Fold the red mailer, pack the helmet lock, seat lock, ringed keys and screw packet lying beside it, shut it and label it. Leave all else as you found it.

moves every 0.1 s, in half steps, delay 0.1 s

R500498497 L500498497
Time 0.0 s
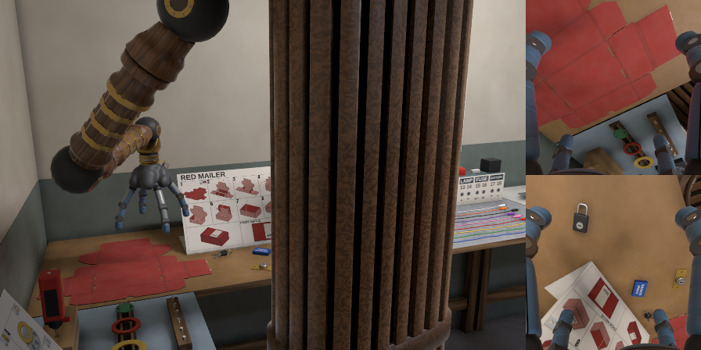C513 R544615653500600500416500446195t500390679i609500679m500609679r391500679e628551590 L415613602500600500584500554195t500610679i610500679m500390679r390500679e403549498

Rt500509504i495500502m500495502r505500502
Rt500544512i477502509m500477509r523501509
Rt500583508i450504512m499450512r550502512
Rt500610488i439505510m499439510r561503510
Rt500595472i442504503m499444503r556503503
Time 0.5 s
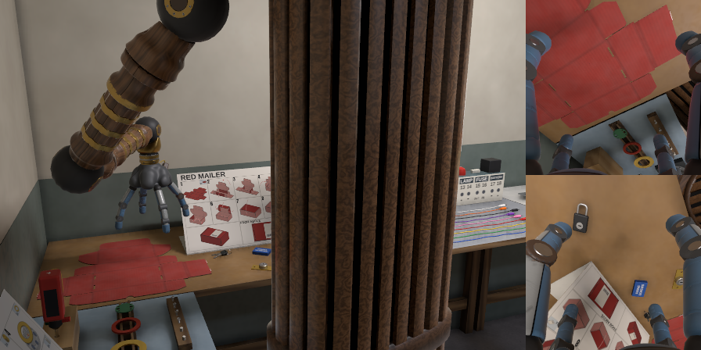C513 R544615653500600500416500446165t500415688i599501684m500599684r401500684e628551590 L415613602500600500584500554195t500610679i610500679m500390679r390500679e403549498

Rt500557474i465502499m500465499r535502499
Rt500522486i489501499m500490500r510501500
Rt500506495i498500499m500497499r503500499
Rt500495503i495498490m500493490r507499490
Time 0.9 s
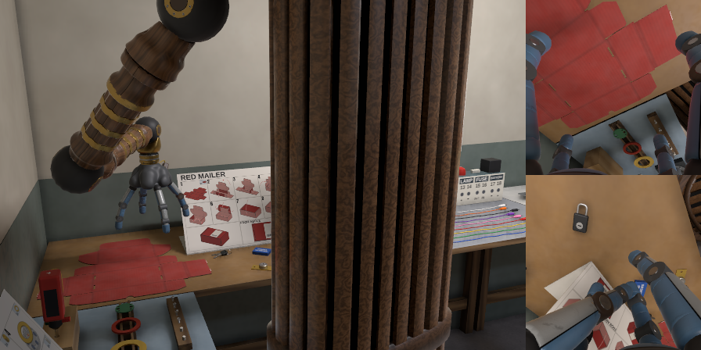C513 R544615653500600500416500446000t500524664i537505690m499538691r462504691e628551590 L415613602500600500584500554195t500610679i610500679m500390679r390500679e403549498

Rt500488508i490496469m501488469r513497468
Rt500483511i497495448m501496449r504497449
Rt500480512i505496453m501503455r495497455
Rt500481513i509498472m501496465r490499471
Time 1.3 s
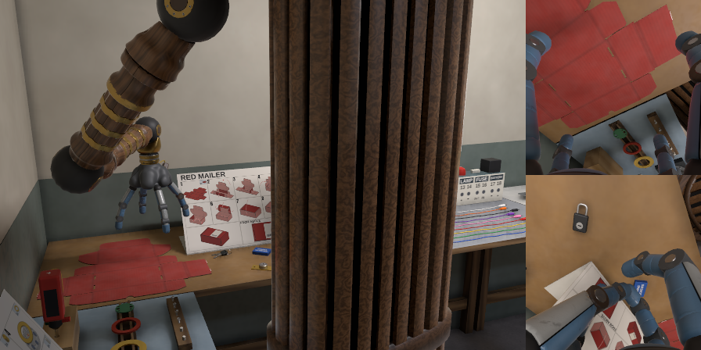C513 R544615653500600500416500446000t500520666i526503672m499531675r475502672e628551590 L415613602500600500584500554195t500610679i610500679m500390679r390500679e403549498

Rt500490506i506499494m500505490
Rt500497502i503500497m500504496r496500496
Rm500504496
Rr499500499 B498496503
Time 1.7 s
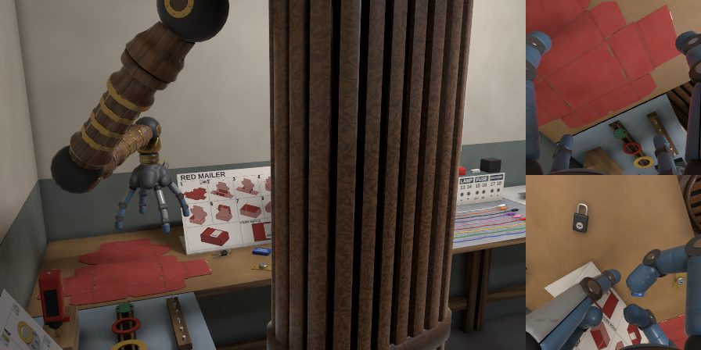C513 R544615653500600500416500446012t500501679i533500635m500532636r467500633e628551590 L415613602500600500584500554195t500610679i610500679m500390679r390500679e403549498

B492486510
B485474518
B480462526
B476454531
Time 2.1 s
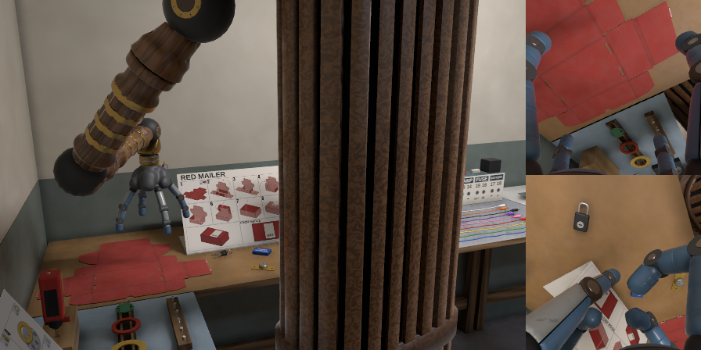C513 R545615653501600500418500443015t500500679i534500632m500535632r466500632e631551593 L416614598501600500582500557195t500610679i610500679m500390679r390500679e409549494

B474450534
B474451534
B477455532
B481464526
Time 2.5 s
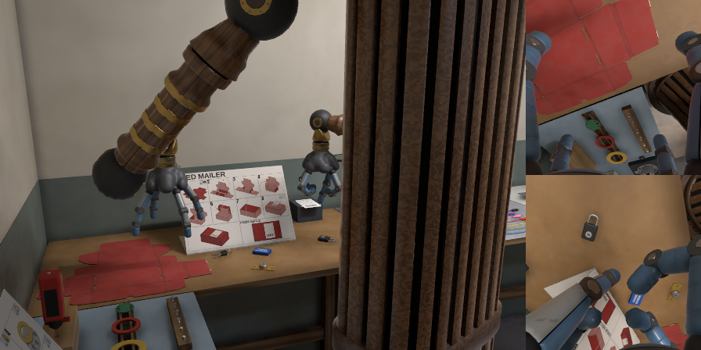C513 R553615656500600500424500435015t500500679i534500632m500535632r466500632e643551605 L432613588500600500576500565195t500610679i610500679m500390679r390500679e432549484

B487475518
L494502495 B493488509
hold
hold
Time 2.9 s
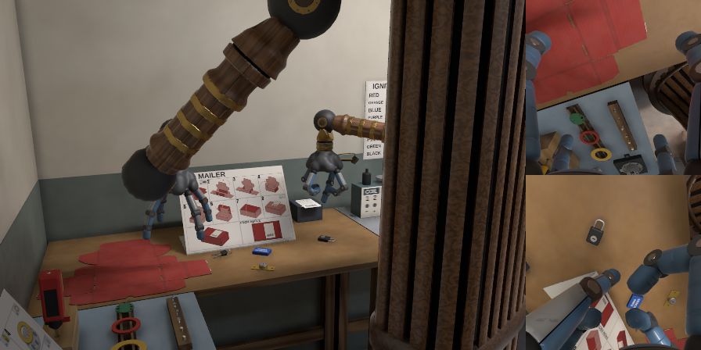C513 R556615659500600500428500431015t500500679i534500632m500535632r466500632e649551612 L439613584500600500572500569195t500610679i610500679m500390679r390500679e446549479

hold
hold
hold
hold
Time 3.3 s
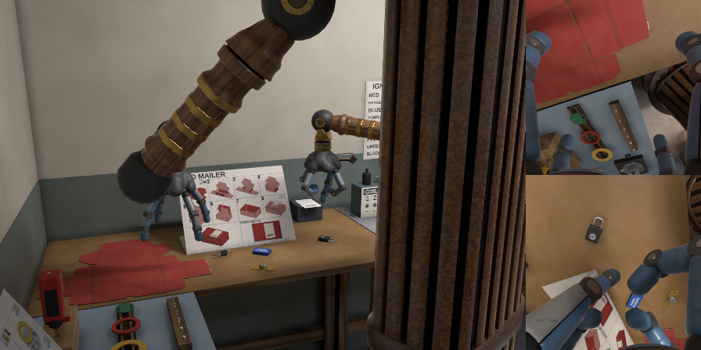C513 R555615658500600500428500431015t500500679i534500632m500535632r466500632e649551612 L437613583500600500572500569195t500610679i610500679m500390679r390500679e445549479

hold
R498498497
hold
Lt500499500i499500500m500501500r501500500
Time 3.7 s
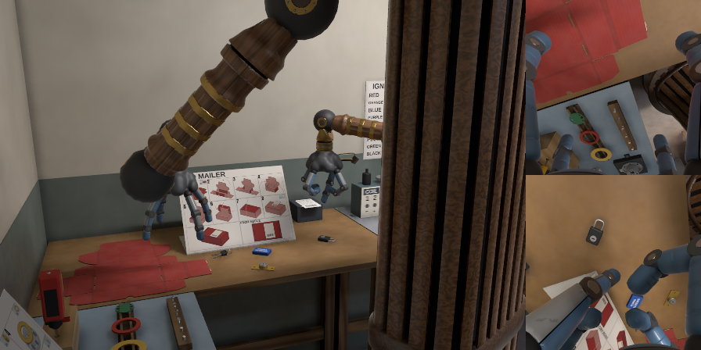C513 R556615658500600500428500431015t500500679i534500632m500535632r466500632e649551612 L438613583500600500572500569195t500610679i610500679m500390679r390500679e446549479

R467492489501508504500 L474490501501510504500t500496501i494500502m500506502r506500502
R422482477501522512500 L438480510498524511500t500499500i499500500m500501500r501500500
R394476468500528514500 L417474515499532516500t500496500i496500500m500504500r504500500e456448521
R388476467500528517500 L412474514499532516500t500493502i490500503m500510503r510500503e457446518
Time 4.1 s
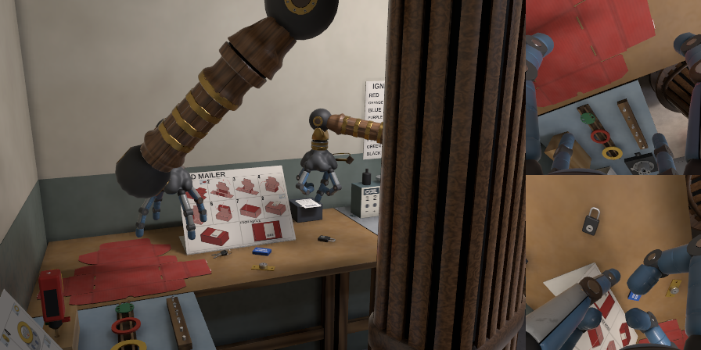C513 R550614657497600500424498435015t500500679i534500632m500535632r466500632e644553612 L434612584497600500576502565195t500608679i607500680m500393680r393500680e442546481

R388478467500528517500 L410472512499532516500t500501499i501500499m500499499r499500499e462450515
R392476466503530518500 L414470514500534514500t500498499i498500499m500502499r502500499e466454514
R392476466503530518500 L417470515502534516500t500499499e469454512
R391476467501528519500 L416472513500532517500t500495500i497500499m500503499r503500499e472456512
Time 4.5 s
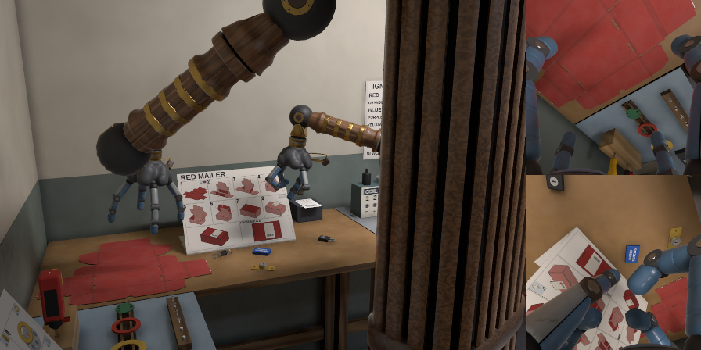C513 R522608649484599502411487456015t500500679i534500632m500535632r466500632e629559610 L411606588485599500591514540189t500605679i604500680m500396680r396500680e433534484

R392476469501528519500 L416474513500532517500t500496500i496500500m500504500r504500500e475458513
R392478469503530518500 L416474513499532516500t500496500i496500500m500504500r505500500e478460511
R391478467503530518500 L413472512499532516500t500497500i496500500m500504500r505500500e480460509
R391476467501528519500 L413472512502532516500t500496500i496500500m500504500r504500500e481464508
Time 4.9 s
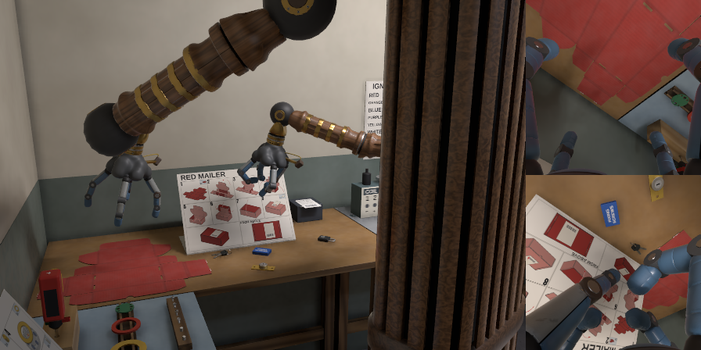C513 R497603643474596507406476477015t500500679i534500632m500535632r466500632e613562609 L392600592474596505595525516179t500599679i599500679m500401679r401500679e428525486

R391476467501528519500 L416472513502532516500t500492500i496500500m500504500r504500500e484466509
R391476467502528520500 L416472513500532517500t500492500i495500500m500505500r504500500e486468512
R392476469504528519500 L416472513500532517500t500493500r504500500e486468512
R392476469504530519500 L416472513500532517500t500499500i495500500m500505500r505500500e489470513
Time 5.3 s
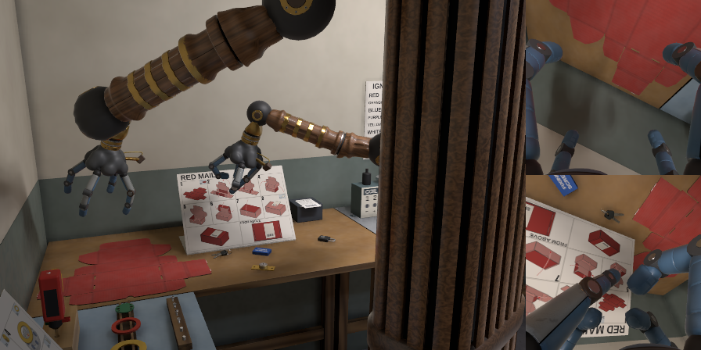C513 R472599636464592514407464498015t500500679i534500632m500535632r466500632e597561609 L372594596465593512593536491166t500591679i594500679m500406679r406500679e423517487

R390476470502530520500 L416472513502532516500t500496500i496500500m500504500r505500500e492472516
R390476470502528520500 L416472513502534516500t500499500i495500500m500505500r505500500
R392476469502528520500 L416472513500534517500t500494500i491500500m500509500r509500500
R394474468501528519500e412470494 L417472515500532517500t500492500i488500500m500512500r512500500
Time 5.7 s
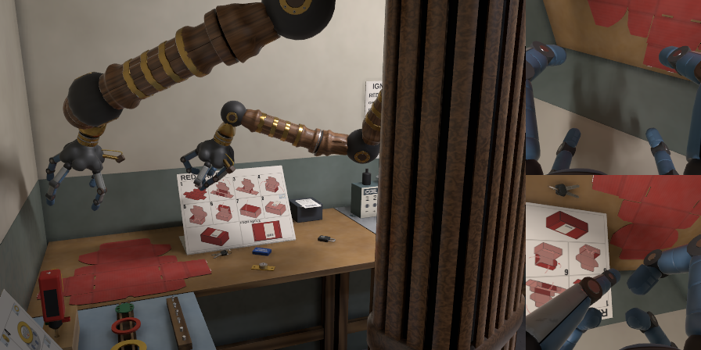C513 R447594630457587523414453518015t500500679i534500632m500535632r466500632e579557608 L352589599458588521583546468157t500587679i589500679m500411679r412500679e421510488

R426480479502520513500 L445480509501522512500t500492500i488500500m500512500r512500500
R471488494 L481490504t500493500i488500500m500512500r512500500
Lt500495500i488500500m500512500r512500500
L510494500t500495500i488500500m500512500r512500500
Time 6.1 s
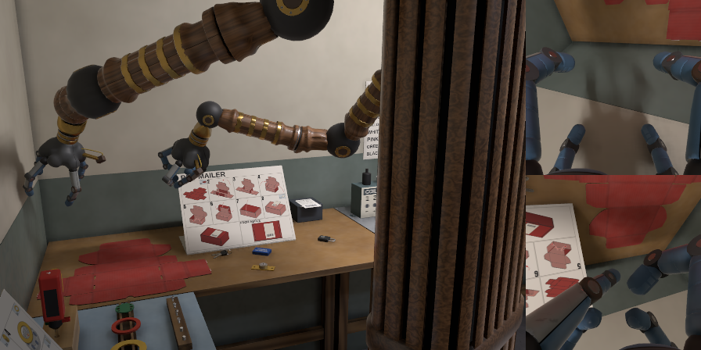C513 R430591625455584530421447530015t500500679i534500632m500535632r466500632e566553607 L338585602456585527573552455137t500580679i577500679m500422679r423500679e420507491

L506496498501500502500t500493500i488500500m500512500r512500500
Lt500492500i488500500m500512500r512500500
Lt500489500i488500500m500512500r512500500
R503498500 Lt500488500i488500500m500512500r512500500
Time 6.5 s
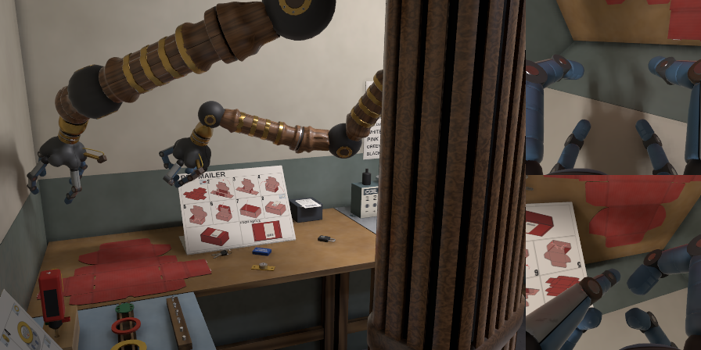C513 R431590625454583530422445530015t500500679i534500632m500535632r466500632e566553607 L339585602455585528572553455113t500571679i562500679m500438679r439500679e420507491

Lt500488500i488500500m500512500r512500500
Lt500488500i488500500m500512500r512500500
Lt500487500i488500500m500512500r511500500
Lt500487500i494500500m500506500r506500500
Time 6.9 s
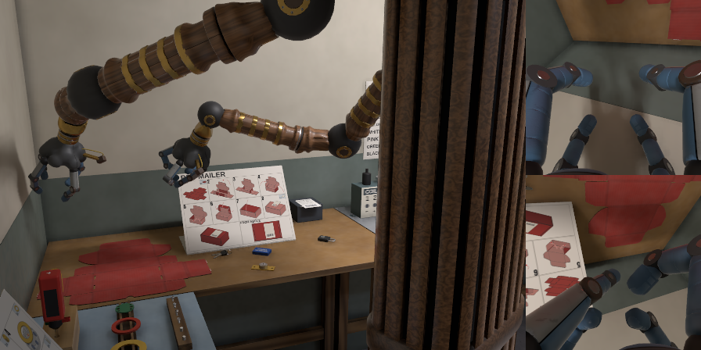C513 R431590625453583530422445530015t500500679i534500632m500535632r466500632e566553607 L339585602455585528572553455085t500557679i548500679m500452679r453500679e420507491

R504498499 Lt500487500i495500500m500505500r504500500
Lt500493498i489500497m500511497r511500497
Lt500498500i498500500m500502500r502500500
R503502500 L504500499t500498500
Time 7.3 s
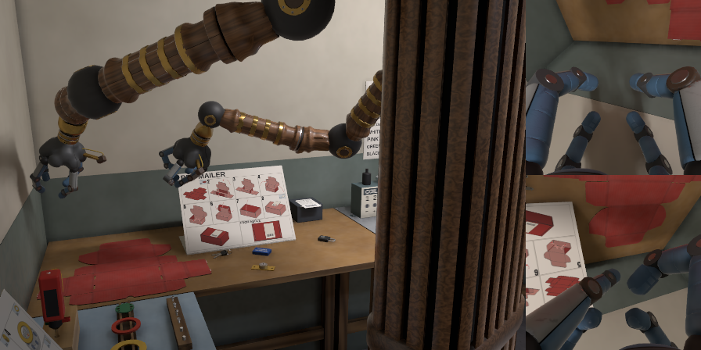C513 R431590625453583530422445530015t500500679i534500632m500535632r466500632e566553607 L339585602455585528572553455064t500543679i541500679m500459679r459500679e420507491

R503508500e497508502 L504508499r496500501e503506515
R504518499e497520502 L504518499t500498500e503518515
R504530499e497530502 L504528499e503532515
R503538500e497534502 L504536499e506540515
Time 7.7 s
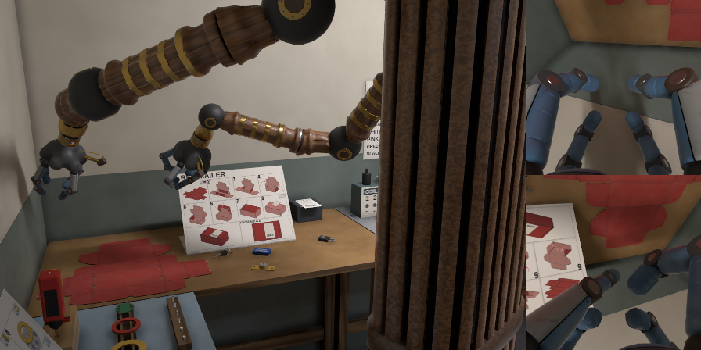C513 R431592625453583530422445530015t500500679i534500632m500535632r466500632e567556607 L339587602455585528572553456059t500540679i539500679m500461679r461500679e420509491

R503546500e497538500 L504546499e507544517
R503546500e497538500 L504546499e507544517
R503542500e496538501 L504540499e506542515
R504540499e496538501 L504538499e504542517
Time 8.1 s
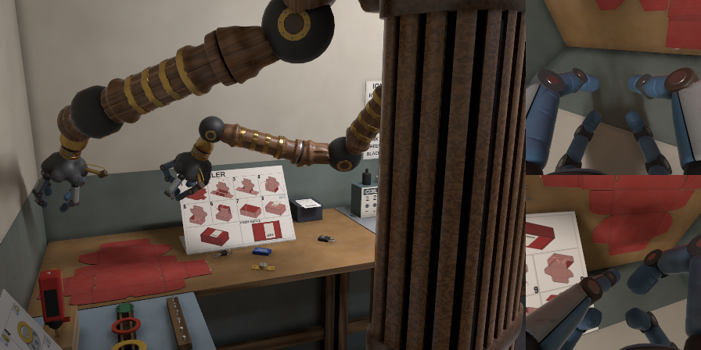C513 R431603625453583530422445530015t500500679i534500632m500535632r466500632e567565606 L339598602455585528572553455059t500540679i539500679m500461679r460500679e421518491

R504536499e497538502 L504534499e503540515
R503536500e495538503 L504534499e503540515
R503542500e496538501 L504540499e506544515
R502542499e496536501 L504540499e506542515
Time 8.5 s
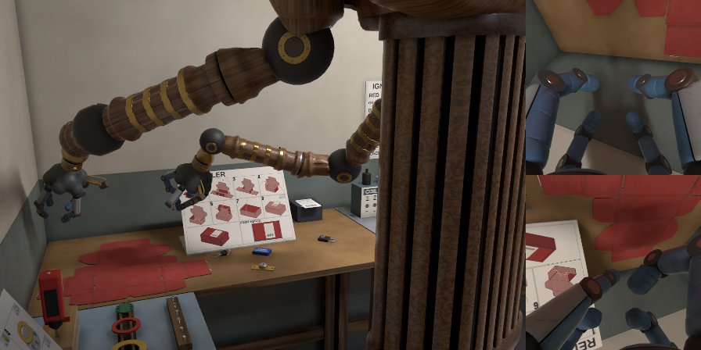C513 R431612625453583530422445530015t500500679i534500632m500535632r466500632e567574606 L339607602455585528572553455059t500540679i539500679m500461679r460500679e420527491

R502536499e497536502 L504534499e503538515
R504536499e497536502 L504534499e503540515
R504536499e497536502 L504536499e503540515
R503538500e497536502 L504536499e503540515
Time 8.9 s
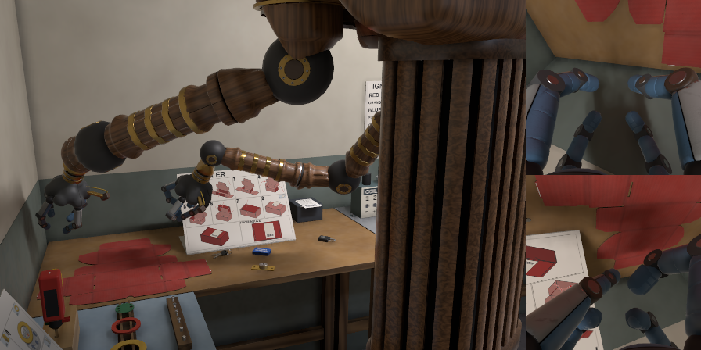C513 R431620625453583530422445530015t500500679i534500632m500535632r466500632e567583606 L339615602455585528572553455059t500540679i539500679m500461679r460500679e421537491

R503538500e497536502 L503536500e503540515
R503538500e497538502 L503538500e505542514
R503538500e497538502 L504538499e505542514
R502540499e496538501 L503538498e505542514
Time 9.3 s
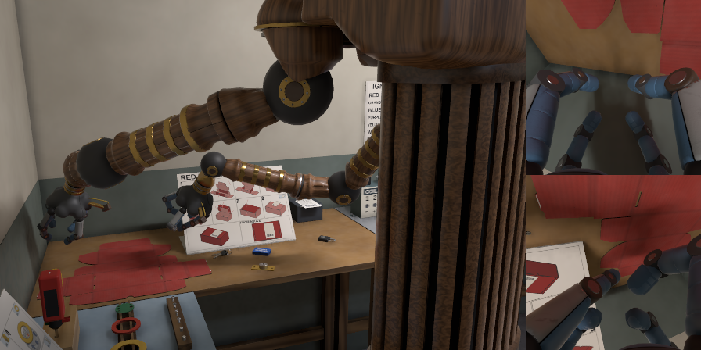C513 R431629625453583530422445530015t500500679i534500632m500535632r466500632e567592606 L339624602455585528572553455059t500540679i539500679m500461679r460500679e421545491

R503538498e496538501 L503536498e505540514
R504536499e497538502 L504536499e505540514
R503536500e497536502 L504536499e505540514
R503534500e495534503 L504532499e505538514
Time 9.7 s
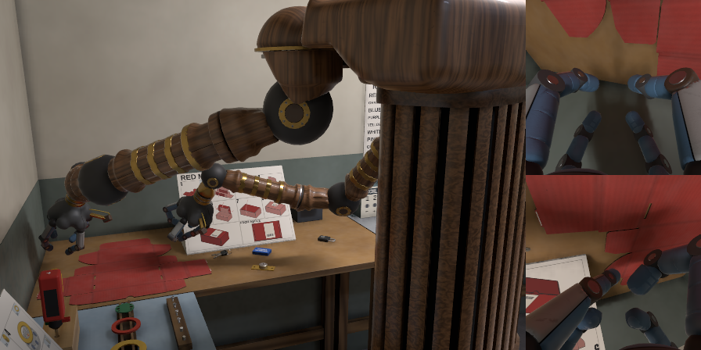C513 R431638625453583530422445530015t500500679i534500632m500535632r466500632e567601606 L339633602455585528572553455059t500540679i539500679m500461679r460500679e421555491

R503526500e496532505 L503524500e501534512
R503516500e495524506 L502514499e501524512
R502506499 L503504498
hold
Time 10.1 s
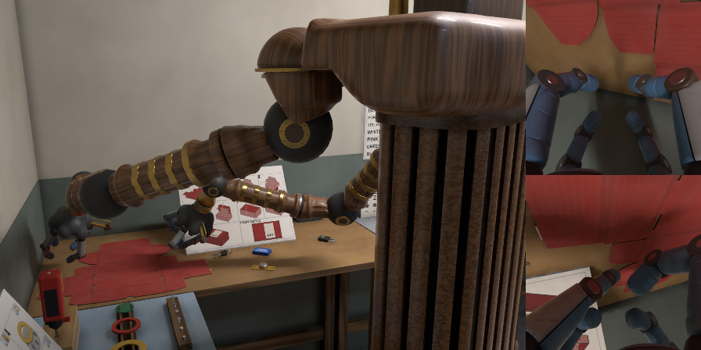C513 R431646625453583530422445530015t500500679i534500632m500535632r466500632e566609607 L339640602455585528572553455059t500540679i539500679m500461679r460500679e420562491

hold
hold
hold
R502526506500498503500 L500526503
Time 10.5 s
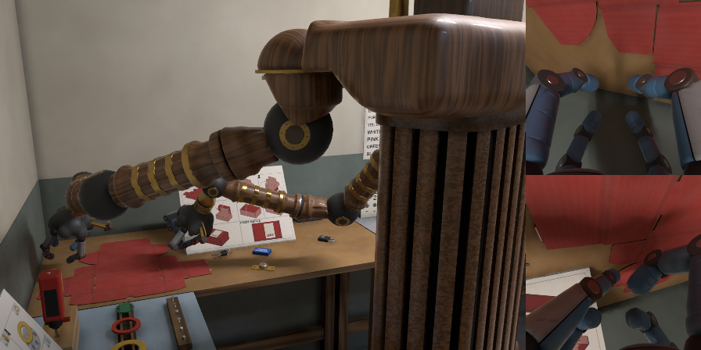C513 R431646625453583530422445530015t500500679i534500632m500535632r466500632e566609607 L339640602455585528572553455059t500540679i539500679m500461679r460500679e420562491

R501552509 L498550504498498501500
R503552508 L501548504
R502536503 L503532500
R503522500 L505522497
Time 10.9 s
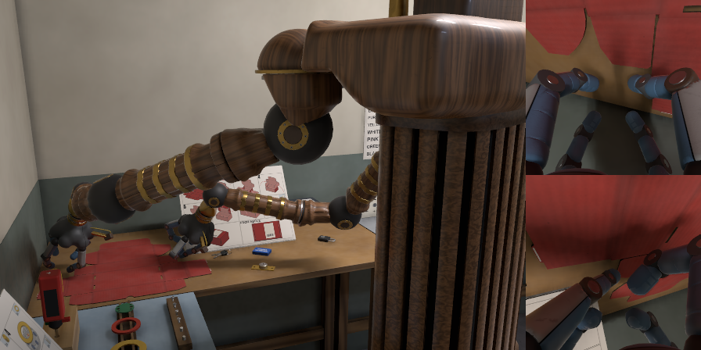C513 R431654627453583530422445529015t500500679i534500632m500535632r466500632e568611605 L338648603455585527572553456059t500540679i539500679m500461679r460500679e423565495

R503516498 L503514498
R503510498 L503508498
Rt500497501 Lt500502501
hold
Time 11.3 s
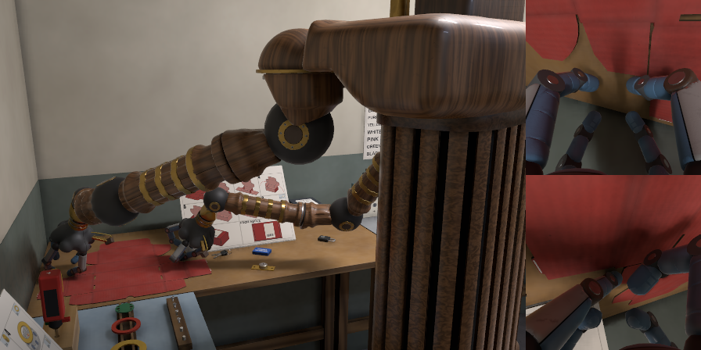C513 R431657627452582530422444529011t500504677i534500632m500535632r466500632e568612604 L338652602455585527572553456056t500537677i539500679m500461679r460500679e424567496

Rt500495502 Lt500505502
Rt500494504 L503502500
R499498491t500494503 L508498494t500506502
R498494484t500493504 L519496489t500507503
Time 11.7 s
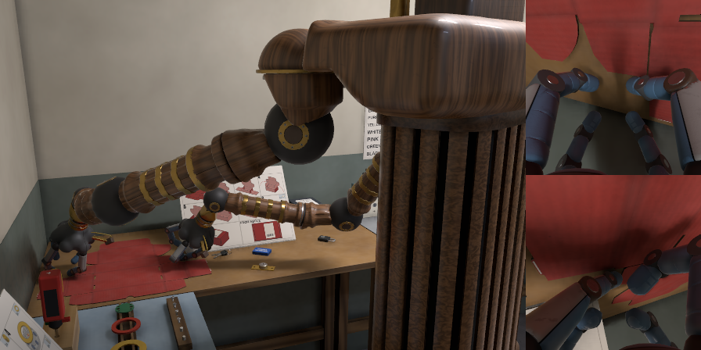C513 R431658627452582530422444529011t500504677i534500632m500535632r466500632e568612604 L338652602455585527572553456056t500537678i539500679m500461679r460500679e424567496

R515496480t500492504 L532496482e494504470
R532498480 L542498480t500506502e493506466
R543500482t500493504e530518494 L545498480t500506502
R544502483t500494503 L546500482
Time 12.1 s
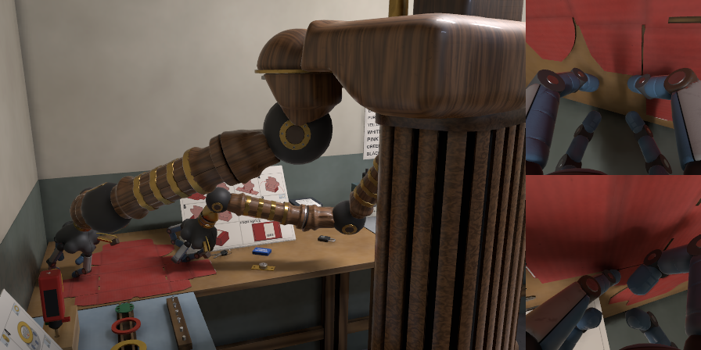C513 R434657623452582530422444529015t500500679i534500632m500535632r466500632e571614602 L345651598454585527572553456059t500539679i539500679m500461679r460500679e422568488

R542502483 L543502482t500505502
R539504482 L542502483500498497500
R525502490 L526502489
R509502496 L512502496t500505501
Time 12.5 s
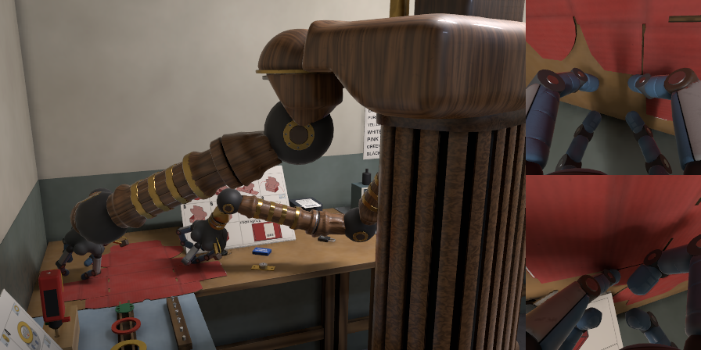C513 R443657619452582530422444529015t500500678i534500632m500535632r466500632e579619599 L353651595454585527573553457060t500540679i539500679m500461679r460500679e421571480

hold
hold
R510478490500498500500 L516478498499500498500
R519454474500496503500 L528456495501498494500e488480494
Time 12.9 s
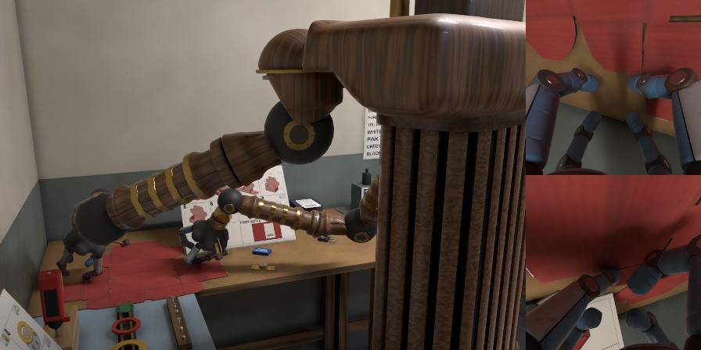C513 R443656619452582530422444529017t500499679i534500632m500535632r466500632e579619598 L354651594455585527573553456060t500541679i539500679m500461679r460500679e422571479

R526456454499494506500 L547456491500496490500t500499500
R532472438497494507500t500503499 L563472485500494486500t500496499
R536488426499492508500t500505498e535530456 L577490484499492481500
R537496420499492508500e541534444 L582500484499492478500t500497499
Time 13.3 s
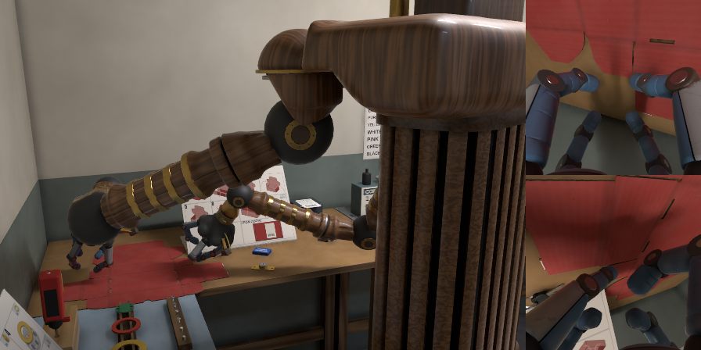C513 R448649610448581527423442526020t500495681i534500632m500535632r466500632e584623593 L363644593460588526578548459062t500543680i539500679m500461679r460500679e420569474

R539500416499492508500e543536426 L586504483499490478500
R537500417499492508500e544534413 L584502484499490478500
R530500432499494508500e534526420 L571502486500494483500
R523502449499496506500e524520429 L552502487499496488500
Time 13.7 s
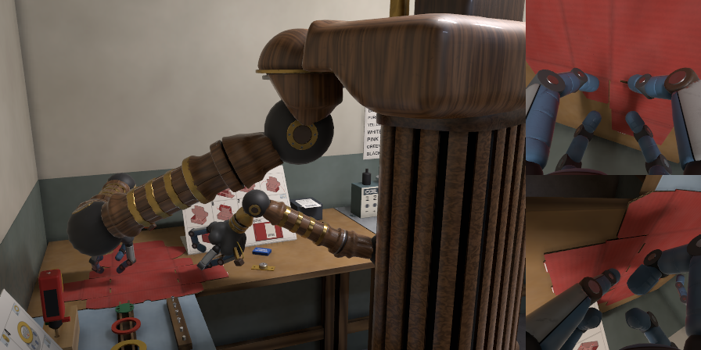C513 R456648589440577522426436521015t500500679i534500632m500535632r466500632e595632576 L383645589473593524587534465059t500540679i539500679m500461679r460500679e421573470

R519502457498496504500e517516424 L545504490499496488500
R518502460498496504500 L544502493499496488500
R515502462501496504500 L540500491499496488500
R513504464501496504500e500500382 L539500492500496490500
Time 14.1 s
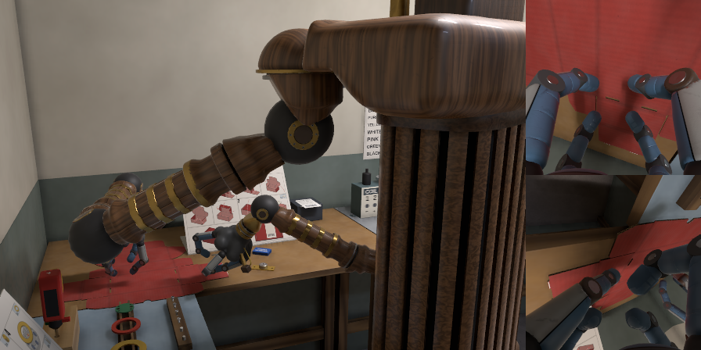C513 R459648580436575519428433520015t500500679i534500632m500535632r466500632e599636555 L393646587480595523591527468059t500540679i539500679m500461679r460500679e423576467

R515508465500496503500e505496418 L537500491499496491500
R514510468500496503500e509494437 L540502494499496491500
R512514469500496503500e512494448 L534506496500498493500
R508526455501492504500e519494455 L519520496
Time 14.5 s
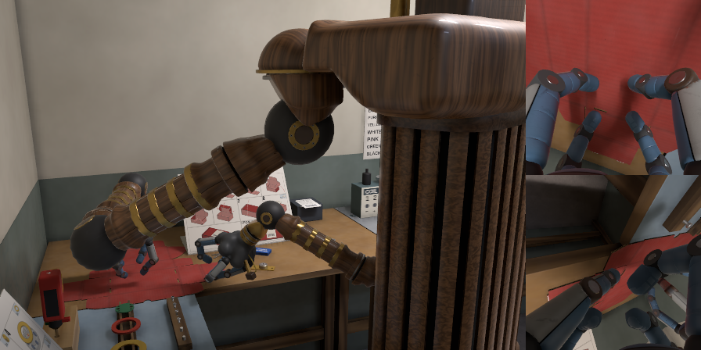C513 R461650573434573516429432517015t500500679i534500632m500535632r466500632e600635531 L401646585486596523593521471059t500540679i539500679m500461679r460500679e424579466

R503538449501490504500e527496469 L508534497499500498500
R494546467501494502500e519502506 L503536500
R484548499e503506532 L503530500
R487532509e494506529 L503516500
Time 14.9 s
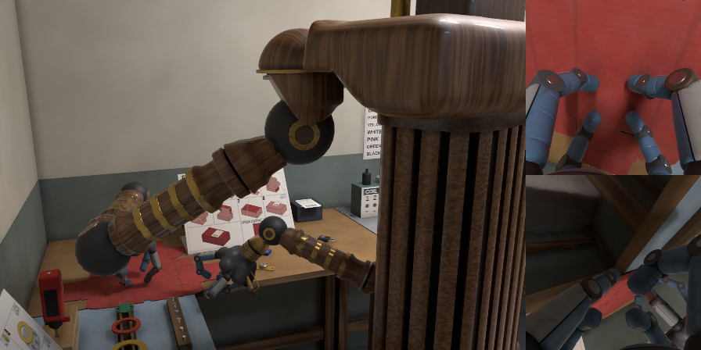C513 R460659564431572513430430513015t500500679i534500632m500535632r466500632e605634524 L402653584487597522594519471059t500539679i539500679m500461679r460500679e426582466

R496512505e498504514 L500510500t500502501
hold
Lt500503502
Lt500504502
R491500509 Lr499501501
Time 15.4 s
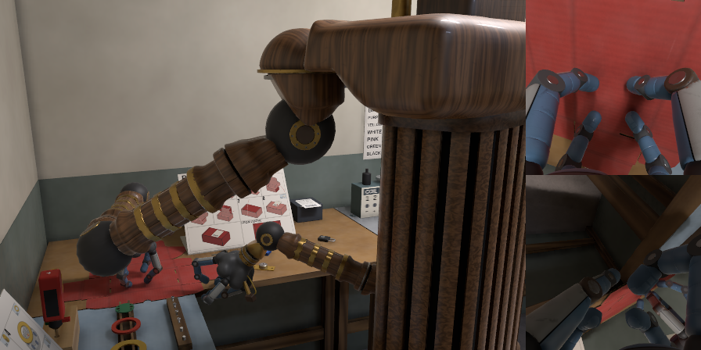C513 R459662566431572513430430513015t500500679i534500632m500535632r466500632e605635527 L403654584488597522594518470057t500538678i539500679m500461679r461499678e426582466

R478502518500502500500 Lt500505502
R478502521500504500500
R486498512 Lt500505503r499501501
R494488502501500504500 Lt500505503
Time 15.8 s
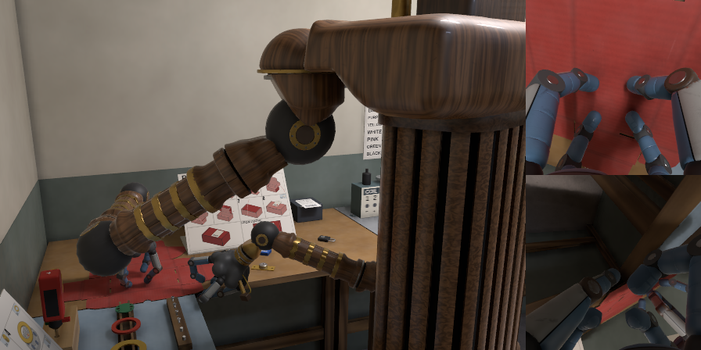C513 R455663569432572514430430514015t500500679i534500632m500535632r466500632e602636536 L403654584488597522594518470058t500538678i539500679m500461679r461500679e426582466

R498480501501498509500
R500478500501500509500 Lt500506503
R498478504501500509500 Lr498501501
R492482506501500509500 Lt500507503
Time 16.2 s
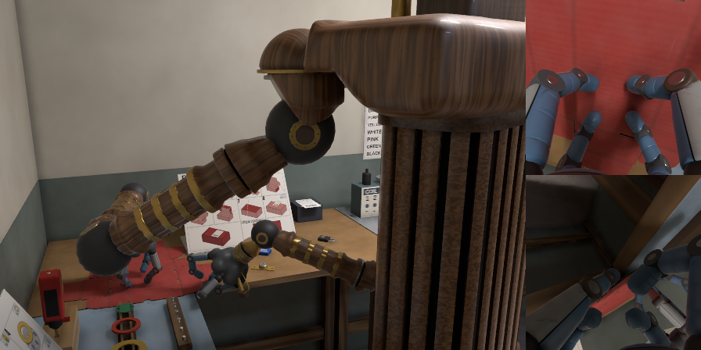C513 R454660569429569514432428514016t500499679i534500632m500535632r466500632e602636535 L403654584489597522594518470057t500538678i539500679m500461679r461500679e426582466

R486486508503500510500t500500499
R475490506501498509500t500502499
R461496501502494506500t500505497 Lt500508503
R446502497501488509500
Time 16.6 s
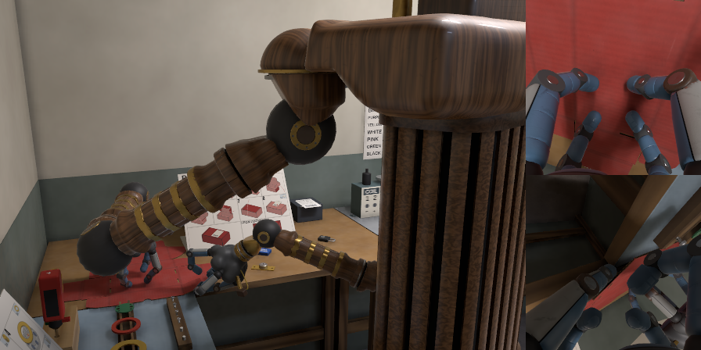C513 R452656569425565514437424513024t500491683i534500632m500535632r466500632e603636535 L403654584488597522594518470057t500538679i539500679m500461679r461500679e426582466

R431508493503484510500t500511495 Lr498501500
R431516493501488512500t500515493 Lt500509503
R496508501500504500500t500520491 L490506500499500498500t500509502r500500499 B500500500
Rt500524489 Lr501499500
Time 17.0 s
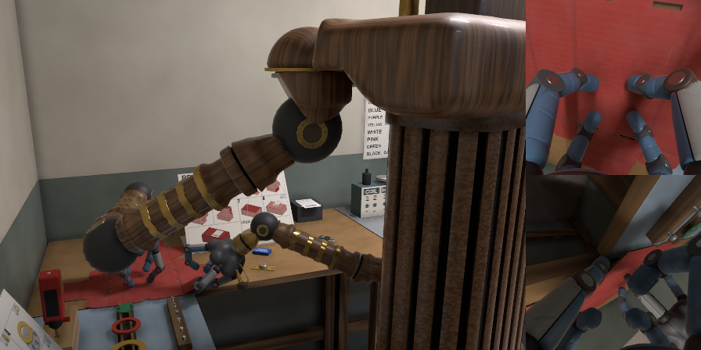C513 R450653569425566508435425507036t500479687i534500632m500535632r466500632e600636547 L404653585487597522593519470058t500539679i539500679m500461679r459501679e427583467

R493506500500502507500t500520489
R500498500t500515490 Lr501499500
Rt500513492 Lt500504502
Rt500511493
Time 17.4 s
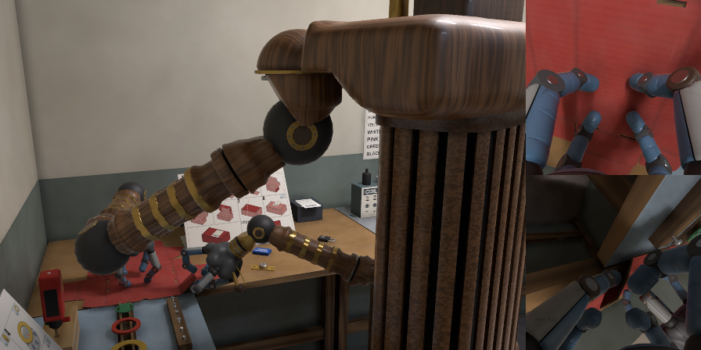C513 R449655569426566510434425509011t500504676i534500632m500535632r466500632e600636543 L402653585490597521594516470062t500542679i539500679m500461679r460500679e426582467

Lt500505502
Rt500503498 L504504499502500503500
Lt500506502
R504496499t500500501
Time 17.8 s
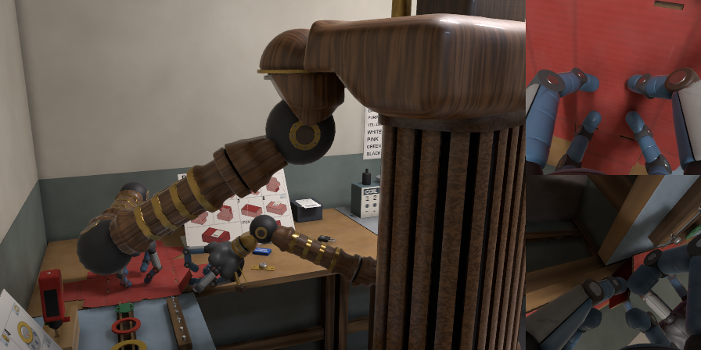C513 R450655569425565511435424509003t500512671i534500632m500535632r466500632e601636541 L402653585488597521594518470059t500540679i539500679m500461679r460500679e426582467

R527484503496500501500t500498501
R550470509489502498500t500498502
R552458515482504496500t500492505 L504504502
R543454519475504496500t500490506
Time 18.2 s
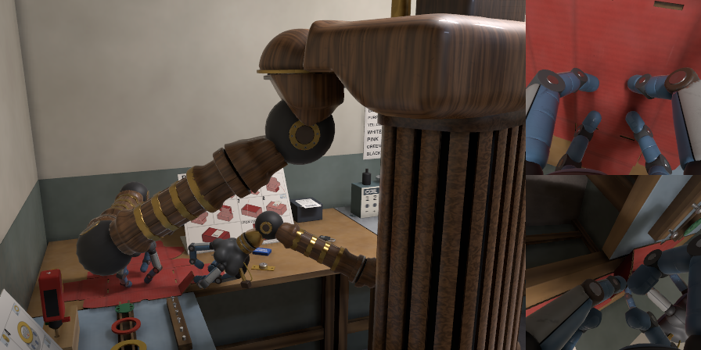C513 R455651570425566508435425513005t500510672i534500632m500535632r466500632e603636534 L403654585488597521594518470059t500539678i539500679m500461679r460500679e426582466

R535452525469504495500
R528450526467504494500
R527450528465504493500t500498501 Lt500507503
R527450528464506491500
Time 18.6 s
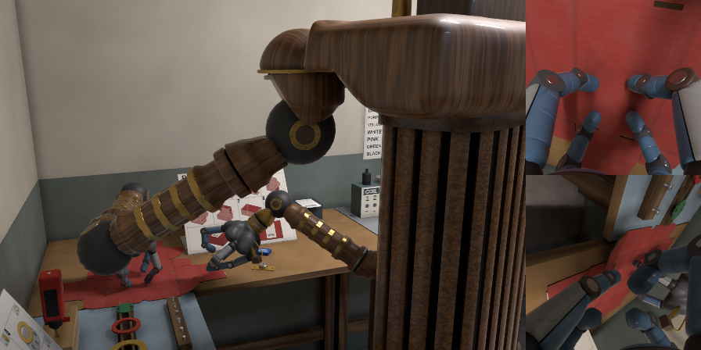C513 R463641574427569497434432531014t500501678i534500632m500535632r466500632e602636541 L403653585488597521594518470059t500540679i539500679m500461679r460500679e426582467

R527450528463506492500
R526450526464504494500
R517468517478500496500
R506488505
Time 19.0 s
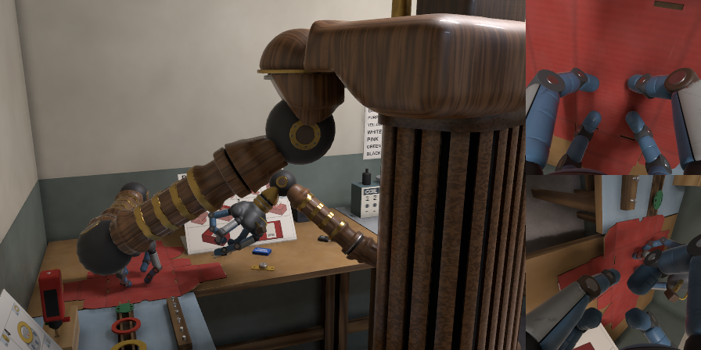C513 R469630580430569481433446551015t500500679i534500632m500535632r466500632e600635558 L402653585488597521594518470059t500540679i539500679m500461679r460500679e426582467

hold
hold
hold
Lt500506502
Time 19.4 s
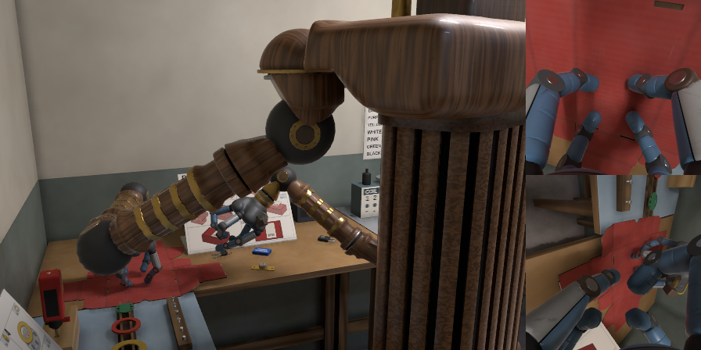C513 R469629580431569479432448552015t500500679i534500632m500535632r466500632e599635561 L402653585489597521594518470059t500540679i539500679m500461679r460500679e426582467

Rt500496502i501500503m500500504r499500504
Rt500471510i510500523m500509523r490500523
Rt500432512i537500544m500536544r463500544
Rt500408502i564500542m500564542r436500542
Rt500423492i564500524m500564524r436500524
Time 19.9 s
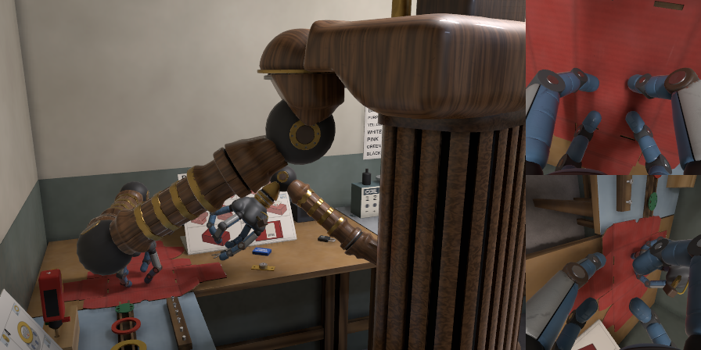C513 R469629580431569479432448552078t500456691i554500666m500553666r447500666e599635561 L403653585489597521594518470059t500540679i539500679m500461679r460500679e426582467

hold
Rt500479492i519500498m500519498r481500498
hold
Lt500506501
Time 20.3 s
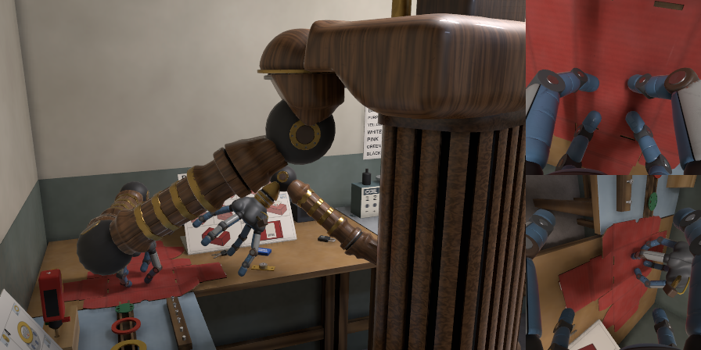C513 R469629580431569479432448552192t500395681i607500679m500607679r393500679e599635561 L403653585489597521594518470059t500540679i539500679m500461679r460500679e426582467

Ri501500500
hold
Rt500503500i497500500m500498500r502500500 Lt500505502
hold
Rr502500500
hold
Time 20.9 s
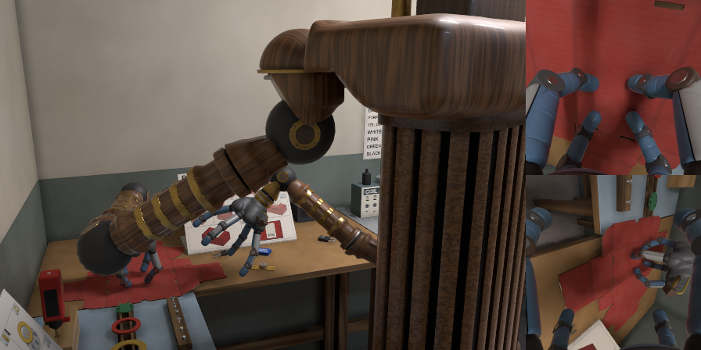C513 R469629580431569479432448552195t500393679i607500679m500607679r393500679e599635561 L403654585488597521594518470059t500540678i539500679m500461679r460500679e426582466

Rt500502500i499500500m500499500r501500500
Rt500506502i490500503m500489503r510500503
Rt500501500i498500500m500498500r501500500
Rt500504501i493500502m500493502r507500502 Lt500504503
Rt500513502i481500503m500481503r519500503
Rt500501500i499500500m500499500r501500500
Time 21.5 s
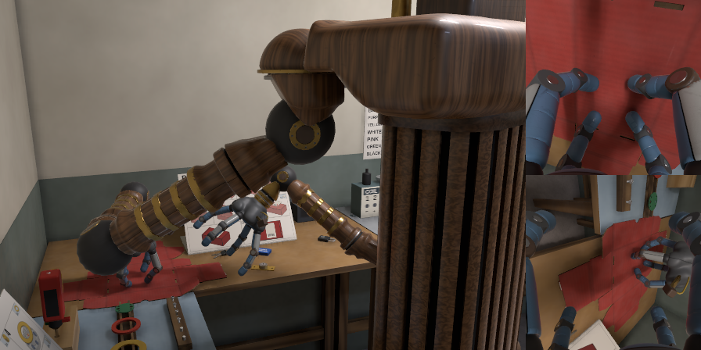C513 R469629580431569479432448552184t500397680i601500680m500601680r398500680e599635561 L403654585488597521594518470059t500539679i539500679m500461679r460500679e426582466

Rt500506501i490500501m500490501r509500501
Rt500495498i508500497m500508497r492500497
Rt500505500i493500500m500493500r507500500
Rt500498498i507500497m500507497r493500497
Rt500502499i504500499m500504499r496500499
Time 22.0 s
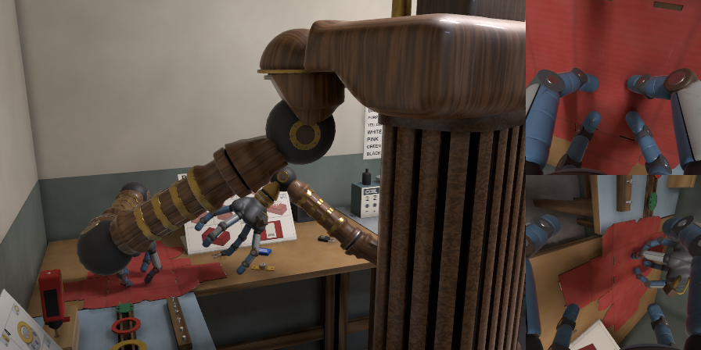C513 R469629580431569479432448552172t500402680i594500681m500594681r405500681e599635561 L403653585489597521594518470058t500539679i539500679m500461679r460500679e426582466

Rt500507500i496500500m500496500r504500500
Rt500503500i501500499m500501499r499500499 Lt500505501
Rt500502500i498500499m500498499r502500499
Rt500500499i501500499m500501499r498500499
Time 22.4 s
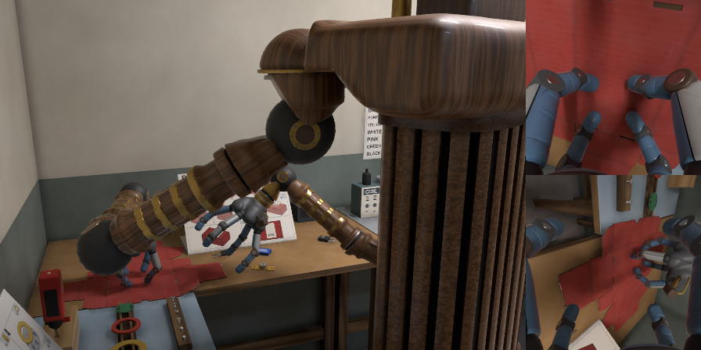C513 R469629580431569479432448552166t500408680i593500680m500593680r406500680e599635561 L403653585489597521594518470059t500539679i539500679m500461679r460500679e426582467

Rt500510501i486500502m500486502r514500502
Rt500499500i499500500m500499500r501500500 Lt500505502
Rt500503501i493500501m500493501r507500501
Rt500509500i486500500m500486500r513500500
Rt500499499i502500499m500502499r497500499
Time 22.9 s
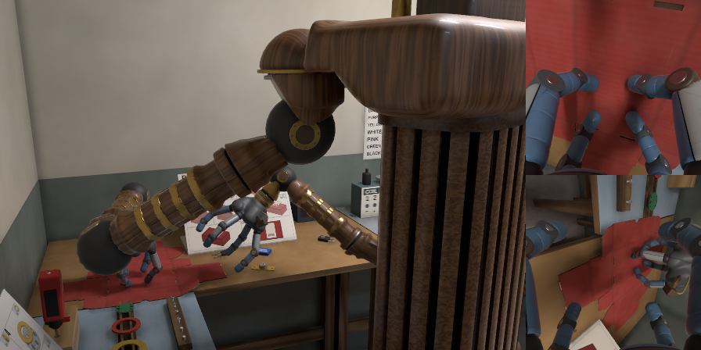C513 R469629580431569479432448552158t500411680i588500680m500588680r411500680e599635561 L403654585489597521594518470059t500539678i539500679m500461679r460500679e426582466

Rt500507500i490500500m500490500r510500500
Rt500493499i510500499m500510499r492500499
Ri507500499r495500499
hold
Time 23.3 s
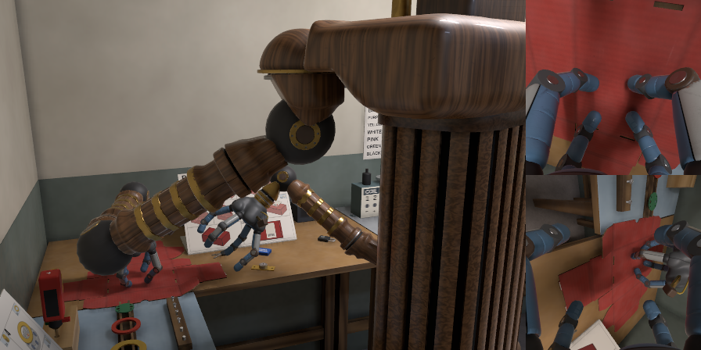C513 R469629580431569479432448552146t500416680i581500680m500581680r418500680e599635561 L403654585488597521594518470059t500539678i539500679m500461679r460500679e426582466

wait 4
Rt500503500m500501500
Rt500507500i494500500m500495500r506500500
Rt500504500i499500500m500500499r501500500
Rt500503500i495500500m500497500r504500500
Ri495500500m500496500r504500500
Rt500511500i479500500m500480500r520500500 Lt500505503
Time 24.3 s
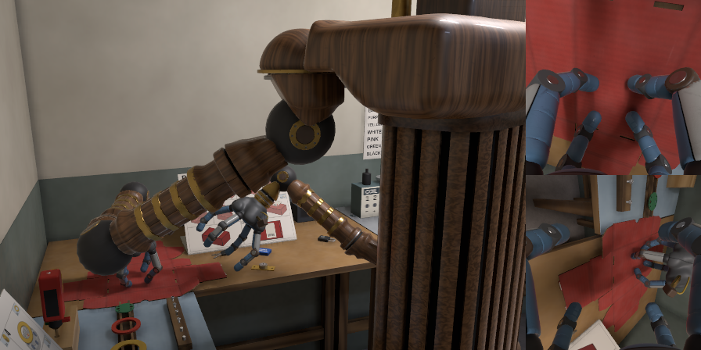C513 R469629580431569479432448552153t500415679i586500679m500588679r413500679e599635561 L403654585488597521594518470059t500539678i539500679m500461679r460500679e426582466

Rt500501500i499500500m500498500r501500500
Rt500498500i504500500
Rt500497500i507500500m500506500r494500500 Lt500505502
Rr499500499
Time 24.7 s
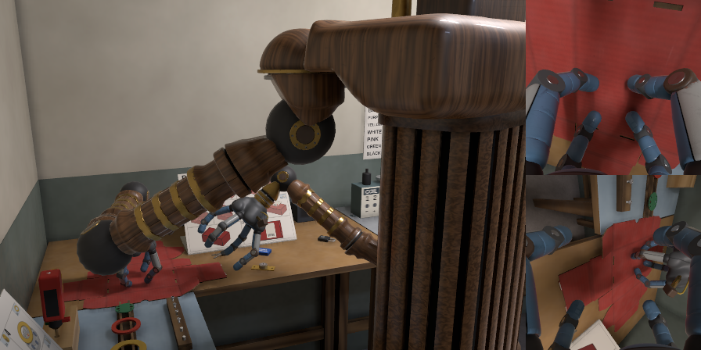C513 R469629580431569479432448552143t500418679i580500679m500581679r419500680e599635561 L403653585489597521594518470059t500539679i539500679m500461679r460500679e426582466

Rt500504500i496500500m500496500r504500500
Ri498500500m500498500r501500500
Rt500512500i486500500m500486500r513500500
Rt500501500i499500500m500498500r501500500
Rt500507499i487500499m500487499r514500499 Lt500505501
Rt500495500i505500500m500505500r495500500
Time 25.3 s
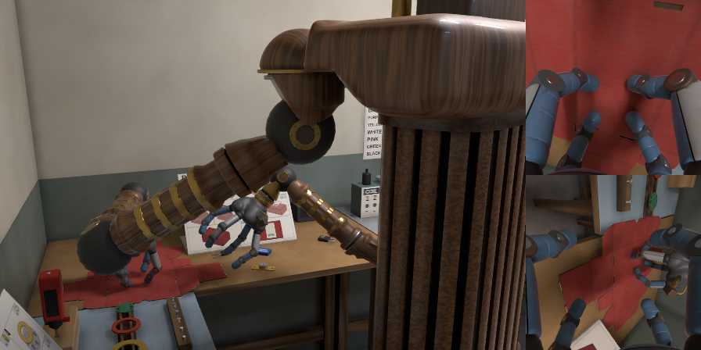C513 R469629580431569479432448552129t500426679i574500679m500574679r426500679e599635561 L403653585489597521594518470059t500539679i539500679m500461679r460500679e426582467

Rt500499500i502500500m500502500r499500500
Rt500498500i505500500r495500500
hold
hold
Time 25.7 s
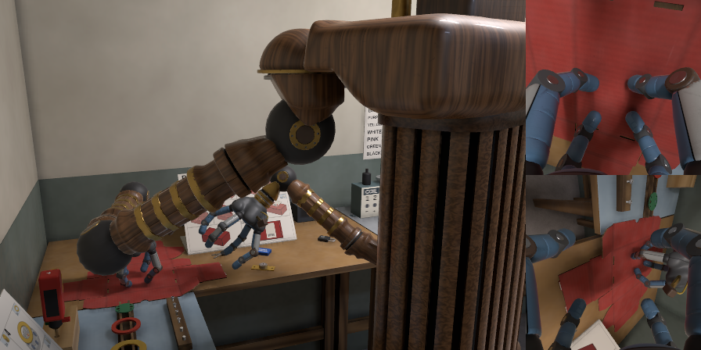C513 R469629580431569479432448552133t500424679i576500679m500576679r424500679e599635561 L403654585488597521594518470059t500539678i539500679m500461679r460500679e426582467

Rt500501500i499500500m500500499r501500500
Rt500507500i490500499m500490499r510500499
Rt500502500i499500500m500499500r502500500 Lt500505502
Rt500506500i492500500m500492500r508500500
Rt500501500i500500501m499500500r500500501
Ri499500500m500499500r501500500
Rt500503500i498500500m500498500r502500500
Rt500505500i492500499m500492500r508500499
Rt500501500i499500500m500498500r502500500
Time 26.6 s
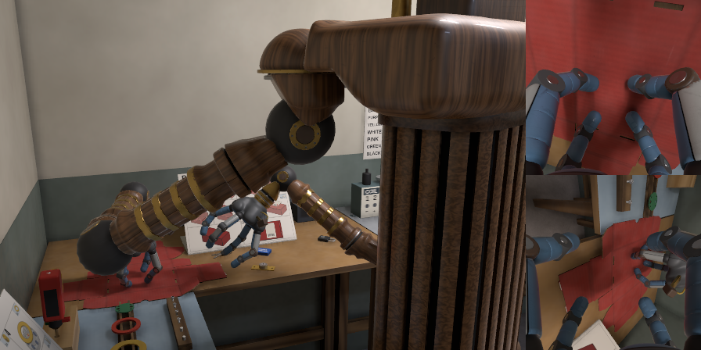C513 R469629580431569479432448552121t500430679i570500679m500570679r430500679e599635561 L403654585488597521594518470059t500539678i539500679m500461679r460500679e426582466

Rt500501500i499500500
Rt500501500i499500500m500499500r501500500
Rt500507499i490500499m500491499r509500499
Rt500501500i498500500m500498500r502500500
Rt500501500r499500500
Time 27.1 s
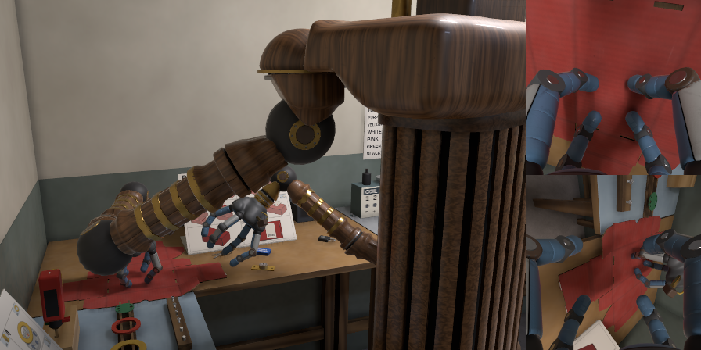C513 R469629580431569479432448552107t500436678i562500678m500562678r438500678e599635561 L403654585488597521594518470059t500539678i539500679m500461679r460500679e426582466

Rt500500501i500500501m500500501r500500501 Lt500505503
Rt500505499i493500499m500493499r507500499
Rt500501500i499500500m500498500r502500500
Rt500501500 Lt500505502
Ri500500501m500500501r500500501
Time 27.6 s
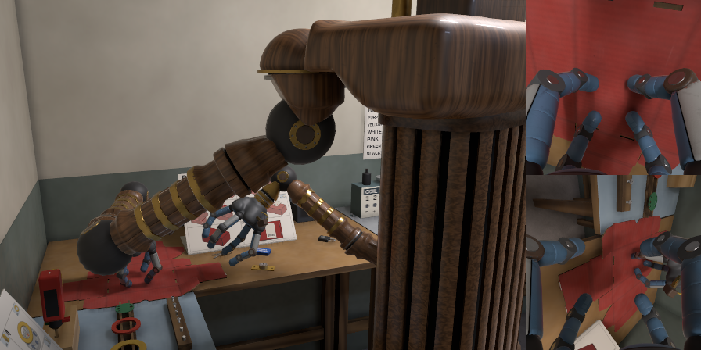C513 R469629580431569479432448552103t500438678i560500679m500560679r440500679e599635561 L403653585489597521594518470059t500539679i539500679m500461679r460500679e426582466

Rt500505500i492500499m500492499r508500499
Rt500501500i498500500m500498500r501500500
Rt500506500i493500499m500493499r507500499
Rt500512498i485500497m500485497r515500497
Rt500503500i500500501m500500501r500500501 Lt500505501
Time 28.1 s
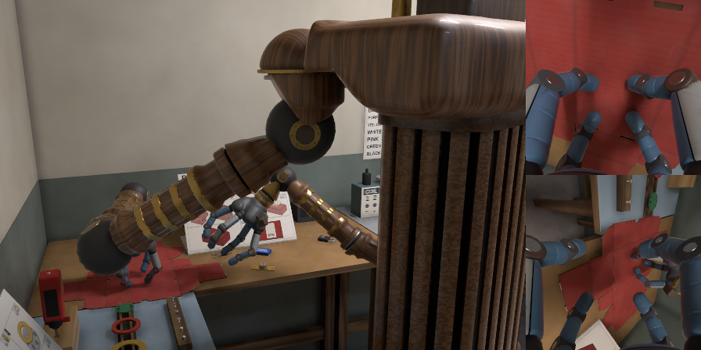C513 R469629580431569479432448552097t500440679i557500679m500556678r443500678e599635561 L403653585489597521594518470059t500539679i539500679m500461679r460500679e426582467

Rt500506499i492500499m500492499r508500499
Rt500498501i506500502m500506502r494500502
hold
hold
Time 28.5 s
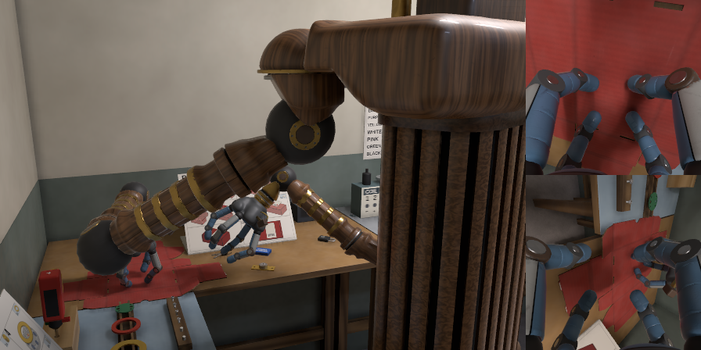C513 R469629580431569479432448552082t500448678i549500678m500549678r451500678e599635561 L403654585489597521594518470059t500539678i539500679m500461679r460500679e426582467

Ri502500500
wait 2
Ri499500500m500499500r501500500 Lt500505502
Rt500506499i491500498m500490498r509500498
Rt500501500i498500500m500498500r502500500
Rt500505499i493500498m500493498r508500498
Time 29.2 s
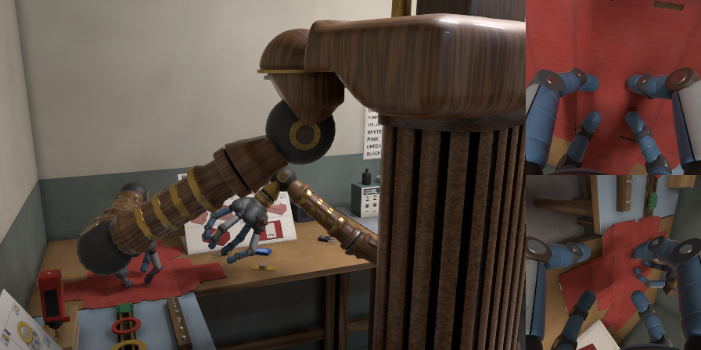C513 R469629580431569479432448552081t500449678i550500678m500549678r450500678e599635561 L403654585488597521594518470059t500539678i539500679m500461679r460500679e426582466

Rt500511497i485500496m500485496r516500496
Rt500503501i499500501m500500501r501500501
Rt500506499i491500498m500490498r509500498
Rt500495502i508500503m500508503r491500503
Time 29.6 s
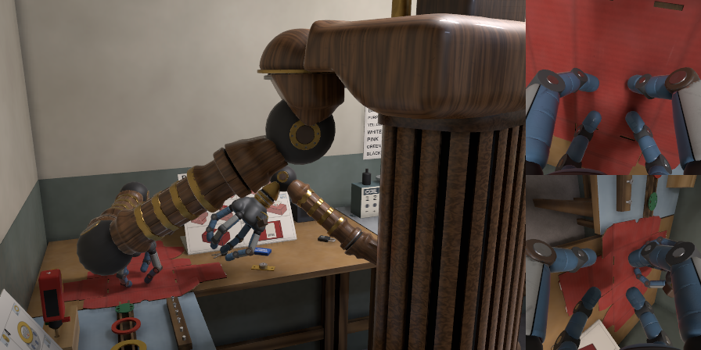C513 R469629580431569479432448552067t500455678i542500677m500542677r459500677e599635561 L403654585488597521594518470059t500539678i539500679m500461679r460500679e426582466

Rt500499501i502500501m500502501r498500501
Rt500499501i504500502m500505502r495500502
Rt500504501i498500501m500499501r502500501
Rt500505498i493500498m500492498r507500498 Lt500505503
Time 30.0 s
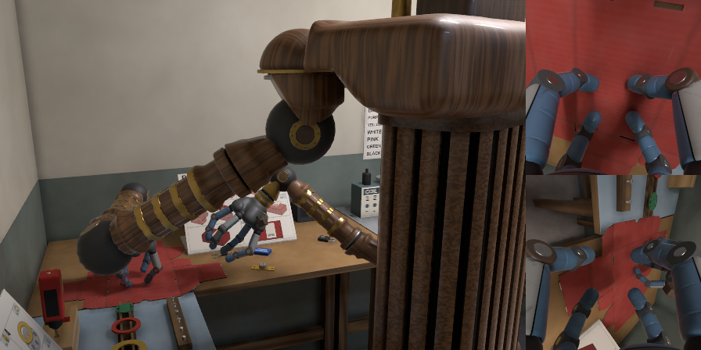C513 R469629580431569479432448552071t500454679i545500678m500545679r455500679e599635561 L403654585488597521594518470059t500539678i539500679m500461679r460500679e426582466

Rt500501500i499500500m500499500r501500500
Rt500501500i500500501m500499500r501500500
R500506500i503500501r498500501 Lt500505502
R492520496500500497500t500505499i493500498m500492498r508500498
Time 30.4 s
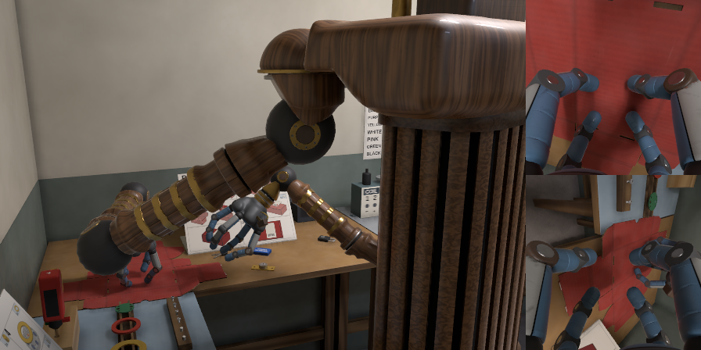C513 R469629580431569479432448552065t500457679i543500679m500542679r458500678e599635561 L403653585489597521594518470059t500539679i539500679m500461679r460500679e426582466

R485530493501502494500t500501500i498500500m500499500r501500500
R484532494t500504500i496500500m500496500r504500500
R484532494502500496500t500503501i498500501m500498501r502500501
R484532494502500496500i496500501
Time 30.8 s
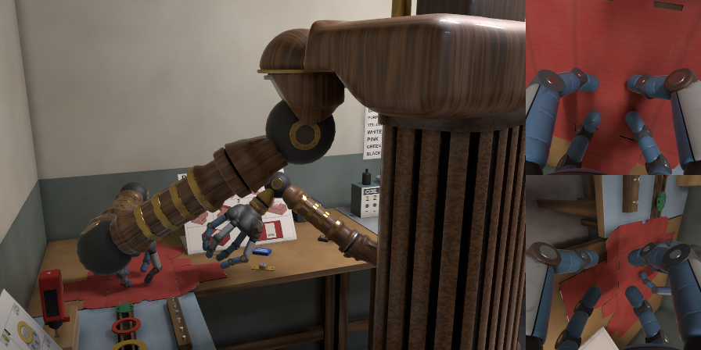C513 R466636579433572479431450552059t500461678i539500678m500539678r461500678e599635561 L403653585489597521594518470059t500539679i539500679m500461679r460500679e426582467

R484532494502500496500t500504500i496500500m500496500r504500500
R485532493501500494500t500505500i495500500m500496500r504500500 Lt500505501
R484530494t500505500i495500500m500496500r504500500
R484532494500500497500t500505500i495500500m500496500r504500500
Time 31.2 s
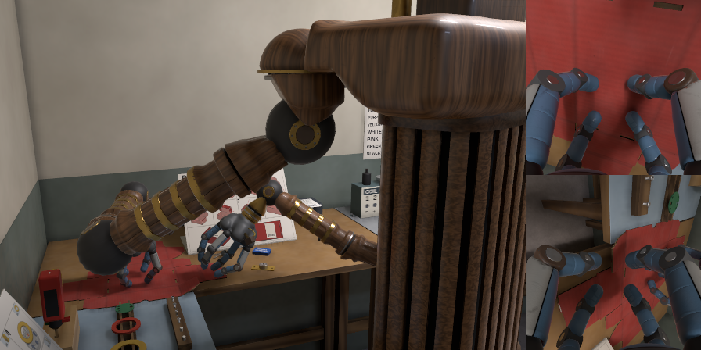C513 R462642578436574480429452551050t500465679i535500679m500535679r465500679e597634564 L403653585489597521594518470059t500539679i539500679m500461679r460500679e426582467

R484532494t500504500i495500500m500496500r504500500
R483530493t500502499i496500498m500497499r503500499
R479524491t500509496i486500494m500486494r514500494e493494522
R470510489t500501500i499500500m500499500r501500500
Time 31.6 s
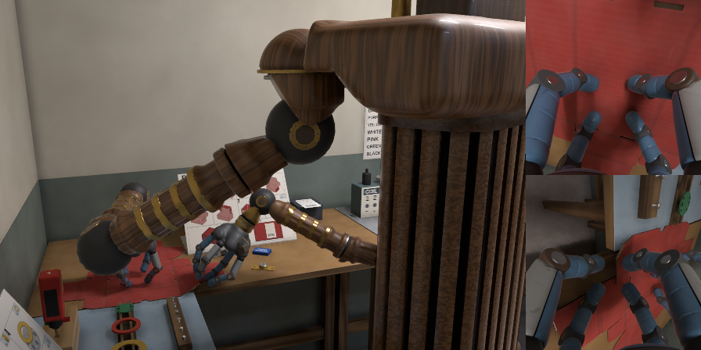C513 R457651576437575480428453551040t500471678i529500678m500530678r470500678e596634566 L403654585488597521594518470059t500539678i539500679m500461679r460500679e426582466

R466500490t500507497i490500496m500490496r509500496 Lt500505502
R467498489t500511495i484500492m500485492r515500492
R471496491t500497501i505500502m500504502r496500502
R480494492t500493504i510500505m500509505r491500506
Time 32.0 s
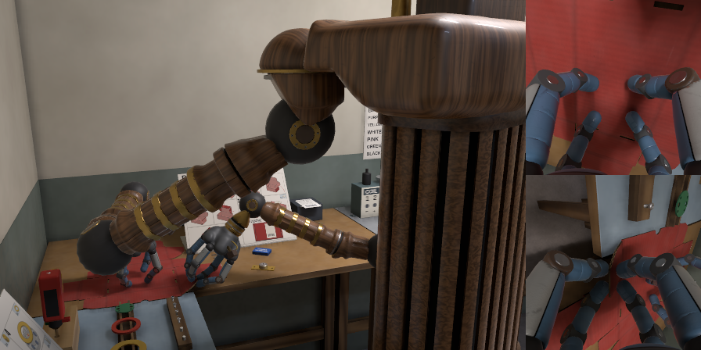C513 R449651574437575480428453551016t500481674i515500672m500516672r483500672e592632574 L403654585488597521594518470059t500539678i539500679m500461679r460500679e426582466

R489494495t500492504i511500506m500511506r489500506
R500496500t500504499i494500498m500495498r505500498
Rt500513494i481500491m500482491r518500490
R506500501t500514493i479500489m500480489r521500489
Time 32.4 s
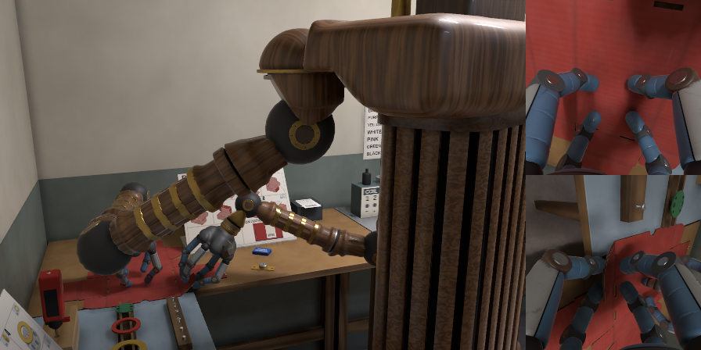C513 R447651573437575480428453551033t500473678i525500678m500526677r473500678e590630577 L403654585489597521594518470059t500539678i539500679m500461679r460500679e426582466

R506502501t500505497i492500496m500492496r509501495
R506502501t500501500i498500500r503501499 Lt500505503
R506500501t500503500i495500498m500496499r506502498
R506500501t500506498i491500495m500492496r509502496
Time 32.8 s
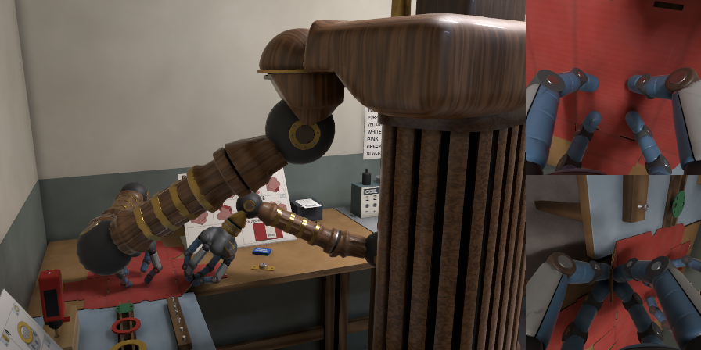C513 R448651573437575480428453551010t500483674i512500672m500513671r485499672e591631576 L403653585489597521594518470059t500539679i539500679m500461679r460500679e426582466

R504502502t500507496i489500493m500490495r511501494 Lt500505502
R504502502t500508496i487500492m500489494r513501493
R507502503r512502493
R507502503i486499492
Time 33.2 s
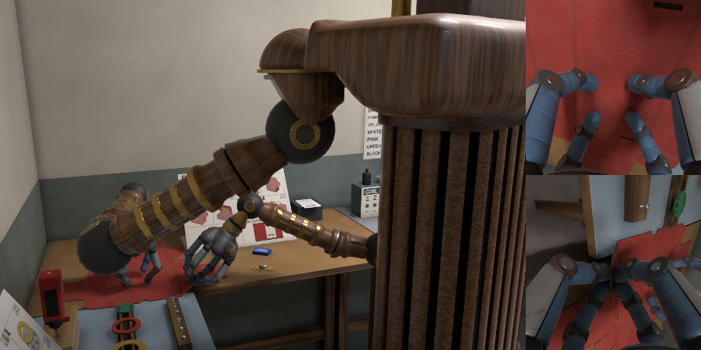C513 R448652573437575480428453551007t500485674i512500672m501511672r487498672e591631575 L403653585489597521594518470059t500539679i539500679m500461679r460500679e426582466

R506502501t500509495i483499489m499486491r514502491
Rt500511493i480499486m499483489r517503488
R503500500502500499500t500513491i477499483m499480486r520503485
Rr520503486 Lt500505501
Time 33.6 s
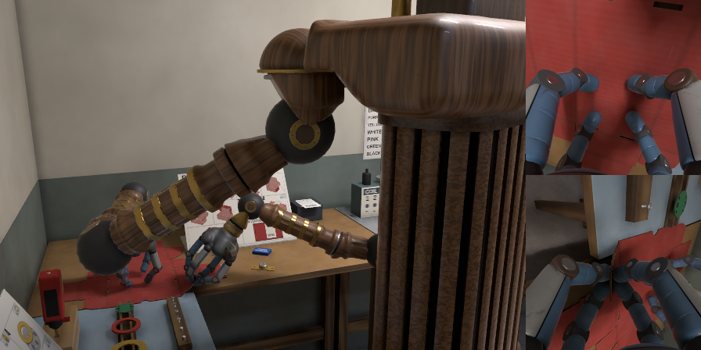C513 R448652573437575480428453551006t500486674i512501673m501512672r487498672e592631574 L403653585489597521594518470059t500539679i539500679m500461679r460500679e426582467

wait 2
Ri477498483
hold
Rr519504486
hold
Rt501512492 L503502500
Ri476498483r519504487 L503490500
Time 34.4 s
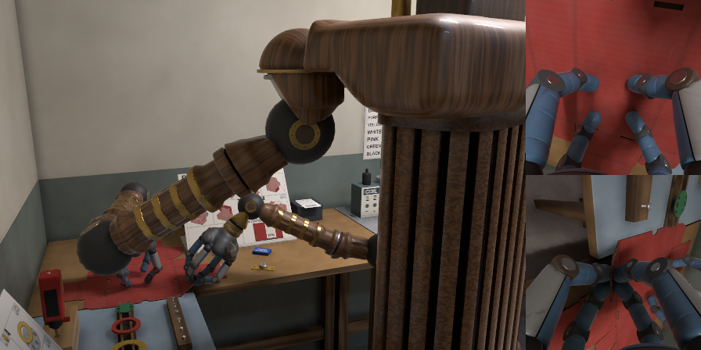C513 R448652573436575480428452551006t500486673i512501673m501512672r488498672e592631574 L403654585489597522594518470059t500539678i539500679m500461679r460500679e426582467

L505476497501502502500t500502502i499500500m500501500r501500500
Rr519505487 L513462474504522512500t500496499i495500499m500505499r505500499
L522454448508546521500t500490496i489500496m500511496r511500496e493482417
L524454434509556526500t500496498i498500499m500502499r502500499e494476399
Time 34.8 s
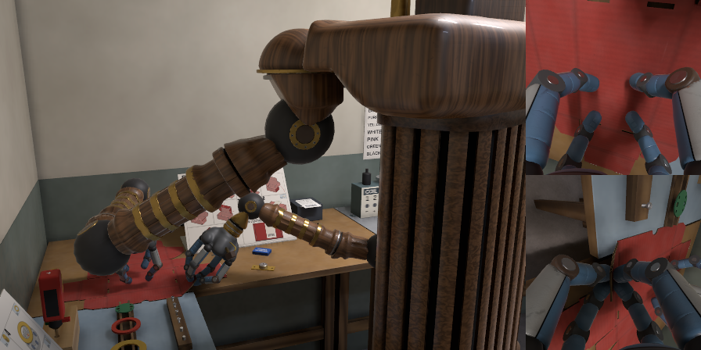C513 R448652574436575480428452551005t500486673i511501673m501511672r488498672e592631574 L403650584488597523592519467062t500543680i539500679m500461679r460500679e426581462

L526458433507558527500t500493498i493500497m500507497r507500497e499472398
L527466437504558527500t500502501i504500502m500496502r496500502e503470404
L527470442504556529500t500500501i499500500m500501500r501500500e504464409
L528478443502556530500t500494497i489500496m500511496r511500496
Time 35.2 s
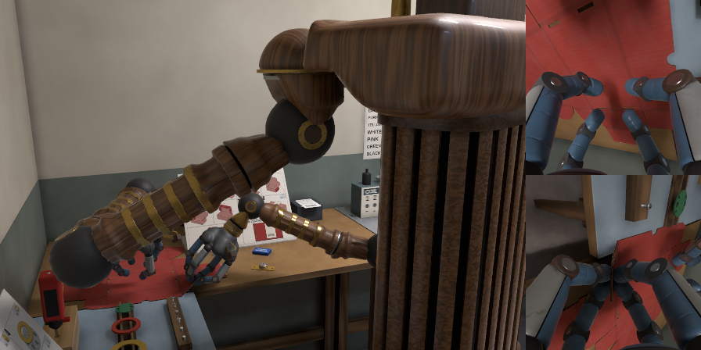C513 R448652574436575480428452551005t500487673i511501673m501512672r488499672e592631574 L409640569480591536560541431046t500534677i532500676m500468676r468500676e426575439

L530482445502554533500t500499501i501500501m500499501r499500501
R503494500498500497500t501511492i476497482r519506486 L530484445503554535500t500497499i496500499m500504499r504500499
R503484500495500496500t501511492 L531486446502554533500t500504503i507500504m500493504r494500504e515448421
R503470500492500496500t501511493i479499486r519505487 L529488448502554533500t500501500i501500501m500499501r499500501e514438426
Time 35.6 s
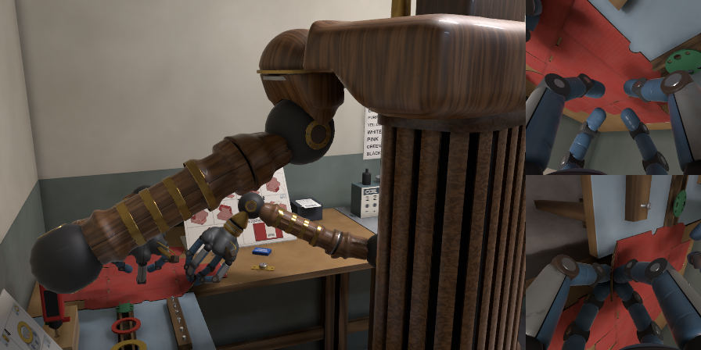C513 R449651574437575480428453552005t500487673i511501672m501511672r488499672e591631575 L414636557474584548514553416043t500533678i530500677m500470677r470500677e429567419

R501458502490500497500t501506496i485499490m499486491r513505492 L529488448503554535500t500495499i493500498m500507498r507500498e517434427
R499452506489498495500t501504498i489499493m499490494r509505495 L530488445503554535500t500501501i501500501m500499501r499500501
R499448506487498495500t501504498 L529488448502552533500t500495498i494500497m500506497r507500497
R499444508485500496500t501507496i485499490m499486492r513505492 L518490467501532522500t500502501i506500502m500494502r495500502
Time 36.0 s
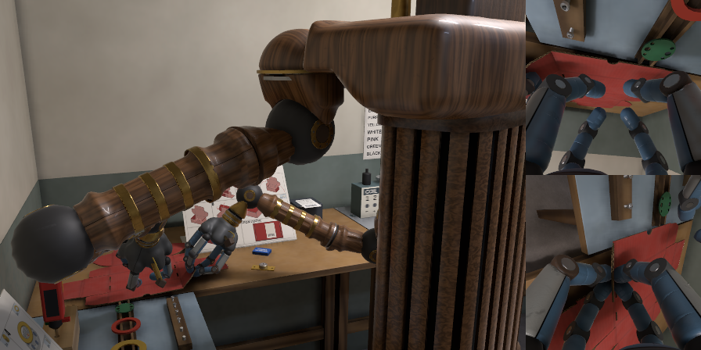C513 R448643574439575475427459554005t500486673i511501673m501511672r488499672e588629581 L421633545475576560465551421038t500531677i527500677m500473677r472500677e433553402

R497446510485500496500t501510494i482500487m499483489r516505489 L506496488500512507500
R496450512488498496500t501507495i485500490m499486491r513505491 Lt500502502
R498458511488498496500t501507496m499487492r512505492e478474542 Lm500498501
R500472507t501505497i488500492m499489493r510505494 L503498500
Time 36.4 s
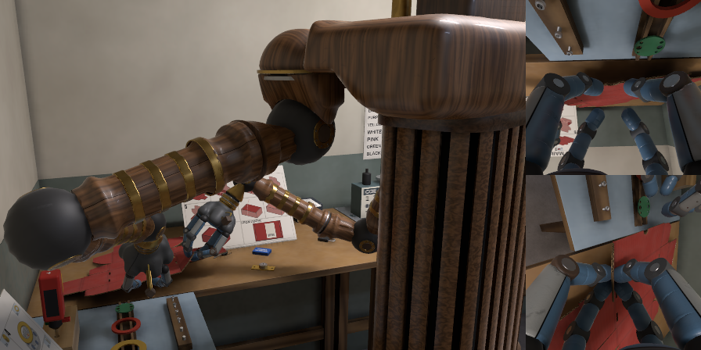C513 R447632576442574467426467558005t500487673i511501673m501511672r488499672e583624590 L423632541477573564448547428045t500533678i532500678m500468678r468500678e435547397

Rt501505497
Rt501505497
Rt501505497
Rt501505497
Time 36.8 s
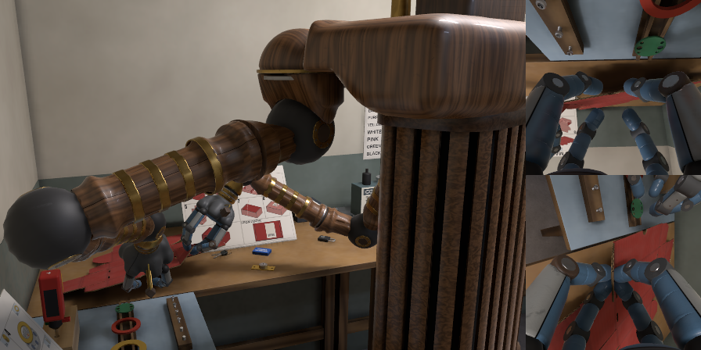C513 R447628576442573464425470559005t500486674i511501673m501511672r488499672e581622593 L423632541477573564449547428046t500533679i533500678m500467679r468500678e435547397

Rt501505497
Rt501505497
Rt501505497 L503496500
Rt501505497
Rt501505497
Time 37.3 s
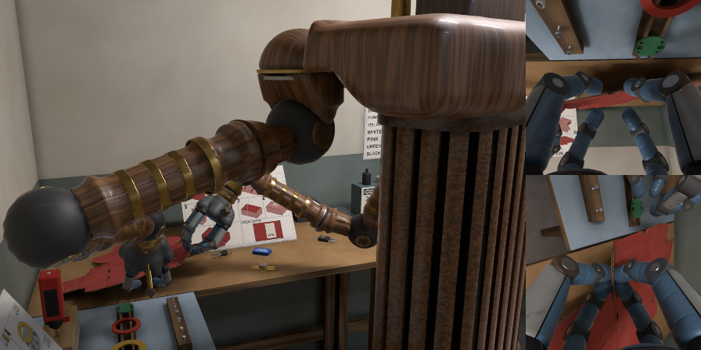C513 R447629576442573464425470559005t500486674i511501673m501511672r488499672e581622593 L423632541477573564449547428046t500533679i533500678m500467679r468500678e435547398

Rt501505497
Rt501505497
Rt501505497 L502506506505500497500
Rt501505497 L498522518516498491500
Rt501505497 L494532529522498489500
Rt501505497 L492530533520500491500
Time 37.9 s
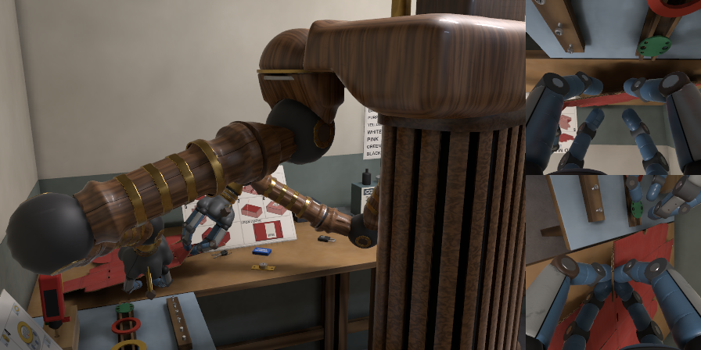C513 R447628576442573464425470559005t500486674i511501673m501511672r488499672e581622593 L423633543478572566450550429046t500533679i533500678m500467679r468500678e436551397

Rt501505497 L492526537516500491500
Rt501505497 L491520543511500495500
Rt501505497 L490512544
Rt501505497m499490494 L489508540
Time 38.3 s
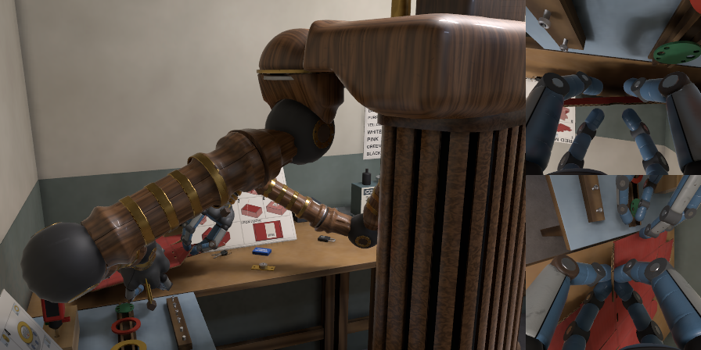C513 R447629576442573464425470559005t500486674i511501673m501511672r488499672e581622593 L420640552483563576455563437045t500533679i533500678m500467679r468500678e437561401

Rt501505497 L492506533t500499500
Rt501505497 L495502523t500494497i492500497m500508497r507500497
Rt501505497 L499500516t500498500i499500500m500501500r501500500
Rt501505497r510504494 Lt500496498i494500498m500506498r506500498
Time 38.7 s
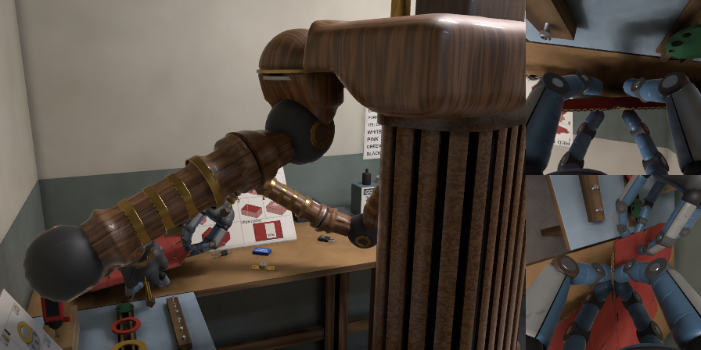C513 R447629576442573464425470559005t500486674i511501673m501511672r488499672e581622593 L417642560483563576455564438043t500531679i532500678m500468678r468500678e434564407

Rt501505497 Lt500490496i486500494m500514494r514500494
Rt501505497 Lt500499501i499500501m500501501r501500501
Rt501505497 L503498500t500499500i499500500m500502500r501500500
Rt501505497 Lm500498501
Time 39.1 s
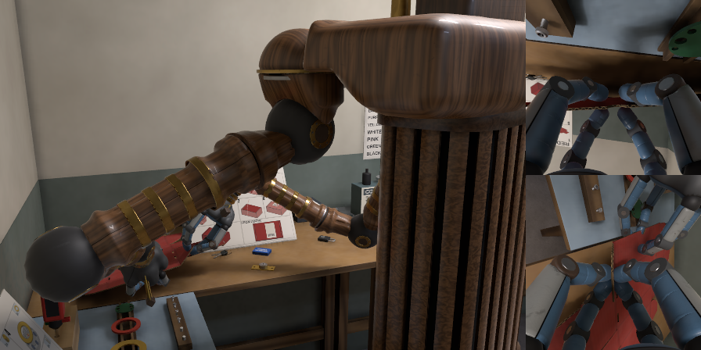C513 R447629576442573464425470559006t500486674i511501673m501511672r488499672e582622593 L417642560483563576455564438027t500524676i523500675m500477675r478500675e434564408

Rt501505497 Li499500499m500501499r501500499
Rt501505497 Lt500499499i497500498m500503498r503500498
Rt501505497 Lt500498499
Rt501505497 Lt500499500i499500500m500501500r500501500
Rt501505497 Lt500501500i502500501m500499500r498500501
Rt501505497
Rt501505497 Li501500500
Rt501505497 Lt500499500i499500500m501501500r501500500
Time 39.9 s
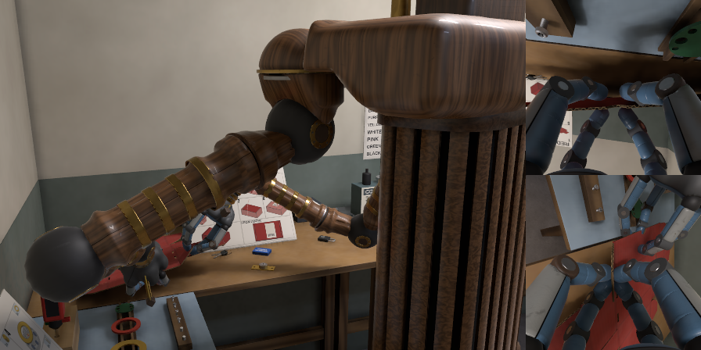C513 R447629576442573464425470559006t500486674i511501673m501511672r488499672e581622593 L417642561483563576455564437029t500525676i524500676m499477675r476500676e434564408

Rt501505497 Lt500497500i497500499m501503499r503500499
Rt501505497 Lt500497499i496500498m501504498r505500498
Rt501505497 Lt500499500i499500500m500501500r501500500
Rt501505497 Lt500502501i502500501m500499501r498500501
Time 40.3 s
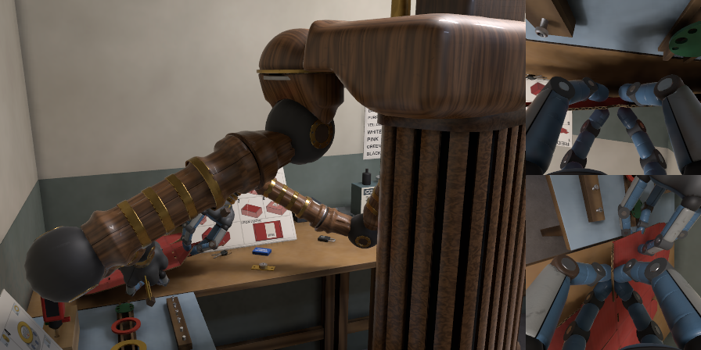C513 R447629576442573464425470559006t500486674i511501673m501511672r488499672e581622593 L417642561483563576455564438025t500523676i521500675m500478675r479500675e434564408

Rt501505497 Lt500502501
Rt501505497 Li501500501r498500501
Rt501505497 Lt500499500i499500500m501501500r501500500
Rt501505497
Rt501505497 Lt500501500i501500500m501500500r500501500
Rt501505497 Lt500501500i501500500r499500500
Rt501505497
Rt501505497
Rt501505497
Rt501505497
Rt501505497
Rt501505497
Rt501505497
Rt501505497
Rt501505497r510503494
Rt501505497
Rt501505497
Rt501505497
Rt501505497
Rt501505497
Rt501505497
Rt501505497
Rt501505497
Rt501505497
Rt501505497
Rt501505497
Rt501505497
Rt501506497
Rt501506497
Rt501506497
Rt501505497
Rt501505496
Rt501505496
Rt501506497
Rt501506497
Rt501506497
Rt501506497
Rt501506497
Rt501506496
Rt501506496
Rt501505496
Rt501505497
Rt501505497
Rt501506497
Rt501506497
Rt501506496
Rt501506496
Rt501506496
Rt501506497
Rt501506497
Rt501506496
Rt501506496
Rt501506496
Rt501506496
Rt501506496
Rt501506496
Rt501506497
Rt501506497
Rt501506496
Rt501506496
Rt501506496
Rt501506496
Rt501506496
Rt501506496
Rt501506496
Rt501506496
Rt501506496
Rt501506497
Rt501506497
Rt501506496
Rt501506496
Rt501506496
Rt501506496
Rt501506496
Rt501506496
Rt501506496
Rt501506496
Rt501506497
Rt501506497
Rt501506497
Rt501506496
Rt501506496
Rt501506496
Rt501506496
Rt501506496
Rt501506496
Rt501506496
Rt501506496
Rt501506496
Rt501506496
Rt501506496
Rt501506496r510502494
Rt501506497
Rt501506497
Rt501506496
Rt501506496
Rt501506496
Rt501506496
Rt501506496
Rt501506496
Rt501506496
Rt501506496
Rt501506496
Rt501506496
Rt501506496
Rt501506497
Rt501506497
Rt501506496
Rt501506496
Rt501506496
Rt501506496
Rt501506496
Rt501506496
Rt501506496
Rt501506496
Rt501506497
Rt501506497
Rt501506496
Rt502506496
Rt502506496
Rt501506496
Rt502506496
Rt502506496
Rt502506496
Rt502506496
Rt502506497
Rt502506497
Rt502506497
Rt502506496
Rt502506496
Rt502506496
Rt502506496
Rt502506496
Rt502506496
Rt502506496
Rt502506496
Rt502506496
Rt502506496
Rt502506496
Rt502506496
Rt502506497r509503494
Rt502506497
Rt502506496
Rt502506496
Rt502506496
Rt502506497
Rt502506497
Rt502506497
Rt502506496
Rt502506496
Rt502506496
Rt502506496
Rt502506496
Rt502506496
Rt502506497
Rt502506497
Rt502506497
Rt502506496
Rt502506496
Rt502506496
Rt502506496
Rt502506496
Rt502506496
Rt502506497
Rt502506497
Rt502506497
Rt502506496
Rt502506496
Rt502506496
Rt502506496
Rt502506496r509503495
Rt502506496
Rt502506496
Rt502506496
Rt502506496
Rt502506496
Rt502506496
Rt502506497
Rt502506497
Rt502506496
Rt502506496
Rt502506496
Rt502506496
Rt502506496
Rt502506496
Rt502506496
Rt502506496
Rt502506496
Rt502506496
Rt502506497
Rt502506497
Rt502506496
Rt502506496
Rt502506496
Rt502506496
Rt502506496
Rt502506496
Rt502506496
Rt502506496
Rt502506496
Rt502506497
Rt502506497
Rt502506496
Rt502506496
Rt502506496
Rt502506496
Rt502506496
Rt502506496
Rt502506496
Rt502506496
Rt502506496
Rt502506496
Rt502506496
Rt502506496
Rt502506496r509502494
Rt502506497
Rt502506497
Rt502506497
Rt502506496
Rt502506496
Rt502506496
Rt502506496
Rt502506497
Rt502506497
Rt502506496
Rt502506496
Rt502506496
Rt502506496r509503495
Rt502506496
Rt502506496
Rt502506497
Rt502506497
Rt502506496m500490494
Rt502506496
Rt502506496
Rt502506496
Rt502506496
Rt502506496
Rt502506496
Rt502506496
Rt502506496
Rt502506497
Rt502506497
Rt502506496
Rt502506496
Rt502506496
Rt502506496
Rt502506496
Rt502506496m499490494
Rt502506496
Rt502506496
Rt502506496
Rt502506496
Rt502506497
Rt502506497
Rt502506496
Rt502506496
Rt502506496
Rt502506496
Rt502506496
Rt502506496
Rt502506496
Rt502506496
Rt502506496
Rt502506497
Rt502506497
Rt502506496
Rt502506496
Rt502506496
Rt502506496
Rt502506496
Rt502506496
Rt502506496
Rt502506496
Rt502506496
Rt502506497
Rt502506497
Rt502506496
Rt502506496
Rt502506496
Rt502506496
Rt502506496
Rt502506496
Rt502506496
Rt502506496
Rt502506496
Rt502506496
Rt502506496
Rt502506496
Rt502506497
Rt502506497
Rt502506496
Rt502506496
Rt502506496
Rt502506496
Rt502506496
Rt502506496
Rt502506496
Rt502506496
Rt502506496
Rt502506496
Rt502506497
Rt502506497
Rt502506496r509502494
Rt502506496
Rt502506496
Rt502506497
Rt502506497
Rt502506497
Rt502506496
Rt502506496
Rt502506496
Rt502506496
Rt502506497
Rt502506497
Rt502506496
Rt502506496
Rt502506496
Rt502506496
Rt502506496
Rt502506496
Rt502506496
Rt502506496
Rt502506496
Rt502506497r508503495
Rt502506497
Rt502506496
Rt502506496
Rt502506496
Rt502506496
Rt502506496
R503492500497500500500t502506496 L501492502502500499500t500501500i501500500m500499500r499500500
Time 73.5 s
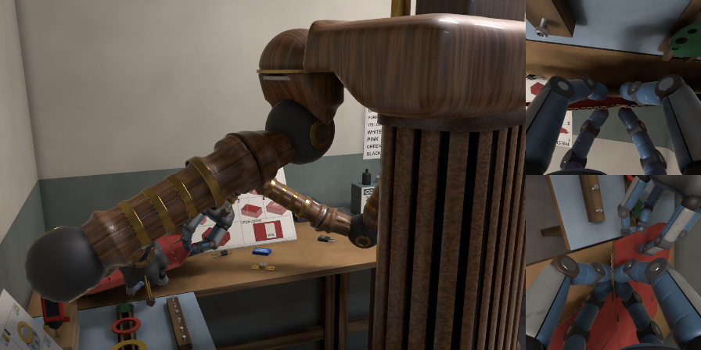C513 R447629576442573464425470559005t500486674i511501673m501511672r488499672e581622593 L417642561483563576455564438028t500525677i523500676m500477676r477500676e434564408

R502484503496500498500t502506497 L500484503t500505501i506500502m500494502r494500502
R501474509493500497500t502506497 L499474506503500500500t500508502i510500503m500490503r490500503
R498466511490500497500t502506497 L499466508504498499500t500508502i510500503m500489503r490500503
R498462514490500497500t502506496 L497458510506498498500
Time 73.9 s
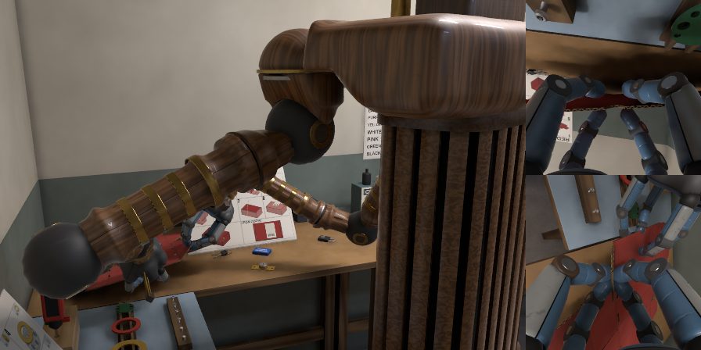C513 R447625577443573462425472560006t500486674i511501673m501511672r488499672e580621595 L417639561483562577455565438037t500529678i528500677m500473677r472500677e433563408

R497458517488500496500t502506496 L495454511506500498500
R497458517488500496500t502506496 L496454508504500499500t500501500m500499500
R496460518490500497500t502506496 L496456508506498501500
R496464515490498497500t502506496 L496464508507498500500
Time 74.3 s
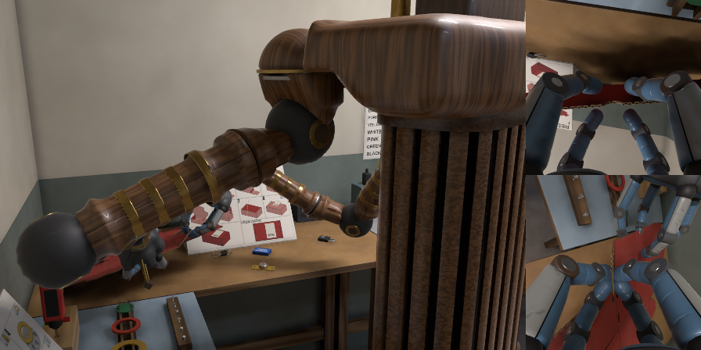C513 R446616581445571456424480562005t500486674i511501673m501511672r488499672e576616601 L415628564483559579457568441049t500534679i534500679m500465679r466500679e432559408

R498470511492498499500t502506496 L497470507
R501480509494500499500t502506496 L501478504
Rt502506496
R503498500t502506496
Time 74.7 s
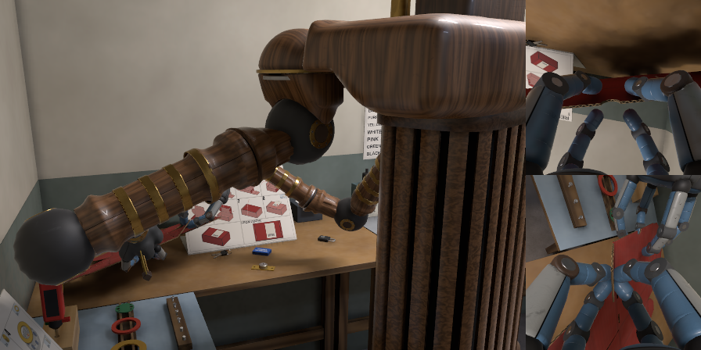C513 R445611583447570452424484563006t500486674i511501673m501511672r488499672e573612605 L414623565483557581457570442049t500535679i534500679m500465679r466500679e431557407

Rt502506496
Rt502506496
Rt502506496
Rt502506496 L503500500500500497500i499500500m500501500r501500500
Rt502506496 L503508500505500489500t500496498i493500497m500507497r507500497
Rt502506496 L503514500506500484500t500498500i498500500m500502500r501500500
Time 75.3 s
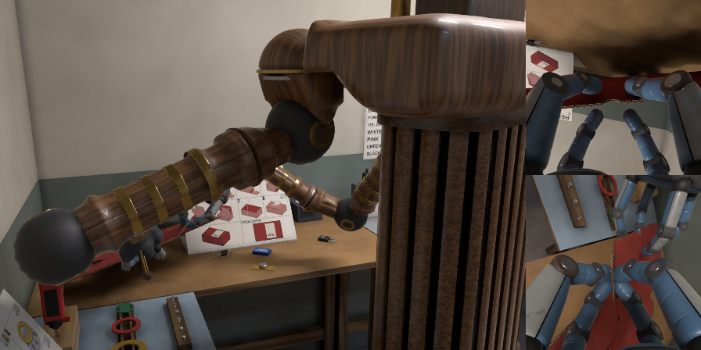C513 R445611583447570452424485563006t500486674i511500673m501511672r488499672e573612605 L414623565484557581458570442049t500535679i534500679m500466679r466500679e431557407

Rt502506496 L504510499505500489500t500495498i493500497m500508497r507500497
Rt502506496 Lt500491496i487500494m500513494r513500494
Rt502506496 Lt500501501i502500501m500498501r498500501
Rt502506496 L503496500t500501502i503500503m500497503r497500503
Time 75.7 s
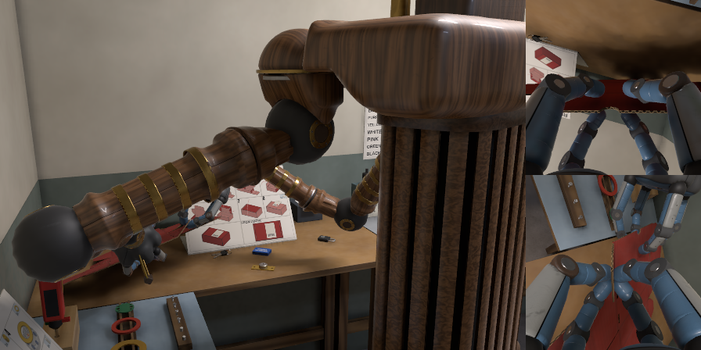C513 R445611583447570452424485563006t500486674i511500673m501511672r488499672e573612605 L414626565488555583464575445040t500531677i529500677m500471677r471500677e431556407

Rt502506496 Lt500502503i504500504m500496504r496500504
Rt502506496 Lt500497501i499500502r501500502
Rt502506496 Lt500496500i496500500m500504500r504500500
Rt502506496 Lt500495500i495500500m500504500r504500500
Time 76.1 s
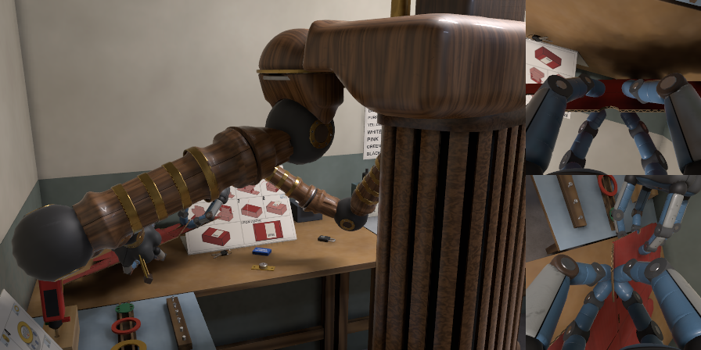C513 R445611583447570452424485563006t500486673i511500673m501511672r488499672e573612605 L414625565488555583464575445037t500529679i528500679m500472679r472500679e431556407

Rt502506496 Lt500495500i495500500m500504500r505500500
Rt502506496 Lt500496500i495500500m500504500r505500500
Rt502506496 Lt500495500i495500500m500504500r505500500
Rt502506496 Lt500495500i495500500m500504500r505500500
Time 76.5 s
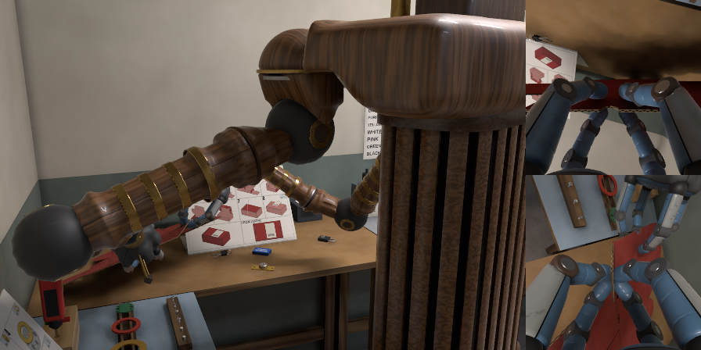C513 R445611583447570452424485563006t500486673i511500673m501511672r488499672e573612605 L414625565488555583464575445028t500524679i524500679m500476679r476500679e431556407

Rt502506497 Li495500500m500505500r505500500
Rt502506497 Lt500495500i495500500m500505500r505500500
Rt502506496 Lt500495500i494500500m500505500r505500500
Rt502506496 Lt500495500i494500500m500505500r506500500
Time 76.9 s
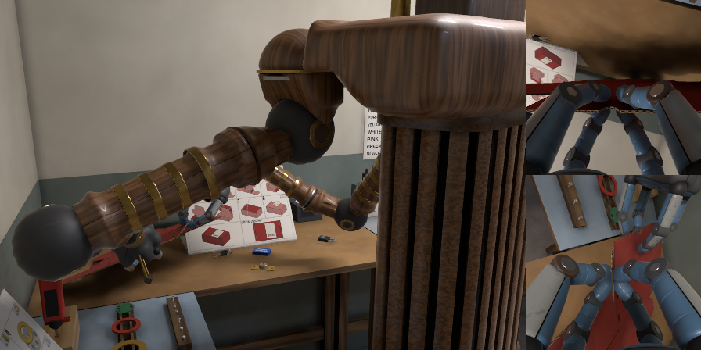C513 R445611583447570452424485563006t500486674i511500673m501511672r488499672e573612605 L414625565488555583464575445017t500518679i518500679m500481679r482500679e431556407

Rt502506496r508502495 Lt500495500i494500500m500505500r506500500
Rt502506496 Lt500500499m500505500r501500500
Rt502506496 Lt500494496i490500494m500509495r510500494
Rt502506496 Lt500484490i476500484m500522485r524501484
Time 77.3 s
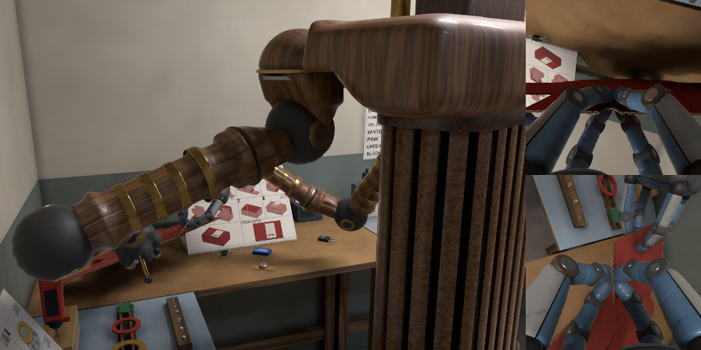C513 R445611583447570452424485563006t500486674i511501673m501511672r488499672e573612605 L414625565488555583464575445010t500514680i514500680m500485680r485500680e431556407

Rt502506496m499489493 Lt500475484i465499473m501533474r535501474
Rt502506497i487499492r509503495 Lt500474483i464499471m502534473r536501472
Rt502505497
Rt502508495i484499489m500486491r513503492 Lt500477484r535502473
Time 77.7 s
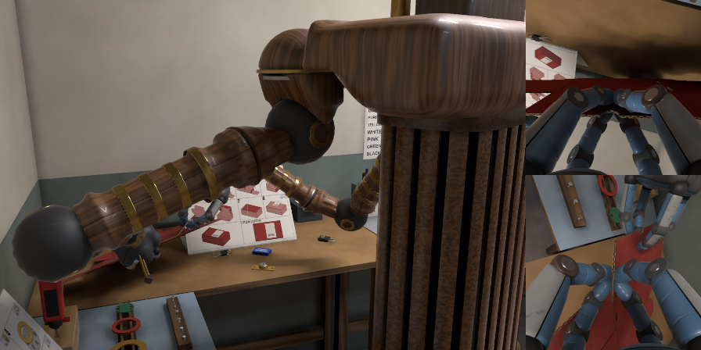C513 R445611583447570452424485563005t500486673i511501673m500511672r488498672e573612605 L414625565488555583464575445003t500511677i510501678m499488677r488499678e431556407

Rt502510494i481499487m500483489r516503490 Lr535503473
Rt502512492i478499484m500481486r519504487
Rt502512492
Rt502511492
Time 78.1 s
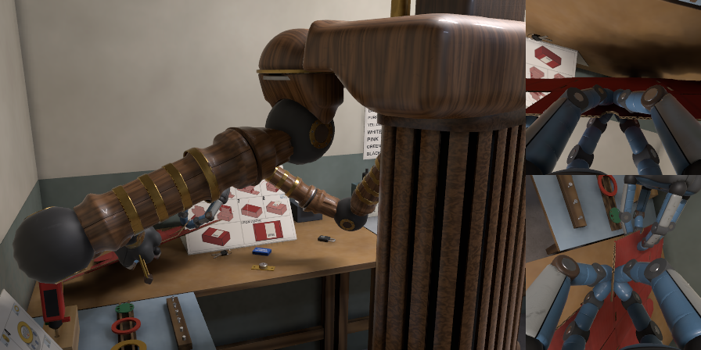C513 R445611583447570452424485563004t500487673i511501673m500511672r488498672e573612605 L414625565487554583464575445003t500511677i510501678m499488677r489499678e431557407

Rt502511492i479498484 L503498498
Rt502511492
Rt502511493
Rt502511493
Rt502511493
Rt502510493i480498485m500482487 Li465498472m503533474r535504473
R504498499502500499500t501505497i490499494m500491495r509502495
R506496498504500495500t500499500i499500500m500500501r501500500
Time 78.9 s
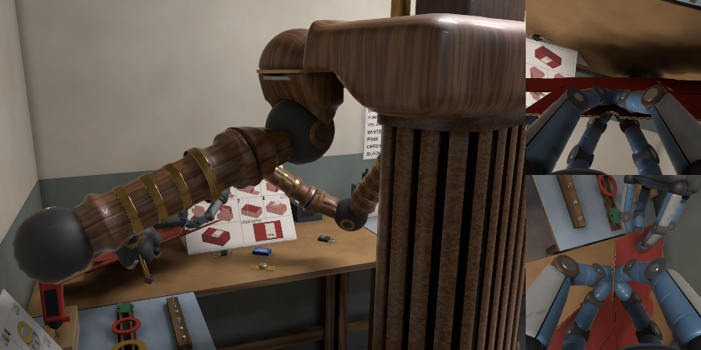C513 R445611583447570452424485563004t500487673i511501672m500511672r488498672e573612605 L414625565487555583464575445003t500511677i510500678m499488677r489499678e431556407

R506494498504500492500i501500500m500501500r499500500
R505494497504500492500t500499500i502500500m500501500r498500500
R505496497503500490500t500499499i502500499m500502499r498501499
R505496497503500490500t500497499i503500499m500502499r497501499 Lm504533474r535505473
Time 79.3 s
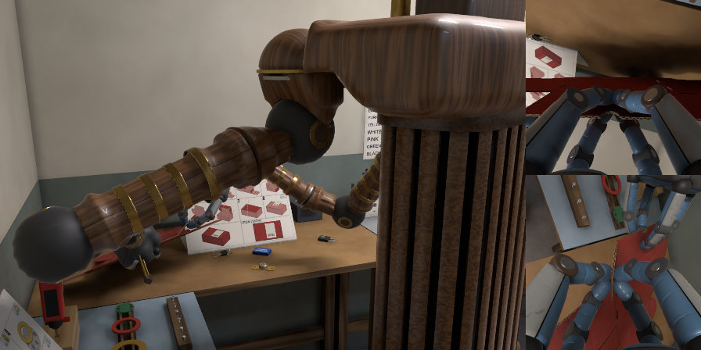C513 R445610583450573454423487563008t500485674i513501674m500513673r486498673e571610607 L414625565488554583464575445003t500511677i510500678m499488677r489499678e431556407

R505494497503500493500t500487503i514499503m500512503r487502503
R506496498503500493500t500484505i516499505m500515505r482502505
R519476513504498495500i515499505m500515505r483502505e495480523
R541446534m500510503r491501503e507476534
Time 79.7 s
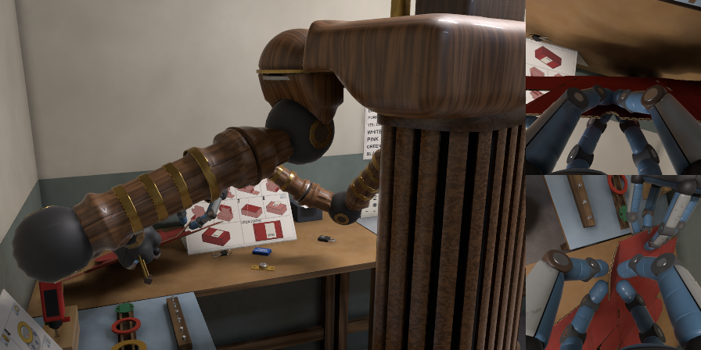C513 R446610582455577455423491563028t500474676i523500675m500522675r476499675e568608609 L414625565488555583463575445003t500511677i510501678m499488677r489499678e431556407

R560438550503494505500t500498501i504500502m500506502r498500502
R571456552508488511500t500499501i502500501 Lm504532475r534506473
R577478553513484515500i502500501
R581498553517480517500
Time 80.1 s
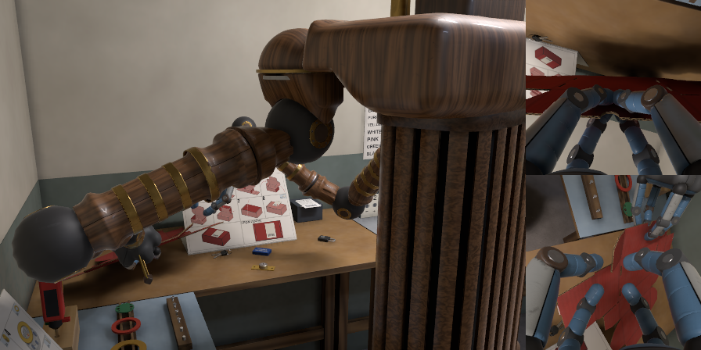C513 R455600590455578457421487560044t500468678i531500678m500531678r467500679e574606614 L414625565488555583463575445003t500511677i510501678m499488677r489499678e431556407

R574508546516480516500
R558510533512484514500
R547510525510486510500e541514496 Li465497472m505532475r535507473
R545510525510486510500r499500500
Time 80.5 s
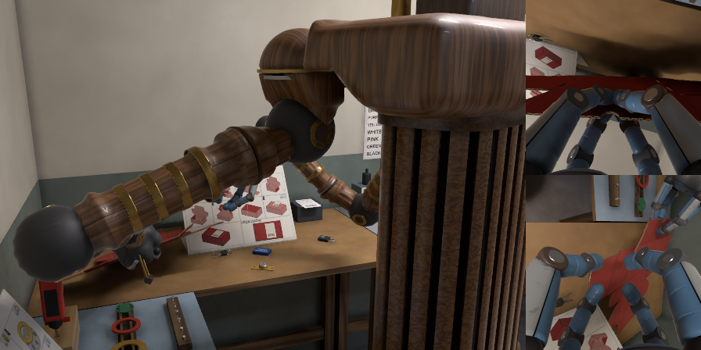C513 R472600602449576460416469545045t500468679i532500679m500532679r468500679e587612612 L414625565487555583463575445003t500511677i510501678m499488677r489499678e431556407

R544510528510488510500 L501490502497500500500
R544510528510488510500 L501474504494502502500
R546508526510488510500 L499464506492502506500
R546508526510488510500 L495460506490500507500
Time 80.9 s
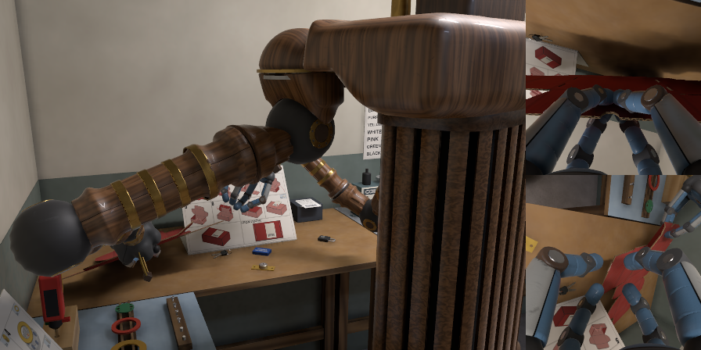C513 R480602607447575460416460536045t500468679i533500679m500532679r467500679e595616610 L414624565488556582463574444003t500511677i510501678m499488677r489499678e429553408

R545508525510488510500 L496462505491500504500t499478484r534508473
R543508526510488510500e537508496 L497462507491502504500
R544508528510488510500e545502505 L496462505491502504500
R546508526510488510500e544502500 L496460505492500506500
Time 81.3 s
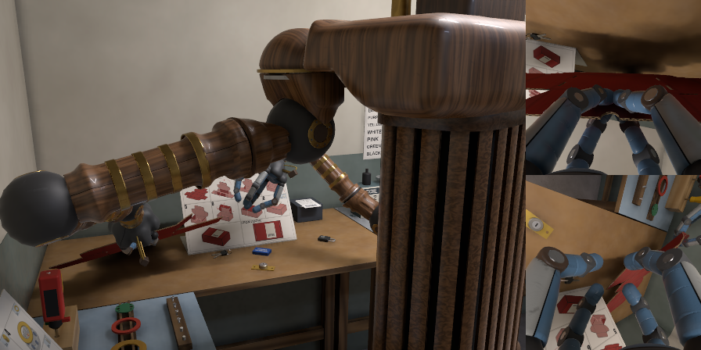C513 R490604613444573461417449523045t500468679i533500679m500532679r467500679e603619606 L413615566486561578459568439002t500511677i510501678m499489677r489499678e425542411

R546508526510488510500e535506490 L497460507492500506500
R545508525510488510500e533504491 L499462506491502504500
R543508526510488510500e542500500 L496462505492502503500
R544508528510488510500e542500500 L496462505492500503500
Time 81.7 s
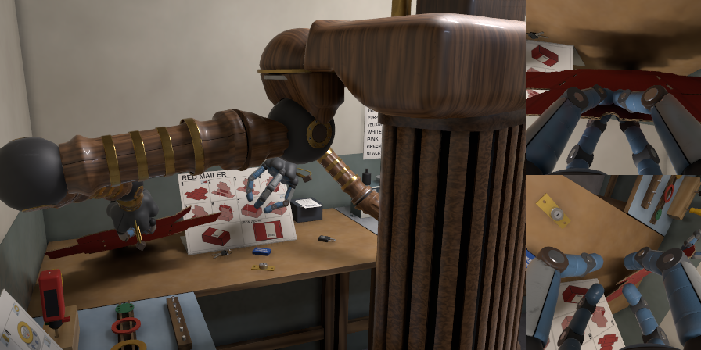C513 R500607619441571462421440511045t500468679i533500679m500532679r467500679e612620604 L411607567484565574456562435002t500511677i510500678m499489677r489499678e421530415

R544508528510488510500e531502492 L499462506492500503500t499478485i465496472r534509473
R546508526510488510500e531502492 L499460506492500503500
R546508526510488510500e540496498 L500462503491500501500
R544508528510488510500e539496499 L501462504491502501500
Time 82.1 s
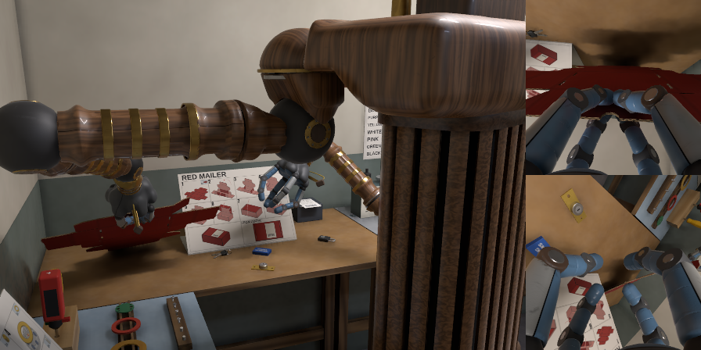C513 R509609625438569462426433499045t500468679i533500679m500532679r467500679e620621602 L410599569483569570455558432002t500511677i510500678m499489677r489499678e419518420

R544510528510488510500e528500495 L501460504492502503500
R543510526508488511500e529498496 L500462503493500500500
R543508526510488510500e541490503 L500462503493500500500
R545508525510488510500e538490502 L501460504491500501500
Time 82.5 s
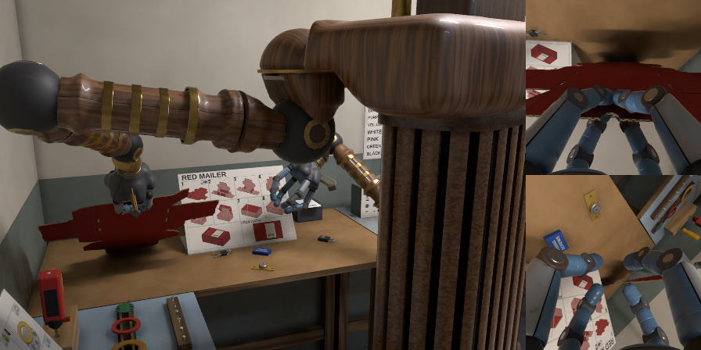C513 R518611632436566461433427488045t500468679i533500679m500532679r467500679e628621600 L410591569483573566454553429002t500511677i510500678m499489677r489499678e419504424

R546508526510488510500e528496498 L501460504491500501500
R543508526510488510500e529494499 L500462503493502500500t499477484i465496471m506532475r534510473e507456520
R543508526510488510500e541486506 L500462503493502500500e503482510
R543508526510488510500e538486505 L501462502493500500500t499478485e497502507
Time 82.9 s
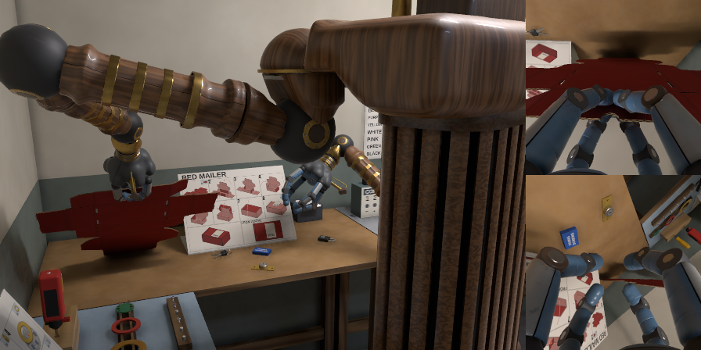C513 R528613637434563460441423476045t500468679i533500679m500532679r467500679e636620599 L409583570482577561453548426002t500511677i510500678m499489677r489499678e421492429

R533506518507492507500e522492504 L500454500490500500500e496506508
R515502507502496503500 L498438501486500498500e498492514
L500426503484500499500e497490520
L502424503484500499500e495492523
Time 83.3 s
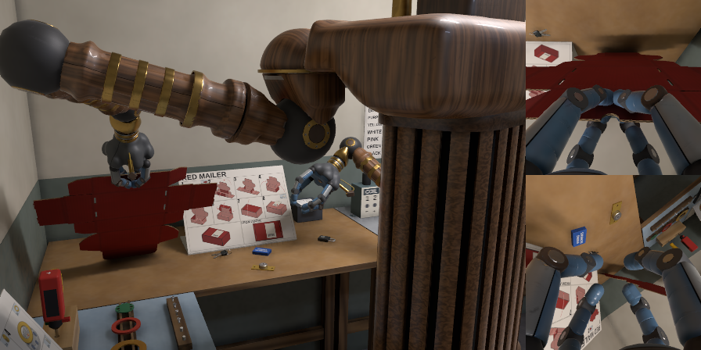C513 R534614642433561459447421469045t500468679i533500679m500532679r467500679e641618599 L409572570483582555453542422002t500511677i510500678m499489677r489499678e421490430

L503426500485500496500e492502523
L503424498485500496500e496490525
L504426495486500498500e496490525
L504424492488500496500e495496523
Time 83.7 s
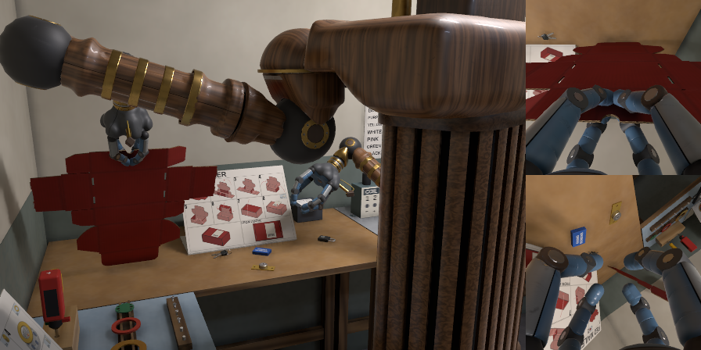C513 R534614642433562459447421469045t500468679i533500679m500532679r467500679e641618599 L409556570485588545454534418002t500511677i510500678m499489677r489499678e420488434

L504426488488500496500t499478485i465496472m507531476r534510473e498490521
L504428488489500498500e495498523
L503446490492500499500e491510521
L501476494
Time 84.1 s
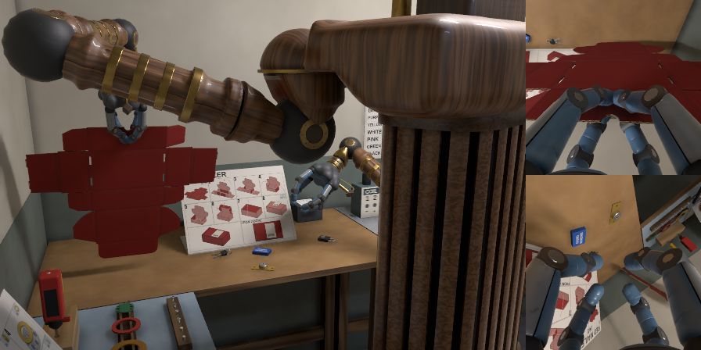C513 R534614642433562459447421469045t500468679i533500679m500532679r467500679e641618599 L410540568487592537454528415002t500511677i510500678m499489677r489499678e420487438

Lt499478485r534511473
Lt499478485m508531476
L503498498t499478485
Lt499478485
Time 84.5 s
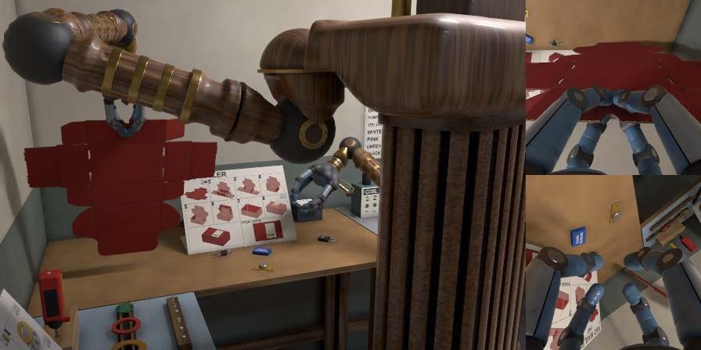C513 R534614642433562459447421469045t500468679i533500679m500532679r467500679e641618599 L410537567488593535455526415002t500511677i510500678m499489677r489499678e419487439

Lt499478485
R500498497 L500498497t499478485
Lt499478485
Lt499478485
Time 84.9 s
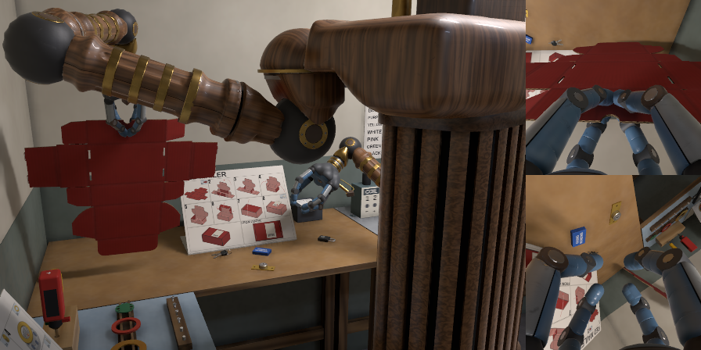C513 R534614641433562459447421469045t500468679i533500679m500532679r467500679e641618599 L410537567488593535455526415002t500511677i510500678m499489677r489499678e419487439

Lt499478485
Lt499478485
Lt498478485
Rt500504502i499501502m500499502r502501502 Lt498478485
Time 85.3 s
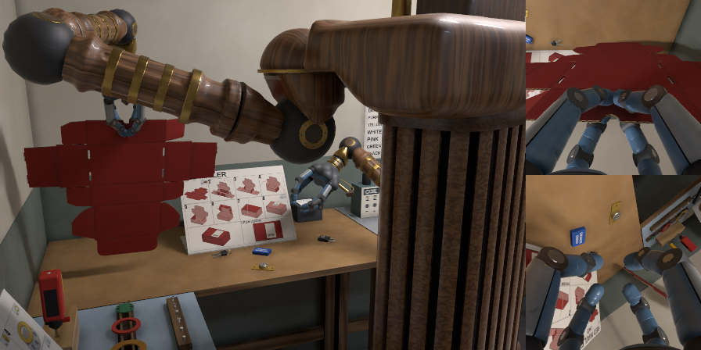C513 R534614641433562459447421469045t500468679i533500679m500532679r467500679e641618599 L410537567488593535455526415002t500511677i510500678m499489677r489499678e419487439

Rt500532497i498502506m499506508r500502507 Lt498478485i465495472
Rt500552486i499504509m499502510r502503508 Lt498478485m509531476
Rt500555479i501504508m499499508r500503508 Lt498478485
Rt500534482i499503504m500494503r501502504 Lt498478485
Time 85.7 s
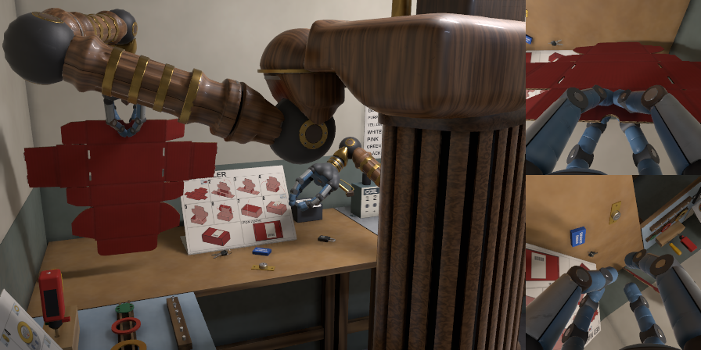C513 R534614641433562459447421469013t500505674i534503687m499538688r466502687e641618599 L410537567488593535455526415002t500511677i510500678m499489677r489499678e419487439

Ri494502500r506501500 Lt498478485
Ri495501499m500495499r506500499 Lt500479485i466495472r534512472
Rt500498502i494499495m500493495r507499494
Rt500491507i495497481m500491481r505498480 Li466494472m510530476r533513472
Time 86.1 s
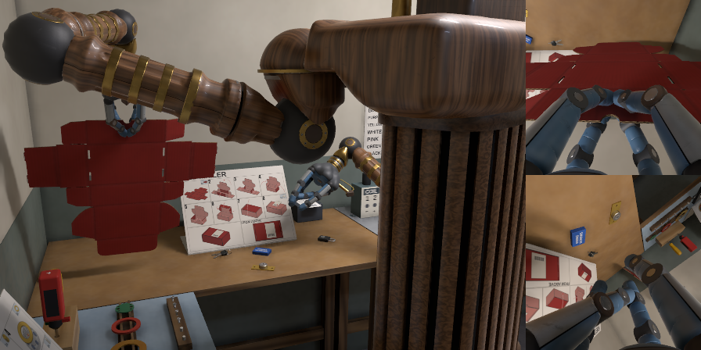C513 R534614641433562459447421469000t500526662i530505688m499533689r470503688e641618599 L410537567488593535455526415002t500511677i510500678m499489677r489500678e419487439

Rt500479514i501495458m501495458r498497457
Rt500479514i506496450m501506448r491498451 Lt500480485
Rt500482512i512498466m501501459r491498465 Li467493472
Rt500489506r491499487 Lm511529476r532513473
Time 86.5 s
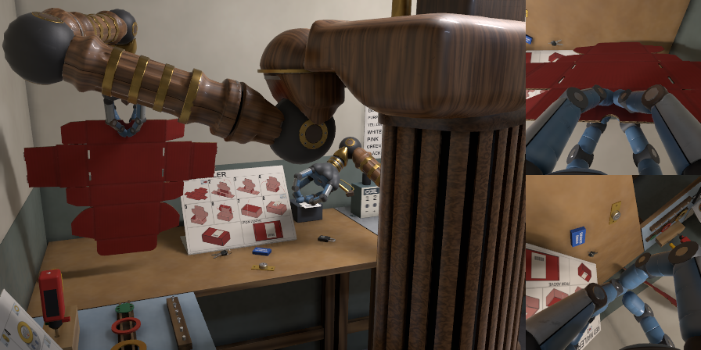C513 R534614641433562459447421469001t500509674i525500642m500530646r473501642e641618599 L410537567488593535455526415002t500511677i510500677m499489677r489500677e419487439

Rt500493503i506500497m500504496r494500497 Lt500480485i468493473r532514473
Ri503500496m500502496r496500497
B499499499
Rt500499501 Li467493473r532513473 B495495494
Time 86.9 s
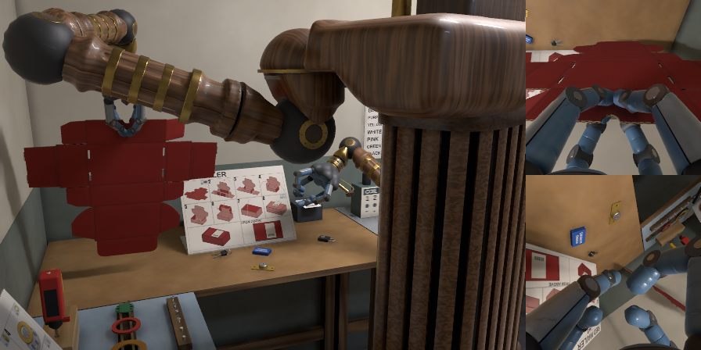C513 R534614641433562459447421469014t500500678i533500633m500534634r466500633e641618599 L410537567488593535455526415003t500511676i510500677m499489676r489500677e419487439

Lt500479486i467494473m510529477 B488486484
B480477474
Li466494473r533512473 B473469465
B466462457
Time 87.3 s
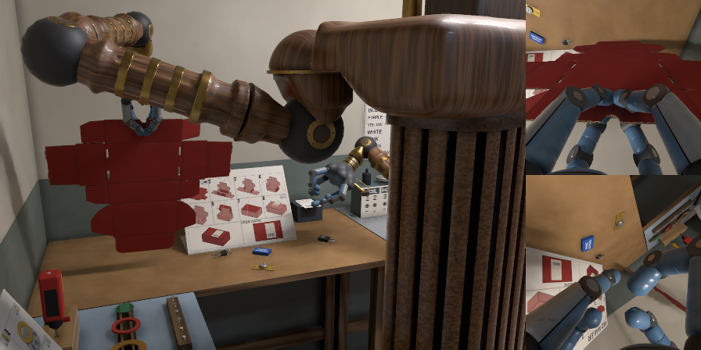C513 R552614644431562463445422472014t500500679i534500632m500534632r466500632e653618597 L423538577491593536450527418003t500511676i510501677m499489676r489500677e425487446

B461456452
Lt498478486i465495473m510530477 B459447455
Lt498478486 B463434470
Lt498478486 B462422487
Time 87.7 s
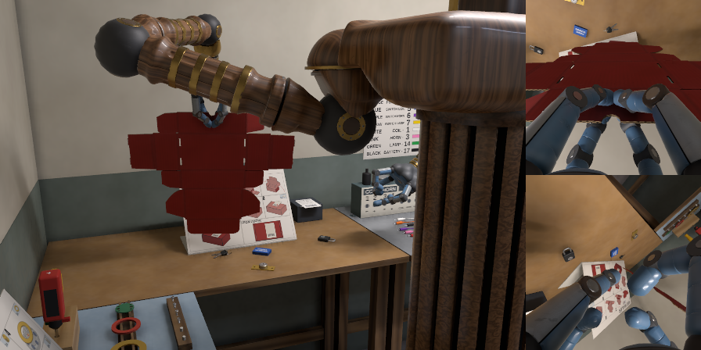C513 R609614644423561480441421486014t500500679i534500632m500534632r466500632e693619574 L469537609498593537431526432002t500511676i510501677m499489676r489500677e437487475

Lt498478486r534512473 B466412501
Lt498478486 B473404518
R501506502500500500500 Lt498478485 B481400535
Lt498478485 B489402546
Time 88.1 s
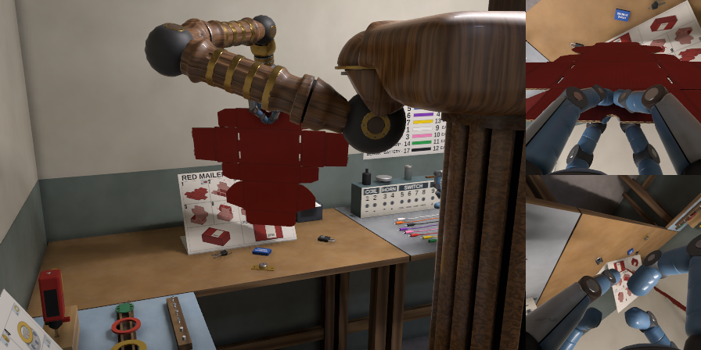C513 R655614632421561496439421497014t500500679i534500632m500534632r466500632e725619544 L511537625506593537420526447002t500511677i510501677m499489677r489500677e454487503

Lt498478485 B492419544
Lt498478485 B490460512
Lt498478486
Lt498478485
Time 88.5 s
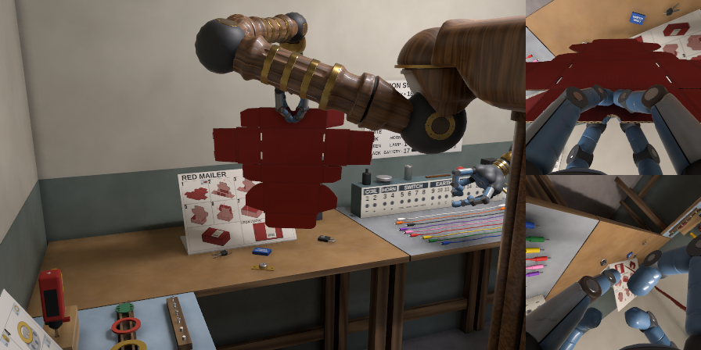C513 R668614638421561489440421492014t500500679i534500632m500534632r466500632e747619557 L526536619502593537424526440002t500511677i510500677m499489677r489500677e480487498

Lt498478485
Lt498478485
Lt498478485
Lt498478485
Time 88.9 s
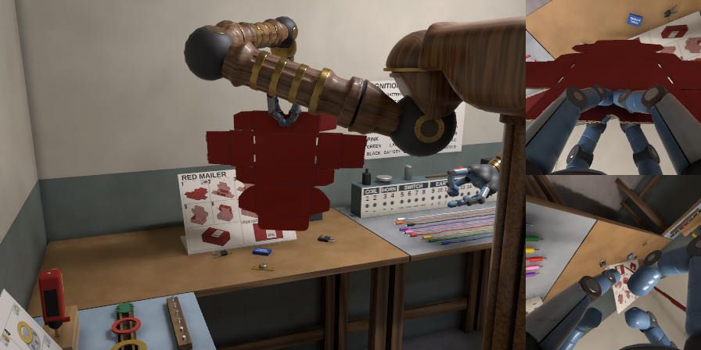C513 R665614637422562489438422492014t500500679i534500632m500534632r466500632e747619556 L521538619504593537424527440002t500511677i510500677m499489677r489500677e480488498

Lt498478485
Lt498478485r534513473
Lt498478485m511530477
R498498497 L498498497t498478485
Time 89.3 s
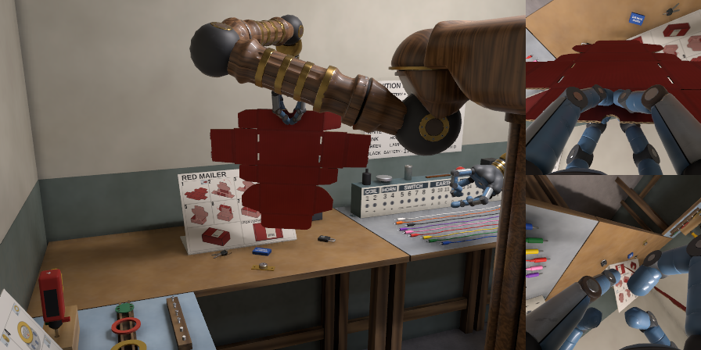C513 R667614637422561490439421493014t500500679i534500632m500534632r466500632e748618555 L524537620503593537424526441002t500511677i510500677m499489677r489500677e480487498

L528496502502496499500t498478485
L570496512502488499500t498478485i465494473
L592496518500484497500t498478485e515504570
L595496521500484497500t498478485e519504575
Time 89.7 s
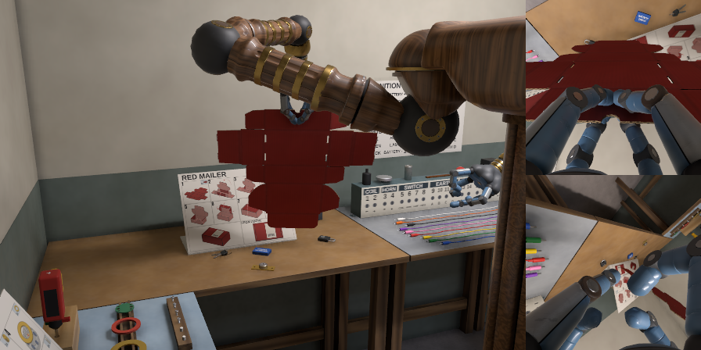C513 R666614637422562490439421492014t500500679i534500632m500534632r466500632e747619555 L532537622502593538428527436002t500511677i510500677m499489677r489500677e481486502

L593498520500484497500t498478485e525496573
L589496518500484497500t498478485e526512582
L588496521500484497500t498478485
L586498525500484497500t498478485
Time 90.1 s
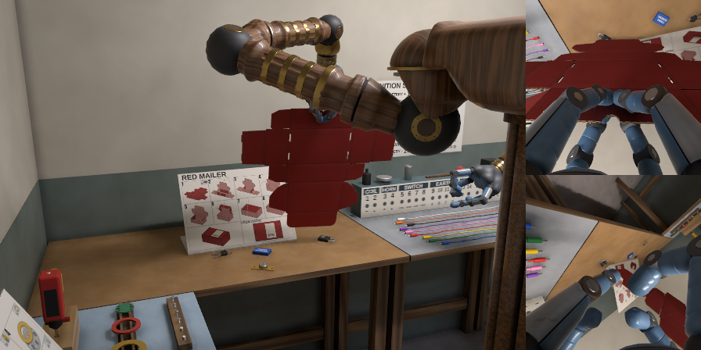C513 R667614637422562490439421493014t500500679i534500632m500534632r466500632e747619555 L553537627499593537437529427002t500511677i510500677m499489677r489500677e486487519

L582500533502486499500t498478485
L577500543502488499500t498478485e546520592
L571502552502488499500t498478485e551524593
L565508557502486499500t498478485
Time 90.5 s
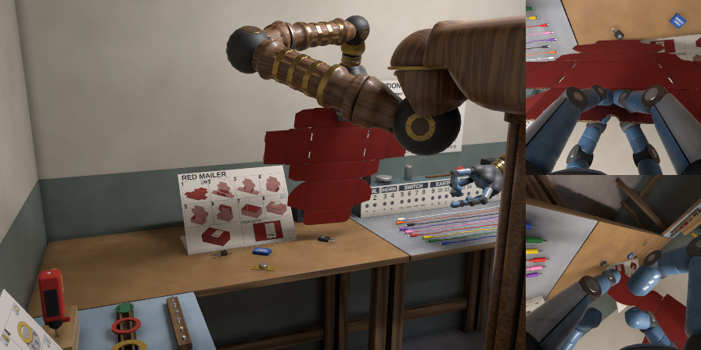C513 R667614637422562490439421492014t500500679i534500632m500534632r466500632e747618555 L571537636496593537446529421002t500511677i510500677m499489677r489500677e496486537

L554510559503488500500t498478485
L544514562503492500500t498478485
L525522566503494500500t498478485e544514552
R499498498 L503530567504496499500t498478485e534518542
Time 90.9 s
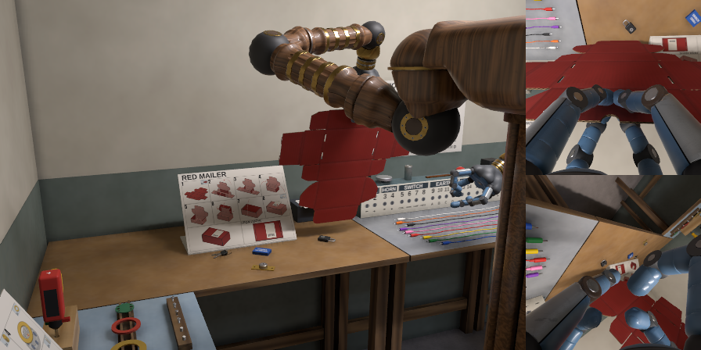C513 R667614637422562490439421493014t500500679i534500632m500534632r466500632e747619555 L582541650493593536453529417002t500511677i510500677m499489677r489500677e509488554

R494504526 L484536570t498478485e521532534
R490512566500500497500 L474540570504500499500t498478485e520534532
R491516587 L476544549t498478485m512529478
R490516593502500496500 L484544516t498478485
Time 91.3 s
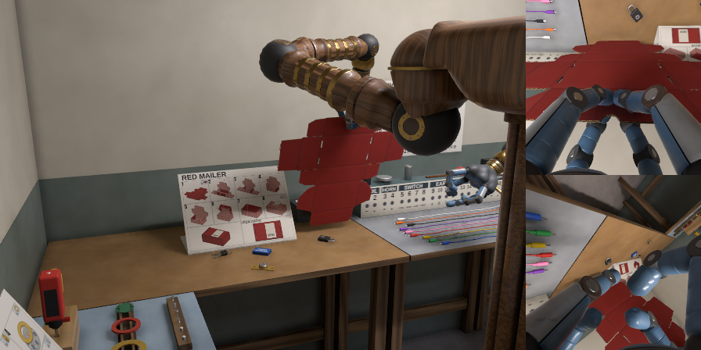C513 R666616647423562489438422492014t500500679i534500632m500534632r466500632e749615561 L579549666492593537454530416002t500511677i510500677m499489677r489500677e515493562

R492516592502500496500 L501540467510500503500t498478485
R490514590502500496500e497450578 L519538423516500506500t498478485e465506471
R489514589e491448577 L528538404519500506500t498478485e464502467
R490514590505502497500e483448576 L528544404520500508500t498478485r534514473e470506475
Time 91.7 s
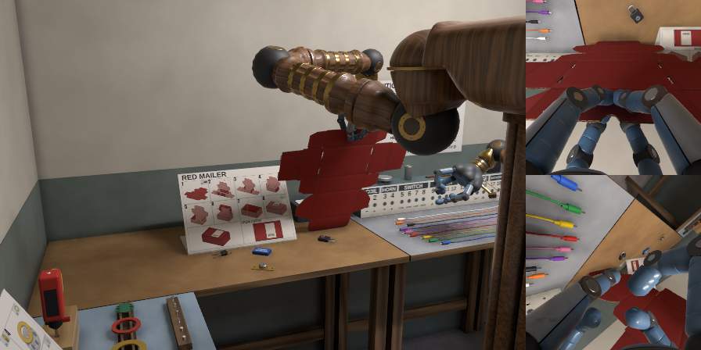C513 R664620666424564487437423492014t500500679i534500632m500534632r466500632e749605579 L581558660490590543454534418002t500511677i510500677m499489677r489500677e510496559

R492516592504502495500e474446577 L527552410522502507500t498478485e477514482
R491518595504502495500e467444578 L526560415519502506500t498478485e487520492
R490520593504502495500e458444576 L525564421519500506500t498478485e495526503
R488518590504502495500e450440575 L524566427519500506500t498478485r534514472e503534515
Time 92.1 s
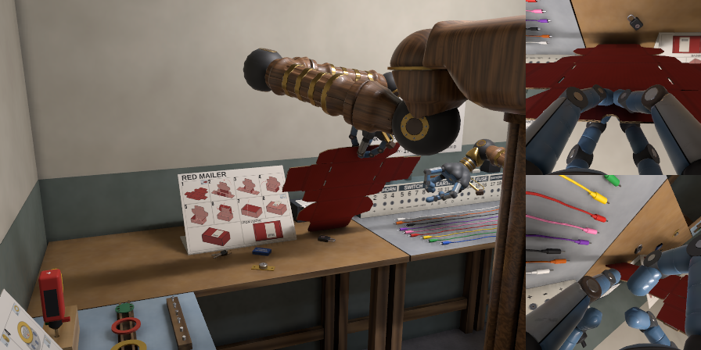C513 R662625689426566487435425490014t500500679i534500632m500534632r466500632e744592596 L588571639485580559451545426002t500511677i510500677m500489677r489500678e505498554

R480518575e444446567 L521568436519500506500t498478485e511542522
R471520560502502496500e442454556 L517572444516500506500t498478485e515550528
R457528536 L515576448515500507500t498478485e523560533
R440532508503502498500 L514580451515500507500t498478485e527570535
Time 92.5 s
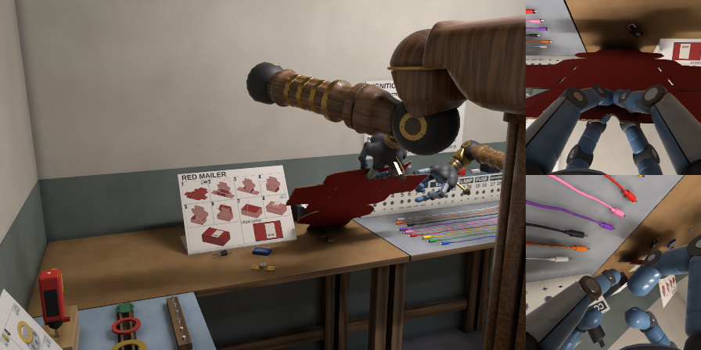C513 R657630705427567487434426490014t500500679i534500632m500534632r466500632e733581610 L592586626481570569448553433002t500511677i510500677m500489677r489500677e506507558

R429538486 L515584452516500506500t498478485e530574535
R424540476 L514586451513500505500t498478485e533578533
R420540471 L514588451511500505500t498478485e538580529
R416540469502500499500 L514592454511500505500t498478485m512529478e541584527
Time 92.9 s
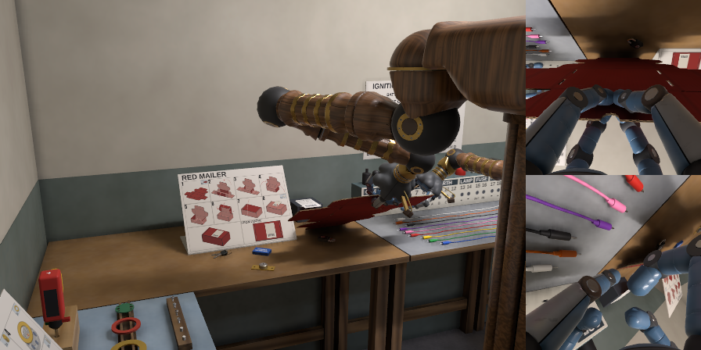C513 R641639703427568488433426489014t500500679i534500632m500534632r466500632e725584611 L596605616479560577446558439002t500511677i510501678m500489677r489500677e513523566

R416542469 L513590459511500505500t498478484e543584523
R419540469 L512584465510500503500t498478484e539576517
R445526478 L507556475t498478484r534515472
R477510489 L501520487501500502500t498478485
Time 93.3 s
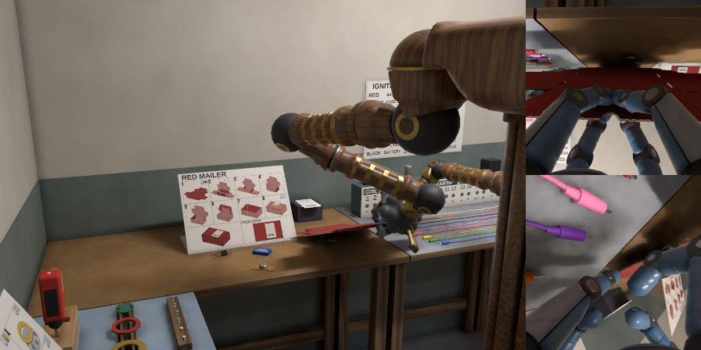C513 R623648696428568488433427489014t500500679i534500632m500534632r466500632e717589609 L598624609477553582444561444003t500511677i510501678m500489677r489500677e522541571

Lt498478485
Lt498478484
R500496497 Lt498478484
Lt498477484
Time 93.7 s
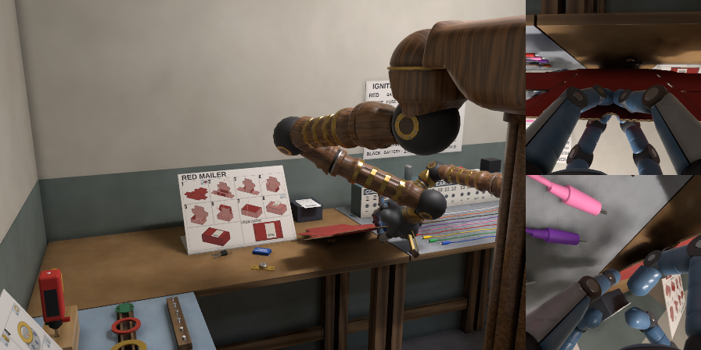C513 R622649696428568488433427489014t500500679i534500632m500534632r466500632e716590609 L598625608477553582444561445003t500511677i510501678m500489677r489500677e524544572

Lt498477485
R499496496 L497500500t498477485
Lt498477484
R500496497 Lt498477484
Lt498477484m513528478
Lt498477484
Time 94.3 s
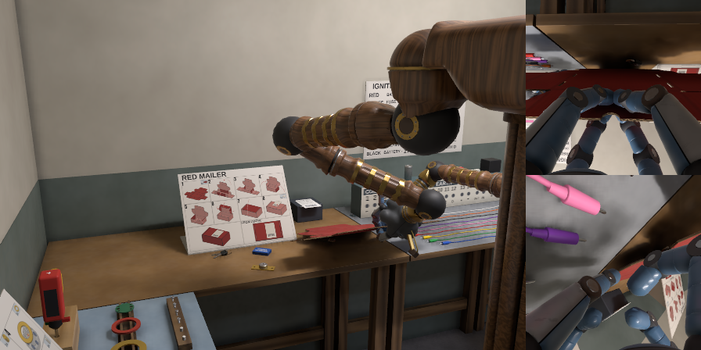C513 R622649696428568488433427489014t500500679i534500632m500534632r466500632e716590609 L598625608477553582444561444003t500511677i510501678m500489677r489500677e523543572

R497504495 Lt498477484
R494520492 Lt498477484
R487532489 Lt498477484
R476526487 Lt498477484
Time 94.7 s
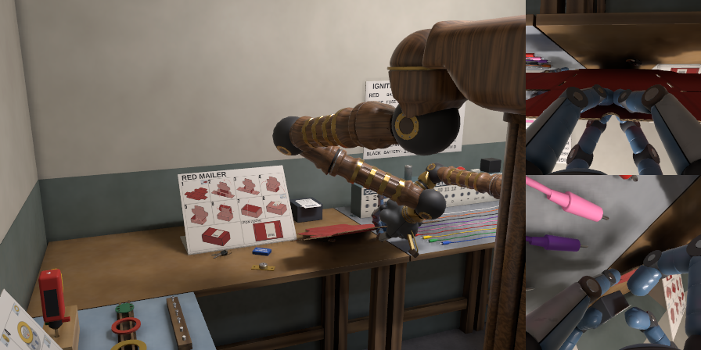C513 R622652695428568488433427489014t500500679i534500632m500534632r466500632e715591608 L598625608477553582444561444003t500511677i510501678m500489677r489500677e523543572

R467512484 Lt498477484
R458502483 Lt498477484
R455498481 L502504496t498477484
R456498482 L504524492501500502500t498477484
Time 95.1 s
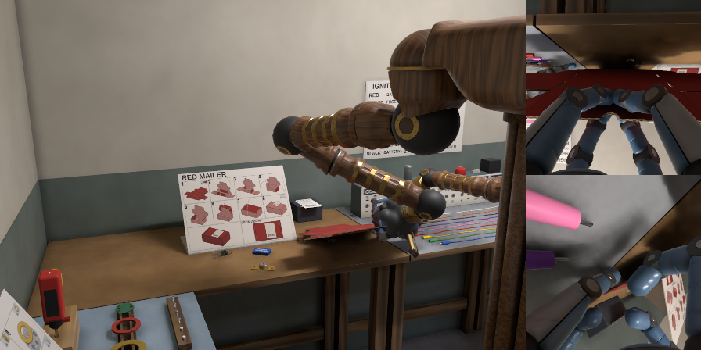C513 R615655693428568488433427489014t500500679i534500632m500534632r466500632e711593608 L598625608477553582444561444003t500511677i510501678m500489677r489500677e523543572

R465498485 L508544487503500500500t498477484
R479498488 L508558484504500499500t498477484e524544503
Ri502501501 L507564485504502502500t498477484i465494472m514528479r533515473e527542503
L506568488504502502500t498477484i464494471e524546500
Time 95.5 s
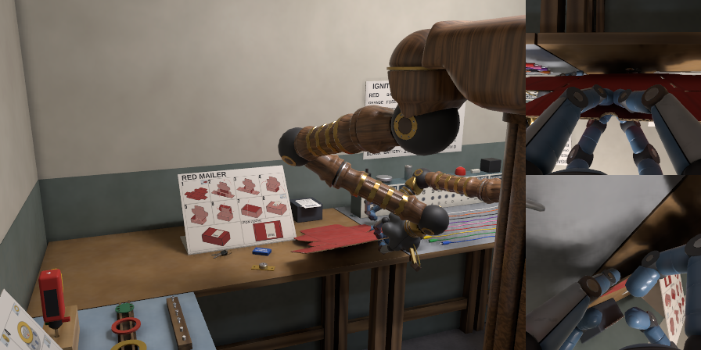C513 R608655691428568488433427489015t500499679i533499631m500534632r466500632e708594607 L599636606476550583443562446003t500511677i510501678m499489677r489500677e527551572

R499496496i503501502 L506568488504502502500t498477484i463494470e522548497
Ri501500501 L504564488t497477484i464494471e517542493
R499496498 L501556492501502502500t497477484e510536490
Ri499500500 L500544493t497477484i465494472e496538481
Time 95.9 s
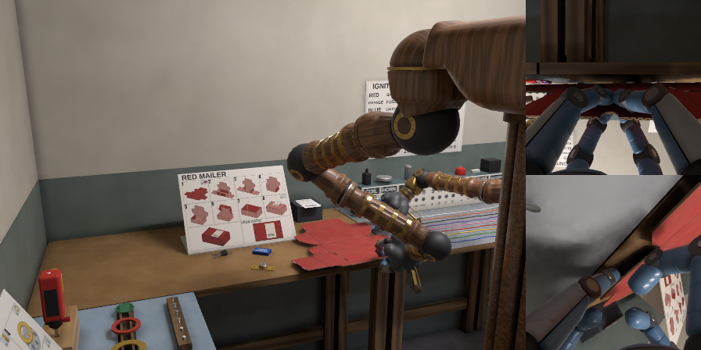C513 R608655690428568488433427489015t500499679i535500632m500534632r466500632e708594607 L600649604475547585442563448003t500512677i510501678m499489677r489500678e533563572

L501530494497502500500t497477484e483536473
Rt500502499 L499516496t497477484e484518482
Lt497477484
Lt497477484
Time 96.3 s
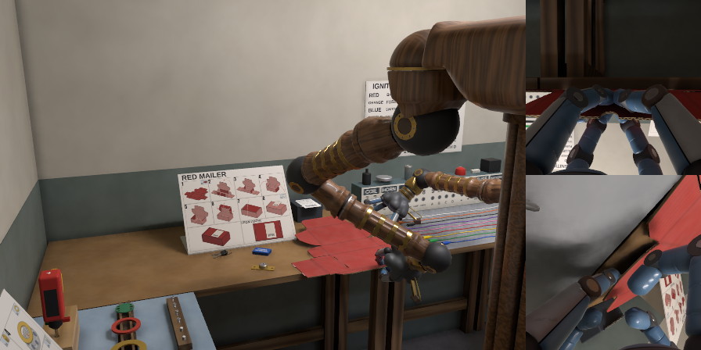C513 R608655690428568488433427489015t500499679i534500632m500534632r466500632e708594607 L601656604475546585442563449003t500512677i510501678m499489677r489500678e533571568

Lt497477484
Lt497477484
R502496496500502500500 Lt497477484
R510496493500504500500e512500496 L499498496497506500500t497477484m515528479e484498492
R517496490500506500500 L498498494497508500500t497477484e474498484
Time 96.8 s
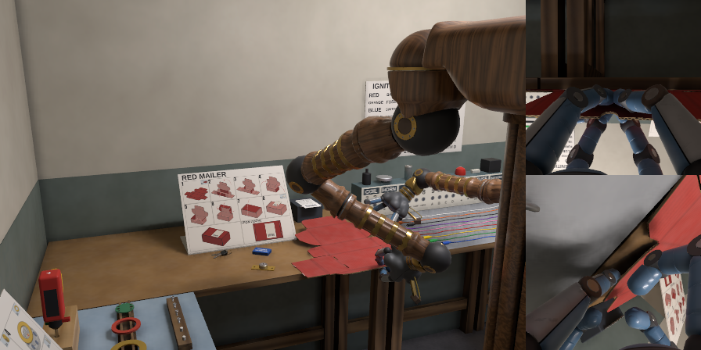C513 R608655690428568489433427489014t500500679i534500632m500534632r466500632e709594607 L601656604475546585442563449003t500512677i510501678m499489677r489500678e532570568

R520494491500508500500 L497500492499508498500t497477484i464494471m515528478e473500482
R519494489500508500500 L497500492499508498500t497477484e477500485
R520494491500506500500 L498500494497508500500t497477484i465494472e477498485
R519494492500504500500 L497498495497508500500t497477484e478496486
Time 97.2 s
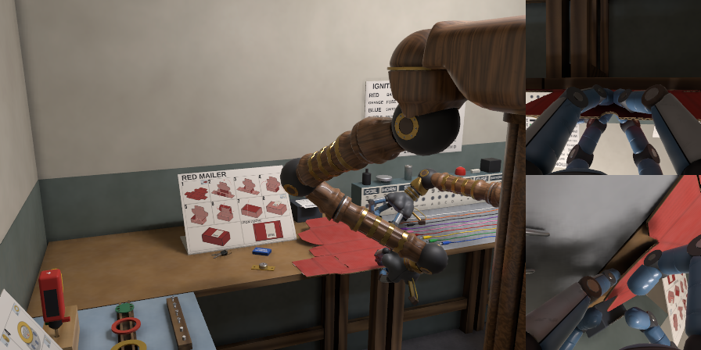C513 R612655689427568492432427493014t500500679i534500632m500534632r466500632e715598603 L600656603479546586439563451003t500512677i510501678m499489677r489500678e528572564

R510496493500502500500t500502499 Lt497477484
Lt497477484i464494471m516528478
Lt497477484
Lt497477484
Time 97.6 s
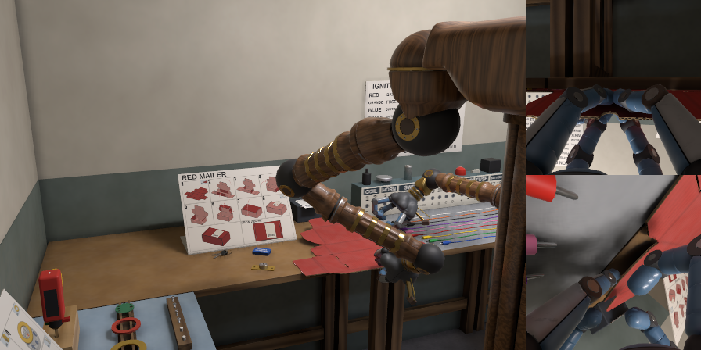C513 R615654688427568494432427495014t500500679i534500632m500534632r466500632e718600601 L600656602482547587438563453003t500512677i510501678m499489677r489500678e525572562

L499500498500500500500t498484490i476496483m509520486r524508483
Rt500501499 Lt500496498i494499497m503505498r506503497e490506490
L499502498498502501500t500501500i501500500m500499500r499500500e486508483
Lt500501500i501500500m500498500r499500500e489504488
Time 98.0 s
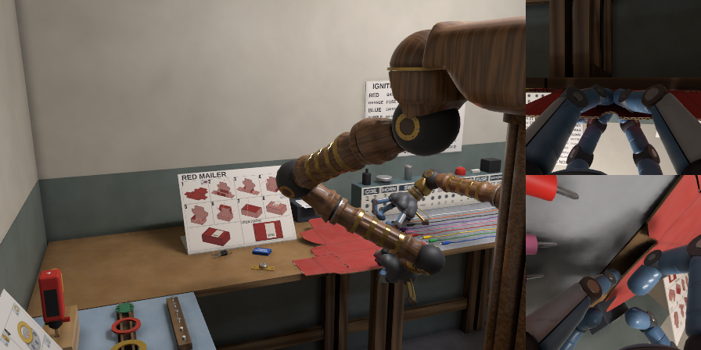C513 R614654688427568494432427495014t500501679i534500632m500534632r466500632e718599601 L600656602482546587438563454004t500512678i511501678m499488677r488500678e525573561

Lt500501499i502499499m501498499r499500499
L502498499t500501499i502499499m501498499r499501499
Lt500507499i509499499m502493500r493501499
Rt500499500 Lt500515500i517499500m502485501r485501500
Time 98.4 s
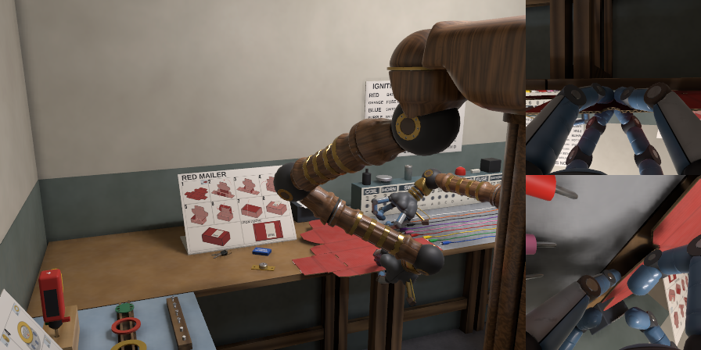C513 R614654688427568494432427495014t500501678i534500632m500534632r466500632e717599601 L600656602482547587437563454010t500515678i513501678m498486677r486500678e524574560

Lt500521500i520499501m502479502r478500501
Lt500513501i514499502m501486502r485500502
Rt500502499 Lt500505501i506500501m500493501r493500501
Rt500502499 Lt500499501
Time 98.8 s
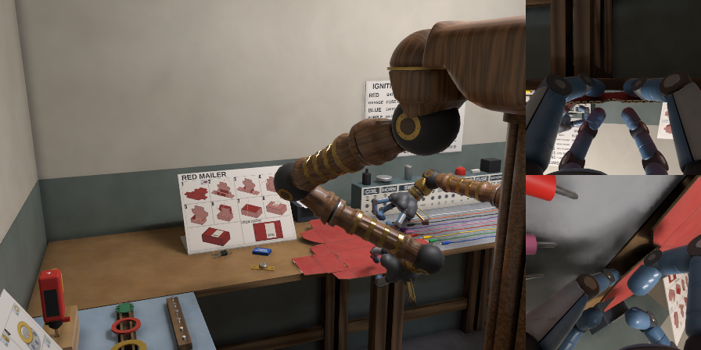C513 R614654688427568494432427495015t500500678i534500632m500534632r466500632e717599601 L600656602483547587437562454046t500534678i531500678m500468678r468500678e524573560

Lt500498500
Rt500502499 L499500498e493506490
Le486514480
L498502497e485516479
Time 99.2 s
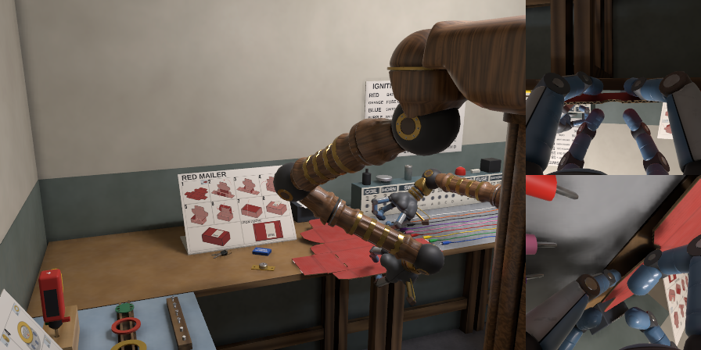C513 R614654688427568494432427495013t500501677i534500632m500534632r466500632e717599601 L600656602483547587437562454046t500533679i533500679m500467679r467500679e523574559

L499504496e488516479
Rt500500501 Le488516479
L501502494499496498500
Rt500498501 L505502487490486497500
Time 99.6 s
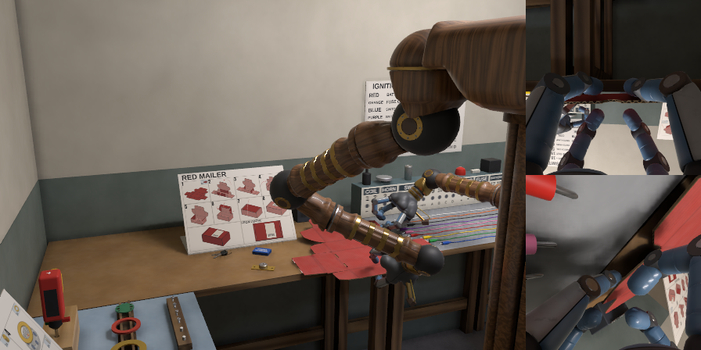C513 R614654688427568494432427495012t500502677i534500632m500534632r466500632e717599601 L600657602482547587437562453046t500533679i533500679m500467679r467500679e521578554

Rt500498501 L511500477485480496500
L515496465482486496500
L515494455479496495500
L514490454478500493500
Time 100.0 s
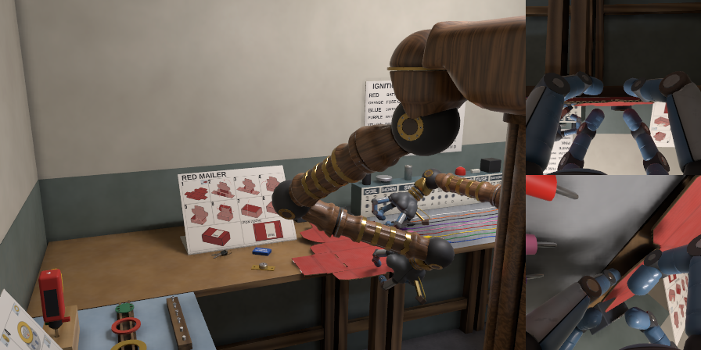C513 R614654688427568494432427495015t500500679i534500632m500534632r466500632e718599601 L602658598475554580444559442046t500533679i533500679m500467679r467500679e522584551

L513482459481498491500
L507462475487492489500
L501450492492484486500
Rt500501499 L495454506499472478500
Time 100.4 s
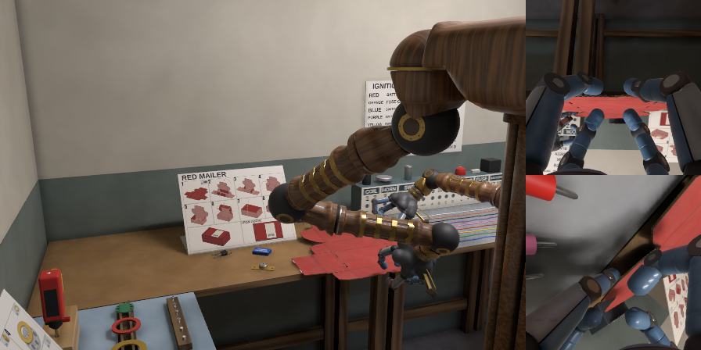C513 R614654688427568494432427495015t500499679i534500632m500534632r466500632e717599601 L605653589477568570450553432046t500533679i533500679m500467679r467500679e519585548

L489466515506462474500
Rt500501499 L486474522509458471500e502540457
L484480526512454469500e506542457
L485482528514452468500e514548454
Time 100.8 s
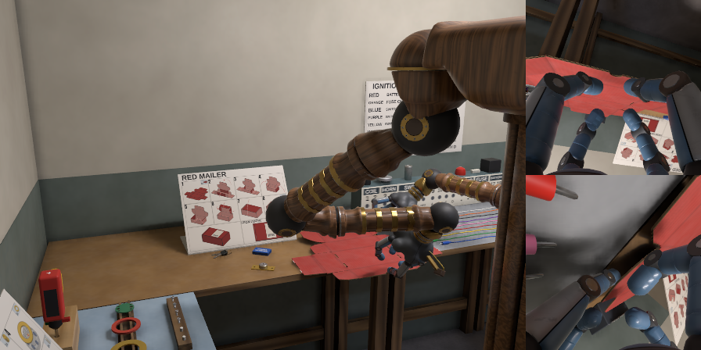C513 R614654688427568494432427495014t500500679i534500632m500534632r466500632e717599601 L603645592473572564480561424046t500533679i533500679m500467679r467500679e518593539

L485482528511452467500e521552453
L484482526511452467500e525550455
L485484523512458472500e526542464
L492490513507476485500e516522481
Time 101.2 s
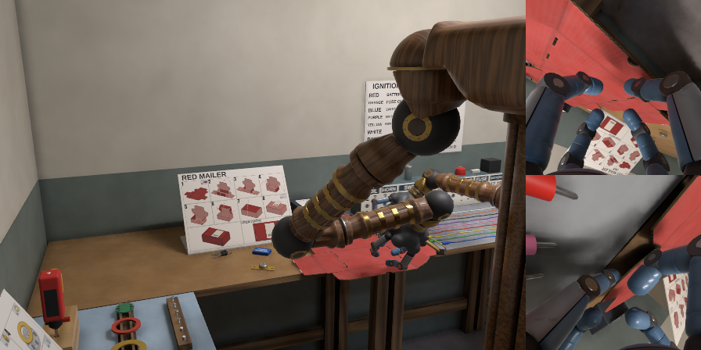C513 R614654688427568494432427495014t500500678i534500632m500534632r466500632e717599601 L599642598468574559525567430046t500533679i533500679m500467679r467500679e523604529

hold
L500498497503500500500
hold
hold
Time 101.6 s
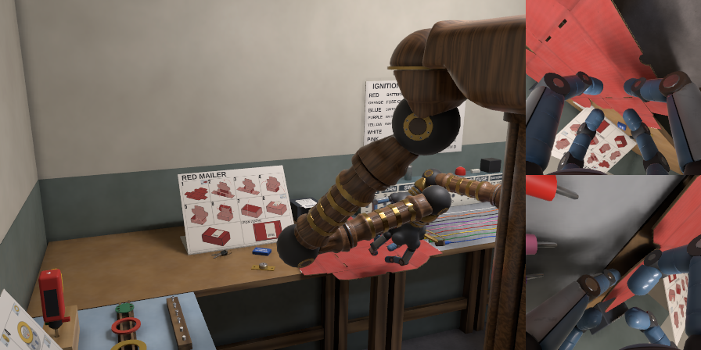C513 R614654688427568494432427495014t500500678i534500632m500534632r466500632e717599601 L598640600467575557537566435046t500533679i533500679m500467679r467500679e525607526

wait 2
Rt500501500 L500500497
hold
L500498497
hold
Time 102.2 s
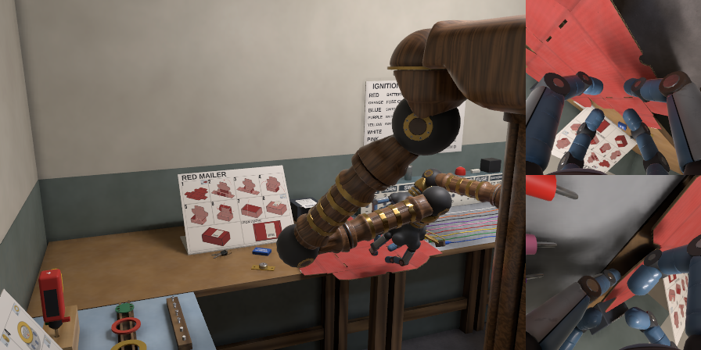C513 R614654688427568494432427495014t500500679i534500632m500534632r466500632e717599601 L598641600467574558537567436046t500533679i533500679m500467679r467500679e525607526

hold
hold
Rt500499500 Lt500494501i500499502m500500502r501499502
Lt500478499i499498505m500501505r501499505
Lt500455491i499496509m500501509r501497509
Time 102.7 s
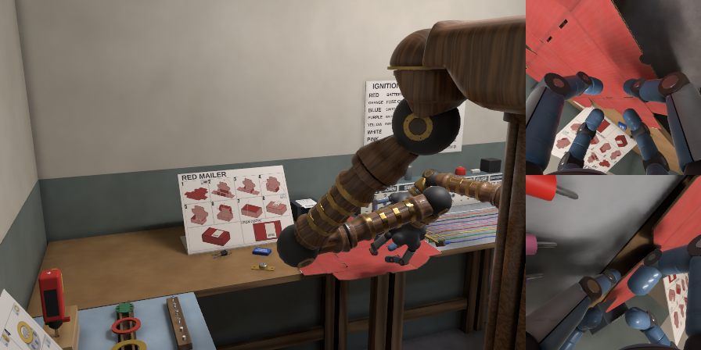C513 R614654688427568494432427495014t500500679i534500632m500534632r466500632e717599601 L598640600467574558537567436045t500532679i533500679m500467679r467500679e525607526

Lt500447481i499496508m499501508r501497508
Rt500501500 Li497496504m499503505r503497505
Lt500480488i494498500m500505501r505499501
Lt500492495i497499500m500504500r504500500
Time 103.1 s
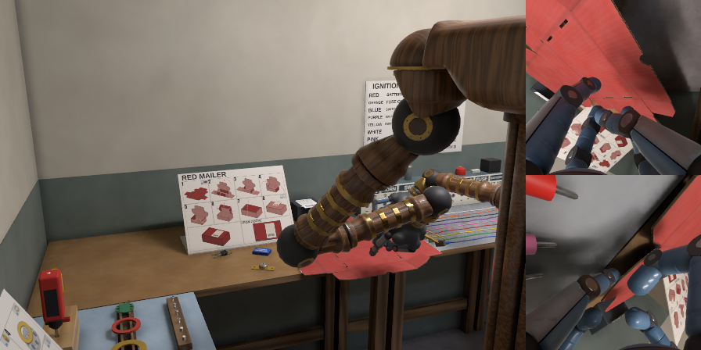C513 R614654688427568494432427495015t500499679i534500632m500534632r466500632e717599601 L598640600467574558537567436000t500476663i532495689m499467689r467497689e525607526

Lm500502500r501500500
L499500498t500498498i501500501m500502500
L493514517508496504500t500496496i502500501m500502500
L482532544518490512500i501500501
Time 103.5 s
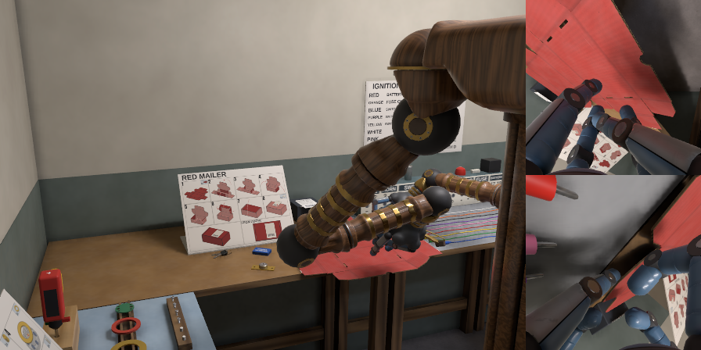C513 R614654688427568494432427495014t500500679i534500632m500534632r466500632e717599601 L598640600467574558537567436000t500474662i531495689m499466690r469497689e525607526

L476544556520488515500t500498498
L477546558522488514500e518500522
L480542548521490512500
L485538538514494510500t500495496
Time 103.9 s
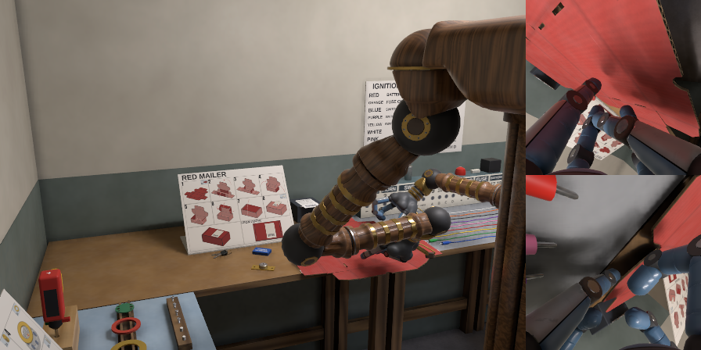C513 R614654688427568494432427495014t500500679i534500632m500534632r466500632e717599601 L593649612455562564535579449000t500474662i532495690m499465690r469497689e528607530

L490534527509496506500
L491530519t500498498
Rt500501499 L494520509t500498498i501500500m500502499
R499498498t500501499
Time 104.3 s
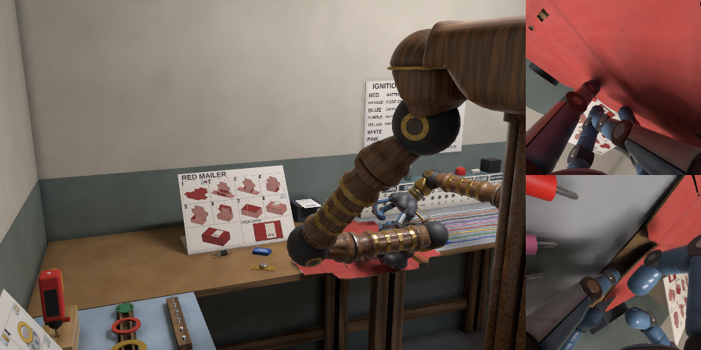C513 R614654688427568494432427495015t500500679i534500632m500534632r466500632e717599601 L591656619449554567533584457000t500473662i531492690m499465690r469494689e531609531

L498508501i502504500r499505501
L498506501i502505500r499506501
Rt500502499 L498506501499500498500t500498498i502506501r499507501
Li502507501r498508501
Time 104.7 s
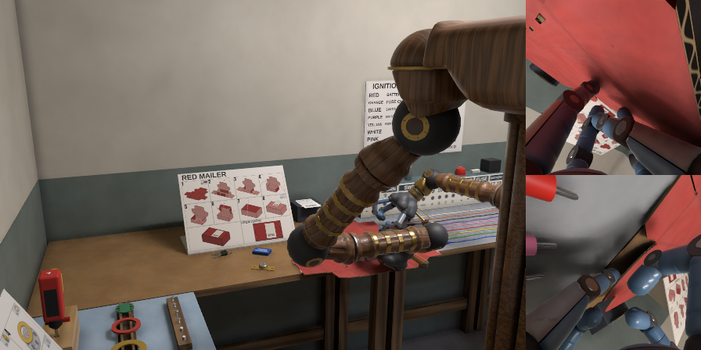C513 R614654688427568494432427495015t500499679i534500632m500534632r466500632e717599601 L591657620449554567532584457000t500473662i531491689m499465690r469491689e532609531

R491496501500498500500 Lt500497498i501508501m500502500r498509501
R480496507500496500500 Lt500498499i503509501r498510501
R473496510500494500500 Lt500497497r497511501
R471494511500492500500 Lt500497497i503510501r496512501
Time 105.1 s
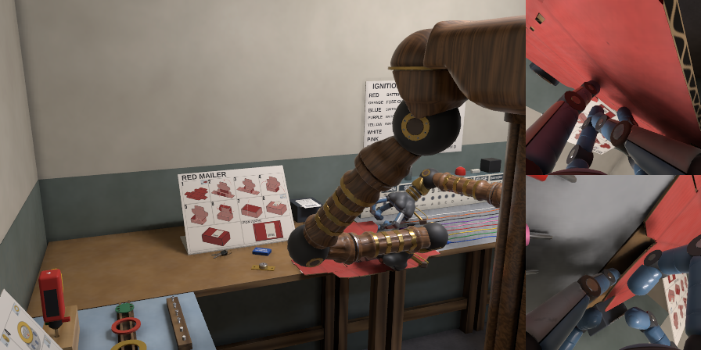C513 R612654689427568492432427493015t500499679i534500632m500534632r466500632e715598603 L591657620449554567532584457000t500473662i531491689m499464690r469491689e532609531

R481478501499490513500t500503499 Lt500498498i503510501m500504499r499512500
R494452492496486532500 Lt500497497i503511501r498513500
R506438481494482533500t500503498 L500506497t500497498i503511501r496514501
R509434474494476526500t500501499 Li503512501m500503500r496515501
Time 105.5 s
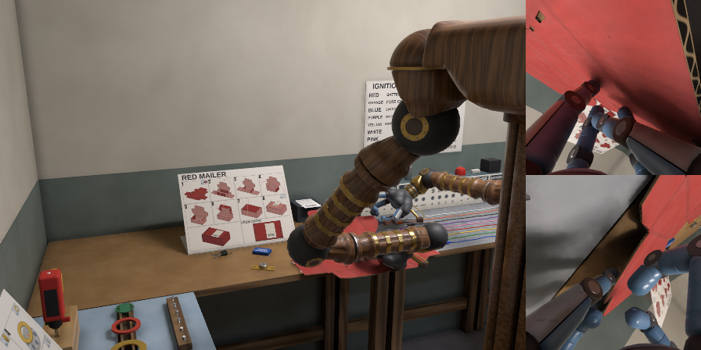C513 R609647689419556484445417489015t500499680i534500632m500534632r466500632e710595606 L590657620449553567532585458000t500473661i531492689m499465690r469492689e532609531

R510436466496472518500t500501499 Lt500497497i504513501m500502500r496515501
R511438460497472510500t500503498 Lt500499499i505513501r497516500
R514444454498472504500e502474520 Lt500498497i505514501
R515448448497470502500e502474520 Lt500497497i505514501r496517500
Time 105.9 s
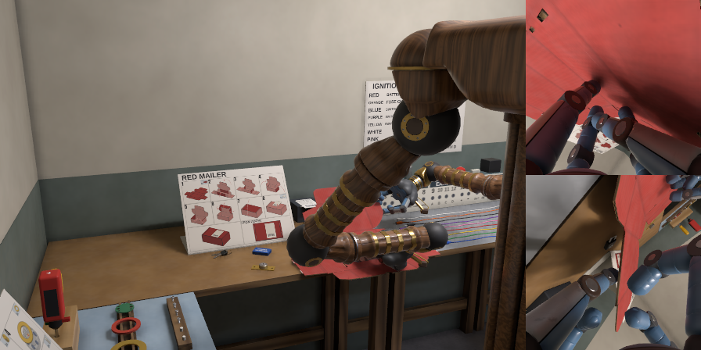C513 R611633681418547466457412482016t500499679i534500632m500534632r466500632e710592608 L590656620449553568532585458000t500473662i531492689m499464691r469493689e531609531

R516456442497470502500t500504498e499482513 Lt500498498
R518464438498472504500e502494506 Lt500496496i505515501m500503499r498517500
R519470433497480502500e516512488 Lt500496497r499517500
R520478427497490500500e531532468 Lr499517500
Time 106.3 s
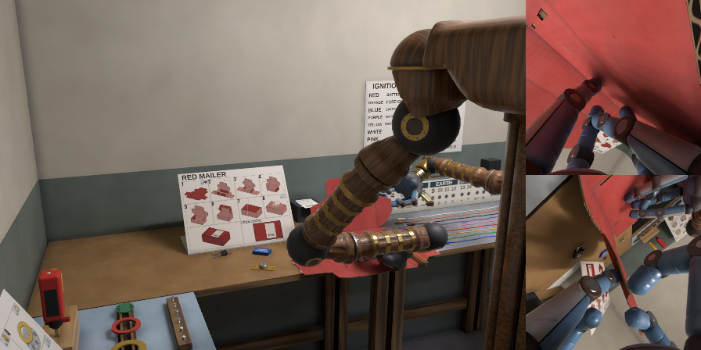C513 R615625670425545452463411475014t500501678i534500632m500534632r466500632e713590609 L590656620449553568532585458000t500474661i531495689m499464690r468495689e531608531

R521488426e538544456 Lt500500499r500517500
R521496426500498500500t500501499e534546451 Lt500499499m500502499r499518500
R521506426e529546448 Lt500498498
R522514428t500499500e523544447 Lt500496497i504512501r497518500
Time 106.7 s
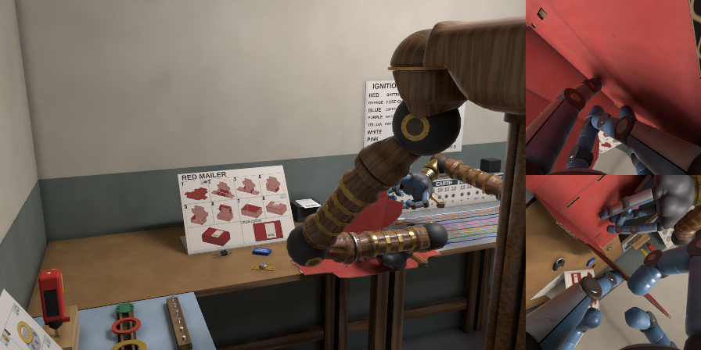C513 R620622652427546449463411473012t500502677i534500632m500534632r466500632e722600599 L590656620449553568532585458000t500473661i532495689m499465690r469495689e531609531

R521524429499498498500 Lt500498498m500499500
R519528433 Lt500498498m500502500r496518501
R517536437 Lt500499499i505512501m500503500r497518501
R516544442500498497500 Lt500498498m500504500r496519501
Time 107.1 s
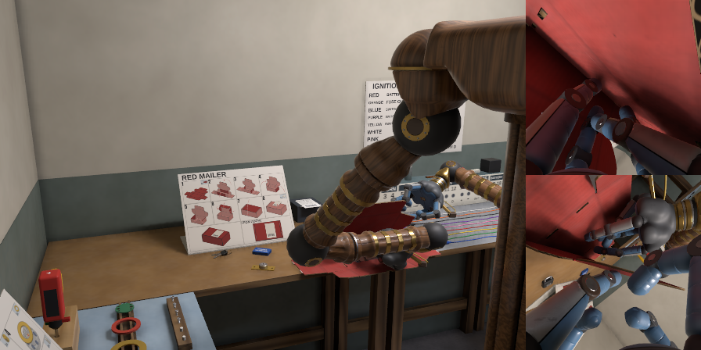C513 R625627638427546449462411473012t500502677i534500632m500534632r466500632e727611585 L590656620449553568532585458000t500472660i531495689m499464690r469495689e531608531

R510534459t500500501 Li505511501m500502500
R504514482 Lm500503500r493519500
R501504494t500498502 Lt500498498m500504499r494519500
R497498500t500496502 Li506511502m500505499r493519500
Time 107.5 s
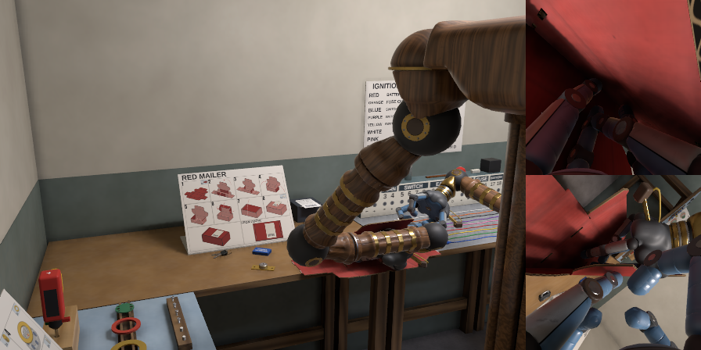C513 R627634630428547449462412473010t500504677i534500632m500534632r466500632e727617575 L590656620449552568532585458000t500473661i531495689m499463691r471496690e531609531

R491478521500498500500t500497502e502474538 Lt500499498r492519500
R481454553t500497502e500454569 Lt500499499m500505498
R475448579500500503500t500496502e489440589 Lt500500499i507511501m500504499r491519500
R470456592e474432592 Lt500499499i508510501m500502499r490519500
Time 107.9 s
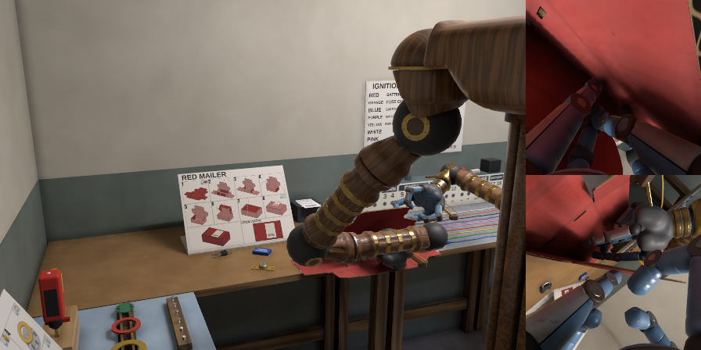C513 R625628638428547448462411473012t500502678i534500632m500534632r466500632e727612583 L590656620449553568532585458000t500474661i531495690m499466690r472496689e531608531

R468470594500502503500t500495502e462432588 Lt500501500i507510501r490519500
R467484592500502503500e453434580 Lt500499499i508510501r489519500
R470500590498504501500e446438570 Lt500498498i509510501r489519500
R471514587500508500500t500500499e444442559 Lm500499500r488519499
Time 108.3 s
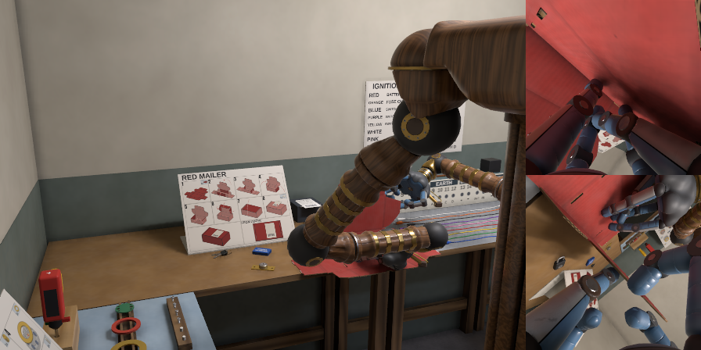C513 R618622659428544447464410474017t500497680i534500632m500534632r466500632e720597602 L590656620448553567532585458000t500474661i530496690m499466689r471496689e532609531

R474526577502516499500t500502499e457460536 Li510509501r487519499
R479534567505526497500t500503499 Lt500498499r486519499
R484536553505530497500 Lt500498499i511509501m500499501r489519498
R488532538503526498500 Li512509501r489519499
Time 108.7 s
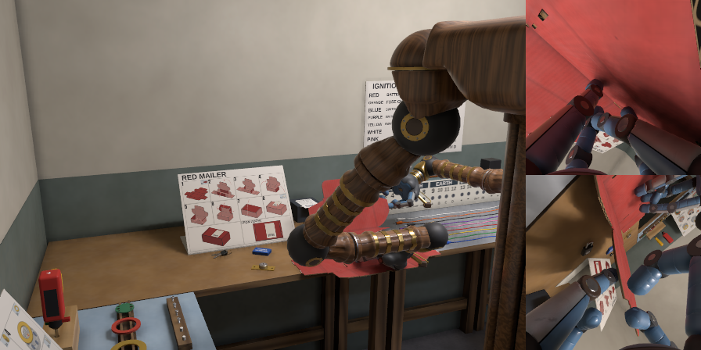C513 R613628675423545454461411478016t500499679i534500632m500534632r466500632e710588611 L590656620448553567532585458000t500473660i529496689m499464690r466496688e532609531

R493520522503516498500 Li512508501r490519500
R497508507 Li513508501m500504499r491519502
Li513508501m500506499r492519502
Li514508500r493519503
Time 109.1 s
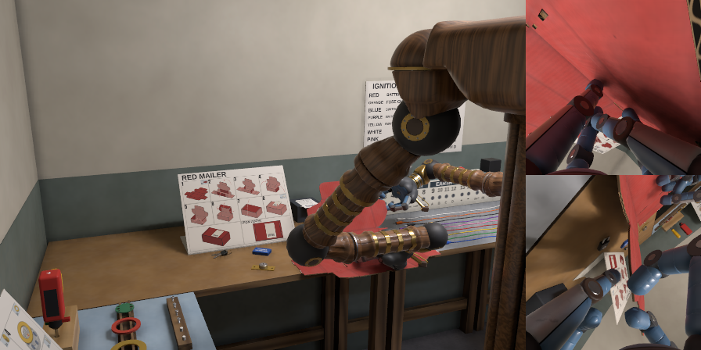C513 R611632681419546464458411481014t500500679i534500632m500534632r466500632e710590610 L590656620449553568532585458000t500472661i529496689m499462691r464497686e531608531

Li515508500
Li516508500r493519502
R499500498 Li516507500r493519502
R499502498 Li511507501r493519502
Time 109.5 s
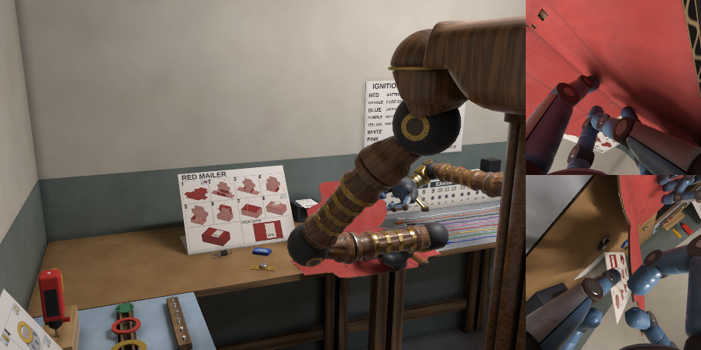C513 R611632681419546465458411481014t500500679i534500632m500534632r466500632e710590610 L590656620448553567532585458000t500473661i536496688m499463691r466497688e532609531

Li507507501r494519502
Li504506502r498519500
Lt500499499i502506502m500504499r494519501
Li501506502m500503499r493519501
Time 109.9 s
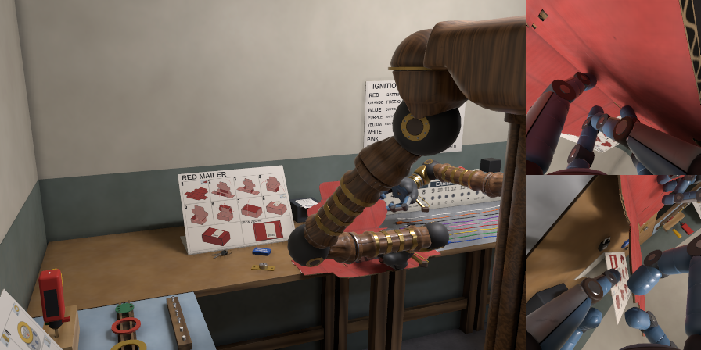C513 R612633681419546465458411481014t500500679i534500632m500534632r466500632e710590610 L591656620448553567532585458000t500473661i541496689m499463691r467496690e532609531

R507508500502500499500 Li500506501m500503499
R534530503505498497500 Lt500500499i500506501m500503499
R554552501512494496500 Lt500500499i499505501r491519501
R552560483520490493500 Li499505501m500502499r493519500
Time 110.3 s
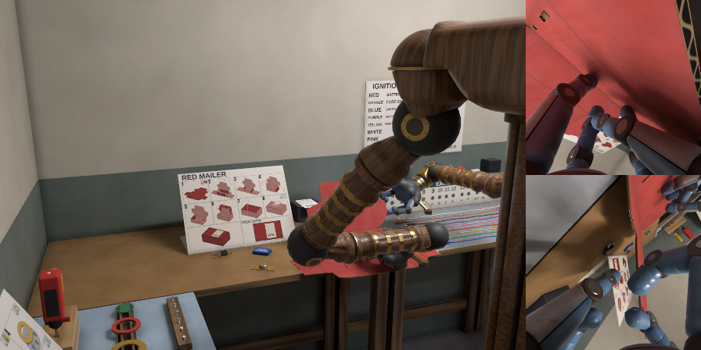C513 R617638681420549465457413478014t500500679i534500632m500534632r466500632e711591609 L591656620449553568531585458000t500473661i539496690m499465690r468496690e532609531

R537562462525488490500e538532468 Lt500494494i498505500r491519500
R513552449527488490500e537538459 Lt500496497i497505500r493519500
R492542444523490491500e524540458 Li501506500m500499501r491519500
R471526445515492494500e508534467 Lt500503503m500503500
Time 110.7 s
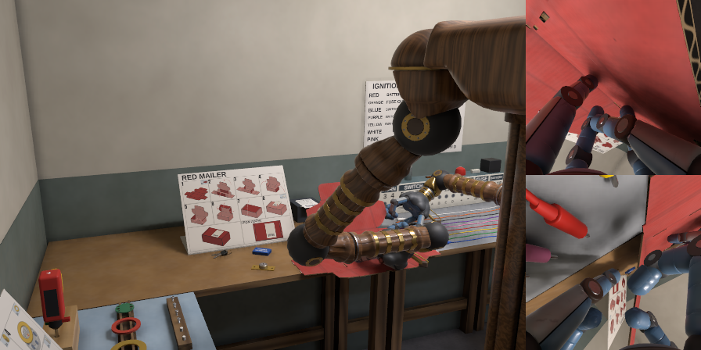C513 R623651673426559469454421459014t500500679i534500632m500534632r466500632e718598602 L591656620449553568531585457000t500471659i538495691m499464690r468496690e532608531

R465510451508498497500e502530469 Lt500501502i498506500
R489492456501508502500e518534456 Li499506500m500504499
R513480459496518505500 Li498505500m500504499
R516476457494528509500 Lt500497497i495506500r489519500
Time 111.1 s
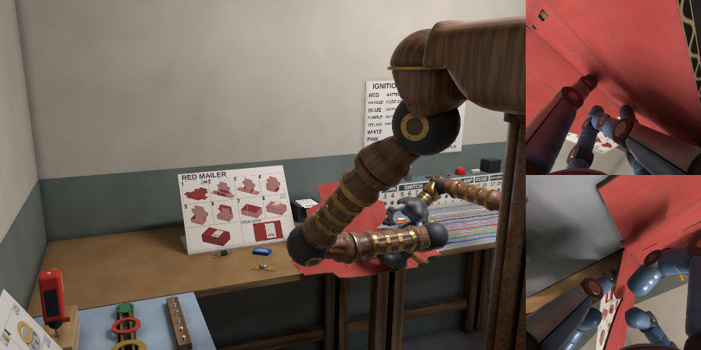C513 R619652663426562474452424456015t500500679i534500632m500534632r466500632e722606593 L591656620449553568531585457000t500473661i539495691m499464690r469496690e532608531

R506476454493534510500t500501499 Lm500503500r489519500
R493478456485536510500t500501499 Li492506499r489519499
R481482459476536507500 Li496506499m500503499
R471486466466536504500 Lt500499499i494505499r488519499
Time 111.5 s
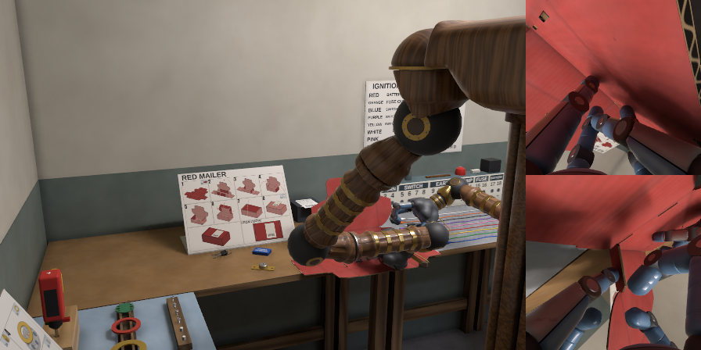C513 R621647655418556488449419473017t500498680i534500632m500534632r466500632e725620571 L591656620449553568531585457000t500472661i536495691m499463691r468496690e532608531

R464490474458536503500t500503498 Lm500503499r491519498
R458494486455536505500 Li498505499r492519499
R453498496461536503500t500503498e477512485 Li495505499r493519500
R452506502478530503500e478510486 Li497505499m500502500r494519501
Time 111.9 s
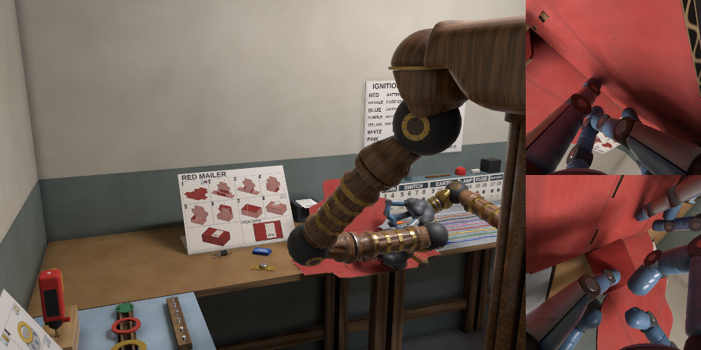C513 R612645651414551498450415518014t500500678i534500632m500534632r466500632e719627561 L591656620449553568531585457000t500472660i532495690m499464690r464496687e532608531

R453512506494522502500 Li499505499r495519502
R455520512500520500500 Li500504499
R462526515502520499500 Lm500504499r495519502
R473524514503512500500 Li505503500r495519501
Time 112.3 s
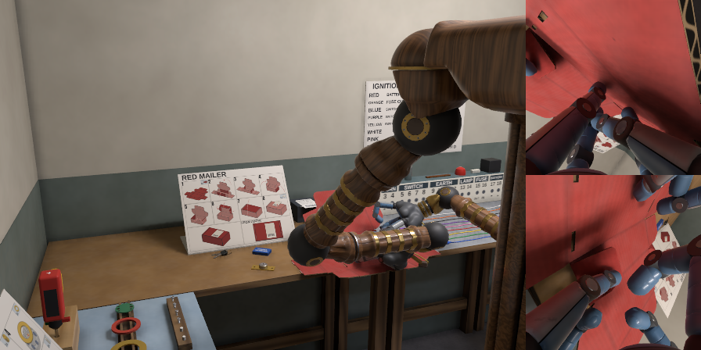C513 R603647653414550508455417531013t500502677i534500632m500534632r466500632e714629557 L591656620448553567531585457000t500472661i524496688m499463691r465496688e532608532

R485520510503506500500 Lt500499499i507503500m500504499r495520501
R495512506t500499501 Li509502500r495520501
R503498498500498500500 Li510502500r490520502
R519478489500490500500 Li512502500r492520501
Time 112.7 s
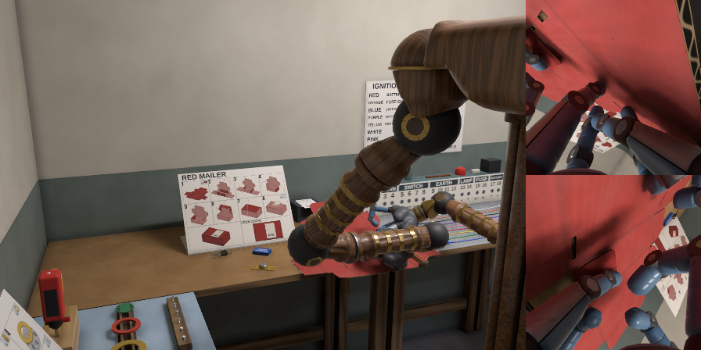C513 R600651655414550514457416533012t500502677i534500632m500534632r466500632e712629556 L591656620448553567531585457000t500473661i526496687m499464690r467496689e532609532

R534464486502482499500t500497502 Li507502500r497520500
R545468495503474498500 Li508502501r496520500
R551480506509470499500 Lt500500499i507501501
R545492512525466497500 Li505501502
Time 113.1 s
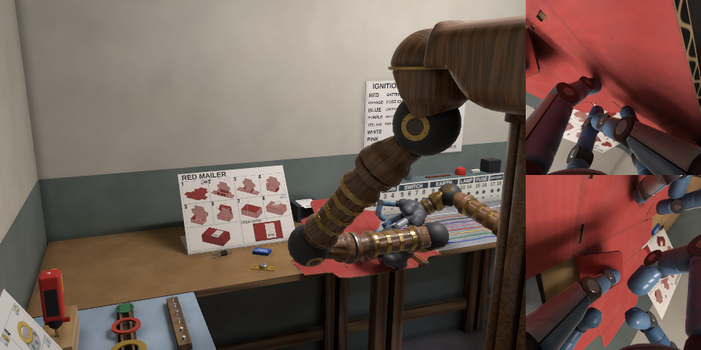C513 R608645654414550502452416525015t500499679i534500632m500534632r466500632e716627560 L590656620448553567531585457000t500473661i533496687m499464690r468496689e532609532

R535498512532466497500
R519498506520480498500t500501499 Lt500498499i502501502
Lt500498499
Li501501501r496521500
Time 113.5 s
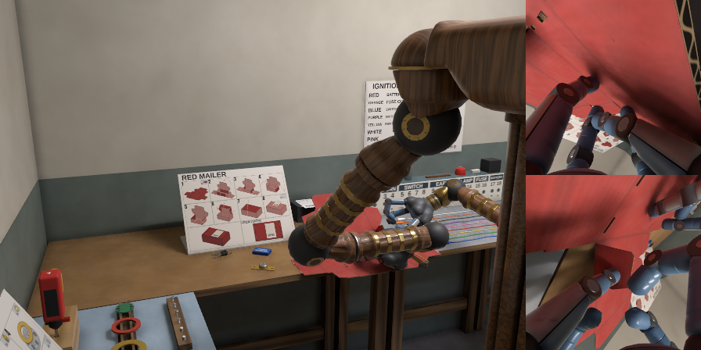C513 R614645656415552495448415501015t500500679i534500632m500534632r466500632e722623567 L591656620448553567531585457000t500473661i536495688m499465690r467496690e532609532

Lt500500499
Li500501501
R500502500502498499500 L496508501494502492500t500497497i499501501r496521500
R506504505512490499500 L489496508478506483500e469484495
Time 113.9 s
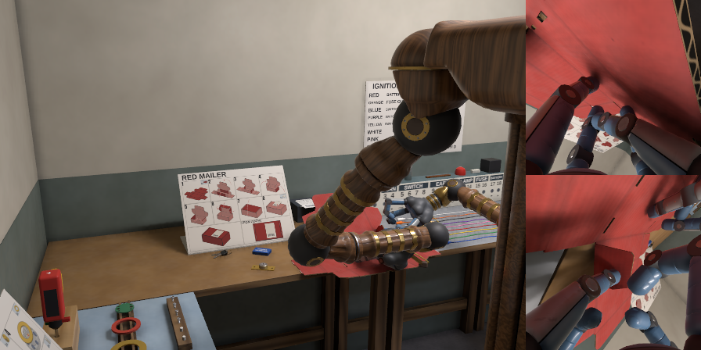C513 R614645655415552495448415501014t500500678i534500632m500534632r466500632e722623567 L591656620448553567531585457000t500474661i535495689m499465690r467496690e532609532

R522502499516486498500e517490510 L480486517460512475500e457474494
R552494473512490496500e523506474 L473486521451516469500t500498498i497500500r495518500e454472494
R573490441505494494500e515526435 L473490521448518468500r494515500e459472497
R568490415505494489500e500534417 L472494522447518467500r493510500e469470508
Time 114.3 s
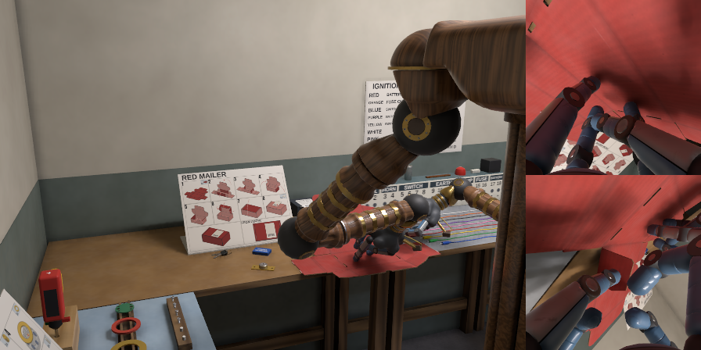C513 R623645652416554494446416489014t500500678i534500632m500534632r466500632e725623566 L587653623464578551538562431000t500472660i534496690m499464690r470507689e525604532

R549492406505492487500e483534417 L473496524447518467500r492505501e477470516
R530498410504492488500e468530424 L477498519455516471500m500502499r492501502e488474521
R520502417504492488500 L482498516464512477500r490497502e495476523
R514504426502492489500 L484498512472510481500r493494502e497478524
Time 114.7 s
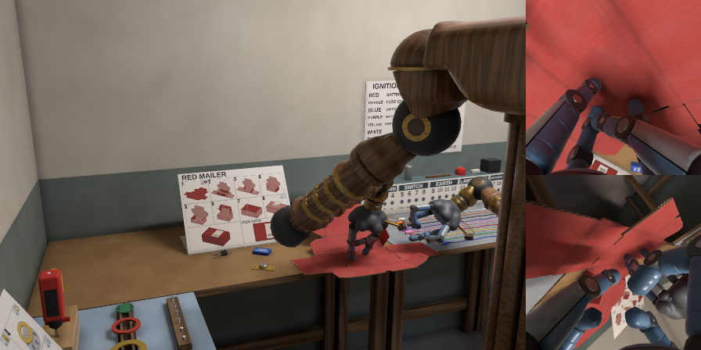C513 R633644633421561494441421483014t500500678i534500632m500534632r466500632e720632545 L583652626486597521537525411000t500472660i533495690m499464690r467513690e521597536

R506508442501494492500 L490498507481508487500m500499500r497492500
R502512454500494493500 L495500503487506492500r501490500
R501512460 L497500502491504494500m500498501r501489499
R501514460499496496500e396498464 L497502502491502494500t500502503i499500500r502492499
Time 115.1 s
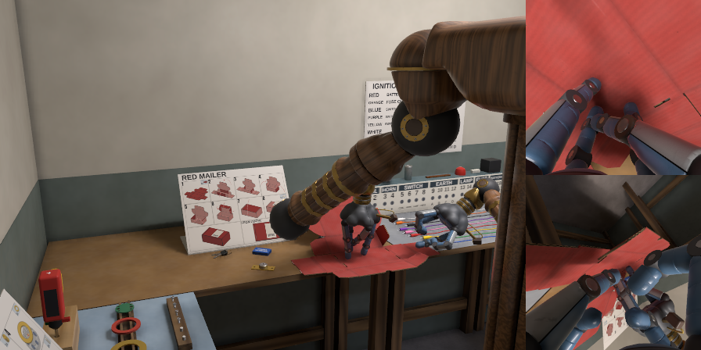C513 R635646622424565493437425480014t500500678i534500632m500534632r466500632e701636531 L582653628495600508534509406000t500472659i533495690m499463690r470503690e521594541

R497514458501496494500e421494465 L495504503491502494500r502496499
R497510468 L497510502492502496500t500501501m500503500r502499499
R501506484 L498518501493502497500t500496497i500499500m500507499r492499501
R502522496e514504500 L497520500i501498500m500505499
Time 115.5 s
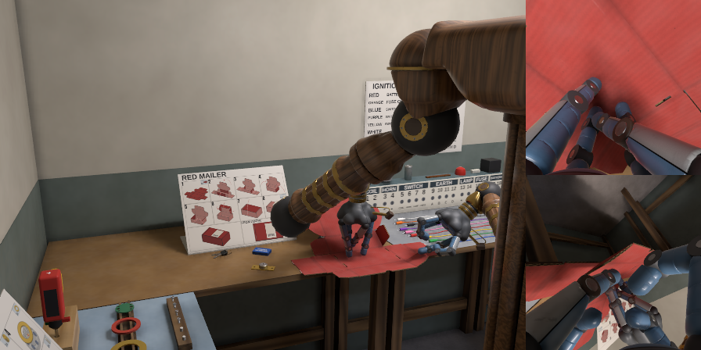C513 R634648616425566492437426478014t500500678i534500632m500534632r466500632e680635523 L581653628500600502533502406000t500474662i533496690m499462691r479497687e522593542

R502544499e520504493 Lt500498498i502498500m500506499
R503550500499500498500e513502491 Lt500497497m501506498r490500502
R506540501e502500496 Li500497499m501507498
R503528500t500499501 Lt500497498m501508498
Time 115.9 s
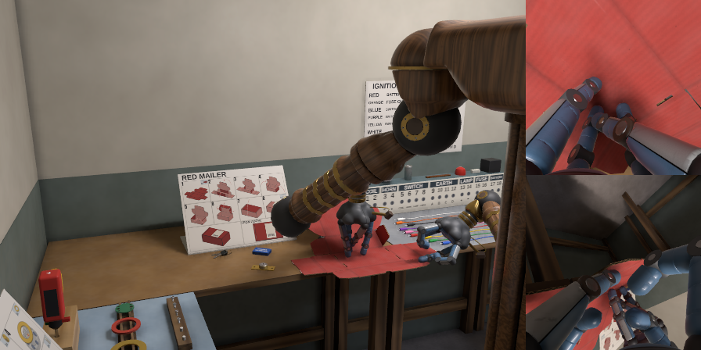C513 R635656616426566491436426478014t500501678i534500632m500534632r466500632e681635521 L581653629501600503532502405000t500473661i533497690m499464691r476496688e521593542

R502520499 Li499496499
R500512497 L501520494494500502500i498495499
R500504497t500498501 Lt500499500i497495499m501509498
R501492494t500497501 Lt500498498i497495499m501510498
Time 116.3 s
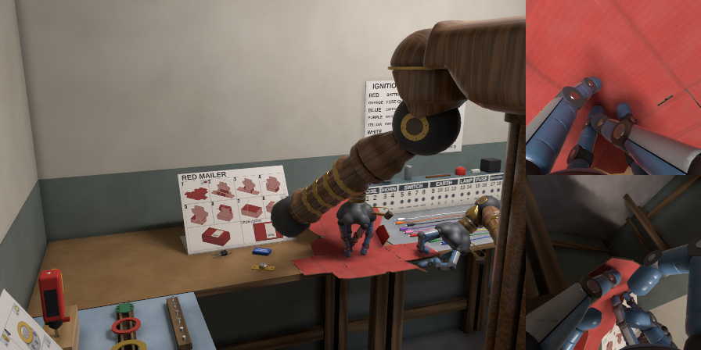C513 R636661616426567491436426479013t500501678i534500632m500534632r466500632e680635520 L581653629500600503532503405000t500472661i533496689m499464690r476496688e521593542

R503480490 Lt500499499i497496499
R503474483t500498501 Li497496499m501510497
R501476474 Lt500498498i496497499m501510497
R500488458504496512500e469494463 Lt500498497i497500500
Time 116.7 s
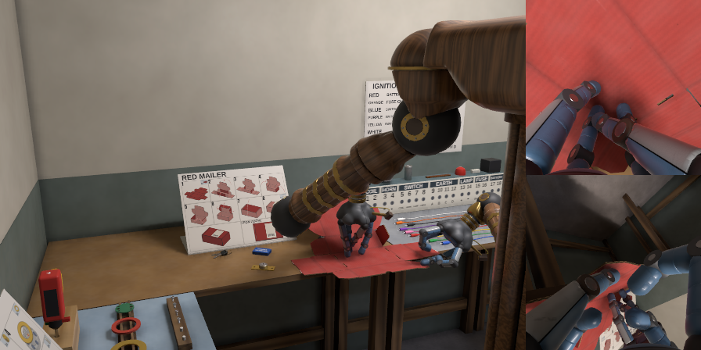C513 R636656613426567492436426479016t500499679i534500632m500534632r466500632e678635519 L581653629500600503532503405000t500473662i530492688m499466690r476496688e521593542

R498502438510494527500t500501500e447486442 Lm501510497
R489512429513492535500e447482435 Lt500500499i499501500
R474520435512494538500e469484436 Lt500496495i502501501
R457530450510496535500t500501499e494488443 Lt500498498i503502501m501511497
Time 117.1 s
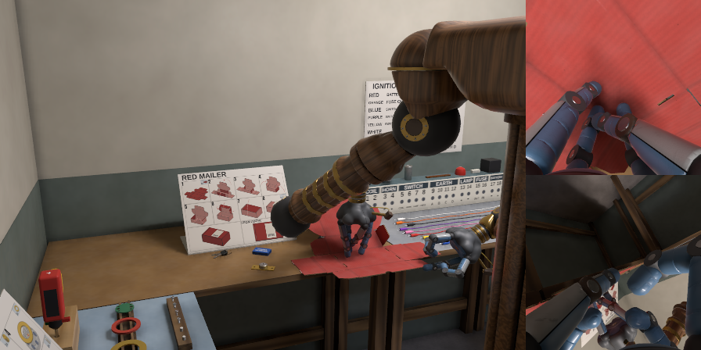C513 R634657600414551494453417470015t500499679i534500632m500534632r466500632e667632507 L581653629500600503532503405000t500473661i529492689m499465690r476496688e521593542

R444538469510498527500e512494455 Li503503501m501509498
R450532484508500519500e516500471 L503518493i504503501
R475516493e511502487 Lt500498498i504504501m501510498
Li505504501m500512497
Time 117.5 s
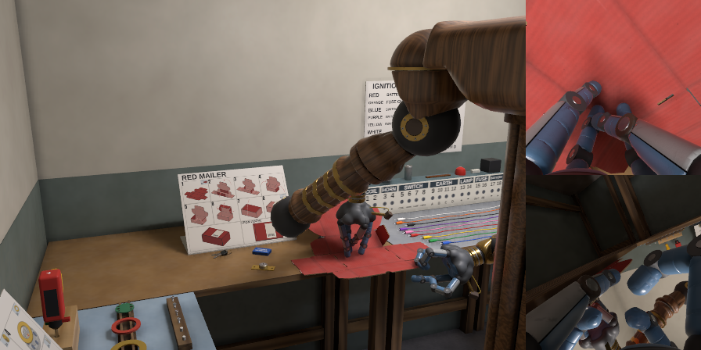C513 R623663594406534495470412464014t500500678i534500632m500534632r466500632e668630496 L580653629500600503532503405000t500473660i529492689m500466690r476496688e521593542

R501500502 Li505505502m500513497
Li506505502m500512497
R499500508 Li506506502
R490498527500502500500 Lt500498498i502506500m500512496
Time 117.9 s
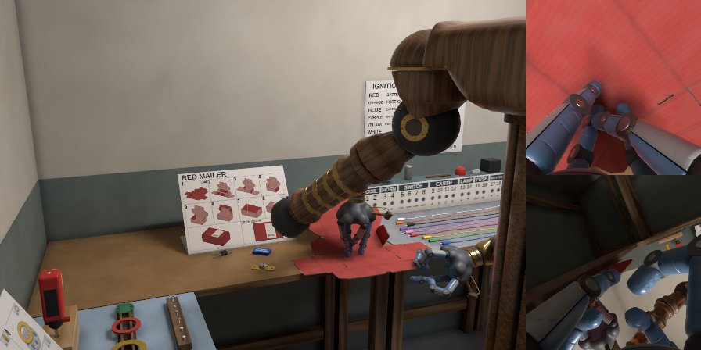C513 R623663594406535496469412464014t500500678i534500632m500534632r466500632e668630496 L580653629500600503532503405000t500474661i529493689m500467690r476496688e521593542

R485498540r499500501 Li507505501
R487500541 Li508504501m499512496
R492490530498500501500 Lt500499498i501499500m499513496
R496474512496502501500 Li506498501
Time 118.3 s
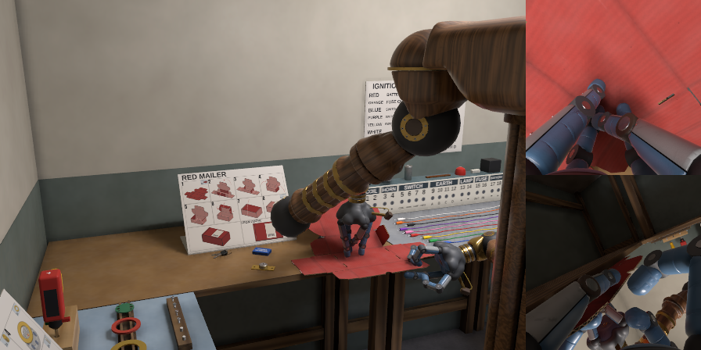C513 R620663602406535496469412464014t500500678i534500632m500534632r466500632e673632502 L580653630500600503532503405000t500473660i527498689m500467689r476496688e521593542

R500462503493504500500e495498506 Li507497501
R500460503493502500500 Lt500498498m500513496
R497464507490500500500 Lt500499499i507498501
R496466512484500499500 Lt500498498i508498501m499514496r490501502
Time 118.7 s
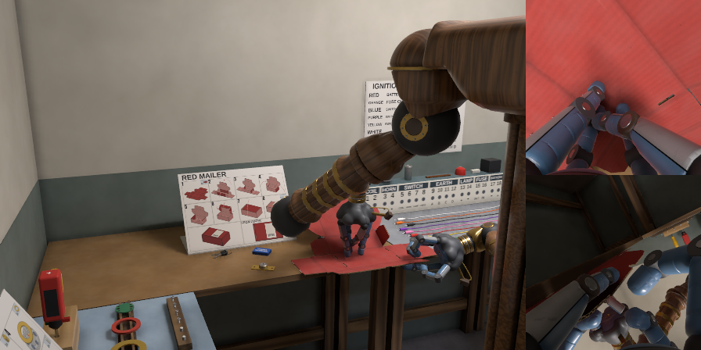C513 R619655604406535495468410470018t500497680i534500632m500534632r465500632e673632504 L581653629500600503532503405000t500474660i526495689m499469689r476495688e521593542

R494464519477500495500t500504498 Lt500499499m499513496r489502502
R492466523460500489500t500505498 Lt500498498i509500501r488503502
R490470527451500483500t500506497 Lt500500499i510500501r487503501
R491474529452500480500 Lt500499498i511500501r486504501
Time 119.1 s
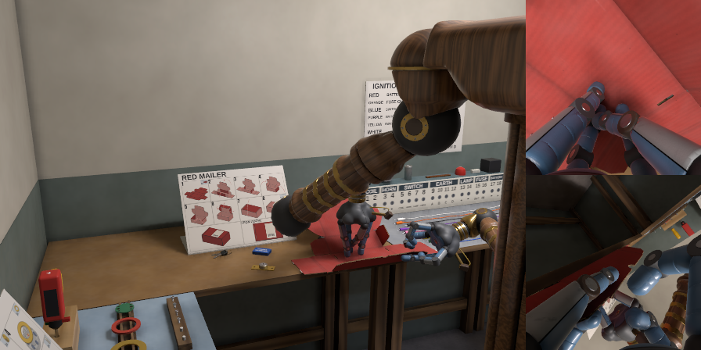C513 R618649607408538488463408488018t500497680i534500632m500534632r465500632e681635512 L581653629500600502532502405000t500474661i525494688m499470688r476494688e522592543

R489478530453500479500t500507497 Lt500500499i511500500m500508497r486504501
R489482530455502478500t500507496 Lt500498498i513501500m500499499r489505501
R489484533457504477500 Lt500499499i509501500m500497499r485505503
R487488534467506477500t500506497e567480597 Lt500499498i511501501m500495500r483506504
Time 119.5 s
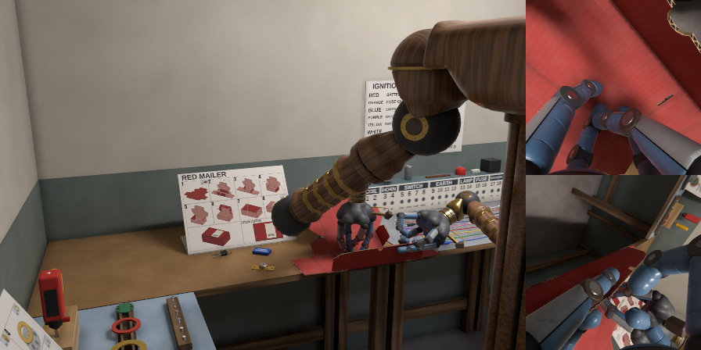C513 R616645613416547472447418521016t500498680i534500632m500534632r465500632e699635534 L581653629500600501532501405000t500475660i529494687m499472687r472494687e522592543

R488492535477510477500t500506496e547478580 Lt500501500i509501502m500494501r488506504
R490496534487514482500e525484553 Lt500505504m500495501r481507505
R489500533497516485500t500504497 Lt500499500i507501503m500495502r488507504
R488506531501516484500t500504497 Lm500499502r483507504
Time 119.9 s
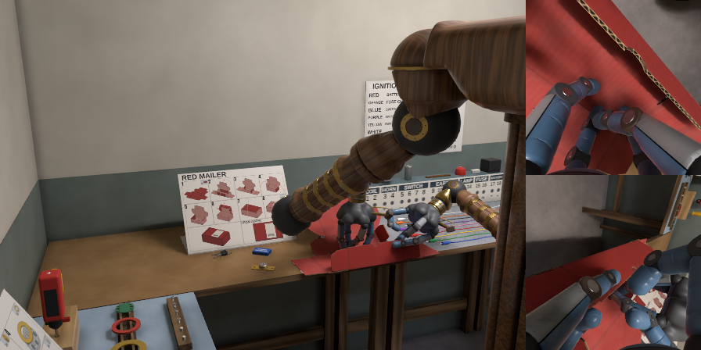C513 R613644622423556468436435541013t500501678i534500632m500534632r465500632e710631552 L581653629499600501532501405000t500477661i533494687m499468687r471495687e522592543

R488510531503516483500 Lt500496498i506502503r484508504
R490514527501516484500t500503498 Lt500497499i506502503m500501501
R490518524500516486500t500503499 Lm499503500r485506504
R493514515500510490500 Li505502502m499502500r485505504
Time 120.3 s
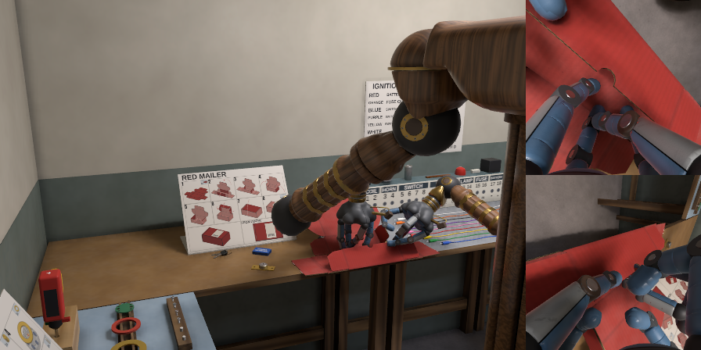C513 R611647628427565477434443549012t500503677i534500632m500534632r465500632e711630556 L581653629500600501532501405000t500474660i533494688m499468689r468497688e522592543

Rt500501500 Lt500499499i505503502r487505504
Rt500498501 Li504504502m500504500r490505503
R500502500501500502500 Lt500500499
R505490487500494507500t500496502 Li504504502m500502499r488505502
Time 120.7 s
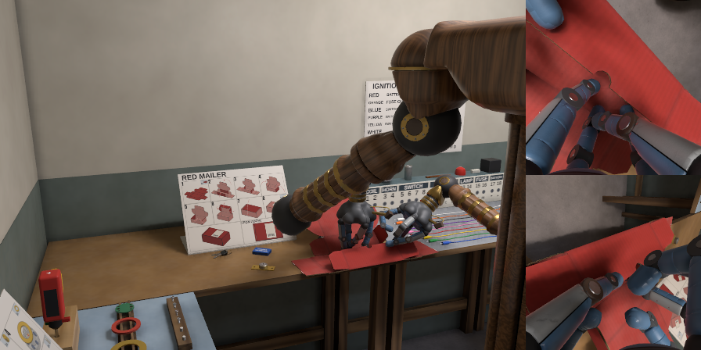C513 R611648629429567478433445550009t500505676i534500632m500534632r465500632e710629557 L581653629499600501532501405000t500474661i532493689m499467690r469497690e522592543

R511480470498486514500t500495503 Lt500499499i505505502
R516480457497482520500t500494503 Li506505502r486504502
R519488450495482521500t500495503 Lr489503502
R516498447494480519500 Li508505502m500501499r487502502
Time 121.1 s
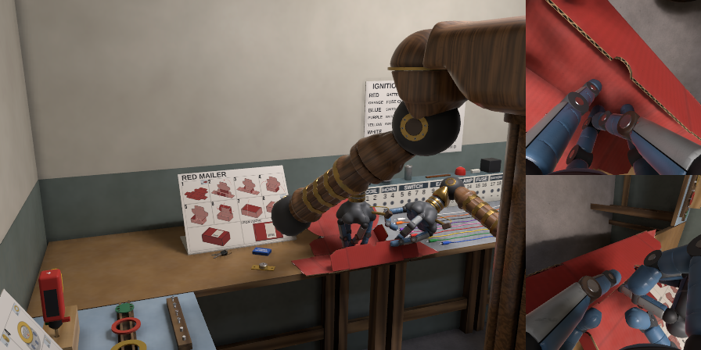C513 R613644622424558470435438545014t500500678i534500632m500534632r465500632e710631553 L581653629500600501532501405000t500474661i531494690m499467689r470499690e522592543

R516508450493480517500t500498501 Lm500500499
R515514455495486513500 Li510505502m500499500r486502502
R515518462499490508500t500501499 Li508505502m500501500
R531520478507484507500t500502499 Lt500499499m500500501r485501502
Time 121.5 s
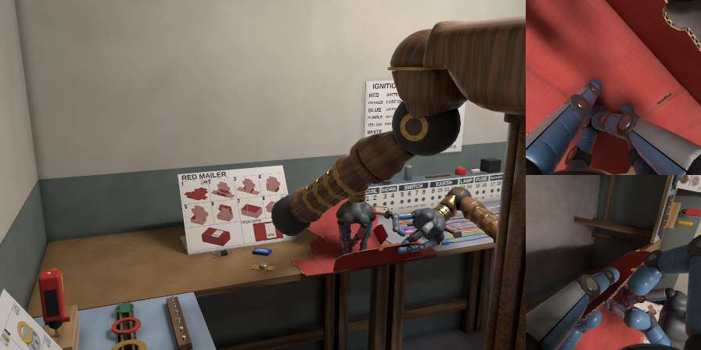C513 R617646612422548460438432540017t500498680i534500632m500534632r465500632e706633545 L581653629500600501532501405000t500474660i530494690m499466689r470498690e522592543

R550522499516480506500 Li511506502m500502500
R559520517515486497500e531492522 Li510506502m500503499r485501501
R555514522511494487500 Li510506502m500505499r484500501
R535508515 Lt500498499i508506501m500501500r484500501
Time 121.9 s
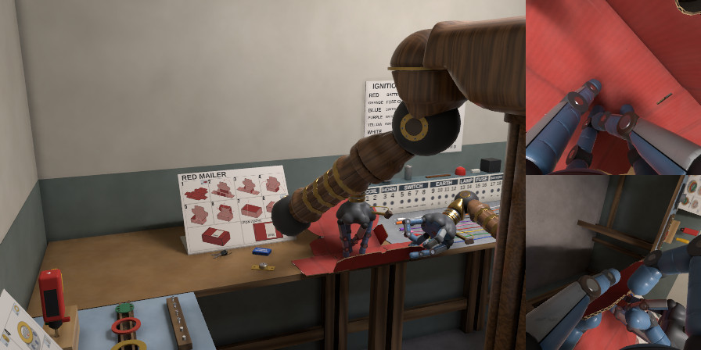C513 R628651613426551457435429527015t500500679i534500632m500534632r465500632e708633544 L581653629501600501533501405000t500474660i531494690m499467689r470498690e522592543

Lm500502500r484500501
Li511507502m500501500r483500500
Lt500499499i510507502r482499501
R501500502500500497500 Lr480499501
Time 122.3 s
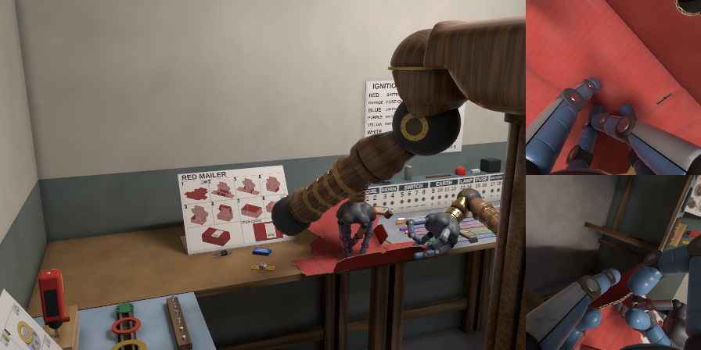C513 R631651614427554458433430526015t500500679i534500632m500534632r465500632e710633546 L581653629500600501533501405000t500473660i533495690m499466689r469498690e522592543

R513504515501496487500 Lm500501500r479499501
R524506530499492478500e549474566 Lt500499500i508506502m501502500r485499501
R516496540497496482500e559466576
R503482542497504490500e551464569 Lr492499502
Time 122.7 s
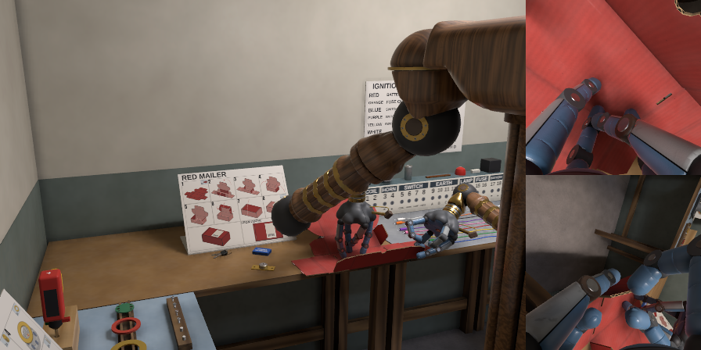C513 R633652618434560455426437524015t500500679i534500632m500534632r465500632e715630553 L581653629500600501533501406000t500473661i533495689m499466690r460497688e522592543

R488478538495508493500e538466561 Lt500500499m501502500r494499502
R479478532495508493500e521470554 Lt500499499i508505501r496499502
R470480526495506493500 Lt500500499r496499502
R465482520497506492500t500502499 Lt500500499r497499502
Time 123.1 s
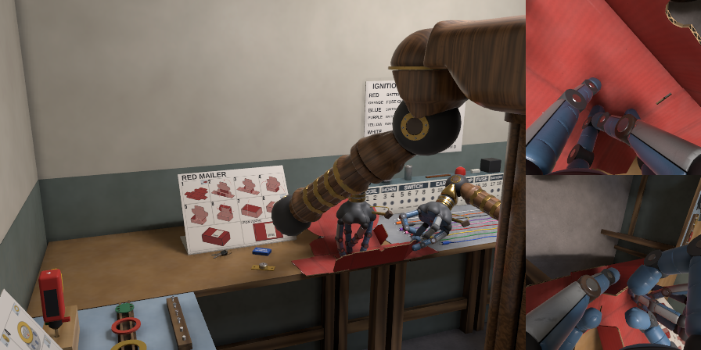C513 R631648627437564455423444529016t500498680i534500632m500534632r465500632e724623567 L581653629500600501533501406000t500474661i533495690m499466690r459497689e522592543

R460484509497502492500 Lt500501500i506505501m500503499r498499502
R457486498500496493500t500503498 Lt500499499r498499501
R460490485500492493500t500504498 Lr499499501
R462494473500492493500 Lt500498498m500501499r501498500
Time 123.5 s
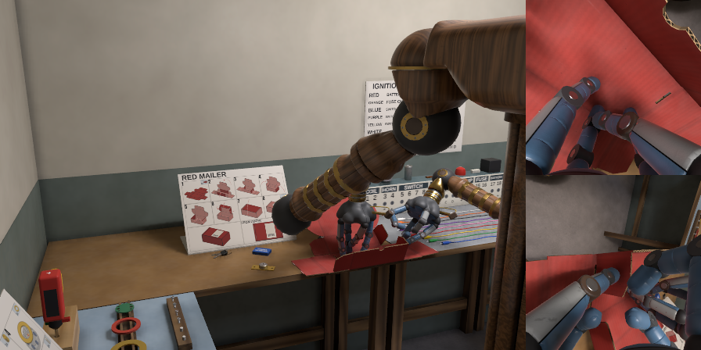C513 R623645629442567454419450529016t500499679i534500632m500534632r465500632e721618576 L581653629499600500533501405000t500474661i535496689m499467690r461497690e522592543

R465500464500492493500 Lr502498500
R468506459500492493500t500502499 Li505504502m500501499r501498500
R477516457500494493500 Li504504502m500497501r501498500
R483522458500494493500 Lt500499499m500496501r498498501
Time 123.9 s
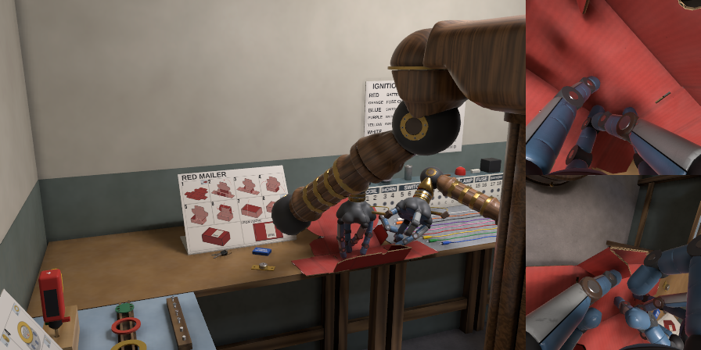C513 R616646621449570450414455524012t500502678i534500632m500534632r465500632e718618578 L580653629499600500533501406000t500473660i535496690m499466689r462497691e522592543

R489522466501494494500t500499501 Lt500498499i503503501m500496501r499498500
R495518476499494496500t500498501e498500501 Li506503501m500503499r502498500
R499510488 Lt500497498i504503501m500504499r501498500
R500500500500500500500t500498501 Lt500499499i505503501m500502500r504498499
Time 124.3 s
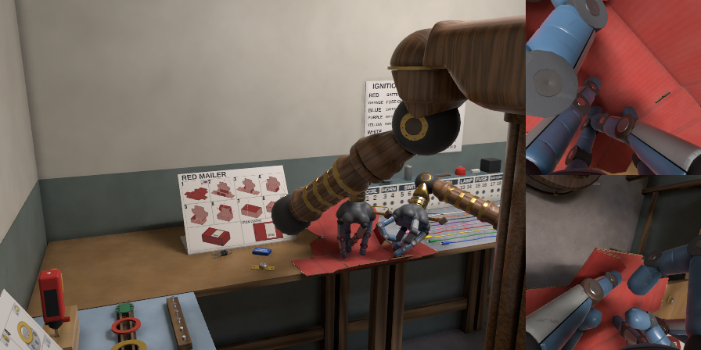C513 R614650615454572448411458520012t500503677i534500632m500534632r465500632e716619576 L580653629499600500533501406000t500472660i534495691m499464690r463497691e522592543

R506482523501504504500t500496502 Lt500499499i504503501m500502500r504498499
R513468542500508507500 Li505503501r505498499
R527472545500510510500t500497501 Li503503500m500502500r504498499
R538482537501512512500t500498501 Li504503500m500502500
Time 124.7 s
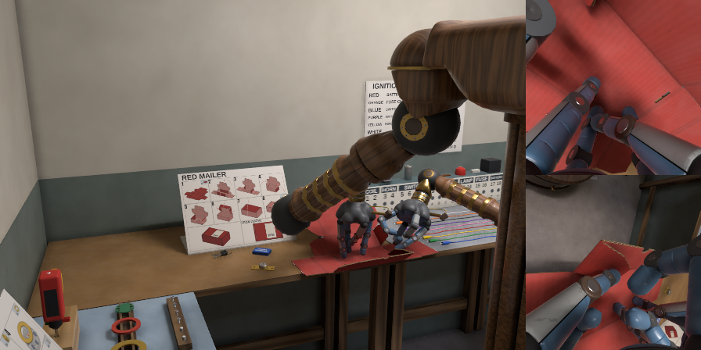C513 R616646621449570450414455524015t500500679i534500632m500534632r465500632e717618578 L580653629499600500533500406000t500472659i534495691m499464690r464497691e522592543

R543492523500510510500t500499500 Li504502500r503498499
R541500513500508507500t500501500 Li502502500r506498499
R531504505502506506500 L504516495i500502500m500504499r508498498
R527504503501504504500e517506486 L504512495i501502500m500505499
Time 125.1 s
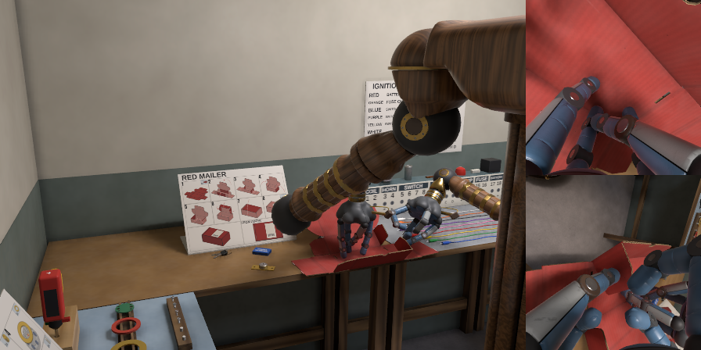C513 R624644626442567454419449529016t500499679i534500632m500534632r465500632e721620573 L580653629499600500533501406000t500472660i535495690m499463690r463496691e522592543

R543502506504500502500e539492497 L505512494499504498500i500502500m500506499r510498497
R563498509511498502500e563480499 L505512494499506498500t500499499
R569502507519496506500e566484485 L506510491500508500500i499502500m501506499r502500499
R566510500527492508500e545502466 L505512489t500499499m502507499r497502501
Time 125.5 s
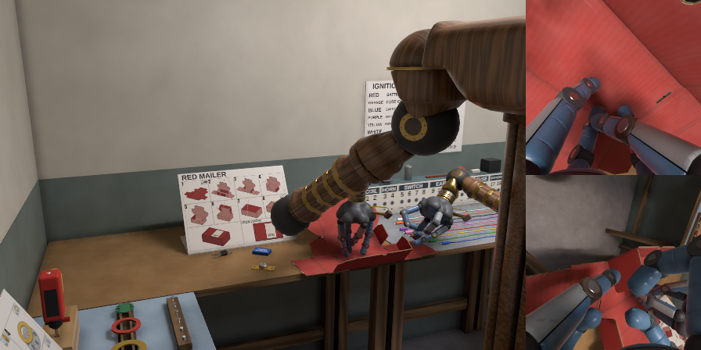C513 R635645628439567459421445527015t500500679i534500632m500534632r465500632e729620570 L581653629500600501530501405000t500472660i534495690m497464690r472495688e521592543

R558516496535490507500e523516447 L504516492497504500500i499503500m503508498
R551520493539488507500e513522435 L503520493i498503500m503510498r497501501
R547522494539488507500e505524431 Lt500499499i498504500m504508498r498501501
R545522495537490508500e499524432 Lm504509497
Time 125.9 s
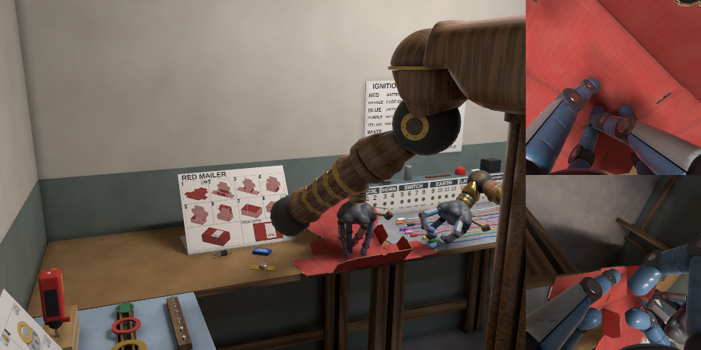C513 R647649628437572471424436507014t500500679i534500632m500534632r465500632e736623557 L581653629500600502528502404000t500473660i533494689m497464690r470496689e521592542

R543520494535490507500 Lr497501501
R538518495532490507500 Lt500499499m502507498
R534516496528492505500e509508450 Li499506500m500502499r496502501
R521510495517496503500e518498473 Lt500500499m500501499
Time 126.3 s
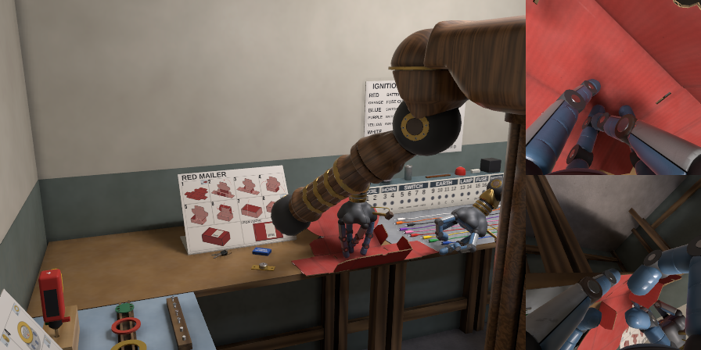C513 R657654628433573488430432481014t500500679i534500632m500534632r465500632e734628541 L581653629500600501528501404000t500473660i532493689m499467689r469496689e521592543

R508504497506498501500 Lm500501499
Lm500500499r495502501
Li499507500m500502499
R499500498 Lt500499500m500501500r494502501
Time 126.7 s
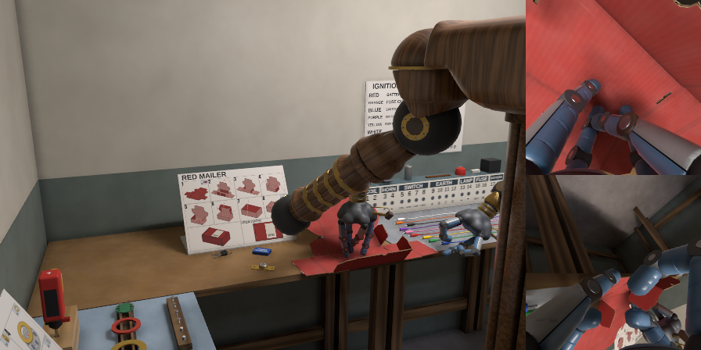C513 R659655627432573491430432476014t500500679i534500632m500534632r465500632e736628537 L581653629500600501528501404000t500473659i532493689m499467688r469496690e521592543

R494516502499502498500 Lt500499499
R489532508499504498500 Lt500499500i499507500
R483534517500504500500 Lm501502500
R482528527 Li500508500m501503499r494502501
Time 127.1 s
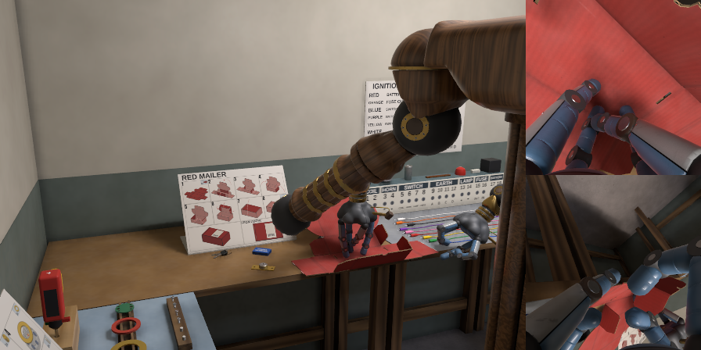C513 R658659629432573492430432478014t500500679i534500632m500534632r465500632e735629537 L581653629500600501528501404000t500472660i532493689m499466689r469496689e521592543

R483516534502502499500 Lm501504499
R483504539 Lm500504499
R487482526499500506500 Li500508500m500503500r494502501
R494458509495500513500 Lr495502501
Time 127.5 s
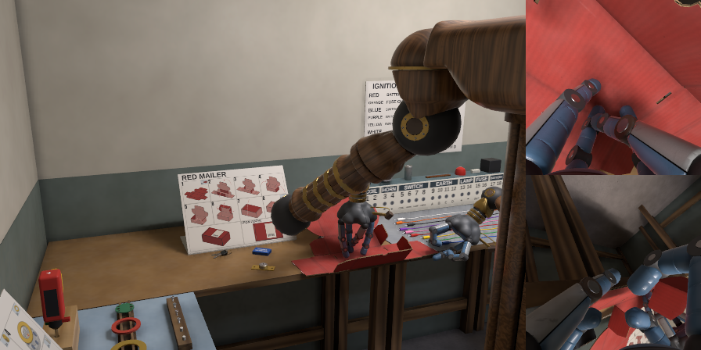C513 R654663636432573492430432478014t500500679i534500632m500534632r465500632e735627544 L581653629500600501528501404000t500472660i532494689m499467689r469496689e521592543

R494440499492498520500 Li500508501r496502501
R486432498487498524500 Li499509500m500501500r497502501
R468432503480500527500 Li500509500
R453436509475502530500t500500499 Li499509500
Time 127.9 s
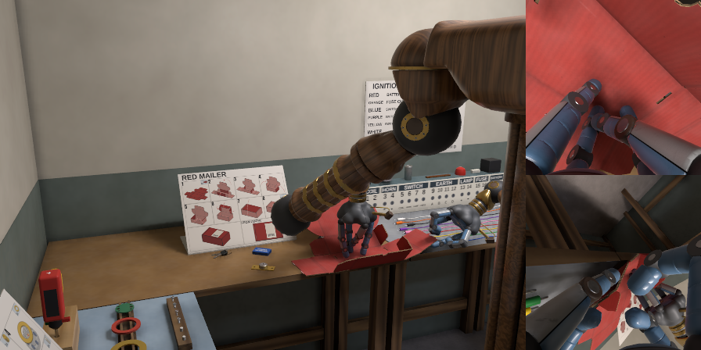C513 R651649637422561485441421484015t500499679i534500632m500534632r465500632e736626549 L581653629500600501528501404000t500472660i531494690m499465690r469496689e521592543

R438450510476500532500 Li501507500
R430466508481498528500t500501499e483492539 Li502504501
R427488505488494521500e483492539 Li503503501m501502499
R431504503495492513500t500502499e479492539 Lm501503499
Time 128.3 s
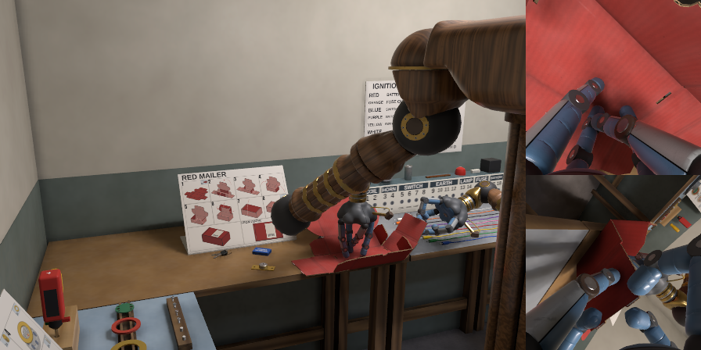C513 R637639639412540475459409498015t500499679i534500632m500534632r465500632e734623558 L581653629500600501528501404000t500472660i529498689m499465690r469496689e521592543

R434514497501492502500e482490537 Li499502499
R443520492507492490500t500501500 Li497501499r496503501
R452516487510492486500 Li505501500m501504499
R458508486512494486500 Li505500501m501505499
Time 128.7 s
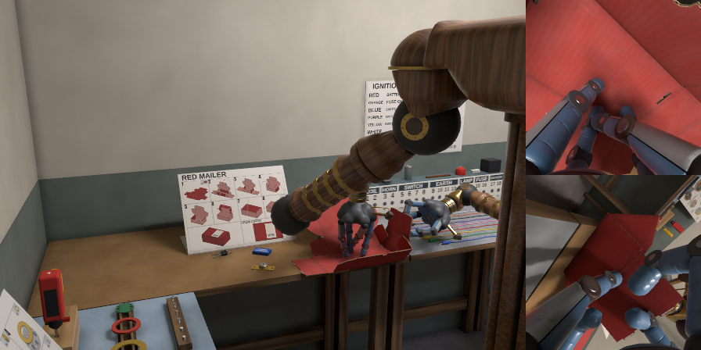C513 R624642638414542469458409493009t500505675i534500632m500534632r465500632e731621566 L581653629500600501528501404000t500472660i529498689m499465689r469496689e521592543

R462508485511496485500t500493504 Li506500501
R462506485510498486500t500492505 Li506499501m500503500
R466508487508498487500 Lm500502500r497504501
R469508488509498489500t500489507 Li506499501
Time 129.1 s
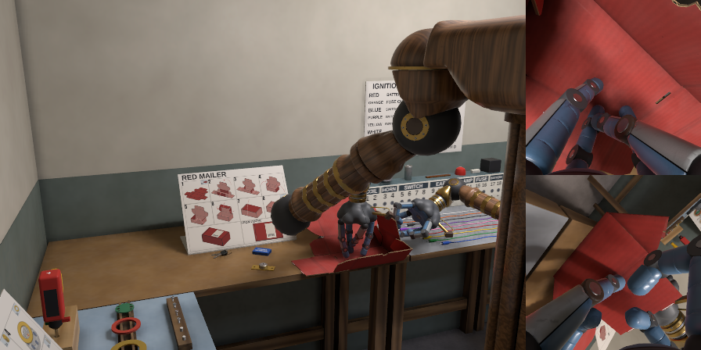C513 R616643636420552470450414485006t500509674i534500632m500534632r465500632e729620570 L581653628500600501528501404000t500473660i531497689m499466689r469495689e521592543

R475510489509500489500e499494513 Li505498501r497505502
R477508489506500491500t500491504 Lt500500499i504498501r496505502
R485506493504498495500t500492504 Li504497501r495505502
R491504494 Lr496506501
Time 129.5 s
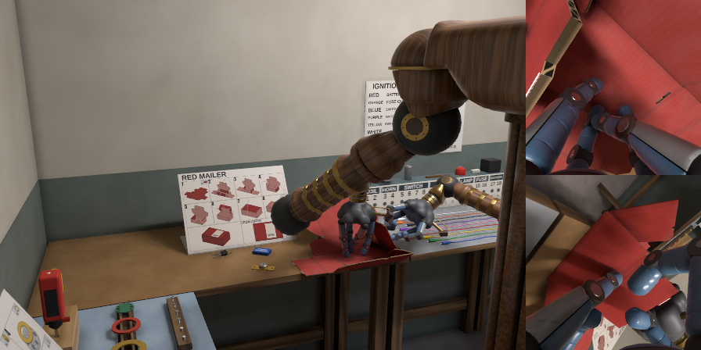C513 R612644634424559472445419481011t500503677i534500632m500534632r465500632e729619572 L581653628499600501527501404000t500473660i531497689m499466690r470495690e521592543

R506498498498502504500t500488506 Lm500503499r500506500
R523490505491504511500t500489505 Li505496501r499506500
R541492513487504516500t500489505 Lm500504499r497506500
R554496518486504518500t500495502 Li505495501r496506501
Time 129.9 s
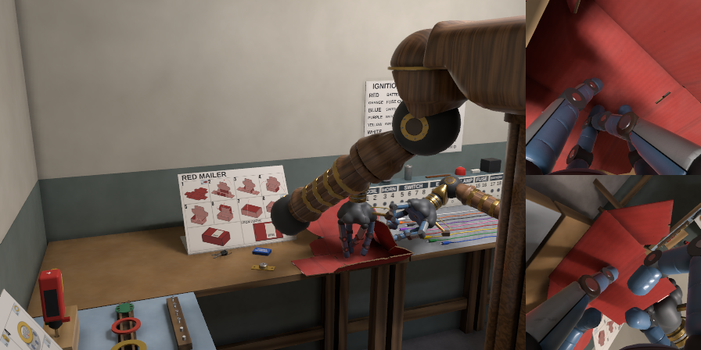C513 R615643635421553471449415484020t500495681i534500632m500534632r465500632e729619571 L581653628500600501527501404000t500474660i531497689m499467689r471495689e521592543

R581490521491508509500 Li504495501m500501499r492506502
R607478522498512497500e544496479 Lr491507502
R616464518499514488500t500507497e555488481 Li504494501
R611454515497516482500t500509496e553486482 Lt500499499i506494501m500502499r488507502
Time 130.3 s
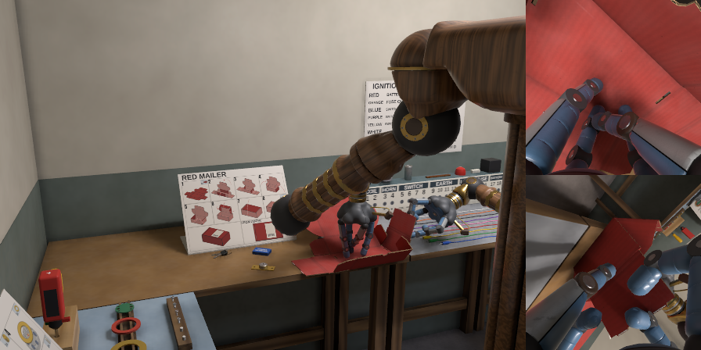C513 R635639640417549475451413493024t500491683i534500632m500534632r465500632e734621565 L581653628500600501527501404000t500473660i530497689m499467689r471495690e521592543

R595438506498520477500e550482487 Lm500501500r490507502
R577424502500522473500e552476497 Lt500498499i508494502r489507501
R547410494500524468500e552466517 Li508493502
R517398486497524465500 Lm500502500
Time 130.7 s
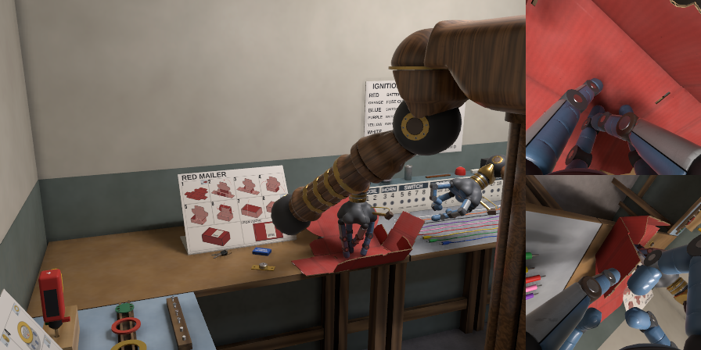C513 R655625642423563488436423503015t500499679i534500632m500534632r465500632e745617560 L581653628500600501527501404000t500473660i530496689m499466689r469496690e521592543

R489388481498524462500 Li509493501m500503499
R471390479499522464500 Li512493502m500504499r493507501
R474428484501514477500 Li511493501m500505499
R488474494 Lm500504500
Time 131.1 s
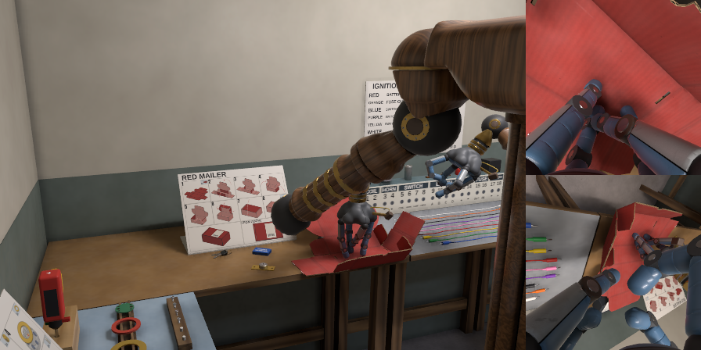C513 R653605639440580498421441515015t500500679i534500632m500534632r465500632e753605575 L581653628500600501527501404000t500472660i530494690m499467689r468497689e521592543

Lr491505502
R500500497 Li510496501m500502500r493505502
Lt500500499i511498501m500502500
Rt500487505i504500511m500504511r497500511 Lr495504502
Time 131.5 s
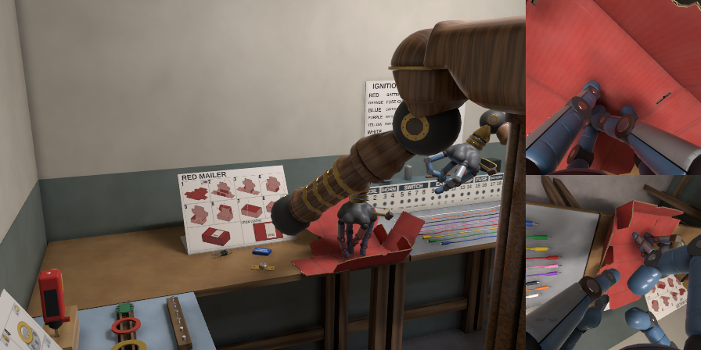C513 R653602639443582500419443517015t500500679i534500632m500534632r465500632e754602578 L581653628499600501527501404000t500473661i531491690m499468689r467498689e521592543

Rt500452512i521500534m500521534r479500534 Lt500500499i511499501r493504502
Rt500423509i553500546m500553546r448500546 Li512500501m501501499r494504502
Rt500413498i566500535m500566535r434500535 Li512501501
Rt500433488r449500515 Lt500499499i512501500r493504502
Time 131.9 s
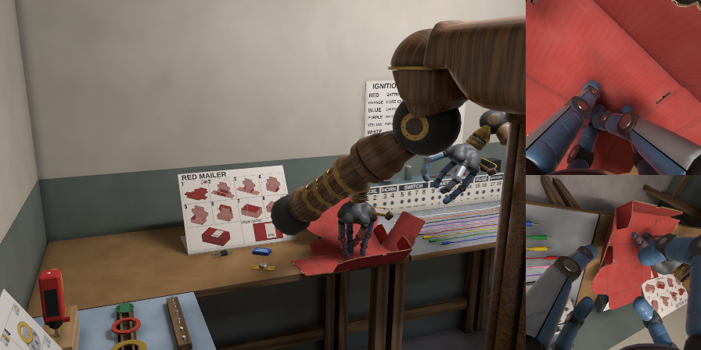C513 R652602638443582500419443517105t500442691i566501674m500566674r434500674e754603578 L581653628499600501527501404000t500474661i531491690m499468689r469498689e521592543

Rt500463489 Lt500499499i512502500r491503502
Ri512499498m500512498r488500498 Li514503500m500499500
Lt500499499i511503499m500502499
Li509504501
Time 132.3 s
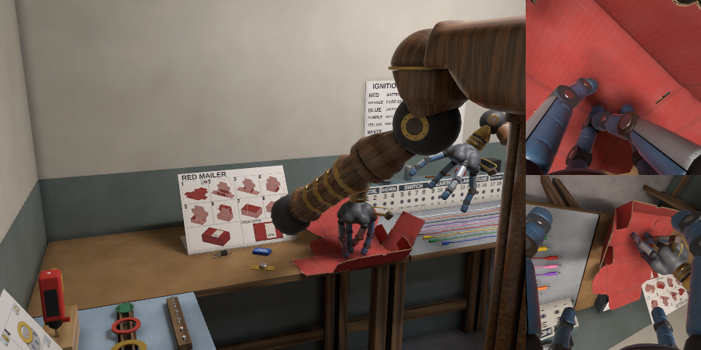C513 R652602638443582500419443517195t500391679i606500680m500606680r394500680e754603578 L581653628499600501528501404000t500474660i536492688m499467689r469498689e521592543

Lt500498499m500502499r490502502
Ri501500500 Li504503502m500501500r490501502
R496498498t500503500i498500500m500498500r502500500 L503514493m500500501
R472504495501504487500t500505501i494500502m500494502r505500502 L499478491500504497500i503504502r490501502
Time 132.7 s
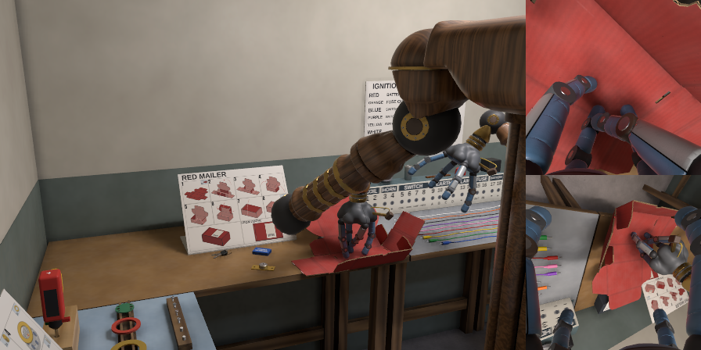C513 R652602638443582500419443517195t500390679i609500679m500609679r391500679e754603578 L581653628499600500528501404000t500473660i538493688m499467688r469498689e521592543

R445508492501506474500t500501500i498500500m500498500r501500500e481458567 L493434490503508498500i503504502m500502500r490501502e477480499
R431508490504508470500t500501500i499500500m500499500r501500500e485428589 L480408485512514499500t500499500i495500501m500501499r502499500e459470487
R431510490504508470500t500507502i489500503m500489503r511500503e475422593 L468412476520524501500i491498500r507498499e447474467
R436512489503508473500t500500499i500500499m500500499r499500499e458432586 L457432467525536497500i494498500r508498498e437486435
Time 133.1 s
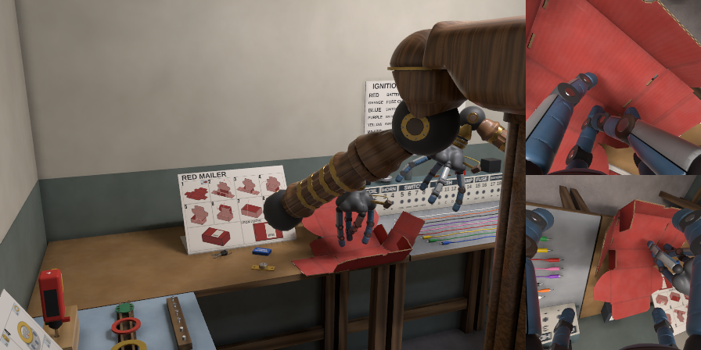C513 R641604638458591503411459520192t500394679i606500679m500606679r393500680e751594590 L578639626500600507519507402000t500472660i540496690m499466689r461498691e516588542

R439514490503508476500t500503499i498500499m500497499r502500499e453430580 L447450459529544492500i494499499m500503500
R444516490501506480500i501500498e453442565 L444474456526544484500m500502500e450528381
R450516491498506487500t500503500i498500499m500497499r502500499e449470546 L448496454519540479500t500499499m500503500
R453520492496506491500t500504500i496500500m500496500r503500500 L449510455516538474500m500506499
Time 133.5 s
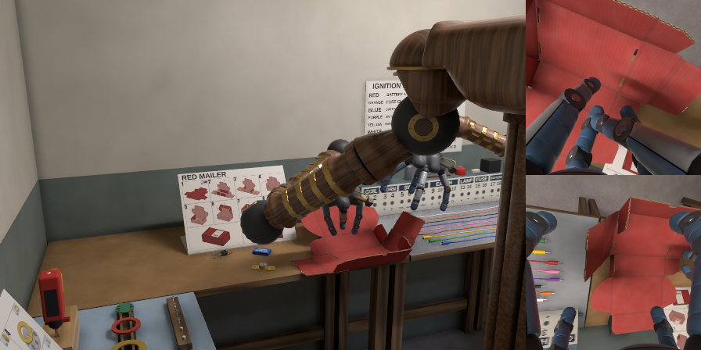C513 R630608636474596505407474525184t500397679i602500679m500601679r397500680e742579607 L569630620510597524493525403000t500472660i534495690m499465689r468497689e503589521

R454522494495506493500t500505500i496500500m500495500r504500500 L448518454514540468500i499500500
R454522494495506493500i496500500m500495500r504500500 L447526449511542463500m500505499e474500391
R453524492495506493500i496500500m500495500r504500500 L446530448509540461500t500499499m500501500e466476411
R453524492495508493500t500502500i496500500r503500500 L443530450508540460500t500500499e485492434
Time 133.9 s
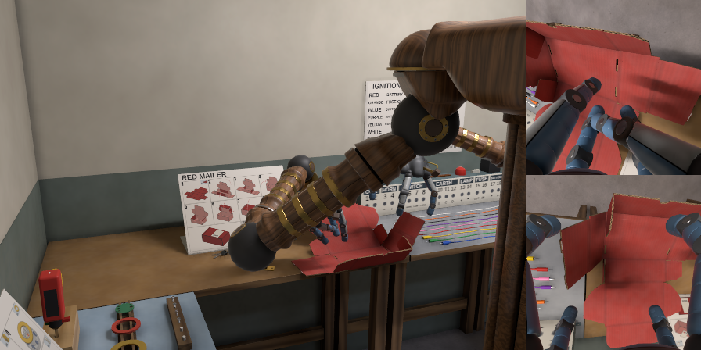C513 R618613635482598502407482531173t500403679i597500679m500595679r402500679e730578613 L557634608544586526469541414000t500472660i532495690m499466689r468497689e498594494

R453524492495508493500t500502500i496500500m500495500r503500500 L444532452510542459500e508514460
R451524493495506493500t500503500i496500500r503500500 L446534448510544459500m500501499
R451526493495506493500t500506500i493500500m500493500r507500500 L452530453508540463500
R448528493494508495500t500510500i489500500m500490500r510500500 L474516474504522478500
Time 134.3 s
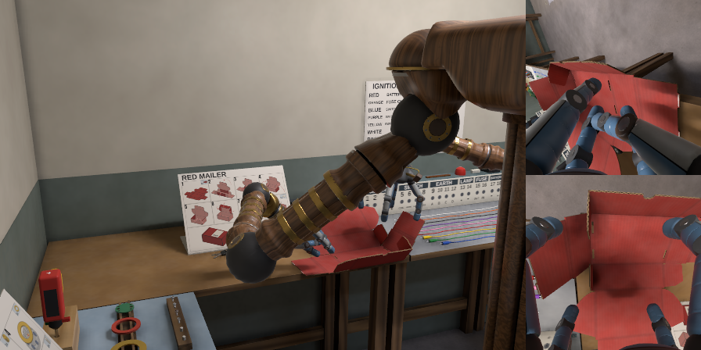C513 R607619633488599499408489537165t500406679i592500679m500591679r405500679e717577617 L546641596574566514460559430000t500473660i532495690m499465689r468497689e498595482

R454526494495508496500t500510500i489500500m500488500r510500500 Lt500499499m500502500
R477514495t500508500i489500500m500488500r511500500 L503498498498502501500t500498499m500503501
Rt500506500i488500500m500488500r511500500 L503498498
Rt500505500i488500500m500488500r511500500 Lm500501500
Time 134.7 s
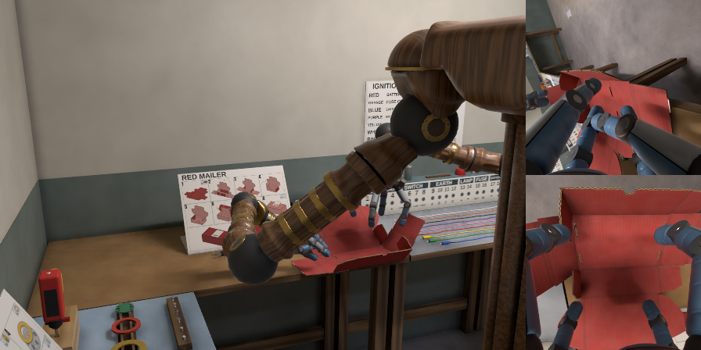C513 R599624632491599496409493541141t500417679i580500679m500578679r418500679e706578618 L543642595578561510459563433000t500473660i532495690m499464690r468497689e499597483

R503498498500500500500t500506500i488500500m500488500r511500500 Lt500499499m500504499
Rt500508500i488500500m500488500r511500500 Lm500503499
Rt500509500i488500500m500488500r511500500 Lm500504499
Rt500509500i488500500m500488500r512500500 Lt500496497
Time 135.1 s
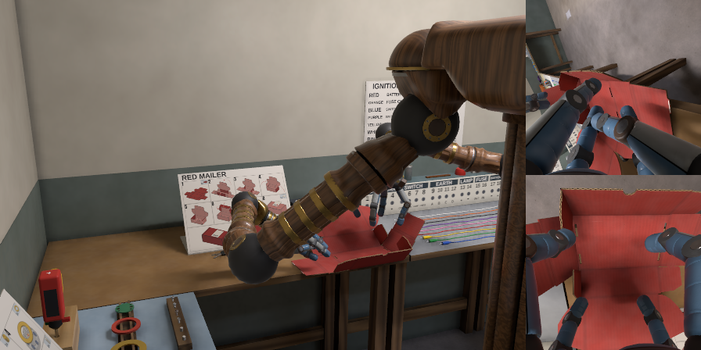C513 R599624632491599496409493541119t500425679i565500679m500564679r431500679e706578618 L543642594578561509459562433000t500473661i532495690m499464690r468497689e499596484

R506498501t500511500i488500500m500488500r512500500 L504498499t500498498
R507498500t500512500i488500500m500488500r512500500 Lt500499500
Rt500512500i487500500m500488500r513500500 L504498499t500499499m500503499
Rt500512500i487500500m500488500r513500500 Lt500499499
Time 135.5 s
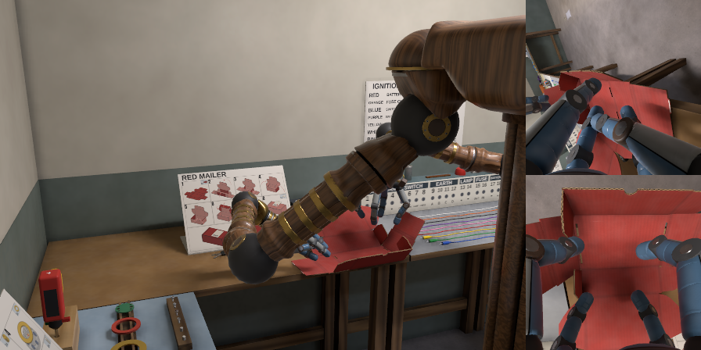C513 R600623632491599496409493541092t500438679i552500679m500550679r444500679e706578618 L544642595578562509459562433000t500472661i532495690m499464690r468497689e499596484

R502498499t500513500i487500500m500488500r513500500
Rt500513500i487500500m500488500r513500500 Lm500501499
Rt500513500i494500500m500495500r513500500
Rt500513500i494500500m500495500r507500500 Lm500499500
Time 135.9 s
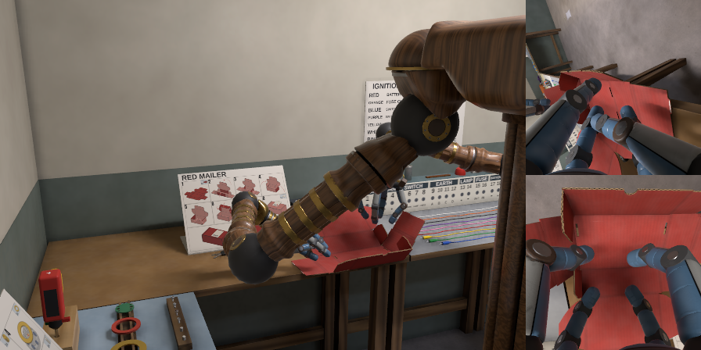C513 R600623632491599496409493541066t500452679i538500679m500538679r458500680e706578618 L544642595578562509459562433000t500472660i532495690m499464690r468497689e499596484

Ri497500499m500498499r504500499 Lm500497501
Rt500509496i484500494m500484494r515500494 Lt500503503i497501497m500502498r503500497
Rt500516492i474500487m500474487r528500487 Lt500511509i493502485m501509485r506502485
Rt500519489i469500483m500469483r533500482 Lt500516512i498504461m501513461r503503463
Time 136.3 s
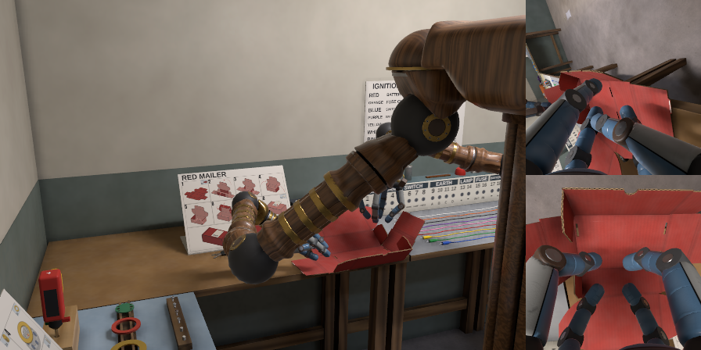C513 R600623632491599496409493541041t500467677i527500677m500527676r471500677e706578618 L544642595578562509459562433000t500473661i529495688m499464689r470497688e499596484

Rt500514493i479500488m500479488r522500487 Lt500520513i503504450m501500451r494503451
Rt500507497i492500495m500491495r509500495 Lt500517511i510503462m500496459r488502459
Ri495503498m500494497r505502498 Lt500521514i511501482m500506466
Lt500512506m500495492r494500496
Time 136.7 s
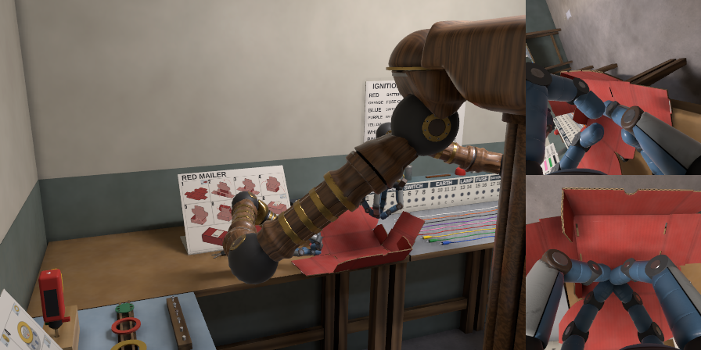C513 R600623632491599496409493541008t500483670i509497667m500510668r491498667e706578618 L544642595578562509459562433005t500493675i528500638m500468640r469500637e499596484

Rt500503499i496502497m499494496r505501497 Lt500507503i505500496m500497496r498500497
R502504499t500485509i524502511m499523511r476501511 L505500497i502500496m500497497
R502542499i525501511e504514492 L516516488t500501501
R503586498i522501510e506532481 L532536480m500500498
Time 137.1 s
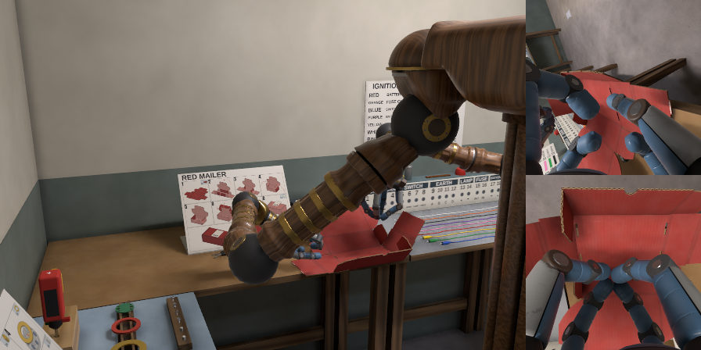C513 R600624632491599496409493541012t500481672i511498669m500512669r489498669e706578618 L544642594578562509459562433016t500501679i534500634m500465634r466500633e499597484

R504602499t500495502e506542474 L541542476t500499500
R503596498e501540474 L543538477
R503580498i500501500r499501500e499534478 L545530488
R502564499i500501500e500526483 L550524499
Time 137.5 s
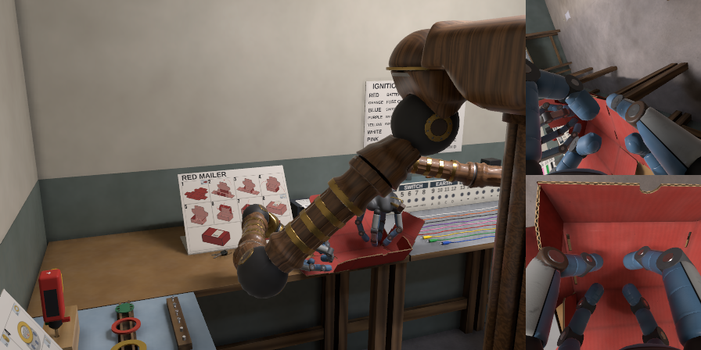C513 R600647632491599496409493541046t500468679i533499679m500533679r467499679e707586613 L553651590578561509459562433015t500500679i534500633m500465632r466500632e504602479

R502550499r500501500e498518487 L556514507
R503538500e499514488 L556506514
R503522498e498508494 L531494520
Rt500498501 L501486519
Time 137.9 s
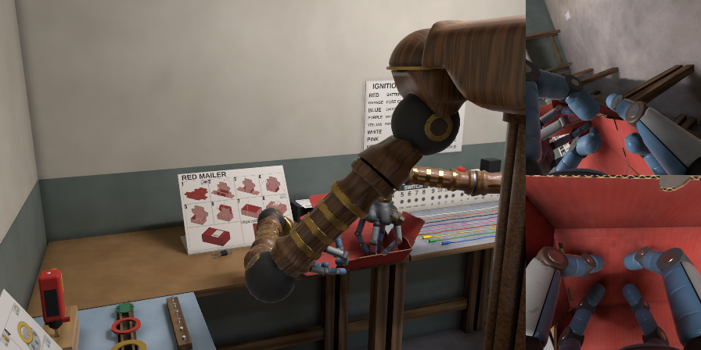C513 R600655632491600496409493541044t500470677i533500679m500533679r468501678e707590610 L564654592578561509459562433015t500500679i534500633m500465632r466500632e507606481

Rt500496502r499498502 L490486514
L495490511
R502518499500500503500t500495503r498498502 L496486518496496501500
L492480527491494501500
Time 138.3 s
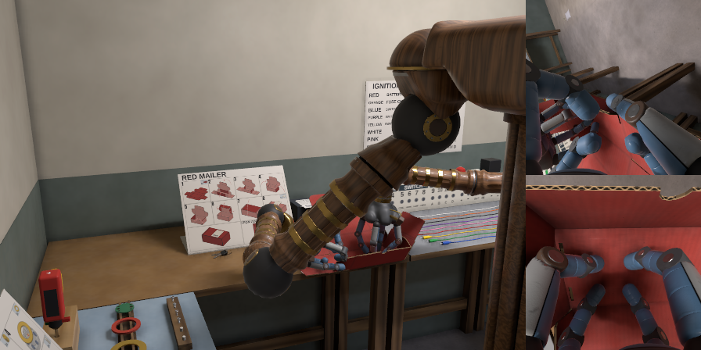C513 R600655632492600497409494541044t500469677i533500679m500533679r468501678e707590610 L563652595578562509459562433015t500500679i534500633m500465632r466500632e506605484

Rt500495503r498498503 L495478535490492503500
Rt500494504r497497503 L502480540491492504500e484480543
L511482539492494503500e485478545
Rt500494504 L520484532492498503500t500497498
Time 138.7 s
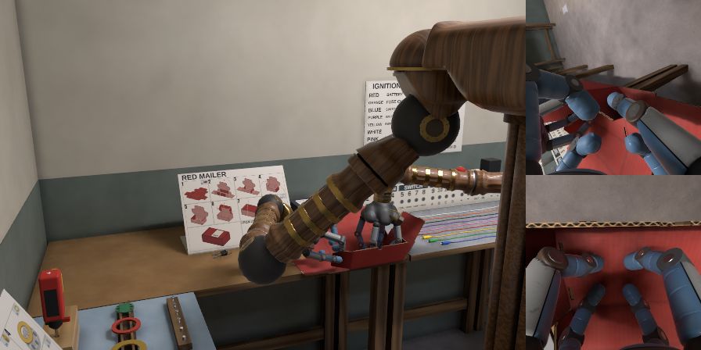C513 R600655632492600497409494542044t500469678i533500679m500533679r469501678e707590611 L562648603576564508461555426017t500502680i534500632m500465632r466500632e503601492

Rt500493503 L528486526493502505500
Rr496498502 L534488520496506505500t500496498
Rt500492503r496497502 L540492511496508505500
L544494503496508505500
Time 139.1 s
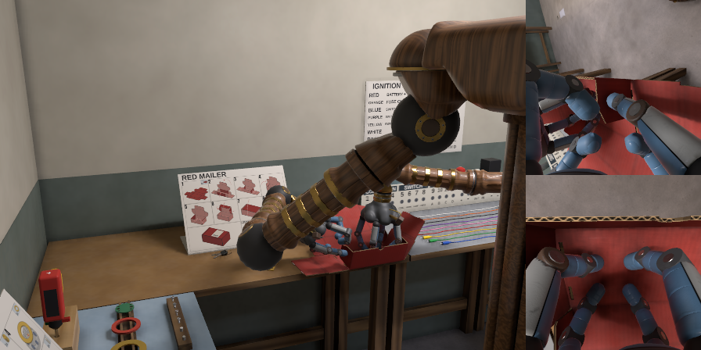C513 R600655633492600497409494541045t500469678i533500679m500533679r469500679e707590611 L568645608574567503458550425016t500501679i534500632m500465632r466500632e502597502

Rr495498503 L548500495496506505500t500497498
Rt500492504 L548506488495506506500
L544514483495508506500e504496519
Rt500491504r494498503 L539520482496508505500e504498517
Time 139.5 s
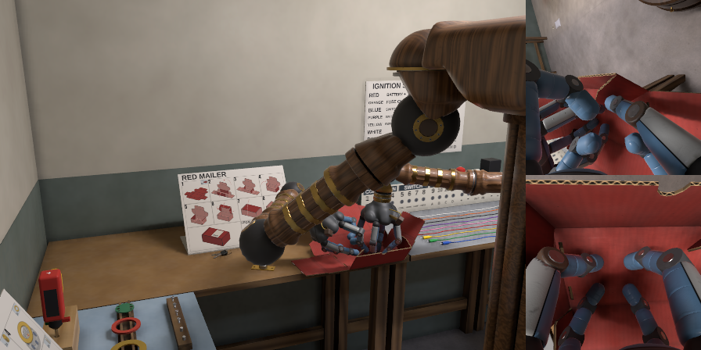C513 R600655633492600497409494541045t500469678i533500679m500533679r469500679e707590611 L576646607572570497452546425012t500497677i534500632m500465632r466500632e503596507

R503520498 L530520484498506504500t500502501
L520518486497504502500
Rt500490504r493498503 L511510492t500503502
L503502498
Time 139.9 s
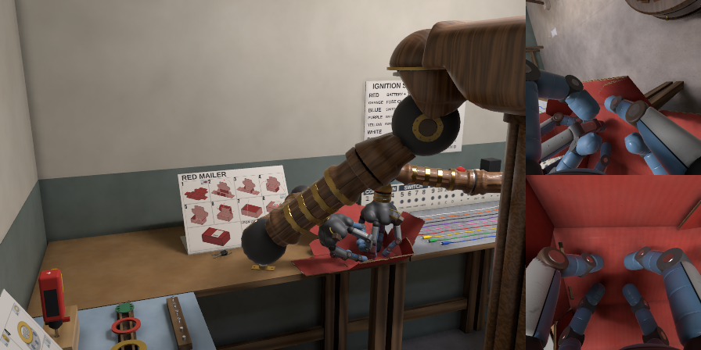C513 R600655633492600497409494541045t500469678i533500679m500533679r469500679e707590611 L583650603569571491447542426012t500497677i534500632m500465632r466500632e504597509

L484486512502496499500t500503502
Rt500490504r492498503 L464470525504492495500t500504502
Rt500489504 L452470519507490493500
L448480503509490491500
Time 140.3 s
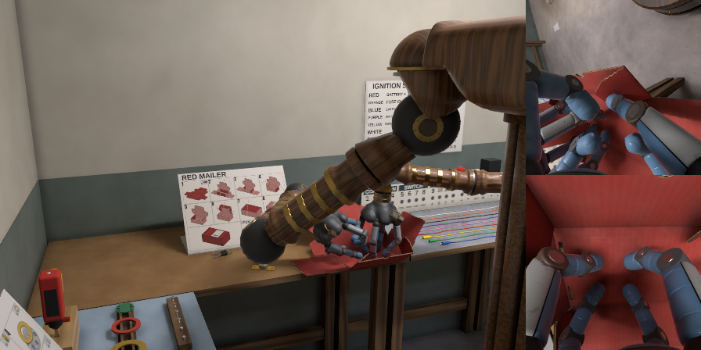C513 R600655633492600497409494541045t500468678i533500679m500533679r469500679e707590611 L579647606571570495450544425015t500500678i534500632m500465632r466500632e503596509

L453490489507490493500e492506457
Rt500489504r491499503 L461498483505492494500t500499500
L472502485505494497500
L484504484503496498500
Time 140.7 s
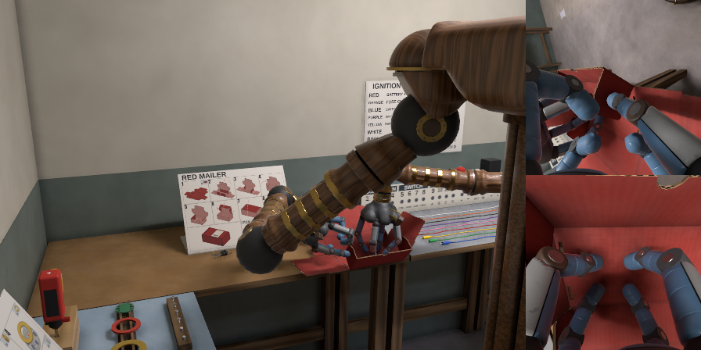C513 R599655633492600497409494541045t500468678i533500679m500533679r468499679e707590611 L567645604575566504459552425016t500501679i534500632m500465632r466500632e502598499

L495508469504498495500t500499499
Rt500488504r491499503 L504514453506500491500
Rr490499503 L514522451509502489500e524532441
L523526457511502485500
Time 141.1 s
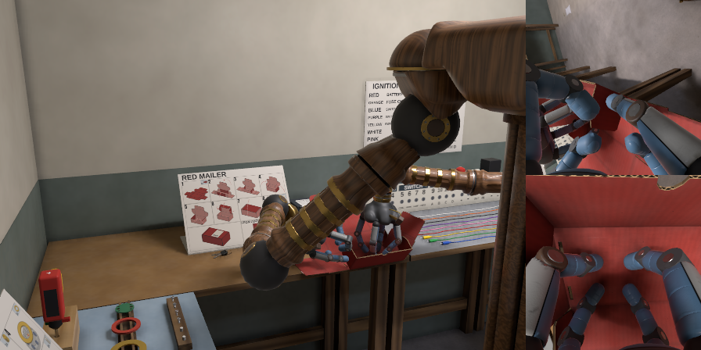C513 R599655633492600497409494541046t500468678i533500679m500533679r468499678e707590611 L567647597578562509463557427015t500500678i534500632m500465632r466500632e505603489

L534526471513502484500
L541520488511502485500
Rt500489505r490500504 L548510505506502491500
L549498517502500496500
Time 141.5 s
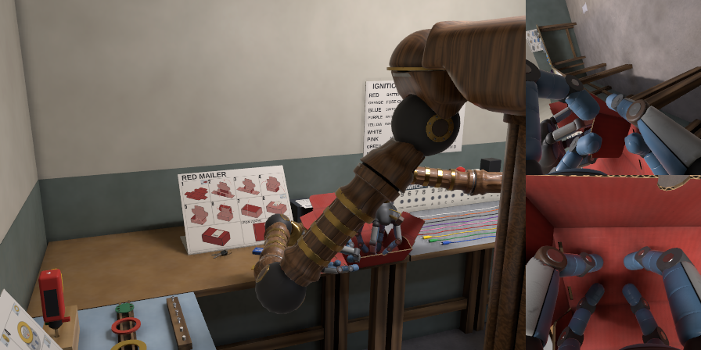C513 R599655633492600497409494541046t500468678i533500679m500533679r468499678e707590611 L573651592585552513469567432015t500500678i534500632m500465632r466500632e513611479

L531486520502500499500
Rr489500504 L506478518
L494478519
L493480522e484486526
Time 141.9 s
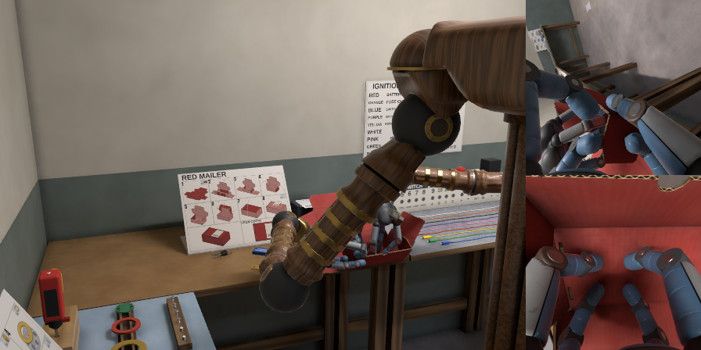C513 R600655633492600497409494541045t500468678i533500679m500533679r468500678e706590611 L579649596586550513470568433015t500500679i534500632m500465632r466500632e515612482

Rr489500505 L493482522
L493486522
L498494511t500499500
Rt500489505 L504502495
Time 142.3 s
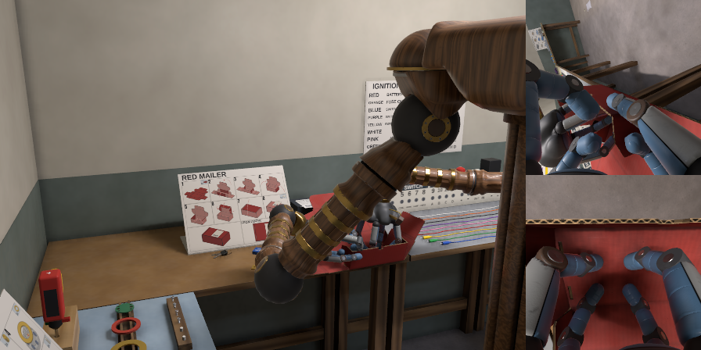C513 R599655633492600497409494541046t500468678i533500679m500533679r468499679e706590611 L577645601586550513470568433016t500501679i534500632m500465632r466500632e512610487

L507508483
L511512480
L508508487
hold
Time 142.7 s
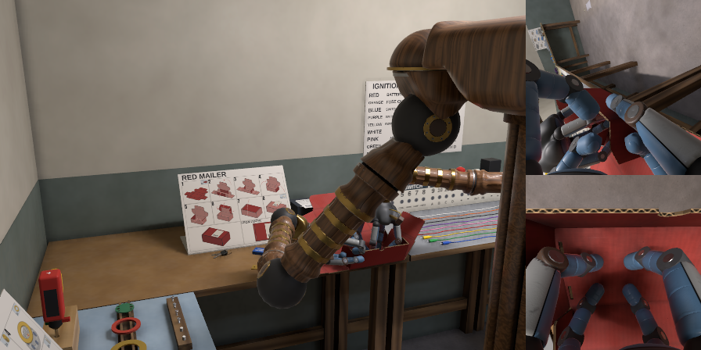C513 R599655633492600497409494541045t500468679i533500679m500533679r468500679e707590611 L578647598586550513470568433015t500500679i534500632m500465632r466500632e514611485

L502500499
Rr489501504
Rt500489504 L496500498
Rr488501504 L461502486503502500500
L420504473508504504500e478482476
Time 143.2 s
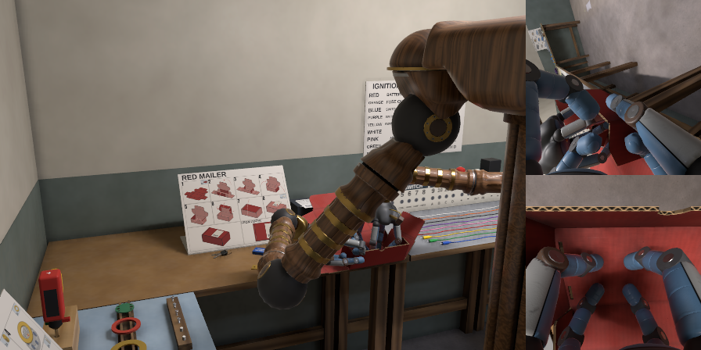C513 R599655633492600497409494541045t500468679i533500679m500533679r468500679e707589611 L578648597586550513470568433015t500500679i534500632m500465632r466500632e514611484

L400502487516506508500e469474488
L400498515524508513500e466472511
L412494545530512515500e466468539
L421494568533516518500
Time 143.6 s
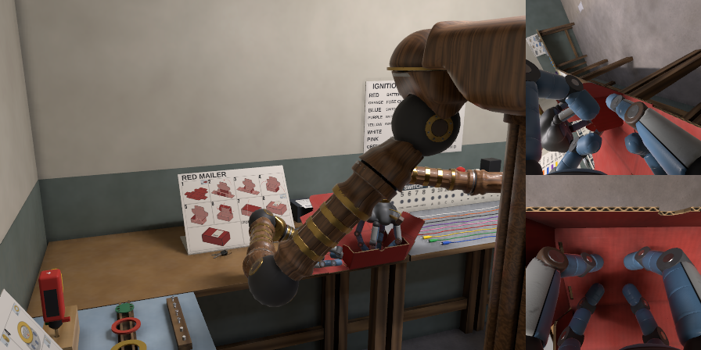C513 R599655633492600497409494541045t500468678i533500679m500533679r468500679e707590611 L558648596583553516464574444015t500500679i534500632m500465632r466500632e508607481

L437500584531516520500
L451508594529516521500e481464587
L465516599525514521500e485460596
L472520603522514521500e497460603
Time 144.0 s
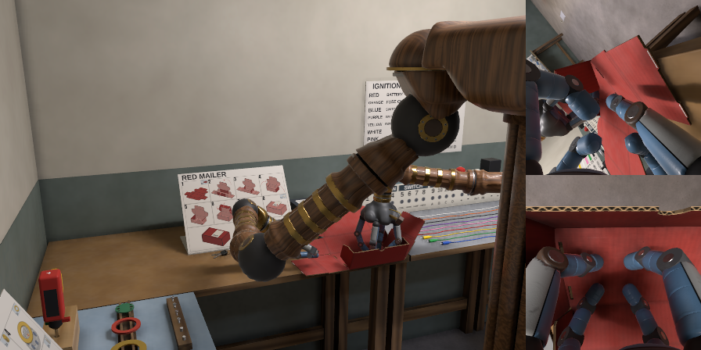C513 R599655633492600497409494541045t500468678i533500679m500533679r468500679e707590611 L544648611579558518450579465015t500500679i534500632m500465632r466500632e503599497

L480524600521514519500e508464605
L487522595520512518500e513466598
L502518579516510516500
Rt500490504r487502505 L521512561511506512500
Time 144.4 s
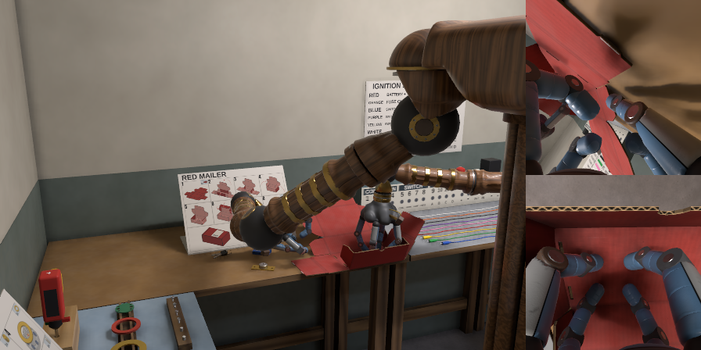C513 R599655633492600497409494541045t500468678i533500679m500533679r468500679e707589611 L536654635573566519435575487015t500500679i534500632m500465632r466500632e503590520

L539508538507502510500
L551502520
L541490493
L519478472503496500500e486512459
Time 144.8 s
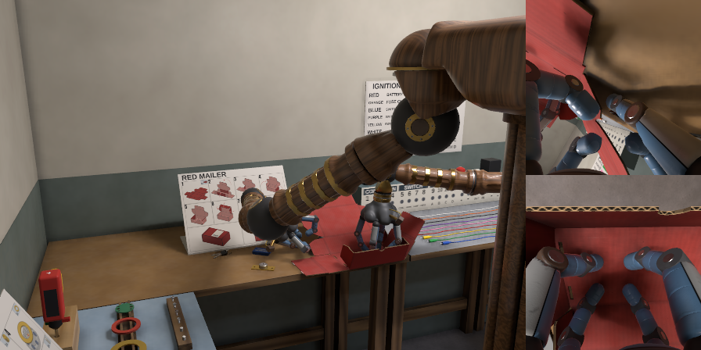C513 R599655633492600497409494541045t500468678i533500679m500533679r468500679e707590611 L542656644570569520431572494015t500500679i534500632m500465632r466500632e507589528

L507480468
L507488475500498497500
Rt500490503 L511488475503490493500
L514484468505480489500
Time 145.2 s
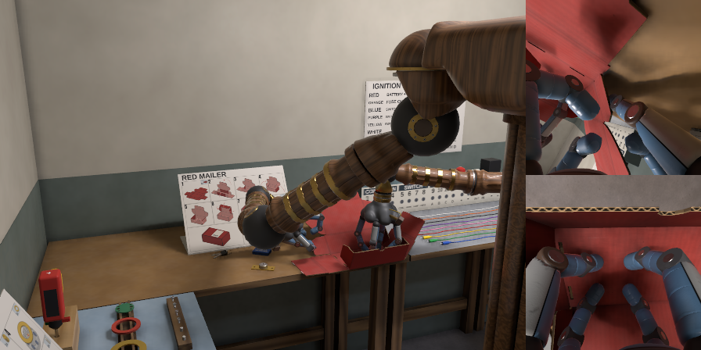C513 R600655633492600497409494541045t500468678i533500679m500533679r468500679e707590611 L546652639569569523431572493015t500500679i534500632m500465632r466500632e504592520

L521480463508474487500
Rr486502505 L529480465510472486500e524554412
L534482476500470483500t500499499
Rr486503505 L537484486489468478500
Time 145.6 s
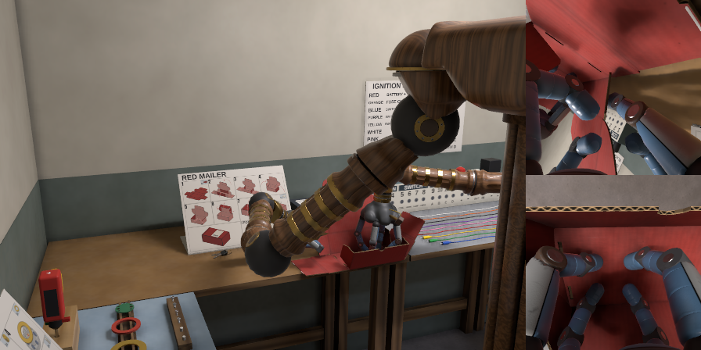C513 R599655633492600498409493541046t500468678i533500679m500533679r468499679e707590611 L550648632569561539439578485017t500502680i534500632m500465632r466500632e507603500

L539488497483468473500t500498498
L538492505478468469500t500497498
Rt500491504 L538496515478468472500
L536500523480470475500t500497498e524520503
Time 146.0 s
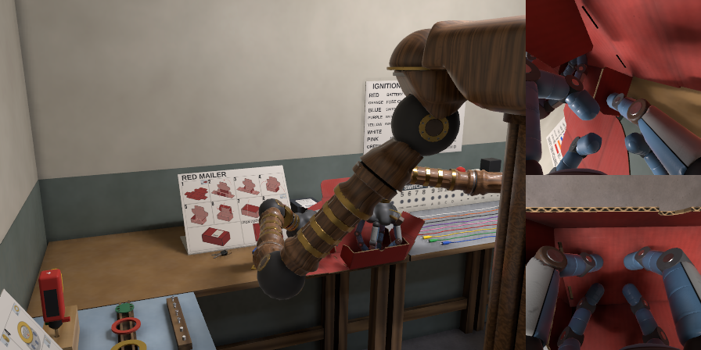C513 R599655633492600498409493541046t500468678i533500679m500533679r468499679e707590610 L557645631568554549458584465016t500502679i534500632m500465632r466500632e515611492

L534504530488474484500e522518507
L529510534498478494500t500498499e525518507
L525518536502480499500
Rr485503505 L520524535501480502500t500500501
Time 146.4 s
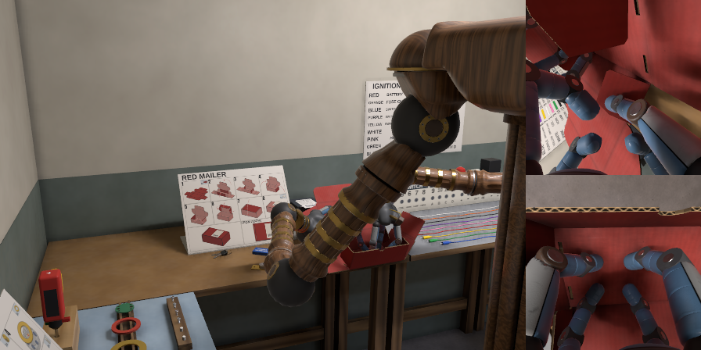C513 R599655633492600498409493541045t500468678i533500679m500533679r468500679e707590611 L564646638564550559482584448012t500498677i534500632m500465632r466500632e520615493

L512524528501486502500
L507522520t500501501
Rr485503505 L503514510t500503502
L501502502
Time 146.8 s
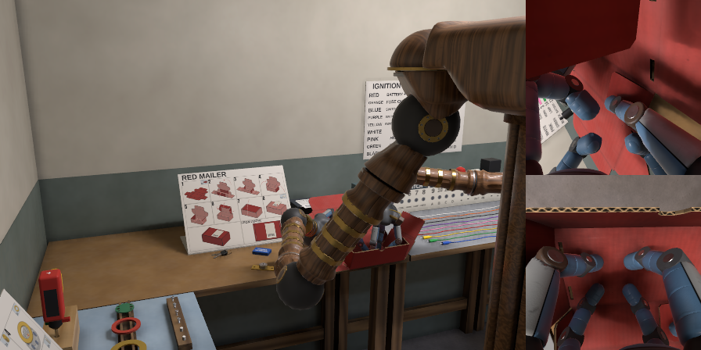C513 R600655633492600498409493541045t500468678i533500679m500533679r468500679e707590611 L567651645558550565487584447012t500497677i534500632m500465632r466500632e525618495

L494482485500506500500t500504502
Rt500490505 L485468469500516500500
L470468465500524503500t500503501
L459476470502528506500
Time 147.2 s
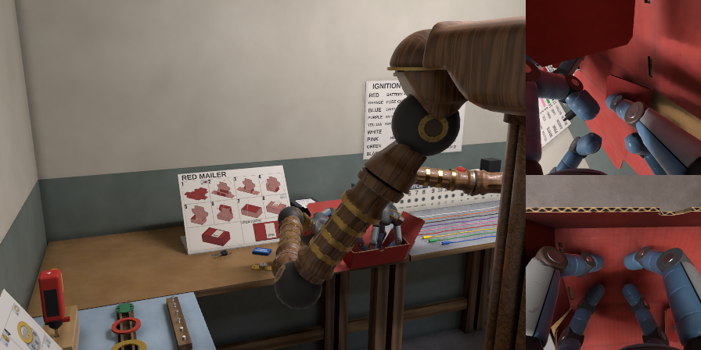C513 R600655633492600497409493541045t500468678i533500679m500533679r468500678e707590611 L566649643560550563486584447014t500499679i534500632m500465632r466500632e522617494

L456486480510532515500t500501500
L461496486520534525500t500499500e459462522
L470500492520530525500
Rt500489504r485502505 L477502495513522518500
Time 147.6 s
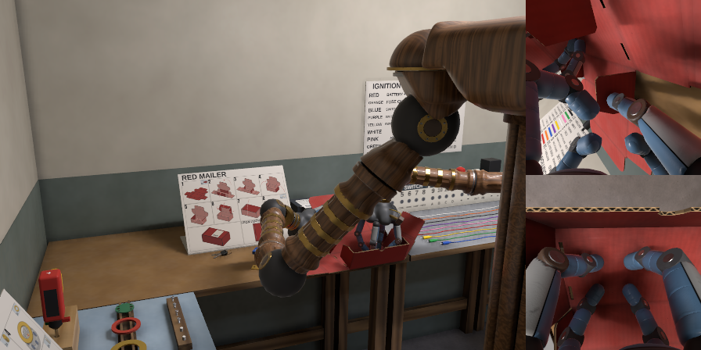C513 R600655633492600497409494541045t500469679i533500679m500533679r467501679e707590611 L557645637568552552468585457016t500502679i534500633m500465632r466500632e513609496

L464494484501514504500
L448484471490508490500
Rr486502505 L452482468478506476500
L470482472467510464500
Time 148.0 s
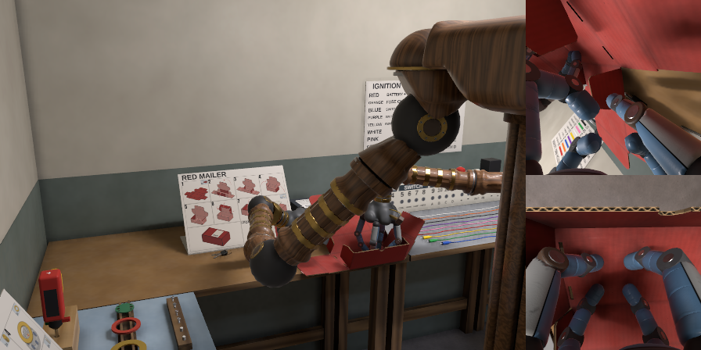C513 R600655633492600497409494541045t500469679i533500679m500533679r467500679e707589611 L548644632572554544457584468015t500500679i534500633m500465632r466500632e509605498

L487482478459514453500e485464569
L497484482455516446500e494464585
L504484482452516443500e511472595
L507486483455516446500e524478596
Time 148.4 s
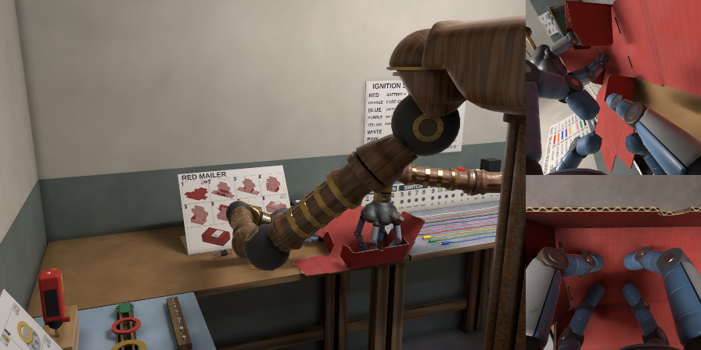C513 R600655633492600497409494541045t500469679i533500679m500533679r467500679e707589611 L544640626590536523481582446015t500500679i534500633m500465632r466500632e506599509

L506490488470512465500e520486567
hold
Rr487502506
hold
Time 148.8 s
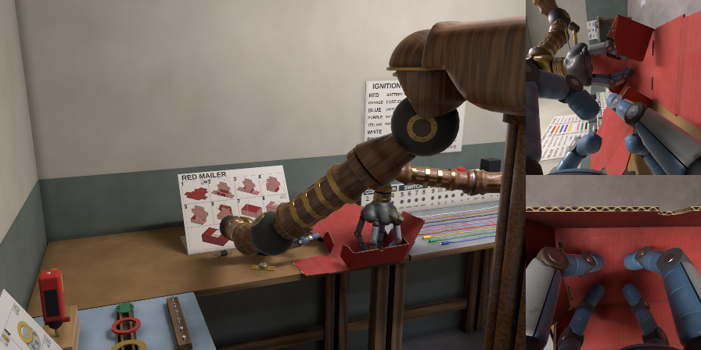C513 R600655633492600497409494541045t500468679i533500679m500533679r467500679e707590611 L545637623598515510497571430015t500500679i534500633m500465632r466500632e509596521

Rt500489503
hold
L503500500
Rr486502505 L503502500
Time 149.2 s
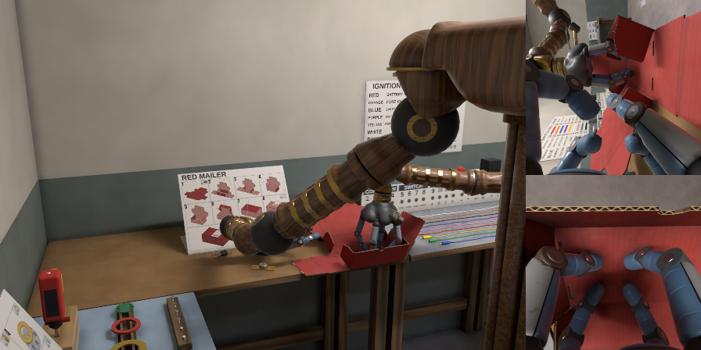C513 R599655633492600498409493541047t500467678i533500679m500533679r467500679e707590611 L545637623598515510496571430015t500500679i534500633m500465632r466500632e509596522

hold
Rt500491503
Rt500492504
hold
Lt500504501i501500503m500500503r499500504
Rt500492503 Lt500528509i510500522m500491522r490500523
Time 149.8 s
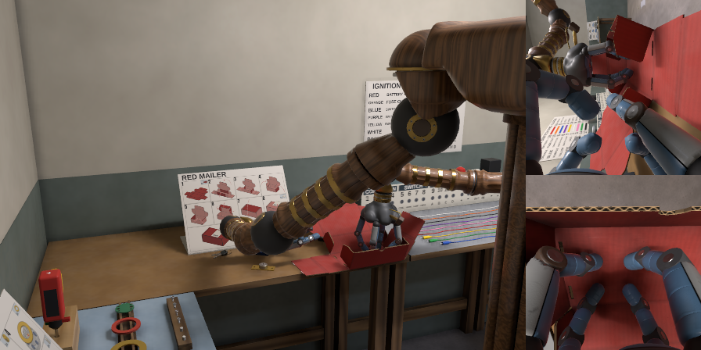C513 R600655633492600498409493541046t500467679i533500679m500533679r467500679e707590611 L545637623598515510496571430015t500500679i534500633m500465632r466500632e509596522

Rt500492503 Lt500567511i537500543m500464543r463500544
Lt500592502i565500542m500436542r436500542
Rt500493503r486502504 Lt500578493i565500525m500435525r436500525
hold
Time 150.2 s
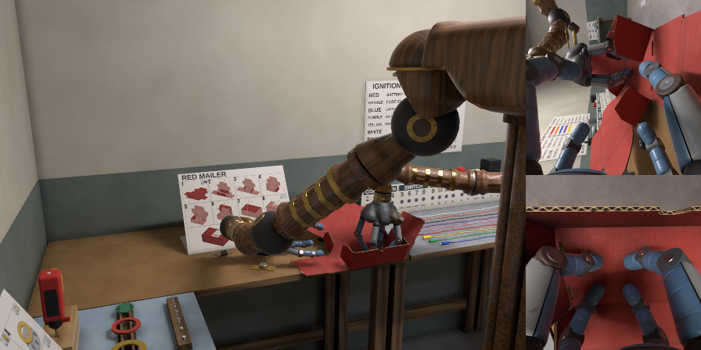C513 R600655633492600498409494541046t500467679i533500679m500533679r467500679e707590611 L545637623598515510496571430136t500577689i580500679m499421679r420500679e509596522

Lt500521492i518500498m501481498r481500498
Rr486501505
Lt500506497
hold
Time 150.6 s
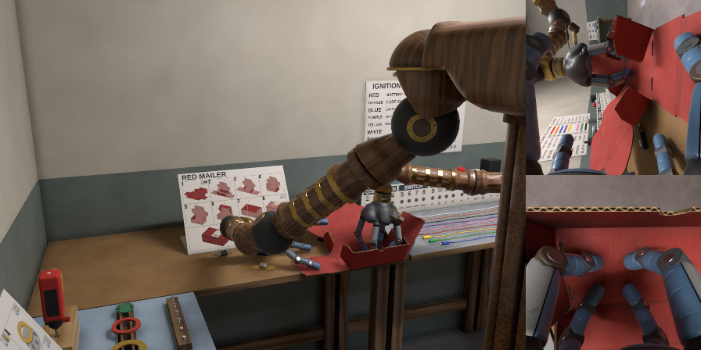C513 R600655633492600497409494541046t500468678i533500679m500533679r467501679e707590611 L545637623598515510496571430195t500609680i609500679m500391679r391500679e509596522

Lt500500499
Lt500499500
Rr486500505 L506498501
Rt500493504 L525500507
L546500516
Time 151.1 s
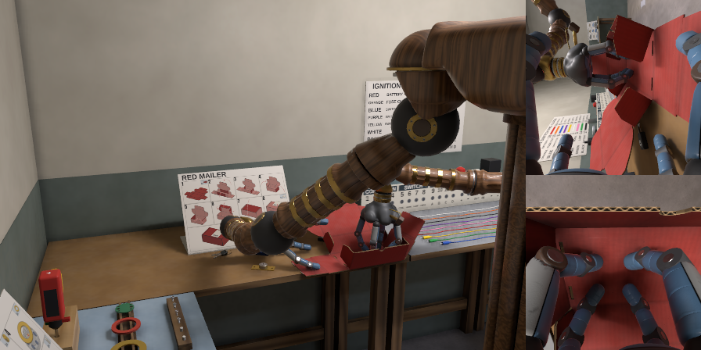C513 R600655633492600497409494541046t500468678i533500679m500533679r467501679e707590611 L545637623598515510496571430195t500610678i609500679m500390679r390500679e509596522

L557500521499500498500
L557500521
Rt500493503 L550500516e511504512
Rr486499505 L541498513500502500500
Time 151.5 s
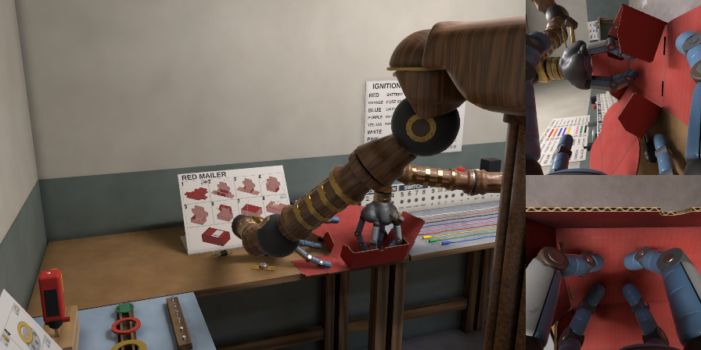C513 R600655633492600497409494541045t500468679i533500679m500533679r467501679e707590611 L555637627599514510497571430195t500610678i609500679m500390679r390500679e513599524

L524490503501502502500
L511486492504500502500
Rr486499505 L507486485504498502500
L509490481504498502500
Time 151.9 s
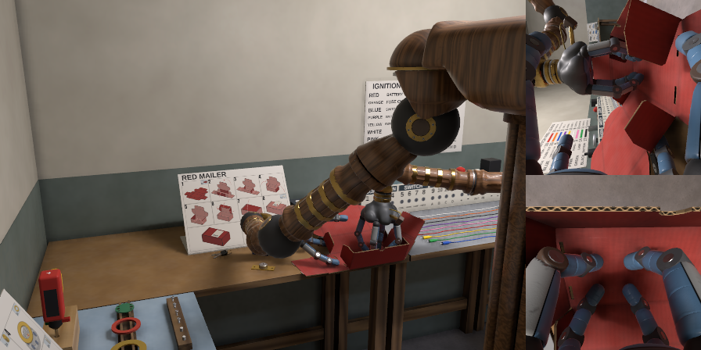C513 R600655633492600497409494541046t500468679i533500679m500533679r467501679e707589611 L562636629599515508495571430195t500610678i609500679m500390678r390500679e514600523

Rr486498505 L509494479503498500500
L512496479503496500500
Rr487498505 L512500479503496500500r502500501
L512502479503496500500
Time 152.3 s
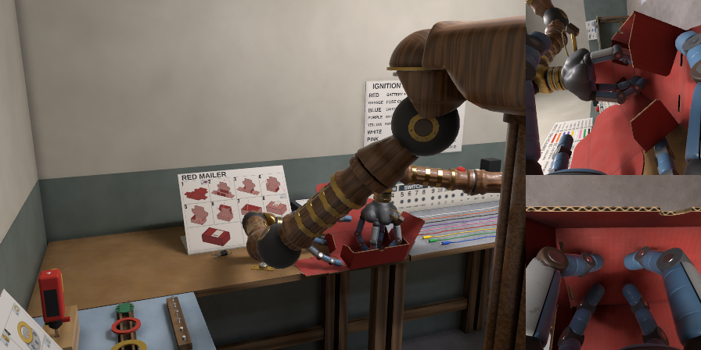C513 R600655633492600497409494541046t500468679i533500679m500533679r467501679e707589611 L564634624598516511496573432195t500610678i609500679m500390679r389500678e513603515

L512504482503494500500
L513506484503494500500
L512514486502492499500r504502501e511518470
L510518490502486499500r504502502e516522467
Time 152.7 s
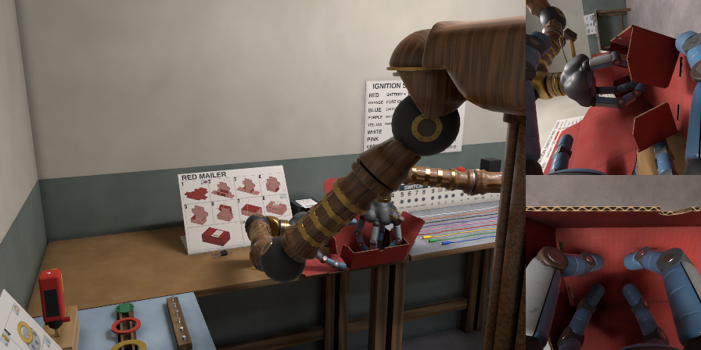C513 R600655633492600497409494541046t500468679i533500679m500533679r467500679e707589611 L566635620597516516499575434195t500610678i609500679m500390679r388498678e515608507

Rt500493502 L514516495502482499500r504503502e526530457
L518512497503480498500r504503502e534536454
Rr487498504 L519506499503480498500t500502500e533534460
L518502502504484499500r505504502
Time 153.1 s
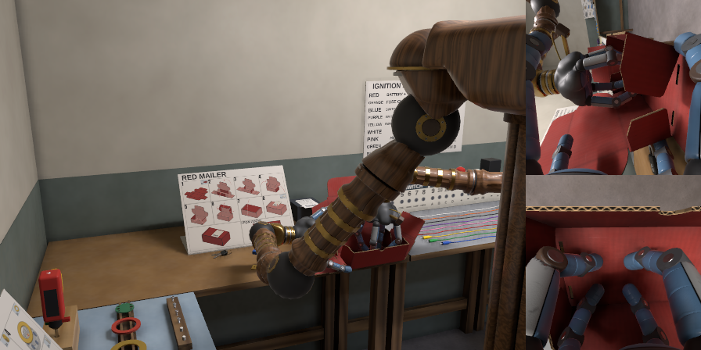C513 R600655633492600497409494541046t500467679i533500679m500533679r467500679e707589611 L568638619595515527506576435195t500608679i609500679m500390678r388498678e520614497

Rt500495503 L517492503506490498500t500499501r506504502
L513480501507498500500r506504502
L513472501t500495502
Rr488498505 L508468501504500499500r509501503
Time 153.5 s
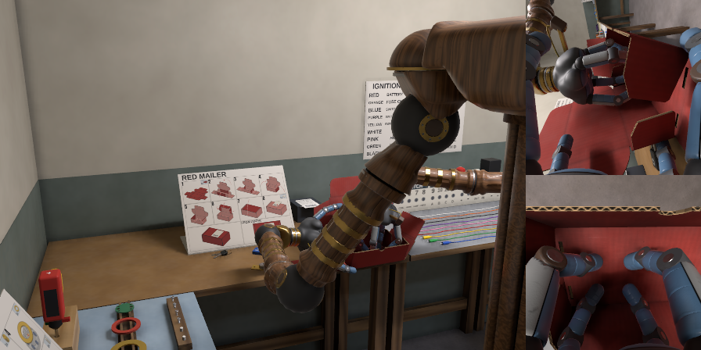C513 R600655633492600497409494541046t500467678i533500679m500533679r467500679e707589611 L570637620592515536512578439195t500615677i609500679m500390678r387502678e524618492

L505468504t500492503
L503468505500500497500t500491503r508500503
L502474506495500496500
L499480508492500496500t500492502r507499502e482486513
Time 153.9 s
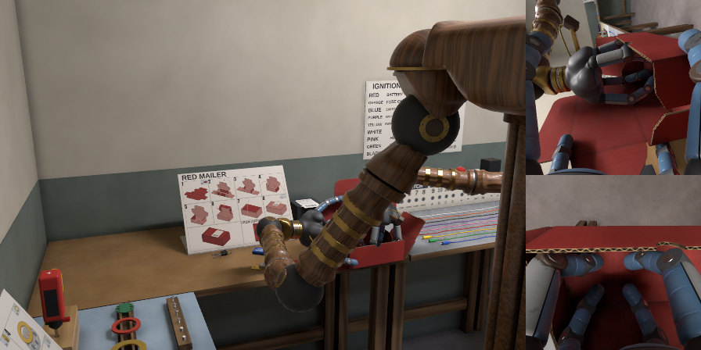C513 R600655633492600497409494541046t500468679i533500679m500533679r467500679e707589611 L571630620592514536512579439195t500612678i609500679m501390679r390502679e524618492

L497490507493500497500t500493502m499500500
L497498502496500498500r506499502
L498500501497500500500
Rr489498505 Lt500495502r504501501
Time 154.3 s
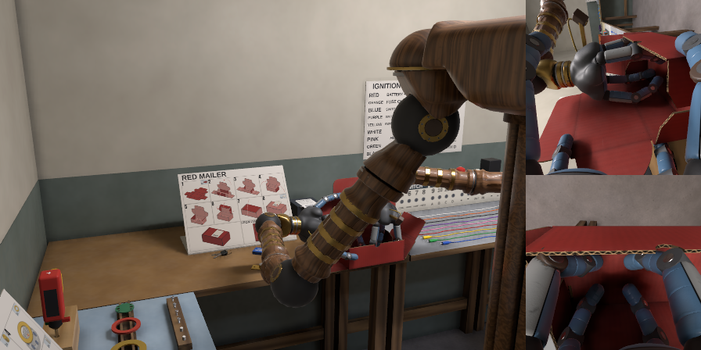C513 R600655633492600497409494541046t500468679i533500679m500533679r467500679e707589611 L571628622593513536514575435195t500609679i609500679m501390679r393500679e521616493

Lr503502501
hold
Rt500495502 Lr502502501
R504520495 Lt500496502m499500501r502502501
R504508495r489498504 Lr501502501
R504492495
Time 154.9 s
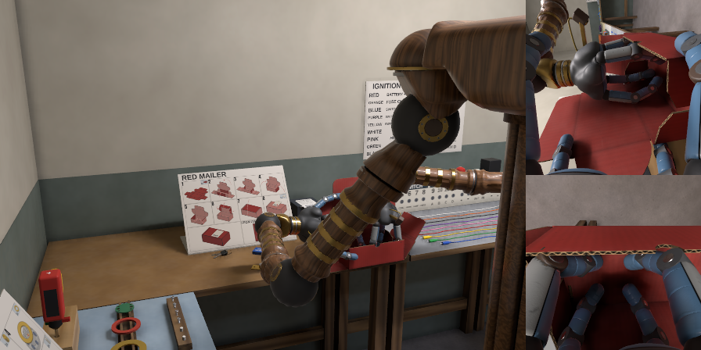C513 R600655633492600498409494541046t500467679i533500679m500533679r467500679e707589611 L571628622593514535514575435195t500609679i609500679m500390679r392499679e521616494

R504456495 Lm499500500r501503501
R505416494r494499502
R509398496500500503500t500501500r506501498e507462524
R515400497500500503500t500502499i501500500r508502496e510460525 Lt500499500m500499499r502503501
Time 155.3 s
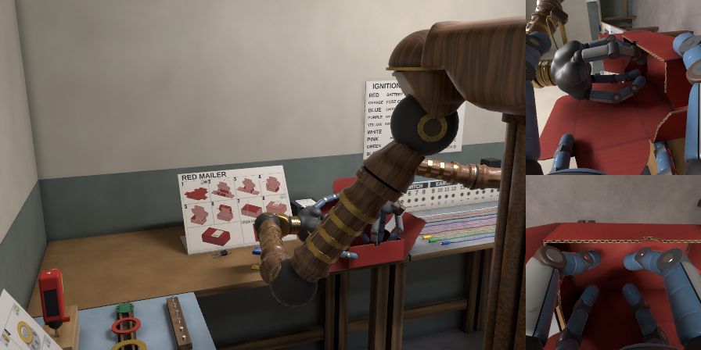C513 R600643632490599497409493541051t500463681i532500679m500533679r457498683e708587612 L570628622593514535514575435195t500607680i609500679m499391680r390499679e521616494

R526404501499500506500t500503498r508502496e522468517
R538412505499502508500i502500500m500501500e537476508
R554420511498502511500t500500499i502500500m500502500r501500499 Lt500500499
R564428514499500513500t500498500i503500500m500503500r499500500 Lr503503500
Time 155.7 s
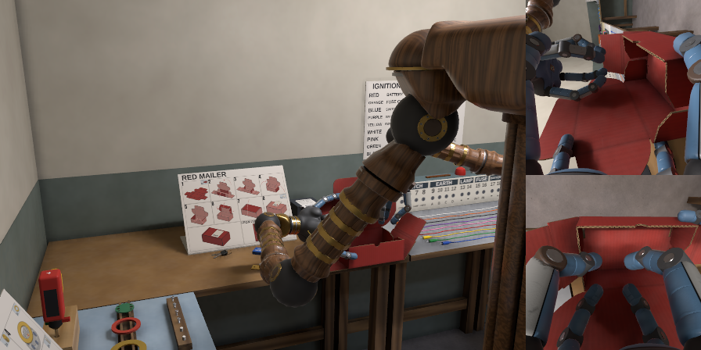C513 R606622633485599497410487542048t500466679i534500679m500533679r465500679e714580616 L570628622592514536514575435195t500608680i609500679m500391679r389500679e521616493

R573446517497500517500t500497500i503500500m500503500r498500500 Lt500500499r504503500
R579462522493500522500 Lt500501500m501499500
R583480527490498527500t500497500i503500500m500503500r497500500e589532446
R584494529489498530500t500498500
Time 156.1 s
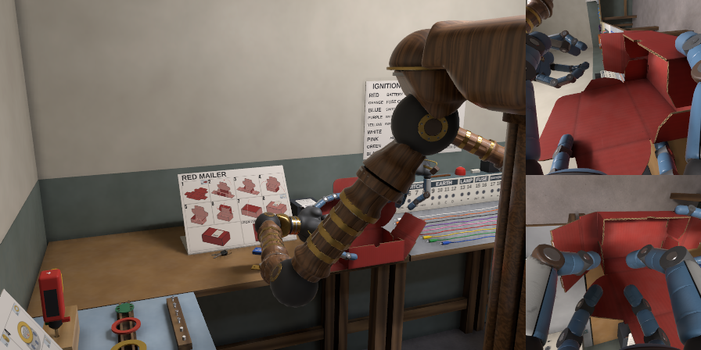C513 R620612637473596496412477543053t500463679i536500679m500536679r464500679e731582610 L570628622592514536514575435195t500609678i609500679m500390679r391500678e521616493

R585502530489498533500t500497500i504500500m500504500r496500500
R582510530489498533500i502500500m500502500r498500500 Lm499500500r502502501
R574520528488498531500t500497500i504500500m500504500r496500500
R565528525488498531500i502500500m500502500r498500500
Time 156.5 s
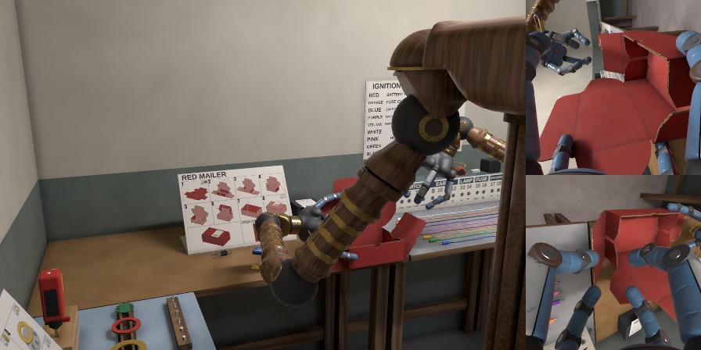C513 R639612644448584486421458544060t500460679i540500679m500540679r460500679e747593593 L571628622592514536514575435195t500610679i609500679m501390679r391501678e521616493

R552540522488498531500t500496500i504500500m500504500r496500500e511542443 Lt500498501
R543550519488498531500t500498500i502500500m500502500r498500500e501540450 Lr502501502
R537554518489500533500t500496500i504500500m500504500r496500500e490540455
R533554516489500530500
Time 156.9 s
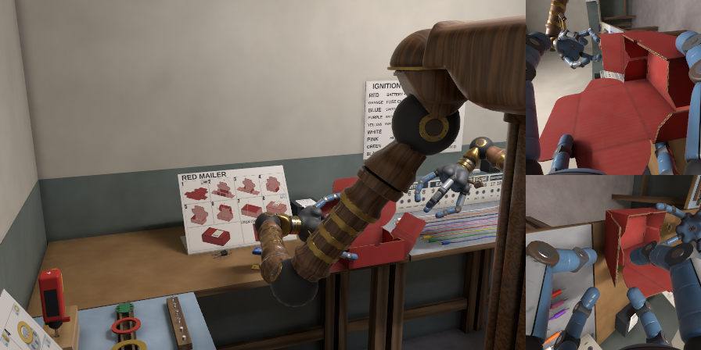C513 R650621649429567478432444547067t500457679i543500679m500543679r457500679e750603580 L571628622592514536514575435195t500610679i609500679m500390679r390500679e521616493

R521536509493500517500
R508512501499500506500
hold
hold
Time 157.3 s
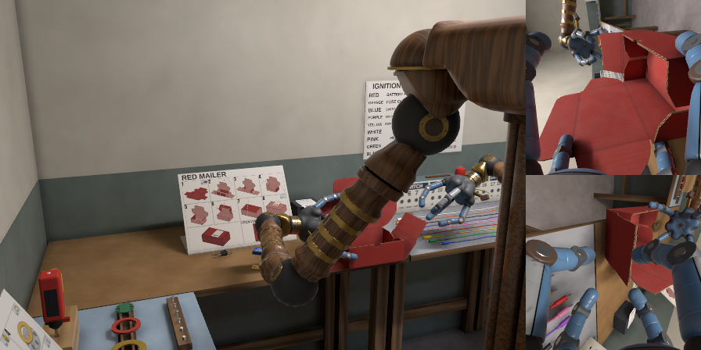C513 R654627651422557475439438550072t500454679i546500679m500546679r454500679e748609574 L571628622592514536514575435195t500610679i609500679m500390679r390500679e521616493

hold
Lr503502500
R499498498 Lr504502500
R498498497
R498498497
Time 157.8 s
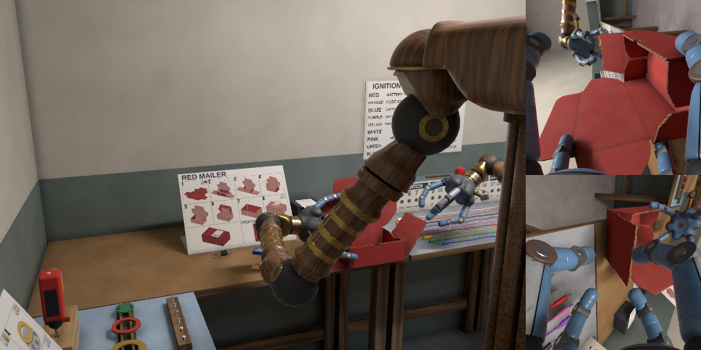C513 R653627651422557475439438550072t500454679i546500679m500546679r454500679e748609574 L571628622592514535514575435195t500610679i609500679m500390679r391500679e521616494

Lt500499500
Lm500501500
Lr502502501
R492514496498500501500
R479544491498500504500
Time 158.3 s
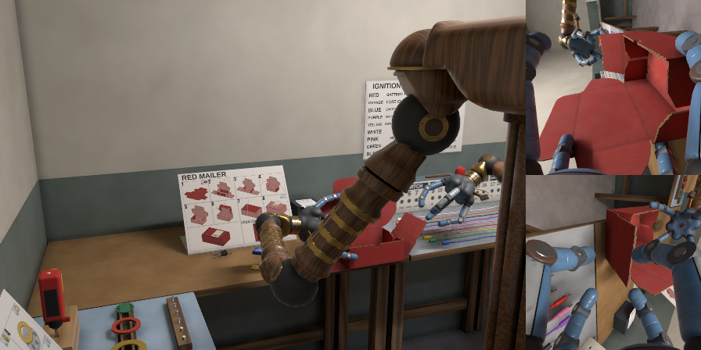C513 R653627651422557475439438550072t500454679i546500679m500546679r454500679e748609574 L571628622592514535514575435195t500610679i609500679m500391679r391500678e521616494

R468568486497500507500
R465576485497502510500e468530479
R465558485495502513500
R465520485493500522500 Lm500499500r502502502
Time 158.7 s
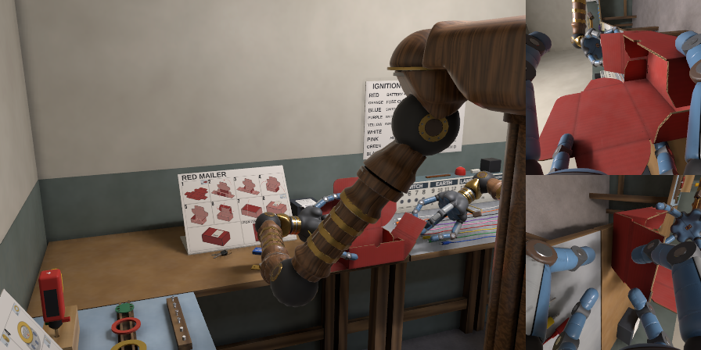C513 R646642648418551474443436552072t500454679i546500679m500546679r454500679e742614570 L571628622592514535514575435195t500610679i609500679m500391679r391500679e521616494

R464490484492500527500
R462482485489500530500
R458482483489498530500
R449480480491498529500
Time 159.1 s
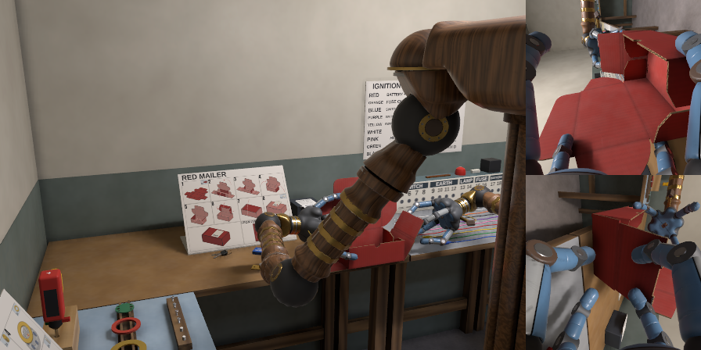C513 R637640645410531470457429556072t500454679i546500679m500546679r454500679e735619567 L571628622592514536514575435195t500610679i609500679m501390679r390500679e521616493

R437480476493500525500e466514497
R426484472494500519500 Lm499500500r503502501
R435488475497500507500
R464492484503500490500 Lr504502500
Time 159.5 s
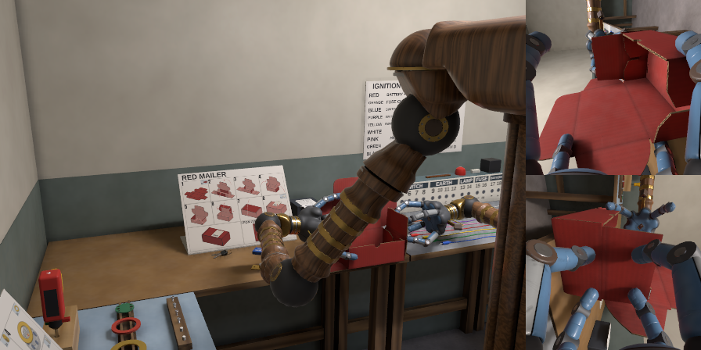C513 R625636641406515468468426560072t500454679i546500679m500545679r454500679e728622565 L571628622592514536514575435195t500610679i609500679m501390679r390500679e521616493

R488494494507502483500m501501500
R495496496508502480500 Lt500499501
R495496496507502478500
R494498495507502478500e517486517
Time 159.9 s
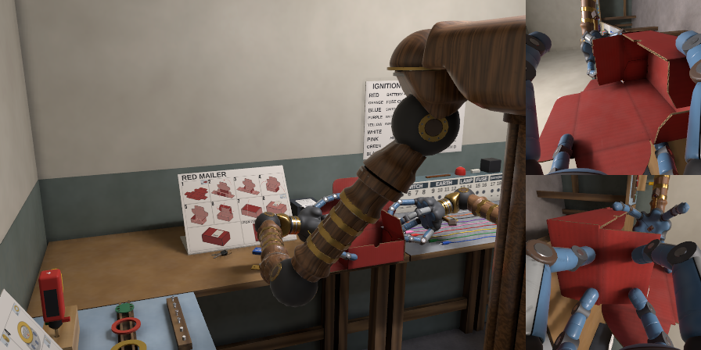C513 R619635639409528470459429557072t500454679i546500679m500546679r454500679e728622565 L570628622592514535513575435195t500610679i609500679m500390679r390500678e521616494

R494500495508500480500
R494498495508500480500 Lm499500499
R492500496508502480500 Lm500500499
R492500496508502480500i499498500 Lr503502502
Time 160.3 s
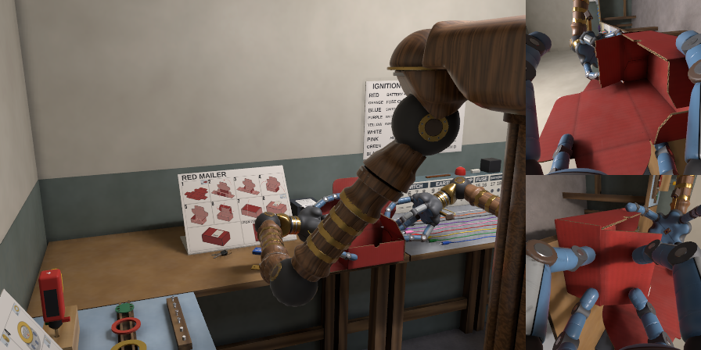C513 R618636638414542472450433554073t500454679i546501679m500546679r454500679e731620569 L570628622592514535513575435195t500610679i609500679m500391679r391500678e521615494

R494502495509500481500 Lm500499500
R495502496507500483500
R495504496508502480500 Lt500498500
R494506495508502477500
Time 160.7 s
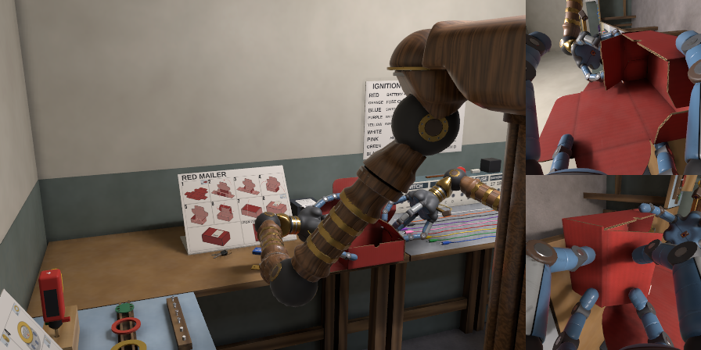C513 R617637638422557475439439551073t500454679i546501679m500546679r454500679e733617572 L570628622592514536513575435195t500610679i609500679m500391679r390500679e521615494

R491508494510502476500i499498500
R492510496509502479500e505480531 Lt500498501
R495514496507502483500i498497500
R498514497505500487500
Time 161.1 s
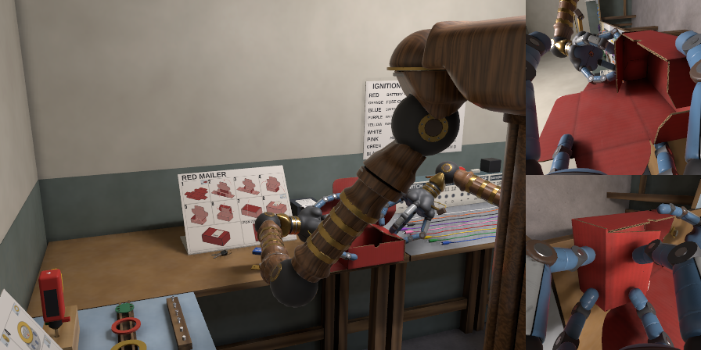C513 R616639638432571480430447548073t500454679i547501679m500546679r454500679e734613578 L570628622592514536514575435195t500610679i609500679m500390679r390500679e521616493

R498514497505500487500
R496512498507502483500
R494512495510502476500i498496500
R491516494512500469500
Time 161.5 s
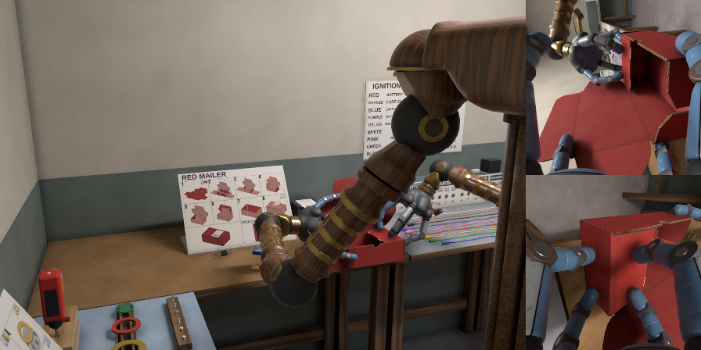C513 R615642637441579483425453547073t500454679i547501678m500546679r454500679e734611582 L570628622592514536514575435195t500610679i609500679m500390679r390500679e521616493

R487522495515502465500i497495501
R484530494515504462500
R483542493515502462500i496493503m499499500 Lr505502502
R484556494516502464500i496493504 Lr506502502
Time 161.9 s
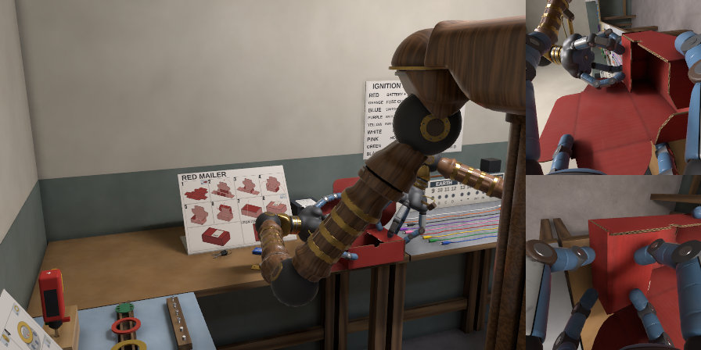C513 R615641637459591489416468544073t500454679i547502676m501546678r454500679e731604592 L571628622592515536513575435195t500609679i609500679m500390679r389500678e521615494

R484568494516502464500i496493505e460482533 Lt500499500
R500498503500500503500t500498500i499494505m500502502r498500500 L500502503500500500500
Ri499497502 Lr505502502
Ri501499501 Lr504503501
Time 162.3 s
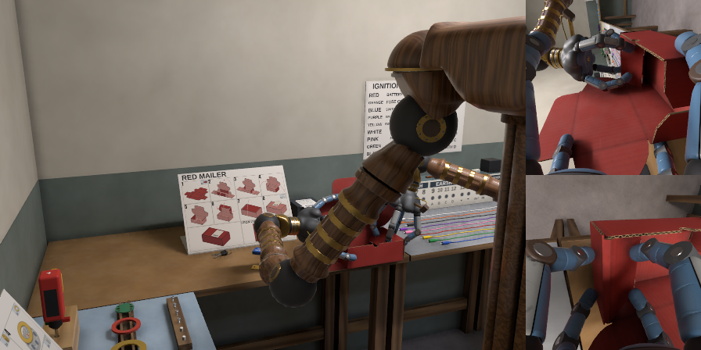C513 R614642638464593491415472545074t500453679i546496681m500546679r453500679e727601597 L570629623592514536514575435195t500609679i609500679m500391679r391499679e521616494

R501498492i501500500 Lt500499500m499499500r504503501
Ri501501499
Ri502502499
Rt500502500i500503499m500498500r502500500
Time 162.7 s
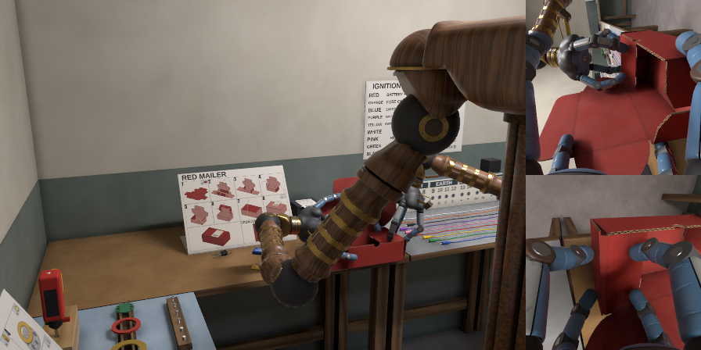C513 R614641637464593491415471544076t500452679i546496681m500547679r453500679e728601596 L570628622592514536513575435195t500610678i609500679m500390679r391500679e521616493

R502498496500500507500i499503499 Lr503502502
R504498495499502513500 Lt500498501
R501498494498502511500i499502499
R498500497497500507500i499501499
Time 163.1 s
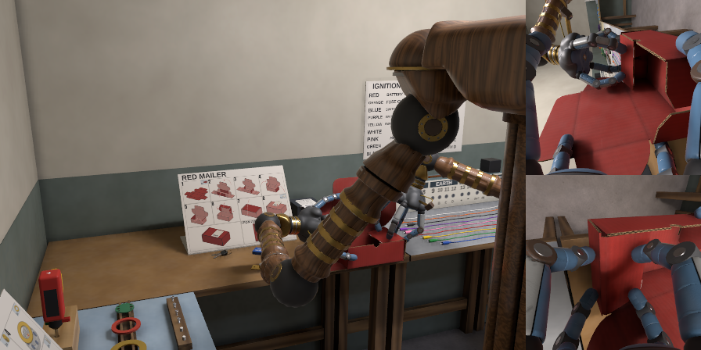C513 R614641637459591491417467545072t500454679i546500679m500546679r454500679e730603593 L570628622592514536513575435195t500610678i609500679m500390679r390500679e521616493

R497500500500500503500
Lt500498501r504502501
hold
R500500497 Lm500500499r504502501
Lr504502501
hold
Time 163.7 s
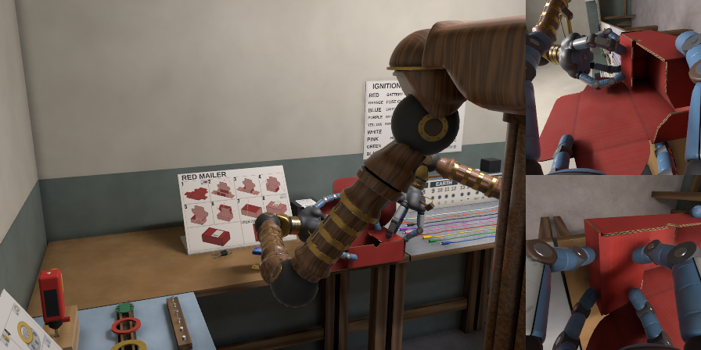C513 R613641637457590490417466545072t500454679i545501679m500545679r454500679e730604592 L570628622592514536513575435195t500610679i609500679m500390679r390500679e521616493

R500502497
R500506497502500499500 Lm500500501
R499510498500500497500i500499500
R499512498502500496500
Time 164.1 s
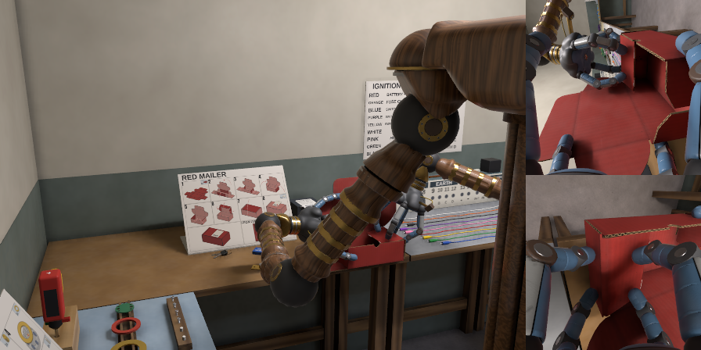C513 R613642636458590491417466545072t500454679i545501678m500545679r454500679e730604591 L570628622592514536513575435195t500610679i609500679m500390679r391500679e521616493

R499510498502500496500
R500510497502500496500i500499500
R500510497503500493500 Lm500499499
R500510497503502493500
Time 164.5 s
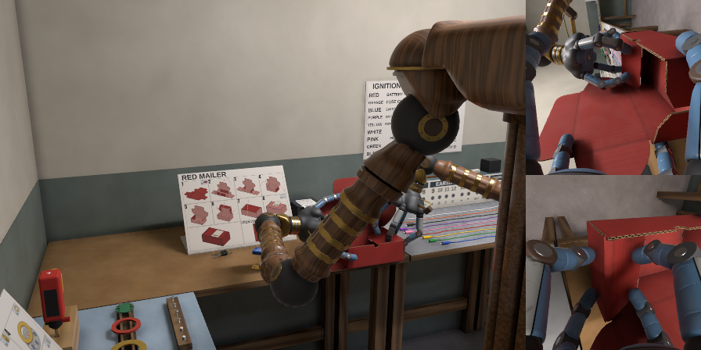C513 R613644636461592491416468544072t500454679i545501678m500545679r454500679e729604592 L570628622592514536513575435195t500610679i609500679m500391679r391500679e521616493

R499510498504502495500i500498500 Lt500497501r503502501
R499510498503500493500
R500510497503500490500 Lm499499500
R499510498505500489500i500499501
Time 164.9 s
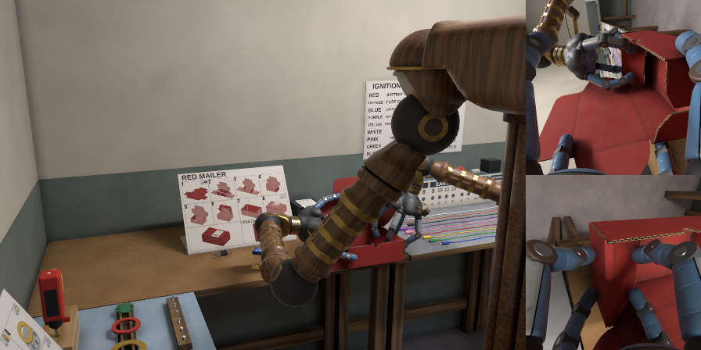C513 R613647636465594493415472545072t500454679i546500678m500545679r454500679e727604593 L570628622592514536513575435195t500610679i609500679m500390679r390500679e521616493

R498510497505500489500
R499510498505500489500
R498510497507500485500 Lr503501501
R498510497508502480500i499498500
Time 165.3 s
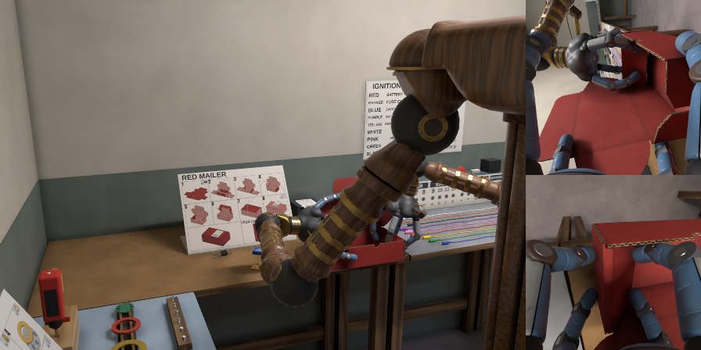C513 R612649636473596496413478544072t500454679i547500679m500545679r454500679e725602596 L570628622592514536513575435195t500610679i609500679m500390679r390500679e521616493

R497508495506502481500
R498504497505500489500
Ri499498499
hold
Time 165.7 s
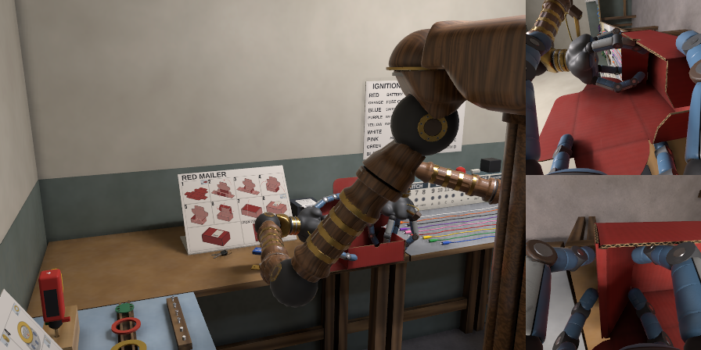C513 R612651636484599499411486544072t500454679i546500679m500545679r454500679e720599600 L570629622592514535513575435195t500610679i609500679m500390679r391500679e521616493

Ri500498499
R502502499504500495500t500502499i497499499m500497499r503500499 Lr502502501
R500508497506500484500t500506499i492500498m500492498r508500498
R500508497508500480500e471476528 Lr502503501
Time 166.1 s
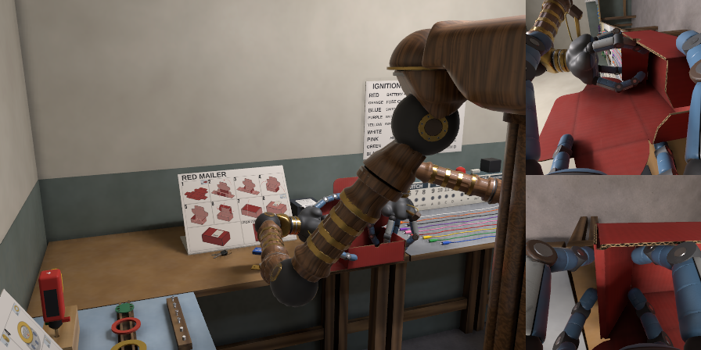C513 R612651636487599500411488544070t500455678i544500678m500544679r455500679e719599601 L570628622592514535513575435195t500611679i609500679m500390679r390499679e521616493

R502506499507500485500t500504499i493499498m500494498r507500498 Lr503503501
R504502499506500491500t500504499i493499498m500494498r508500498
R506502498504500495500t500505499i492499498m500493498r508500498
R506502498502500496500t500505499i492499498m500493498r508501498 Lt500496502m499500499
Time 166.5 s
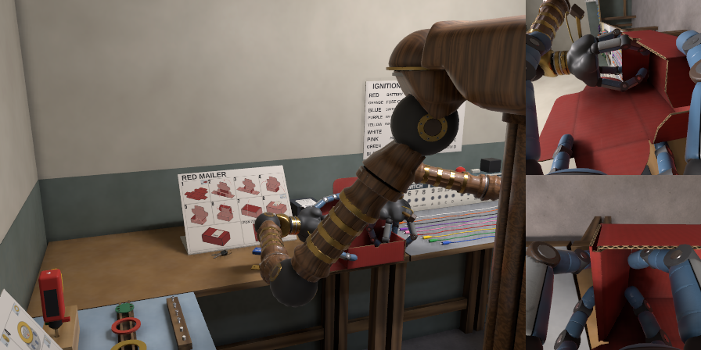C513 R613652636497600504411496545056t500461677i537502677m500536676r462499677e715595605 L570628622592514535513575435195t500611678i609500679m500390679r390500679e521616493

R504502499t500505498i492498498m500493498r508501497
R504500499t500506498i492498498m500492498r509501497 Lt500495502
R507500500i492498498m500492498r510500497
Rt500505499i492499498m500493498r510500497 Lm500499500r503502501
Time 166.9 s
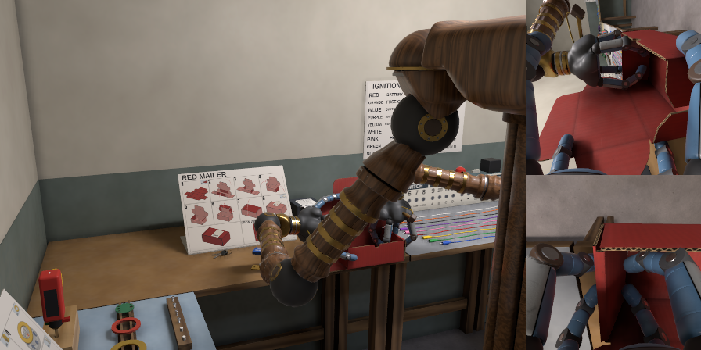C513 R613653637499600504411497545045t500466676i531501675m500530675r467500676e714595605 L570628622592514535513575435195t500611679i609500679m499391678r390500679e521616493

R504498499t500505499i492499497m500493498r510500497 L502498499
R504498499t500506498i492499496m500493497r510501496
R504498499t500506498i491499496m500492497r511501496
R507498500t500506498i490499496m499491496r512501495 Lm501500500
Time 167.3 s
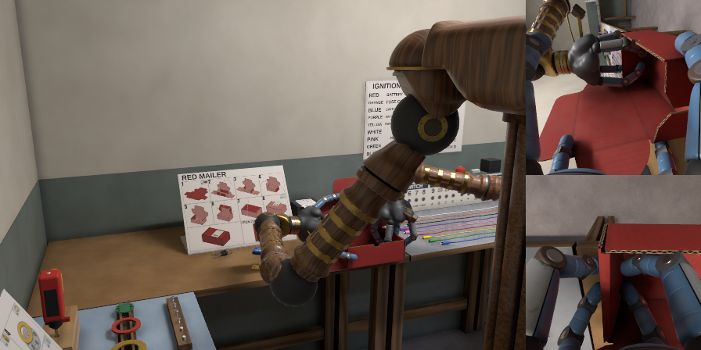C513 R614653637498600505411497545032t500472675i525501674m501524673r474499674e715595605 L570628622592514535513575435195t500609679i609500679m500390678r390500679e521615494

Rt500506498i489498496m498490496r512501495
R506498501t500506498i489498495r512502494
R506498501m498491496r512502494 Lt500497500
Rt500505498i491498495r512502494 Lt500498500m499500500
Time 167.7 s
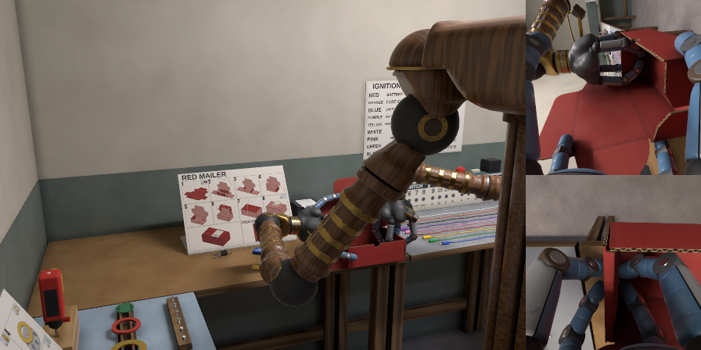C513 R615653637498600505411497545024t500476674i520502673m501519672r477498674e716595605 L570628622592514535513575435195t500609679i609500679m501390679r390500679e521616494

R504500499t500507497i488498495m498489495r514502493
Rt500507498i488498495m498489495r514503493
R503498498t500507498i488498495m498489495r514503493
Rt500507498i489498495m498489495r514503493 Lt500499501
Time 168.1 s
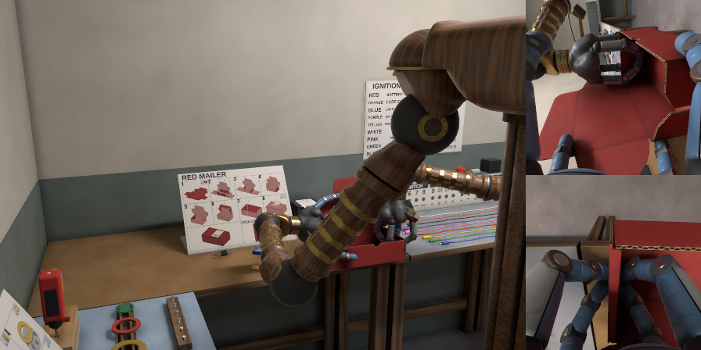C513 R616653638499600505411497545013t500481673i515501671m501514671r482498672e716595605 L570628622592514535513575435195t500609679i609500679m501390679r390500679e521616494

Rt500507496i488498493m498488493r516503491
Rt500505497i490498495m498491495r513503493
Ri491498495 Lm499500501
Rm497491495
Lr503501501
Ri491497494 Lm499499500
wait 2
R502504499r513504493 Lm499499499
R502508499i491497495
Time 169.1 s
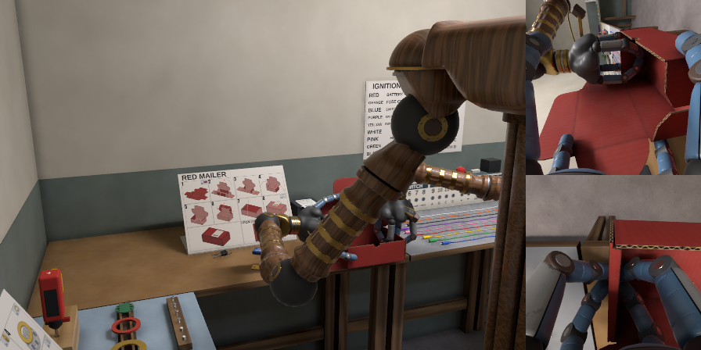C513 R616653638499600505411497545013t500482673i515501672m501514671r483498673e716595605 L570628622592514535513575435195t500610679i609500679m500390680r390500679e521615494

R502510496
R502512499t500507495i488497492m497488492r516504490
R502516499t500509494i485497490m497485490r519504488
R502518499t500512493i482497488m496482488r522505485 Lr502501501
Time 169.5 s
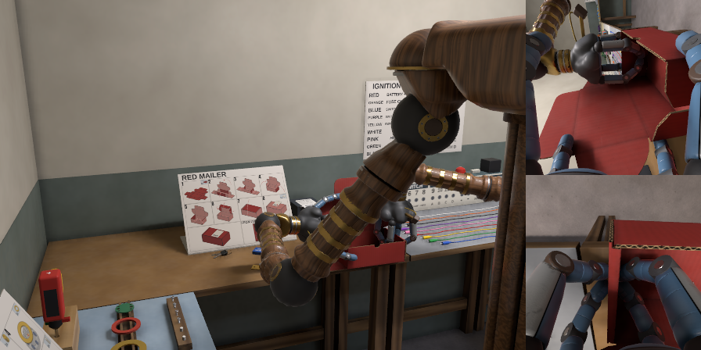C513 R616654638498600505411496545011t500482672i514501671m501513671r484498672e716595604 L570628622592514535513575435195t500610679i609500679m500390679r391500679e521615494

Rt500511494m496483489r521506487
Rt500511494i482498488m498483489r520503487
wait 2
R502508496
R502500496
R500494497
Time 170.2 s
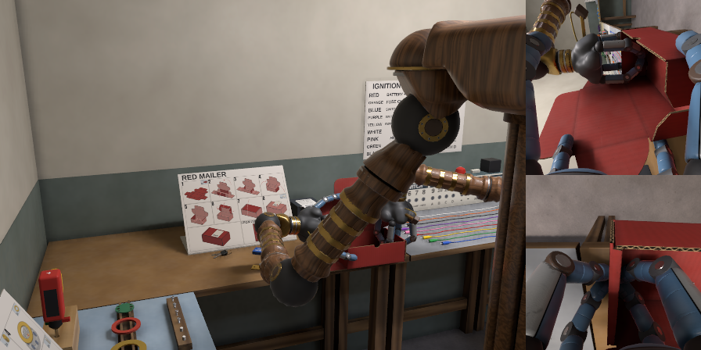C513 R616654638498600505410496544010t500483672i514503670m502513670r486496671e716596604 L570628622592514536513575435195t500610679i609500679m500390679r390500679e521616494

R500490497
R503490498
Rt500506497i488497493m498488493r512505493
R502496499t500503498i491497495m498492495r508505495
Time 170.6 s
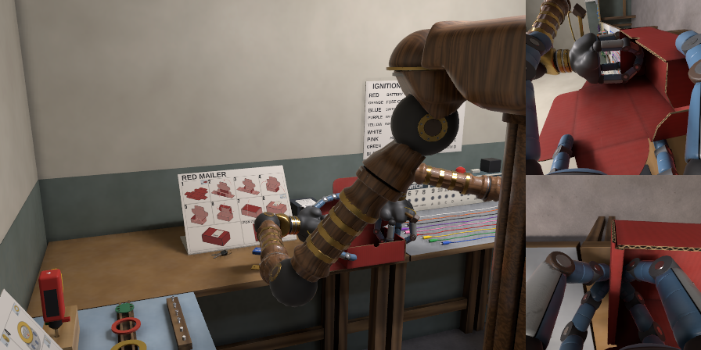C513 R616653637499600505410497544010t500484672i514503671m502513670r486496671e716596604 L570628622592515535513575435195t500610679i609500679m500390679r390500679e521616493

hold
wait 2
Lt500501499i502500499m500499499r498500499
Lt500509495i509500496m500491496r491500496
Lt500519489i519500490m500481490r481500490
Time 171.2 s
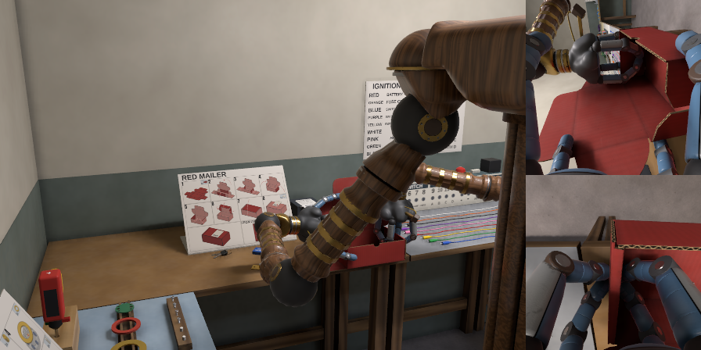C513 R616653637499600505410497544011t500483672i514502671m502513671r486496672e716595605 L570628622592514536513575435195t500610679i609500679m500390679r390500679e521616493

Lt500523483i525500485m500475485r476500485
Lt500520484i521500486m500479486r479500486
hold
Lt500504496
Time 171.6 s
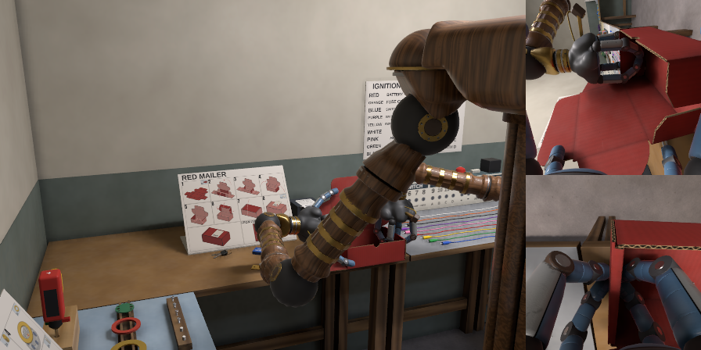C513 R616653637499600505410497544011t500483672i514502671m502513671r486496672e716595605 L570628622592514536513575435195t500633663i632500666m500367666r368500666e521616493

Lt500500499
hold
R502500499 Lt500496503i499500501m500501500r501500500
R502504499 Lt500491506i491500506m500508506r508500506
R502506499 Lt500486508i482500510m500518510r518500510
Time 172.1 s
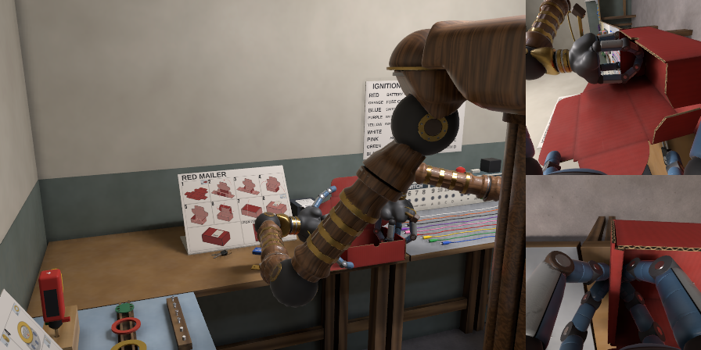C513 R616653637499600505410497544011t500483672i514502671m502513671r486496672e716595605 L570628622592514536513575435195t500635660i637500662m500363662r363500662e521616493

R502506499 Lt500480510i469500515m500530515r530500515
Lt500478509i464500513m500536514r536500514
Rt500505497i489497493m498490494r511505493 Lt500507498i508500495m500492495r492500495
Rt500508496i485497491m498487492r514504491 Lt500516493i516500493m500485493r484500491
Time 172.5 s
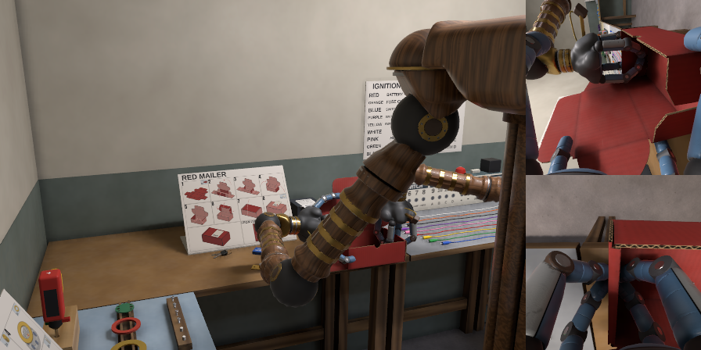C513 R616654637499600505410497544011t500482672i514502671m502513671r486496671e716596604 L570628622592514536513575435195t500613671i604500678m500395678r392499677e521616493

Rt500510494i482497488m498484489r517504488 Lt500509500i518500493m500483493r483501493
Rt500511493i481497487m498482488r518504487 Lt500501502i507500497m500494497r494501497
Lt500497503r499500500
hold
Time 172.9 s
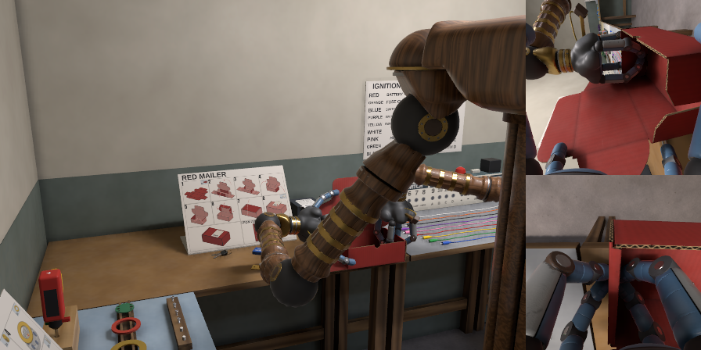C513 R616654637499600505410497544010t500483672i514502671m503513670r487495671e716596604 L570628622592514536513575435195t500626669i624500670m500376670r374500669e521616493

hold
Rr517505488
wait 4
L500496497
hold
L500498497
hold
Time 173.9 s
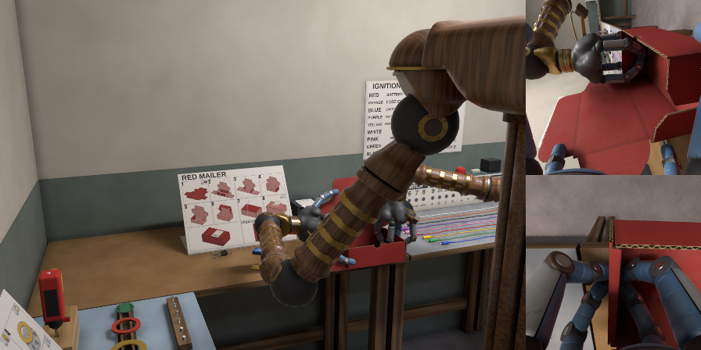C513 R616654637498600505410497544010t500483672i514502671m503513670r487495671e716596604 L570628622592514536513575435195t500626669i625500669m500375669r374500669e521616493

hold
L503498498500502500500t500497502i497500502m500503502r504500502
L503496498500504500500t500495503i491500504m500508504r509500504
L502496499500504500500t500498502i496500502m500503502r503500502
L502498499500504500500t500496503i495500503m500504503r503500503
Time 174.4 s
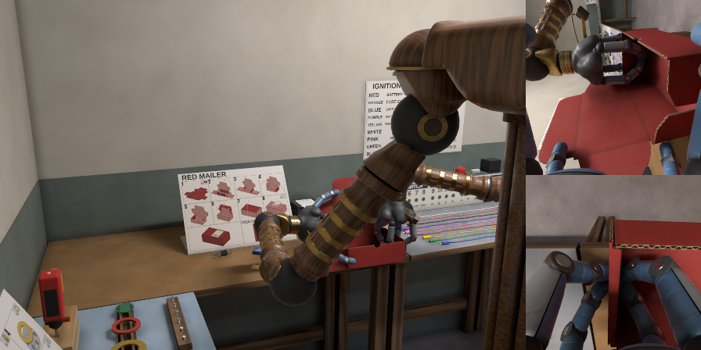C513 R616654637498600505410497544010t500483672i514502671m503513670r487495671e716596604 L570628622593514534512575435195t500622671i620500672m500379672r379500671e520615494

L502498499500504500500t500497502m500502502r501500502
L503496498500504500500t500495503i495500504m500504503r506500504
L503496498499506498500t500496502i497500502m500505503
Lt500496502i496500502m500505503r506500503
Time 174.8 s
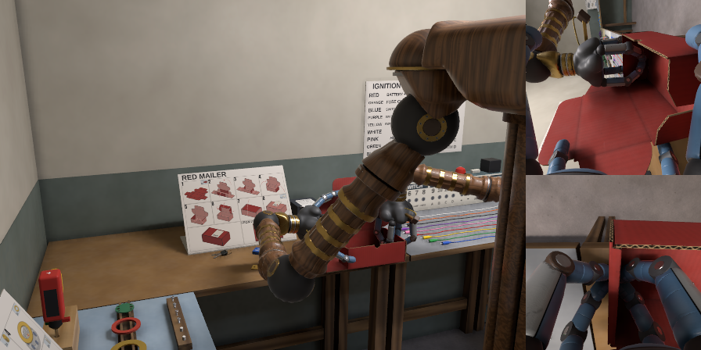C513 R616654637498600505410497544010t500483672i514502671m503513670r487495671e716596604 L570628622594514531511575435195t500619673i618500674m500381674r381500673e519614496

L502498499500502500500t500497502i496500503m500505503r500501500
Lt500497502r499500500
Lt500497502
Lt500498501i494500502m500506502r507500503
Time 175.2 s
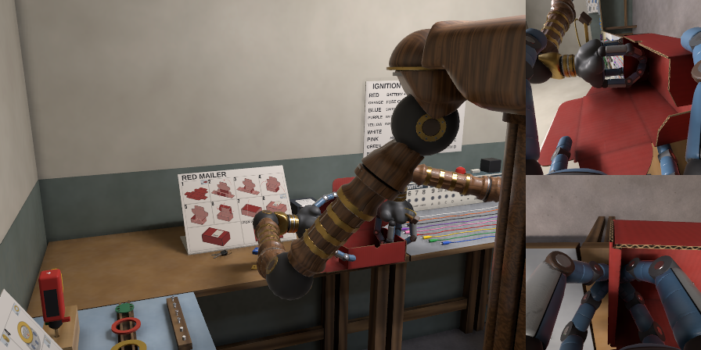C513 R616654637498600505410497544010t500483672i514502671m503513670r487495671e716596604 L570627622595514529510574434195t500615676i614500677m500387677r383500675e519613497

Lt500488504i480500506m500521507r522500508
Lt500480505i467500507m500534507r535500509
Rt500508495i485498490m498487491r513504491 Lt500501500i505500498m500495498r501501501
Rt500503498i495499497m500495497r505502497 L503498498m500482494r493502498
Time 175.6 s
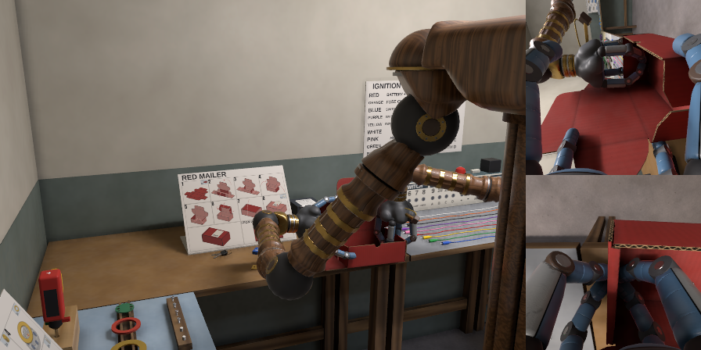C513 R616654637498600505410497544010t500483672i514502671m502513670r487495671e716596604 L570628621595514529510574434182t500606679i597500682m500404683r394498679e519613497

Rt500499500i501500500m500501500r500501500 Lt500509497r489504497
Ri501500500m500501500r499500500 Lm500488496r494502498
Rt500498500i502500500m500502500r498500500 Lt500501500m500497499
Rt500498500i502500500m500502500r497501500
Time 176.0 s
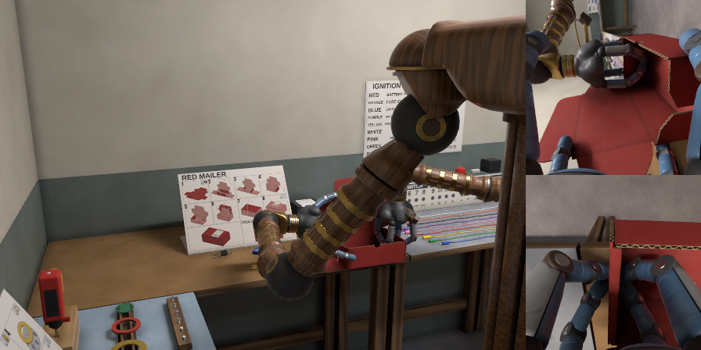C513 R616654637498600505410497544013t500482672i515503671m503514671r485495671e716596604 L571627621595514529509574434195t500613677i611500678m500388677r386500677e519613497

Rt500497500i503499500m500503500r496501500 Lt500498501r500501500
Rt500497500 Lm500501500r501501500
Ri502499500m499502500
Rt500499500 Lr502501501
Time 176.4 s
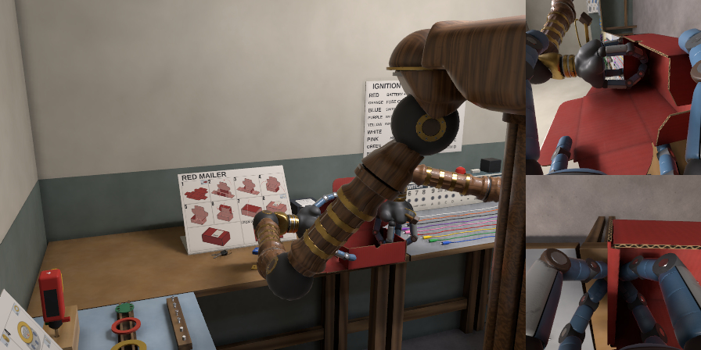C513 R616654637499600505410497544020t500478672i518503671m503517671r482496671e716596604 L571628621595514529510575434195t500613677i612500678m500387677r385500676e519613497

Rt500501500r501500500 Lr503501501
Rt500502500r501500500
R500498497m499500500 Lr504501501
R497492490500504500500
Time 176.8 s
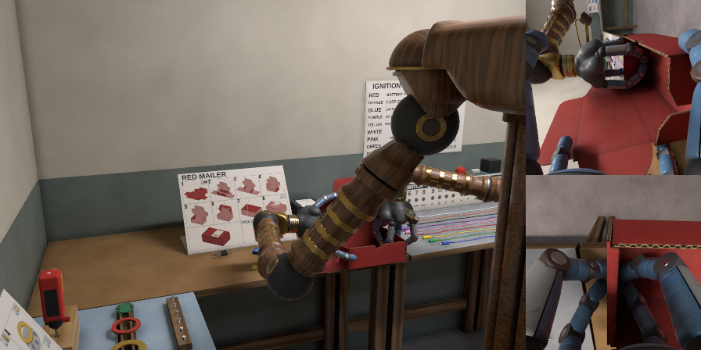C513 R616654637499600505411497544020t500479672i519503671m503518671r482496671e716596604 L571628621595514529510574434195t500613677i612500678m500388677r386500677e519613497

R494488482500506500500i499499500 Lt500498500r503501501
R494490485
R498496494500502500500i499499500m499499500 Lr503501502
Rt500502499
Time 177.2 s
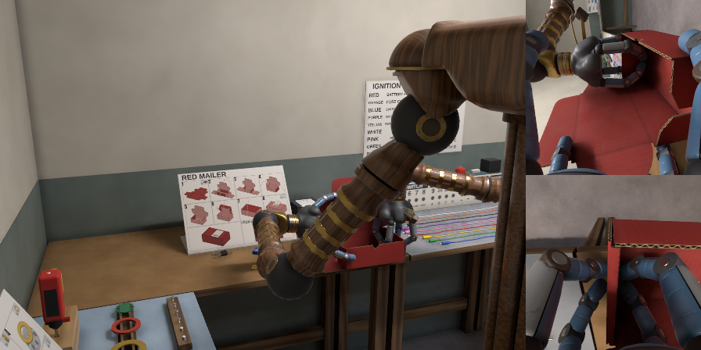C513 R615653635499600505412497547020t500478673i519503672m502518671r481495672e715597604 L570627621595514529509574434195t500612677i612500678m500388677r387500677e519613497

Ri498499500 Lt500499501r503500502
Lt500499501r504500502
R507502503i498499499
R512506506t500500499i501499499m500502500r498501500e508494501
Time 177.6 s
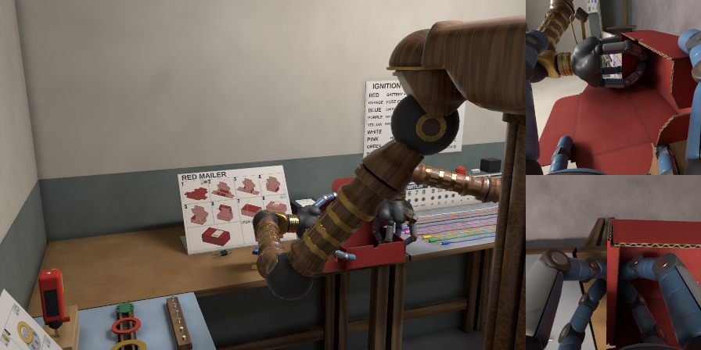C513 R615653635499600505412497547020t500479673i519502672m502518671r482495672e715597604 L570628621595514529509574434195t500612677i612500678m500388677r387500678e519613497

R511504505t500489503i515497504m498515505r486503504
Rt500482505i521497506m497522507r483503506
Rt500484506i524496507m497521507r483503506 Lr503501501
Ri520497505m499511504
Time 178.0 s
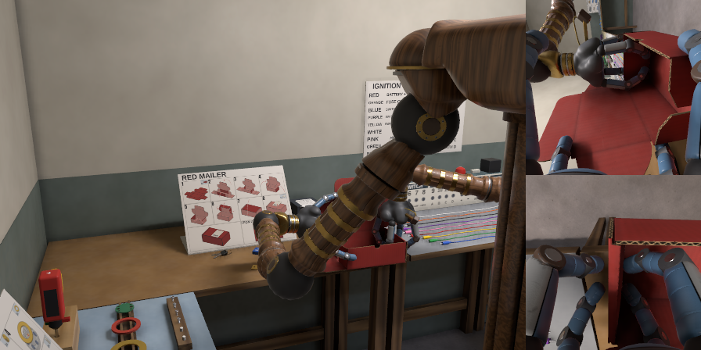C513 R616654636499600505412497547047t500466676i533501676m500533676r469498676e717596604 L571628621595514529510574434195t500612678i612500678m500388677r388500678e519613497

Ri514497503r494502502
hold
Rt500499500i500500501 Lr502502500
Ri496501500
Ri494501500r499500500
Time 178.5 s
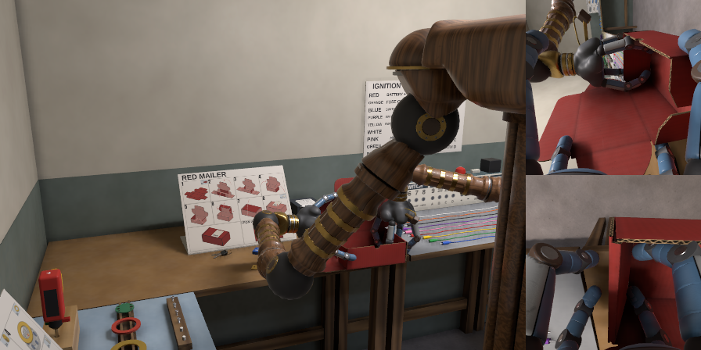C513 R616654636499600504412497548060t500461679i549498680m500540679r461500679e717596604 L571628621595514529510574434195t500612677i612500678m500388677r389500678e519613497

Ri493502499
Ri494501498
Ri494501498m500499499
Ri495500498
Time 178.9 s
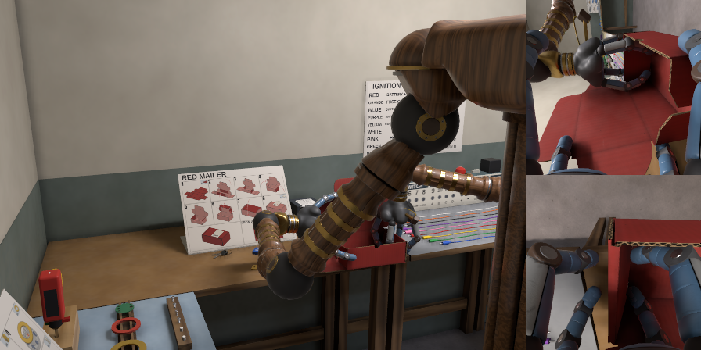C513 R616654636499600505412497547061t500460679i544500680m500540679r461500679e717596604 L571628621595514529510574434195t500612677i612500678m500388677r388500677e519613497

Ri495500499m500499500 Lr501501501
R503498500
hold
R504498499 Lr502500501
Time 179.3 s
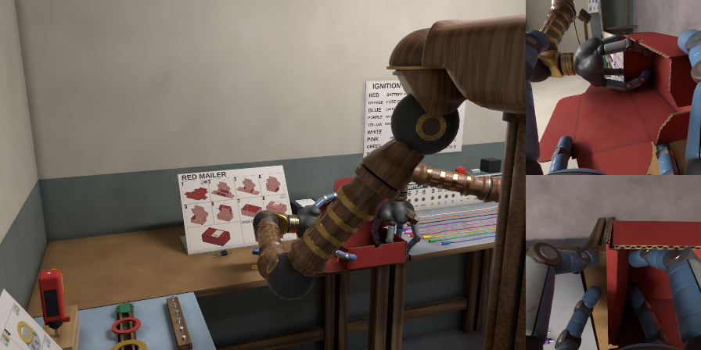C513 R616654636499600505412497547060t500460679i539501679m500540679r460500679e717596604 L571628621595513529510574434195t500612678i612500678m500388677r387501677e519613497

Ri498499500
hold
Ri499498500
Lt500501499i502500499m500498499r500500499
L502498496t500502499r499500499
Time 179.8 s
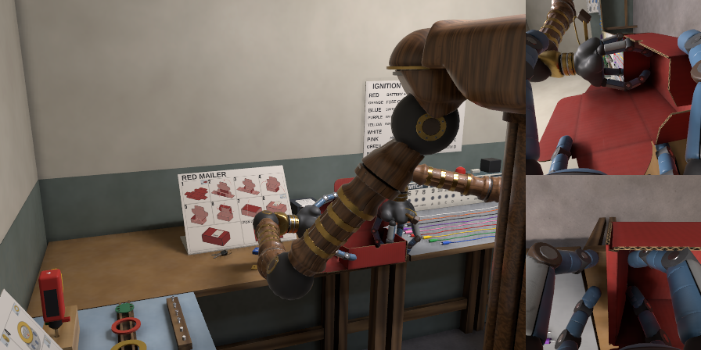C513 R617654636499600505412497548060t500460679i538501679m500539679r460500679e717596604 L571628621595513529510574434195t500612678i612500677m500388677r388500678e519613497

Ri500499499
Lt500502499
Lr499501500
Ri500499500
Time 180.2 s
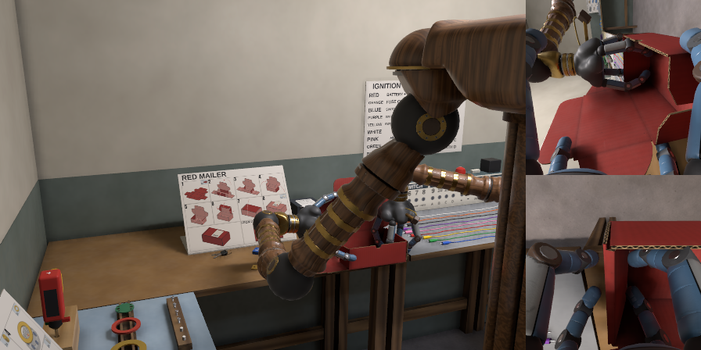C513 R617654636499600505412497548060t500460679i539500678m500539679r460500679e717596604 L571627621595514529510574434195t500614677i614500677m500386676r386500677e519613497

Ri500499500 Lr500501500
hold
Ri500499500
Ri499500500m500498500r501500500 Lt500499501
R500498497t500506498i491500497m500489496r510500497
R500496497t500513495i481500493m500480492r519500492 Lt500498501
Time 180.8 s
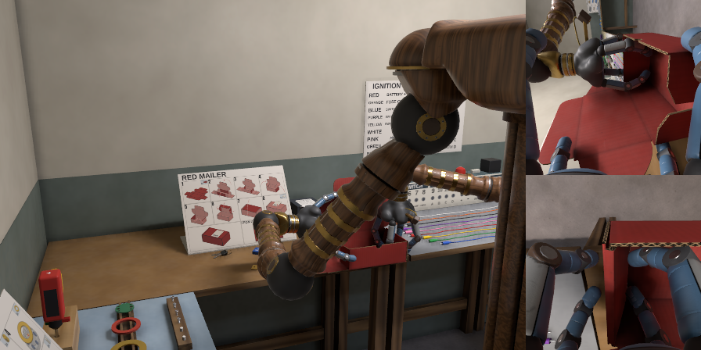C513 R617654636499600505412497548060t500460679i539500678m500539679r461500679e717596604 L571627621595514529510574434195t500615676i614500677m500386676r386500676e519613497

R499496496t500521490i470500485m500470484r530500485
R498498497t500516492i477500488m500477488r522500488
Rt500512494i482500490m500482490r520501489
R499498498t500501500i497499499m499497499r507502497
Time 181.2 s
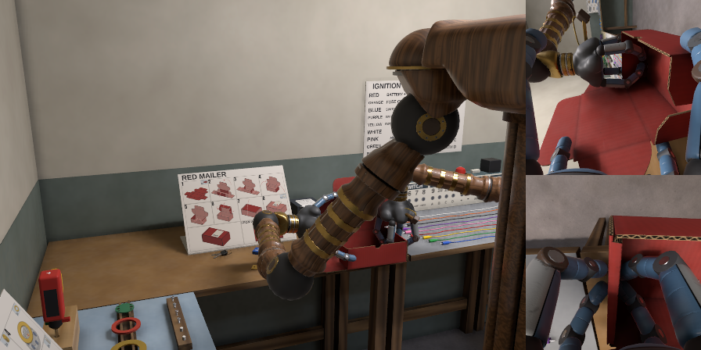C513 R616653636499600505412497548016t500479670i516501668m501514668r482498669e716596604 L570628621595514529510574434195t500614676i614500677m500386676r385500676e519613497

R500496497t500504498i491499495m499492495r513503492
R502494499
R504496499t500510496i485499492m498486493r518504490
Lr502500501
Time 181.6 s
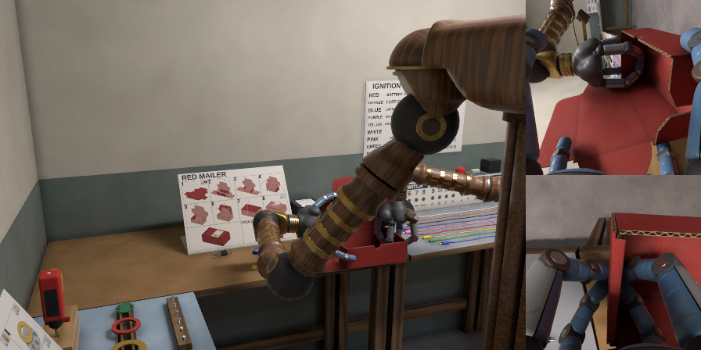C513 R616653636499600505412497548013t500481670i515501668m502513667r483496669e716596604 L570627621595514529509574434195t500614676i614500677m500386676r385500676e519613497

R504498499i486498493r517505491
R506498501i485497491m497486491r517506490 Lr503500501
R507498500r517506489
Rm497485490
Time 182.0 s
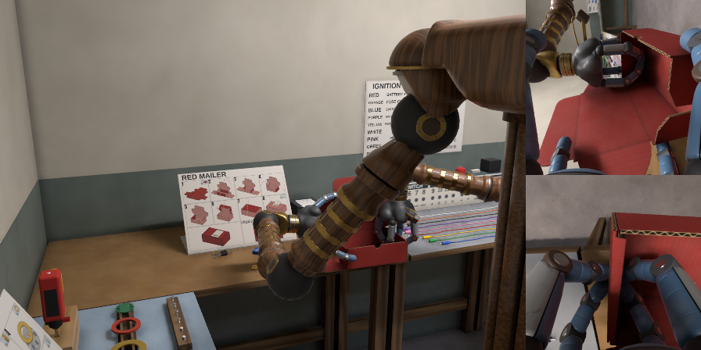C513 R616653636499600505412497547011t500482671i514502669m502513669r484496670e717596604 L571628621595514529510574434195t500614677i614500677m500386676r385500676e519613497

Ri485497490 L500498497
Rr517507489
Lr502501501
R504498499
hold
Ri485496490r517508489
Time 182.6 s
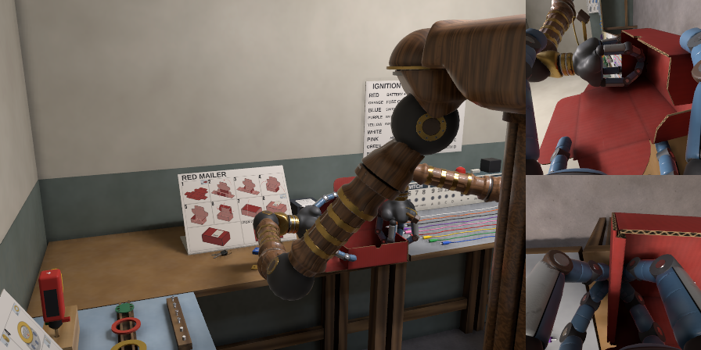C513 R617653636499600505412497548011t500482671i514502669m502513669r484496671e717596604 L571628621595513529510574434195t500614677i614500677m500386676r386499676e519613497

Rm496485490 Lr501502501
hold
hold
Rr517509489
Lr502501500
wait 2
R500504503i485495490r517510489
R499510506
R499512506 Lt500499500
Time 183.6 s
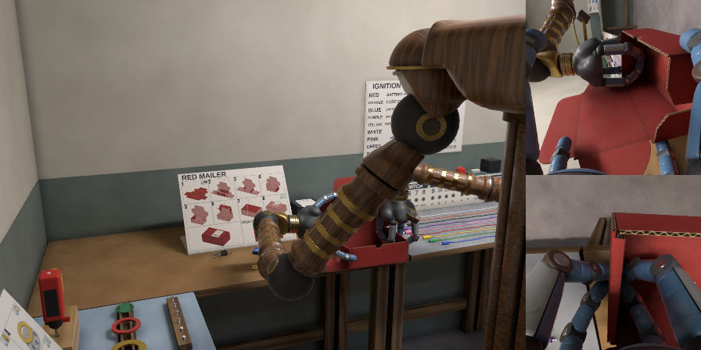C513 R617653637499600505412497548011t500482671i514502669m502513669r484496671e717596604 L571628621595513529510574434195t500614677i614500677m500386676r386500676e519613497

R499512506m495484489
R501516504r516511489
R502520506m494485490
R500526507i485499491m497487492r516504490 Lt500499501r503501501
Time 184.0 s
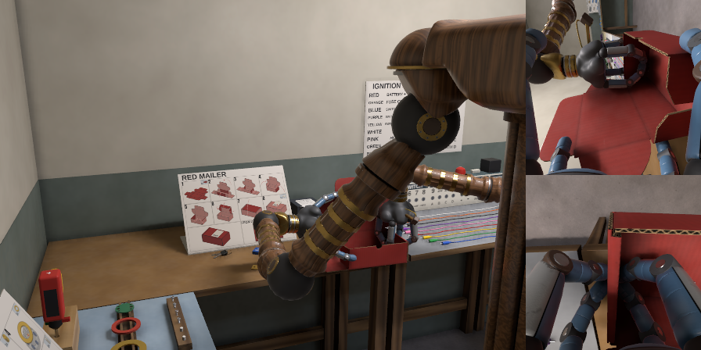C513 R617655638499600505412497547011t500482671i514501669m503512669r485496670e717596603 L571627621595514529510575434195t500613676i614500677m500386676r385500676e519613497

R499528506m497487492
Rr514505492 Lt500498501
Lr503501502
hold
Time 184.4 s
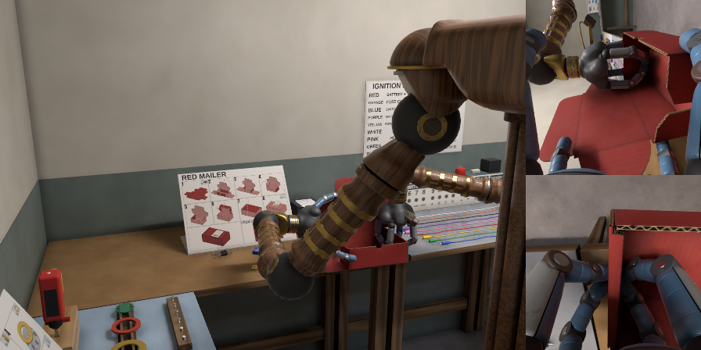C513 R617656638499600505412497547009t500483670i514502669m504512668r488493668e716596603 L571628621595514529510574434195t500613677i614500677m500386676r386500676e519613497

Lt500499500
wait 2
R502514499t500503499i492498495m496494497r506507497
R502510499t500498502i499498500m496500501r499507502
R500508497t500495503i503498502m496504503r495507504
R502506496t500493504i506498503m497507504r492506505 Lt500498501r503500501
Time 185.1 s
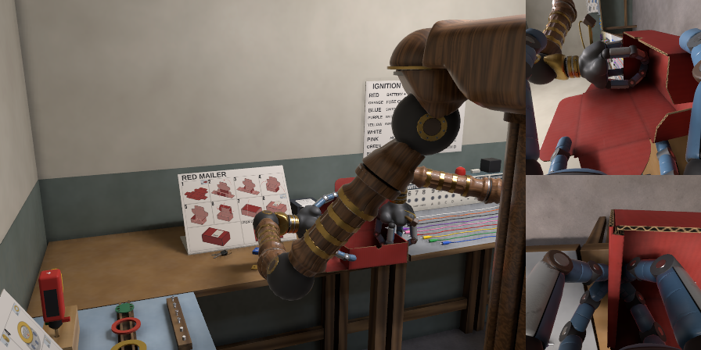C513 R617656638499600505412497547010t500482671i515502670m503512669r488494668e716596603 L571628621595514529510574434195t500613677i614500677m500386676r386500677e519613497

Rt500494503i507499504m498508504r492505504
Rt500497503i504499504m498505504r496503504
Rt500497503i504499504m499503503r497502503
Rt500497503i505499504m499503503r497501502
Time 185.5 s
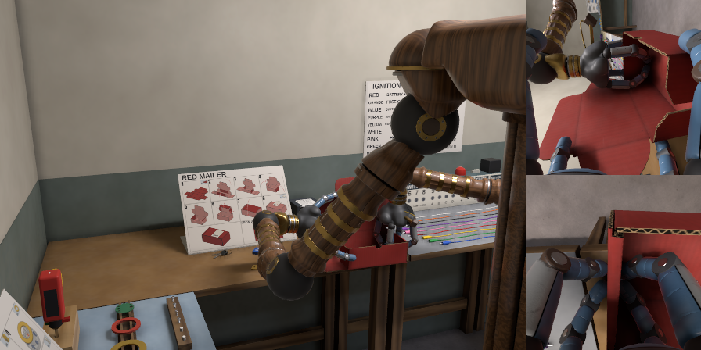C513 R617657638499600505412497548023t500477674i519501672m501519673r479499674e716597603 L570628621595514529510574434195t500613677i614500677m500386676r386500677e519613497

R500504497t500498502i504499503m500502502r499501501
Ri504499503
R502498499
Rt500499501r501500500
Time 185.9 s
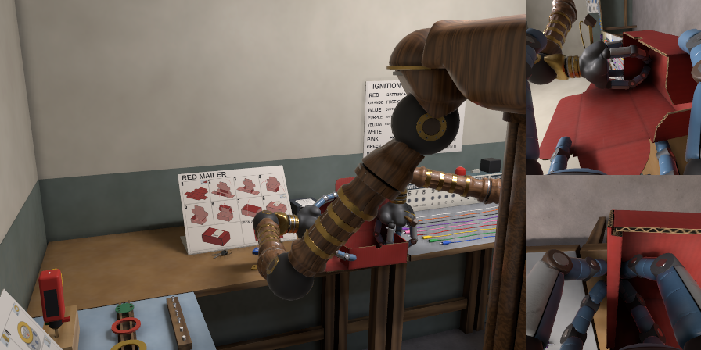C513 R617656638499600504412497548024t500476676i519501674m500520675r477500676e716597603 L571627621595514529510574434195t500613677i614500677m500386676r386500677e519613497

Ri502499502m500500501 Lr502501500
Rr501500500
Rt500501500
Rr501500500 Lr501501501
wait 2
R502508496 L504498499
R501512494501500502500
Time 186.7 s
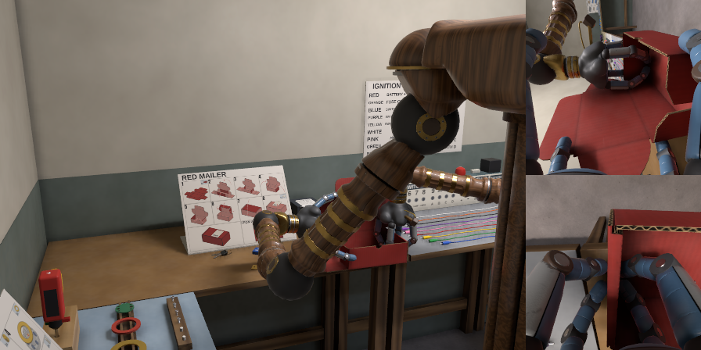C513 R616656638499600505412497548025t500476677i519500675m500520676r478500676e716597603 L571628621595514529510574434195t500613677i614500677m500386676r386500676e519613497

L504500499
Lt500499500
hold
hold
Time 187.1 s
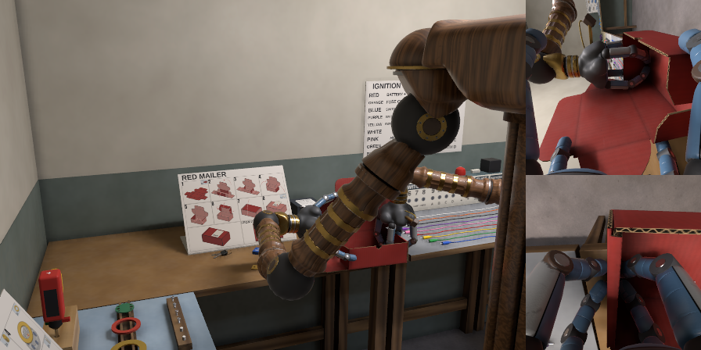C513 R616656638498600505412496548024t500477676i519500674m499520676r478500676e717597603 L571628621595514529509574434195t500613677i614500677m500386676r385500676e519613497

hold
hold
Lt500499501
hold
Lt500498501
hold
hold
hold
hold
Lr503501501
Lt500499500
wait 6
Lt500498501r502500501
Lr502500500
hold
Lt500498501
hold
hold
R504504495t500499501i504500502m501501501 Lr501501501
R505498494t500496502i507500503m501505502r497500501
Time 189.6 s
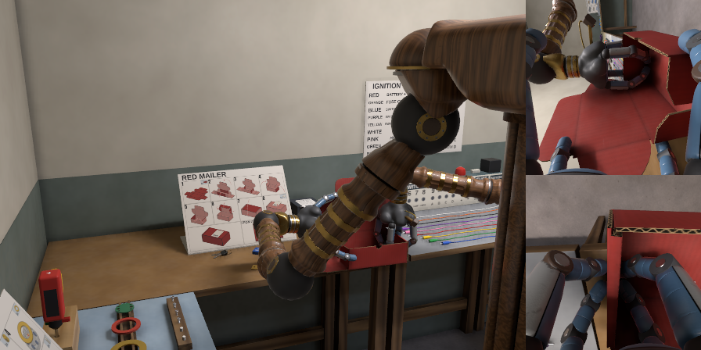C513 R616656638498600505412496548024t500477676i519500674m500520676r478500676e717597603 L571628621595514529509574434195t500612677i614500677m500386676r386500676e519613497

Rt500492502i512499504m500510503r492500502 L502498499503500500500
R502498496t500494502i510499504 L503498498r501501501
R500492497t500494501i511499504m500509502r493500502
R499484496t500499501i506500503m500502501r499500501
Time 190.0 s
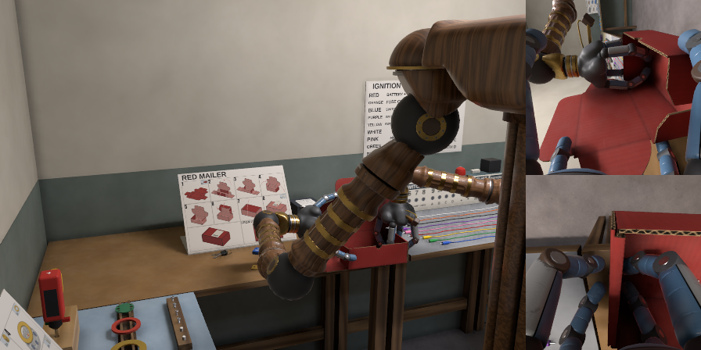C513 R617656638498600505412496548038t500470679i526500677m500528678r471500678e717597603 L571628621595514529509575434195t500612677i614500677m500386676r385500676e519613497

R500478497t500504499i497500499m500494498r505500498
R502478499t500510496i486500494m500485494r514500494 Lr503500502
R502486499t500501500i499500500m500499500r500500501
Rm500504502r496500502 Lt500499500
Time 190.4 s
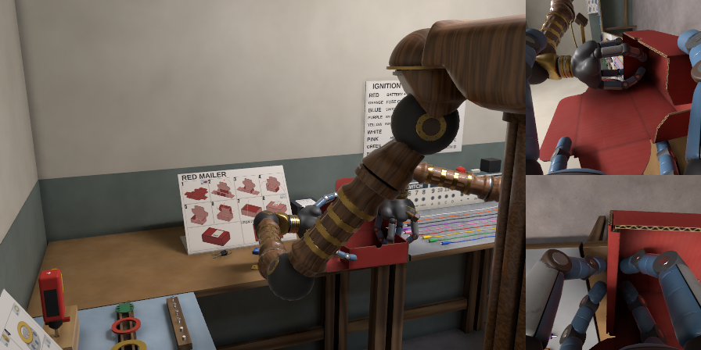C513 R617652638498600505412496547027t500476677i523500676m500522676r477499676e717596604 L571628621595514529509575435195t500612677i614500677m500386676r385500676e519614497

Rr493501503
Lr503501501
Rr499500500 Lr503501500
hold
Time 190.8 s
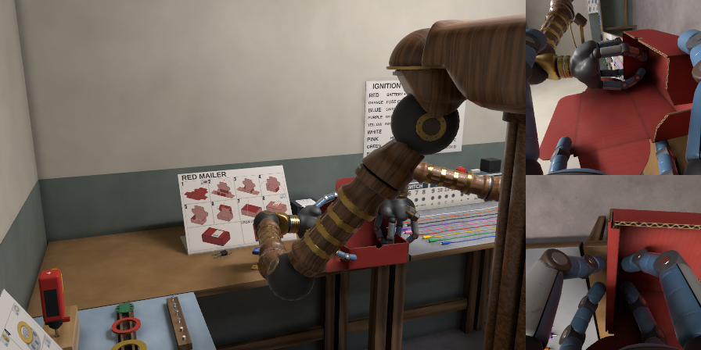C513 R617651638498600505412496547037t500471679i529500679m500528679r471500679e717596604 L571628621595514529509575435195t500612677i614500677m500386676r386500677e519614497

hold
hold
R500500500
Lt500499501r501501501
hold
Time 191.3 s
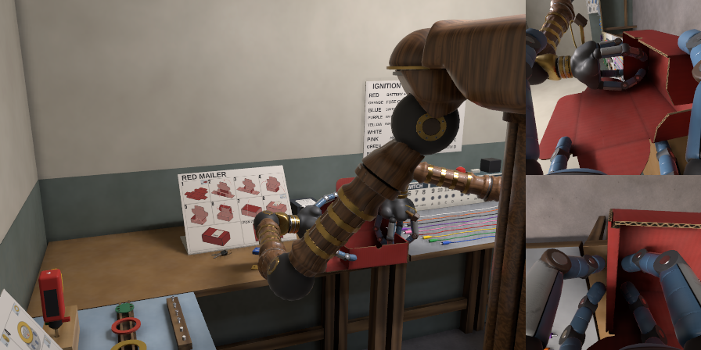C513 R617652638498600505412496548038t500471679i529500679m500528679r471500679e717596604 L571628621595514529509575434195t500612677i614500677m500386676r387500676e519614497

Lr501502501
Rt500501500i499500500m500499500
Rt500504498i494500498m500494498r505500498
Rt500502500i498500500m500498500r502500500 Lt500499500r502501500
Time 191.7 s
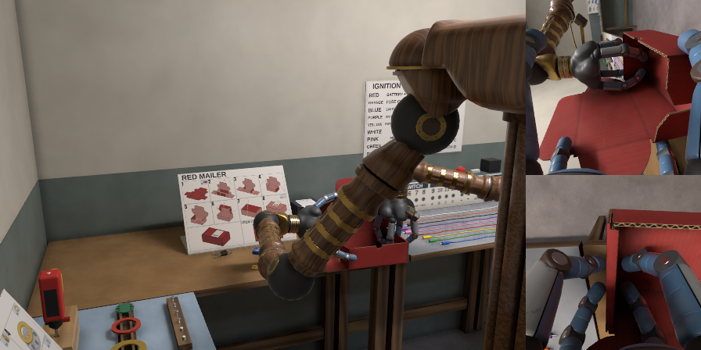C513 R617652638498600505412496547037t500472679i528500679m500528679r471500679e717596604 L571628621595514529509575434195t500612678i614500677m500386676r385500676e519613497

Rt500502499i497500499m500497499r503500499
Rt500506497i492500496m500492496r509500496
Rt500501500i499500500m500499500r501500500 Lt500499500
R502500499t500502499i496500498m500496498r504500498 Lt500500499
R500502497t500504498i493500497m500493497r508501496 Lt500499500
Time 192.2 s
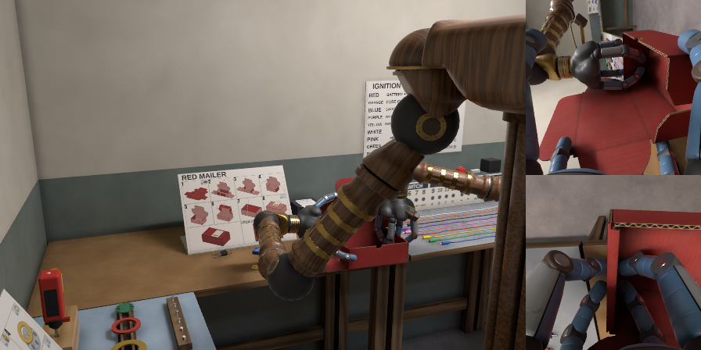C513 R617652638498600505412496548024t500477676i521500676m500521676r477499676e717596604 L571628621595514529509575434195t500612677i614500677m500386676r386500676e519614497

R500504497t500506497i490500495m500490495r510501495
R502504499t500506497i490500495m500491495r510501495 Lr501500501
R502504499t500502499i496500498m500497498r506501497 L502498499500500500500t500499501
R502504496 Lt500498501
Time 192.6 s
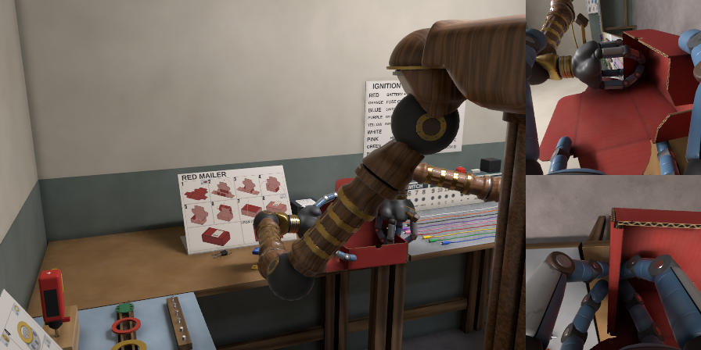C513 R617652638498600505412496548016t500480675i517500674m500516674r480499675e717596603 L571628621595514529509575434195t500612677i614500677m500386676r386501676e519613497

R502504496t500502499i496499498m499496499r507501497 Lr502500501
R500506497t500504498i494498497m499494497r508502496 Lt500498501
R500508497i493497497m499493497r509502496 Lt500498501
R500508497
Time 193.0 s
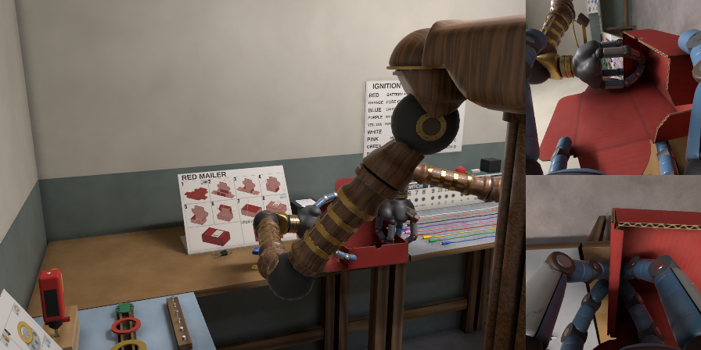C513 R617653638498600505412496548014t500481674i516501673m501515673r482499674e717596603 L571628621595514529509575434195t500612677i614500677m500386676r385500676e519613497

Lt500498501
Rm498495497r508503496 Lr502501501
hold
Ri495496497r508504496
hold
Rt500502499i497498498m499497498r504502498
R500502497t500499500i500500501m500500501r501500500
Ri501500500m500501500r499500500
R500502497500500500500t500498500i502500500m500502500r498500500
R503500493t500499500i500499500m499500500r499501500 Lt500499500
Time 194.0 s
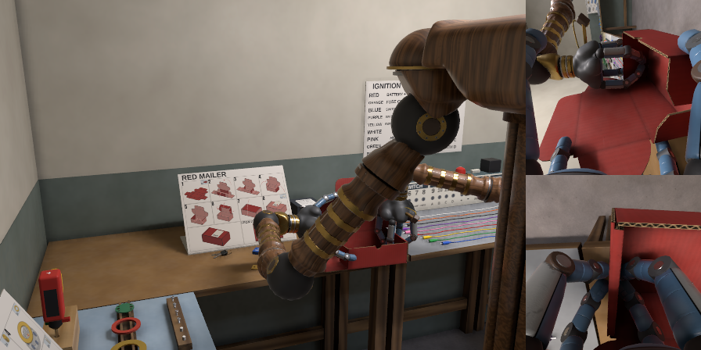C513 R617653638498600505412496548015t500481674i516502674m501515673r482497674e717597603 L571628621595514529509575434195t500612677i614500677m500386676r386500676e519613497

R503496490t500499500i501499500m499501500r499501500
R504494488t500494501i508499501m499508501r494501501 Lr502501501
R505494487t500484503i519498503m499519503r483502503 Lr502501501
R505494489t500488503i515498504m500514504r486503503
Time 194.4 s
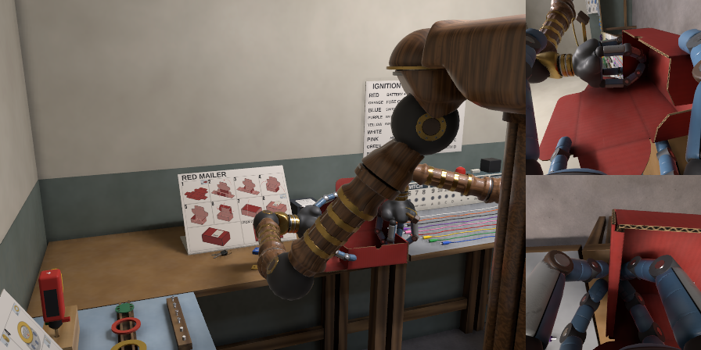C513 R617653636498600505412496548019t500478675i518502674m501517673r479497675e717597603 L571628621595514529509575434195t500613677i614500677m500386676r386500677e519613497

R503494493t500488503i515499504m500515504r486502503
R501496494t500493502i509500503m500510503r492501502 Lt500498501
Ri507500501r494500501
Ri504500501m500505501
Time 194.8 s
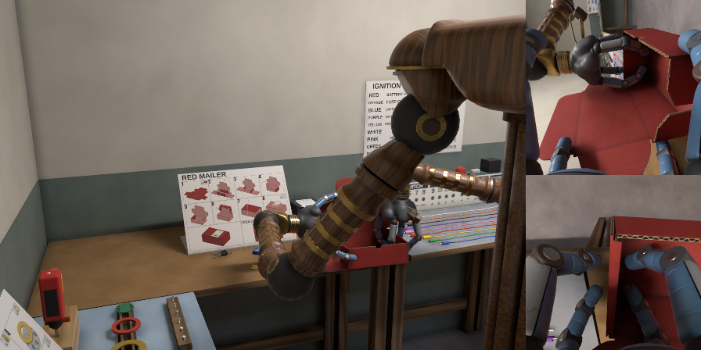C513 R617652635498600505412496548053t500463678i536500678m500535678r463500678e718597602 L571628621595514529509575434195t500612677i614500677m500386676r386500677e519613497

hold
Rt500499500i501500500
R502486499i501500500
R503466500497504500500e497474524
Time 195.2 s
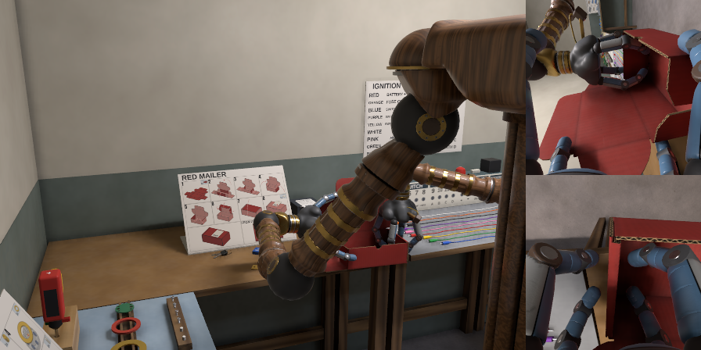C513 R617652635498600505412496548060t500460679i540500679m500540679r460500678e718597602 L571628621595514529509575434195t500612677i614500677m500386676r386500677e519613497

R503452500493506497500e499452540
R504448502493504497500e501442543
R508450504494502499500e506442540
R515454507497502500500e514442537
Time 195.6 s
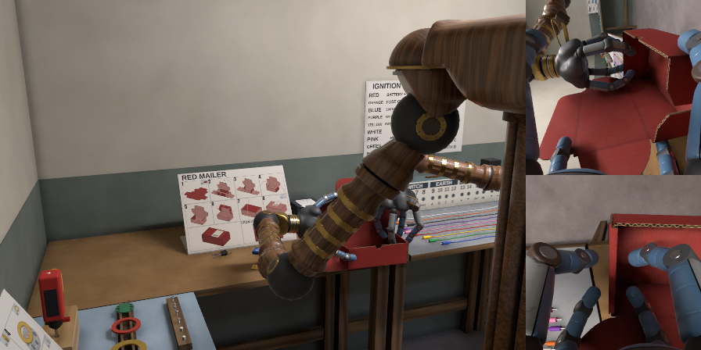C513 R617643635500600502414499550061t500460679i540500679m500540679r460500678e718589609 L571628621595514529509575434195t500612677i614500677m500386676r386500677e519613497

R523464508497502500500e525442531
R533476511e530456518
R529492509e524482503
R515510504e509502496
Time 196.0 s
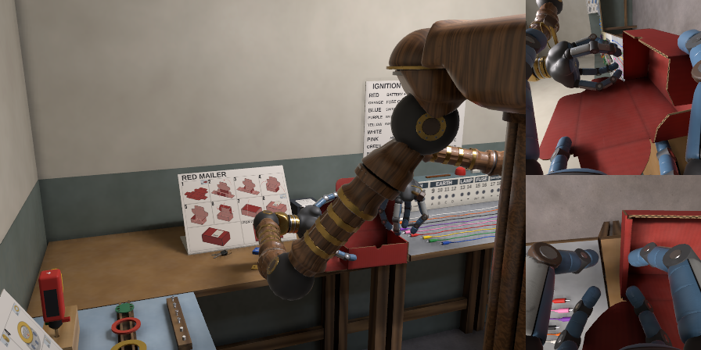C513 R623635637500600500414500551061t500460679i540500679m500540679r460500678e723577615 L571628621595514529509575434195t500612677i614500677m500386676r386500677e519613497

R504518499e500508497
R500516497
R500516497m500501501 Lr502500500
R502518499
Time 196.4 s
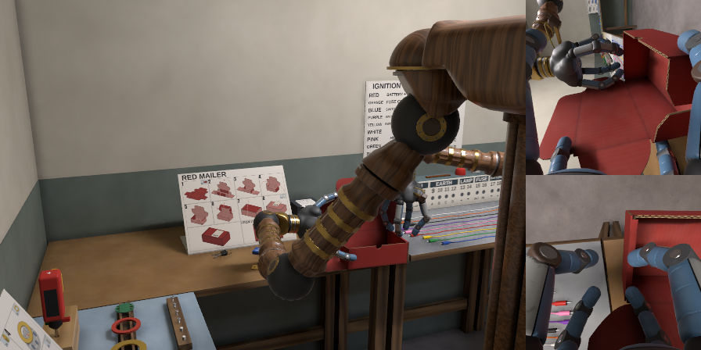C513 R624637638499600500414499551060t500460679i539499678m499539678r460500678e725578614 L571628621595514529509575434195t500612677i614500677m500386676r386500677e519614497

R503520500i502501502m501502502 Lt500499500
Rm501503502
hold
Ri503502503m501504503
Ri503503503 Lr501501501
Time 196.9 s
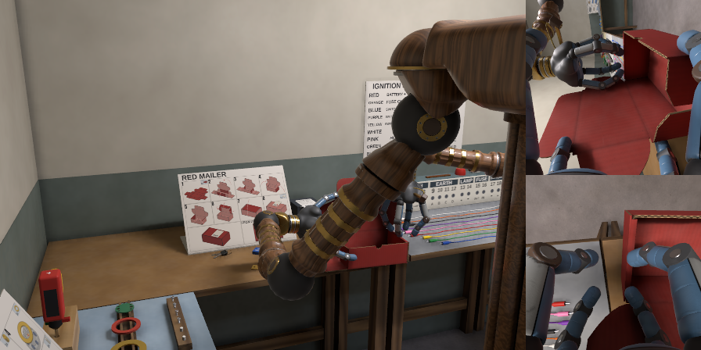C513 R623637638498600500414498551059t500460679i539499678m499538678r460500678e725578614 L571628621595514529509575434195t500611677i614500677m500386676r387500676e519614497

Rm502505503
Ri504503503 Lr500501501
R503510498i504503503m502506503
R504492495i504504503
R494488492502498496500m501506502 L503498498t500499501r501501500
R476494487503494498500i501500500m500502500 L503498493500498500500
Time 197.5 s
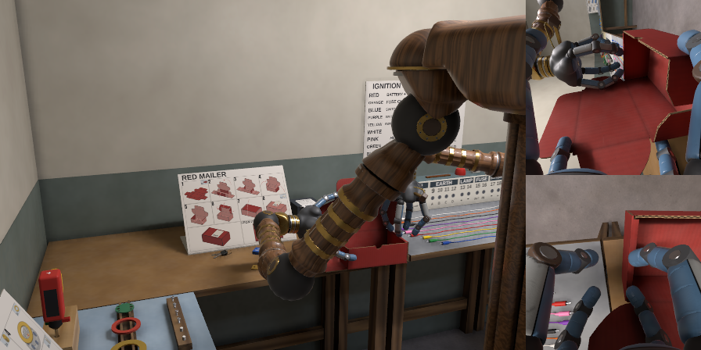C513 R624637638499600499414499551063t500460679i541501680m501542680r460500678e725578614 L571628621595514529509575434195t500611677i614500677m500386676r386500677e519614497

R470510485502494499500i498498499m499498499 L503498490500496500500
R476530487502496499500i498498498m499496498 L502498489500496500500
R487544492m499497499e484514494 L505498489500496500500
R495550493503500500500i499499499e493514493 L504498492500496500500
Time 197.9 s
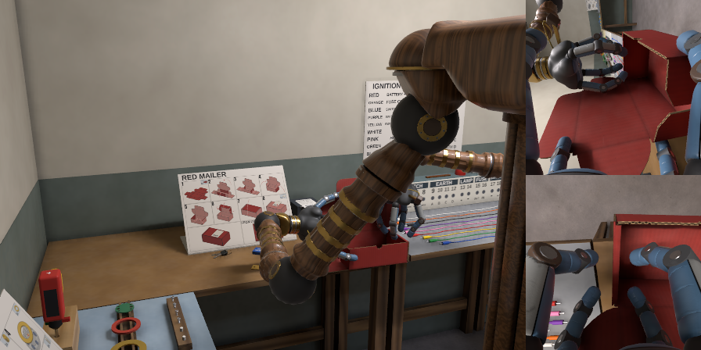C513 R618639635500600501412500548063t500460679i541501680m501542680r460500678e720579615 L571628620594514531511575435195t500611678i614500677m500386676r386500676e521615494

R495552493507500495500 L504498495t500501500
R491552491506500488500 L502498496500498500500
R487544492507500485500 Lt500501499
R487530495506500488500 Lt500502499r500499500
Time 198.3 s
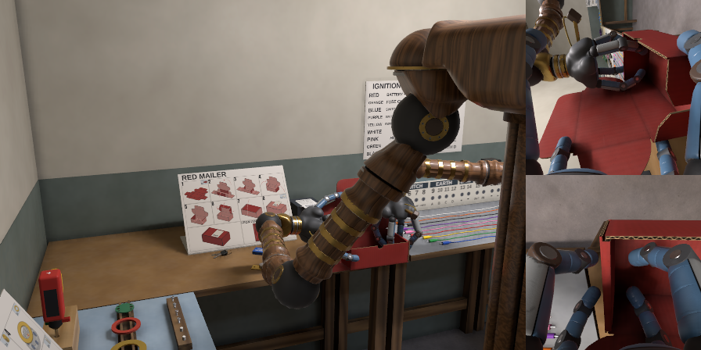C513 R617650634503600503412501548062t500460679i541500679m500541679r460500678e716582614 L572627619593514533512575435195t500611678i614500677m500386676r386501676e522616492

R491520494503500493500 L495500496
R498516497 L483500493t500502499
R502516499i503503502 L465498488
R504516499i504504502m503502501 L448496485e476484497
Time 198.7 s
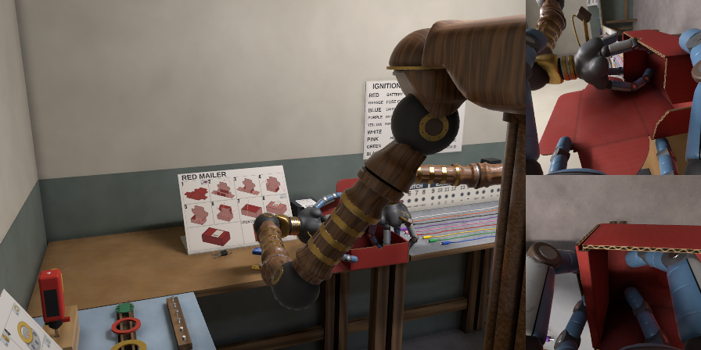C513 R614655633510599506412506548060t500459679i538498677m498539678r460500678e710582615 L570628619593514534513575435195t500613677i614500677m500386676r386500676e522616492

Ri505504503m504503502r500501501 L441494478e473480492
L439494472
Ri506505504m505503502 L454494476
Ri507506504m505504502 L482496488
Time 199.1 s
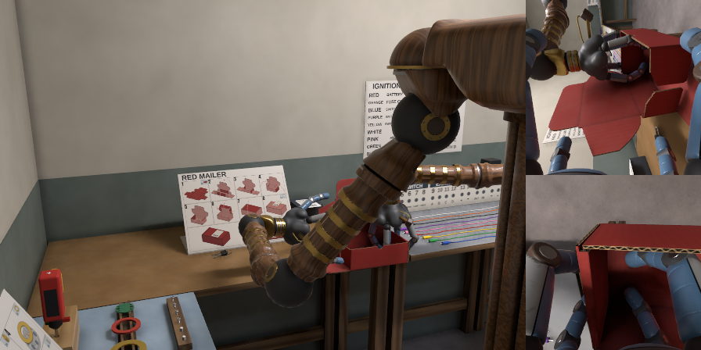C513 R614655633509599505412506548060t500459679i537497677m498539678r459500679e711582614 L557627614593514534513575435195t500614676i614500677m500386676r386500676e518613489

hold
Ri508507505m506505503 L503498500
Ri509507505m507505503
Ri510508505
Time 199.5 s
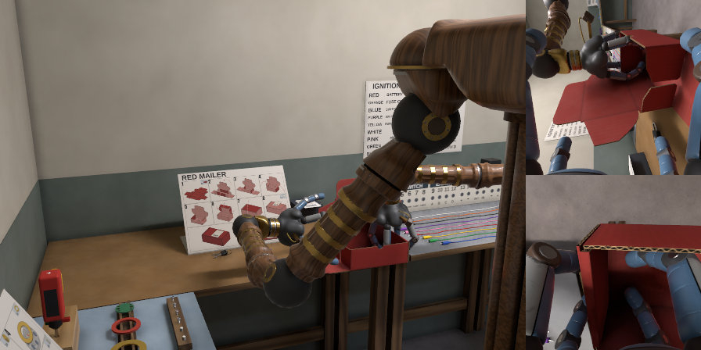C513 R614655633509599505412506548060t500459679i538498677m498539678r459500679e711582614 L554626612593514534513575435195t500614676i614500677m500386676r386500676e517613488

hold
Ri511508505m507505502
Rm507506502 L500500500
Ri512509505m508506502
hold
Ri513509505
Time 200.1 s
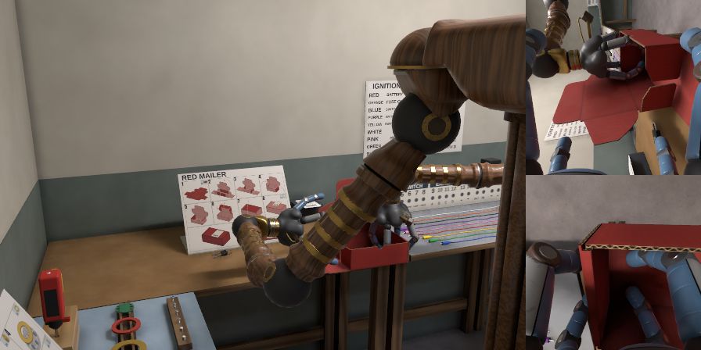C513 R615655634509599505412506548061t500459679i538498678m500539679r459500679e711582615 L554626612593514534513575435195t500614676i614500677m500386676r386500676e517613488

hold
Ri513510505m505506502
Ri514510505 Lt500498501i498500501m500502501r502500501
Lt500496502i497500502m500503502r503500502
Ri515510505m504506502 Li496500502m500504502r504500502
Rm503506502 Lt500497502m500503502
Ri516510505 Lt500499501r502500501
Ri516511505
Ri517511505m502506502
L502500499501500502500t500497500i497500500m500503500r503500500
Ri518511505 L494502492506500508500t500494502i490500503m500509503r510500503
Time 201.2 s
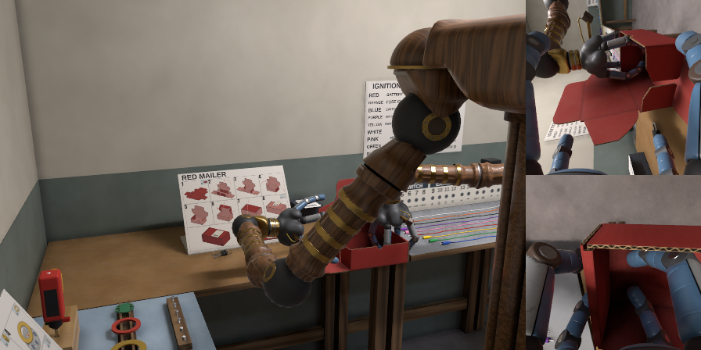C513 R615655634509599505412506547062t500459679i538499678m502541679r459500679e711582615 L554626612593514534513575435195t500610679i610500679m500390679r390500679e517613488

Rm501506502 L487504482509500513500t500498500i498500500m500502500r502500500
Rm501506503 L484506477512500516500t500499500i498500500m500502500r502500500
Ri519511505m500506503 L485506479512500516500t500493502i488500503m500512503r511500503
L485506479510500517500t500500499i500500499m500499499r500500499e491496477
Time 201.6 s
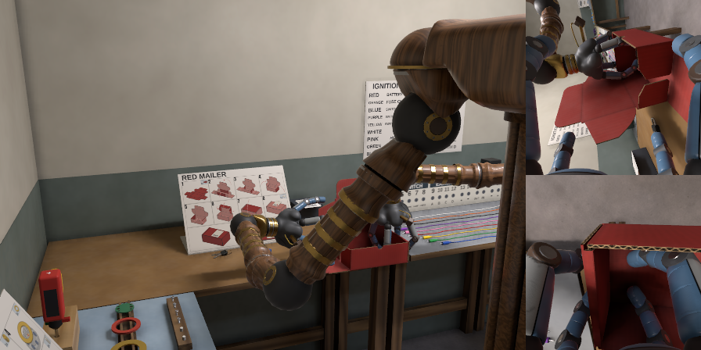C513 R615655634509599505412506547062t500459679i539499678m502541679r459500679e711582615 L551628609592519535506580440192t500606680i605500679m500395680r395500680e517613485

Ri520511505 L485506479510500517500t500497499i498500499m500502499r502500499e493496476
Rm499506502 L485506479512500516500t500499498i502500497e498498477
L485506479512500516500t500496500i498500499m500501499r502500499
Ri520509505 L485506479510500517500t500496500i496500500m500503500r503500500
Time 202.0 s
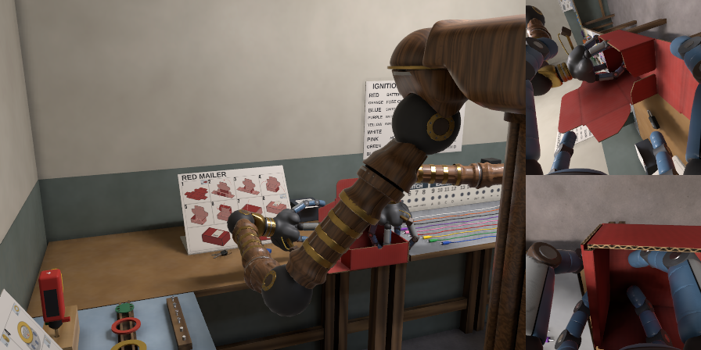C513 R615655634509599505412506547062t500459679i539501678m502540679r459500679e711582615 L548629605589527537497584446185t500603679i601500679m500398680r399500680e516613479

Rm498506502 L485506479510500517500t500495500i495500500m500503500r504500500
L487506478512500516500i495500500m500503500r504500500
Ri520507505 L487506478512500516500t500495500i495500500m500505500r504500500
Ri520506506 L485506479512500516500t500498500i495500500m500503500r504500500
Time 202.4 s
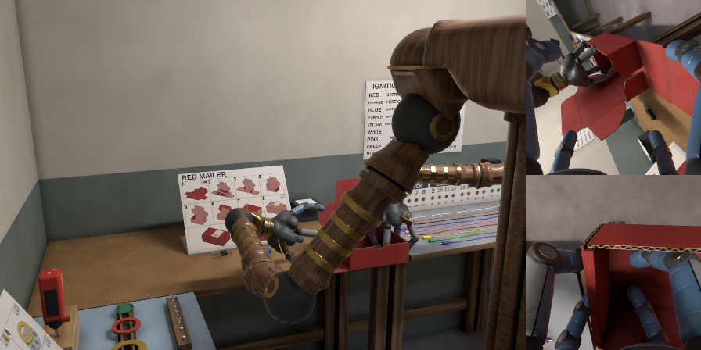C513 R615655633509599505412506547062t500459679i540503678m501541679r459500679e711582615 L544631600584536541485588455175t500597679i596500679m500402679r403500679e518614472

Rm498506502 L485506479509500516500t500496500i495500500m500505500r504500500
R502518499504502495500i519505506m497506502 L485506479509500516500t500493500i495500500r504500500
Ri520504506 L485506479512500516500t500496499i493500500m500506499r506500499e503500473
L487506478512500516500t500492499i489500500m500510499r510500499
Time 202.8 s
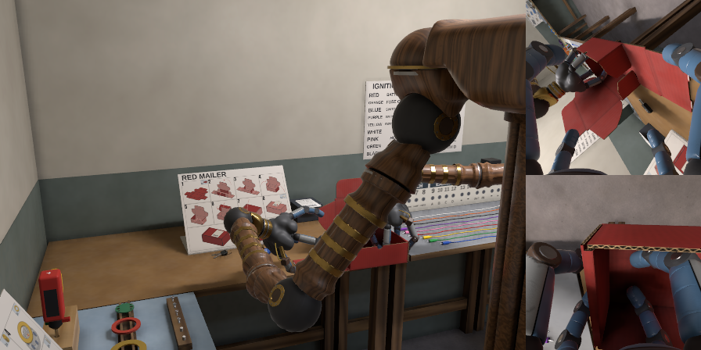C513 R615655633509599505412506547062t500459679i540503678m501541679r459500679e711582615 L541633596580541544475589461167t500593679i591500679m500406679r407500679e520615467

Ri520503506 L486506480509500516500t500493500i488500500m500511500r511500500
L494502487505500511500t500492500i488500500m500512500r513500500
Ri520502506 L499500496t500494500i488500500m500513500r513500500
Rm497505502 Lt500494500i488500500m500512500r512500500
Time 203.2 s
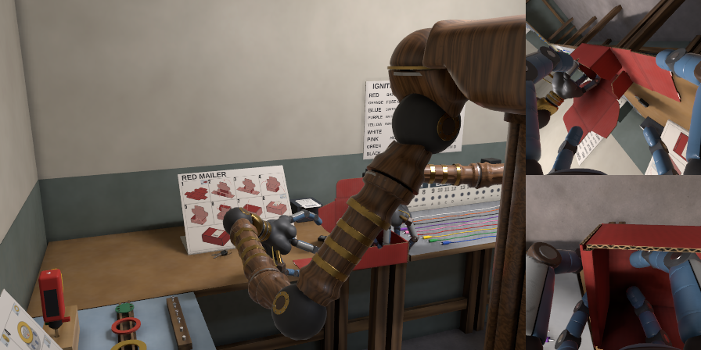C513 R614655633509599505412506547062t500459679i540503678m500541679r459500679e711582615 L537635591574547548465588468144t500582679i578500679m500418679r419500679e522615461

Ri520501506 Lt500494500i495500500m500512500r511500500
Lt500492500i495500500m500505500r505500500
Ri520501506m498505502 Lt500492500m500505500r505500500
Ri520500507 Lt500495500i498500500m500502500r501500500
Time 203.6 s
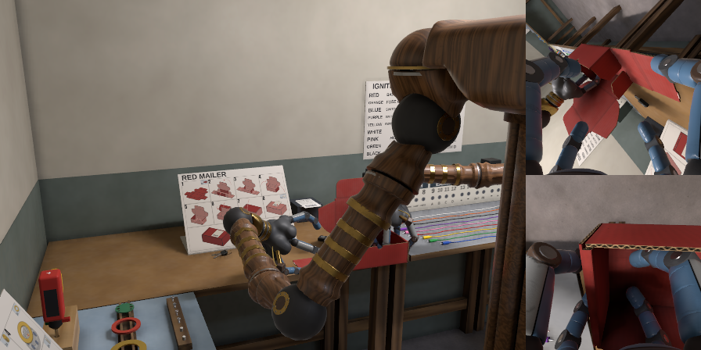C513 R614655634509599505412506548062t500459679i540502678m500541679r459500679e711582615 L537635591574547548464588468123t500575679i568500679m500432679r432500679e522615461

Lt500494500i488500499m500513499r513500499
Lt500499500i499500500m500501500r501500500
R503520498i520500506m499504501 Lt500498500i497500500m500503500r503500500
Ri521499506 L510508500503500500500t500498500i505500500m500496500r495500500
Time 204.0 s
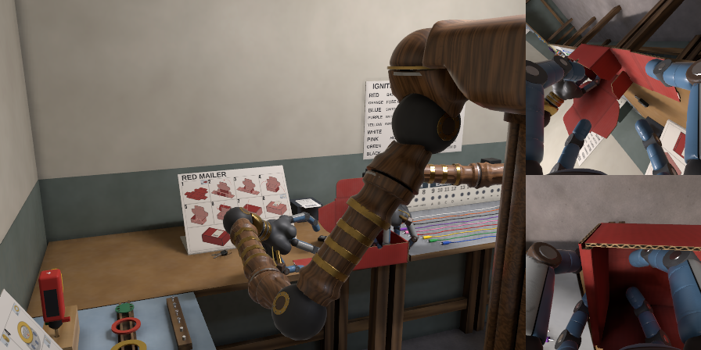C513 R614654634509599505412506548063t500459679i540501679m499542680r459500679e711582615 L537635591574547548464588468109t500568679i561500678m500439678r440500678e522615461

Rm500503501 L535532497505496504500t500497500r497500500
L553550502506494505500
Rm501503501r500500499 L546552516505496504500
Ri521499506 L525544531504498502500
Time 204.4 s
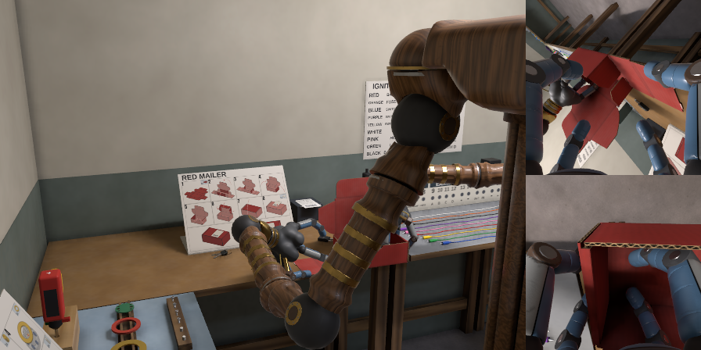C513 R614654634509599505412506548063t500459679i540501679m499542680r459500679e711582615 L543641592572547552463588471110t500566679i565500678m500435679r435500678e530620459

Rm501502500 L504530547
Rm501501500 L495510548e475492540
Ri521498505 L495482528
Rm501500500 L497456507503500500500
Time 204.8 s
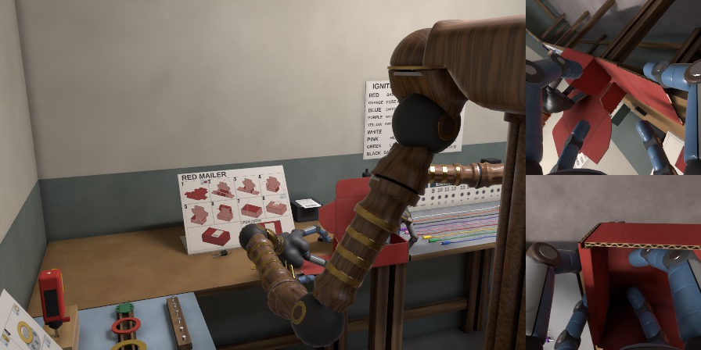C513 R614654634509599505412506548064t500459679i540501679m499542679r459500679e711582615 L545648601571546552463589472110t500565679i566500678m500435679r435500678e530621466

L501440494507506493500
Rm501500500 L504434495513512484500
L509434499514516478500
Rm501499500 L514436502514516475500t500500501i497500500m500502500r502500500e482492530
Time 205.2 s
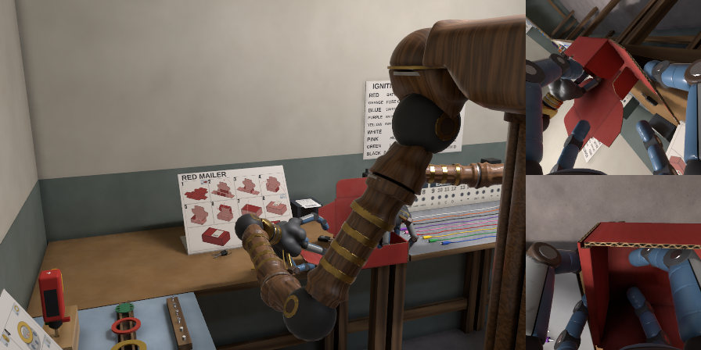C513 R614655634509599505413506548064t500459679i541500679m500542679r459500678e711582615 L545636601576539551467592478111t500566679i566500678m500435679r435500678e527620468

L520442508514516475500t500494499i492500499m500508499r507500499
Rm501499500 L526450509513516476500t500486498i482500497m500518497r518500497
Rm502498500 L534458510513516476500t500484497i481500496m500519496r520500496
Ri520498506 L541464513511516477500t500494499i493500499m500508499r508500499
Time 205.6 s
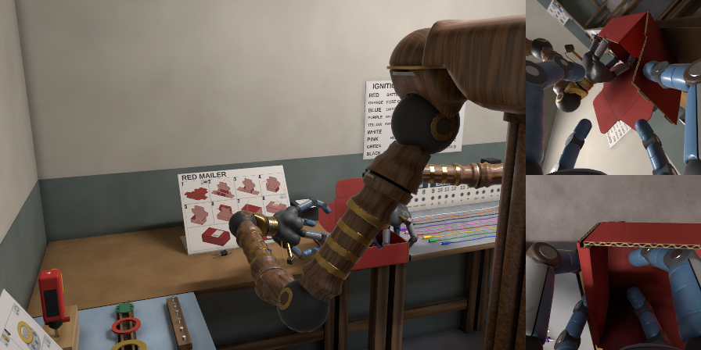C513 R614655634509599505413506548063t500459679i541500678m500542679r459500678e711582615 L549623602588520544482598491100t500562678i558500678m500442678r442500678e525619474

L548470520502512482500t500501502i506500503m500494503r494500503
L556476527491508487500t500503502i505500503m500495503r495500503e492496533
Rm500499500 L558484530482504488500t500497500i496500500m500504500r504500500e491494529
Rt500501500 L550492529478502486500t500489497i483500496m500517496r517500496e498498528
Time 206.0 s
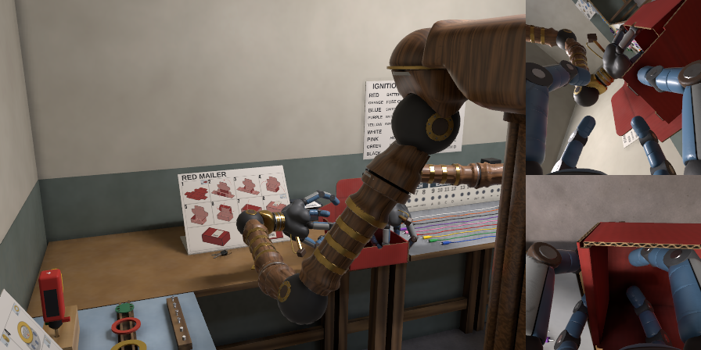C513 R614655634509599505413506548062t500459679i541500678m501540679r459500678e711582615 L560615606593507535495600492090t500556679i554500678m500447678r447500678e524619482

L536502523473500482500t500479494i471500490m500529490r529500490e505500524
Ri520498507m499500500 L521508519472498481500t500480494i473500490m500527490r527500490e503500518
L509508513478500483500t500504503i511500504m500488504r489500504
Rm499501500 L500510507485500489500t500512506i519500508m500480508r480500508
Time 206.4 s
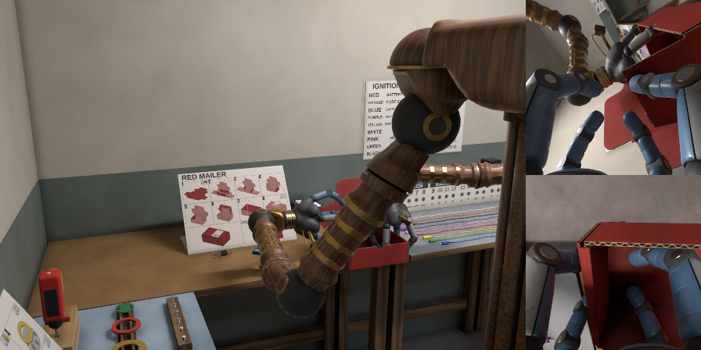C513 R614655634509599505413506548060t500460679i541500678m501540679r459500678e711582615 L568615612594502533507596473046t500538674i529500670m500472671r472500671e524618487

L499508506486502490500t500516507
L497512507482502488500t500507504i506500503m500494503r494500503
L494520509478504483500m500500501
L493528510476506480500t500501501
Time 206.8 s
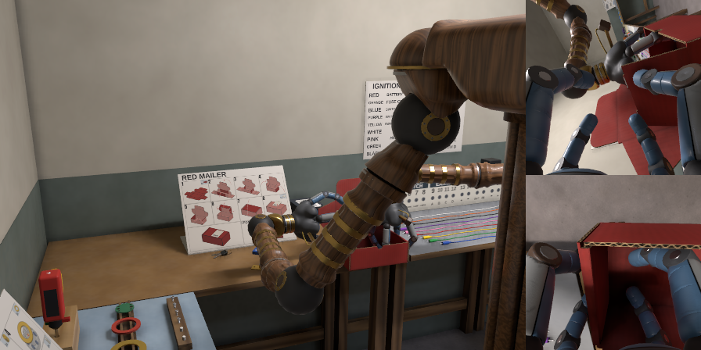C513 R614654634509599504413506548061t500460679i540500679m500540679r459500679e711582615 L567617613595498532515590460077t500550680i547500678m500453679r453500678e524618489

L488534511475506479500t500500501
Ri521497506 L486540512475506479500t500499500e493490535
L490546510476504483500e492490533
L493550507479502491500e494492526
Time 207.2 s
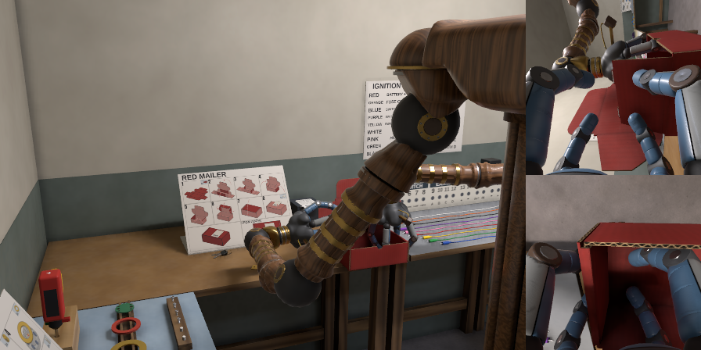C513 R614654634509599504413506548061t500460679i540500679m500540679r459500679e711582615 L564623615595489529525579445075t500548681i546500679m500454679r454500679e523616496

L498552504486500505500t500501500
L504544502493500517500t500502500
Rt500501499 L511520502497500524500t500504500
L512500504500498527500
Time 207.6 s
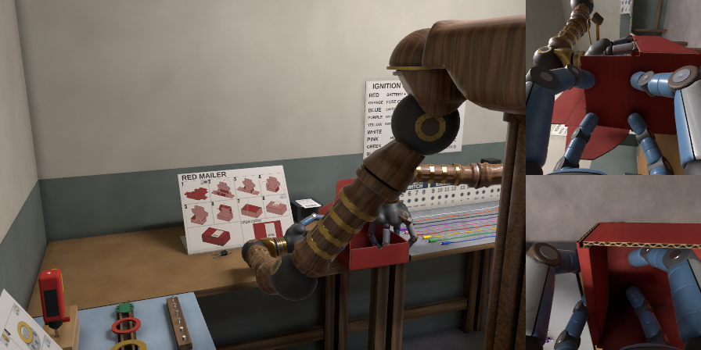C513 R614654634509599504413506548061t500459679i540500679m500540679r459500679e711582615 L562635617596493528525570434071t500545679i546500679m500454679r455500679e521614499

Rr501500501 L512492504500498527500
L512490504500500527500r498500500
L513494501496500525500e471480491
Rr501500500 L513496501495498523500t500499500i499501500e473478492
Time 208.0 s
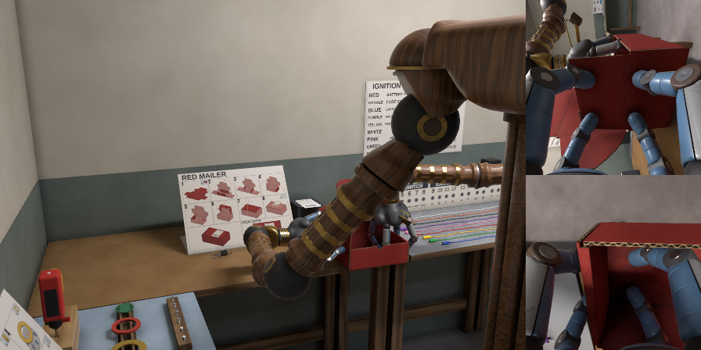C513 R614654634509599504413506548062t500459679i540500679m500540679r459500679e711582615 L563635617595512529511573433074t500548679i546499679m500454679r456501678e517612496

Ri522497506 L514496502495498523500t500498500r497499501e475478496
Rr501500499 L512496504493500522500e474478501
Rt500501500 L512498504495500521500e475478503
L514498502495500521500
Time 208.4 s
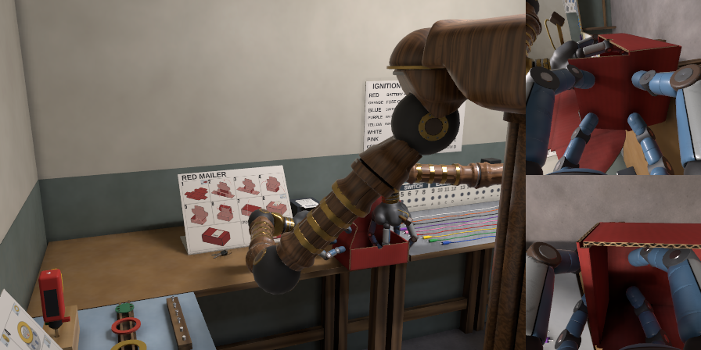C513 R614654634509599504413506548062t500459679i540500679m500540679r459500679e711582615 L565635618591530529499571429072t500546679i546500679m500454679r455500678e510607494

Rr500501499 L513500501495500521500r497499502
L514500502495500521500
L514502502495498521500r497500502
L514504502494500519500i499502500
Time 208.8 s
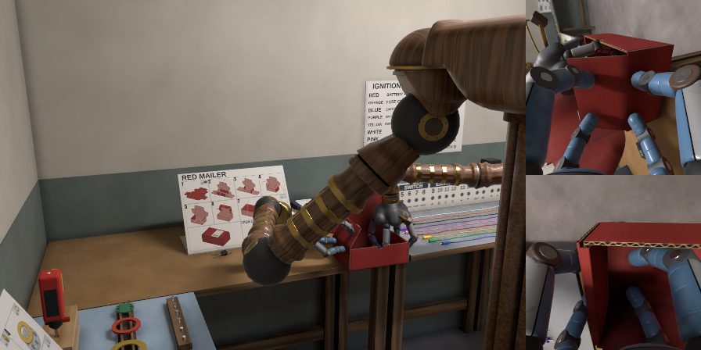C513 R614654634509599504413506548062t500459679i540500679m500540679r459500678e711582615 L566636618585545528489567426072t500546679i546499679m500454679r454500679e505602494

Rr501501500 L511504502494500519500
L513504501495500521500
L514506502495500523500i498502499e475466523
L514508502493500525500e474462528
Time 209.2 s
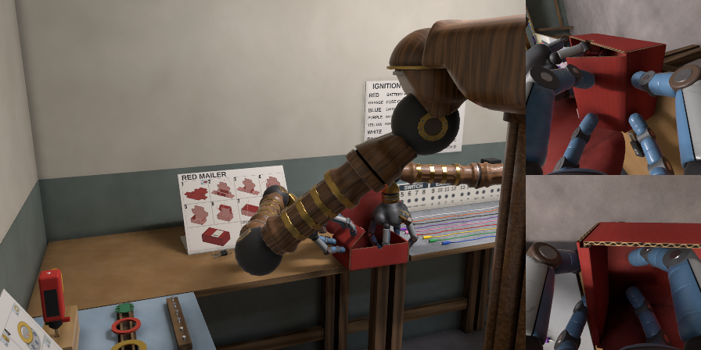C513 R614654634509599504413506548062t500459679i541500679m500540679r459500678e711582615 L567637618577558526480561423072t500546679i546499679m500454679r452500680e501597496

L514512502493500522500r500499500e481468528
L511514502495500521500r501499499
L508516501497500517500
Rr501500501 L507516500497500510500r502499499
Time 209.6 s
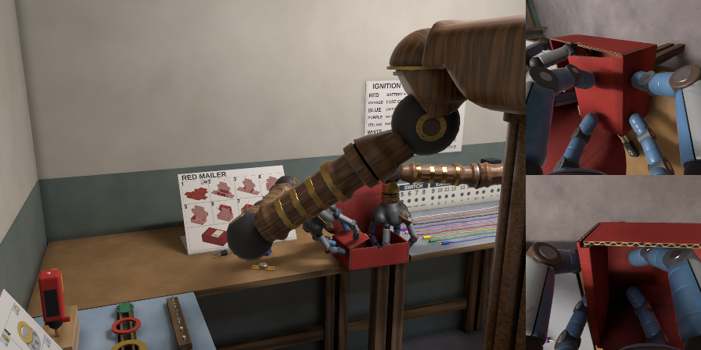C513 R614654634509599504413506548062t500459679i541500679m500540679r459500678e711582615 L569639619566571524471553420072t500546679i546500678m500454679r452500680e496589501

L504510499499500506500i498502500
Lr502499500
Lr502499500
Li498503500r503499500
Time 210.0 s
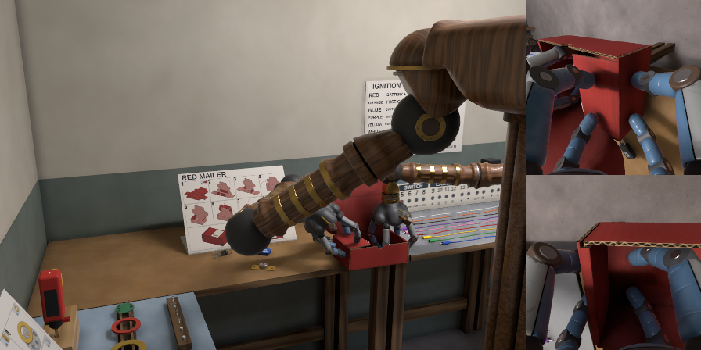C513 R614654634509599504413506548062t500459679i541500679m500540679r460500680e711582615 L569641619562575523469551419072t500546679i546500679m500454679r453500679e495588503

Rr501501499 L503502500500500503500
L506504501497500510500
L508508501496500515500
L511510502494500519500r502500499
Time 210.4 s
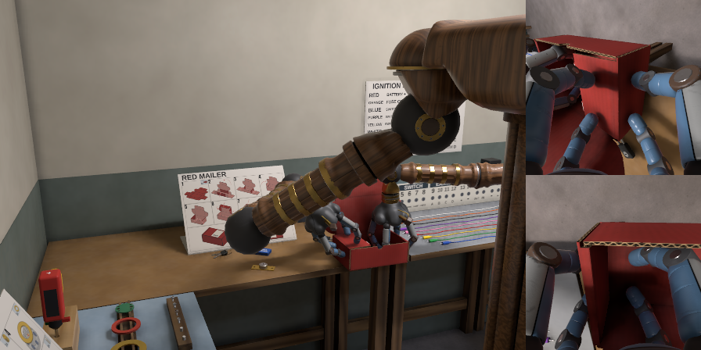C513 R614654634509599504413506548062t500459679i541500679m500540679r460500679e711582615 L569642619560577523468549419072t500546679i546500679m500454679r454500679e495587504

Rr500500499 L511510502492500523500
L511508502491500526500
L511508502494500526500i500500501e495462552
L510510500494500526500
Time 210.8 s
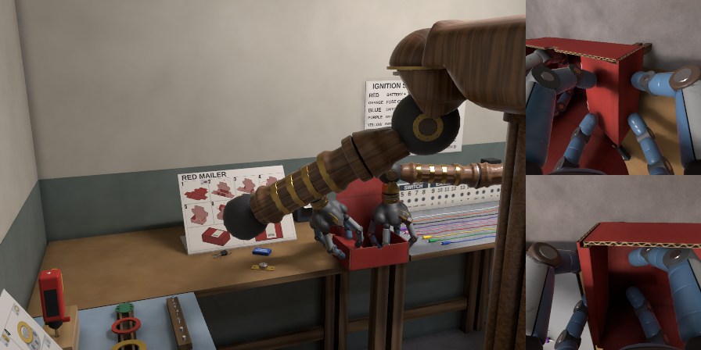C513 R614654634509599504413506548062t500459679i541500679m500540679r460500679e711582615 L570644619548585519462540416072t500546679i545502679m500454679r455500678e493581512

L508512501493500525500
L507510503496498518500i500501500r500500501
L506510501498500514500
Rr500500501 L504510499498500511500r499499501
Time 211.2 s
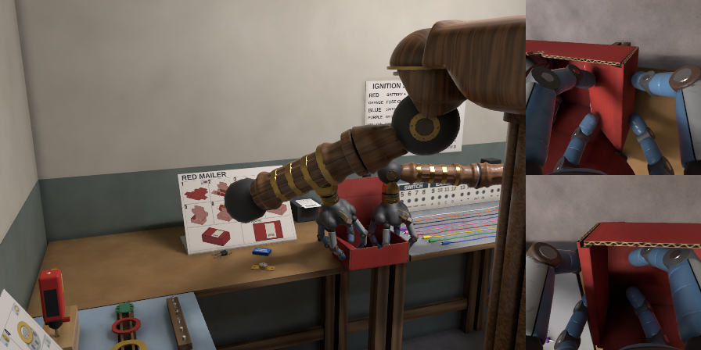C513 R614654634509599504413506548061t500459679i541500679m500540679r459500678e711582615 L571647620531594514456527414072t500546679i546500680m500454679r455500678e494575522

L503512500498500511500
L504512499494500516500
L507512500493498522500
L506508501496498518500i499501499
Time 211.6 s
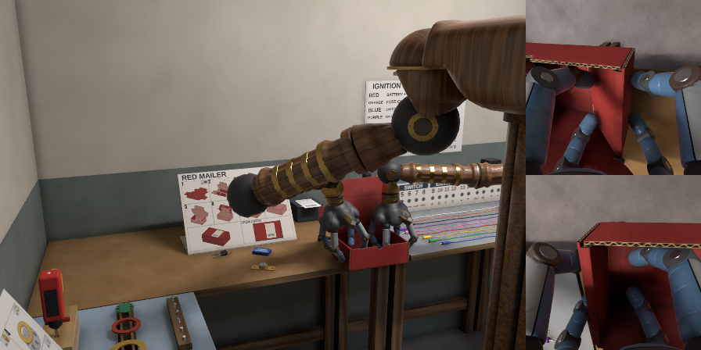C513 R614654634509599504413506548061t500459679i541500679m500540679r459500679e711582615 L572649620522597512454521414072t500546679i546500679m500454679r455499679e495572527

L503502500497500510500r500500499
hold
hold
hold
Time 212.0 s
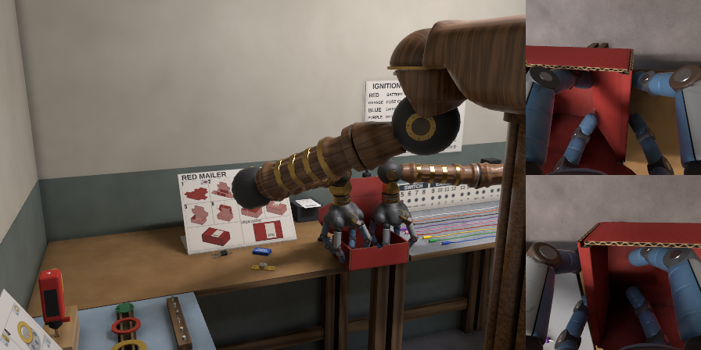C513 R614654634509599504413506548061t500460679i541500679m500540679r459500679e711582615 L572650620514599509453514413072t500546679i546500679m500454679r454500679e497570533

hold
L500506500498500511500t500497500i500501500m500503500r502500501
L500510500495500521500t500494498i492500498m500508498r507500498e518476546
L502508499494500519500
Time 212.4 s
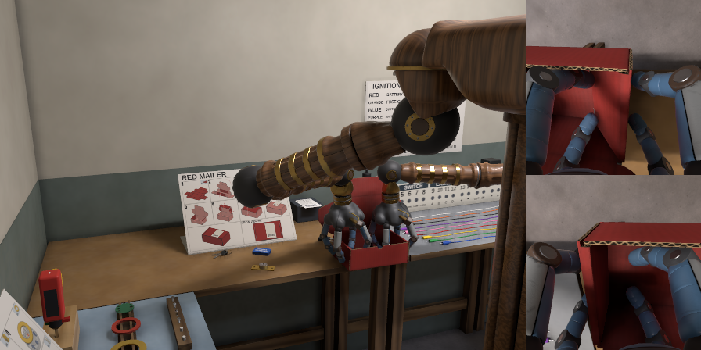C513 R614654634509599505413506548061t500460679i541500679m500540679r459500679e711582615 L572651620508599508453511413069t500544679i546500679m500455679r455500679e498570534

L499504498496500512500m500506498
Rt500501500 L498504497499500508500
L498504497500500507500
L498502497
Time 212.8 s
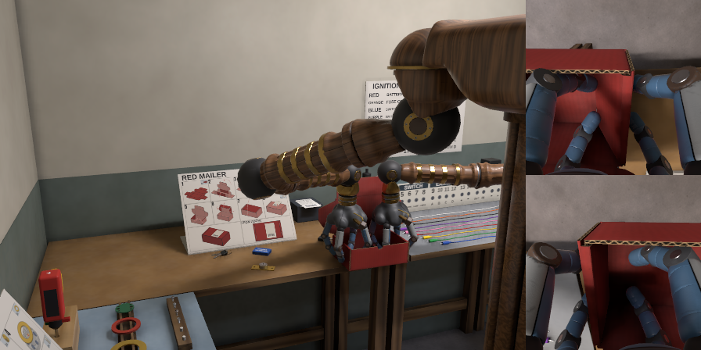C513 R614654634509599504413506548061t500460679i541500679m500540679r459500679e711582615 L571652619500600505452504412060t500540677i540499677m500461677r461500677e500566540

Ri521497505 L496500498
L496500498
L496500498
Ri520497506 L495500496
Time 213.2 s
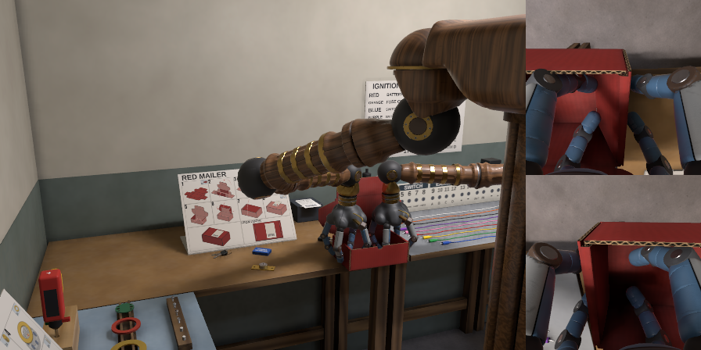C513 R614655634509599505413506548061t500460679i541500678m500540679r459500679e711582615 L570652619499600505453504412059t500540677i540498677m501461677r461500677e500566541

hold
L498500497
L498500497
L495500496
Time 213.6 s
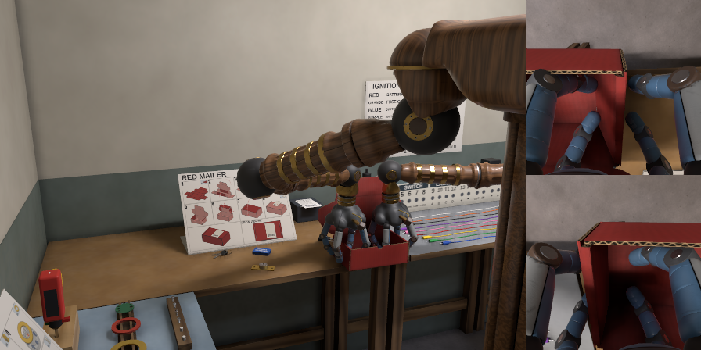C513 R614655634509599505413506548061t500460679i541500678m500540679r459500679e711582615 L569652619499600505453504412059t500540677i540498677m501461677r461500677e500566540

Ri519496506 L495500496
L495500496t500499500m499502499
Lt500498500i497502499m499503499r502500500
L498500497t500496499i494502498m499507498r505500499
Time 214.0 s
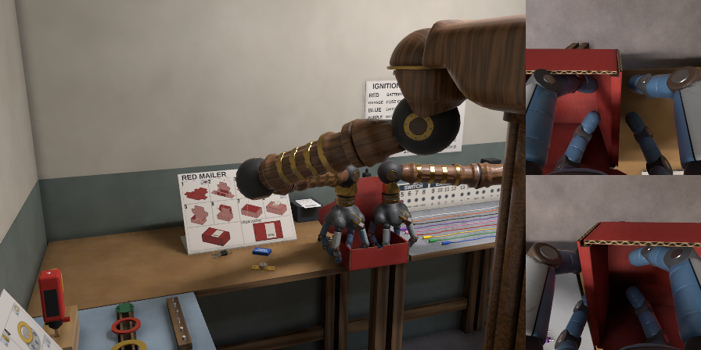C513 R614655634509599505413506548061t500460679i541500678m500540679r459500679e711582615 L568652619499600505453504412059t500540677i540498677m501461677r461500677e499566539

L498500497t500495499i493502498m499508498r507500499
Ri519496507m499501501 L496500498t500495498i492502497m499509497r507500498
L496500498t500496499i491502497m499509497r506500498
Lt500497499i491502497m499510496r505500498
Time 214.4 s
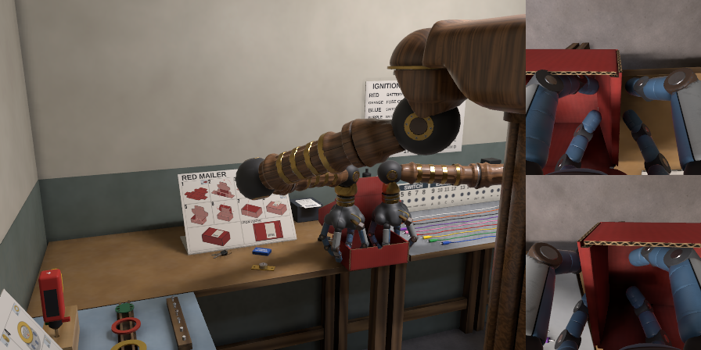C513 R614655634509599505413506548061t500460679i541500679m500540679r459500679e711582615 L568652619499600505452504412050t500534676i536498676m501464677r468500675e499566539

Rt500500499 Lt500497499i491502497r504500498
Lt500497499i491502497m499509496r504500499
Lt500497499i490502496m498510496r504500499
Ri519496506 Lt500497499i490502496m498510496r504500499
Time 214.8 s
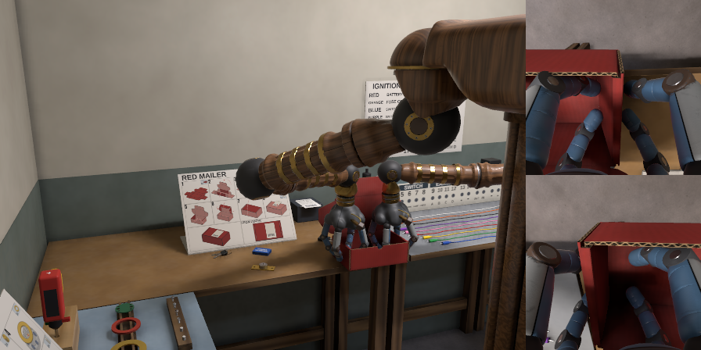C513 R614654634509600504413506548062t500460678i541500679m499541679r459500679e711582615 L569652619499600505452504412043t500531675i534498676m502468675r473500673e499566539

Rm500500499 Li489502495m498510496r504500498
Lt500498499i489502495m498511495r504500498
Rt500500501 Lt500498499i488502495m498512495r504500498
Lt500497498i488502494m498512494r505500497
Li487502494m498513494r506500497
Lt500497499i487503494m498513494r507500497
Lt500497499i486503494m497514493r507499496
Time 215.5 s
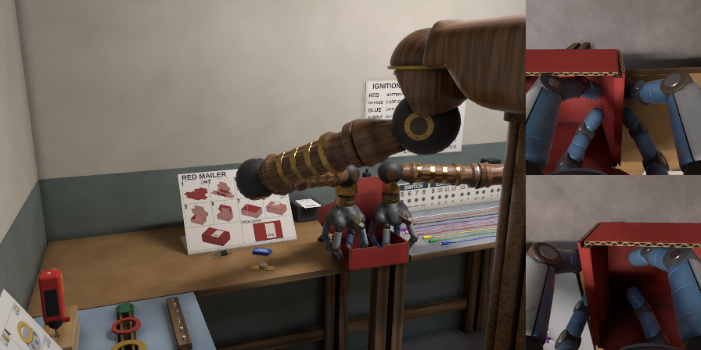C513 R614654634509600504413506548062t500459679i541500679m499541678r459500679e711582615 L569652619499600506452505412036t500527673i530497674m502471674r475501672e499566539

Li486503493m497515493r508499496
Lt500496498i485503492m497515492r509499495
Li485503492m497516492
Ri518496506 Lt500495497i484504492m497516491r510499494
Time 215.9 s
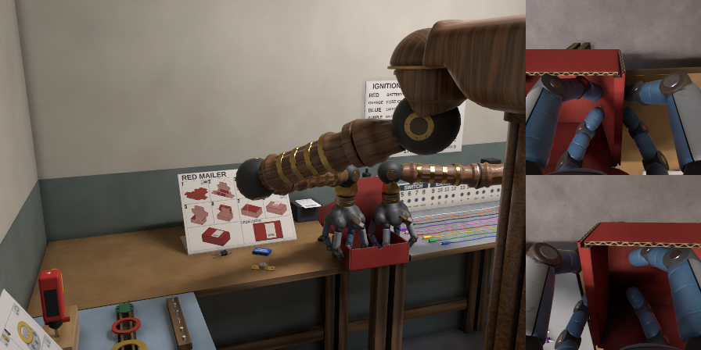C513 R614654634509600504413506548062t500459679i541500679m499541678r459500679e711582615 L569652619499600506452505412033t500525672i528496674m503472674r477501672e499566539

Li484504492m497517491r511498494
Lt500494497i483504491m496517490r512498493
Ri518495506 Lm496516491
Rt500500499 Lt500495497i486504491m496515491r511498493
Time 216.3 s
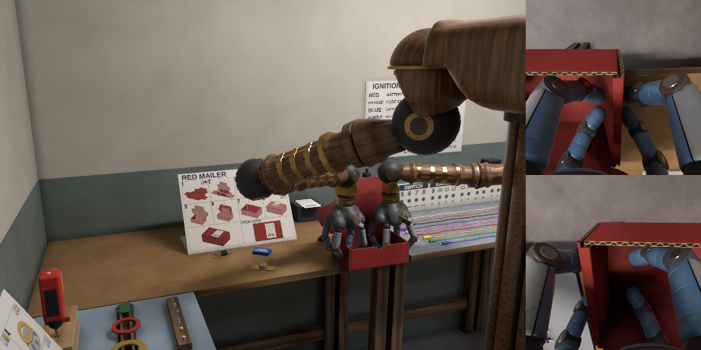C513 R614654634509600504413506548062t500459679i541500679m499541678r459500679e711582615 L569652619499600506452505412028t500524671i524496672m504476672r478502671e499566539

Lt500490496i482504490m497519490r517498491
Rt500501499 L496498498498500501500t500490496i483503491m497519490
Rm500500501 Lt500491497i485503493m497516492r516498492
Lt500492497i488502495m498513494r515498492
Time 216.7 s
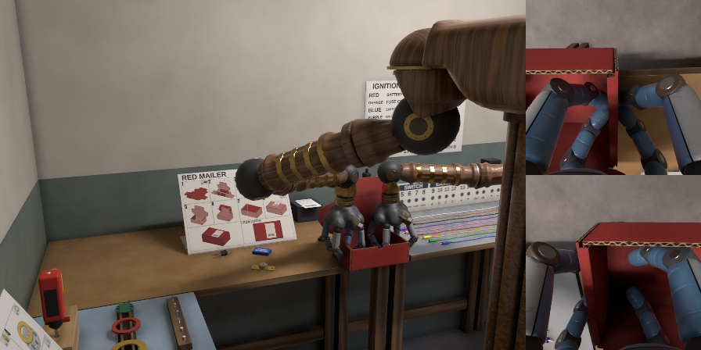C513 R614654634509600504412506548062t500459679i540500679m500541678r459500679e711582615 L568652618499600505452504412012t500518670i515498668m503486668r484502669e499566539

Rt500501500
Ri519496505 Li488502493m498513492
Lt500492495
R506516498t500502500m500499499 L500500500
R506494508 L499496506
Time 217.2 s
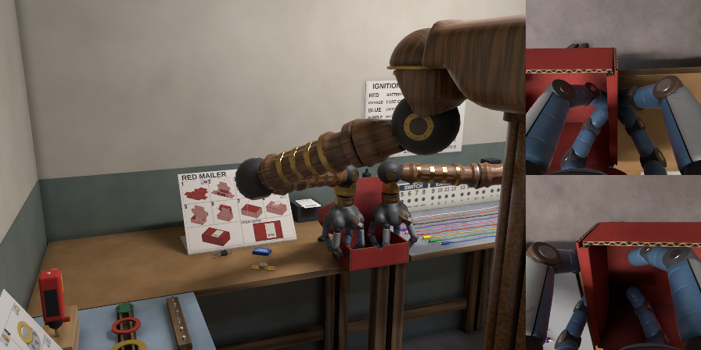C513 R614654634509600504413506548062t500459679i541499679m500541679r459500679e711582615 L568652618499600505452504412011t500517671i515497669m503486670r486503669e499566539

R504468519504498495500i518497505 L496494515500498500500
R501452526503496498500t500499500i512498503m499501500e492466520 L495494521500496500500
R501448526i492502498e495464521 L495494521
R501452526502498499500i485503496e493468517 L495494521501498502500
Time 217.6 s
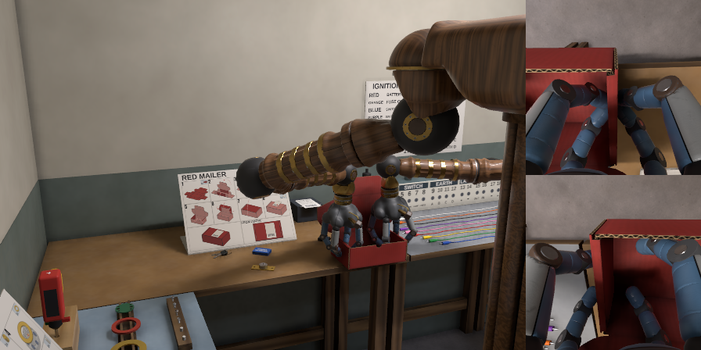C513 R614649638510599506412506547060t500461679i558496684m500540678r459500679e710579617 L567652622499600504453503412011t500517671i515497669m503486670r486503669e500566540

R497456524i484503495 L495498521501496502500r513496491
R494458526500496500500 L493500522
R493460522 L495500521502498499500i488502493
R499452506e496468515 L496506512502498499500
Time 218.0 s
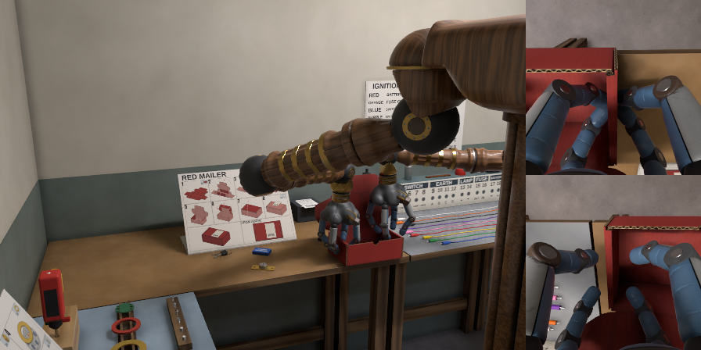C513 R614640643511599506411507546061t500459679i543499680m500540678r459500679e709572620 L566651626498600504455503411011t500517671i515497669m503486670r486503669e502565543

R506450484e505448521 L500514503
R506464484e504458517 L500514497
Re497484507 L500516497
L500520497
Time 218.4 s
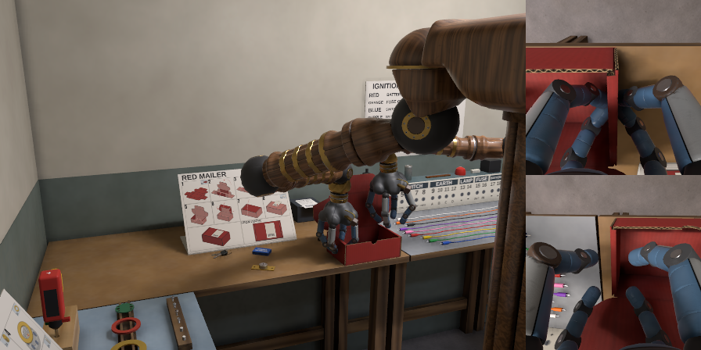C513 R614629643510599507411506545061t500459679i541500679m500540678r459500679e710564624 L565652629499600505456504410011t500516670i515497669m503486669r486503669e502565544

L502522499
L500522497t500494496i486503491m496514491r512496493
L502520496t500494497r511496494
R502498499
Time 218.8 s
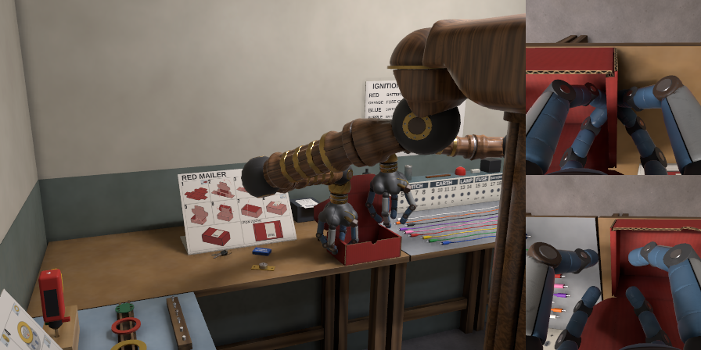C513 R614630643510599506411507545061t500459679i541500679m500540678r459500679e710563624 L565653629498600505456504410009t500516670i515497669m504486669r487504667e503566544

Li487503492
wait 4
R500500500
hold
R499500498
hold
hold
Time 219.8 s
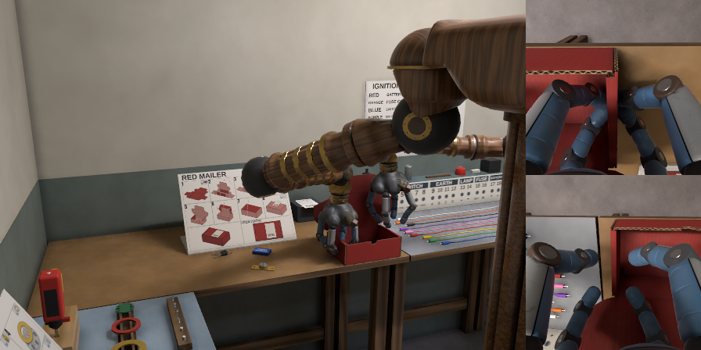C513 R614630643510599506411507545061t500459679i541500679m500540678r459500679e710563624 L565653629499600505456504410010t500516670i514497669m504487669r488505668e503566544

L502510496
L502502496t500495497i490502494m497510494r508496495
L502502496t500498499i496501498m499504498r503499498
Lt500501500i501500500m500499500r499500500
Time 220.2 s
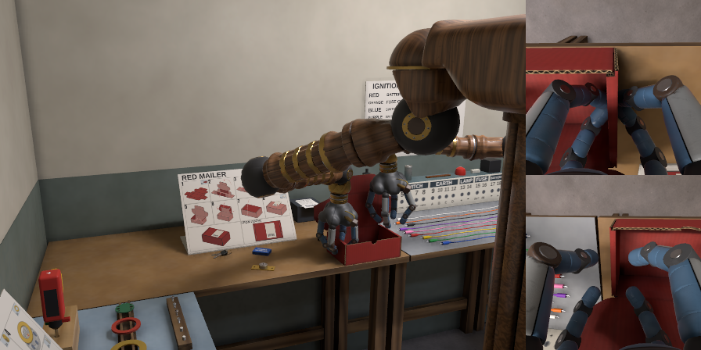C513 R614630643510599506411507545061t500459679i541500679m500540678r459500679e710563624 L565653629499600505456504410010t500516670i514497669m504486669r488505668e503566544

Lt500501500i501500500
Lt500502500i502500500m500498500r498500500
Lt500502500i502500500m500498500r497500500
Lt500508502i508501502m499492502r491499503
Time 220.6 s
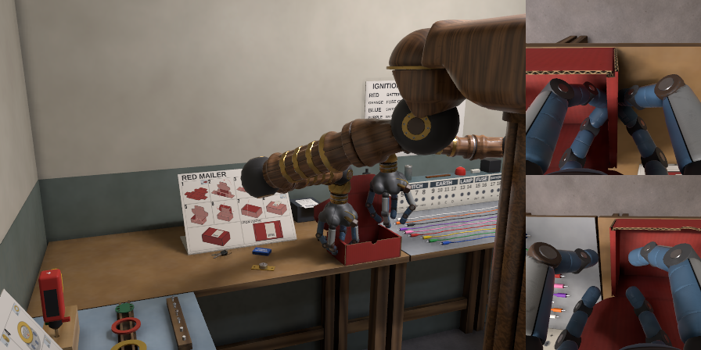C513 R614630643510599506411507545061t500459679i541500679m500540678r459500679e710563624 L565653629498600505456504410014t500518670i517497670m504484669r486505668e503566543

Lt500516506i516502506m498484506r483497507
Lt500518507i518503507m497482507r482496508
Lt500512506i514502507m497486507r485497507
R507498500t500502500i498500500m500498500r503500499 L500496497i508501504m498491504r491498504
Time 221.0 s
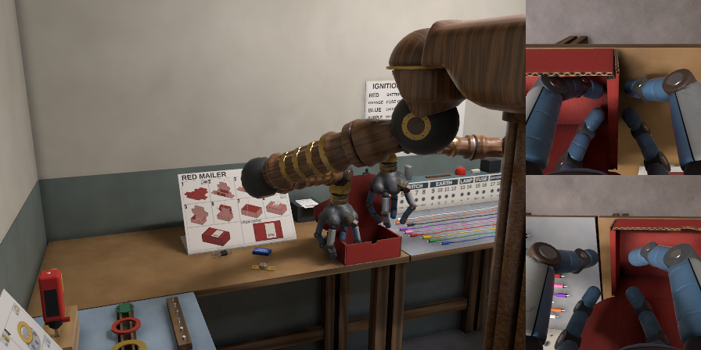C513 R614630643510599506411507545061t500459679i541500679m500540678r459500679e710563624 L565654629498600505456504410046t500535676i532499675m502469675r470502675e503566543

R540494508500500503500t500503499i496500499m500496499r506500498 L500480500t500502501r494499502e499486508
R570490516498498504500t500510496i486500495m500486495r516500494 L500460500t500501501i502501501m500497501r497499502e495476511
R572490515498498504500t500503500i496500500m500497500r503500500 L500448497m500498501e493474507
R556494510498500504500t500504499i493500498m500494498r506500498 L499444496r499500501
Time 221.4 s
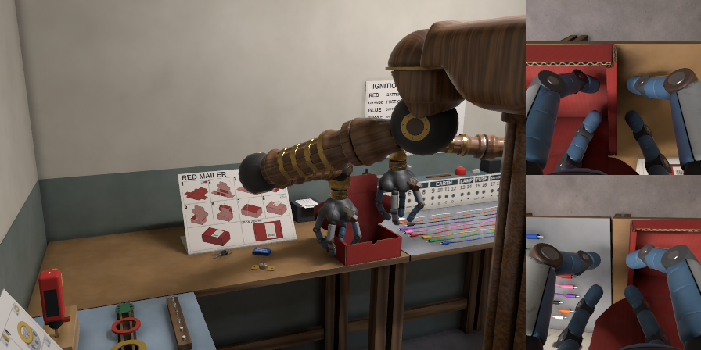C513 R624628646508599506410505544048t500466677i534500676m500533676r468500676e718564623 L564648629498600505456504410056t500538679i537500678m500462678r462500678e501563544

R545494508t500496503i504500503m500505503r495500503 L498444494i501500500
R545494512497500502500t500502502i499500502m500500502r500500502 L494440492
R562492515497500502500t500502501m500500502r500500502e554496483 L482424486
R578490516496500505500t500505500i496500501m500497501r503500501e567494477 L472412478497498500500t500501500i501500500m500499500r499500500
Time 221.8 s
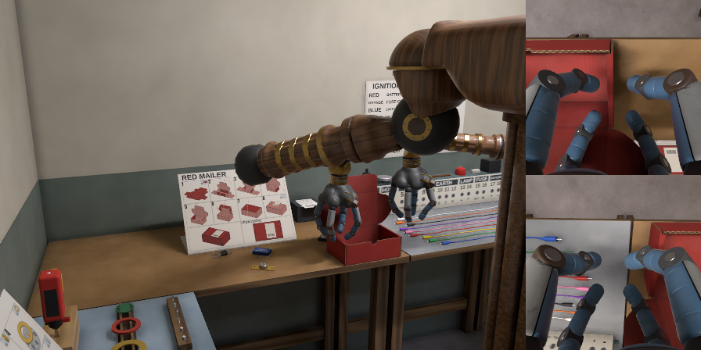C513 R635627648506600504410504544049t500465679i534500679m500534678r467500678e730564620 L563635627498600505456504410057t500538679i538500679m500462679r462500679e499558543

R571490514t500503499i497500499m500498499r502500499e560496477 L468426476i501500500
R554492511498500504500t500508497i488500495m500489496r511500496e542498483 L468446479498498501500t500502500i502500500m500498500r498500500
R543494509t500502500i497500500m500498500r502500500 L469458480497498500500
R545494512498500501500t500501499i497500499m500498499r502500499 L463458482t500502500i502500500m500498500r497500500
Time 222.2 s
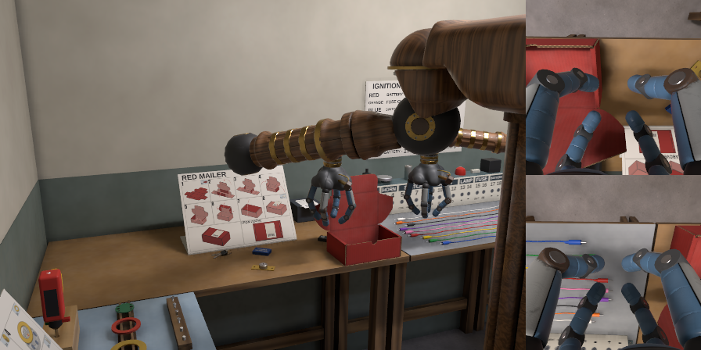C513 R649625651502600502410501544036t500472677i527500677m500528677r473500677e744563614 L557620623498600505457503410060t500540679i540500679m500460679r461500679e493550539

R562492515497500502500t500508497i489500495m500489495r511500495 L447454481499496498500t500502500i502500500m500498500e478472472
R575490516498500504500t500502501i498500501m500498501r502500501 L432454484t500502500i502500500m500498500r498500500e475466469
R552492507m500500502r500500502 L422474501497496500500t500502500i503500500m500497500r498500500
R517496500498500501500t500499503i503500504m500503504r497500504 L418502516497494500500t500502500r498500500
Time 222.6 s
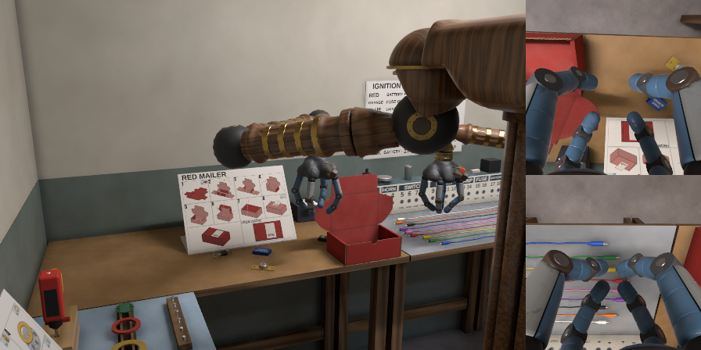C513 R662624655500600501410499544027t500476677i521500676m500523676r478500676e755563609 L544610620499600504460503409064t500542679i542500679m500458679r458500679e487543531

Rt500503501i498500502m500499502r501500502 L427516525t500502500i502500500
Rt500505501i496500501m500497501r503500501 L444522525498498501500t500502500i502500500m500498500r498500500
Rt500505500i496500500m500495500r505500500 L455522522498498501500
Rt500505500i495500500m500494500r506500500 L456520521500498500500t500502500i502500500m500498500r498500500
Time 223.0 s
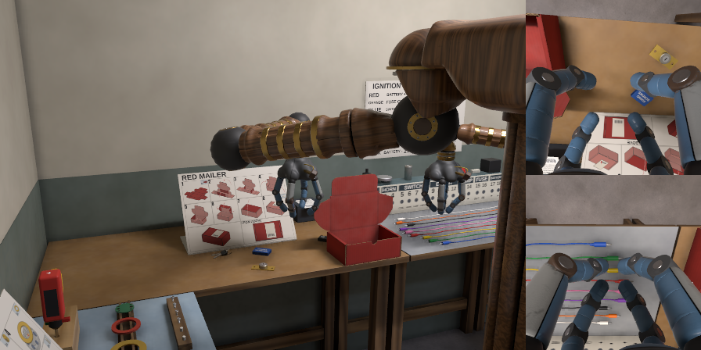C513 R663624655500600500410500543026t500478679i521500679m500524679r477500679e756563608 L529614625500600502462501407069t500544679i544500679m500456679r456500679e486544529

Rm500494500 L456518521501496502500e506502513
Rt500507496i490500495m500491495r509500495 L455520522i502500500m500498500r498500500e508500514
Rt500502500i497500500m500497500r503500500 L453522524500498500500t500501500i501500500e509502516
Rt500504498i493500497m500494497r507500497 L451524525500498500500t500502500i502500500m500498500r498500500e510510515
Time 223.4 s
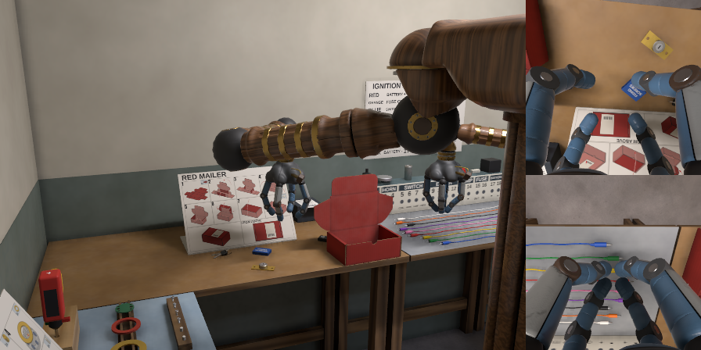C513 R663624655500600500410500543011t500484677i514500677m500515677r485500677e756562608 L519619631500600501464501407072t500546679i546500679m500454679r454500679e487545530

Rt500510495i485500492m500485492r515500492 L439534531500496500500i502500500r498500500e516516523
Rt500502501i498500501m500499501r501500501 L428548536500496500500t500502500i502500500m500498500r498500500e521518529
Rt500501502i499500502m500500502r500500502 L434564535501496502500e525524531
Rt500501502m500500503r500500503 L450568526
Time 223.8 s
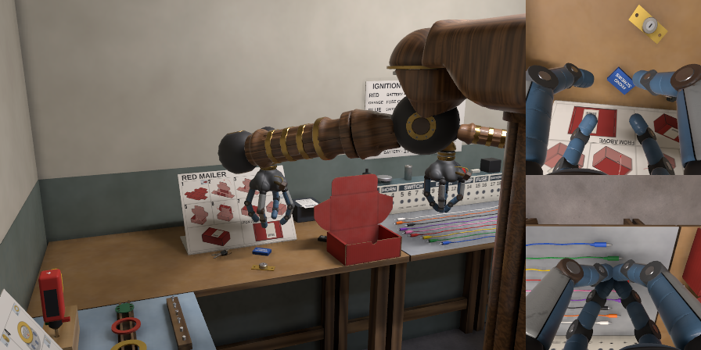C513 R663624655500600500410500543007t500487678i511500678m500513677r488500677e756562608 L505628638501600500466500406076t500548679i548500679m500452679r452500679e489547534

R502498499t500505500i496500500m500496501r503500501 L474544511501498502500
Rt500506500i495500500m500495500r505500500
Rt500507499i494500499m500493499r506500499
Rt500505497i494500497m500493497r506500497
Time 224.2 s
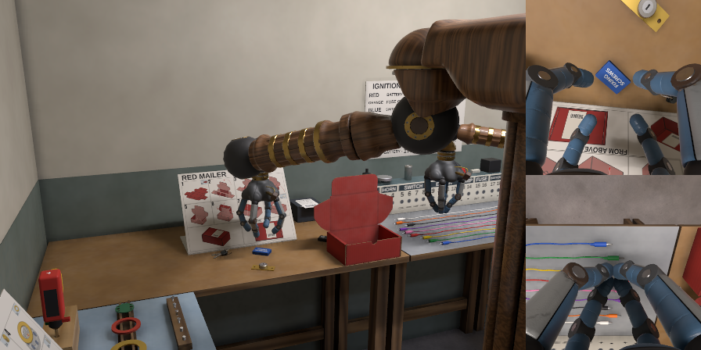C513 R663624655500600500410500543005t500488681i511500681m500513681r488500680e756562608 L500636641501600500468500405077t500548679i548500679m500451679r452500679e492552537

Rt500507496i491500495m500490495r509500495
Rt500507496
R496500498r509500496 L499500496 B501500499
R492498496500498500500 L495498486 B502501496
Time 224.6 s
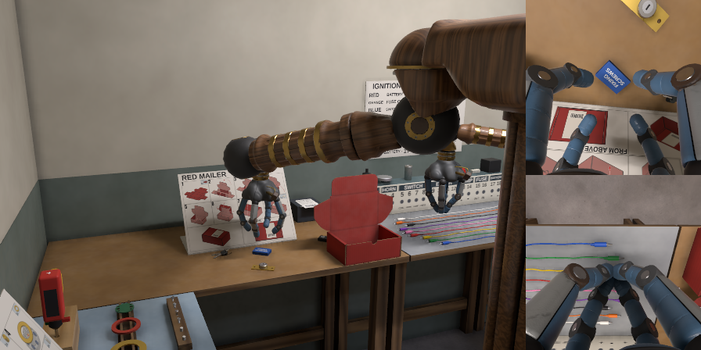C513 R663624655500600500410500543004t500489680i510500680m500512681r489500680e756562608 L500636641500600500468500405077t500548679i548500679m500451679r452500679e492552537

R487498495500496500500i492500496r508500496 L487498475500496500500 B503502492
R480498492500494500500 L480498465500494500500 B505502488
R471498491500494500500 L476498456500494500500 B506502485
R469500490500494500500t500506497m499492496 L473500451500494500500 B507503483
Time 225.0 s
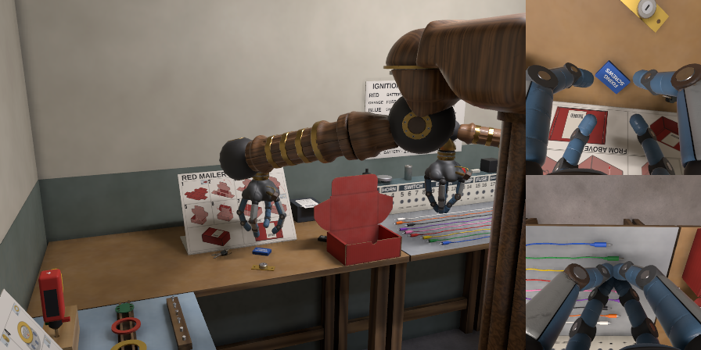C513 R663624655500600500410500543004t500489680i510500680m500512681r490500680e756563608 L500636641500600500468500405077t500548679i548500679m500451679r452500679e490552537

R467500489500492500500 L472500446500492500500e477500457 B508504481
R464498487500492500500r507501496 L470498443500492500500 B509504479
R462498488502492499500i493501496 L467498443499492498500 B511503477
R458502493502492499500 L464508449499492498500 B512502476
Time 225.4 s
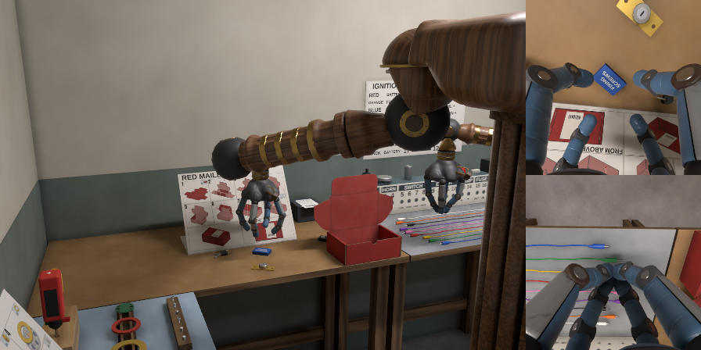C513 R662623653500600500410500543004t500489680i510500680m500512681r489500680e754563607 L499635638499600501468501405077t500548679i548500679m500451679r452500679e484553535

R460506499500492500500e486494512 L466512458499494498500 B512500477
R465508503498494501500r507500496e493496507 L470514468497494500500 B511499480
R471508504499496498500m500492495 L472516478 B509499484
R475506503499498498500t500505496i493500496 L476514487499496498500 B506501487
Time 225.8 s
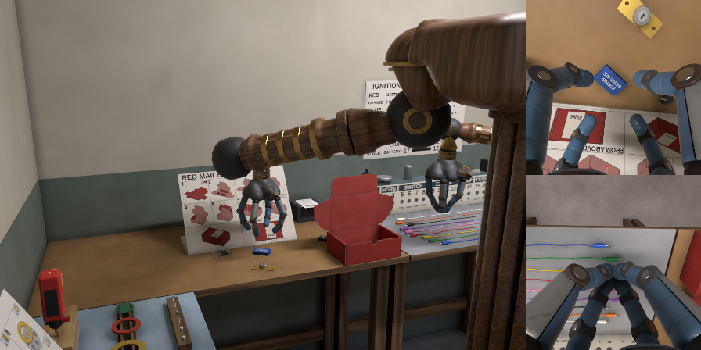C513 R663623654499600500409499542004t500489680i510501680m500512681r489500680e752562609 L500634638499600500468500405077t500548679i548500679m500451679r452500679e480555537

L481512494 B503502491
Rt500505497m500493496
R485498493502498499500i494500496r506500496
hold
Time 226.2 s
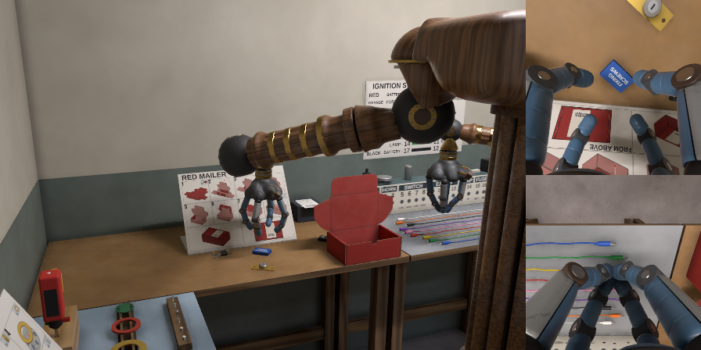C513 R665624656499600500410500543005t500488680i510500680m500512680r490500680e751562611 L501636642499600500468500405077t500548679i548500679m500451679r452500679e480556539

Rt500505497m499493496
Rr506500497
Ri494500497
hold
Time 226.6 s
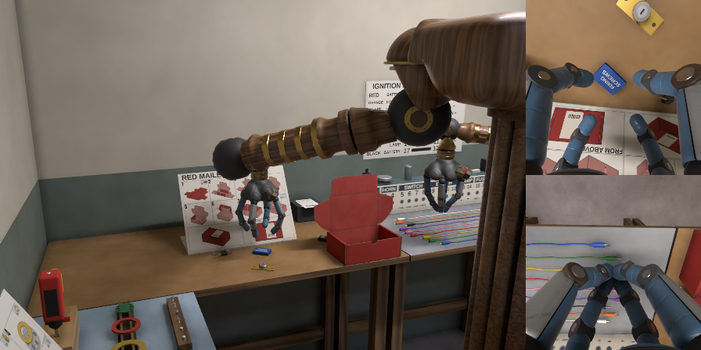C513 R662622653500600501409500543004t500488680i510500679m500512680r489500679e750562611 L498635639500600501468501405077t500548679i548500679m500451679r452500679e479556537

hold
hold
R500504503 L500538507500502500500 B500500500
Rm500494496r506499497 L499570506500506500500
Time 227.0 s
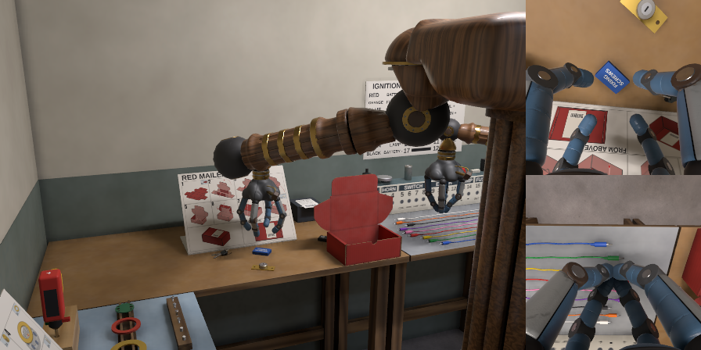C513 R663624655500600500410500543004t500488680i510500680m500512680r489500680e750562610 L500636641499600500468500405077t500548679i548500679m500451679r452500679e480556540

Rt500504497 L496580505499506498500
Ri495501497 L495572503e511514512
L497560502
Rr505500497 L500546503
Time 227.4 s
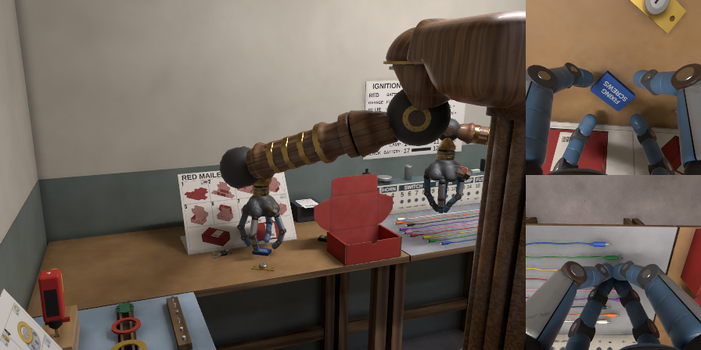C513 R662623654500600500410500543005t500488679i510500679m500512679r489500679e750562611 L500650641500600499465499406077t500548679i548500679m500451679r452500679e483563541

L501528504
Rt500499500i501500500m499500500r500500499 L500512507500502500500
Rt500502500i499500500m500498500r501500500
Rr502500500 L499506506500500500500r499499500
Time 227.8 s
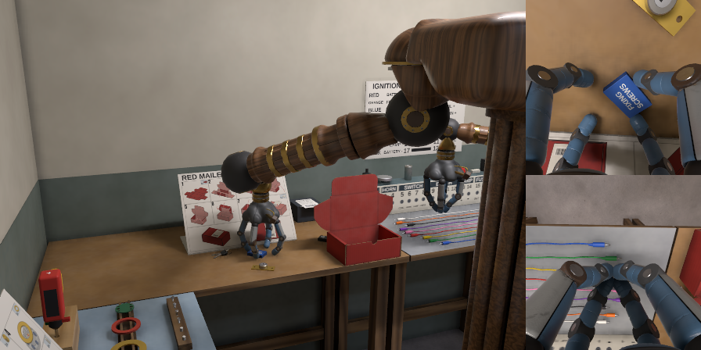C513 R662623654500600501409500542007t500487679i511500679m500513680r489500679e750562610 L499656641500600500464500407077t500549679i548500679m500451679r452501679e484566541

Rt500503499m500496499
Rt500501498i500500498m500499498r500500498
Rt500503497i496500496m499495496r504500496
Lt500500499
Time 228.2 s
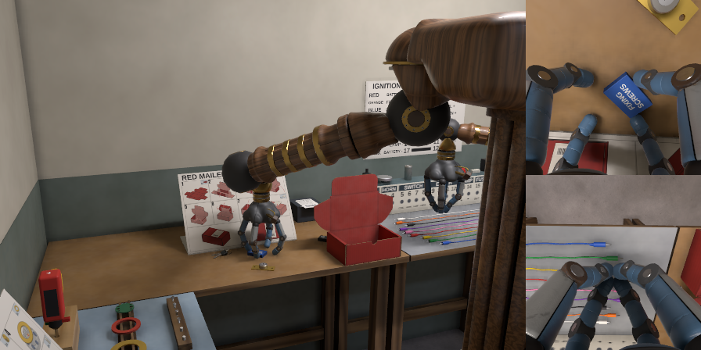C513 R662623654500600500410500543006t500487680i512500680m500513680r488500680e750562610 L500656641500600500465500406077t500549679i548500679m500452679r451500679e484566541

Ri496501498 L497488502
Rr504500498 L497452502
L497422502e477446495
L497414502t500500501e477440499
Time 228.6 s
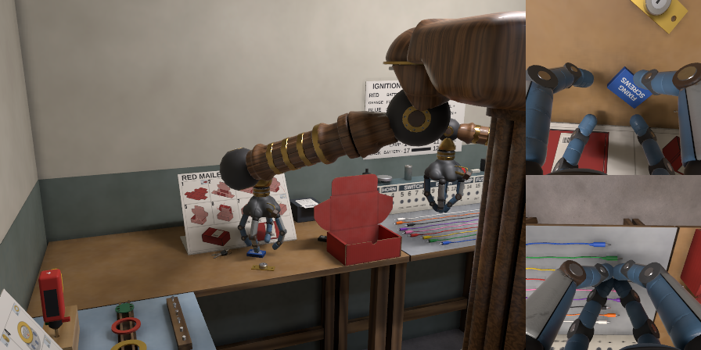C513 R662623654500600500409500543005t500488679i511501678m499513679r489500678e750562611 L500648641500600500465500406077t500549678i548500679m500452679r451500679e483564540

L498434504e484450502
L498470504
hold
hold
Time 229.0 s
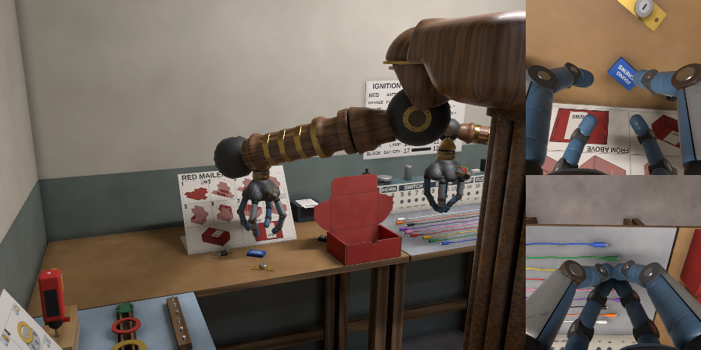C513 R662623654500600500409500543005t500488678i511501678m499513679r489500678e750562610 L500636641500600500465500406078t500549679i548500679m500452679r451500679e480556540

hold
hold
hold
L496506505
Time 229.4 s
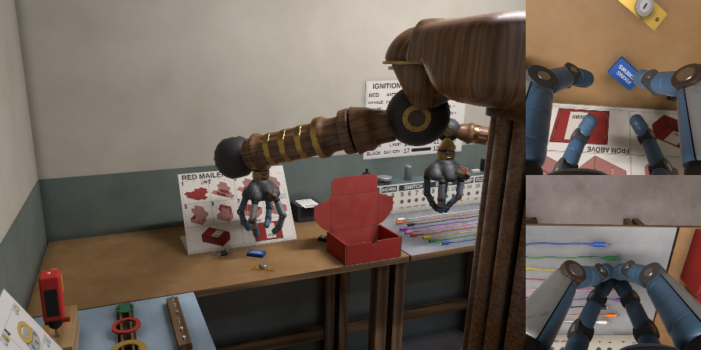C513 R662623654500600500410500543005t500488678i511501678m499513679r489500678e750562610 L500636641500600500464500407078t500549679i548500679m500452679r451500679e480556540

L497510510
hold
Ri496501498
hold
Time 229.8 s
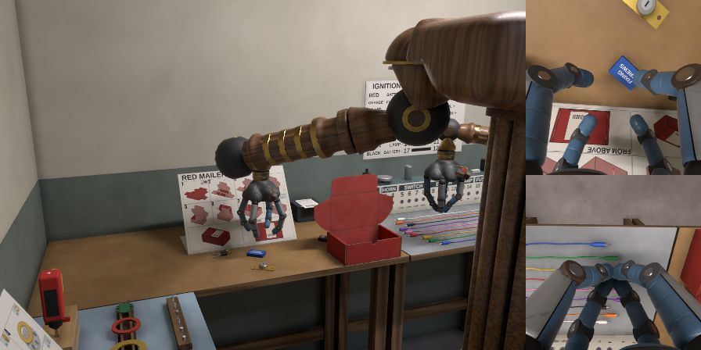C513 R662623654500600500410500543005t500488678i511501678m499513679r489500678e750562610 L500637642500600500464500407078t500549679i548500679m500452679r451500679e480556541

hold
L484534492500496500500
L474564481500490500500
L476576483500490500500
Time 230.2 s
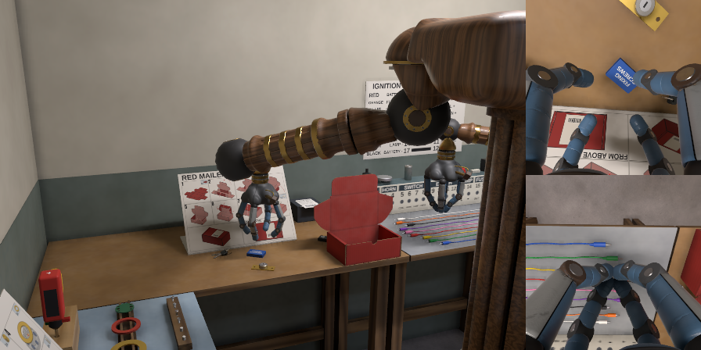C513 R662623654500600500410500543005t500488678i511501678m499513679r489500678e750562610 L499639641500600500466500406078t500549679i548500679m500452679r451500679e480558540

L482570488500494500500e502518489
L488560494e501510494
L493548500500498500500e502508499
L498530504e500500500
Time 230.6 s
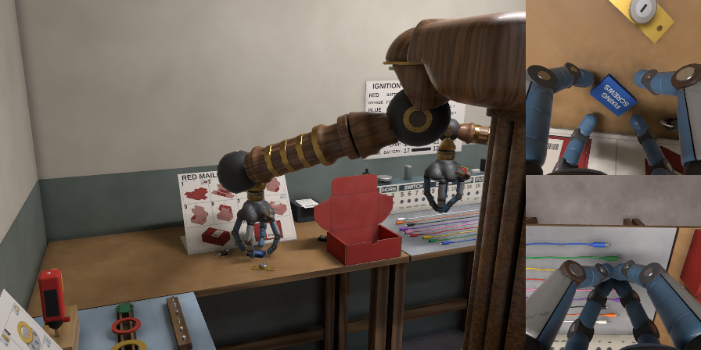C513 R662623654500600501409500542005t500488678i511501678m499513679r489500678e750562610 L495655637500600500471500404078t500549679i548500679m500452679r451500679e482565537

L498514504
hold
hold
Lt500496499i498500500m500502500r503500500
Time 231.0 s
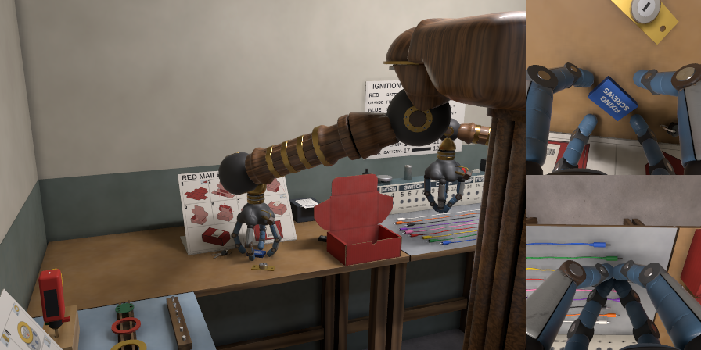C513 R662623654500600500409500543005t500488678i511501678m499513679r489500678e750562610 L495656637500600500471500404077t500549679i548500679m500452679r451500679e483566537

Lt500494499i496500500m500505500r505500500
Lt500494500
Lt500496500i496499500r505500500
Lt500496500i496499500m500504500r505500500
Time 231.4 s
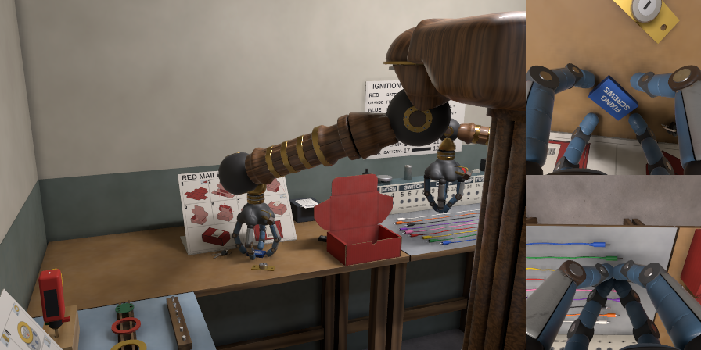C513 R662623654500600500410500543005t500488678i511501678m499513679r489500678e750562611 L495656637500600500471500404068t500543679i546501678m500456679r454500679e483566537

Lt500495500i496500500m500504500r505500500
Li496500500m500504500r505500500
Lt500496500i496500500m500504500r505500500
Lt500495500i496500500m500504500r505500500
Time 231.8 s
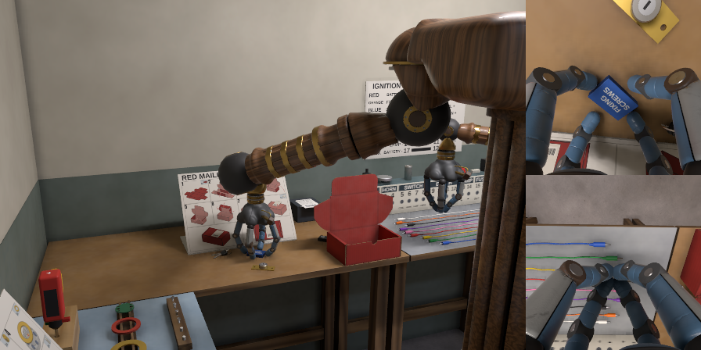C513 R662623654500600500410500543005t500488678i511501678m499513679r489500678e750562611 L495656637500600500471500404060t500539679i542500678m500459679r459500679e483566538

Li496500500m500504500r505500500
Lt500495500i496500500m500504500r505500500
Lt500495500i501500500m500504500r501500500
Lt500495500m500504500
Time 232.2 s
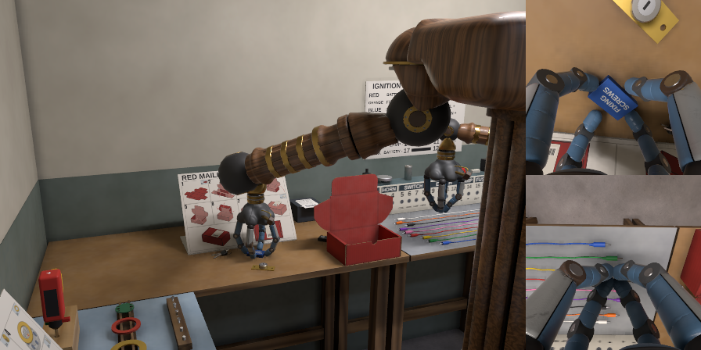C513 R662623654500600500410500543005t500488678i511501678m499513679r489500678e750562611 L495656637499600500471500404050t500533679i540500679m500464679r462500679e483566538

Lt500495500i501500500m500504500r499500500
Lt500495500m500504500
Lt500495500m500504500
Lt500501500m500504500
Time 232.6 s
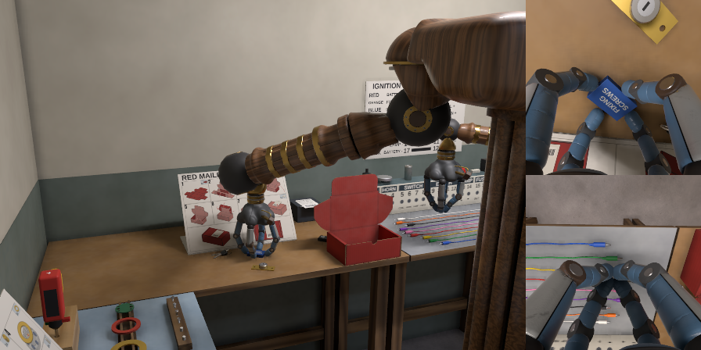C513 R662623654500600500409500543005t500488678i511501678m499513679r489500678e750562611 L495656637499600500471500404041t500528679i541500678m500468679r462500679e483566538

Lm500504500
Lt500499500m500501500r502500500
Lt500494498i494499498m500505497r507500497
Lt500490496i488499496m500510495r513499495
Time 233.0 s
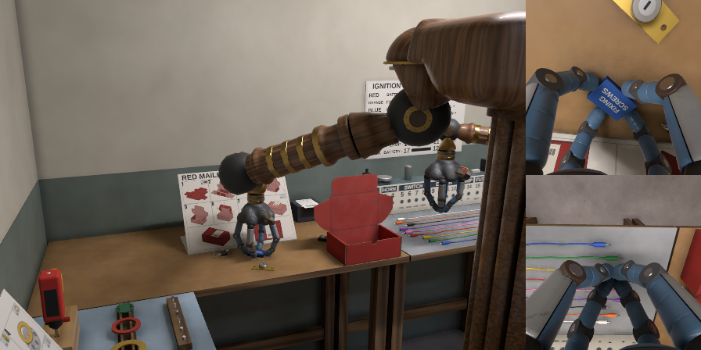C513 R662623654500600500410500543005t500488678i511501678m499513679r489500678e750562611 L495656637499600500471500404038t500528679i541501678m500470679r462500679e483566538

Lt500489495i485500495m500514493r515500494
hold
hold
L498508504
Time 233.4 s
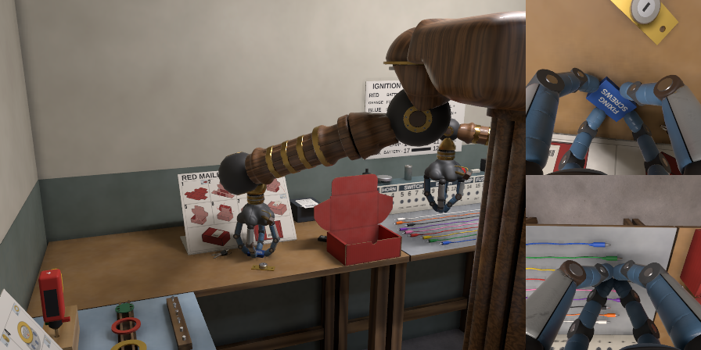C513 R662623654500600500409500542005t500488678i511501678m499513679r489500678e750562611 L495656637500600500471500404035t500526678i539500678m500471678r464500678e483566538

L498502504
L498496504
L498480504
L497466502
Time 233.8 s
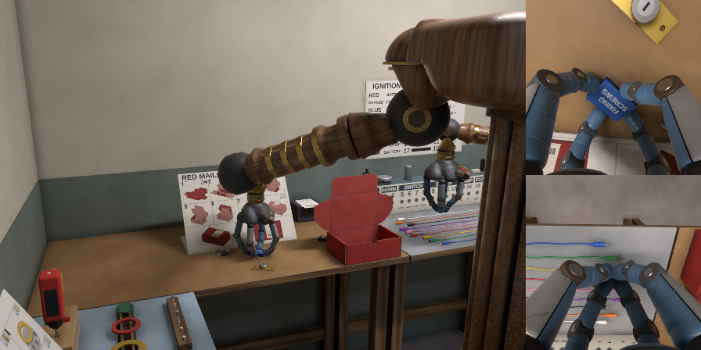C513 R662623654500600500409500543005t500488678i511501678m499513679r489500678e750562611 L495655637500600500471500404035t500526678i539500678m500471678r464500678e482566537

L497452502
L498446504e482458496
L498466504e487466499
Le493480500
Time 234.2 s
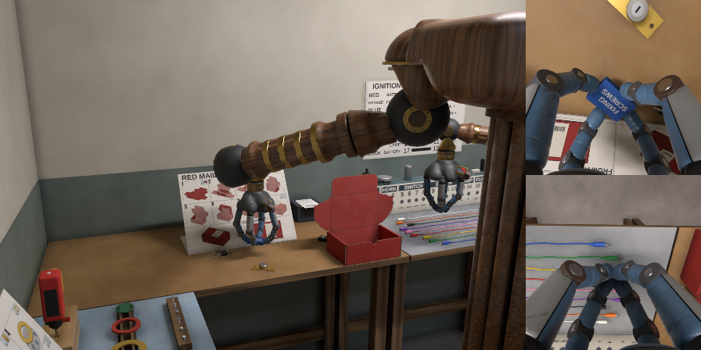C513 R662623654500600500410500543005t500488678i511501678m499513679r489500678e750562611 L495644637499600500471500404035t500526678i539500678m500471678r464500678e480561536

hold
hold
L510464497
L526428489499502498500
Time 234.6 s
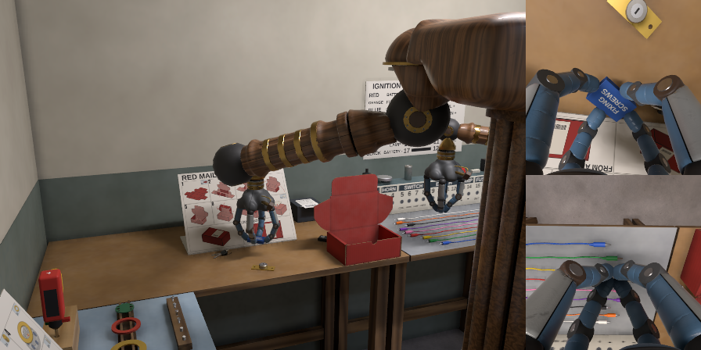C513 R662623654500600500410500543005t500488678i511501678m499513679r489500678e750562610 L495643637500600500471500404035t500526678i539500678m500471678r464500678e480560536

L549436475e481460484
L572464464500502500500e487474485
L592488454499504498500e494492487
L603502452499504498500e499502496
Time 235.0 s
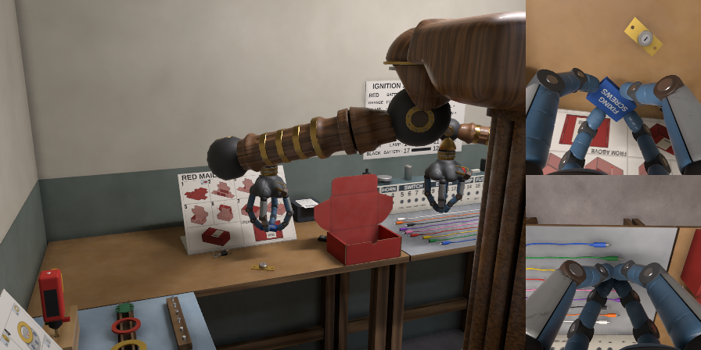C513 R662623654500600500410500543005t500488678i511501678m499513679r489500678e750562610 L506630632499600500470500405035t500526678i539500678m500471678r464500678e476555532

L611508453499504498500e504504509
L616508457498506497500e509504523
L617506468498506497500
L619506482499506498500
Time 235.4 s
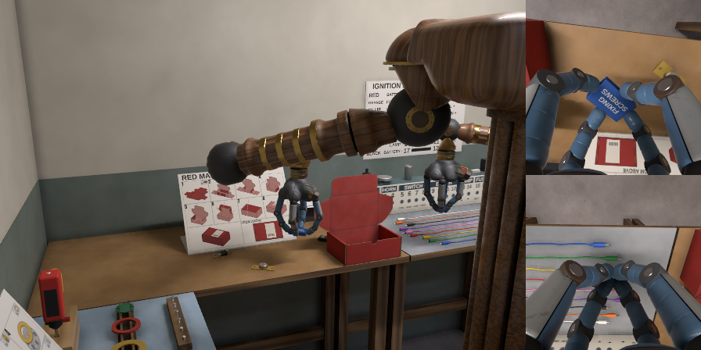C513 R662623654500600500409500542005t500488678i511501678m499513679r489500678e750562611 L534630620499600501466500406035t500526678i539500678m500471678r464500678e477558530

L617506503499506498500
L617506523499506498500e552506605
L614508539499506498500e564500619
L612508551499504498500e574500622
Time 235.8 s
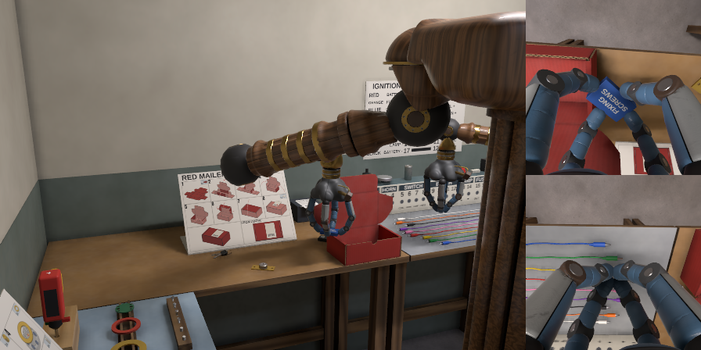C513 R662623654500600500409500543005t500488678i511501678m499513679r489500678e750562611 L560630622499600500462500407035t500526678i539500678m500471678r464500678e484561543

L611508553499504498500e586502621
L607510551499506498500e591498615
L595520548e591500600
L580534544503504498500
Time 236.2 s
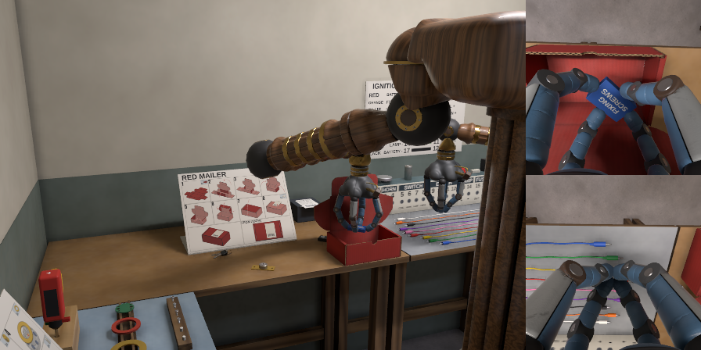C513 R662623655500600500410500543005t500488678i511501678m499513679r489500678e749562611 L585632633499600499459498409035t500526678i539500678m500471678r464500678e498563565

L554554535i486500494r513499495
L529568524502502499500
L509574513e550522529
L499572506e538520519
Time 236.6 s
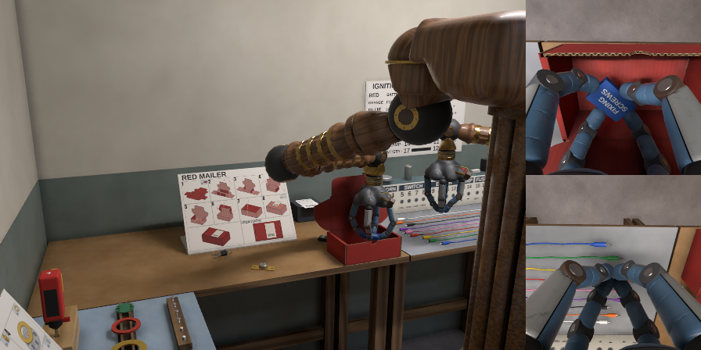C513 R663623654500600500410500543005t500488678i511501678m499513679r489500678e749562611 L597644640499600499457499410035t500525678i538500678m500471678r464499678e511568574

L495562503e534518517
L495550503t500493497i490500496m500509496r510500496e533514518
L497530502t500498499i496500499m500503499r503500499e529506521
Lt500501500i501500500m500499500r499500500e525498521
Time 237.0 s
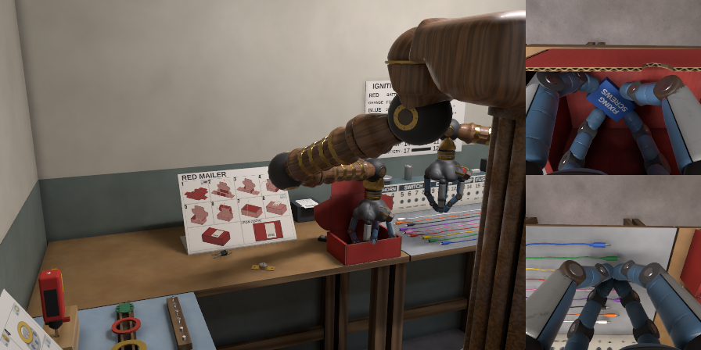C513 R662623654500600501409500543005t500488678i511501678m499513679r489500678e749562611 L597655640500600499457499410035t500526678i539500678m500471678r464499678e513573573

Li501500500m500499500
Lt500502500i502500500m500498500r498500500
Lt500503500i502500500m500498500r498500500
Lt500509500i506500500m500493500r494500500
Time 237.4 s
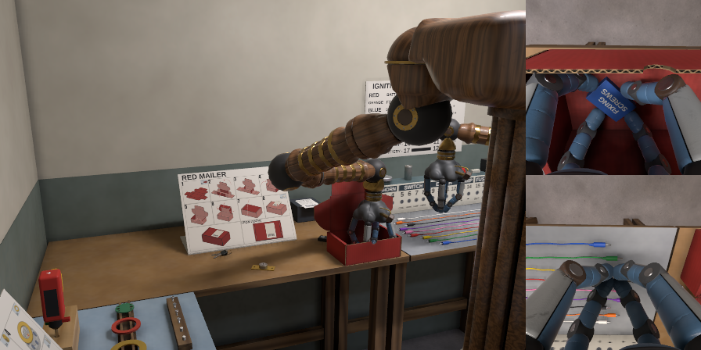C513 R662623654500600500410500543005t500488678i511501678m499513679r489500678e749562611 L597656640500600500457500410038t500527678i540500678m501469678r462499678e513573573

Lt500520501i514500501m500485501r486500501
Lt500522501i517500501m499482501r483500501
Lt500519500i516500501r483500501
Lt500513500i514500501m499489501r486500501
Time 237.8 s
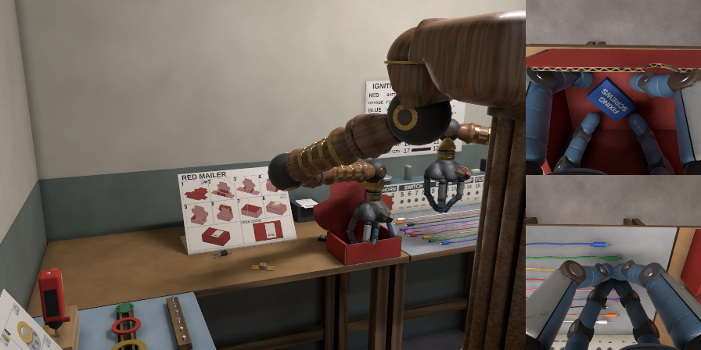C513 R662623654500600500410500543005t500488678i511501678m499513679r489500678e749562611 L597656640500600500457500410069t500545678i550500678m500456678r453501678e513573573

Lt500501501i500500501m500498501r500499501
Lm500501501r503499501
Lm500503501
Lt500495500i495500500r505499500
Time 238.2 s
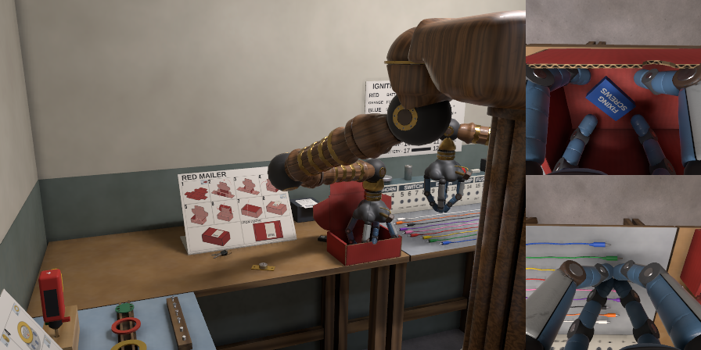C513 R662623654500600500410500543005t500488678i511501678m499513679r489500678e749562611 L597655640500600500457500410077t500549679i553500679m500452679r450501679e513573573

Li495500500
L497508502i495500500
L496494501i499500500
L496474498t500496498i495500498m500506498r506500498
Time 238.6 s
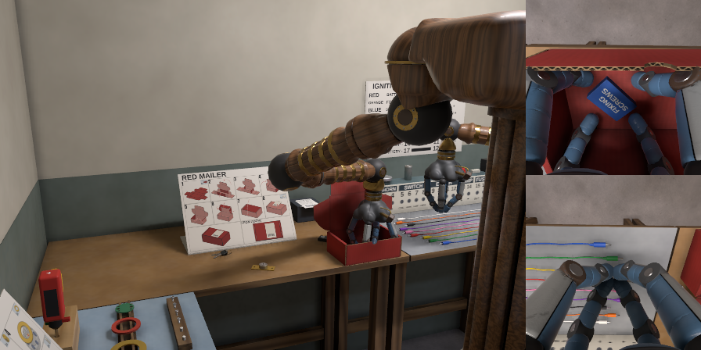C513 R662623654500600500410500543005t500488678i511501678m499513679r489500678e749562611 L597655640500600500457500410071t500545679i548500679m500455679r455500679e513573573

L495430493t500493498i491500497m500510497r510500497
L494394487t500501500i498500500m500499500r499500500e498442531
L484384474499502498500e491434529
L475390461497504500500e486440518
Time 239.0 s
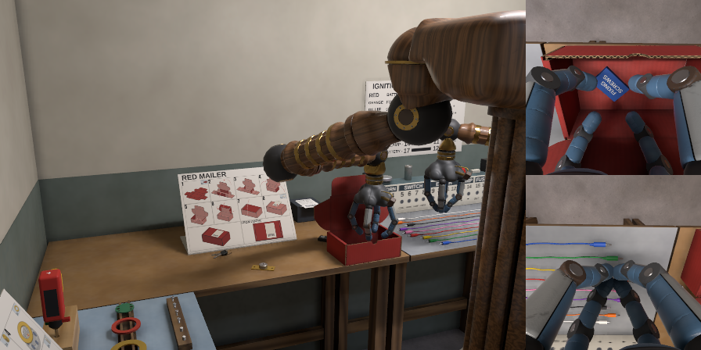C513 R662623654500600500410500543005t500488678i511501678m499513679r489500678e749562611 L597640638500600501457500410060t500540677i542500677m500461677r461500677e509567573

L463398448497504500500e480446507
L453404438497506500500e474448499
L443414433496508498500e470452489
L435424436494510499500
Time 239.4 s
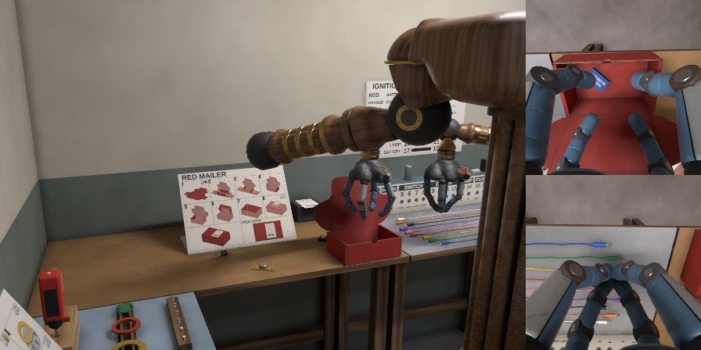C513 R662623654500600500410500543005t500488678i511501678m499513679r489500678e749562611 L590616627500600501454501411070t500545679i545500678m500455679r455500678e498557567

L418444443494512499500
L404466451494516499500
L388484459494518499500e460472447
L379496468493520497500e459470438
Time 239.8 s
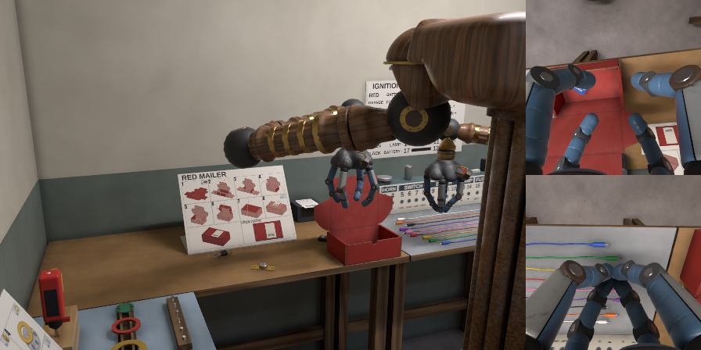C513 R662623654500600500410500543005t500488678i511501678m499513679r489500678e749562611 L570602612501600500444500417071t500545679i545500678m500455679r455500678e485552551

R498504504i495501498 L379502475493522497500
L385504490494522499500e473468455
L400504522494522499500e480432489
Ri496501498 L416504555496522498500e495430523
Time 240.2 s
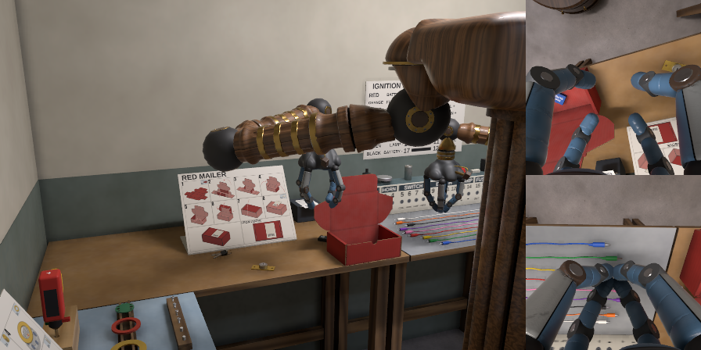C513 R662623654500600500409500542005t500488678i511501679m499513679r489500678e750562611 L547601607503600496433500426071t500545679i545500678m500455679r455500678e474549531

L434504586497520500500e513456557
L448504610497520500500e527468584
L455506623497522500500e537468597
L460508624499522498500e541474593
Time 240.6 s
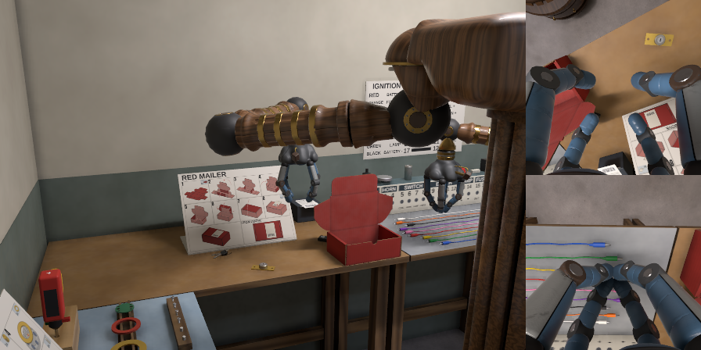C513 R662623654500600500409500543005t500488678i510501679m499513679r489500678e750562610 L531601626504600492420499440071t500545679i545500678m500455679r455500678e476540538

L473512615500520500500e548480591
L491522605500518500500e555482596
L520536591503514500500
L549552576503512500500
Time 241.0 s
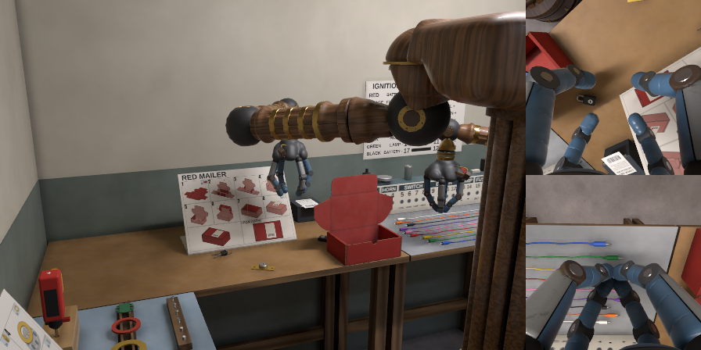C513 R662624655500600500410500543005t500488678i510501679m499513679r489500678e750562611 L527604649505599489412499452071t500545679i545500678m500455679r455500678e485538558

L572564564501512502500
L586572559501510502500e578516579
L593578555502508499500e580516575
L587582551502508499500e585534568
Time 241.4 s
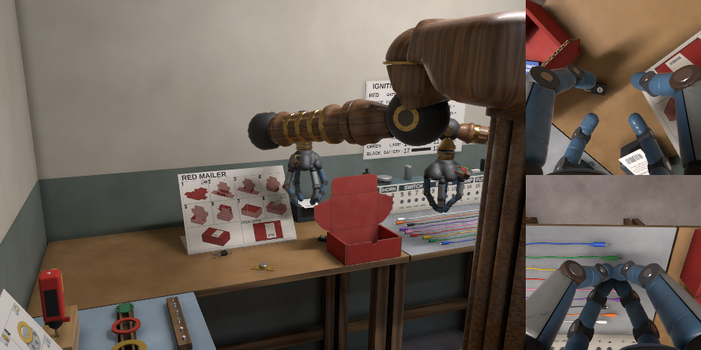C513 R662623654500600501410500543005t500488678i510501679m499513679r489500678e750562611 L541616663504599488408499460071t500545679i545500678m500455679r455500678e500544574

L575594540501508502500e581546553
L558594527501506502500e571540541
L532560514e543520523
Le519500513
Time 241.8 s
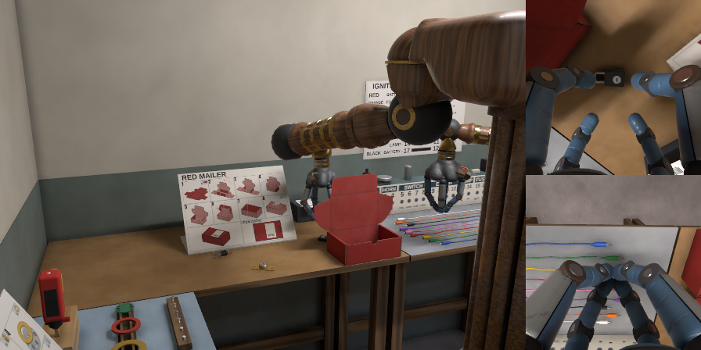C513 R663623655500600500410500543005t500488678i510501679m499513679r489500678e750562611 L559636672504599487406499466071t500545679i545500678m500455679r455500678e515554584

L496506498
L496506498
L497510500
L503538500
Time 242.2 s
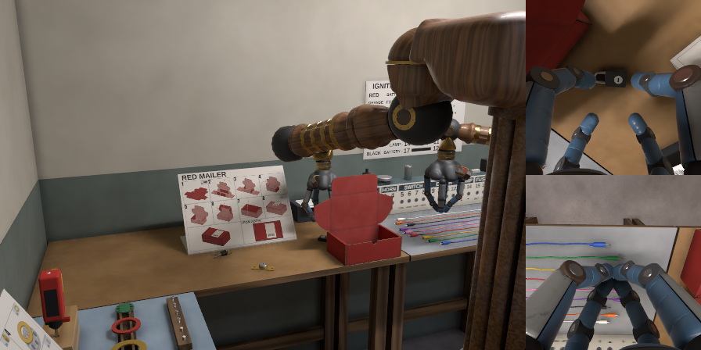C513 R662623654500600501409500543005t500488678i510501679m499513679r489500678e750562611 L559637672503599488406499466071t500545679i545500678m500455679r455500678e515555583

L507568500
L507576500
L506568498e526516509
L503556498e520510508
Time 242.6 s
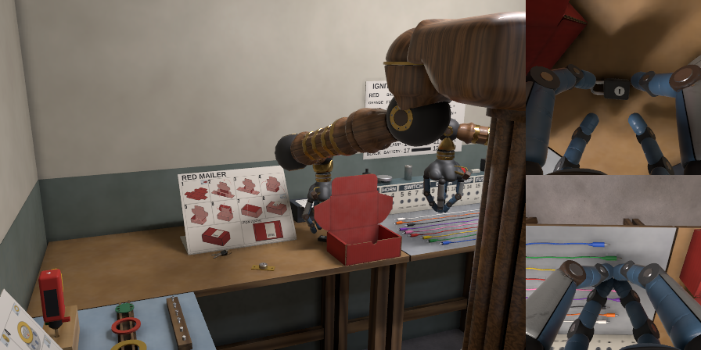C513 R662623654500600501409500543005t500488678i510501679m499513679r489500678e749562611 L560648671504599488406499465071t500545679i545500678m500455679r455500678e519561584

L500544497e517510507
L499528498e515504507
Lr498499502e513498508
hold
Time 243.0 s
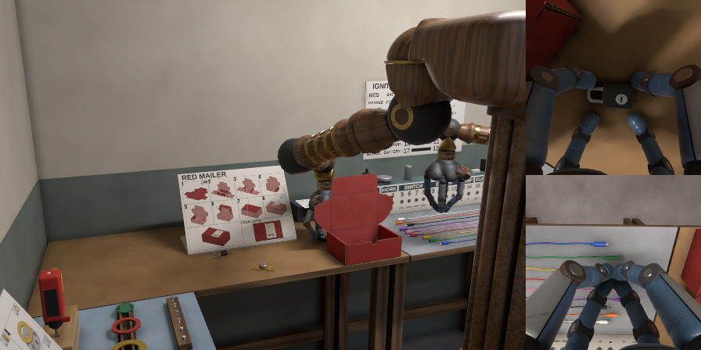C513 R663623654500600500410499543005t500488678i510501679m499513679r489500678e750562611 L561656671503599489406499466071t500545679i545500678m500455679r457501677e520564583

Lr497498503
Lt500498500i498500500m500503500r498499502
Lt500496500i496500500m500505500r501500502
Lt500496500r502500501
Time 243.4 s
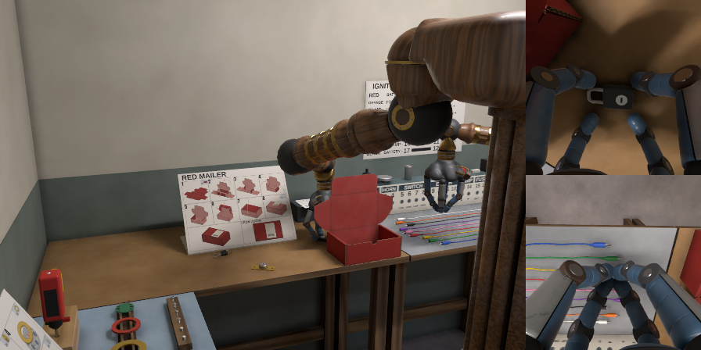C513 R662623654500600501410500543005t500488678i510501679m499513679r489500678e749562611 L561655671503599490406499465069t500544679i545500678m500456679r456500677e520564583

Lt500496500i496500500m500505500
Lt500496500i496500500m500505500r502500501
Ri496500498 Lt500496500i496500500m500505500
Lt500496500i496500500m500505500
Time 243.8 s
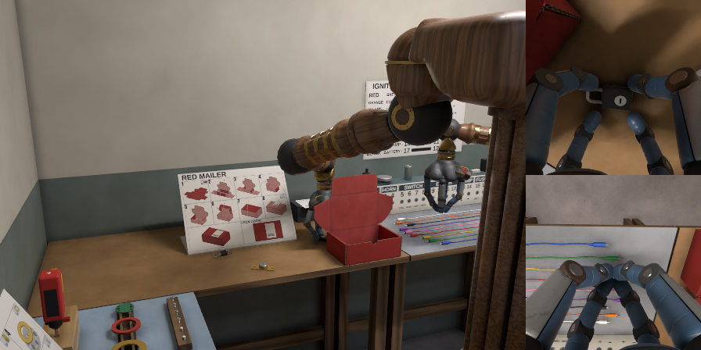C513 R662623654500600500410500543005t500488678i510501679m499513679r489500678e749562611 L561656671503599490406499465059t500540679i540500678m500461679r458501677e520564583

Lt500496500i496500500m500505500r502499501
Lt500495500i496500500m500505500
Lt500495500i496500500m500505500
Lt500495500i496500500m500505500r496500502
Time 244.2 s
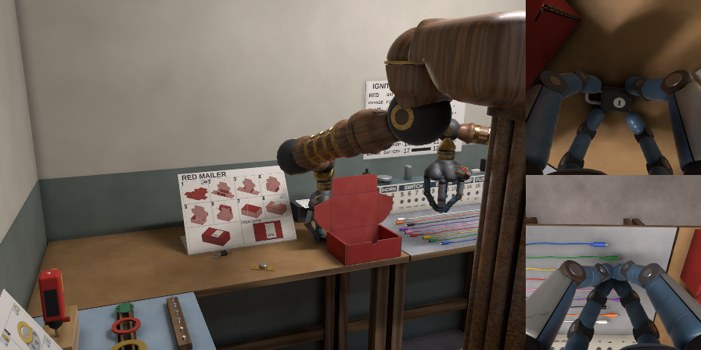C513 R662623654500600500410500543005t500488679i510501679m499513679r489500678e749562611 L561656671503599490406499465047t500534679i535500678m500467679r460500677e519564583

Lt500495500i496500500m500505500
Lt500501500i496500500m500501500
L499514498496500498500i496500501
Li495499500
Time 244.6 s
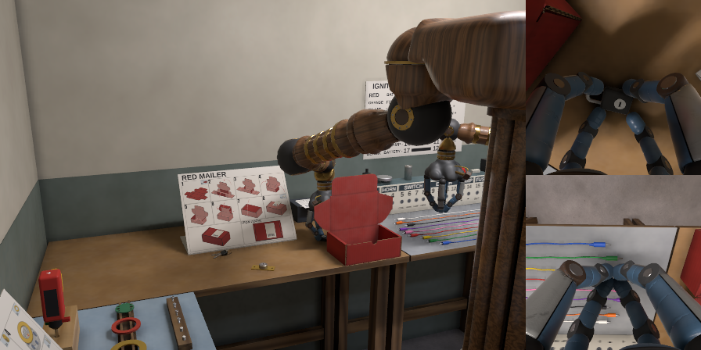C513 R662623654500600500410500543005t500488679i510501679m499513679r489500678e749562611 L561656671503599490406499465042t500532679i532501679m500470679r459500677e520564583

Li494499500
Li493499499
Li493499499
Li493499499
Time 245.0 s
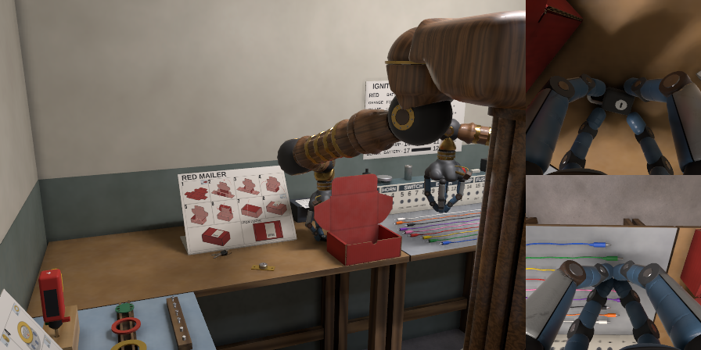C513 R662623654500600500410500543005t500488679i510501679m499513679r489500678e749562611 L561656671503599490406500465044t500533679i528501680m499469679r458500677e520564583

Lt500499500i496499499m501503499
Lt500493497i489499494m501511495r506500499
Lt500488495i481499490m501519491r515500496
Lt500486493i476499487m501524488r520500493
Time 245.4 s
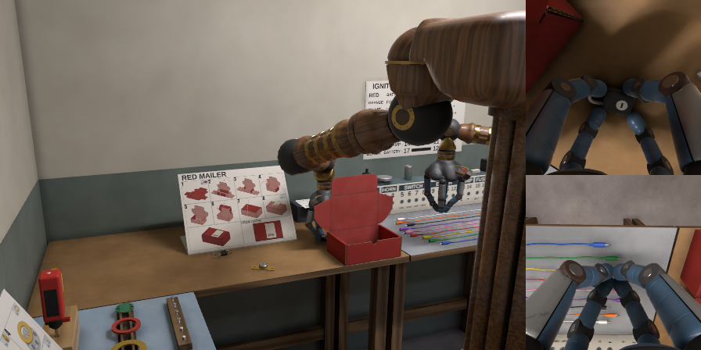C513 R662623654500600500410500543005t500488679i510501679m499513679r489500678e749562611 L561656671503599490406500465039t500530678i526501679m499471679r458501677e520564583

Lm501522489
Lt500490495
L497506500i478496488
L497500500m502520490
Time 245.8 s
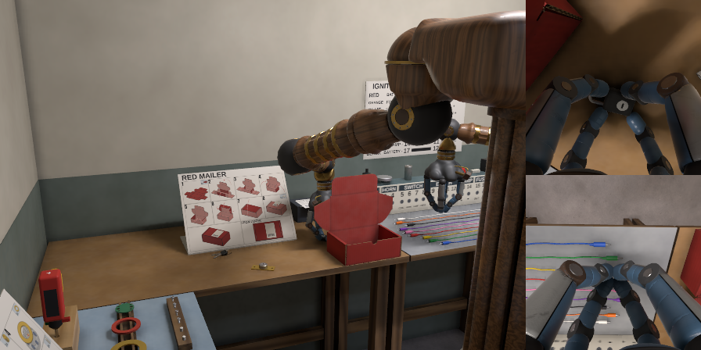C513 R662623654500600500410500543005t500488679i510501679m499513679r489500678e749562611 L561656671503599489406499465035t500527676i525503679m498473678r459500677e520565583

L497484502i478495488
L496466505i478494488
L496450508i478495488e504460519
L494446509e504458519
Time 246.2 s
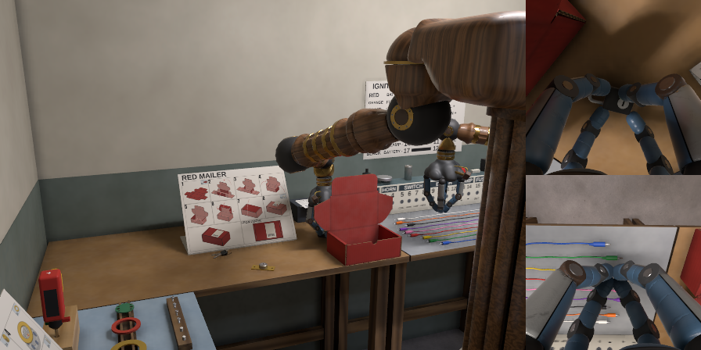C513 R662623654500600500410500543005t500488679i510501679m499513679r489500678e749562611 L561652671504599489406500465027t500523674i525506679m498476677r460501677e519563583

L496466508e510470517
L498492504
hold
hold
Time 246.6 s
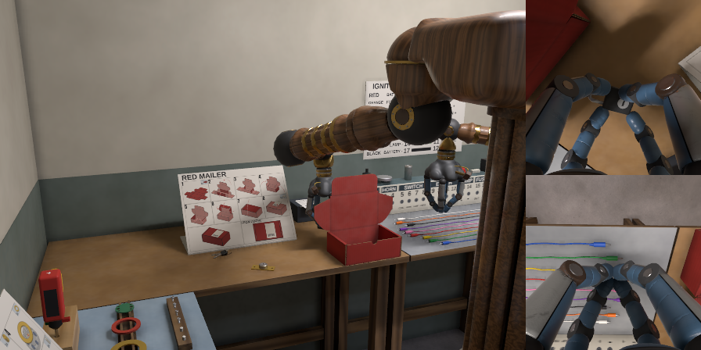C513 R662623654500600500410500543005t500488679i510501679m499513679r489500678e750562611 L560643672504599489406500465027t500523675i525506679m499476677r460501677e517558584

hold
hold
Li478493487m500516491
L496504501
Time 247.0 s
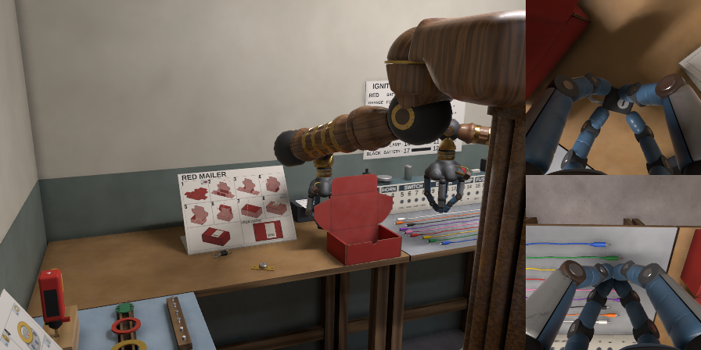C513 R662623654500600500410500543005t500488679i510501679m499513679r489500678e750562611 L560643672504599488406500465027t500523675i525506679m499476677r460501677e517558584

hold
hold
hold
hold
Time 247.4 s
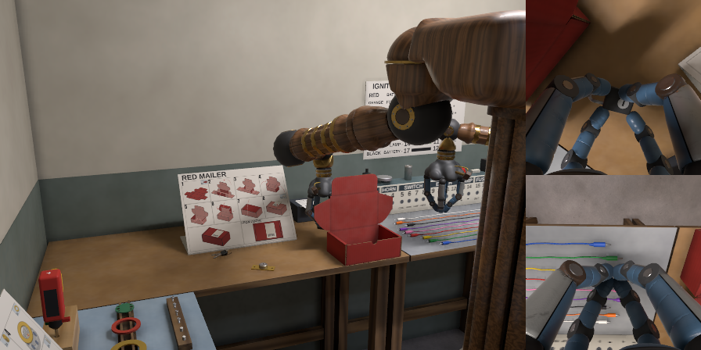C513 R662623654500600500410500543005t500488679i510501679m499513679r489500678e749562611 L560643672504599489406500465027t500523675i525506679m498476676r460501677e517558583

L497460507
L496416512500498500500
L496398512500496500500e502434523
L501400509500494500500e505432524
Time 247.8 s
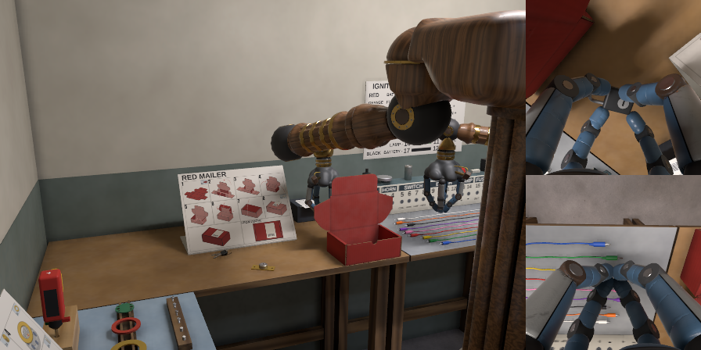C513 R662623654500600500410500543005t500488679i510501679m499513679r489500678e749562611 L560631673504599489407500464027t500523675i525506679m498476676r460501677e515554584

L503400508500492500500e509436523
L503400505500490500500i478492487e512436524
L507402503500488500500
L511408495500488500500
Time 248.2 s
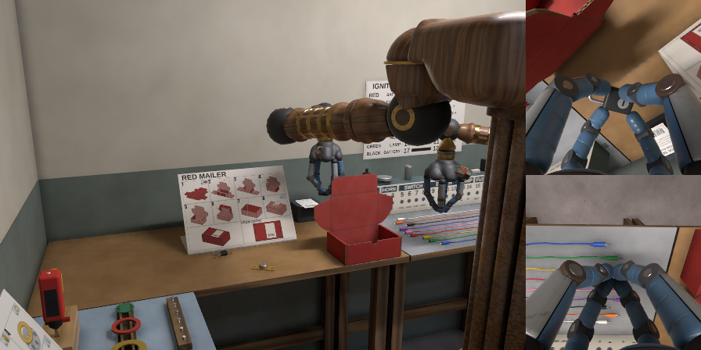C513 R662623654500600500410500543005t500488679i510501679m499513679r489500678e749562611 L561610674504599490409499459027t500523675i525506679m498476676r460501677e512542585

L513416481498486501500
L516424464501482502500e498452504
L521440443501478502500e490462497
L526454430501476502500e487468492
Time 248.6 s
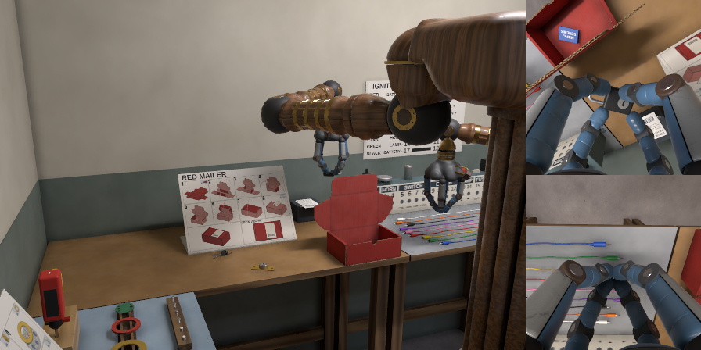C513 R662623654500600500410500543005t500488679i510501679m499513679r489500678e750562611 L566588668503600493415499447027t500523675i525506679m498476676r460501677e508534583

L534474420500476500500e492476496
Re536506475 L539488416500476500500e492456496
L541502417500476500500e497458500
L544518420500476500500e509482509
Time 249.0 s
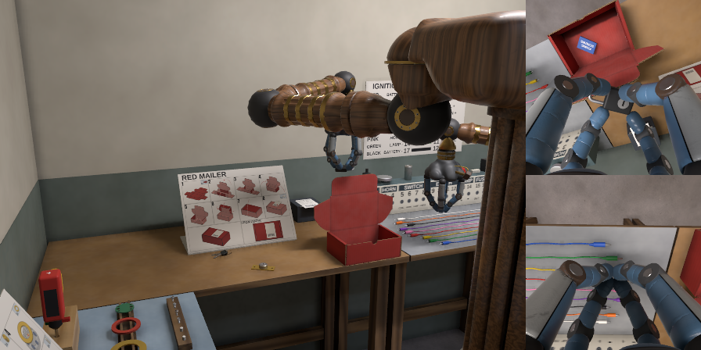C513 R662623654500600500409500543005t500488679i510501679m499513679r489500678e750562611 L574582649502600496427499432027t500523675i525506679m498476676r460501677e499529575

L539538431500476500500e516502516
L530556445500476500500e517510517
L519578462500478500500e523522523
L511590475500480500500
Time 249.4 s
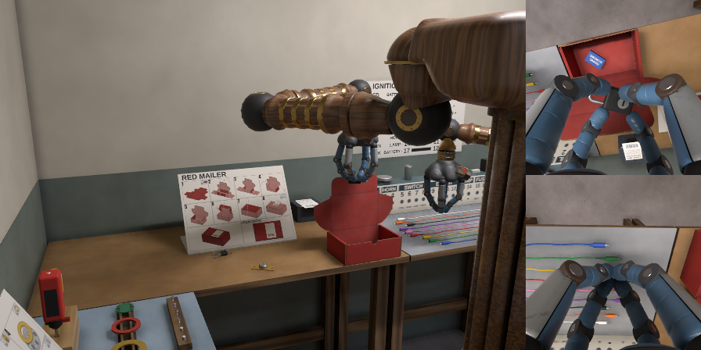C513 R662623654500600500410500543005t500488679i510501679m499513679r489500678e749562610 L582591634501600498441500419027t500523675i525506679m498476676r460501677e495530570

L505602489500484500500
L500606500500486500500e530540525
L497606507500488500500e534540527
L494604509501490502500e533540526
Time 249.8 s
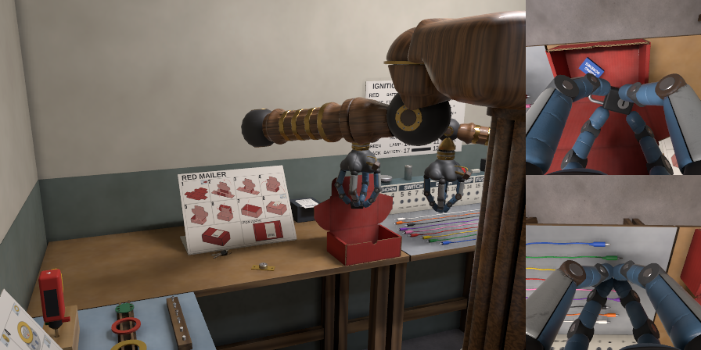C513 R662623654500600500410500543005t500488679i510501679m499513679r489500678e749562611 L584610632501600499451499413027t500523675i525506679m498476676r460501677e495541569

L495606511501492502500i478491488m500516492r517500493e536542526
L495604513503494500500e537542525
L495598511e537554518
L496592508500498500500e538556515
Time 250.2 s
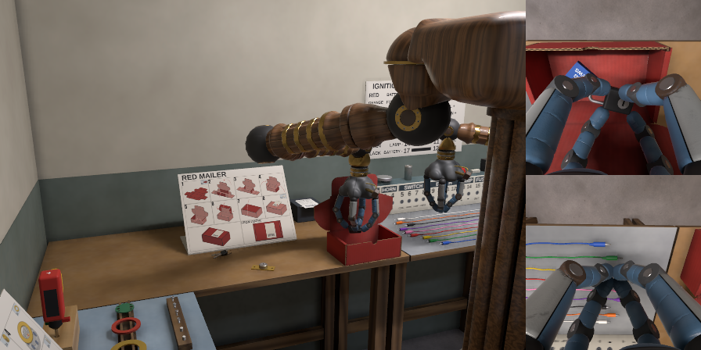C513 R662623654500600500410500543005t500488679i510501679m499513679r489500678e749562611 L583635635500600500457500410027t500523675i525506679m498476677r460501677e498553569

L496582508e537542518
L496570505e532524521
L500556503
L498546501t500496498i483496491m500512494r514500495
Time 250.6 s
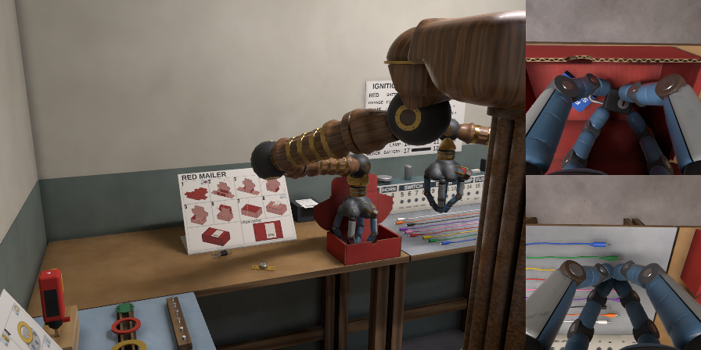C513 R662623654500600500410500543005t500488679i510501679m499513679r489500678e749562611 L583652635500600499457499410027t500523675i525506679m498476677r460501677e501564567

L497526502t500498499i494498497m500504498r505500498
Lt500501501i501500500m501500500r500501500
Lt500502501i502500500m500499500r499500500
Lt500503501i503501501m500499500r498501500
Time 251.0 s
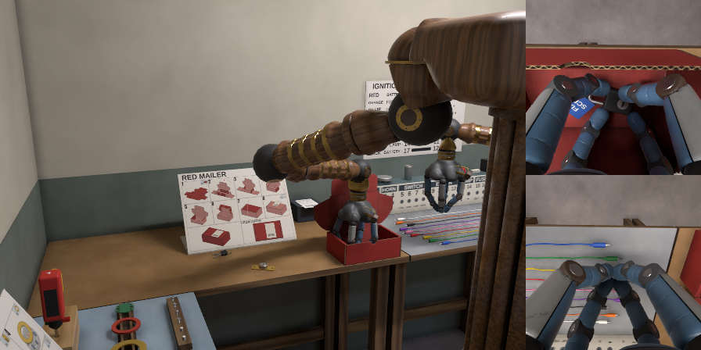C513 R662623654500600501410500543005t500488679i510501679m499513679r489500678e749562611 L583654635500600499457499410028t500523674i525505678m497474677r459501677e503566567

L497518502t500505502i503501501m500499500r498500500
Lt500511503i508500500m501493499r494500500
Lt500521506i519497500m502484500r487499501
Lt500526507i518495499m503482500r484498501
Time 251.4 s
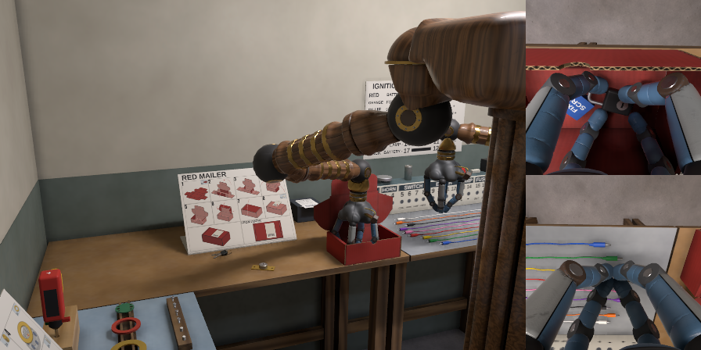C513 R662623654500600500409500543005t500488679i510501679m499513679r489500678e749562611 L583655635499600499457499409036t500526673i530506679m498470677r456502677e503566567

L497508502502500499500t500515504i512496501m502489502
Lt500507502i509496501r488497501
Lt500502501i503497501r502498501
Li501498501r503498501
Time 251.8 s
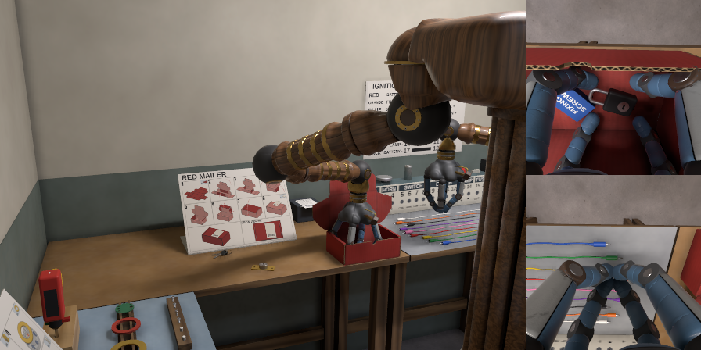C513 R662623654500600500410500543005t500488679i510501679m499513679r489500678e749562611 L583656636500600500457500410066t500543678i543501678m500457678r446502678e502567567

Lt500496499i491499498m500507498r509499499
Lt500489496i482500494m500516494r516499495
Lt500485494i477500491m500522491r521499493
Lt500488496i484500494m500516494
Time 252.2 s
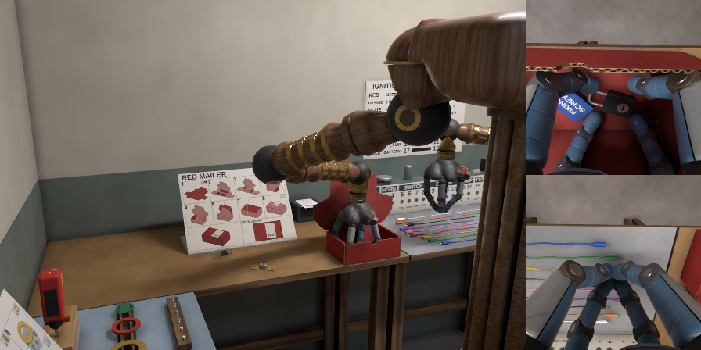C513 R662623654500600500410500543005t500488679i510501679m499513679r489500678e749562611 L583656635500600500457500409050t500536676i534500675m500467675r456501676e502567567

Lt500510504i514499506m500487505r498499504
Li520497507m500483506r496498505
Li522497507m500481506r495498505
Lt500506502i512499503m500490503
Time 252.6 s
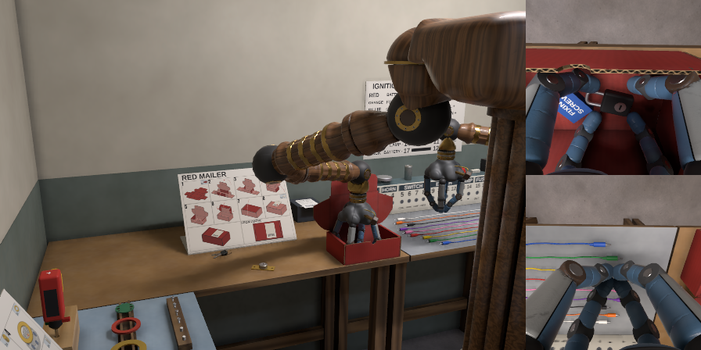C513 R662623654500600500410500543005t500488679i510501679m499513679r489500678e749562611 L583656636500600500457500410060t500540678i540500678m500460678r459500678e502567567

Lt500504501i508499503
Li506500502m500494501r496499501
L497502500i505500502
L497488500t500502500
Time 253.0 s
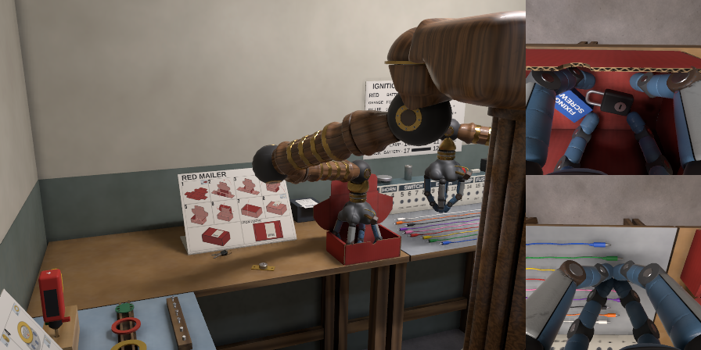C513 R662623654500600500410500543005t500488679i510501679m499513679r489500678e749562611 L583655635500600500457500410067t500543679i545499679m500456679r458500679e502567567

L494460499i502500501r499500500
L491420494i496501499m499500500r501501499e497450524
L477404485t500498500i494501498m499503499r504501499e487440516
L453420472t500493498i487501496m500511497r510501497e476448497
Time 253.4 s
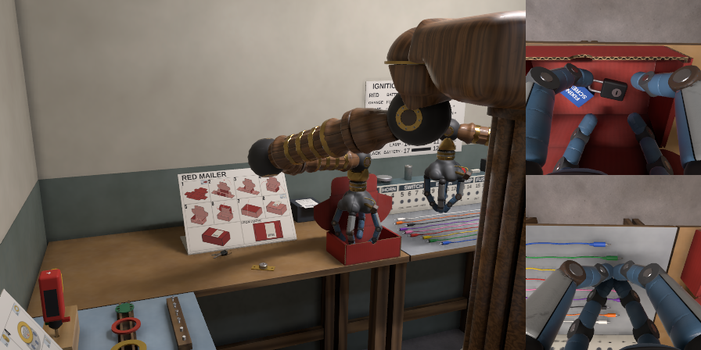C513 R662623654500600500410500543005t500488679i510501679m499513679r489500678e749562611 L582645634500600500457500410073t500545679i549499681m500452680r455499680e499562566

L426448462t500496500i495500499m500506499r503500500e463458475
L402474455t500496499i493500498m500506498r505500498e456470455
L388490449t500500501i500500501m500499501r499500501e453476440
L381498450t500498500i498500500m500502500r502500500e455476434
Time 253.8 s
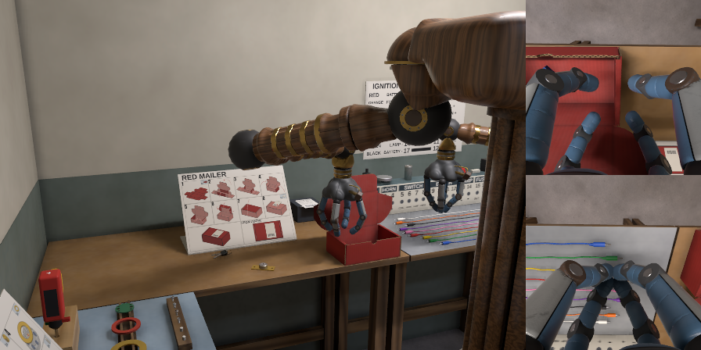C513 R662623654500600500410500543005t500488679i510501679m499513679r489500678e749562611 L564631625500600501457501410060t500540678i539500678m500460678r462500678e487554554

L379502458t500495498i493500498m500508498r508500498e458470434
L378502473t500498500i499500500m500503500r501500500
L377502489t500498501i498500501m500503501r501500501
L378504501t500499500i499500500m500500501r501500500e480472458
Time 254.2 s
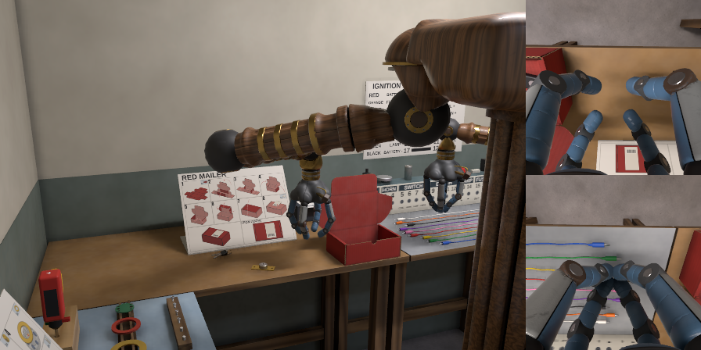C513 R662623654500600501409500542005t500488679i510501679m499513679r489500678e749562610 L541630616500600501457501410052t500536677i535500677m500464677r466500677e475551533

L381506501t500500501i500500501m500499501r499500501e482470461
L384508489t500498499i498500499m500502499r502500499e482472454
L396518478t500493498i491500497m500510497r509500497e484482450
L412538472t500499500i499500500m500501500r501500500e489494454
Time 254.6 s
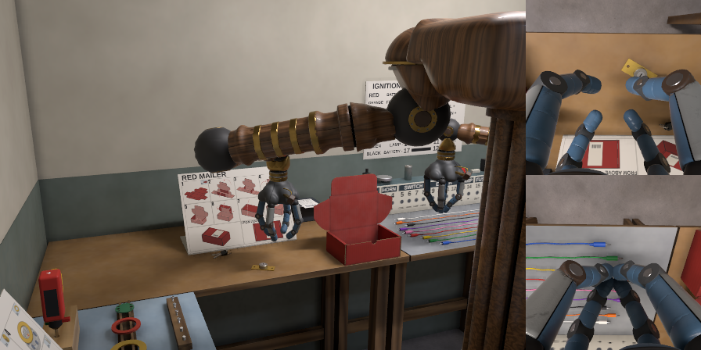C513 R662623654500600500410500543005t500488679i510501679m499513679r489500678e750562610 L515631614500600500457500410053t500536679i536500678m500463678r465500678e471547520

L438542475t500495498i493500497m500507497r507500497
L469526488t500503501i505500502m500496502r495500502
Lt500502501i504500502
hold
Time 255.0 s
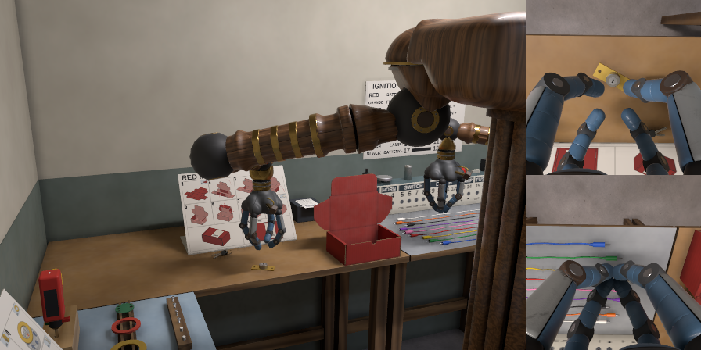C513 R662623654500600501409500542005t500488679i510501679m499513679r489500678e750562610 L501637609500600500457500410043t500532677i530500676m500469676r470500676e470549512

hold
L499504506
hold
L497502507
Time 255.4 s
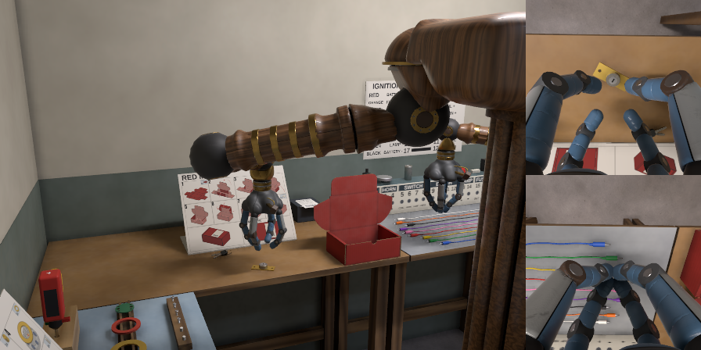C513 R662623654500600500409500543005t500488679i510501679m499513679r489500678e750562610 L501637609500600500457500410050t500535679i535500679m500465679r465500678e470549512

hold
hold
hold
L495538503
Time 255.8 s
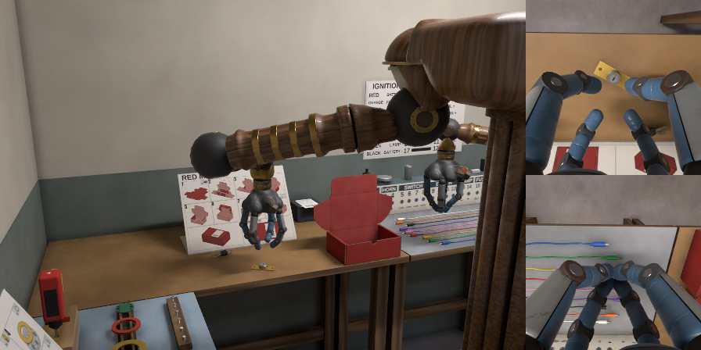C513 R662623654500600500410500543005t500488679i510501679m499513679r489500678e750562610 L501636610500600500457500410050t500535679i535500679m500465679r465500678e470549513

L493570507
L494576509
L496568508500502500500e506516508
L498558504e504508509
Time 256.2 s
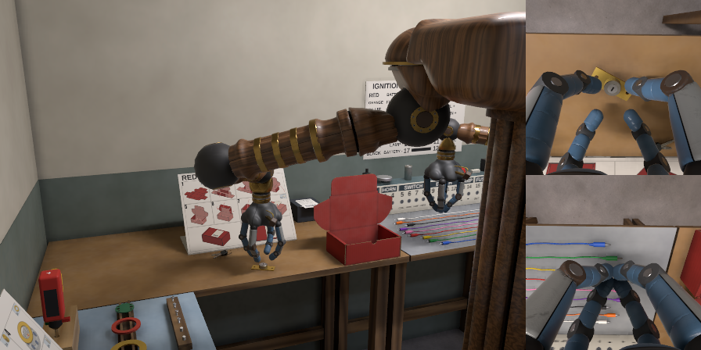C513 R662623654500600500409500543005t500488679i510501679m499513679r489500678e750562610 L501649610500600500457500410050t500535679i535500679m500465679r465500678e472556514

L498546501
L498528501
hold
hold
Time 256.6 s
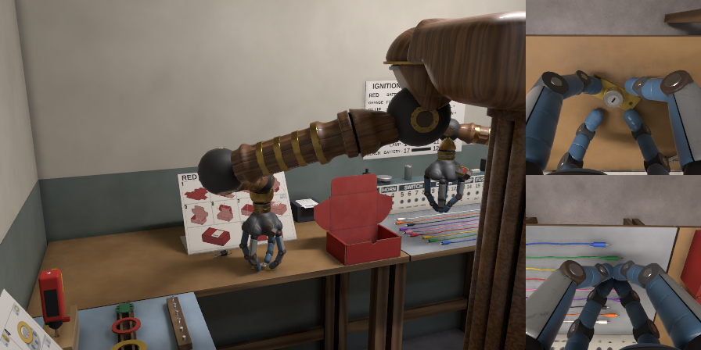C513 R662623654500600500410500543005t500488679i510501679m499513679r489500678e750562610 L501656610500600500457500410050t500535679i534500678m500465679r466500678e473559515

Lr499499501
Lt500498500i499499501m500503500r501499501
Lt500495500i497500501m500505500r503500501
L497512502r503500501
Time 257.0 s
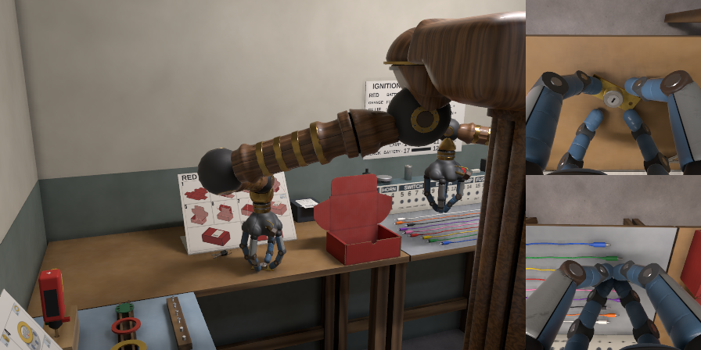C513 R662623654500600500409500543005t500488679i510501679m499513679r489500678e749562611 L501656610500600500457500410048t500534679i534500678m500466679r466500678e473559515

Lt500495500i496500500m500505500r504500500
Lt500495500i499500500m500505500r504500500
Li501499500m500505500r504500500
Lt500495500m500505500r504500501
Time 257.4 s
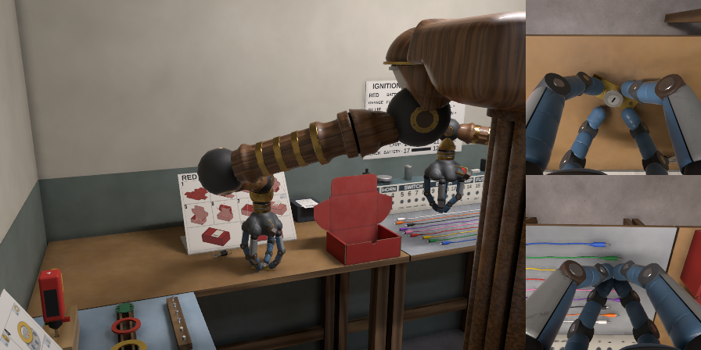C513 R662623654500600500409500543005t500488679i510501679m499513679r489500678e749562611 L501656610500600500457500410035t500527679i532501678m500472679r470500678e473559515

Lt500500501m500505500r504500501
Lt500501500i501500501m500505500r504500501
Lm500505500r504500501
Lm500506499r504500500
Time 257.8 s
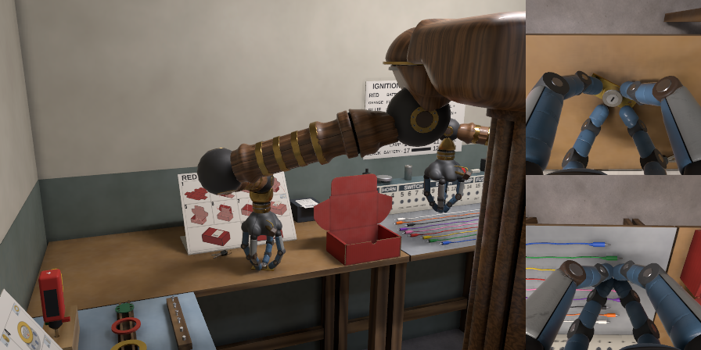C513 R662623654500600500409500543005t500488679i510501679m499513679r489500678e749562611 L500655611500600500457500410029t500527679i533500678m500477679r475500679e473559515

Lm500506500r505500501
Lm500505500r505500500
Lm500505500
Lm500500499r505500500
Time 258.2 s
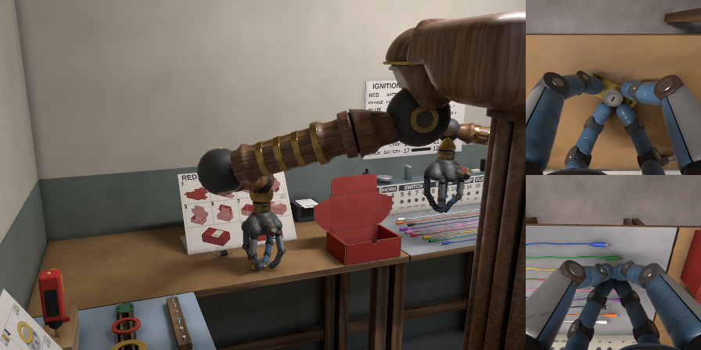C513 R662623654500600500410500543005t500488679i510501679m499513679r489500678e749562610 L501655611500600500457500410025t500527679i533501678m500482680r481500679e473559515

hold
Lt500499500m500502499r499500501
Lt500496498i495499498m500508497r503500498
Lt500492497i490499496m500513494r508500495
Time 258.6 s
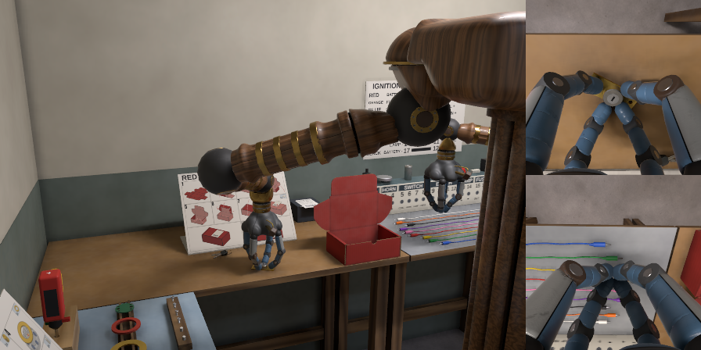C513 R662623654500600500410500543005t500488679i510501679m499513679r489500678e750562610 L501655611500600500457500410025t500527679i533501679m500482679r483500679e473559515

Lt500491496i487499495m500516492r512500493
Lr509499495
L498504501t500492496i492500497m501513493r507500496
L498496501
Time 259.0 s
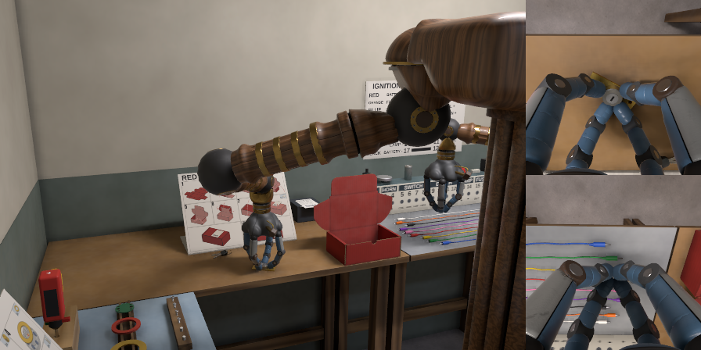C513 R662623654500600500410500543005t500488679i510501679m499513679r489500678e750562610 L501656611500600500457500410019t500525678i528500676m499486678r486500676e473559515

L497480502t500493497i495500498m501510495r505500498
L497464502t500495498i496500499m501508496r503500499
L497450502
L497446502t500493497i495501498m502510495r504500498
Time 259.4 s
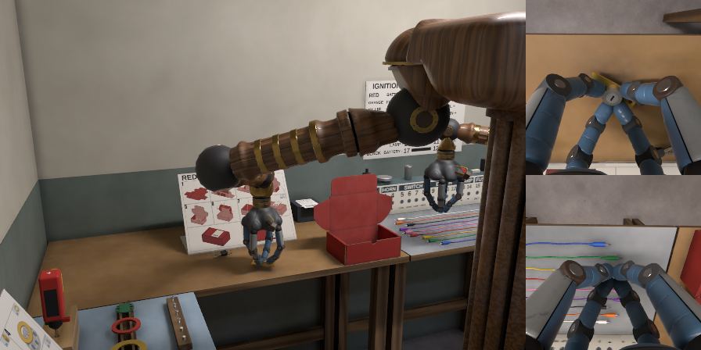C513 R662623654500600500409500543005t500488679i510501679m499513679r489500678e750562610 L501650610500600500457500410020t500525679i529500677m499486679r486500677e472557514

L497466502t500492496i493501497m501512494r505500497e490462500
Li491500496m501513493r506500497
hold
Lt500491496r506501497
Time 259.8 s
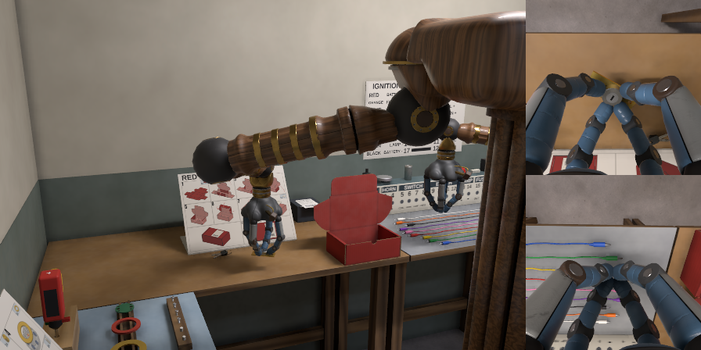C513 R662623654500600500410500543005t500488679i510501679m499513679r489500678e750562610 L501643610500600500457500410019t500525679i529501677m499486679r486500677e471552514

hold
hold
hold
L496504501
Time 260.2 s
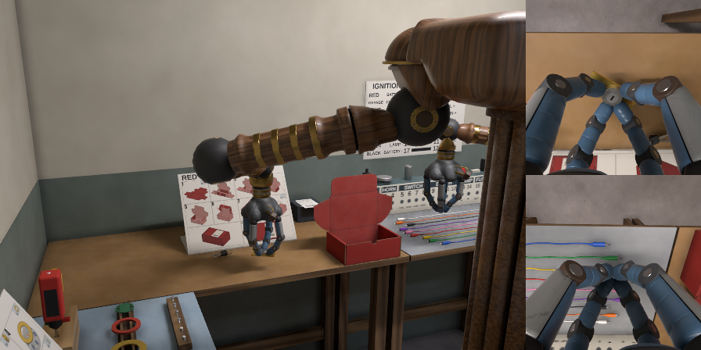C513 R662623654500600500409500543005t500488679i510501679m499513679r489500678e750562610 L501643610500600500457500410019t500525679i529501677m499486679r486500677e471553514

hold
hold
Lt500491495i491501496m502513492r505501497
hold
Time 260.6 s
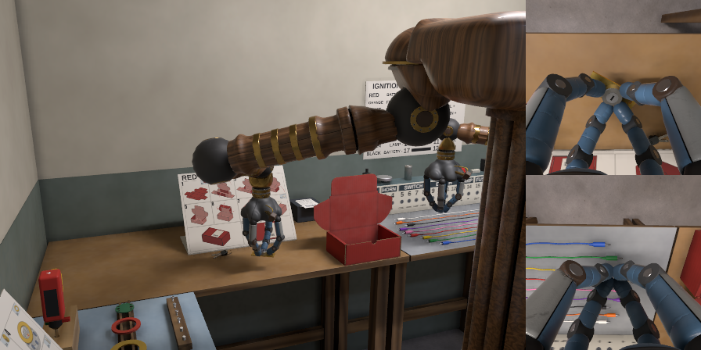C513 R662623654500600500409500543005t500488679i510501679m499513679r489500678e750562610 L500643610500600500457500410019t500525679i529501677m499486679r486500677e471552513

L503484505
L510450507
L525438514m502512493r504501498
L545452522e497462534
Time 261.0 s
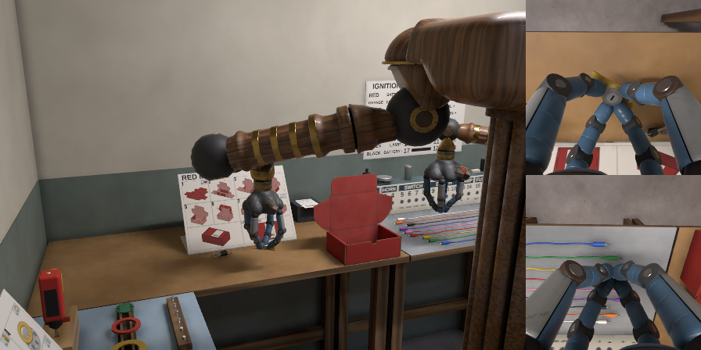C513 R662623654500600500409500543005t500488679i510501679m499513679r489500678e750562610 L502635611500600500457500410019t500525678i529501677m500486678r487501676e470550514

L566476527e504474551
L581494528e509488555
L592502518e513494557
L595506506e515502553
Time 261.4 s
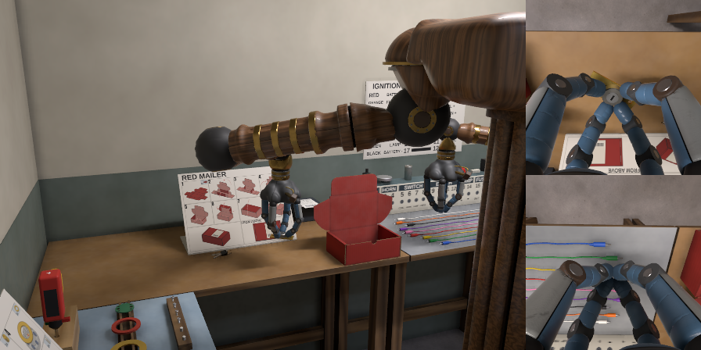C513 R662623654500600500410500543005t500488679i510501679m499513679r489500678e750562610 L519630616500600500457500410019t500525678i529501677m500486678r487501676e471547522

L596506498e517506552
L596504498i491501495r503502498e521504561
L595504506e529504575
L594506522499498498500e539504593
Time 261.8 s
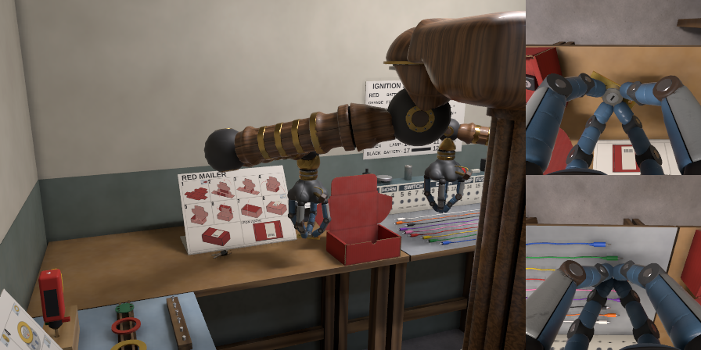C513 R662623654500600500410500543005t500488679i510501679m499513679r489500678e750562610 L538630616499600500457500410019t500525678i528501677m500486678r486501676e475550531

L594506536e551506606
L596506545e559506610
L595506548e566504610
L595506548e570504605
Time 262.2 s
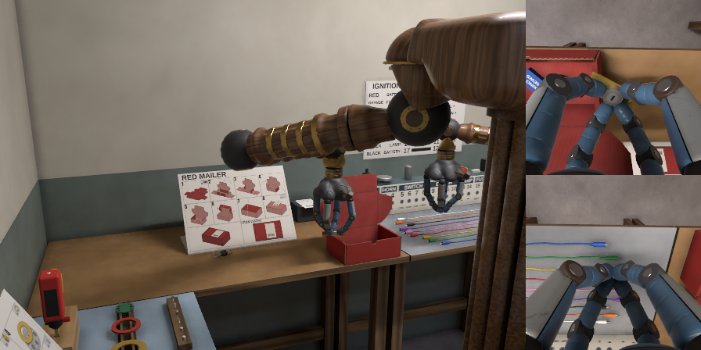C513 R662623654500600500409500543005t500488679i510501679m499513679r489500678e749562611 L562631623499600499458499409019t500525678i528501676m499486678r486501676e483553548

L594506546e576500603
L591506546e581498600
L584510543e583498593
L578518541e585502585
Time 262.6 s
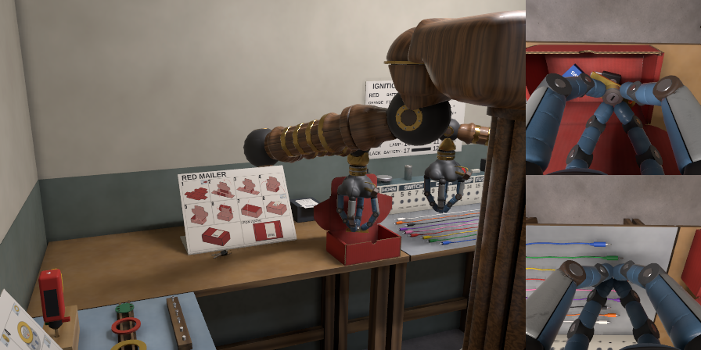C513 R662623655500600500410500543005t500488679i510501679m499513679r489500678e749562611 L581631632499600499458499409019t500525678i528501676m499486678r486501676e496555567

L561532535i491502496r504501498
L538550527
L517562517
L504564509
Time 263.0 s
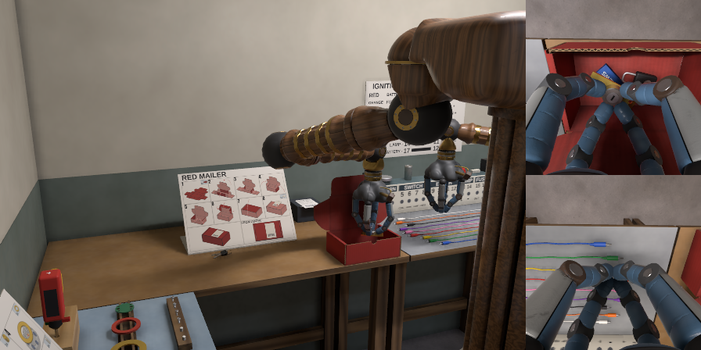C513 R662623654500600500410500543005t500488679i510501679m499513679r489500678e749562611 L596640640499600499457499409019t500526678i528502676m499487678r486501676e508559577

L499560506e538516522
L497554502502500499500e535510522
L497538502t500495497i496501498m501506496r502500499
L497520502t500499500i499500500m500501500r501500500
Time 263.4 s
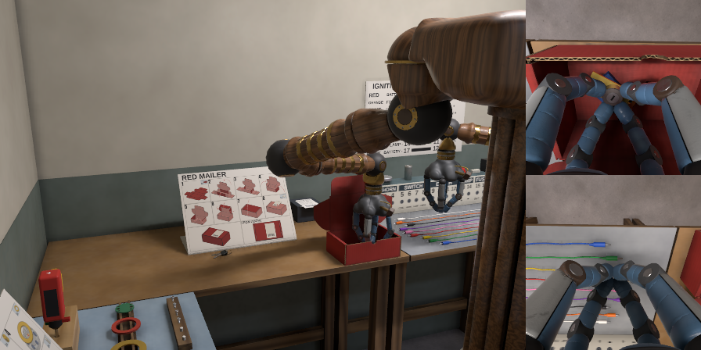C513 R662623654500600501410500543005t500488679i510501679m499513679r489500678e749562611 L597651641500600500458500409019t500526678i528502676m499487678r486501676e512564577

Lt500501500i501500500m500499500r499500500
Lt500502500i502500500m500498500r498500500
Lt500502500i502500500m500498500r497500500
Lt500503500i503500500m500497500r497500500
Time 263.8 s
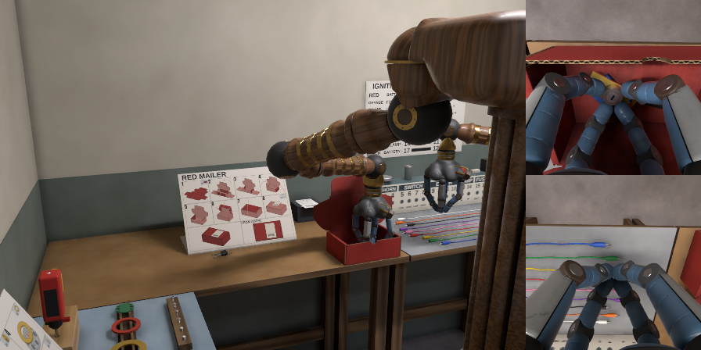C513 R662623654500600500410500543005t500488679i510501679m499513679r489500678e749562611 L597652641500600500458500409023t500528679i530502677m499485678r485501677e512565576

Ri497501498 Lt500503500i504500500m500497500r496500500
Li504500500
Lt500499500i504500500
Li502500500
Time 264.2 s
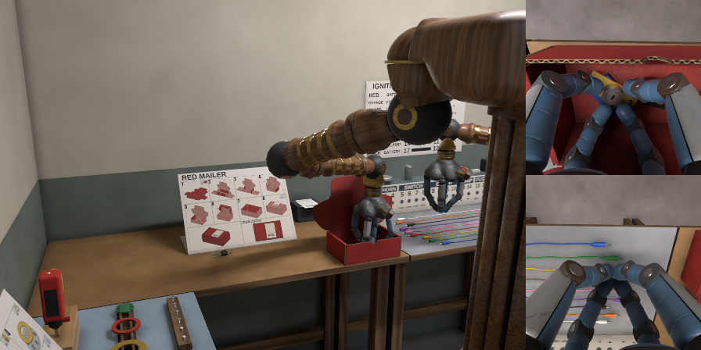C513 R662623654500600500410500543005t500488679i511501679m499513679r489500678e749562611 L597652641500600500458500409029t500531679i533502676m499482678r481501676e512565576

Li500500501
Li499500500
hold
hold
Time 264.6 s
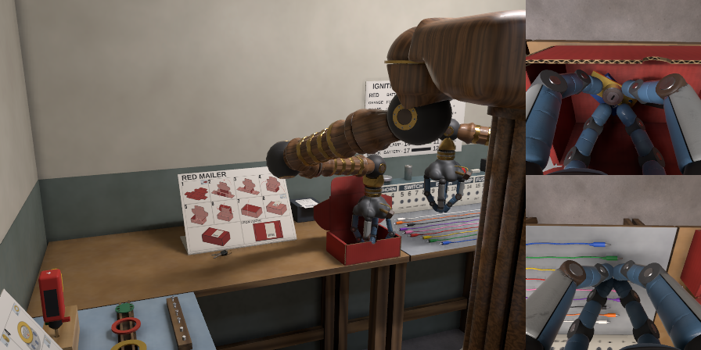C513 R662623654500600500410500543005t500488678i511501678m499513679r489500678e749562611 L597652641500600500458500409028t500529679i534502677m499482678r481501677e512565576

hold
hold
L497504500
hold
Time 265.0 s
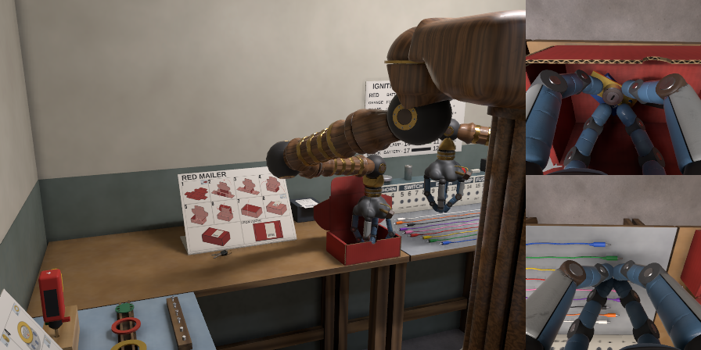C513 R662623654500600500410500543005t500488678i511501678m499513679r489500678e749562611 L597652641500600500458500409028t500529679i534502676m499482678r481501677e512565576

Li501500501m500496500r495500501
Ri496501498 Lm500495500
Lr495500501
L498502501i501499501
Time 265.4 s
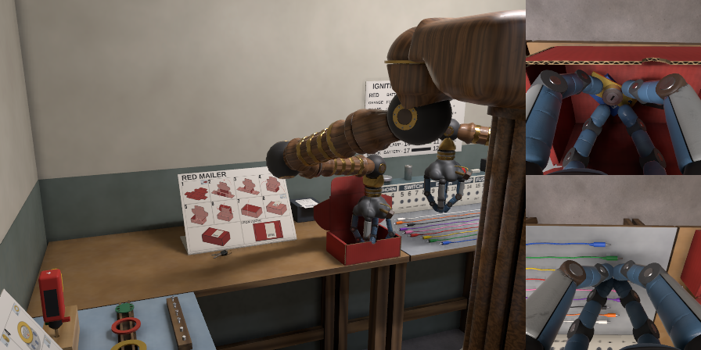C513 R662623654500600500410500543005t500488678i511501678m499513679r489500678e749562611 L597652641500600500458500409031t500529679i534502677m499478678r477501677e512565576

L497490500r497500501
L494472499m500497500r496500501
L487440492m501494501r496499501
L474416484t500501500i499499501r496499501e490446517
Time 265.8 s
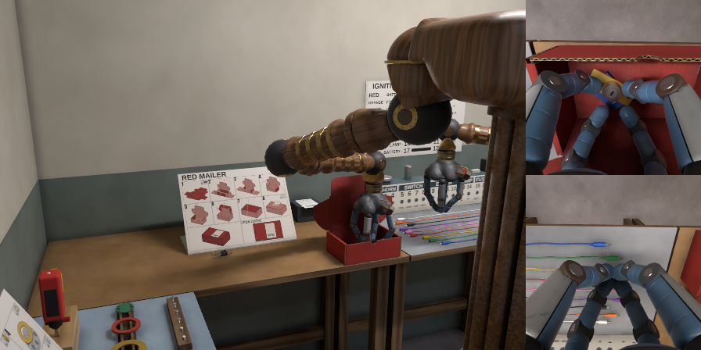C513 R662623654500600500410500543005t500488678i511501678m499513679r489500678e749562611 L596647640500600500458500409034t500529679i535501678m499476678r474501678e511564576

L446426472i497499501
L419452462t500502500i498500501m500496500r497500500
L396476454i497500500e448470458
L383490448t500502500i499500500r497500500
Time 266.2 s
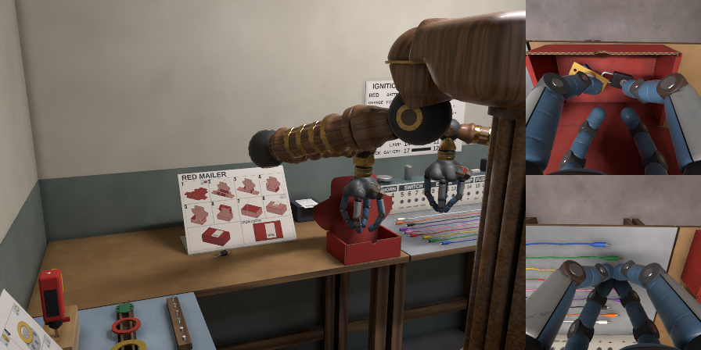C513 R662623654500600500410499543005t500488678i511501678m499513679r489500678e749562611 L584632633500600501457501410040t500530679i533500679m500470679r470500679e499556569

L374498447497498500500m500498500
L371504447t500502500i501500500m500498500r498500500e447478429
L373504453e453470430
L377502462t500502500i502500500m500498500r498500500e460470433
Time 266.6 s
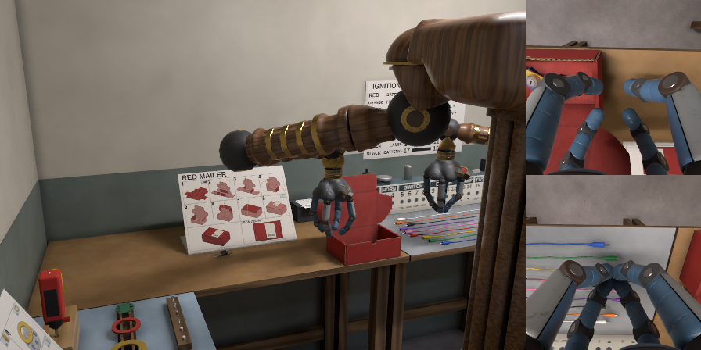C513 R662623654500600501409500542005t500488678i511501678m499513679r489500678e749562611 L556630620500600501458501409045t500532679i533500679m500468679r468500679e482553546

L376504480e470472443
L372504500498498501500t500502500i502500500m500498500r498500500e478474455
L372502520e484472470
L371504533t500502500i502500500m500498500r498500500e489468488
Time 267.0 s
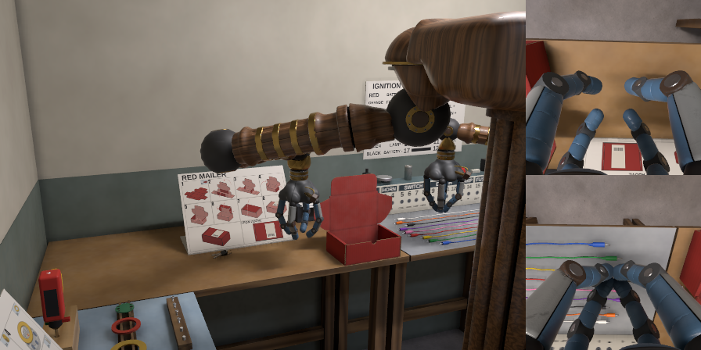C513 R662623654500600500409500543005t500488678i511501678m499513679r489500678e750562610 L528630616500600500459501409049t500534679i534500679m500466679r466500679e474550528

L370502541
L369502544i502500500m500498500r498500500
L369502544t500501500i501500500e498474511
L369502544t500502500i502500500m500498500r498500500e499470516
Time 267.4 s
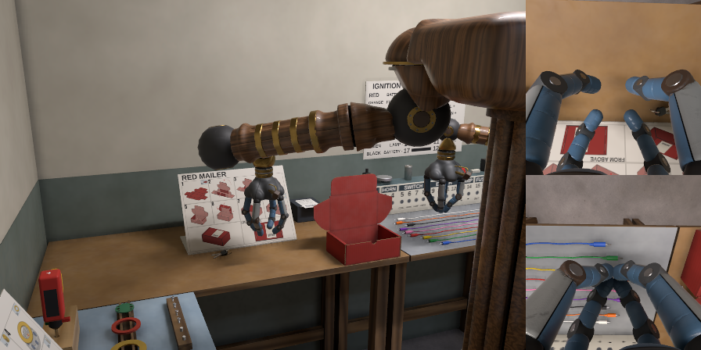C513 R662623654500600500410500543005t500488678i511501678m499513679r489500678e750562610 L500630625501600500459500409052t500536679i536500679m500464679r464500679e472547525

L372506544i501500500e502478520
L382516542t500501500e505484528
L401536536
L423552530
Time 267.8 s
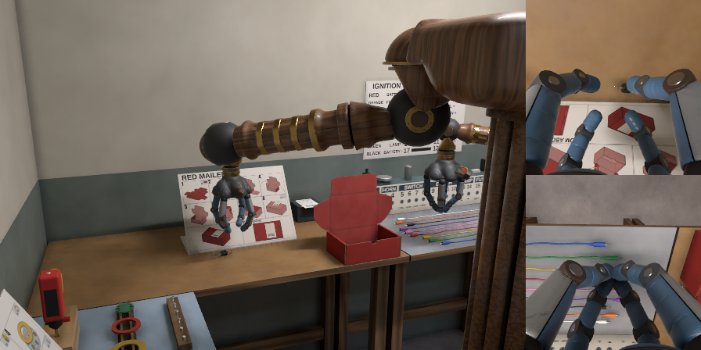C513 R662623654500600501409500543005t500488678i511501678m499513679r489500678e750562610 L476631632501600499459500409055t500538679i537500679m500463679r463500679e474546532

L456538521501498504500
L485514510
hold
L498506504
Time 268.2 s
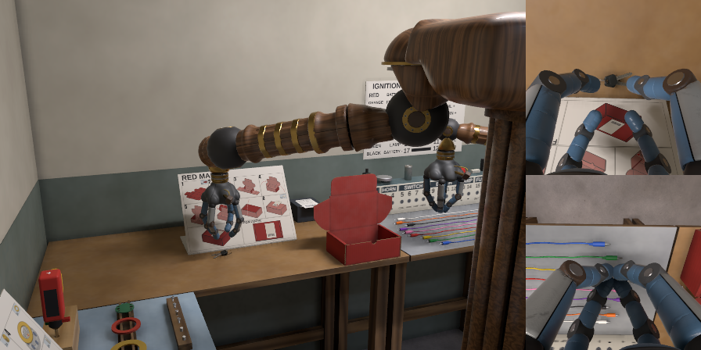C513 R662623654500600500410500543005t500488678i511501678m499513679r489500678e750562610 L465637636500600500460500409055t500538679i537500679m500463679r462500679e477549537

L496512505
L497538507500498500500
L501566509499496498500e503512498
L501576509499496498500e506516501
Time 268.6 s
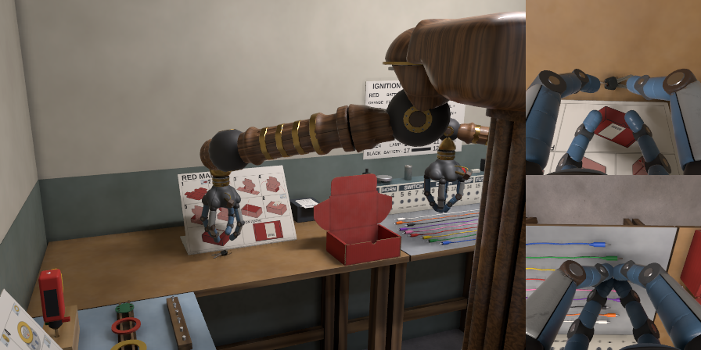C513 R662623654500600500410500543005t500488678i511501678m499513679r489500678e750562610 L465640636499600500460500408055t500538679i537500679m500463679r462500679e477551537

L499568508500496500500e503514498
L497558507e500508490
L497546507
L495528503
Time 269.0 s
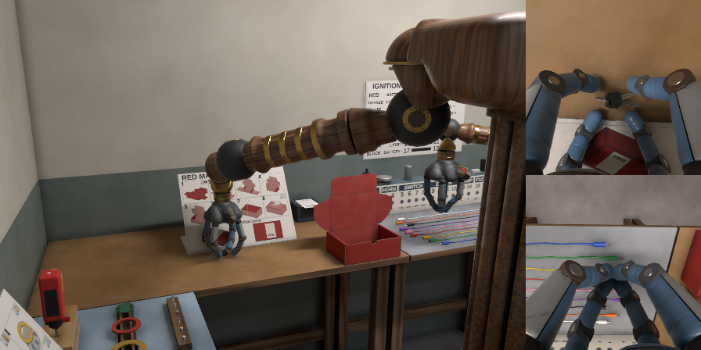C513 R662623654500600500409500543005t500488678i511501678m499513679r489500678e750562610 L467655636500600499463499407055t500538679i537500679m500463679r462500679e481558540

L495512503
hold
L495512503500500500500
Lr500500501
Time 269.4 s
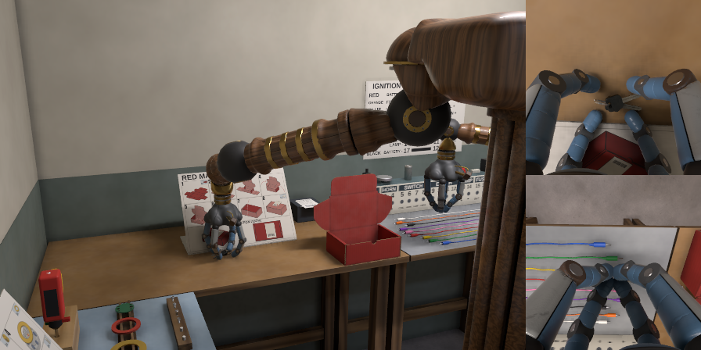C513 R662623654500600500410500543005t500488678i511501678m499513679r489500678e750562610 L467656636500600500463500407054t500537679i537500679m500463678r463500678e482559541

Lt500498500i498500500m500502500r502500500
Lt500496500i496500500m500504500r504500500
Lt500496500r504500500
Lt500496500i496500500m499504500r504500500
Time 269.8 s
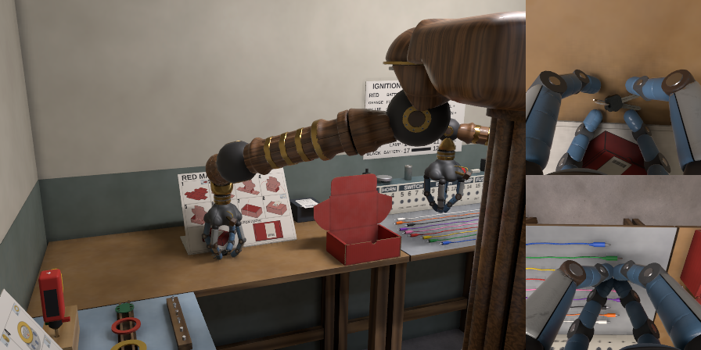C513 R662623654500600500410500543005t500488678i511501678m499513679r489500678e749562610 L466656636500600500463500407050t500535679i535500678m501465678r465500679e481559541

Lt500496500i496500500m499504500r504500500
Lt500496500i496500500m499504500r504500500
Lt500496500i496500500m500504500r504500500
Lt500496500i496500500m500504500r504500500
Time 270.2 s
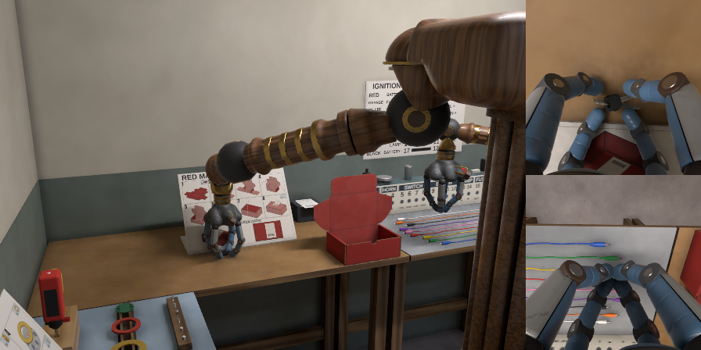C513 R662623654500600500409500543005t500488678i511501678m499513679r489500678e749562610 L466656636500600500463500407042t500531679i531500678m500469678r469500679e481559541

Lt500496500i496500500m500504500r504500500
Lt500496500i496500500m500504500r504500500
Lt500496500i496500500m500504500r504500500
Lt500496500i496500500m500504500r504500500
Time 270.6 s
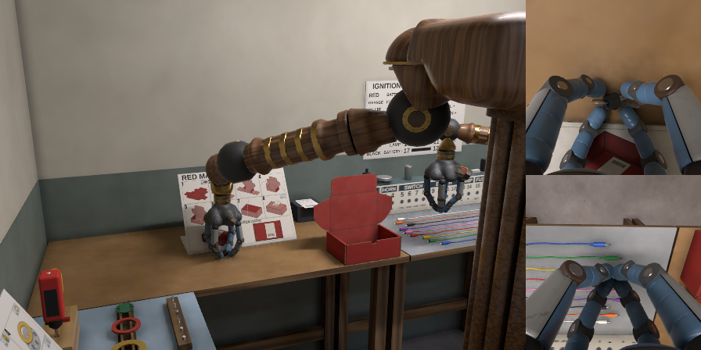C513 R662623654500600500410500543005t500488678i511501678m499513679r489500678e750562610 L466656636500600500463500407034t500527679i528500678m500473678r473500679e481559541

Lt500496500i496500500m500504500r504500500
Lt500496500i496500500m500504500r504500500
Lt500496500i496500500m500504500r504500500
Lt500501500i501500500m500499500r505500500
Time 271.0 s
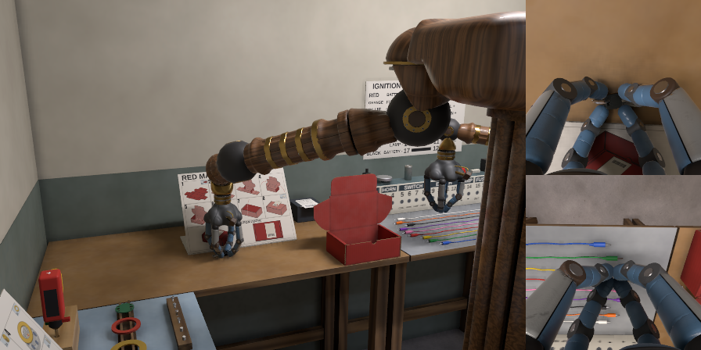C513 R662623654500600500410500543005t500488678i511501678m499513679r489500678e750562610 L466656636500600500463500407026t500522679i524500679m500477679r477500679e481559541

Lt500501500r505500500
Lr506500500
hold
Lt500499500i498500500m500501500r502500499
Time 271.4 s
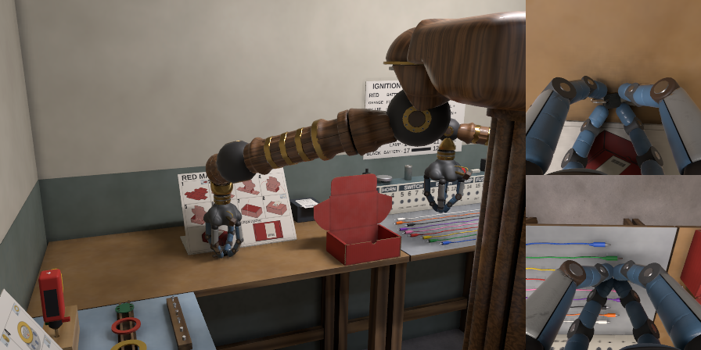C513 R662623654500600500409500543005t500488678i511501678m499513679r489500678e750562610 L466656636499600500463500407027t500523679i526500679m500476679r481500679e481559541

Lt500496498i493500497m500506497r505501496
Lt500493496i489500495m500510495r510501494
Lt500492496i488500494m500511494r512501493
L496506505m501509496
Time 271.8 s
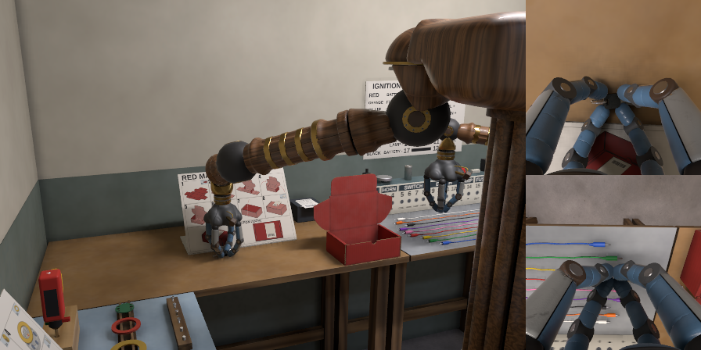C513 R662623654500600500409500543005t500488678i511501678m499513679r489500678e750562610 L466656636500600500463500407023t500521678i524500678m500478677r482499678e481559541

L496498505t500494497
L496482505
L496466505
L497450502m503504498r509502496
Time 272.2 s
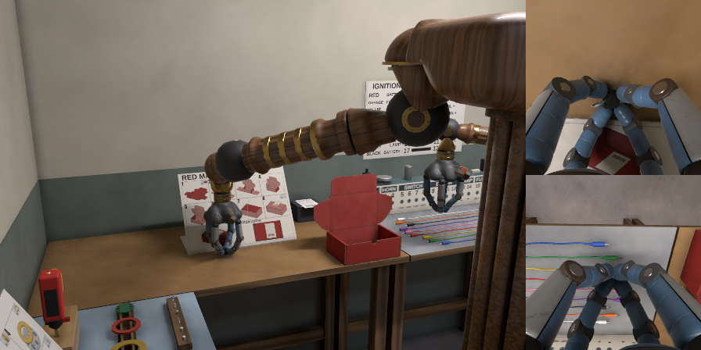C513 R662623654500600500409500543005t500488678i511501678m499513679r489500678e750562610 L466653636500600500463500407017t500519677i525500679m498482676r484499677e481558540

L498446504i486500493e476450480
L495468503i495499498m500503499e481458484
Lt500499500m499503499r502500499
L497506507t500505504i510500506m499494504r493500505
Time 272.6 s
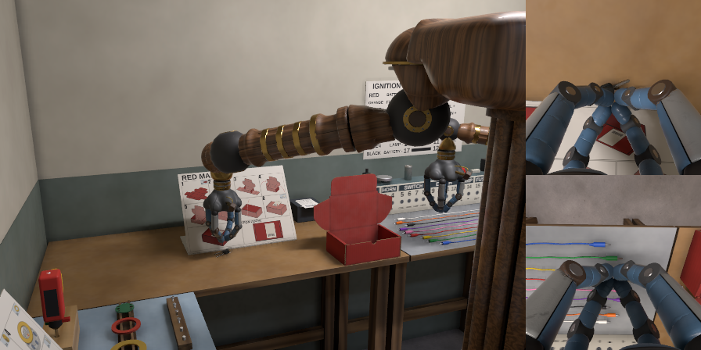C513 R662623654500600500410500543005t500488678i511501678m499513679r489500678e750562610 L466643636499600500463500407010t500515675i513500673m501485674r491500674e478552538

L497506507t500502504i506500506m499497505r496500505
Lt500501503i504500505
L497506502t500496501i499500502m500502502r502500502 B500500500
R496502501 L497504502t500495500i495500500m500506500r505500500
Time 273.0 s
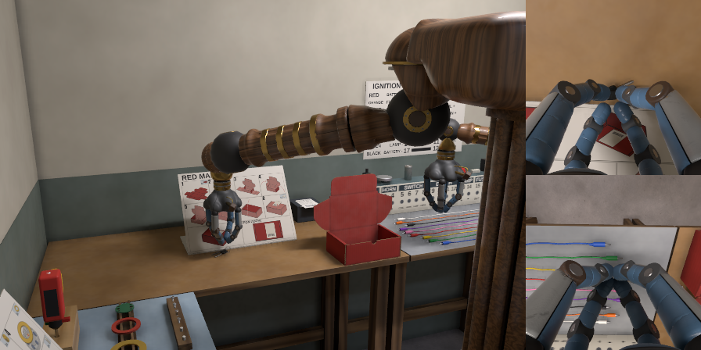C513 R662623654500600500409500543005t500488678i511501678m499513679r489500678e750562610 L466644636500600500463500407016t500518679i520500679m500482679r486500679e478552538

R496502501 Lt500495500i495500500m500506500r506500500
Lt500495500i494500500m500507499r506500499
Lt500494500i494500500m500507499r505500499
Lt500501500i499500500m500499499r496500499
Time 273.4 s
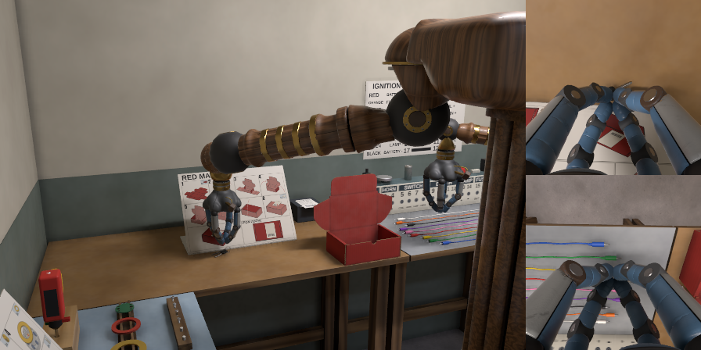C513 R661623654500600500409500542005t500488678i511501678m499513679r489500678e749562611 L466644635500600500463500407006t500513680i514500679m500487680r490500680e478552537

Lt500508499i506500499m500493498r491500498
Lt500514500i512500499m500487499r483500500
Lt500518500i517500500m500483500r482500500
Lt500517499i519500500m500481500r481500500
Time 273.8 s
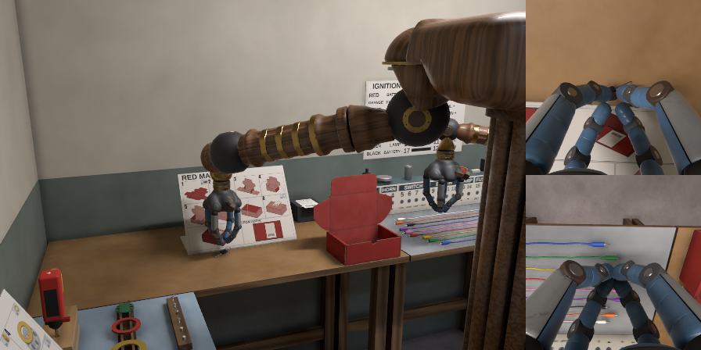C513 R662623654500600500409500542005t500488678i511501678m499513679r489500678e749562610 L466644635500600500463500407022t500522680i520500678m500480679r479500679e478552537

Lt500513499i515500500m500485500r486500499
Li510500500r491500500
hold
hold
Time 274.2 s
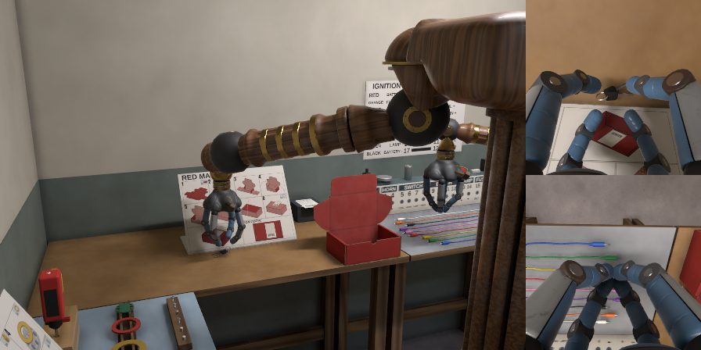C513 R662623654500600500409500542005t500488678i511501678m499513679r489500678e749562610 L466643635500600500463500407054t500537679i537500679m500463679r463500679e478552537

hold
hold
hold
hold
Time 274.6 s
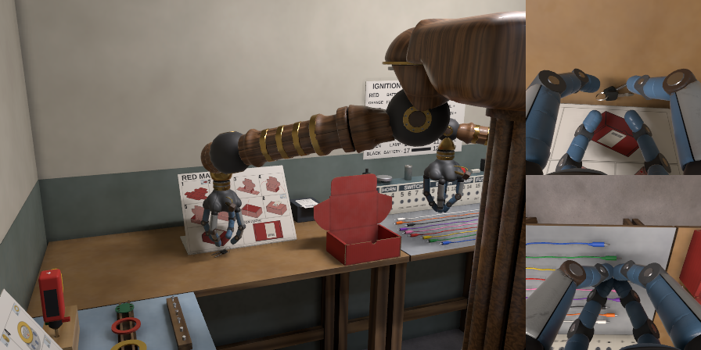C513 R662623654500600500409500542005t500488678i511501678m499513679r489500678e749562610 L466644635500600500463500407056t500538679i538500679m500462679r463500679e478552537

L496506508
hold
hold
hold
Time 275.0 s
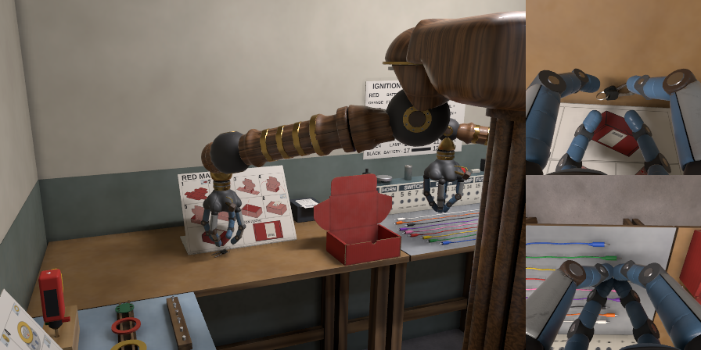C513 R662623654500600500409500542005t500488678i511501678m499513679r489500678e749562610 L466644636500600500463500407056t500538679i538500679m500462679r463500679e478552538

L494526509507506503500t500496500i496500500m500504500r503500500
L492548513513510505500t500494498i492500497m500508497r508500497
L494554512513508505500t500498500i498500500m500502500r502500500
L494548512510506503500t500496498i495500498m500505498r505500498
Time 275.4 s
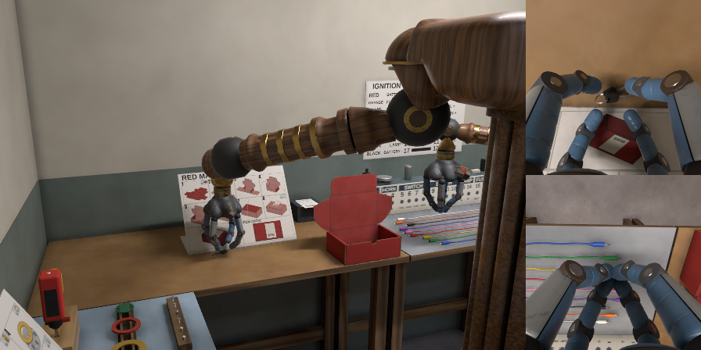C513 R662623654500600500409500542005t500488678i511501678m499513679r489500678e749562610 L466650637497600506459504409047t500534678i533500678m500467678r467500678e478556536

L494542509506504501500t500489495i485500493m500515493r515500493
L494534509503502500500t500499500i499500500m500501500r501500500e494494487
L497522507t500494498i490500496m500510496r510500496
L496510505t500492497i489500495m500511495r512500495
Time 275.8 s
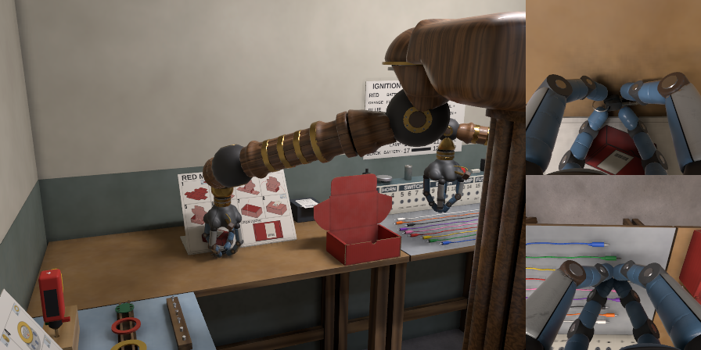C513 R662623654500600500409500542005t500488678i511501678m499513679r489500678e749562611 L465657638497599510456507410031t500527675i524500674m500476674r476500674e480560535

Li485500493m500515493r516500493
Lt500509505i511500506m500489506r489500506
Lt500514507i515499508m500484508r484499508
Lt500515506i518499508m499481508r482499507
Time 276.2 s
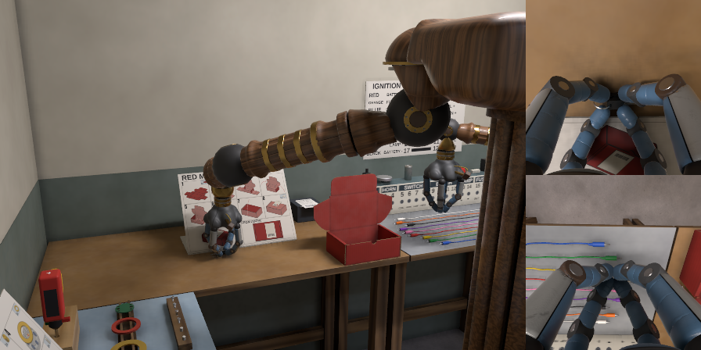C513 R662623654500600500409500542005t500488678i511501678m499513679r489500678e749562611 L465657638496599510456507410023t500523674i521501673m500480673r480501673e480560535

Lt500514506i512499505m500492503r491500503
L496514501t500513505i510499504m500500499r499500500
L498516497i510499504r503500499
L500518490t500512504m500503499
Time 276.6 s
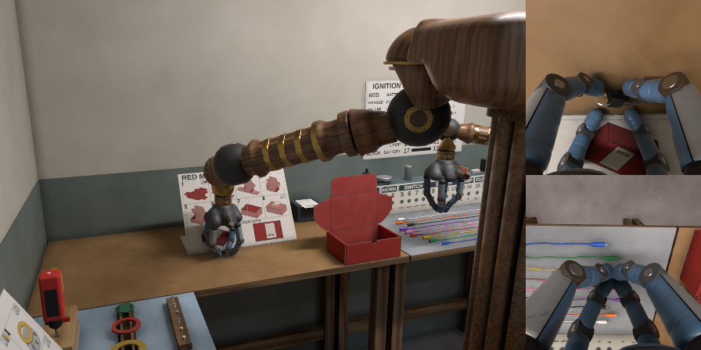C513 R662623654500600500409500542005t500488678i511501678m499513679r489500678e749562611 L465656639496599510456507410046t500531678i531500678m500465680r464500680e479560536

L502518482i509500503r502500499
L504520478i509501503
L505520477
L505520479i508503503
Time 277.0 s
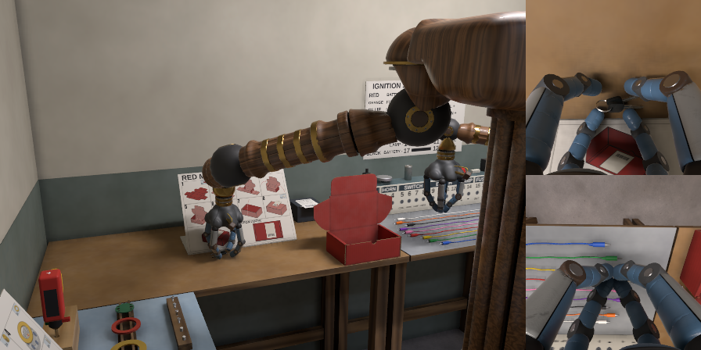C513 R662623654500600500409500543005t500488678i511501678m499513679r489500678e749562611 L467655636496599510456507410047t500534679i533498679m500467679r467500679e478560532

L501516487i508503502
Lt500513503i512504502m500496500r496500500
L497516500t500516502i515503501m500493500r492500500
Lt500516502i515503501r492500500
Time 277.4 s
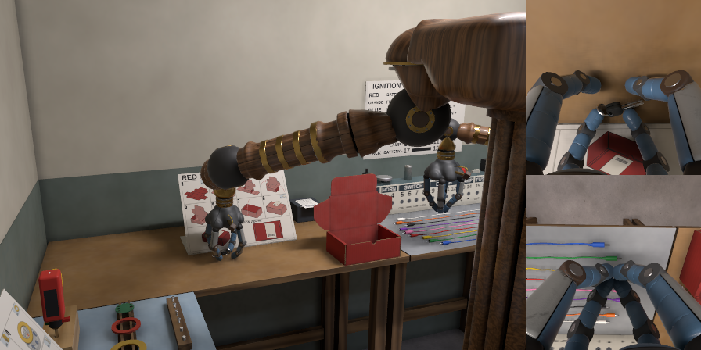C513 R662623654500600500409500542005t500488678i511501678m499513679r489500678e749562611 L467655633496599510456507410051t500536679i537500679m500466679r466500679e477560529

L497516500t500514502r495500500
L496512498r499500500
L496498498t500501501i500499500m500503499r504500499
L496482501t500488497i485499496m500514495r514500495e482466478
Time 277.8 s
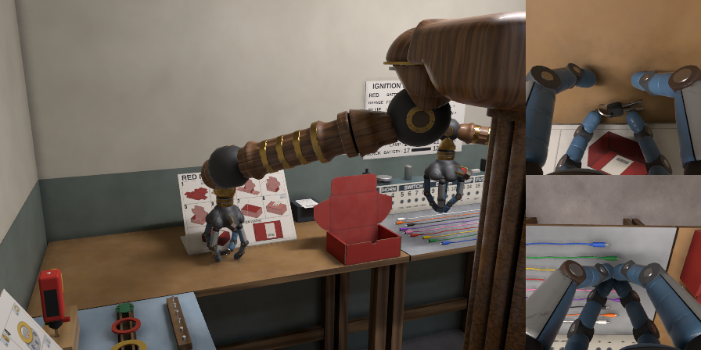C513 R662623654500600500409500542005t500488678i511501678m499513679r489500678e749562610 L468655633497600509456507410067t500547680i547502679m500460679r460500679e477560529

L495470503t500475491i469498488m500526488r526500488
L495470506t500472487i463499482m500532483r532500483
L497484507t500505502i506499503m500488504r489500504
Lr478500510
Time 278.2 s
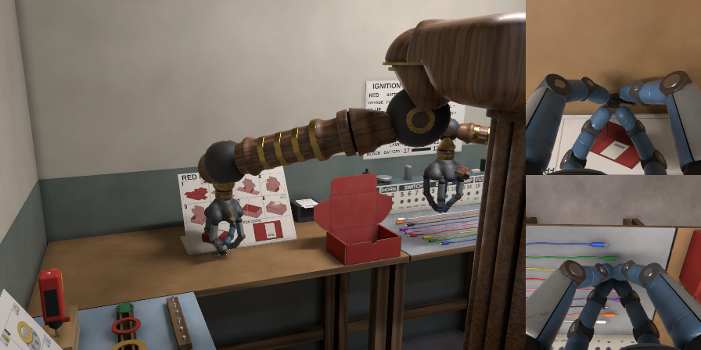C513 R662623654500600501409500542005t500488678i511501678m499513679r489500678e749562611 L467649632496599510456507410023t500526672i521500670m500483669r482500669e475556527

Lt500517508
hold
Lt500504500i506500501m500494501r494500501
Lt500507500i508500500m500492500r492500500
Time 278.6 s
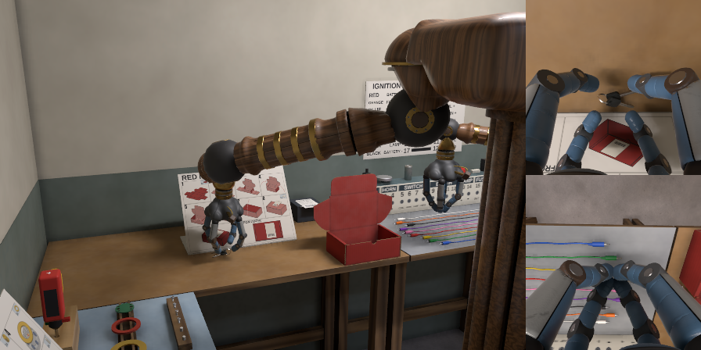C513 R662623654500600500409500542005t500488678i511501678m499513679r489500678e749562611 L467648633497599510456507410059t500540679i539500679m500461678r461500679e475556527

Li507500500m500493500
hold
hold
Lr499500500
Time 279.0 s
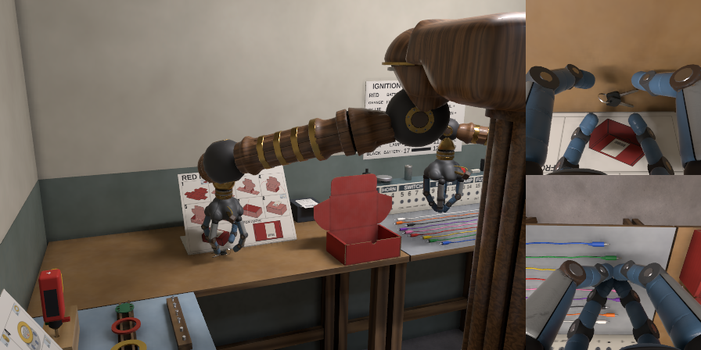C513 R662623654500600500409500542005t500488678i511501678m499513679r489500678e749562611 L467648633497599510456507410072t500546679i546500679m500454679r454500679e475556527

L496506505t500498500i497500500m500502500r502500500
L494508512t500495498i493500498m500507498r507500498
L492508516497500500500t500499500i500500501m499500500r500500501
L492508516496500498500t500496500i497500500m500504500r504500500
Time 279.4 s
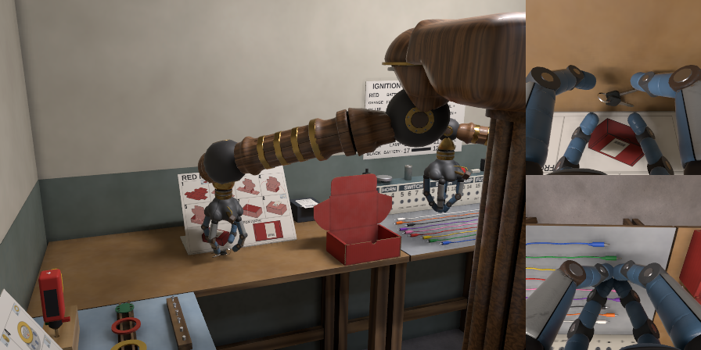C513 R662623654500600500409500542005t500488678i511501678m499513679r489500678e749562610 L467649634497600509456507410066t500543678i543500678m500457678r457500678e476556528

L490508517t500496499i494500498m500506498r506500498
L491510519497500500500t500501501i499500500m500499501r501500500
L490512514497500500500t500497501i496500501m500502501r504500501
L493516510t500498501m500501502
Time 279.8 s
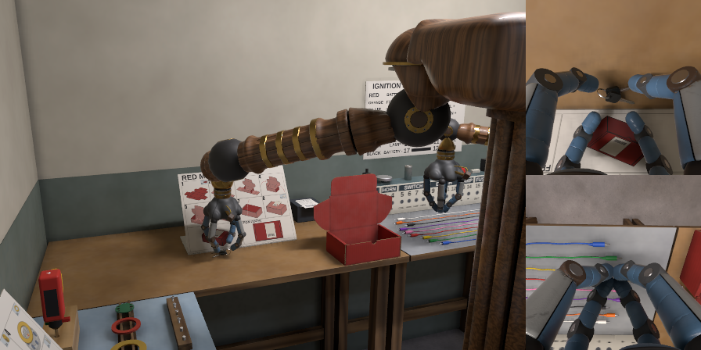C513 R662623654500600500409500542005t500488678i511501678m499513679r489500678e750562611 L466649636497600507456505410063t500542678i540500678m500459678r460500678e477556533

L495522506t500496500m500504500
L493528505t500490496i485500494m500515494r515500494
L495532506t500499500i499500500m500501500r500500499
L496530508m500499501r498500500e495490496
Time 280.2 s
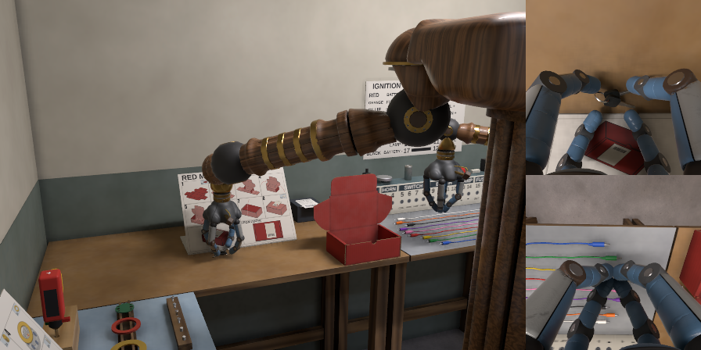C513 R662623654500600500409500542005t500488678i511501678m499513679r489500678e749562611 L465654637498600507456505410048t500535677i533500677m500467676r468500677e479558535

L496524505
hold
Li503500501r496500502
Li504500501r496500502
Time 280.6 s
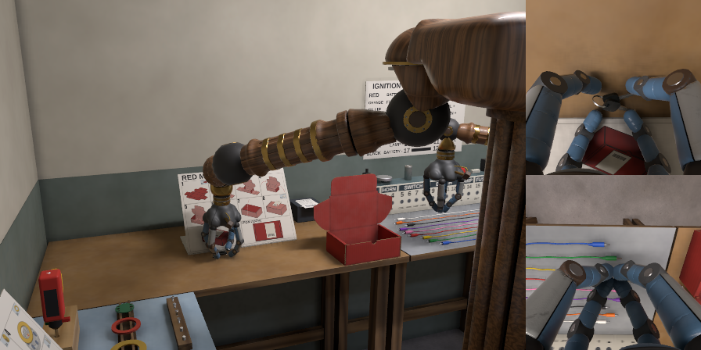C513 R662623654500600500409500542005t500488678i511501678m499513679r489500678e749562611 L465656637497600507456505410053t500536678i535500678m500463679r465500677e479559536

Lt500503501r496500502
Li505500501r495500502
Lr495499503
Lt500502501i503500501m500501500r496499502
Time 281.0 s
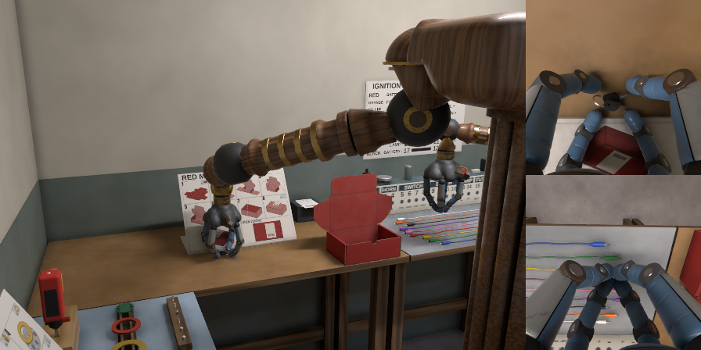C513 R662623654500600500409500542005t500488678i511501678m499513679r489500678e749562611 L465656637497600507456505410054t500537678i536500678m500463679r463501678e480559536

Lt500497501i497500501m500505500r503499501
L498516504
Lt500496500i496500500m500505500r504500500
Lt500494500i495500500m500505500r505500500
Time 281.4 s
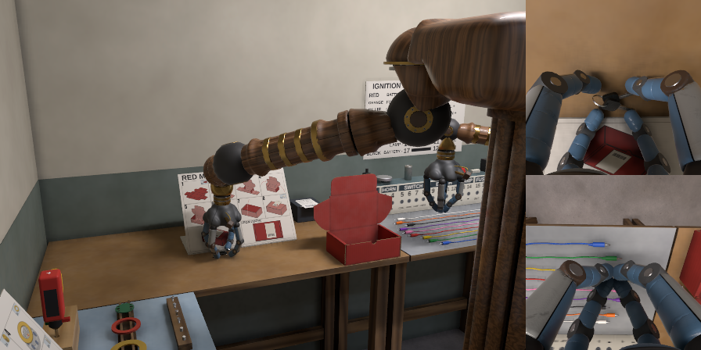C513 R662623654500600500409500542005t500488678i511501678m499513679r489500678e749562611 L465656637497600507457505410050t500535679i536500679m500466679r463500679e480559536

Li495500500m500505500r506500500
Lt500495500m500505500
Lt500495500i495500500m500505500r506500500
Lt500495500i495500500m500505500r506500500
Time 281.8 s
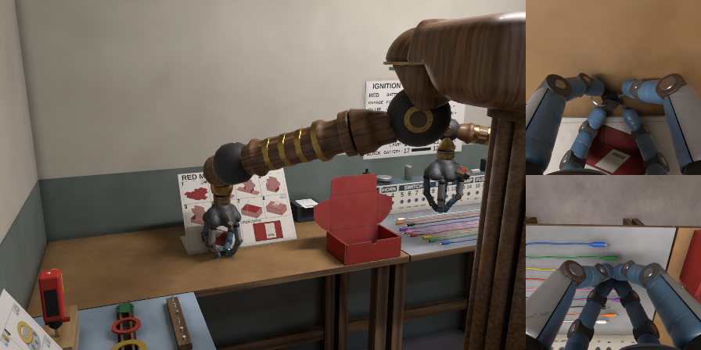C513 R662623654500600500409500542005t500488678i511501678m499513679r489500678e749562611 L464656637496600507457505410038t500530679i530500679m500471679r465500679e480559536

Lt500495500i495500500m500505500
Lt500495500i495500500m500500499r506500500
Lt500495500i495500500m500499499r507500499
Lt500495500i499500500
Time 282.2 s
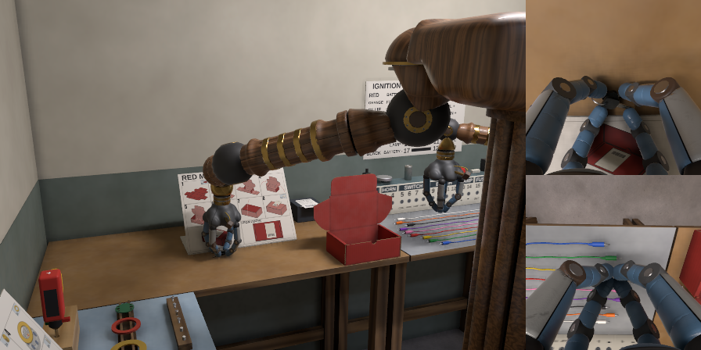C513 R662623654500600500409500542005t500488678i511501678m499513679r489500678e749562611 L464655638496600508456505410029t500523679i525500679m500474679r467501680e479559536

Lt500494499r508499499
Lt500493499
Lt500493499r508500499
Lt500493499r508500498
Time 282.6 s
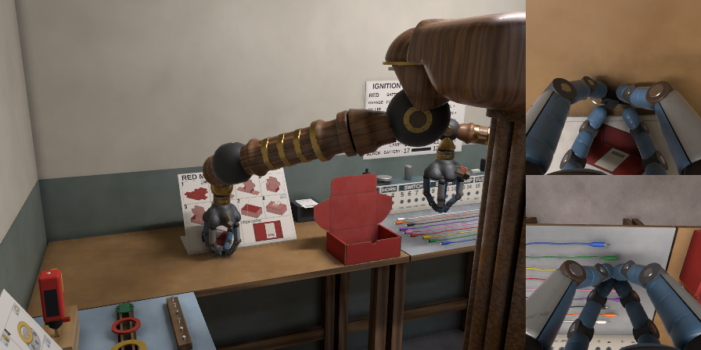C513 R662623654500600500409500542005t500488678i511501678m499513679r489500678e749562611 L464655638496600508456505410027t500519680i525500680m500473679r467500680e479559536

Rr504499498 Lt500493499r508500498
Lt500493499
Lt500492498
Lt500492499r507501499
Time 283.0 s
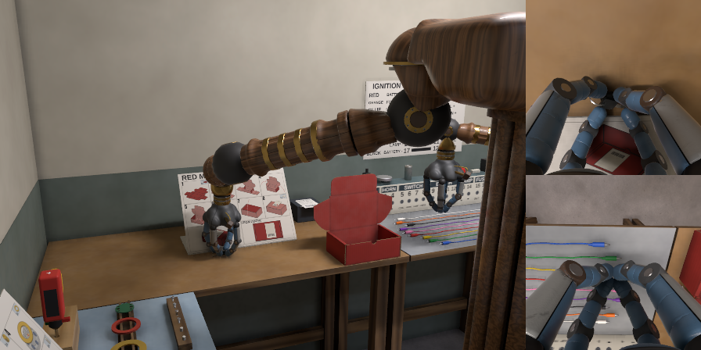C513 R662623654500600500409500542005t500488679i511501678m499513679r489500678e749562611 L464655637496600508457505410021t500513680i525500679m500472679r470499680e479559536

Lt500497498
Lt500498498
Lr508501499
Lr508501499
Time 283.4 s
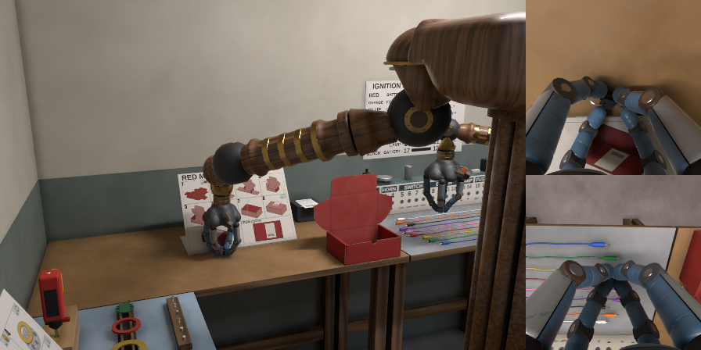C513 R662623654500600500409500542005t500488679i511501678m499513679r489500678e749562611 L464655637496600508457505410021t500513680i525500679m500472679r470499680e479559536

Lr508501499
Lr509501499
hold
Lr509501498
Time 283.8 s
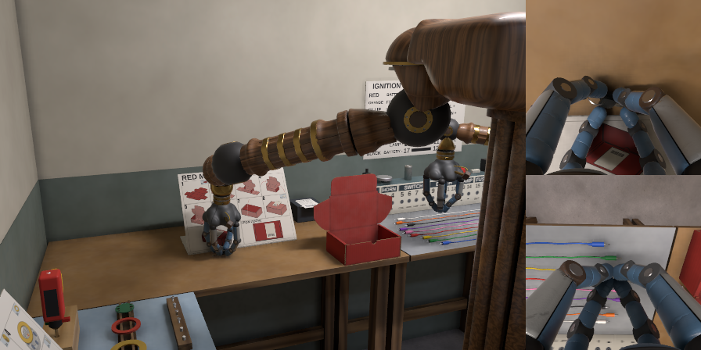C513 R662623654500600500409500542005t500488679i511501678m499513679r489500678e749562611 L464655637495600508457505410021t500513680i525500679m500472679r471499681e479559536

Lr510501498
Lr511501498
hold
Lr511501497
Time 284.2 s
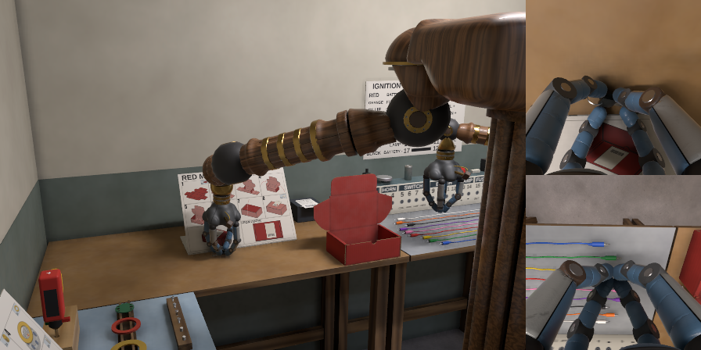C513 R662623654500600500409500542005t500488679i511501678m499513679r489500678e749562611 L464655638495600508456505410020t500513680i526501680m500473679r473499682e479559536

Lr511500497
Lr511500497
hold
Lr512500497
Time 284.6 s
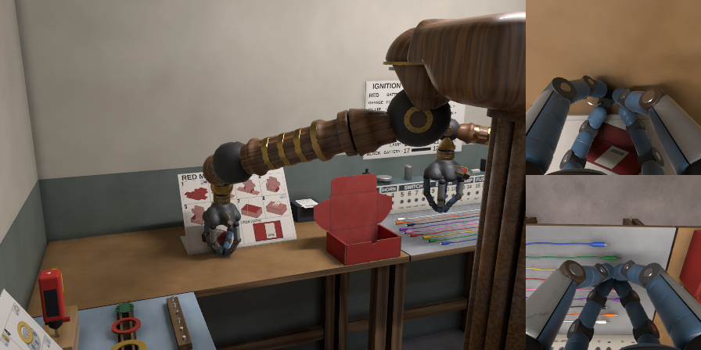C513 R662623654500600500409500542005t500488679i511501678m499513679r489500678e749562611 L464655638495600508456505410020t500512680i526500680m500473679r475500682e479559536

Lr512500497
Lr512500497
Lr513500496
L506526501r514500496
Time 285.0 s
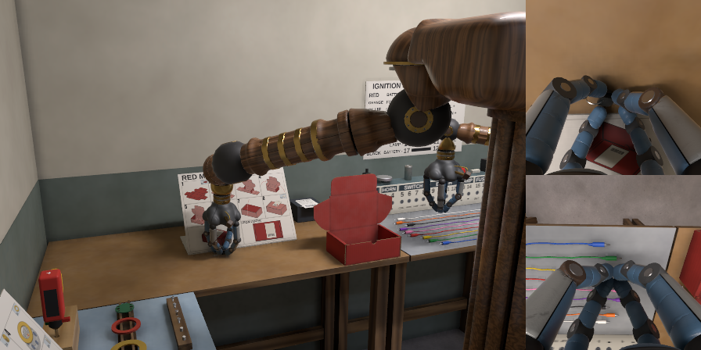C513 R662623654500600500409500542005t500488679i511501678m499513679r489500678e749562611 L464654638495600508456505410018t500511679i526501680m500473679r476500683e479559536

Lr514500496
Lr514500496
Lr515500495
Lr516500495
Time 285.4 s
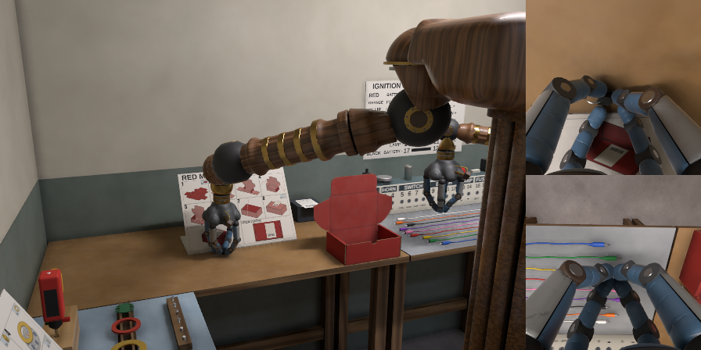C513 R662623654500600500409500542005t500488679i511501678m499513679r489500678e749562611 L463654638495600508456505410018t500510679i526501680m500473679r478500684e479558536

Lr516500495
Lt500497498i493499497m500505498r516500492
Lt500493497i489499495m500509496r520500489
Lt500492495i485499493m500512494r524500486
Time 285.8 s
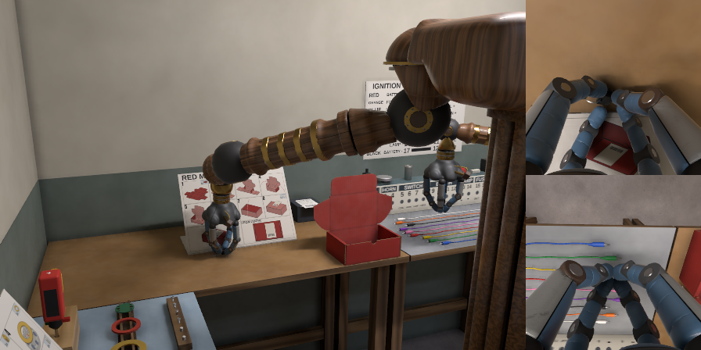C513 R662623654500600500409500542005t500488679i511501678m499513679r489500678e749562611 L463654638494600508456505410017t500510679i526501680m500473679r479500684e479558536

Lt500494497i487499494m500510496r519500490
Lt500499499i492499496m501505498r513500494
Lt500497499i488499494m501509496r516500492
Lt500497498
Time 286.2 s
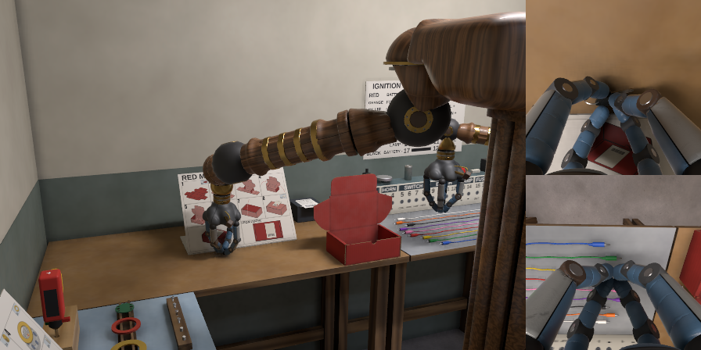C513 R662623654500600500409500542005t500488679i511501678m499513679r489500678e749562611 L464654638495600508456505410009t500505676i523502679m499476678r487500680e479559536

hold
hold
L503520500
L504514499
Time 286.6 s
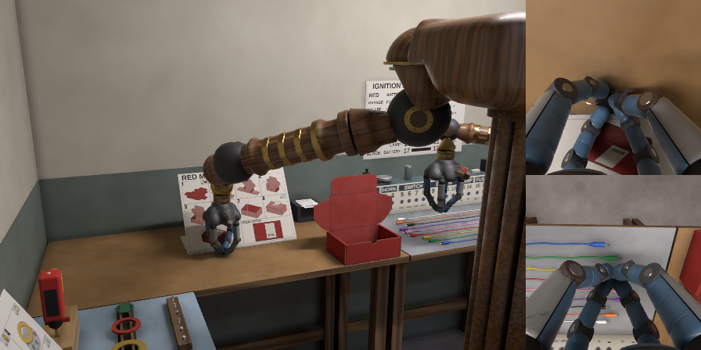C513 R662623654500600500409500542005t500488679i511501678m499513679r489500678e749562611 L464654638496600508457505410008t500505676i523502679m499476678r487500680e479559536

L503504500
L501494502
L498482501
L498470501
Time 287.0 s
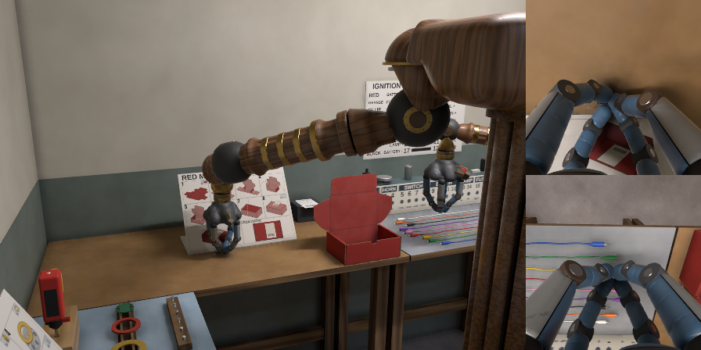C513 R662623654500600500409500542005t500488679i511501678m499513679r489500678e749562611 L465653637497600507456505410001t500504675i517502675m499483675r488498680e479558535

L498462501t500501501i499498500m501498501r511502494
L498462501t500500501i498499499m500498501r512502493e481456479
L498478501t500506504i506499504m500491505r503502499
Lt500502503i501499503m500497504r507502499
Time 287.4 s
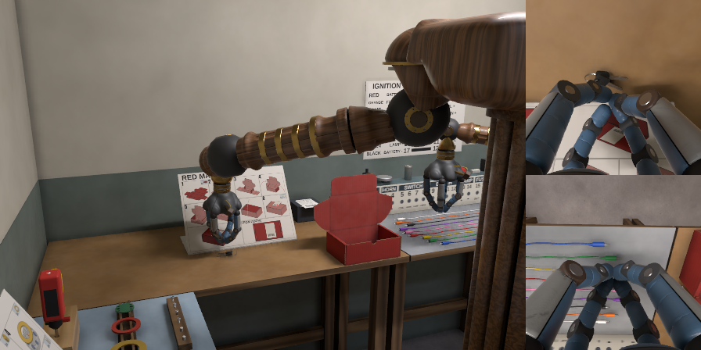C513 R662623654500600500409500542005t500488679i511501678m499513679r489500678e750562610 L465644636497600507456505410002t500504676i517501676m500482675r487498680e477554533

L496508505
Lt500499501i496500500m500503501
Li495500500m500504501
R498502501 L496506501t500503500i494500500m500509500r503500496 B500500500
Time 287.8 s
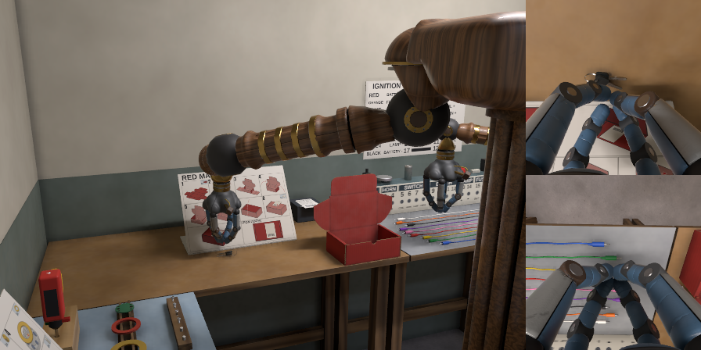C513 R662623654500600500409500542005t500488679i511501678m499513679r489500678e749562611 L465644636497600507456505410007t500506679i518500679m500480679r487500683e476553533

Lt500514502i501500500m500502500r495501497
Lt500511498i507500499m500495499r489500497
R497504502 L498504504t500519502i513500499m500487500r486500498
Lt500519499i517500500m500482500r482500499
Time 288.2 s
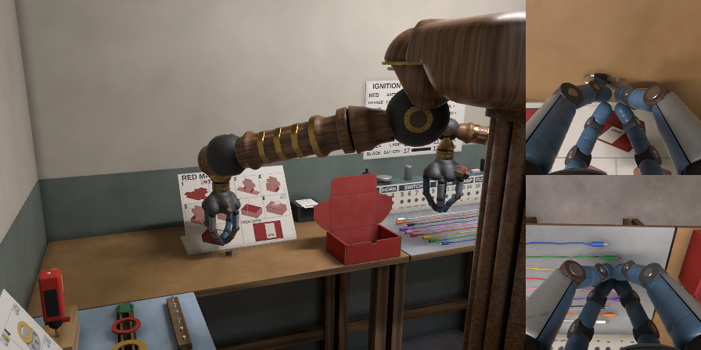C513 R661623654500600500409500542005t500488679i511501678m499513679r489500678e749562611 L465644636497600507457505410015t500517679i519500678m500482678r481500679e476553532

Lt500519501i517500501m500483501r483500500
Lm500488500
hold
hold
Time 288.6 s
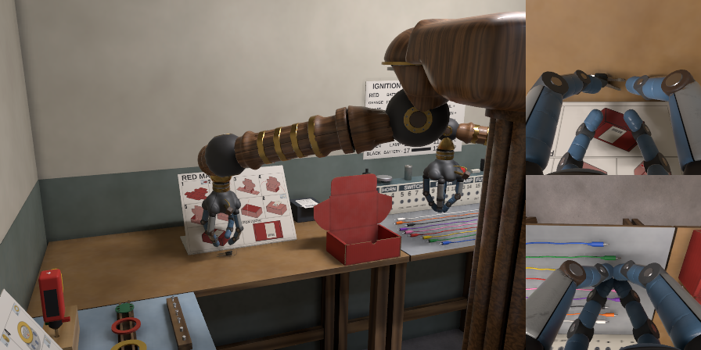C513 R661623654500600500409500542005t500488679i511501678m499513679r489500678e749562611 L465644636497600507457505410052t500536679i535500679m500465679r465500679e476553532

hold
hold
L503510505497508500500
L513514505493520497500
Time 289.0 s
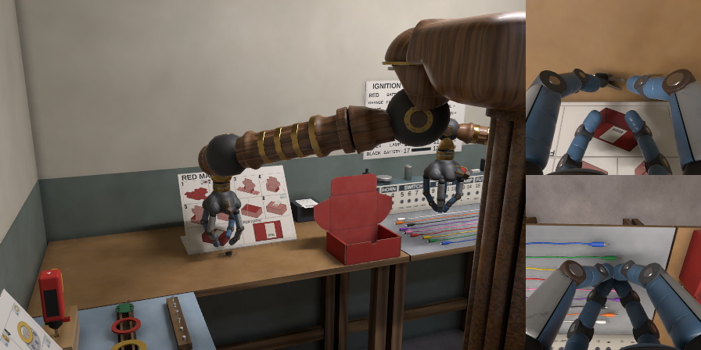C513 R661623654500600500409500542005t500488679i511501678m499513679r489500678e749562611 L465644636497600507456505410056t500538679i538500679m500462679r462500679e476553532

L519516506490526497500
L519518506490528497500
L512514506493520497500
hold
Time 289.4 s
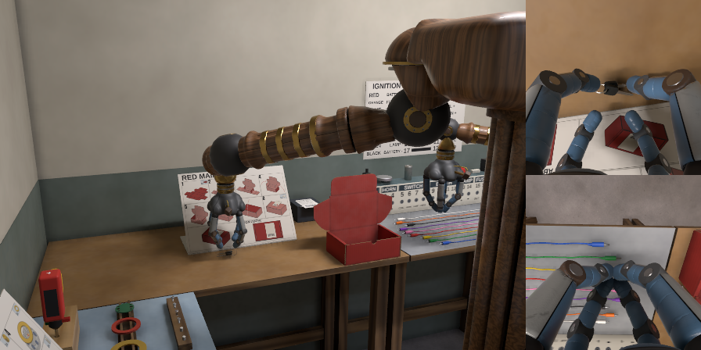C513 R661623654500600500409500542005t500488679i511501678m499513679r489500678e749562611 L470646636500600501440501420056t500538679i538500679m500462679r462500679e478554536

hold
hold
L497506502
hold
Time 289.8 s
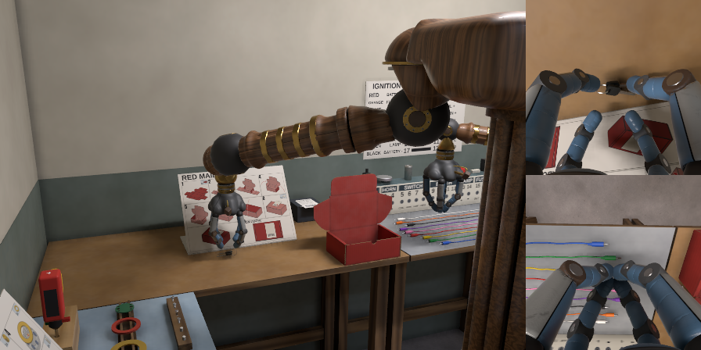C513 R661623654500600500409500542005t500488679i511501678m499513679r489500678e749562611 L470646636500600500438500421056t500538679i538500679m500462679r462500679e478554537

hold
L498506504
hold
hold
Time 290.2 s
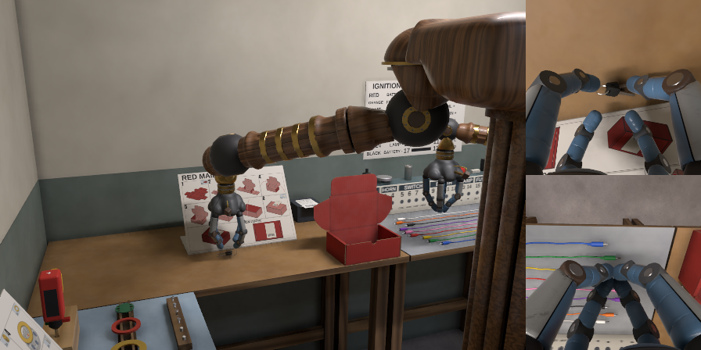C513 R661623654500600500409500542005t500488679i511501678m499513679r489500678e749562611 L470646635500600500439500421056t500538679i538500679m500462679r462500679e478554537

L498526504
L496546505e498498497
L496548505
L495536503
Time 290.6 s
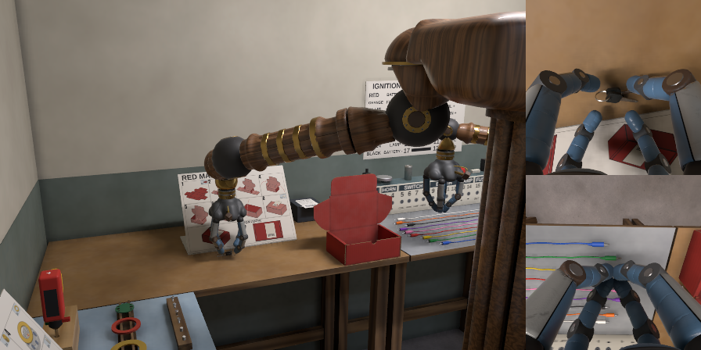C513 R661623654500600500409500542005t500488679i511501678m499513679r489500678e749562611 L470652636500600500438500421056t500538679i538500679m500462679r462500679e479556538

L495526503
L496518505
hold
L496508505
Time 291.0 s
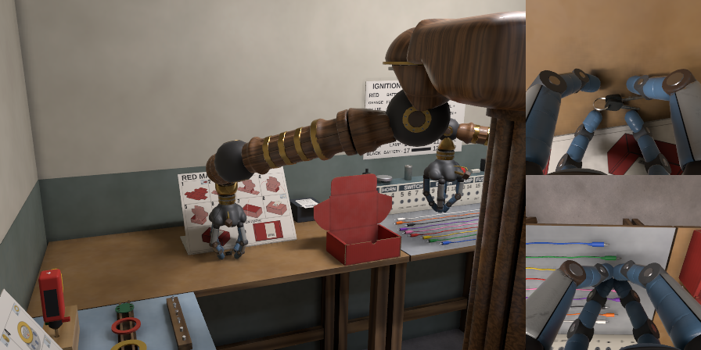C513 R661623654500600500409500542005t500488679i511501678m499513679r489500678e749562611 L471656636500600500439500421055t500538679i538500679m500462679r462500679e481558539

Lt500496500i496500500m500503500r503500500
Lt500494500i494500500m500505500r505500500
Lr505500500
L496508505t500494500i494500500m500505500r505500500
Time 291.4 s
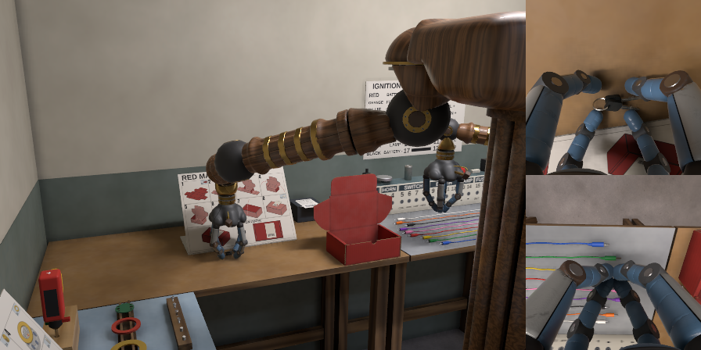C513 R661623654500600500409500542005t500488679i511501678m499513679r489500678e749562611 L470656635500600500439500421049t500534679i534500679m500465679r465500679e481558539

Lt500494500i494500500m500505500r505500500
L496508505500500500500t500494500i494500500m500505500r505500500
Lt500494500i494500500m500505500r506500500
Lt500494500i494500500m500505500r506500500
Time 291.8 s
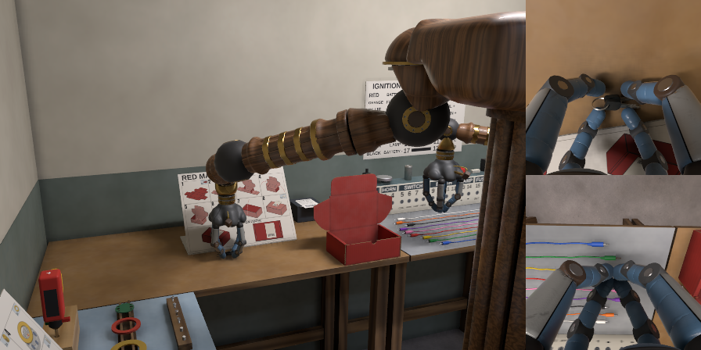C513 R661623654500600500409500542005t500488679i511501678m499513679r489500678e749562611 L470656635500600500439500421038t500528679i529500679m500470679r469500679e480558539

Lt500494500i494500500m500505500r506500500
Lt500494500i494500500m500505500r506500500
Lt500494500i494500500m500505500r506500500
Lt500499499i499500499m500501499r506500499
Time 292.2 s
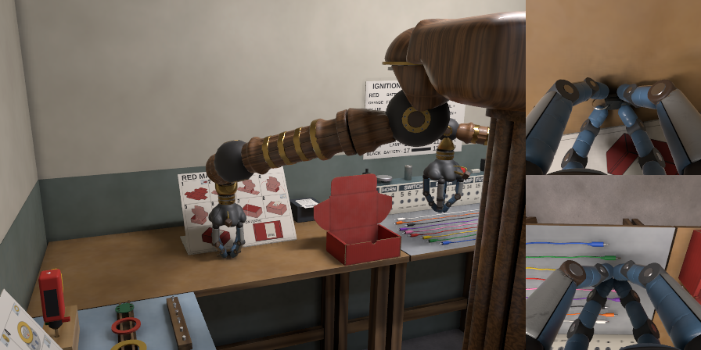C513 R661623654500600500409500542005t500488679i511501678m499513679r489500678e749562611 L470656635500600500439500421025t500520680i522500680m500475679r477500679e480558539

Lt500497498i496500498m500504498r503500498
Lt500495497i492500496m500508496r506500496
Lt500491496i487500494m500512494r510499495
Li486499493m501514494r511499495
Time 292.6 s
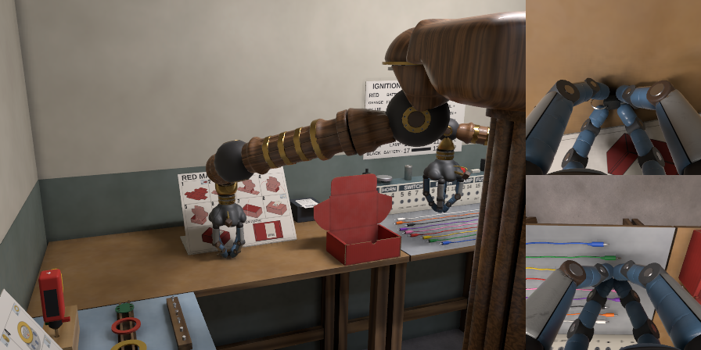C513 R661623654500600500409500542005t500488679i511501678m499513679r489500678e749562611 L470656636500600500439500421022t500518678i521501679m500476679r480501678e481558539

Lm501514493r510498495
hold
Lm501513494r510497495
hold
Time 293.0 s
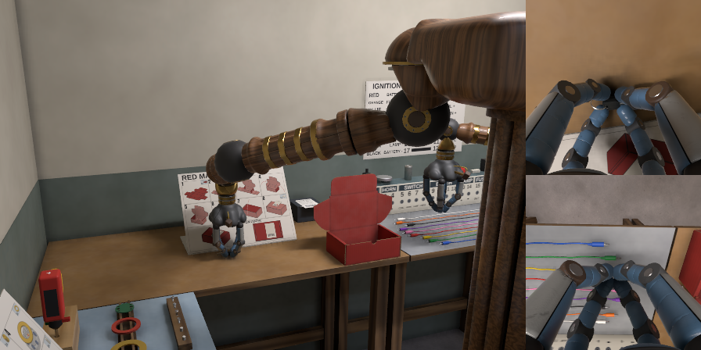C513 R661623654500600500409500542005t500488679i511501678m499513679r489500678e749562611 L470656636500600500439500421020t500517678i520501679m500477679r480501678e481558539

hold
L498502504
L498494504
L496488505i488498494m501514493r510497495
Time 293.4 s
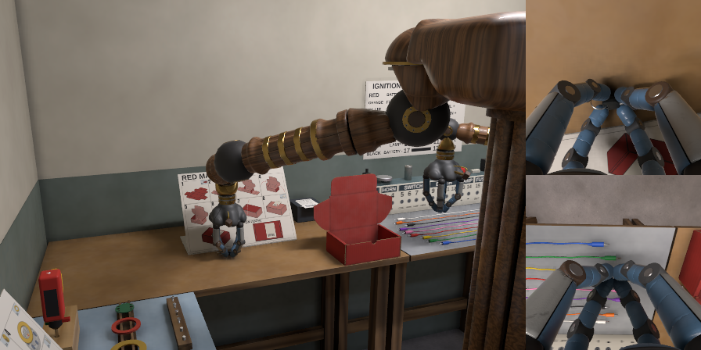C513 R661623654500600500409500542005t500488679i511501678m499513679r489500678e749562611 L471656636500600500439500421020t500516678i520501678m500477679r480500678e480558539

L495482503
L495476503
L495470503
L498464504
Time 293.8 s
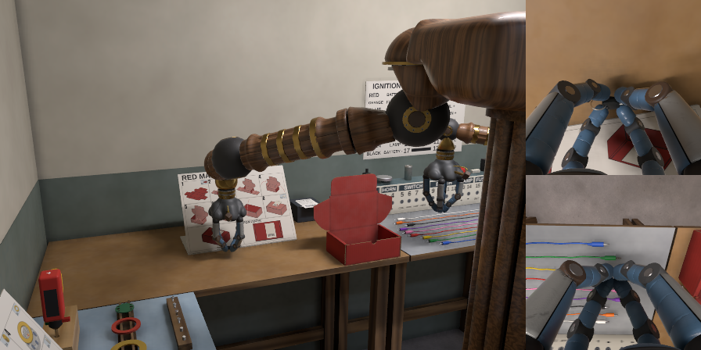C513 R661623654500600500409500542005t500488679i511501678m499513679r489500678e749562611 L470650635500600500439500421020t500516678i520500679m501477679r480500678e479556538

L496462505e481454484
L496478505
L498496504t500496498i488497494m499514493r510497495
hold
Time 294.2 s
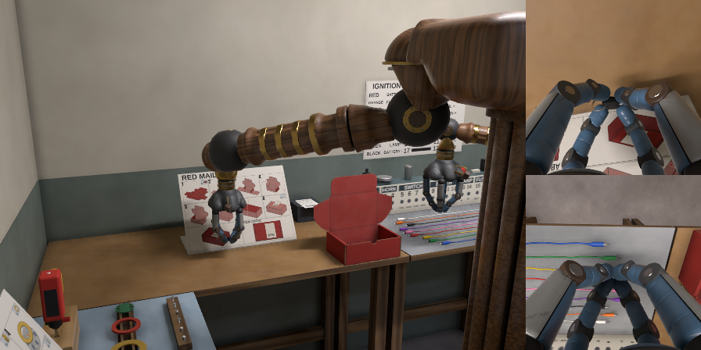C513 R661623654500600500409500542005t500488679i511501678m499513679r489500678e749562611 L470643635500600500439500421019t500516678i520500678m501477679r480500678e477551537

Rr505499498
hold
hold
hold
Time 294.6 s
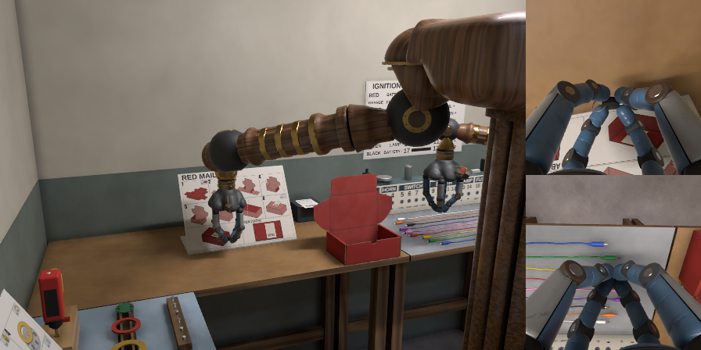C513 R661623654500600500409500542005t500488679i511501678m499513679r489500679e749562611 L470643636500600500439500421020t500516678i519500678m500476679r480500678e477551537

L495504506
hold
hold
hold
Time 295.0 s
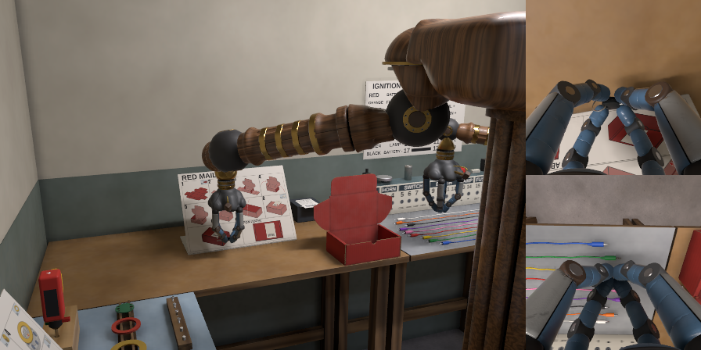C513 R661623654500600500409500542005t500488679i511501678m499513679r489500679e749562611 L470643636500600500439500421020t500516678i519500678m500476679r480500678e477551537

L506466501t500497499r510496495
L518432497m501515492
L536438489500498500500
L557462484500496500500m500516491e481460469
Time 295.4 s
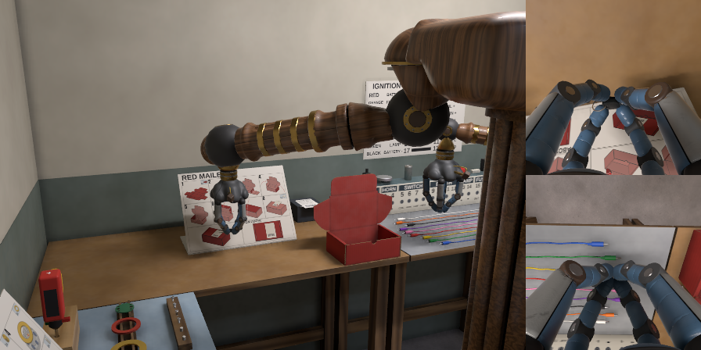C513 R661623654500600500409500542005t500488679i511501678m499513679r489500679e749562611 L472635635500600500439500421020t500516678i519500678m500477679r480499678e476547535

L577482480499494498500m500515492e485468476
L590496475499494498500e490482483
Rr504500497 L599504474499494498500e494490487
L601508473498494497500i488497494e495490489
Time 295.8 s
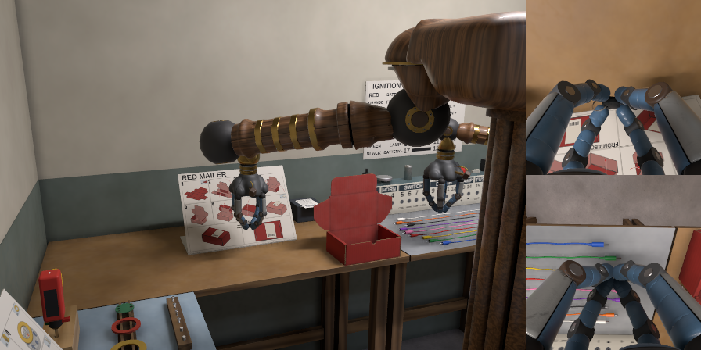C513 R661623654500600500409500542005t500488679i511501678m499513679r489500679e749562611 L492629629499600501442500418019t500516678i519500678m500477679r480499678e473544530

L600508471498494497500e498492497
L602506472499494498500e501496504
L602506472499494498500t500497498e504496517
L601508473498494497500e506498523
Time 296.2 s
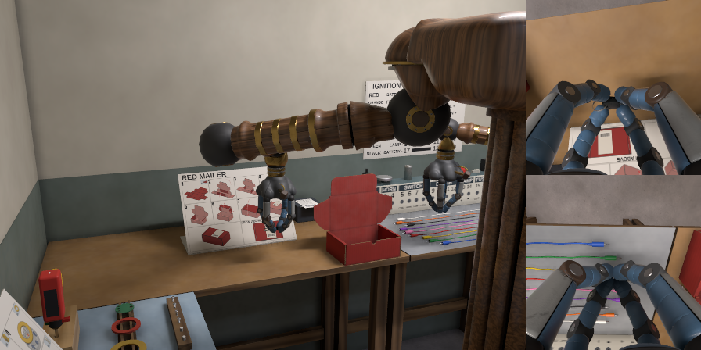C513 R661623654500600500409500542005t500488679i511501678m499513679r489500678e749562611 L515629623499600501446500416019t500516678i519500678m500477679r480499678e473546528

L600508476498494497500e510502532
L599506481499494498500e517506544
L599506494499494498500i488496494e524504561
L599506508499494498500
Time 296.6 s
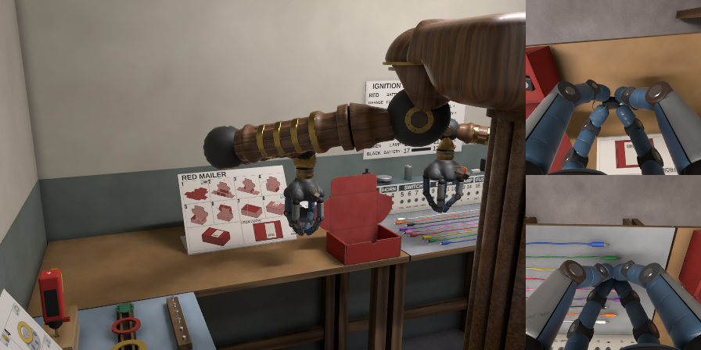C513 R661623654500600500409500542005t500488679i511501678m499513679r489500678e749562611 L538629617499600500450500413019t500516678i519500678m500477679r480499678e475548532

L596508525499494498500
L597508537499496498500t500498499
L596508542499496498500e560502605
L593510545500496497500e566500603
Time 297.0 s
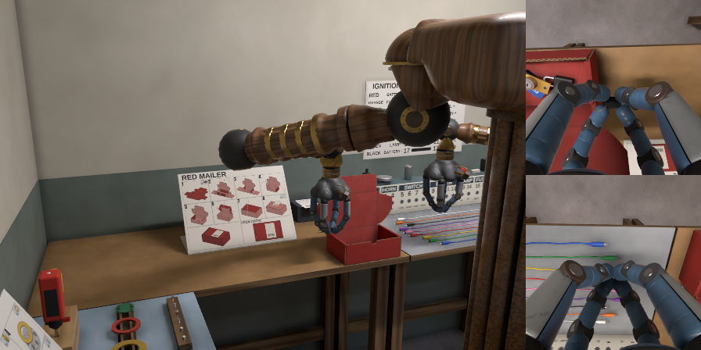C513 R661623654500600500409500542005t500488679i511501678m499513679r489500678e749562611 L560630623499600500454499411019t500516678i519500678m500477679r480499678e482552547

L584516543500496497500
L574526538500496497500
L552542529502496499500
L529558521r511498494
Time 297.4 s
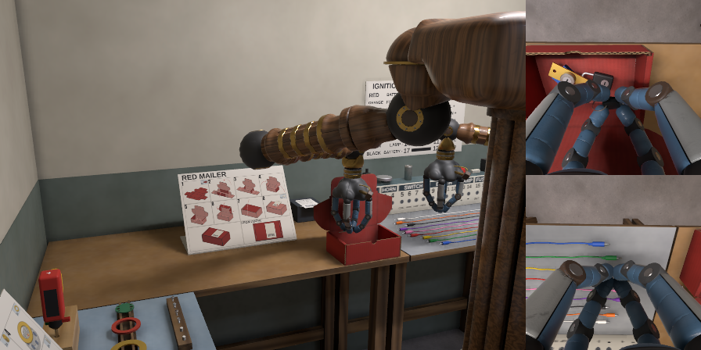C513 R662623654500600500409500542005t500488679i511501678m499513679r489500678e749562611 L579634632500600499457499410019t500516678i519500678m500477679r480499678e494556563

L512566514e543520536
L501566509e535516529
L497558502m500515492r511497494
L497548502t500498499i491497496m500512494r508498496
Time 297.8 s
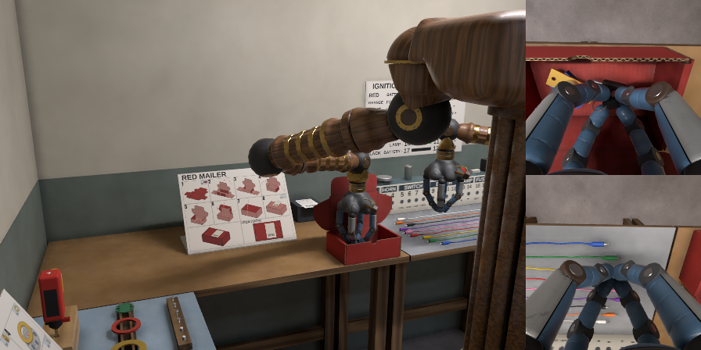C513 R661623654500600501409500542005t500488679i511501678m499513679r489500678e749562611 L582648634500600500458500409019t500516678i519500678m500477678r480499678e500562566

L497530502500500500500t500499500i497499499m500504498r503499499
Lt500501500i501500500m500499500r499500500
Lt500501500m500499500
Lt500502499i502500499m500498500r498500500
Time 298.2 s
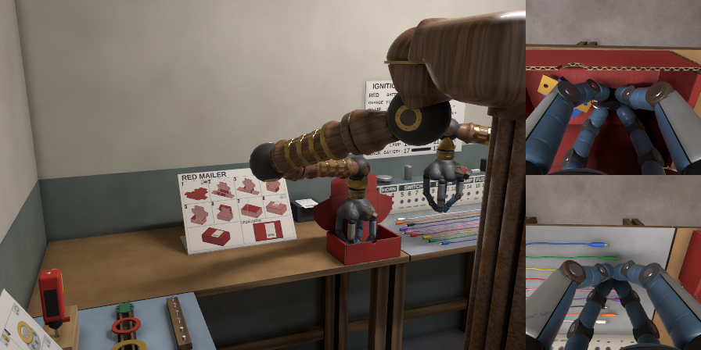C513 R661623654500600501409500542005t500488679i511501678m499513679r489500678e749562611 L582652634500600500458500409022t500518679i520500679m500476679r478500679e501565566

Lt500503500i502499500m500498500r498500500
Lt500508500i506499500m500494500r494500500
Lt500511500i510499500m500489500r489500500
Lt500508500i511499500m500488500r488500500
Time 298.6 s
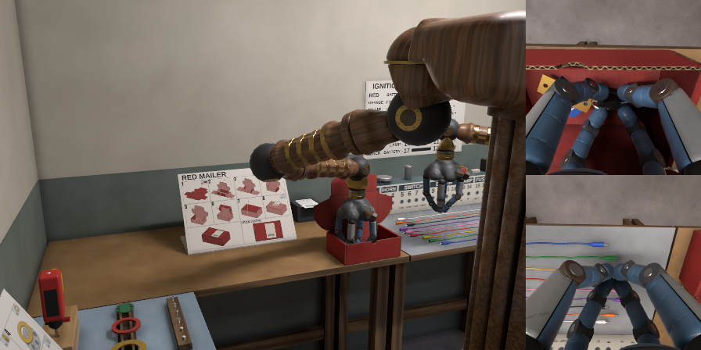C513 R661623654500600500409500542005t500488679i511501678m499513679r489500678e749562611 L582652634500600500458500409030t500523678i523500678m500474678r476500678e501565566

Li510500501m500490501r490500501
Lt500501501i503500501m500493501r493500501
Rr504499498 Li499501501m500502501r502500501
Lm500506500r505500500
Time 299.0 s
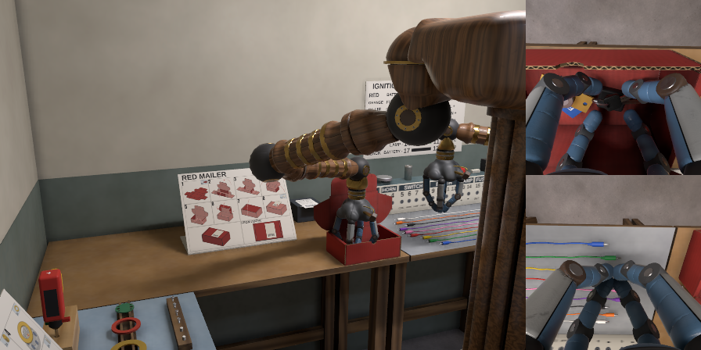C513 R661623654500600500409500542005t500488679i511501678m499513679r489500678e749562611 L582652634500600500458500409046t500529678i533499679m500463679r465500679e501565566

Lm500508500
Li498500500
Li499500500
L498504501
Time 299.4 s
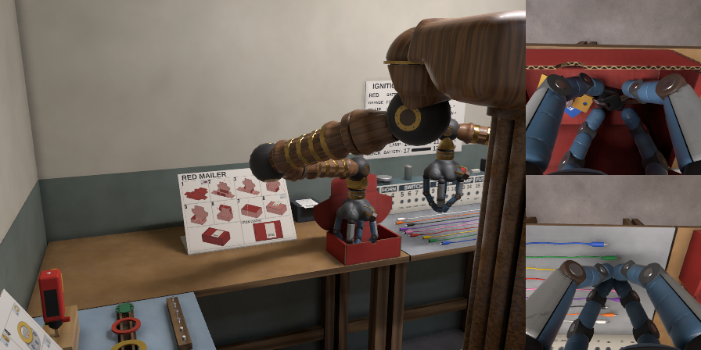C513 R661623654500600500409500542005t500488679i511501678m499513679r489500678e749562611 L582652634500600500458500409041t500529679i530500679m500469679r470500679e501565566

L499504498
hold
L499504498
hold
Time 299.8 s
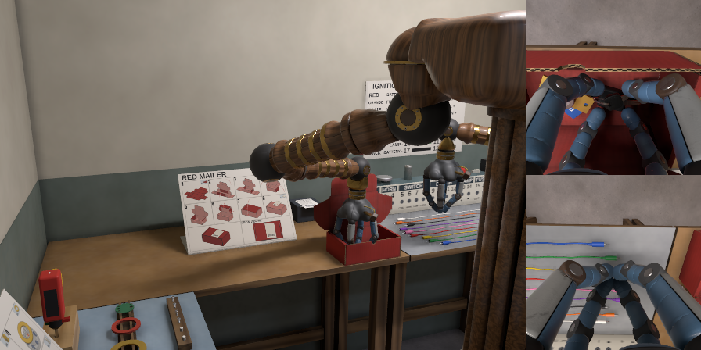C513 R661623654500600500409500542005t500488679i511501678m499513679r489500678e749562611 L582652634500600500458500409040t500529679i530500679m500470679r470500678e501565566

hold
L497504502
hold
hold
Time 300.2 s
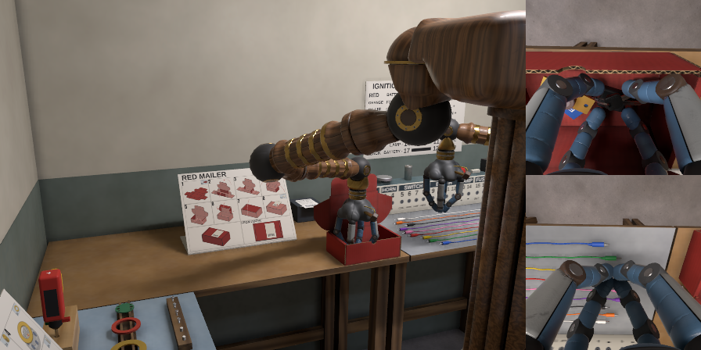C513 R661623654500600500409500542005t500488679i511501678m499513679r489500678e749562611 L582652634500600500458500409040t500529679i530500679m500470679r470500679e501565565

L497494502
L498478501t500498500i498500500m500501500
L499456498t500494500i494500500m500507500r506500500
L499438496m500505500r504500500e508458531
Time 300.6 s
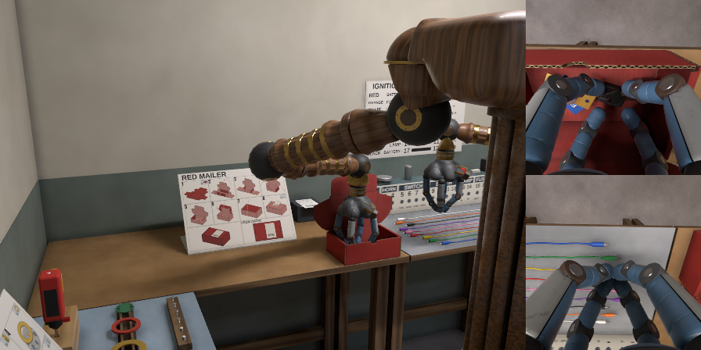C513 R661623654500600500409500542005t500488679i511501678m499513679r489500678e749562611 L582648634500600500458500409038t500529679i529500679m500470679r470500679e500564565

L499430496t500494500i494500500m500505500r504500501e509452533
L499428498t500494499i494500499m500506499r505500500e511454534
L499450498t500494500i494500500m500505500r505500500
R497504502 L497484500t500495500i494500500m500505500r506500500
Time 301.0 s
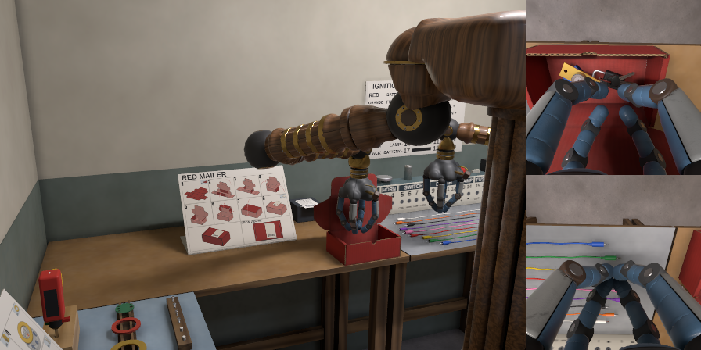C513 R661623654500600500409500542005t500488679i511501678m499513679r489500678e749562611 L582632632500600501458501409024t500521679i522500679m500477679r475500679e497556566

Lt500495500i495500500m500505500r505500500
Lt500494500i494500500m500505500r505500500
Lt500495500i494500500m500505500r506500500
Lt500495500i494500500m500505500r506500500
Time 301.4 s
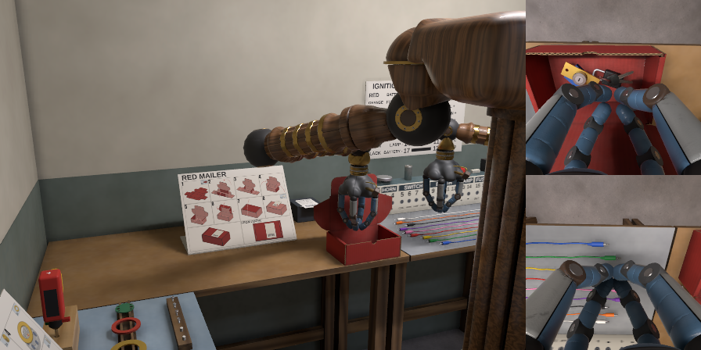C513 R661623654500600500409500542005t500488679i511501678m499513679r489500678e749562611 L582631632500600500458500409013t500515679i517500679m500482679r481500679e497555566

Lt500494500i493500500m500506500r506500500
Rr504500498 Lt500494499i493500499m500506499r507500499
R488506496 L491500494i493500498m500506499r507500499
R457512481 L470492472503502498500m500507499r507500499
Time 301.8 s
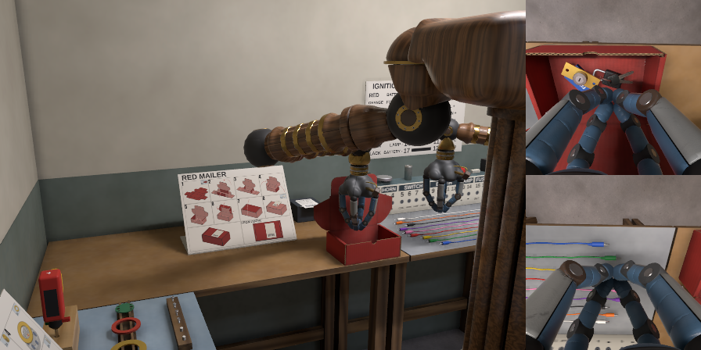C513 R661623654500600500409500542005t500488679i511501678m499513679r488500678e749562611 L582631632500600500458500409003t500510680i512499681m500487680r487500680e497555566

R431516468 L449486453507504495500t500495497i492501496m500505497r505500497
R419518462 L433488447509504491500t500493497i490501495m500507496r507500495e455488444
R418518460 L426490452510504490500r508500495e453488433
R421518461 L423494457514506488500e455496419
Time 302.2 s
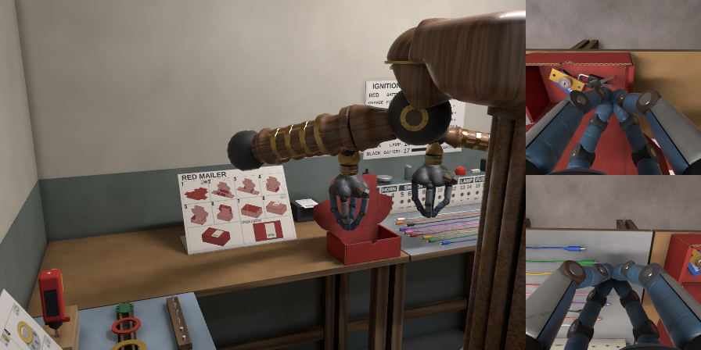C513 R647626647500600500409500542005t500488679i511501678m499513679r488500678e740565614 L572627622504600506456507411001t500509680i511499681m500488680r488499680e486554552

R424520466 L422498462515508487500t500494497i491500495r507501496e457498408
R425522467 L422498467517508486500
R426522469e478514501 L429500479513510481500t500495496r507500496
R426522469e477512502 L443506513503516466500
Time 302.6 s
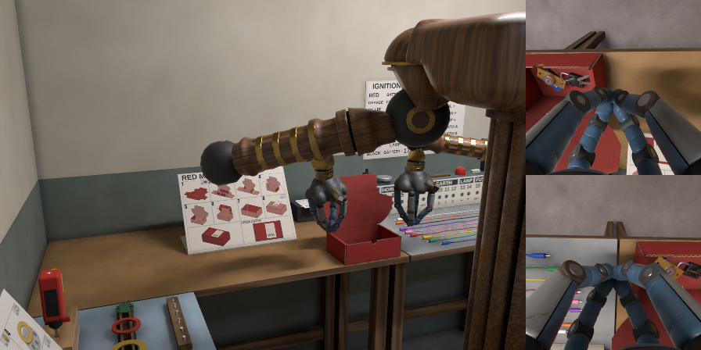C513 R629629637500600501409500542005t500488679i511501678m499513679r488500678e727569617 L554625613515597519452524416001t500509680i511499681m500488680r488499680e474556524

R431522483e476512500 L456512546496522453500t500495497
R450522526498500501500e488504501 L461514559495522447500t500495497i492500495
R469520564e500494503 L461514559495522447500i492499496
R476520573e504492502 L460514558497522451500m500506496
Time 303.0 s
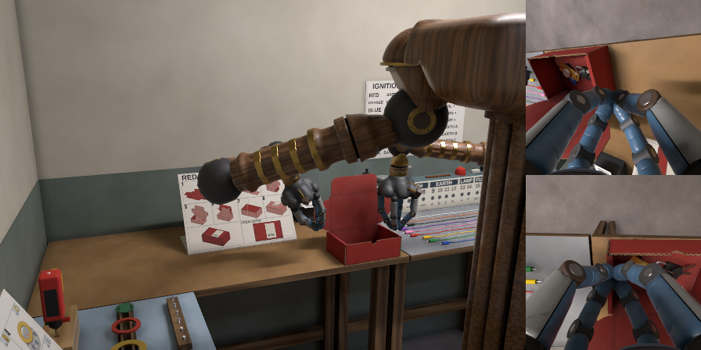C513 R616633637501600500409501542005t500488679i511501678m499513679r488500678e714570620 L545626621550586512451540422001t500509679i511499680m500488680r488499680e475564515

R480518558e506494501 L463512555498520455500t500496497i492499496
R488518528e519502496 L466510563499516464500
R493522507 L468512576500510476500i493499496m499506497r506500497
R496520501 L470514590500506486500
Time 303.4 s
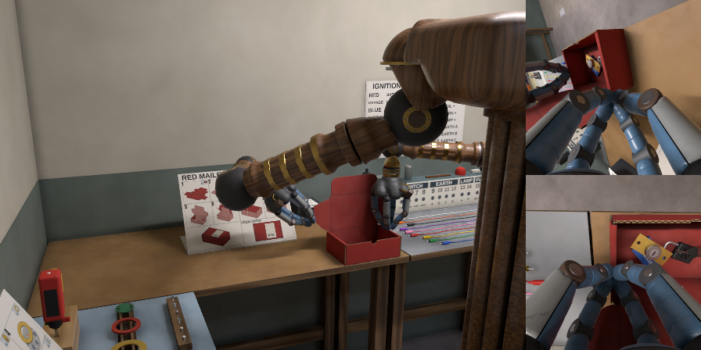C513 R614637647500600499410501543005t500488679i511501678m499513679r488500678e709569621 L541627633574567502454553428002t500510679i511499681m499488679r488499680e483573529

R497520500r505499498 L480516593
R497522500m501496498 L507514569500500500500
Rr505499498 L531510540t500496498e504492517
L537508521e492494496
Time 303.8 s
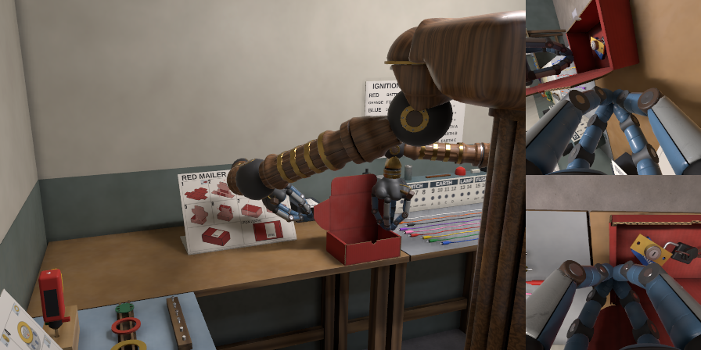C513 R614637647499600501409499542005t500488679i510501678m498512678r488499678e709569621 L540628648580560499457556430002t500510679i511499680m499488680r488499680e493572549

Rm501497498 L531506505500496503500
L512504472501488502500
Rr504500498 L500504441500478500500
L504506433500466500500i494498497r506499497e455534358
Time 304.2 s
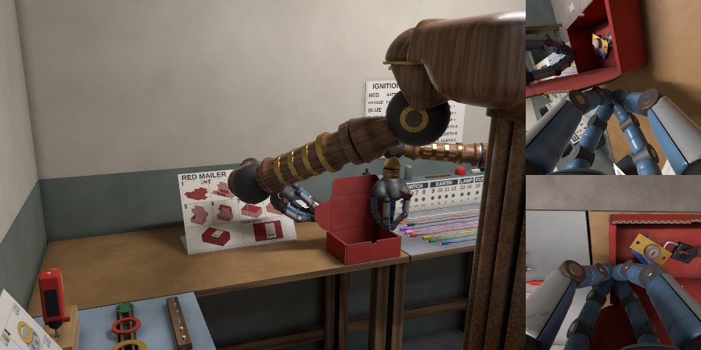C513 R613637647499600500409499543005t500487679i510500678m499512678r489499678e708570621 L547628648578562502458556428002t500510679i511499680m499488680r488499680e491574545

L519506440500458500500t500497498m499505497e467532357
Ri497503499 L530504452499456498500e481530369
Rt500503498r503501499 L536504465500456497500e491526387
Rt500514492i483502490m500481489r518500489 L540506477500456500500t500497498
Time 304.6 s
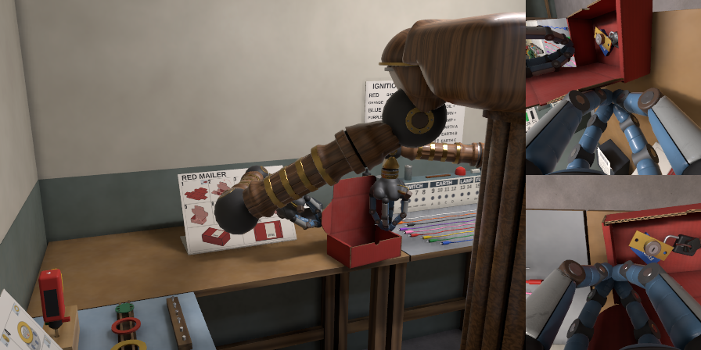C513 R612637647500600501409500542007t500487679i509500677m500513678r489500678e708570621 L550628634573562529485556418002t500510679i511498680m499488680r488499680e484583516

Rt500523485i470501478m500467477r531500477 L541508486499456498500i495498497
Rt500527481i465501472m500461471r537500471 L540508494500456497500
Rr535500472 L539506497502454499500t500497498m499505497r505500497
R500518503t500527482i466501473r534500473 L540504501502454499500
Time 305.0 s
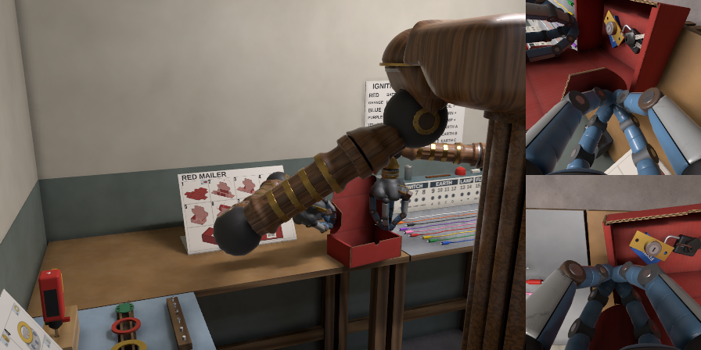C513 R612638647500600500409500541004t500488678i508500677m501512678r493500676e708570622 L558629631559561552514556418003t500510679i510498679m498487680r488499680e485588498

Rm499462471 L539502509503456498500
Ri466500473 L532504517503456498500m499505497
L529504524503456498500t500498498i496498497e588588489
Ri465500473r535500473 L530504532503454498500e586580508
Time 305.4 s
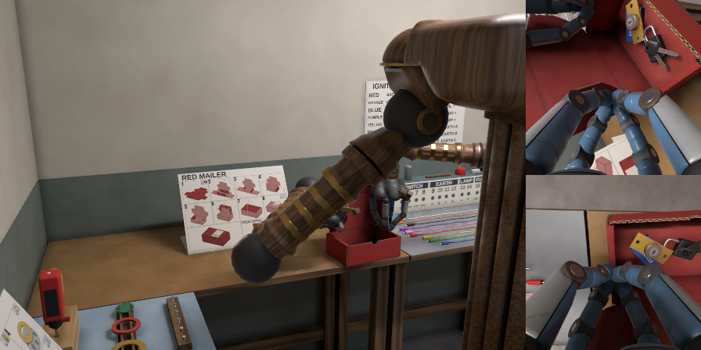C513 R612638647500600500409500542003t500489678i507500676m500512678r492500677e708570621 L567628633539559571542557429003t500510678i510498679m498487679r487499680e496601490

Rt500527482m500461471 L528506539504454499500t500504500i503498500m499499500r500500499e589576522
L522510545507454500500t500501500i501498501m499502500r504500500e594574532
L514510541507460500500t500501500m500502500e595568531
L509512533504468502500t500501500r504499499e594560522
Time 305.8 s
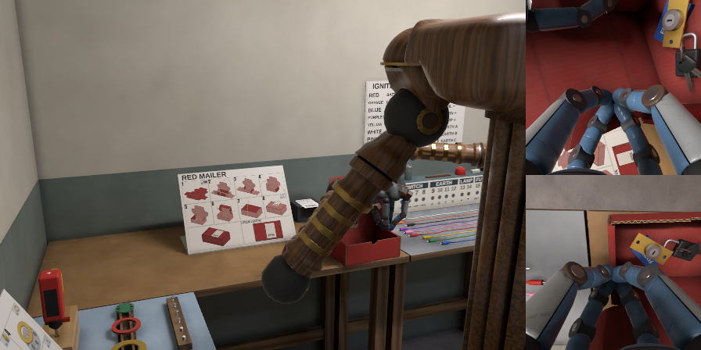C513 R613637647499600500409499542002t500490678i507500677m500512679r493500677e708570621 L573627641515554583563559450005t500512678i512497680m497487679r487500680e512615494

L501514522501480502500i498499499m500503499r505499498
L498514511501490502500m500504499
Lt500503499i498499498m499502498r504499497
L494508502498500501500t500493493i483499488m499516488r519499487
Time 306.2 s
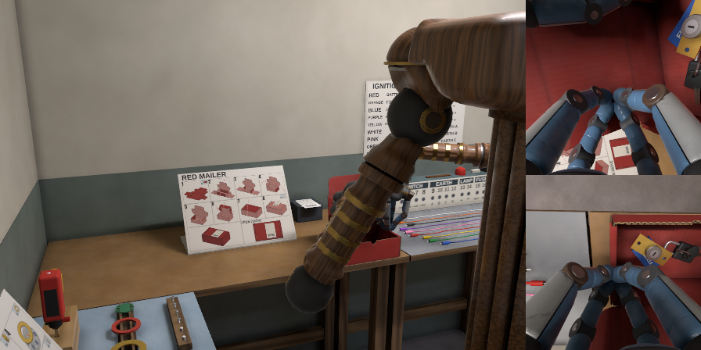C513 R614637647499600501409499542002t500490678i507501677m500512679r492501677e709570621 L575627644504553585569560460006t500514678i513497681m498488680r488501681e525622496

L485506486496516501500t500484487i469498476m499529477r532498476e487494489
L476506466491536501500t500480485i465498471m499533473r535498471e456474470
L466508458491546501500t500488491i475496481m499523482r526498480e438460468
Rm499461470 L462508463491550501500t500495496i485496490m500514490r517499488e431452478
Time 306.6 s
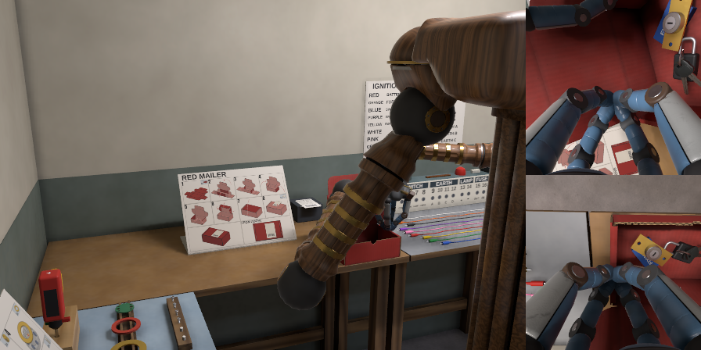C513 R614637647499600500409499542002t500490678i507501677m500512679r492501677e709570621 L574627641514555582563559450001t500511674i509499677m498491676r491502678e519619492

Rm500461470 L459510470492550503500t500501500i494497496m501505496r508499495e434450493
L462510478494550502500t500505502i501497500m501498500r501499499e432442504
L466510490494550502500t500505502i501498500m502498500r501500499e436442521
L466510497494550502500e457458533
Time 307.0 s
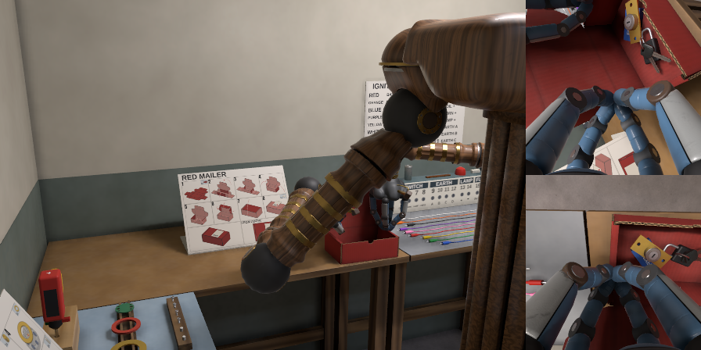C513 R612637647500600500409500542002t500489679i507500677m500511679r492500677e707570621 L564628632544560567536557426007t500515675i511498677m498488677r489502678e501606488

L464508501496550501500t500500499i496499498m501503498r506500497e481482538
L457506506498548501500t500489493i482499487m501518488r519499487e483482549
L463506509498540501500t500480487i470499476m501530477r531499476
L480504509499522498500t500480487i470499475m501530476r531499475
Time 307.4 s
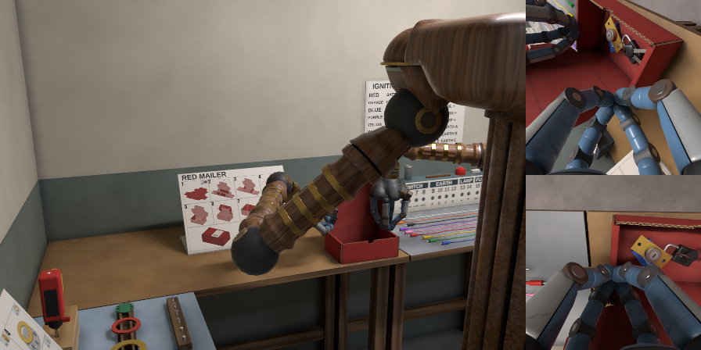C513 R613637647499600500409499542002t500490679i507501677m500511679r492501677e708570621 L557628631563562547507556418005t500514674i509499676m498489675r492503676e495599496

Lt500488492i480498485m502521485r522499483
Lt500495497i489498493m503512492r514499491
Lt500501500i497499498m503504498r505498497
L496506505t500506502i504499502m503497501r498498501
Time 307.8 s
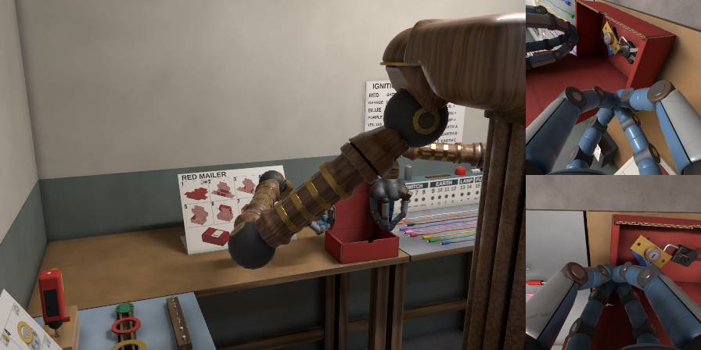C513 R612637647500600500409500542002t500490679i507500677m500511679r492500677e708570621 L556628631566561543502556417005t500514674i508499675m497489675r492502676e493597501

Li504499502m503497501
hold
Lt500497500i496499498m502504498r504499498
Lt500485493i481500487m501519487r518499487
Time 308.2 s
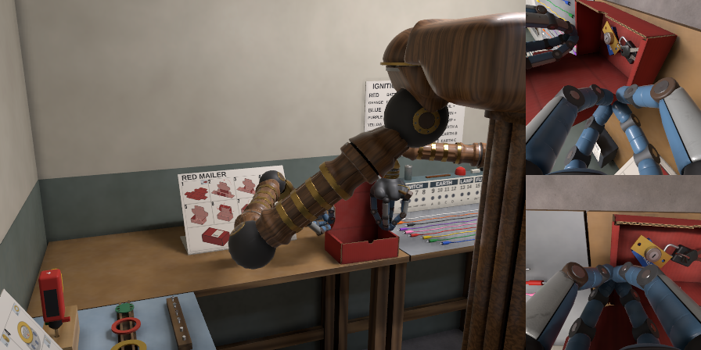C513 R612637647499600500409499542002t500490679i507500677m500511679r492500677e708570621 L556628631566561543502556417014t500519675i512499677m500485676r490501677e493597501

Lt500476487i470499476m501531477r530499476
Lt500479487i472499477m501529477
L499506496496502505500t500487493i481499486m502520486r519499486
L510508466489506520500t500494496i489499492m502513492r511499492
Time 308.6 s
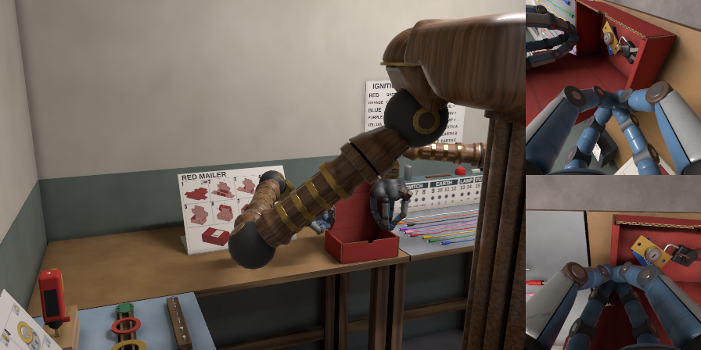C513 R612637647499600500409499542002t500490679i507500677m500511679r492500677e708570621 L556628631566561543503556417003t500512674i508499674m500488674r493500674e493597501

L523510442482510537500t500500499i497500499m502504498r503499499
L531510446474512550500t500505502i504500503m502498502r496499503e455434547
L533508464470516555500
L534508479470516555500i502500501
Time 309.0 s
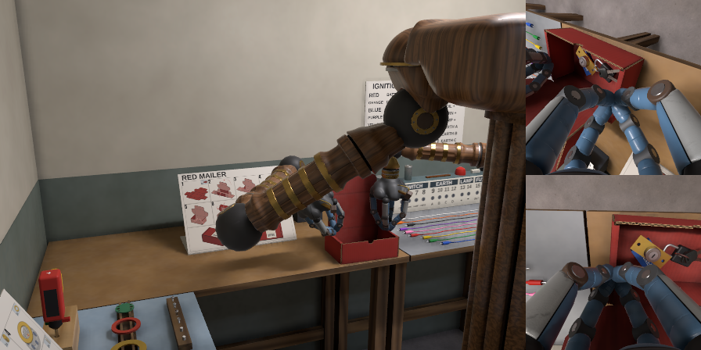C513 R612637647500600500409500542002t500489679i507500677m500511679r492500677e708570621 L561630619547584528481540410010t500516675i511500676m501486676r491500676e486588504

L533508484472514554500t500492496i489500493m501512493r510499493
L531508485473514551500t500481489i475500481m501525481r525500481
L531508488474514550500t500476485i469499474m501532474r532500473
L514510512481510536500t500482490i476499481m501525481r525500481
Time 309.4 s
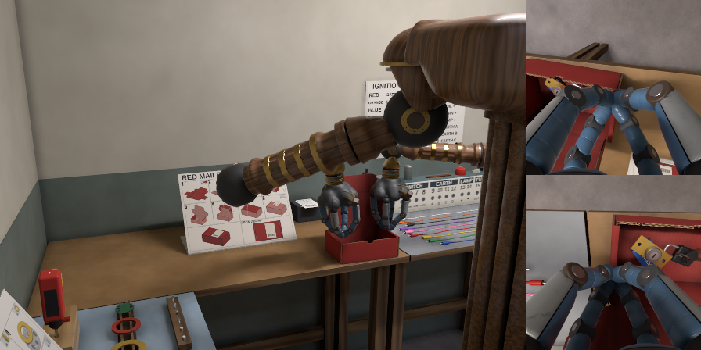C513 R613637647499600500409499542002t500490679i507501677m500512679r492501677e709570621 L568632614511599506461510409004t500512674i509501675m502489674r493500675e483571533

Rt500524484i468499476m500464474r532499476 L493514542t500489494i484499489m500517489r516500489e527466576
Rt500520487i473499481m500469479r527499481 L479518557t500496498i492500495m500509495r508501495e521482547
Rt500517490i478499486m500474484r522499486 L474520560500500500500t500502501i500501501m499501501r499502501
Rt500513493i483499490m500479488r517499490 L477522543t500504502i503501502m499498502r496502502
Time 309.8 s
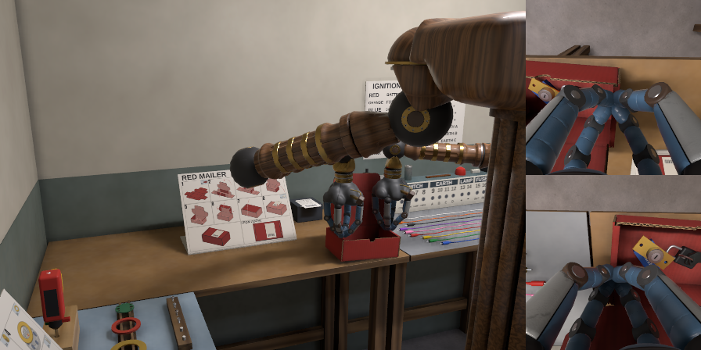C513 R614637647499600500409499542003t500490679i507501677m500512679r492501677e709570621 L567635622500600499458499409004t500512675i510500675m502488675r492499675e489564549

Rt500509495i489499494m500485491r511499494 L488520518t500499500i496500499m499504499r502501499
Rt500506497i494499497m500489494r507499497 Lt500487493i480500488m499520488r519501488
L496506501t500477485i467499476m499533476r532500476
Rt500507496i492499496m500487493r508499496 Lt500477485i466499475m499534475r533500475
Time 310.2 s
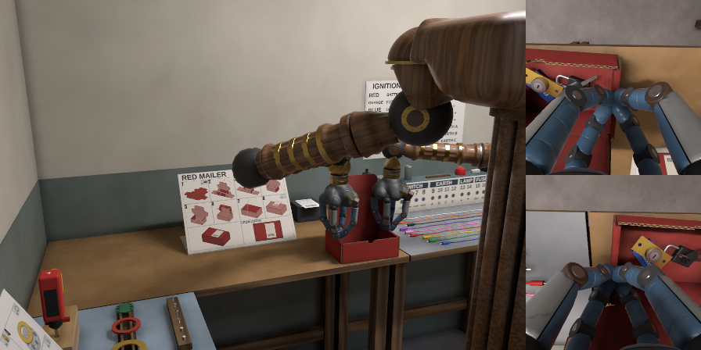C513 R613637647499600500409499542005t500488680i508501677m500513680r492501678e708570621 L565637626500600500458500409004t500513676i509501676m501489675r492501675e490565550

Rt500504497i497500499m499492496r503500499 Lr533500475
Lt500478486i467499475m499533476
Lt500478485
Rt500506497r502503499 Lt500483488i473499480m499527481r526501480
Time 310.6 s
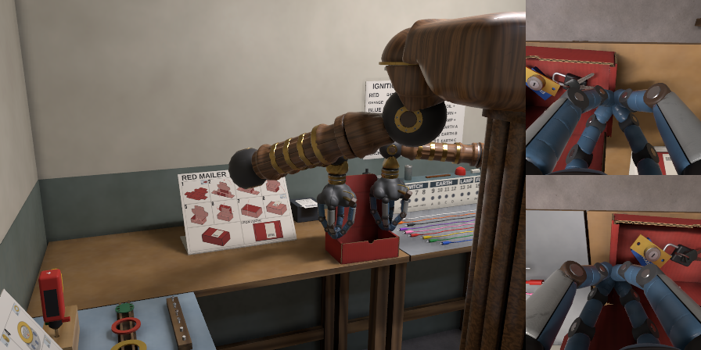C513 R612637647500600500409500542007t500486680i508499678m500513680r492498678e708569621 L564637627500600500457500410002t500512676i508501676m501490676r493501676e489565552

Ri497502498 Lt500489492i481500487m498519487r519501487
Rt500505497m500493496 Lt500495497i489500494m498511494r510501494
Rr502502499 Lt500501500i498500499m497501499r501502499
Ri498501499 Lt500501500i500499500m498499500r499502500
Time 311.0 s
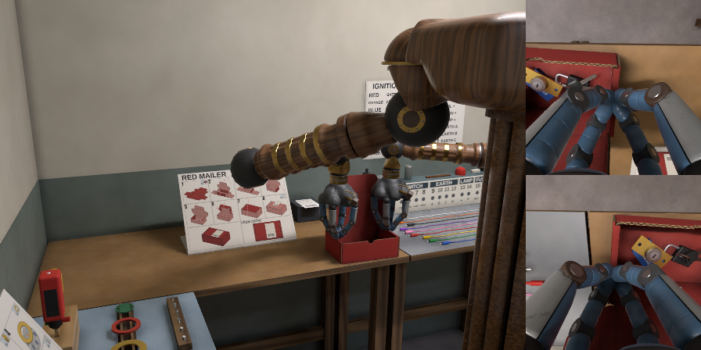C513 R613637647499600500409499542007t500487679i508501677m500514680r492501677e708570621 L565637627500600500457500410005t500514677i509502677m501489677r492501677e490565552

R497504502
Rt500503498m500492496
R497506502500500500500 L496504501i499500499m499502499
Lr502501499
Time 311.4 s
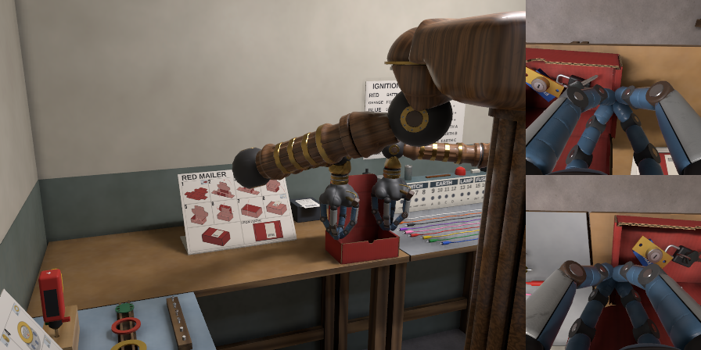C513 R614637647499600500409500542008t500487679i509501678m500515681r491501678e708570621 L565637627500600500457500409009t500516677i510502677m499487677r490502677e491565551

hold
Li498500499
hold
R497506502 Lm499503499
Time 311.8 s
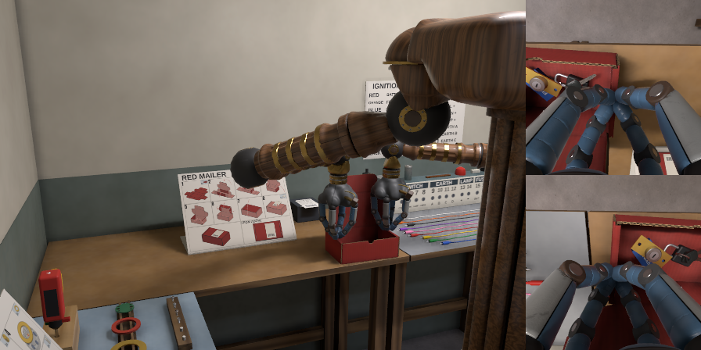C513 R613637647499600500409500542008t500487679i509501678m500514680r491500678e708570621 L564637627500600500457500410009t500516677i510502677m499487677r490502677e489565550

Lt500498499i498501499
hold
Rr502502499
R500502503t500503498i498501499m500493496r501502499 L499512506i497501499
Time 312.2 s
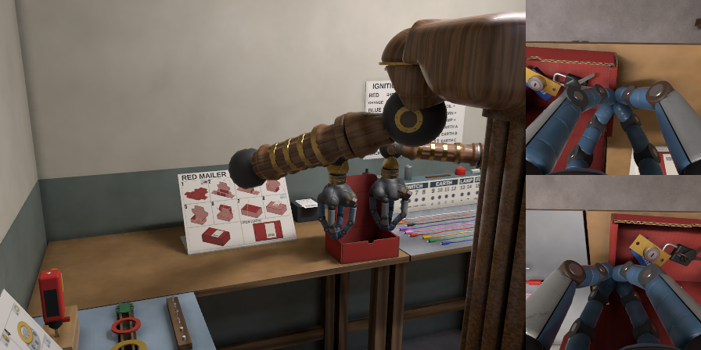C513 R612637647500600500409500542008t500487679i509501678m500514680r491501678e708570621 L564637627500600500457500410009t500516677i510502677m499488677r490503677e489565552

R501498502499500498500t500499500i503501501m500497499r497502501 L495522511
R507488478500502497500t500502500i499501501m500493499r501502501 L494520509m499502499
R516482447r501502501 L493520505t500497499i498499500
R522486431m500493498e575512481
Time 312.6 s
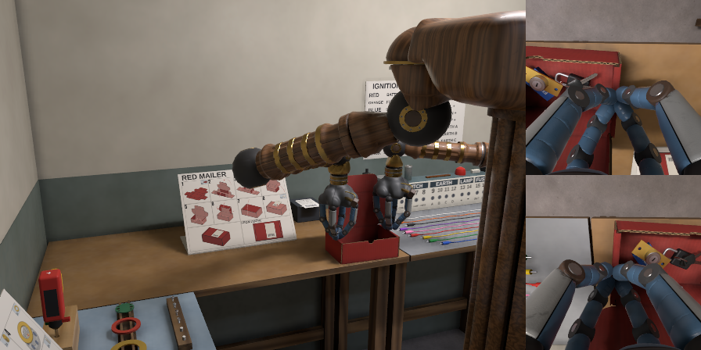C513 R615635644500600500410500543009t500486679i510501679m500515681r489501679e710569621 L565638628500600500457500410008t500517678i509504677m499489676r490504677e491565552

R520494432498498501500t500504499e574514480
R523498481487492516500t500505499r502501499e596522466 Lm499502500
R526496548475484537500
R532492587467478550500t500503497i495501497m500489494r505501497 L497520502
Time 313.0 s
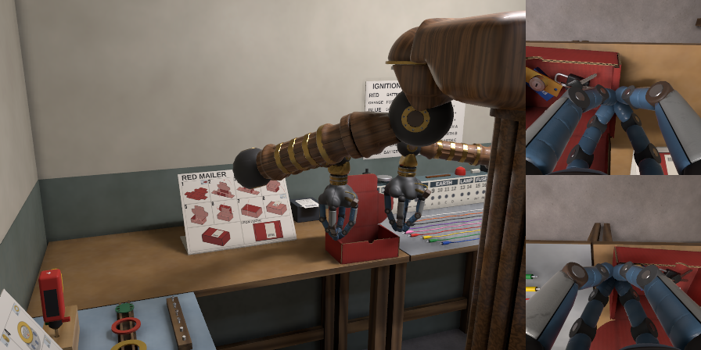C513 R621632634491599495408494539007t500488680i510501680m500514682r489501680e720573618 L565638627500600500458500409008t500517678i509503677m498489677r490503677e491566551

R534494596466476556500t500503496i494500496r506501496
R530494594468480555500
R524496586471482550500r505501497 Li499498499
R517498579477484543500t500504498 Lt500497498
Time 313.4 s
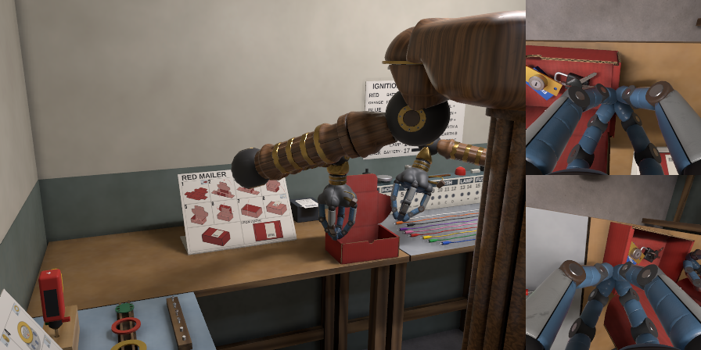C513 R625630651460587471410468530006t500487679i509500679m500513681r490501679e730580611 L564638628500600500457500410007t500517678i509504677m499490677r490504677e490566552

R505500573484488533500
R496504571486490525500r504502497e472482520
R487506568488494518500m500491495r504501497 Lt500498499
R477506565495498511500i496501497
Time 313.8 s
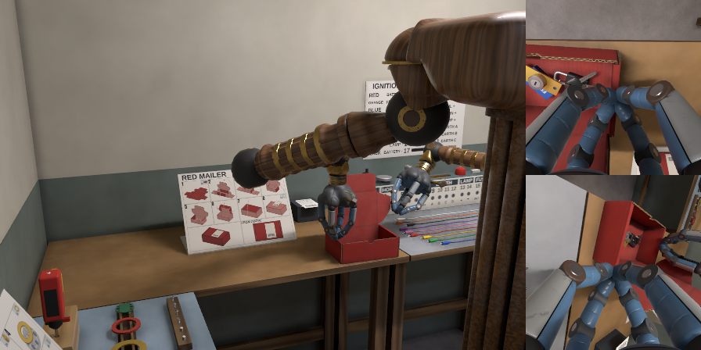C513 R627628666443567453418449527006t500487679i509500679m500512681r490500679e721578614 L564638628500600500457500410007t500517678i509504676m499491676r490504677e490566552

R470508561498498504500
R466508559498498501500i496500498
R457508536t500502499i500500501m499497498r499501500 Lr503500499
R447506505t500503499i499500500r500501500
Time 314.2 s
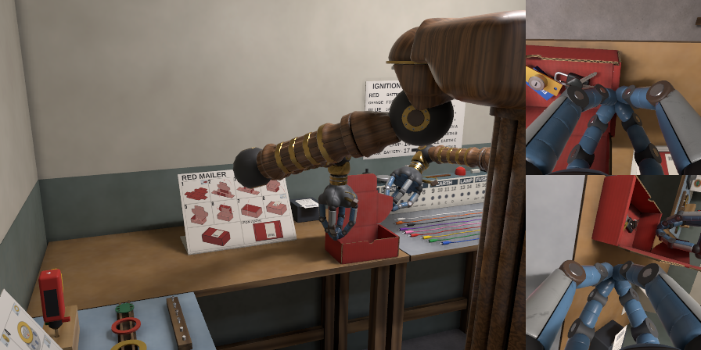C513 R623628679439561449421444527006t500487679i510500678m500512681r490500678e702569622 L565638628499600501457500410007t500517678i509503676m498490676r489504677e490566550

R450506489503502498500t500503500i499500500
R460506482r501501500
R488504476500506500500t500504499e583536478
R520504469500512500500t500505499r502501500e624552464 Li499499500
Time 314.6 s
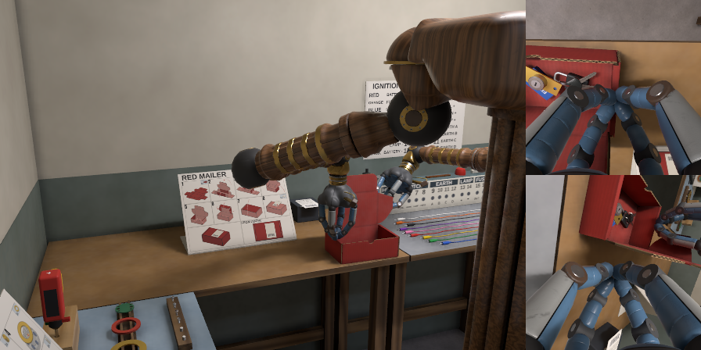C513 R613628677440562450421445527007t500487680i510500679m499513681r488501679e697570621 L564638628500600501457501410008t500517678i509503676m499490677r490504678e490566551

R535506460500518500500t500502497i498499497m500495496r500501498e640566445 Lt500497499
R530506456498526501500t500504497i496499497m500493495r502501497e636574428
R521506453498534501500m500492495r503500497e625578417
R510506451498538501500e611578407
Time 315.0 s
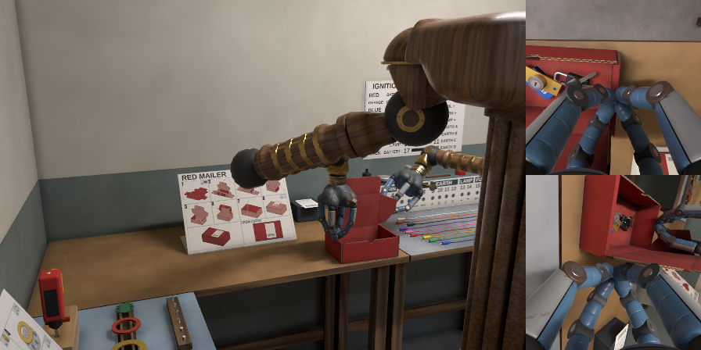C513 R618628668433563460425445537006t500488679i510501678m499513680r488501678e719582613 L564638628500600500457500410007t500517678i509503676m499490676r490504677e490566552

R499506450498540501500
R488506452498542501500 Lt500492496i491498496m499508496r510499495
R479506456500544500500m500493497 Lt500481489i477497485m499522485r524499484
R471506459500546500500t500503498 Lt500472482i466497474m500534474r536498472
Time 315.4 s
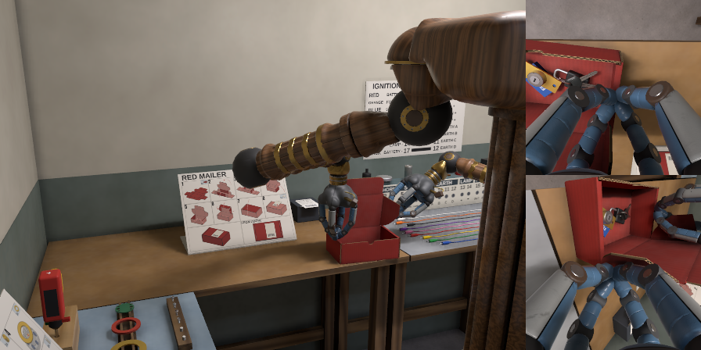C513 R619629657423562485444445561006t500488679i509501678m499513680r488501678e736597594 L564638628500600501457500410007t500517678i509504676m499491676r490504677e490566551

R465506461500548503500e528568394
R461504469500550503500i498500498r502501498e510570393 Li467498475
R457502477500552503500e495564400 Lr535497473
R450502484501552504500r503501498e476562407 Lt500474483
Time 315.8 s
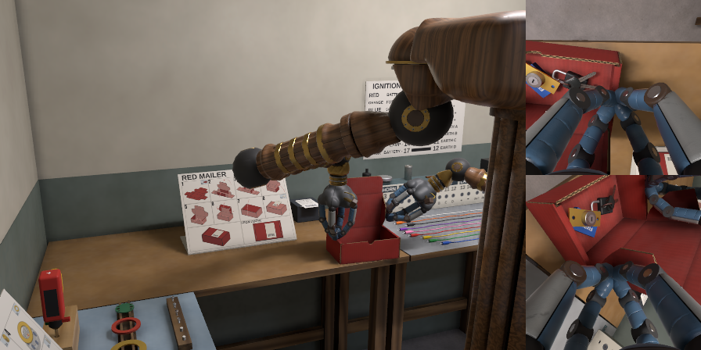C513 R613628650422561516472444578005t500488679i509501678m497512680r488500678e738611576 L564638628499600500457500410003t500515678i506503676m498492676r492504677e490566550

R445504495503552505500m502495497e449568404 Lm501533475
R443506506503552505500e423568405 Li467498474
R444506518503550505500r503501499e413558412 Lt500474483i466498474r536497472
R449510524505544504500e420544425
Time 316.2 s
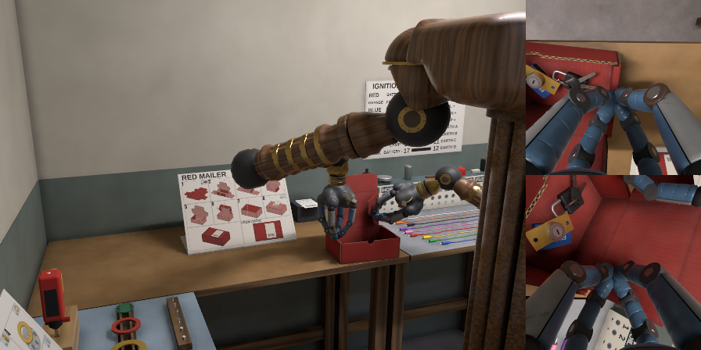C513 R603627649430557542502442581004t500488679i510501678m498512679r488500678e723625560 L564638628500600500457500410002t500514678i507503676m499492676r492503677e490566551

R463514524504536502500e439530438 Lm501534474
R478516521503526500500 Lr536497472
R489516515503514500500r502501498
hold
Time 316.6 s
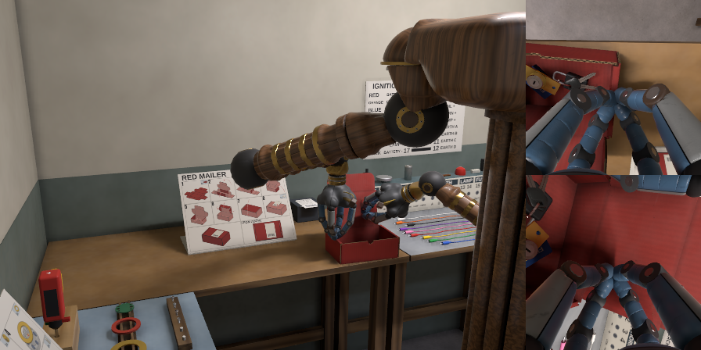C513 R595627653442553562526440576005t500488679i510501678m499512679r488500678e708630554 L564638628500600500457500410002t500514678i506502676m499492676r492503678e490566552

R494512509
R502510506498494497500i497500498r502500499e506510467
R521506495495474493500e534504476 Lt500475483i468498475m501532475r534497473
R538502485494456492500m500496497e575490498 Lt500481488i475499482m500524483r527498481
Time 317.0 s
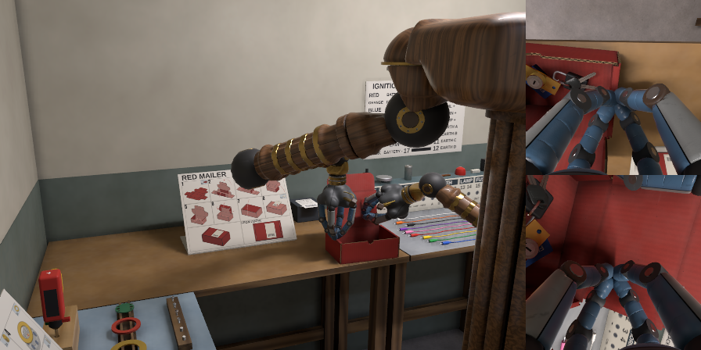C513 R596628653441554560523440577004t500488679i510501678m499512679r488500677e707631552 L564638628500600500457500409002t500514678i506503676m499492676r492503678e491566553

R548504488493446493500i498499499e585480513 Lt500487492i484499489m500516490r518498488
R551508496493444493500e572478518 Lt500494496i492499495m499507495r510499494
R551508506494442492500m500496498e556474531 Lt500499499i500499500m499499500r502499499
R547510518497436492500e544466552 Lt500498498i500499500
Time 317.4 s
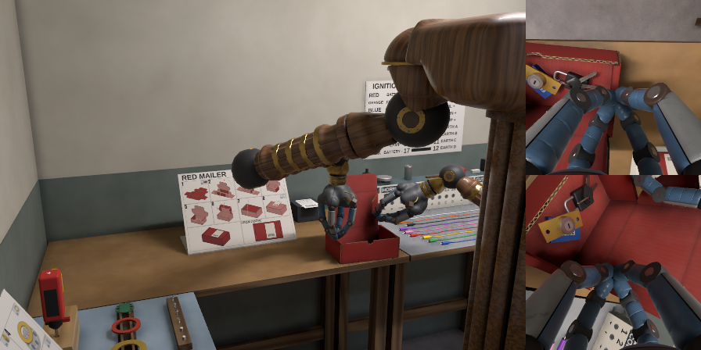C513 R608628649426559532489442581005t500488679i511501678m498512679r488500677e721626558 L564638628500600500457500410005t500516679i507503676m498491676r491504678e491566553

R541508527497432495500e533456570 Li500500499r502499499
R531504530498440497500e532448576 Li499500500
R520500528499454498500 Lt500490495i490499494m501510494r513498493
R507498517499476498500 Lt500480488i476499484m501524484r526498482
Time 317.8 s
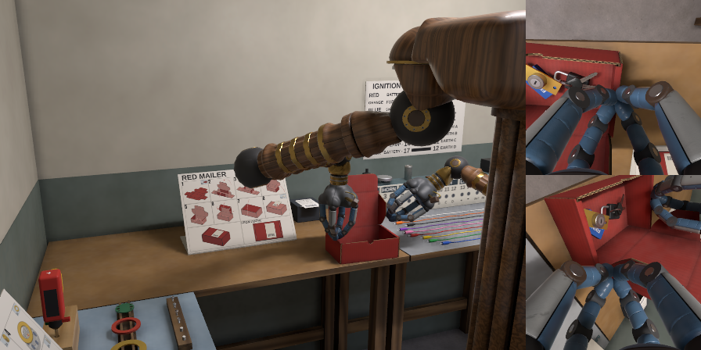C513 R617629653421562497453444568005t500488679i511501678m498512679r488500677e728616576 L565638628499600500458500409008t500518679i508503677m498490677r490505678e491565551

Lt500471481i466498473m501534473r537497471
Ri497499499 Lt500473482m501533474
hold
Lt500474483r535497473
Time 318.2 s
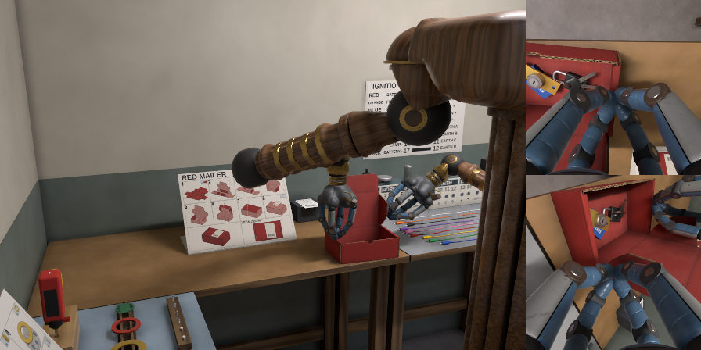C513 R617629655422562491449444565005t500488679i511501678m498512679r488500677e728611582 L564638628500600500457500410003t500515678i506503676m498492676r492504677e490566551

Lm502533475
R503508508r502501499 Li467498475r535497473
R504510509 Lt500474483m502534475r536496473
R500510507 Li466498474r536496472
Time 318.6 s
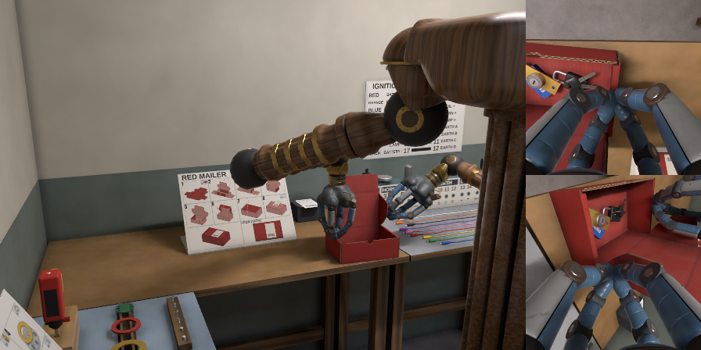C513 R617629655422562492449444565005t500488679i510501678m498512679r488500677e727611582 L564638628500600500457500410003t500514678i506503676m498492676r492504677e490566552

hold
Li468498474m501532474r535497472
Lt500474482i467498474m502533474
R497504502 Li467498473r536497471
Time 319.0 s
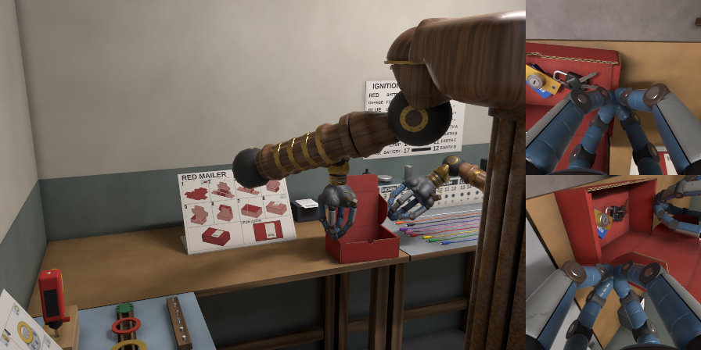C513 R618629655422562491449444565005t500488679i510501678m498512679r487500677e728611582 L564638628499600500458500409003t500515679i506503676m498492676r492504678e491565551

R516484498501500494500 Lt500473482r536496471
R540456494505498487500 Lt500501500i506497502m502496502r498496501
R541434493509496474500i497499498 L502508496t500492496i492497495m502509495r511496494
R524426495512496462500 L502496496t500499500i504497502m502497502r499496501
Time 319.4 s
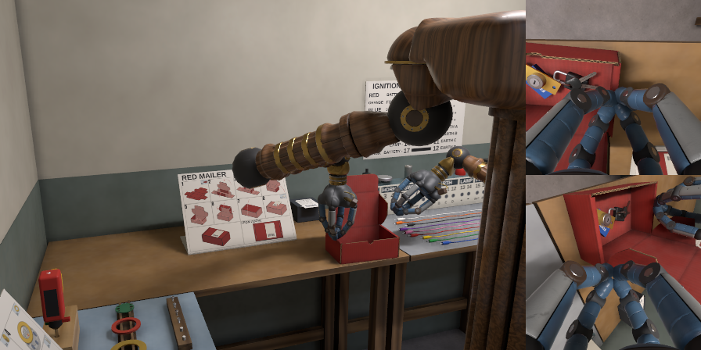C513 R623625654425566493446445564005t500488679i510501678m498512679r487500677e731610583 L564638628499600500457500410004t500515679i506503676m498492677r492504678e490565551

R506422501515494455500e539412575 L497486490499508498500t500495500i498498502m502503502
R496428501515494455500e527404579 L495480479499516498500t500494500m502504501
R494458499508496473500 L496488483t500493499m501507499r500499500
R496490498501498492500 L498500494500504500500t500492499
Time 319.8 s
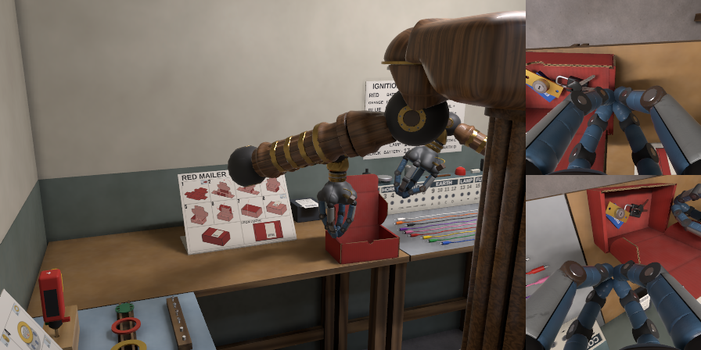C513 R626608654448586499429458557005t500488679i510501678m498512679r487500677e734591601 L564634626500600500452500412008t500515681i509500680m499487681r489501679e488564550

Lt500488493i485500491m501518490r514499492
Lt500483490i477500486m501526485r522500488
Lt500490494i487500493m501516491r513500494
Lt500494497i493501496m500510495r506500497
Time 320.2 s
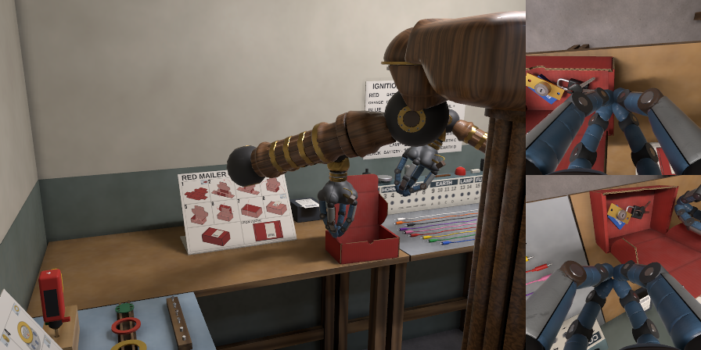C513 R627606653452588500427460556005t500488679i510501678m498512679r487500677e734589603 L564634624500600500450500413003t500512680i508500680m499489681r491500679e488563550

Lr506500497
Li493501496
Lt500494496i493501496r506501497
Lm499510494
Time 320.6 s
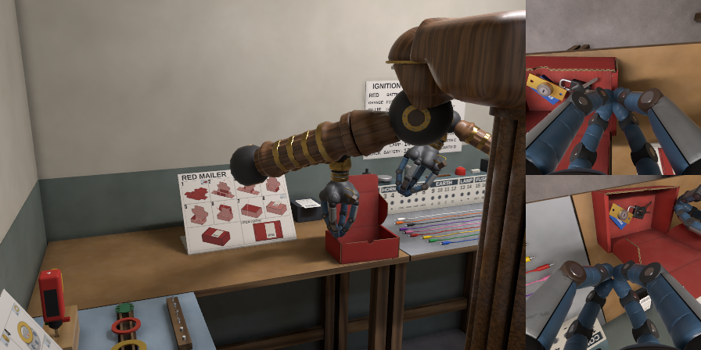C513 R628607654451587499427460556005t500488679i510501678m498512679r487500677e734589603 L565634624500600500450500413005t500513681i509500680m499488682r490501680e488563549

R494502499 L494504499i493501496 B500500500
R496502501 Li494501496m499509495
hold
Lt500494496
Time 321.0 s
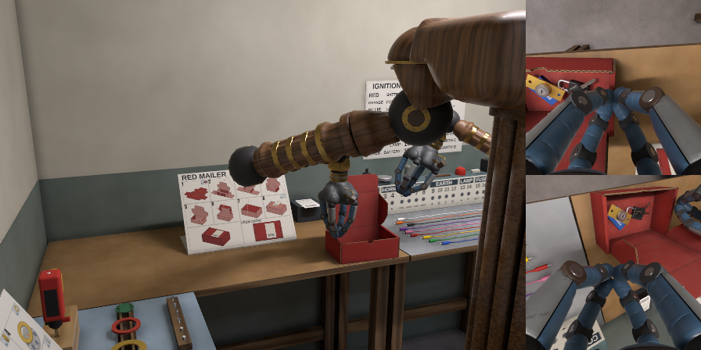C513 R627606653452587499427460556005t500488679i510501678m498512679r487500677e734589603 L564634623500600500451500413005t500514681i509501680m499488681r490501680e488563548

hold
R493492505501500492500 L499504496
R483456504506496474500 L505500469500502500500m500508495
R472428502510494459500 L505496448500504500500
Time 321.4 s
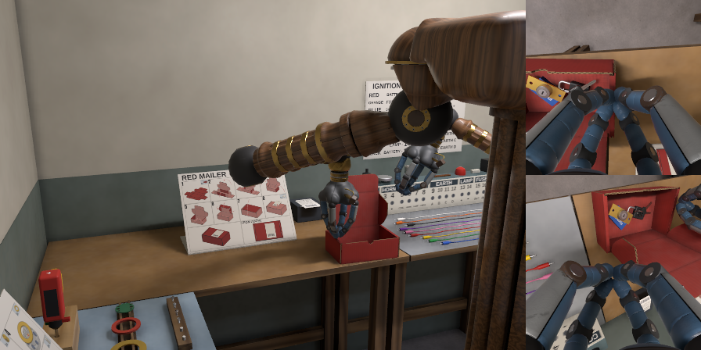C513 R626604653456590500425463555005t500488679i510501678m498512679r487500677e733587604 L565634622500600500450500413006t500514680i509501679m499488681r490502680e488564548

R453422506508496455500 L468492454499504498500r505500497
R434428515502498457500 L420488473499506498500i495500497e472472468
R416440520496498463500 L401486499499516498500t500494497e474460477
R404452524494498470500e406406540 L409488520499530498500r505500497e484456499
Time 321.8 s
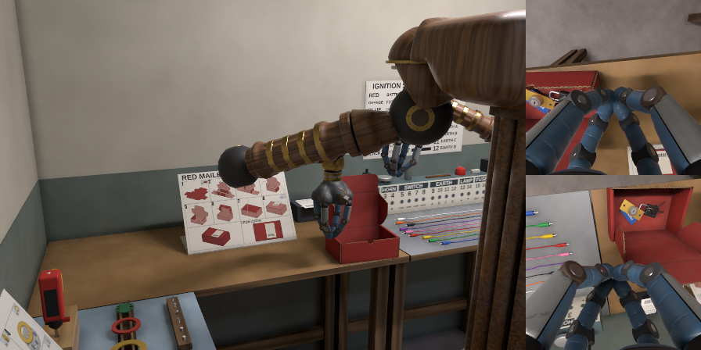C513 R617587655486599503415487551005t500488679i510501678m498512679r487500677e715562624 L555630614500600501446501416006t500514680i509501679m499488680r490502679e482562537

R400468522491498477500e418408526 L432490546498550501500e496450532
R401486519490500485500e434404517 L452492571498568501500e507446559
R403500519490500493500e447406508 L469494584500576500500e516452567
R406508520489500498500e451414500 L474494585501576502500m500507496e519456565
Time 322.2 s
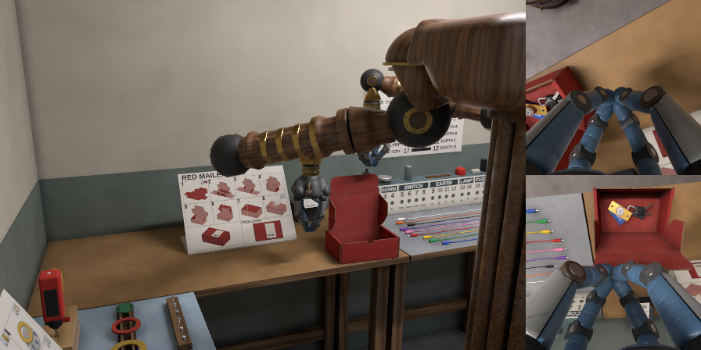C513 R595580657502600495414504551005t500488679i510501678m498512679r487500677e686539630 L540627624501600500416501446006t500514680i509501679m499488680r490502679e479553537

R417510515490500500500e460442496 L476494583501576502500e520460559
R451508507 L473494580501578502500t500495497r504500497e523460560
L473494576503578500500i495500497e524460559
Rm500495498 L474494575503576500500r504499497
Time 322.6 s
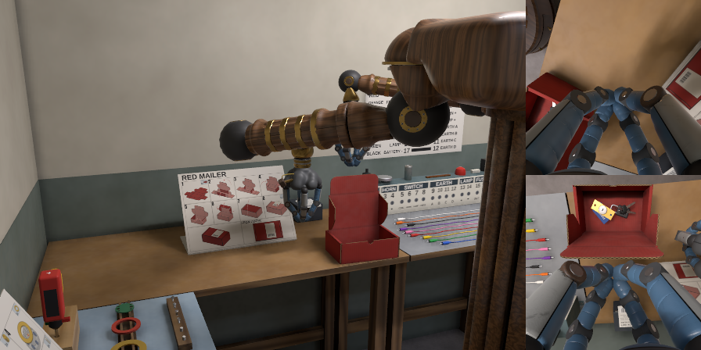C513 R581581660504599489414509550005t500488679i510501678m498512679r487500677e668526628 L535626642500600499400500502006t500514680i509501679m499488680r490502679e483546550

L474494575503574500500
L476496563503562500500
Rt500504498m500495497 L483502534503534500500
Lt500501499i502499500m500500499r497500500
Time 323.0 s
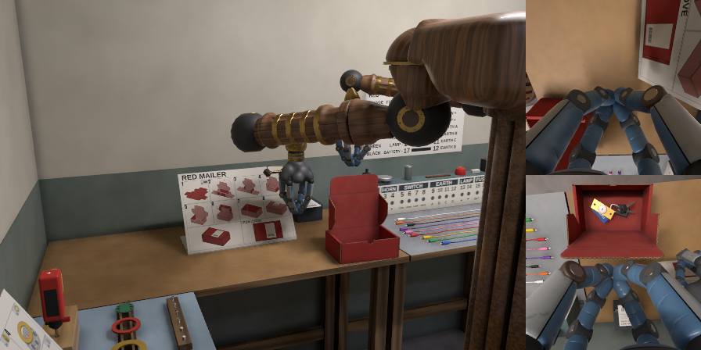C513 R582581659503599490414508550005t500488679i510501678m498512679r487500677e669526628 L531624657501600500413501550006t500514680i509501679m499488680r490501678e489543560

L497504500t500497499i501499500m500502499r501500500
Lt500497499
R494512499 Lt500497499r501500500
R496532491 Lt500497499i499500500r502500500
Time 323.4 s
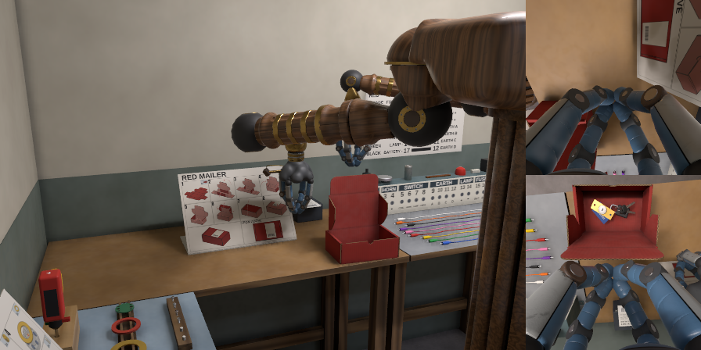C513 R582581659503599490414508550005t500488679i510501678m498512679r487500677e669526628 L531623656500600501414500551007t500514680i510500679m499487681r489501679e490543560

R497546490500498500500
R498540497 Li502500500r503500500
R499528496503500500500 Lt500496498m500504498
R503516480508500501500e578506513 Li502499499
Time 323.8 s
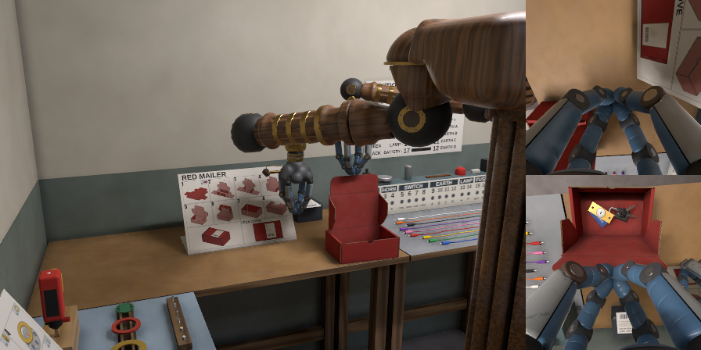C513 R582589656503600491413507550005t500488679i510501678m498512679r487500677e671530628 L531624656500600501414500551007t500514680i511500679m499487681r489501680e490543560

R507508465515500504500e588500516 L509502506
R508508460519500506500t500505497i494499497m500492496r506501497e592502516 L535498515t500496499i502499500m499501499e521478534
R507514461521500505500t500506497i493498497m500491496r507501497e589506511 L559494522i502499500m499501498
R507516465522500507500m501490496r508501497e577504509 L566494524498498501500
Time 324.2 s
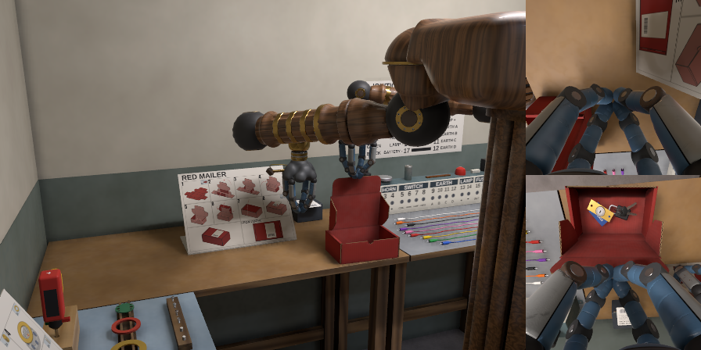C513 R584590649499600504414498550003t500489678i510501677m499511678r488499677e679531630 L536623659500600501414500551006t500513680i513499679m499487681r489501680e491542563

R508522467525500507500t500507497i491499496m501489495r509501496e576502507 L566496524t500499497i498500498m499505497r503501497
R507530468526500506500t500508496i489499495m500488494r511501495 L566496524t500498497i496500498m499507497r505501496
R507538468527500508500t500509496i488499494m500487493r512501495 L567494519t500498497i495501498
R506550471529500506500t500510495i487499493m500485492r513501493 L567496511m499505497
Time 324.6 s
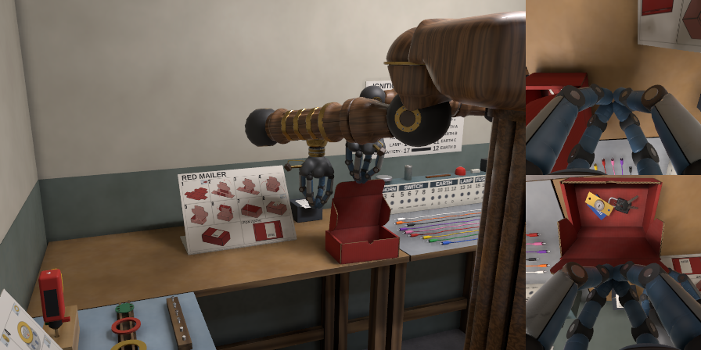C513 R586592640493597524414482548001t500490679i509501678m499510679r489500678e687531631 L552620663500600500414500550006t500514679i513499678m499488679r490501679e498541571

R507558475528502505500i485499492m500484491r514500492 L566500507i497500499e537484538
R503560480526502506500t500511494i484499491m500482490r515500491 L567500504e535480536
R504552485523500505500t500512493i482499490m500481489r516500491 L569498500e537482535
R500544490521500505500t500514492i481500489m500480488r518501490 L570498499r504500498
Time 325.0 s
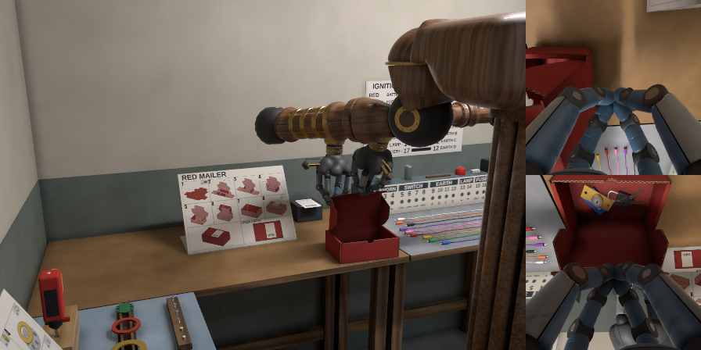C513 R588601634488589545415467542001t500489679i510500679m500510679r490499678e690535631 L568619663500600500413500550006t500514679i512500678m499488679r490502679e505541577

R500538493518500504500i479500487m501479487r519501489 L564496489t500498498
R501540484520498503500t500515491i478500486m501478486r520501488 L548492468r504499498
R502540479520496503500t500516490i477500485m501476485r521501487e534510500 L532490455
R502536479518492504500t500517489i476501484m501476484r522501486 L515496460
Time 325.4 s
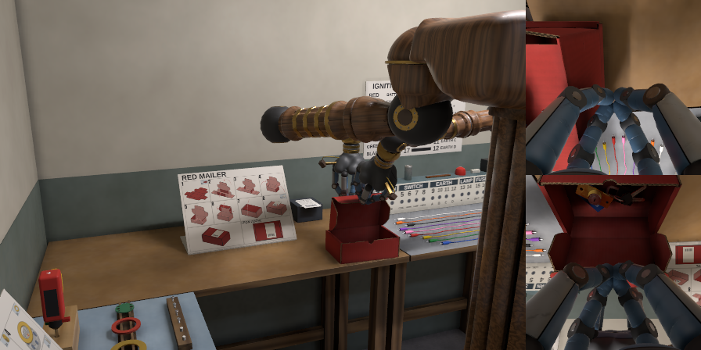C513 R589607632484581556417459536001t500489680i510499680m499510679r490499678e689540630 L580617660499600500414499550006t500514678i512500678m499488679r490502679e508541581

R502532486515490504500t500518489i474502483m501475484r523501485 L507502465m500504498e510486510
R503532490513490505500t500519488i473502482m500475483r524502484 L506504471e511486512
R504534495516490506500t500520488i472502481m500474482r525502484 L508506473m501503498r504499497e510490510
R503536498520490508500t500521487i471502480m500473481r526502483 L509510474i499498499e510492510
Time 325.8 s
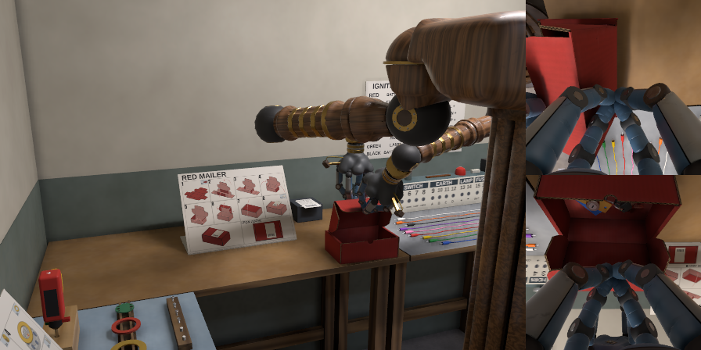C513 R590614626476572566416451524001t500488680i511498680m500509679r490498678e690543630 L583616651500600501414499550006t500515678i510502677m498490678r489502679e505540578

R504536499524490510500t500522486i470502479m500472480r527502482 L507512475m501502498
R504536499524488510500i469502477m500471479r528502481 L509516474r504499498
R502536499524488510500t500523485i467502476m500470478r528502480e530512498 L507518475m502500499r504499498
R500536500525488511500t500524484i466502475m499469477r529501479e528512498 L505522479
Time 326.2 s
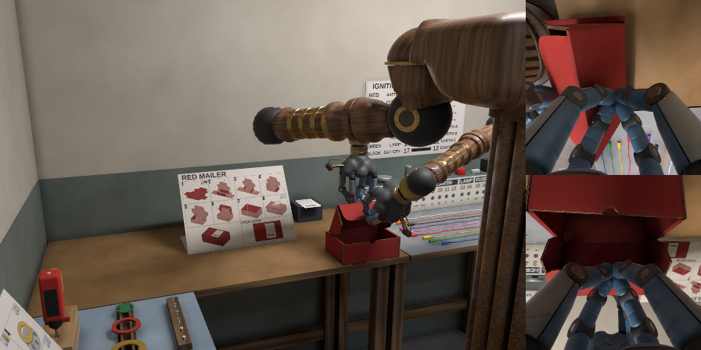C513 R592621623466558574419442508000t500488680i510498680m501508679r491499678e691548629 L585617646500600501413500550004t500515679i510502677m497491677r489504678e503541576

R498536501525488511500t500525483m500468476r530501478e528514498 L502526482m503500499r503499498
R500536503524490513500t500526483i466502474m500467475r531501477e525516497 L501528484
R500536503520490511500t500526482i465502473m500466474r532502476e528516498 L501532487
R499536506512488504500t500527481i464502472m500465473r533502475e533502501 L499542491
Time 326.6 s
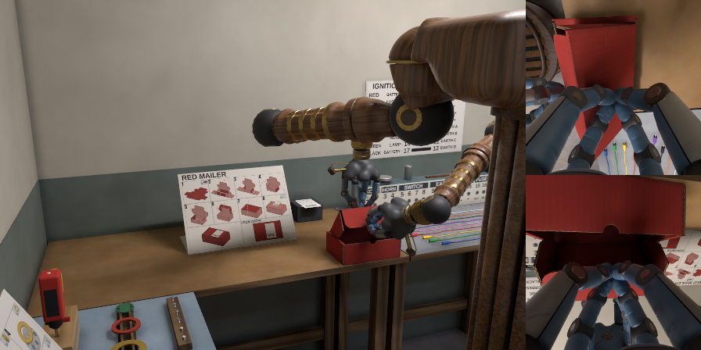C513 R593626621456543579424436492000t500488680i509498679m500508679r491498678e690553627 L586620643500600500413500550005t500515678i511501677m498490677r489503678e503542575

R497534507504490499500t500528481m500465472r534502474e535492505 L499550498
R499526508502494499500i463502470m500464471 L496548505500500500500i499498500m502500500r503500498
R497518507t500529479i462502469m500463470r535502472 L496544508m503500500
R496512505 L496540505
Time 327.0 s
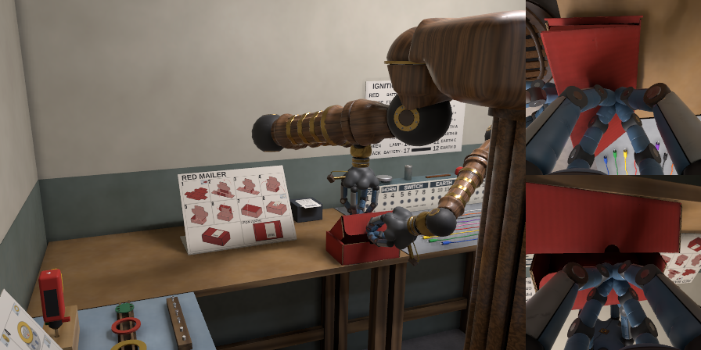C513 R593633620449538577426435484000t500488680i509498679m500508678r492498677e690555627 L585627643500600500413500550005t500515678i509501676m497490676r488503678e503546575

R498508501 L500536500m503499500
R500502493 L501534494
R505496494500498500500 L502534489
R516494506493494497500 L502534486t500497498i502497501r503500498
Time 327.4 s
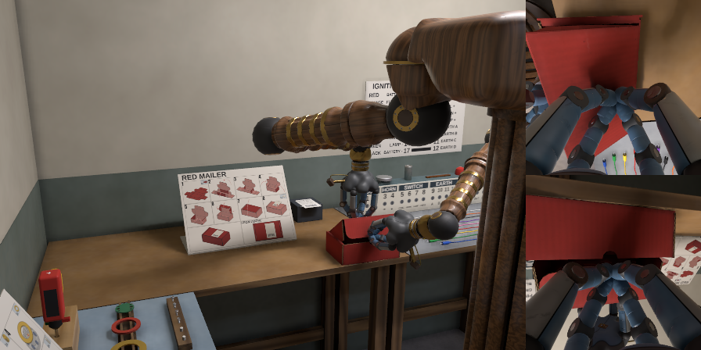C513 R594635617449539577426434484000t500488680i509498679m500508678r491498677e690558626 L585630643500600501413500550004t500516679i508503675m497492675r488504678e503548575

R526494519489490495500t500529480e572438518 L502534486
R532496524487488495500e586432515 L501534487m504497502r503500498
R532496524487486495500e609444506 L501532487
R531496522487486495500e616450498 L500528486
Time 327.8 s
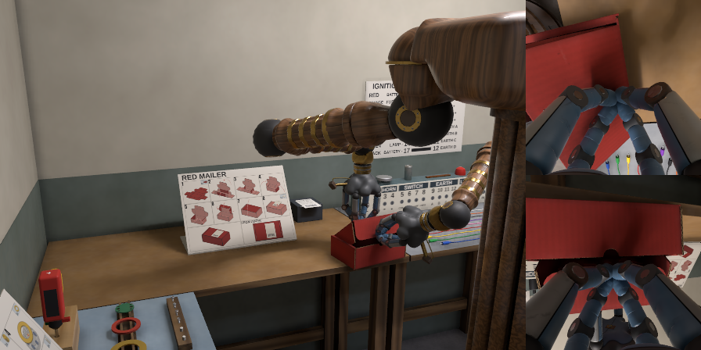C513 R601634617444548568426434485000t500489680i509498679m500508678r491498677e701549628 L587632640500600501413500550004t500516679i509502675m496492674r487505678e503549574

R528498519485488493500 L500524486
R527498518485488493500 L500520486
R532496524483488493500t500525484i466502475m499468476r530501478e607430485 L499522481
R545492532476490490500t500527481i463501471m499464472r533501474e614402481 L500526476m504497502
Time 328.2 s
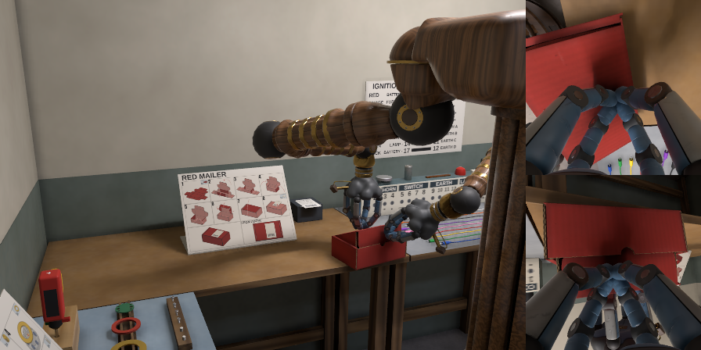C513 R609633619440557556425435486000t500489679i509499679m501508678r492499677e715538629 L588634638500600501413499550005t500516679i508503675m496492674r487505678e502551572

R557486543471494486500t500526482i465501473m499466474r532501476e606368476 L501530474t500497498i503497502
R564482548468498486500t500516489i477502484m499479485r520501486e584350470 L502528482i503497502
R565480550467502484500t500503496i495501495m500497496r503501497e574354462 L501522492r502500499
R566478551467506482500t500492499i509500499m501510500r490500501e565370457 Lt500490495i489499494m501512494r513500493
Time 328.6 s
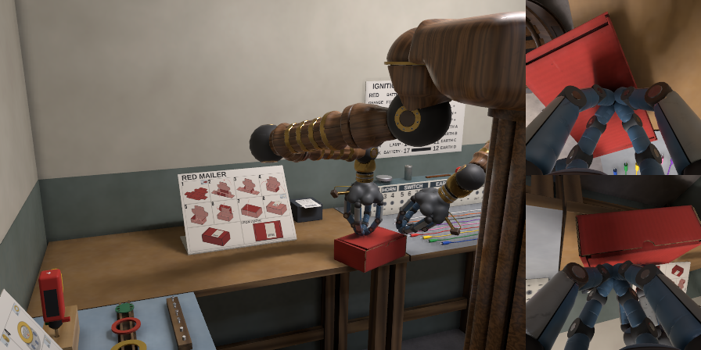C513 R619630624443571541421439495000t500489679i509499679m500508679r491499678e727514627 L588637634500600501413500550007t500515678i511500677m499488676r488504677e501553571

R566478551467506482500t500496499i506500499m501506500r494500501e552378453 L500510500t500480489i476500483m501526483r527499482
R565476550467506482500t500493500i510500501m501510501r490500502e527372452 L498498504t500473483i467500474m501535473r536499472
R555478547472506485500i506500501m500506501r494500501e500380456 L496488505t500481488i474499481m501525481r525500480
R529486534483504490500t500491501i509500501m500510501r491500501e494418467 L495488503t500505502i506499503m501493503r494500502
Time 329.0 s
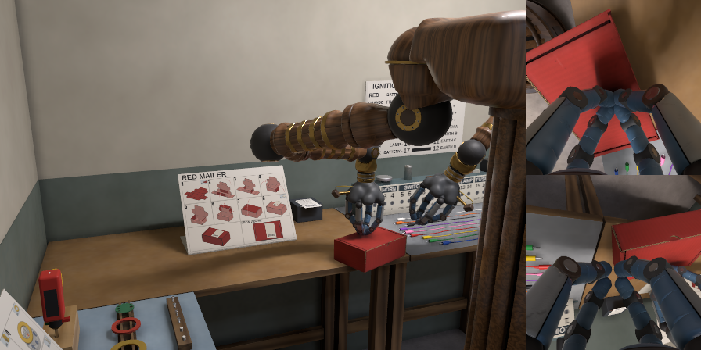C513 R637625634456587522414452515016t500482678i518499678m501517679r483499679e729487620 L589637633500600501414500550001t500511677i508500675m498491675r491502676e501552571

R509492520491502491500t500494500m500507500r493501500e505452477 L494492502t500500499i499500499m502500499r502499498
R506496515494500495500t500496500i505501500r495501500 L496494501t500495496i491500495m502508495r510499494
R508498514495500496500i502501500m499502500r498501500 L496494501t500487492i482500488m501518488r519499488
R509498513495502496500e523476481 L497496502t500490494i486500491m501514491r515500491
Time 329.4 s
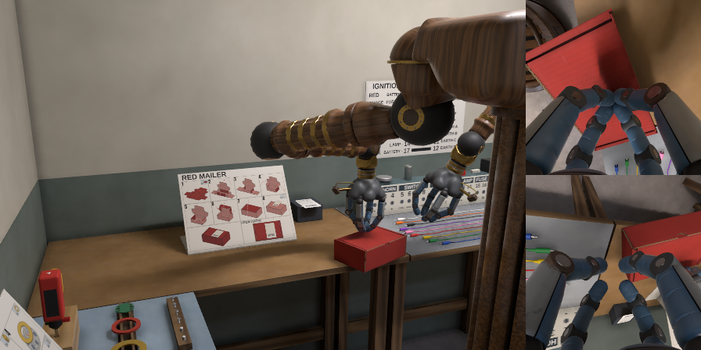C513 R642623637459590516412457519030t500475679i525499679m501525679r475500679e721474617 L589634633500600501413500550005t500513677i509500676m499488676r490501676e501551570

R508498511494502495500e524478483 L497496502t500497499i496500498m501505498r505500498
R508498514495502496500e524478483 L498496504t500502501i502500501m501498501r499499501
R509500516495502496500e533486484 L498494504r499499501
R512500516495502496500e546494485 L500494503
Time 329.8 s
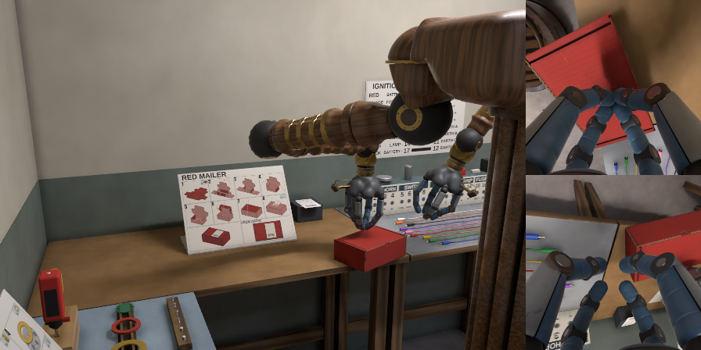C513 R644622638462591514411460522031t500475679i525500679m500525679r475500679e716469616 L588632633500600501414500550007t500514678i510500677m499487677r489501677e500550571

R512498514495500496500e553496485 L500494503
R510498510493500497500e551496486 L493492500t500498499i498500499m500502499r502500499
Re540494487 L468478493t500499500i501500500m500501500r499500500
L449468490t500502501i504500501m500498501r496500501e484462494
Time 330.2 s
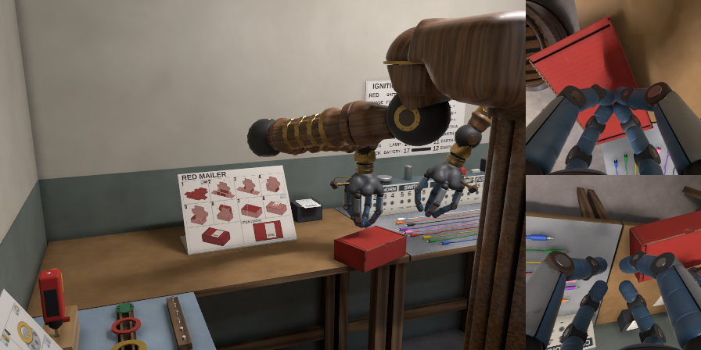C513 R646621640464593510411463524031t500475679i525500679m500525679r475500679e719469615 L587629633500600501414500550009t500515678i511500677m499486677r489501677e499549571

L461480493t500503501i506500502m501496502r494500502
hold
hold
R497506500 L497506502
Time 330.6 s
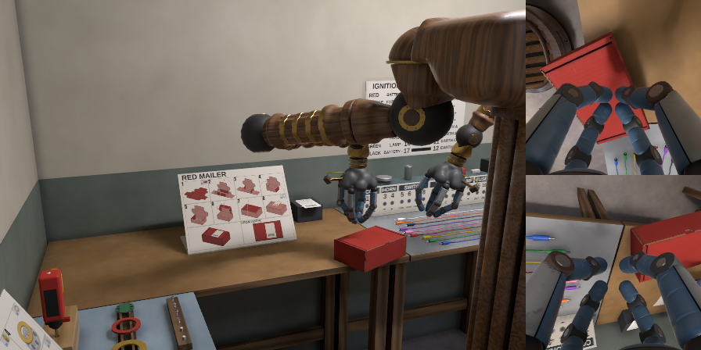C513 R647621640464593510411463524031t500475679i525500679m500525679r475500679e719469615 L581624631500600501414500550014t500517679i516500678m500484679r484501679e495545566

hold
Lt500499500m500501500r500499500
hold
hold
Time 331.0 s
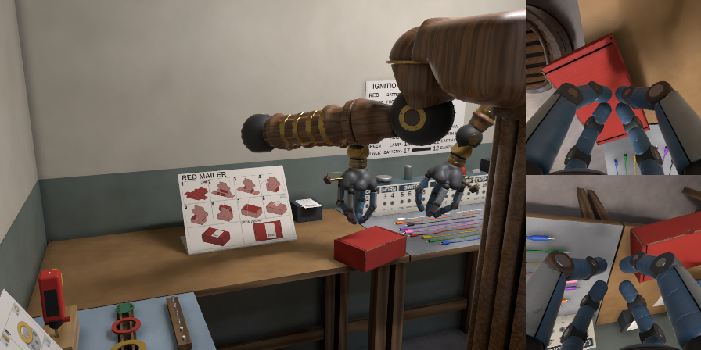C513 R647621640464593510410463524031t500475679i525500679m500525679r475500679e718469615 L581625631500600500413500550015t500517679i517500679m500483679r483501679e495545566

R494504499 L495502503
R493504497 L495502506
L496504505
hold
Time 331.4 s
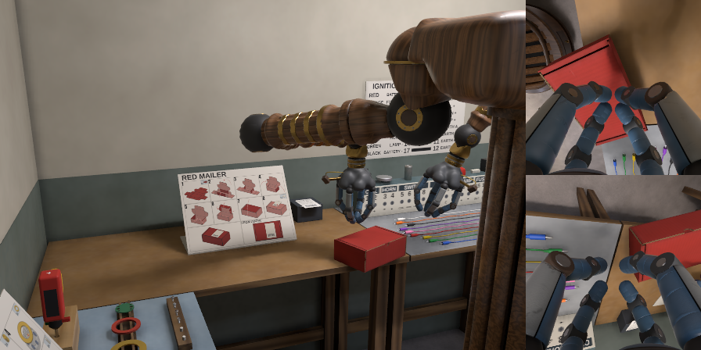C513 R645621640464593510410463524031t500475679i525500679m500525679r475500679e717469615 L580624632500600500414500550013t500516679i517500679m500484679r483500679e494545567

R498506501
hold
hold
R497506500
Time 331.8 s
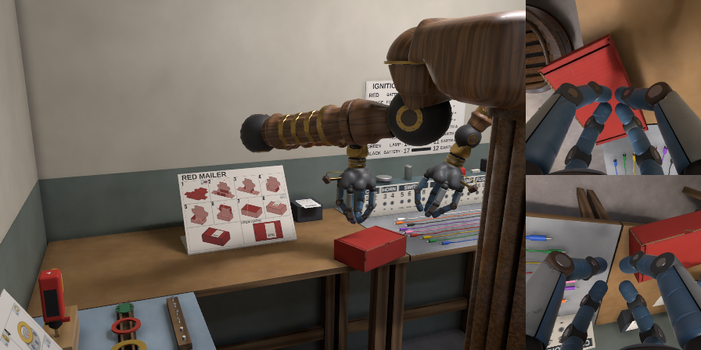C513 R646621640464593510411463524031t500475679i525500679m500525679r475500679e718469615 L581624632500600500414500550013t500516679i517500679m500484679r483500679e495545567

R495510496499498498500e539504492
R493514490499494496500e541508496
R493520483499492496500e539512497
R493526476498492494500e539516499
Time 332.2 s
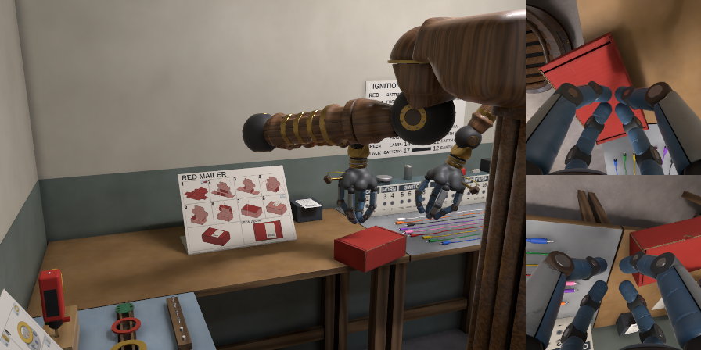C513 R646623638465593508409464522031t500475679i525500679m500525679r475500679e719470616 L581624632500600500413500550013t500516679i517500679m500484679r483500679e495545566

R490530473498490494500e540522501
R491532470500486493500e541528503
R492536469499484491500e543534506
R492536469500484490500e543536506
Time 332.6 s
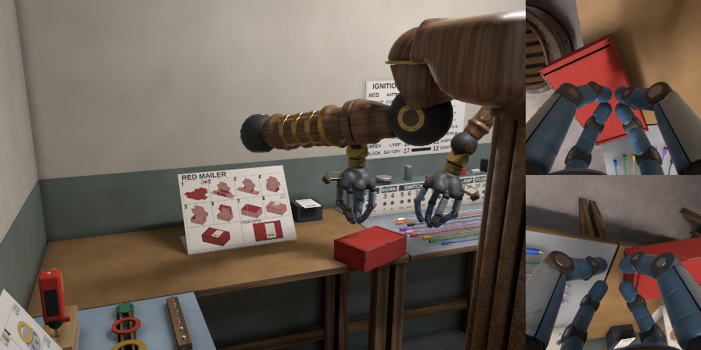C513 R644629632469595505406469513031t500475679i525500679m500525679r475500679e719477619 L580625632500600501413500550013t500516679i517500679m500484679r483500679e494545566

R490536468501484492500e543540506
R487538468504482492500e543546506
R485536469504480492500e543550506
R482534471507480493500e543554506
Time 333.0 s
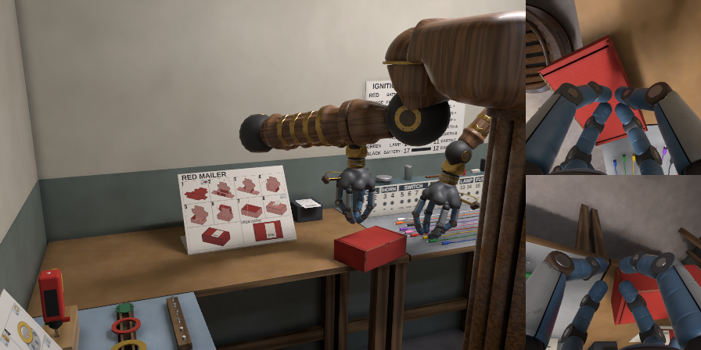C513 R642635625474597503403474502031t500475679i525500679m500525679r475500679e720488623 L580625632500600500414500550013t500516679i517500679m500484679r483500679e494545567

R477532477510482493500e543558506
R471530479511482495500e542562504
R467526482512482496500e543562502
R462520485515484497500e546566499
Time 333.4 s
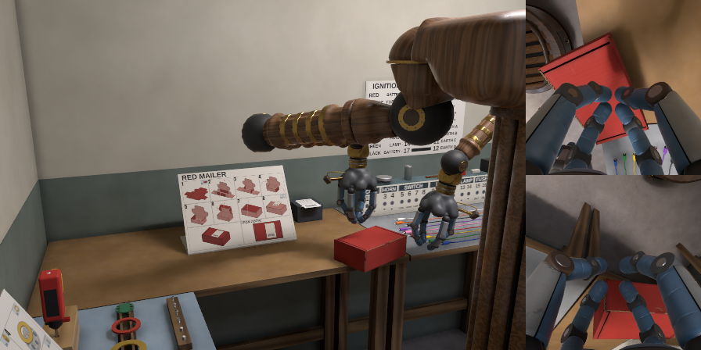C513 R638642618479597506403480484031t500475679i525500679m500525679r475500679e722502626 L581625632500600500414500550013t500516679i517500679m500484679r483500679e495545567

R459514490519486499500e551574496
R457510494520490501500e550570494
R458508496518494502500e550570491
R461506493518496504500e550570487
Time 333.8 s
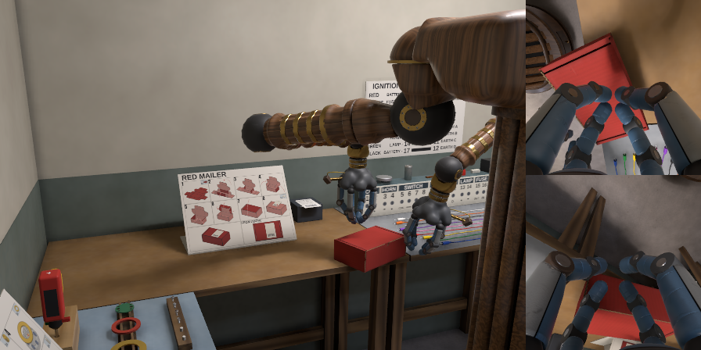C513 R631644616478596516405483473031t500475679i525500679m500525679r475500679e722518629 L581624632500600501413500550013t500516679i517500679m500484679r483500679e495545566

R466506487519502506500e548572485
R470504482519508509500e550570484
R472500481515510511500e547572479
R471494479515512514500e544568479
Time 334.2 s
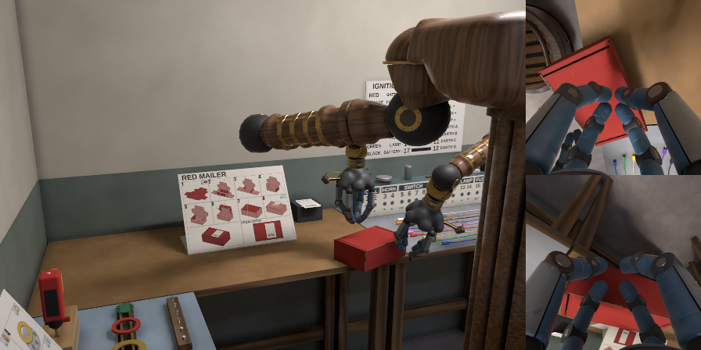C513 R621644613474592530406482472031t500475679i525500679m500525679r475500679e722535628 L580625632500600501414500550013t500516679i517500679m500484679r483500679e494545567

R472492478514514517500e541564478
R473490475510516517500
R474486474508516519500
R475484476508516519500
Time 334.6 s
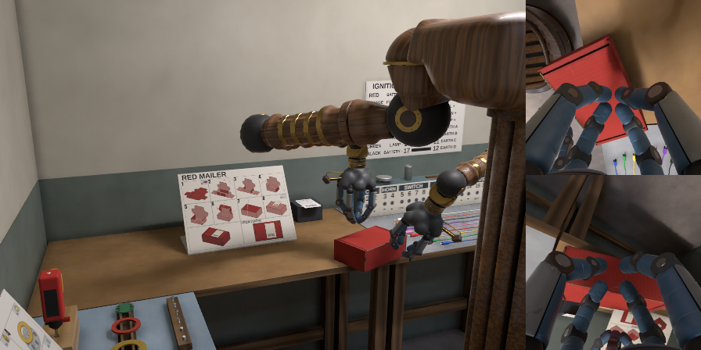C513 R616641607467585541406472481031t500475679i525500679m500525679r475500679e722550625 L581625632500600500414500550013t500516679i517500679m500484679r483500679e495545567

R475484479507516520500
R477484482506514518500
R481484484505512514500
R484484487504512512500
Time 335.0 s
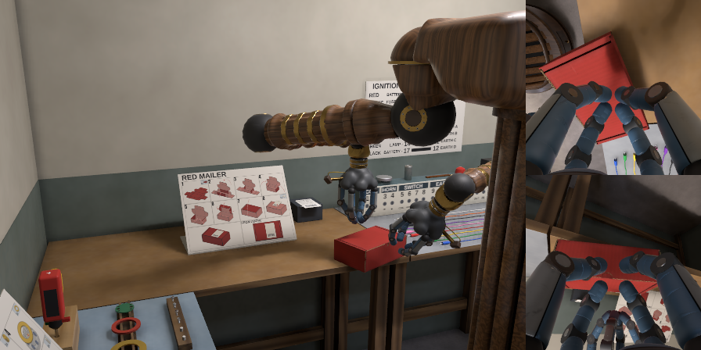C513 R613637603461579548409461489031t500475679i525500679m500525679r475500679e722562622 L582625632500600500413500550013t500516679i517500679m500484679r483500679e496545566

R486488490504510512500e538512485
R488492494503508510500
R493496497502504506500
R497498502501502504500
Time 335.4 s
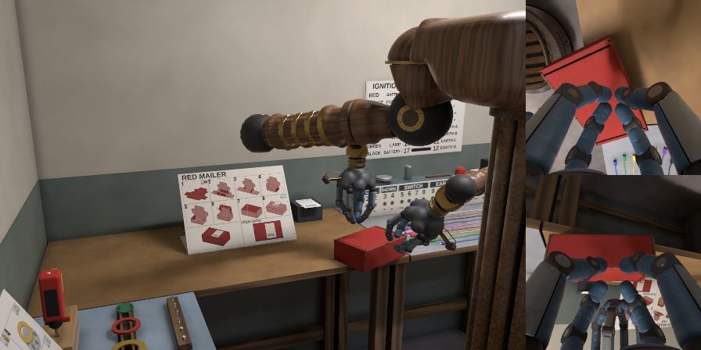C513 R609633600458574553412453496031t500475679i525500679m500525679r475500679e720568620 L580625632500600501413500550013t500516679i517500679m500484679r483500679e495545566

hold
R500504503500500500500
hold
hold
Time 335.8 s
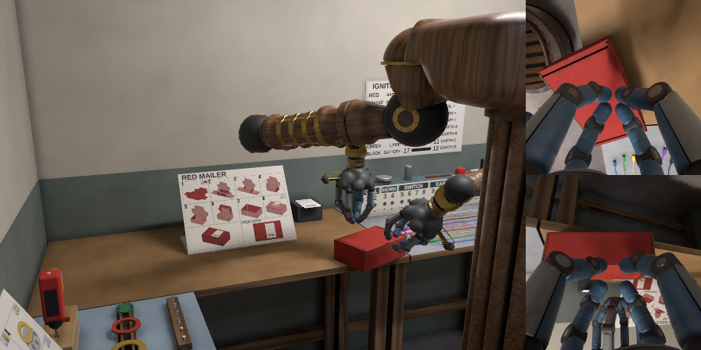C513 R608632600457573553413452496031t500475679i525500679m500525679r475500679e721569619 L580625632500600500414500550013t500516679i517500679m500484679r483500679e495545568

hold
R497502502
R497502502
R496502501
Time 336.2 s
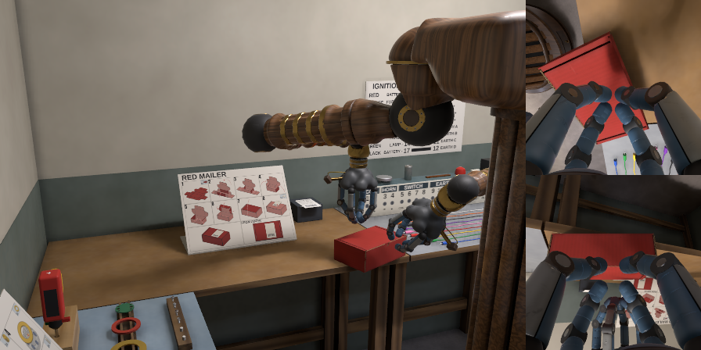C513 R611632600457573553413451496031t500475679i525500679m500525679r475500679e722569619 L582624632500600500414500550013t500516679i517500679m500484679r483500679e496545567

hold
hold
hold
R497502502
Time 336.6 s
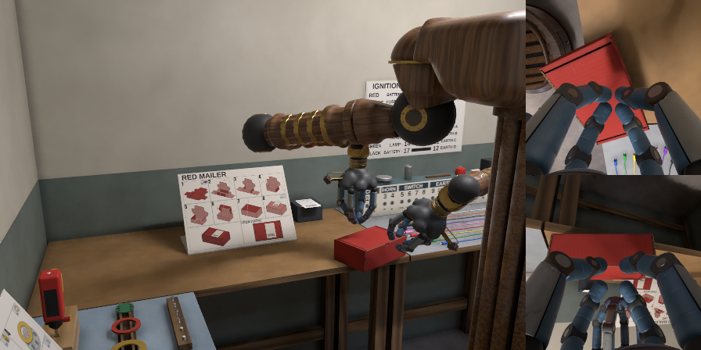C513 R610632599457573553413452496031t500475679i525500679m500525679r475500679e721569619 L581625631500600501413500550013t500516679i517500679m500484679r483500679e496545566

R495514503t500495500i505500500m500505500r495500500
R490542503500502500500
R485562503i505500500
R483566504t500494500i507500500m500507500r493500500e517518486
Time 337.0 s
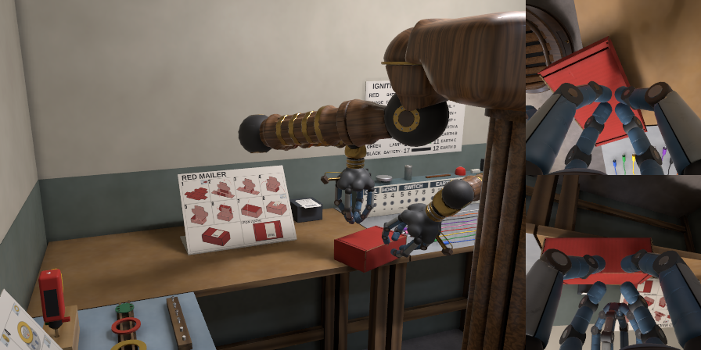C513 R607638600458573553412452497039t500471679i528500679m500529679r471500679e719571618 L579625632500600501414500550013t500516679i517500679m500484679r483500679e494545567

R486564508
R485564513500500500500
R484552516
R481528518
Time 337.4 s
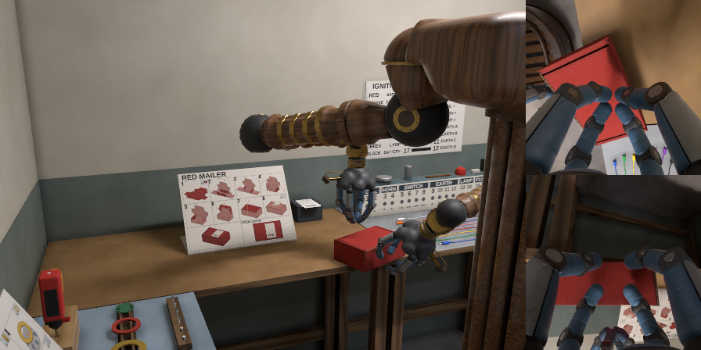C513 R605651602458573554412452497049t500466679i534500679m500534679r466500679e717577616 L581624632500600500414500550013t500516679i517500679m500484679r483500679e495545568

R476512522499502498500
R469506522499508498500
R462504519500514500500e495508496
R462502519502516499500e494510495
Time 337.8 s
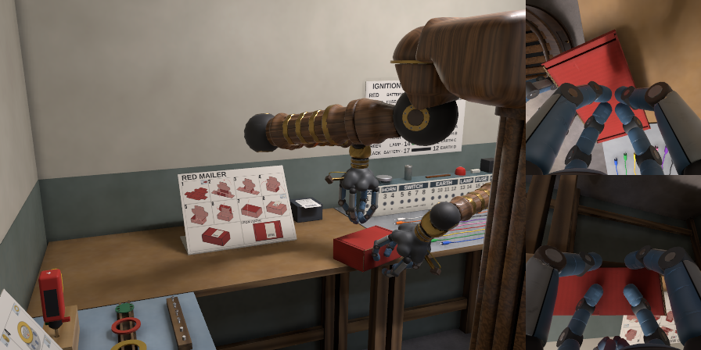C513 R602653605460573555412452501049t500466679i534500679m500534679r465500679e715580615 L582625631500600500413500550013t500516679i517500679m500484679r483500679e497545566

R467502519502514499500
R469504519500514500500
R472504522500514500500
R474504526500514500500
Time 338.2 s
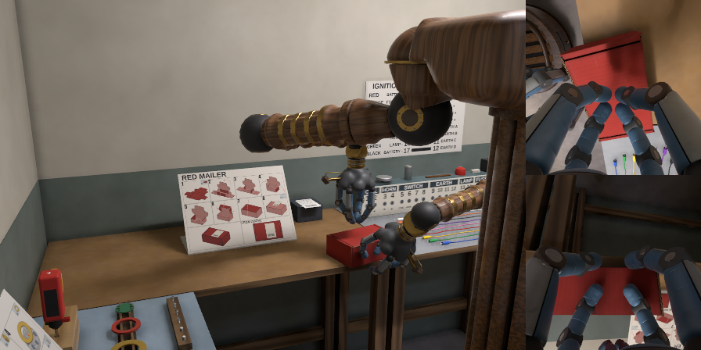C513 R593653610467573559413452511049t500466679i535500679m500535679r466499678e704585613 L579625632500600501413500550013t500516679i517500679m500484679r483500679e495545566

R476504525500514500500
R477502526501514502500r499501501
R477502523501514502500
R477502523500514500500e489504498
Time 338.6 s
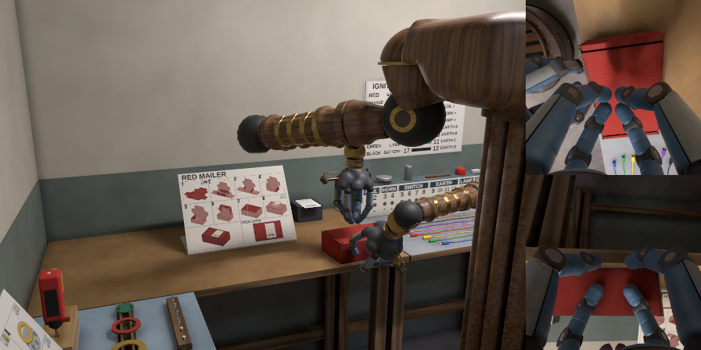C513 R587653615474573563415452521050t500466679i535500679m500535679r466500679e697588612 L579625632500600500414500550013t500516679i517500679m500484679r483500679e495545568

R479502515500512500500
R490498497
R501480480t500504500i496500500m500496500r505500499
R507444475t500505498i492500497m500492497r509500496
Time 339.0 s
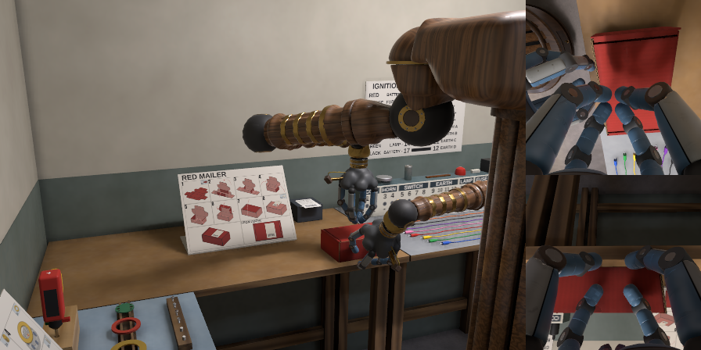C513 R588652615478573564416452527050t500466679i535500679m500535679r465500679e693590610 L582625632500600500413500550013t500516679i517500679m500484679r483500679e497545567

R510418483502500499500t500501500i499500500m500499500r502500500e534472520
R514410495t500502499i497500499m500497499r503500499e540462525
R519410509t500510496i486500494m500486494r514500494e548460527
R524410520t500499500i501500500m500501500r499500500e556460527
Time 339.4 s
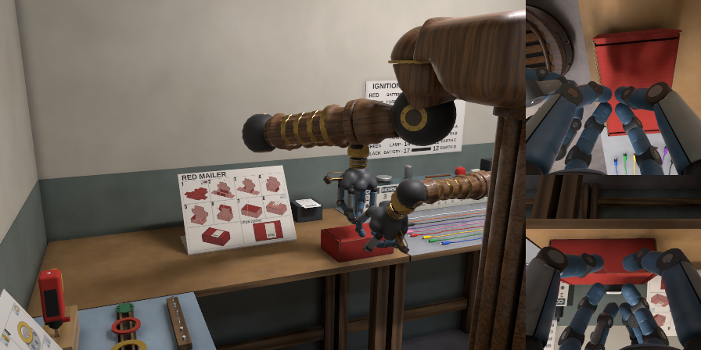C513 R591633612477573565416452526042t500469678i530500678m500530678r470500678e694585613 L581624631500600501413500550013t500516679i517500679m500484679r483500679e496545566

R521428522t500507497i489500495m500489495r511500495
R510466515t500495503i508500504m500507504r492500504
Rt500503499i496500499m500496499r504500499
R502502503t500508497i489500495m500489495r512500495
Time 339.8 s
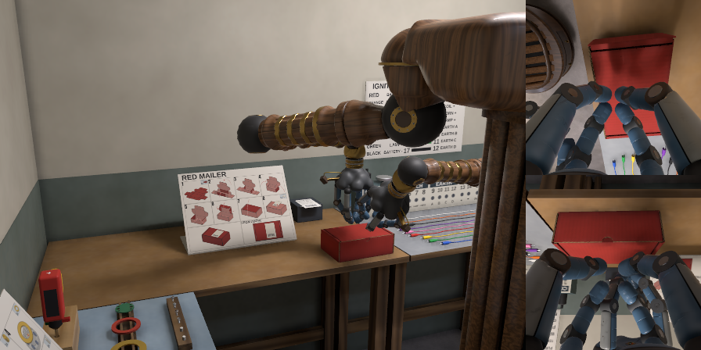C513 R592621616478573565416452526029t500474676i523500675m500523675r478500675e696579617 L579625632500600500414500550013t500516679i517500679m500484679r483500679e494545568

Rt500497502i505500503m500505503r495500503
R504498502i508500504m500508504r491500504 L480498497500498500500
R512494504 L434496493500494500500
R519488509 L403494491499486498500t500502500i501500500m500498500r499500500
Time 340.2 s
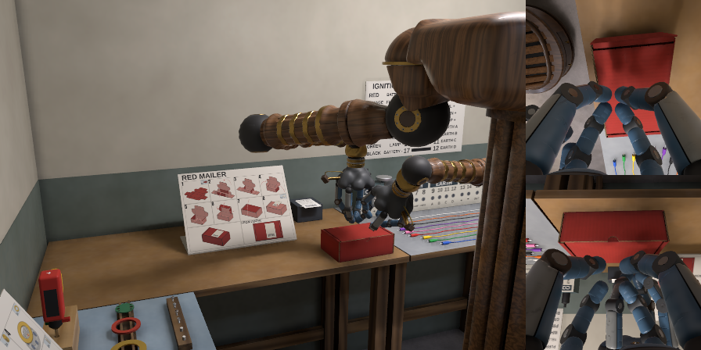C513 R596620616478573565417452526036t500471678i527500678m500527678r473500678e698579617 L578624631500600501413499549013t500516679i517500679m500484679r483500679e495545567

R518484519 L400494487499472498500e466482458
R506482540503494493500 L412496486500456500500t500504500i504500500m500496500r497500500e474482467
R486486571509482481500 L426498489500442500500i503500500e483490476
R469490595515474472500 L433504491499432498500t500504500i505500500m500495500r495500500e489498481
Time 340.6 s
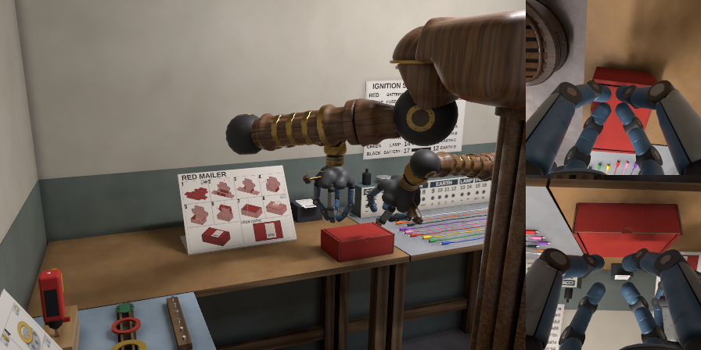C513 R601616621478572565414454521040t500470679i530500679m500529679r470500679e704575618 L559621627500600501403500524018t500519678i519500678m500481679r481500679e486543551

R465494603518470470500 L438506495499426498500e491500484
R464496601520466466500 L442504494498424501500t500504500i505500500m500495500r495500500e491500484
R463498597521464463500 L447504494498422501500e493504483
R461500594521462463500 L445504495498422501500t500505500i505500500m500495500r495500500e491502480
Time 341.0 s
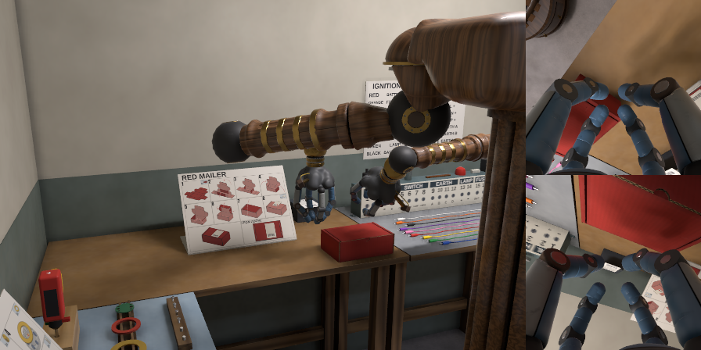C513 R592614641479568570404473498040t500470679i530500679m500530679r470500679e699558626 L545622625500600501403501475026t500523678i522500678m500477679r477500679e479546542

R460502592522460462500 L445502492500424500500e491498480
R460504589522460462500 L447500491500424500500t500505500i505500500m500495500r495500500
R460502585522458462500e493428510 L446498489500422500500
R456506587522460462500e486430508 L453502492500438500500
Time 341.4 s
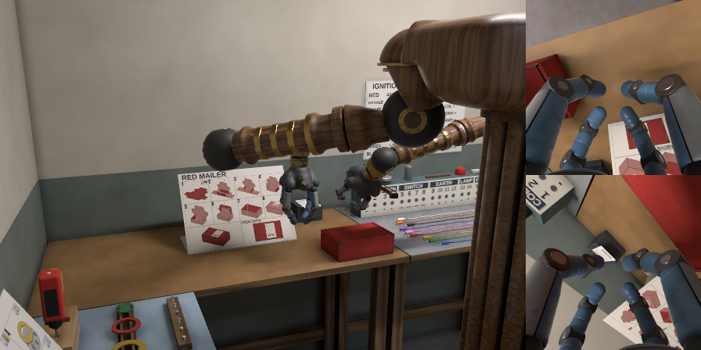C513 R581613664477561576407509465040t500470679i530500679m500530679r470500679e691542630 L531621624500600501440501420037t500528678i528500678m500472679r472500679e475549535

R454512591521462463500 L473506500498470501500
R450520592517464466500
R449524590516470471500e480468499 L496506505
R446530587514474475500
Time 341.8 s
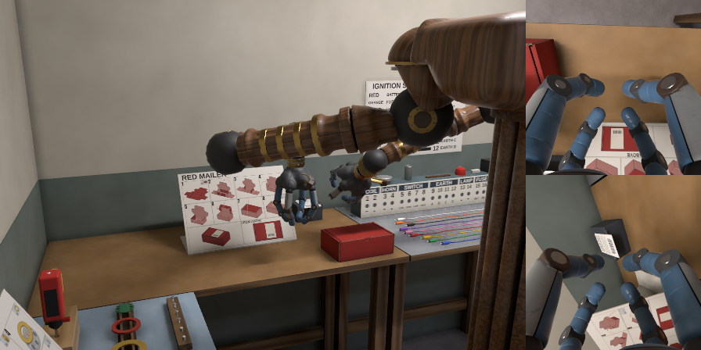C513 R573614683472556578426539445040t500470679i530500679m500530679r470500679e683532630 L529621622500600500459500409040t500530678i530500678m500470679r470500679e477551531

R441534586512478479500
R440536584511480480500 L494506499500500497500
R441536583511480480500e470508492
R453530568510484486500e484506494 L496504501
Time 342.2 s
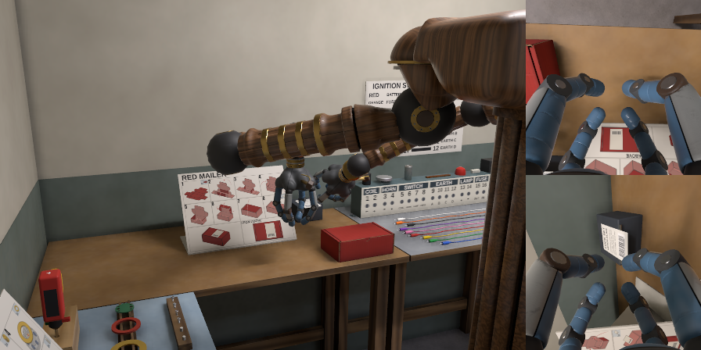C513 R560620702468554578444556438040t500470679i530500679m500530679r470500679e668533627 L528621621500600500459500409040t500530678i530500678m500470679r470500679e477551529

R477520536505492494500e515498504
hold
hold
hold
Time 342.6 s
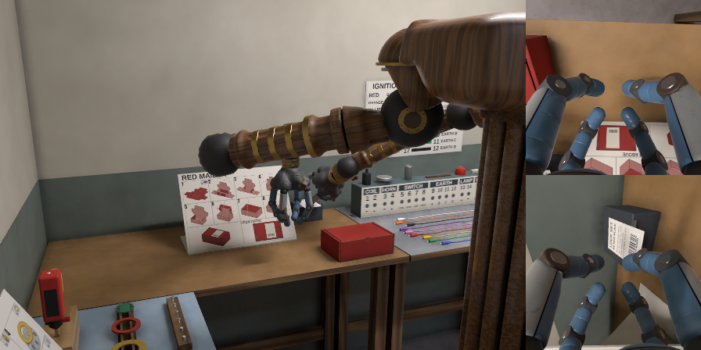C513 R553623709467553578450561438040t500470679i530500679m500530679r470500679e658536625 L525622623501600501459501409040t500530678i530500678m500470679r470500679e474551531

R502528506507500503500
R496554508513500505500
R491568511515500507500
R486566515513500505500
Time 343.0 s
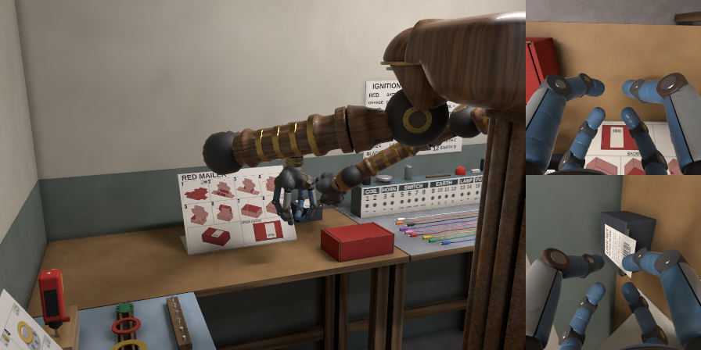C513 R557629710466547581448563442040t500470679i530500679m500530679r470500679e660542624 L528621623500600501458501409040t500530678i530500678m500470679r470500679e475551532

R484558516512500504500e504540492
R484546519511500505500e504528495
R481532521508500504500e509522499
R479524525
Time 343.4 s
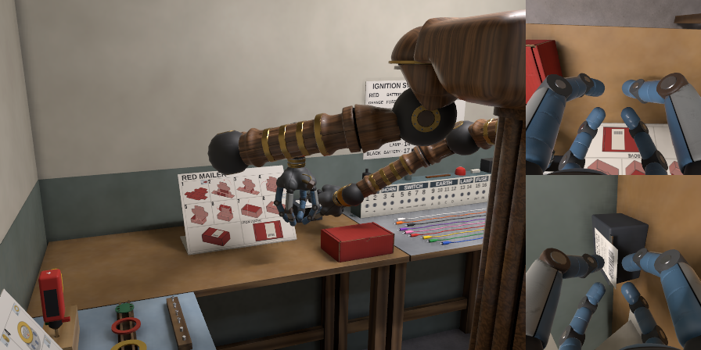C513 R556639713464539585446565447040t500470679i530500679m500530679r470500679e656555618 L529621622500600500459500409040t500530678i530500678m500470679r470500679e478551529

R479516529
R481514528
R489512523
R494510512
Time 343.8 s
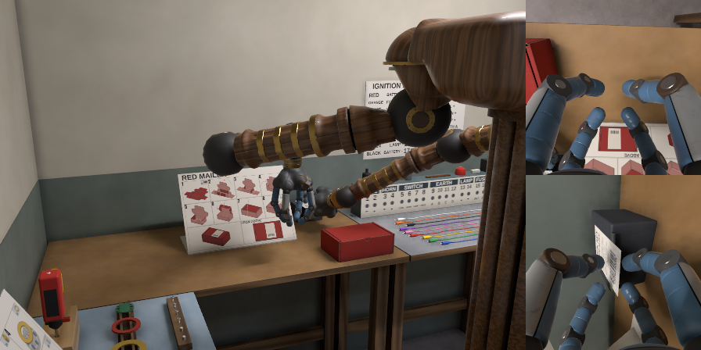C513 R551640718464538585446566448040t500470679i530500679m500530679r470500679e648561613 L526621622501600501459501409040t500530678i530500678m500470679r470500679e476551529

hold
Rt500503500i497500500m500497500r503500500
Rt500506500i495500500m500495500r505500500
Rr505500500
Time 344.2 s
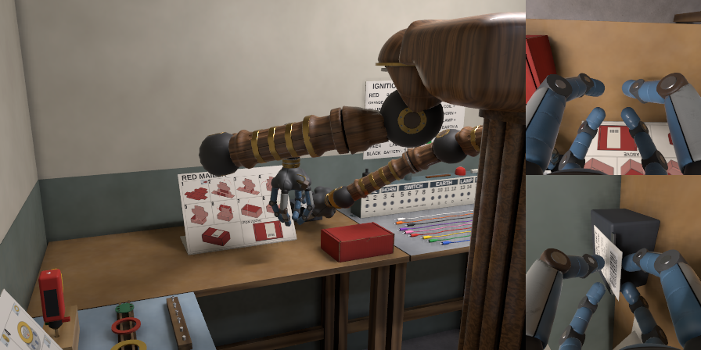C513 R550641720464538585445565448038t500471679i529500679m500529679r471500679e647561614 L526622623501600500459500409040t500530678i530500678m500470679r470500679e474551532

R492508503502500499500t500506500i495500500m500495500r505500500
Rt500506500i495500500m500495500r505500500
Rt500506500i495500500m500495500r505500500
Rt500506500i495500500m500495500r506500500
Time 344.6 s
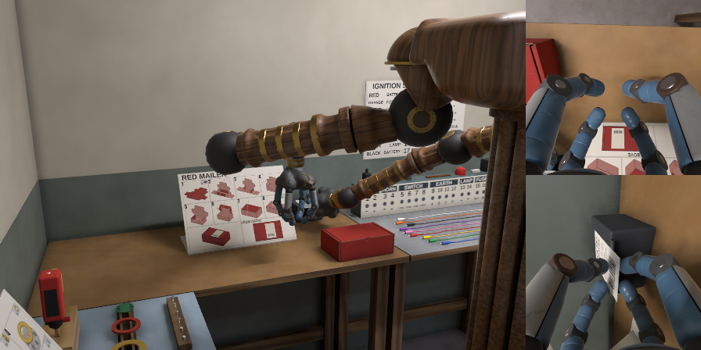C513 R553641719464537585445566448025t500479679i523500679m500523679r477500679e648562613 L529621622500600500459500409040t500530678i530500678m500470679r470500679e477551531

Rt500506500i495500500m500495500r506500500
Rt500506500i495500500m500495500r506500500
Rt500506500i494500500m500494500r506500500
Rt500506500i494500500m500494500r506500500
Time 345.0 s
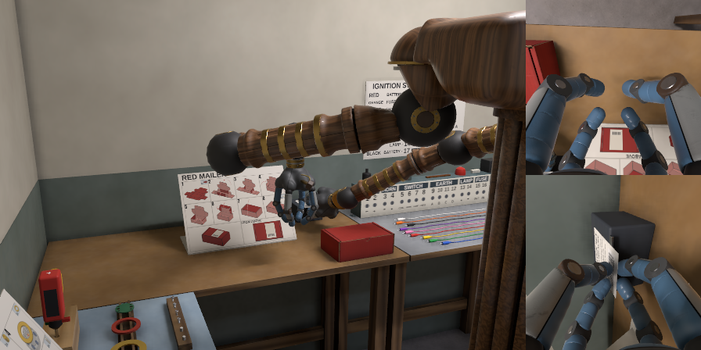C513 R552641718463537585446566448014t500485679i518500679m500518679r482500679e648562612 L528621621500600500459501409040t500530678i530500678m500470679r470500679e477551529

Rt500506499i494500499m500494499r506500499
Rt500501499i498500499m500494499r507500499
R497508510t500503498i496500498m499497498r503500498
Rt500507496i490499495m499491495r509500495
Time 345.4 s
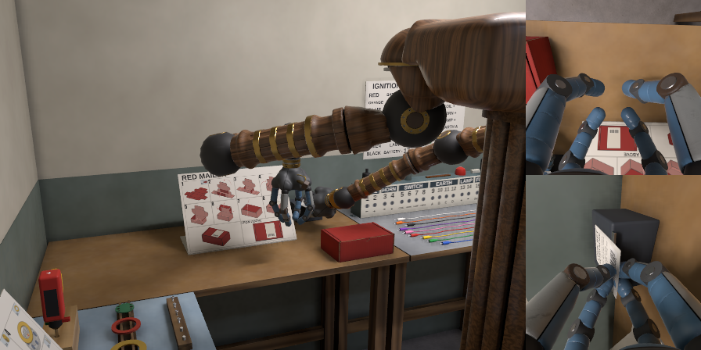C513 R550641719464537586446566448004t500489680i514500680m501513680r488500680e646562613 L525622623501600501459501409040t500530678i530500678m500470679r470500679e475551531

Rt500513493i484499491m498486491r515500490
R499502506t500514492i481499489m498481489r519500488
R499500506m500481488
R501494504i484497490
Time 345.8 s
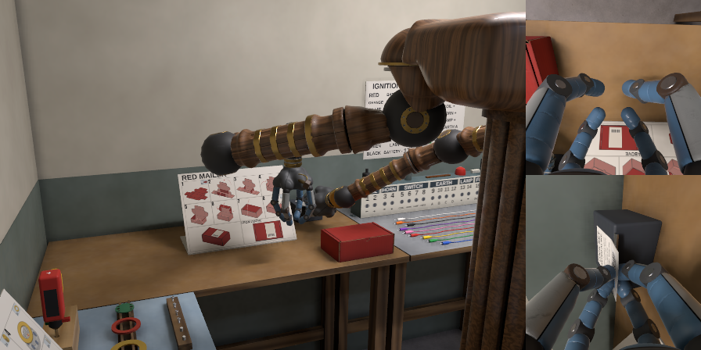C513 R551640720464537586446566448002t500491679i512502679m500513679r489501678e647561614 L527621623500600501459501409040t500530678i530500678m500470679r470500679e475551532

R497480507i483496490
R493474505t500511494i487497492m500485491r515499491
R492462506
R491456504e549434541
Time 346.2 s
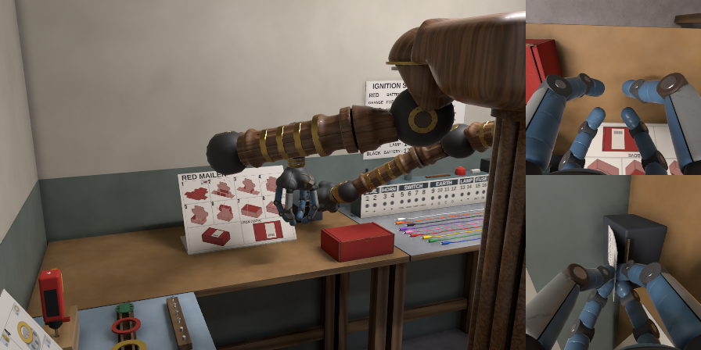C513 R554633719464537586445566448001t500491679i511501678m500512678r489501678e652557616 L529621622500600500459500409040t500530678i530500678m500470679r470500679e477551531

R490454503
R491462501t500512492i485497491m500484490r517499490
R492480503t500513492m500483490r517499489
hold
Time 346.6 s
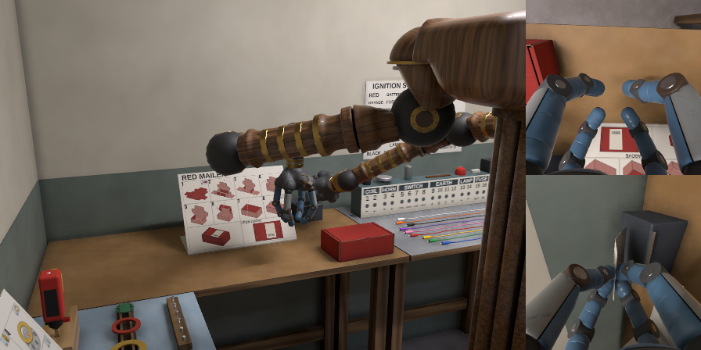C513 R552623718464537585446566448001t500491679i511501678m500512678r489501678e654548619 L528621621500600501459501409040t500530678i530500678m500470679r470500679e477551529

R495508506
hold
R503504500 L508500511
R521500468 L530492532
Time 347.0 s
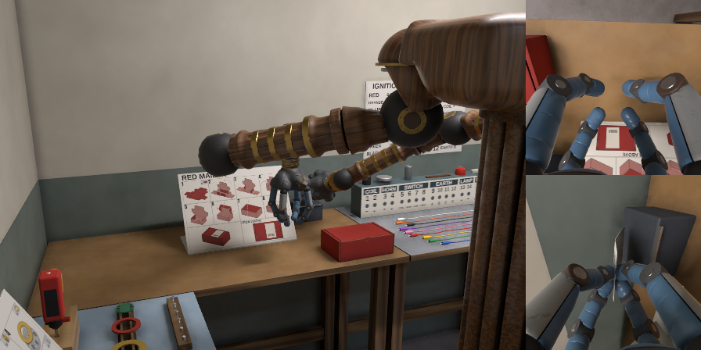C513 R549624719464537585446566448001t500491679i511501678m500511678r489501678e652547621 L525622623501600500459501409040t500530678i530500678m500470679r470500679e474551531

R535498436e583456537 L548484557
R539502423e580458534 L555484571
R534506424e578466528 L554488577
R530510425e571470524 L550490577500502500500
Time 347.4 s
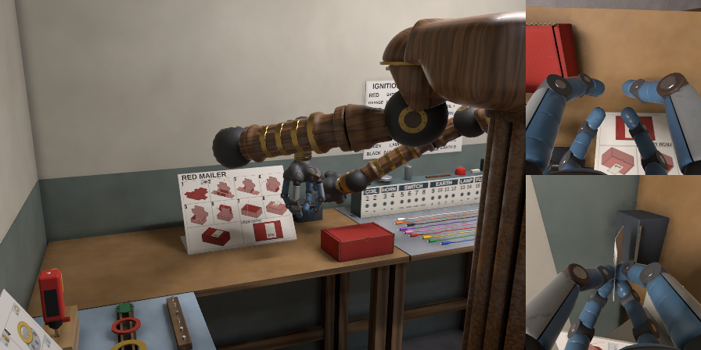C513 R558622706464537586445566449001t500491679i511501678m500511678r489501678e664542626 L535618633500600500459500409040t500530678i530500678m500470679r470500679e480549545

R530504425t500514491i485496491m499484490e565468520 L544490569
R533500418500500500500e569472517 L527492538
R529498413e565478515 L503498508
R525500411e558482513
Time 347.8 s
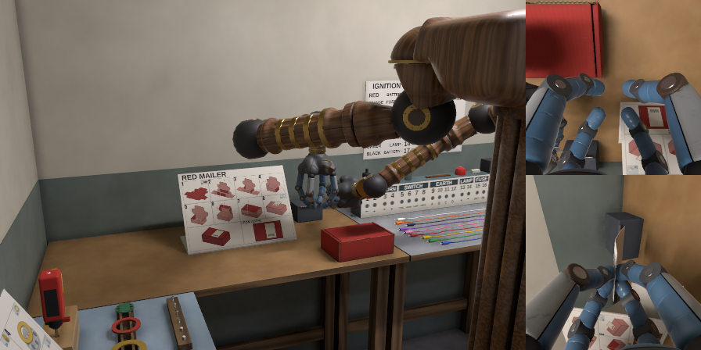C513 R571622686463537585445565448000t500491678i511501678m500511678r489501678e675539628 L549615646500600499458499409040t500530678i530500678m500470679r470500679e490547557

R524500412e557484511 L487504495
R528500414i486495491e559488510
R533502418e559488510
R537504425500500500500
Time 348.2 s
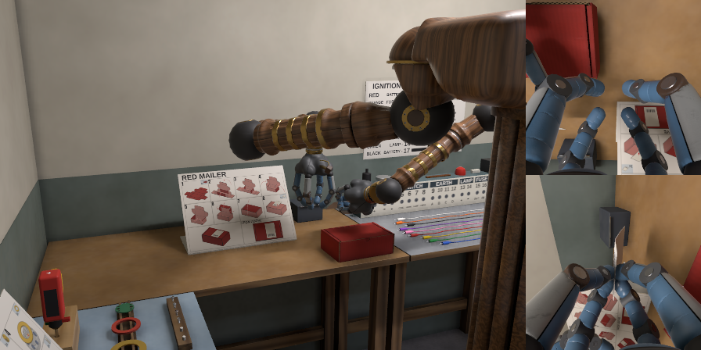C513 R576620666463537585446566448000t500491678i511501678m500511678r489501678e679537629 L545615645500600501458501409040t500530678i530500678m500470679r470500679e488547555

R540506428 L510508510
R542506428e542502504 L541514523
R543504426e532500504 L575522533
R542500421500500500500e526506501 L589524535
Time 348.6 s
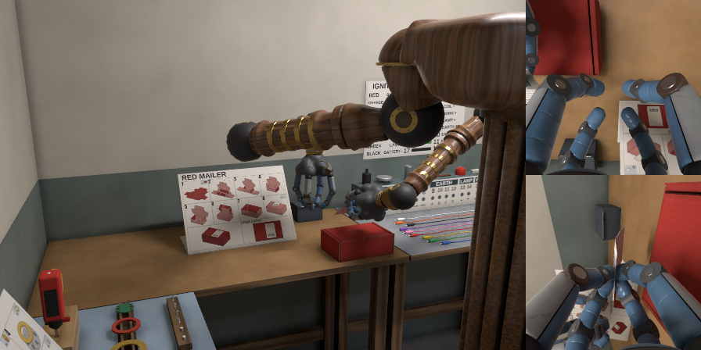C513 R583620649463537585446566447000t500491678i511501678m500511678r489501678e683538630 L549617648501600500458501409040t500530678i530500678m500470679r470500679e489548560

R537500425t499515491i487494492e520508501 L586524532
R519502455 L581524531
R497506485 L570526529e558498557
L537518518
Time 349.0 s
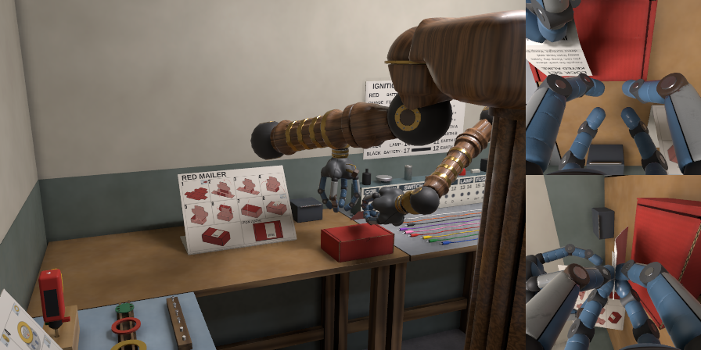C513 R594619636462537585446565447000t500491678i511501678m500511678r489501678e686540630 L572621655500600500458500409040t500530678i530500678m500470679r470500679e502550573

L505508504
hold
hold
hold
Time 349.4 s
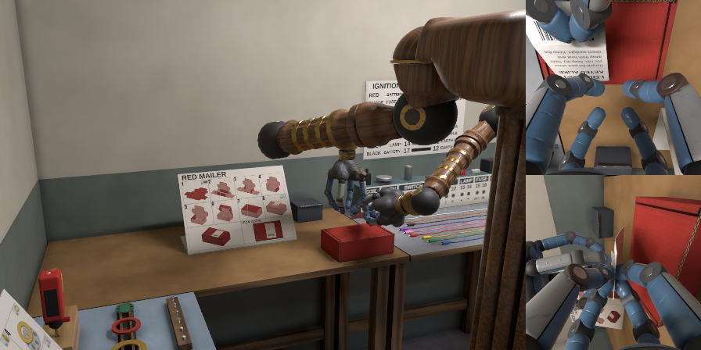C513 R593620635462537585446566447000t500491678i511501678m500511678r489501678e684542629 L575622656500600500458500409040t500530678i530500678m500470679r470500679e505551573

Rt499516490i487494493m499485491
R500506510
R499506513 L503506510
R499506513 L504504512
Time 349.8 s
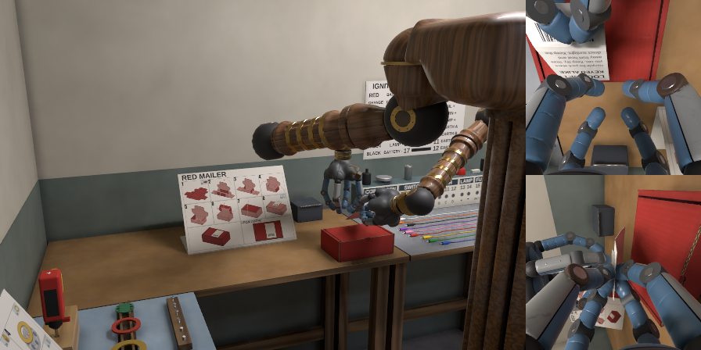C513 R589620636463537585446566448000t500491678i511501678m500511678r489501678e683541630 L572622656501600501458501409040t500530678i530500678m500470679r470500679e504551575

R501506509
hold
hold
hold
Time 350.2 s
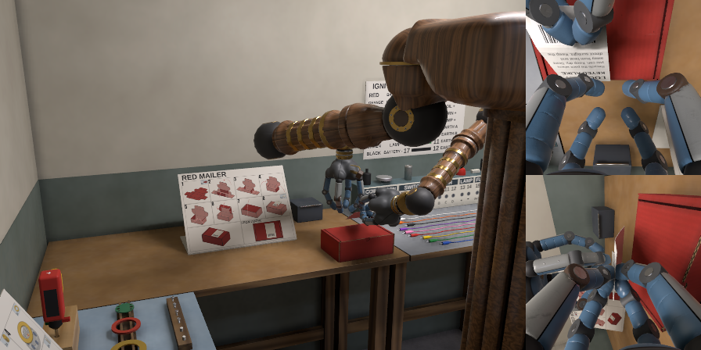C513 R591620637463537585446566448000t500491678i511501678m500511678r489501678e684541630 L575622658500600500458500409040t500530678i530500678m500470679r470500679e505551577

R493528490 L513518501
R493548480499498498500 L533528501
R494548487 L532536504
R494540499t499516489i488494493 L520538508
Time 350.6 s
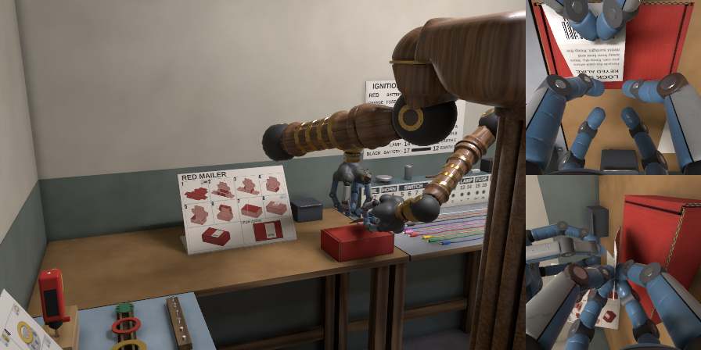C513 R593626634462538584447566447000t500491678i511501678m500511678r489501678e684545628 L582626656500600500458500409040t500530678i530500678m500470679r470500679e509553576

R495532503 L517540510
R495524503 L514540510
R495518503e526492506 L509538506e534500527
R498512504 L503534505
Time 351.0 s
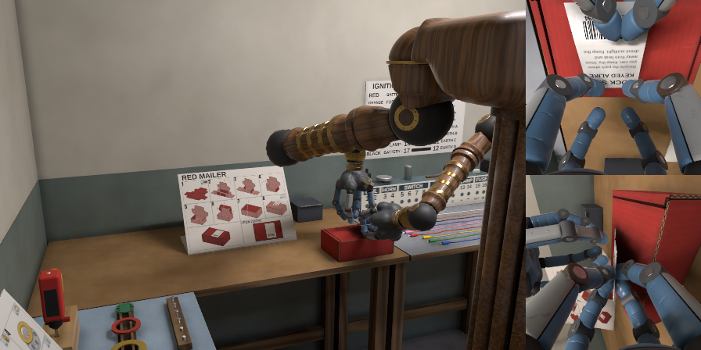C513 R591631634462538584447566447000t500491678i511501678m500511678r489501678e682550627 L584633658500600500458500409040t500530678i530500678m500470679r470500679e512557578

R501508504t499516490m499486492 L500526503
L501522502
L504516502
Lm500501500r501500500
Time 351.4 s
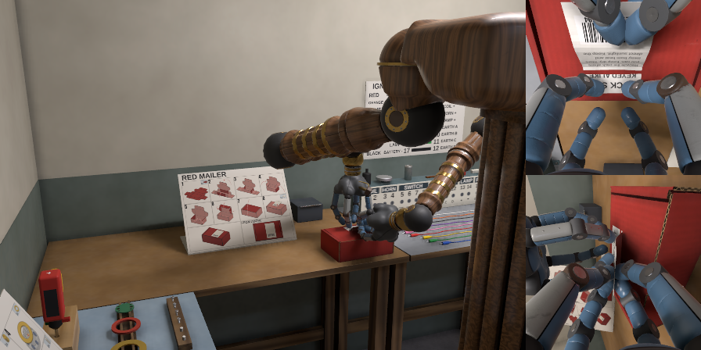C513 R589633635462538585447566447000t500491678i511501678m500511678r489501678e681550628 L582637659501600500458500409039t500529678i530500678m500470679r470500679e512558580

R500502503 L501516502500500500500t500498499i495500498m500506497r507500497
Lt500494498i490500496m500512495r512500495
Lt500493497i489500495m500513494r513500494
Lt500494498i491500496
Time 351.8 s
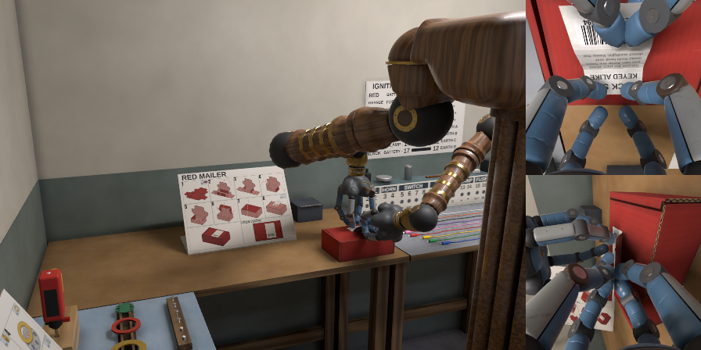C513 R593633635462538584447565447001t500491678i512501679m500511678r489501678e683549627 L586638658500600500458499409028t500526676i523500676m500477676r478500676e515559580

Lt500506503i509500504m500491504r490500504
L493508500t500510506
Rt499513492i491496495m499489494r513499492 Lt500513506i511500505
Rt500504498i497498499m500496499r505500498 Lt500511505i507500503m500493503r492500503
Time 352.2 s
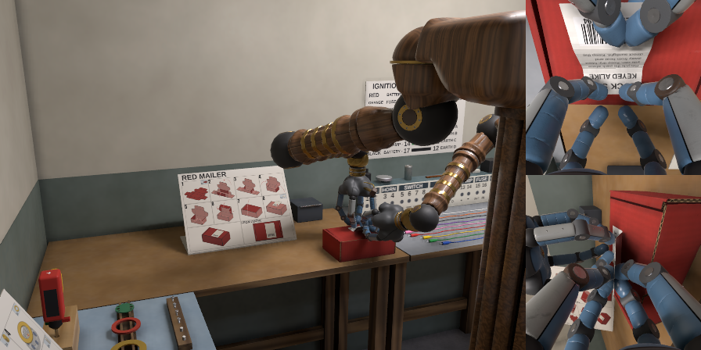C513 R593633634462538584447565447000t500491678i511501678m500511678r489501678e683550627 L586638658500600500458500409031t500525677i525500677m500474677r474500677e515559578

Rt500499500i501500500m500501500r499500500 Lt500511505i505499503m500498501r498500501
Rt500499500m500501500r499500500 Li504499502
Rt500499499i502500499m500502499r498500499 Lt500509504i503499502
Rt500498499i502501499m499502499r498500499
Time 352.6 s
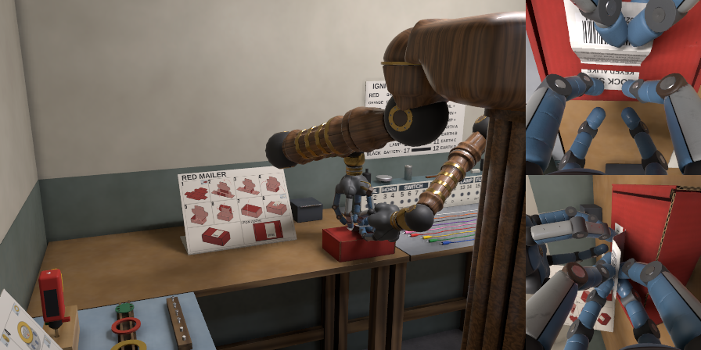C513 R590633635463538585447566447005t500489679i514500679m501513679r487501679e681550628 L583637659501600500458500409040t500530679i531500679m500470679r470500679e513559580

Rt500494499i505501499m499506499r495500499 Li500500501
Rt500486500i512500500m499513500r490500500 Li499500500
Rt500489501i514499501m500510501r491500501
Ri514498501m500506501
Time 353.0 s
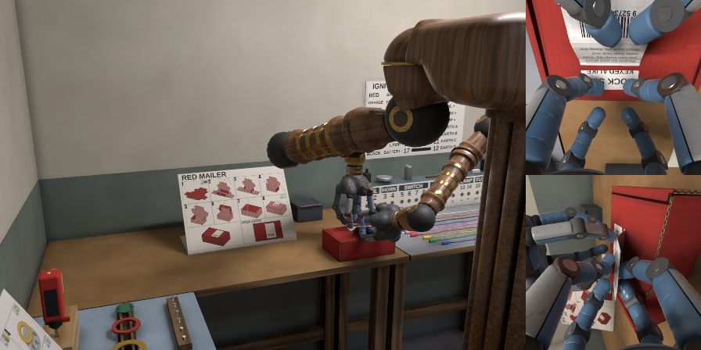C513 R591632634462538585447566447021t500480678i519502677m500521678r481501678e682549628 L584637659500600500458500409042t500532680i530500679m500470679r470500679e514558581

Ri510498502 Lt500504502
Ri508497502
Ri506497502 Lt500503502
Ri506497502 Lt500503502
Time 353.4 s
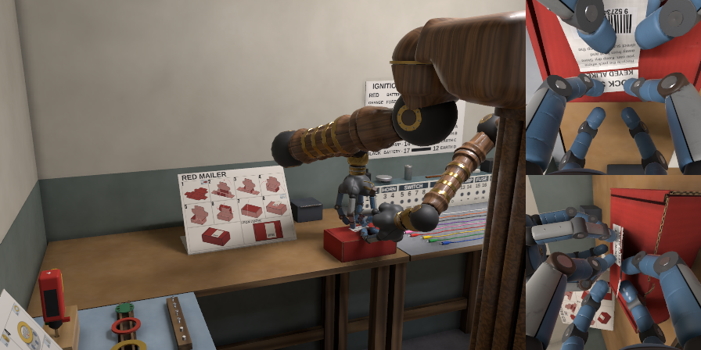C513 R593632634462538584447565446029t500476679i526501677m500524679r477501679e683550627 L586637659499600499458499409042t500532680i530499679m500470679r470500679e516558579

Ri505497503 Lt500503501i500501500
Lt500503501
Ri502499502 Li500502500
Ri500500501 Lt500503502
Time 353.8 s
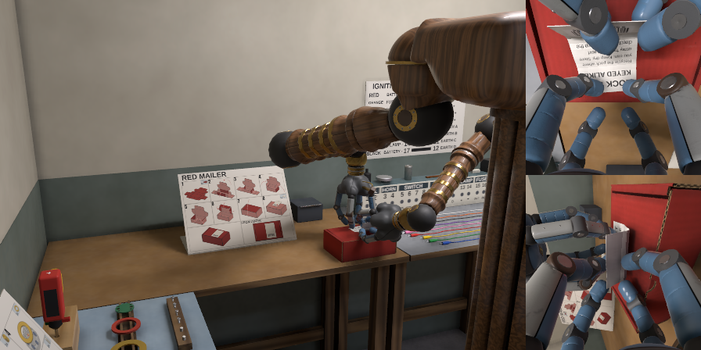C513 R591632634462538585447566447029t500476679i530498680m500524679r477501679e681550627 L585637659500600500458500409041t500531679i530499679m500470679r470500679e514559580

Ri498501501
Ri497502500
Ri496502500
Rt500501499i495502499
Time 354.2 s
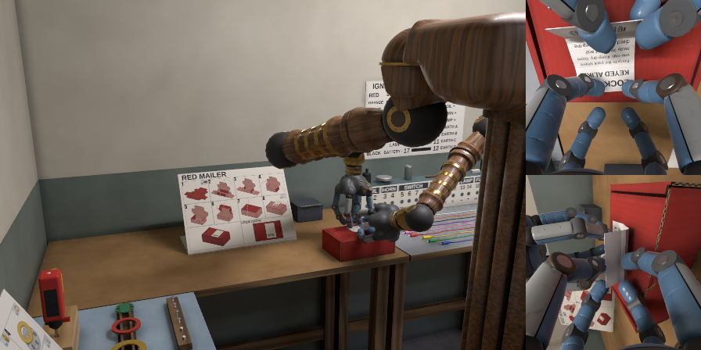C513 R590633635463538585447566447029t500476679i529498681m500524679r477501679e681550628 L583637659500600500458500409039t500529679i529500679m500470679r470500679e513558581

R500502500i495502499
R502500489i497502499 Li501500501
R505498477i498500499
R508500467
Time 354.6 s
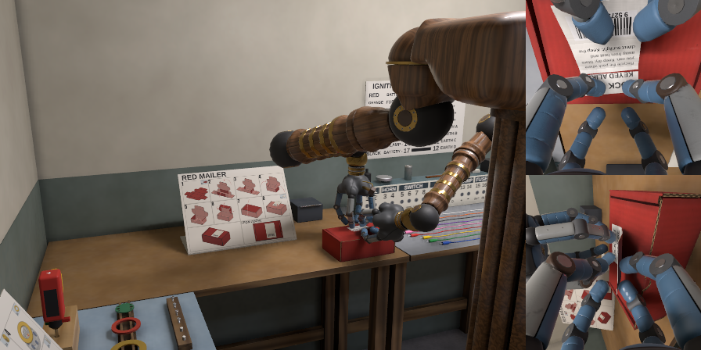C513 R593632632462538584447565447028t500477678i524501680m500524679r477501679e683550627 L585637659499600499458499409040t500530679i529501678m500470679r470500679e515558580

R513500456
R516496447t500500501 Li503499502
R519484437500508500500e510514497
R524466429497524500500 Li504500502
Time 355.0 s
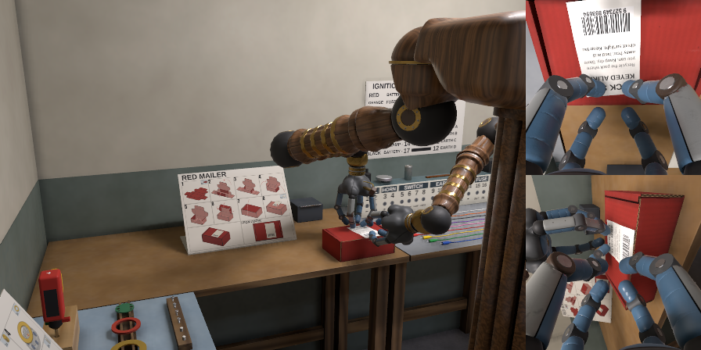C513 R597631623462538584447565446028t500477678i524500679m500524679r477501679e683553627 L586637658500600500458499409039t500529679i528500678m500470679r470500679e515558579

R519468437495526496500e467502494
R509488461495516496500e418426502 Li503500501
R504490488502510499500e387372499 Lt500504501
R504486499502510499500e399378488 Li499500500
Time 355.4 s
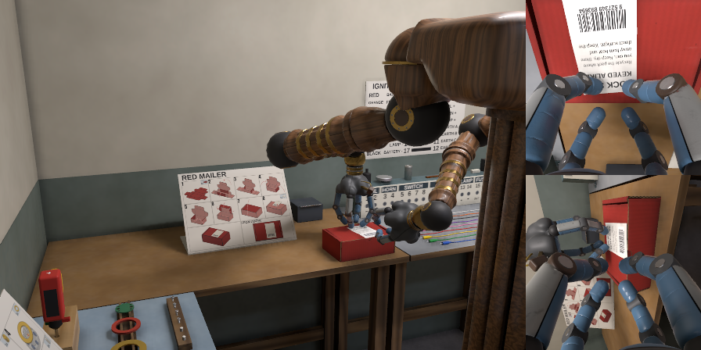C513 R600624610474541588440564452028t500477679i524500679m500524679r477501679e668550625 L584637659501600500458500409040t500530679i533499680m500470679r470500679e513559580

R508488497499510498500e434416486
R508490494499508498500e454440486 Li496501499
R508492494499508498500e460454485 Li495502499
R504494495497508500500e466466483
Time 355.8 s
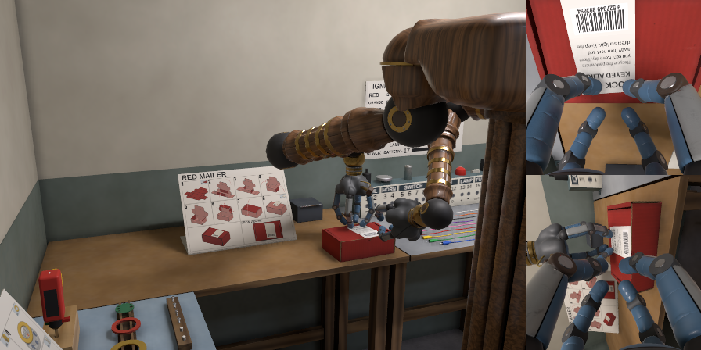C513 R602620608479540589438565456028t500477679i524500679m500524679r477501679e648530621 L584637659501600500458501409041t500531679i533499679m500470679r470500679e514559581

R503496493499508498500e471474486 Li496502499
R500494490499508498500e474480487 Lt500502501
R500494486499508498500e476480487 Lt500501501e505502504
R496492488e481480487
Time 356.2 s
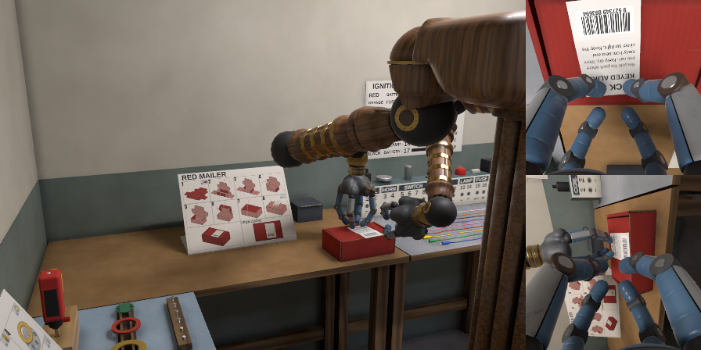C513 R606619605483541590436565459028t500477679i524500679m500524679r477501679e642524616 L586637659499600499458499409041t500531679i527501678m500470679r470500679e516558580

R493498493e495488496 Li501500501
R493502497500502500500 Lt500502502i502500501
hold
Li503501501
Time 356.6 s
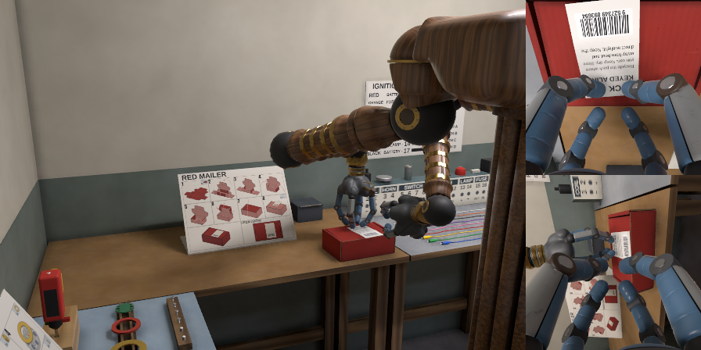C513 R605617603485540590435565460028t500477679i524500679m500524679r477501679e637521613 L585637658500600500458500409039t500529678i528500678m500470679r470500679e515559579

hold
Lt500504502i502501501
R505504504 Lt500504502
R508504501
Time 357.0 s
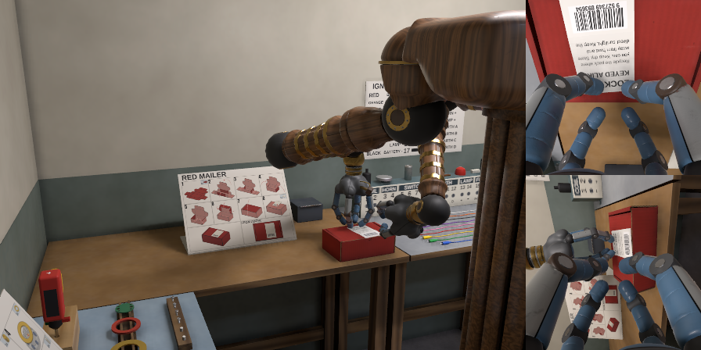C513 R603617604485541590435565460028t500477679i524500679m500524679r477501679e636521615 L583637659501600500458500409039t500529679i531500679m500470679r470500679e514558581

R507504500e504498502 Lt500505502i499500501
R503504500
Li500499501
hold
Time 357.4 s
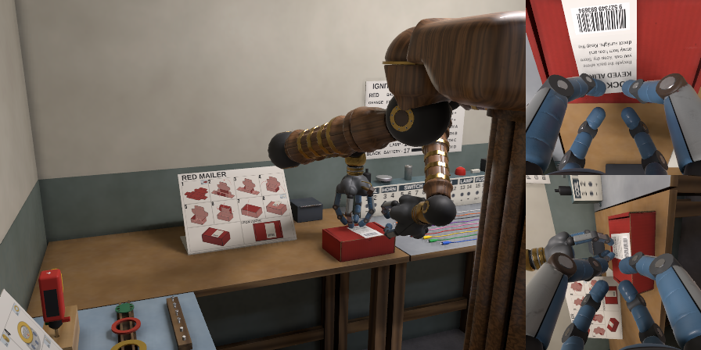C513 R606617603485541590435565460028t500477679i524500679m500524679r477501679e637520614 L584637659500600500458500409040t500530679i528501679m500470679r470500679e515558581

hold
L499504498i504499501
L499494496t500506501i507499501m500498500r498500500
L507484478t500506501m500497500r497500500
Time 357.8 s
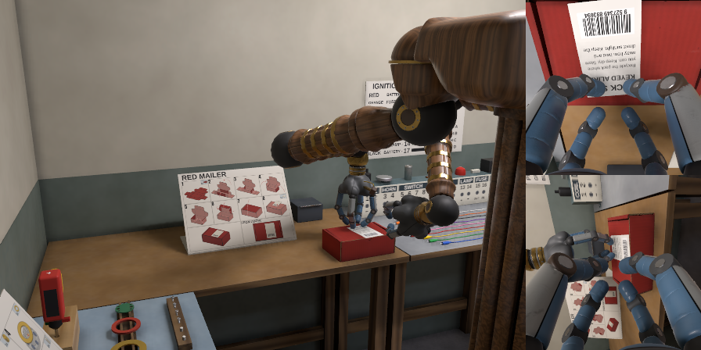C513 R608617603485541590435564460028t500477679i524500679m500524679r477501679e638521613 L586637658500600500458500409043t500533680i529500679m500470679r470500679e516558579

L518480460t500500499i502500500m500498500r498500500e500482507
L527490449t500501499i503500500m500495500r495500500e504488509
L529504448t500499499m500497500r497500500e513500511
L521518463t500502499i504500499m500496500r496500500e519506513
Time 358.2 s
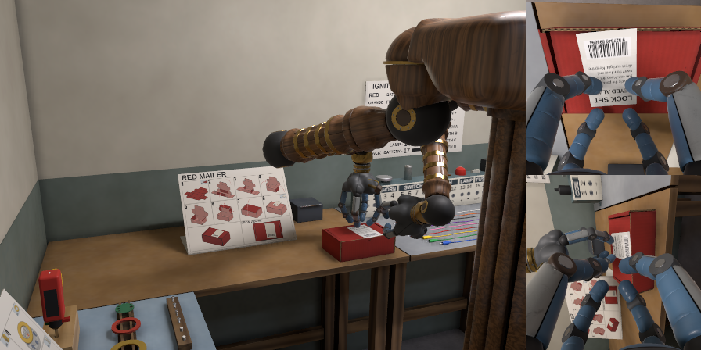C513 R605617603485541590435565460028t500477679i524500679m500524679r477501679e635521614 L588633651500600501458501409048t500535680i533500679m500468679r467500679e510558578

L512526482e519504513
L509528496
L507524503i501500500
L501516504
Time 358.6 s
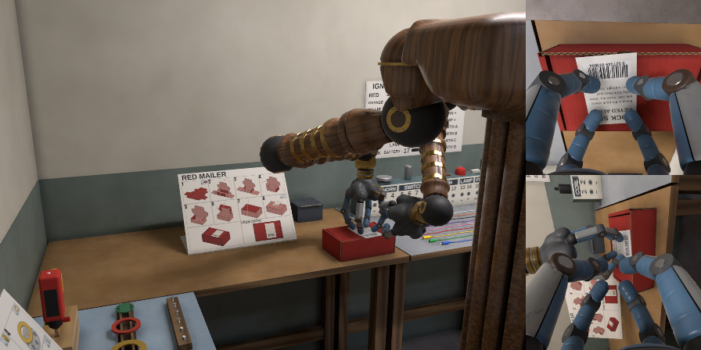C513 R604617603485541590435565460028t500477679i524500679m500524679r477501679e636521615 L591637645500600501458501409053t500537679i537500678m500464679r464500679e510560577

hold
L498502504m501498500
R495506503 L500490497
L506488481
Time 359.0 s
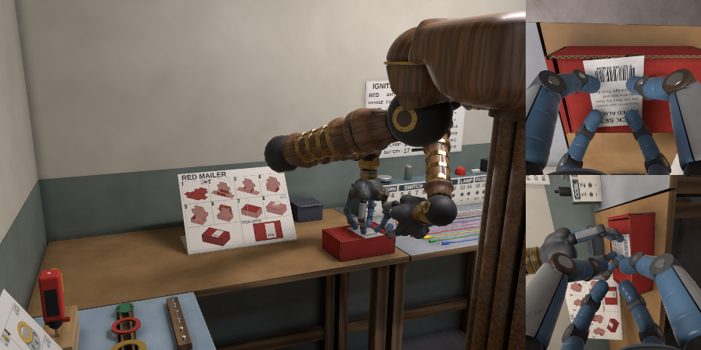C513 R607618604485541590435564460028t500477679i524500679m500524679r477501679e638520614 L594637645500600500458500409053t500537679i537500678m500464679r463500679e512560577

L510496466
L504510470
L495518486m500501500
L495520496
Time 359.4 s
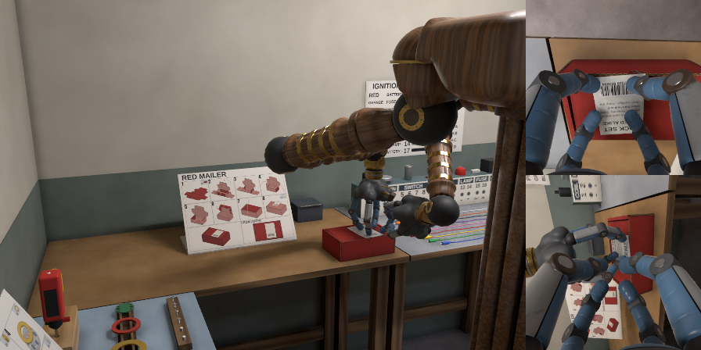C513 R608617603485541590435564460028t500477679i524500679m500524679r477501679e637521613 L596637639500600501458501409054t500537679i537500678m500463679r463500679e511561574

L498520501
hold
hold
Li499501501r498500501
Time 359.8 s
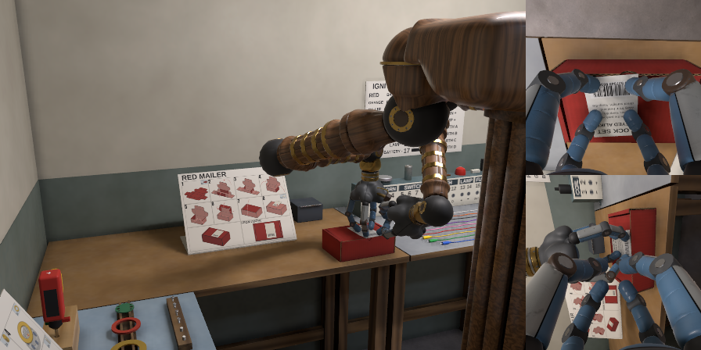C513 R604617603485540590435565460028t500477679i524500679m500524679r477501679e635521614 L594638639501600500458501409052t500535678i537500678m500464679r465500678e509563575

Lt500503502r497500501
Lm499499501
Lr497499501
L501514504i501499501
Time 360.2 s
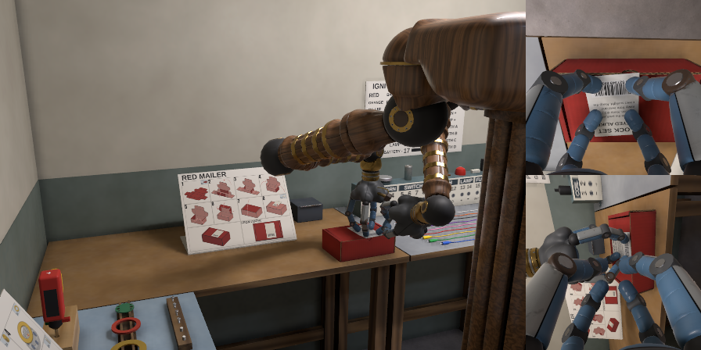C513 R606617603485541590435565460028t500477679i524500679m500524679r477501679e636521615 L594638640500600500458500409052t500536678i535501678m500464679r464501679e510562576

L500502503i502499501e510486515
L498484501t500505501i506498501m500496500r496499500e506478515
L482450506t500505501e498464514
L464422508t500501500i502500500m500498500r499500500e492450513
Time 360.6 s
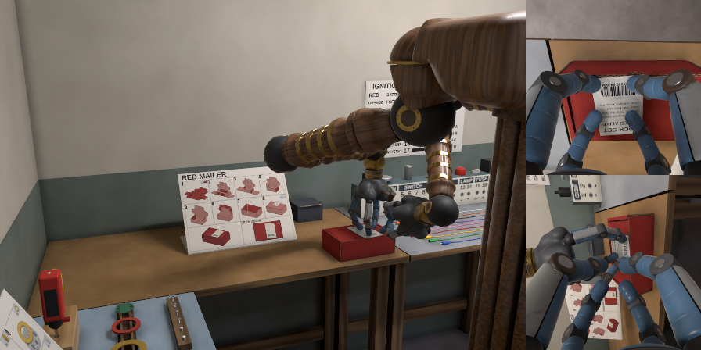C513 R608618603485541590435564460028t500477679i524500679m500524679r477501679e638521614 L596634639500600500458500409057t500539680i538500679m500462679r461500679e511561575

L455414505t500504499i505501500m500495500r496500500e488444511
L446416504t500501499i502501500m500498500r499500500e487442509
L445418502t500507499i507500499m500492500r493500500
L449426504t500505500
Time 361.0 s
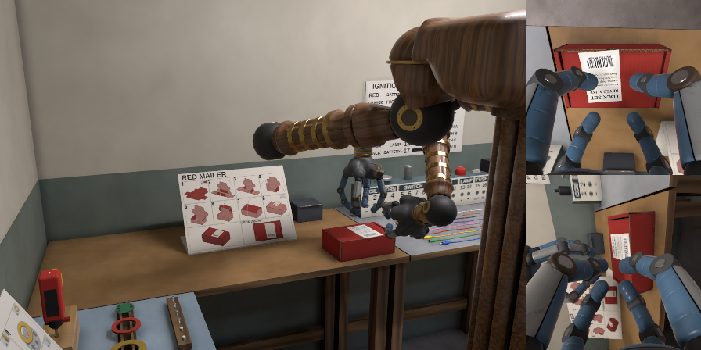C513 R606617603485541590435565460028t500477679i524500679m500524679r477501679e636521613 L585615641500600501458501409064t500543679i542500679m500458679r458500679e503551572

L472458505i505500500
hold
hold
L507504507
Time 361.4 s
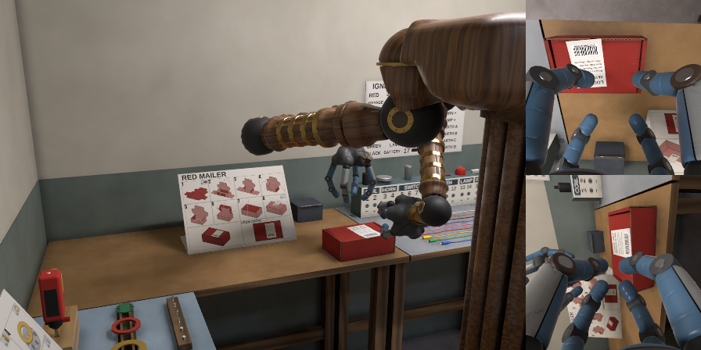C513 R603617603485541590435565460028t500477679i524500679m500524679r477501679e635521615 L577606641501600501458501409075t500547679i547500679m500453679r453500679e498546572

hold
L497504502
hold
hold
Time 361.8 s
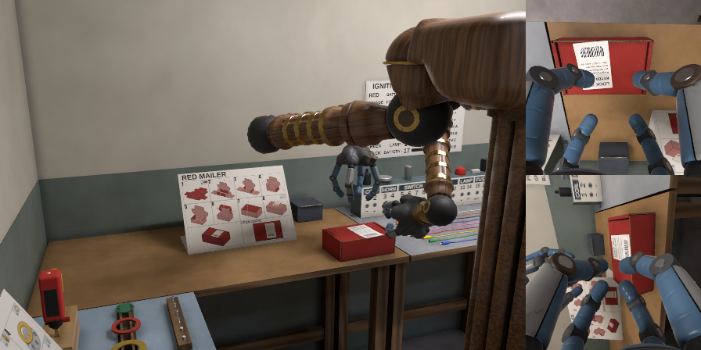C513 R607617604485541590435564460028t500477679i524500679m500524679r477501679e637520614 L582606641500600500458500409075t500547679i547500679m500452679r453500679e500546573

hold
hold
hold
hold
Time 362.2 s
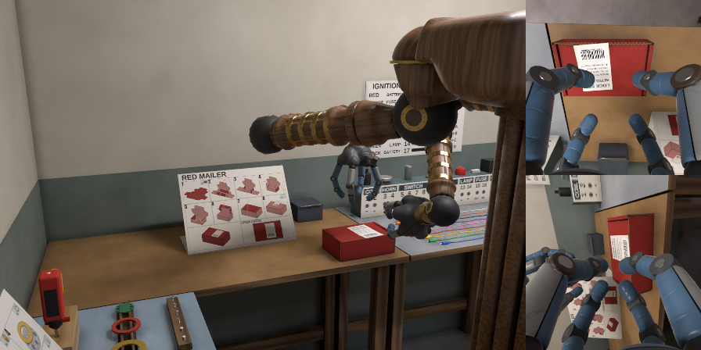C513 R608617603485541590435564460028t500477679i524500679m500524679r477501679e638521613 L582606640500600500458500409075t500547679i547500679m500452679r453500679e500546569

hold
hold
hold
hold
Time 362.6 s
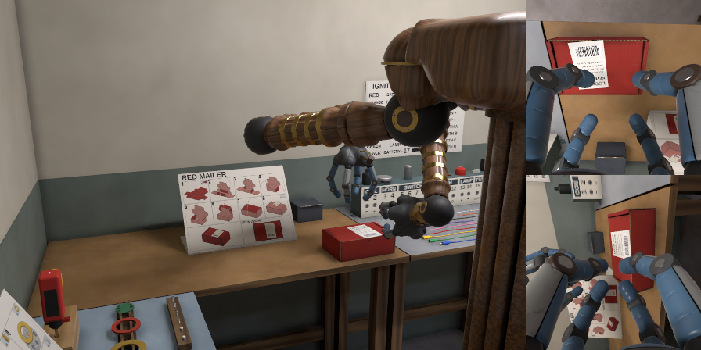C513 R604618603485541590435565460028t500477679i524500679m500524679r477501679e635521614 L578606641501600500458501409075t500547679i547500679m500452679r453500679e498546571

done
